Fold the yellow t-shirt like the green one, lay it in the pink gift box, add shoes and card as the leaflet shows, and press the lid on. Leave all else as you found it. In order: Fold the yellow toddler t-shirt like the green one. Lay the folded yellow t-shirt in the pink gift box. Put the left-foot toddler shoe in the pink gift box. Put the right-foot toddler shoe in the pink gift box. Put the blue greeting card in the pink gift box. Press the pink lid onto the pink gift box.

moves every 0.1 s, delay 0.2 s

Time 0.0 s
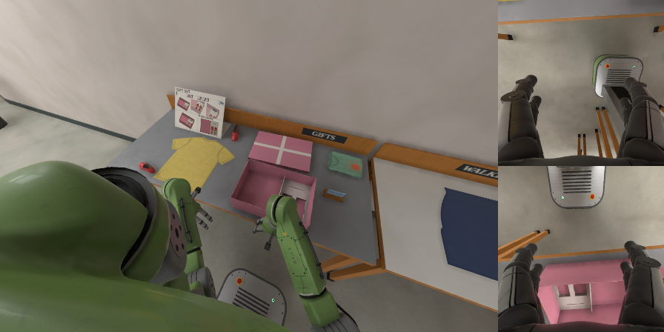C552 R525674300500600500409500541126t518426647i518574647m482574647r482426647e550626228 L438686323500600500591500459126t518574647i518426647m482426647r482574647e467632251

R500500499 L500499499
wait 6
B500501500
B500503499
B499507497
B499512495
B499516494
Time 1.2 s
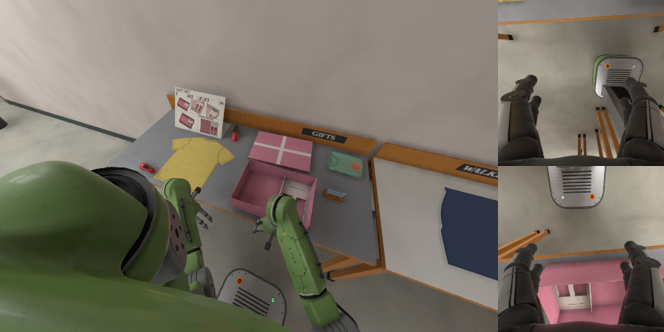C552 R525674300500600500409500541126t518426647i518574647m482574647r482426647e549626228 L438685323500600500591500459126t518574647i518426647m482426647r482574647e466632252

B499520492
B498524490
B498528489
B498532488
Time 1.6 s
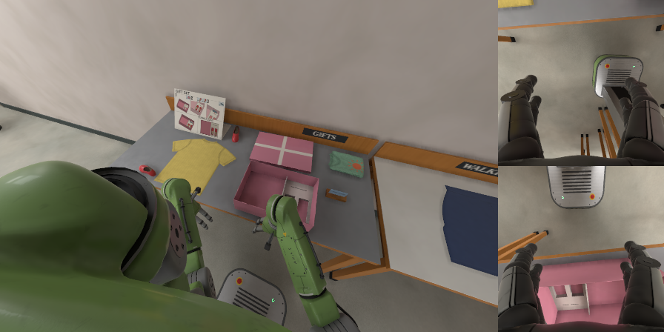C552 R525674300500600500409500541126t518426647i518574647m482574647r482426647e549626228 L438685323500600500591500459126t518574647i518426647m482426647r482574647e466632252

B498535486
B498538485
B498542484
B497546482
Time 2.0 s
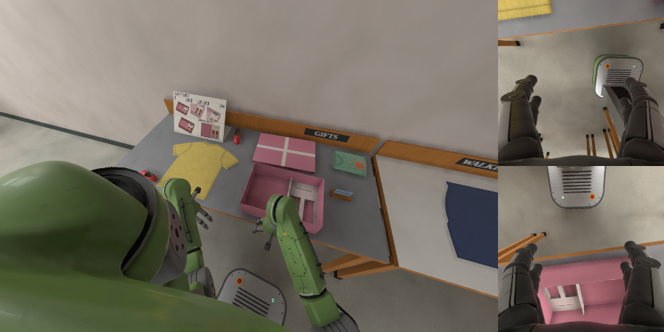C552 R525674300500600500409500541126t518426647i518574647m482574647r482426647e549626229 L438685323500600500591500459126t518574647i518426647m482426647r482574647e466632252

B497548481
B497550480
B497554479
L500500500 B497556478
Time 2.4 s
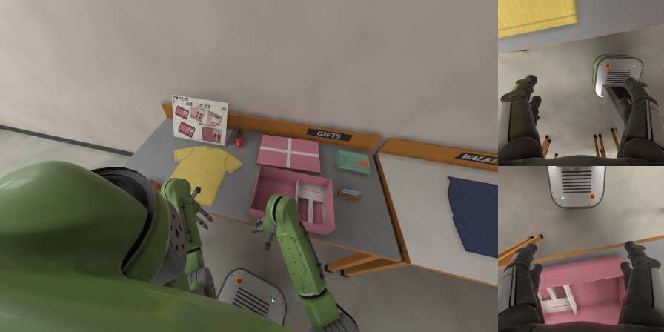C552 R525674300500600500409500541126t518426647i518574647m482574647r482426647e550626228 L438685323500600500591500459126t518574647i518426647m482426647r482574647e466632252

B497558478
B497559477
B497561476
B496563475
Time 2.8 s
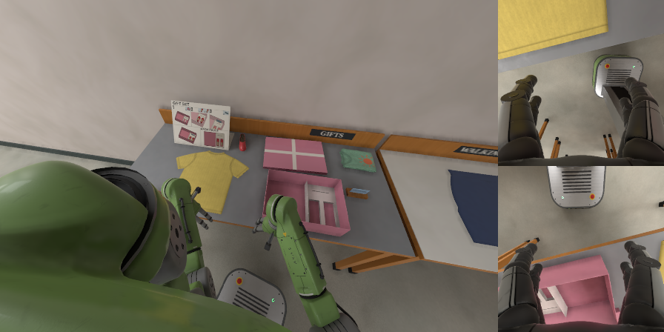C552 R525674300500600500409500541126t518426647i518574647m482574647r482426647e550626228 L438686323500600500591500459126t518574647i518426647m482426647r482574647e466632252

B496564475
B497564475
B497565475
B496566474
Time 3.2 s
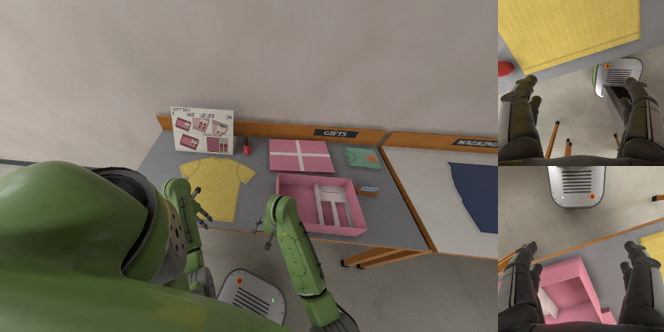C552 R525674300500600500409500541126t518426647i518574647m482574647r482426647e550626229 L439685323500600500591500459126t518574647i518426647m482426647r482574647e467632252

B496566474
B497566474
B497565475
B497564475
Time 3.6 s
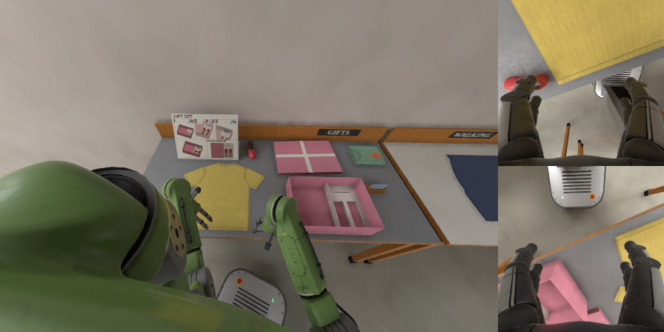C552 R525674300500600500409500541126t518426647i518574647m482574647r482426647e550626229 L439686323500600500591500459126t518574647i518426647m482426647r482574647e467632252

B497563475
B497562476
B497560477
B497558477
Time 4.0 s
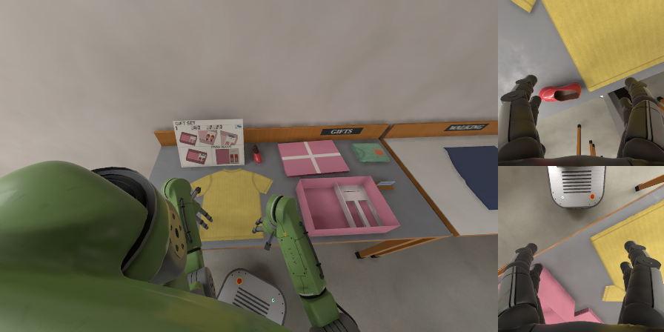C552 R525674300500600500409500541126t518426647i518574647m482574647r482426647e550626228 L439686323500600500591500459126t518574647i518426647m482426647r482574647e467632252

B497556477
B496554478
B497552480
B497549481
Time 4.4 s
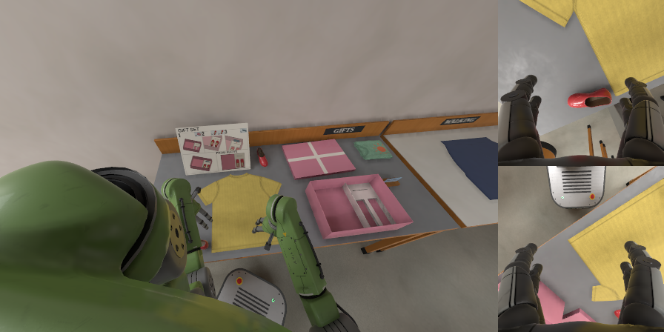C552 R525674299500600500409500541126t518426647i518574647m482574647r482426647e550626228 L439686323500600500591500459126t518574647i518426647m482426647r482574647e467632251

B497546482
B497543483
B498540485
B498536486
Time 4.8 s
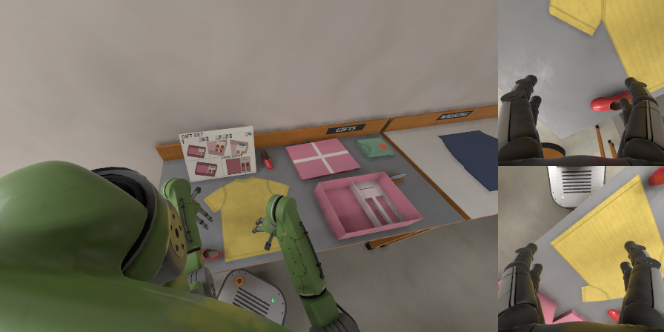C552 R525674299500600500409500541126t518426647i518574647m482574647r482426647e551626228 L439686322500600500591500459126t518574647i518426647m482426647r482574647e467632251

B498532487
B498529489
B498525490
B499521492
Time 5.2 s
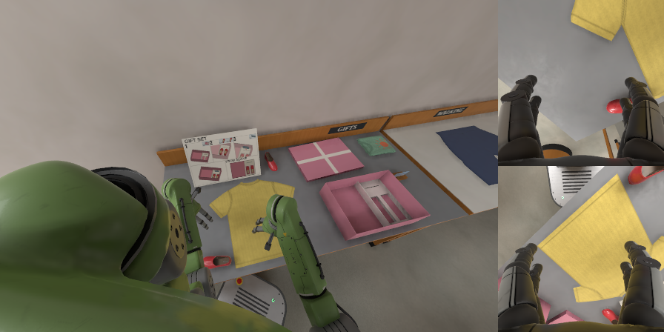C552 R525674299500600500409500541126t518426647i518574647m482574647r482426647e550626228 L439686322500600500591500459126t518574647i518426647m482426647r482574647e467632251

B499517493
B499513495
B499509496
hold
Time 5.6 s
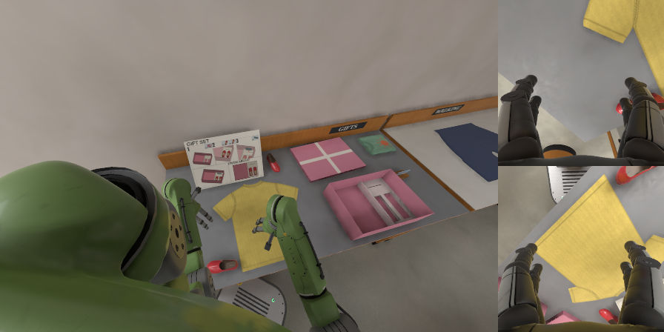C552 R526674299500600500409500541126t518426647i518574647m482574647r482426647e551626228 L439686322500600500591500459126t518574647i518426647m482426647r482574647e467632251

hold
hold
hold
hold
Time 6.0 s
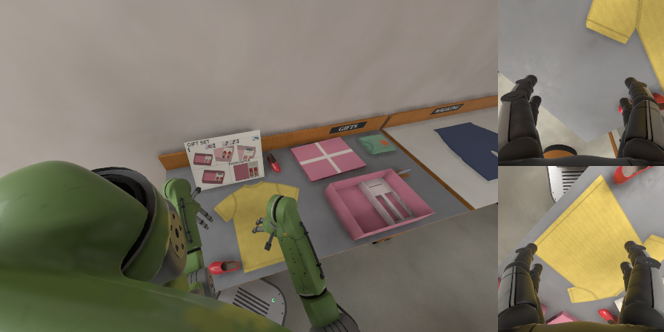C552 R525674299500600500409500541126t518426647i518574647m482574647r482426647e550626228 L439686323500600500591500459126t518574647i518426647m482426647r482574647e467632251

hold
R498500498500499500500t500503500i500498500m500498500r500502500 L501499501500503500500t500497500i500503500m500503500r500497500
R497500497500497500500t500508500i500492500m500492500r500508500 L503499502500507500500t500492500i500509500m500509500r500491500
R496500495500496500500t500512500i500488500m500488500r500512500 L505498503500511500500t500488500i500512500m500512500r500488500
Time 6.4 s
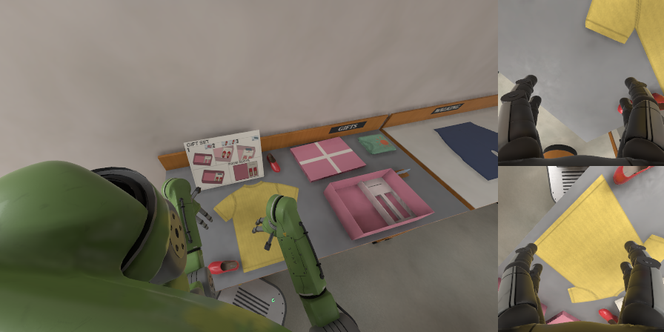C552 R525674299500600500409500541126t518426647i518574647m482574647r482426647e550626228 L439686323500600500591500458126t518574647i518426647m482426647r482574647e466632251

R495500494500495500500t500510500i500489500m500489500r500511500 L507498504500513500500t500489500i500511500m500511500r500489500
R493500494500494500500t500508500i500489500m500489500r500511500 L508497506500516500500t500492500i500511500m500511500r500489500
R492500493500494500500t500506500i500489500m500489500r500511500 L509497507500518500500t500494500i500511500m500511500r500489500
R492500493500494500500t500505500i500489500m500489500r500511500 L509497507500518500500t500495500i500511500m500511500r500489500e497504505
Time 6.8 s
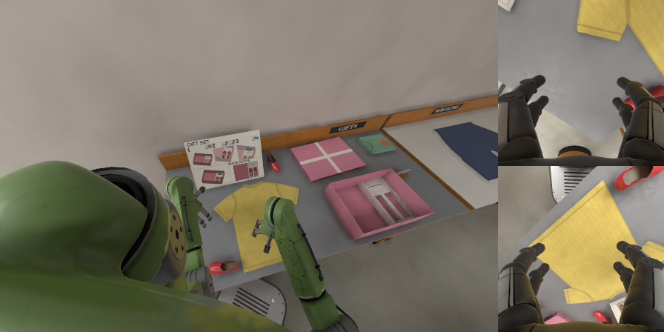C552 R522674297500600500406500534103t518440647i518559647m482559647r482441647e550626227 L441685325500600500580500440103t518559647i518441647m482441647r482559647e465633253

R492500493500493500500t500505500i500489500m500489500r500511500 L509497506500518499500t500494500i500511500m500511500r500489500e497505505
R492500493500493500500t500507500i500489500m500489500r500511500 L508497506500519499500t500493500i500511500m500511500r500489500
R492500493500493501500t500508500i500489500m500489500r500511500 L509497507500519500500t500492500i500511500m500511500r500489500
R492501492500493501500t500509500i500489500m500489500r500511500 L509497507500518500500t500492500i500512500m500512500r500488500
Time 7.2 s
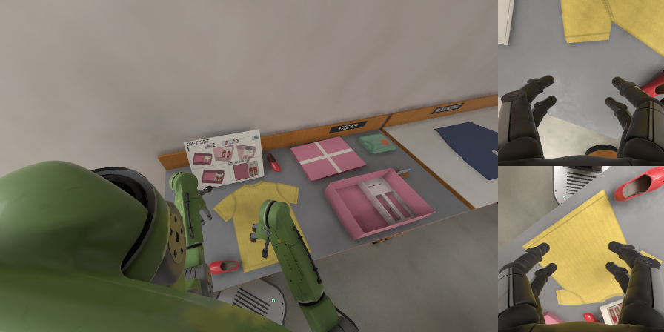C552 R519673295501600500403501524083t518447647i518546647m482546647r482454647e550625226 L445683328500600500560500420082t518552647i518455647m482455647r482545647e464633255

R492501492500494500500t500509500i500488500m500488500r500512500 L509497507500518500500t500491500i500512500m500512500r500488500
R492500493500494500500t500509500i500488500m500488500r500512500 L509497507500519500500t500491500i500512500m500512500r500488500
R492500493500493500500t500509500i500488500m500488500r500512500 L509497506500518499500t500491500i500511500m500511500r500489500
R492501492500493500500t500511499i500494499m500494499r500506499 L509497507501518499500t500488500i500506500m500506500r500494500
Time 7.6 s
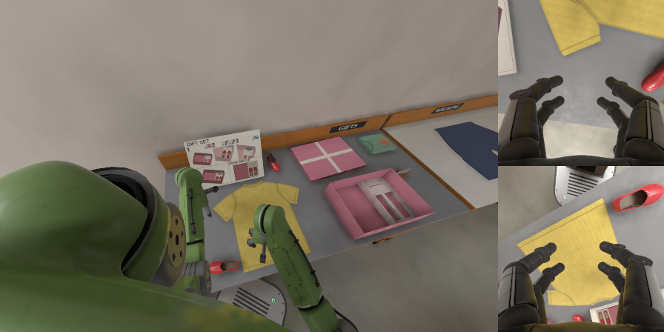C552 R515674292500600500401500515058t518459647i518532647m482532647r482468647e550626225 L449682332499600499535500406057t518541647i518468647m482468647r482532647e463634258

R492501492500494500500t500512499i500495499m500495499r500505499 L509497507501519500500t500488500i500504500m500504500r500496500
R492500493500493501500t500505500 L509497506500519500500t500498499i500503499m500503499r500497499
R492500493500493501500t500505499i500487497m500487497r500513497 L509497506500518500500t500494498i500513497m500513497r500487497
R492500493500494500500t500501500i500499500m500499500r500501500 L509497507500518500500t500497500i500501500m500501500r500499500
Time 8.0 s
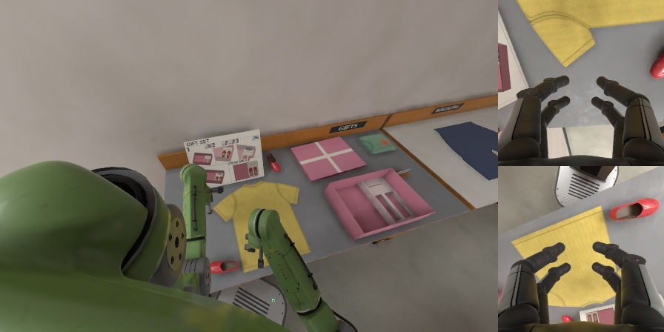C552 R512674289500600500400500504037t518471646i518525646m482525646r482475646e551626224 L453681335500600500507500400038t518529647i518475647m482475647r482525647e462634260

R492500493500493500500t500504500i500502501m500502501r500498501 L509497507500518500500
R492500492500493500500t500507499i500495499m500495499r500505499 L509496507500518500500t500500501i500497501m500497501r500503501
R492501492500494500500t500501501i500503501m500503501r500497501 L509497507500519500500t500498500i500497500m500497500r500503500
R492501493500493500500t500501501 L509497507500519499500i500498500r500502500
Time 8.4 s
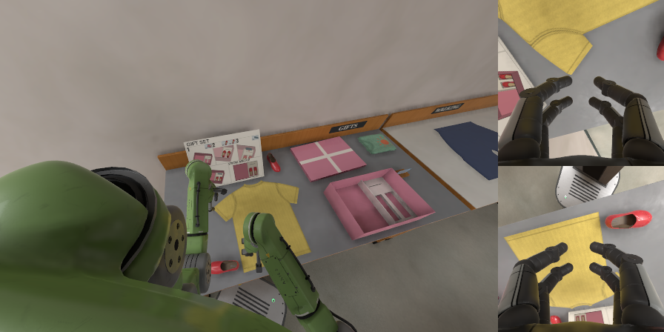C552 R508674286500600500400500494030t518475646i518521646m482521646r482479646e551626224 L457679338499600500480500402032t518526647i518478646m482478646r482522646e462634263

R492500493500493501500t500499501 L509497507500518499500
R492500492500493501500 L509497506500518500500
R493501492500494500500i500501500m500501500r500499500e500495499 L509497506500518500500
R493500493500494500500e500496500 L508497506500517500500
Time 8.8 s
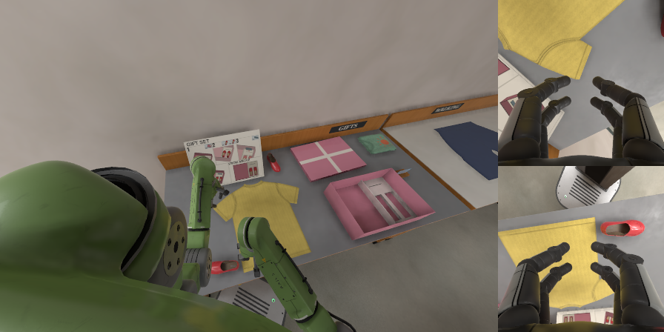C552 R504674283500600500401500483032t518476647i518524647m482524647r482476647e551626223 L461678342500600500453500412032t518524647i518476646m482476646r482524646e462634267

R494500494500495500500 L507497505501514500500
R495500495500496500500 L506498503500511500500
R496499497500497500500 L504498503500508500500
R498499498 L502499501500504500500
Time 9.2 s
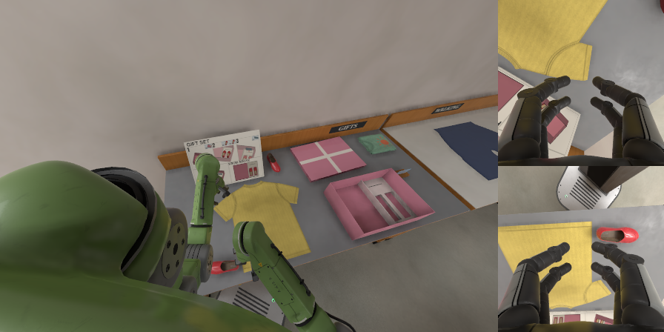C552 R502675281500600500403500476032t518476647i518524647m482524647r482476647e551625223 L464678344500600500435500424032t518524647i518476646m482476646r482524646e462635270

L501499499
hold
hold
hold
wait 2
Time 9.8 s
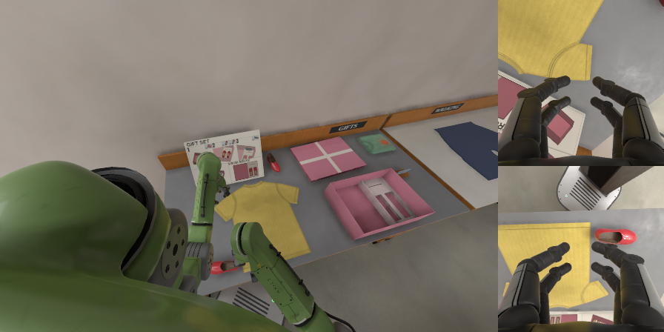C552 R501675280500600500403500475032t518476647i518524647m482524647r482476647e551625223 L464678345500600500432499427032t518524647i518476646m482476646r482524646e462635270

hold
R500500498
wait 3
R501501499 L500501498
R501507499e501506499 L500506498e500512500
R500515499e501515499 L501514499e499520500
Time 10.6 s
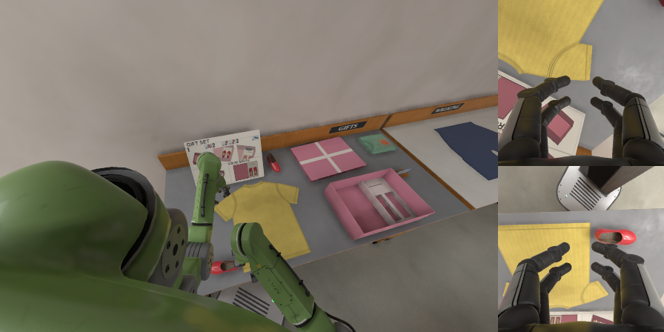C552 R501675280500600500403500475032t518476647i518524647m482524647r482476647e551625223 L464678345500600500432499427032t518524647i518476646m482476646r482524646e462635270

R500521499e500524500 L501521500e500525501
R500525499e500527500 L500526500e500526500
R500530499e500527500 L500530499e500527499
R500528500e500525500 L500527499e500525498
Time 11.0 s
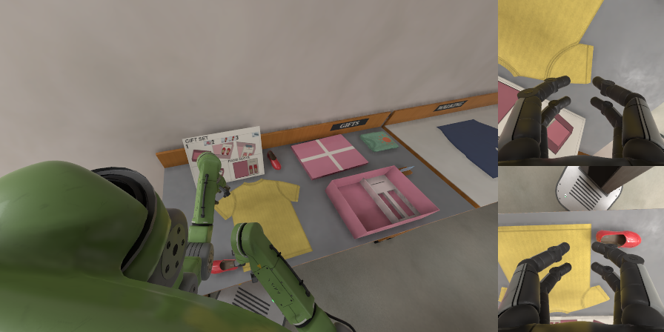C552 R501676280500600500403500475032t518476647i518524647m482524647r482476647e551625223 L464678345500600500432499427032t518524647i518476646m482476646r482524646e462636271

R500524499e500523499 L500523499e500523499
R500521499e501522499 L500522499e500523499
R501520499e500522500 L500520499e500522500
R501515499e500520500 L500514499e500520501
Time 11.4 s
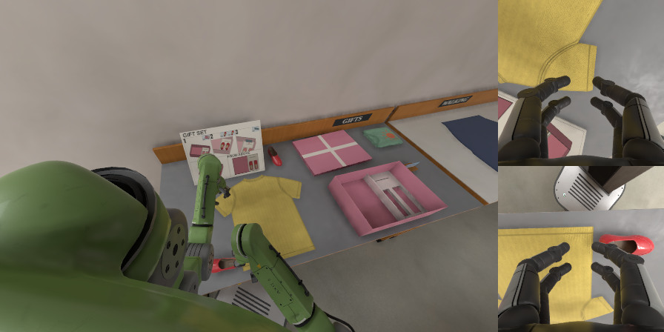C552 R501677280500600500403500475032t518476647i518524647m482524647r482476647e551625223 L464680344500600500432499427032t518524647i518476646m482476646r482524646e462635270

R500508499 L500507499
hold
R500500499
hold
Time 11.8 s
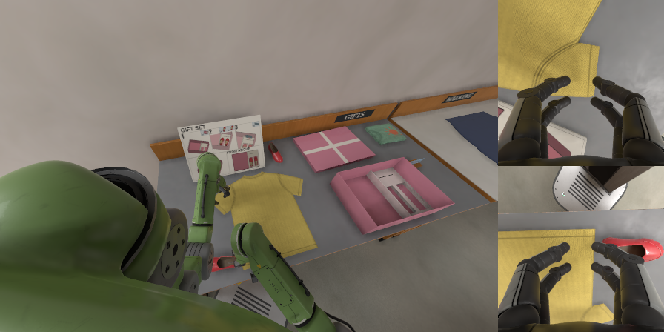C552 R501676280500600500403500475032t518476647i518524647m482524647r482476647e551626223 L464678345500600500432500427032t518524647i518476646m482476646r482524646e462637271

hold
R500500503 L501500499
R499501508
R497502512 L501501499501501499500
R497503515 L501503499
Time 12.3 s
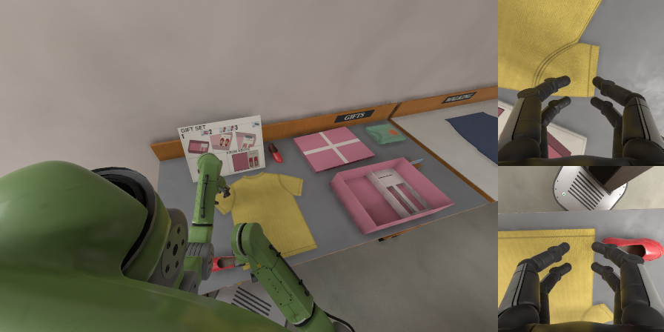C552 R501676281500600500403500475032t518476647i518524647m482524647r482476647e550626224 L464679345500600500432499427032t518524647i518476646m482476646r482524646e462637271

R497505515500499501500 L500504499
R498506513 L500504499
R499506509 L501505499
R499507505 L501505499
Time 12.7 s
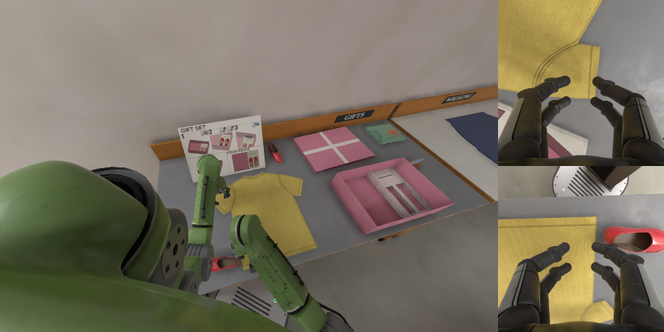C552 R500678288500600499403500474032t518476647i518524647m482524647r482476647e547627229 L465680344501600500431501427032t518524647i518476646m482476646r482524646e462637270

R499509503 L500506499
R500510502 L500508499
R500511501 L500509499
R500512500 L501508499
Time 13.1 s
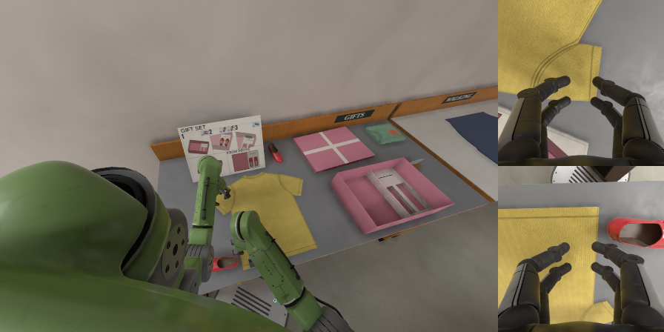C552 R499682290500600499403500474032t518476647i518524647m482524647r482476647e546628230 L465683345500600500431500427032t518524647i518476646m482476646r482524646e462638269

R500510500 L501507499
R500507500 L500505499
hold
L500500498
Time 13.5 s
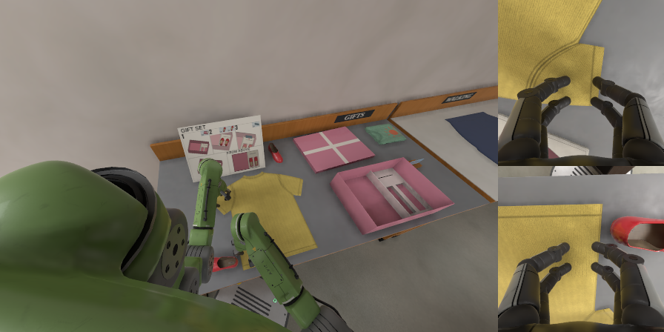C552 R499686291500600499403499474032t518476647i518524647m482524647r482476647e546629230 L465687345500600500431500427032t518524647i518476646m482476646r482524646e462639269

R500500498
hold
hold
R501501499 L501501499
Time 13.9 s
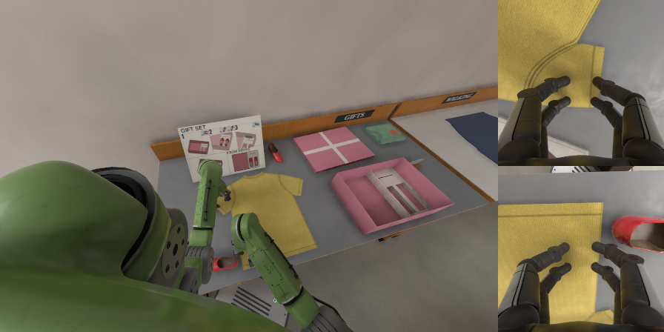C552 R499687291500600500403499474032t518476647i518524647m482524647r482476647e546630230 L465687344500600500431501427032t518524647i518476646m482476646r482524646e462639269

L501502499
R500501499 L500502499
R500501499 L500502499
R500502499 L500502499
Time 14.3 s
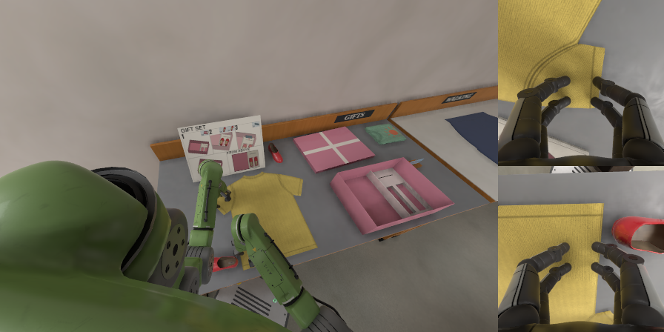C552 R499688291499600500403499474032t518476647i518524647m482524647r482476647e546630230 L465688344500600500431501427032t518524647i518476646m482476646r482524646e462639268

R500502499
R500502499 L500500499
R500502499 L500501499
R500502499
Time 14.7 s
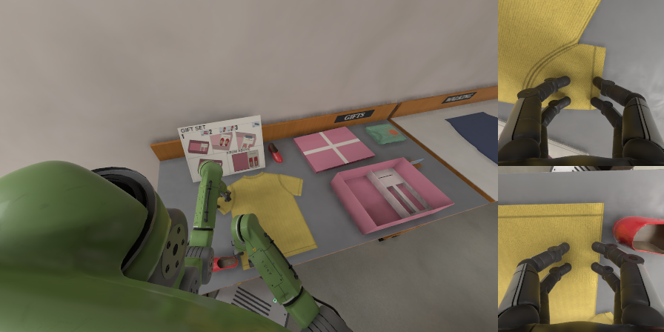C552 R499689291500600500403500474032t518476647i518524647m482524647r482476647e546630230 L465689344501600500431501427032t518524647i518476646m482476646r482524646e462640268

L501501499
R501501499
R501501499 L500500499
R500502499 L500501499
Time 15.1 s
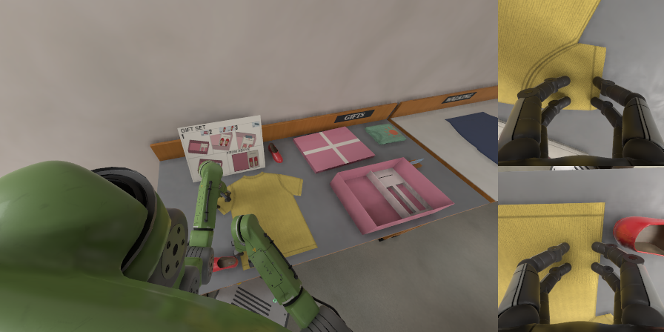C552 R499689291500600500403499474032t518476647i518524647m482524647r482476647e546630230 L465690344500600500431500427032t518524647i518476646m482476646r482524646e462640268

hold
hold
Rt500503500i500497500m500497500r500503500 Lt500497500i500502500m500502500r500498500
R501502499t500505500i500495500m500495500r500505500 L501501500t500495500i500505500m500504500r500496500
R502502499t500505500i500495500m500495500 L502502501
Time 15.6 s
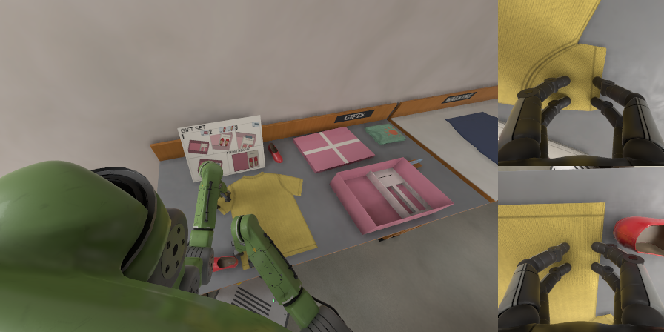C552 R499690291500600500403500474032t518476647i518524647m482524647r482476647e546630230 L465690345500600500431501427032t518524646i518476646m482476646r482524646e462640269

R503502500t500505500i500495500m500495500r500505500 Lt500495500i500505500m500504500r500496500
R503502500t500505500i500495500m500495500r500505500 L502502500t500496500i500504500m500504500r500496500
Rt500505500i500495500m500495500 L502502501t500496500i500504500m500504500
R503502499t500505500i500495500m500495500r500505500 Lt500496500i500504500m500504500r500496500
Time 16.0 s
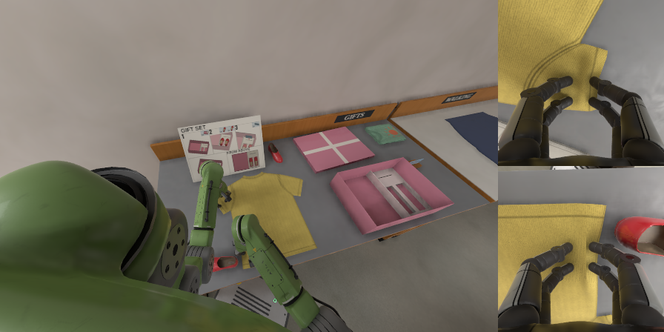C552 R499690292500600500403499474020t518482647i518518647m482518647r482482646e546630230 L465690345500600501431501427021t518518646i518481646m482480646r482519646e462640269

R503502500t500505500i500495500m500495500r500505500 L501502501t500496501i500504501m500504501r500497501
R503502500t500505500i500495500m500495500 L502502501t500496501i500504501m500504501r500497501
Rt500505500i500495500m500495500r500505500 L502502501t500496500i500504500m500504500r500496500
R502502499t500505500i500495500m500495500r500505500 Lt500495500i500505500m500505500r500495500
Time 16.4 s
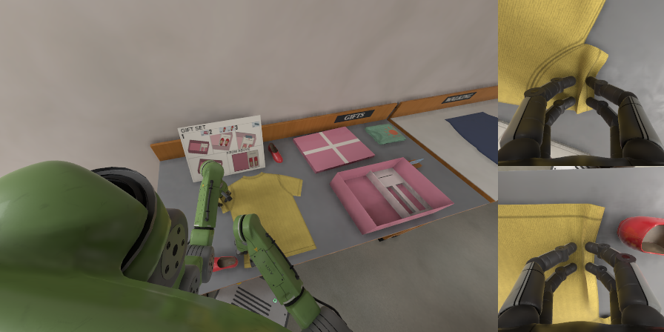C552 R500690292499600500403499474008t518488647i518512647m482513647r482487646e546630230 L466690346500600501431501427011t518513647i518486647m482485646r482515646e462640270

R503502499t500505500i500495500m500495500r500505500 L502503500t500495500i500505500m500505500
R503502499t500506500i500494500m500494500r500505500 L502502500t500495500i500505500m500505500r500496500
Rt500506499i500496499m500493499r500505500 L501503500t500495500i500506500m500505500r500495500
Rt500502499i500497499m500492499r500506500 Lt500499499i500506499m500505500
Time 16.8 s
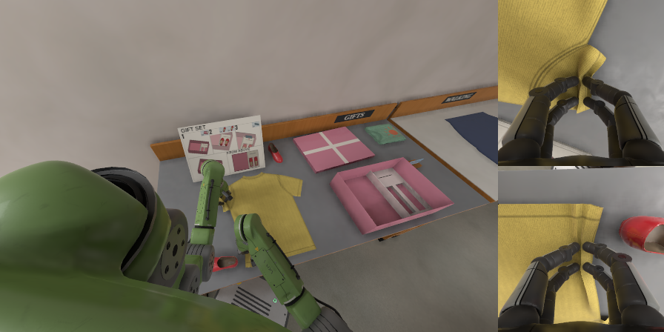C552 R501689292499600500403499474002t518492647i518510648m482509648r482490647e547630230 L467690347501600501431501427002t518508647i518490647m482490647r482511647e462640271

Rm500494498r500507499 L500503499i500502499m500506500r500495500
Rt500508497i500489496m500489495r500510496 L500503499m500507500r500494500
Rt500519491i500474486m500474485r500524486 Li500503499m500503499r500497499
R501503499t500527484i500462475m500462474r500536475 L500503499t500488495i500518492m500517491r500483491
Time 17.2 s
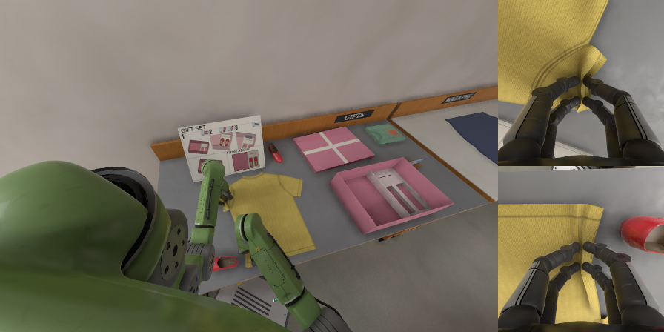C552 R501689292499600500403499474001t518493647i518510648m482508649r482492648e547630230 L467689347501600501431501427003t518509647i518491647m482493648r482510648e462640271

Rt500529481i500458471m500459470r500539471 Lt500478488i500531482m500531480r500469481
Lt500471482i500540472m500539471r500460472
Rr500538472
hold
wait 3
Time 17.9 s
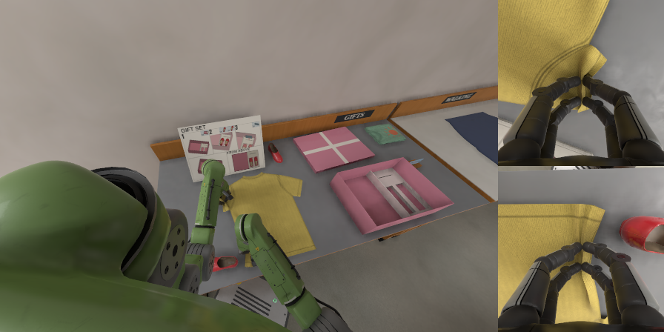C552 R501689292499600500403499474000t518495647i518510647m482507648r482493647e547630230 L467689347500600501431501427000t518508647i518492647m482494647r482509647e462640271

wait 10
R502502499 L501500499499501500500
R502501499 L501498499499502500500
R502500499 L502495500500502500500
R502499499500500501500 L502493500500503500500
R502498499 L503491499500504500500
R502497499500500501500 L504490500500504500500
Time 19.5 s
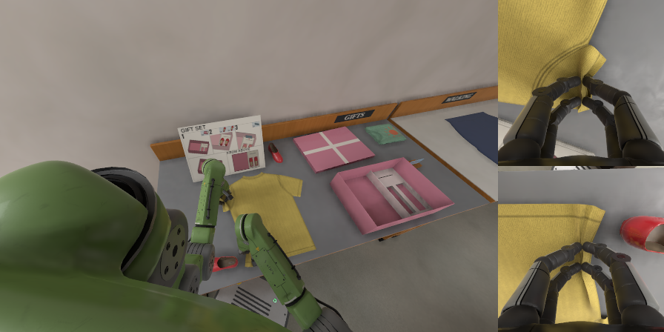C552 R502689292499600500403499474000t518495647i518510647m482507648r482493647e547630229 L467688347500600500429500429000t518508647i518492647m482494647r482509647e462639271

R502496499 L505489500500504500500
R502496499499500501500 L506488501500504500500
R502496500 L507487501500505500500
R503495500500500502500 L507487501499506501500
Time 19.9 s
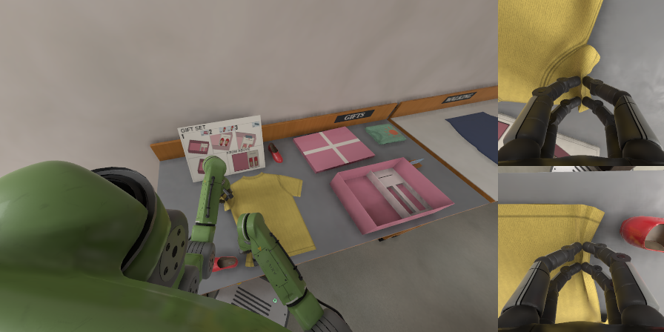C552 R502688292497600499404497474000t518495647i518510647m482507648r482493647e547630229 L469684347500600500425500434000t519508647i518492647m482494647r482509647e463638272

R503495500500500503500 L508487502499507501500
R504495499499501503500 L510487502499507501500
R504495500499501503500 L512486502499508502500
R505495500499500504500 L513486503499509502500
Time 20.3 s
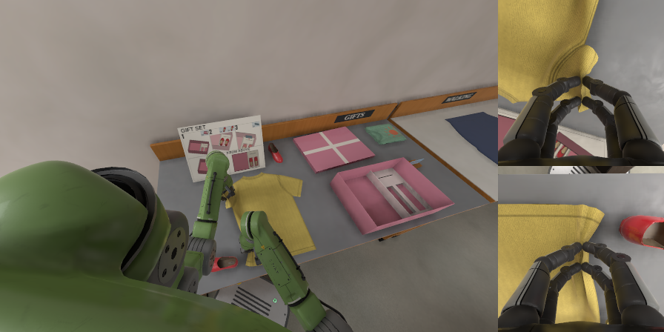C552 R503686292495600499404494474000t518495647i518510647m482507648r482493647e548630228 L472679348499600499420499440000t519508647i518493647m482494647r482509647e463636274

R505495500499499505500 L515486504499509502500
R506495500499500505500 L516486503499508502500
R506495501499500504500 L517486503499508502500
R506495501499500504500 L517487504499508502500
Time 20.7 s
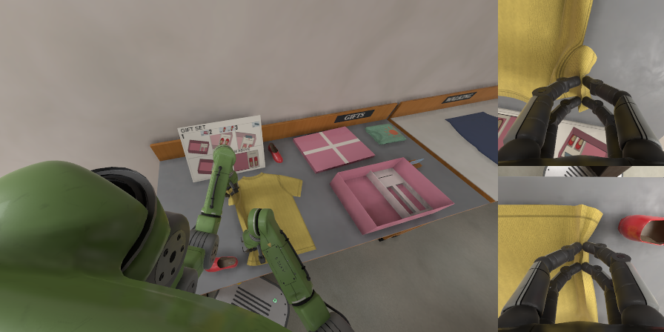C552 R505683293488599497404487474000t518495647i518510647m482507648r482493647e549629227 L478673350496600498412495452000t519508647i518493647m482494647r482509647e466632280

R506496500498500504500 L517489505499509502500
R507497500499500504500 L518492504499509502500
R507498501499500505500m500464473r500534475 L518494503499508502500
R506499501499500505500 L518496504499508502500
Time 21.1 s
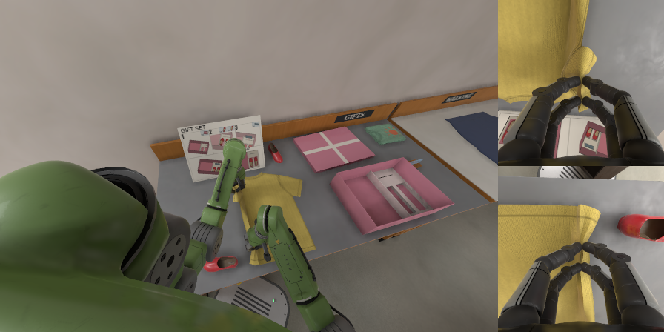C552 R508682293481598495405481475000t518495647i518510647m482504646r482496645e550629226 L485668352492600497407491464000t519508647i518493647m482494647r482509647e469628284

R506500501498500505500r500535475 L517500504498509503500
R506500500498500506500 L517502504497509504500
R506501501499500507500 L518505504497509504500
R506501501499500507500 L518506504498509504500
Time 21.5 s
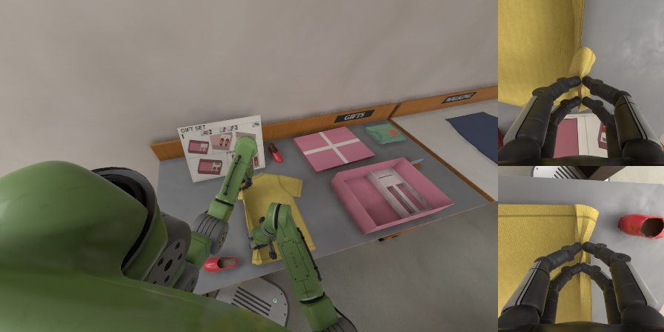C552 R510681294473596493407472475000t518495647i518510648m482504646r482495646e551629226 L493667354487599496404486476000t519508647i518493647m482494647r482509647e473626290

R506501501498500506500 L518507503498509504500
R506501500498500506500 L518508503497509504500
R506502500498500507500 L517509503497509504500
R506502500499500506500 L515509503498509504500
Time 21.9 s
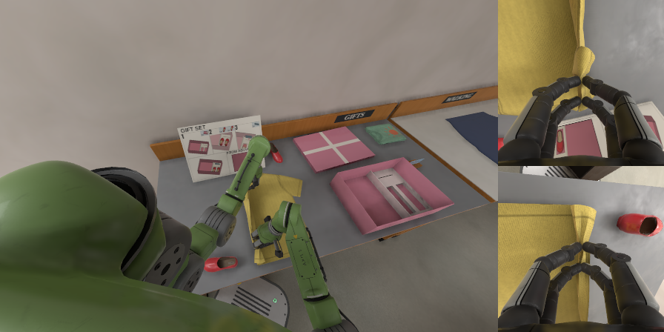C552 R512682295464593490410463476000t518495647i518510648m482504646r482495646e551630226 L501670356479598494403479490000t519508647i518493647m482494647r482509647e479625295

R505502500499500505500 L514509502498508504500
R504502500498500505500 L512508502498506504500
R504502500498500505500 L510508501498506503500
R503502500499500504500 L509509501497506503500i500538473
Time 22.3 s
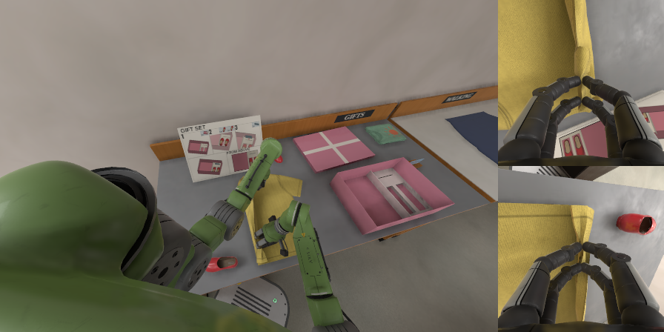C552 R514683295456589488414454477000t518495647i518510648m482504646r482495646e551630226 L507674358472596492404472503000t519508647i518493647m482494647r482509647e484626298

R502502500500500504500 L508508501498505503500
R502502500499500504500 L506506501498504502500
R502502500499500503500 L505506500498504502500
R502501500500500502500 L505506500499503502500
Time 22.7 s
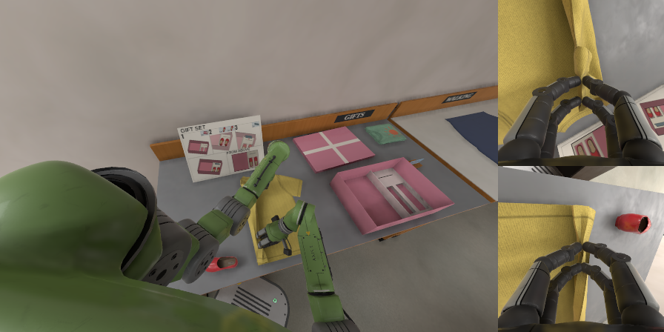C552 R515684295450585487418448478000t518495647i518510648m482504646r482495646e551632227 L511678359467594491406468512000t519508647i518493647m482494647r482509647e488625301

R501501499500500502500 L504505499499503501500
R501500499499500502500 L503503499
L501501500500501500500
R500500499e500508502 L500500499
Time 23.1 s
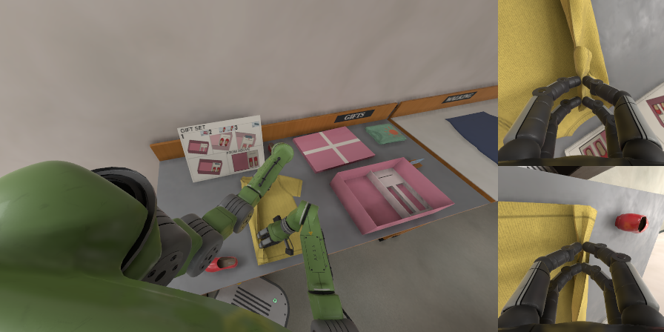C552 R516684295447583486419445479000t518495647i518510648m482504646r482495646e551634227 L513681359464593490408466517000t519508647i518493647m482494647r482509647e490625302

hold
hold
L500498500
L500499499500500501500
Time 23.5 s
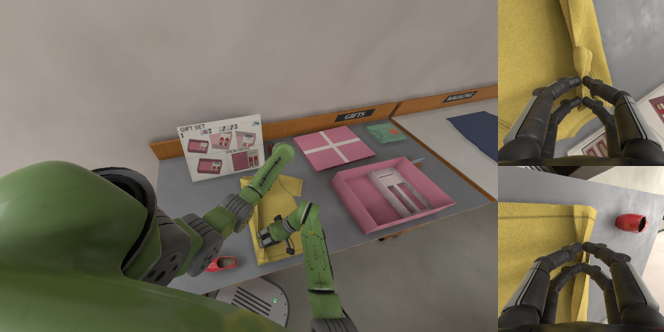C552 R516682295446583485420444479000t518495647i518510648m482504646r482495646e551635227 L513680359464593490408466518000t519508647i518493647m482494647r482509647e490625302

hold
R501500500 L500501500
R502501500500500501500 L501503500499501501500
R503502500500500502500e501505502 L502504500499502501500e503498503
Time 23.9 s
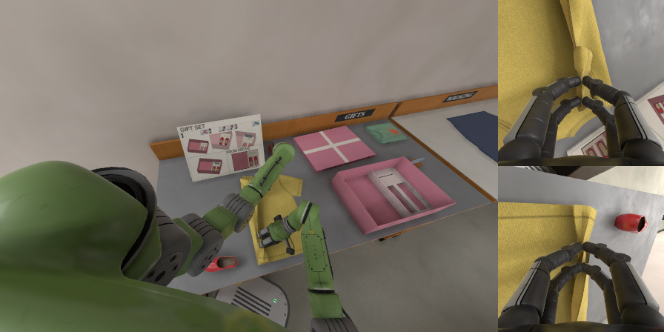C552 R516683295446583485420444479000t518495647i518510648m482504646r482495646e551635228 L513680359463592490408465518000t519508647i518493647m482494647r482509647e491625303

R505502501500500503500e501506503 L503505500499502501500e504495503
R506501501499500503500e501506504 L503506500499502502500e503495502
R505501501499500503500e501502504 L503506501499502502500e506497504
R505502501 L503506501499502502500
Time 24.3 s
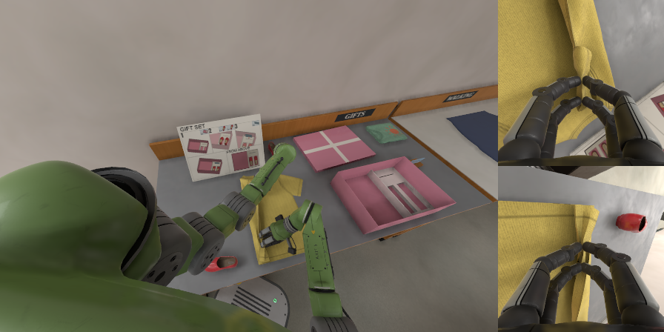C552 R518683296443581485422441479000t518495647i518510648m482504646r482495646e552637229 L514682359461592489409464520000t519508647i518493647m482494647r482509647e492623304

R504502501500500502500 L503504500500502501500
R502501500 L501502499
L500501499500501500500
R500499499500500500500
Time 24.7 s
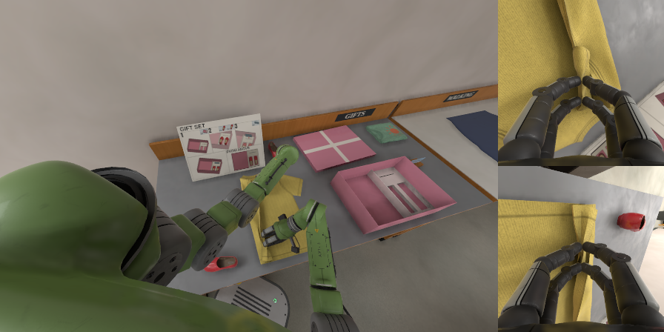C552 R520684297441579484424439480000t518495647i518510648m482504646r482495646e552636229 L515684360459590490411462523000t519508647i518493647m482494647r482509647e494622305

L499499499500500500500
hold
hold
hold
Rt500528482i500460472m500464473r500534475e500505501 L501498499t499472483i500537474m500537473r500462474e501499501
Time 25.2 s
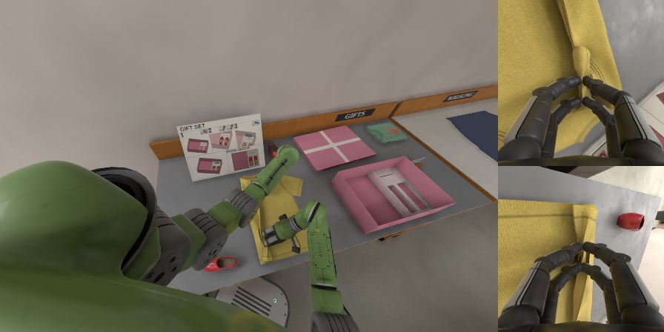C552 R520683297440579484424438480000t518495647i518510648m482504646r482495646e552636230 L515684360458590490411462523000t519508647i518493647m482494647r482509647e494622305

R501499500500500499500t500515490i500473484m500478485r500521486 L502498499t499484490i500524485m500524484r500475484
R502498500t500493498i500499496m500504497r500495498 L502498499t499505498i500498497m500497497r500500497
R502498500501500499500t500479500i500516499m500522500r500478501 L502498499t499518500i500481500m500480500r500517500
R502498499501500498500t500477500i500521500m500522501r500478502 L502498499t500520501i500477501m500477501r500520501
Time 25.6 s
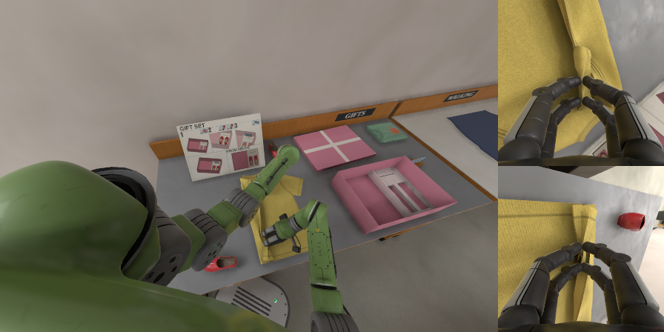C552 R521682297441579484423439480000t518493646i518509647m482506645r482494645e552637230 L516683360458590490411462523001t519510646i518493646m482493646r482509646e495621306

R502498499r500482502 L502498499t500516501m500480502r500519502
R501498500500500499500t500494500i500508501 L502498499t500505500i500492500m500491500r500508500
R501498500500500499500i500502500m500503500 L502498499i500498500m500498500r500502500
R502498500500500499500t500501500 L502498499500499499500
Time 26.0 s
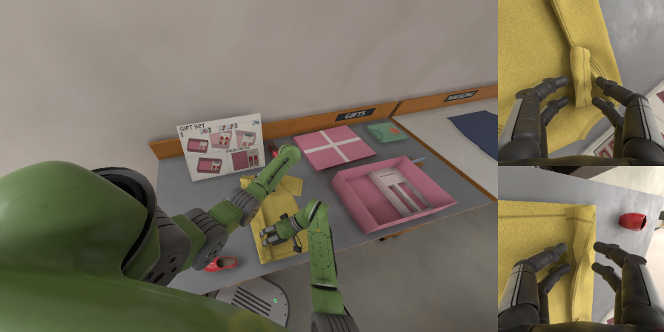C552 R522682297443581485422441479042t518471646i518528647m482527646r482473646e552636230 L517683360458590490411462524042t518529647i518472647m482471647r482529647e495620306

R502498500501500498500t500501500 L501498499m500501500
R502498500 L501498499
R501498499500500499500 L501498499
R502499499500500499500 L502497499
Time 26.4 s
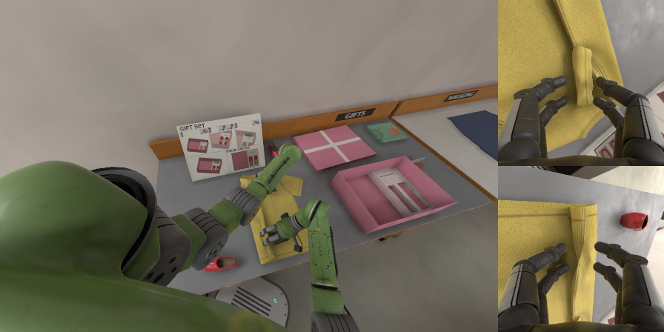C552 R523681297444582486421443479041t518472646i518528647m482528646r482472646e552636230 L518682360459591489410462523041t518528647i518471646m482472647r482528647e496620306

R502499500
R501499500500500499500
L500499499
R499499499
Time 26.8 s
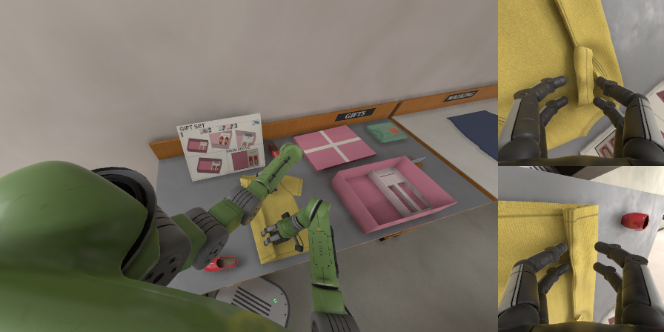C552 R524681298445583486420444479041t518472646i518528647m482528646r482472646e552636230 L519681360459591489410462523041t518528647i518471646m482472647r482528647e496619306

hold
hold
hold
R501499499501500499500e500493499 L497500498500500498500e495497498
R503498499501500498500 L493499498501500495500
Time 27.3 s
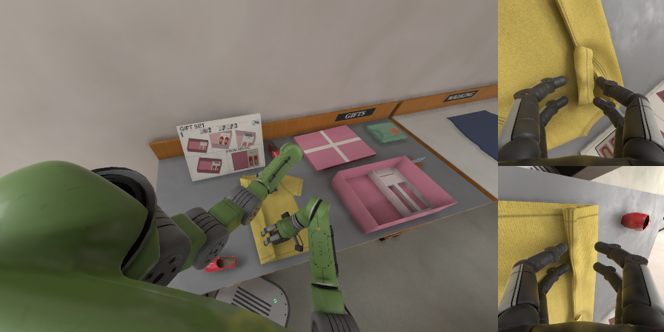C552 R524681298446583485420444479041t518472646i518528647m482528646r482472646e552636230 L519681360459591489410462523041t518528647i518471646m482472647r482528647e496619306

R504498499501500497500 L491499497502500491500
R505497499501500495500 L489500497503500489500
R507495500502500494500 L490499498504500488500
R508495500502500494500 L491500497503500488500
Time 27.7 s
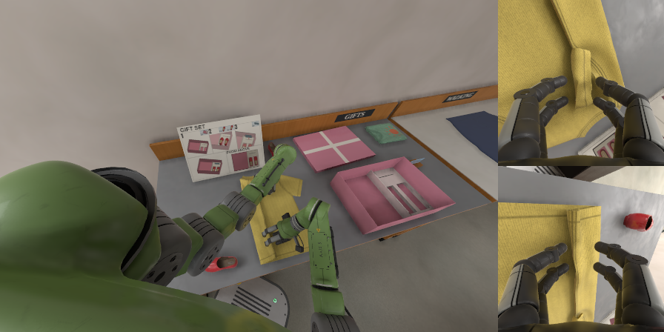C552 R526682298450585487418448478041t518472646i518528647m482528646r482472646e552635229 L516683359470595492406473522041t518528647i518471646m482472647r482528647e489625302

R509495500501500495500 L493502497503500488500
R509495500501500495500 L495504499503500489500
R510494500502500494500 L496506499503500490500
R510494500502500493500 L497506498502500491500
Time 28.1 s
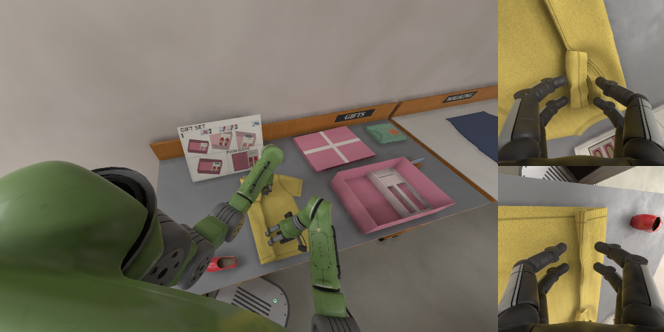C552 R530680298457589489414455477041t518472646i518528647m482528646r482472646e552634229 L513684359488599497403489521041t518528647i518471646m482472647r482528647e481630295

R510494499501500494500 L498504498502500493500
R510495499501500495500 L499501498502500495500
R511495500501500495500 L503500497501501497500
R511495499501500494500 L506500496
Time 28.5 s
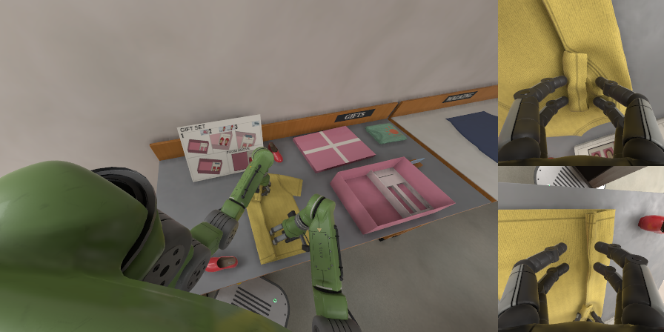C552 R535678298465593491410464476041t518472646i518528647m482528646r482472646e552633228 L513686359499600500402499521041t518528647i518471646m482472647r482528647e477633291

R511495499502500494500 L509500496
R511495498502500495500 L512500495500501500500
R512495498501500495500 L514500494
R511495498501500495500 L515499494
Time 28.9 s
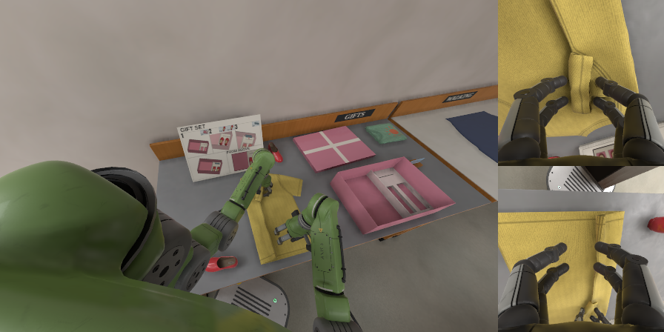C552 R540676298472596493407471476041t518472646i518528647m482528646r482472646e552631227 L517687357500600500403500522041t518528647i518471646m482472647r482528647e478633291

R511495498501500495500 L516499494
R511496498501499495500 L517499496500501500500
R512496499501500494500 L517500497
R512496498501500494500 L517500498500501499500
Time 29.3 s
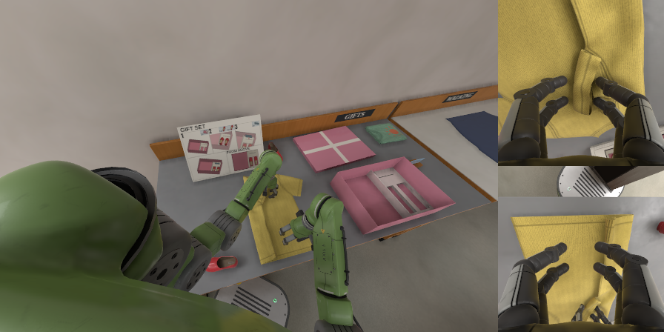C552 R546674298479598495406479475041t518472646i518528647m482528646r482472646e552630226 L524687355499600500403499523041t518528647i518471646m482472647r482528647e481632292

R511496498501500495500 L517499499
R511497498501500496500 L517496501500501500500
R512497498502500496500 L519492503500502500500
R512497497501500496500 L520488504
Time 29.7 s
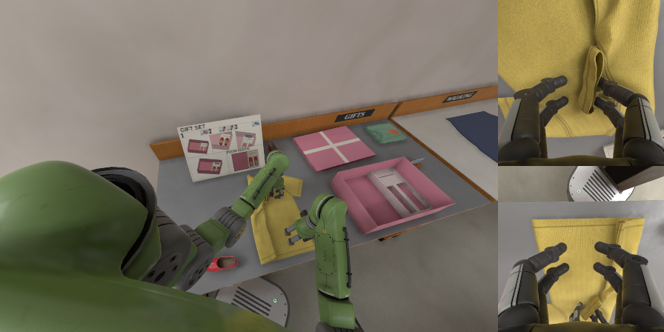C552 R551672297487599496404486475041t518472646i518528647m482528646r482472646e552629225 L531686355499600500403500525041t518528647i518471646m482472647r482528647e485630294

R511497497501500496500 L521486504500502499500
R510498498501500496500 L520485504
R506499498 L512490503501501500500
hold
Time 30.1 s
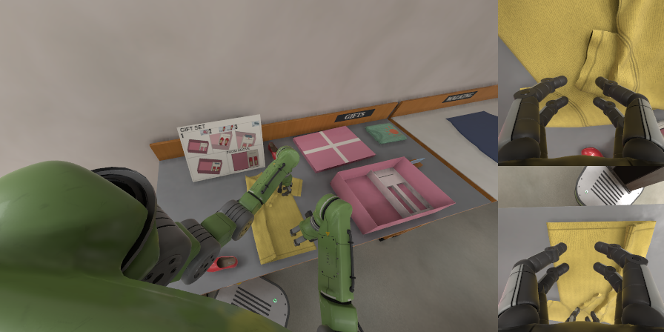C552 R556671297492600498404491474041t518472646i518528647m482528646r482472646e551628224 L540682357500600499404500527041t518528647i518471646m482472647r482528647e490627298

hold
R499499500 L499499499
hold
hold
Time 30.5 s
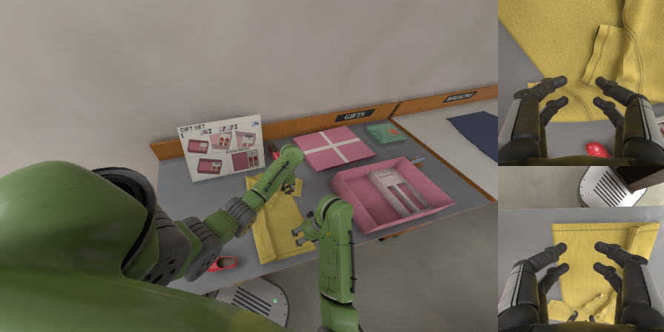C552 R557671297493600498404493474041t518472646i518528647m482528646r482472646e551628224 L542680358500600500404500528041t518528647i518471646m482472647r482528647e492625299

hold
R499500500
hold
R499499499
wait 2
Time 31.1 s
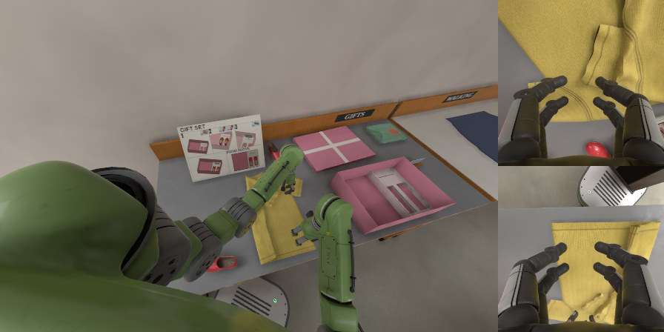C552 R557671297493600498404493474041t518472646i518528647m482528646r482472646e551628224 L542680358500600500404500528041t518528647i518471646m482472647r482528647e492625299

L494500500500498500500t500494500i500505500m500506500r500494500
L488500501500496500500t500489500i500511500m500511500r500489500
L482499501500494500500t500488500i500512500m500512500r500488500
L479498502500492499500t500489500i500512500m500511500r500488500
L475500502500490500500t500496499i500506498m500506498r500493498
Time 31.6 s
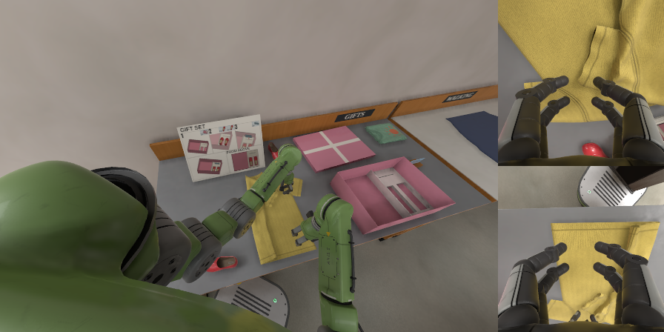C552 R557671297493600498404493474041t518472646i518528647m482528646r482472646e551628224 L538680358500600500403500524027t518521647i518478647m482479647r482522647e489626298

L473500503500489500500t500487495i500518493m500519492r500481492
L474501503500488500500t500499500i500501500m500501500r500499500
L477500503500488500500t500493498i500510497m500510497r500490497
L479501503500489500500t500504502i500495503m500495503r500505503
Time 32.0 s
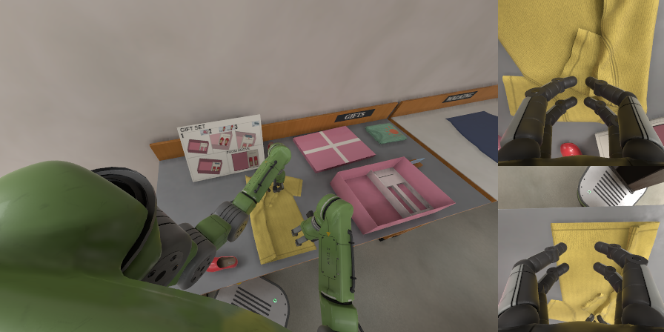C552 R557671297493600498404493474041t518472646i518528647m482528646r482472646e552628224 L528680360500600500400500509000t518508644i518492643m482493643r482507643e484628296

L481502503500490500500
L482503503500492501500t500504502
Re500499501 L484504503500493501500e494506500
L487506502500494500500i500499501
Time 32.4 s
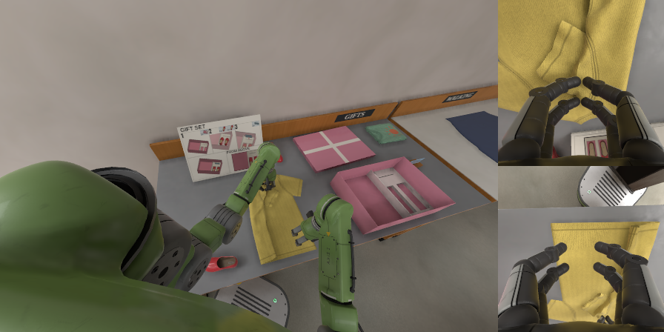C552 R557671297493600498404493474041t518472646i518528647m482528646r482472646e552628224 L519681361501600500400501492005t518511646i518490646m482490646r482510646e480629295

L490507501500494500500
L494506500
L497507499
L499506499
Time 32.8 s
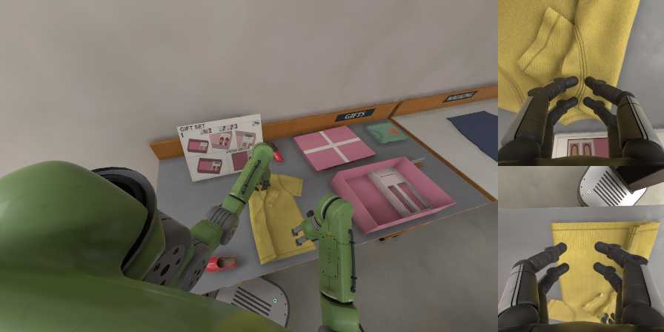C552 R557671297493600498404493474041t518472646i518528647m482528646r482472646e552627224 L514683362500600500401500483008t518512647i518488647m482488646r482511646e478631294

L500505499500499500500
L500504499
L500503499
hold
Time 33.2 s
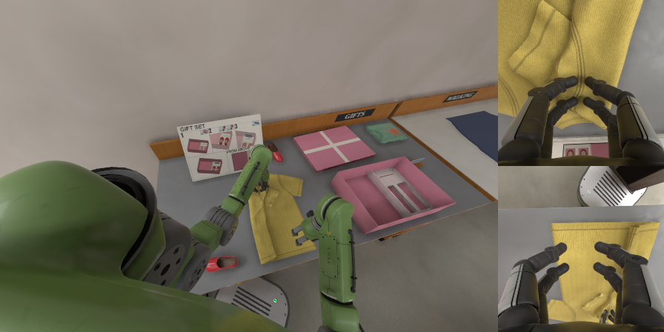C552 R557671297493600498404493474041t518472646i518528647m482528646r482472646e552627224 L513686362500600500402500482008t518512647i518488647m482488646r482511646e478631294

L500500499
hold
hold
L498500500500499500500
L496500500500498500500
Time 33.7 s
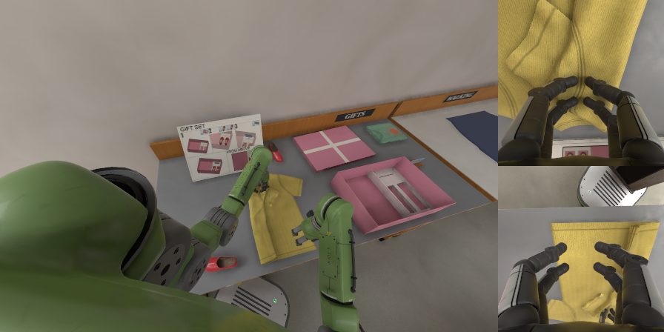C552 R557671297493600498404493474041t518472646i518528647m482528646r482472646e552627224 L513687362500600500402500482008t518512647i518488647m482488646r482511646e478631294

L493500500500497500500
L492500500501496500500
L491500500501495500500
L491500500500495500500
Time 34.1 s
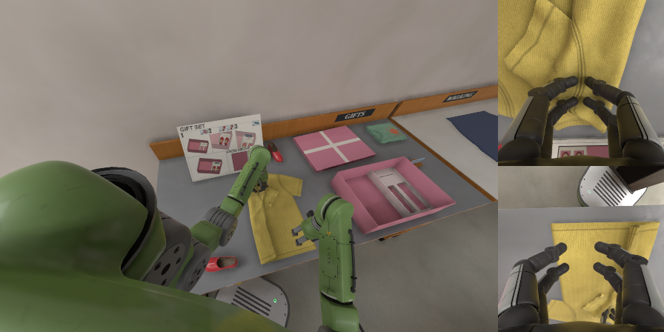C552 R557671297493600498404493474041t518472646i518528647m482528646r482472646e552627224 L511687363500600500402500478008t518512647i518488647m482488646r482511646e477632294

L492500500500495500500
L492500500500495500500
L493500500500496501500
L495500500500497501500
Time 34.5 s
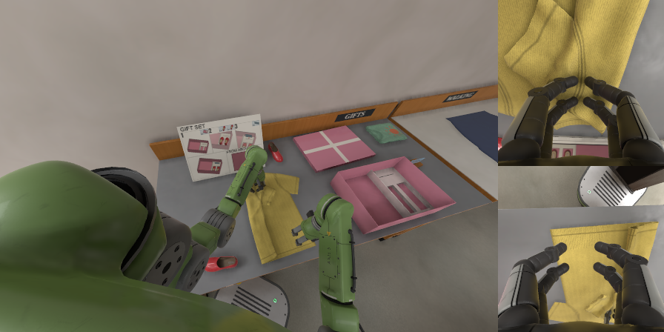C552 R557671297493600498404493474041t518472646i518528647m482528646r482472646e552627224 L508687363500600500404501471008t518512647i518488647m482488646r482511646e475632293

L497500500i500500499
L498500499
Lt501500500
hold
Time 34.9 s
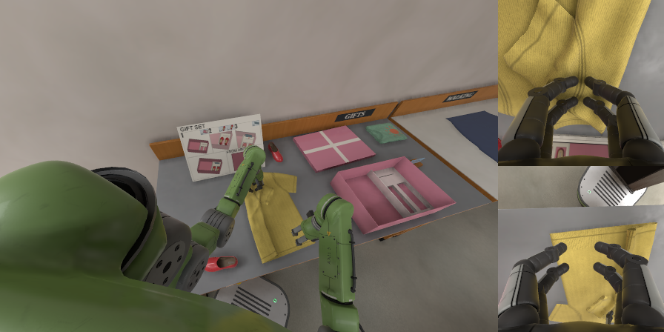C552 R557671297493600498404493474041t518472646i518528647m482528646r482472646e552627224 L506687363500600500405500468008t518512647i518488646m482488646r482511646e475632293

R499500501t500502500i500497500m500497500r500502500
R499500507t500504500i500495500m500495500r500505500 Li500500501
R498499514t500504500i500495500
R496499520500500499500t500504500i500496500m500496500r500504500
R495500525t500506499i500491498m500491498r500508498 Lt499500500
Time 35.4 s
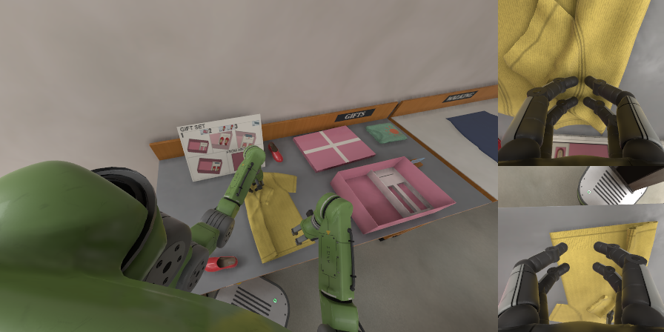C552 R557671299493600498404493474035t518475646i518525647m482525646r482475646e552627227 L506687363500600500405500468008t519512647i518488646m482488646r482511646e475632293

R496500529501500499500t500501500i500499500m500499500r500501500
R495500533t500504499i500493498m500494498r500507498
R494500536501500499500t500499501i500503501m500503501r500498501
R494501538
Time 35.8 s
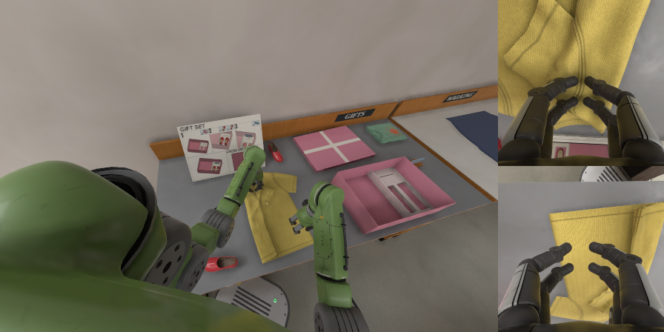C552 R555671311494600498404494474025t518479646i518520646m482519646r482480646e553627240 L506687363500600500405500468008t518512647i518488647m482488646r482511646e475632293

R494501539501500499500t500498501
R494501539 Li500499500
R494502536502500499500
R494502533
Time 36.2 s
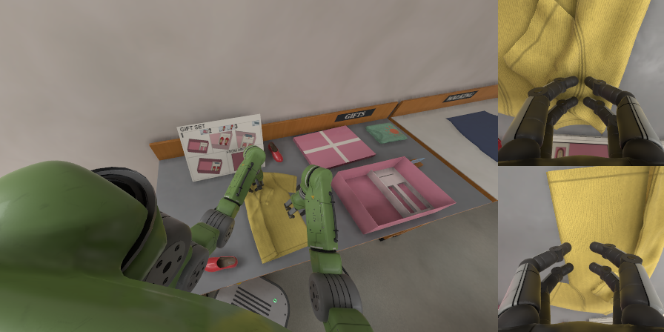C552 R552672328496600498403495474027t518479647i518522647m482521646r482479646e552625256 L506687363500600500405500468008t518512647i518488647m482488646r482511646e475632293

R495502531502500499500
R496503529
R496504526501500499500
R496504523501500499500 Lm500499501
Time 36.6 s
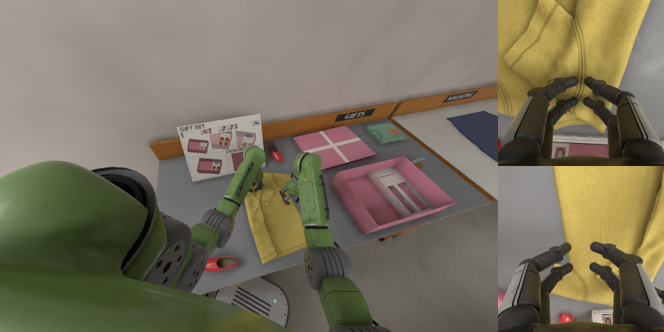C552 R550673343498600499403497474028t518478647i518522647m482521646r482479646e551621269 L506687363500600500405500468008t518512647i518488646m482488646r482511646e475632292

R496504520502500499500
R497504518502500499500 Lt501500500r500501500
R498504514501500499500
R498505512501500499500
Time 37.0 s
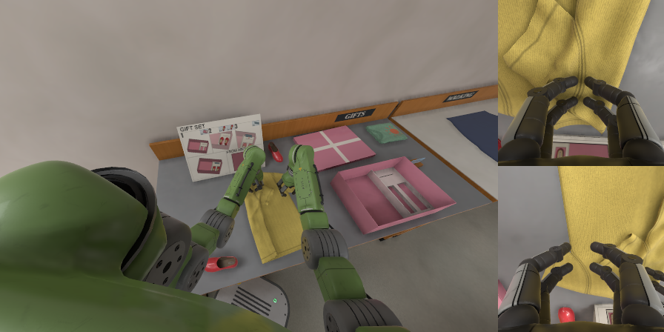C552 R548675352499600499403499474028t518478647i518522647m482521646r482479646e550618276 L506687363500600500405500468008t518512646i518488646m482488647r482511646e475632292

R498506510
R499507508
R499508506
R499509506 Lt499501501
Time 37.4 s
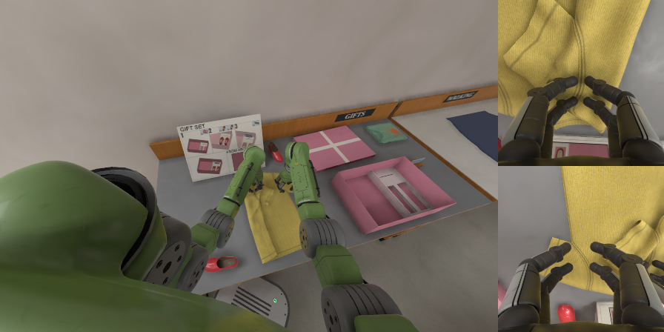C552 R547678358500600499403500474028t518478647i518522647m482521646r482479646e550615281 L506687363500600500405500468008t519512646i518488646m482488647r482512646e475632292

R499510505
R499510503
R499509501
R500507500
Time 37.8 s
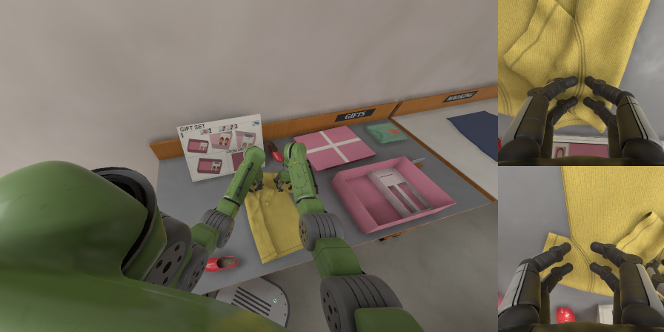C552 R547683362500600500403500474028t518478647i518522647m482521646r482479646e549613285 L506687363500600500405500468008t518512647i518488646m482488647r482512646e475632292

R500505500
R500504500 Lt500500499i500500501m500500499
hold
hold
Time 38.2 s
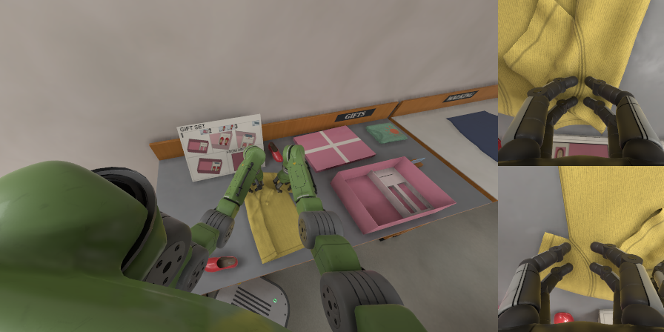C552 R547686362500600500403500474028t518478647i518522647m482521646r482479646e549613286 L506687363500600500405500468008t518512647i518488646m482488647r482512646e475632292

R500500498
Lm500500501
hold
Li500500499
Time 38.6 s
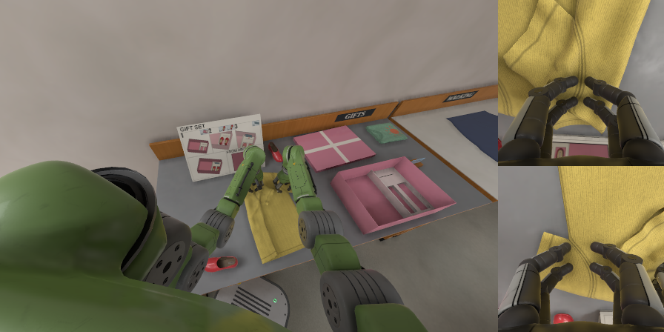C552 R547686363500600500403500474028t518478647i518522647m482521646r482479646e549613286 L506687363500600500405500468008t518512646i518488647m482488647r482512646e475632292

R501499498
hold
R501498498
Lt500500501
hold
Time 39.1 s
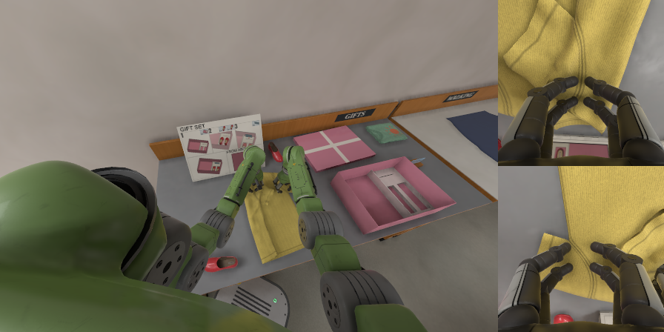C552 R547686362500600500403500474028t518478647i518522647m482521646r482479646e549613285 L506687363500600500405500468008t518512646i518488646m482488647r482512646e475632292

hold
R500500499 Li500499501
R500501499
R500501499 Lt501500500m500499500
R500501499
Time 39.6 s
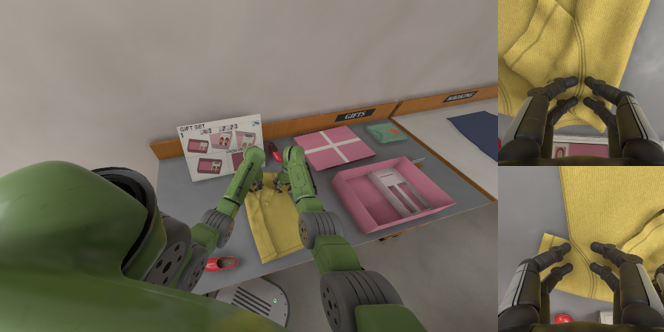C552 R547687362500600500403500474028t518478647i518522647m482521646r482479646e549613286 L506687363500600500405500468008t518512647i518488647m482488647r482512646e475632292

R500501498
R500501498
hold
R500500499
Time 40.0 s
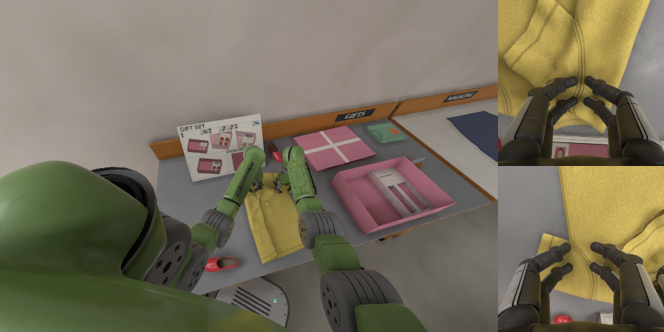C552 R547687362500600500403500474028t518478647i518522647m482521646r482479646e549613286 L506687363500600500405500468008t519512647i518488647m482488647r482512646e475632292

R500501499
Lt499500500
hold
Rm500501500 Lt499501500
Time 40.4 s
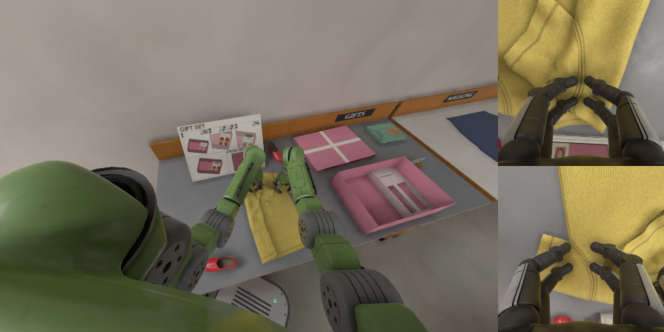C552 R547688362500600500403500474028t518478647i518522647m482522646r482479646e549613286 L506687363500600500405500468008t518512647i518488647m482488647r482512646e475632292

Lt500501500
Lt500501500
Lt500500499
R501500498 L499500499500499500500
R501501498 L497500499500498500500
L494499499500496500500i500500499
R500501499r500499500 L492499499500495500500t500500501
Rm500501501 L491500500500495500500t500499500i500505498m500504498r500497499
R500501498 L491500500500495500500t500496498i500510497m500509496r500492497
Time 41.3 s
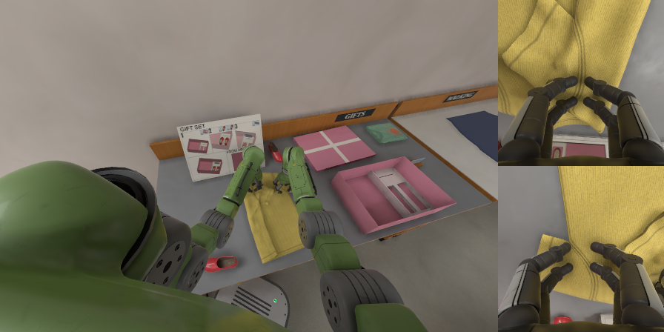C552 R547688362500600500403500474028t518478647i518522646m482522646r482479646e549613286 L504687363500600500407500464008t518512646i518488646m482487647r482512646e474632292

L492499499500495500500t500495498i500511497m500511496r500491497
L493499499500496500500i500507498m500507498r500494498
Rr500499501 L495500500500497500500t500499500i500502499m500503499r500497499
Li500501500m500502500r500498500
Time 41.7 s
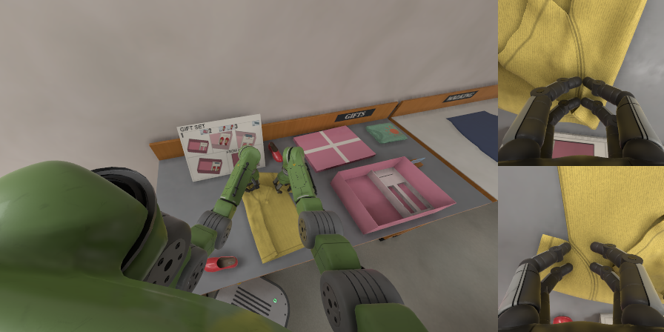C552 R547688362500600500403500474028t518478647i518522646m482522647r482478646e549613286 L501687363500600500409500458000t518509645i518495644m482493644r482507645e473632291

L500499499t500500501i500499500m500501500r500500501
Lt500501501i500498501m500500501r500501501
Rr500498500
Rm500502500 Li500499501
Ri500501501 L498500499m500499500
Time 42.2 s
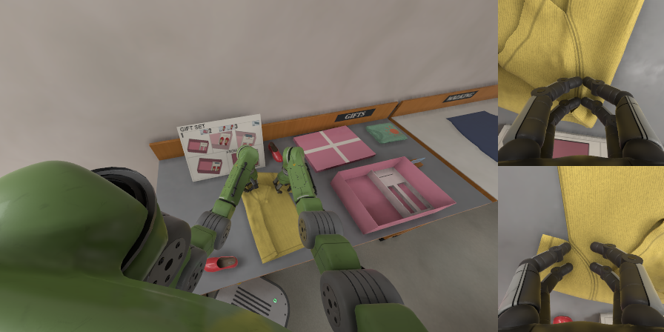C552 R547688363500600500403500474028t518478647i518522646m482522647r482478647e549613286 L500687363500600500410500456000t518509646i518494645m482493646r482508646e472632291

L496500499501499500500
L494499498501498500500r500501500
L492499497500497500500
L492500498500497500500i500499500
L492500498500497500500
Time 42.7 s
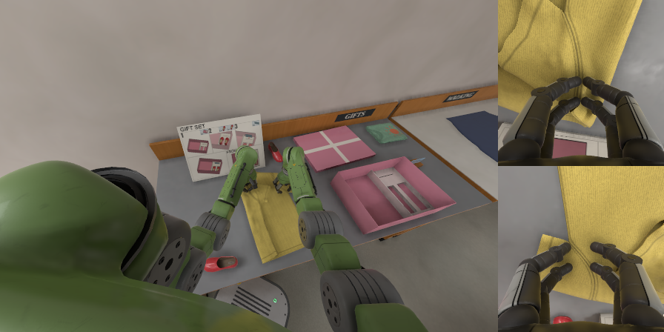C552 R547688363500600500403500474028t518478647i518522647m482522646r482478646e549613286 L498687363500600500411500454000t518509646i518493646m482492646r482508646e471633290

L492500498500497500500m500500501
L492500498500498500500
L493500498500498500500
Rm500501501r500499501 L495500498
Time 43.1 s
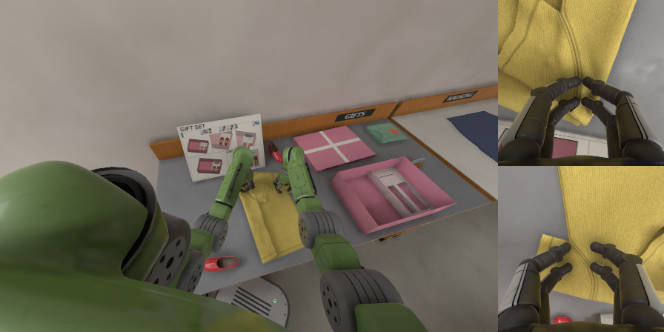C552 R547688363500600500403500474028t518478647i518522647m482522646r482478646e549613286 L494687362500600500413501450001t518509646i518492646m482491646r482508646e470633289

hold
hold
hold
R501497498t500499500i500503500m500502500r500498500 L500495499t500501501i500500501r500501501
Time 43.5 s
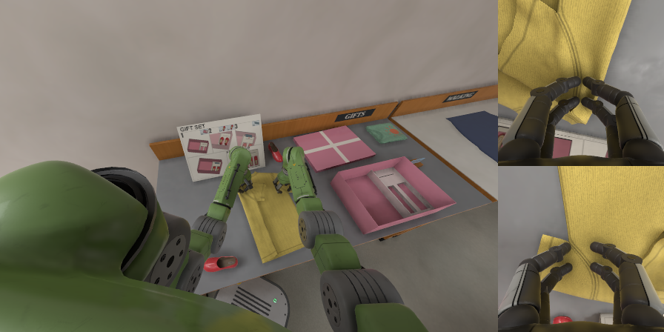C552 R547688363500600500403500474028t518478647i518522647m482522647r482478647e549613286 L492687362501600500414501449001t518509646i518492646m482491647r482508646e469633288

R501492497 L500490500t500505501i500495501m500496500r500505501
R501487496i500502500r500499500 L500485500500500501500t500510501i500489501m500490500r500511501
R501483495i500499500m500500499 L501483499500501501500t500512500i500486500m500487500r500513500
R502484492i500499500m500499500 L502484499500503500500m500489500
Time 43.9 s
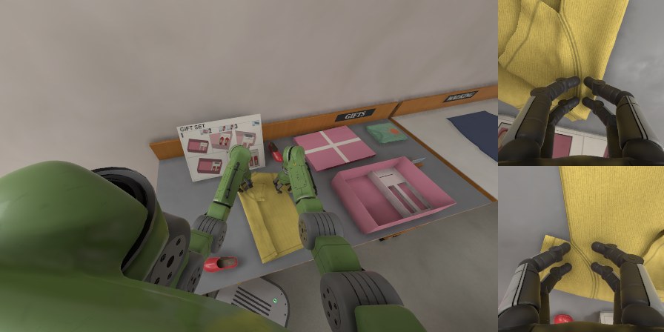C552 R547685362500600500403500474031t518477647i518524647m482524647r482476647e549614284 L492683362500600500414500449011t518514647i518488647m482488647r482513647e470632288

R504486490 L504487499500504500500
R506489485 L509489500500506501500
R507490478499499500500 L515491501500509501500m500499500
R509491471 L522491501500510500500
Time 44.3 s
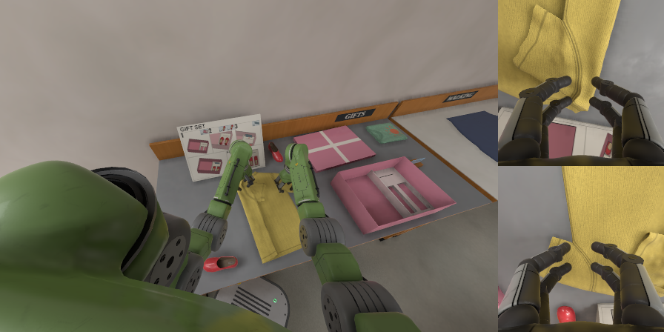C552 R548679358500600501403500474030t518477647i518523647m482523647r482476647e550616280 L494678362499600500411500454029t518523647i518478647m482477647r482522646e471630290

R511492466 L527492501500509500500
R512493462500499500500 L531493502500509500500
R511494461 L533494503500509500500
R511495461499499499500 L533494503500510499500
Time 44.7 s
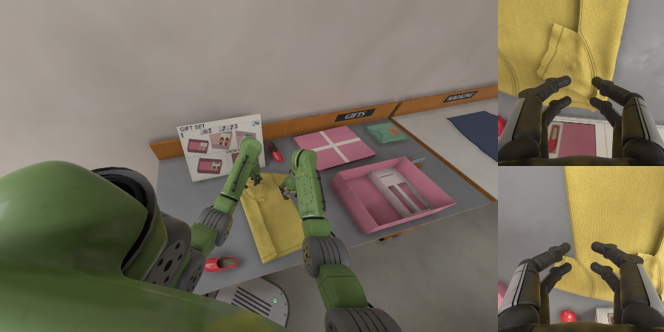C552 R553675344500600501404500472030t518477647i518523647m482523647r482476647e552623267 L505675363499600500405499468030t518523647i518477647m482477647r482523646e475628294

R511496464 L533495503500510499500
R510498468498499500500 L532497504500509500500
R509499471 L530498504500509500500
R508500474499499500500 L528499503501509499500
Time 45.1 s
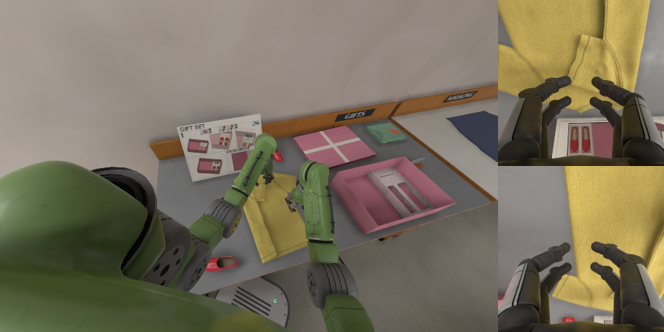C552 R557673329500600501404501471030t518477647i518523647m482523647r482476647e553627253 L520673366499600500402499482030t518523647i518477647m482477647r482523646e483624300

R507501475 L528499503501508499500
R507500476499499500500 L527499504500508499500
R506500477 L527499504500508499500
R506501478 L528499504501508500500
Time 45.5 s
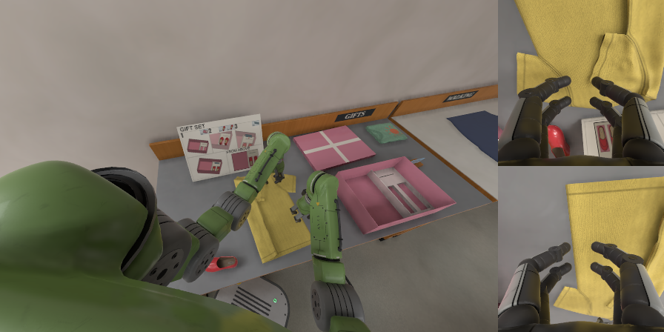C552 R560673318500600500405500470030t518477647i518523647m482523647r482476647e553629243 L532673368499600500400499495030t518523647i518477647m482477647r482523646e490621304

R506501479500499499500 L528500504501508500500
R505500480 L529500504501508499500
R505500481499499500500 L529500503500508499500
R505501482 L528499504500508499500
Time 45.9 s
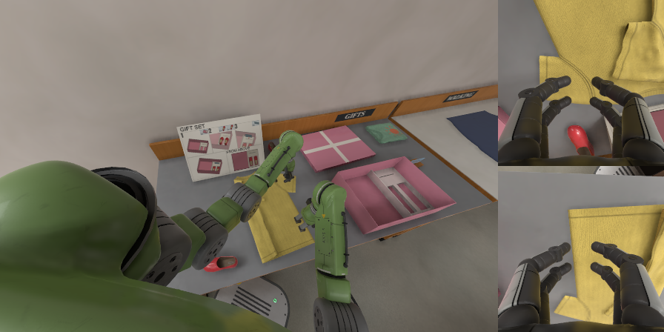C552 R563674310501600501405501469030t518477647i518523647m482523647r482476647e553629236 L543673370499600500400499506030t518523647i518477647m482477647r482523646e495617308

R504502483 L528499505501508499500
R503501486500499500500 L523500504501506499500
R502500490 L516500502501504499500
L507499500501503500500
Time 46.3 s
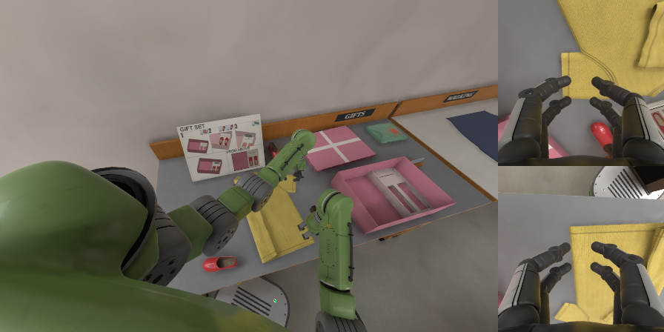C552 R565674302500600500405500468030t518477647i518523647m482523647r482476647e552630228 L556674372499600500402499518030t518523647i518477647m482477647r482523646e506608314

L502499499
hold
L499499500
R500500499
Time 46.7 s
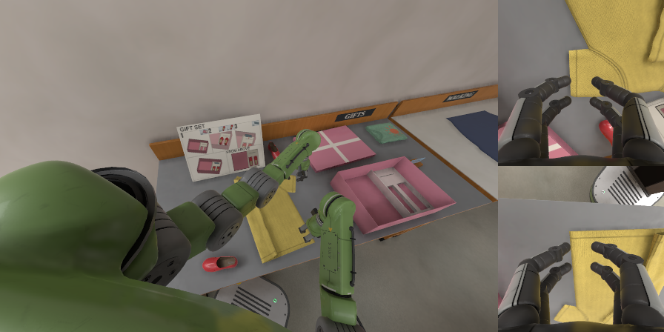C552 R565674301500600500405500467030t518477647i518523647m482523647r482476647e552630227 L559674372499600501402499521030t518523647i518477647m482477647r482523646e508606314

hold
R499505499e500499501 L499504499e500506501
R499513499e500509500 L499512499e499514501
R499519499e500520501 L499519499e500519501
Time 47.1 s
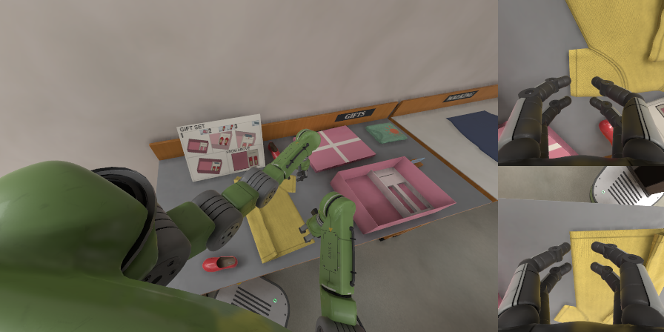C552 R566674301500600500405500467030t518477647i518523647m482523647r482476647e552630227 L559674373499600501402499521030t518523647i518477647m482477647r482523646e508606315

R500520500e500523502 L499521499e500520501
R499516500e500518502 L499516499e500517501
R499509499e500509501 L499508499e500508501
Re500502501 Le500501501
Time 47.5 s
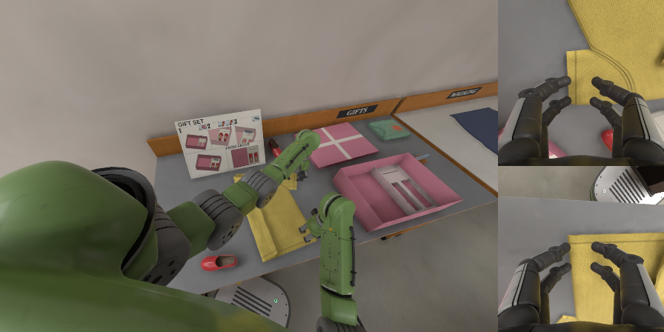C552 R565675301500600500405500467030t518477647i518523647m482523647r482476647e552629227 L559674372499600500402499521030t518523647i518477647m482477647r482523646e507606314

hold
hold
hold
hold
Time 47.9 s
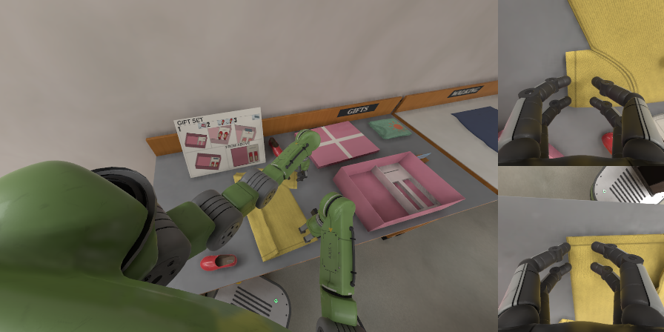C552 R565675301500600500405500467030t518477647i518523647m482523647r482476647e552629227 L559674373499600501402499521030t518523647i518477647m482477647r482523646e508606315

R499502500 L499502499
R498504500 L499505499
R498504499 L499507499
R498503499 L499506499
hold
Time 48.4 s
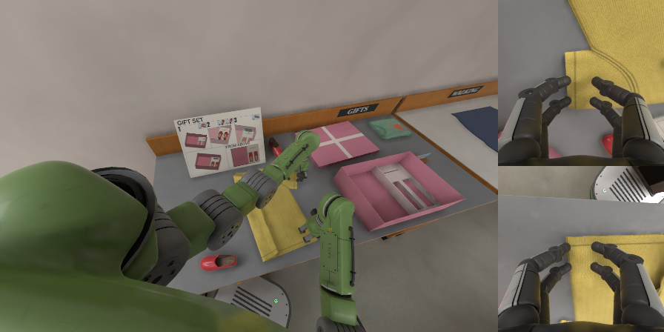C552 R565676301500600500405500467030t518477647i518523647m482523647r482476647e552630227 L559676373499600501402499521030t518523647i518477647m482477647r482523646e508606315

R499501500
hold
R499501499 L499500499
R500501499 L499501499
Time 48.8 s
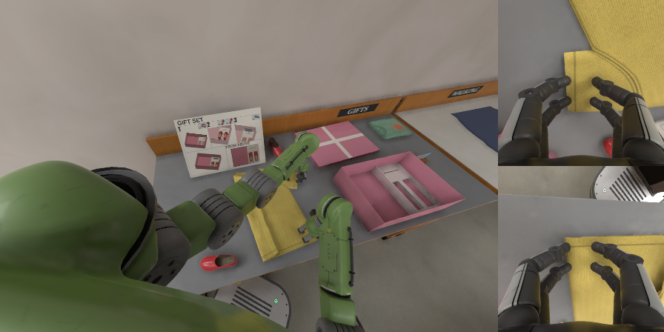C552 R565677301500600500405500467030t518477647i518523647m482523647r482476647e552630227 L559677372499600501402499521030t518523647i518477647m482477647r482523646e508607315

R500501499 L499501499
L499501499
R499501500 L499501499
hold
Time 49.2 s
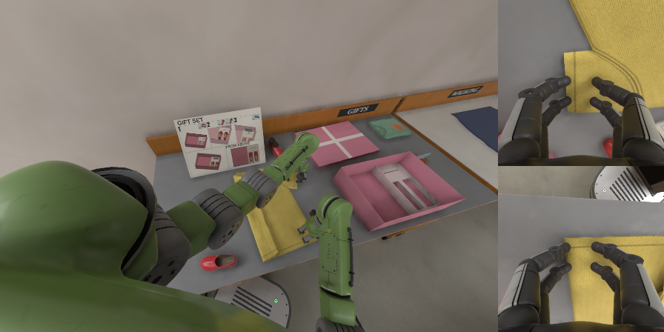C552 R565678301500600500405500467030t518477647i518523647m482523647r482476647e552630226 L559678373499600501402499521030t518523647i518477647m482477647r482523646e508607315

hold
Rt500502500i500498500m500498500r500502500 Lt500499500i500501500m500501500
R498501499t500505500i500494500m500494500r500506500 L498501499t500495500i500505500m500505500r500496500
R497501498t500505500 L496501500
R496501498t500505500i500494500m500494500r500506500 L495501500t500495500m500505500r500496500
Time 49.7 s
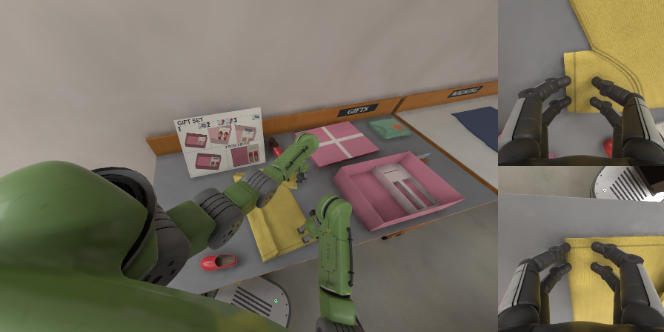C552 R565678301500600500405500467028t518478647i518522647m482522647r482477647e552631227 L559678373499600501402499521029t518522647i518478646m482477647r482523646e508607315

R496502498t500505500i500495500m500494500r500506500 L495501500t500495500i500504500m500505500r500496500
R496502498t500505500i500495500m500495500r500506500 L495502500t500495500i500504500m500505500r500496500
R495502498t500505500i500495500m500495500r500506500 L494502500t500495500i500504500m500504500r500496500
R495502498t500505500i500495500m500495500r500506500 L494502500t500495500i500504500m500504500r500496500
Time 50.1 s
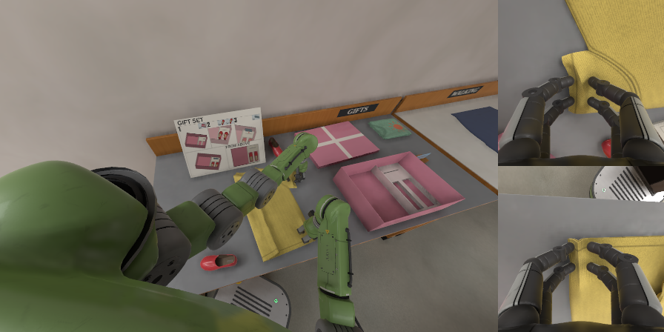C552 R564678301500600500405500467014t518485647i518515647m482515647r482484647e552631226 L557678373500600501402499521017t518516647i518483646m482484646r482517646e507608315

R496502498t500505500i500496500m500495500r500506500 L495502500t500495500i500504500m500504500r500496500
R497502498t500505500i500496500m500495500r500506500 L496502500t500495500m500504500r500496500
Rt500505500i500496500m500495500r500506499 L497502499t500495500i500504500m500504500r500496500
Rt500506499i500495500m500495500r500507499 Lt500495500m500504500r500496500
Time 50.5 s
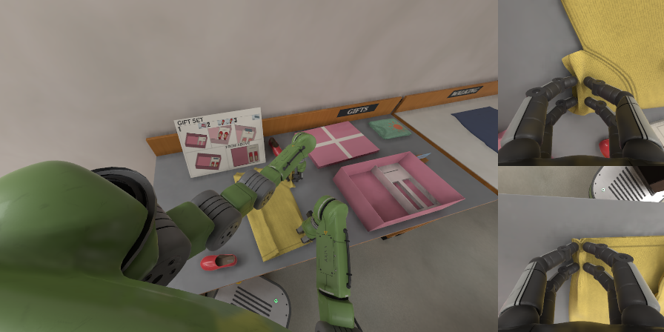C552 R562678301500600500405500467003t518491647i518510646m482509647r482490647e552631225 L556678374500600501402499521005t518509647i518488646m482488646r482513646e506608315

Rt500507499i500494500m500494500r500502499 L498503499t500495500i500504500m500504500r500495500
Rt500504498i500497499m500496498r500505498 Lt500494499i500505500m500504500r500495500
Rt500515492i500481490m500480489r500521489 Lt500499499i500503500m500505500r500495500
R499503499t500526485i500467479m500467479r500536478 Li500501500m500506500r500494500
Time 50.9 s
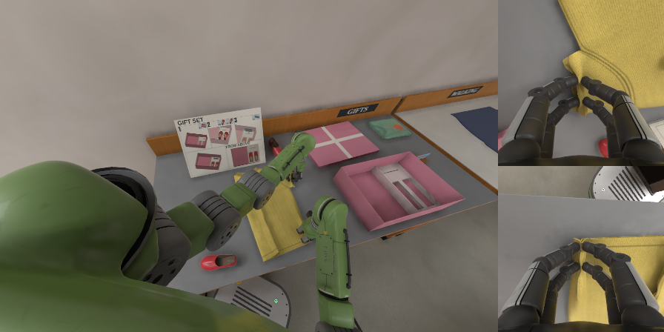C552 R562678301500600501405501467001t518492648i518509648m482508648r482490648e552631226 L556678374500600501402499521002t518506647i518488647m482491647r482509647e506608315

R499502499t500531480i500460472m500460471r500542470 Li500501499m500507499r500493499
Lt500496498i500505498m500505497r500494497
Lt500485493i500520490m500520489r500479488
Lt500476486i500533480m500533478r500466477
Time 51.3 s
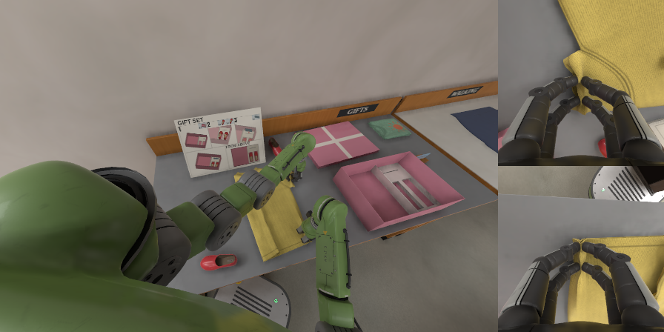C552 R562678301500600500405500467000t518493647i518508647m482507647r482492647e552631226 L556678374500600501402499521002t518507647i518488647m482492648r482509648e506609315

Lt500472482i500539474m500539472r500460471
hold
Lr500461472
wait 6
R499500499 L498501498499499500500
L497498498499498500500
R499499499500500499500 L497495498499497499500
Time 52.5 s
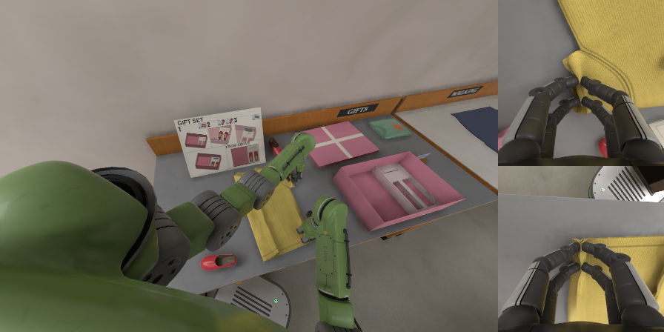C552 R562678301500600500405500467000t518493647i518508647m482507647r482492647e552631225 L556678374499600501402499520000t518505647i518490646m482493646r482508647e506609315

R498497498 L497492498500496499500
R498496498500500498500 L496491498500496499500
R498495499 L495489498500496499500
R497495499500500499500 L494488498500495500500
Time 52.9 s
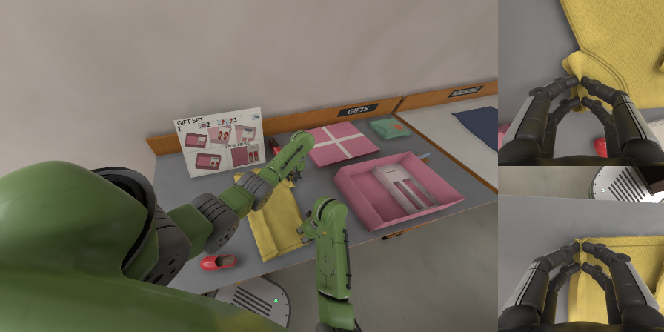C552 R561677300502600500405502467000t518493647i518508647m482507647r482492647e551630224 L554675373501600500401501515000t518505647i518490646m482493646r482508647e504610313

R497494499501500499500 L493487497499495500500
R497494498501500498500 L492486497499494499500
R496494498 L491486497500493499500
R495494498500500497500 L489486496500492498500
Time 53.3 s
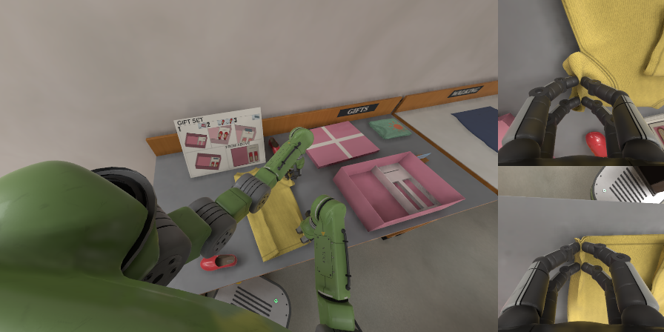C552 R560675300504600501406504467000t518493647i518508647m482507647r482492647e551630224 L552670372502600500400502508000t518505647i518490646m482493646r482508647e502611312

R495493498501500496500 L488486495500492497500
R494493497502500496500 L486485495500491497500
R493493497502500496500 L485484495500491497500
R492493497501500496500 L483485494500491496500
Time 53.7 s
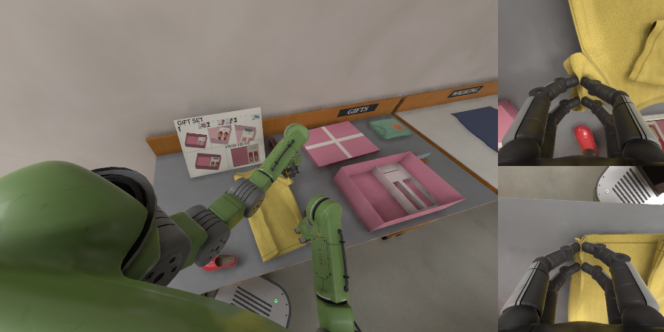C552 R559672299509600503406509468000t518493647i518508647m482507647r482492647e551629223 L547664370506600501400506495000t518505647i518490646m482493646r482508647e497614309

R492493497501500496500 L482486493500491496500
R492494497501500496500 L481487493500490496500
R492494496502500496500 L480488494499490496500
R491495496502500496500 L481491493499491496500
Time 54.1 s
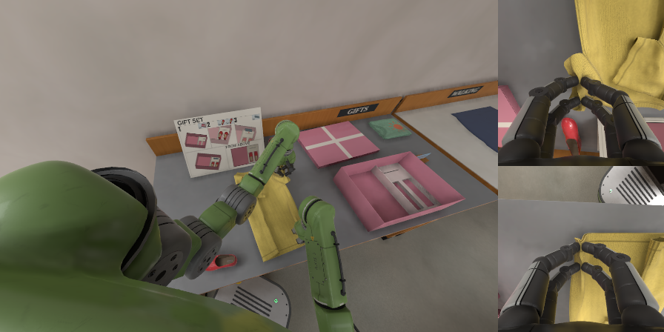C552 R556669298515599505407516468000t518493647i518508646m482507647r482492647e551628221 L539657368512599503403512481000t518505647i518490646m482493646r482508647e490616305

R491497497501500496500 L481494493500491496500
R492499497501500495500 L481497493500491495500
R492500496502500494500 L481500494500491494500
R491500496503500494500 L481503493500491493500
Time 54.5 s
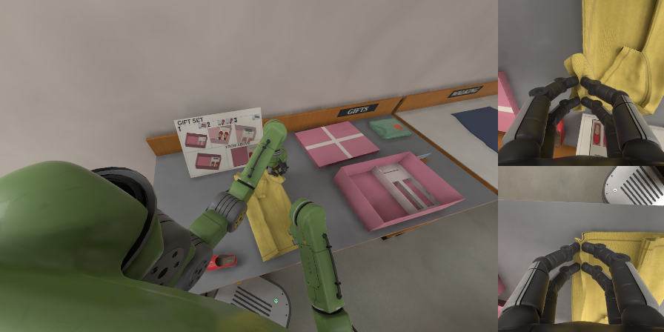C552 R552668297522597507408523468000t518493647i518508646m482507647r482492647e552628220 L531655365518598505407519468000t518505646i518489646m482493646r482508647e483619299

R491501496502500493500 L480505492499491492500
R491502496502500493500 L480507493500491491500
R491502497502500493500 L480509493500491491500
R491502497502500494500 L481510493500491491500
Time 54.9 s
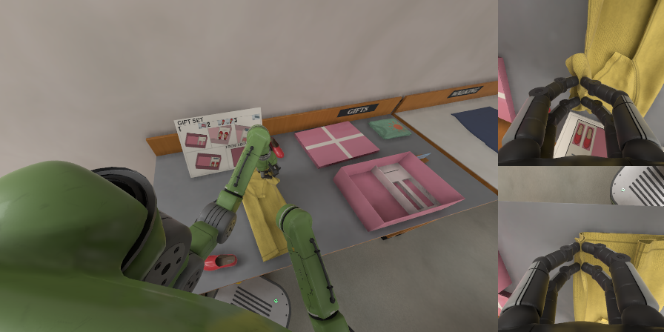C552 R549668296532594510411533469000t518493648i518508646m482507647r482492647e553628219 L523657363529595509416530455000t518505646i518489646m482493646r482508647e475624292

R491502497503500494500 L483510493500491491500
R492503496503500494500 L485509493499492492500
R493503496502500494500 L486509494499493492500
R494504497501500495500 L487510495499494492500
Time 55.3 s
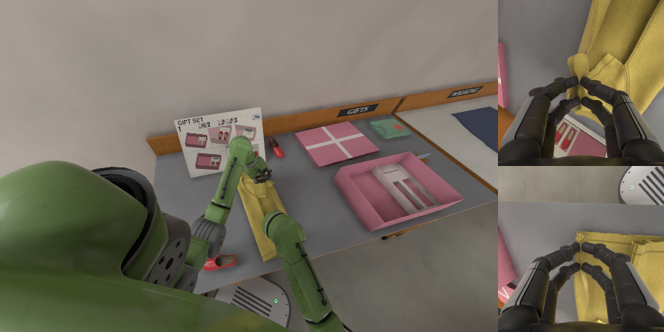C552 R545669295541590514415543471000t518493648i518508646m482507647r482492647e554629219 L516661360540591513427540445000t518505646i518489646m482493647r482508647e468629283

R494504497501500496500 L488510495499495493500
R495504497502500496500 L490509496500495494500
R496503498502500496500 L492509496500495494500
R496503498501500497500 L493508496500496495500
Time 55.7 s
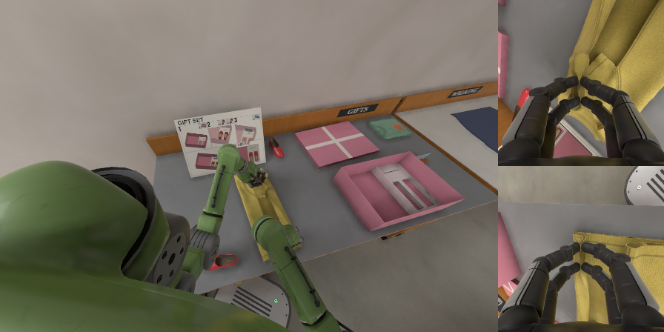C552 R543671294547587516418550472000t518493648i518508646m482507647r482492647e554629219 L511665358549586515437547438000t518505646i518489646m482493647r482508647e465632276

R497502498501500497500 L494507496500497496500
R497502498 L495506497500497496500
R498502498501500498500 L497504498500497497500
L498502498500499498500
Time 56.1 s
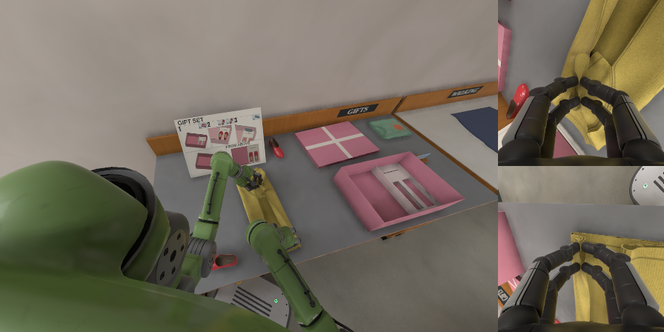C552 R542672294551585517420553472000t518493648i518508646m482507647r482492647e553630220 L509668358553583518443551436000t518505646i518489646m482493647r482508647e463634273

hold
L500500499
hold
hold
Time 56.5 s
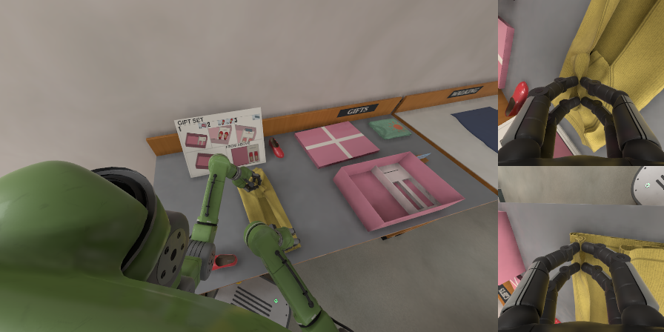C552 R542672293552584517421555473000t518493648i518508646m482507647r482492647e553630220 L508669357555581518445552435000t518505646i518489646m482493647r482508647e463634271

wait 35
R499501499 L500501499501501500500
R499502499 L499503499502501499500
R500503499 L498504500502502499500
R500503499501500499500 L499505500503503498500
R499503499 L499505499503502498500
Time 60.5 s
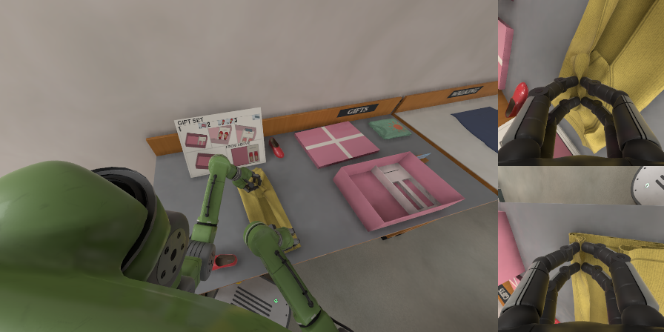C552 R541673293552584517421555472000t518493648i518508646m482507647r482492647e553630220 L508670357556581519444553436000t518505646i518489646m482493647r482508647e463635271

R499502499 L499504499502502499500
hold
R500500499 L500500499501500500500
hold
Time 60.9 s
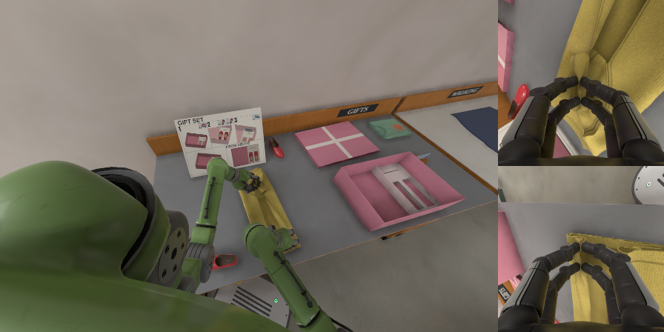C552 R541674293552583518421555473000t518493648i518508646m482507647r482492647e553631220 L508672358558579519443556440000t518505646i518489646m482493647r482508647e463635270

hold
hold
R501499500t500528483i500464476m500464475r500538474 L500498500t501476485i500536477m500535476r500464476
R501498500t500511492i500482490m500483489r500520488 L501497501t501492493i500519489m500517489r500483489
R501497500t500489498i500508499m500509498r500493498 L502497501t501514499i500494498m500491498r500509498
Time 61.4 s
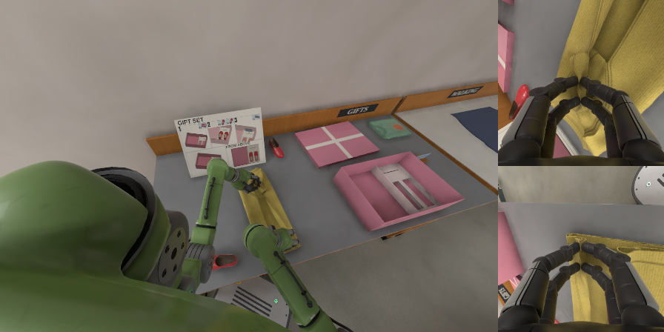C552 R541674293552583518421555473000t518493648i518508646m482507647r482491647e553631220 L508672358558579520443557440000t518505646i518489646m482493647r482508647e463635270

R501497499500500499500t500480499i500520500m500521500r500481499 L502497500t501522501i500483500m500480500r500520500
R502498499t500479500i500524501m500523501r500478500 L502497500t500523502i500479502m500477502r500523502
R502498499t500487501i500517502m500517502r500483501 L502497501t500513501i500485502m500484502r500516502
R501498499t500497500i500506500m500506500r500494500 L502497501t500504500i500494500m500494500r500506500
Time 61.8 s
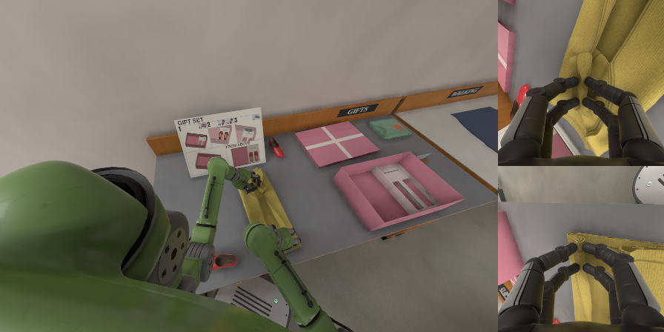C552 R542673294553583518422556473024t518479646i518518646m482518646r482482646e553630220 L509671358558579520443557440024t519521646i518481645m482482646r482518646e463635270

R501498500 L502497501t500499500i500499500
R502498500i500499500m500499500 L502497500r500499500
L502497500t500497499i500504499m500504499r500496499
R501498499 L502496501t500499500i500501500m500501500r500499500
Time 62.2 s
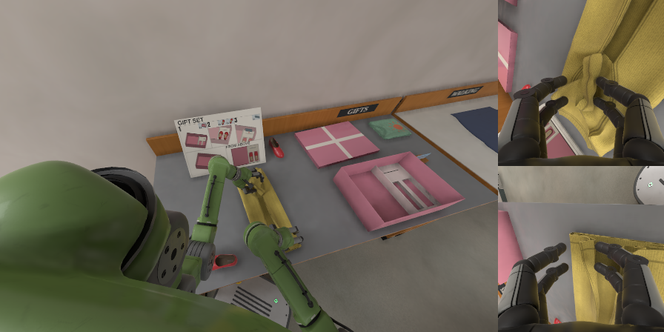C552 R543673294553583518422556473041t518471646i518529646m482529646r482471646e553630220 L509670359558579520443557440041t519529647i518471646m482472646r482528646e463635271

R501497499 L501496501500501500500
L501498500t500501501
Lt500501500
Lr500501500
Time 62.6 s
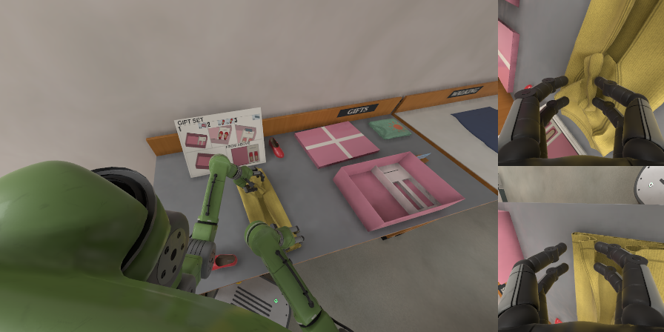C552 R543672294553583518422556473041t518472646i518528647m482528647r482471646e553630220 L510669360558579520443557441038t519527646i518473646m482473646r482527646e463635273

Lm500499500
hold
R500500499500500501500 L500499498500500502500
R500499500499500504500 L500500497499500505500
R501499499498500508500 L501500497497500509500
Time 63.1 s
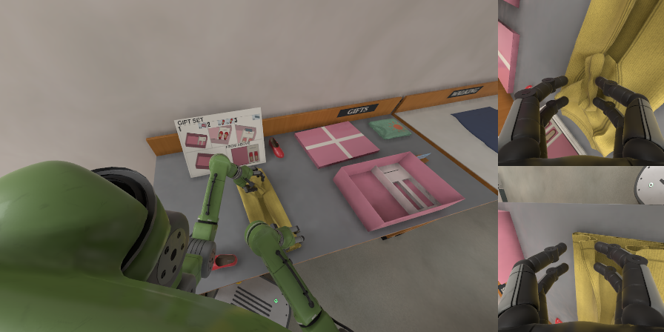C552 R543672294553583518421556473041t518472646i518528647m482528647r482471646e553630220 L510669360557580519442556441040t519528646i518473646m482472646r482528646e463635273

R501499499497500511500 L502500496495500512500
R500500499496500513500 L503501496495499515500
R500500499495500514500 L503502496495499517500
R500500499495500514500 L502502496495500517500
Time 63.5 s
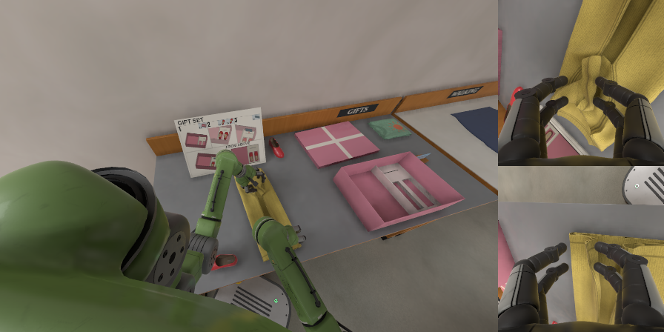C552 R543672294539591514414541471041t518472646i518528647m482528647r482471646e554630219 L511670358543589515434542437040t519528646i518473646m482472646r482528646e465633277

R499500499496500514500 L502502497495500516500
R498501499496500514500 L503503497494500515500
R498501499496500514500e499500501 L503504498495500515500e514495518
R497501498496500513500 L502504497496500513500
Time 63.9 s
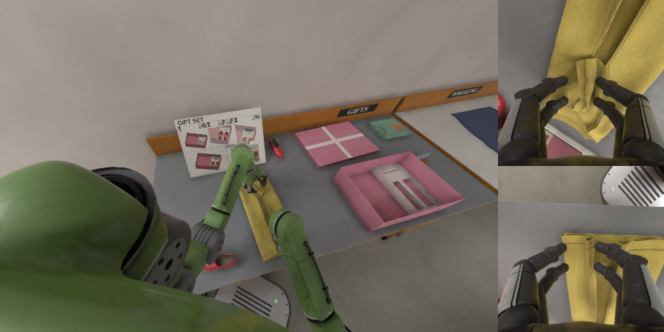C552 R542673294519598507407520468041t518472646i518528647m482528647r482471646e553631218 L511672357519598507427519435040t519528646i518473646m482472646r482528646e470629283

R496500497497500510500 L502502496496500510500
R493499496498500506500 L499500495498501507500
R490500495499500503500 L495500492499501504500
R487500495 L491499490
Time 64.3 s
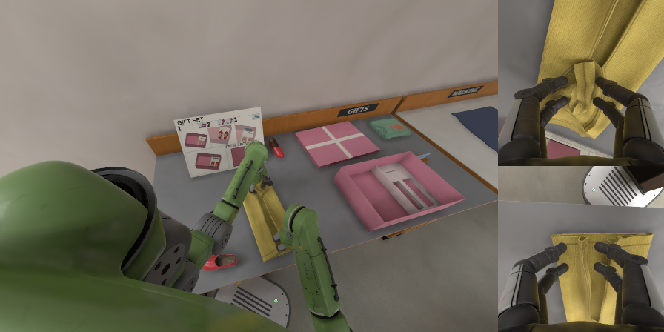C552 R539673292504600502405504468041t518472646i518528647m482528647r482471646e552630218 L511673355503600502425504434040t519528646i518473646m482472646r482528646e474627287

R485499494500500501500 L488499489
R485499494 L487500488499501501500
R485500494499500501500 L486499488
R487500495 L487499488
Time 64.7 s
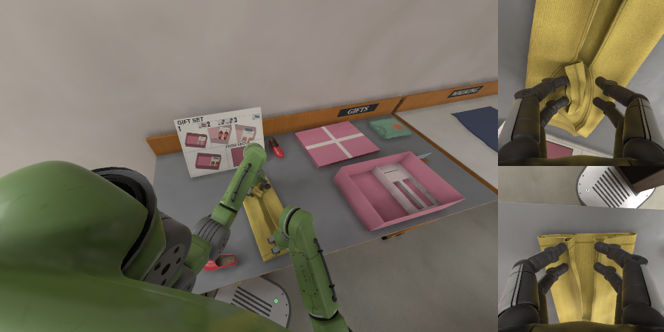C552 R533673290502600502405503468041t518472646i518528647m482528647r482471646e553630218 L506673351502600501424502435040t519528646i518473646m482472646r482528646e472627283

R489500496500500501500 L488500488500500501500
R490498497500499502500 L488498489500503502500
R492495499500497501500 L489495490500508501500
R493491501500496500500 L491491491500511500500
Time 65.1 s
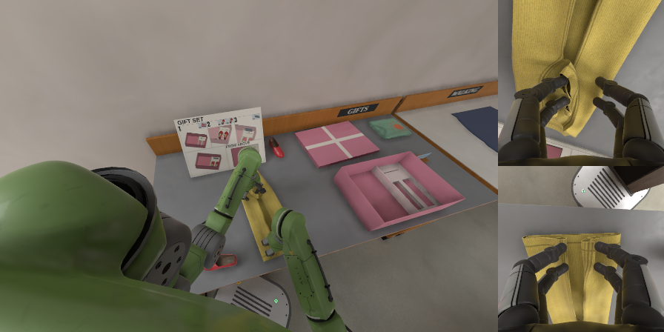C552 R528672289501600501406501467041t518472646i518528647m482528647r482471646e553631219 L501672346500600501423501437040t519528646i518473646m482472646r482528646e469628278

R494488503500496500500 L492488491499512500500
R495487504500496500500 L493486492499513500500
R497486505500496500500e498489506 L496486494500514501500
R499487506500495500500e498486506 L498487495500515501500e500496499
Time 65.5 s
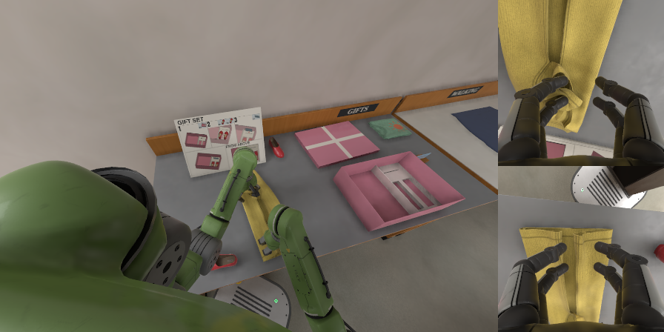C552 R526668290501600501408501461041t518472646i518528647m482528647r482471646e552628221 L497668343501600500412501452040t519528646i518473646m482472646r482528646e467627275

R501488508500493500500 L499488496500516500500
R502489509500493501500 L499489496500517500500
R503488511500493501500 L500488496499518500500
R504488511500493500500 L500488497499517500500
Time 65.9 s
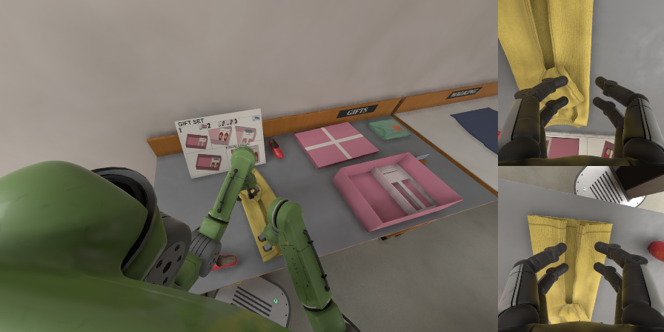C552 R526665294500600501412500453041t518472646i518528647m482528647r482471646e551625225 L496664341500600501403501475040t519528646i518473646m482472646r482528646e467627274

R505488512501494499500 L500489498500516500500
R505490511501495500500 L500491498500514500500
R505492509500495500500 L500492498500511500500
R504495505 L500494499500507500500
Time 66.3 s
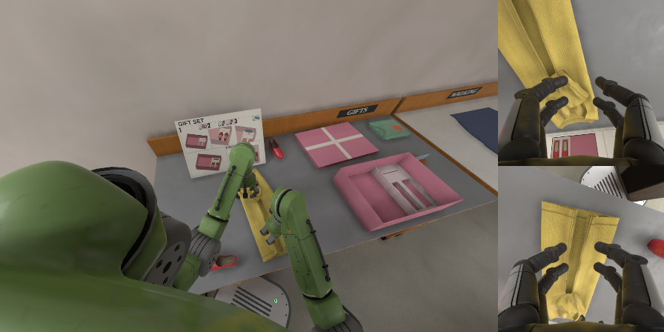C552 R528660300500600501416500445041t518472646i518528647m482528647r482471646e549622229 L497660340501600500400501499040t519528646i518473646m482472646r482528646e467625274

hold
R500499500
hold
hold
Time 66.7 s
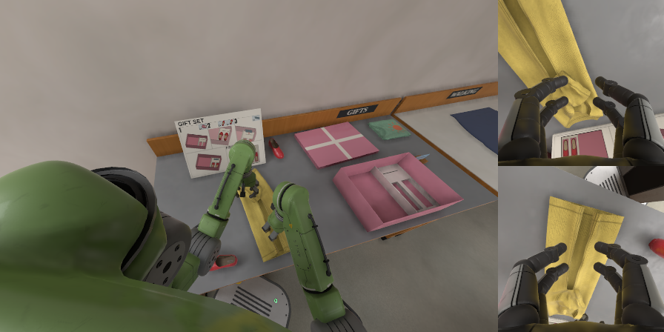C552 R529659301500600501418500443041t518472646i518528647m482528647r482471646e549620231 L497658340501600500400501505040t519528646i518473646m482472646r482528646e467624275

hold
hold
R500500499
hold
R499500499
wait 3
B500497506
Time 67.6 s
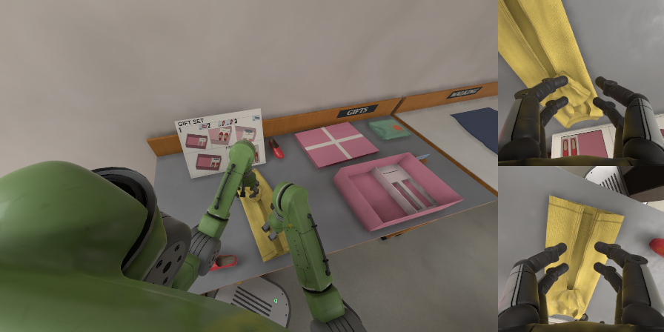C552 R528659301500600501418500443041t518472646i518528647m482528647r482471646e549621231 L497659340501600500400501505040t519528646i518473646m482472646r482528646e467624275

B501491516
B502485528
B503480539
B504475549
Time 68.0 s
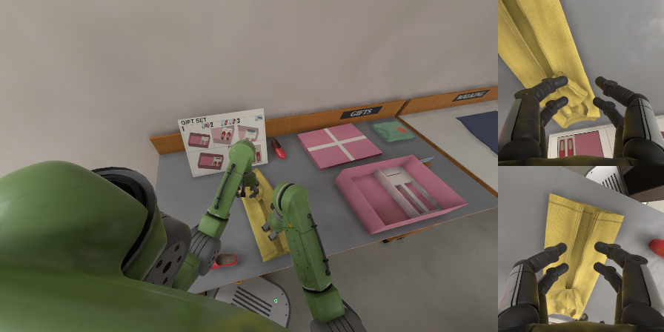C552 R529659301500600501418501443041t518472646i518528647m482528647r482471646e550621230 L497659340501600500400501505040t519528646i518473646m482472646r482528646e468624274

B505470558
B506466565
B507464570
B507462574
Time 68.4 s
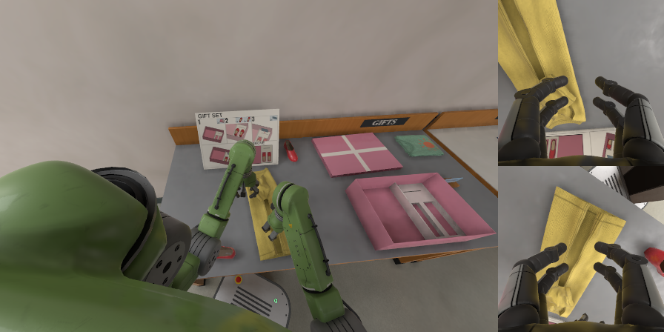C552 R529659301500600501418501443041t518472646i518528647m482528647r482471646e550621231 L497659340501600500400501505040t519528646i518473646m482472646r482528646e467624275

B508460577
B508460578
B507461576
B507463573
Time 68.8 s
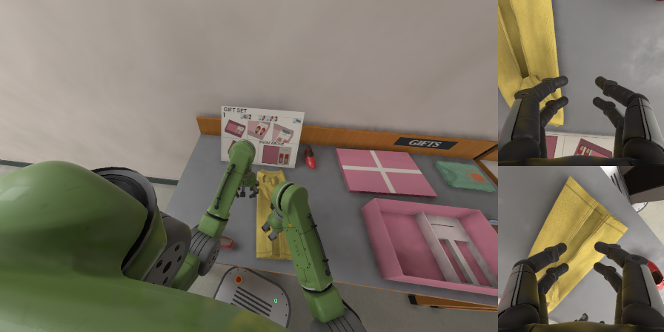C552 R528659302500600501418501443041t518472646i518528647m482528647r482471646e549621231 L497658340501600500400501505040t519528646i518473646m482472646r482528646e467624275

B507464569
B506468562
B504472554
B503477545
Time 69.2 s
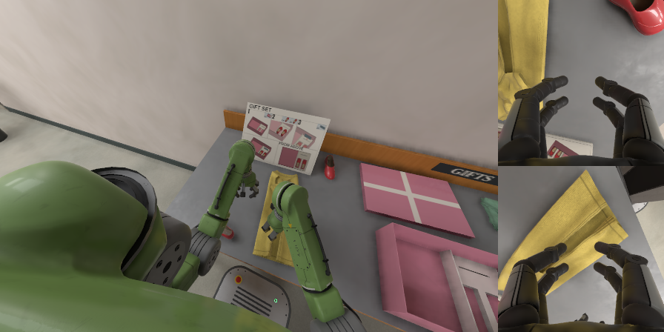C552 R528659302500600501418500443041t518472646i518528647m482528647r482471646e549621231 L496658340501600500400501505040t519528646i518473646m482472646r482528646e466624275

B503482535
B502488524
L498500500 B501494512
hold
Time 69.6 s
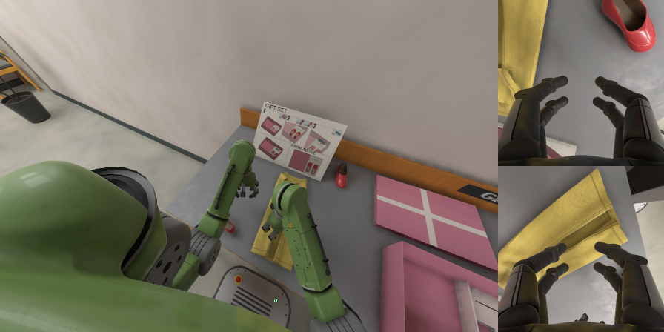C552 R528659302500600501418500443041t518472646i518528647m482528647r482471646e548621231 L496658340500600500400500505040t519528646i518473646m482472646r482528646e466624275

hold
hold
hold
hold
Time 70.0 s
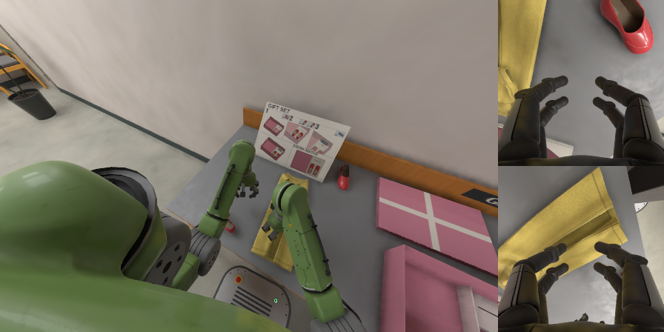C552 R529659301500600501418500443041t518472646i518528647m482528647r482471646e549621231 L497659340501600500400501505040t519528646i518473646m482472646r482528646e467624274

hold
R503500501500499500500t500506500i500494500m500494500r500505500 L502499501500503500500t500498500m500501500r500499500
R505499503t500511500i500488500m500488500r500511500 L502499503500505500500t500493499i500510498m500510498r500490498
R507499505500498500500t500511500i500488500m500488500r500511500e500496502 L503500505500507500500t500498500i500502500m500501500r500498500
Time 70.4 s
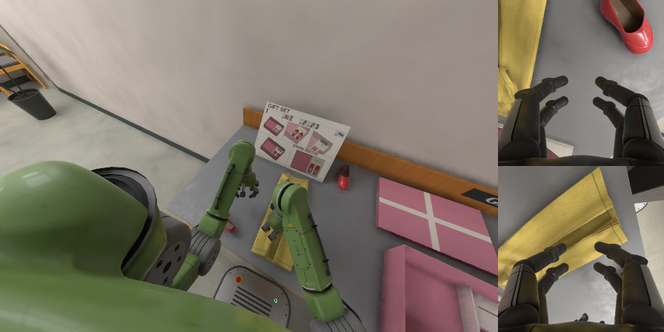C552 R529659302500600501418500443038t518473646i518527647m482527647r482472646e549621231 L497659341501600500400501507039t519528646i518473646m482472646r482528646e467624275

R508500506500497500500t500504500i500497500m500497500e501494502 L505500506500509500500t500497499i500505499m500505499r500495499
R510500507500497500500t500507498i500489496m500489496r500510497 L507499507501511500500t500488496i500516495m500516495r500484495
R511500508500497500500t500502500i500498500m500497500r500501500 L507499507501512500500t500498500i500502500m500502500r500498500
R512500510500497500500t500503499i500495499m500495499r500504499 L508500508500514500500t500494499i500508498m500509498r500491498
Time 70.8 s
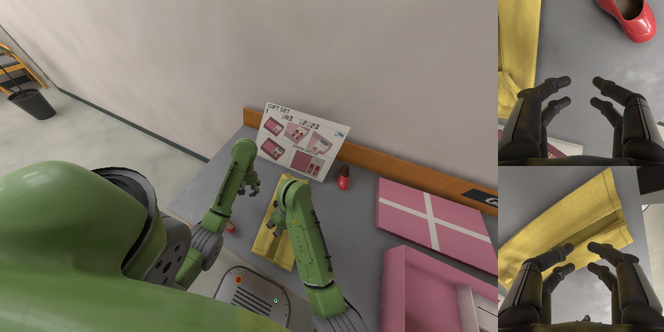C552 R533659305500600500420500440018t518483646i518517646m482517646r482484646e549619233 L499659344501600500402501520024t519521645i518481645m482480645r482519645e469625278

R514499512501496500500t500511496i500485494m500485494r500516494 L510500510500516500500t500507502i500490503m500491503r500510503
R514500513501496500500t500499501i500501501m500501501r500499501 L511499512500517500500t500505502
R514500514500496500500t500505498i500492497m500492497r500507497 L512500512500517500500
R515500515500495499500t500495503i500508504m500507504r500493504 L513500511501517500500m500496501
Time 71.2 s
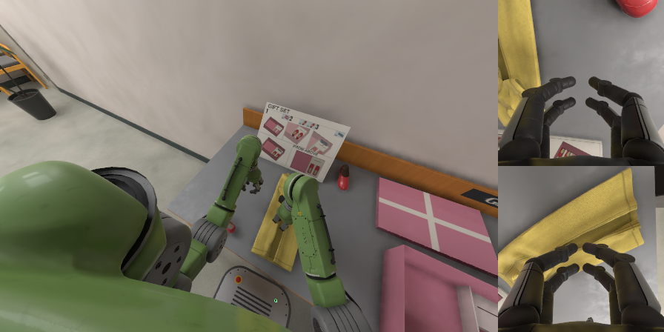C552 R538660310499600500424500435000t518491644i518506643m482507643r482493643e549618237 L503659348500600499409500542026t519522646i518480646m482480645r482520646e472624284

R515500515500495499500m500506502r500495502 L514500511501517500500
R514500515500496500500 L514499512501518500500
R513500516501496500500m500503501r500498501 L514500512500518499500
R513500517501495500500i500501500 L515500511500517499500
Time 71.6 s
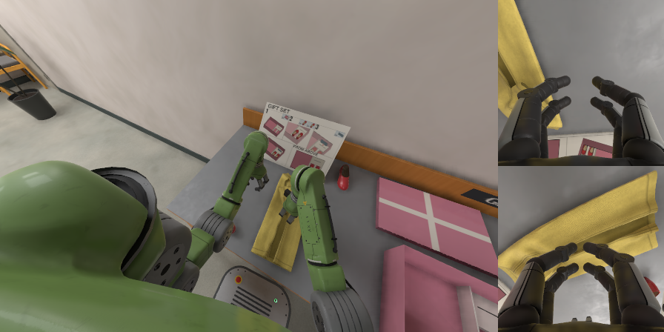C552 R545660317500600499429499430011t518487647i518513647m482513646r482487646e550617243 L509660354500600500424500565031t519524647i518476646m482476646r482524646e476625290

R513500517501495500500 L515500511501517500500
R513500518501496500500 L515501512501518500500
R513502518501496500500 L517501513500518499500
R513502521501496501500 L520501513500518499500
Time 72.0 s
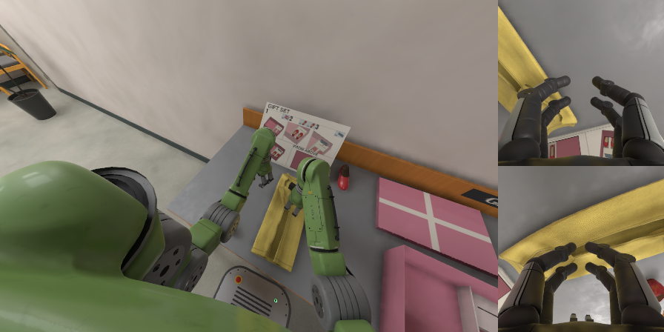C552 R550660325499600500434500425012t518486647i518514647m482514647r482486647e551616250 L516661359500600500444500583031t519524647i518476646m482476646r482524646e481625297

R513503523501497501500 L523502513500518499500
R513504525501497500500 L525504513500518500500
R514504526501497500500 L527504512500518500500
R513505526502496501500 L527505512500518499500
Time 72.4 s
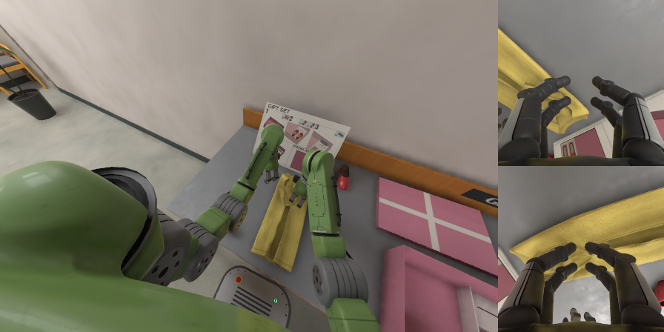C552 R556662335498600500438499422012t518486647i518514647m482514647r482486647e553615260 L525662366500600498469502595031t519524647i518476646m482476646r482524646e487624304

R512506525502496501500 L527505512500518499500
R511506524502497501500 L526506510500519499500
R509506522502497501500 L525506509500519498500
R508507519501497501500 L522506508500518498500
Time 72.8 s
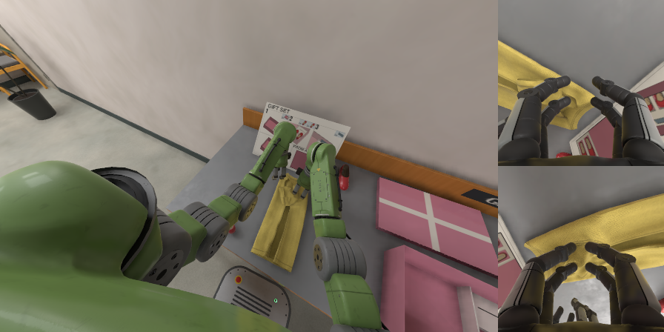C552 R561665347497600501442499418012t518486647i518514647m482514647r482486647e556612270 L537665371500600497497503600031t519524647i518476646m482476646r482524646e495619311

R506507516501497500500 L519506507501517499500
R503506512502497500500 L514507504501517499500
R501506507502497501500 L510507502500515499500
R500507504 L507507501500510499500
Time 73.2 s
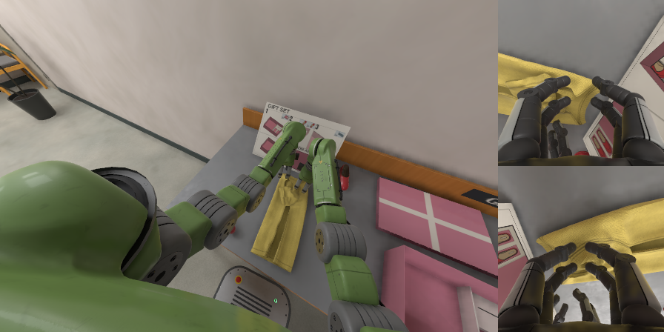C552 R564668354496600501446498416012t518486647i518514647m482514647r482486647e557610276 L545668374500600496520504598031t519524647i518476646m482476646r482524646e499615314

R500508503 L506507501500507500500
R500507503 L504508500500505500500
R499507502 L503508500500504499500
R499507501 L503508500500504499500
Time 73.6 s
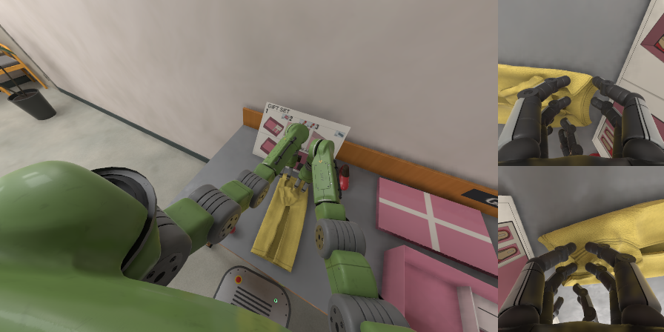C552 R564672357495600502448499415012t518486647i518514647m482514647r482486647e558610279 L549672375499600495536505593031t519524647i518476646m482476646r482524646e502611317

R499506501 L502507499500503500500
R499506500 L501506499500503500500
R499505499 L500505499
R499503499 L499504499500502500500
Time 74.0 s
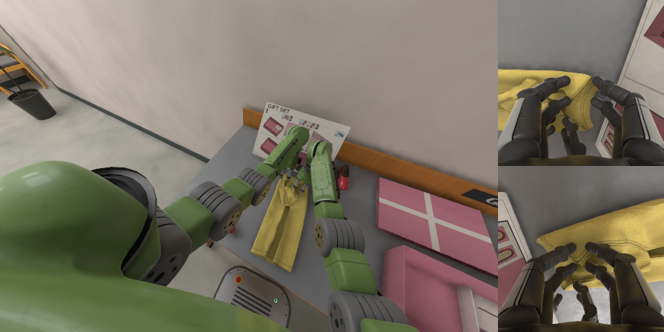C552 R564675358495600502448499415012t518486647i518514647m482514647r482486647e558611279 L550676376499600494541505591031t519524647i518476646m482476646r482524646e503609317

R500502499 L500503499
R500501499 L499501498500501500500
hold
hold
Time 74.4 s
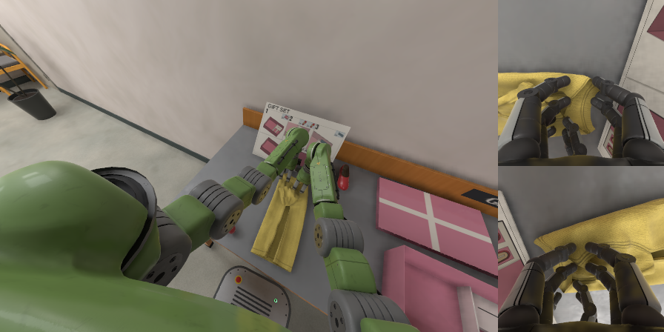C552 R564677358495600502448499415012t518486647i518514647m482514647r482486647e558611279 L550678376499600494543506590031t519524647i518476646m482476646r482524646e504609318

hold
L500499499
hold
L499501499
L499503498
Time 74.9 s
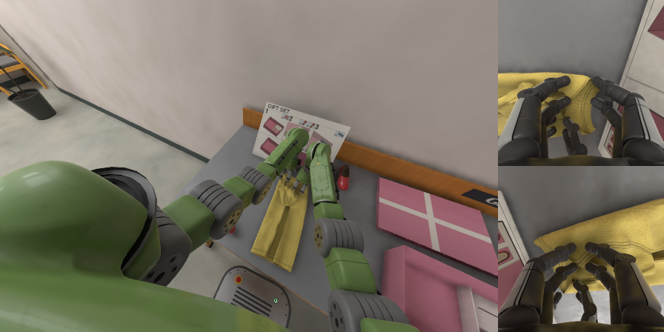C552 R564677358495600502448499415012t518486647i518514647m482514647r482486647e558612279 L550678376499600494543506590031t519524647i518476646m482476646r482524646e504608318

L499502498
hold
hold
L499500498
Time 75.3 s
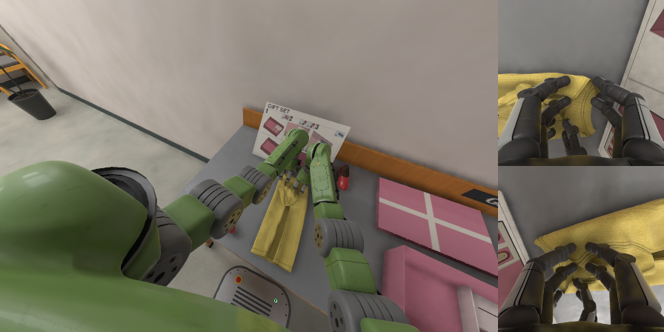C552 R564677358495600502448499415012t518486647i518514647m482514647r482486647e558612279 L550679376499600494543506590031t519524647i518476646m482476646r482524646e504608318

L499501498
hold
hold
L499500499
hold
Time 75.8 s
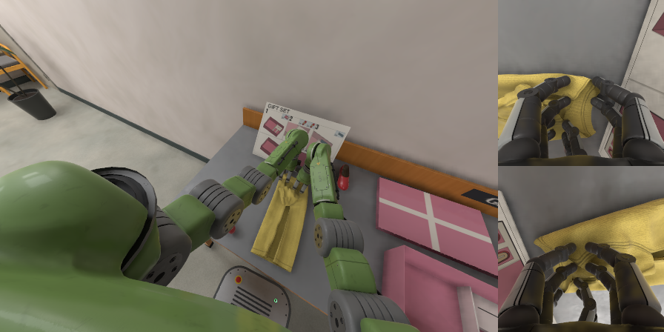C552 R564677358495600502448499415012t518486647i518514647m482514647r482486647e558612279 L550679376499600494543506590031t519524647i518476646m482476646r482524646e504608318

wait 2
R499500499 L499499498
R499501499500500499500 L499500498
R500502499
R500503499 L499500498
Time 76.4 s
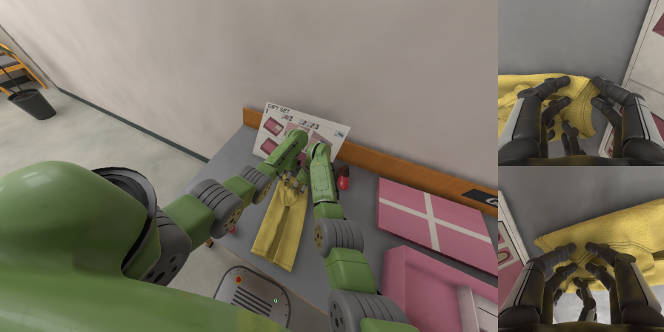C552 R564677358495600502448499415012t518486647i518514647m482514647r482486647e558612279 L550680376499600494543506590031t519524647i518476646m482476646r482524646e504608318

R500503499500500499500 L499501498
R499502499
R499501499 Lm500500501
R500501499500500499500
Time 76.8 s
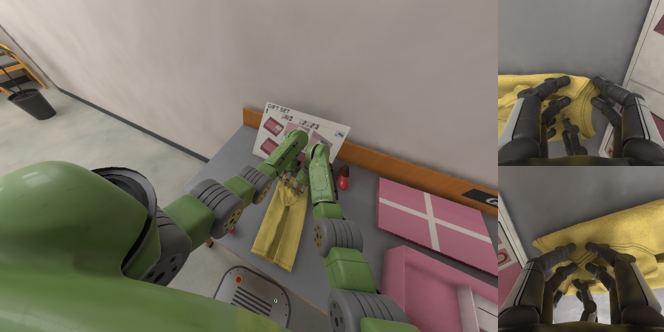C552 R564678358496600502448500415012t518486647i518514647m482514647r482486647e557612280 L550680376499600494543506590031t519524647i518476646m482476646r482524646e504608318

R501500499499501499500 L499501498i500499501r500500501
R501500499499502500500 Lt500501500
R501500499500503500500
R502500499500503500500
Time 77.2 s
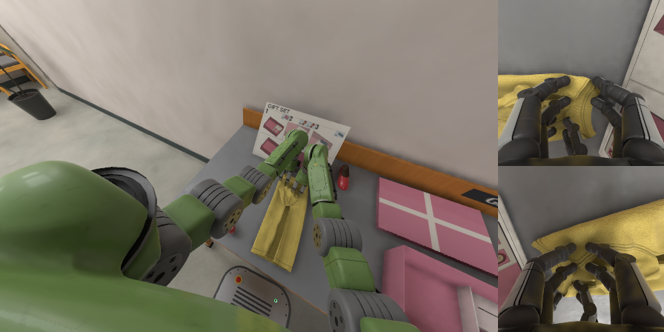C552 R564679358497600501447500415012t518486647i518514647m482514647r482486647e557612280 L550680376499600494543506590032t519524647i518476647m482476647r482524647e504608318

R502500498500503500500
R503500498500503500500
R504500499500503499500 Lt500499500
R504500499500503499500 Lm500499500
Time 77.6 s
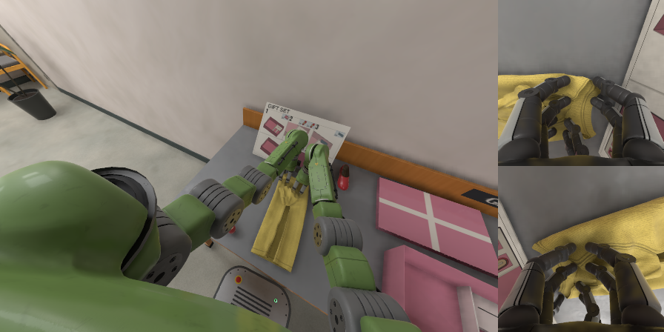C552 R565679358497600501443499418012t518486647i518514646m482514647r482486647e558612280 L550680376499600494543506590032t519525647i518476647m482476647r482524647e504608318

R505500499500503500500
R505499499500503500500
R506499498500502500500i500501500m500500499 Lr500501500
R506500498500502500500 Li500499500
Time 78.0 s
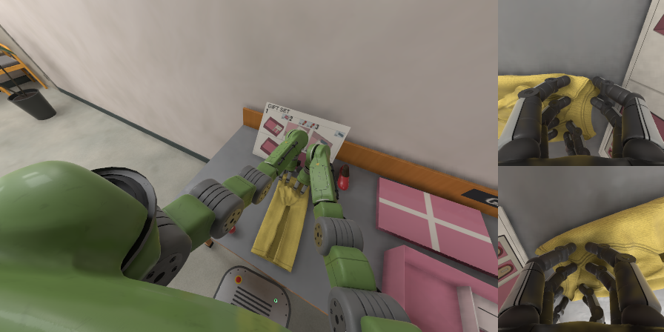C552 R567679358498600501439500421012t518486647i518514646m482514647r482486647e559612280 L550680376499600494543506590032t519524647i518476647m482476647r482524647e504608318

R507500499500503499500
R507499499500503499500
R507499498500503500500
R507499498500503500500m500500501
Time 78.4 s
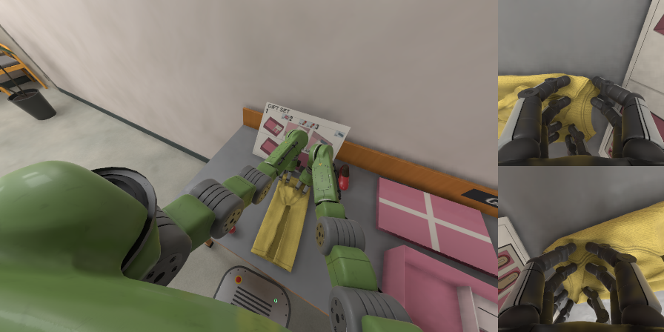C552 R570679358499600501436500423012t518486647i518514646m482514646r482486647e560612280 L550680376499600494543506590032t519524647i518476647m482476647r482524647e504608318

R506499499
R505499499500502500500
Ri500499500 Lm500500499
hold
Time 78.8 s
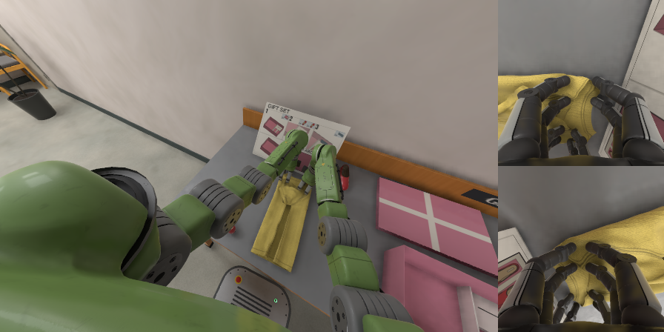C552 R572679357498600501434500425013t518486647i518515646m482514647r482486647e561612280 L550680376499600494543506590032t519524647i518476647m482476647r482524647e504608318

hold
Lt500501500m500499500
R500499499t500497500i500503500m500503500r500497500
R500494499500498499500t500491500i500509500m500508500r500491500 Lm500500501
R500490500500497499500t500490500i500510500m500510500r500490500 Lm500500501
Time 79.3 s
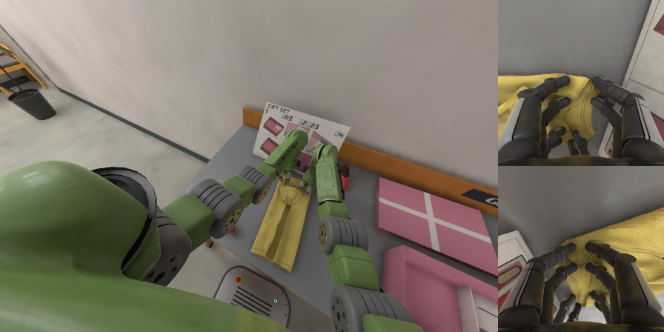C552 R573679357498600501433500426013t518486647i518514646m482514647r482486647e561611280 L550680376499600494543505590032t519524647i518476647m482476646r482524646e504608318

R500490500500496500500 L499501498
R502492501499494501500m500504500
R505495504499492501500i500501500 Lr500502501
R506498507499490501500
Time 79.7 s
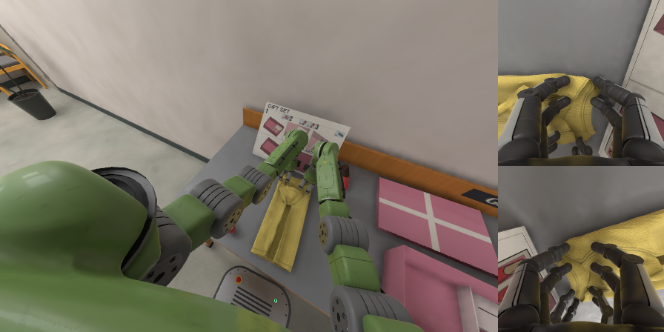C552 R574675358499600500438499422032t518476647i518524647m482524647r482476647e561610281 L550680376499600494543506590032t519524647i518476647m482476646r482524646e504608318

R507499508498489501500
R506499508498489500500
R504500505499492500500
R502503502500495501500
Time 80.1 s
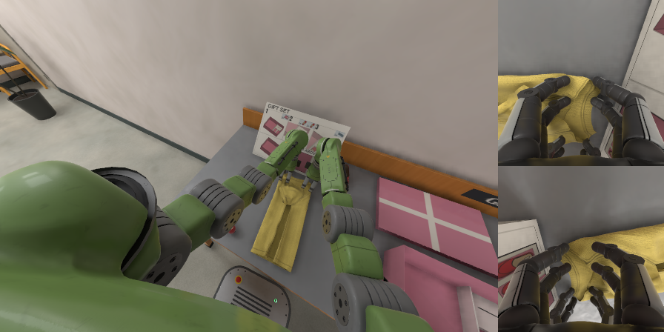C552 R577675361498600497451496413032t518476647i518524647m482524647r482476647e563604287 L550680376499600494543506590032t519524647i518476647m482476647r482524647e504608318

R502507501500496501500
R501508500499497500500
R500505499
hold
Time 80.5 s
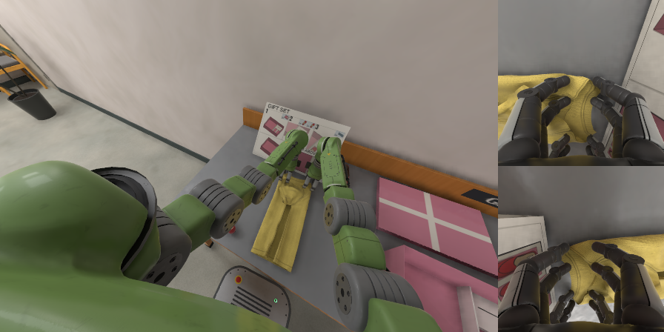C552 R577678363497600496457495410032t518476647i518524647m482524647r482476647e564602290 L550680376499600494543505590033t519524647i518476647m482476647r482524647e504608318

R500499499501500500500
hold
hold
R499502499 Lm500500501
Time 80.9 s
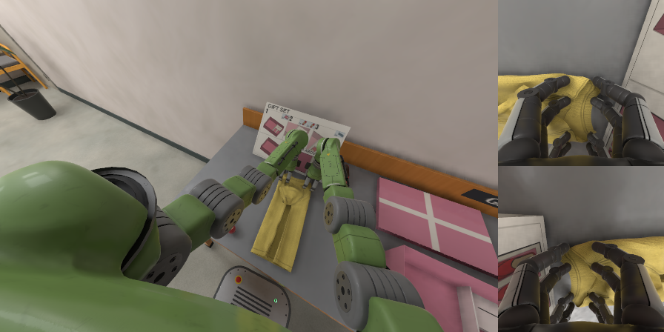C552 R577678363497600496457495410032t518476647i518524647m482524647r482476647e565602290 L550680376499600494543505590033t519524647i518476647m482476647r482524647e504608318

R498505499 L499502498i500500499
Li500501500r500503500
R499500499 Li500501500
Li500500501
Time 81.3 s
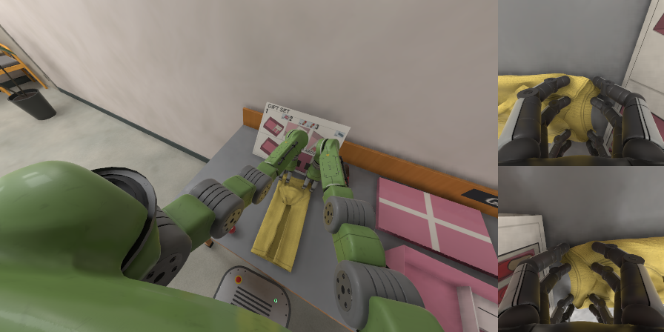C552 R577680363497600496457495410032t518476647i518524647m482524647r482476647e564602290 L550680376499600494543506590032t519524647i518476646m482476647r482524647e504608318

R499501499
R500502499 Lt500499500
L499501498r500501501
R500501498 Lm500499500
hold
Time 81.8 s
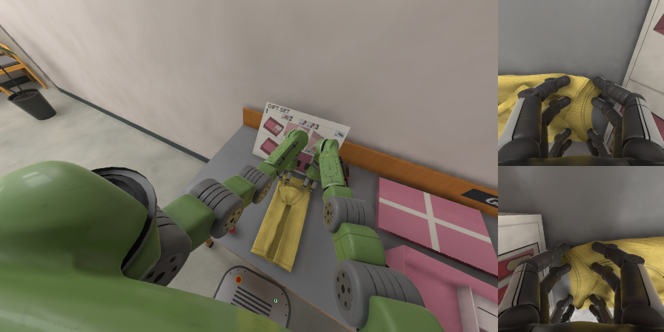C552 R577680363497600496457495410032t518476647i518524647m482524647r482476646e565602291 L550680376499600494543506590032t519524647i518476647m482476647r482525646e504608319

Li500499500
Lm500499500
Rt500502500i500499500m500498500r500501500 Lt500499500i500501500m500501500r500499500
R499501497t500506500i500495500m500495500r500505500 L498502497t500495500i500505500m500505500r500495500
R498501495 L497502496
R498501495t500506500i500495500m500495500 L497502495t500495500i500505500m500505500r500495500
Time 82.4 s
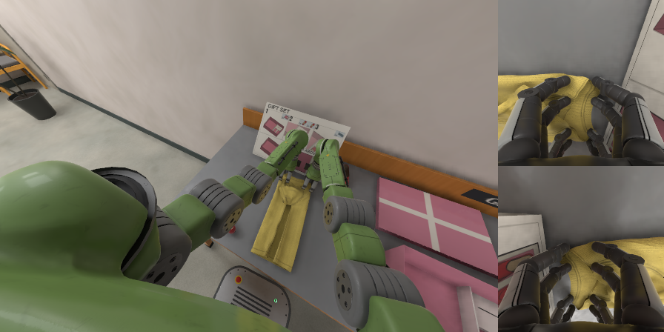C552 R577680363497600496457495410029t518478647i518523647m482523647r482478646e564603290 L550680376499600494543505590029t519522647i518477647m482477647r482523647e504608318

R498501495t500506500i500495500m500495500r500505500 L497502494t500495500i500505500m500505500r500495500
R498502495t500506500i500495500m500495500 L497502494t500495500i500505500m500505500r500495500
R497502494t500506500i500495500m500495500r500505500 L497503494t500494500i500505500m500504500r500495500
R497502494t500506500i500495500m500495500r500504500 L497503494t500495500i500504500m500504500r500495500
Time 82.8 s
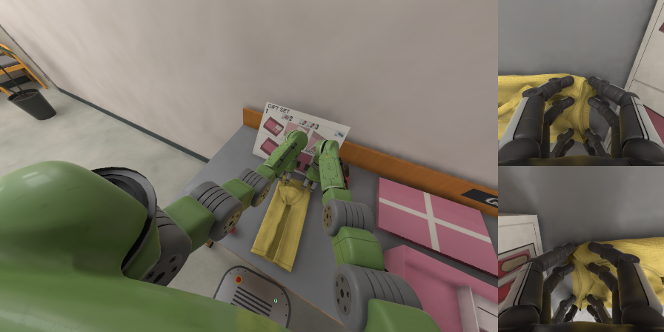C552 R576680361497600496457495410015t518486647i518517647m482517646r482483646e564604289 L549680374499600494543505590016t519516647i518484646m482484646r482517647e503611317

R498503494t500506499i500495500m500496500r500504500 L497503494t500494500i500504501m500504501r500495500
Rt500506499i500495500m500496500r500505500 Lt500494500i500504501m500503501r500495500
R499502497t500505500i500496500m500496501 L498504497t500494500i500504501m500503501r500495500
Rt500504500i500495500r500505500 L499504498500500500500t500494500i500505501m500504501r500495500
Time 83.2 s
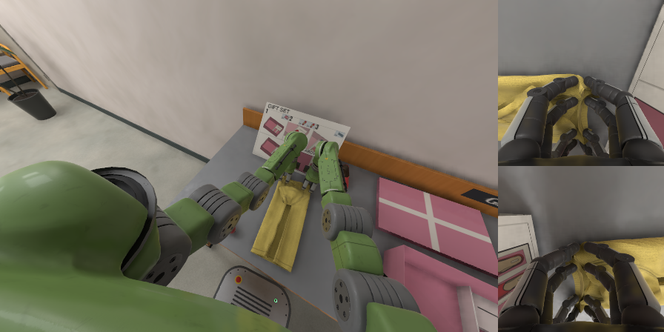C552 R576680360497600497457496410002t518493646i518511646m482511646r482486647e563606287 L549680373499600495543505590004t519509647i518489646m482489646r482512647e502613316

R499503498t500504500i500495500m500495500r500506500 L499504498t500493499i500505500m500504500r500494500
Rt500505500i500495500m500494500 Lt500493499i500500499m500505500r500494500
Ri500494500r500507499 Lt500497498i500500499m500506499r500494499
Ri500493499m500493499r500503499 L498504498m500502499r500492499
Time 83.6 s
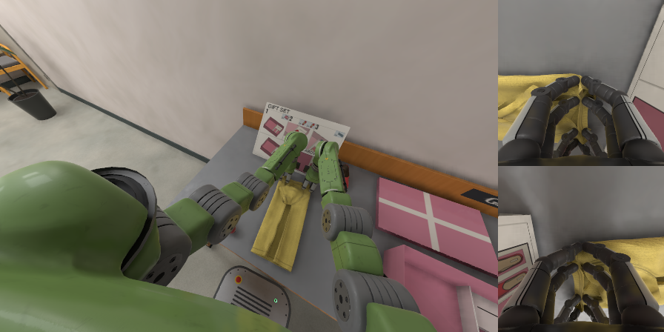C552 R576680360497600497457496410000t518496647i518508648m482509647r482489648e564606287 L549680373499600495543505590001t519506649i518490648m482491647r482508648e502613316

Rt500505498i500494498m500495498r500506498 Lt500494498i500505499m500505498r500494498
Rt500516491i500478488m500480489r500522489 Lt500483492i500520491m500520490r500479489
Rt500525484i500465477m500467479r500535479 Lt500474486i500533481m500533480r500467478
Rt500530479i500459469m500461471r500542471 Lt500470480i500540473m500540472r500461471
Rt500529480m500462472r500541472
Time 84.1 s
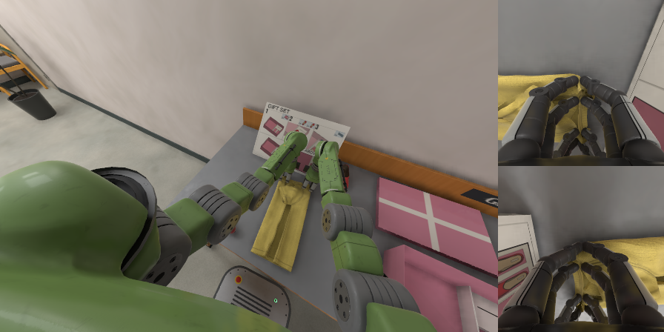C552 R576680360497600496457495410000t518499647i518508648m482506647r482490647e563606287 L549680373500600495543505590000t519504648i518489647m482491647r482506647e502613315

hold
Ri500459470m500462473 Li500539474
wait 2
R499499497 L498500497
R499495496 L498495496m500539473
R498491495 L498491496501501500500
R498486495501500500500 L498487495
R497484494 L497484493501500500500
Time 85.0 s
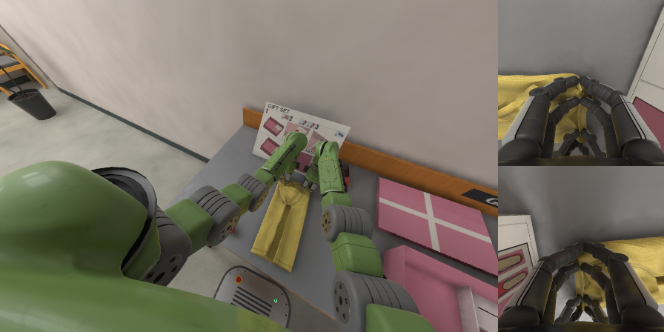C552 R575679359497600496457495410000t518499647i518508648m482506646r482490647e563606285 L548679372499600495543505590000t519504647i518489647m482491647r482506647e501615313

R497483493501500499500 L497482492502500499500
R496483491502500499500 L496482491
R495483490 L495483490501500500500
R497489493501500500500 L497489493501500500500
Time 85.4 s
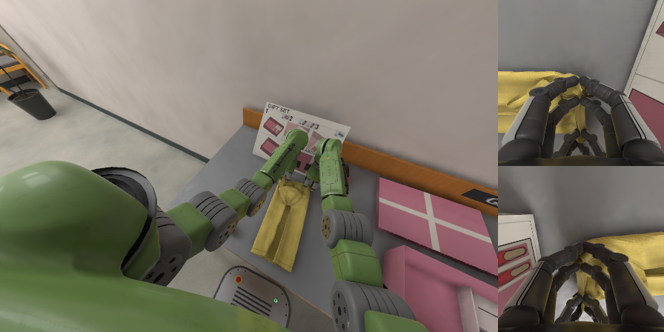C552 R574672357498600498457497410000t518499647i518508648m482506646r482490647e562608281 L547672370501600497543502590000t519504647i518489647m482491647r482506647e499618310

R499496497
hold
R500500499499500500500
hold
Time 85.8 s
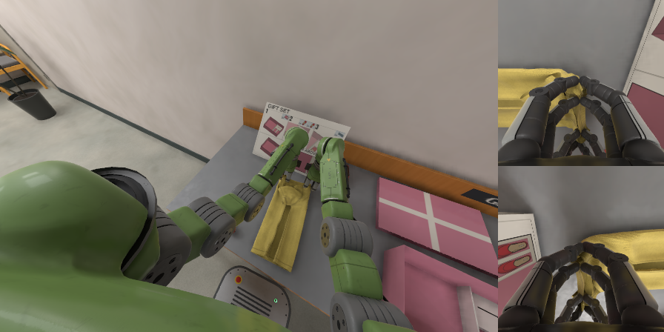C552 R573668355498600500457499410000t518499647i518508648m482506646r482490647e561608279 L547668368501600499543501590000t519504647i518489647m482491647r482506647e499619309

hold
hold
L499498498
R499499499
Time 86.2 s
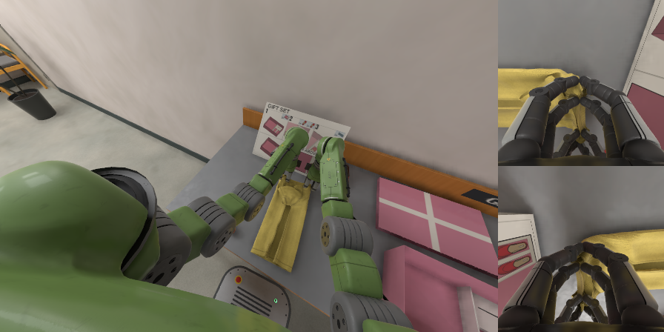C552 R573668355498600499457498410000t518499647i518508648m482506646r482490647e561608279 L546669368501600498543501590000t519504647i518489647m482491647r482506647e498619309

L499499499
hold
hold
hold
hold
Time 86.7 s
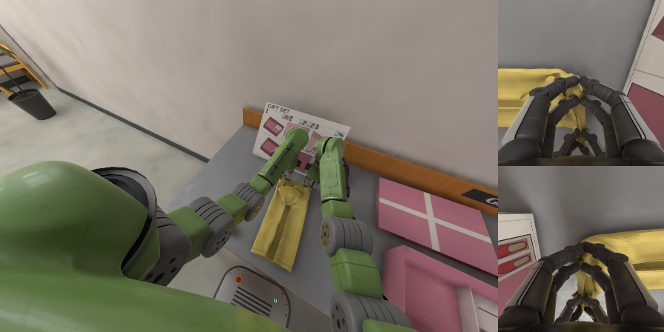C552 R573668355498600499457498410000t518499647i518508648m482506646r482490647e561608279 L546668368501600498543501590000t519504647i518489647m482491647r482506647e498619309

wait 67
R497490493502500499500 L496490493501500499500
R494481486503500499500 L493481486503500499500
R492478481503500498500 L492478482503500499500
R492478481503500498500 L492478481503500498500
R491480481503500498500 L491480481503500498500
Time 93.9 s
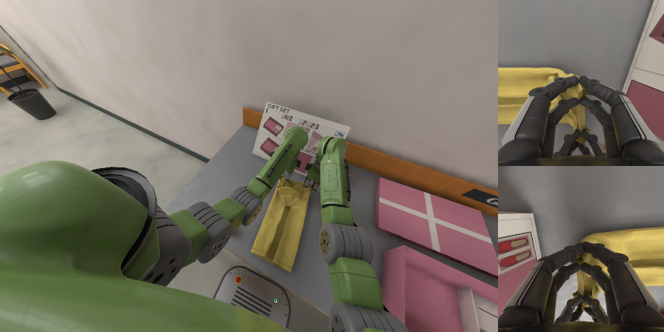C552 R571662350500600503457503410000t518499647i518508648m482506646r482490647e559610272 L544662363502600502543497590000t519504647i518489647m482491647r482506647e496623305

R491482481503500498500 L491482481503500498500
R491483480503500498500 L491482480504500499500
R490483478504500498500 L491482478504500499500
R490485476504500498500 L490484476504500498500
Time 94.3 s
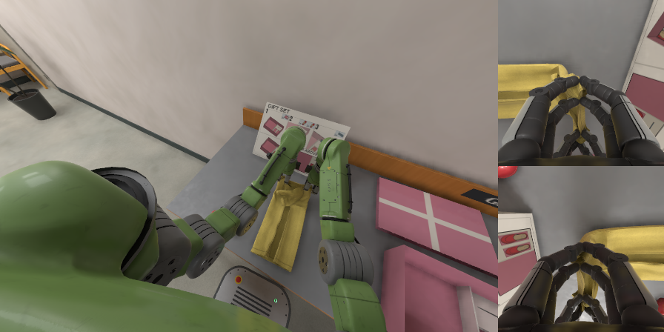C552 R568654343503600509457509410000t518499647i518508648m482506646r482490647e556611263 L541654356505600508543490590000t519504647i518489647m482491647r482506647e492625298

R489487476504500498500 L489487476504500498500
R489490476504500498500 L489489476504500498500
R489492475504500498500 L489492476504500498500
R488494475504500497500 L489494475505500498500
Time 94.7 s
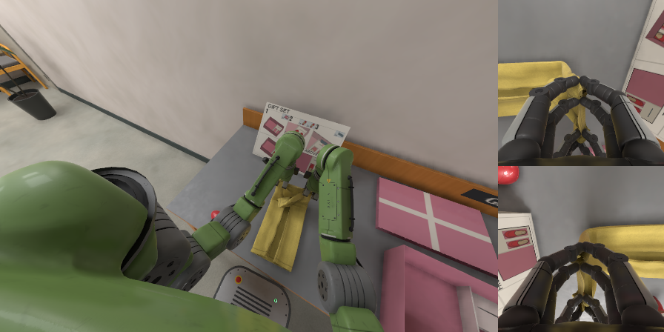C552 R564648333506598517458518411000t518499647i518508648m482506646r482490647e554614251 L536648346509598515543483589000t519504647i518489646m482491647r482506647e486626289

R488496474505500497500 L489496474505500498500
R488497473505500497500 L488497473505500498500
R488498474505500498500 L488498473505500497500
R488501475505500498500 L489502474505500497500
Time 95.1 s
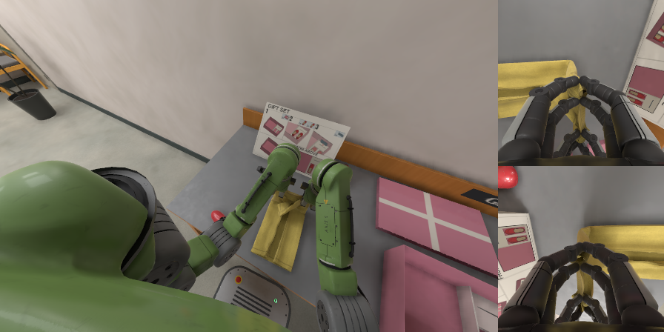C552 R559646322510596525459527413000t518499647i518508648m482506646r482490647e551618237 L532646335513596523542474587000t519504647i518489646m482491647r482506647e478630278

R488505475505500497500 L489505475505500498500
R489508475504500497500 L489508476505500498500
R489510475504500498500 L489510476505500498500
R489511475505500498500 L489511475505500498500
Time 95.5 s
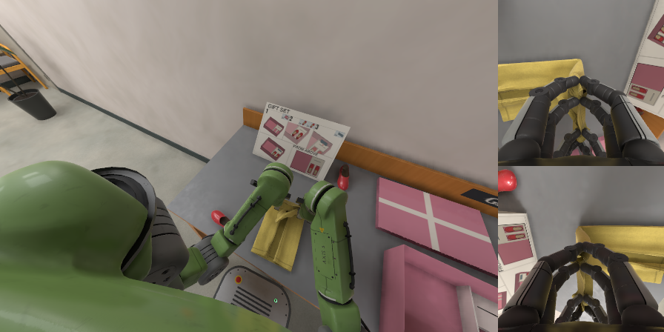C552 R554647312514594532460535415000t518499647i518508648m482506646r482490647e551622223 L527648325517593531540465584000t519504647i518489646m482491647r482506647e469637269

R489512476505500498500 L489512475505500498500
R490513476505500497500 L489513477505500498500
R490513477505500497500 L489514478504500498500
R490515479504500498500 L490515478504500498500
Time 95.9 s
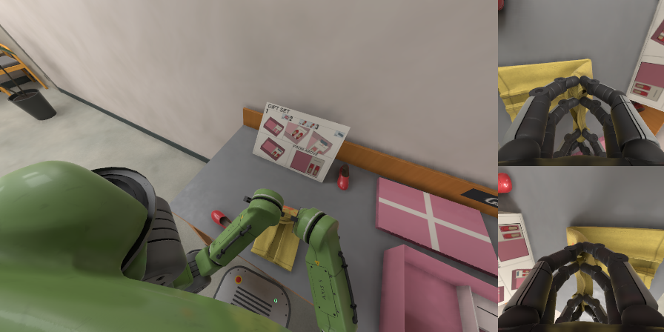C552 R550653302517590540461543419000t518499647i518508648m482506646r482490647e555625208 L523653315520590539539456581000t519504647i518490646m482491647r482506647e455641260

R490516479504500498500 L491516479504500498500
R491516479504500498500 L491516480504500498500
R491516481504500498500 L491516481504500498500
R492515483504500499500 L492515482504500498500
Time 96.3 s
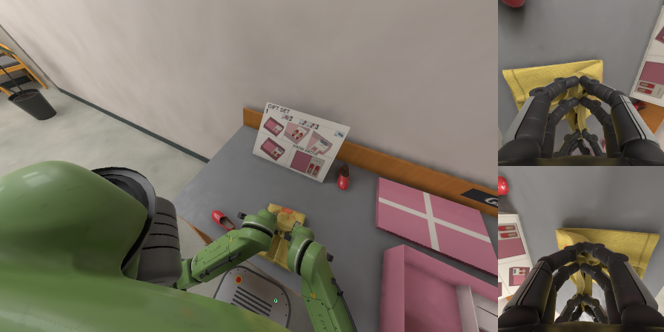C552 R546659293520587545463550422000t518499647i518508648m482505646r482490647e563626197 L519659306522587545538450578000t519504647i518490646m482491647r482506647e440640256

R493514484504500499500 L492514483503501498500
R494513485503500499500 L493513486502501498500
R494512487502499499500 L494512488502500498500
R495510489502499499500 L495511489502500499500
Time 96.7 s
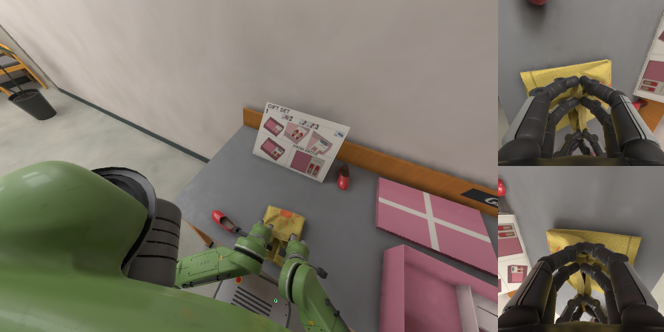C552 R543665286522583550464555425000t518499647i518508648m482505646r482490647e574625193 L516665299525584549537445575000t519504647i518490646m482491647r482506647e427636260

R496509490502500499500 L496509490502500499500
R496508492 L496507492
R497507494501500499500 L497506494501500499500
R498503496 L498504496
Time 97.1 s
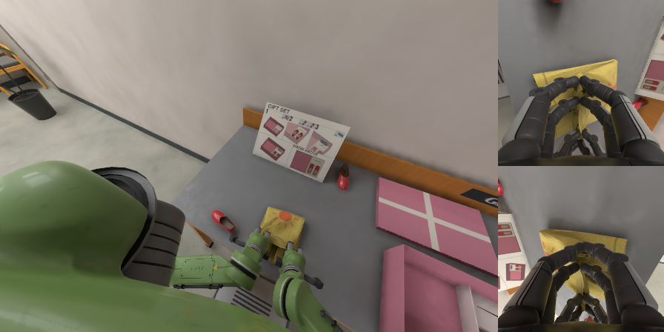C552 R541669282523582553465558426000t518499647i518508648m482505646r482490647e580625194 L514669295526582551535442574000t519504647i518490646m482491647r482506647e422634265

Re501513501 Le498487503
R500500500
hold
hold
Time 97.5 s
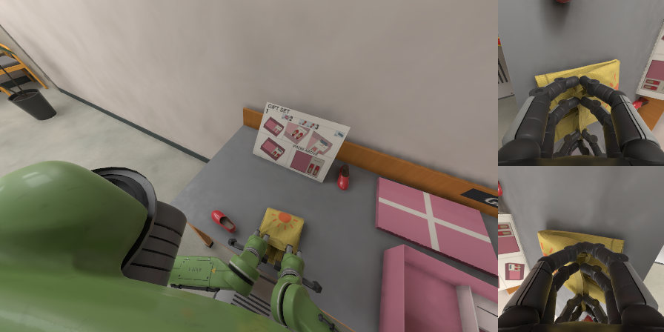C552 R540670281524581554466559427000t518499647i518508648m482505646r482490647e582628195 L513670294527581552535442573000t519504647i518490646m482491647r482506647e421634267

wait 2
R500500500 L500500500e500489500
R500501501 L501501501
Le500489500
R500500500
Le498488502
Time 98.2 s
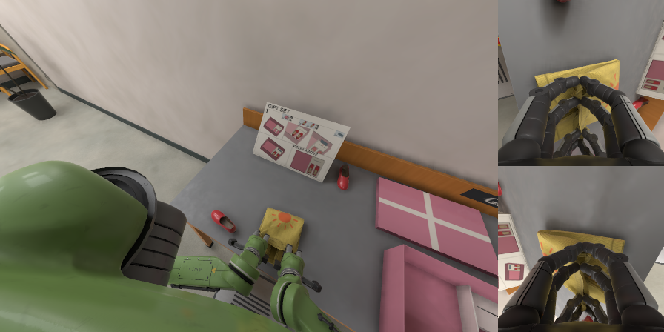C552 R540671281524581553465559427000t518499647i518508648m482505646r482490647e581628195 L513671294527581552535442573000t519504647i518490646m482491647r482506647e421634266

Le498488502
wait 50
R499501498 L499501499501500500500
R499502496 L499502499
R498504495501500500500 L499503498501500500500
R498505494 L500504497
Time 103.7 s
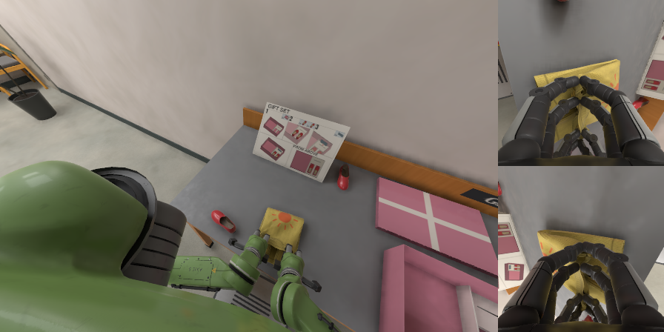C552 R540671280524581554466559427000t518499647i518508648m482505646r482490647e582628196 L513671294527581552535441573000t519504647i518490646m482491647r482506647e421634267

R498505493501500500500 L499505497501500499500
R497505493501500499500 L499505497501500499500
R497505493501500499500 L499505497501500499500
R497505494501500500500 L499504497501500500500
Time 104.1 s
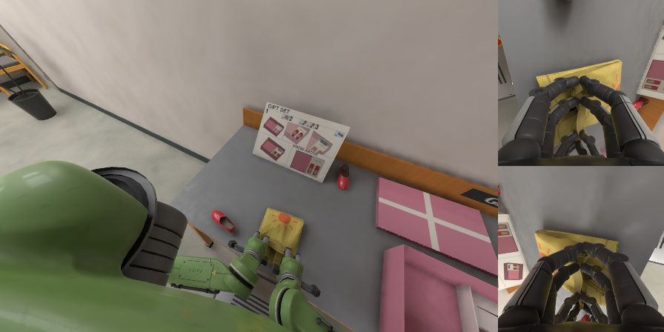C552 R539673278524580555466560428000t518499647i518508648m482505646r482490647e586627198 L513673293527580554535440572000t519504647i518490646m482491647r482506647e420633270

R498504495501500500500 L499504498501500500500
R498503496 L500503498
R499502497
hold
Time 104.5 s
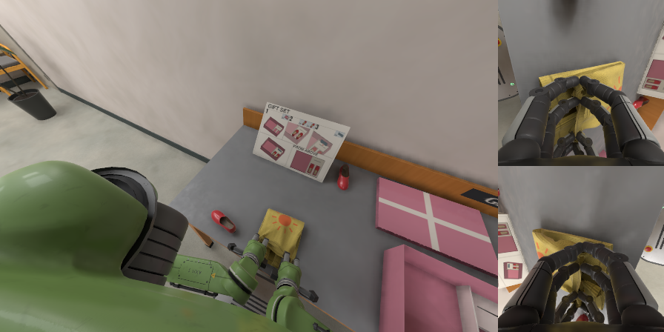C552 R538675276525579556466561429000t518499647i518508648m482505646r482490647e588627200 L513675292528579555534439571000t519504647i518490646m482491647r482506647e420633271

hold
hold
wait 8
R499499499t501526482i500460472m500464475r500539473 L499499499t500472482i500536477m500538475r500463474
R499498498t501512491i500476484m500480487r500524485 L499498498t500486490i500522487m500523486r500479485
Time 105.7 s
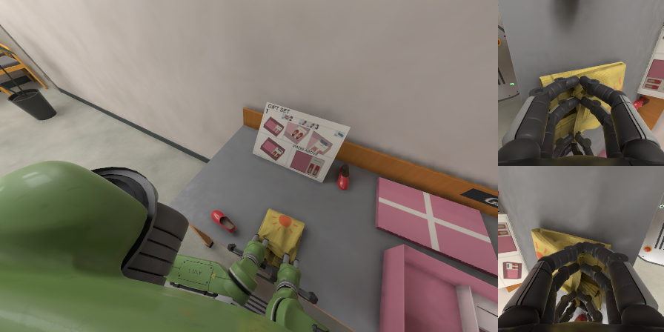C552 R538675275524579556466561429000t518499647i518508648m482505646r482490647e589627201 L513675291528579555534439571000t519504647i518490646m482491647r482506647e420633272

R499497498t500488499i500503496m500506498r500498497 L499498498t500510497i500498498m500497497r500505497
R499497498t500480500i500520499m500522500r500483499 L499498498t500521499i500483501m500482500r500521500
R499497498499501500500t500482500m500524501r500480500 L499498498499500500500t500524500i500479502m500478501r500523501
Rt500483501i500517502e499505501 L499498498t500517501e499499499
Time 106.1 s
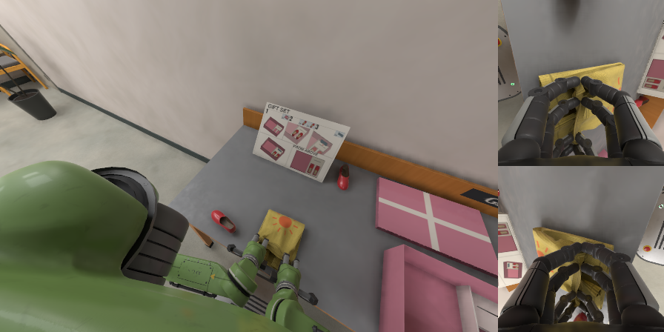C552 R537674274524579556466561429006t518489646i518511645m482511645r482487645e589627202 L512674291528579555534439571009t519513645i518488644m482488645r482511645e420633273

R499498499m500508500r500493500 L499497498t500506500i500493500m500492500r500508500e500498502
R499497498i500503500m500501500r500499500 L499497497m500499500r500501500e501499502
R499497498499500500500 L499498498499500500500i500502500r500498500e501499502
R499498498 L499498498t500496500i500507499m500507499r500492499e501500501
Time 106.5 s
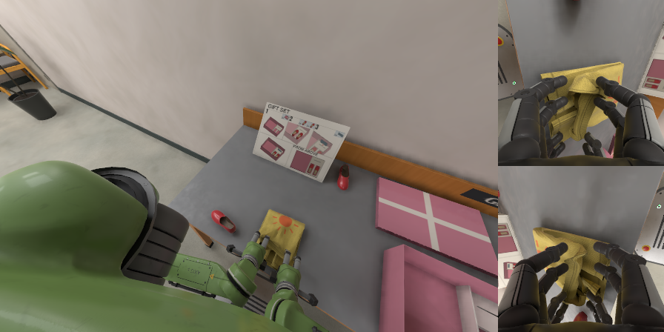C552 R537673274525580555465561428039t518472647i518527647m482529646r482471646e589628203 L512673290528579554534439572042t519529646i518472646m482471646r482529647e420633274

R499498498 L499497498t500499500i500500501m500501500r500499500e501500501
R499497498 L499498498i500498500r500501500e501500501
R499497499499500501500 L499498498499500501500m500497501e501500501
R499498499 L499498498r500502500e501500501
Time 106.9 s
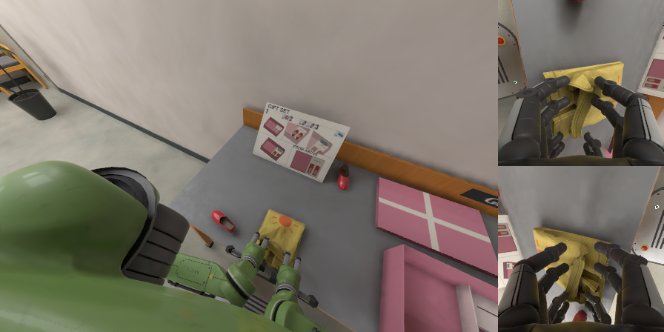C552 R537672273525580555465560428040t518472647i518528647m482528646r482472646e589628203 L511672289528580553534440572038t519527646i518474647m482474646r482526646e420633274

Le501500501
R500499499
hold
hold
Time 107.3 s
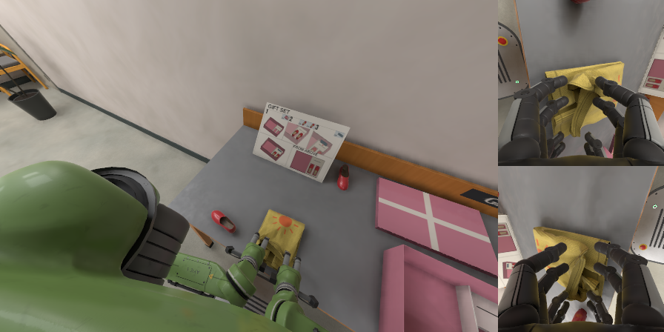C552 R537672272524581554465559427040t518472647i518528647m482528646r482472646e589628203 L511672288527581553535441573040t519528646i518472646m482472647r482528646e421633274

hold
Ri500501500m500501501r500499501 Lt500501500i500499500m500499500r500501500
R499500501498500501500t500494500i500507500m500506501r500494501 L500499500498500501500t500507500i500494500m500493500r500507500
R499499502495500502500t500490500i500510500m500510500r500490500 L501498502495500503500t500510500i500490500m500490500r500510500
R498498503492500504500 L502498503492500504500
R498497504490500505500 L503498503489499505500
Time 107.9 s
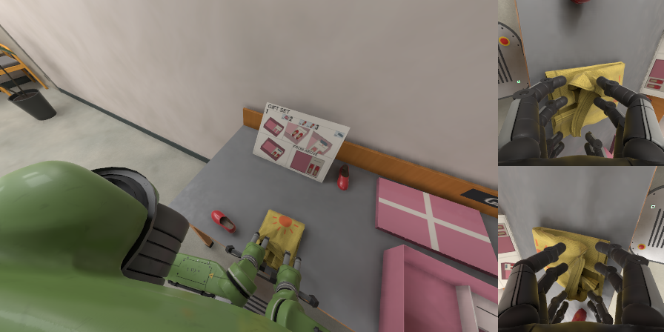C552 R536672272523582552464557426047t518469647i518531647m482531647r482469647e589628202 L511672288526582551536443574047t519532646i518469646m482469647r482531647e421633273

R498498504488500506500m500502500r500498500 L503498503488499506500
R498499504488499506500 L503498504488500506500
R498499504488499506500 L502499503487500506500
R498499504487500506500 L502500503487500506500
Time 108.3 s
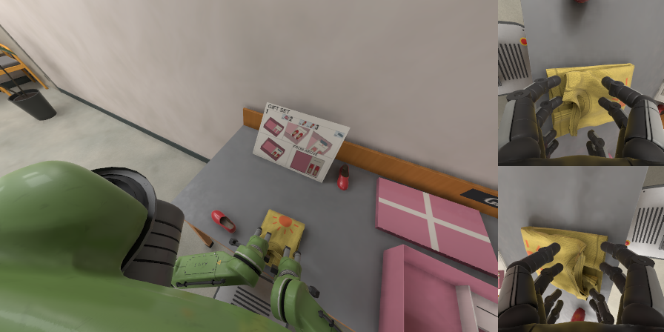C552 R535672274515592536460539417060t518462647i518538647m482538647r482462647e576630196 L512672290518592535539461583060t519538646i518462646m482462647r482537646e428636260

R497501504487500506500 L502501502488500506500
R497503504488500506500 L502502501488500506500
R497503503488500505500 L501503501488500506500
R498503501488500505500 L501503501488500506500
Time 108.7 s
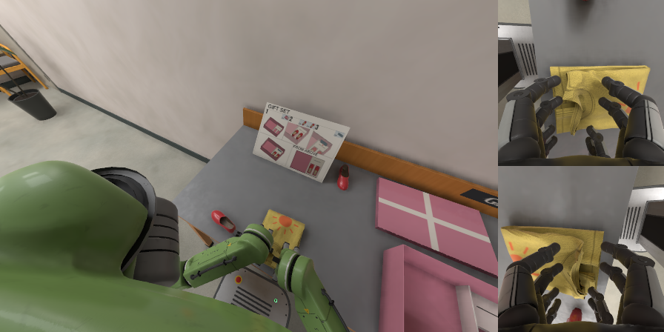C552 R534672275506598518458519411060t518462647i518538647m482538647r482462647e564631199 L513672290510598516542481589060t519538646i518462646m482462647r482537646e440638256

R498503500491500504500 L501502500491500504500
R498503499495500503500 L500502498495500502500
R497502496 L498502495497500502500
R497502493499500500500 L497502492
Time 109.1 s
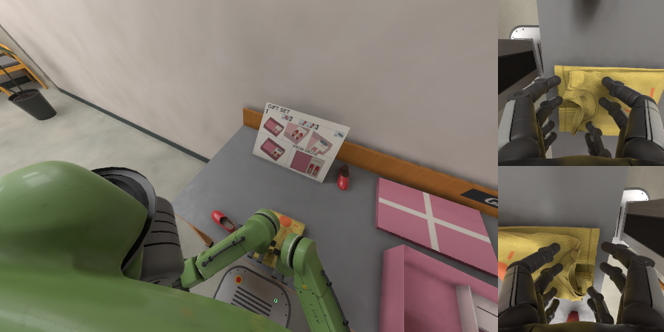C552 R533673275500600505457505410060t518462647i518538647m482538647r482462647e560631202 L513673290504600504543495590060t519538646i518462646m482462647r482537646e446638256

R496502490499500500500 L495502490
R495501489 L494502489
R495501489 L493502487499500500500
R495502489499500501500 L492502486
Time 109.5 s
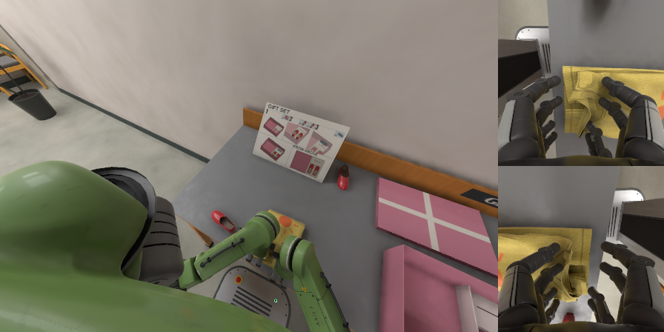C552 R531674271500600503457503410060t518462647i518538647m482538647r482462647e561631201 L511674286502600502543497590060t519538646i518462646m482462647r482537646e443637256

R495502489 L493501486
R495502488 L493501486
R495501489 L493501487499500501500
R495501490499500500500 L493501488
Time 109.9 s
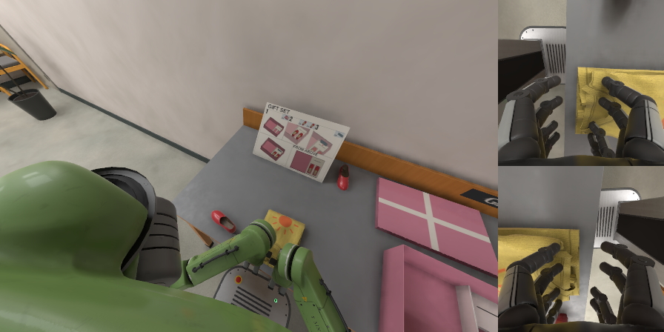C552 R529675266499600503457502410060t518462647i518538647m482538647r482462647e564631199 L508675280502600501543498590060t519538646i518462646m482462647r482537646e437636255

R496500491 L494501490
R497500493499500501500 L495501492499500500500
R498499495 L497499493
R499497496 L498496495
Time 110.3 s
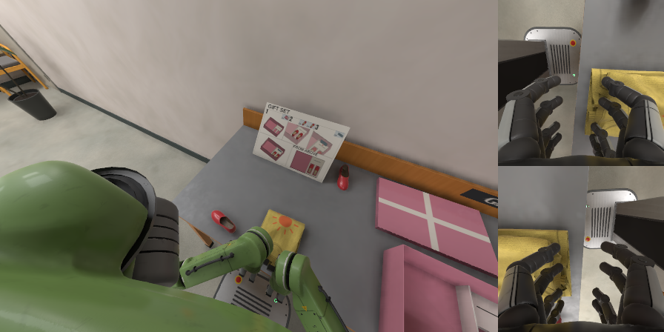C552 R527675262499600502457501410060t518462647i518538647m482538647r482462647e567630198 L505675275501600500543499590060t519538646i518462646m482462647r482537646e433635256

R499493497 L498493496
R499489498 L498489496
R500486498 L499487497
R500486498 L499487498
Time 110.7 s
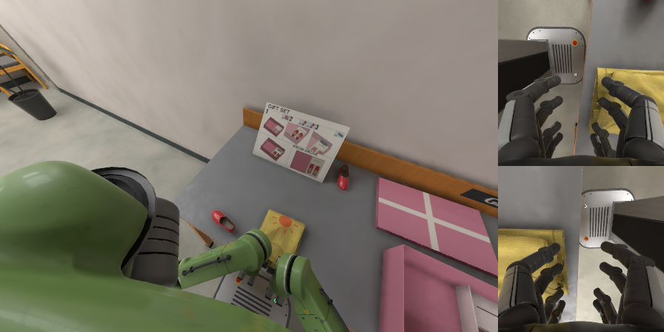C552 R527672261498600501457500410060t518462647i518538647m482538647r482462647e568629198 L505672273502600500543500590060t519538646i518462646m482462647r482537646e432633257

R500488499 L499488499
R500491499 L500491499
L500495499
R500499500
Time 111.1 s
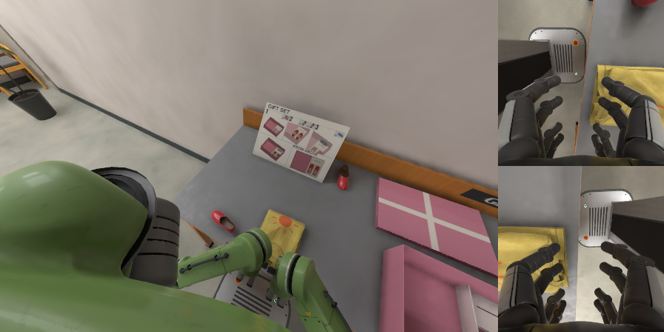C552 R527667260498600501457500410060t518462647i518538647m482538647r482462647e568627198 L504667272502600500543500590060t519538646i518462646m482462647r482537646e433631257

hold
hold
R502499504t500505500i500495500m500495500r500505500 L502500504t500495500i500505500m500505500r500495500
R504499508 L504499508
R506498511t500505500i500495500m500495500r500505500 L505498510m500505500r500495500
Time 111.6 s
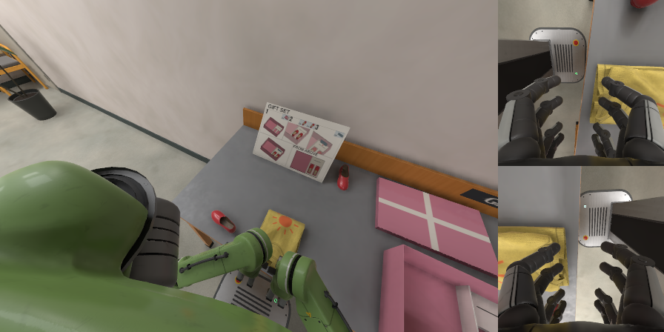C552 R527667261498600501457500410060t518462647i518538647m482538647r482462647e567627198 L504667273502600500543500590060t519538646i518462646m482462647r482537646e433630257

R507498513499501500500t500501500i500498500m500498500r500502500 L506498512499500500500t500499500i500501500m500502500r500498500
R508498516t500507498i500491498m500490498r500510498 L508498516t500493499i500510498m500510498r500490498
R509498519t500502500i500498500m500498500r500502500 L510498518t500498500i500502500m500502500r500498500
R511497522t500505499i500493499m500493499r500507499 L511498520t500496500i500506500m500507499r500494499
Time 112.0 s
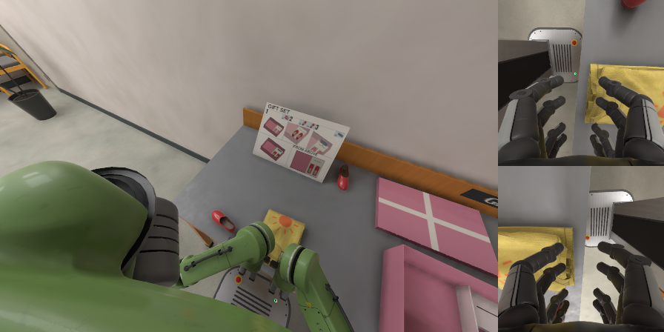C552 R529666265498600500457499410050t518467647i518533647m482533647r482467647e564626200 L506666277501600499543501590051t519533646i518466646m482467647r482533647e437631256

R512497524500500500500t500498501i500503501m500503501r500497501 L511498522t500501501i500498501m500497501r500503501
R513498524 L512498523500500500500
R513499524 L512498524
R512499525500500500500 L513498524500500500500t500501500
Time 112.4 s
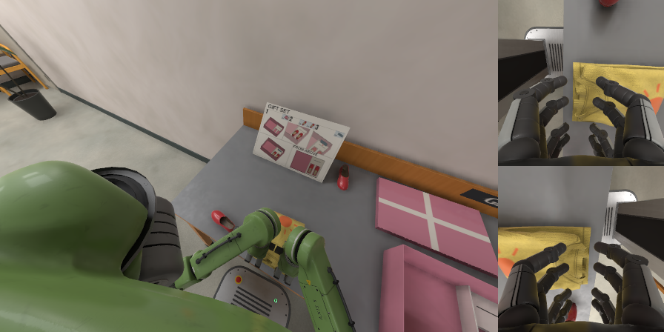C552 R534665276498600499457498410042t518470646i518528646m482529646r482471646e556626207 L511666287501600498543501590043t519530646i518471646m482472646r482528646e448631257

R512499525 L513499524
R513500526499500500500 L514500525499500501500
R514500528 L515500527
R515501530499500499500 L516501528500500501500
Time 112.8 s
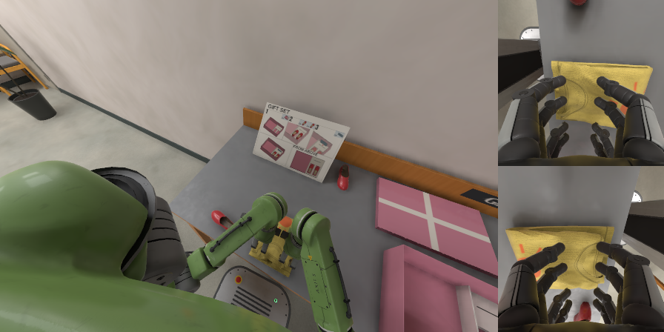C552 R540665286497600498457497410046t518469647i518531647m482531647r482469647e552625217 L517665297500600497543503590045t519531647i518470646m482469647r482530647e458629261

R515501530499500499500 L516501529500500501500
R514502529499500500500 L516502528
R513503527 L515503526500500500500
R511503523500500500500 L512503523499500501500
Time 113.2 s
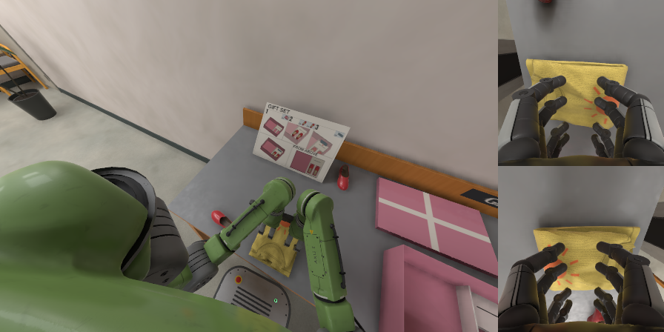C552 R546666299497600495457495410046t518469647i518531647m482531647r482469647e551624230 L524666310498600495543505590046t519531647i518470646m482469647r482530647e469629269

R509503519499500500500 L510503519
R506504513 L508504513
R504505509500500500500 L505505508500500500500
R503507505500500500500 L503506505
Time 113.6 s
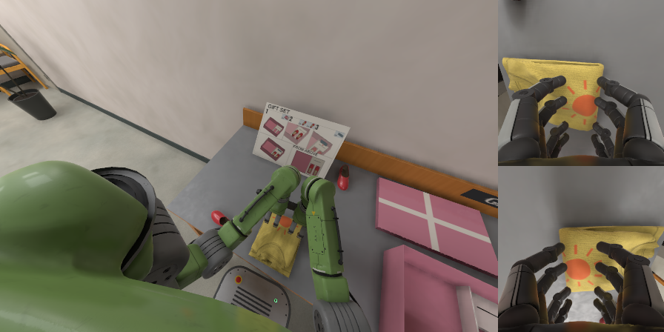C552 R551668309497600493457493410046t518469647i518531647m482531647r482469647e552624239 L529668319497600493543508590046t519531647i518470646m482469647r482530647e476629276

R502508503 L502508503500500500500
R501508502500500500500 L502508502
R501507502 L501507501500500500500
R500507500 L500506501
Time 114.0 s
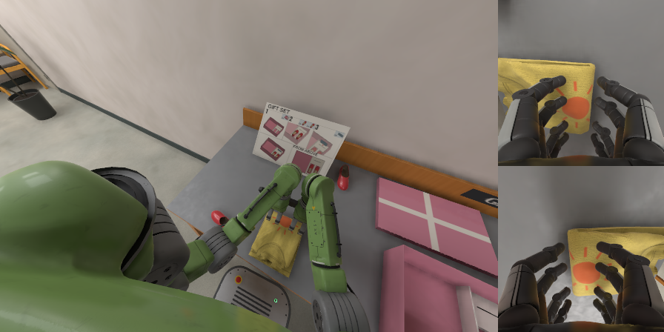C552 R552671312497600493457492410046t518469647i518531647m482531647r482469647e552625241 L531671322496600492543508590046t519531647i518470646m482469647r482530647e478630278

R500505500500500500500 L500505500
R500502500
hold
hold
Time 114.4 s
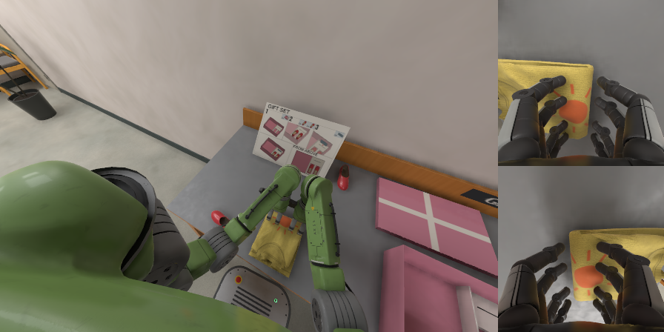C552 R552674312497600492457491410046t518469647i518531647m482531647r482469647e552626242 L531674322496600492543509590046t519531647i518470646m482469647r482530647e478632278

hold
hold
hold
R499499498
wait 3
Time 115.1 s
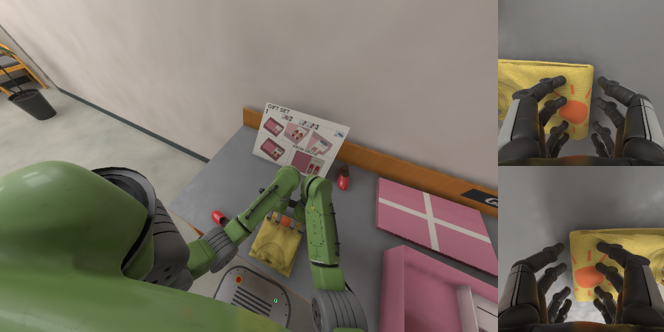C552 R552674312497600492457492410046t518469647i518531647m482531647r482469647e552626241 L531674322496600492543509590046t519531647i518470646m482469647r482530647e478632278

R500502499 L499502499
R501506499 L498507499
R501509498 L498510500
R501509498 L498510500
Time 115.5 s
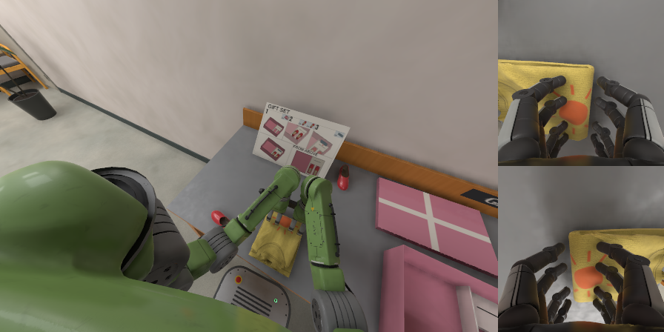C552 R552675312497600492457491410046t518469647i518531647m482531647r482469647e552627241 L531675322496600492543509590046t519531647i518470646m482469647r482530647e478632278

R501507498 L497510499
R502505498 L497510499
L498507499
R500501499 L498503499
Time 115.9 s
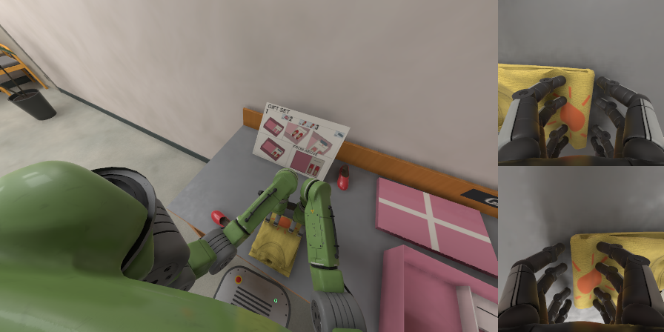C552 R553679312497600492457491410047t518469647i518531647m482531647r482469647e552629240 L530680323497600492543509590045t519531647i518470646m482469646r482530647e477635277

R500502499 L498502500500500501500i500499501
R500502499
R500502499
R500502499500500500500 L498503498
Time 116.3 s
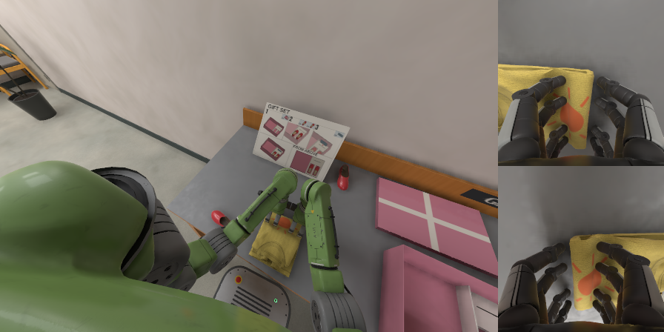C552 R553679312496600492457491410046t518469647i518531647m482531647r482469647e552629241 L530680323496600491543510590046t519531647i518469647m482469646r482530647e477634278

hold
R500502499
Lm500500501
Li500499500
L498502499
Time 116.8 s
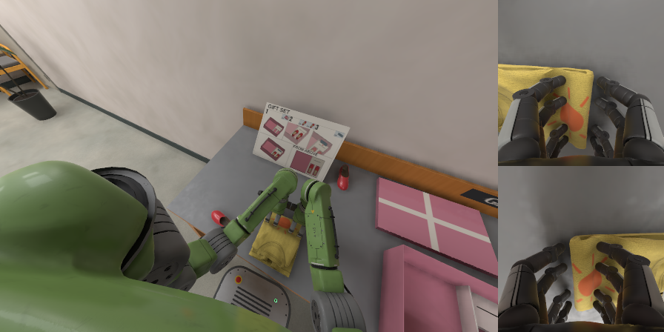C552 R553679312496600492457491410046t518469647i518531646m482531646r482469647e552629241 L530680323496600491543510590046t519531647i518469647m482469646r482530647e477634278

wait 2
R500502498498500500500t500505500i500495500m500495500r500505500 L498503498499500501500t500495500i500505500m500505501r500495500
R500503498495500502500 L498504498496500503500m500505500
R499503498494500503500t500505500m500495500r500505500 L498504498494500503500t500495500i500505500m500505500r500495500
R499502497495499503500t500505500i500495500m500495500r500505500 L498503497495500503500t500495500i500505500m500505500r500495500
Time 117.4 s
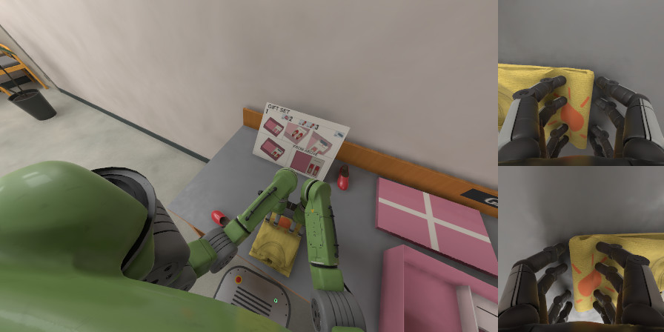C552 R553680311495599488457487411040t518473647i518528646m482528646r482472647e553628243 L530680323495599488542513590039t519527647i518472646m482471646r482527647e478633279

R499502497495499502500t500505500m500495500r500505500 L497503496496500503500t500495500i500505500r500495500
R499502496496500502500t500505500i500496500m500495500r500505500 L496503495496500502500t500495500i500505500m500504500r500495500
R498502495496500502500t500505500i500496500m500495500r500505500 L496503495495500502500t500496500i500505500m500504500r500495500
R498502495495500502500t500505500i500496500m500495500r500505500 L497502496495500503500t500496500i500505500m500504500r500495500
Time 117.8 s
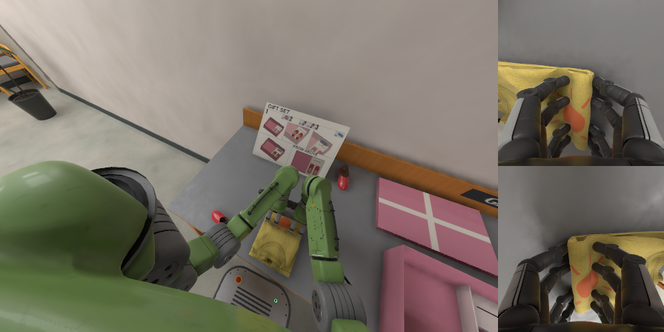C552 R553680310491598481458479412030t518479647i518524646m482524646r482478647e553626246 L529680321491598481542521589029t519522646i518476647m482475646r482522647e480631281

R498501495495500502500t500505500i500496500m500495500r500505500 L497502496496501503500t500496500i500505500m500504500r500495500
R499502496496500502500t500505500i500496500m500496500r500505500 L497503496496501502500i500505500m500504500r500495500
R498501496496500502500t500505500m500496500r500505500 L497502495495500502500t500497501i500505500m500504501r500495500
R498501495496500502500t500505500i500496500m500495500r500505500 L497502495495500502500t500497501i500505500r500495500
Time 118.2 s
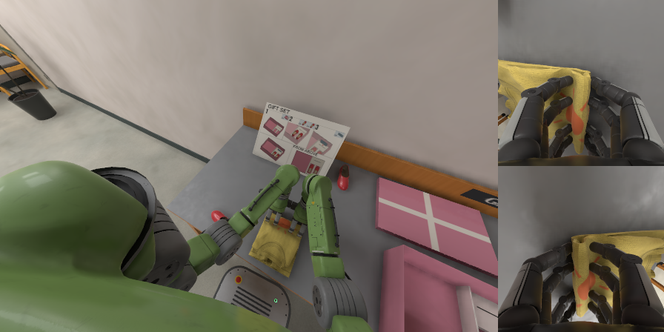C552 R552680309488596475458472413020t518484646i518520646m482519646r482483647e553624248 L529680320488596475541528587019t519517646i518481647m482480646r482517646e481628282

R498501495496500502500t500505500i500496500r500505500 L497502495496500502500t500497501i500505500m500504501r500495500
R499501496497500501500t500505500i500496500m500495500r500506500 L497502495497500502500t500496500i500506500m500505500r500494500
R499501496498500501500t500506500i500495500m500494500r500506500 L497502496t500495500i500506500m500506500r500494500
Rt500506499i500495500r500507499 L497502496t500495500i500507499m500507499r500493499
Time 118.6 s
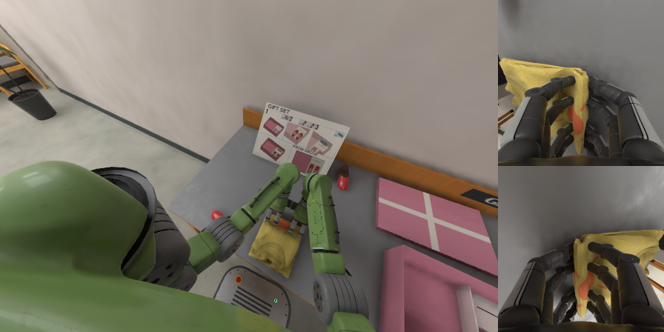C552 R551680307486594470459467415013t518489647i518518647m482516647r482486647e554622249 L528680319486594470540534585013t519513647i518485647m482483647r482513647e482625284

R499501497t500507499i500494500m500493499r500507499 Lt500494500i500503499m500507499r500492499
R499502497t500507499i500493499m500492499r500508499 Lt500498499i500505498m500504498r500496498
Rt500502499i500498499m500497499r500508499 L498503498t500487494i500521491m500519492r500481491
Rt500509496i500488496m500487495r500512495 Lt500477487i500536481m500534482r500467480
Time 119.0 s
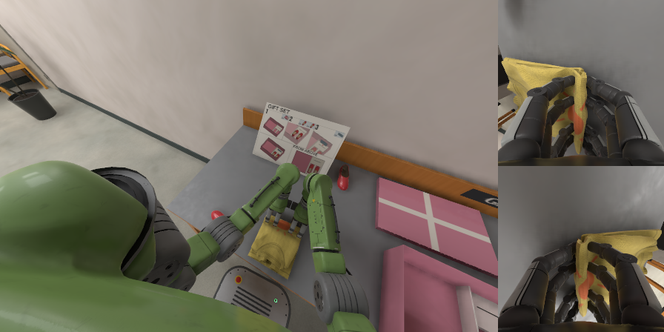C552 R551680307485594469459466415009t518492648i518517648m482514648r482489648e554622249 L528680318486594469540534585011t518511648i518484648m482484648r482511648e482625283

R499503498t500520490i500472487m500472486r500527485 L498503498t500471482i500543472m500542474r500459472
Rt500528483i500460477m500460475r500538474 Li500541473
Rt500529481i500459474m500458472r500538472 Lt500472483m500540475
Rm500459474 Li500540474
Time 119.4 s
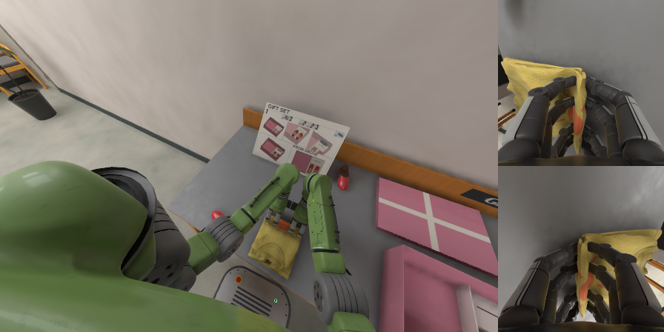C552 R551680307485594469459466416004t518495647i518515647m482513647r482494646e554622250 L528680318486594469540534585005t518509646i518488647m482486646r482508646e482625284

Ri500460475m500459474r500537473
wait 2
R500499498 L499499498
R500495498501499499500 L499495499501500500500
R500490499502499498500 L498491499
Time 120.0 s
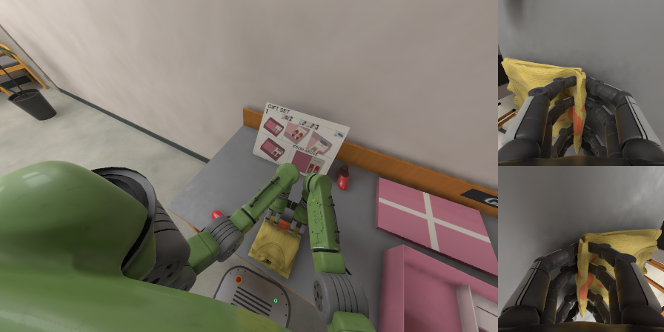C552 R551680307485594469459465416004t518495647i518515646m482513647r482494646e554622250 L528679318486594469540534585005t518509646i518488647m482486646r482508646e482624284

R500485499502500498500 L499486499502500500500
R500482499503500498500 L499482499504501499500
R500479499504499498500 L499479499505501498500
R500477500506499497500 L500477500506500497500
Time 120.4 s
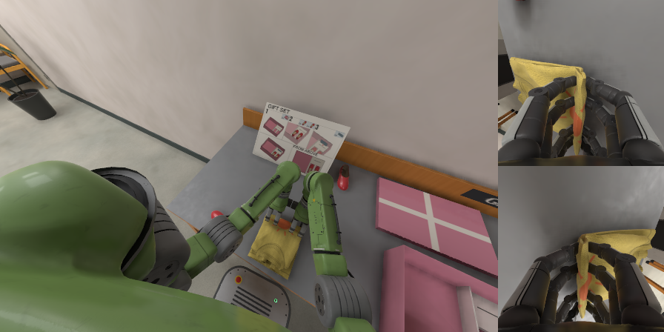C552 R551674306487595472459469414004t518495647i518515646m482512647r482494646e553619247 L527674318486595472541531586005t518509646i518488647m482487646r482508646e481620282

R500477501507500497500e499497495 L500477501506500497500e494487493
R501478501507500497500 L500477501507500497500
R501478501507500496500 L501478502507500497500
R501478502507500496500 L501478502507500497500
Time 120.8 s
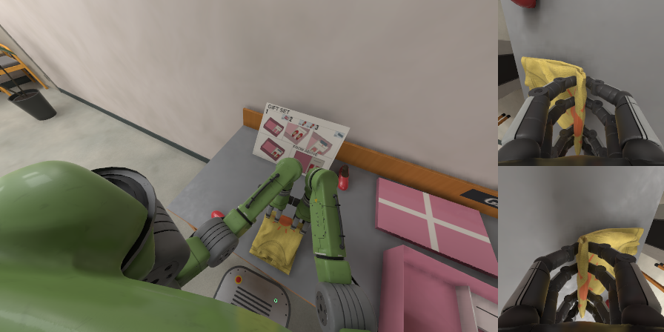C552 R552665308492598482458480411004t518495647i518514646m482512647r482494646e553618243 L528665319491598482542521588005t518510647i518488646m482487646r482508646e478617278

R501477502507500496500 L501477502508500497500
R502478502507500496500 L501478503508500496500
R502478503508500496500 L501478504508500496500
R502478504508500497500 L502478504508500497500
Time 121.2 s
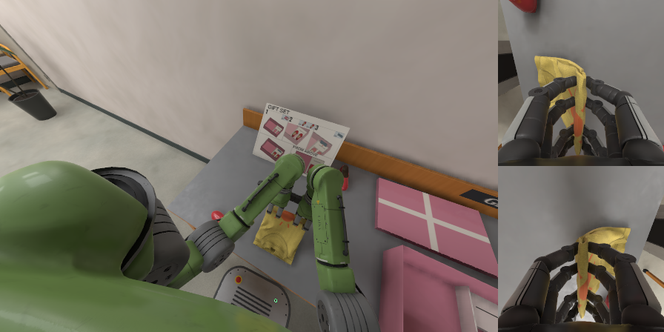C552 R552655309498600493457492410004t518495647i518514646m482512646r482494646e552615240 L529655321496600493543508590005t518510647i518489646m482487646r482508647e476615276

R502478504508500496500 L502478504508500497500
R503478505508500496500 L502479504507500496500
R502480504507500497500 L502480504507500496500
R502482504506500497500 L502482504506500497500
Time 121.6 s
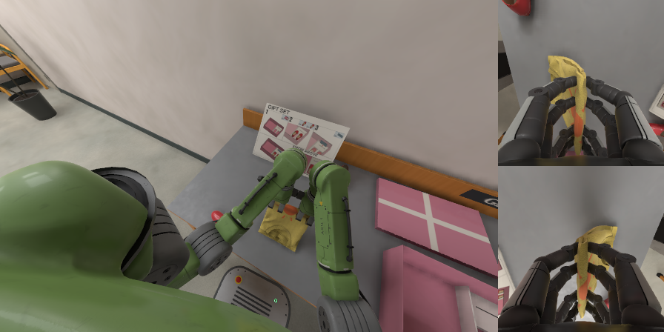C552 R554646312503600505457506410004t518495647i518514646m482512646r482493646e551614238 L530646323502600504543495590005t518510647i518489646m482487646r482508647e475614274

R502485503505500497500 L501485504505500498500r500461473
R501489502504500498500 L501488503504500499500m500538476
R501491502503500498500 L501491502504500499500
hold
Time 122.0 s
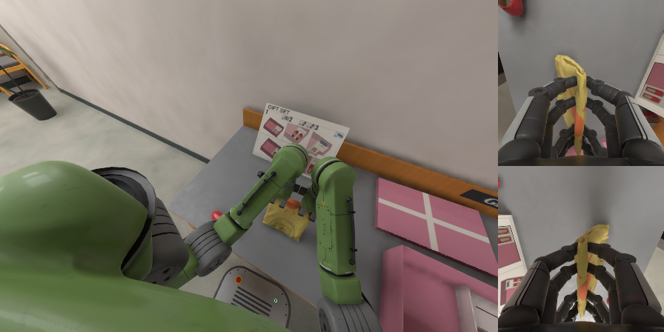C552 R554639314507599513457514411003t518495647i518514646m482512646r482493647e551613238 L531639325505599512542487590005t518510647i518489646m482488646r482509647e475613274

hold
L499499499i500539475
hold
hold
hold
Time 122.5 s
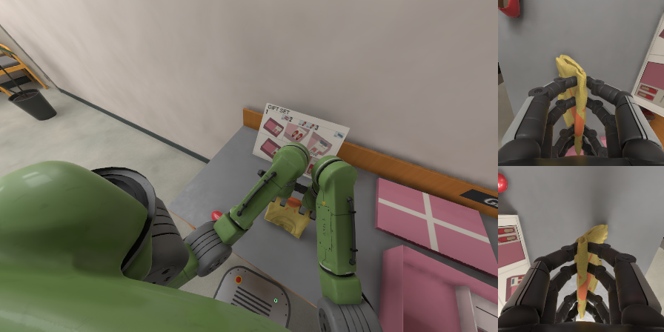C552 R555638314508599514457516411003t518495647i518514646m482512646r482493647e551613238 L531638326506599514542485589005t518510647i518489646m482488646r482509647e475613274

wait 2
R500499499
R500496499 L499497499
R500490499e500486497 L499491499e498487499
R500484499e500479496 L499484499e498480499
R499478499e500476498 L499478499e499477500
R499474498e500475499 L500473499e500474500
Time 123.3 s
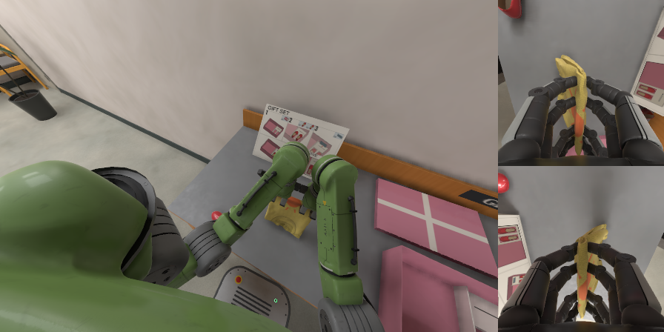C552 R555638314508599514457516411003t518495647i518514646m482512646r482493647e551612237 L531638325506599514542485589005t518510647i518489646m482488646r482509647e474612274

R500469499e500472500 L500469499e500471501
R500470499e500472501 L499470499e500473501
R500473499e500475500 L499474499e500476500
R500477499e500478500 L499477499e500477500
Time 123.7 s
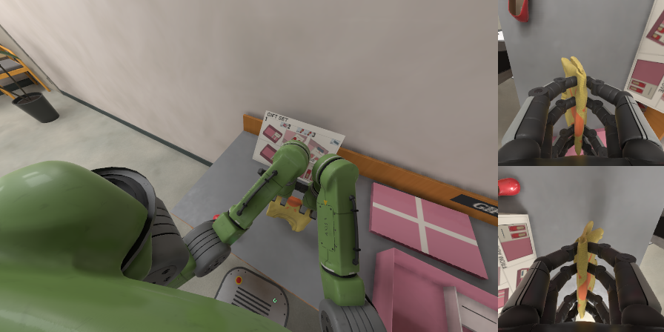C552 R555636314508599514457516411003t518495647i518514646m482512646r482493647e551610237 L531636325506599514542485589005t518510647i518489646m482488646r482509647e475610274

R500478499e500479500 L500478499e500478500
R500478499e500479500 L500478500e500479500
R500478499e500479500 L499478500e500480500
R500480499e500481500 L499480499e500481500
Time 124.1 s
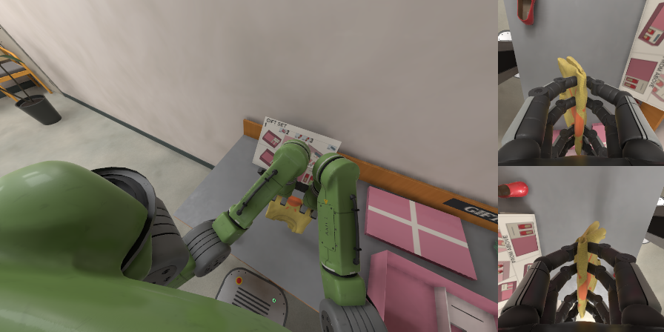C552 R555636314508599514458516411003t518495647i518514646m482512646r482493647e551610237 L531636326506599514542485589005t518510647i518489646m482488646r482509647e475610274

R500485499e501484499 L499485499e499485499
R500491499e501491499 L499492499e499491499
Le500498500
Re501500499 Le500500500
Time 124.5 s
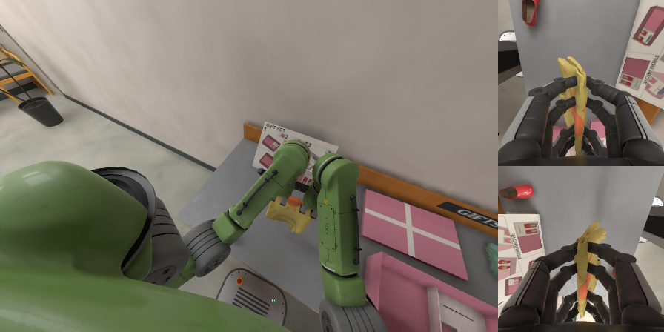C552 R555636314508599514457516411003t518495647i518514646m482512646r482493647e551610237 L531636326506599514542485589005t518510647i518489646m482488646r482509647e474611274

hold
hold
hold
hold
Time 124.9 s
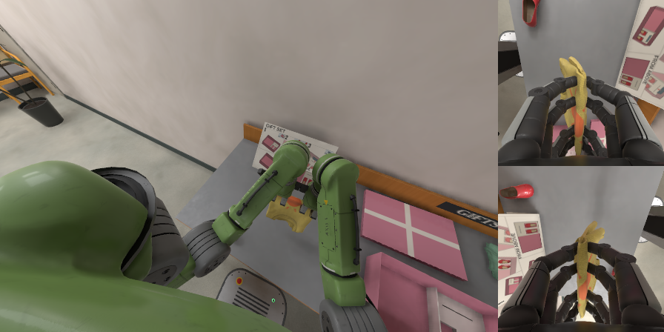C552 R555636314508599514458516411003t518495647i518514646m482512646r482493647e551610237 L531637326506599514542485589005t518510647i518489646m482488646r482509647e474610274

hold
hold
hold
hold
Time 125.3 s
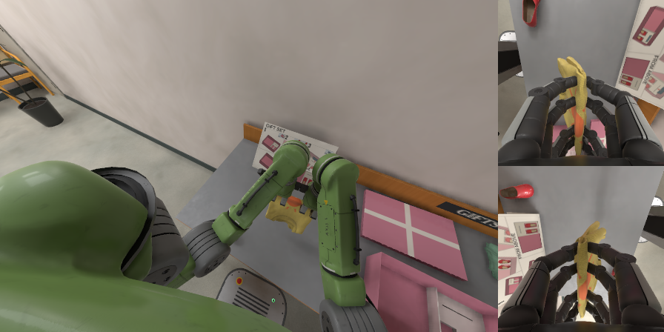C552 R555636314508599514458516411003t518495647i518514646m482512646r482493647e551610237 L531637326506599514542485589005t518510647i518489646m482488646r482509647e474610274

hold
hold
hold
hold
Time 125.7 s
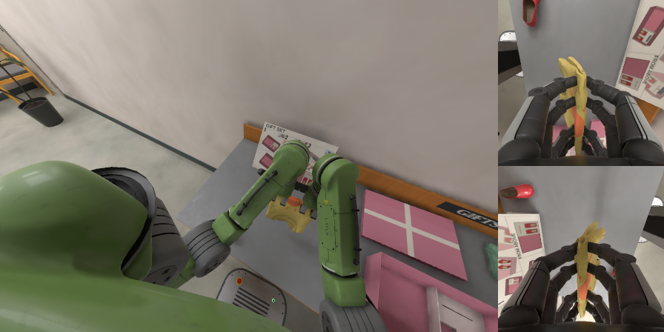C552 R555636314508599514458516411003t518495647i518514646m482512646r482493647e551610237 L531637326506599514542485589005t518510647i518489646m482488646r482509647e474610274

hold
hold
hold
hold
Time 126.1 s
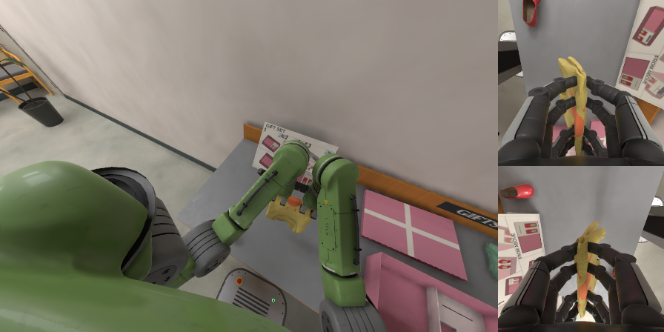C552 R555636314508599514458516411003t518495647i518514646m482512646r482493647e551610237 L531637326506599514542485589005t518510647i518489646m482488646r482509647e474610274

R501497501501500500500 L501497501501500499500
R502495504 L502494504
R503493506502500499500 L503492507502500499500
R504491508 L503491508502500499500
R504490508502499499500 L503491508502500499500
R504491508503499499500 L504491508502500498500
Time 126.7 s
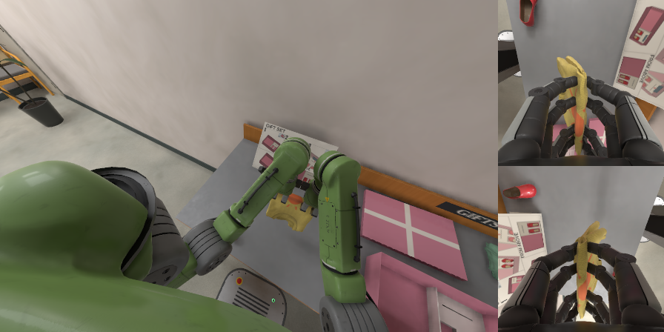C552 R556634317508598516458518411003t518495647i518514646m482512646r482493647e551609240 L533634328507598516542483589005t518510647i518489646m482488646r482509647e476609275

R503492507 L503492507502500498500
R502494505502500500500r500538473 L502493505502500499500
R501496502 L501496502
L500498500
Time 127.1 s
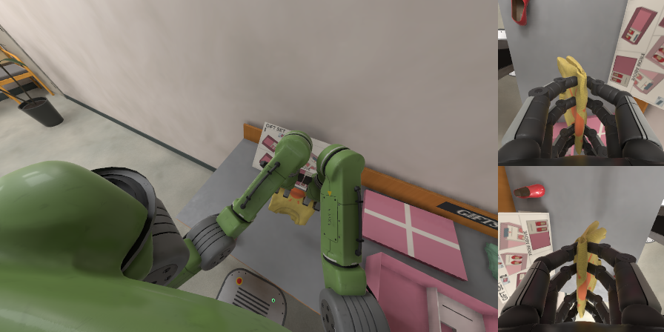C552 R558631320509598518458520411003t518495647i518514646m482512646r482493647e551608242 L534631332509598518542480589005t518510647i518489646m482488646r482509647e478608277

hold
hold
hold
hold
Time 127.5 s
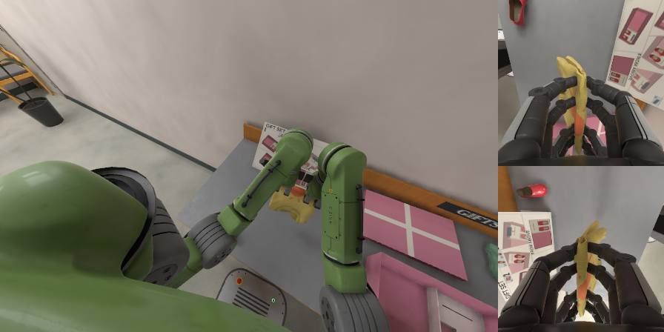C552 R558630321509598519458521411003t518495647i518514646m482512646r482493647e552608242 L534630332509598518542479588005t518510647i518489646m482488646r482509647e478608277

hold
L499499498
hold
hold
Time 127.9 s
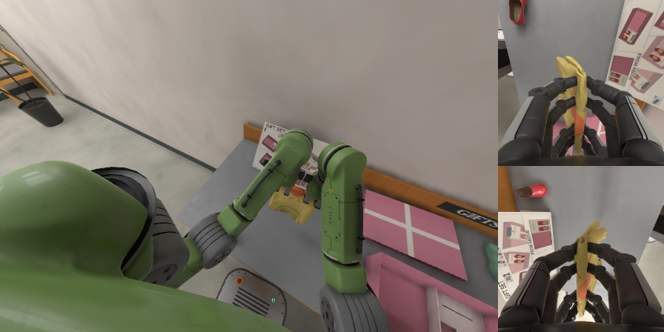C552 R558630321509598519458521411003t518495647i518514646m482512646r482493647e552608242 L534630332509598518542479588005t518510647i518489646m482488646r482509647e478608277

L499499499
hold
hold
B499498500
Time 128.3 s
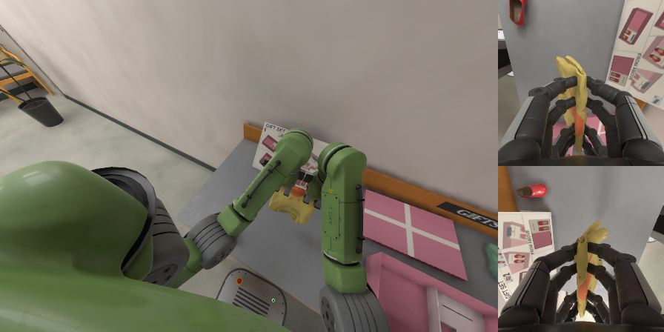C552 R558630321509598519458521411003t518495647i518514646m482512646r482493647e552608242 L534630332509598519542479588005t518510647i518489646m482488646r482509647e478608277

B497492499
B495485499
B493478499
B490470498
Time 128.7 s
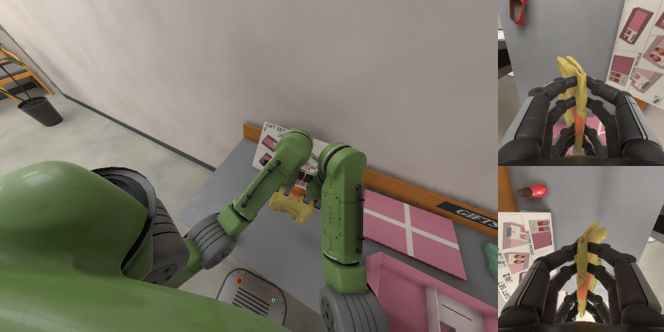C552 R558630321509598519458521411003t518495647i518514646m482512646r482493647e554607240 L535630332510598518542479588005t518510647i518489646m482488646r482509647e480608275

B488463497
B486458496
B484453496
B482449496
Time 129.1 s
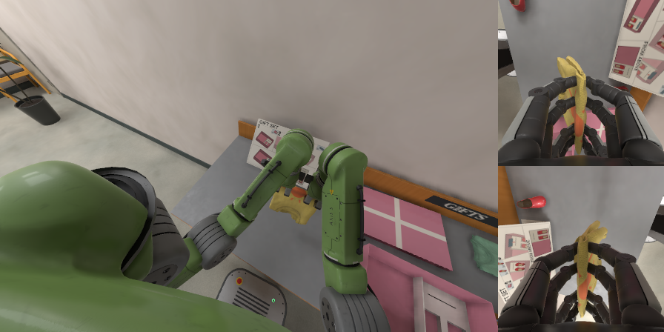C552 R558630320509598519458521411003t518495647i518514646m482512646r482493647e554608240 L535630332509598518542479588005t518510647i518489646m482488646r482509647e481608275

B481445496
B480442495
B480439495
B479437495
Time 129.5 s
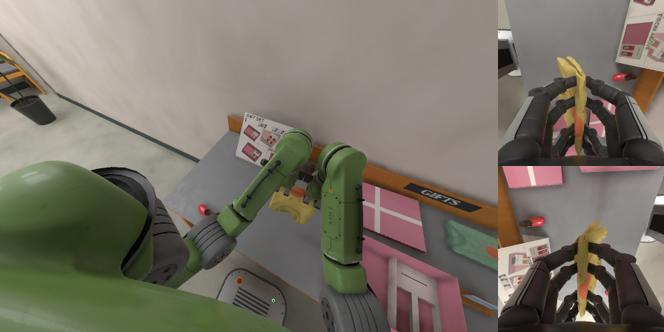C552 R558630321509598519458521411003t518495647i518514646m482512646r482493647e555607239 L534630332509598518542479588005t518510647i518489646m482488646r482509647e481608274

B478436495
B478436495
B479438495
B479439495
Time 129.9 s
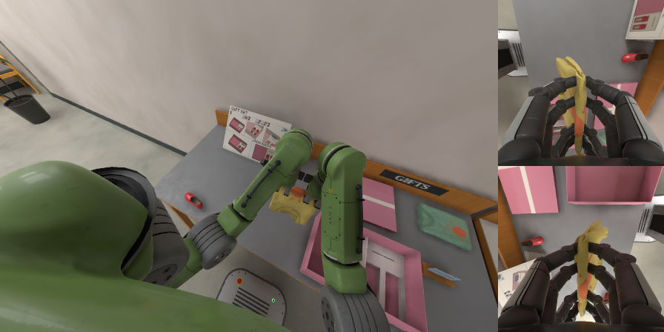C552 R558630321509598519458521411003t518495647i518514646m482512646r482493647e554608240 L534630332509598518542479588005t518510647i518489646m482488646r482509647e481608275

B480441495
B482445496
B483449496
B484454496
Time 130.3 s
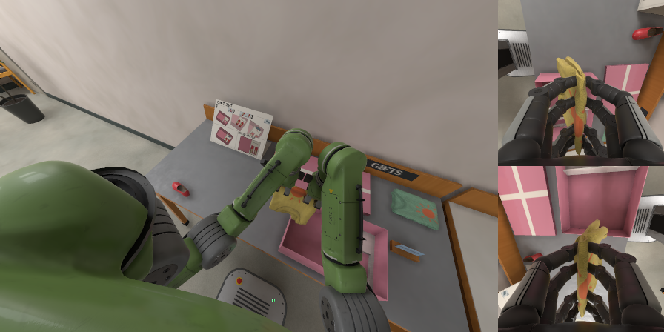C552 R558630321508598519458521411003t518495647i518514646m482512646r482493647e554608241 L534630332509598519542479588005t518510647i518489646m482488646r482509647e480608276

B486460497
B488465497
B490471498
B493478498
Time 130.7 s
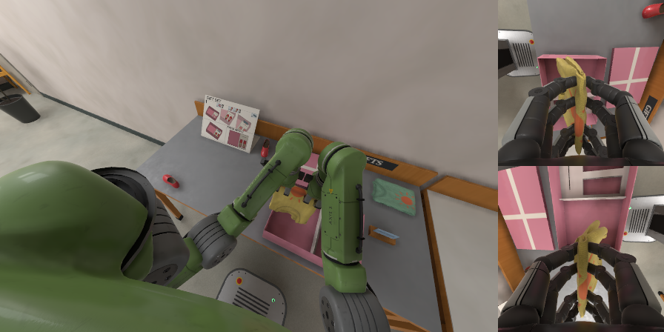C552 R557630321508598519458521411003t518495647i518514646m482512646r482493647e552608242 L534630332509598519542479588005t518510647i518489646m482488646r482509647e478608277

B495486499
B498493500
hold
hold
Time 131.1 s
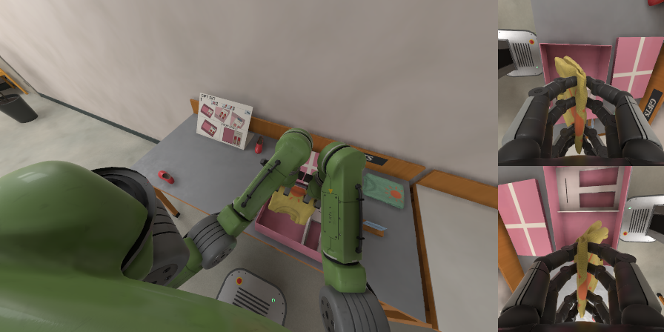C552 R557630322508598519458521411003t518495647i518514646m482512646r482493647e550608244 L534630333509598519542479588005t518510647i518489646m482488646r482509647e477608279

hold
hold
hold
hold
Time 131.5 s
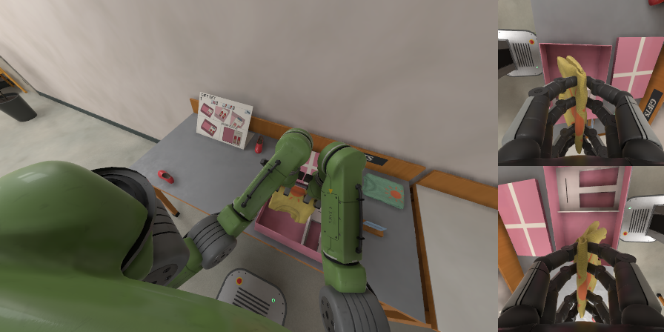C552 R558630321509598519458521411003t518495647i518514646m482512646r482493647e552608242 L534630332509598518542479588005t518510647i518489646m482488646r482509647e479608277

hold
hold
hold
hold
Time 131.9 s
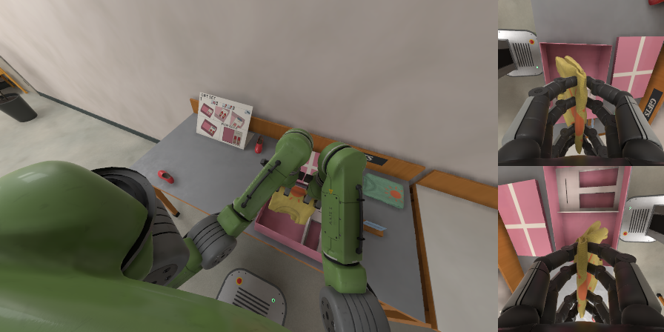C552 R558630321508598519458521411003t518495647i518514646m482512646r482493647e551608243 L534630332509598519542479588005t518510647i518489646m482488646r482509647e478608278

hold
hold
R500500498 L500500498
R499503498500500500500 L500503498500500500500
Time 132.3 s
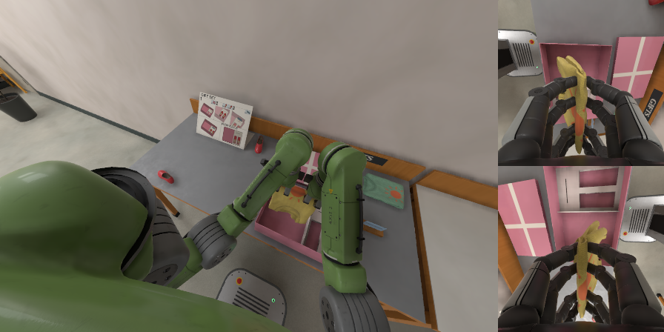C552 R558630321509598519458521411003t518495647i518514646m482512646r482493647e552608242 L534630332509598518542479588005t518510647i518489646m482488646r482509647e478608277

R499507498499500501500 L499507498499500501500
R499510498498500501500 L498510498498500501500
R499513498498500501500 L498513498498500501500
R498516497497501501500 L498516498497501501500
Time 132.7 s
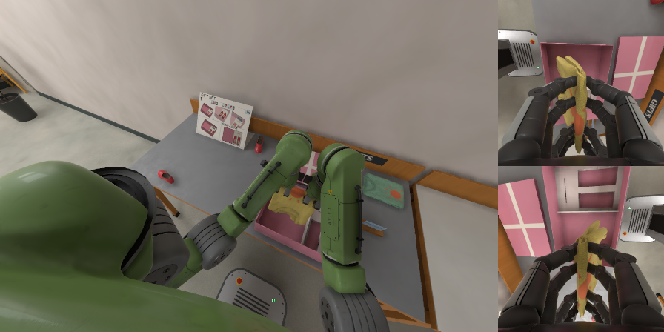C552 R558633321508598518458519411003t518495647i518514646m482512646r482493647e552609242 L534632332508598517542481589005t518510647i518489646m482488646r482509647e478609277

R498518496497501501500 L499518497497501501500
R498520496497500501500 L498520497497500502500
R498522496496500502500 L498522496496500502500
R498522496496501502500 L498523496496500502500
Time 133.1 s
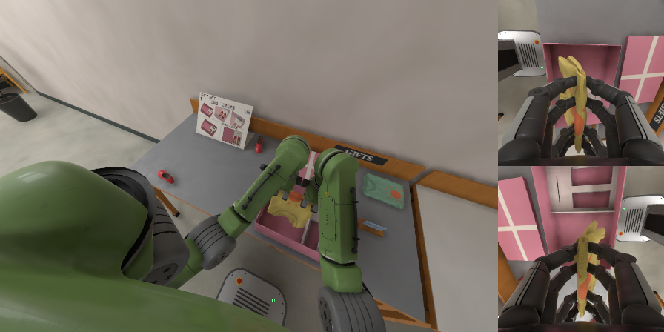C552 R557639320506599513457515411003t518495647i518514646m482512646r482493647e552611242 L534639331507599513543485589005t518510647i518489646m482488646r482509647e478611277

R498522497496501502500e501506499 L498523497496500502500e499505500
R498522497496500502500e501504501 L498522497496500502500
R498522496495500502500e501504500 L498522496495501502500
R499523495495500502500 L498522496495500502500
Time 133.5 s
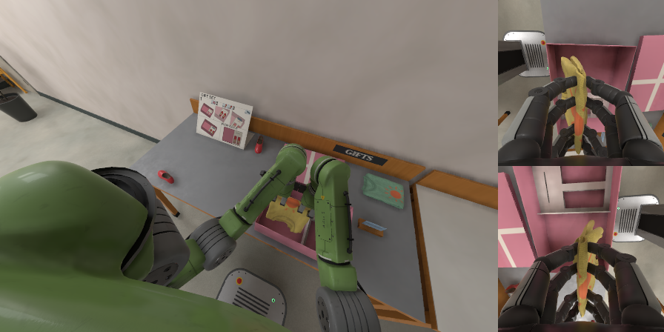C552 R556651318503600506456507410003t518495647i518514646m482512646r482493647e552616242 L533651330503600506543493590005t518510647i518489646m482488646r482509647e477615277

R499522496495500503500 L498522497495500502500
R500522499496500503500 L499522498495500503500
R501521501496500502500 L500522501495500503500
R502521505495500502500 L502521505496500502500
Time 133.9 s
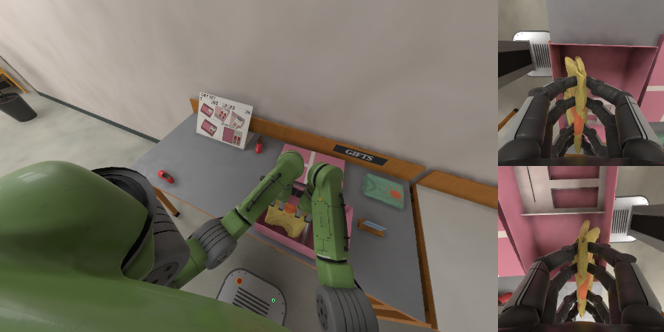C552 R556661317499600498456498410003t518495647i518514646m482512646r482493647e553618244 L532661328499600498544502590005t518510647i518489646m482487646r482509647e479617279

R504520508496500502500 L503520508496500502500
R505518509497500502500 L504519509496500501500
R505517509498500502500 L505517509497500501500
R504513509499500501500 L504513509
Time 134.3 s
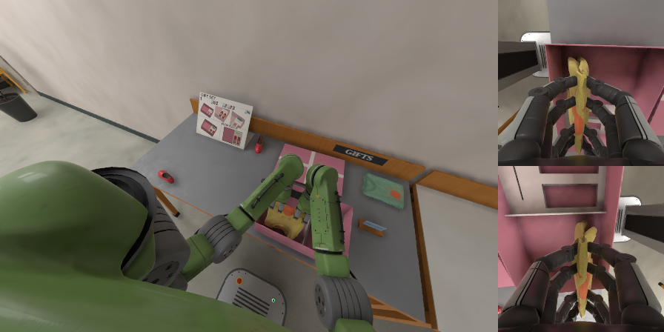C552 R557670319496599491456490411003t518495647i518514646m482512646r482493647e554620250 L533670331495599491543511590005t518510647i518489646m482487646r482508647e482619284

R504510508499500500500 L504510508499500500500
R503508506499500500500 L503508506
R503505505 L502505505500500500500
R502502502 L501502503
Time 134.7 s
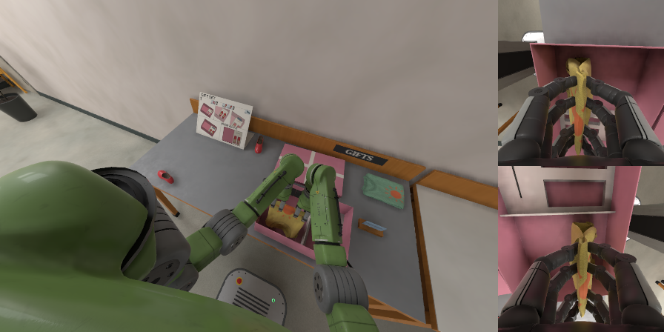C552 R558676323495599488457487411003t518495647i518514646m482512646r482493647e554621254 L535676334494599488543514589005t518510647i518489646m482487646r482508647e485620287

L500500500
hold
hold
hold
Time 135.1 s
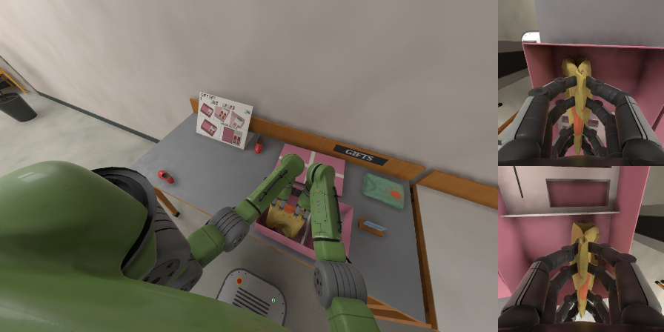C552 R559677324494599488457486411003t518495647i518514646m482512646r482493647e555621255 L536677336494599487543514589005t518510647i518489646m482487646r482508647e486620288

hold
hold
hold
hold
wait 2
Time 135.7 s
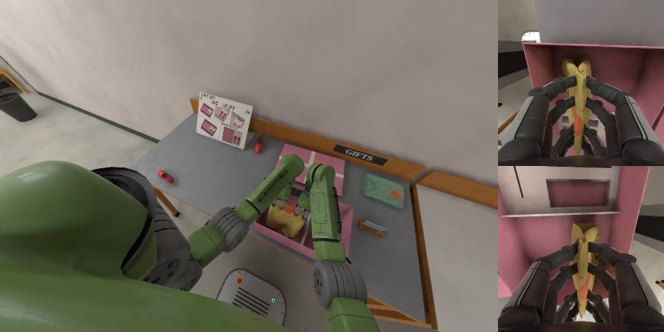C552 R559677325494599488457487411003t518495647i518514646m482512646r482493647e555621255 L536677336494599488543514589005t518510647i518489646m482487646r482508647e486620288

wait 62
R501500503499500501500 L501500502499501501500
R503500506498500501500 L503500506498501501500
R506500511498500501500 L506500511498500501500
R507501514497500502500 L507501514497500501500
R508502514497500502500 L507502515497500502500
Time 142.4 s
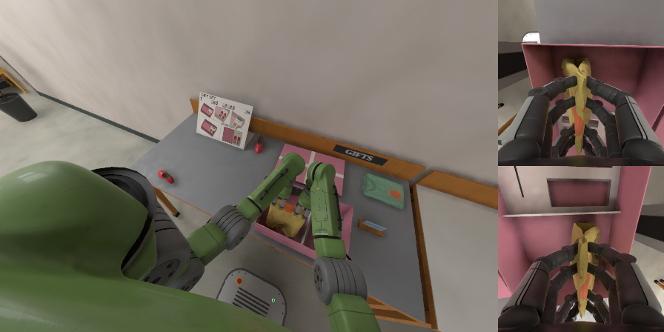C552 R560677327493599486457484411003t518495647i518514646m482512646r482493647e556620260 L537678338493599486543516589005t518510647i518489646m482487646r482508647e489619292

R508503513497500501500 L507502514497500502500
R507503513497500501500 L507503513497500501500
R506504513497500502500 L506504512497500501500
R506506512497500502500 L505506512498500501500
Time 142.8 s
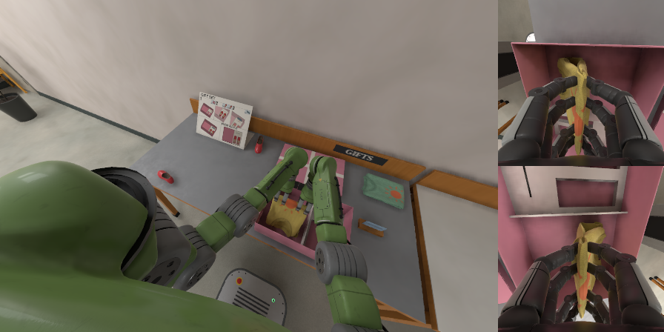C552 R564679333491598480457478412003t518495647i518514646m482512647r482493647e558616269 L540679344490598480543522588005t518510647i518489646m482487646r482508647e495615300

R506507511498500501500 L506507512498501501500m500539475
R505506509498500501500 L505506510498500501500
R503505506 L503504506499500501500
R501502503 L500502502
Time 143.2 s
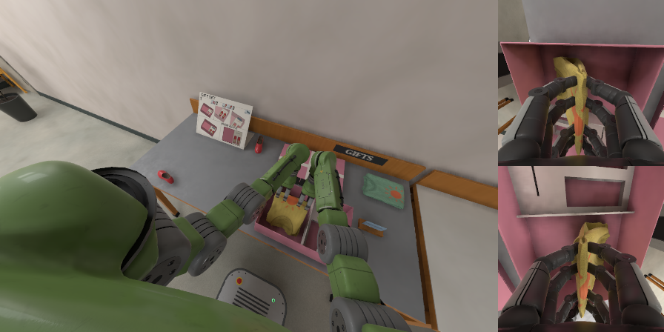C552 R566682338488596476458473413003t518495647i518514646m482512647r482493647e561612278 L543682350488596476543527586005t518509647i518489646m482487646r482508646e500611307

L499500499500500500500
hold
hold
hold
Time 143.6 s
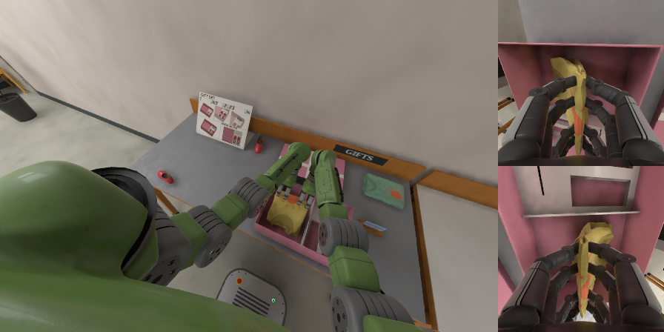C552 R567683340488596475458472413003t518495647i518514646m482512647r482493647e561612279 L544683351487596475542528586005t518509646i518489646m482487646r482508646e501610308

hold
hold
hold
hold
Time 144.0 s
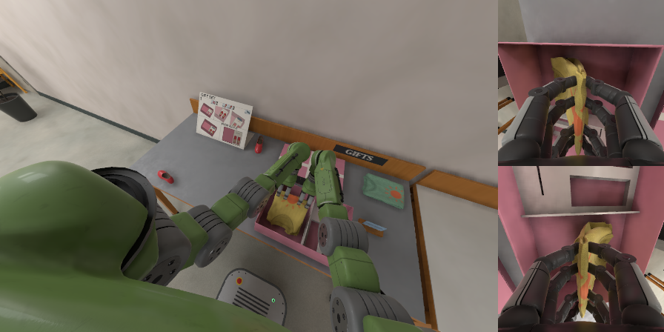C552 R567683340488596475458473413003t518495647i518514646m482512647r482493647e561612280 L544683351488596475542528586005t518509646i518489646m482487646r482508646e501610308

R500499498
R500501499 L499501499
R500504500 L500504500500500499500
R501507501501501499500 L500507501501500499500
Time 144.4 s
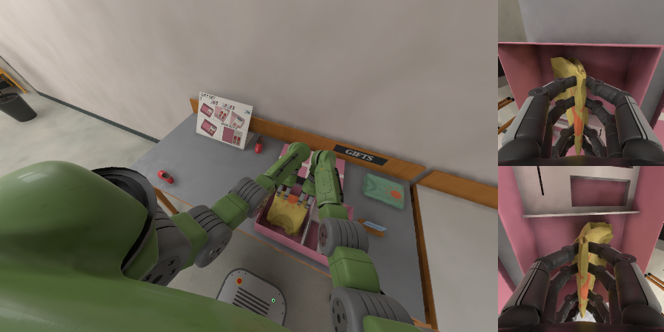C552 R567684340488596475458473413003t518495647i518514646m482512647r482493647e561612280 L544683351488596475542528586005t518509646i518489646m482487646r482508646e501611309

R501508501 L500509502
R501510501502500499500 L500510502502500499500
R501512501 L500511501
R501513500502500499500 L500513500502500499500
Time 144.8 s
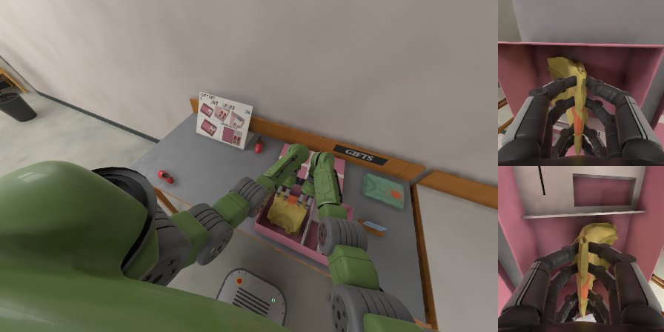C552 R567687341489597477457474413003t518495647i518514646m482512647r482493647e561613280 L544687352489597477542526587005t518509646i518489646m482487646r482508646e501612309

R501513501 L500513501502500499500
R501513500503500499500 L500513501503500499500
R501512500504500499500 L500512501503500498500
R501513500504500498500 L499513500503500498500
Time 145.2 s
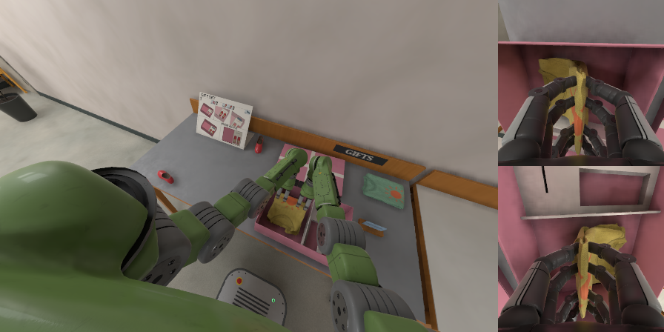C552 R568694342490597479457477413004t518495647i518514646m482512647r482493647e561615280 L545694353490597480543523588005t518509647i518489646m482487646r482508646e502614309

R500513500503500498500 L499513500504500498500
R499513499503500498500 L499513499504500498500
R500512499503500499500 L499512499503500498500
R500512498503501499500 L499512498502500499500
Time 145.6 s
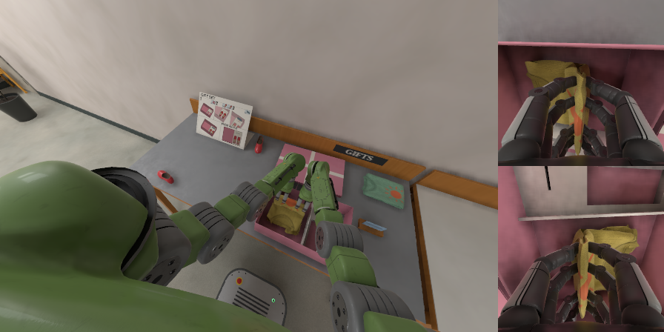C552 R568700343492598484457482412004t518495647i518514646m482512647r482493647e560618279 L545700354493599484543517589005t518510647i518489646m482487646r482508646e500617307

R500510498 L499511497
R499509496 L499508498501501500500
R499505498 L498505498
L498502498501500499500
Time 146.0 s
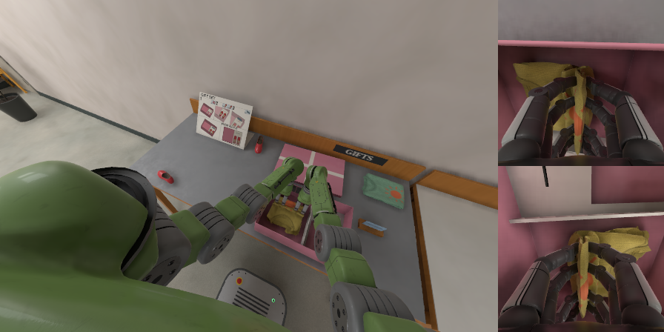C552 R568705342493599486456485412003t518495647i518514646m482512647r482493647e560620277 L545705354494599486544515589005t518510647i518489646m482487646r482508646e500618307

R500500498
hold
R500500498
hold
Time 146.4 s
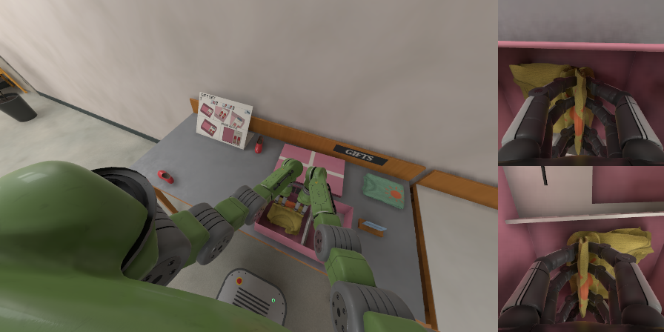C552 R568705342493599487456485412003t518495647i518514646m482512647r482493647e560620278 L545705354495599487544514589005t518510647i518489646m482487646r482508646e500619306

hold
L499500499
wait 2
R499499498 L499499499
R499496498 L499496498500500501500
R499492498 L499492498
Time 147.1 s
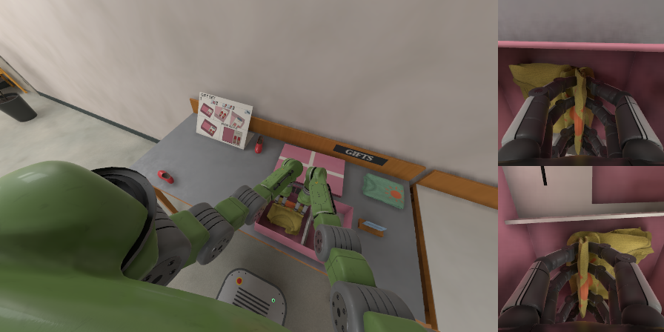C552 R568705342493599487456485412003t518495647i518514646m482512647r482493647e560620277 L545705354495599487544514589005t518510647i518489646m482487646r482508646e500619306

R500488498500499500500 L498488498
R499485497 L498486497499500501500
R498484496 L498484496
R498483496499500500500 L498482496499500501500
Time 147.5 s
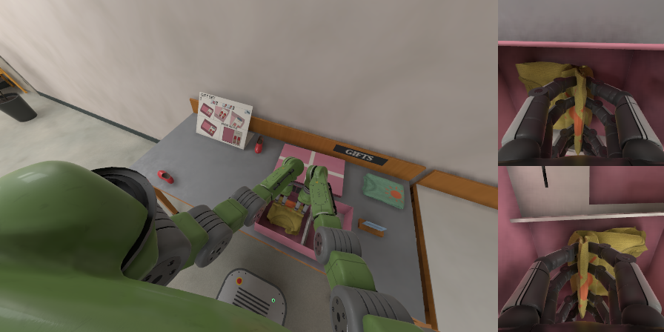C552 R568701341493599487457485411004t518495647i518514646m482512647r482493647e560621275 L544701353493599486543515589005t518510647i518489646m482487646r482508646e499619305

R498480495 L497480495
R497478494499499500500 L497479494
R496477492500499500500 L495477491
R495476490501500499500 L494476489501500500500
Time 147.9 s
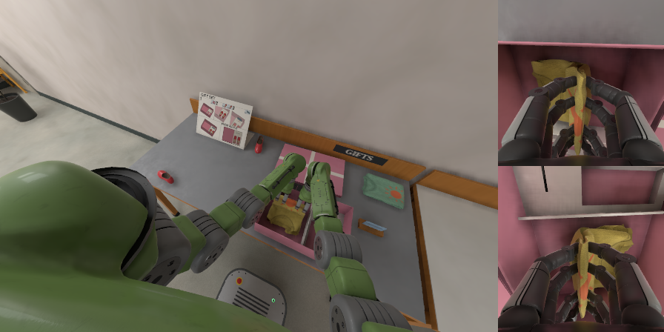C552 R567693340493599486457484411003t518495647i518514646m482512647r482493647e559621272 L544693351493599486543516589005t518510647i518489646m482487646r482508646e497619303

R494476487502500499500 L494476488501500499500
R493477485502500499500 L493476486501500499500
R493477485501500499500 L493477485502500500500
R493478485501500499500 L492478485502500500500
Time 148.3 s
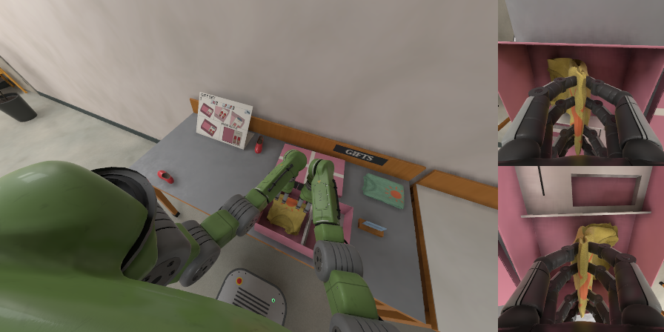C552 R565683335495599489457488411003t518495647i518514646m482512647r482493647e557622265 L541683346494599488543513589005t518510647i518489646m482487646r482508646e493620297

R493479484501500499500 L492479485501500499500
R492479484501500499500 L492479484501500499500
R492478484502500499500 L492478483502500499500
R492477483502500499500 L492477483502500499500
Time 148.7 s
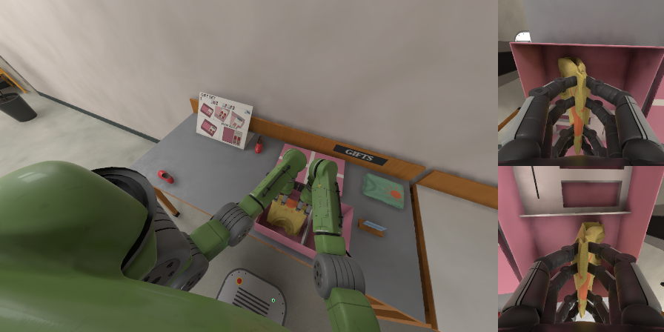C552 R562673329496600492457491410003t518495647i518514646m482512647r482493647e555621257 L538673340496600491543510590005t518510647i518489646m482487646r482508646e488620290

R491478481502500499500 L491479482502500499500
R491481481502500498500 L490481481502501500500
R491487480 L490486480502501500500
R490492480501500499500 L490492479501500499500
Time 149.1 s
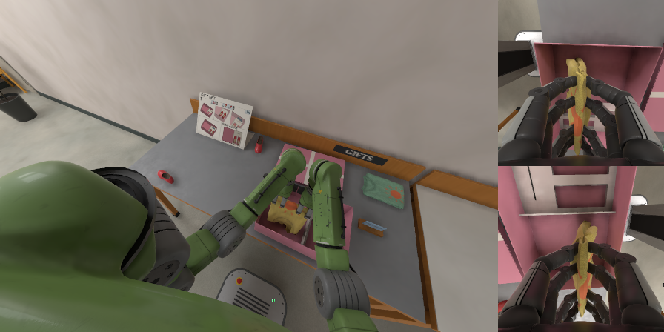C552 R558664321498600496456496410003t518495647i518514646m482512646r482493647e553620249 L535664333497600496544505590005t518510647i518489646m482487646r482508647e482618283

R490496480 L490496480
R491498480 L491498481
R491499481e498496483 L491499482e495500494
R492499483 L491500483
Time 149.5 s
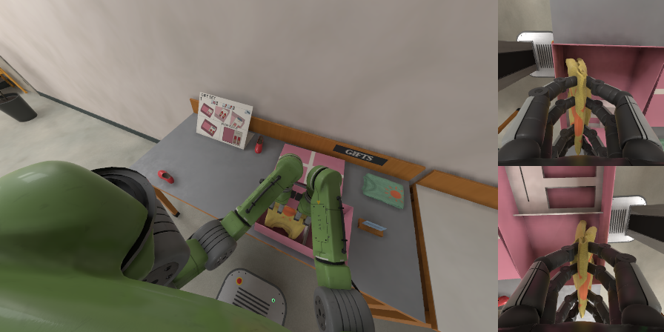C552 R554662313499600498456498410003t518495647i518514646m482512646r482493647e552620240 L531662325499600497543503590005t518510647i518489646m482487646r482508647e476618276

R493500485 L492500484
R493500486 L493500485
R494499488 L494499488
R496500490 L495500491
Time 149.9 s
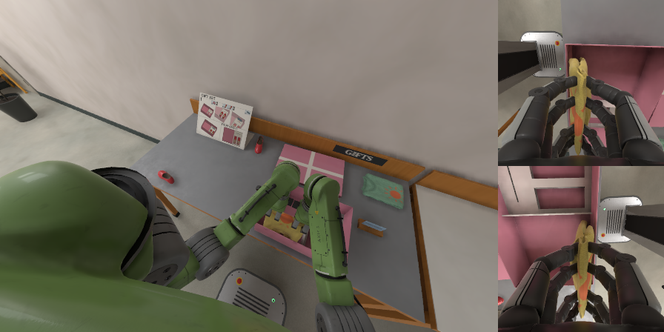C552 R551662307499600498456497410003t518495647i518514646m482512646r482493647e551620234 L528662318499600497543503590005t518510647i518489646m482487646r482508647e472619272

R498500494 L497500495
hold
Re500501500 Le499496499
hold
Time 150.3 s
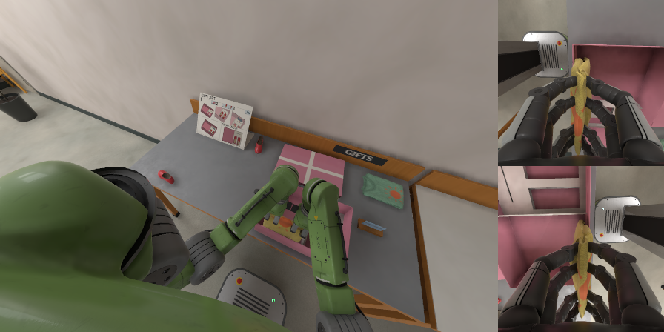C552 R550662304499600497456497410003t518495647i518514646m482512646r482493647e551620232 L526662316498600497543504590005t518510647i518489646m482487646r482508647e470619271

hold
hold
hold
hold
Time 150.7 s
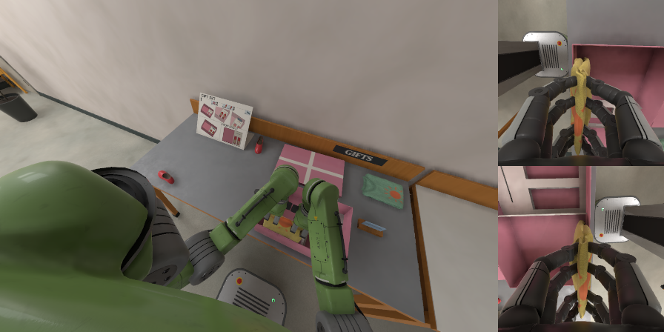C552 R550663304499600497456497410003t518495647i518514646m482512646r482493647e551621232 L526663316498600497543504590005t518510647i518489646m482487646r482508647e470619270

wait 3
R499502499 L499503499
R499506500 L499506499
R500509501499500501500 L500509500500500501500
R501509502 L501510501499500501500
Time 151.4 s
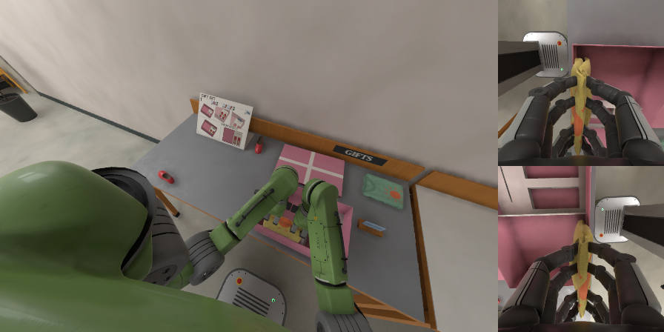C552 R550664304499600497456497410003t518495647i518514646m482512646r482493647e551622232 L526664316498600496543504590005t518510647i518489646m482487646r482508647e470620270

R502510503498500501500 L502511503
R503510506498500501500 L502510506498500501500
R505511509497500502500 L504511509497500501500
R506511512497500502500 L506511513497500501500
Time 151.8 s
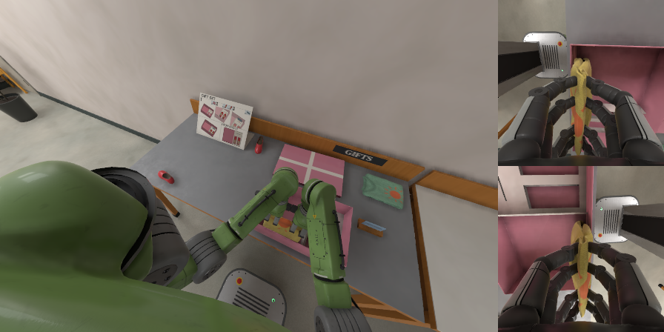C552 R551669306497600494457493410003t518495647i518514646m482512646r482493647e552623235 L527669318496600494543507590005t518510647i518489646m482487646r482508647e472621272

R507511514498500501500 L507511515497501501500
R508510515498500501500 L507510515497500501500
R508509516498500501500 L508509516498500501500
R508509517498500501500 L508509517498500501500
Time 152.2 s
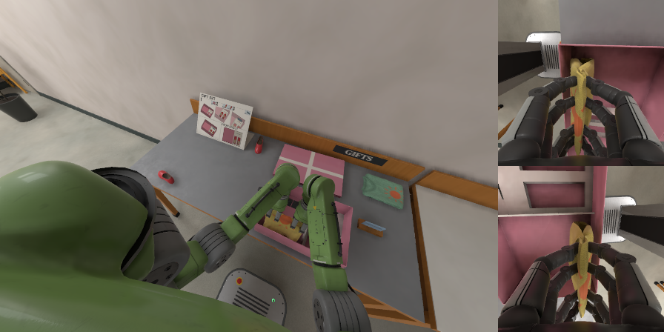C552 R554674312495599489457488411003t518495647i518514646m482512647r482493647e553624243 L530674324494599488543513589005t518510647i518489646m482487646r482508646e478621278

R509508517498500501500 L508508517498500501500
R509507517498500501500 L508508517498500501500
R509507517498500501500e505493523 L509508517498500501500
R509507517498500502500 L508507517498500501500
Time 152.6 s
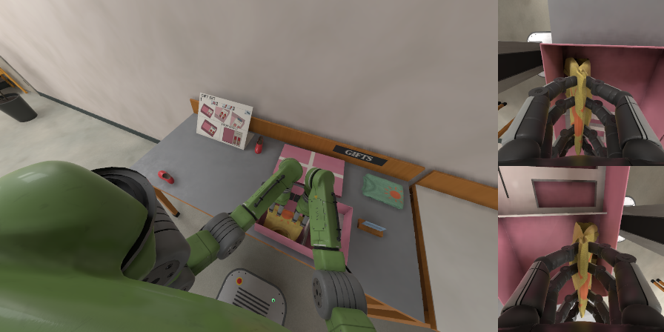C552 R557678320493599484457483411003t518495647i518514646m482512647r482493647e554623253 L534678331492598484543517589005t518510647i518489646m482487646r482508646e485621286

R509508517498500502500 L508507517498500501500
R508508517498500501500 L508508517498500501500
R508509516 L508509516
R508510515 L507510515500500500500
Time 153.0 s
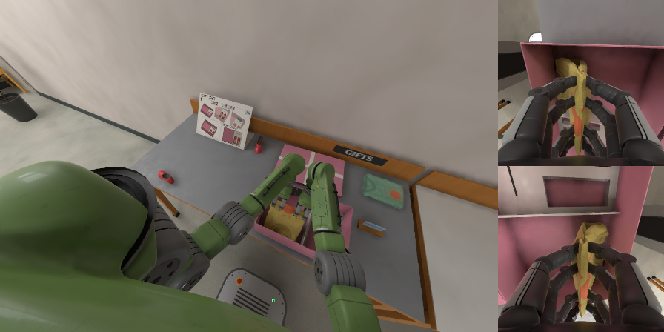C552 R561682328490597480458478412003t518495647i518514646m482512647r482493647e557620264 L538682339490598480542522588005t518510647i518489646m482487646r482508646e491619295

R507512514 L506512514
R506513513 L506513514
R506514513 L506514513
R506515512 L506515512
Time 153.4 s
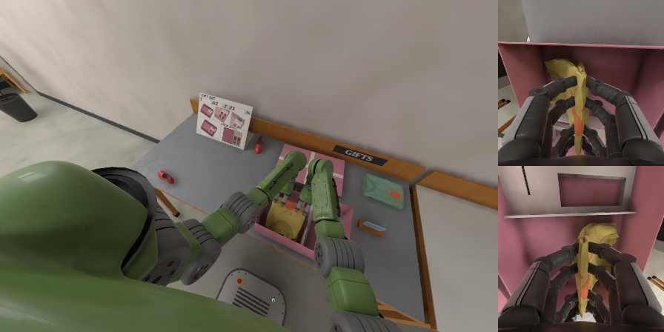C552 R564687335490597480458477412003t518495647i518514646m482512647r482493647e559619271 L541688346490597479542523588005t518510647i518489646m482487646r482508646e496617301

R506516511502500499500 L505516511502501499500
R505517509504500498500 L505517510504500498500
R504517507504500498500 L504517508505500498500
R503516506504500498500 L503516505504500498500e501506502
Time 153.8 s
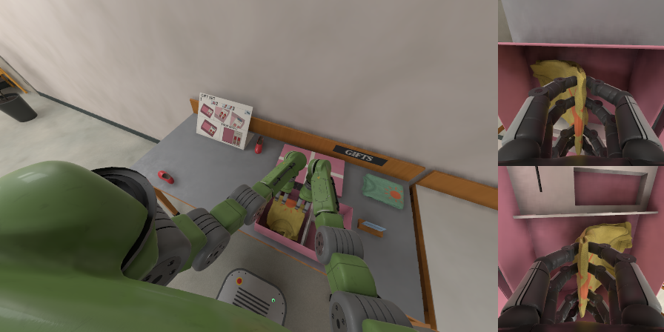C552 R567695340491598482458480412003t518495647i518514646m482512647r482493647e560618276 L543695351490598481543521588005t518510647i518489646m482487646r482508646e499617305

R502514504504500498500 L502515503504500498500
R501513502504500499500 L500514502503500498500
R501511501503500499500 L500511501503500498500
R500511500502500499500 L500511500
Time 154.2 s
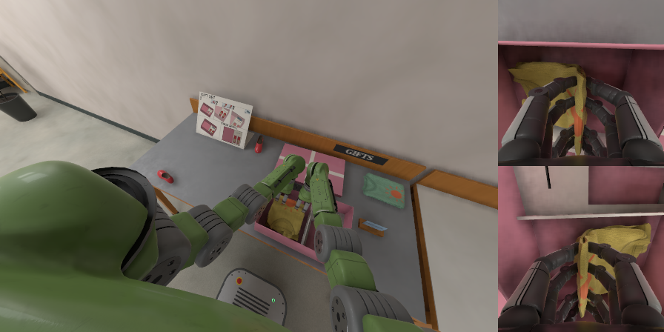C552 R568700343493599486458485411003t518495647i518514646m482512647r482493647e560620277 L545701354493599486543515589005t518510647i518489646m482487646r482508646e500617306

R500509499502500499500 L500509500502500499500
R500507499e500498500 L500506500
Re500497501 L499504498
hold
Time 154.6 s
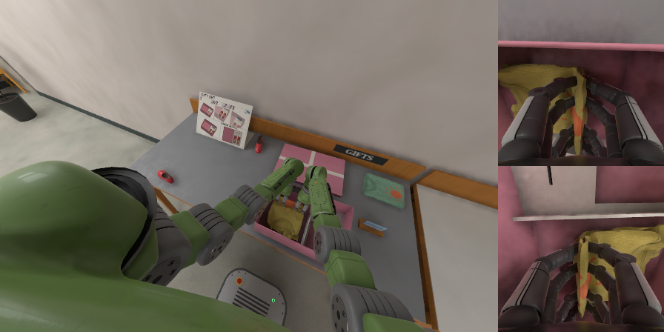C552 R568705343494599489457487410003t518495647i518514646m482512647r482493647e560620277 L545705354494599489543513589005t518510647i518489646m482487646r482508646e500619306

hold
R499500499501500500500
L499499499
R500499498
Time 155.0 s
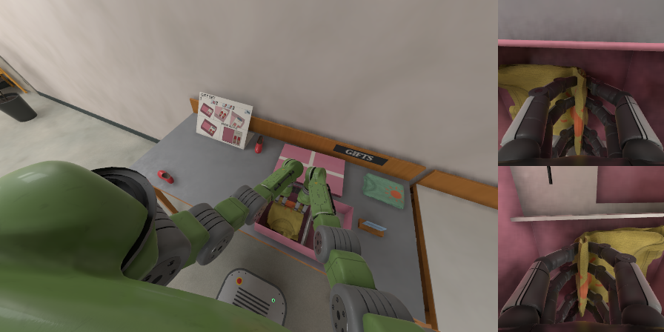C552 R568705343495599489457488410003t518495647i518514646m482512647r482493647e560620277 L545706354494599489543512589005t518510647i518489646m482487646r482508646e500619306

hold
hold
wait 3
Rt500523485i500464479m500465478r500533477 L499499499501500500500t500476486i500535479m500535479r500467478
Rt500508493i500481491m500482490r500515490 Lt500490494i500518491m500518491r500484491
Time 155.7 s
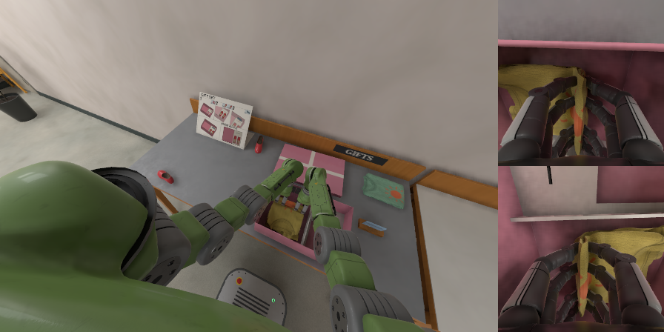C552 R569705343494599490457488410003t518495647i518514646m482512647r482493647e560621276 L545706354494599489543512589005t518510647i518489646m482487646r482508646e500619306

R500499498500501499500t500491499i500500499m500502499r500494499 L499499498t500505499i500498499m500499499r500505499
Rt500486500i500506500m500508500r500488500 Lt500509500i500491500m500493500r500511500
R500498498t501487500i500509501m500510501r500487500 L499498499t500509500i500489501m500492500r500512500
Rt501490500i500508501m500509501r500488500 Lt500507500i500490501m500493500r500509500
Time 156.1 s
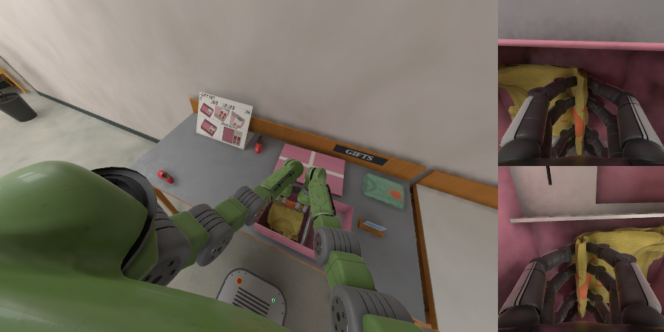C552 R569705343495599489456488411012t518486646i518514645m482514646r482488646e560621276 L545706354494599490543512589013t518515646i518486646m482484646r482514646e500619305

R500497499t500497501i500503501m500503501r500496501 L499497499t500502500i500496500m500497500r500504500
R499496499i500499500m500499500r500501500 L499496499501501499500i500501500m500500501r500499500
R499494499t500506499i500491498m500490498r500510498 L500494499t500497499i500505499m500504499r500495499
R499493499501500500500t500512496i500483494m500482494r500518494 L499493498t500493498i500512497m500511497r500488497
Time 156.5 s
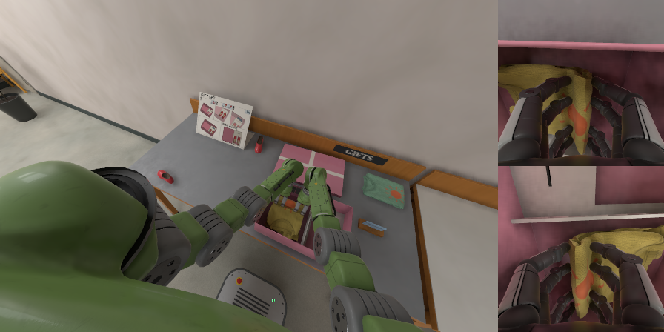C552 R569705343495599490456489411027t518478647i518521647m482521647r482478647e560621275 L545705354495599490544511589027t518521646i518478646m482479646r482522647e499620305

R500492499501500499500t500512496i500483494m500483494r500517494 L500491499501500499500t500488496i500517494m500517494r500483494
R500490499501500499500t500506498i500492498m500492497r500508498 L499491499502500499500t500492498i500512496m500512496r500488496
R500489499502500499500t500502500i500499500m500497499r500503500 L500488500t500496499i500504499m500504499r500496499
R500488500502500499500t500500501i500501501m500499500r500501500 L500488500502500499500t500499501i500501501m500501501r500499501
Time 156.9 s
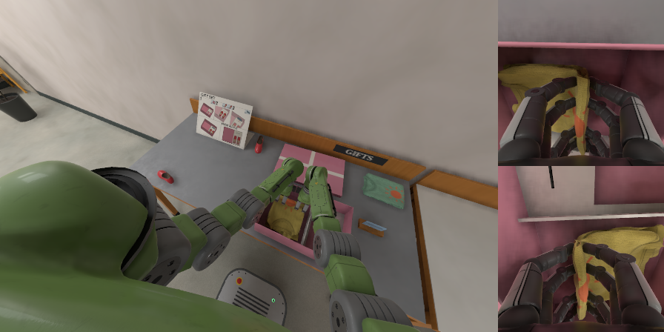C552 R569701343496600491456490411007t518487644i518509643m482510644r482489644e559621274 L545701355496600492544509589007t518513644i518490643m482489644r482511644e497621303

R500486500502500499500t500500501i500502501m500500501r500500501 L500486500502499499500t500500501i500499501m500500501r500500501
R500485500502500499500t500500501m500500501r500500501 L500486499502500499500i500499501m500499501r500501501
R500486499502500499500i500501501m500500501r500500501 L500485499502500499500
R499485499502500499500i500501501 L499485499502500499500
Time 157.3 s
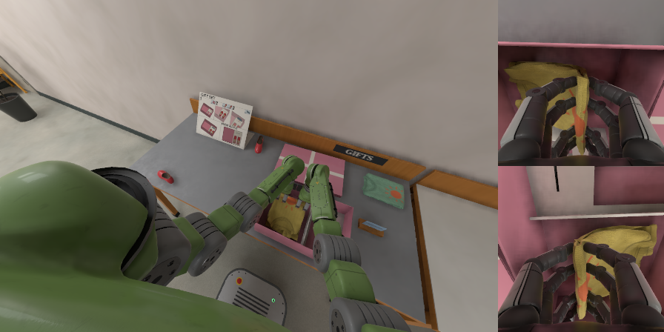C552 R569696343498600494456494410011t518485646i518512645m482512645r482487645e559622271 L546696355498600495544505590011t518514646i518488645m482487645r482512645e496621301

R499484499502500499500 L499484499502500499500t500500501i500499500m500499500r500501500
R499483499502500499500 L499483499502500499500
R500482499502500499500 L500482499503500499500i500499501m500499501r500501501
R500483499502500499500 L500483499
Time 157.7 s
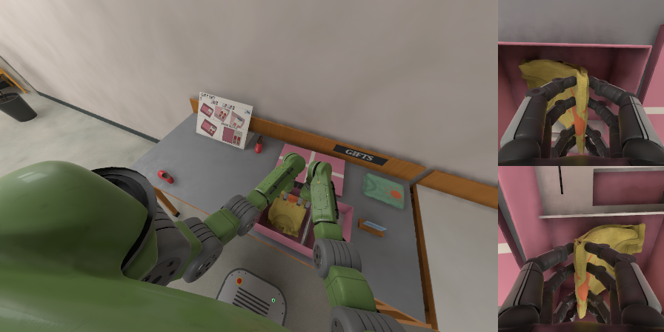C552 R569689344499600498456498410012t518485646i518513646m482512646r482487646e558623268 L545689355499600498544502590013t518515647i518486646m482486646r482514646e494622299

R499490499 L499489499501500500500i500501500
R499496499r500500501 Lm500501500r500499500
R500499499
hold
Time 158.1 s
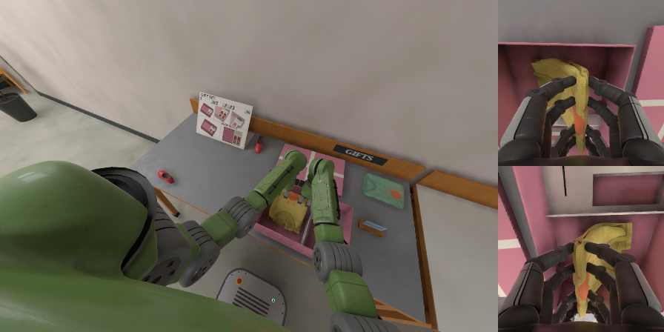C552 R569684344500600500456500410012t518485646i518513646m482512646r482487646e558622267 L545685355500600501544499590013t518515647i518486646m482485647r482514646e493622298

Rr500500499 Li500501500
hold
hold
Ri500499500r500501500 Lt500499500i500502500m500502500r500499500
Rt500508497i500489496m500489496r500512496 Lt500491496i500512495m500512495r500488495
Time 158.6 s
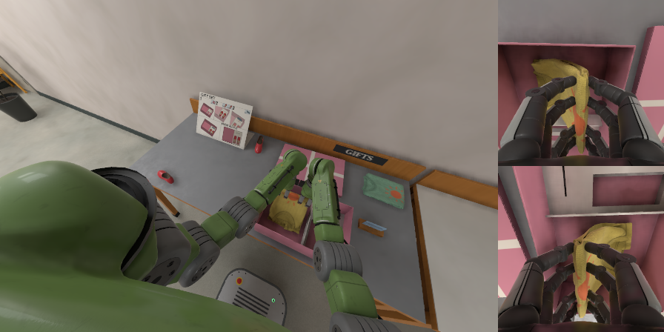C552 R569685344500600500456500410012t518485646i518513646m482512646r482486646e558622267 L545685355500600501544500590013t518515647i518486646m482486646r482514646e493621297

Rt500517492i500476488m500476488r500525488 Lt500482492i500525488m500525488r500475488
Rt500525487i500466479m500465478r500535478 Lt500474486i500535478m500535478r500465478
Rt500524486i500466478m500465477r500535477 Lt500476486i500534478m500534478r500466478
Ri500467479 Lt500476486i500534478m500534478r500466478
hold
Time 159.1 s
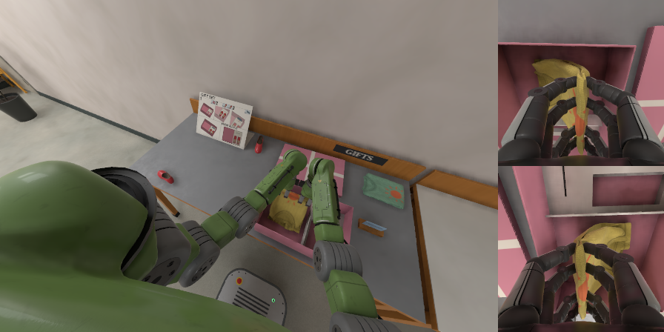C552 R569685344500600500456500410003t519490645i518509644m482509645r482490645e558622267 L545685355500600501544500590003t518510645i518491645m482490645r482510645e493621297

Rt500523487
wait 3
R498496497 L499496497
R497492494 L498492495
R496490492 L496489492499500500500
R495488491499500500500 L495487491
R494486489 L494486489498500501500
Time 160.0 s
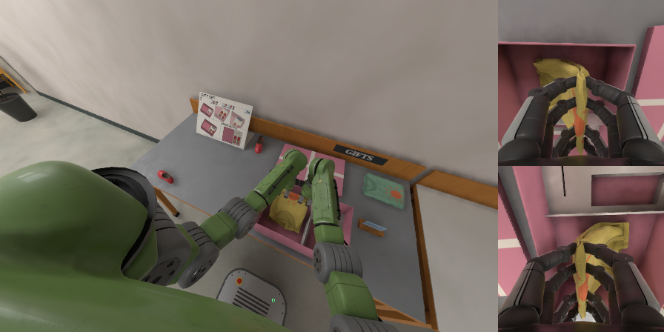C552 R568683342500600500456500410003t519490645i518509644m482509645r482490645e557622265 L545683354500600500544500590003t518510645i518491645m482490645r482510645e492621296

R494484488498500501500 L494485487498500501500
R493483486 L493483486498500501500
R492482484498500501500 L492482484497500501500
R491482482 L492481482
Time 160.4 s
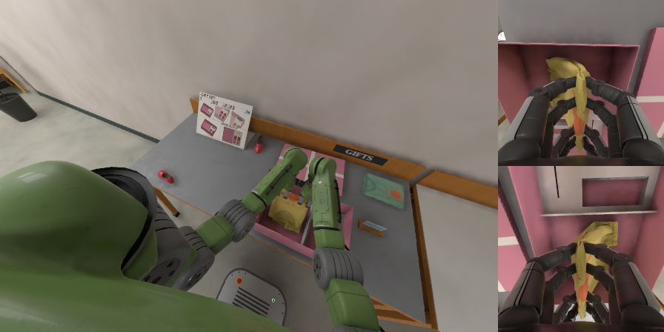C552 R566676338499600498456498410003t519490645i518509644m482509645r482490645e556622262 L543677349499600498544502590003t518510645i518491645m482491645r482510645e490621293

R491482481 L491482481
R491482480 L491481480499500501500
R490481480 L490481480
R490482480 L490483480500500500500e491499488
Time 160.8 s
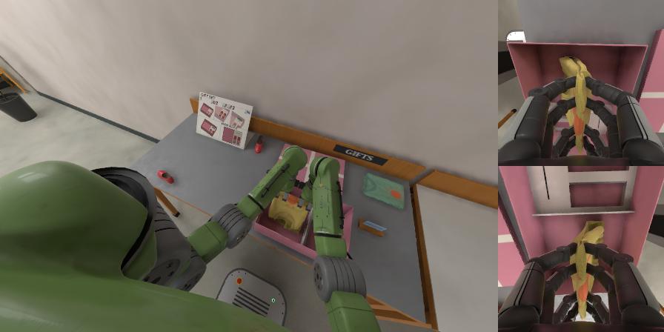C552 R562669330499600497456497410003t519490645i518509644m482509645r482490645e555620255 L539669342499600497544504590003t518510645i518491645m482491645r482510645e486619288

R490485480 L490485479
R489490479 L490490478
R489495478 L489494478
R489497477500500499500e498501491 L489497478e486495484
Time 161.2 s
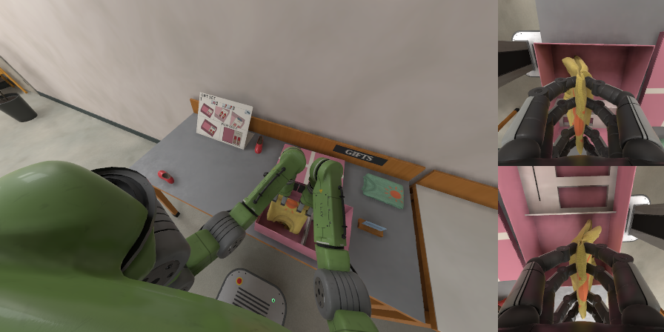C552 R558662322498600498456497410003t519490645i518509644m482509645r482490645e553619248 L535662333499600497544503590003t518510645i518491645m482491645r482510645e481619282

R489498477e498504492 L489498477e485495484
R489499478 L489499478
R490500479 L490500480
R492500482 L492500483
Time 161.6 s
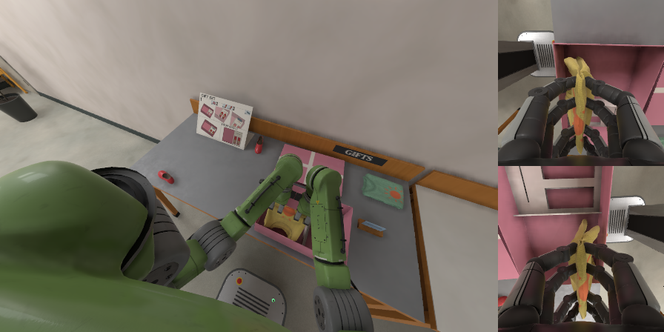C552 R554661313500600497456497410003t519490645i518509644m482509645r482490645e552622239 L530661324499600497544503590003t518510645i518491645m482491645r482510645e475618275

R493500485 L493499485
R494500488 L494500487
R495500490 L495500490
L497499495500499500500
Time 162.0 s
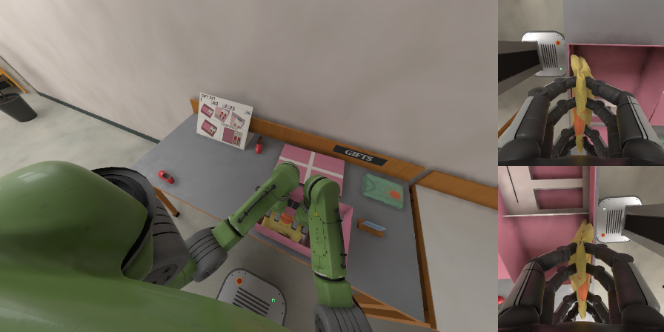C552 R550661305499600498456498410003t519490645i518509644m482509645r482490645e551623233 L527661317499600497544503590003t518510645i518491645m482491645r482510645e470618271

R499499498
hold
L500500499
hold
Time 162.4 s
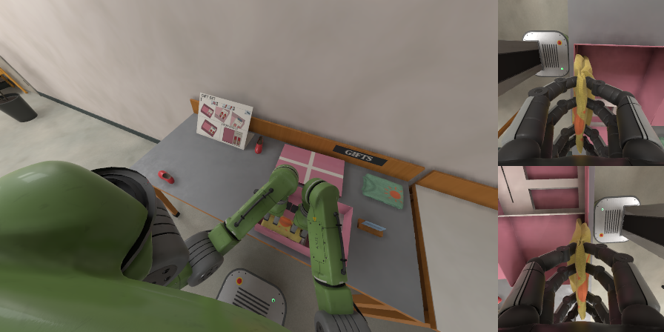C552 R549661304499600498456498410003t519490645i518509644m482509645r482490645e551622232 L526661315499600497543504590003t518510645i518491645m482491645r482510645e469618270

hold
hold
L500500498
hold
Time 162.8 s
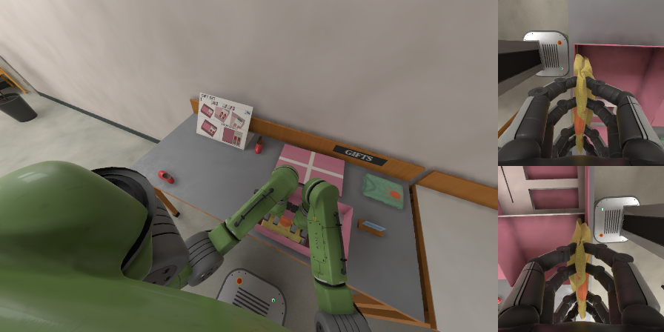C552 R549661304499600497456497410003t519490645i518509644m482509645r482490645e551622232 L526661315499600496543504590003t518510645i518491645m482491645r482510645e469618270

hold
hold
hold
L499499499
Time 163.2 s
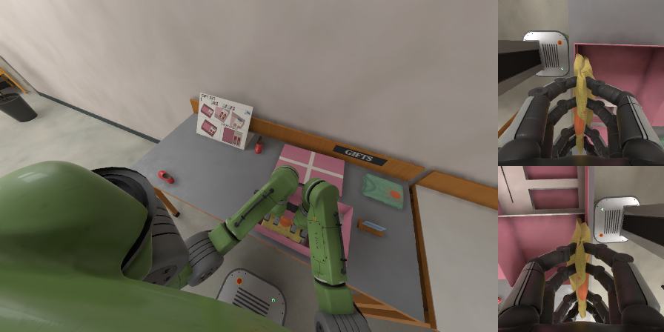C552 R549661304499600497456497410003t519490645i518509644m482509645r482490645e551622232 L526662315499600496543504590003t518510645i518491645m482491645r482510645e469618270

hold
hold
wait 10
R500503499499500501500 L500503499
R500507499 L499506500
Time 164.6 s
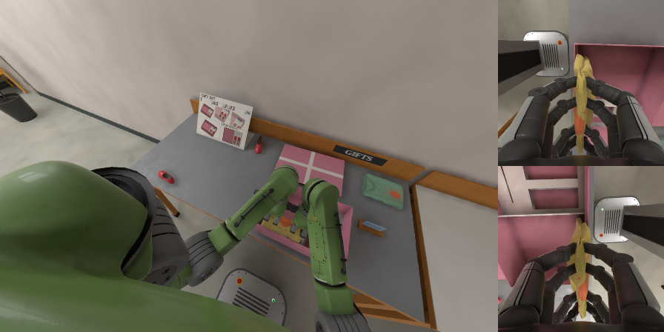C552 R549661304499600497456497410003t519490645i518509644m482509645r482490645e551622232 L526662315499600496543504590003t518510645i518491645m482491645r482510645e469618270

R500509500499500501500 L499508501500501501500
R500510501499499501500e500501501 L500509501499501501500
R501511503498499501500e501499503 L501511503498500501500
R503511505498500501500e501499507 L502511506498500501500
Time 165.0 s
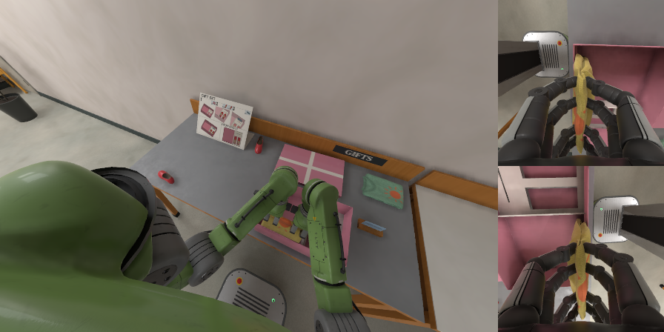C552 R550665304498600496456495410003t519490645i518509644m482509645r482490645e551624233 L526665315498600496544505590003t518510645i518491645m482491645r482510645e470620270

R505511509498500502500e501498512 L504511509498500501500
R506511512497500502500 L506511512497500501500
R507511515497500501500 L508511515497500501500
R508511516497500501500 L508510516497500501500
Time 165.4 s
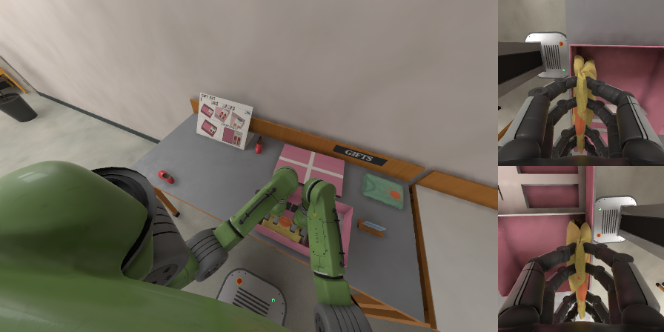C552 R551670307495600492457491410003t519490645i518509644m482509645r482490645e552623238 L528670319496600492544509589003t518510645i518491645m482491645r482510645e474621275

R508509516498500501500 L508510516498500501500
R508508516498500501500 L508509516498500501500
R508508517498500501500m500465477 L508508517498500501500
R509508517498500502500 L508508517498500501500
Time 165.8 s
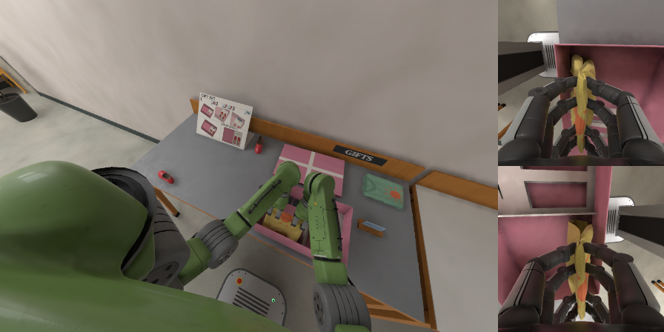C552 R555675314494599487457485411003t519490645i518509645m482510645r482490645e553623247 L531675326494599487544514589003t518510645i518491645m482490645r482510645e481621281

R509508517498500502500 L509508517498500501500
R509508518498500501500 L509507518498500501500
R509507518498501501500 L508507518498500501500
R508508517498501501500 L508508517498500501500
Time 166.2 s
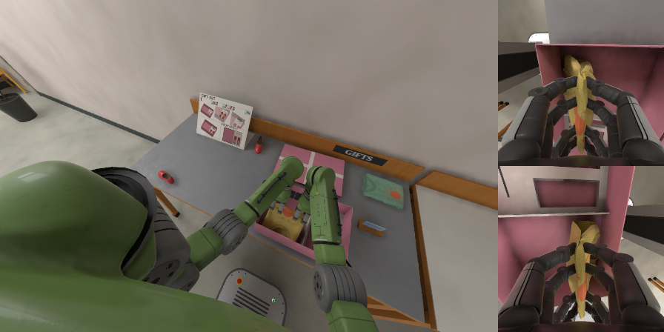C552 R559679322491598482458480411003t519490645i518509645m482510645r482490645e556621258 L535679334491598483544519588003t518510645i518491645m482490645r482509645e488620290

R508509516 L508509516
R507510515 L507510515
R507512514 L507512514
R507513514 L507513514
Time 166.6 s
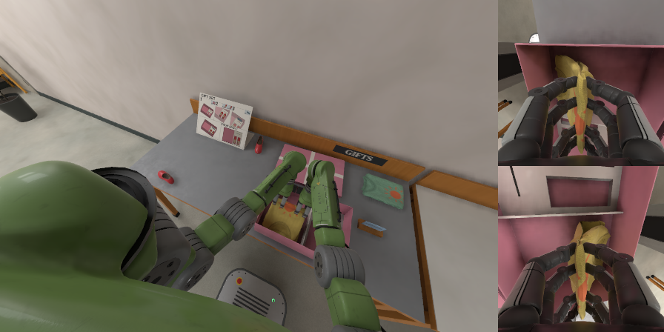C552 R562683330490597479457477413003t519490645i518509645m482510645r482490645e558620267 L539683341490597480543523587003t518510645i518491645m482490645r482509645e493618297

R506514513502500500500 L506514513502499499500
R506515512502500499500 L506514512
R505516510503500498500 L505516510503500498500
R504516509505500498500 L505516509505501497500
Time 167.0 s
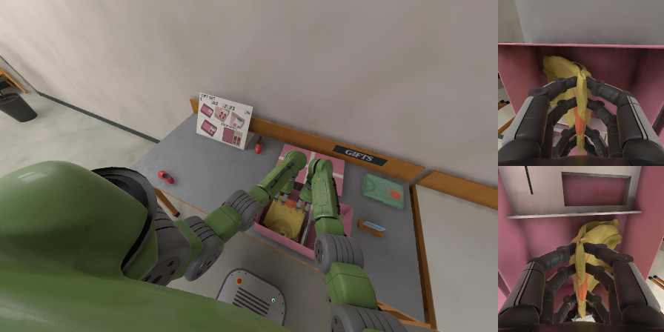C552 R565690336490597480457478412003t519490645i518509645m482510645r482490645e559619273 L542689348490598481543522588003t518510645i518491645m482490645r482509645e497617303

R504516507505500498500 L504517507505500497500
R504515506505500498500 L503516505505500497500
R502515504505500498500 L501515504505500498500
R501514502505500498500 L501513502505500498500
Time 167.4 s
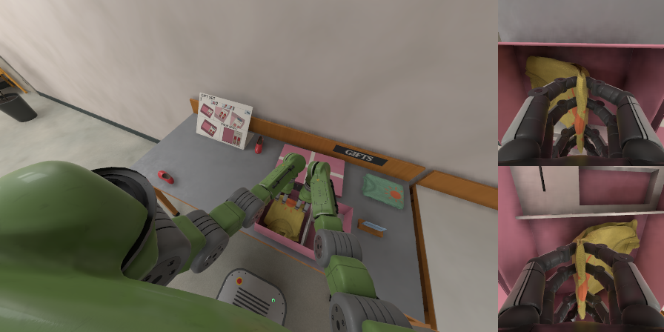C552 R567696340492599485457483411003t519490645i518509645m482510645r482490645e560620274 L544696352493599485543517589003t518510645i518491645m482490645r482509645e498619304

R500513500505500498500 L501512501504500498500
R500511499504500498500 L500511500504500498500
R500508500504500498500 L500508500504500498500
R500506499 L499507498503500498500
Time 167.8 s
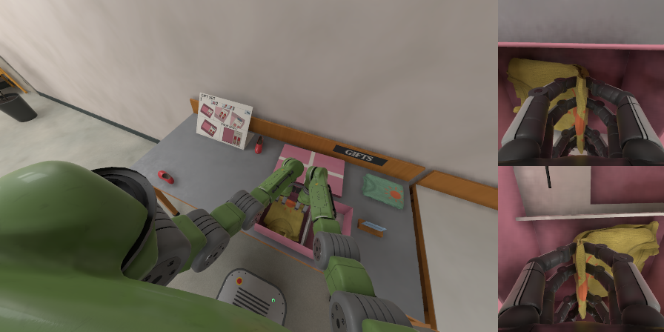C552 R568704342496600492457491410003t519490645i518509645m482509645r482490645e559624272 L545703354496600492544509589003t518510645i518491645m482491645r482510645e497622302

R499504498501500499500
L499501499
hold
R500499499501500500500 L500499499
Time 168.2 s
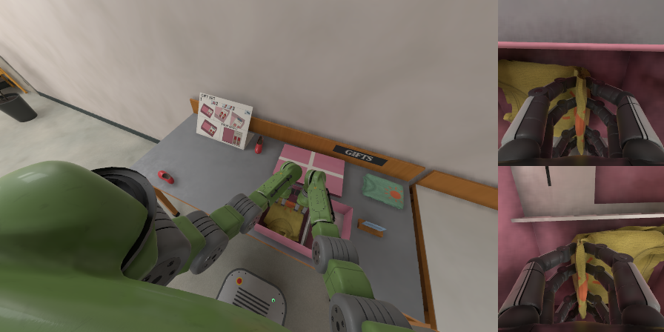C552 R568706342497600495456494410003t519490645i518509645m482509645r482490645e559625271 L545706354498600495544505590003t518510645i518491645m482491645r482510645e496623301

hold
hold
Rm500466478r500534478 Li500533479m500533479r500467479
Rt500514493i500478488m500477487r500524487 Lt500486492i500523487m500523487r500477487
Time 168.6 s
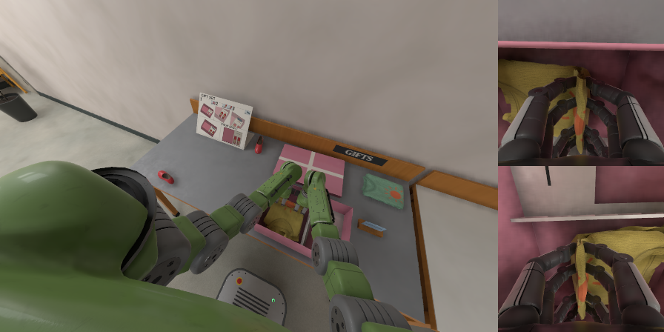C552 R568706342497600495456495410003t519490645i518509645m482509645r482490645e558625271 L545706354498600495544505590003t518510645i518491645m482491645r482510645e496623301

Rt500496499i500501498m500500498r500501498 Lt500504499i500500498m500500498r500500498
Rt500483502i500518502m500517502r500483502 Lt500517502i500483502m500483502r500517502
Rt500481502i500522502m500520502r500480502 Lt500519502i500479502m500479502r500520502
Rt500484502i500520503m500520502r500480502 Lt500517502i500480502m500480502r500520502
Rt500494500i500509501m500509500r500492500 Lt500506500i500491500m500491500r500509500
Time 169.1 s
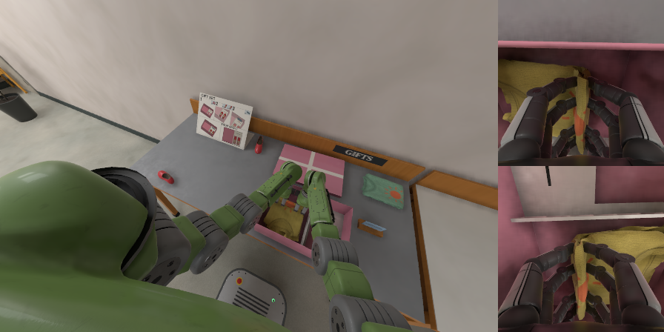C552 R568706342497600495456495410021t519480646i518517645m482517646r482483646e559625271 L545706354498600495544505590021t518520646i518483645m482483645r482517645e496623301

Rt499500500i500502500m500502500 Li500498500m500498500r500502500
Rt500502500r500501500 Lm500502500r500498500
Rt500503499i500495499m500495499r500504499 Lt500495499i500507499m500507499r500492499
Rt500506499i500490498m500490498r500510498 Lt500491498i500513497m500512497r500487497
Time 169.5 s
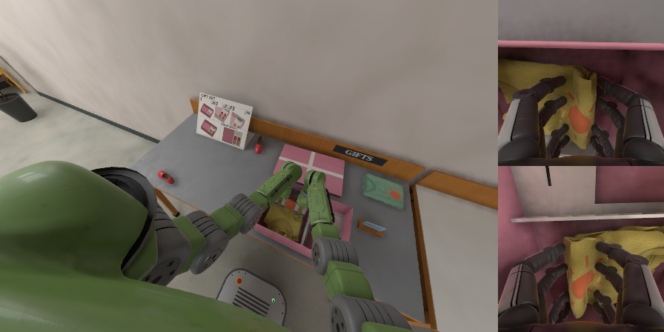C552 R568706342497600495456495410043t518471647i518529647m482530647r482470647e558625271 L545706354498600495544505590044t518530647i518470646m482470646r482530647e496623301

Lt500490498i500514497m500513497r500486497
Ri500495499m500495499r500505499 Lt500494499i500508498m500508498r500493498
Rt500502500i500498500m500499500r500502500 Li500502500m500503500r500498500
Ri500500501m500500501r500500501 Lt500499501i500499501m500499501r500501501
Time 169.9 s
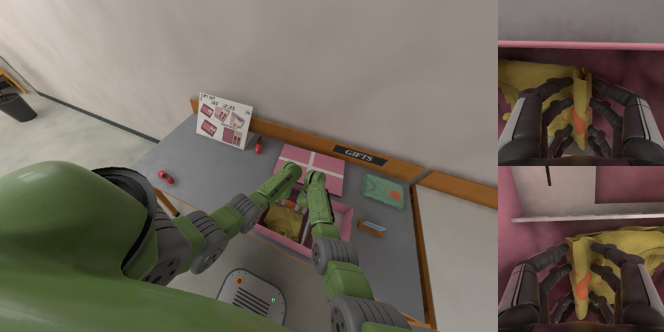C552 R568706342497600495456495410029t518476646i518521645m482521645r482478645e558625271 L545706354498600495544505590023t518521645i518483644m482482644r482518644e496623301

Ri500501501m500501501r500499501 Lt500500501i500498502m500498502r500502502
Lt500501501i500498502m500498502r500502502
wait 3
R499498499t500499501i500502501m500502501r500498501 Li500498500m500498500r500501500
Rt500495501i500506501m500506501r500495501 L499498498501500500500t500505501i500494501m500494501r500506501
R499497498t500491501i500510501m500510501r500491501 L498497497t500510501i500488501m500489501r500512501
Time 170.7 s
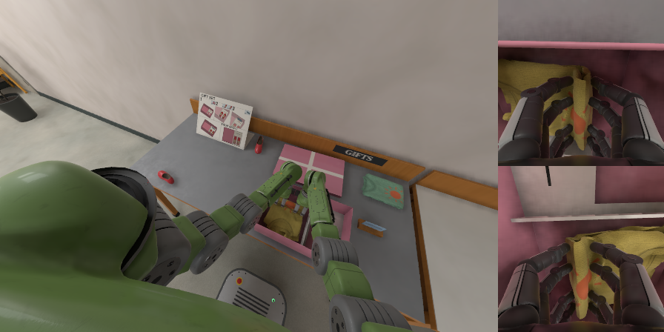C552 R568706342497600495456495410029t518477646i518521646m482522646r482478646e558625271 L545706354498600495544505590024t518521646i518481646m482480646r482519646e496623301

R499496498501500499500t500491500i500510500m500510500r500491500 L499496498501499499500t500511500i500488500m500488500r500512500
R499495498r500493500 L499495498
R499495498t500498500 L499495499501500500500i500496500
R500493499501500499500m500501500 L499494499501500500500t500501500
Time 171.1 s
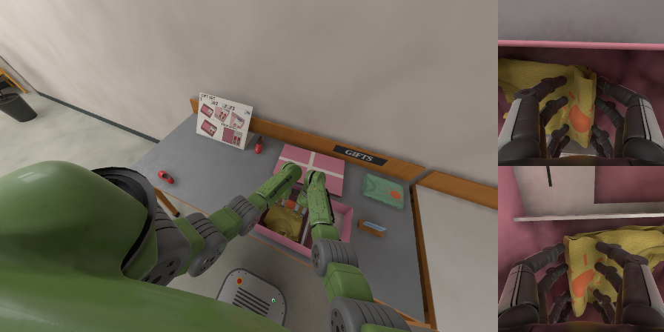C552 R568705342498600496456496410048t518467647i518531647m482532647r482469647e558626269 L545705353499600497543504590047t518532646i518469646m482469646r482531647e495624299

R500493499 L499494499501500499500
R500492499501500500500 L500492499501500499500
R500490500502500500500 L500490500502500500500
R500489499502500499500 L499489499502500500500
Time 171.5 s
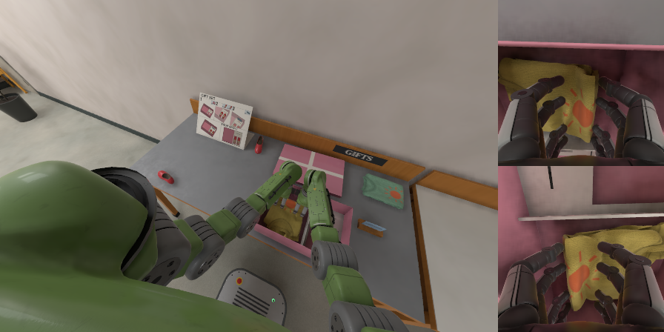C552 R568702342499600498456497410050t518467647i518533647m482533647r482467647e558626268 L545702354500600498543502590050t518533646i518467647m482467646r482533646e494625298

R500489500 L500488500
R500493500
L500497500
hold
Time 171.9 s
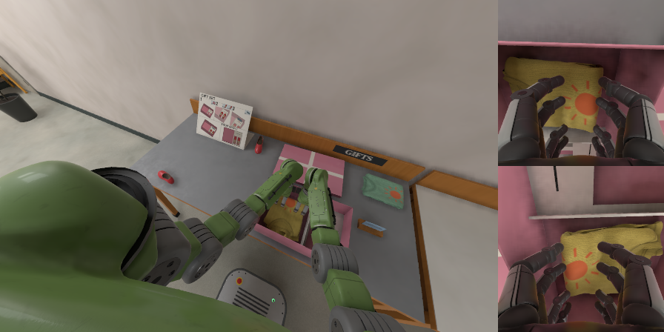C552 R568698343500600500456500410050t518467647i518533647m482533647r482467647e558626267 L545698354500600500544500590050t518533646i518467647m482467646r482533646e493625297

hold
hold
R499495498t500506500i500494500m500494500r500506500 L499495498t500495500i500506500m500505500r500495500
R499490499t500512500i500489500m500489500r500511500 L499490498t500489500i500511500m500511500r500489500
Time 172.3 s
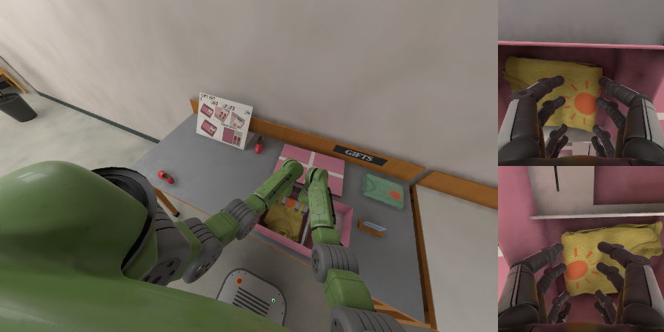C552 R568698343500600499456499410050t518467647i518533647m482533647r482467647e557626267 L545698354499600500543500590050t518533646i518467647m482467646r482533646e493625297

R499486499t500504499i500494499m500494499r500506499 L499485498t500489500i500512500m500511500r500488500
R499484499t500513496i500481494m500480494r500520494 L499483498t500489500i500512500m500511500r500488500
R500482499t500503500i500497500m500497500r500503500 L499481498500500499500t500496500i500505500m500506500r500495500
R499480498500500500500t500506499i500493499m500493499r500507499 L499478499t500496500i500505500m500504500r500495500
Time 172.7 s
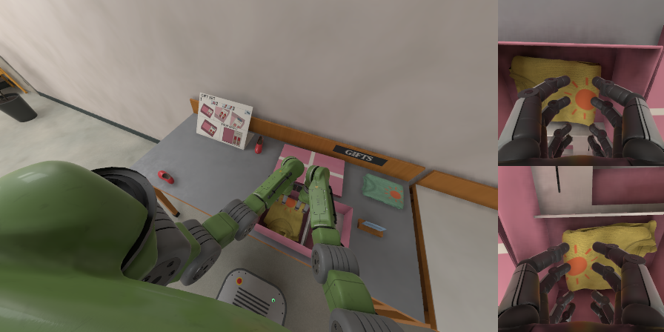C552 R568693343500600500456500410030t518477646i518522645m482522645r482478645e557626266 L545692353500600500543500590026t518521646i518479647m482478646r482521647e493624296

R499478498t500513496i500482494m500483494r500517494 L499478499t500497500m500504500r500497500
R499477498t500498501i500503501m500503501r500497501 L500478499t500495498i500509497m500507498r500492497
R499479498500500500500i500507503 L499480498t500499500i500502500m500501500r500498500
R500481499t500491503 L499483499t500497499i500505498m500504498r500495498
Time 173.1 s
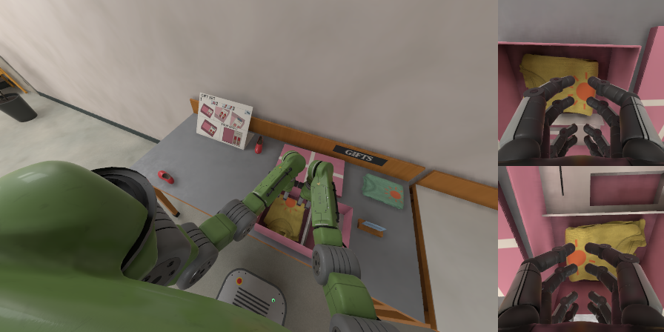C552 R568684342500600500456500410005t518488643i518509642m482509642r482491642e557624265 L545683353501600501543499590015t518516646i518485646m482484646r482515646e492622296

R500483498 L497486501500495501500t500492498i500512496m500512496r500488496
R501485497500499500500m500502501r500498501 L492489504500489501500t500500501i500501500m500501500r500499500
R503486495i500501500 L484491509500486501500t500503502i500494502m500496502r500505502
R505486494 L476491514500485501500m500493503
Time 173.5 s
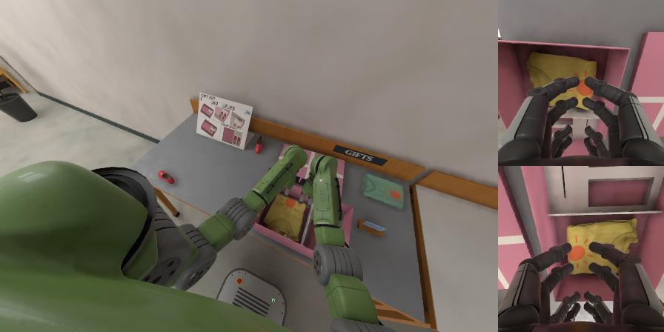C552 R568676342500600501457501410025t518479646i518520646m482521646r482479646e557622265 L543677354500600501536499593001t518510645i518494644m482491643r482507643e491620296

R507487492499499500500 L469491519500485501500r500505502
R509487491 L464492522500485501500
R511488490500499500500 L459494525500484501500
R512488489 L458494526500484502500e488498514
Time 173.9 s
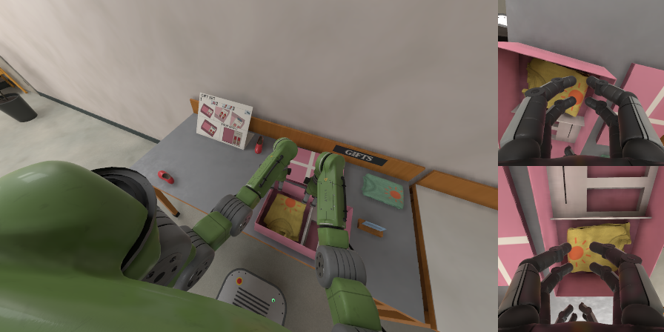C552 R572671339500600500458500409026t518479646i518521646m482521647r482479647e558621263 L530673362499600500514500599014t518515647i518485646m482485646r482515647e487619299

R514489488 L458495525500485502500e488499514
R516489488499499499500 L459496524501485501500
R516490487 L462496522501484501500
R516491486500499500500 L464497518500484502500
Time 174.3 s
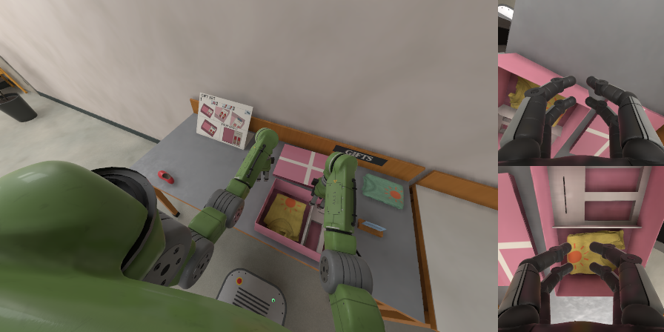C552 R578666334500600501459501409026t518479646i518521646m482521647r482479647e560620260 L512672374497600500490500600015t518515647i518485646m482485646r482515647e481618304

R517491486500499500500 L464498515500485502500
R517492485 L464498513500485502500
R517493485499499500500 L463498510500484501500
R516493486 L462498508500484501500
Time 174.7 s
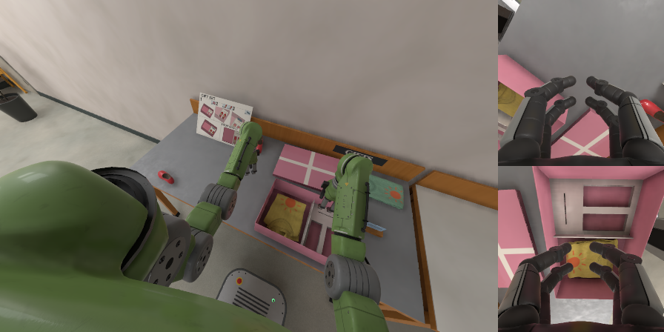C552 R585662328500600501460501408026t518479646i518521646m482521647r482479647e562618256 L496671381495600498467500594015t518515647i518485646m482485646r482515647e476616309

R516494487 L461499506500485501500
R515495487500499500500 L460498504500485502500
R514496487 L460498503500484502500
R514495487 L461499502500484501500
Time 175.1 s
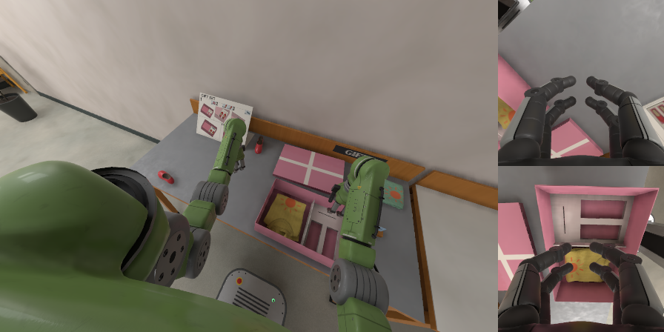C552 R592660323500600500461500408026t518479646i518521646m482521647r482479647e564617253 L479671385495600496446500584015t518515647i518485646m482485646r482515647e470615311

R514496487500499500500 L462499501499485501500
R514495488 L463499501499485501500
R514496487499499500500 L463498500500484501500
R514496487 L462498499499484501500
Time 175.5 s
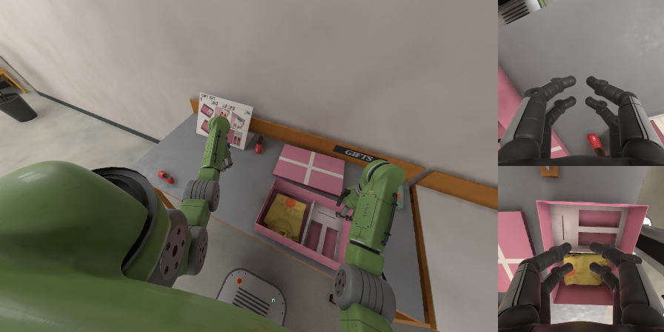C552 R599658318500600501462501407026t518479646i518521646m482521647r482479647e566616251 L462671386495600494427501569015t518515647i518485646m482485646r482515647e463614312

R514496487500499499500 L461498497499485501500
R514496487 L461498495499485501500
R515496487500499500500 L461498493499485501500
R515496487 L461498492500484501500
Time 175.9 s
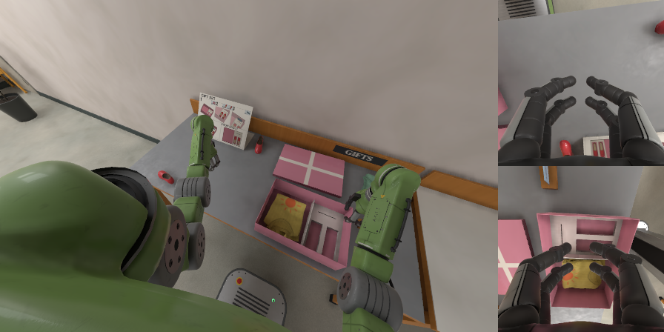C552 R605657313500600501464501407026t518479646i518521646m482521647r482479647e567615248 L445670385496600491413501549015t518515647i518485646m482485646r482515647e456612313

R515497486500499500500 L462498490500484501500
R515496486 L462498489499485501500e484500500
R515496486499499500500 L463498488499485501500e484500500
R515497486499499500500 L464499487499485501500e485500499
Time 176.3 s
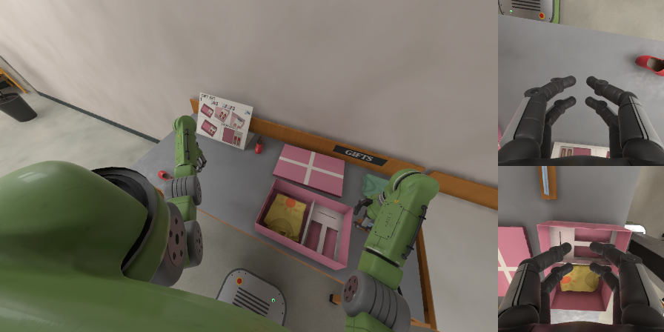C552 R612655307500600501465501406026t518479646i518521646m482521647r482479647e569614246 L428670381498599489404501527015t518515647i518485646m482485646r482515647e449611313

R515497486500499500500 L465499486499485501500e485498499
R514497486500499500500 L466499485499484501500
R515496486500499499500 L465498484499484501500
R516497485500499499500 L465498482499485500500
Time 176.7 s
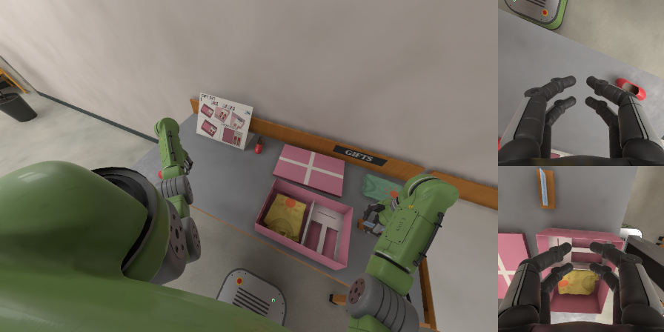C552 R617654302500600500466500406026t518479646i518521646m482521647r482479647e570613245 L414670376499599487400500507015t518515647i518485646m482485646r482515647e443612312

R516498485500499500500 L465498481499485500500
R515498486500499500500 L465498480499485500500
R516497486 L466498478499484500500
R516497485500499500500 L467498477499484501500
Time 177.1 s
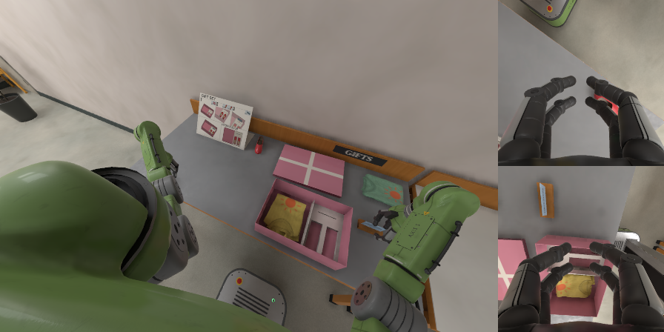C552 R625653296500600501468500405026t518479646i518521646m482521647r482479647e573612243 L397670368503599486402501481015t518515647i518485646m482485646r482515647e434609310

R516498485500499500500 L469498476499485501500
R516498485500499500500 L470498475499485500500
R516498485 L472498473499484500500
R516498485500499499500 L474498472499484500500
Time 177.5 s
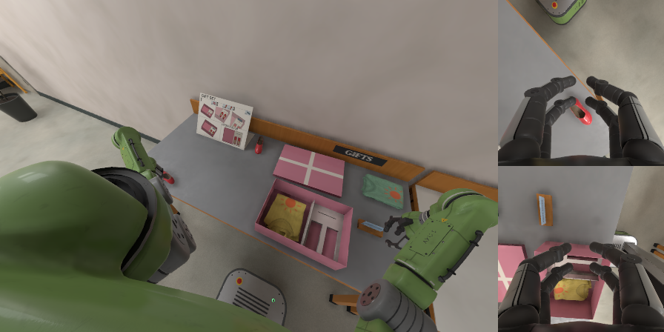C552 R631652291500600501469500405026t518479646i518521646m482521647r482479647e575611242 L385669359506599486408500461015t518515647i518485646m482485646r482515647e429608307

R516498485 L475498471499485500500
R516499484500499500500 L476499470499485499500
R517499484 L476499470499485499500
R517499484500499500500 L476498470499484500500
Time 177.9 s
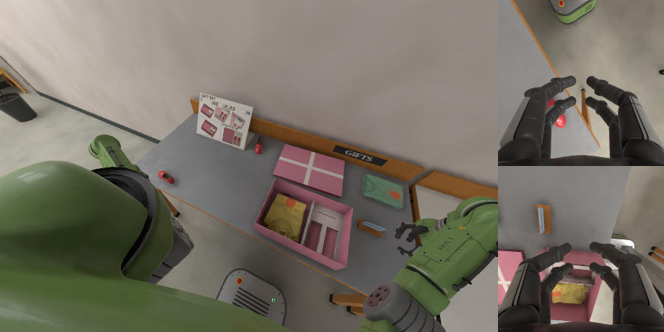C552 R639652284500600501471501404026t518479646i518521646m482521647r482479647e578609241 L372669346511598487422500438015t518515647i518485646m482485646r482515647e421606301

R517499484 L476497469499484500500
R517499485500499500500 L477498468499485500500
R516499485 L479499469499486500500
R514499486500499499500 L481499471499487499500
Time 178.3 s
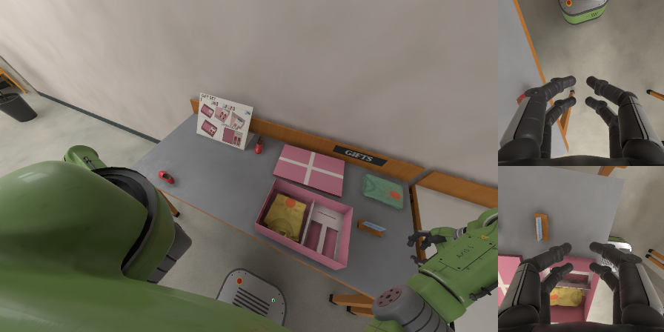C552 R646651278499600501472501404026t518479646i518521646m482521647r482479647e582608240 L361669333515598489439500421015t518515647i518485646m482485646r482515647e415605296

R512499488 L484498475499489499500
R510500489 L486498479500491500500e492500491
R509500492499499500500 L490499482500492500500e495503492
R507500493 L493499485499494500500
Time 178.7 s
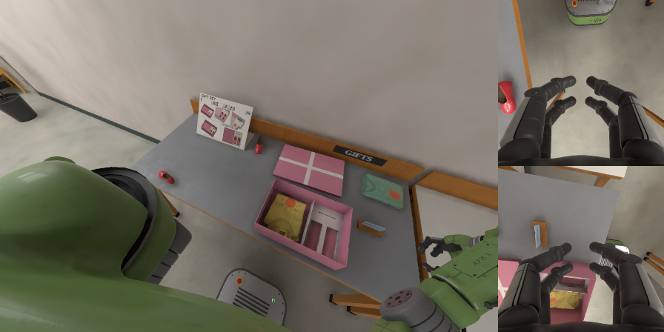C552 R651651273500600501473501404026t518479646i518521646m482521647r482479647e585607239 L354668322518598491454500411015t518515647i518485646m482485646r482515647e410603291

R504500495500500500500 L496499492
hold
hold
hold
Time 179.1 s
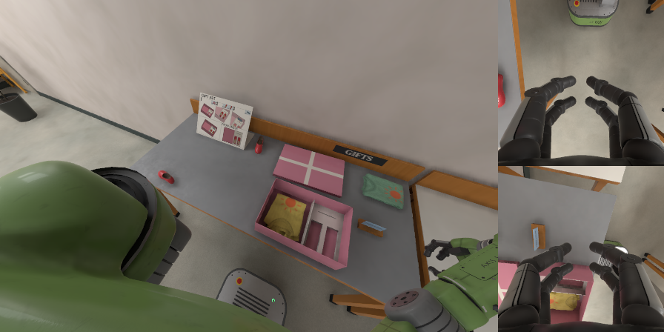C552 R653650272500600500474500404026t518479646i518521646m482521647r482479647e586606239 L352668319519598491458499409015t518515647i518485646m482485646r482515647e409603290

L500499498
hold
R501500498 L501499498
hold
R501500499
R501500499
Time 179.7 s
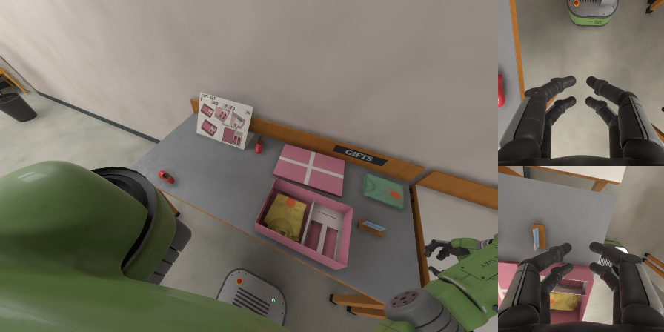C552 R653650271500600500474500404026t518479646i518521646m482521647r482479647e586606239 L352668318519598491458499409015t518515647i518485646m482485646r482515647e409603290

hold
hold
B506503497
B516507491
B528511485
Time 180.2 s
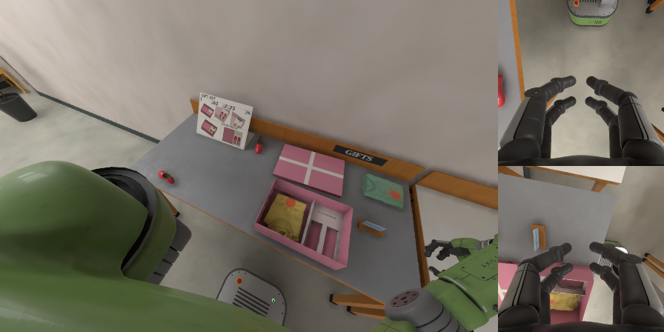C552 R653650272500600500474500404026t518479646i518521646m482521647r482479647e586606240 L352668319519598491458499409015t518515647i518485646m482485646r482515647e409603291

L501501505 B538515481
B545519477
B550521474
B553522473
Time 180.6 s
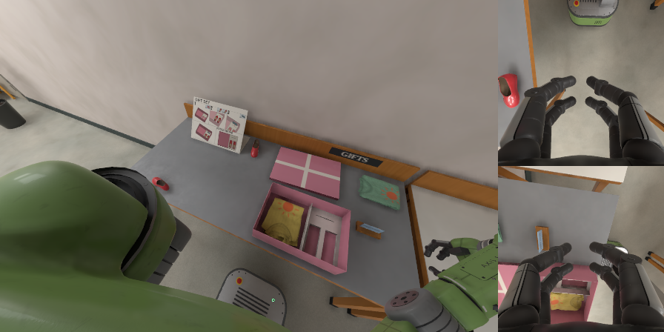C552 R654650273500600501474501404026t518479646i518521646m482521647r482479647e587606244 L352667320519598491458500409015t518515647i518485646m482485646r482515647e410603296

B552521473
B548520475
B542517478
B534514482
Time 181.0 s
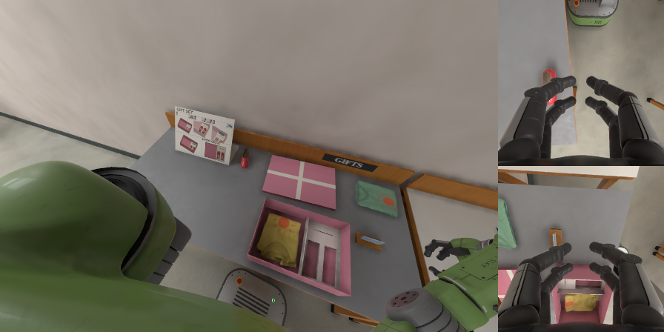C552 R654650271500600500474500404026t518479646i518521646m482521647r482479647e587606238 L352668318519598490458499409015t518515647i518485646m482485646r482515647e409603288

B525510487
B513506493
hold
hold
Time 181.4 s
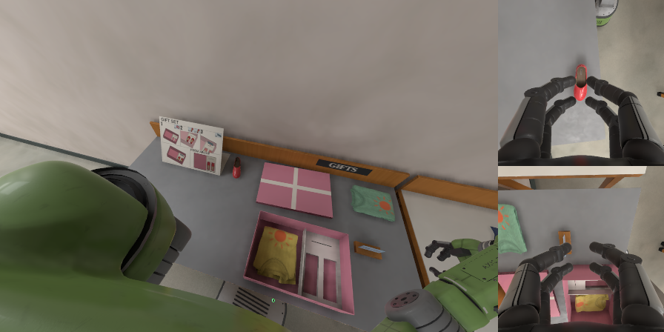C553 R653650270500600500474500404026t518479646i518521646m482521647r482479647e586606237 L352668317519598490458499409015t518515647i518485646m482485646r482515647e409603287

hold
hold
hold
hold
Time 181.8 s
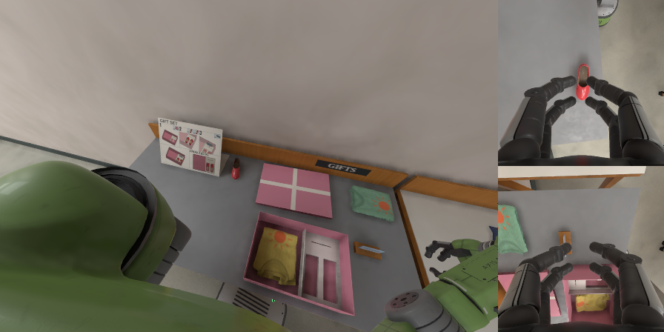C552 R654650272500600501474501404026t518479646i518521646m482521647r482479647e587606240 L352668319519598491458500409015t518515647i518485646m482485646r482515647e409603291

hold
hold
hold
hold
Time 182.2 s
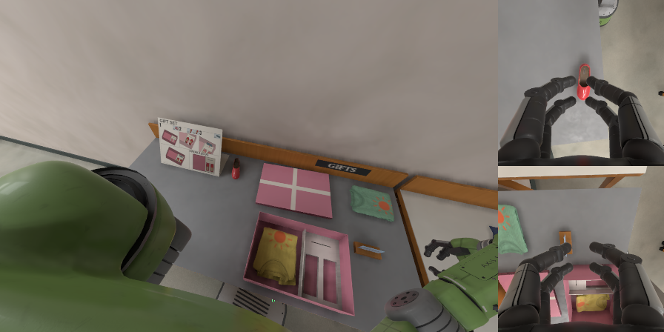C552 R653651271500600500474500404026t518479646i518521646m482521647r482479647e586606238 L352668318519598491458499409015t518515647i518485646m482485646r482515647e409603289

R500502498 L501501499
R501508500e501508501 L501507500e500508501
R501516500e501516501 L501515500e500516500
R501522500e500521500 L500521499e500521500
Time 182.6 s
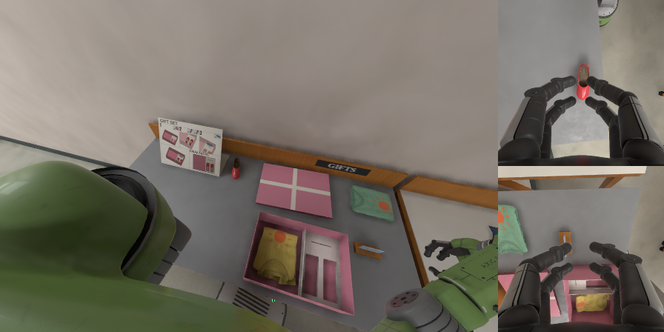C552 R653651272500600500474500404026t518479646i518521646m482521647r482479647e586608239 L352668319519598491458500409015t518515647i518485646m482485646r482515647e409604290

R500526499e499524500 L500525499e500523500
R500525498e499524500 L500524498e500523500
R500522498e500522500 L500521498e500522500
R500521498e500522500 L500521498e500522500
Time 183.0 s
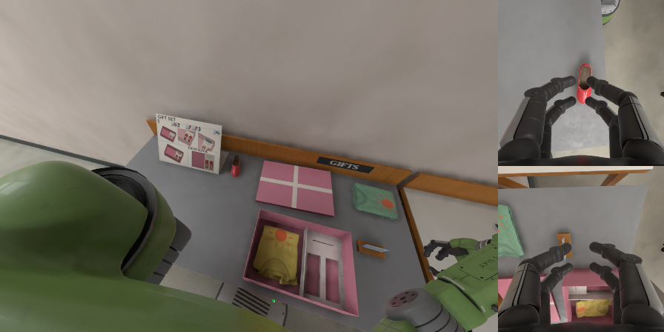C552 R653652272500600500474500404026t518479646i518521646m482521647r482479647e586607239 L352669319519598491458499409015t518515647i518485646m482485646r482515647e409603289

R500522499e500522500 L500522499e500523500
R501521499e500521500 L501520499e500522500
R501516499e501518500 L501514499e500518500
R501508499e501511500 L500507499e500511500
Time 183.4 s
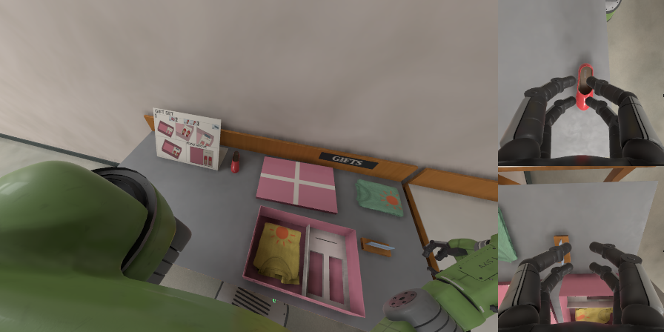C552 R653652272500600500474500404026t518479646i518521646m482521647r482479647e586608239 L352669319519598491458499409015t518515647i518485646m482485646r482515647e409605290

hold
L500499499
hold
hold
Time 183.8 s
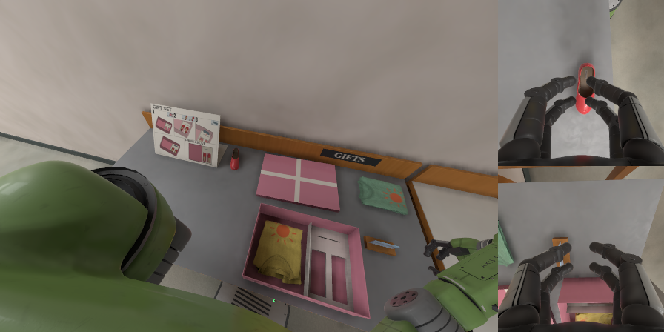C552 R654651272500600500474500404026t518479646i518521646m482521647r482479647e586607239 L352668319519598491458499409015t518515647i518485646m482485646r482515647e409603290

R500500499
L500501499
L501503500500501500500
L501505500
L501505499
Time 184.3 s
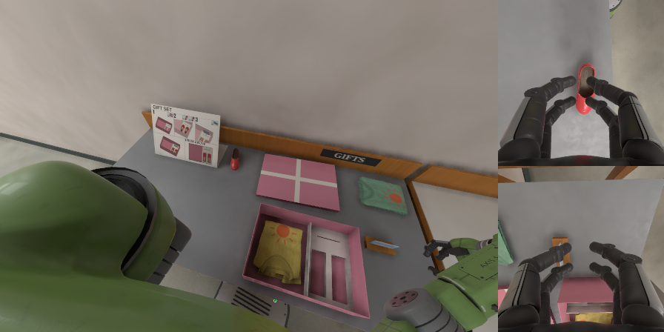C552 R653651272500600500474500404026t518479646i518521646m482521647r482479647e586607239 L352669319519598491458499409015t518515647i518485646m482485646r482515647e409604290

L501505499500501500500
L500505500
L500505500501501500500
L501505500
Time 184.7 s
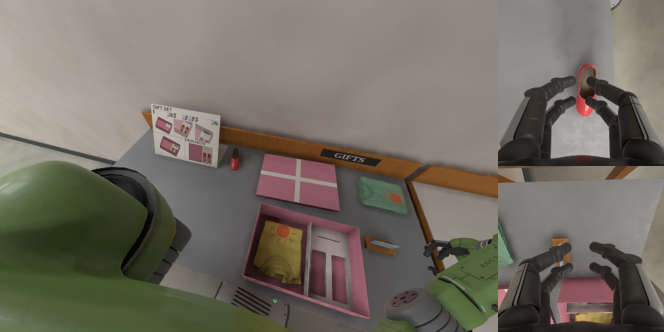C552 R653651272500600500474500404026t518479646i518521646m482521647r482479647e586607239 L352671319519598490457499410015t518515647i518485646m482485646r482515647e409605290

L501505499500501500500
L501505500
L501505500500501500500
L500505499501501501500
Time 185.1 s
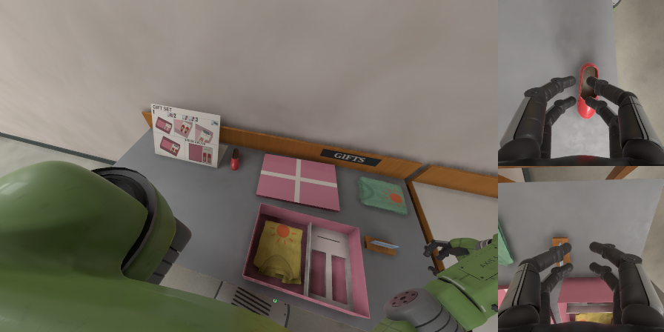C552 R653651272500600500474500404026t518479646i518521646m482521647r482479647e586607239 L352674319519598490456500410015t518515647i518485646m482485646r482515647e409606290

L500504499501501501500
L501505499500501500500
L501505499
L500505499
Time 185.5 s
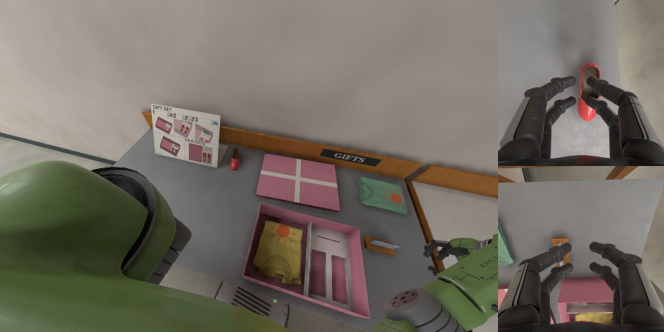C552 R653651272500600500474500404026t518479646i518521646m482521647r482479647e586607239 L352676320518598490454500411015t518515647i518485646m482485646r482515647e409607290

L500504499
L501505499
L501505499
L500505499
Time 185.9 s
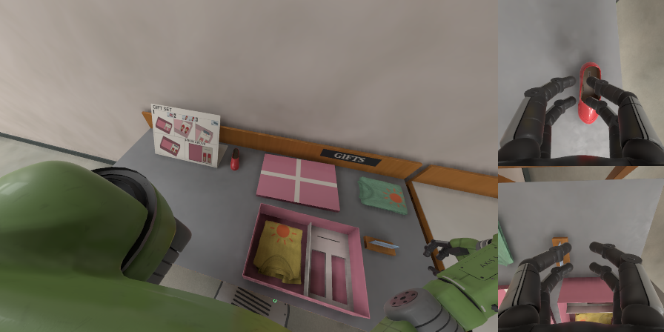C552 R653651272500600500474500404026t518479646i518521646m482521647r482479647e586607239 L353678320518598490454500411015t518515647i518485646m482485646r482515647e409608291

L500505499
L501505498
L501504499
L501505499
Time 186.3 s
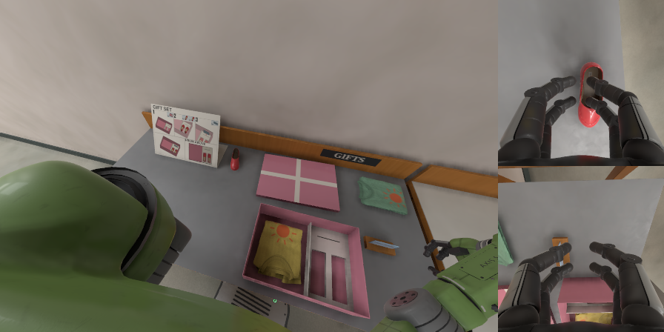C552 R653651272500600500474500404026t518479646i518521646m482521647r482479647e586607239 L353681320519598490454500411015t518515647i518485646m482485646r482515647e409609291

L501505499
L501505498
L500504498
hold
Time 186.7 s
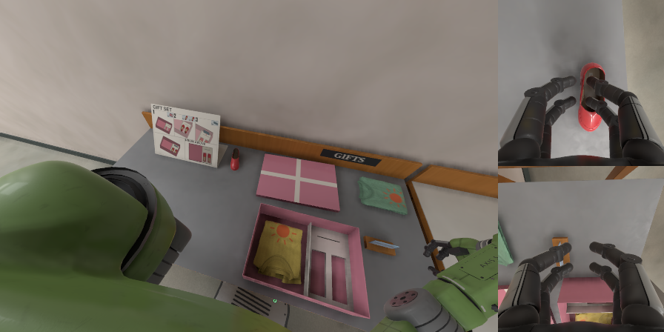C552 R653651272500600500474500404026t518479646i518521646m482521647r482479647e586607239 L353684320519598490454500411015t518515647i518485646m482485646r482515647e409610291

hold
hold
hold
L501500500r500501500
hold
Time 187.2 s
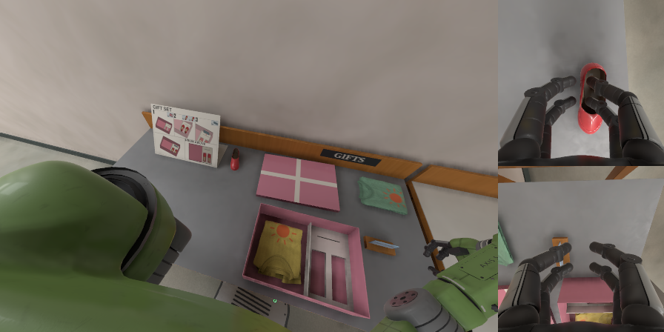C552 R653651272500600500474500404026t518479646i518521646m482521647r482479647e586607239 L353685320518598490454500411015t518515647i518485646m482485646r482515647e409610291

hold
hold
Lt500495500i500504500m500504500r500496500
Lt500494500r500495500
Lt500494500i500505500m500504500r500495500
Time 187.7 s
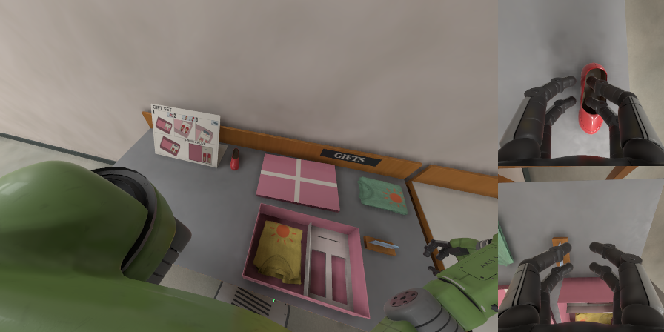C552 R653651272500600500474500404026t518479646i518521646m482521647r482479647e586607239 L353685320518598490454500411013t518514647i518485646m482485646r482515647e409610291

Lt500494500i500505500m500505500r500495500
Lt500494500i500505500r500495500
Li500505500m500505500r500495500
Lt500498499i500502499m500502499r500498499
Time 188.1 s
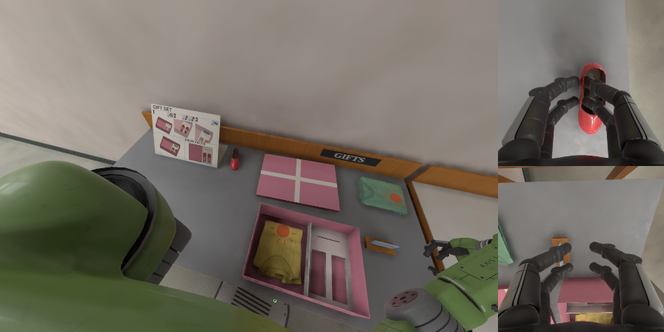C552 R653651272500600500474500404026t518479646i518521646m482521647r482479647e586607239 L353685320518598490454500411000t518507647i518491647m482490647r482509647e409610291

Lt500493496i500510495m500509495r500491495
Lt500488494i500517492m500516492r500484492
Lt500486492i500520490m500519490r500481490
Lm500518491
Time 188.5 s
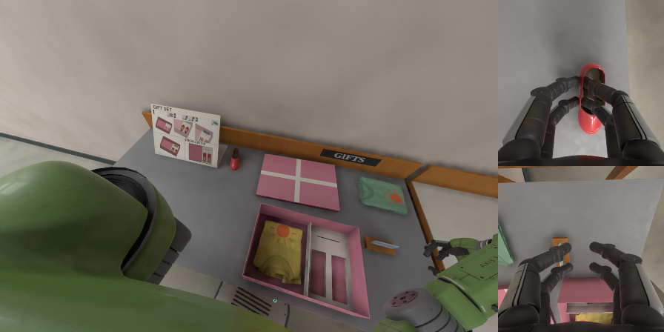C552 R653651272500600500474500404026t518479646i518521646m482521647r482479647e586607239 L353685320518598490454500411000t518505647i518492646m482492646r482507646e409610291

hold
hold
L501493499
L501487500
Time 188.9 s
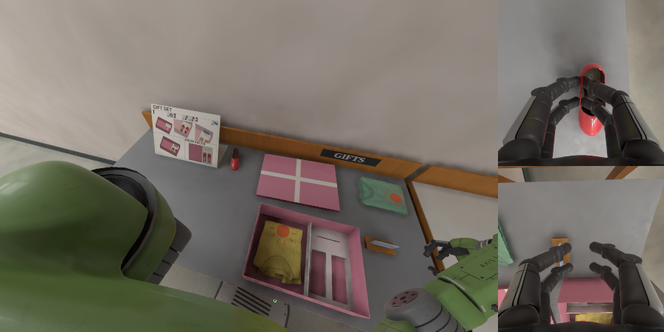C552 R653651272500600500474500404026t518479646i518521646m482521647r482479647e586607239 L353685320518598490454500411000t518505646i518492646m482492646r482506646e409610291

L502482500
L502480500
L502478499
L502479499
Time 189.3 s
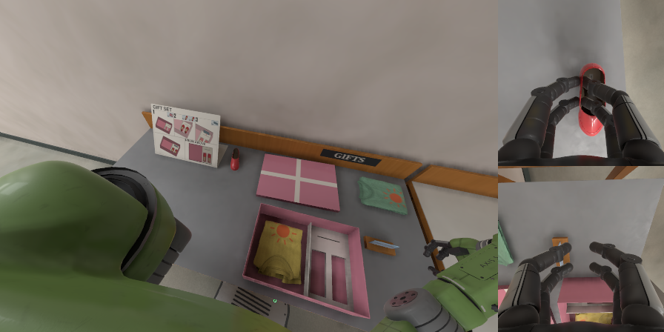C552 R653651272500600500474500404026t518479646i518521646m482521647r482479647e586607239 L354678320518598490454500411000t518505646i518492646m482492646r482506646e410608290

L502481500
L502486499
L501492499
hold
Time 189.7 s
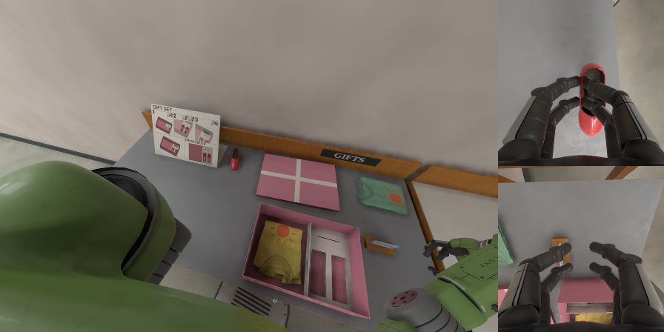C552 R653651272500600500474500404026t518479646i518521646m482521647r482479647e586607239 L354670320518598490454500411000t518505646i518492646m482492646r482506646e411605290

hold
hold
L504497503500501500500
L509496508500502500500
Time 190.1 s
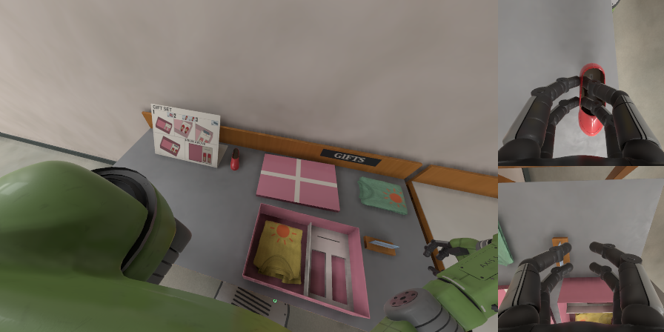C552 R653651272500600500474500404026t518479646i518521646m482521647r482479647e586607239 L354670321518598490454500411000t518505646i518492646m482492646r482506646e411604290

L512495512501503500500
L514495514501503500500
L516494515500503500500
L517493515500503500500
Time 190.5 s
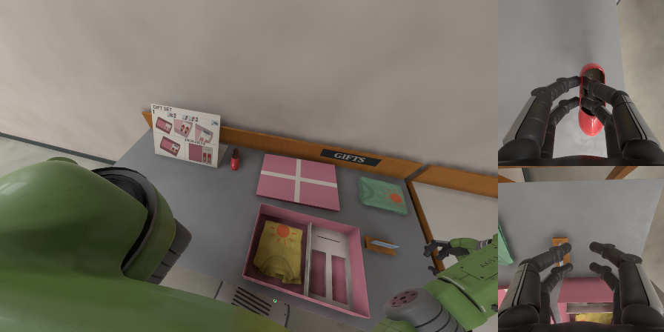C552 R653651272500600500474500404026t518479646i518521646m482521647r482479647e586607239 L359668326518598490451500413000t518505646i518492646m482492646r482506646e414604292

L519493517500504500500
L521493519500504499500
L524493520500504499500
L526492520500505500500e514501507
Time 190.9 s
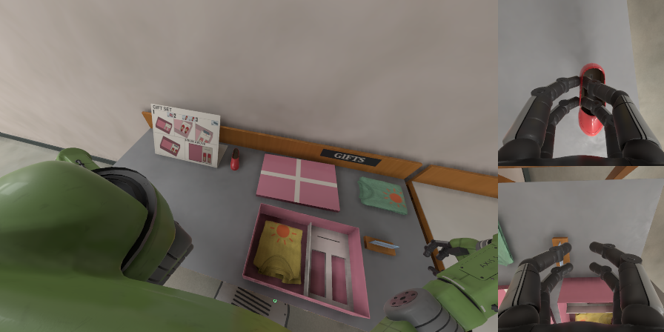C552 R653651272500600500474500404026t518479646i518521646m482521647r482479647e586607239 L366666333517598489446500416000t518505646i518492646m482492646r482506646e417603294

L529492520500505500500
L531492520500505499500
L533491520500506499500
L535492519500506500500
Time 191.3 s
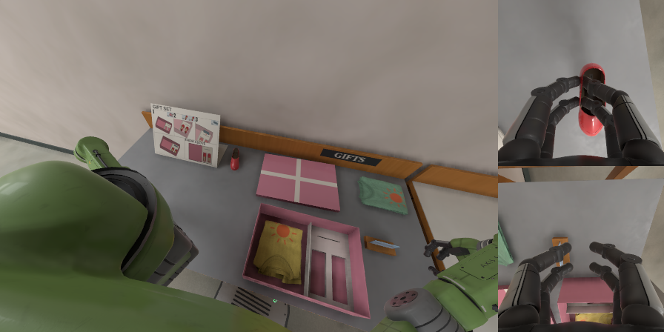C552 R653651272500600500474500404026t518479646i518521646m482521647r482479647e586607239 L379662343516598487440500420000t518505646i518492646m482492646r482506646e425602298

L536492518500506500500
L538492516500507499500
L540493515501507499500
L542493514500507499500
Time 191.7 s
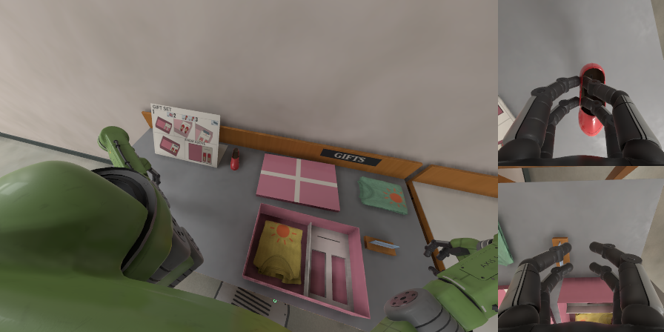C552 R653651271500600500474500404026t518479646i518521646m482521647r482479647e586607239 L395659351515598486432499427000t518505646i518492646m482492646r482506646e433601299

L543493513500507499500t500487494i500520490r500483492
L545493513500507499500
L546494511500507499500
L547494510500507499500
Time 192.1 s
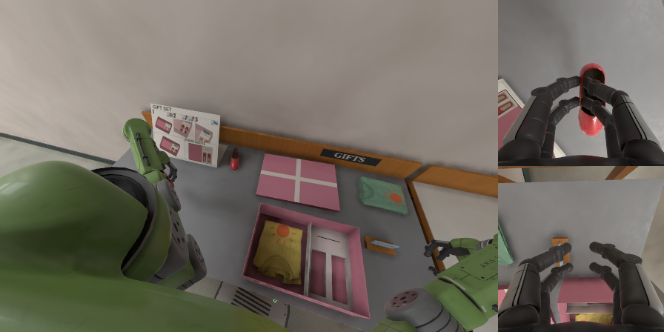C552 R653651271500600500474500404026t518479646i518521646m482521647r482479647e586607239 L414656358513598484425500434000t518505646i518493646m482492646r482506646e442599300

L548494508500507499500e519499499
L548494506500507499500e518504499
L547495502500507499500e518503498
Re501499500 L546495500500507500500e517503497
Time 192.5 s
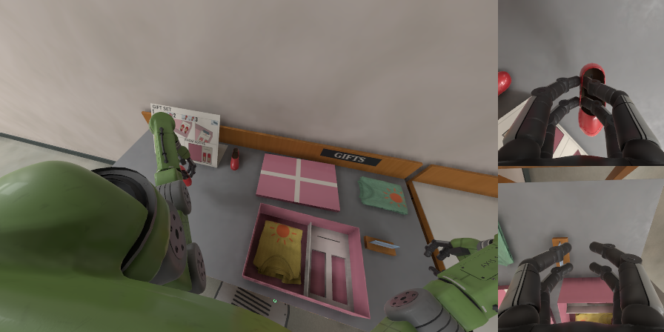C552 R653650271500600500474500404026t518479646i518521646m482521647r482479647e586606239 L435653362512598483418500443000t518505646i518492646m482492646r482506646e450598299

Re501498500 L545495497500507500500e516504495
L544497493500507499500
L542497490500507499500
L541498487499507499500
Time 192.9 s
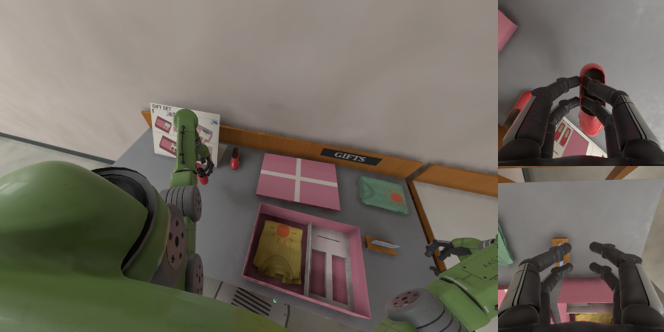C552 R653650271500600500474500404026t518479646i518521646m482521647r482479647e586606239 L455651361509598482412500452000t518505646i518492646m482492646r482506646e458599296

L541498484499507499500
L541498483500507499500
L542498483500507499500
L542498482499507499500
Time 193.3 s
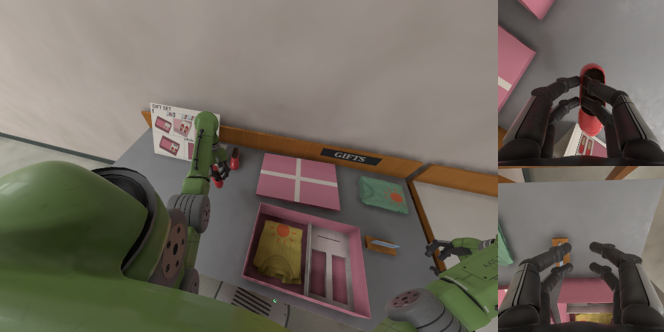C552 R653650271500600500474500404026t518479646i518521646m482521647r482479647e586606239 L474650355507598481408500462000t518505646i518492646m482492646r482506646e463602291

L542498481499507499500
L543499481500507499500
L543499481500506499500
L542498480500506500500
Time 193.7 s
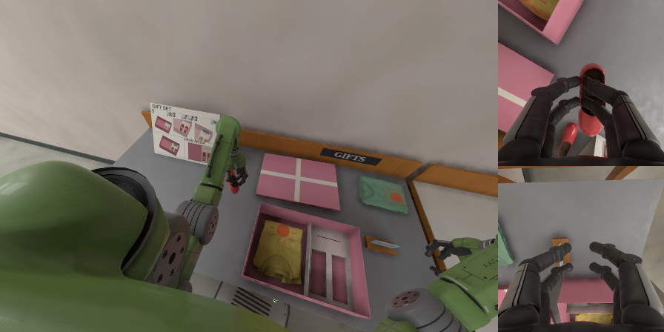C552 R653650271500600500474500404026t518479646i518521646m482521647r482479647e586606239 L493650347506598481404500472000t518505646i518493646m482492646r482506646e468604287

L541498479500507500500
L541499479499507499500
L540498480499507499500
L538498480500507499500
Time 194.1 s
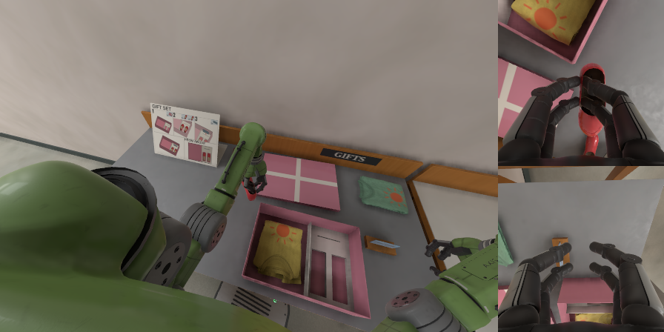C552 R653650271500600500474500404026t518479646i518521646m482521647r482479647e586606239 L511649338503598480402499482000t518505646i518492646m482492646r482506646e473604285

L537499480500506499500
L535499480500506499500
L533500476500506499500
L531500472500506499500
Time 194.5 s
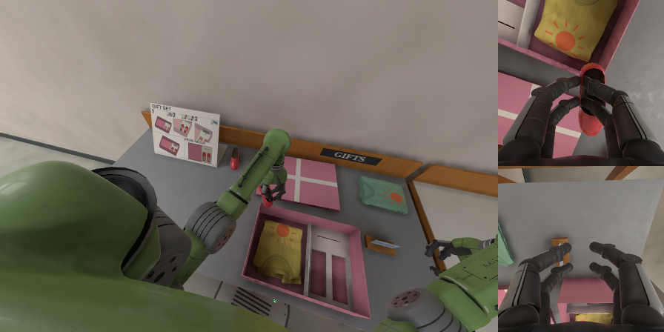C552 R653650271500600500474500404026t518479646i518521646m482521647r482479647e585606239 L528649330501598480400499492000t518505646i518492646m482492646r482506646e479603284

L528499468499506499500
L525499463499506499500
L522499459500506499500
L521499456500506499500
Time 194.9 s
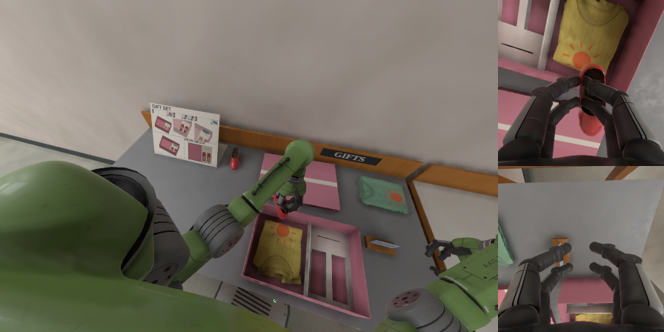C552 R653650271500600500474500404026t518479646i518521646m482521647r482479647e585606239 L541649316499598479400500502000t518505646i518492646m482492646r482506646e483602281

L520500454500506500500
L520500453499506500500
L519501453499506499500
L518501454499506499500t500487493i500520489m500517492r500484492
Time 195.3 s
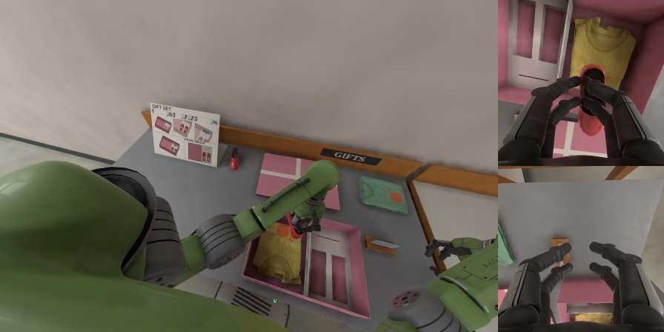C552 R653650272500600500474500404026t518479646i518521646m482521647r482479647e585606239 L551649296497598480401499511000t518505646i518492646m482492646r482506646e485603275

L518500456499506500500
L518500459499505500500
L517501464500505499500
L518501469500505499500
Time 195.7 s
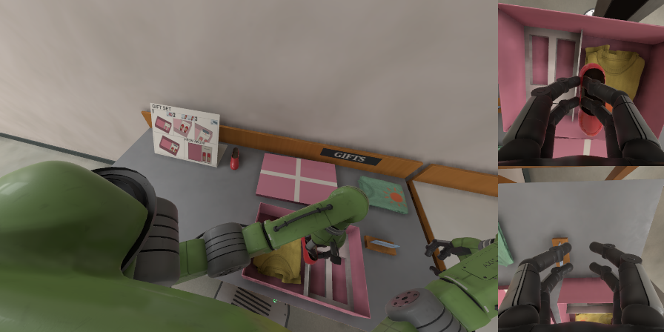C552 R653650272500600500474500404026t518479646i518521646m482521647r482479647e585606239 L559650279495598480402499519000t518505646i518493646m482492646r482506646e487603272

L518503474499505499500
L518507479499505499500
L517515483500504499500
L514521487500503499500
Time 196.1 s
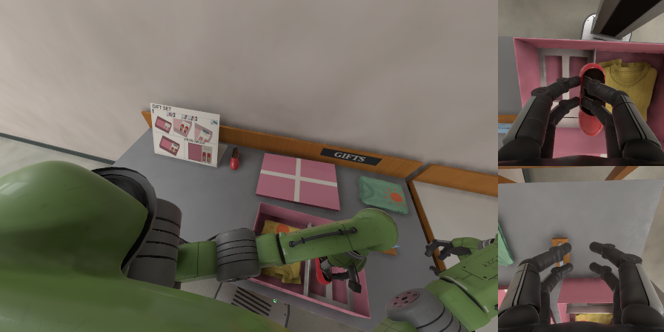C552 R653650272500600500474500404026t518479646i518521646m482521647r482479647e585606239 L568652265494598480404500527000t518505646i518493646m482492646r482506646e496603268

L507522492500502499500
L501521497500501499500
L499520500
L498519501
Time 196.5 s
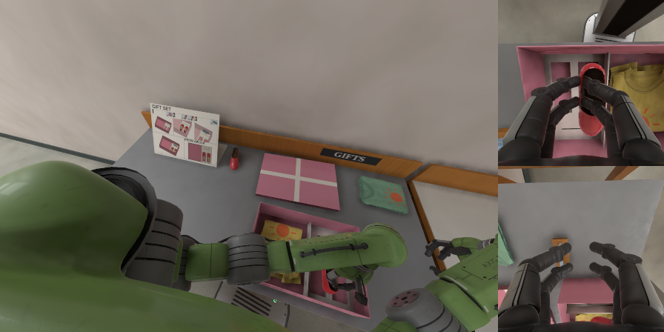C552 R653650272500600500474500404026t518479646i518521646m482521647r482479647e585606239 L572662261493598480405500531000t518505646i518493646m482492646r482506646e499607267

L498517500
L499515500
L499508500
hold
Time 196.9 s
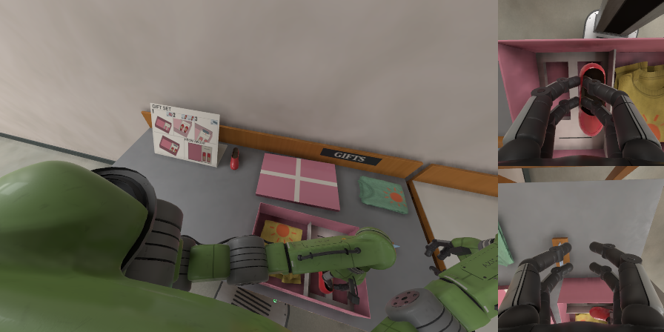C552 R653650272500600500474500404026t518479646i518521646m482521647r482479647e585606239 L572669262494598480405500531000t518505646i518493646m482492646r482506646e499611267

hold
L499499499
hold
L499501500
L498503500
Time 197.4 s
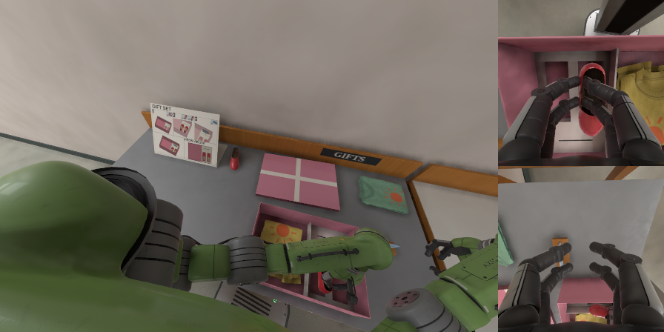C552 R653650272500600500474500404026t518479646i518521646m482521647r482479647e585606239 L572670262494598480405500530000t518505646i518493646m482492646r482506646e499611267

L498504500
L497505500
L498505500
L498505500
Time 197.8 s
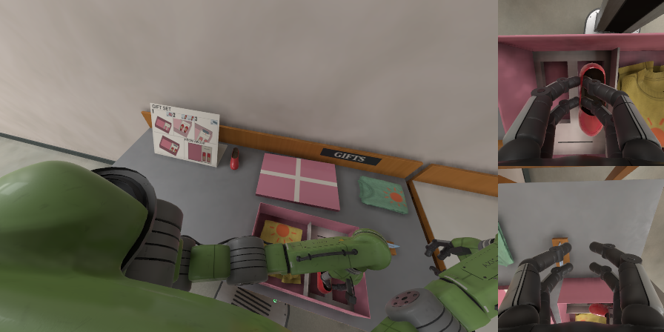C552 R653650272500600500474500404026t518479646i518521646m482521647r482479647e585606239 L572672262494598480405500531000t518505646i518493646m482492646r482506646e499612267

L498504500500500500500
L498505500
L499505500
L499505500
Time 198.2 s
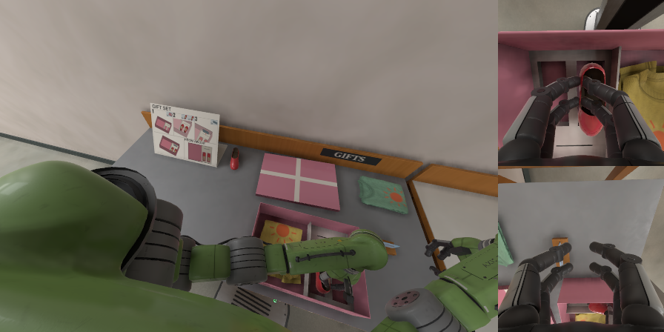C552 R653650272500600500474500404026t518479646i518521646m482521647r482479647e585606239 L572674262494598480405500531000t518505646i518493646m482492646r482506646e499613267

L499504500500500500500
L499504499
L499505499
L498505500
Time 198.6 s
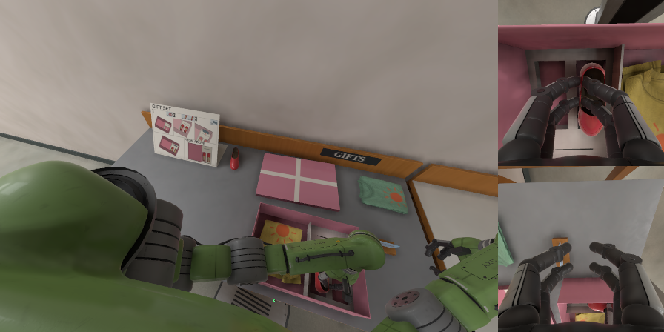C552 R653650272500600500474500404026t518479646i518521646m482521647r482479647e585606239 L572677262493598480405500531000t518505646i518493646m482492646r482506646e499614267

L499505500
L499505500
L499505499
L498505499
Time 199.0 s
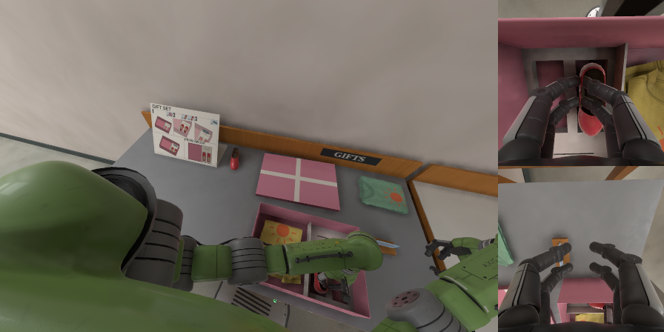C552 R653650272500600500474500404026t518479646i518521646m482521647r482479647e585606239 L572679262493598480405500531000t518505646i518493646m482492646r482506646e499615267

L498504499
L499505500
L499505500
L499503500
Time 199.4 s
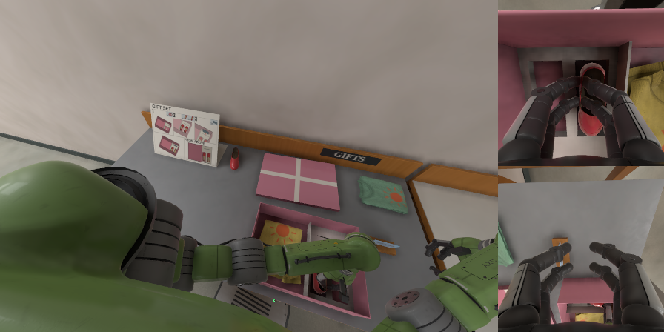C552 R653650272500600500474500404026t518479646i518521646m482521647r482479647e585606239 L572682262493598480405500531000t518505646i518493646m482492646r482506646e499616267

hold
hold
Lt500491496i500514493m500511495r500489495
Lt500498499i500503499m500503499r500497499
Lt500501500i500499500m500499500r500501500
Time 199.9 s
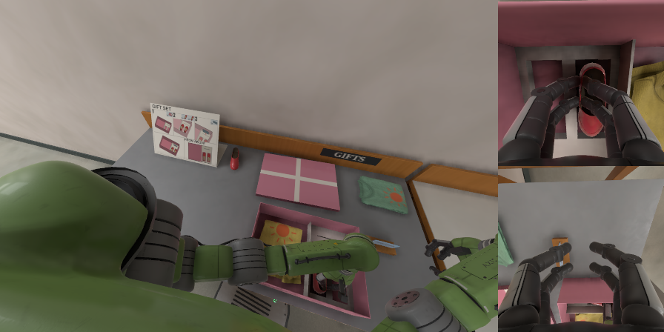C552 R653650272500600500474500404026t518479646i518521646m482521647r482479647e585606239 L572683262493598480405500531000t518505646i518493646m482493646r482506646e499616267

Lt500501500i500499500m500499500r500501500
Lt500502500i500498500m500498500r500502500
Lt500502500i500498500m500497500r500502500
Lt500508500i500494500m500492501r500506500
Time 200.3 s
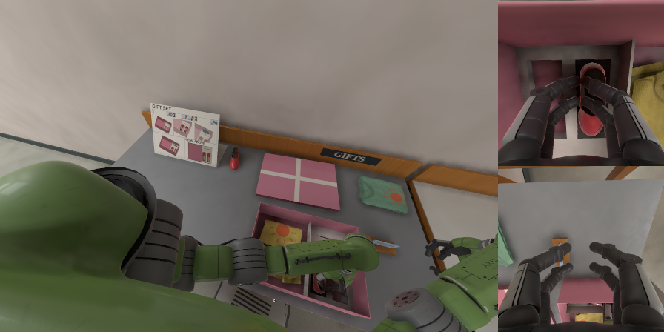C552 R653650272500600500474500404026t518479646i518521646m482521647r482479647e585606239 L572683262493598480405500531000t518507647i518491646m482491646r482509646e499616267

L499500499i500495500m500490501r500506500
Lm500489501r500504500
Lm500489502
Lm500491502
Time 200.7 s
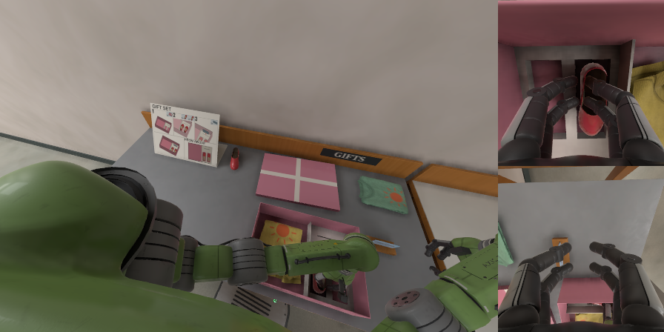C552 R653650272500600500474500404026t518479646i518521646m482521647r482479647e585606239 L572683262493598480405500531013t518514647i518486646m482488645r482514646e499616267

hold
Lm500493502
Lm500494503
hold
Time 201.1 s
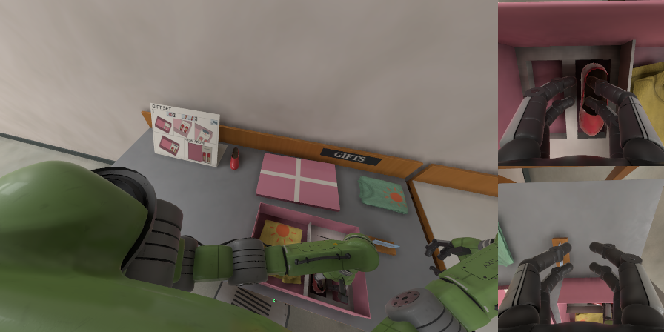C552 R653650272500600500474500404026t518479646i518521646m482521647r482479647e585606239 L572683262494598480405500531014t518515647i518485646m482482645r482514646e499616267

Lm500495503
hold
hold
L498499500m500495502
L498496500
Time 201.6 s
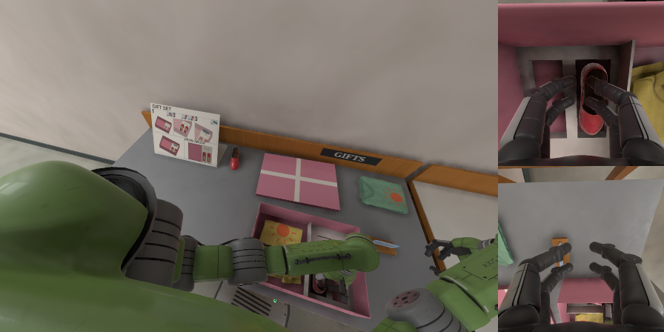C552 R653650272500600500474500404026t518479646i518521646m482521647r482479647e585606239 L572683262494598480405500531014t518515647i518485646m482482646r482515646e499616267

L499493499
L499491499m500503499
L499489500m500507498
L499486500
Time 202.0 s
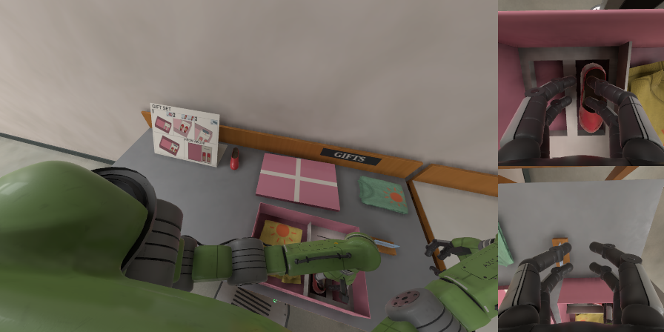C552 R653650272500600500474500404026t518479646i518521646m482521647r482479647e585606239 L572680262493598480405500531014t518515647i518485646m482478648r482515646e499615267

L499484500
L500482500m500502500
L499478501
L498474501
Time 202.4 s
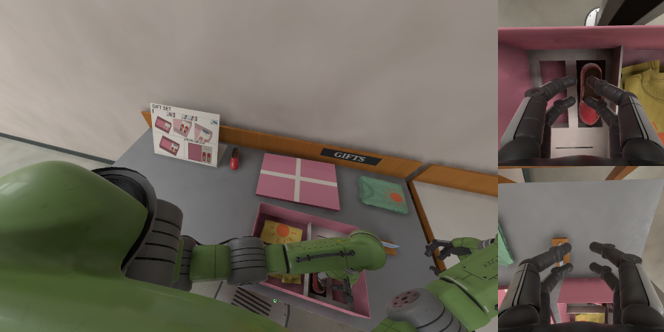C552 R653650272500600500474500404026t518479646i518521646m482521647r482479647e585606239 L572673262494598480405500531014t518515647i518485646m482484646r482515646e499613267

L498471502
L497469504
L497471506
L496476506
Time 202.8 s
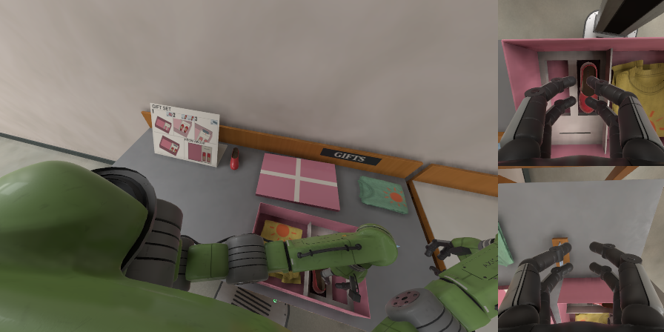C552 R653650272500600500474500404026t518479646i518521646m482521647r482479647e585606239 L572661263494598480405500530014t518515647i518485646m482485647r482515646e499607268

L496484507501499501500
L495490510
L493493515502498500500
L490495520503497499500
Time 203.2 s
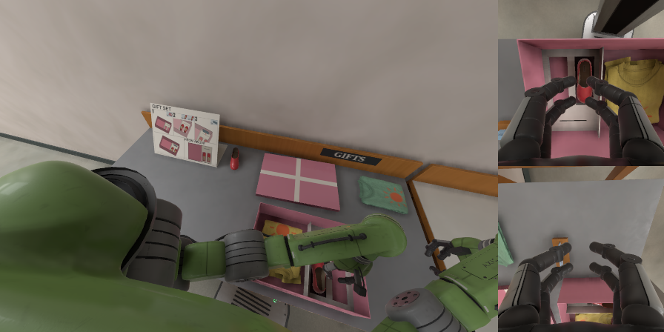C552 R653650272500600500474500404026t518479646i518521646m482521647r482479647e585606239 L570654267493598481405499530014t518515647i518485646m482485647r482515646e498602269

L488495526503497499500
L486495530502498500500e493502508
L485496533502498500500e493503508
L484496536503497499500
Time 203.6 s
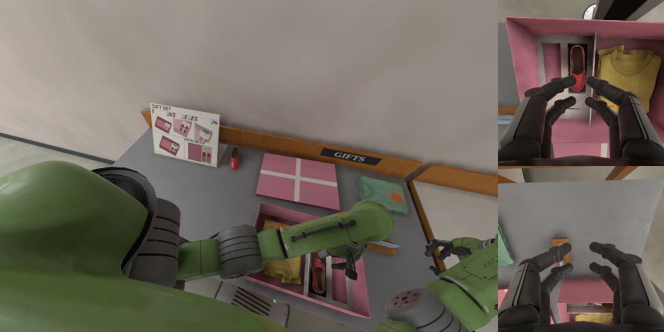C552 R653649272500600500474500404026t518479646i518521646m482521647r482479647e585605239 L566651278495599484403499526014t518515647i518485646m482485647r482515646e494602271

L482497539503497500500
L481497540503498500500
L480498541503498500500
L480499542503497500500
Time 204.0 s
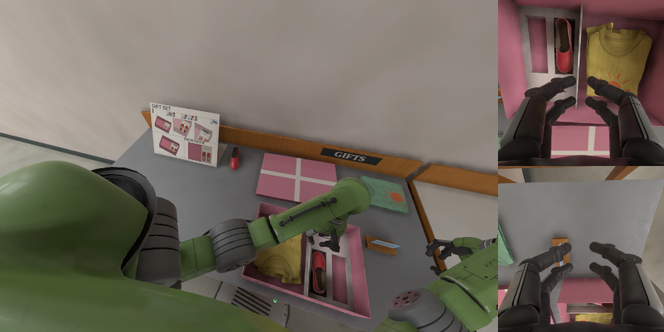C552 R653649272500600500474500404026t518479646i518521646m482521647r482479647e585605239 L560650293497599487402500522014t518515647i518485646m482485647r482515646e491602274

L480498542503497499500
L480498540503498499500
L479499538504498500500
L479499537504498500500
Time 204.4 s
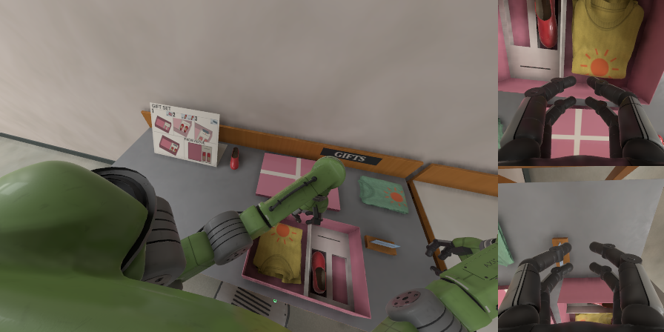C552 R653649272500600500474500404026t518479646i518521646m482521647r482479647e585605239 L551649312498600490402500518014t518515647i518485646m482485647r482515646e488603278

L478500538504498500500
L477501539504498500500
L475501540504498500500
L474501541504498499500
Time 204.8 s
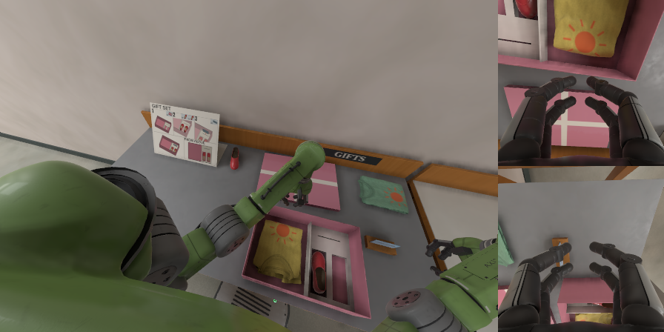C552 R653649272500600500474500404026t518479646i518521646m482521647r482479647e585605239 L541649331499600496401499515014t518515647i518485646m482485647r482515646e485605284

L473502542504498499500
L472502543504499500500
L472503543504499500500
L472503543505498500500
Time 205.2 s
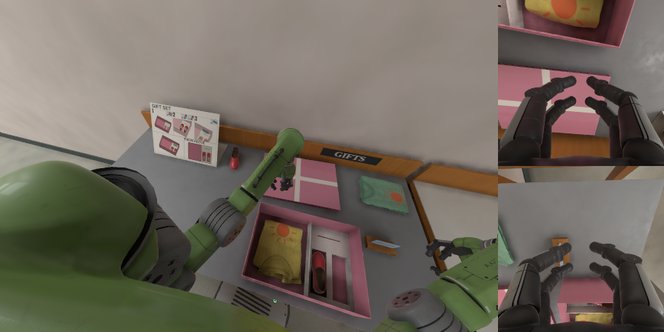C552 R653649271500600500474500404026t518479646i518521646m482521647r482479647e585605239 L530651350500600500401500513014t518515647i518485646m482485647r482515646e483607291

L471503542505498500500
L471504541504498499500
L472504541504498499500
L473504539505499500500
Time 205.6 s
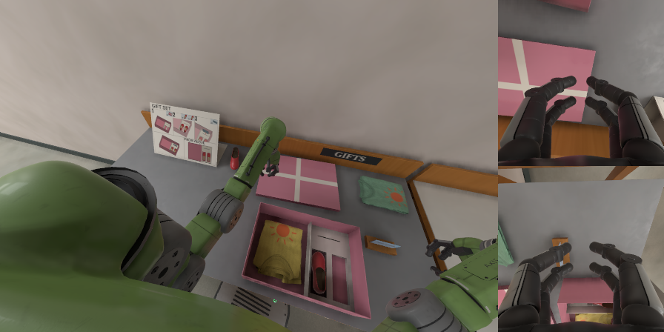C552 R653649271500600500474500404026t518479646i518521646m482521647r482479647e585605239 L518652369500600505400500510014t518515647i518485646m482485647r482515646e481609300

L474504537505499500500
L475505536505498500500
L476505534504498499500
L478505531504498499500
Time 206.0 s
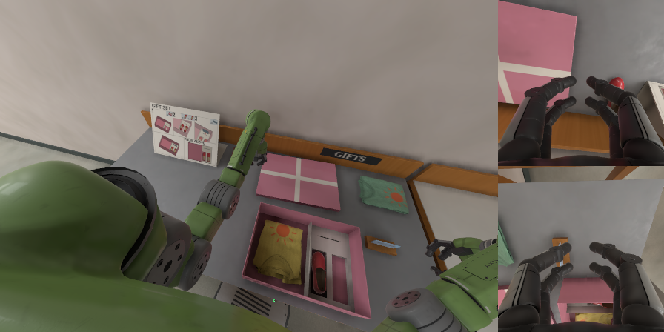C552 R653649271500600500474500404026t518479646i518521646m482521647r482479647e585605239 L506655386500599510400499507014t518515647i518485646m482485647r482515646e479609309

L480506529504499500500
L481507528504499500500
R499499499 L482509527503498500500
L482510525503498500500
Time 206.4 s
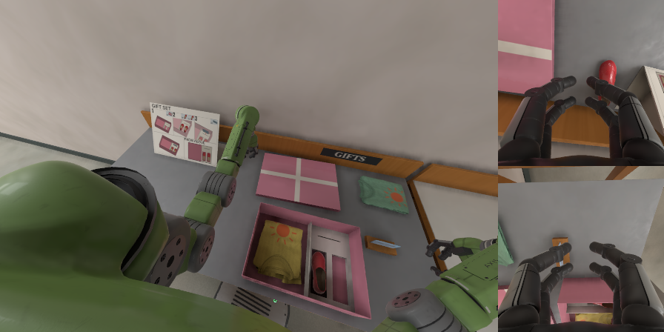C552 R653649271500600500474500404026t518479646i518521646m482521647r482479647e585605238 L497658399500599514400499505014t518515647i518485646m482485647r482515646e476608317

L484510523503499500500
L486510521503499500500
L488509518503499500500
L489508515
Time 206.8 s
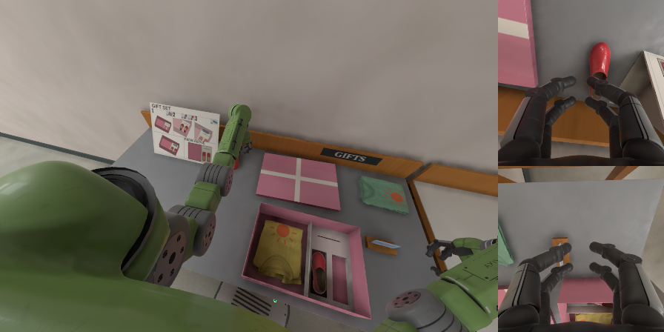C552 R653649271500600500474500404026t518479646i518521646m482521647r482479647e585605238 L490662410500599517400499503014t518515647i518485646m482485647r482515646e474606324

L491507512502499499500
L493507510
L494506508502499500500
L495504505
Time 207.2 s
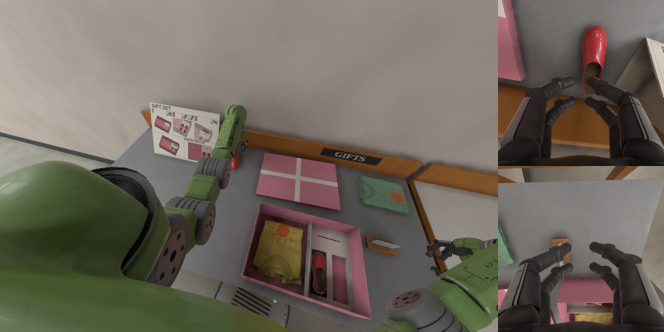C552 R653649271500600500474500404026t518479646i518521646m482521647r482479647e585605238 L486666416500598519400500502014t518515647i518485646m482485647r482515646e472604328

L497501502
L499500500
hold
hold
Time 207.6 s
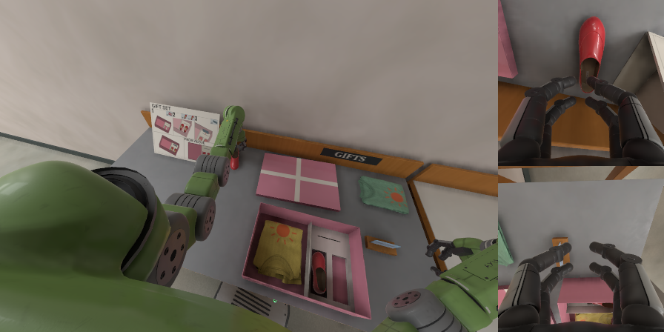C552 R653649271500600500474500404026t518479646i518521646m482521647r482479647e585605238 L484668418500598520400499501014t518515647i518485646m482485647r482515646e472604329

hold
L500501499
L500504499
L500505499
L500505499
L500505499
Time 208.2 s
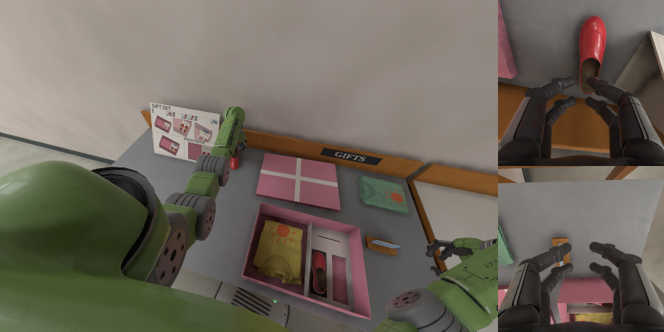C552 R653649271500600500474500404026t518479646i518521646m482521647r482479647e585605238 L485669418500598520400500501014t518515647i518485646m482485647r482515646e472604329

L500505499501500500500
L500505499
L500505499
L500504500
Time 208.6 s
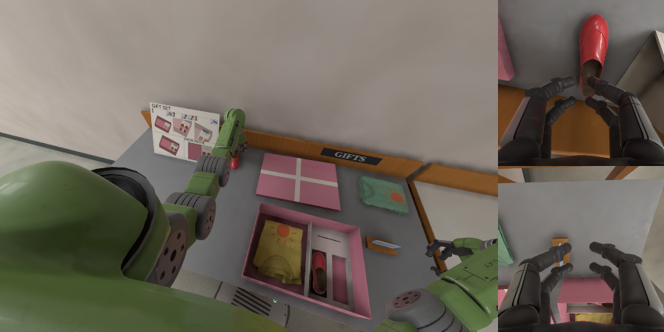C552 R653649271500600500474500404026t518479646i518521646m482521647r482479647e585605238 L485672418500598521400499501014t518515647i518485646m482485647r482515646e472605329

L500505499
L500505499
L500505499
L499504499
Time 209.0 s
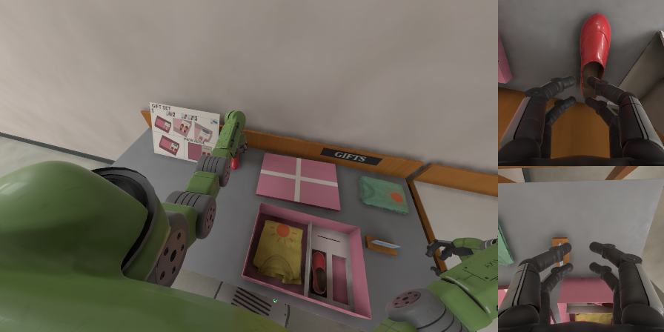C552 R653649271500600500474500404026t518479646i518521646m482521647r482479647e585605238 L485674418500598521400499501014t518515647i518485646m482485647r482515646e472605329

L499504498
L499504499
L499505499
L500505499
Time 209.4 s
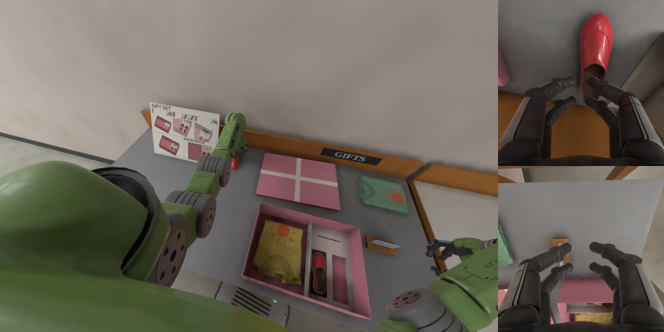C552 R653649271500600500474500404026t518479646i518521646m482521647r482479647e585605238 L485677418500598521400499501014t518515647i518485646m482485647r482515646e472606329

L500505498
L499504499
L499505499
L499505498
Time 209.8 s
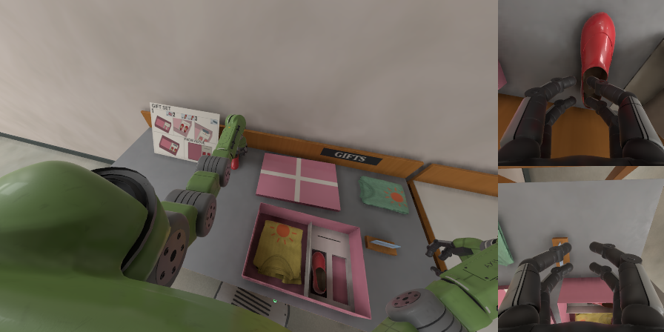C552 R653649271500600500474500404026t518479646i518521646m482521647r482479647e585605238 L485679419500598521400499501014t518515647i518485646m482485647r482515646e472606330

L500505499
L499504499
L499502499
hold
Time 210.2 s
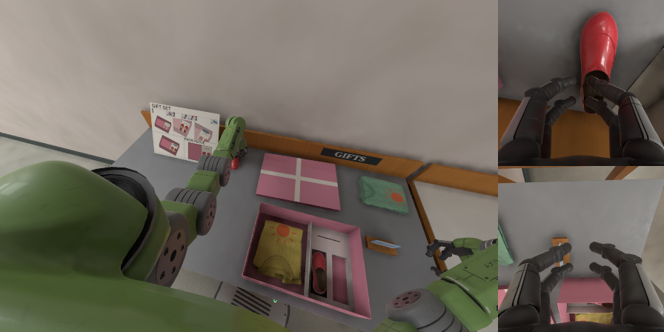C552 R653649271500600500474500404026t518479646i518521646m482521647r482479647e585605238 L485681419500598521400499501014t518515647i518485646m482485647r482515646e473606330

hold
Lt500497500i500501500m500502500r500498500
Lt500494500i500504500m500505500r500496500
L500500498500500499500m500505500r500496500
Lt500494500i500504500m500505500r500496500
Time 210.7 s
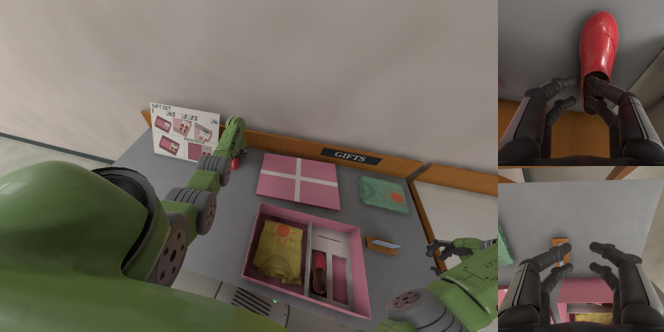C552 R653649271500600500474500404026t518479646i518521646m482521647r482479647e585605238 L485682419500598521400499501012t518514647i518485646m482486647r482514646e473606330

L499499499t500499500i500504500m500505500r500496500
Li500504500m500505500r500496500
Li500504500m500505500r500495500
Li500505500m500501499r500499500
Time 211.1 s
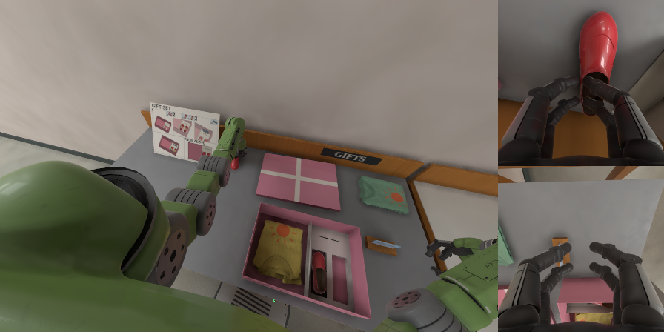C552 R653649271500600500474500404026t518479646i518521646m482521647r482479647e586605238 L485682418500598521400500501003t518509647i518490646m482492647r482509646e472606330

Lt500496498i500504498m500505497r500496498
Lt500490496i500511495m500512494r500488494
Lt500486493i500517490m500519490r500481490
Lt500486493i500518490m500520490r500480490
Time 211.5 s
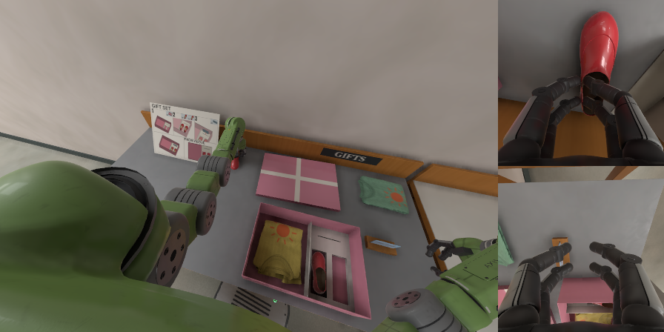C552 R653649271500600500474500404026t518479646i518521646m482521647r482479647e585605238 L485682418500598521400500501000t518509647i518493647m482494646r482509647e472606330

Lm500519490
Lm500518491
hold
hold
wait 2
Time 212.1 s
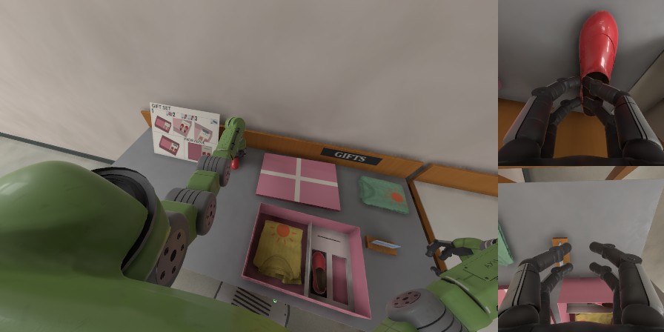C552 R653649271500600500474500404026t518479646i518521646m482521647r482479647e585605238 L485682418500598521400500501000t518507646i518493646m482495646r482507646e472606330

hold
hold
L499498499
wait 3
L499493498
L499487498
L500483498
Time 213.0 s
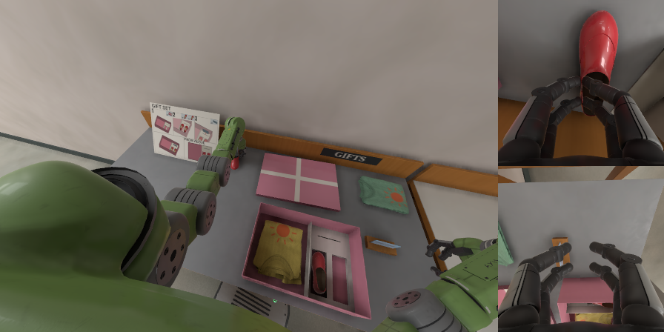C552 R653649271500600500474500404026t518479646i518521646m482521647r482479647e585605238 L485682418500598521400500501000t518507646i518493646m482495646r482507646e472606330

L500482497
L501479497
L501478497
L501475497500501500500
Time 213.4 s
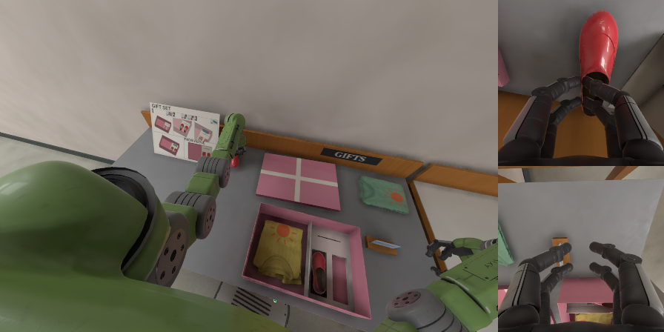C552 R653649271500600500474500404026t518479646i518521646m482521647r482479647e585605238 L485674418500598521400500501000t518507646i518493646m482495646r482507646e472606328

Re501499501 L502473496500502500500e501498499
L504468494500503500500
L507466492499505500500
L510467491499506500500
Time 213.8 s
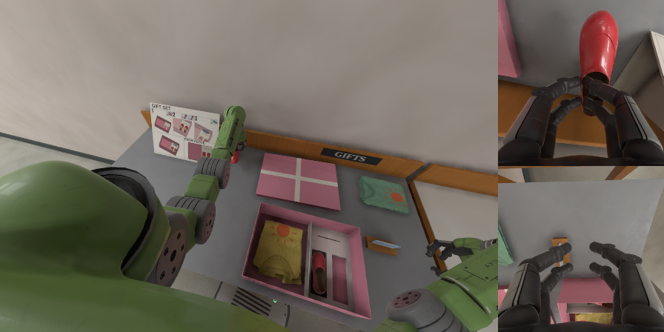C552 R653649271500600500474500404026t518479646i518521646m482521647r482479647e585605238 L486663417501598522400500503000t518507646i518493646m482495646r482507646e472605326

L513473489499507500500
L517482487500510500500
L522491486500514500500
L528495484499517500500
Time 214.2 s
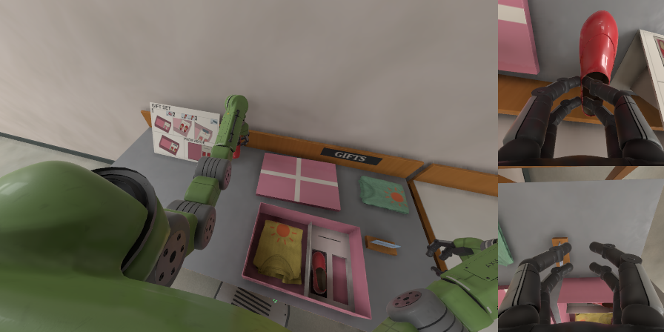C552 R653649271500600500474500404026t518479646i518521646m482521647r482479647e585605238 L491650413503598522401500513000t518507646i518493646m482495646r482507646e474603324

L534495483499517500500
L537497481499517500500
L539497480500518500500
L539498479500517500500
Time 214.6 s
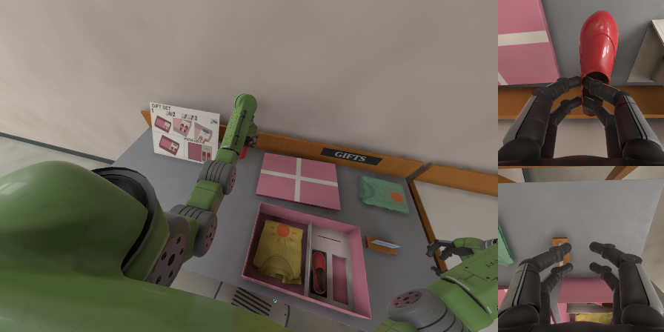C552 R653649271500600500474500404026t518479646i518521646m482521647r482479647e586605238 L503648407507598520406500534000t518507646i518493646m482495646r482507646e478604322

L538498479499517500500
L535499479499517500500
L532499479500517500500
L530499477500518499500
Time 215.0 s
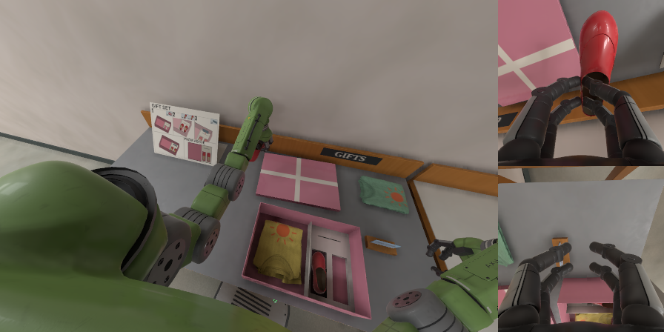C552 R653649271500600500474500404026t518479646i518521646m482521647r482479647e585605238 L522648397512598517420499560000t518507646i518493646m482495646r482507646e485604317

L529499475500518499500
L528499474499517500500
L527500474499517500500
L526500474500517500500
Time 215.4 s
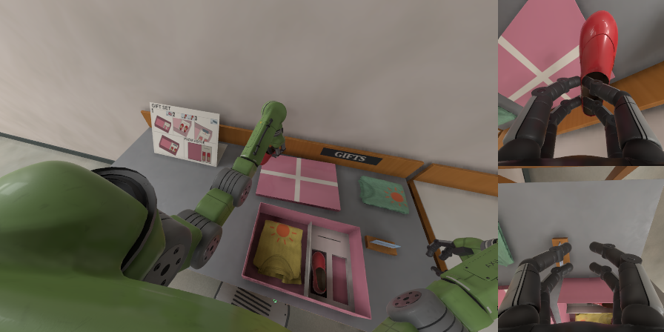C552 R653649271500600500474500404026t518479646i518521646m482521647r482479647e585605238 L536648387516598513439499579000t518507646i518493646m482495646r482507646e490606313

L525499473500517499500
L524499472499517499500
L523500472499517500500
L523499472500517500500
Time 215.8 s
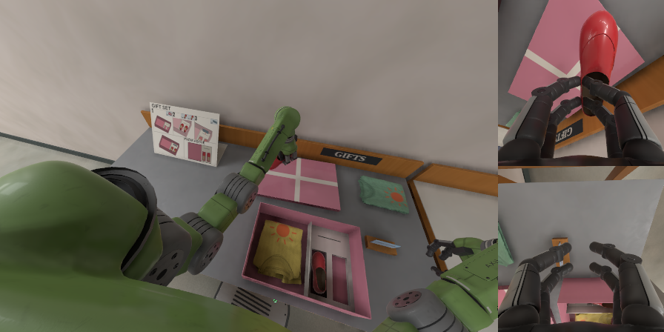C552 R653649271500600500474500404026t518479646i518521646m482521647r482479647e585605238 L548648376519598508461500592000t518507646i518493646m482495646r482507646e494607308

L522499471500517500500
L521499470500517500500
L520499469500517499500
L519499469499518500500
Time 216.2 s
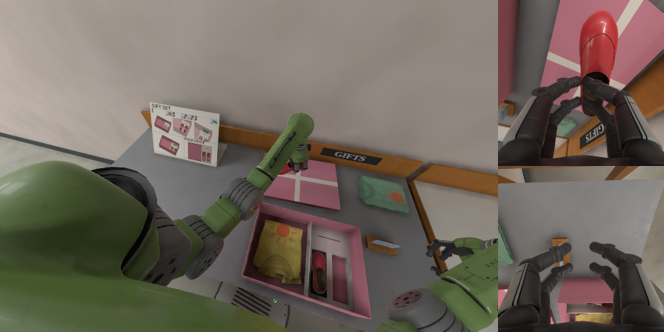C552 R653649271500600500474500404026t518479646i518521646m482521647r482479647e585605239 L559648363520598503486499599000t518507646i518493646m482495646r482507646e497607304

L517500469499518500500
L516499469500517500500
L516499468500517500500
L515499468499517500500
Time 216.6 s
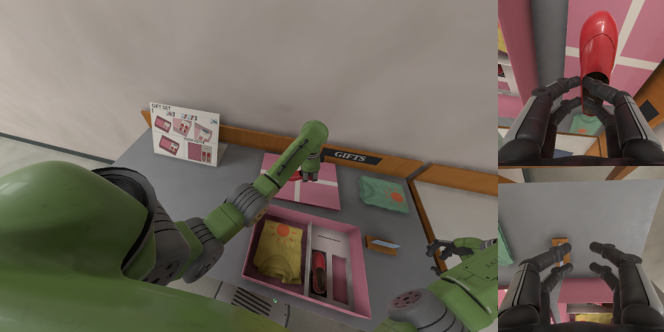C552 R653649271500600500474500404026t518479646i518521646m482521647r482479647e585605239 L567648350521598498513500599000t518507646i518493646m482495646r482507646e501608299

L514499468499517500500
L513499467500517499500
L512499467500517499500
L510500466500517500500
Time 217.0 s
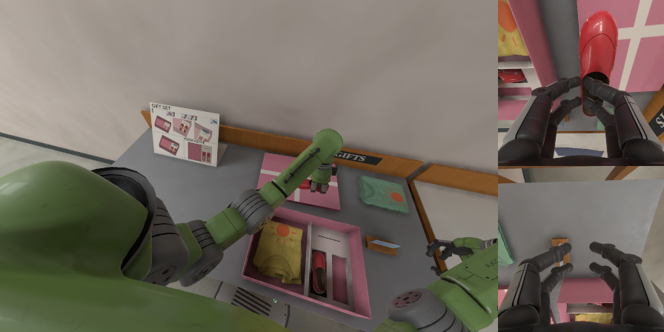C552 R653649271500600500474500404026t518479646i518521646m482521647r482479647e585605239 L575648336519598492538500592000t518507646i518493646m482495646r482507646e503608295

L510500466499517500500
L509499466499518500500
L508498467500518500500
L506499467500517500500
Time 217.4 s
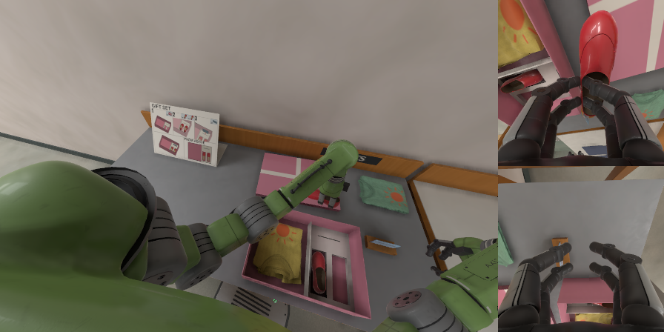C552 R653649271500600500474500404026t518479646i518521646m482521647r482479647e585605239 L580648321517598487561500579000t518507646i518493646m482495646r482507646e506608290

L506499466500517500500
L505499465500517500500
L504500465499517500500
L503500466499517500500
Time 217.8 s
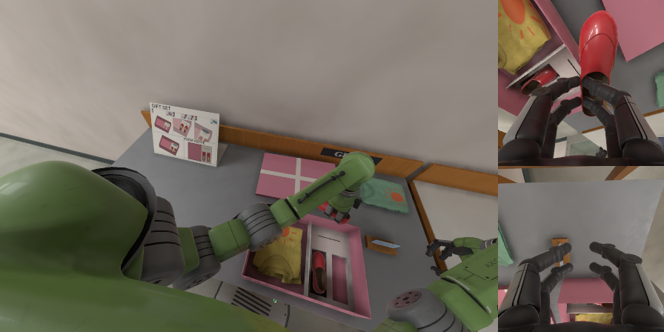C552 R653649271500600500474500404026t518479646i518521646m482521647r482479647e585605239 L583648306513598484580500560000t518507646i518493646m482495646r482507646e508608284

L502499466500517500500
L500499467500517500500
L499499466500518500500
L498499464499518500500
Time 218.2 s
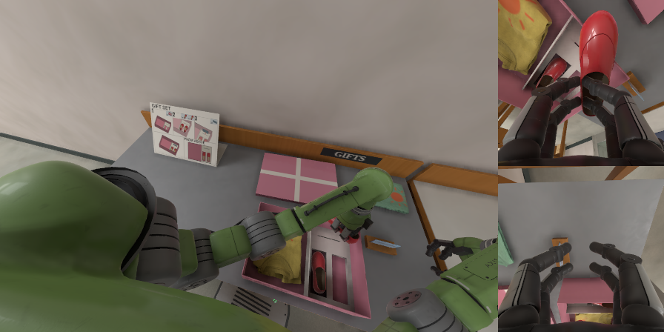C552 R653649271500600500474500404026t518479646i518521646m482521647r482479647e585605239 L585648291508598481593500538000t518507646i518493646m482495646r482507646e509608279

L496500462499517500500
L495500462500516500500
L495500463500516500500
L496500468499516500500e501496488
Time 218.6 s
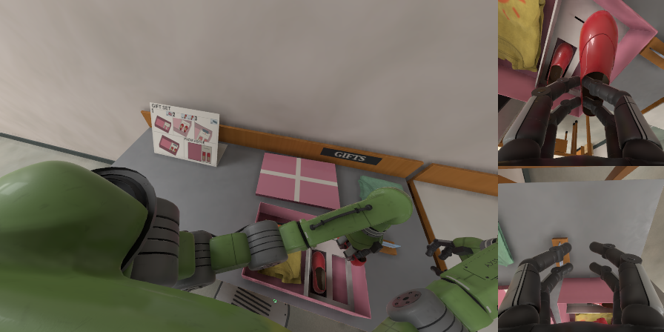C552 R653649272500600500474500404026t518479646i518521646m482521647r482479647e585605239 L584648275502598479599500512000t518507646i518493646m482495646r482507646e509608272

L496501474499515500500e502495490
L496501480500513500500e503496493
L496503486500512500500e503499495
L498505492499508500500e502501497
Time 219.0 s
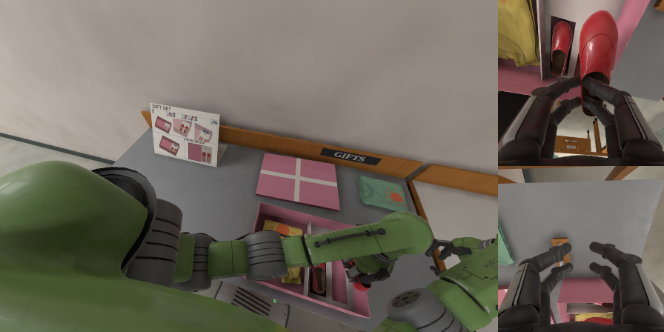C552 R653650272500600500474500404026t518479646i518521646m482521647r482479647e585605239 L583650263498598479600500491000t518507646i518493646m482495646r482507646e510608269

L498509496499504500500
L498514498
L498520498500500499500
L498522498
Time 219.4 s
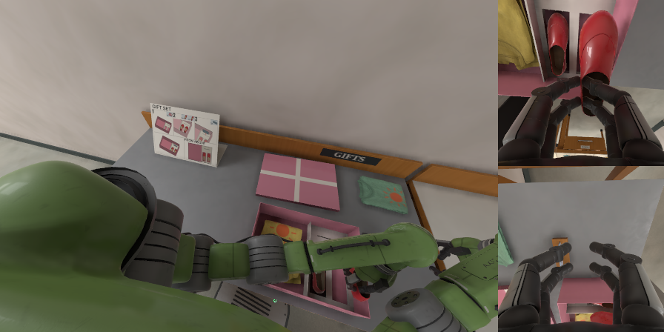C552 R653650272500600500474500404026t518479646i518521646m482521647r482479647e585605239 L582653259495598479598501478000t518507646i518493646m482495646r482507646e510610267

L498522499
L498519499
L498516500
L499509500
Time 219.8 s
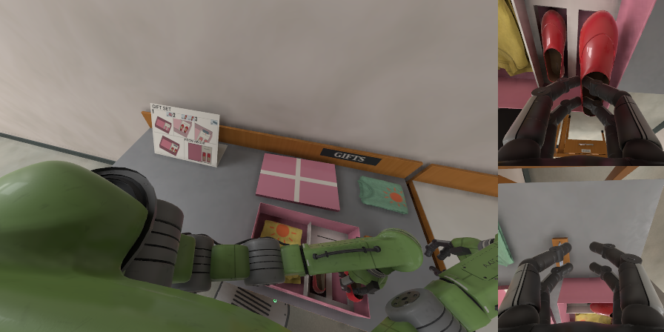C552 R653650272500600500474500404026t518479646i518521646m482521647r482479647e585605239 L582663259495598479598500478000t518507646i518493646m482495646r482507646e509616267

hold
hold
hold
hold
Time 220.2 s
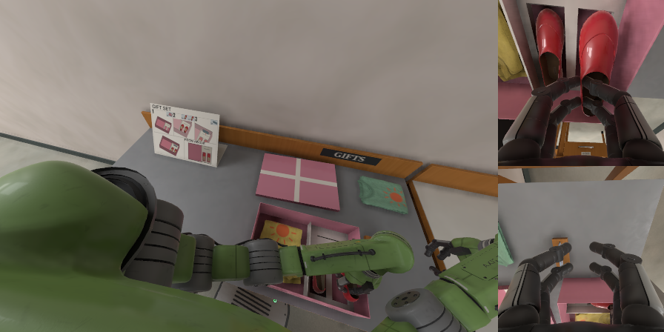C552 R653650272500600500474500404026t518479646i518521646m482521647r482479647e585605239 L582667259496598479598500479000t518507646i518493646m482495646r482507646e508617267

hold
L498499500
hold
L498500500
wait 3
L499500499
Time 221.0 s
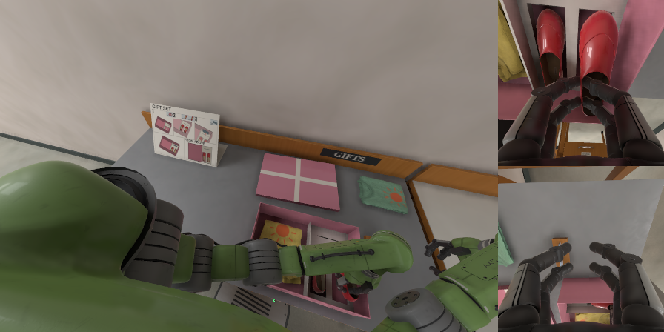C552 R653650272500600500474500404026t518479646i518521646m482521647r482479647e585605239 L582667259496598479598500479000t518507646i518493646m482495646r482507646e508617267

L498502500
L498504500
L498505500
L499505499
L499505500
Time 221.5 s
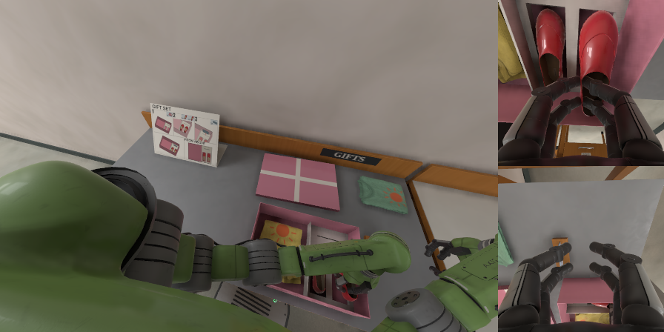C552 R653650272500600500474500404026t518479646i518521646m482521647r482479647e585605239 L581669259495598479598500479000t518507646i518493646m482495646r482507646e508618267

L498504500
L498504500
L498505500
L498505500
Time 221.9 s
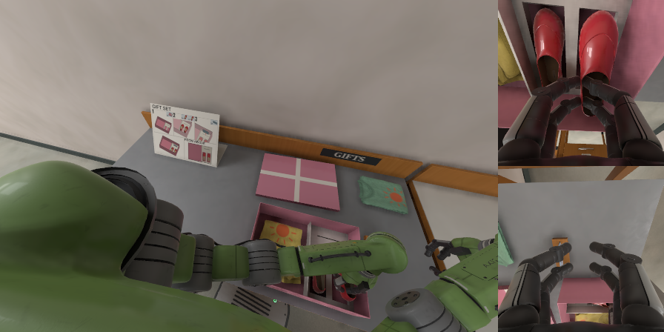C552 R653650272500600500474500404026t518479646i518521646m482521647r482479647e585605239 L581671259495598479598500479000t518507646i518493646m482495646r482507646e507619267

L499504499
L499505499
L498505500
L498504500
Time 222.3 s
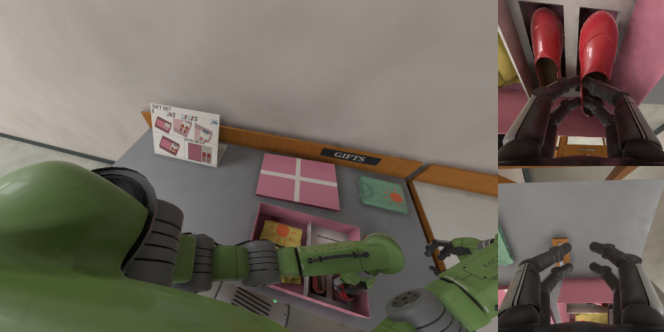C552 R653650272500600500474500404026t518479646i518521646m482521647r482479647e585605239 L581674259495598479598500479000t518507646i518493646m482495646r482507646e507620267

L498504500
L498504499
L498505499
L499504500
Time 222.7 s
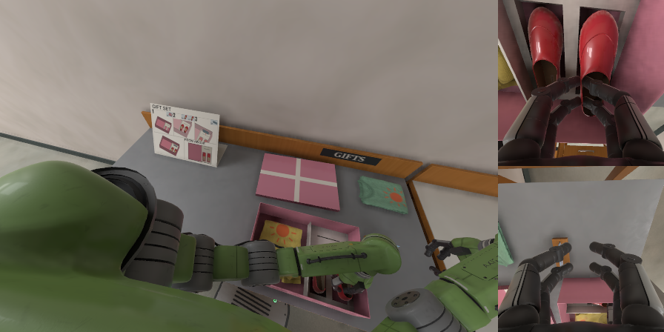C552 R653650272500600500474500404026t518479646i518521646m482521647r482479647e585605239 L581676259495598479598500479000t518507646i518493646m482495646r482507646e507621267

L499504500
L499504500
L499504499
L499504499
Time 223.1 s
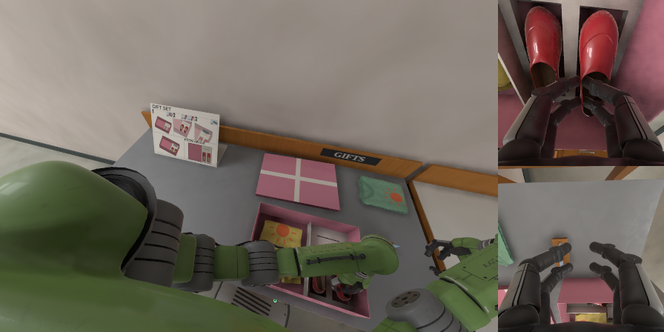C552 R653650272500600500474500404026t518479646i518521646m482521647r482479647e585605239 L581678259495598479598500479000t518507646i518493646m482495646r482507646e507622267

L498504499
L498504500
L499504500
L499504500
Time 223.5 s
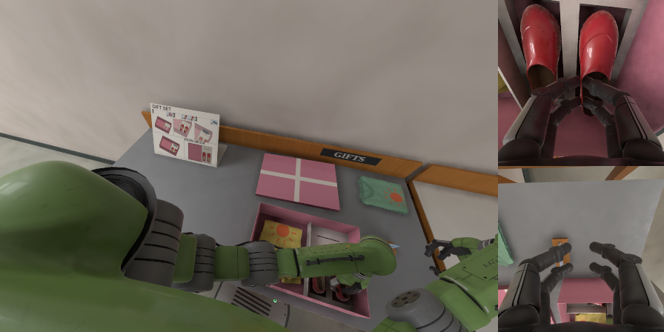C552 R653650272500600500474500404026t518479646i518521646m482521647r482479647e585605239 L581681259495598479598500479000t518507646i518493646m482495646r482507646e507622267

L499504499
L499503499
L498502500
L499499500
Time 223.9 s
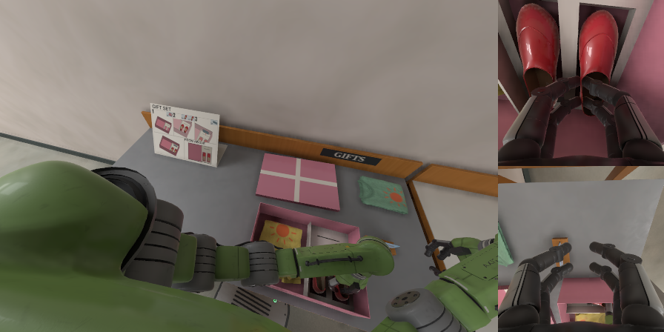C552 R653650272500600500474500404026t518479646i518521646m482521647r482479647e585605239 L581682259496598479598500479000t518507646i518493646m482495646r482507646e507623267

hold
hold
hold
hold
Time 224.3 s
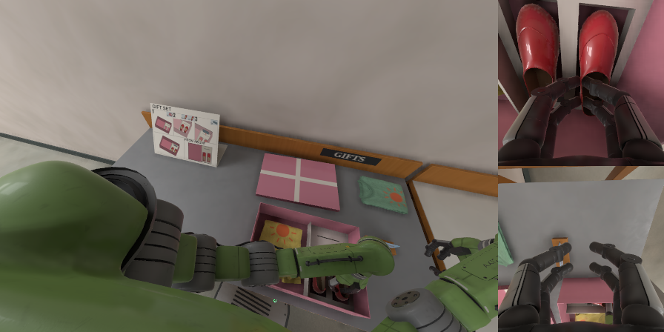C552 R653650272500600500474500404026t518479646i518521646m482521647r482479647e585605239 L581682259495598479598500479000t518507646i518493646m482495646r482507646e507623267

hold
Li499517492m499517492
L498500500t500494498i500508497m500508497r500491496
Lt500501500i500501500m500501500r500500501
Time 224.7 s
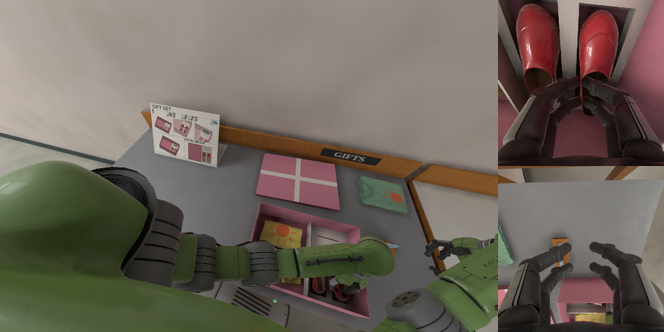C552 R653650272500600500474500404026t518479646i518521646m482521647r482479647e585605239 L581682259496598479598500479000t518507646i518493646m482495646r482507646e507623267

Li500499500m500499500r500501500
Lt500501500i500498500m500498500r500501500
Lt500502499i500498499m500498499r500502499
Lt500503499i500497499m500497499r500503499
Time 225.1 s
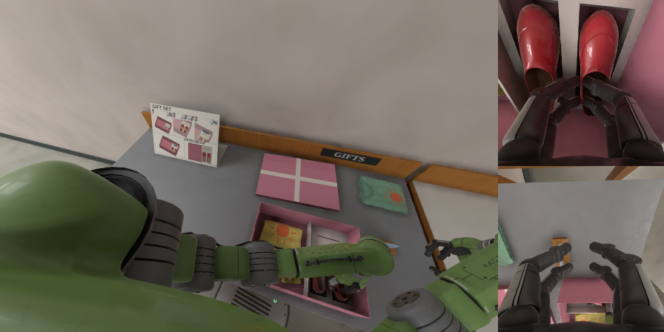C552 R653650272500600500474500404026t518479646i518521646m482521647r482479647e585605239 L581682259496598479598500479002t518509646i518492646m482493647r482509647e507623267

Lt500505500i500496500m500494500r500505500
Li500496501m500494501r500505500
Lt500502501i500497501r500505500
hold
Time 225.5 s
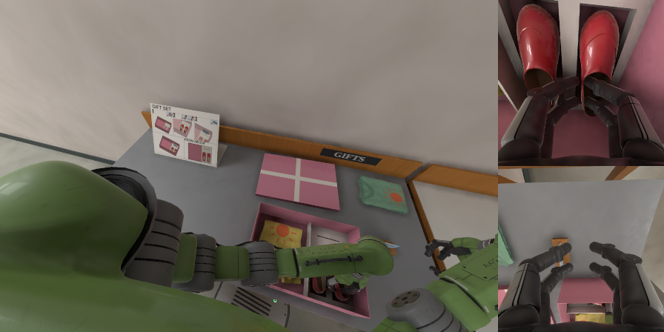C552 R653650272500600500474500404026t518479646i518521646m482521647r482479647e585605239 L581682259496598479598500479010t518514646i518488646m482488646r482513646e506623267

Lr500501500
Lm500499500r500499500
Lr500499501
hold
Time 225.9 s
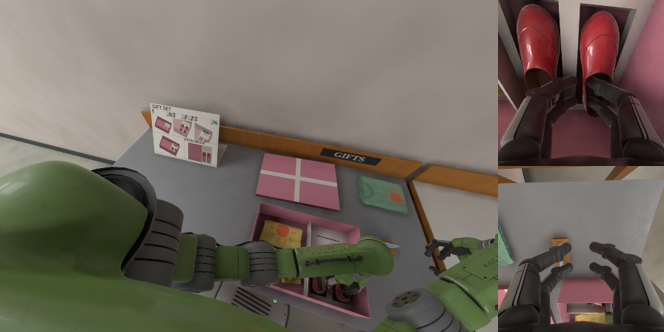C552 R653650272500600500474500404026t518479646i518521646m482521647r482479647e585605239 L581682259496598479598500479012t518514647i518486646m482486647r482515646e507623267

hold
R497499502 L499498499
R496500505
R494500507 L500497499
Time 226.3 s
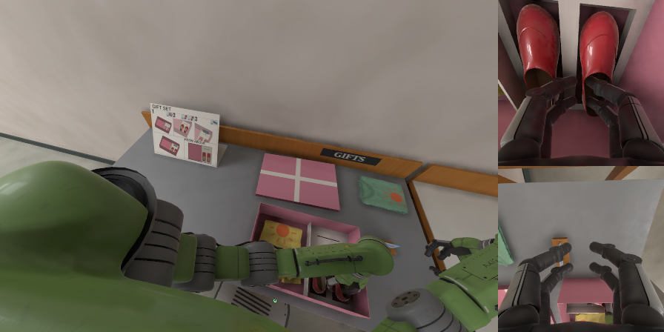C552 R653650272500600500474500404026t518479646i518521646m482521647r482479647e585605239 L581682259496598479598500479012t518514647i518486646m482486647r482515647e507623267

R493501509 L500496499
R493502510 L499494500
R492503512 L499493500
R492503513 L499492499
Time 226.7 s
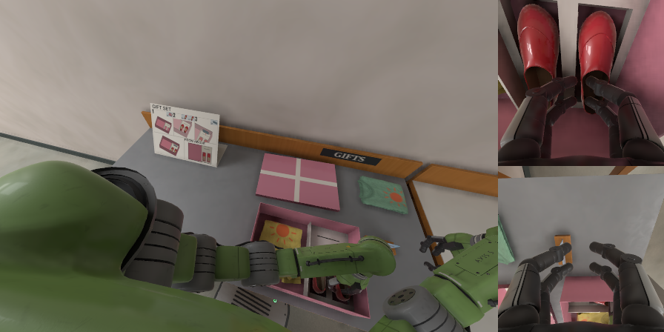C552 R650651276500600500474500404026t518479646i518521646m482521647r482479647e584606241 L581680259496598479598500479012t518514647i518486646m482486647r482515647e507622267

R492504513 L499491499
R492505512 L499489500
R492506511 L499487501
R492507511 L498486502
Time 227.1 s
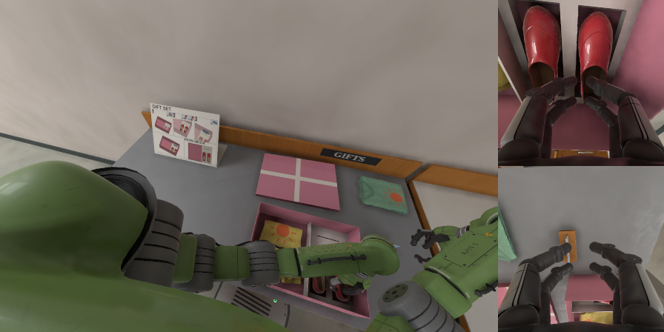C552 R647653282500600500474500404026t518479646i518521646m482521647r482479647e583608242 L582677259496598479598500479012t518514647i518486646m482486647r482515647e507621267

R493507510500501500500 L498485502
R493507509 L499483502
R494508508 L498483503500499500500
R494508508 L497483503500497501500
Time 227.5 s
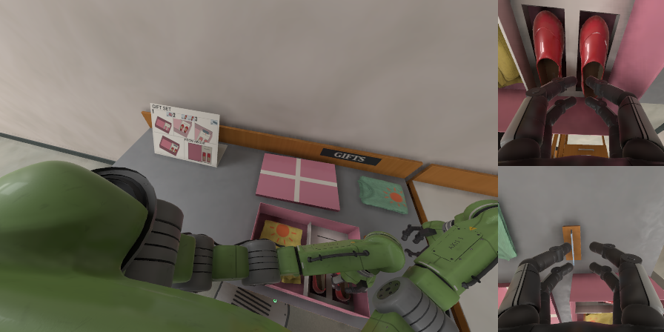C552 R645656286500600500473500404026t518479646i518521646m482521647r482479647e582609244 L581671260496598479598500479012t518514647i518486646m482486647r482515647e507619267

R494508508 L496482504500496501500
R495509506 L494481506500496500500
R496509505 L493481507500496500500
R496510505 L493481507500496500500
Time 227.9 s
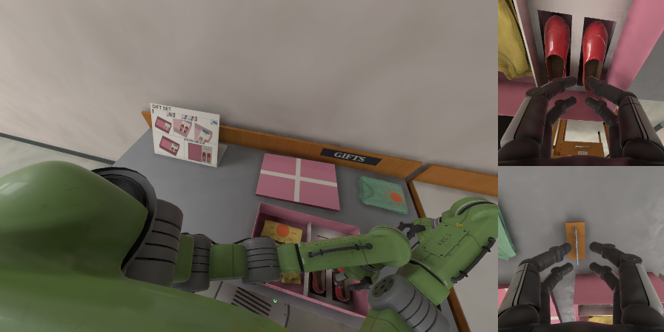C552 R643661290500600500473500404026t518479646i518521646m482521647r482479647e582612245 L580662262497598479599500484012t518514647i518486646m482486647r482515647e506615268

R497510505 L493481507500496500500
R497510503 L493483507500497501500
R497509502 L494486506500497501500
R498507501 L495488505
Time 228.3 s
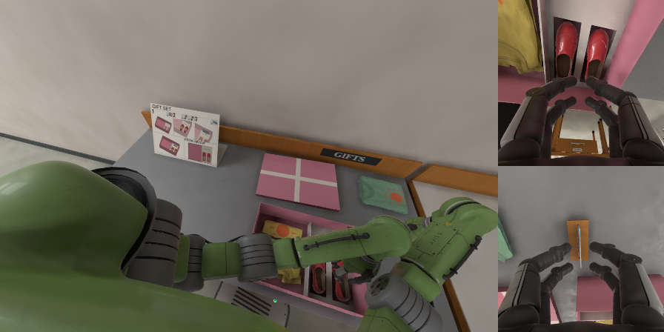C552 R642666292500600500473500404026t518479646i518521646m482521647r482479647e581614246 L578655265498598479599500490012t518514647i518486646m482486647r482515647e504612269

R498505500 L495491504500499500500
R498503500 L496495502
L498498500
hold
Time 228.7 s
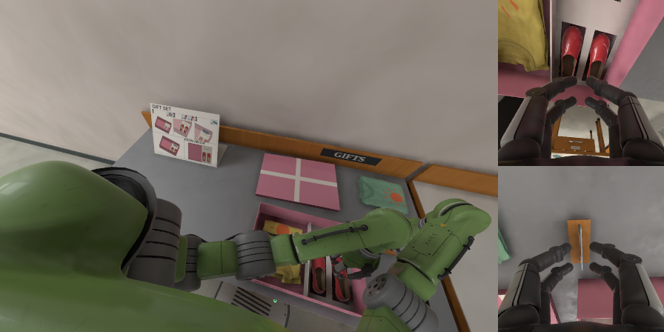C552 R642669292500600500473500404026t518479646i518521646m482521647r482479647e581616246 L576651267499598478600500492012t518514647i518486646m482486647r482515647e503610270

hold
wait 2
R498498500
R497498500
hold
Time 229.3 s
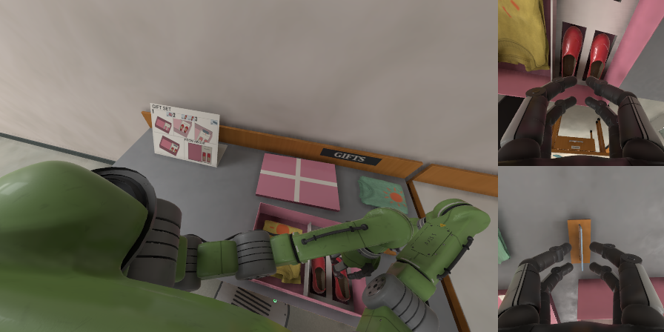C552 R642669293500600500473500404026t518479646i518521646m482521647r482479647e581616246 L576651267498598478600500492012t518514647i518486646m482486647r482515647e503610270

hold
hold
Re501501501 L499499507501498500500t500506500i500494500m500494500r500505500e500495502
R499499499501500499500 L498499515501496501500t500511500i500488500m500489500r500511500e499492505
L497499521501494501500t500516500i500484500m500484500r500516500
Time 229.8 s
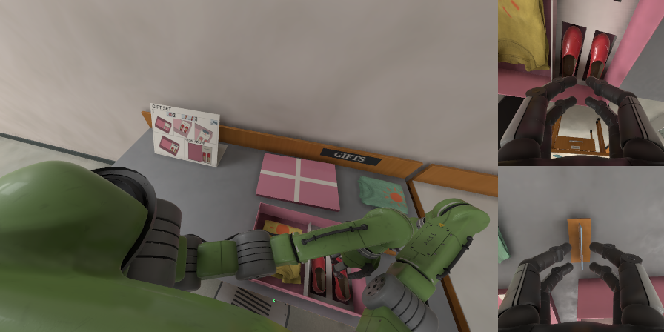C552 R641669293500600500473500404026t518479646i518521646m482521647r482479647e581616246 L576651268498598479600500492012t518514647i518486646m482486647r482515647e503609270

R498500499 L497498524501493500500t500517500i500482500m500482500r500518500
R498500499501500500500 L496498529501493500500t500517500i500481500m500481500r500518500
R498500499 L495498533502492501500t500517500i500481500m500481500r500519500
R498501499501500499500 L494498537502490501500t500518500i500481500m500481500r500519500
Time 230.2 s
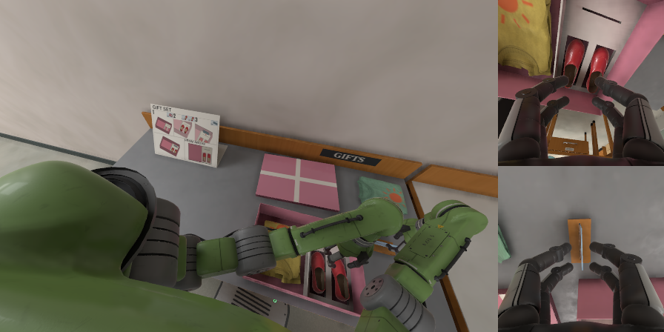C552 R641670293500600501473501404026t518479646i518521646m482521647r482479647e580617245 L576652276499598480600501500044t518531647i518471647m482471647r482529647e503608273

R498501499501500499500 L492498540502489501500t500518500i500481500m500482500r500519500
R498501499502500500500 L490499543502488501500t500515500i500482500m500482500r500518500
R499501499 L488499545503487501500t500517499i500482499m500482499r500518499
R498501498501500499500 L487499546503487501500t500515500i500484499m500484499r500516499
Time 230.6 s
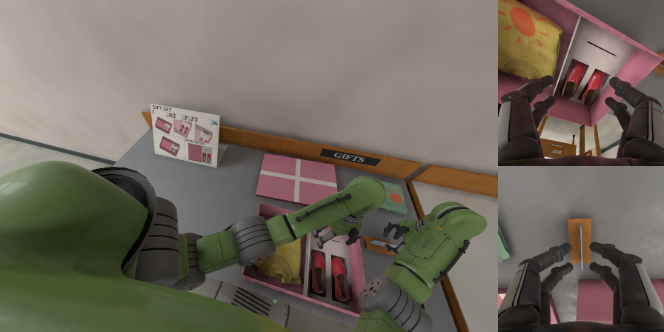C552 R641670292501600503473503404026t518479646i518521646m482521647r482479647e579618244 L573651295500598482599503517095t518556647i518445647m482445647r482555648e502607280

R498501498502500499500 L486499546503488501500
R498502499 L484500545502489501500t500505500i500495500m500495500
R498502499501500500500 L482500545502489501500
R498502499501500499500 L480501545503489501500
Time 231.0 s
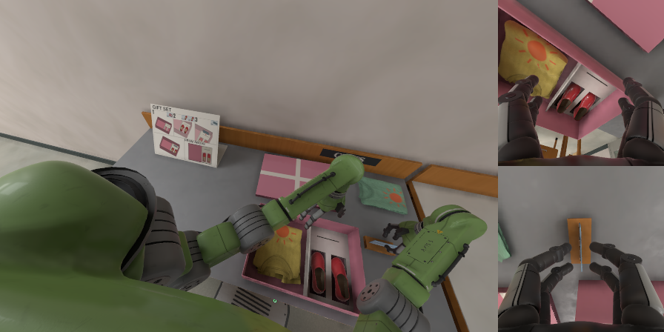C552 R641671292501600505473506404026t518479646i518521646m482521647r482479647e578620243 L568651315502599485594503535126t518573647i518426646m482427646r482574646e501606288

R498502499502500499500 L479502545503488501500
R498502499 L477502544503488501500
R499501499502500499500 L475502543503489501500
R499501499 L474503542503489501500
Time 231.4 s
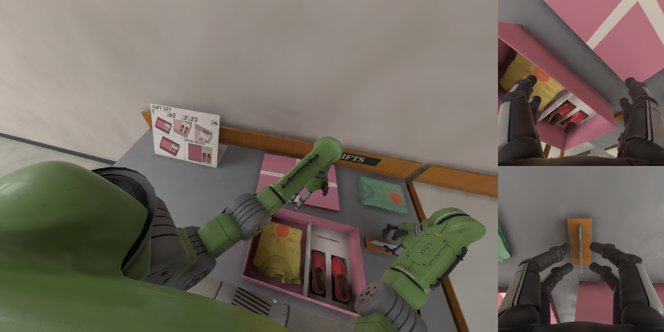C552 R640673292502600507473508404026t518479646i518521646m482521647r482479647e577621242 L560652335503599488586504551126t518574647i518426646m482426647r482574647e499606295

R499502499501500500500 L473504541502489501500
R499502500501500500500 L472504539502489501500
R499502500 L471505537503489501500
R499503499501500499500 L470506536503489501500
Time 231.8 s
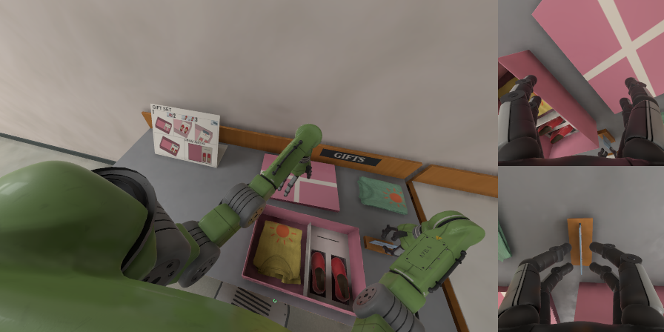C552 R641674292503600509473509404026t518479646i518521646m482521647r482479647e577622241 L548654354502600491576504565126t518574647i518426646m482426647r482574647e496606304

R499503499 L469507534503489501500
R498502499 L467509533503488501500
R499502499 L466511532503488501500
R499503500 L467512530502489501500e490506514
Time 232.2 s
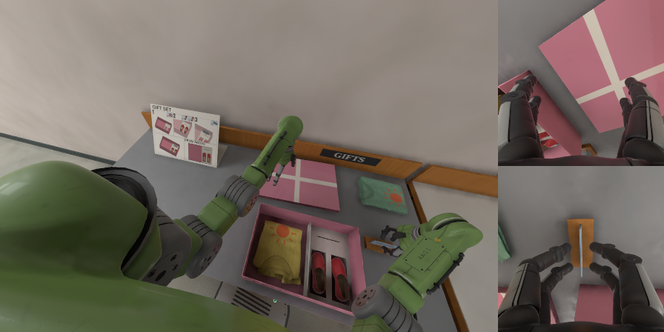C552 R641675292503599510473511404026t518479646i518521646m482521647r482479647e576623240 L537657368502600494566503575126t518574647i518426646m482426647r482574647e492607309

R499503500e501500501 L469512527502490501500e490507514
R499502500e501497501 L471512524502491501500
R499501499e501499501 L474510520503492501500e495501506
R499502499e501501501 L476510516502493501500e492502508
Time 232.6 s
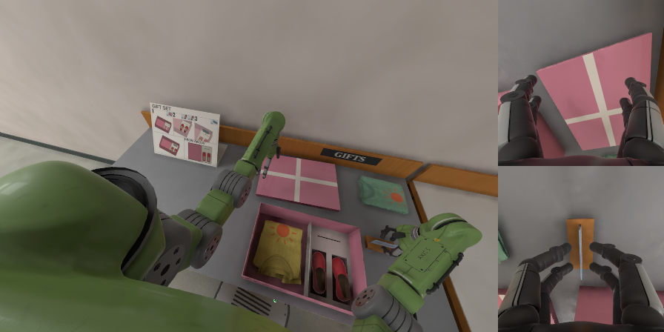C552 R641676292503599510473511404026t518479646i518521646m482521647r482479647e576621240 L522661383501600497550502586126t518574647i518426646m482426647r482574647e486608316

L479508514502494501500
R499501500 L482507511502495501500
R499501500 L486506509501496501500
L492503505501498500500
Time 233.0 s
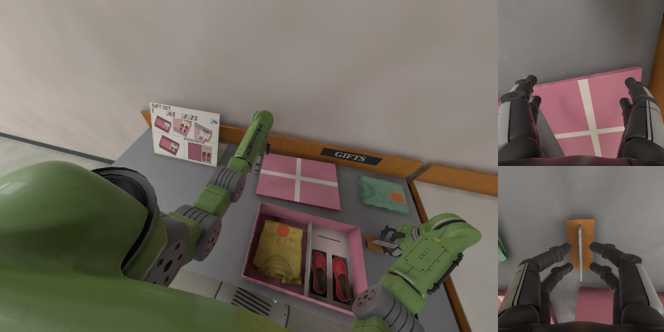C552 R641676292503599510473511404026t518479646i518521646m482521647r482479647e576621240 L512665390500600499541501591126t518574647i518426646m482426647r482574647e483608319

hold
L499499498
hold
Rt500502500i500498500m500497500r500503500
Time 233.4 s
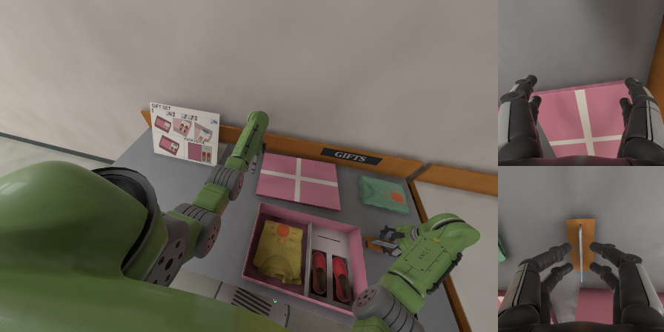C552 R641676292503599510473511404026t518479646i518521646m482521647r482479647e576621240 L509666392500600500539500592126t518574647i518426646m482426647r482574647e482608320

R500500499t500504500i500495500m500495500r500505500
Rt500504500m500495500r500505500
R499500499t500504500i500495500m500495500r500505500
Rt500504500i500495500m500495500r500505500
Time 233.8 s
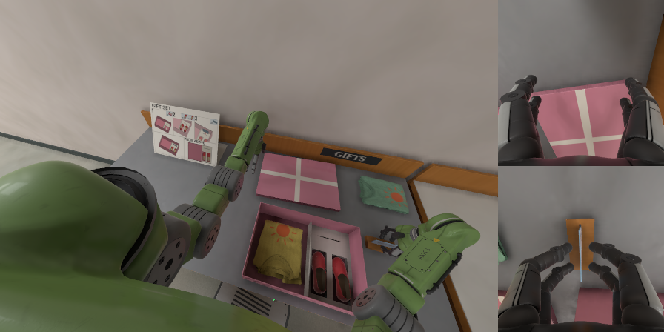C552 R641676292503599510473511404021t518482646i518518646m482518647r482482647e576621240 L509666392500600500539500592126t518574647i518426646m482426647r482574647e482608320

Rt500504500i500495500m500495500r500505500
Rt500504500i500495500m500495500r500505500
Rt500504500i500495500m500495500r500505500
Rt500504500i500495500m500495500r500505500
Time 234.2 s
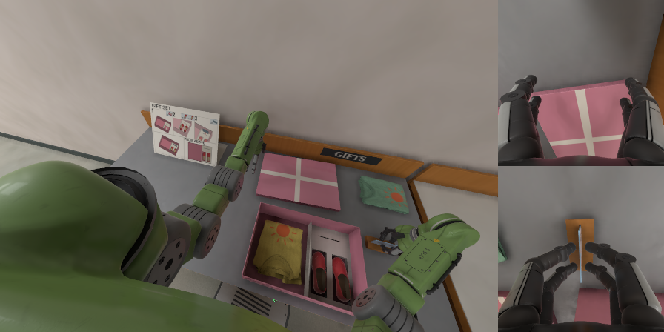C552 R641677292503599510473511404010t518486646i518512647m482512647r482488647e576621240 L509666392500600500539500592126t518574647i518426646m482426647r482574647e482608320

Rt500504500i500495500m500494500r500505500
Rt500504500i500495500r500505500
Rt500504501i500499500m500499500r500501500
Rt500502499i500495498m500494497r500506497
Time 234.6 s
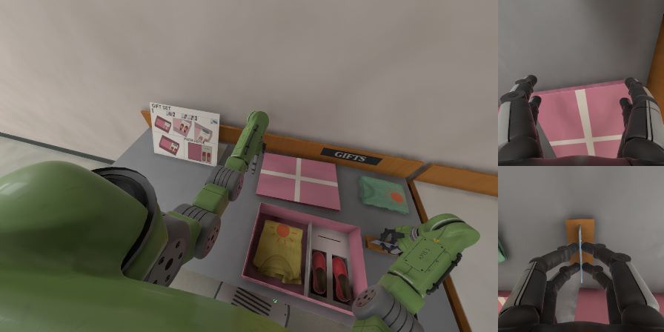C552 R641677292503599510473511404001t518491646i518508647m482508647r482492647e576621240 L509666392500600500539500592126t518574647i518426646m482426647r482574647e482608320

Rt500507496i500487493m500486493r500514493
Rt500511493i500480489m500479489r500520489
Rt500512493i500480489m500479489r500521489
Ri500481490
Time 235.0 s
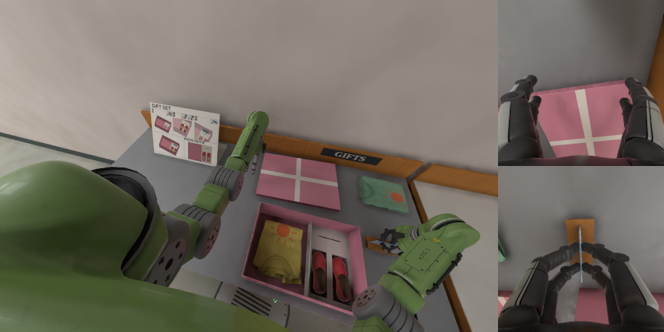C552 R641677292503599510473511404000t518493646i518506646m482506647r482493647e576621240 L509666392500600500539500592126t518574647i518426646m482426647r482574647e482608320

hold
hold
R499498500
R499497499
R499495499
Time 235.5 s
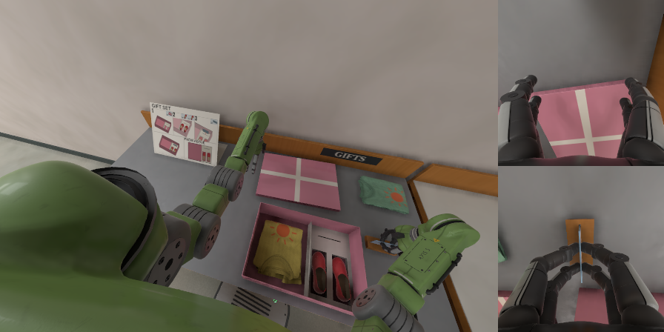C552 R641676292503599510473511404000t518493645i518506646m482506647r482494647e576621240 L509666392500600500539500592126t518574647i518426646m482426647r482574647e482608320

R499494499
R499493499
R499491498
R499489498
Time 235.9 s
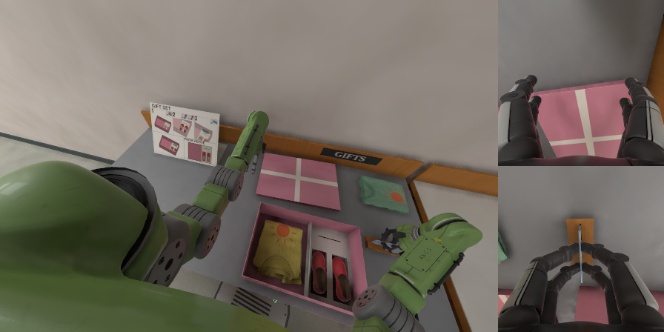C552 R641674292503599510473511404000t518493645i518505646m482506647r482494647e576621240 L509666392500600500539500592126t518574647i518426646m482426647r482574647e482608320

R499488498
R499484498
R498483497501500501500
R498488498
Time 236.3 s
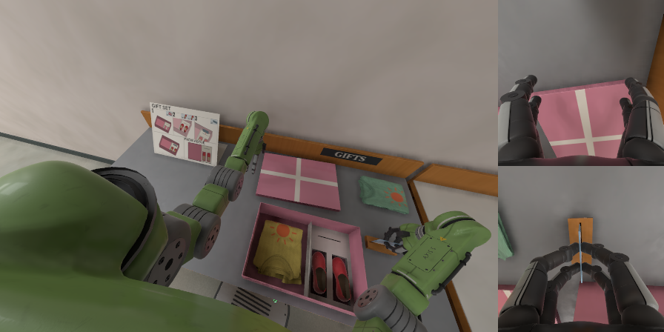C552 R640669291504599510473511404000t518493645i518505646m482506647r482494646e576619240 L509666392500600500539500592126t518574647i518426646m482426647r482574647e482608320

hold
R499499499
hold
hold
hold
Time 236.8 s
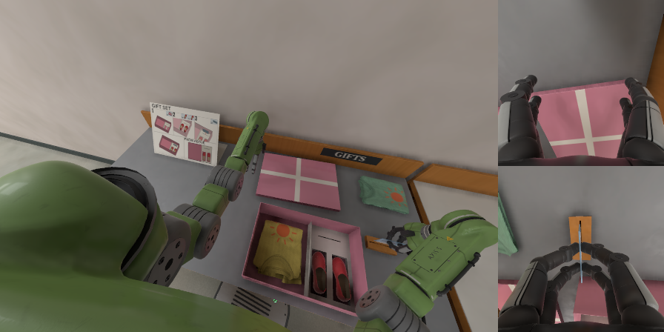C552 R640666291503599511473511404000t518493645i518505646m482506647r482494646e576618240 L509666392500600500539500592126t518574647i518426646m482426647r482574647e482608320

Le501493501
hold
hold
hold
hold
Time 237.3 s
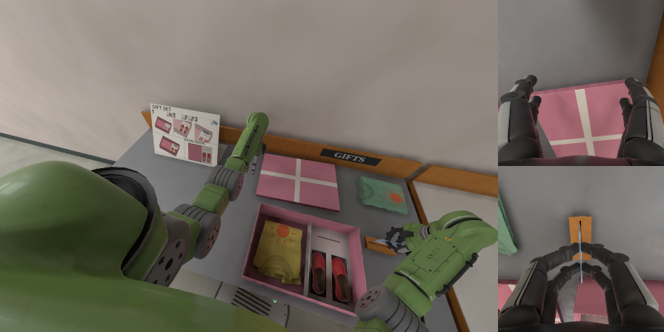C552 R640668291503599511473511404000t518493645i518505646m482506647r482494646e576619240 L509668392500600500539500592126t518574647i518426646m482426647r482574647e482608320

R497487497
R494475495501500499500
R491472495502500499500
R489474495502500500500
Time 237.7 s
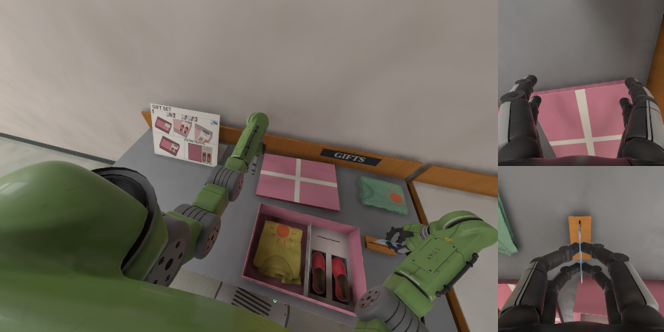C552 R639664290503599511473512404000t518493645i518505646m482506647r482494646e575617239 L509668392500600500539500592126t518574647i518426646m482426647r482574647e482608319

R488478497502500500500
R485481499
R482483501501500500500
R479484501501500500500
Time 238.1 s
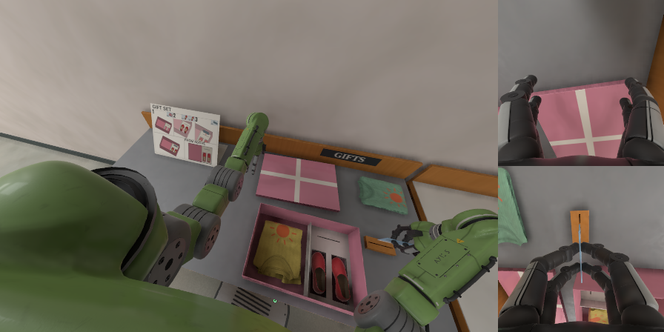C552 R635654289504599515473515405000t518493645i518505646m482506647r482494646e572614237 L509668392500600500539500592126t518574647i518426646m482426647r482574647e482608320

R476488502501500500500
R474492502501500500500
R474495501
R473497501
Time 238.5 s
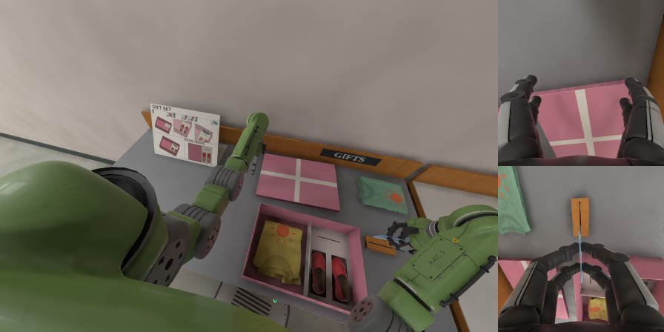C552 R627648289505599516473517405000t518493645i518505646m482506647r482494646e567614234 L509668392500600500539500592126t518574647i518426646m482426647r482574647e482608320

R471499502
R470500502
R470499501
R470499501t500511495i500482491
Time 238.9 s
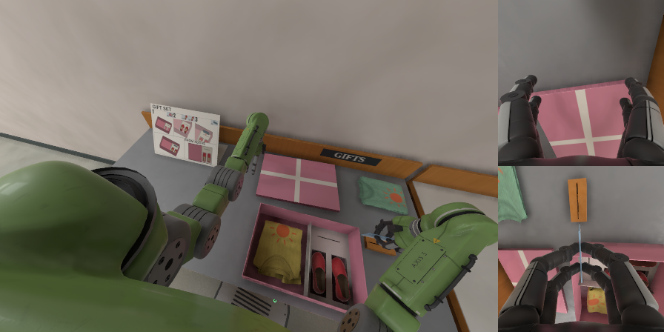C552 R614647291505598517473517405000t518493645i518505646m482506647r482494646e559615230 L509668392500600500539500592126t518574647i518426646m482426647r482574647e482608320

R471500502
R473501503
R499502499499500501500
L501501500
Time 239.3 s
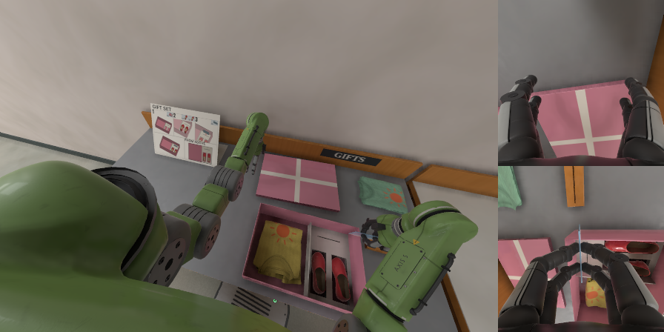C552 R606646292506598517473519406000t518493646i518505646m482506647r482494646e556616227 L509668392500600500539500592126t518574647i518426646m482426647r482574647e483608319

hold
hold
L499499499
hold
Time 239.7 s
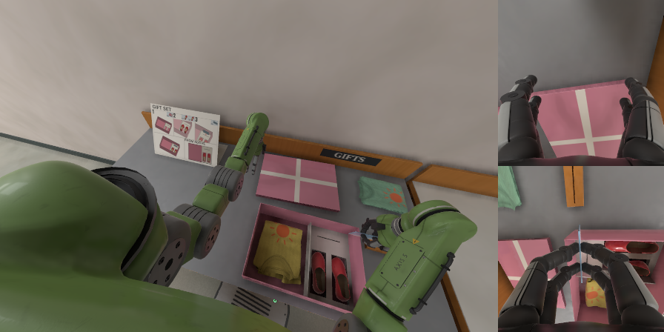C552 R605647291505599516473517405000t518493646i518505646m482506647r482494646e556615227 L509668392500600500539500592126t518574647i518426646m482426647r482574647e482608320

R500500500 B499500500
R501500502 B497500500
R502499503 B495500500
R502499504 B493500500
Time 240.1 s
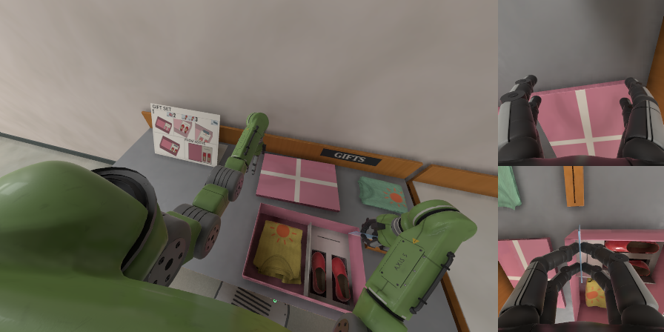C552 R605647292505599516473517405000t518493646i518505646m482506647r482494646e556615227 L509668392500600500539500592126t518574647i518426646m482426647r482574647e482608319

R502499505501500500500 B492500500
R503499507 B491500500
R504499509 B489500500
R505500510 B488500500
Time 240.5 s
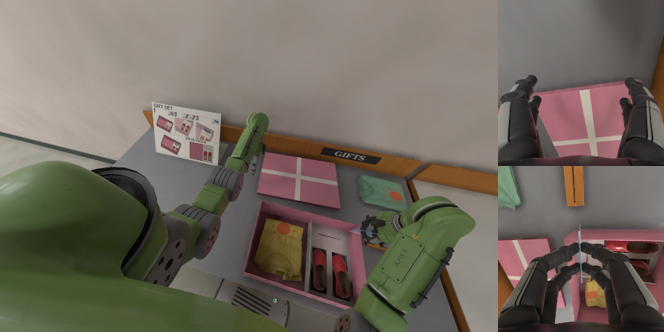C552 R607647295505598517473517405000t518493646i518505646m482506647r482494646e558615230 L509668392500600500539500592126t518574647i518426646m482426647r482574647e483608320

R505499511 B487500500
R505499512 B486500500
R505499512 B485500500
R506499512 B485500500
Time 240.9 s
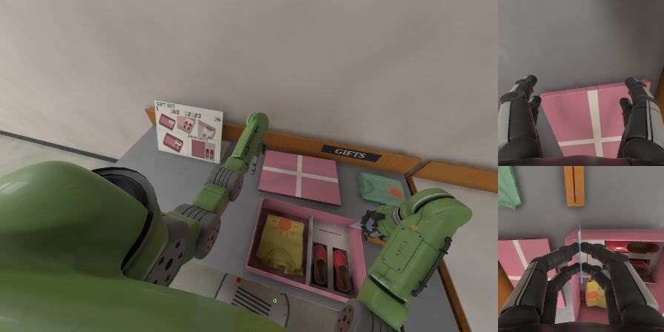C552 R609647300505599516473517405000t518493646i518505646m482506647r482494646e561615234 L509668392500600500539500592126t518574647i518426646m482426647r482574647e482608319

R506499513 B484500500
R506499514 B484500500
R506499514 B484500500
R507499514 B484500500
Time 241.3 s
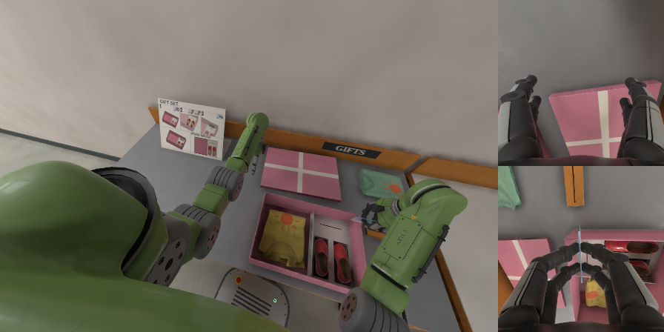C552 R612647306505599516473517405000t518493646i518505646m482506647r482494646e565614240 L509668392500600500539500592126t518574647i518426646m482426647r482574647e482608320

R506499513 B484500500
R506499513 B484500500
R506499513 B484500500
R505499512 B485500500
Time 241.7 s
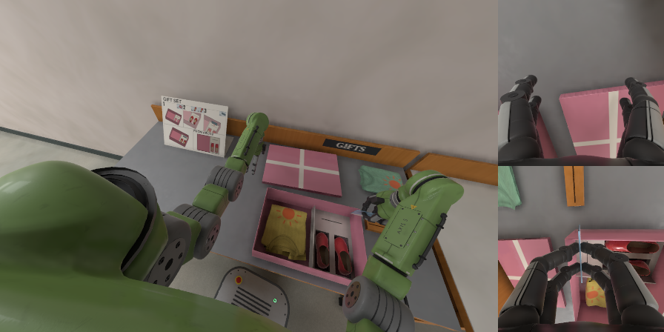C552 R615647313505599516473517405000t518493646i518505646m482506647r482494646e569614245 L509668392500600500539500592126t518574647i518426646m482426647r482574647e482608319

R505499511 B486500500
R505499510 B488500500
R504499510 B489500500
R504500509 B490500500
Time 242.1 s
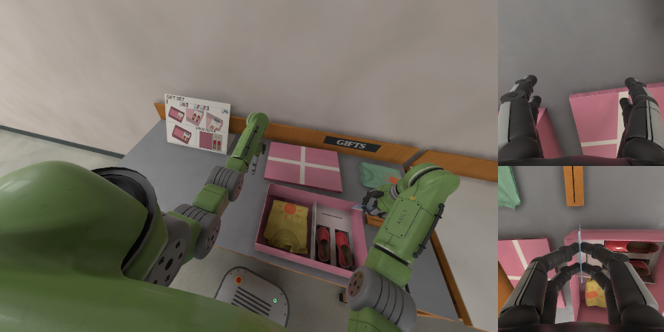C552 R618647318505598517473517405000t518493646i518505646m482506647r482494646e572612250 L509668392500600500539500592126t518574647i518426646m482426647r482574647e483608320

R503499507t500512494i500483492 B491500501
R502499505 B492500501
R502499504 B494500500
R501499503 B496500499
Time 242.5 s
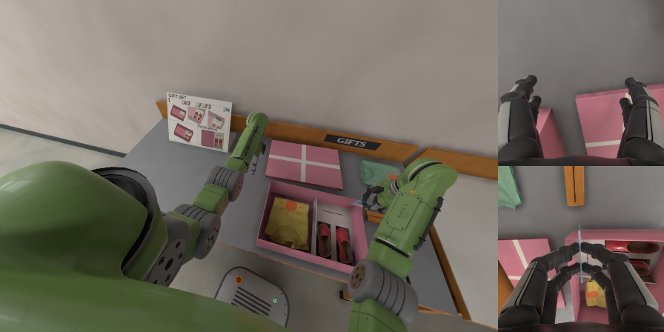C552 R619647322505598517473517405000t518493646i518505646m482506647r482494646e573612253 L509668392500600500539500592126t518574647i518426646m482426647r482574647e482608319

B497500500
R500500501
hold
hold
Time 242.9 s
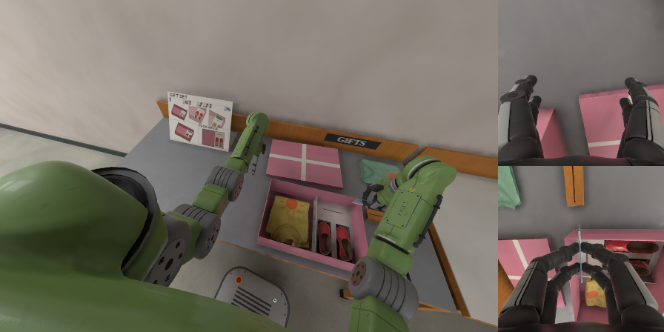C552 R619647323505598517473518405000t518493646i518505646m482506647r482494646e574612254 L509668392500600500539500592126t518574647i518426646m482426647r482574647e482608320

hold
R495499499
R489499499
R485500500
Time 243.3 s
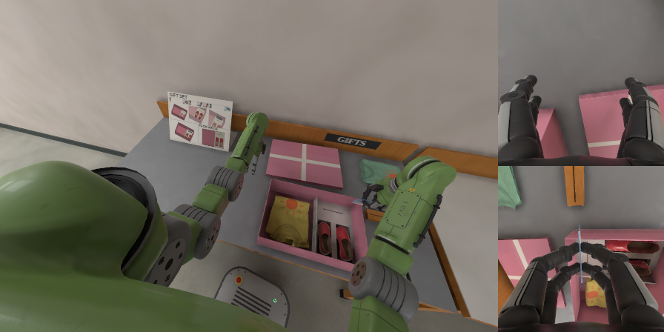C552 R619647323505598517473518405000t518493646i518505646m482506647r482494646e573612253 L509668392500600500539500592126t518574647i518426646m482426647r482574647e482608319

R482500501
R480501501
R479503501
R481504501500499501500
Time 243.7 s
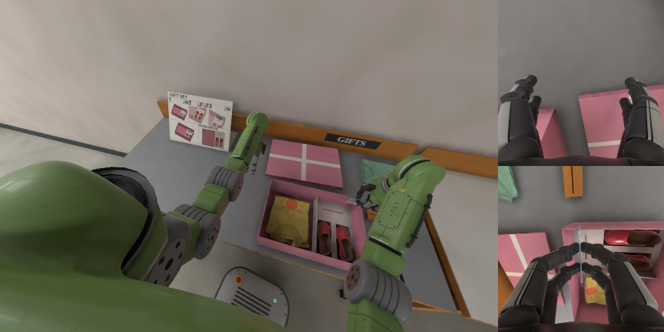C552 R612647324506598517473518405000t518493646i518505646m482506647r482494646e570613252 L509668392500600500539500592126t518574647i518426646m482426647r482574647e482608319

R484504501
R487506501
R490510501
R492515501
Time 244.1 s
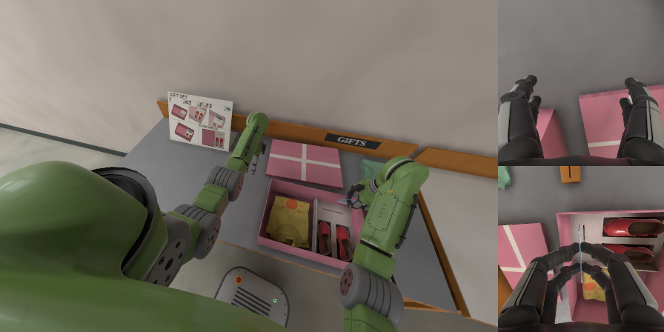C552 R604649325505598517473517405000t518493646i518505646m482506647r482494646e567615250 L509668392500600500539500592126t518574647i518426646m482426647r482574647e482608319

R493519501
R495521500
R497521499
R498521499
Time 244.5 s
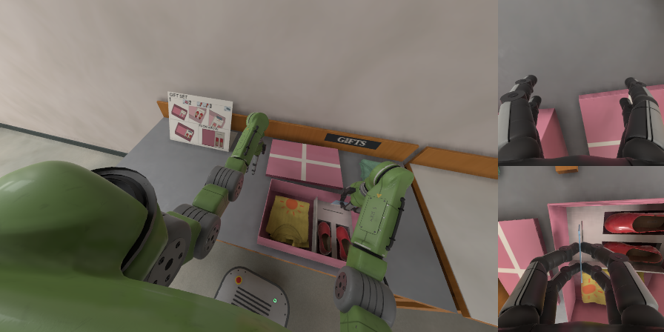C552 R602658325505599517473517405000t518493646i518505646m482506647r482494646e565619249 L509668392500600500539500592126t518574647i518426646m482426647r482574647e482608319

R499520500
R499517500
R499514499
R499511499
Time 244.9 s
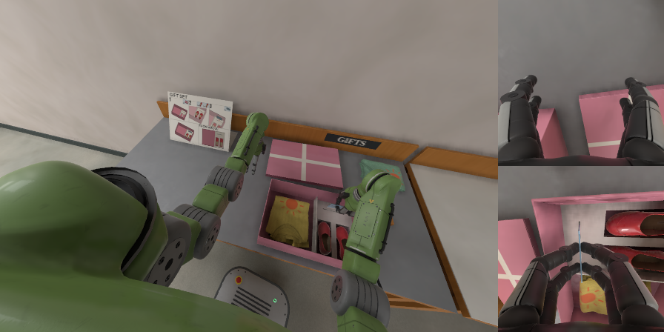C552 R601666326504599517473517405000t518493646i518505646m482506647r482494646e564623248 L509668392500600500539500592126t518574647i518426646m482426647r482574647e482608319

R500508499
R500504499
hold
hold
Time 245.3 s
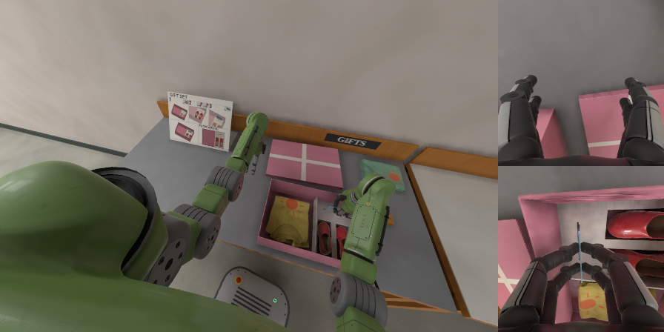C552 R601670326504598517473517405000t518493646i518505646m482506647r482494646e564624247 L509668392500600500539500592126t518574647i518426646m482426647r482574647e482608319

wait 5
R500501500
R501503501500501500500
R501504502
R500505503499501500500
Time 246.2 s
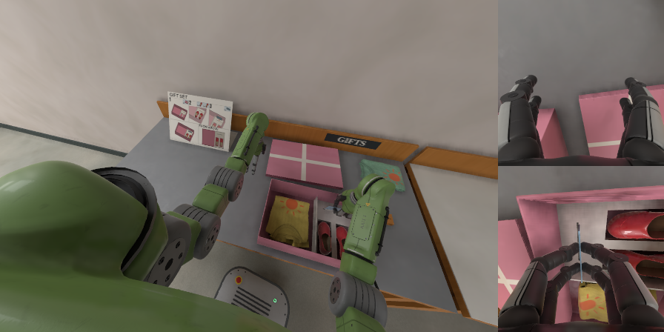C552 R601671326505598517473517405000t518493646i518505646m482506647r482494646e564625248 L509668392500600500539500592126t518574647i518426646m482426647r482574647e482608319

R500505503
R500503502
R500501500
hold
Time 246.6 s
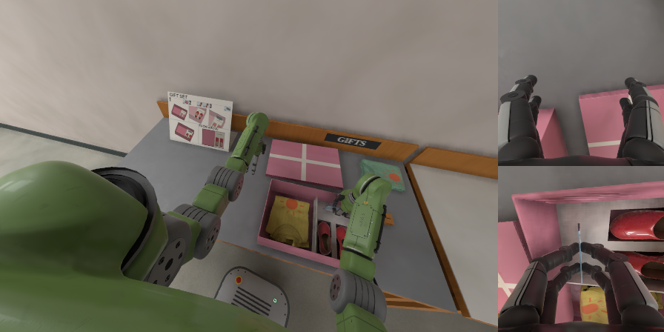C552 R602673327505599515472516405000t518493646i518505646m482506647r482494646e565625249 L509668392500600500539500592126t518574647i518426646m482426647r482574647e482608319

hold
hold
R499500500
R499501500
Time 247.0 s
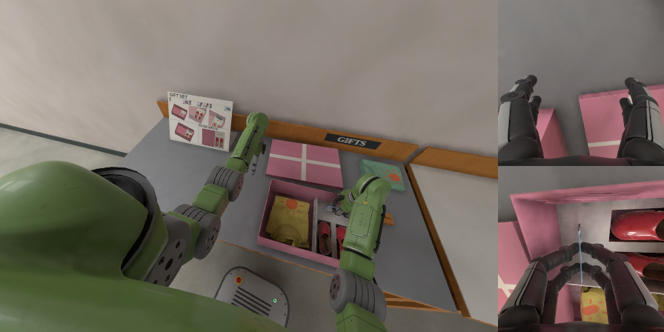C552 R602674328505599516472516405000t518493646i518505646m482506647r482494646e565625249 L509668392500600500539500592126t518574647i518426646m482426647r482574647e482608319

R499502500
R500502499
R500502499
R500503499
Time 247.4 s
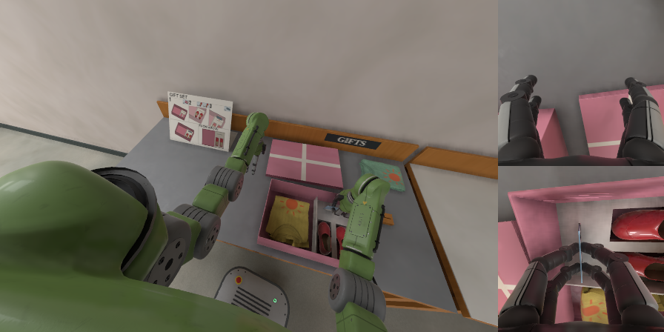C552 R601674328505599516472516405000t518493646i518505646m482506647r482494646e565625249 L509668392500600500539500592126t518574647i518426646m482426647r482574647e482608319

R500503500499500500500
R500502500
R500502500
R500503500499500500500
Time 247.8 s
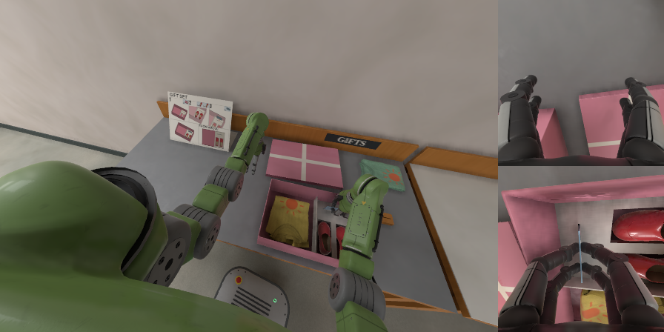C552 R602676328505599515472515405000t518493646i518505646m482506647r482494646e565625250 L509668392500600500539500592126t518574647i518426646m482426647r482574647e482608319

hold
hold
hold
Rt500506497i500491496m500489495r500510495
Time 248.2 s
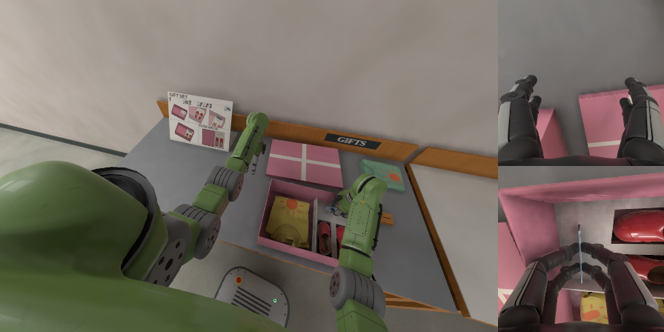C552 R602677328505599514472514405000t518492646i518506646m482506647r482493647e565625251 L509668392500600500539500592126t518574647i518426646m482426647r482574647e482608319

Rt500501500i500499500m500499500r500501500
Rt500499500i500501500m500501500r500499500
Rt500499500i500502500m500502500r500499500
Rt500498499i500502499m500502499r500498499
Rt500497499i500502499m500502499r500498499
Rt500495500i500506500m500506500r500494500
Rt500496501
Rt500498501
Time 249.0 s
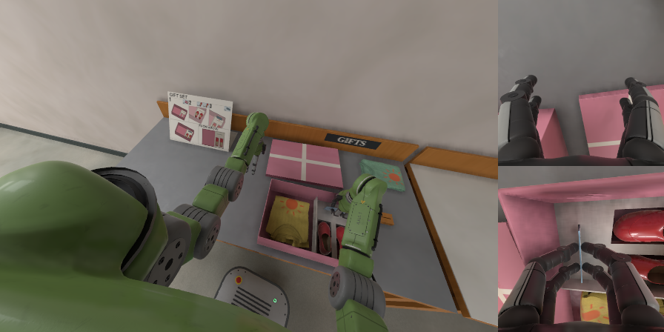C552 R602677328504599514472514405004t518489645i518509646m482509646r482490646e565625251 L509668392500600500539500592126t518574647i518426646m482426647r482574647e482608319

Ri500502500
hold
Ri500501500
hold
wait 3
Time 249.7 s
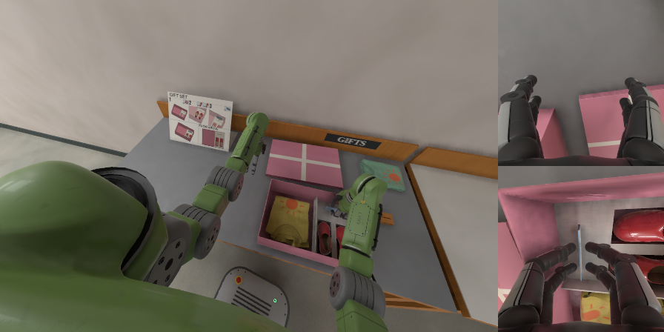C552 R602677328504599514472514405013t518486646i518514646m482514647r482485647e565625251 L509668392500600500539500592126t518574647i518426646m482426647r482574647e482608319

R499493498
R499487497
R499484497
R499484497
R499484497
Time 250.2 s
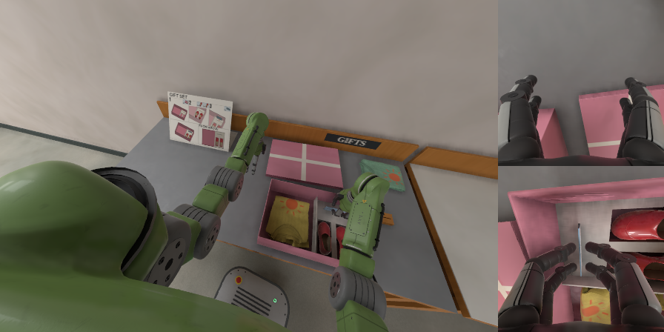C552 R601673328505599514472515405013t518486646i518514646m482514647r482485647e565624250 L509668392500600500539500592126t518574647i518426646m482426647r482574647e482608319

R499486497
R500491498
hold
hold
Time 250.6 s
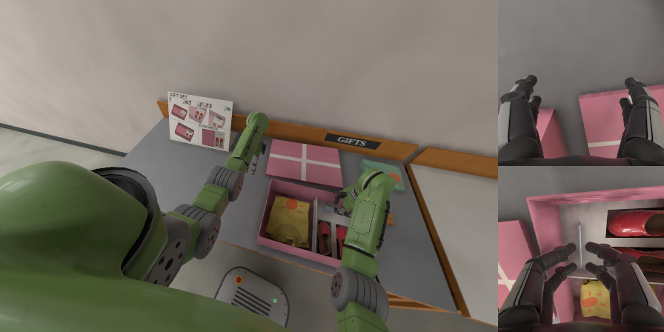C552 R601667327505599514472515405013t518486646i518514646m482514647r482485647e565622250 L509668392500600500539500592126t518574647i518426646m482426647r482574647e482608319

hold
R499496499t500494500i500506500m500505500r500495500 L500498499500500499500
R499493499t500489500i500511500m500511500r500489500 L500497498
R500491499t500484500i500516500m500516500r500484500 L500496498499500498500
R500490498t500483500i500518500m500518500r500482500 L500495498
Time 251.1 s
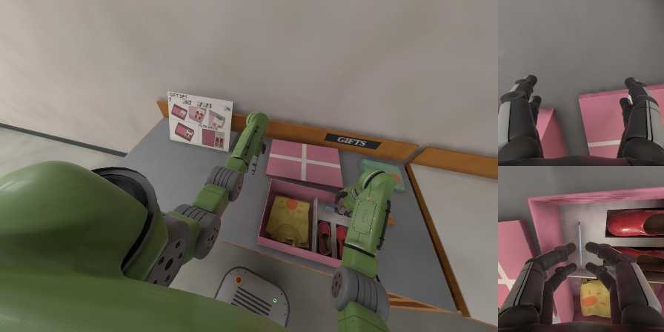C552 R601666327505599514472515405019t518483647i518517646m482517647r482483647e565622250 L509668392500600500539500592126t518574647i518426646m482426647r482574647e482608319

R500487498t500483500i500519500m500519500r500482500 L500494498499500497500
R499486498t500483500i500519500m500519500r500482500 L500494497499500497500
R500486498t500482500i500519500m500519500r500481500 L501493497499500497500
R500486499500500501500t500482500i500518500m500519500r500481500 L501493497498501496500
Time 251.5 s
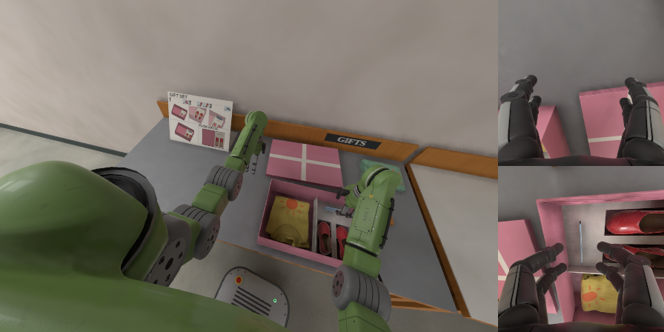C552 R601661326505599514472515405061t518462647i518538647m482538647r482463647e565620251 L510666392504600499539500592126t518574647i518426646m482426647r482574647e481608319

R501486499t500483500i500518500m500518499r500481499 L501492497498501495500
R501487499t500483500i500518500m500518499r500482499 L501492498498500496500
R501488500500501503500t500485500i500516499m500516499r500484499 L500492497498500496500
R503489501500502506500t500491500 L500491497498500496500
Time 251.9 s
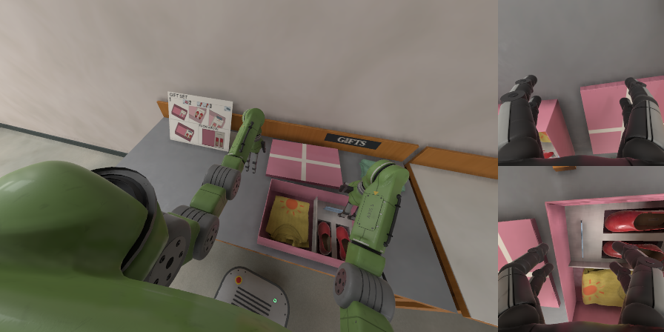C552 R602656326504599514472514405106t518439647i518561647m482561647r482439647e566617252 L511663391510599496539500592126t518574647i518426646m482426647r482574647e480606320

R505489504500501506500t500495500 L501492497498500496500
R506489506501501506500i500501500 L501492497498500495500
R506490508501502507500 L501492497498501495500
R506492508501502507500 L501492497498501496500
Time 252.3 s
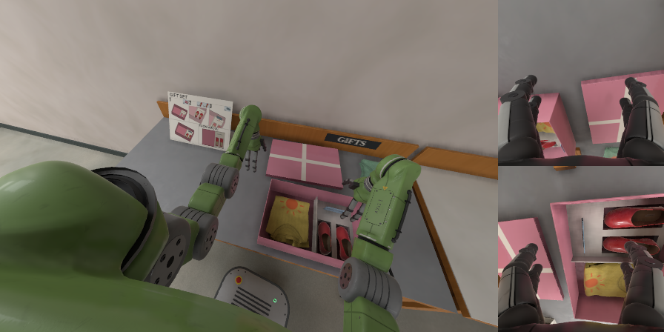C552 R603651328496599514469512406126t518426647i518574646m482574646r482426646e570613256 L511660390516599493539500592126t518574647i518426646m482426647r482574647e479605320

R506493509501501506500 L501491497498500496500
R506494508500501506500 L501492497498500496500
R506495507500501507500 L501493497498500496500
R506498507501501507500 L501492497498500495500
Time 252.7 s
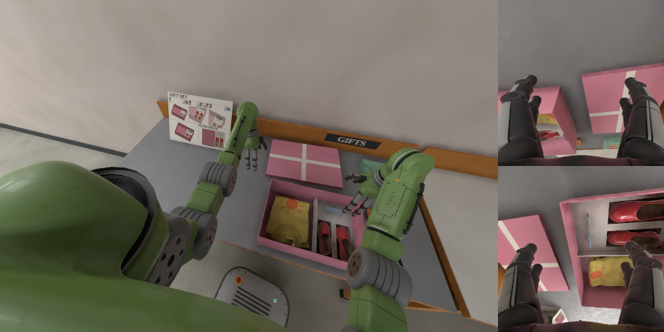C552 R605648332487598515466510407126t518425647i518574646m482574646r482426646e575609261 L512656389522597491540500592126t518574647i518426646m482426647r482574647e477603321

R507499507501502506500 L501491497498501495500
R506499506501502506500 L500492497498501496500
R505499505501501506500 L500492497498500496500
R505499505501501506500 L501492497498500496500
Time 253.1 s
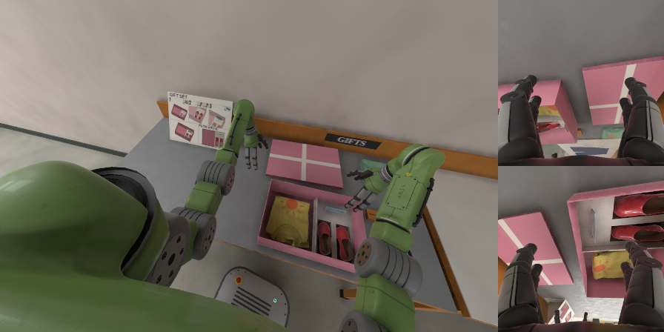C552 R608647336477596515463506407126t518425647i518574646m482574646r482426646e581607265 L513653388528595488541500591126t518574647i518426646m482426647r482574647e476602321

R505499505501502506500 L501492497498500496500
R505499505501502506500 L501492497498500496500
R505499504501501505500 L500493497498501496500
R504499504501501505500 L500494497499501497500
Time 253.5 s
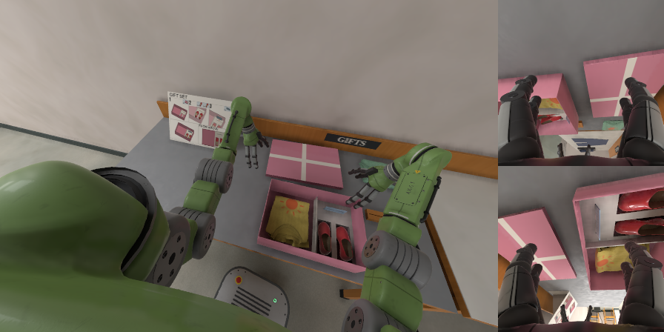C552 R610647339468593517461503408126t518425647i518574646m482574646r482426646e585604268 L513650387534593485541500591126t518574647i518426646m482426647r482574647e475600321

R503499503501501504500 L500495497499500497500
R503499502501501503500 L500496497499500497500
R502499501500501503500 L500496498499500498500
R502499501500501502500 L500496498499500499500
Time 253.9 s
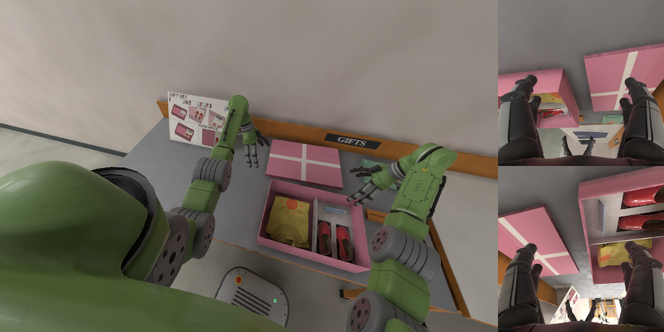C552 R612647341462591518459501409126t518425647i518574646m482574646r482426646e589603269 L514648386538591483541500591126t518574647i518426646m482426647r482574647e473599321

hold
hold
hold
hold
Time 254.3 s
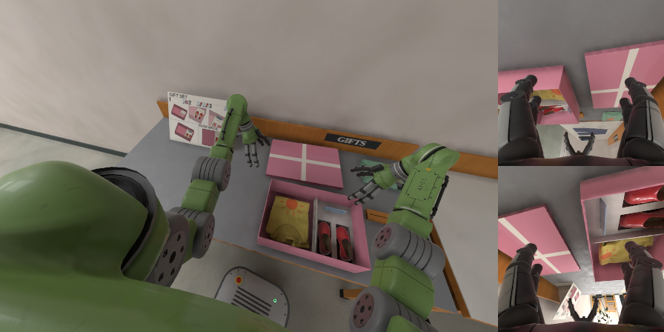C552 R613647341460590518458500409126t518425647i518574646m482574646r482426646e590602270 L514647386540590482541500591126t518574647i518426646m482426647r482574647e473598322

hold
hold
L500499498
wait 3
B502498501
B508494505
B518487511
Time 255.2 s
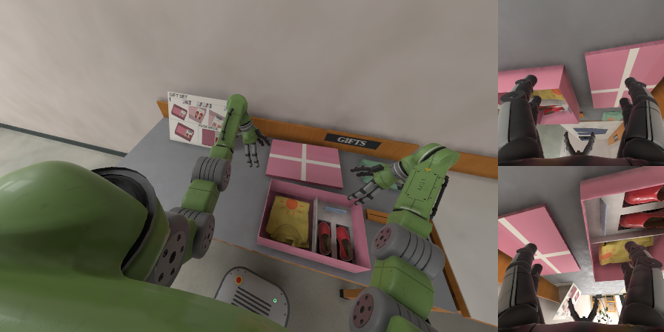C552 R613647341460590518458500409126t518425647i518574646m482574646r482426646e590602270 L514647386540590482541500591126t518574647i518426646m482426647r482574647e473598322

B527481516
R504503502 B535475521
R504503501500500501500 B541471524
R502500500 B545468526
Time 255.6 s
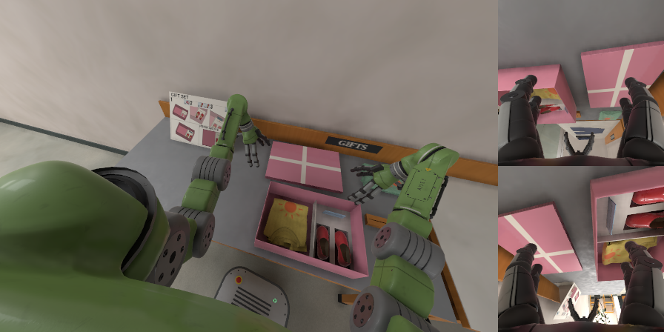C552 R614647342460590518458500409126t518425647i518574646m482574646r482426646e594602274 L515647387540590482541500591126t518574647i518426646m482426647r482574647e477598324

B547467528
B547467528
B544468527
B540471524
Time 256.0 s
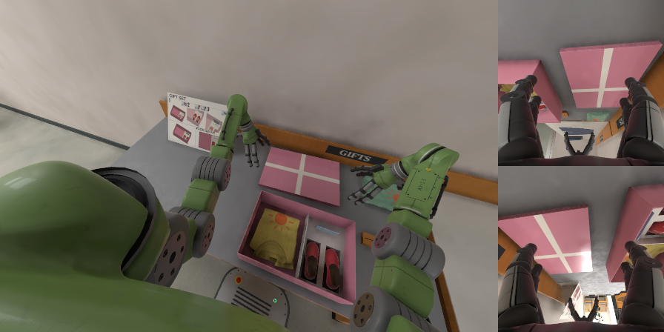C552 R612647342460590518458500409126t518425647i518574646m482574646r482426646e592602273 L514647386539590482541500591126t518574647i518426646m482426647r482574647e475598323

B535475521
B528480517
B519486512
B510493506
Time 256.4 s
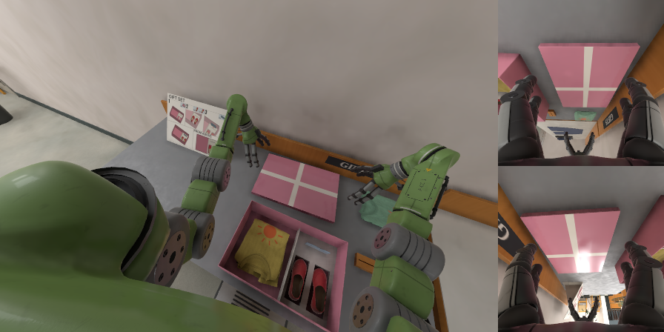C552 R612647341459590518458500409126t518425647i518574646m482574646r482426646e590602271 L514647386539590482541500591126t518574647i518426646m482426647r482574647e473598321

hold
hold
hold
hold
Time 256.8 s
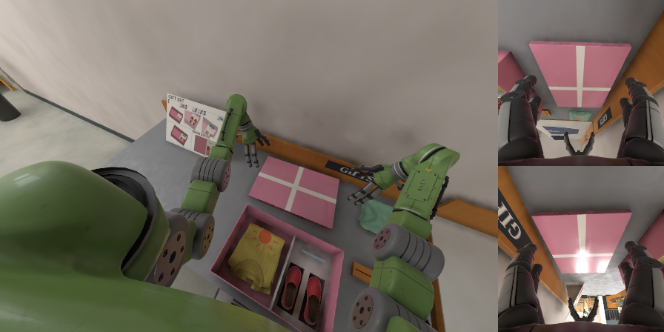C552 R612647341460590518458500409126t518425647i518574646m482574646r482426646e589602269 L513647385539590482541500591126t518574647i518426646m482426647r482574647e472599320

hold
hold
hold
hold
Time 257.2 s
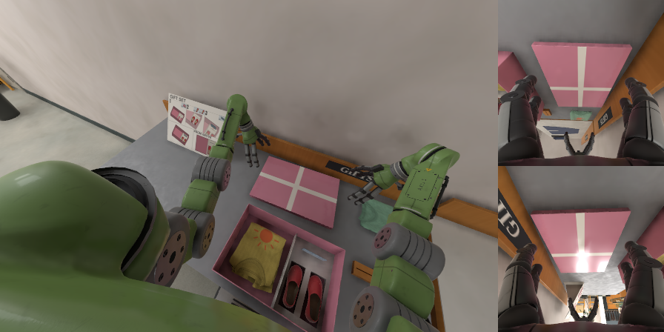C552 R613647342460590518458500409126t518425647i518574646m482574646r482426646e590602270 L514647386540590482541500591126t518574647i518426646m482426647r482574647e474598322

hold
hold
R499502499 L500502499
R500509500e501508502 L500509499e501508502
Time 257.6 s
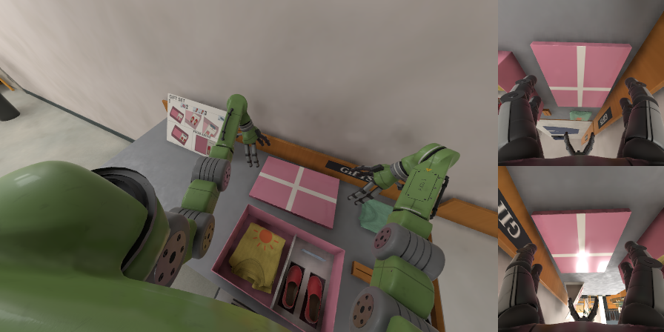C552 R613647342460590518458500409126t518425647i518574646m482574646r482426646e590602270 L514647386540590482541500591126t518574647i518426646m482426647r482574647e474599322

R500516499e501516502 L500516499e501516502
R500522499e501521501 L500522499e501522502
R500524499e501522501 L500524499e501523502
R499523499e501522501 L499523499e501523502
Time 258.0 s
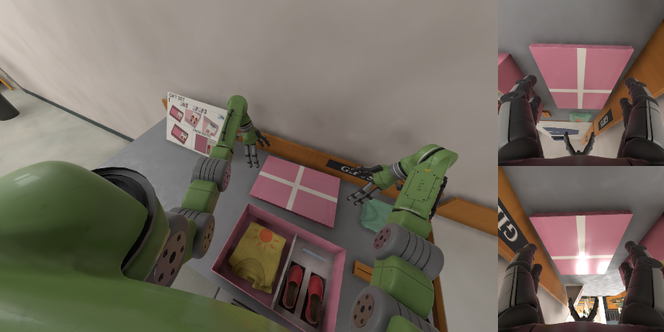C552 R613648342460590518458500409126t518425647i518574646m482574646r482426646e590604270 L514648386539590482541500591126t518574647i518426646m482426647r482574647e473600322

R499521498e501522501 L499521499e500522502
R499520498e501522502 L499520499e501521502
R499517499e501520502 L499517498e501519502
R500510499e501513502 L499510499e501514502
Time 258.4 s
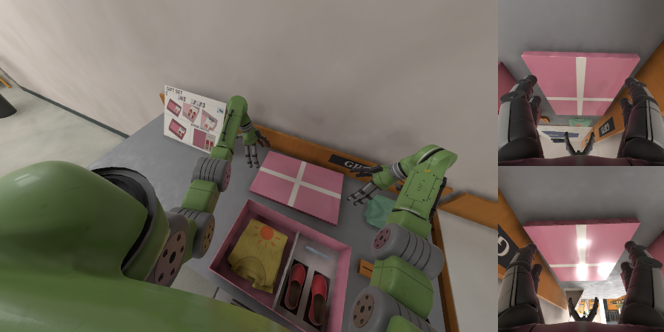C552 R613649342460590518458500409126t518425647i518574646m482574646r482426646e590604270 L514648386540590482541500591126t518574647i518426646m482426647r482574647e473600322

R500503499 L500503499
hold
hold
hold
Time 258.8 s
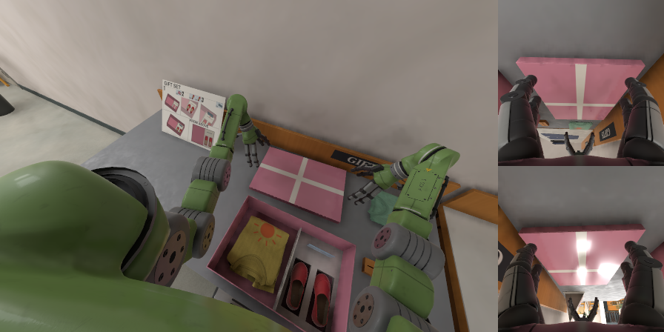C552 R613647342460590518458500409126t518425647i518574646m482574646r482426646e590602270 L514647386540590482541500591126t518574647i518426646m482426647r482574647e473599322

hold
R498502499 L499502499
R498504499 L500504498
R497506499 L500507498
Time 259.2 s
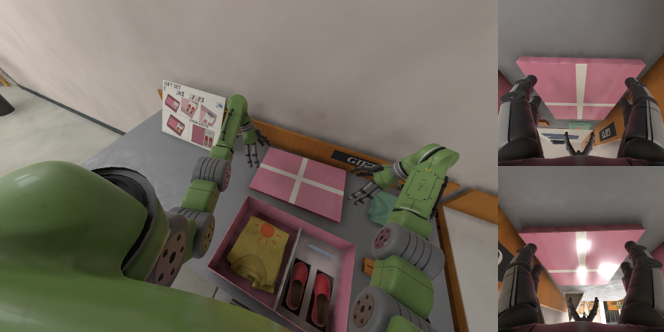C552 R613647342460590518458500409126t518425647i518574646m482574646r482426646e590603270 L514647386540590482541500591126t518574647i518426646m482426647r482574647e473599322

R497508499 L500509498
R497511499 L500511498
R496512499 L501512498
R496513500 L501513497
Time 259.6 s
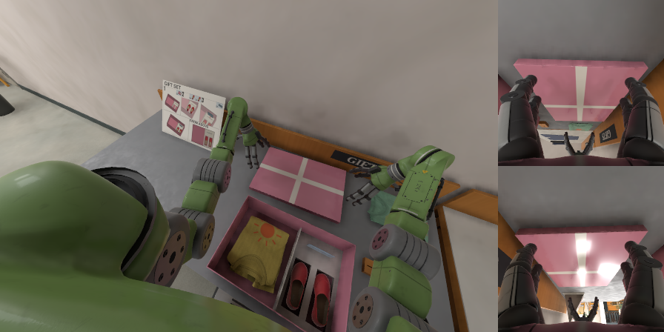C552 R612651342460590518458500409126t518425647i518574646m482574646r482426646e589605270 L514651386540590482541500591126t518574647i518426646m482426647r482574647e474601321

R497514500500500499500 L500513497
R497513499 L500514498
R497513499 L501514498
R498513500 L501513498
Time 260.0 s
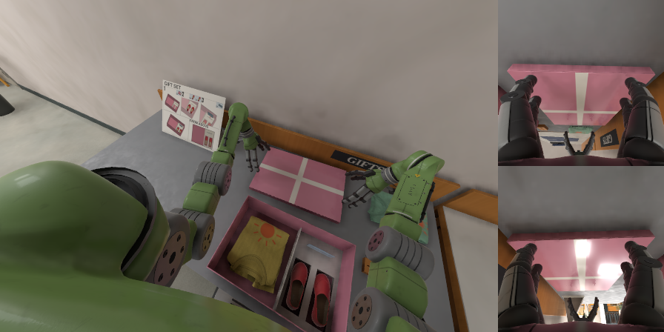C552 R610657342460590518458500409126t518425647i518574646m482574646r482426646e588608269 L515657385539590482541500591126t518574647i518426646m482426647r482574647e474605321

R498512500 L501513498
R498511499 L501511498
R499510499 L500509499
R499507499 L500507499
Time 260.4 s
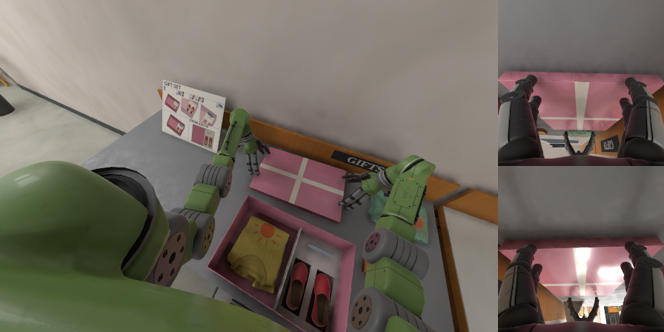C552 R610663342460590518458500409126t518425647i518574646m482574646r482426646e587610269 L516663385540590482541500591126t518574647i518426646m482426647r482574647e474607320

R499505499 L500505499
hold
hold
hold
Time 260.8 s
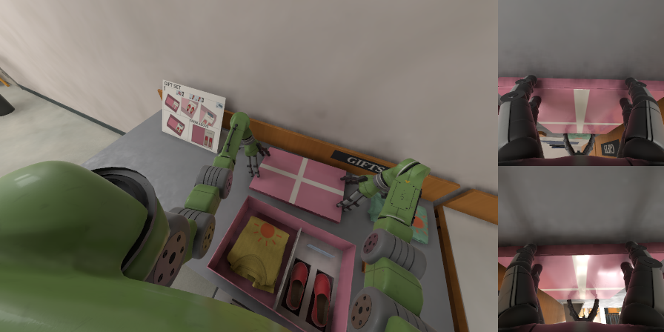C552 R609666342460590518458500409126t518425647i518574646m482574646r482426646e587611269 L516666385540590482541500591126t518574647i518426646m482426647r482574647e474608320

R498499499 L500498498
R497499499 L502498498
R496499500 L504499497
R495499501 L504500497
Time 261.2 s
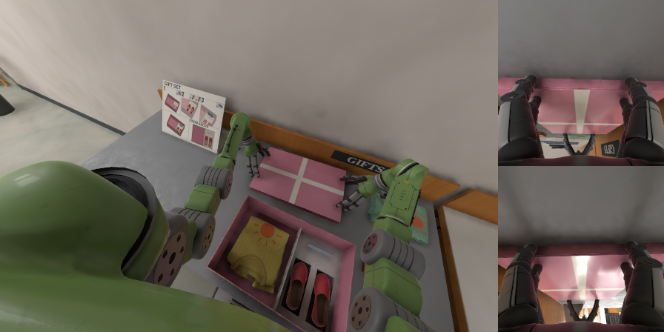C552 R609666342460590518458500409126t518425647i518574646m482574646r482426646e587611269 L516666385540590482541500591126t518574647i518426646m482426647r482574647e474608320

R495499501 L504500497
R496499501 L503499497
R496499501t500501499 L503499497
R496499500 L503499497
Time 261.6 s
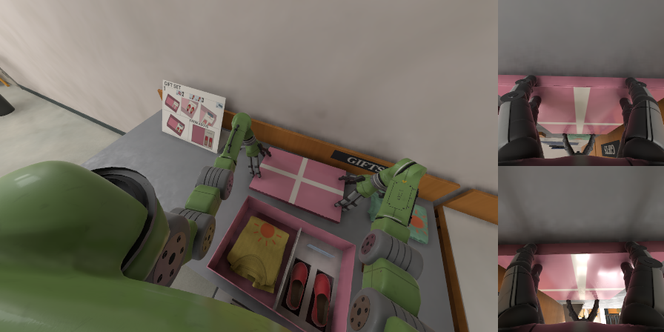C552 R608666343461590518459500409126t519425647i518574646m482574646r482426646e586611269 L517666384539590482541500591126t519574647i518426646m482426647r482574647e475608320

Ri500499501
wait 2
Ri500498501
R496497500i500497501 L503498497t499499500i500501501
R496495500t499500500 L504495497
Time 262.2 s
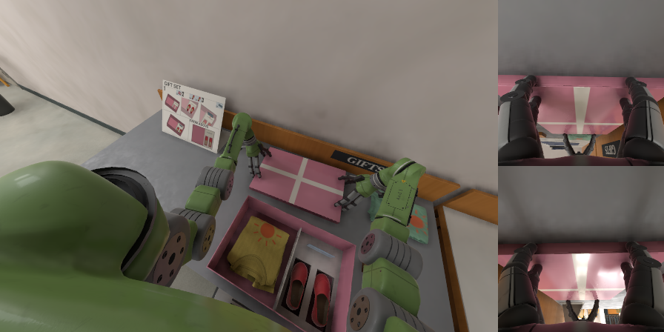C552 R607666343461590518459500409126t519426646i518575646m482574646r482426646e586611269 L518666384539590482542500591126t519574647i518426646m482426647r482574647e475608320

R495493500t498500500 L504493496t498499500
R495492499t498500501i500496502 L503492495
R494490497 L502491494
R493489495 L502489492i500502500
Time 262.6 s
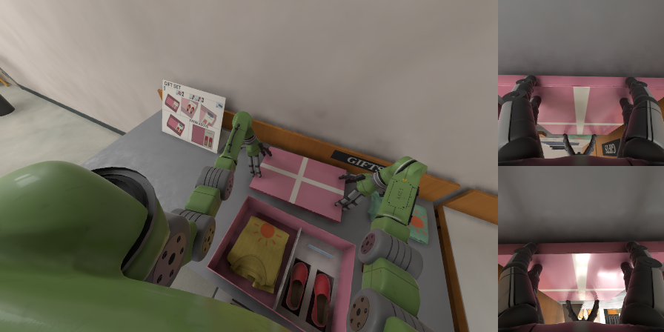C552 R607664343461590518459500409126t519426646i518575646m482574646r482426646e586611269 L518664383539591482541500591126t519574646i518425647m482426647r482574647e475608319

R492488492 L501488489
R491488490i500496501 L500488487t497499501
R490489489t498500500i500496501 L500489485
R490490488 L500490485i500502501
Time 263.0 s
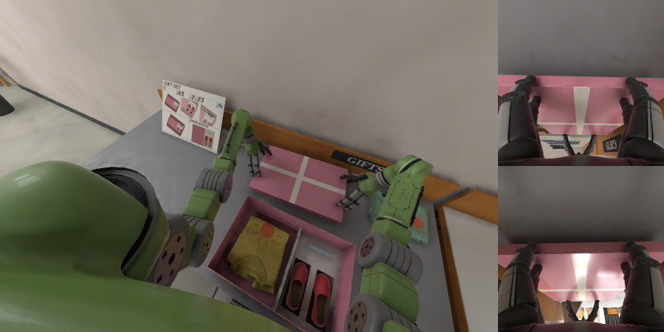C552 R606659340461591518459500409126t519426647i518575647m482574646r482426646e584611266 L516659380539591483541500591126t519575646i518426646m482426647r482574647e474608316

R491491490500500502500i500495502 L500491485
R492493492 L501493487
R492494493t497500500 L502495489
R492497495 L502497492
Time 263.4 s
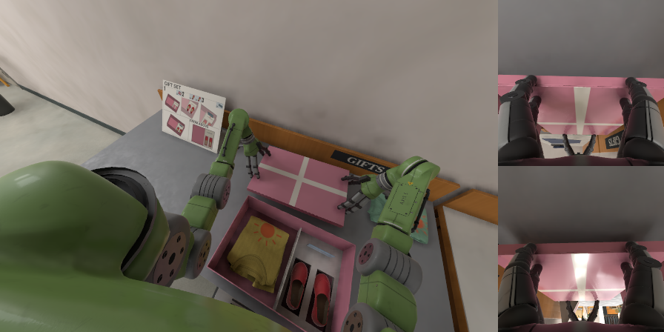C552 R604655335461591518459500409126t519426647i518574646m482574646r482426646e583612263 L515655376539591483541500591126t519575647i518426646m482426647r482574647e473608311

hold
Rt497501500 Lt497498500
R495499501 L505500496499500498500
Lt497497501
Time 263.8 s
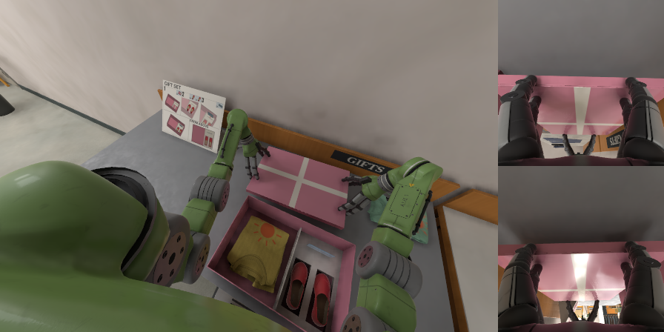C552 R604655334461591517459500409126t518425646i518574647m482574646r482426646e582612262 L514655374538591483541500591126t519575646i518426646m482426647r482574647e472608310

Lt497497501i500502501
Rt498502501
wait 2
R494497501i500495502 L505498498t497497501
R494491501e499495501 L505492497e502492502
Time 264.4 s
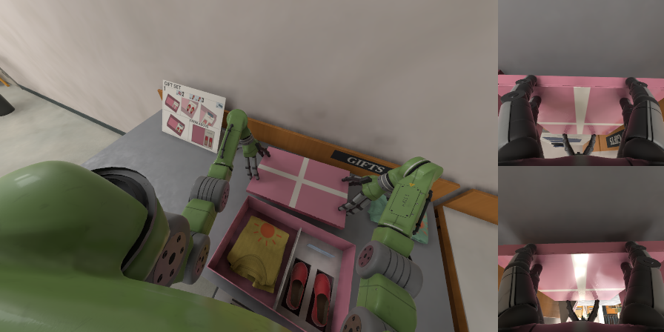C552 R604655334461591517459500409126t518426647i518574647m482574646r482426646e582612262 L514655374539590483541500591126t519575646i518426646m482426647r482574647e472608310

R494484500e499486500 L505483497e502484502
R494477500e499480500 L504476497e502478502
R494472500e500477501 L504472496e502476502
R494472500e500477501 L504473496e502476502
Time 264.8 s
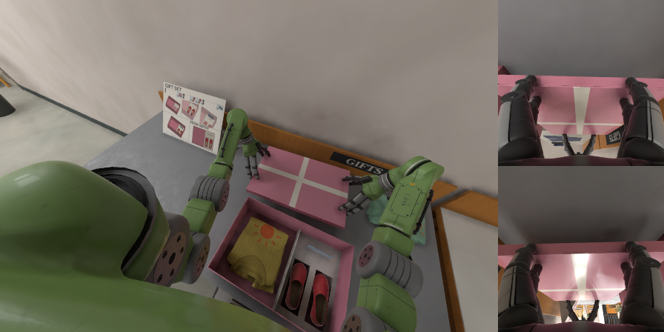C552 R604654334461591517459500409126t518426647i518574647m482574646r482426646e582612262 L514654374539590483541500591126t519574646i518426646m482426647r482574647e472607310

R495475501e500478501 L505475497t496496501e502476502
R495479501t498502500i500494502e499479501 L505478497t496496502e502478502
R494480501e499480501 L505479497e502479502
R494483500e499482500 L505483497e502481501
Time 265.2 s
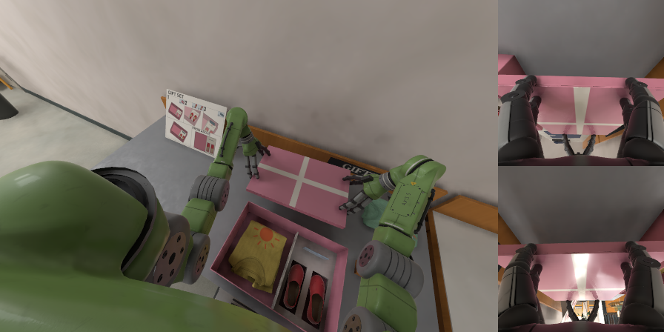C552 R604653334461591517459500409126t518426647i518575647m482574646r482426646e582611262 L514653374539590483541500591126t518574646i518426646m482426647r482574647e472607310

R494490500e499489500 L505491496i500503501e502488501
Le502496501
Rt497503501 Lt497496501
hold
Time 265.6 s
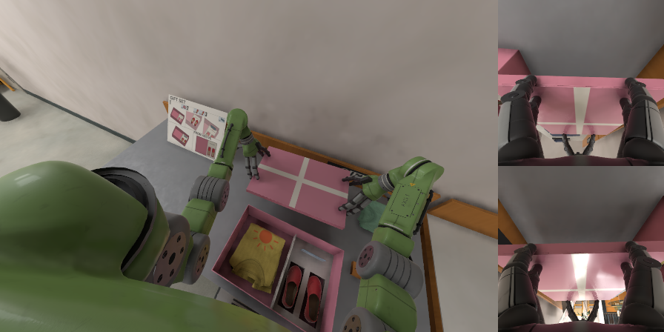C552 R604654334461591517459500409126t519425646i518575646m482574646r482426646e582612262 L514654374539591483541500591126t518574647i518426646m482426647r482574647e472608310

L505499497i500503502
Ri500493502
Rt498503502
Lt498496501i500504501 B499500500
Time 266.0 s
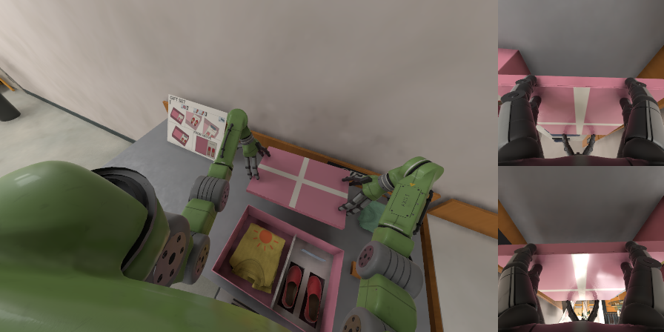C552 R604654334461591517459500409126t518426646i518575646m482574646r482426646e582612262 L514654374539591483541500591126t518574647i518425647m482426647r482574647e472607310

R494499501 B498500500
B497500500
Ri500493503 B496500499
Rt497504501 B495500499
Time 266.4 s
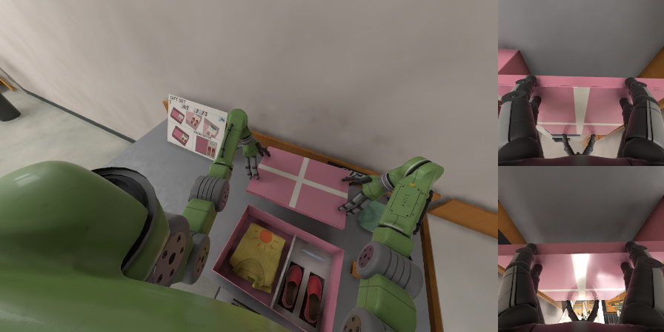C552 R604654334461591517459500409126t519426647i518574646m482574646r482426646e582612262 L514654374539590483541500591126t519574646i518425646m482426647r482574647e472607310

B495500500
Li500505502 B494500500
B493500499
Ri500492503 B492500499
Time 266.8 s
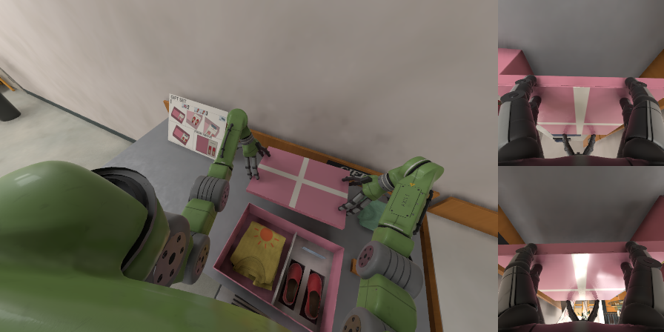C552 R604654334461591517459500409126t518426647i518575646m482574646r482426646e582612262 L514654374539590483541500591126t519574646i518425646m482426647r482574647e472607310

B492500499
B491500499
Lt497496502 B491500499
Li500506502 B490500500
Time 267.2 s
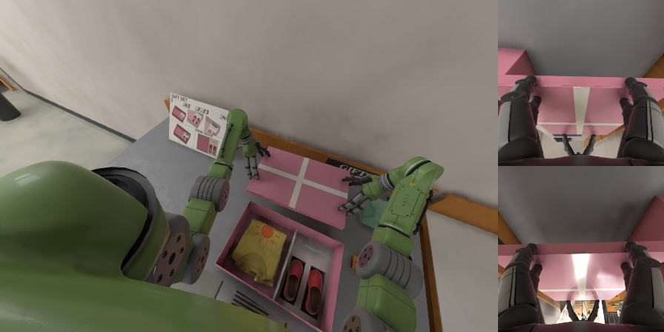C552 R604654334461591517459500409126t518426647i518575646m482574646r482426646e582612262 L514654374539590483541500591126t519574646i518425646m482426647r482574647e472607310

Ri500491503 B490500500
B489500499
B489500499
Rt498504501 B489500499
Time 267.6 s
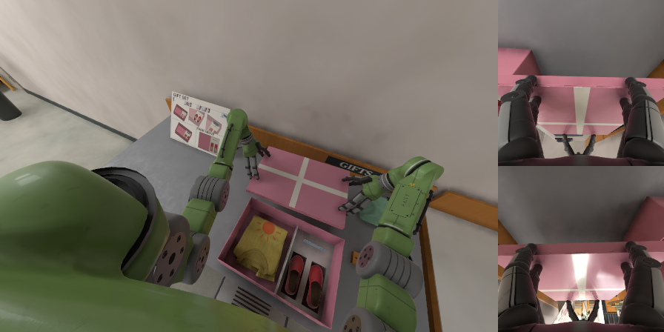C552 R604654334461591517459500409126t518426647i518574646m482574646r482426646e582612262 L514654374539590483541500591126t519574647i518426647m482426647r482574647e472607310

B490500499
B490500499
Lt497495501 B490500499
B489500499
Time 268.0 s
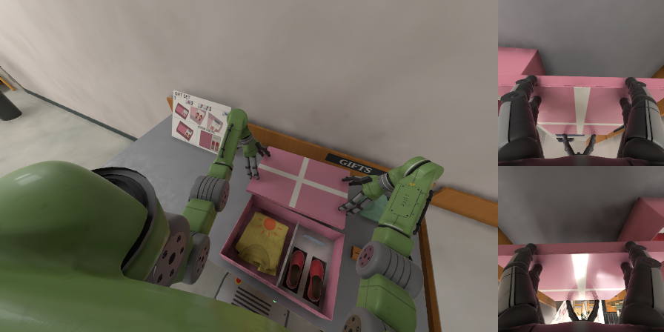C552 R604654334461591517459500409126t518425646i518574646m482574646r482426646e582612263 L514654374539590483541500591126t519575647i518426647m482426647r482574647e472607311

B490500499
B490500499
B491500499
Lt496495502 B491500499
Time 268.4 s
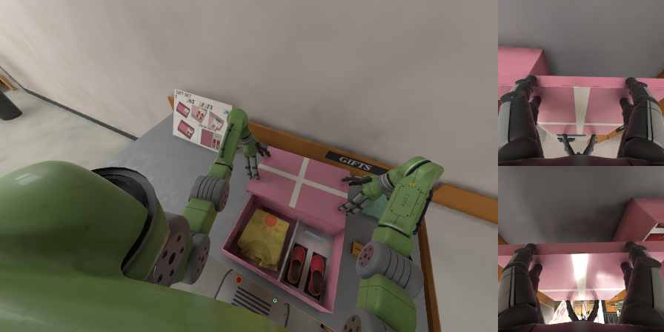C552 R604654334461591517459500409126t518425646i518574646m482574646r482426646e582612262 L514654374539590483541500591126t519574646i518426646m482426647r482574647e472607310

Rt498505502 B492500499
Ri500491503 B493500500
B494500500
B494500499
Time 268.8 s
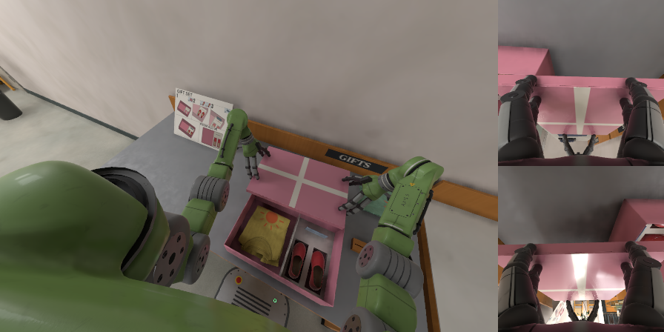C552 R604654334461591517459500409126t519426646i518574646m482574646r482426646e582612262 L514654374539591483541500591126t518575646i518426646m482426647r482574647e472607310

Rt497505502 B495500499
Lt497495502 B496500500
Ri500490504 B497500500
B497500500
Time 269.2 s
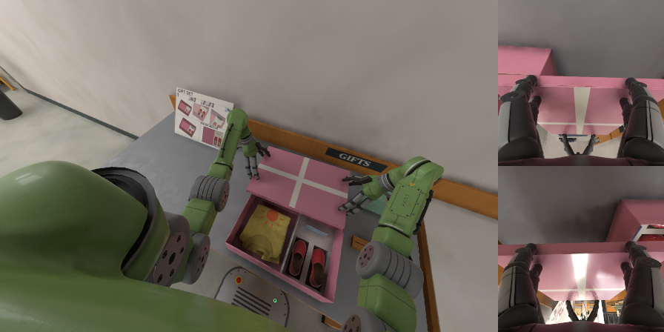C552 R604654334461591517459500409126t518426647i518574646m482574646r482426646e582612262 L514654374539591483541500591126t518575646i518426646m482426647r482574647e472607310

hold
hold
Ri500490503
B499500500
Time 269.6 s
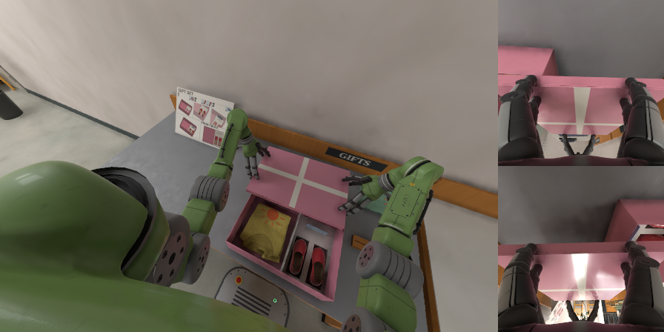C552 R604654334461591517459500409126t518426647i518574647m482574646r482426646e582612262 L514654374539591483541500591126t518574647i518426646m482426647r482574647e472607310

B498500499
B497500499
B496500500
Lt498495501 B495500500
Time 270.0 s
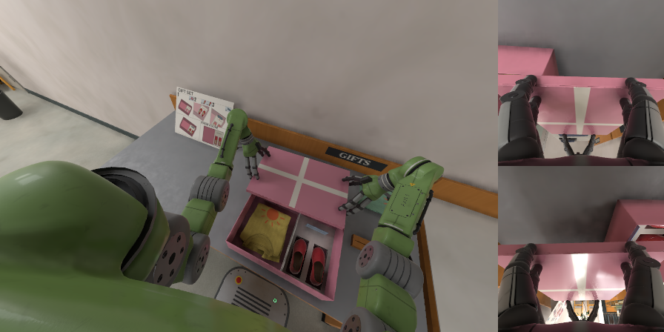C552 R604654334461591517459500409126t518426647i518574647m482574646r482426646e582612262 L514654374539591483541500591126t518575647i518426646m482426647r482574647e472607310

B494500499
B493500499
Li500506503 B493500500
B492500500
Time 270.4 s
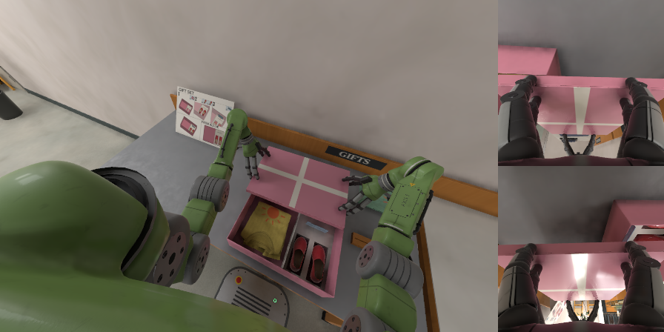C552 R604654334461591517459500409126t518426647i518574647m482574646r482426646e582612262 L514654374539590483541500591126t519574646i518426646m482426647r482574647e472607310

Lt497495502 B492500499
Ri500490503 B491500499
Li500506502 B491500499
B490500499
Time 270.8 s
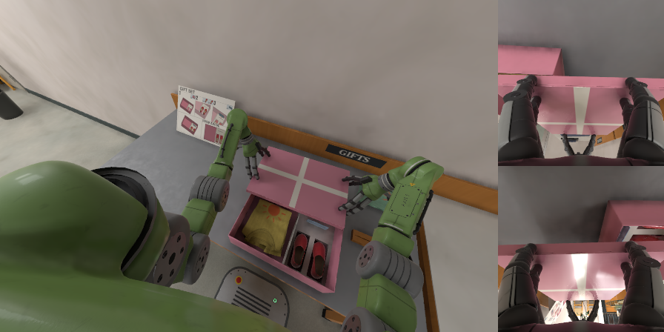C552 R604654334461591517459500409126t518426647i518574647m482574646r482426646e582612262 L514654374539590483541500591126t519574646i518426647m482426647r482574647e472607310

B490500499
B490500499
B489500499
Rt498505501 B489500499
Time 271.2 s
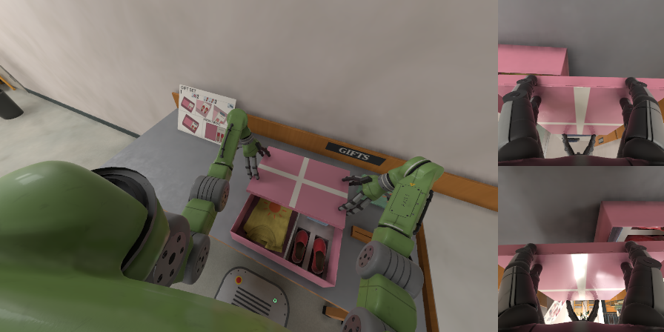C552 R604654334461591517459500409126t518425647i518574646m482574646r482426646e582612262 L514654374539590483541500591126t519574646i518426647m482426647r482574647e472607310

Li500506501 B489501499
B489501499
B489500499
B490499499
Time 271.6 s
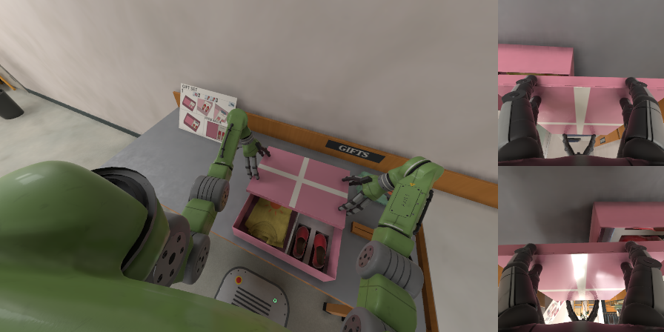C552 R604654334461591517459500409126t518425646i518574646m482574646r482426646e582612262 L514654374539591483541500591126t519575646i518426646m482426647r482574647e472607310

Rt498506502 B490500499
B490500499
Lt496494502i500506503 B491500499
B491500500
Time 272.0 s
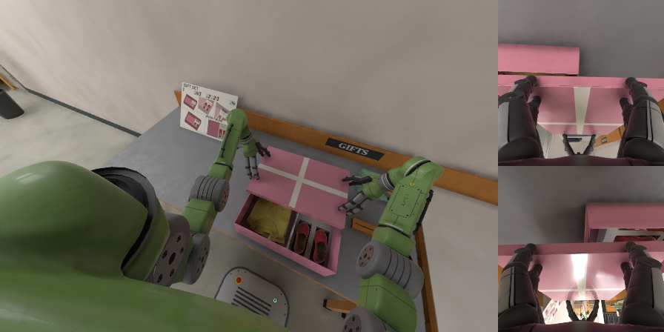C552 R604654334461591517459500409126t518425646i518574646m482574646r482426646e582612262 L514654374539591483541500591126t519575646i518426646m482426647r482574647e472607310

Rt498506503i500489504 B491500500
B492500499
B493500499
B493500499
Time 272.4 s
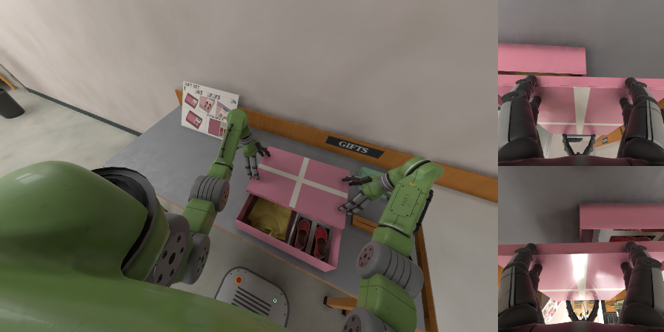C552 R604654334461591517459500409126t519426647i518574646m482574646r482426646e582612262 L514654374539590483541500591126t518574646i518426647m482426647r482574647e472607310

Lt497494502 B494500500
B495500500
B496500500
Rt497505501 B496500499
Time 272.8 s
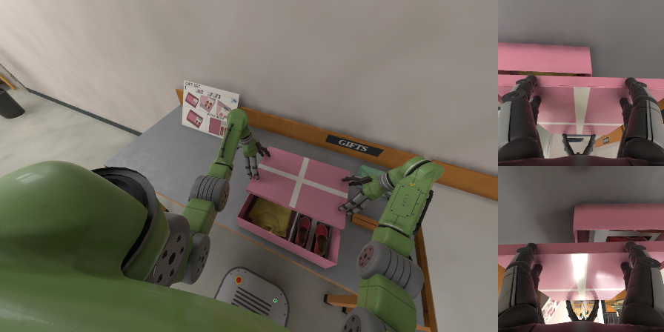C552 R604654334461591517459500409126t519426647i518574647m482574646r482426646e582612262 L514654374539591483541500591126t518574646i518426647m482426647r482574647e472607310

hold
B498500500
hold
Ri500488504
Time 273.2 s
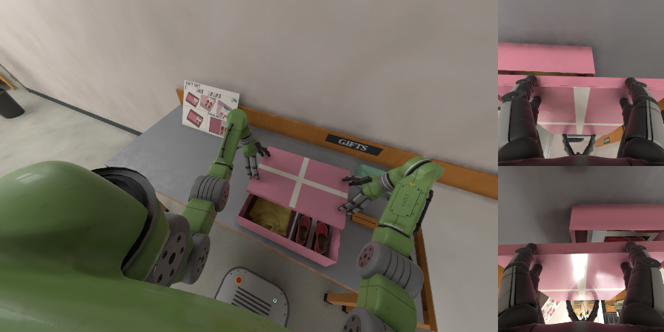C552 R604654334461591517459500409126t518426646i518574647m482574646r482426646e582612262 L514654374539591483541500591126t518574646i518426647m482426647r482574647e472607310

Li500507502 B499500500
hold
Lt497494503 B498500500
B496500499
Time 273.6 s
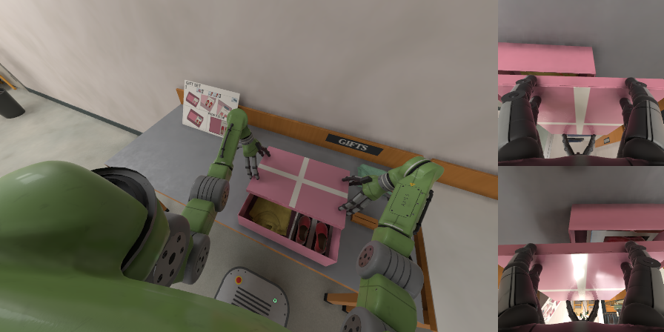C552 R604654334461591517459500409126t518426646i518574647m482574646r482426646e582612262 L514654374539591483541500591126t518574646i518426646m482426647r482574647e472607310

B495500499
B495500500
Lt498494502 B494500500
B493500499
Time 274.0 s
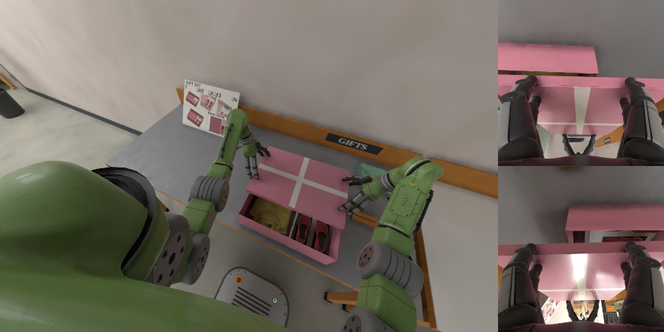C552 R604654334461591517459500409126t518426646i518574647m482574646r482426646e582612262 L514654374539591483541500591126t518574647i518426646m482426647r482574647e472607310

Li500506503 B493500499
Lt497494501 B492500499
Lt497495501 B492500499
Rt497506502 B491500499
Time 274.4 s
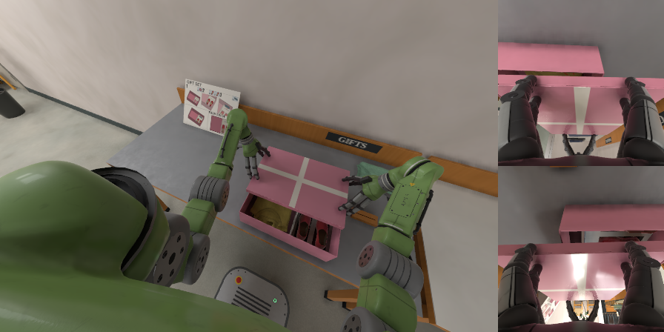C552 R604654334461591517459500409126t518426646i518574647m482574646r482426646e582612262 L514654374539591483541500591126t519574647i518426647m482426647r482574647e472607310

B491500500
B490500500
Li500507502 B490500499
B489500499
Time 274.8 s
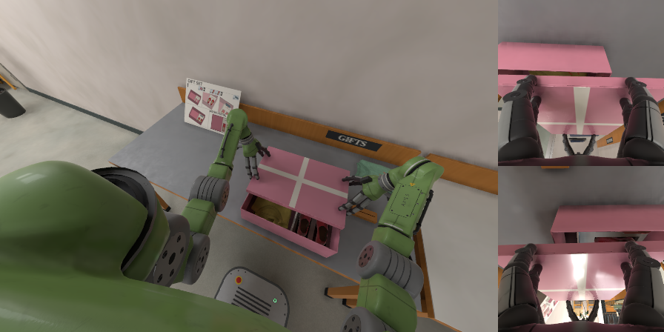C552 R604654334461591517459500409126t518426646i518574647m482574646r482426646e582612262 L514654374539591483541500591126t519574647i518426647m482426647r482574647e472607310

Lt497496501 B489500499
B489500499
B490501499
Rt498507503 B490500499
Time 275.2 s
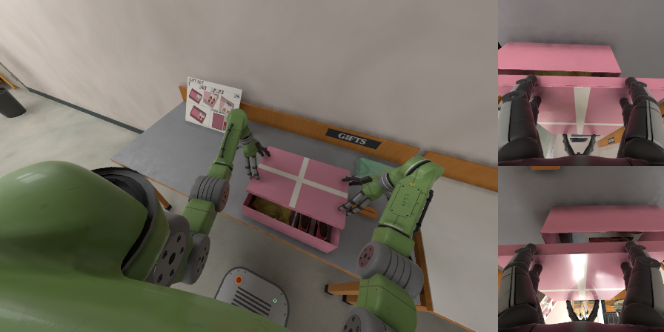C552 R604654334461591517459500409126t518426646i518574647m482574646r482426646e582612262 L514654374539591483541500591126t519575646i518426647m482426647r482574647e472607310

Ri500488503 Li500506502 B489500499
Lt497495502 B489500499
B490500499
B490500499
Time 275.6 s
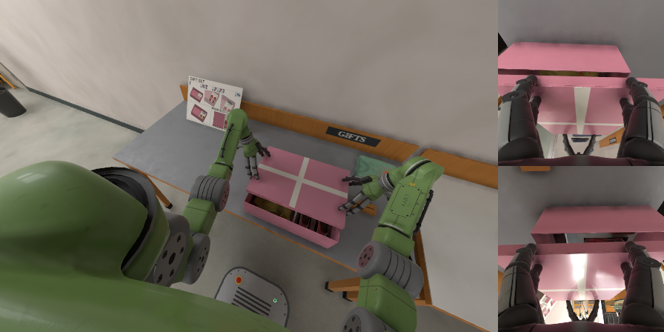C552 R604654334461591517459500409126t518427647i518573647m482574646r482426646e582612262 L514654374539591482541500591126t519575646i518426647m482426647r482574647e472607310

Ri500491503 Lt496494502 B490500499
Rt498504501 B491500499
Ri500492503 B492500499
Rt498502501i500493503 B492500499
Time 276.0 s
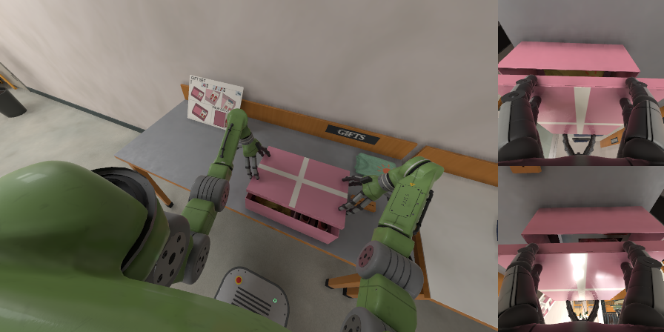C552 R604654334461591517459500409126t518428648i518571647m482574646r482426646e582612262 L514654374539591483541500591126t518575646i518426647m482426647r482574647e472607310

B492500500
Rt498501500i500494502 B493500500
Ri500495502 B494500499
Rt498500499 B495500499
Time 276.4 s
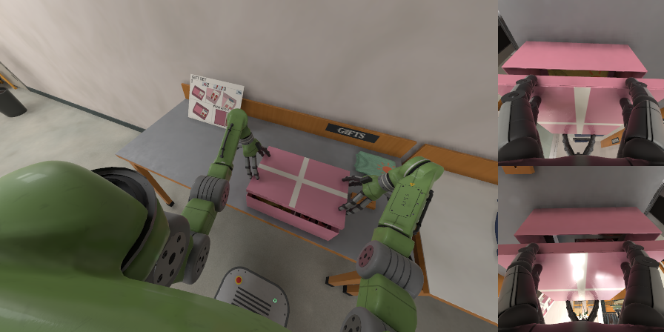C552 R604654334461591517459500409126t518428648i518571648m482574646r482426646e582612262 L514654374539591483541500591126t518575646i518426647m482426647r482574647e472607310

Ri500496501 L505500497t497494502 B495500500
Rt498499500i500496501 Li500505501 B496500500
Ri500497501 B497500500
Rt498500500i500498501 Li500505502
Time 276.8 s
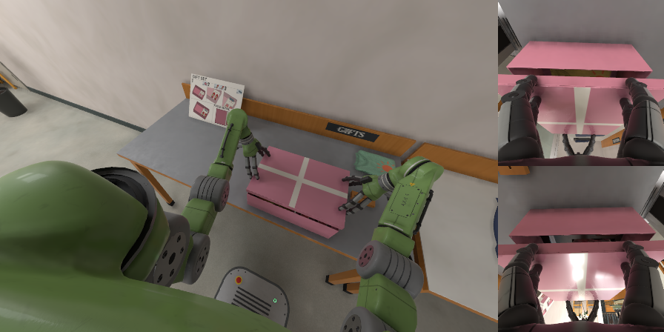C552 R604654334461591517459500409126t518428647i518571648m482574646r482426646e582612262 L514654374539591483541500591126t518575646i518426647m482426647r482574647e472607310

B499500500
Ri500499500
Lt498494502
Rt498499499i500499500
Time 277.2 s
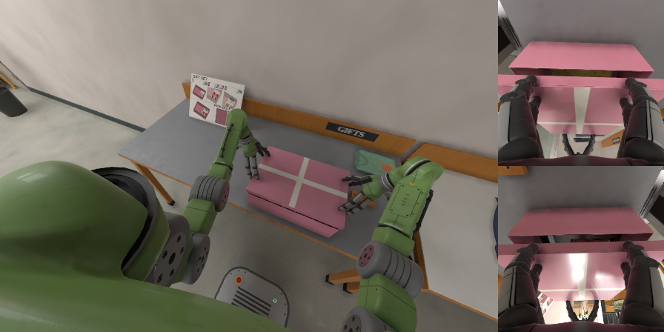C552 R604654334461591517459500409126t519428647i518572647m482574646r482426646e582612262 L514654374539591483541500591126t518574646i518426647m482426647r482574647e472607310

Rt498499500i500500501
Ri500500501
hold
Ri500501499
hold
Rt497498499i500501499
Lt497494502
Li500506502
Rt497498499i500502499
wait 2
R495500501 Li500507503
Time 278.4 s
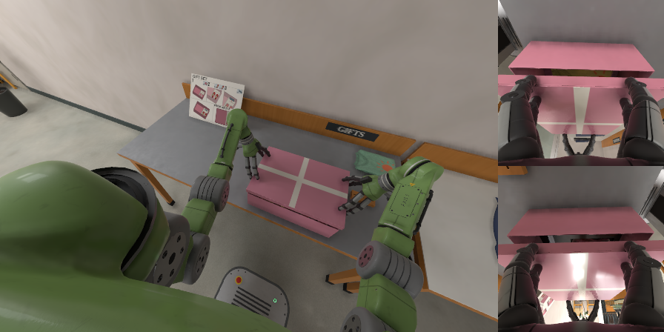C552 R604654334461591517459500409126t518428647i518573647m482574646r482426646e582612262 L514654374539590483541500591126t519574647i518425646m482426647r482574647e472607310

R495502501i500502500 L504502497
R495504500 L505504497
R495506500 L505505497
R495506500i500502499 L505506497
R495506501 L504507497
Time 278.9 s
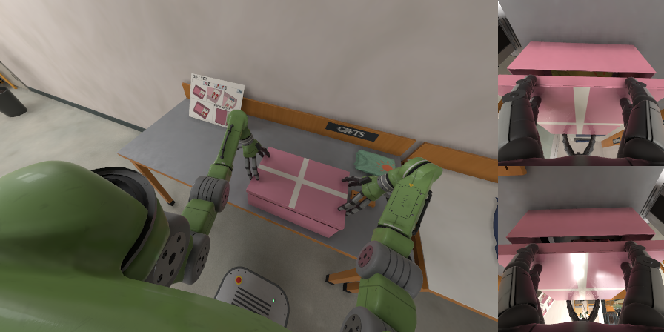C552 R604656334461590517459500409126t518428647i518573647m482574646r482426646e582612262 L514656374539590483541500591126t518574647i518426647m482426647r482574647e472608310

R494506501i500503499 L504506497
R494505500 L505504497i500507502
R495503500t498498499 L505502497t497494503
hold
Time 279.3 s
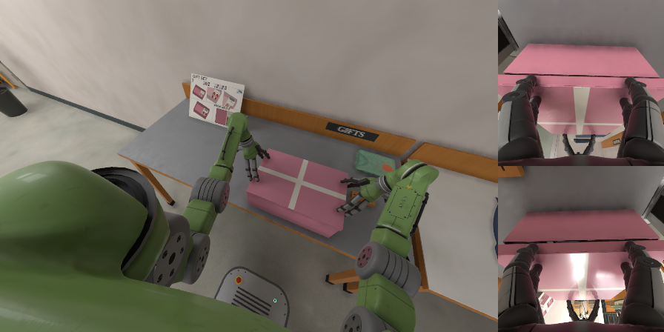C552 R604659334461591517459500409126t518428647i518574647m482574646r482426646e582614262 L514659374539590483541500591126t518574647i518426647m482426647r482574647e472610310

Li500507502
Lt497494502
Rt498498500 Lt497495501
hold
Ri500502499 Lt497496501
R493500501 L505500497
R493501501 L505501497
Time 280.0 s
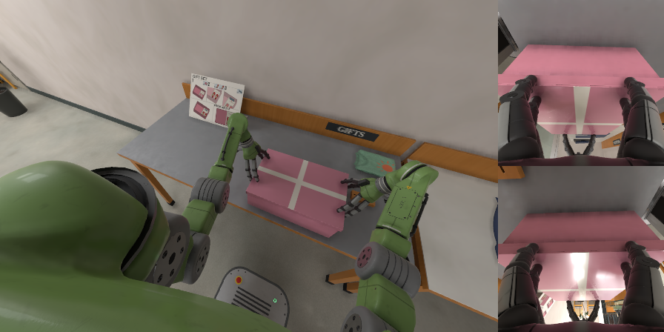C552 R604659334461591517459500409126t519428648i518574647m482574646r482426646e582614262 L514659374539591483541500591126t518573647i518426646m482426647r482574647e472610310

R494502501t498497499 L505502497t497497501i500506503
R494503501 L505503497
R494504501 L505504497
R494504501t497497498i500502499 L505504497
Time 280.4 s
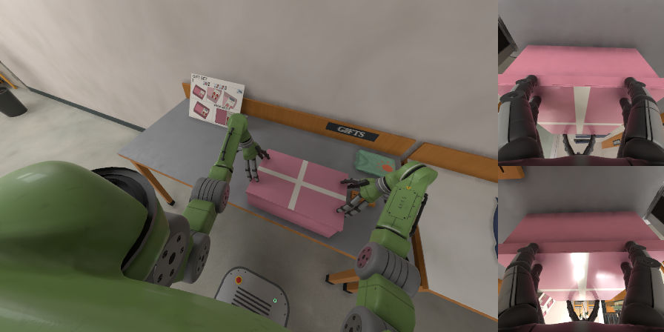C552 R604660334461591517459500409126t519428648i518574647m482574646r482426646e582614262 L514660374539590482541500591126t518574647i518427647m482426647r482574647e472610310

R494504500t497496498 L505504497t497497501
R494504500 L505504497i500505502
R494504501 L504504497t497498501
R494503499501501501500 L504503497
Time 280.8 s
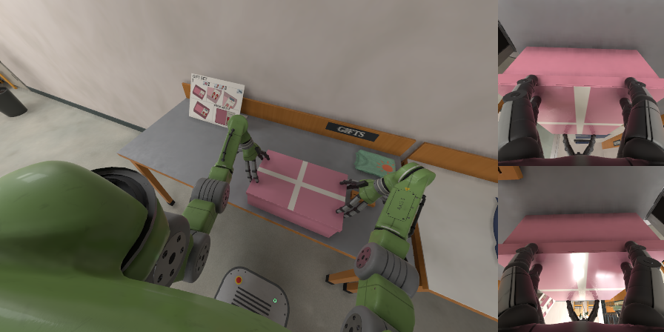C552 R604662334461591517459500409126t519427647i518573647m482574646r482426646e582615262 L514662374539590482541500591126t518574647i518427647m482426647r482574647e472611310

R494503499 L505503497i500505501
R494503500 L505504497t498497500i500504501
R494504501t498497499i500503499 L505504496
R494504501 L505504497t498497500i500503501
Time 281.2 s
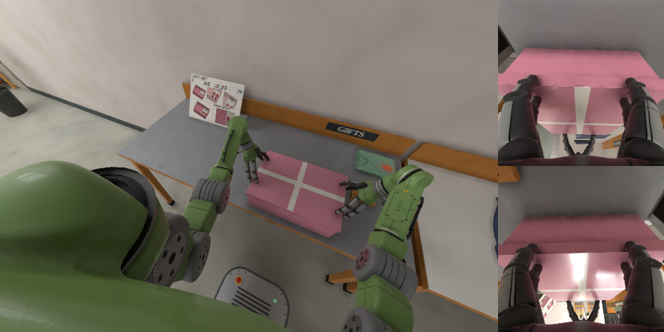C552 R604663334462591518458500409126t518427647i518573647m482574646r482426646e581616261 L514664375539590482541500591126t518575647i518427647m482426647r482574647e472612310

R494503501 L505503497
Rt498497499 Lt498498501
hold
hold
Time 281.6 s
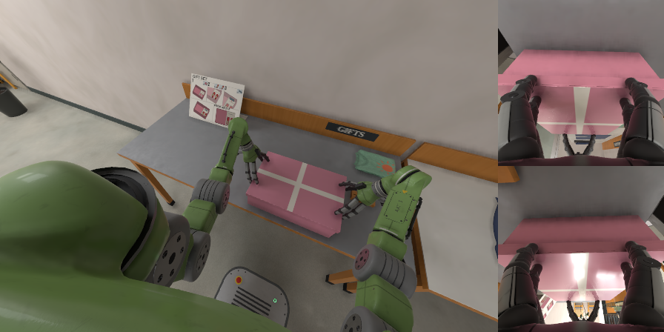C552 R604665334462591518458500409126t518428647i518574646m482574646r482426646e581616261 L514665375539590482541500591126t518574646i518426647m482426647r482574647e472612310

R494501500 L504502497
R494502500
R494503500 L505503496
L505504497i500503501
R494504501 L504504497t499498501
R494504501 L504504497t499498501
R494505501 L504505497t499497501
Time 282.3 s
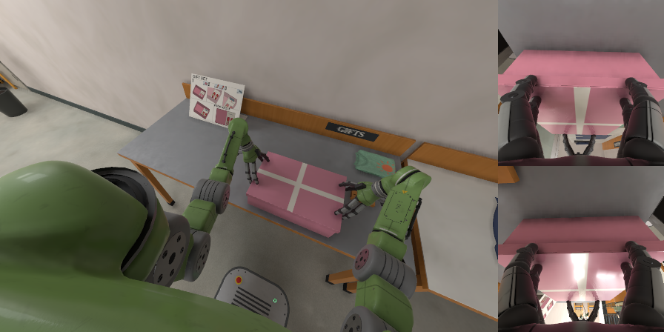C552 R604665334462591518458500409126t519428647i518574646m482574646r482426646e582616262 L514665375539590483541500591126t518574646i518426646m482426647r482574647e472612311

R494505501 L504506496i500504502
R493505500 L504506496
R493506500 L504507496t498497502
R494507500i500499500 L504507497499500499500
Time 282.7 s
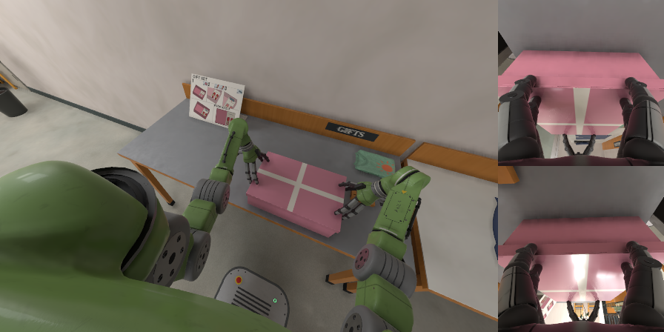C552 R605666334462591518458500409126t518426647i518576646m482574646r482426646e582616262 L514665375539590483541500591126t518574646i518425646m482426647r482574647e472612311

R493508500 L504508496
L504509496t498497501i500505502
R493509501i500499501m500499501 L505510496m500501500
R494510501r500500501 L504511496
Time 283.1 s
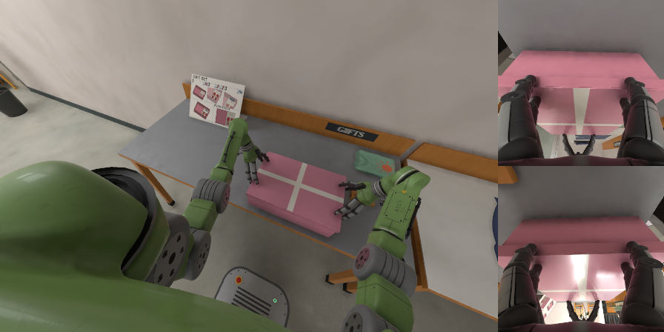C552 R605666335461590518458500409126t518426646i518575646m482574646r482426646e582616263 L514666376539590483541500591126t518574647i518425646m482425646r482574646e473612312

R493511501i500498501r500500501
Ri500498501 L505512496t498498500i500506502m500502501
R500501501500500500500i500497501 L500501501500500500500
Li500507503
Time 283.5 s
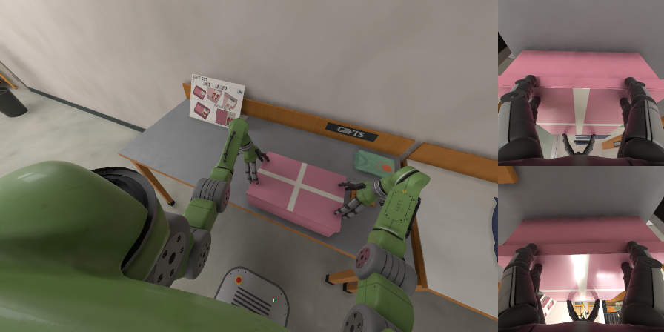C552 R605666335461590518458500409126t518426647i518576646m482574647r482426647e583616264 L515666377539590483541499591126t518573647i518425646m482425646r482574647e473612313

Ri500498501 Lt499499500m500502501
Rm500499500 Li500499500
Lt500501500i500498499m500504502
Rt499500500r500500499 Lt500501500i500497499
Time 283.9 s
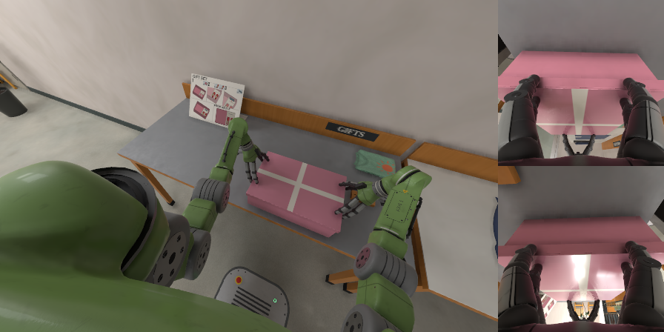C552 R605665334461590518458500409126t517425646i518574647m482574647r482426647e582616262 L514665376539590483541500591126t517572647i518430648m482425646r482574646e472612311

R497501500r500501499 L501501498i500496499
R496501500 L503501497t501501500i500496499
R495500500t500501500 Li500498499
R495500501 L504500497i500498498m500504501
R495500501
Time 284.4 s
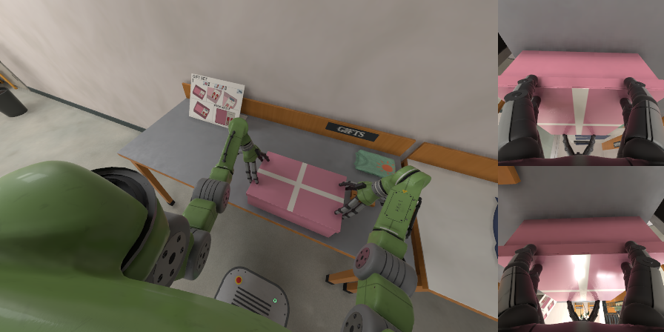C552 R605665334462591518458500409126t518425646i518574647m482574646r482426646e582616262 L514665376539591483541500591126t519573647i518427647m482425647r482574646e472612311

Ri500499500
R494500501m500498501
R494499501t499501501 L504499497t498501499
R494498501t499502501 Lm500504502
L504498498t498501499i500497499m500504502
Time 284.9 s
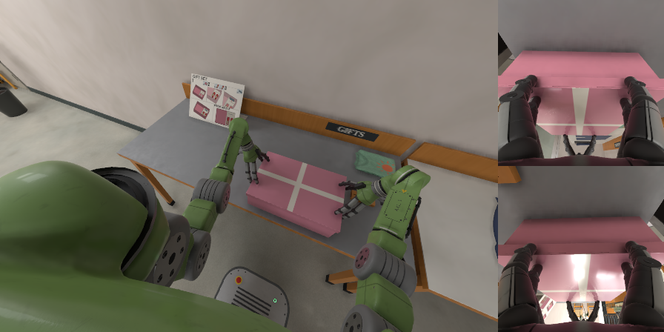C552 R605665334462591518459500409126t519426646i518574646m482575646r482427646e582616262 L514665375538591483542500591126t520573647i518427646m482426646r482574646e472612311

R494497501 L504497498
R494496500t498502501m500497501 L504496497
Lt497501500
R495498501 L505498497
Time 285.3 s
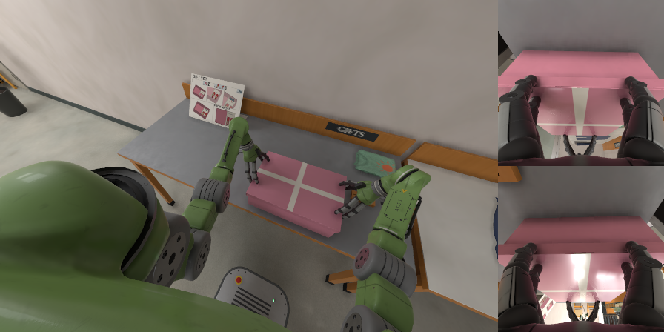C552 R605664334462591518459501409126t519426646i518574646m482575646r482427646e582616262 L514664375538591483542500591126t519573646i518426646m482425647r482574646e472612311

R495498501 L505498497t497500500
Ri500498501 Lt497500500m500505501
hold
Rt497502500 Lt496500501m500505502
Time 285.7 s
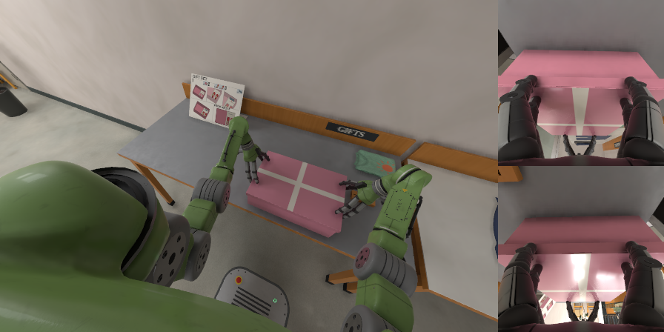C552 R605664334462591518459501409126t519426647i518574646m482575646r482427646e582616262 L514664375538591483542500591126t519573647i518427646m482426646r482574646e472612310

Rm500496501 Li500497499
Lt496499500i500496499
Rt497502501 Lr500499501
Ri500498501m500496502 Li500496499
Rt497503501 L505499497t497500500
Rt497503501 Lr500499500
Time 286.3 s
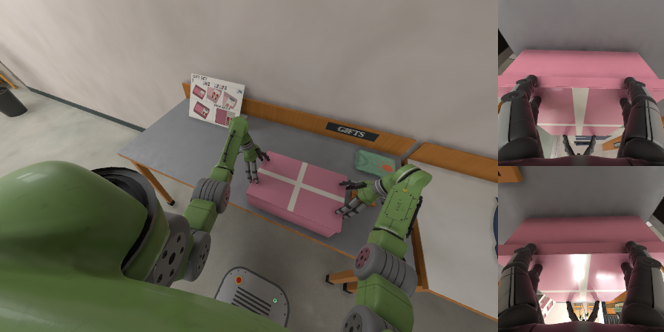C552 R605664334462591518459501409126t519426646i518574646m482574646r482427646e582616262 L514664375538591483541500591126t519573647i518426647m482426647r482574647e472612310

Rt497503502
R494498501t497504502 L505498497t496501500
R494497501 L505497497
R494495500i500497501 L505495497i500496498
R494493500t497503501 L505493497t496501499
R494491501 L505492497t497502499
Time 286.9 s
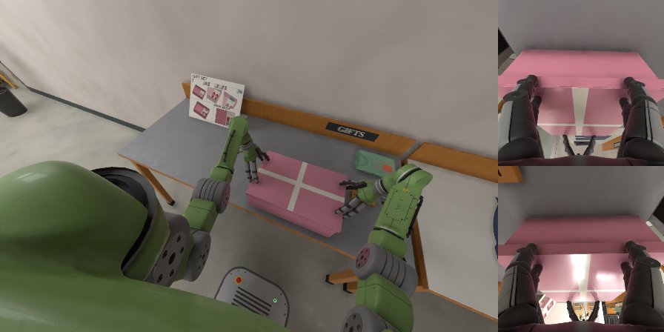C552 R605663334462591518459501409126t518426647i518574647m482574647r482427646e582615262 L514663375538591483541500591126t518573647i518426647m482426647r482574647e472611310

R494491501 L504492497m500504501
R494492501 L504491497t497502499
R494492501 L505491497i500495498
R494492501 L505492497t497502499
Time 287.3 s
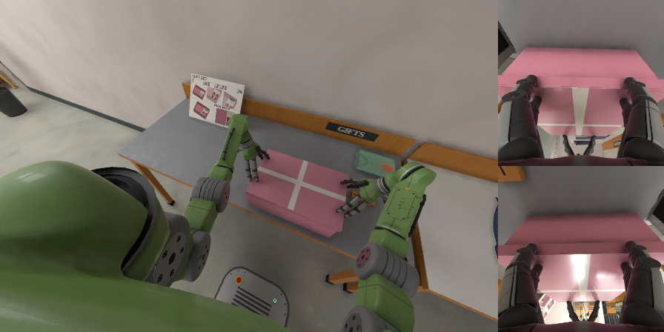C552 R605660334462591518458501409126t518426647i518574647m482574647r482427646e582614262 L514660375538591483541500591126t518573647i518426647m482427647r482574647e472610311

R495493501t498503500 L505494497
L505496497m500503501
R494498500t498502500 Lt497503499
hold
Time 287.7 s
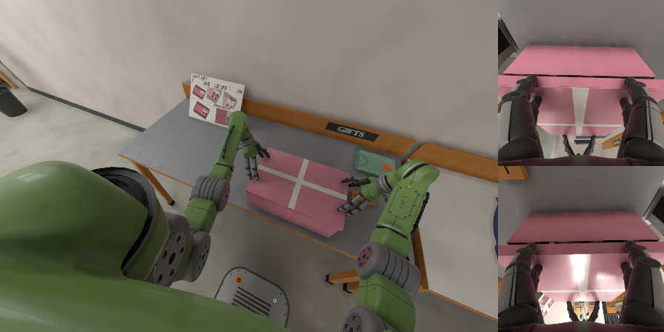C552 R605657334462591518458501409126t518426646i518574647m482574647r482427646e582613262 L514657375538591483541500591126t518573647i518426647m482427647r482574647e472609311

Rt498503501 Lm500502501
hold
Rt498503502 Lt497503498i500495497
hold
R495500501 L504500497
R494502501t498504501 L504503497t497503499i500495498m500501501
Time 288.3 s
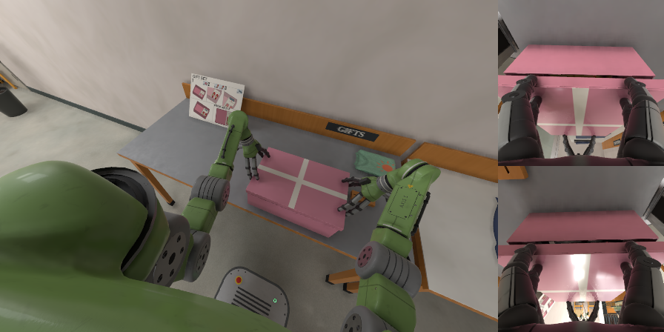C552 R605657334462591518458501409126t518425647i518574647m482574647r482427646e582613262 L514657375538591483541500591126t518573646i518426646m482427647r482574646e472608311

R494504500 L504504496
R494505500 L505504496t497502499i500496499
R495504500 L505504497t497502499i500497499
R495505501500500502500 L505505497
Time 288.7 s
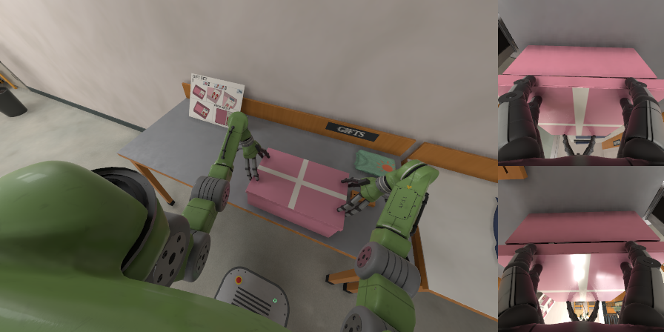C552 R605659334462591518459501409126t518426646i518574647m482574647r482427646e582614262 L514659375538591483541500591126t518574646i518424646m482427647r482574646e472609311

R495505501 L504504497t497501500m500500499
R494504501m500497501 L504504497i500498500
R494504501 L504504497500500499500
R495504501t497504502 L504504496i500499500m500499500
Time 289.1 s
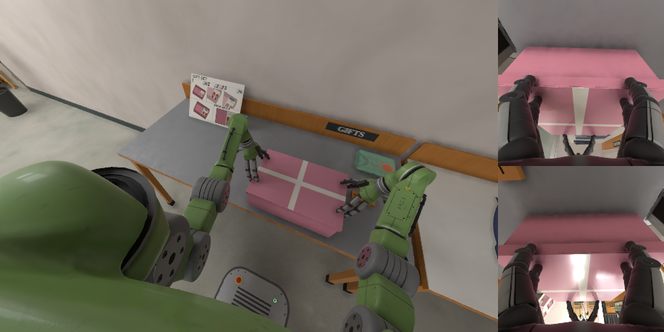C552 R605661334462591518459500409126t518426646i518574647m482574647r482427646e582615262 L514661375538591483541500591126t518573647i518424646m482427647r482574647e472610310

R495504501 L505503497
R495504500t498505502 L505504497i500500499
R494504500 L504504497
R494505501 L504505497
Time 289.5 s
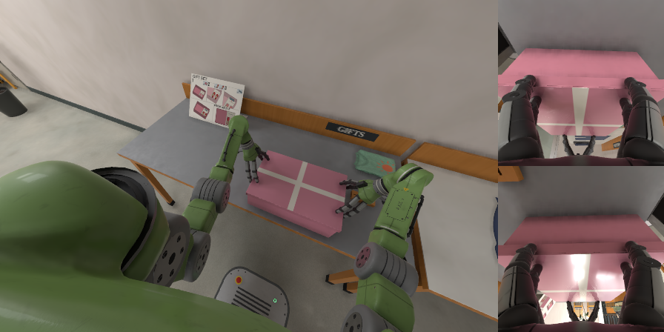C552 R605663334462591518459500409126t518426647i518574647m482574647r482427646e582615262 L514663375538591483541500591126t518573647i518424646m482426647r482574647e472611310

R494504501m500497501 Li500501501
Rt497504501 L505501497i500501501
hold
Li500502501
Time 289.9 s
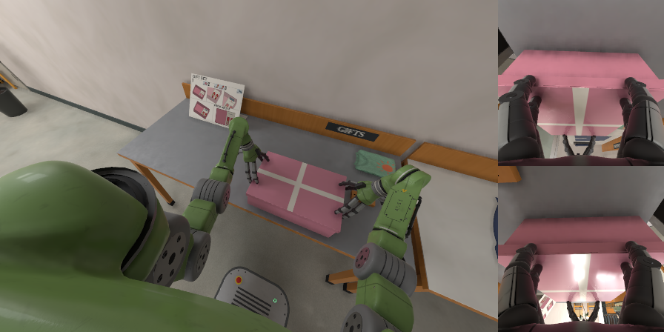C552 R605665334462591518459500409126t518426647i518574646m482574647r482427646e582616262 L514665375538591483541500591126t518574647i518424646m482426647r482574647e472612310

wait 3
R494501500 L504500497i500503501
L504501497
R495502500t498504502i500497502 L505502497
R495503501 L505502497
R494503501500500501500 L505503497
R494503500i500497501 L504503497t498501500i500504502r500498501
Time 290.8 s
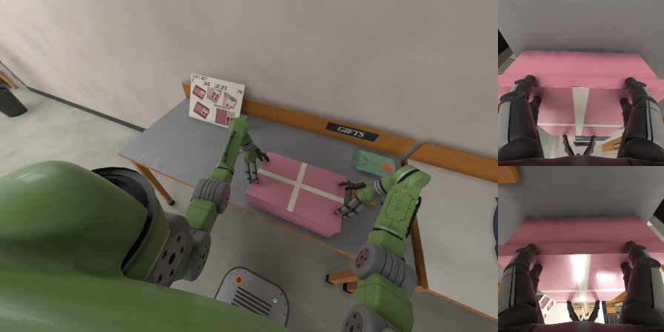C552 R605665335462591518459500409126t518426647i518574647m482574647r482427646e582616262 L514665375538591483541500591126t518574647i518425646m482426647r482574646e473612311

R494504500t498503501 L504504497
R494505500
R494506500 L505505497t498501499
Rt498503500m500498501 L505506497i500505502
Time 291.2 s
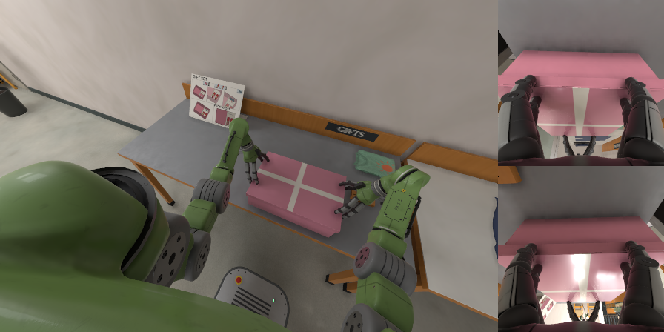C552 R605665335462591517459500409126t518426647i518574647m482573647r482427646e582616263 L514665375538591483541500591126t518574647i518425646m482426647r482574647e473612311

R494507501 L505507497
R494508501 L505508497
R494509500t499502501m500498501 Li500506502
Rr500499500 L505509497m500501500
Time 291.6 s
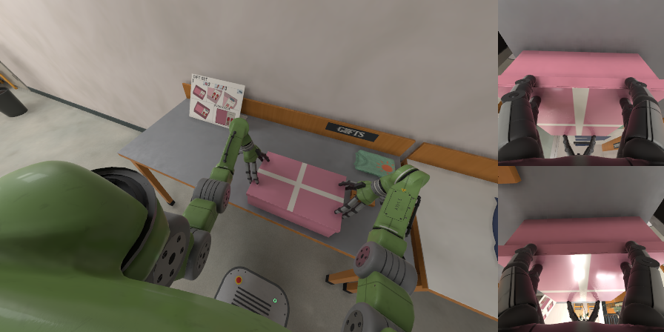C552 R605666336462591517459500409126t518426646i518574647m482574647r482427646e583616264 L515666376538591483541500591126t518574646i518424646m482425647r482574647e473612312

R494510500i500496500 L505510497i500507502
R493511500r500499501 L505511497
R494512500t499503501 Li500508503
R494513501i500496501 L504512496i500509503m500502501
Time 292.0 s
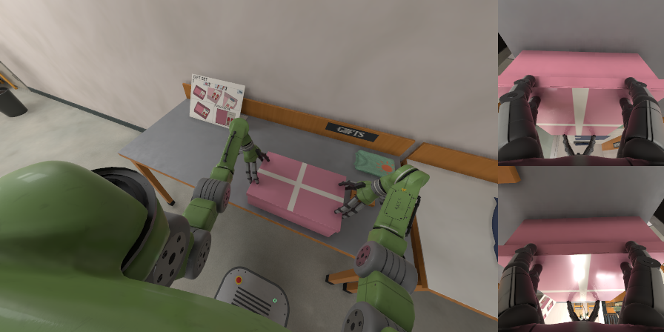C552 R605666336461591517459500409126t518426646i518574646m482573647r482426646e583616265 L515666377539591483541499591126t518573647i518424645m482425646r482574647e473612313

Ri500496502m500499501 L505513496
R494514500 Lt498501500i500509503m500502501
R501501502 L501502502i500510503
Rt498503502 Li500510504m500502501
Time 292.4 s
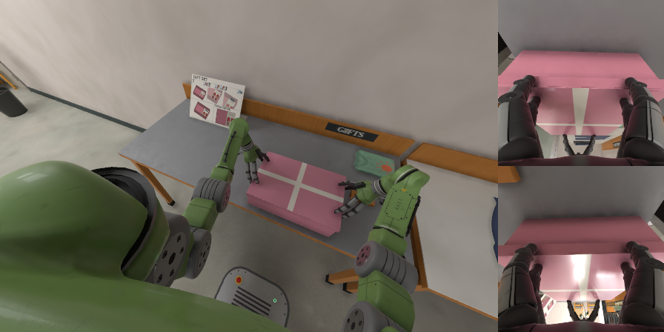C552 R606666336461590518459500409126t518426647i518575646m482574647r482426647e584616265 L515666377539591483541500591126t518574646i518424645m482425646r482574647e473612313

R500502502
Rt499502501i500499501m500500499 Li500503502r500499500
Rt499501500i500500501 Li500502501
Rt500500499r500500499 Lt500501500i500501501
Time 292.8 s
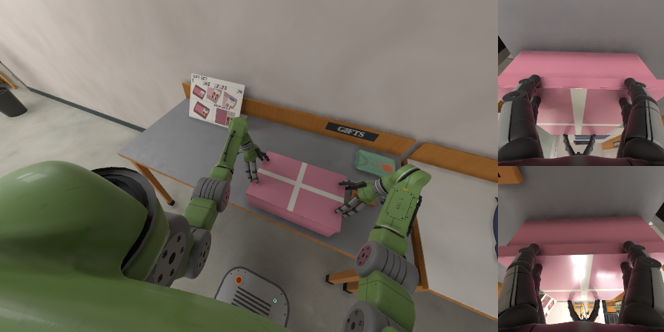C552 R606665336461590518458500409126t518429648i518572647m482574647r482426647e583615264 L514665376539591483541500591126t517574647i518431648m482426646r482573647e473612312

R498501499i500501500 L501501498i500499500r500499500
R498500499t500499499
R498499499t500499500i500501499 L500500498i500497499
R498498499i500502499 L500499497t500501499i500497498r500500501
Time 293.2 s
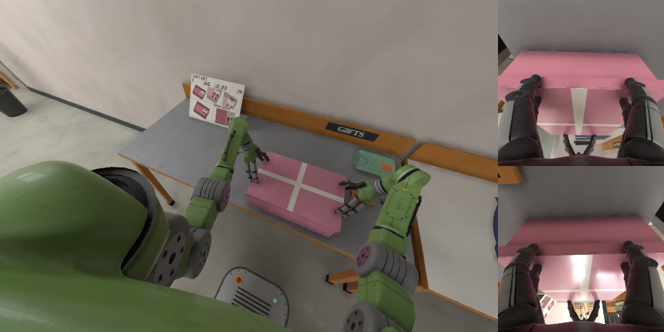C552 R605665335461590518458500409126t518428647i518572648m482574646r482425646e583616263 L514665376539591483541500591126t517574647i518431649m482426646r482573646e473612312

L501498498i500496498
Ri500503499 Lt501501499i500495497
Li500494498r500500499
L500499498m500499500
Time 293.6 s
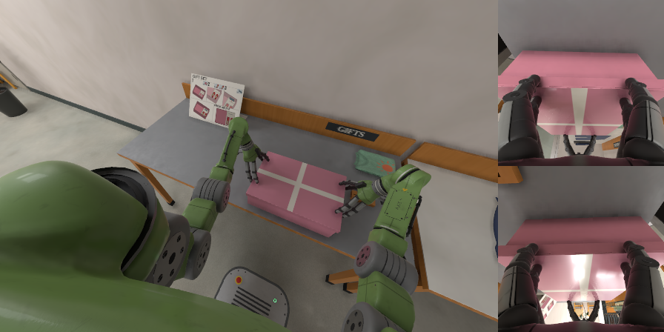C552 R605665335461591517459500409126t518428647i518572648m482574646r482426646e582616263 L514665376539591483541500591126t518574646i518430648m482427647r482574647e472612311

Ri500503498 Li500495499
Ri500504498 Lr500501500
Rt500499499 Lt500499500i500497499
hold
Rt500499499 Lt500499501
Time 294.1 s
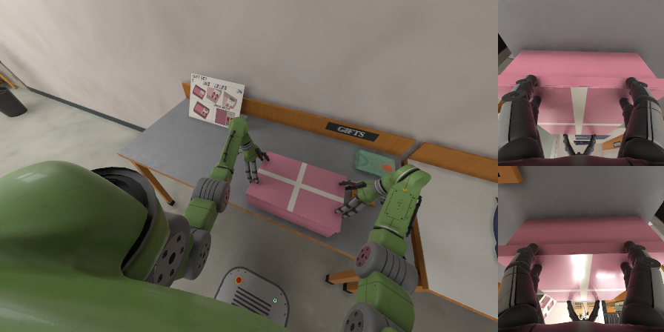C552 R605665335461590518459500409126t518428647i518573647m482574646r482426646e582616263 L514665376539591483541500591126t519575646i518425647m482426647r482574646e472612311

hold
Rt500499500 Lt499499501i500499499
hold
L500499498
R498498499t499500500 L501499498i500499499
hold
L501498498
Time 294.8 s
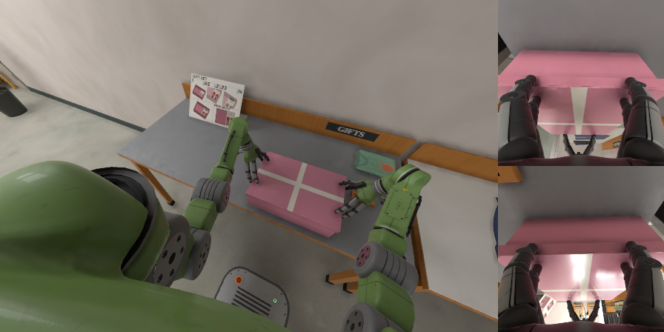C552 R605665335461590517459500409126t519427647i518574646m482574646r482426646e582616263 L514665376539591483541500591126t518574647i518425646m482426647r482574647e472612311

Rt499500501
R498498499i500501500
Rt499500500 Li500501501
L501500499500500500500
hold
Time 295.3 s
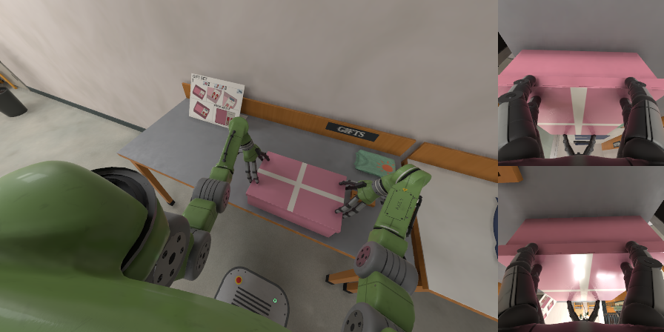C552 R605665335461591518459500409126t519428648i518575646m482574646r482426646e582615263 L514665376539591483541500591126t519574647i518425646m482426647r482574647e472612311

Rt499499500 L501499498t499500500
Li500502501
Rt499498499i500500499
Ri500500499
Ri500501500 Li500502501
R498499500t499498499i500501500 Lt499500500
R496499500 L503499498
R495499501 Li500502501
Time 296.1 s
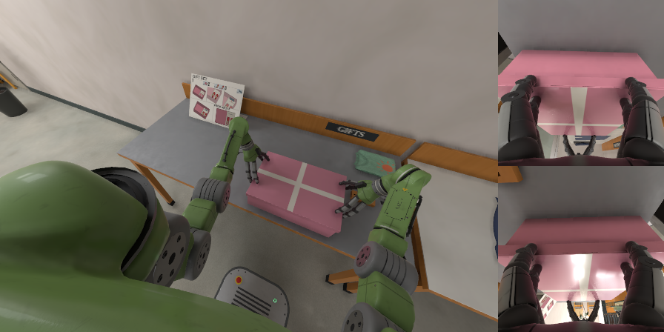C552 R605665335461591517459500409126t518427647i518574646m482574646r482426646e583615263 L514665376538591483541500591126t518574647i518425646m482426647r482574647e472612311

R495498501 L504498497
R495496500i500500501 L504497497
R495495500 L504495497
R495494501 L504494497i500503501
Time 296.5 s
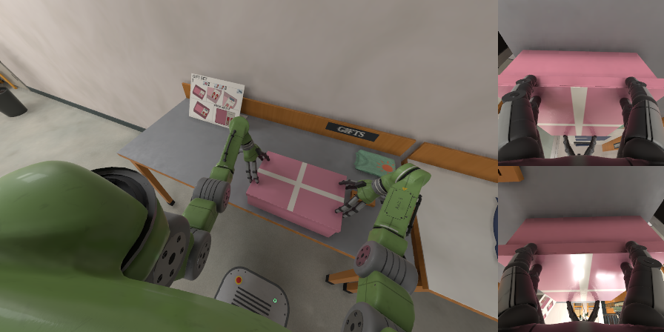C552 R605664335462591517459500409126t519427647i518574647m482574646r482426646e582615263 L514664376538591483541500591126t519574647i518425647m482426647r482574647e473611311

R495492501t498499500 L504493497
R495492500i500500499 L504492497t498500500
R494492500 L504492497
R495492500 L504492497
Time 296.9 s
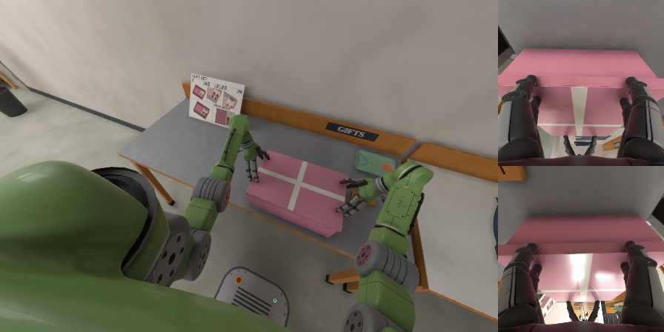C552 R605661335462591517459500409126t519427647i518574647m482574646r482426646e582614263 L514661375538591483541500591126t519575647i518426647m482426647r482574647e473610311

R495492501 L505491498t497499500
R495493501 L505492498
R494494501t497499499i500499500 L504494498
R494496500t497498499 L504496497t497499500
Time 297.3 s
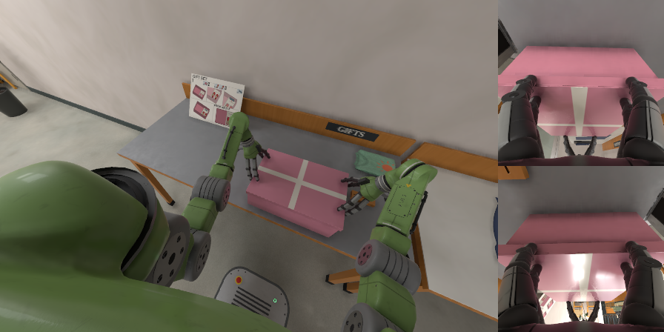C552 R605658335462591517459500409126t519427647i518574646m482574646r482426646e583613263 L514658376537591483541500591126t519575646i518426647m482426647r482574647e473609311

hold
hold
hold
R495500501t497499500 L505500497t497498501i500503500
R495502500i500500501 L504502497
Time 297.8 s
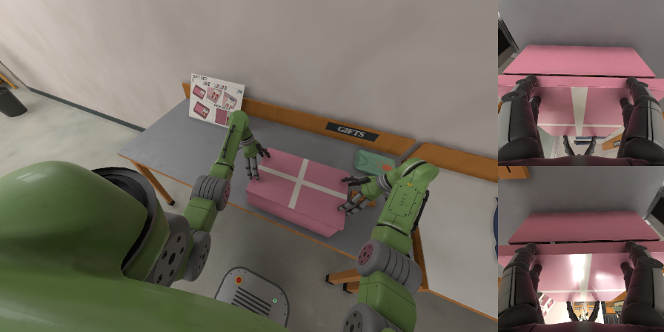C552 R605658335462591517459500409126t519426646i518574646m482574646r482426646e583613263 L514658375537591483541500591126t519575646i518426647m482426647r482574647e473608311

R494503500t497500500 L504504497
R494504500 L504504497t497497501
R494504500 L504504497i500503502
R494504500 L504504497
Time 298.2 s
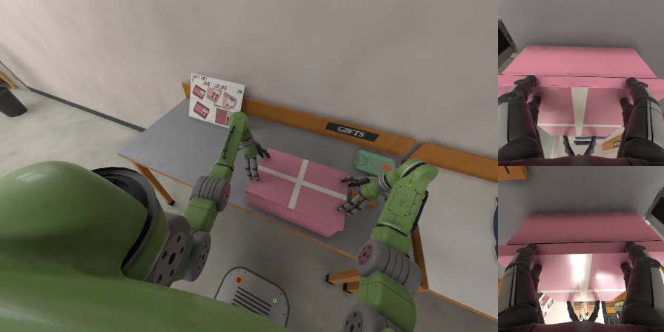C552 R605659335462591517459500409126t518426647i518574647m482574646r482426646e582613263 L514659375538591483541500591126t519575646i518426646m482426647r482574647e473609311

R495504500t498498499 L504504497t497497501
R495504500 L504504497t497497501
R495504500 L505504497
R494504501 L504504497
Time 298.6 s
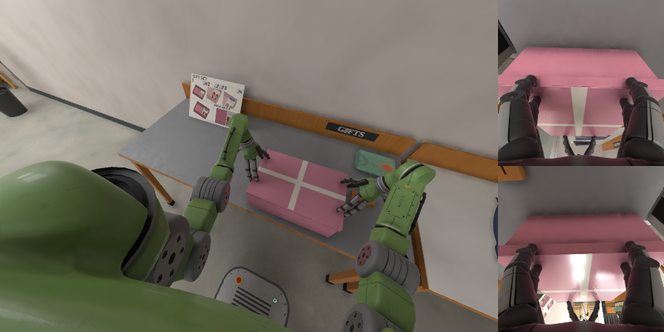C552 R605661335462591517459500409126t518426647i518574647m482574646r482426646e582614263 L514661375538591483541500591126t518575646i518426646m482425647r482574647e473610311

R494504501i500499500 L504504497t497496502
R495504500 L504504497
R495504500 L504504497i500504502
R495504501 L504504497
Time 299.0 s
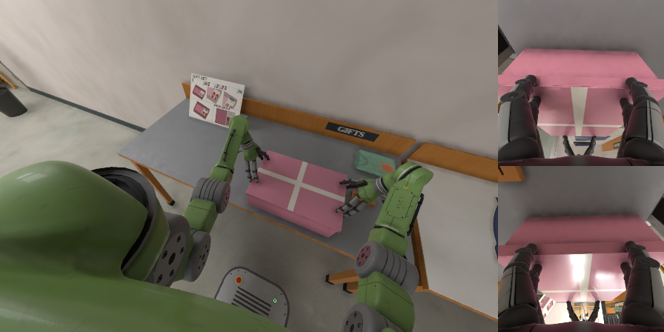C552 R605663335462591517459500409126t518426647i518574647m482574646r482426646e582615263 L514663375538591483541500591126t518575647i518426646m482425647r482574647e473611310

R495503501 L504503497
hold
hold
Rt498499500
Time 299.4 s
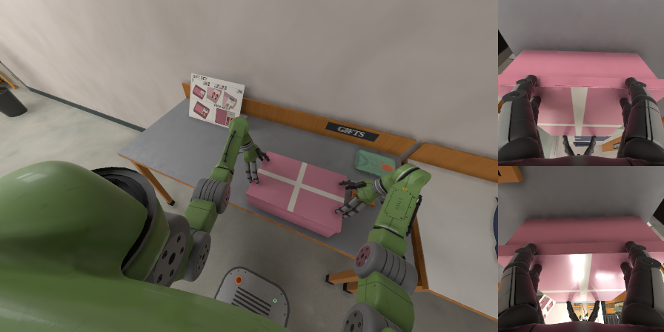C552 R605665335462591517459500409126t518426647i518574647m482574646r482426646e582615263 L514665375538591483541500591126t518575647i518426647m482425647r482574647e472612310

Li500504501
hold
R494501500 L505501498
hold
R495502501 L504502497
R495502501t497499499 Lt498497501
R495503501 L504503497
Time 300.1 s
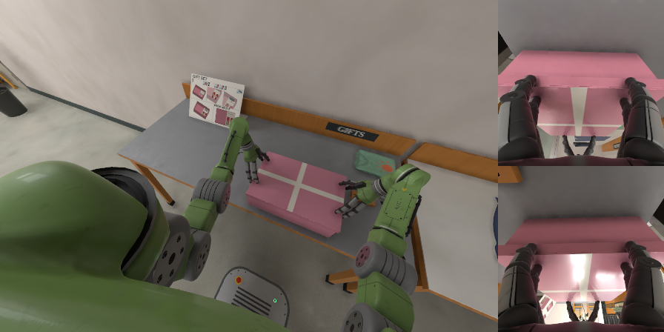C552 R605665335462591517459500409126t519426647i518574647m482574646r482426646e582616263 L514665375538591483541500591126t518574647i518425646m482425647r482574647e473612311

L504504497i500505502
R494504500 L504504497
R494504500 L504505496
R495505500r500501501 L504506496
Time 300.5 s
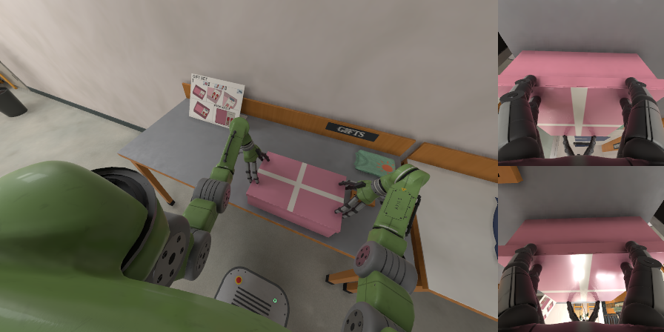C552 R605665335462591517459500409126t518426646i518574646m482574646r482425646e582616263 L514665376538591483541500591126t518574647i518425646m482425647r482574647e473612311

Lt498497500m500501500
R494506501m500500501 L504507497
R494507501 L504508497
R494508500t498500500 L504509496
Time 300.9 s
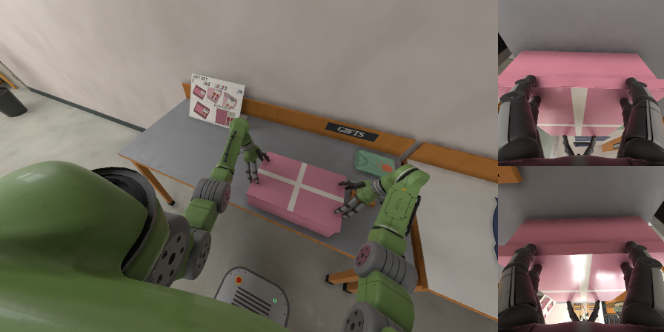C552 R605666336462591517459500409126t518426646i518575646m482574646r482426647e583616264 L515665376538591483541500591126t518575646i518425646m482425646r482574647e473612312

R494509500 Lt498496502i500506503
R494510500i500498501 L504510496
R494511500 L504511496i500507503m500502501
R494512500 L505512496
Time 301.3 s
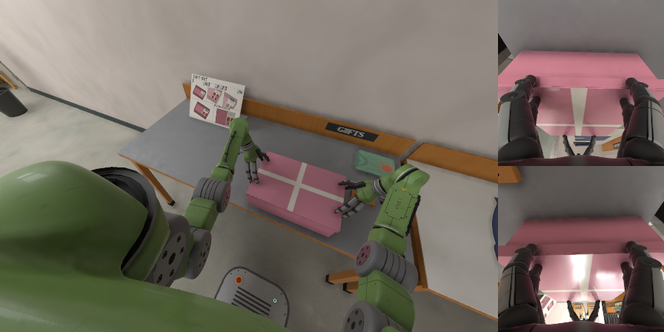C552 R606666336461591518459500409126t518426646i518575646m482574647r482426647e583616265 L515666377538591483541499591126t518574646i518425646m482425646r482574647e473612313

R494513500t498500500 L505513496m500503501
Rt498501501
R493514500 L504514496m500504501
R501502501i500497502m500500499 L501501502500500500500i500508503
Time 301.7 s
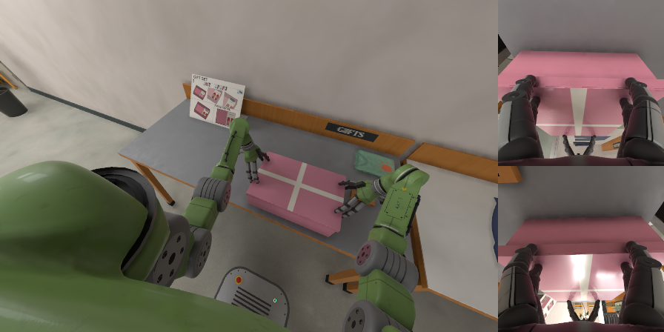C552 R606666337461590518459500409126t518426647i518575646m482574647r482426647e584616266 L515666377538591484541499591126t518574646i518425646m482425646r482574647e474612314

Lm500504502
R500502502t499501500
Ri500500499 Lt500499501i500503500m500502501
Rt500499499 Lm500503501
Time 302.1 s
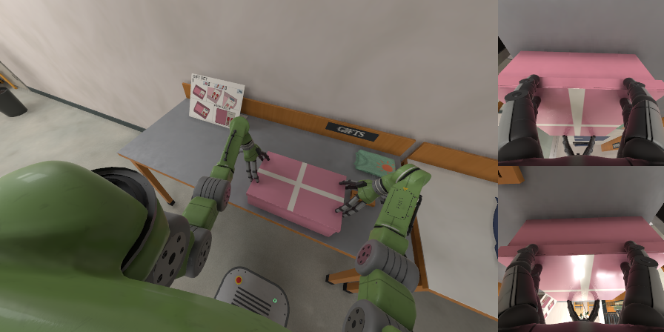C552 R606665336461590518458500409126t517428648i518573648m482574646r482426647e583615264 L515665377538591484540500591126t517571647i518430648m482425646r482574647e473612312

Rm500500501 Li500501499
Rt501499500 Lt500500499m500502501
R499501499 L500501498i500498499
R500500498i500501500r500501500 L499501499t500501499
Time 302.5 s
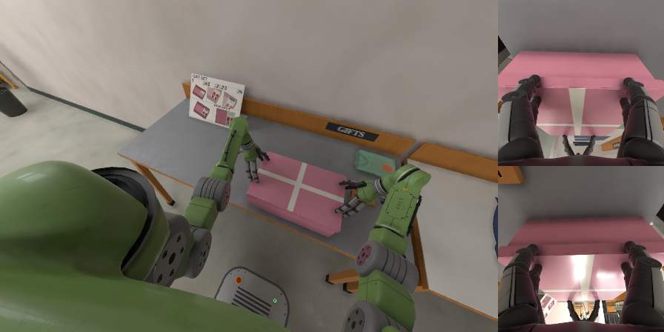C552 R606665336461590518458500409126t517427647i518573647m482574646r482426647e583615264 L515665377538591483541500591125t518572648i518431648m482426646r482574647e473612312

R502499497m500499500 L497500500i500497500
R504498497 L495499500t501501500i500496500
R505496496 L493496501t501501500i500497500
R506493496 L492493503
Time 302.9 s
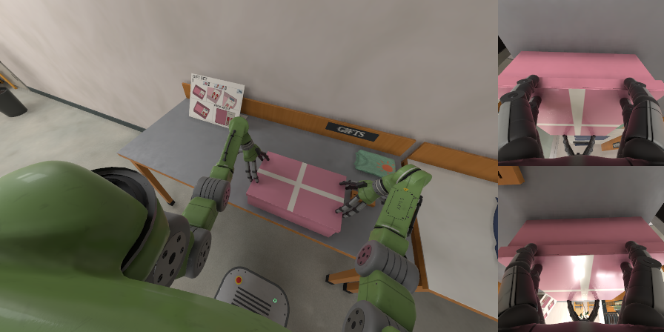C552 R607665335461590518459500409126t518426647i518574646m482573647r482427647e584615263 L514665377538591483541500591126t518573647i518427647m482427647r482574647e472612312

R508490495500500499500r500499500 L491490504501500501500t500501500m500499500
R510487494499500498500 L489488504501500502500
R512485493498500497500 L487485504501500503500
R514482493498500496500 L486482505502500504500
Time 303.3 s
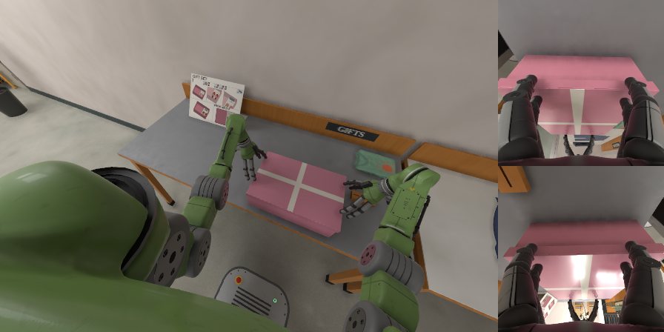C552 R610661333462591517458500409126t518426647i518574646m482573647r482426647e585613263 L510662379537592484541500591126t518574647i518426647m482426647r482574647e471610313

R514481493498500495500 L486481505502500505500
R513480493497500494500 L486480505502500506500
R511481493497500494500 L486480505503500506500
R510482494497500494500 L488482504503500506500
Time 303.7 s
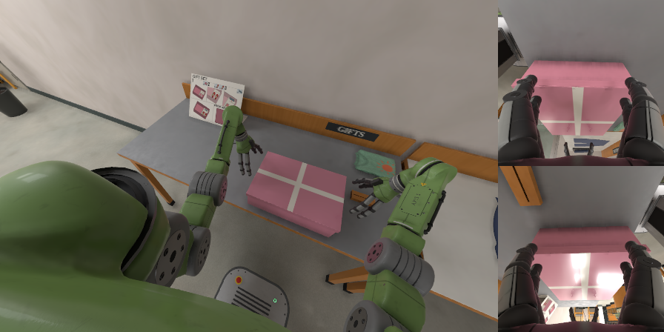C552 R617654331469594514458500409126t518426647i518574646m482573647r482426647e587608264 L504654381530594487540500591126t518574647i518426647m482426647r482574647e471605314

R509485494497500494500 L490485503502500506500
R507486496498499495500 L492487502502501505500
R505491497498499497500 L495490501502500504500
R503494497499500498500 L497494501
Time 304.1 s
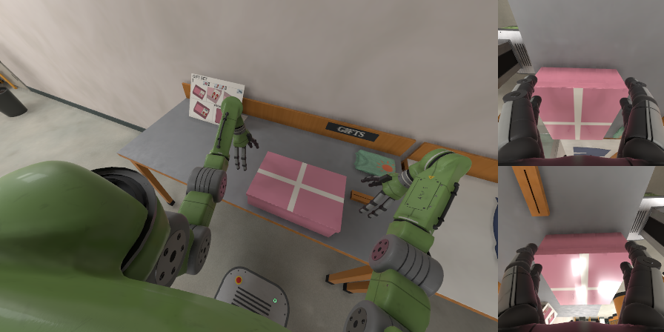C552 R621647329477597511459500409126t518426647i518574646m482573647r482426647e587604264 L499647383522597490541500591126t518574647i518426647m482426647r482574647e471601315

R501497498 L498497500500500501500
R500498499499500499500
hold
R499500498500500500500
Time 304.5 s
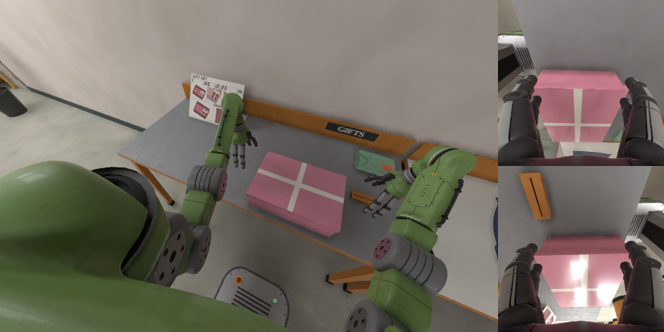C552 R622645328479597509459500409126t518426647i518574646m482573647r482426647e587602265 L498645384520598491541500591126t518574647i518426647m482426647r482574647e471600315

R499500498
hold
hold
hold
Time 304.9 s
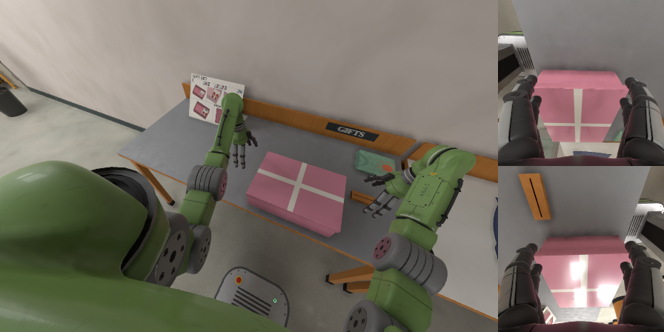C552 R622645328479597509459500409126t518426647i518574646m482573647r482426647e587602264 L498645384520598491541500591126t518574647i518426647m482426647r482574647e471600315

hold
hold
hold
hold
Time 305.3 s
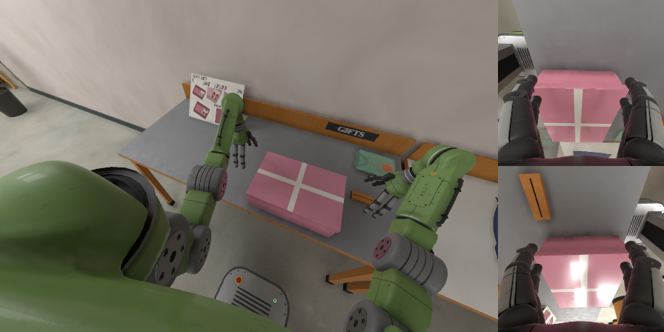C552 R622645328479597509459500409126t518426647i518574646m482573647r482426647e587602264 L498645384520598491541500591126t518574647i518426647m482426647r482574647e471600315

hold
hold
hold
hold
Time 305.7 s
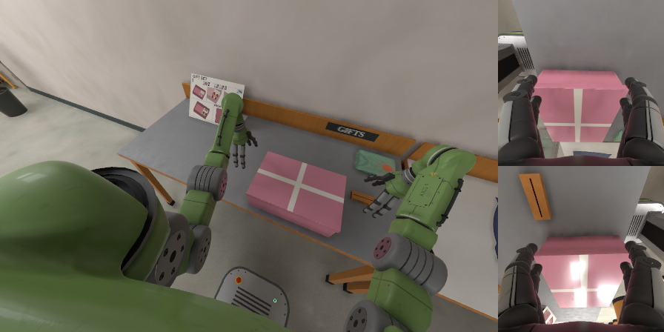C552 R622645328479597509459500409126t518426647i518574646m482573647r482426647e587602264 L498645384520598491541500591126t518574647i518426647m482426647r482574647e471600315

done
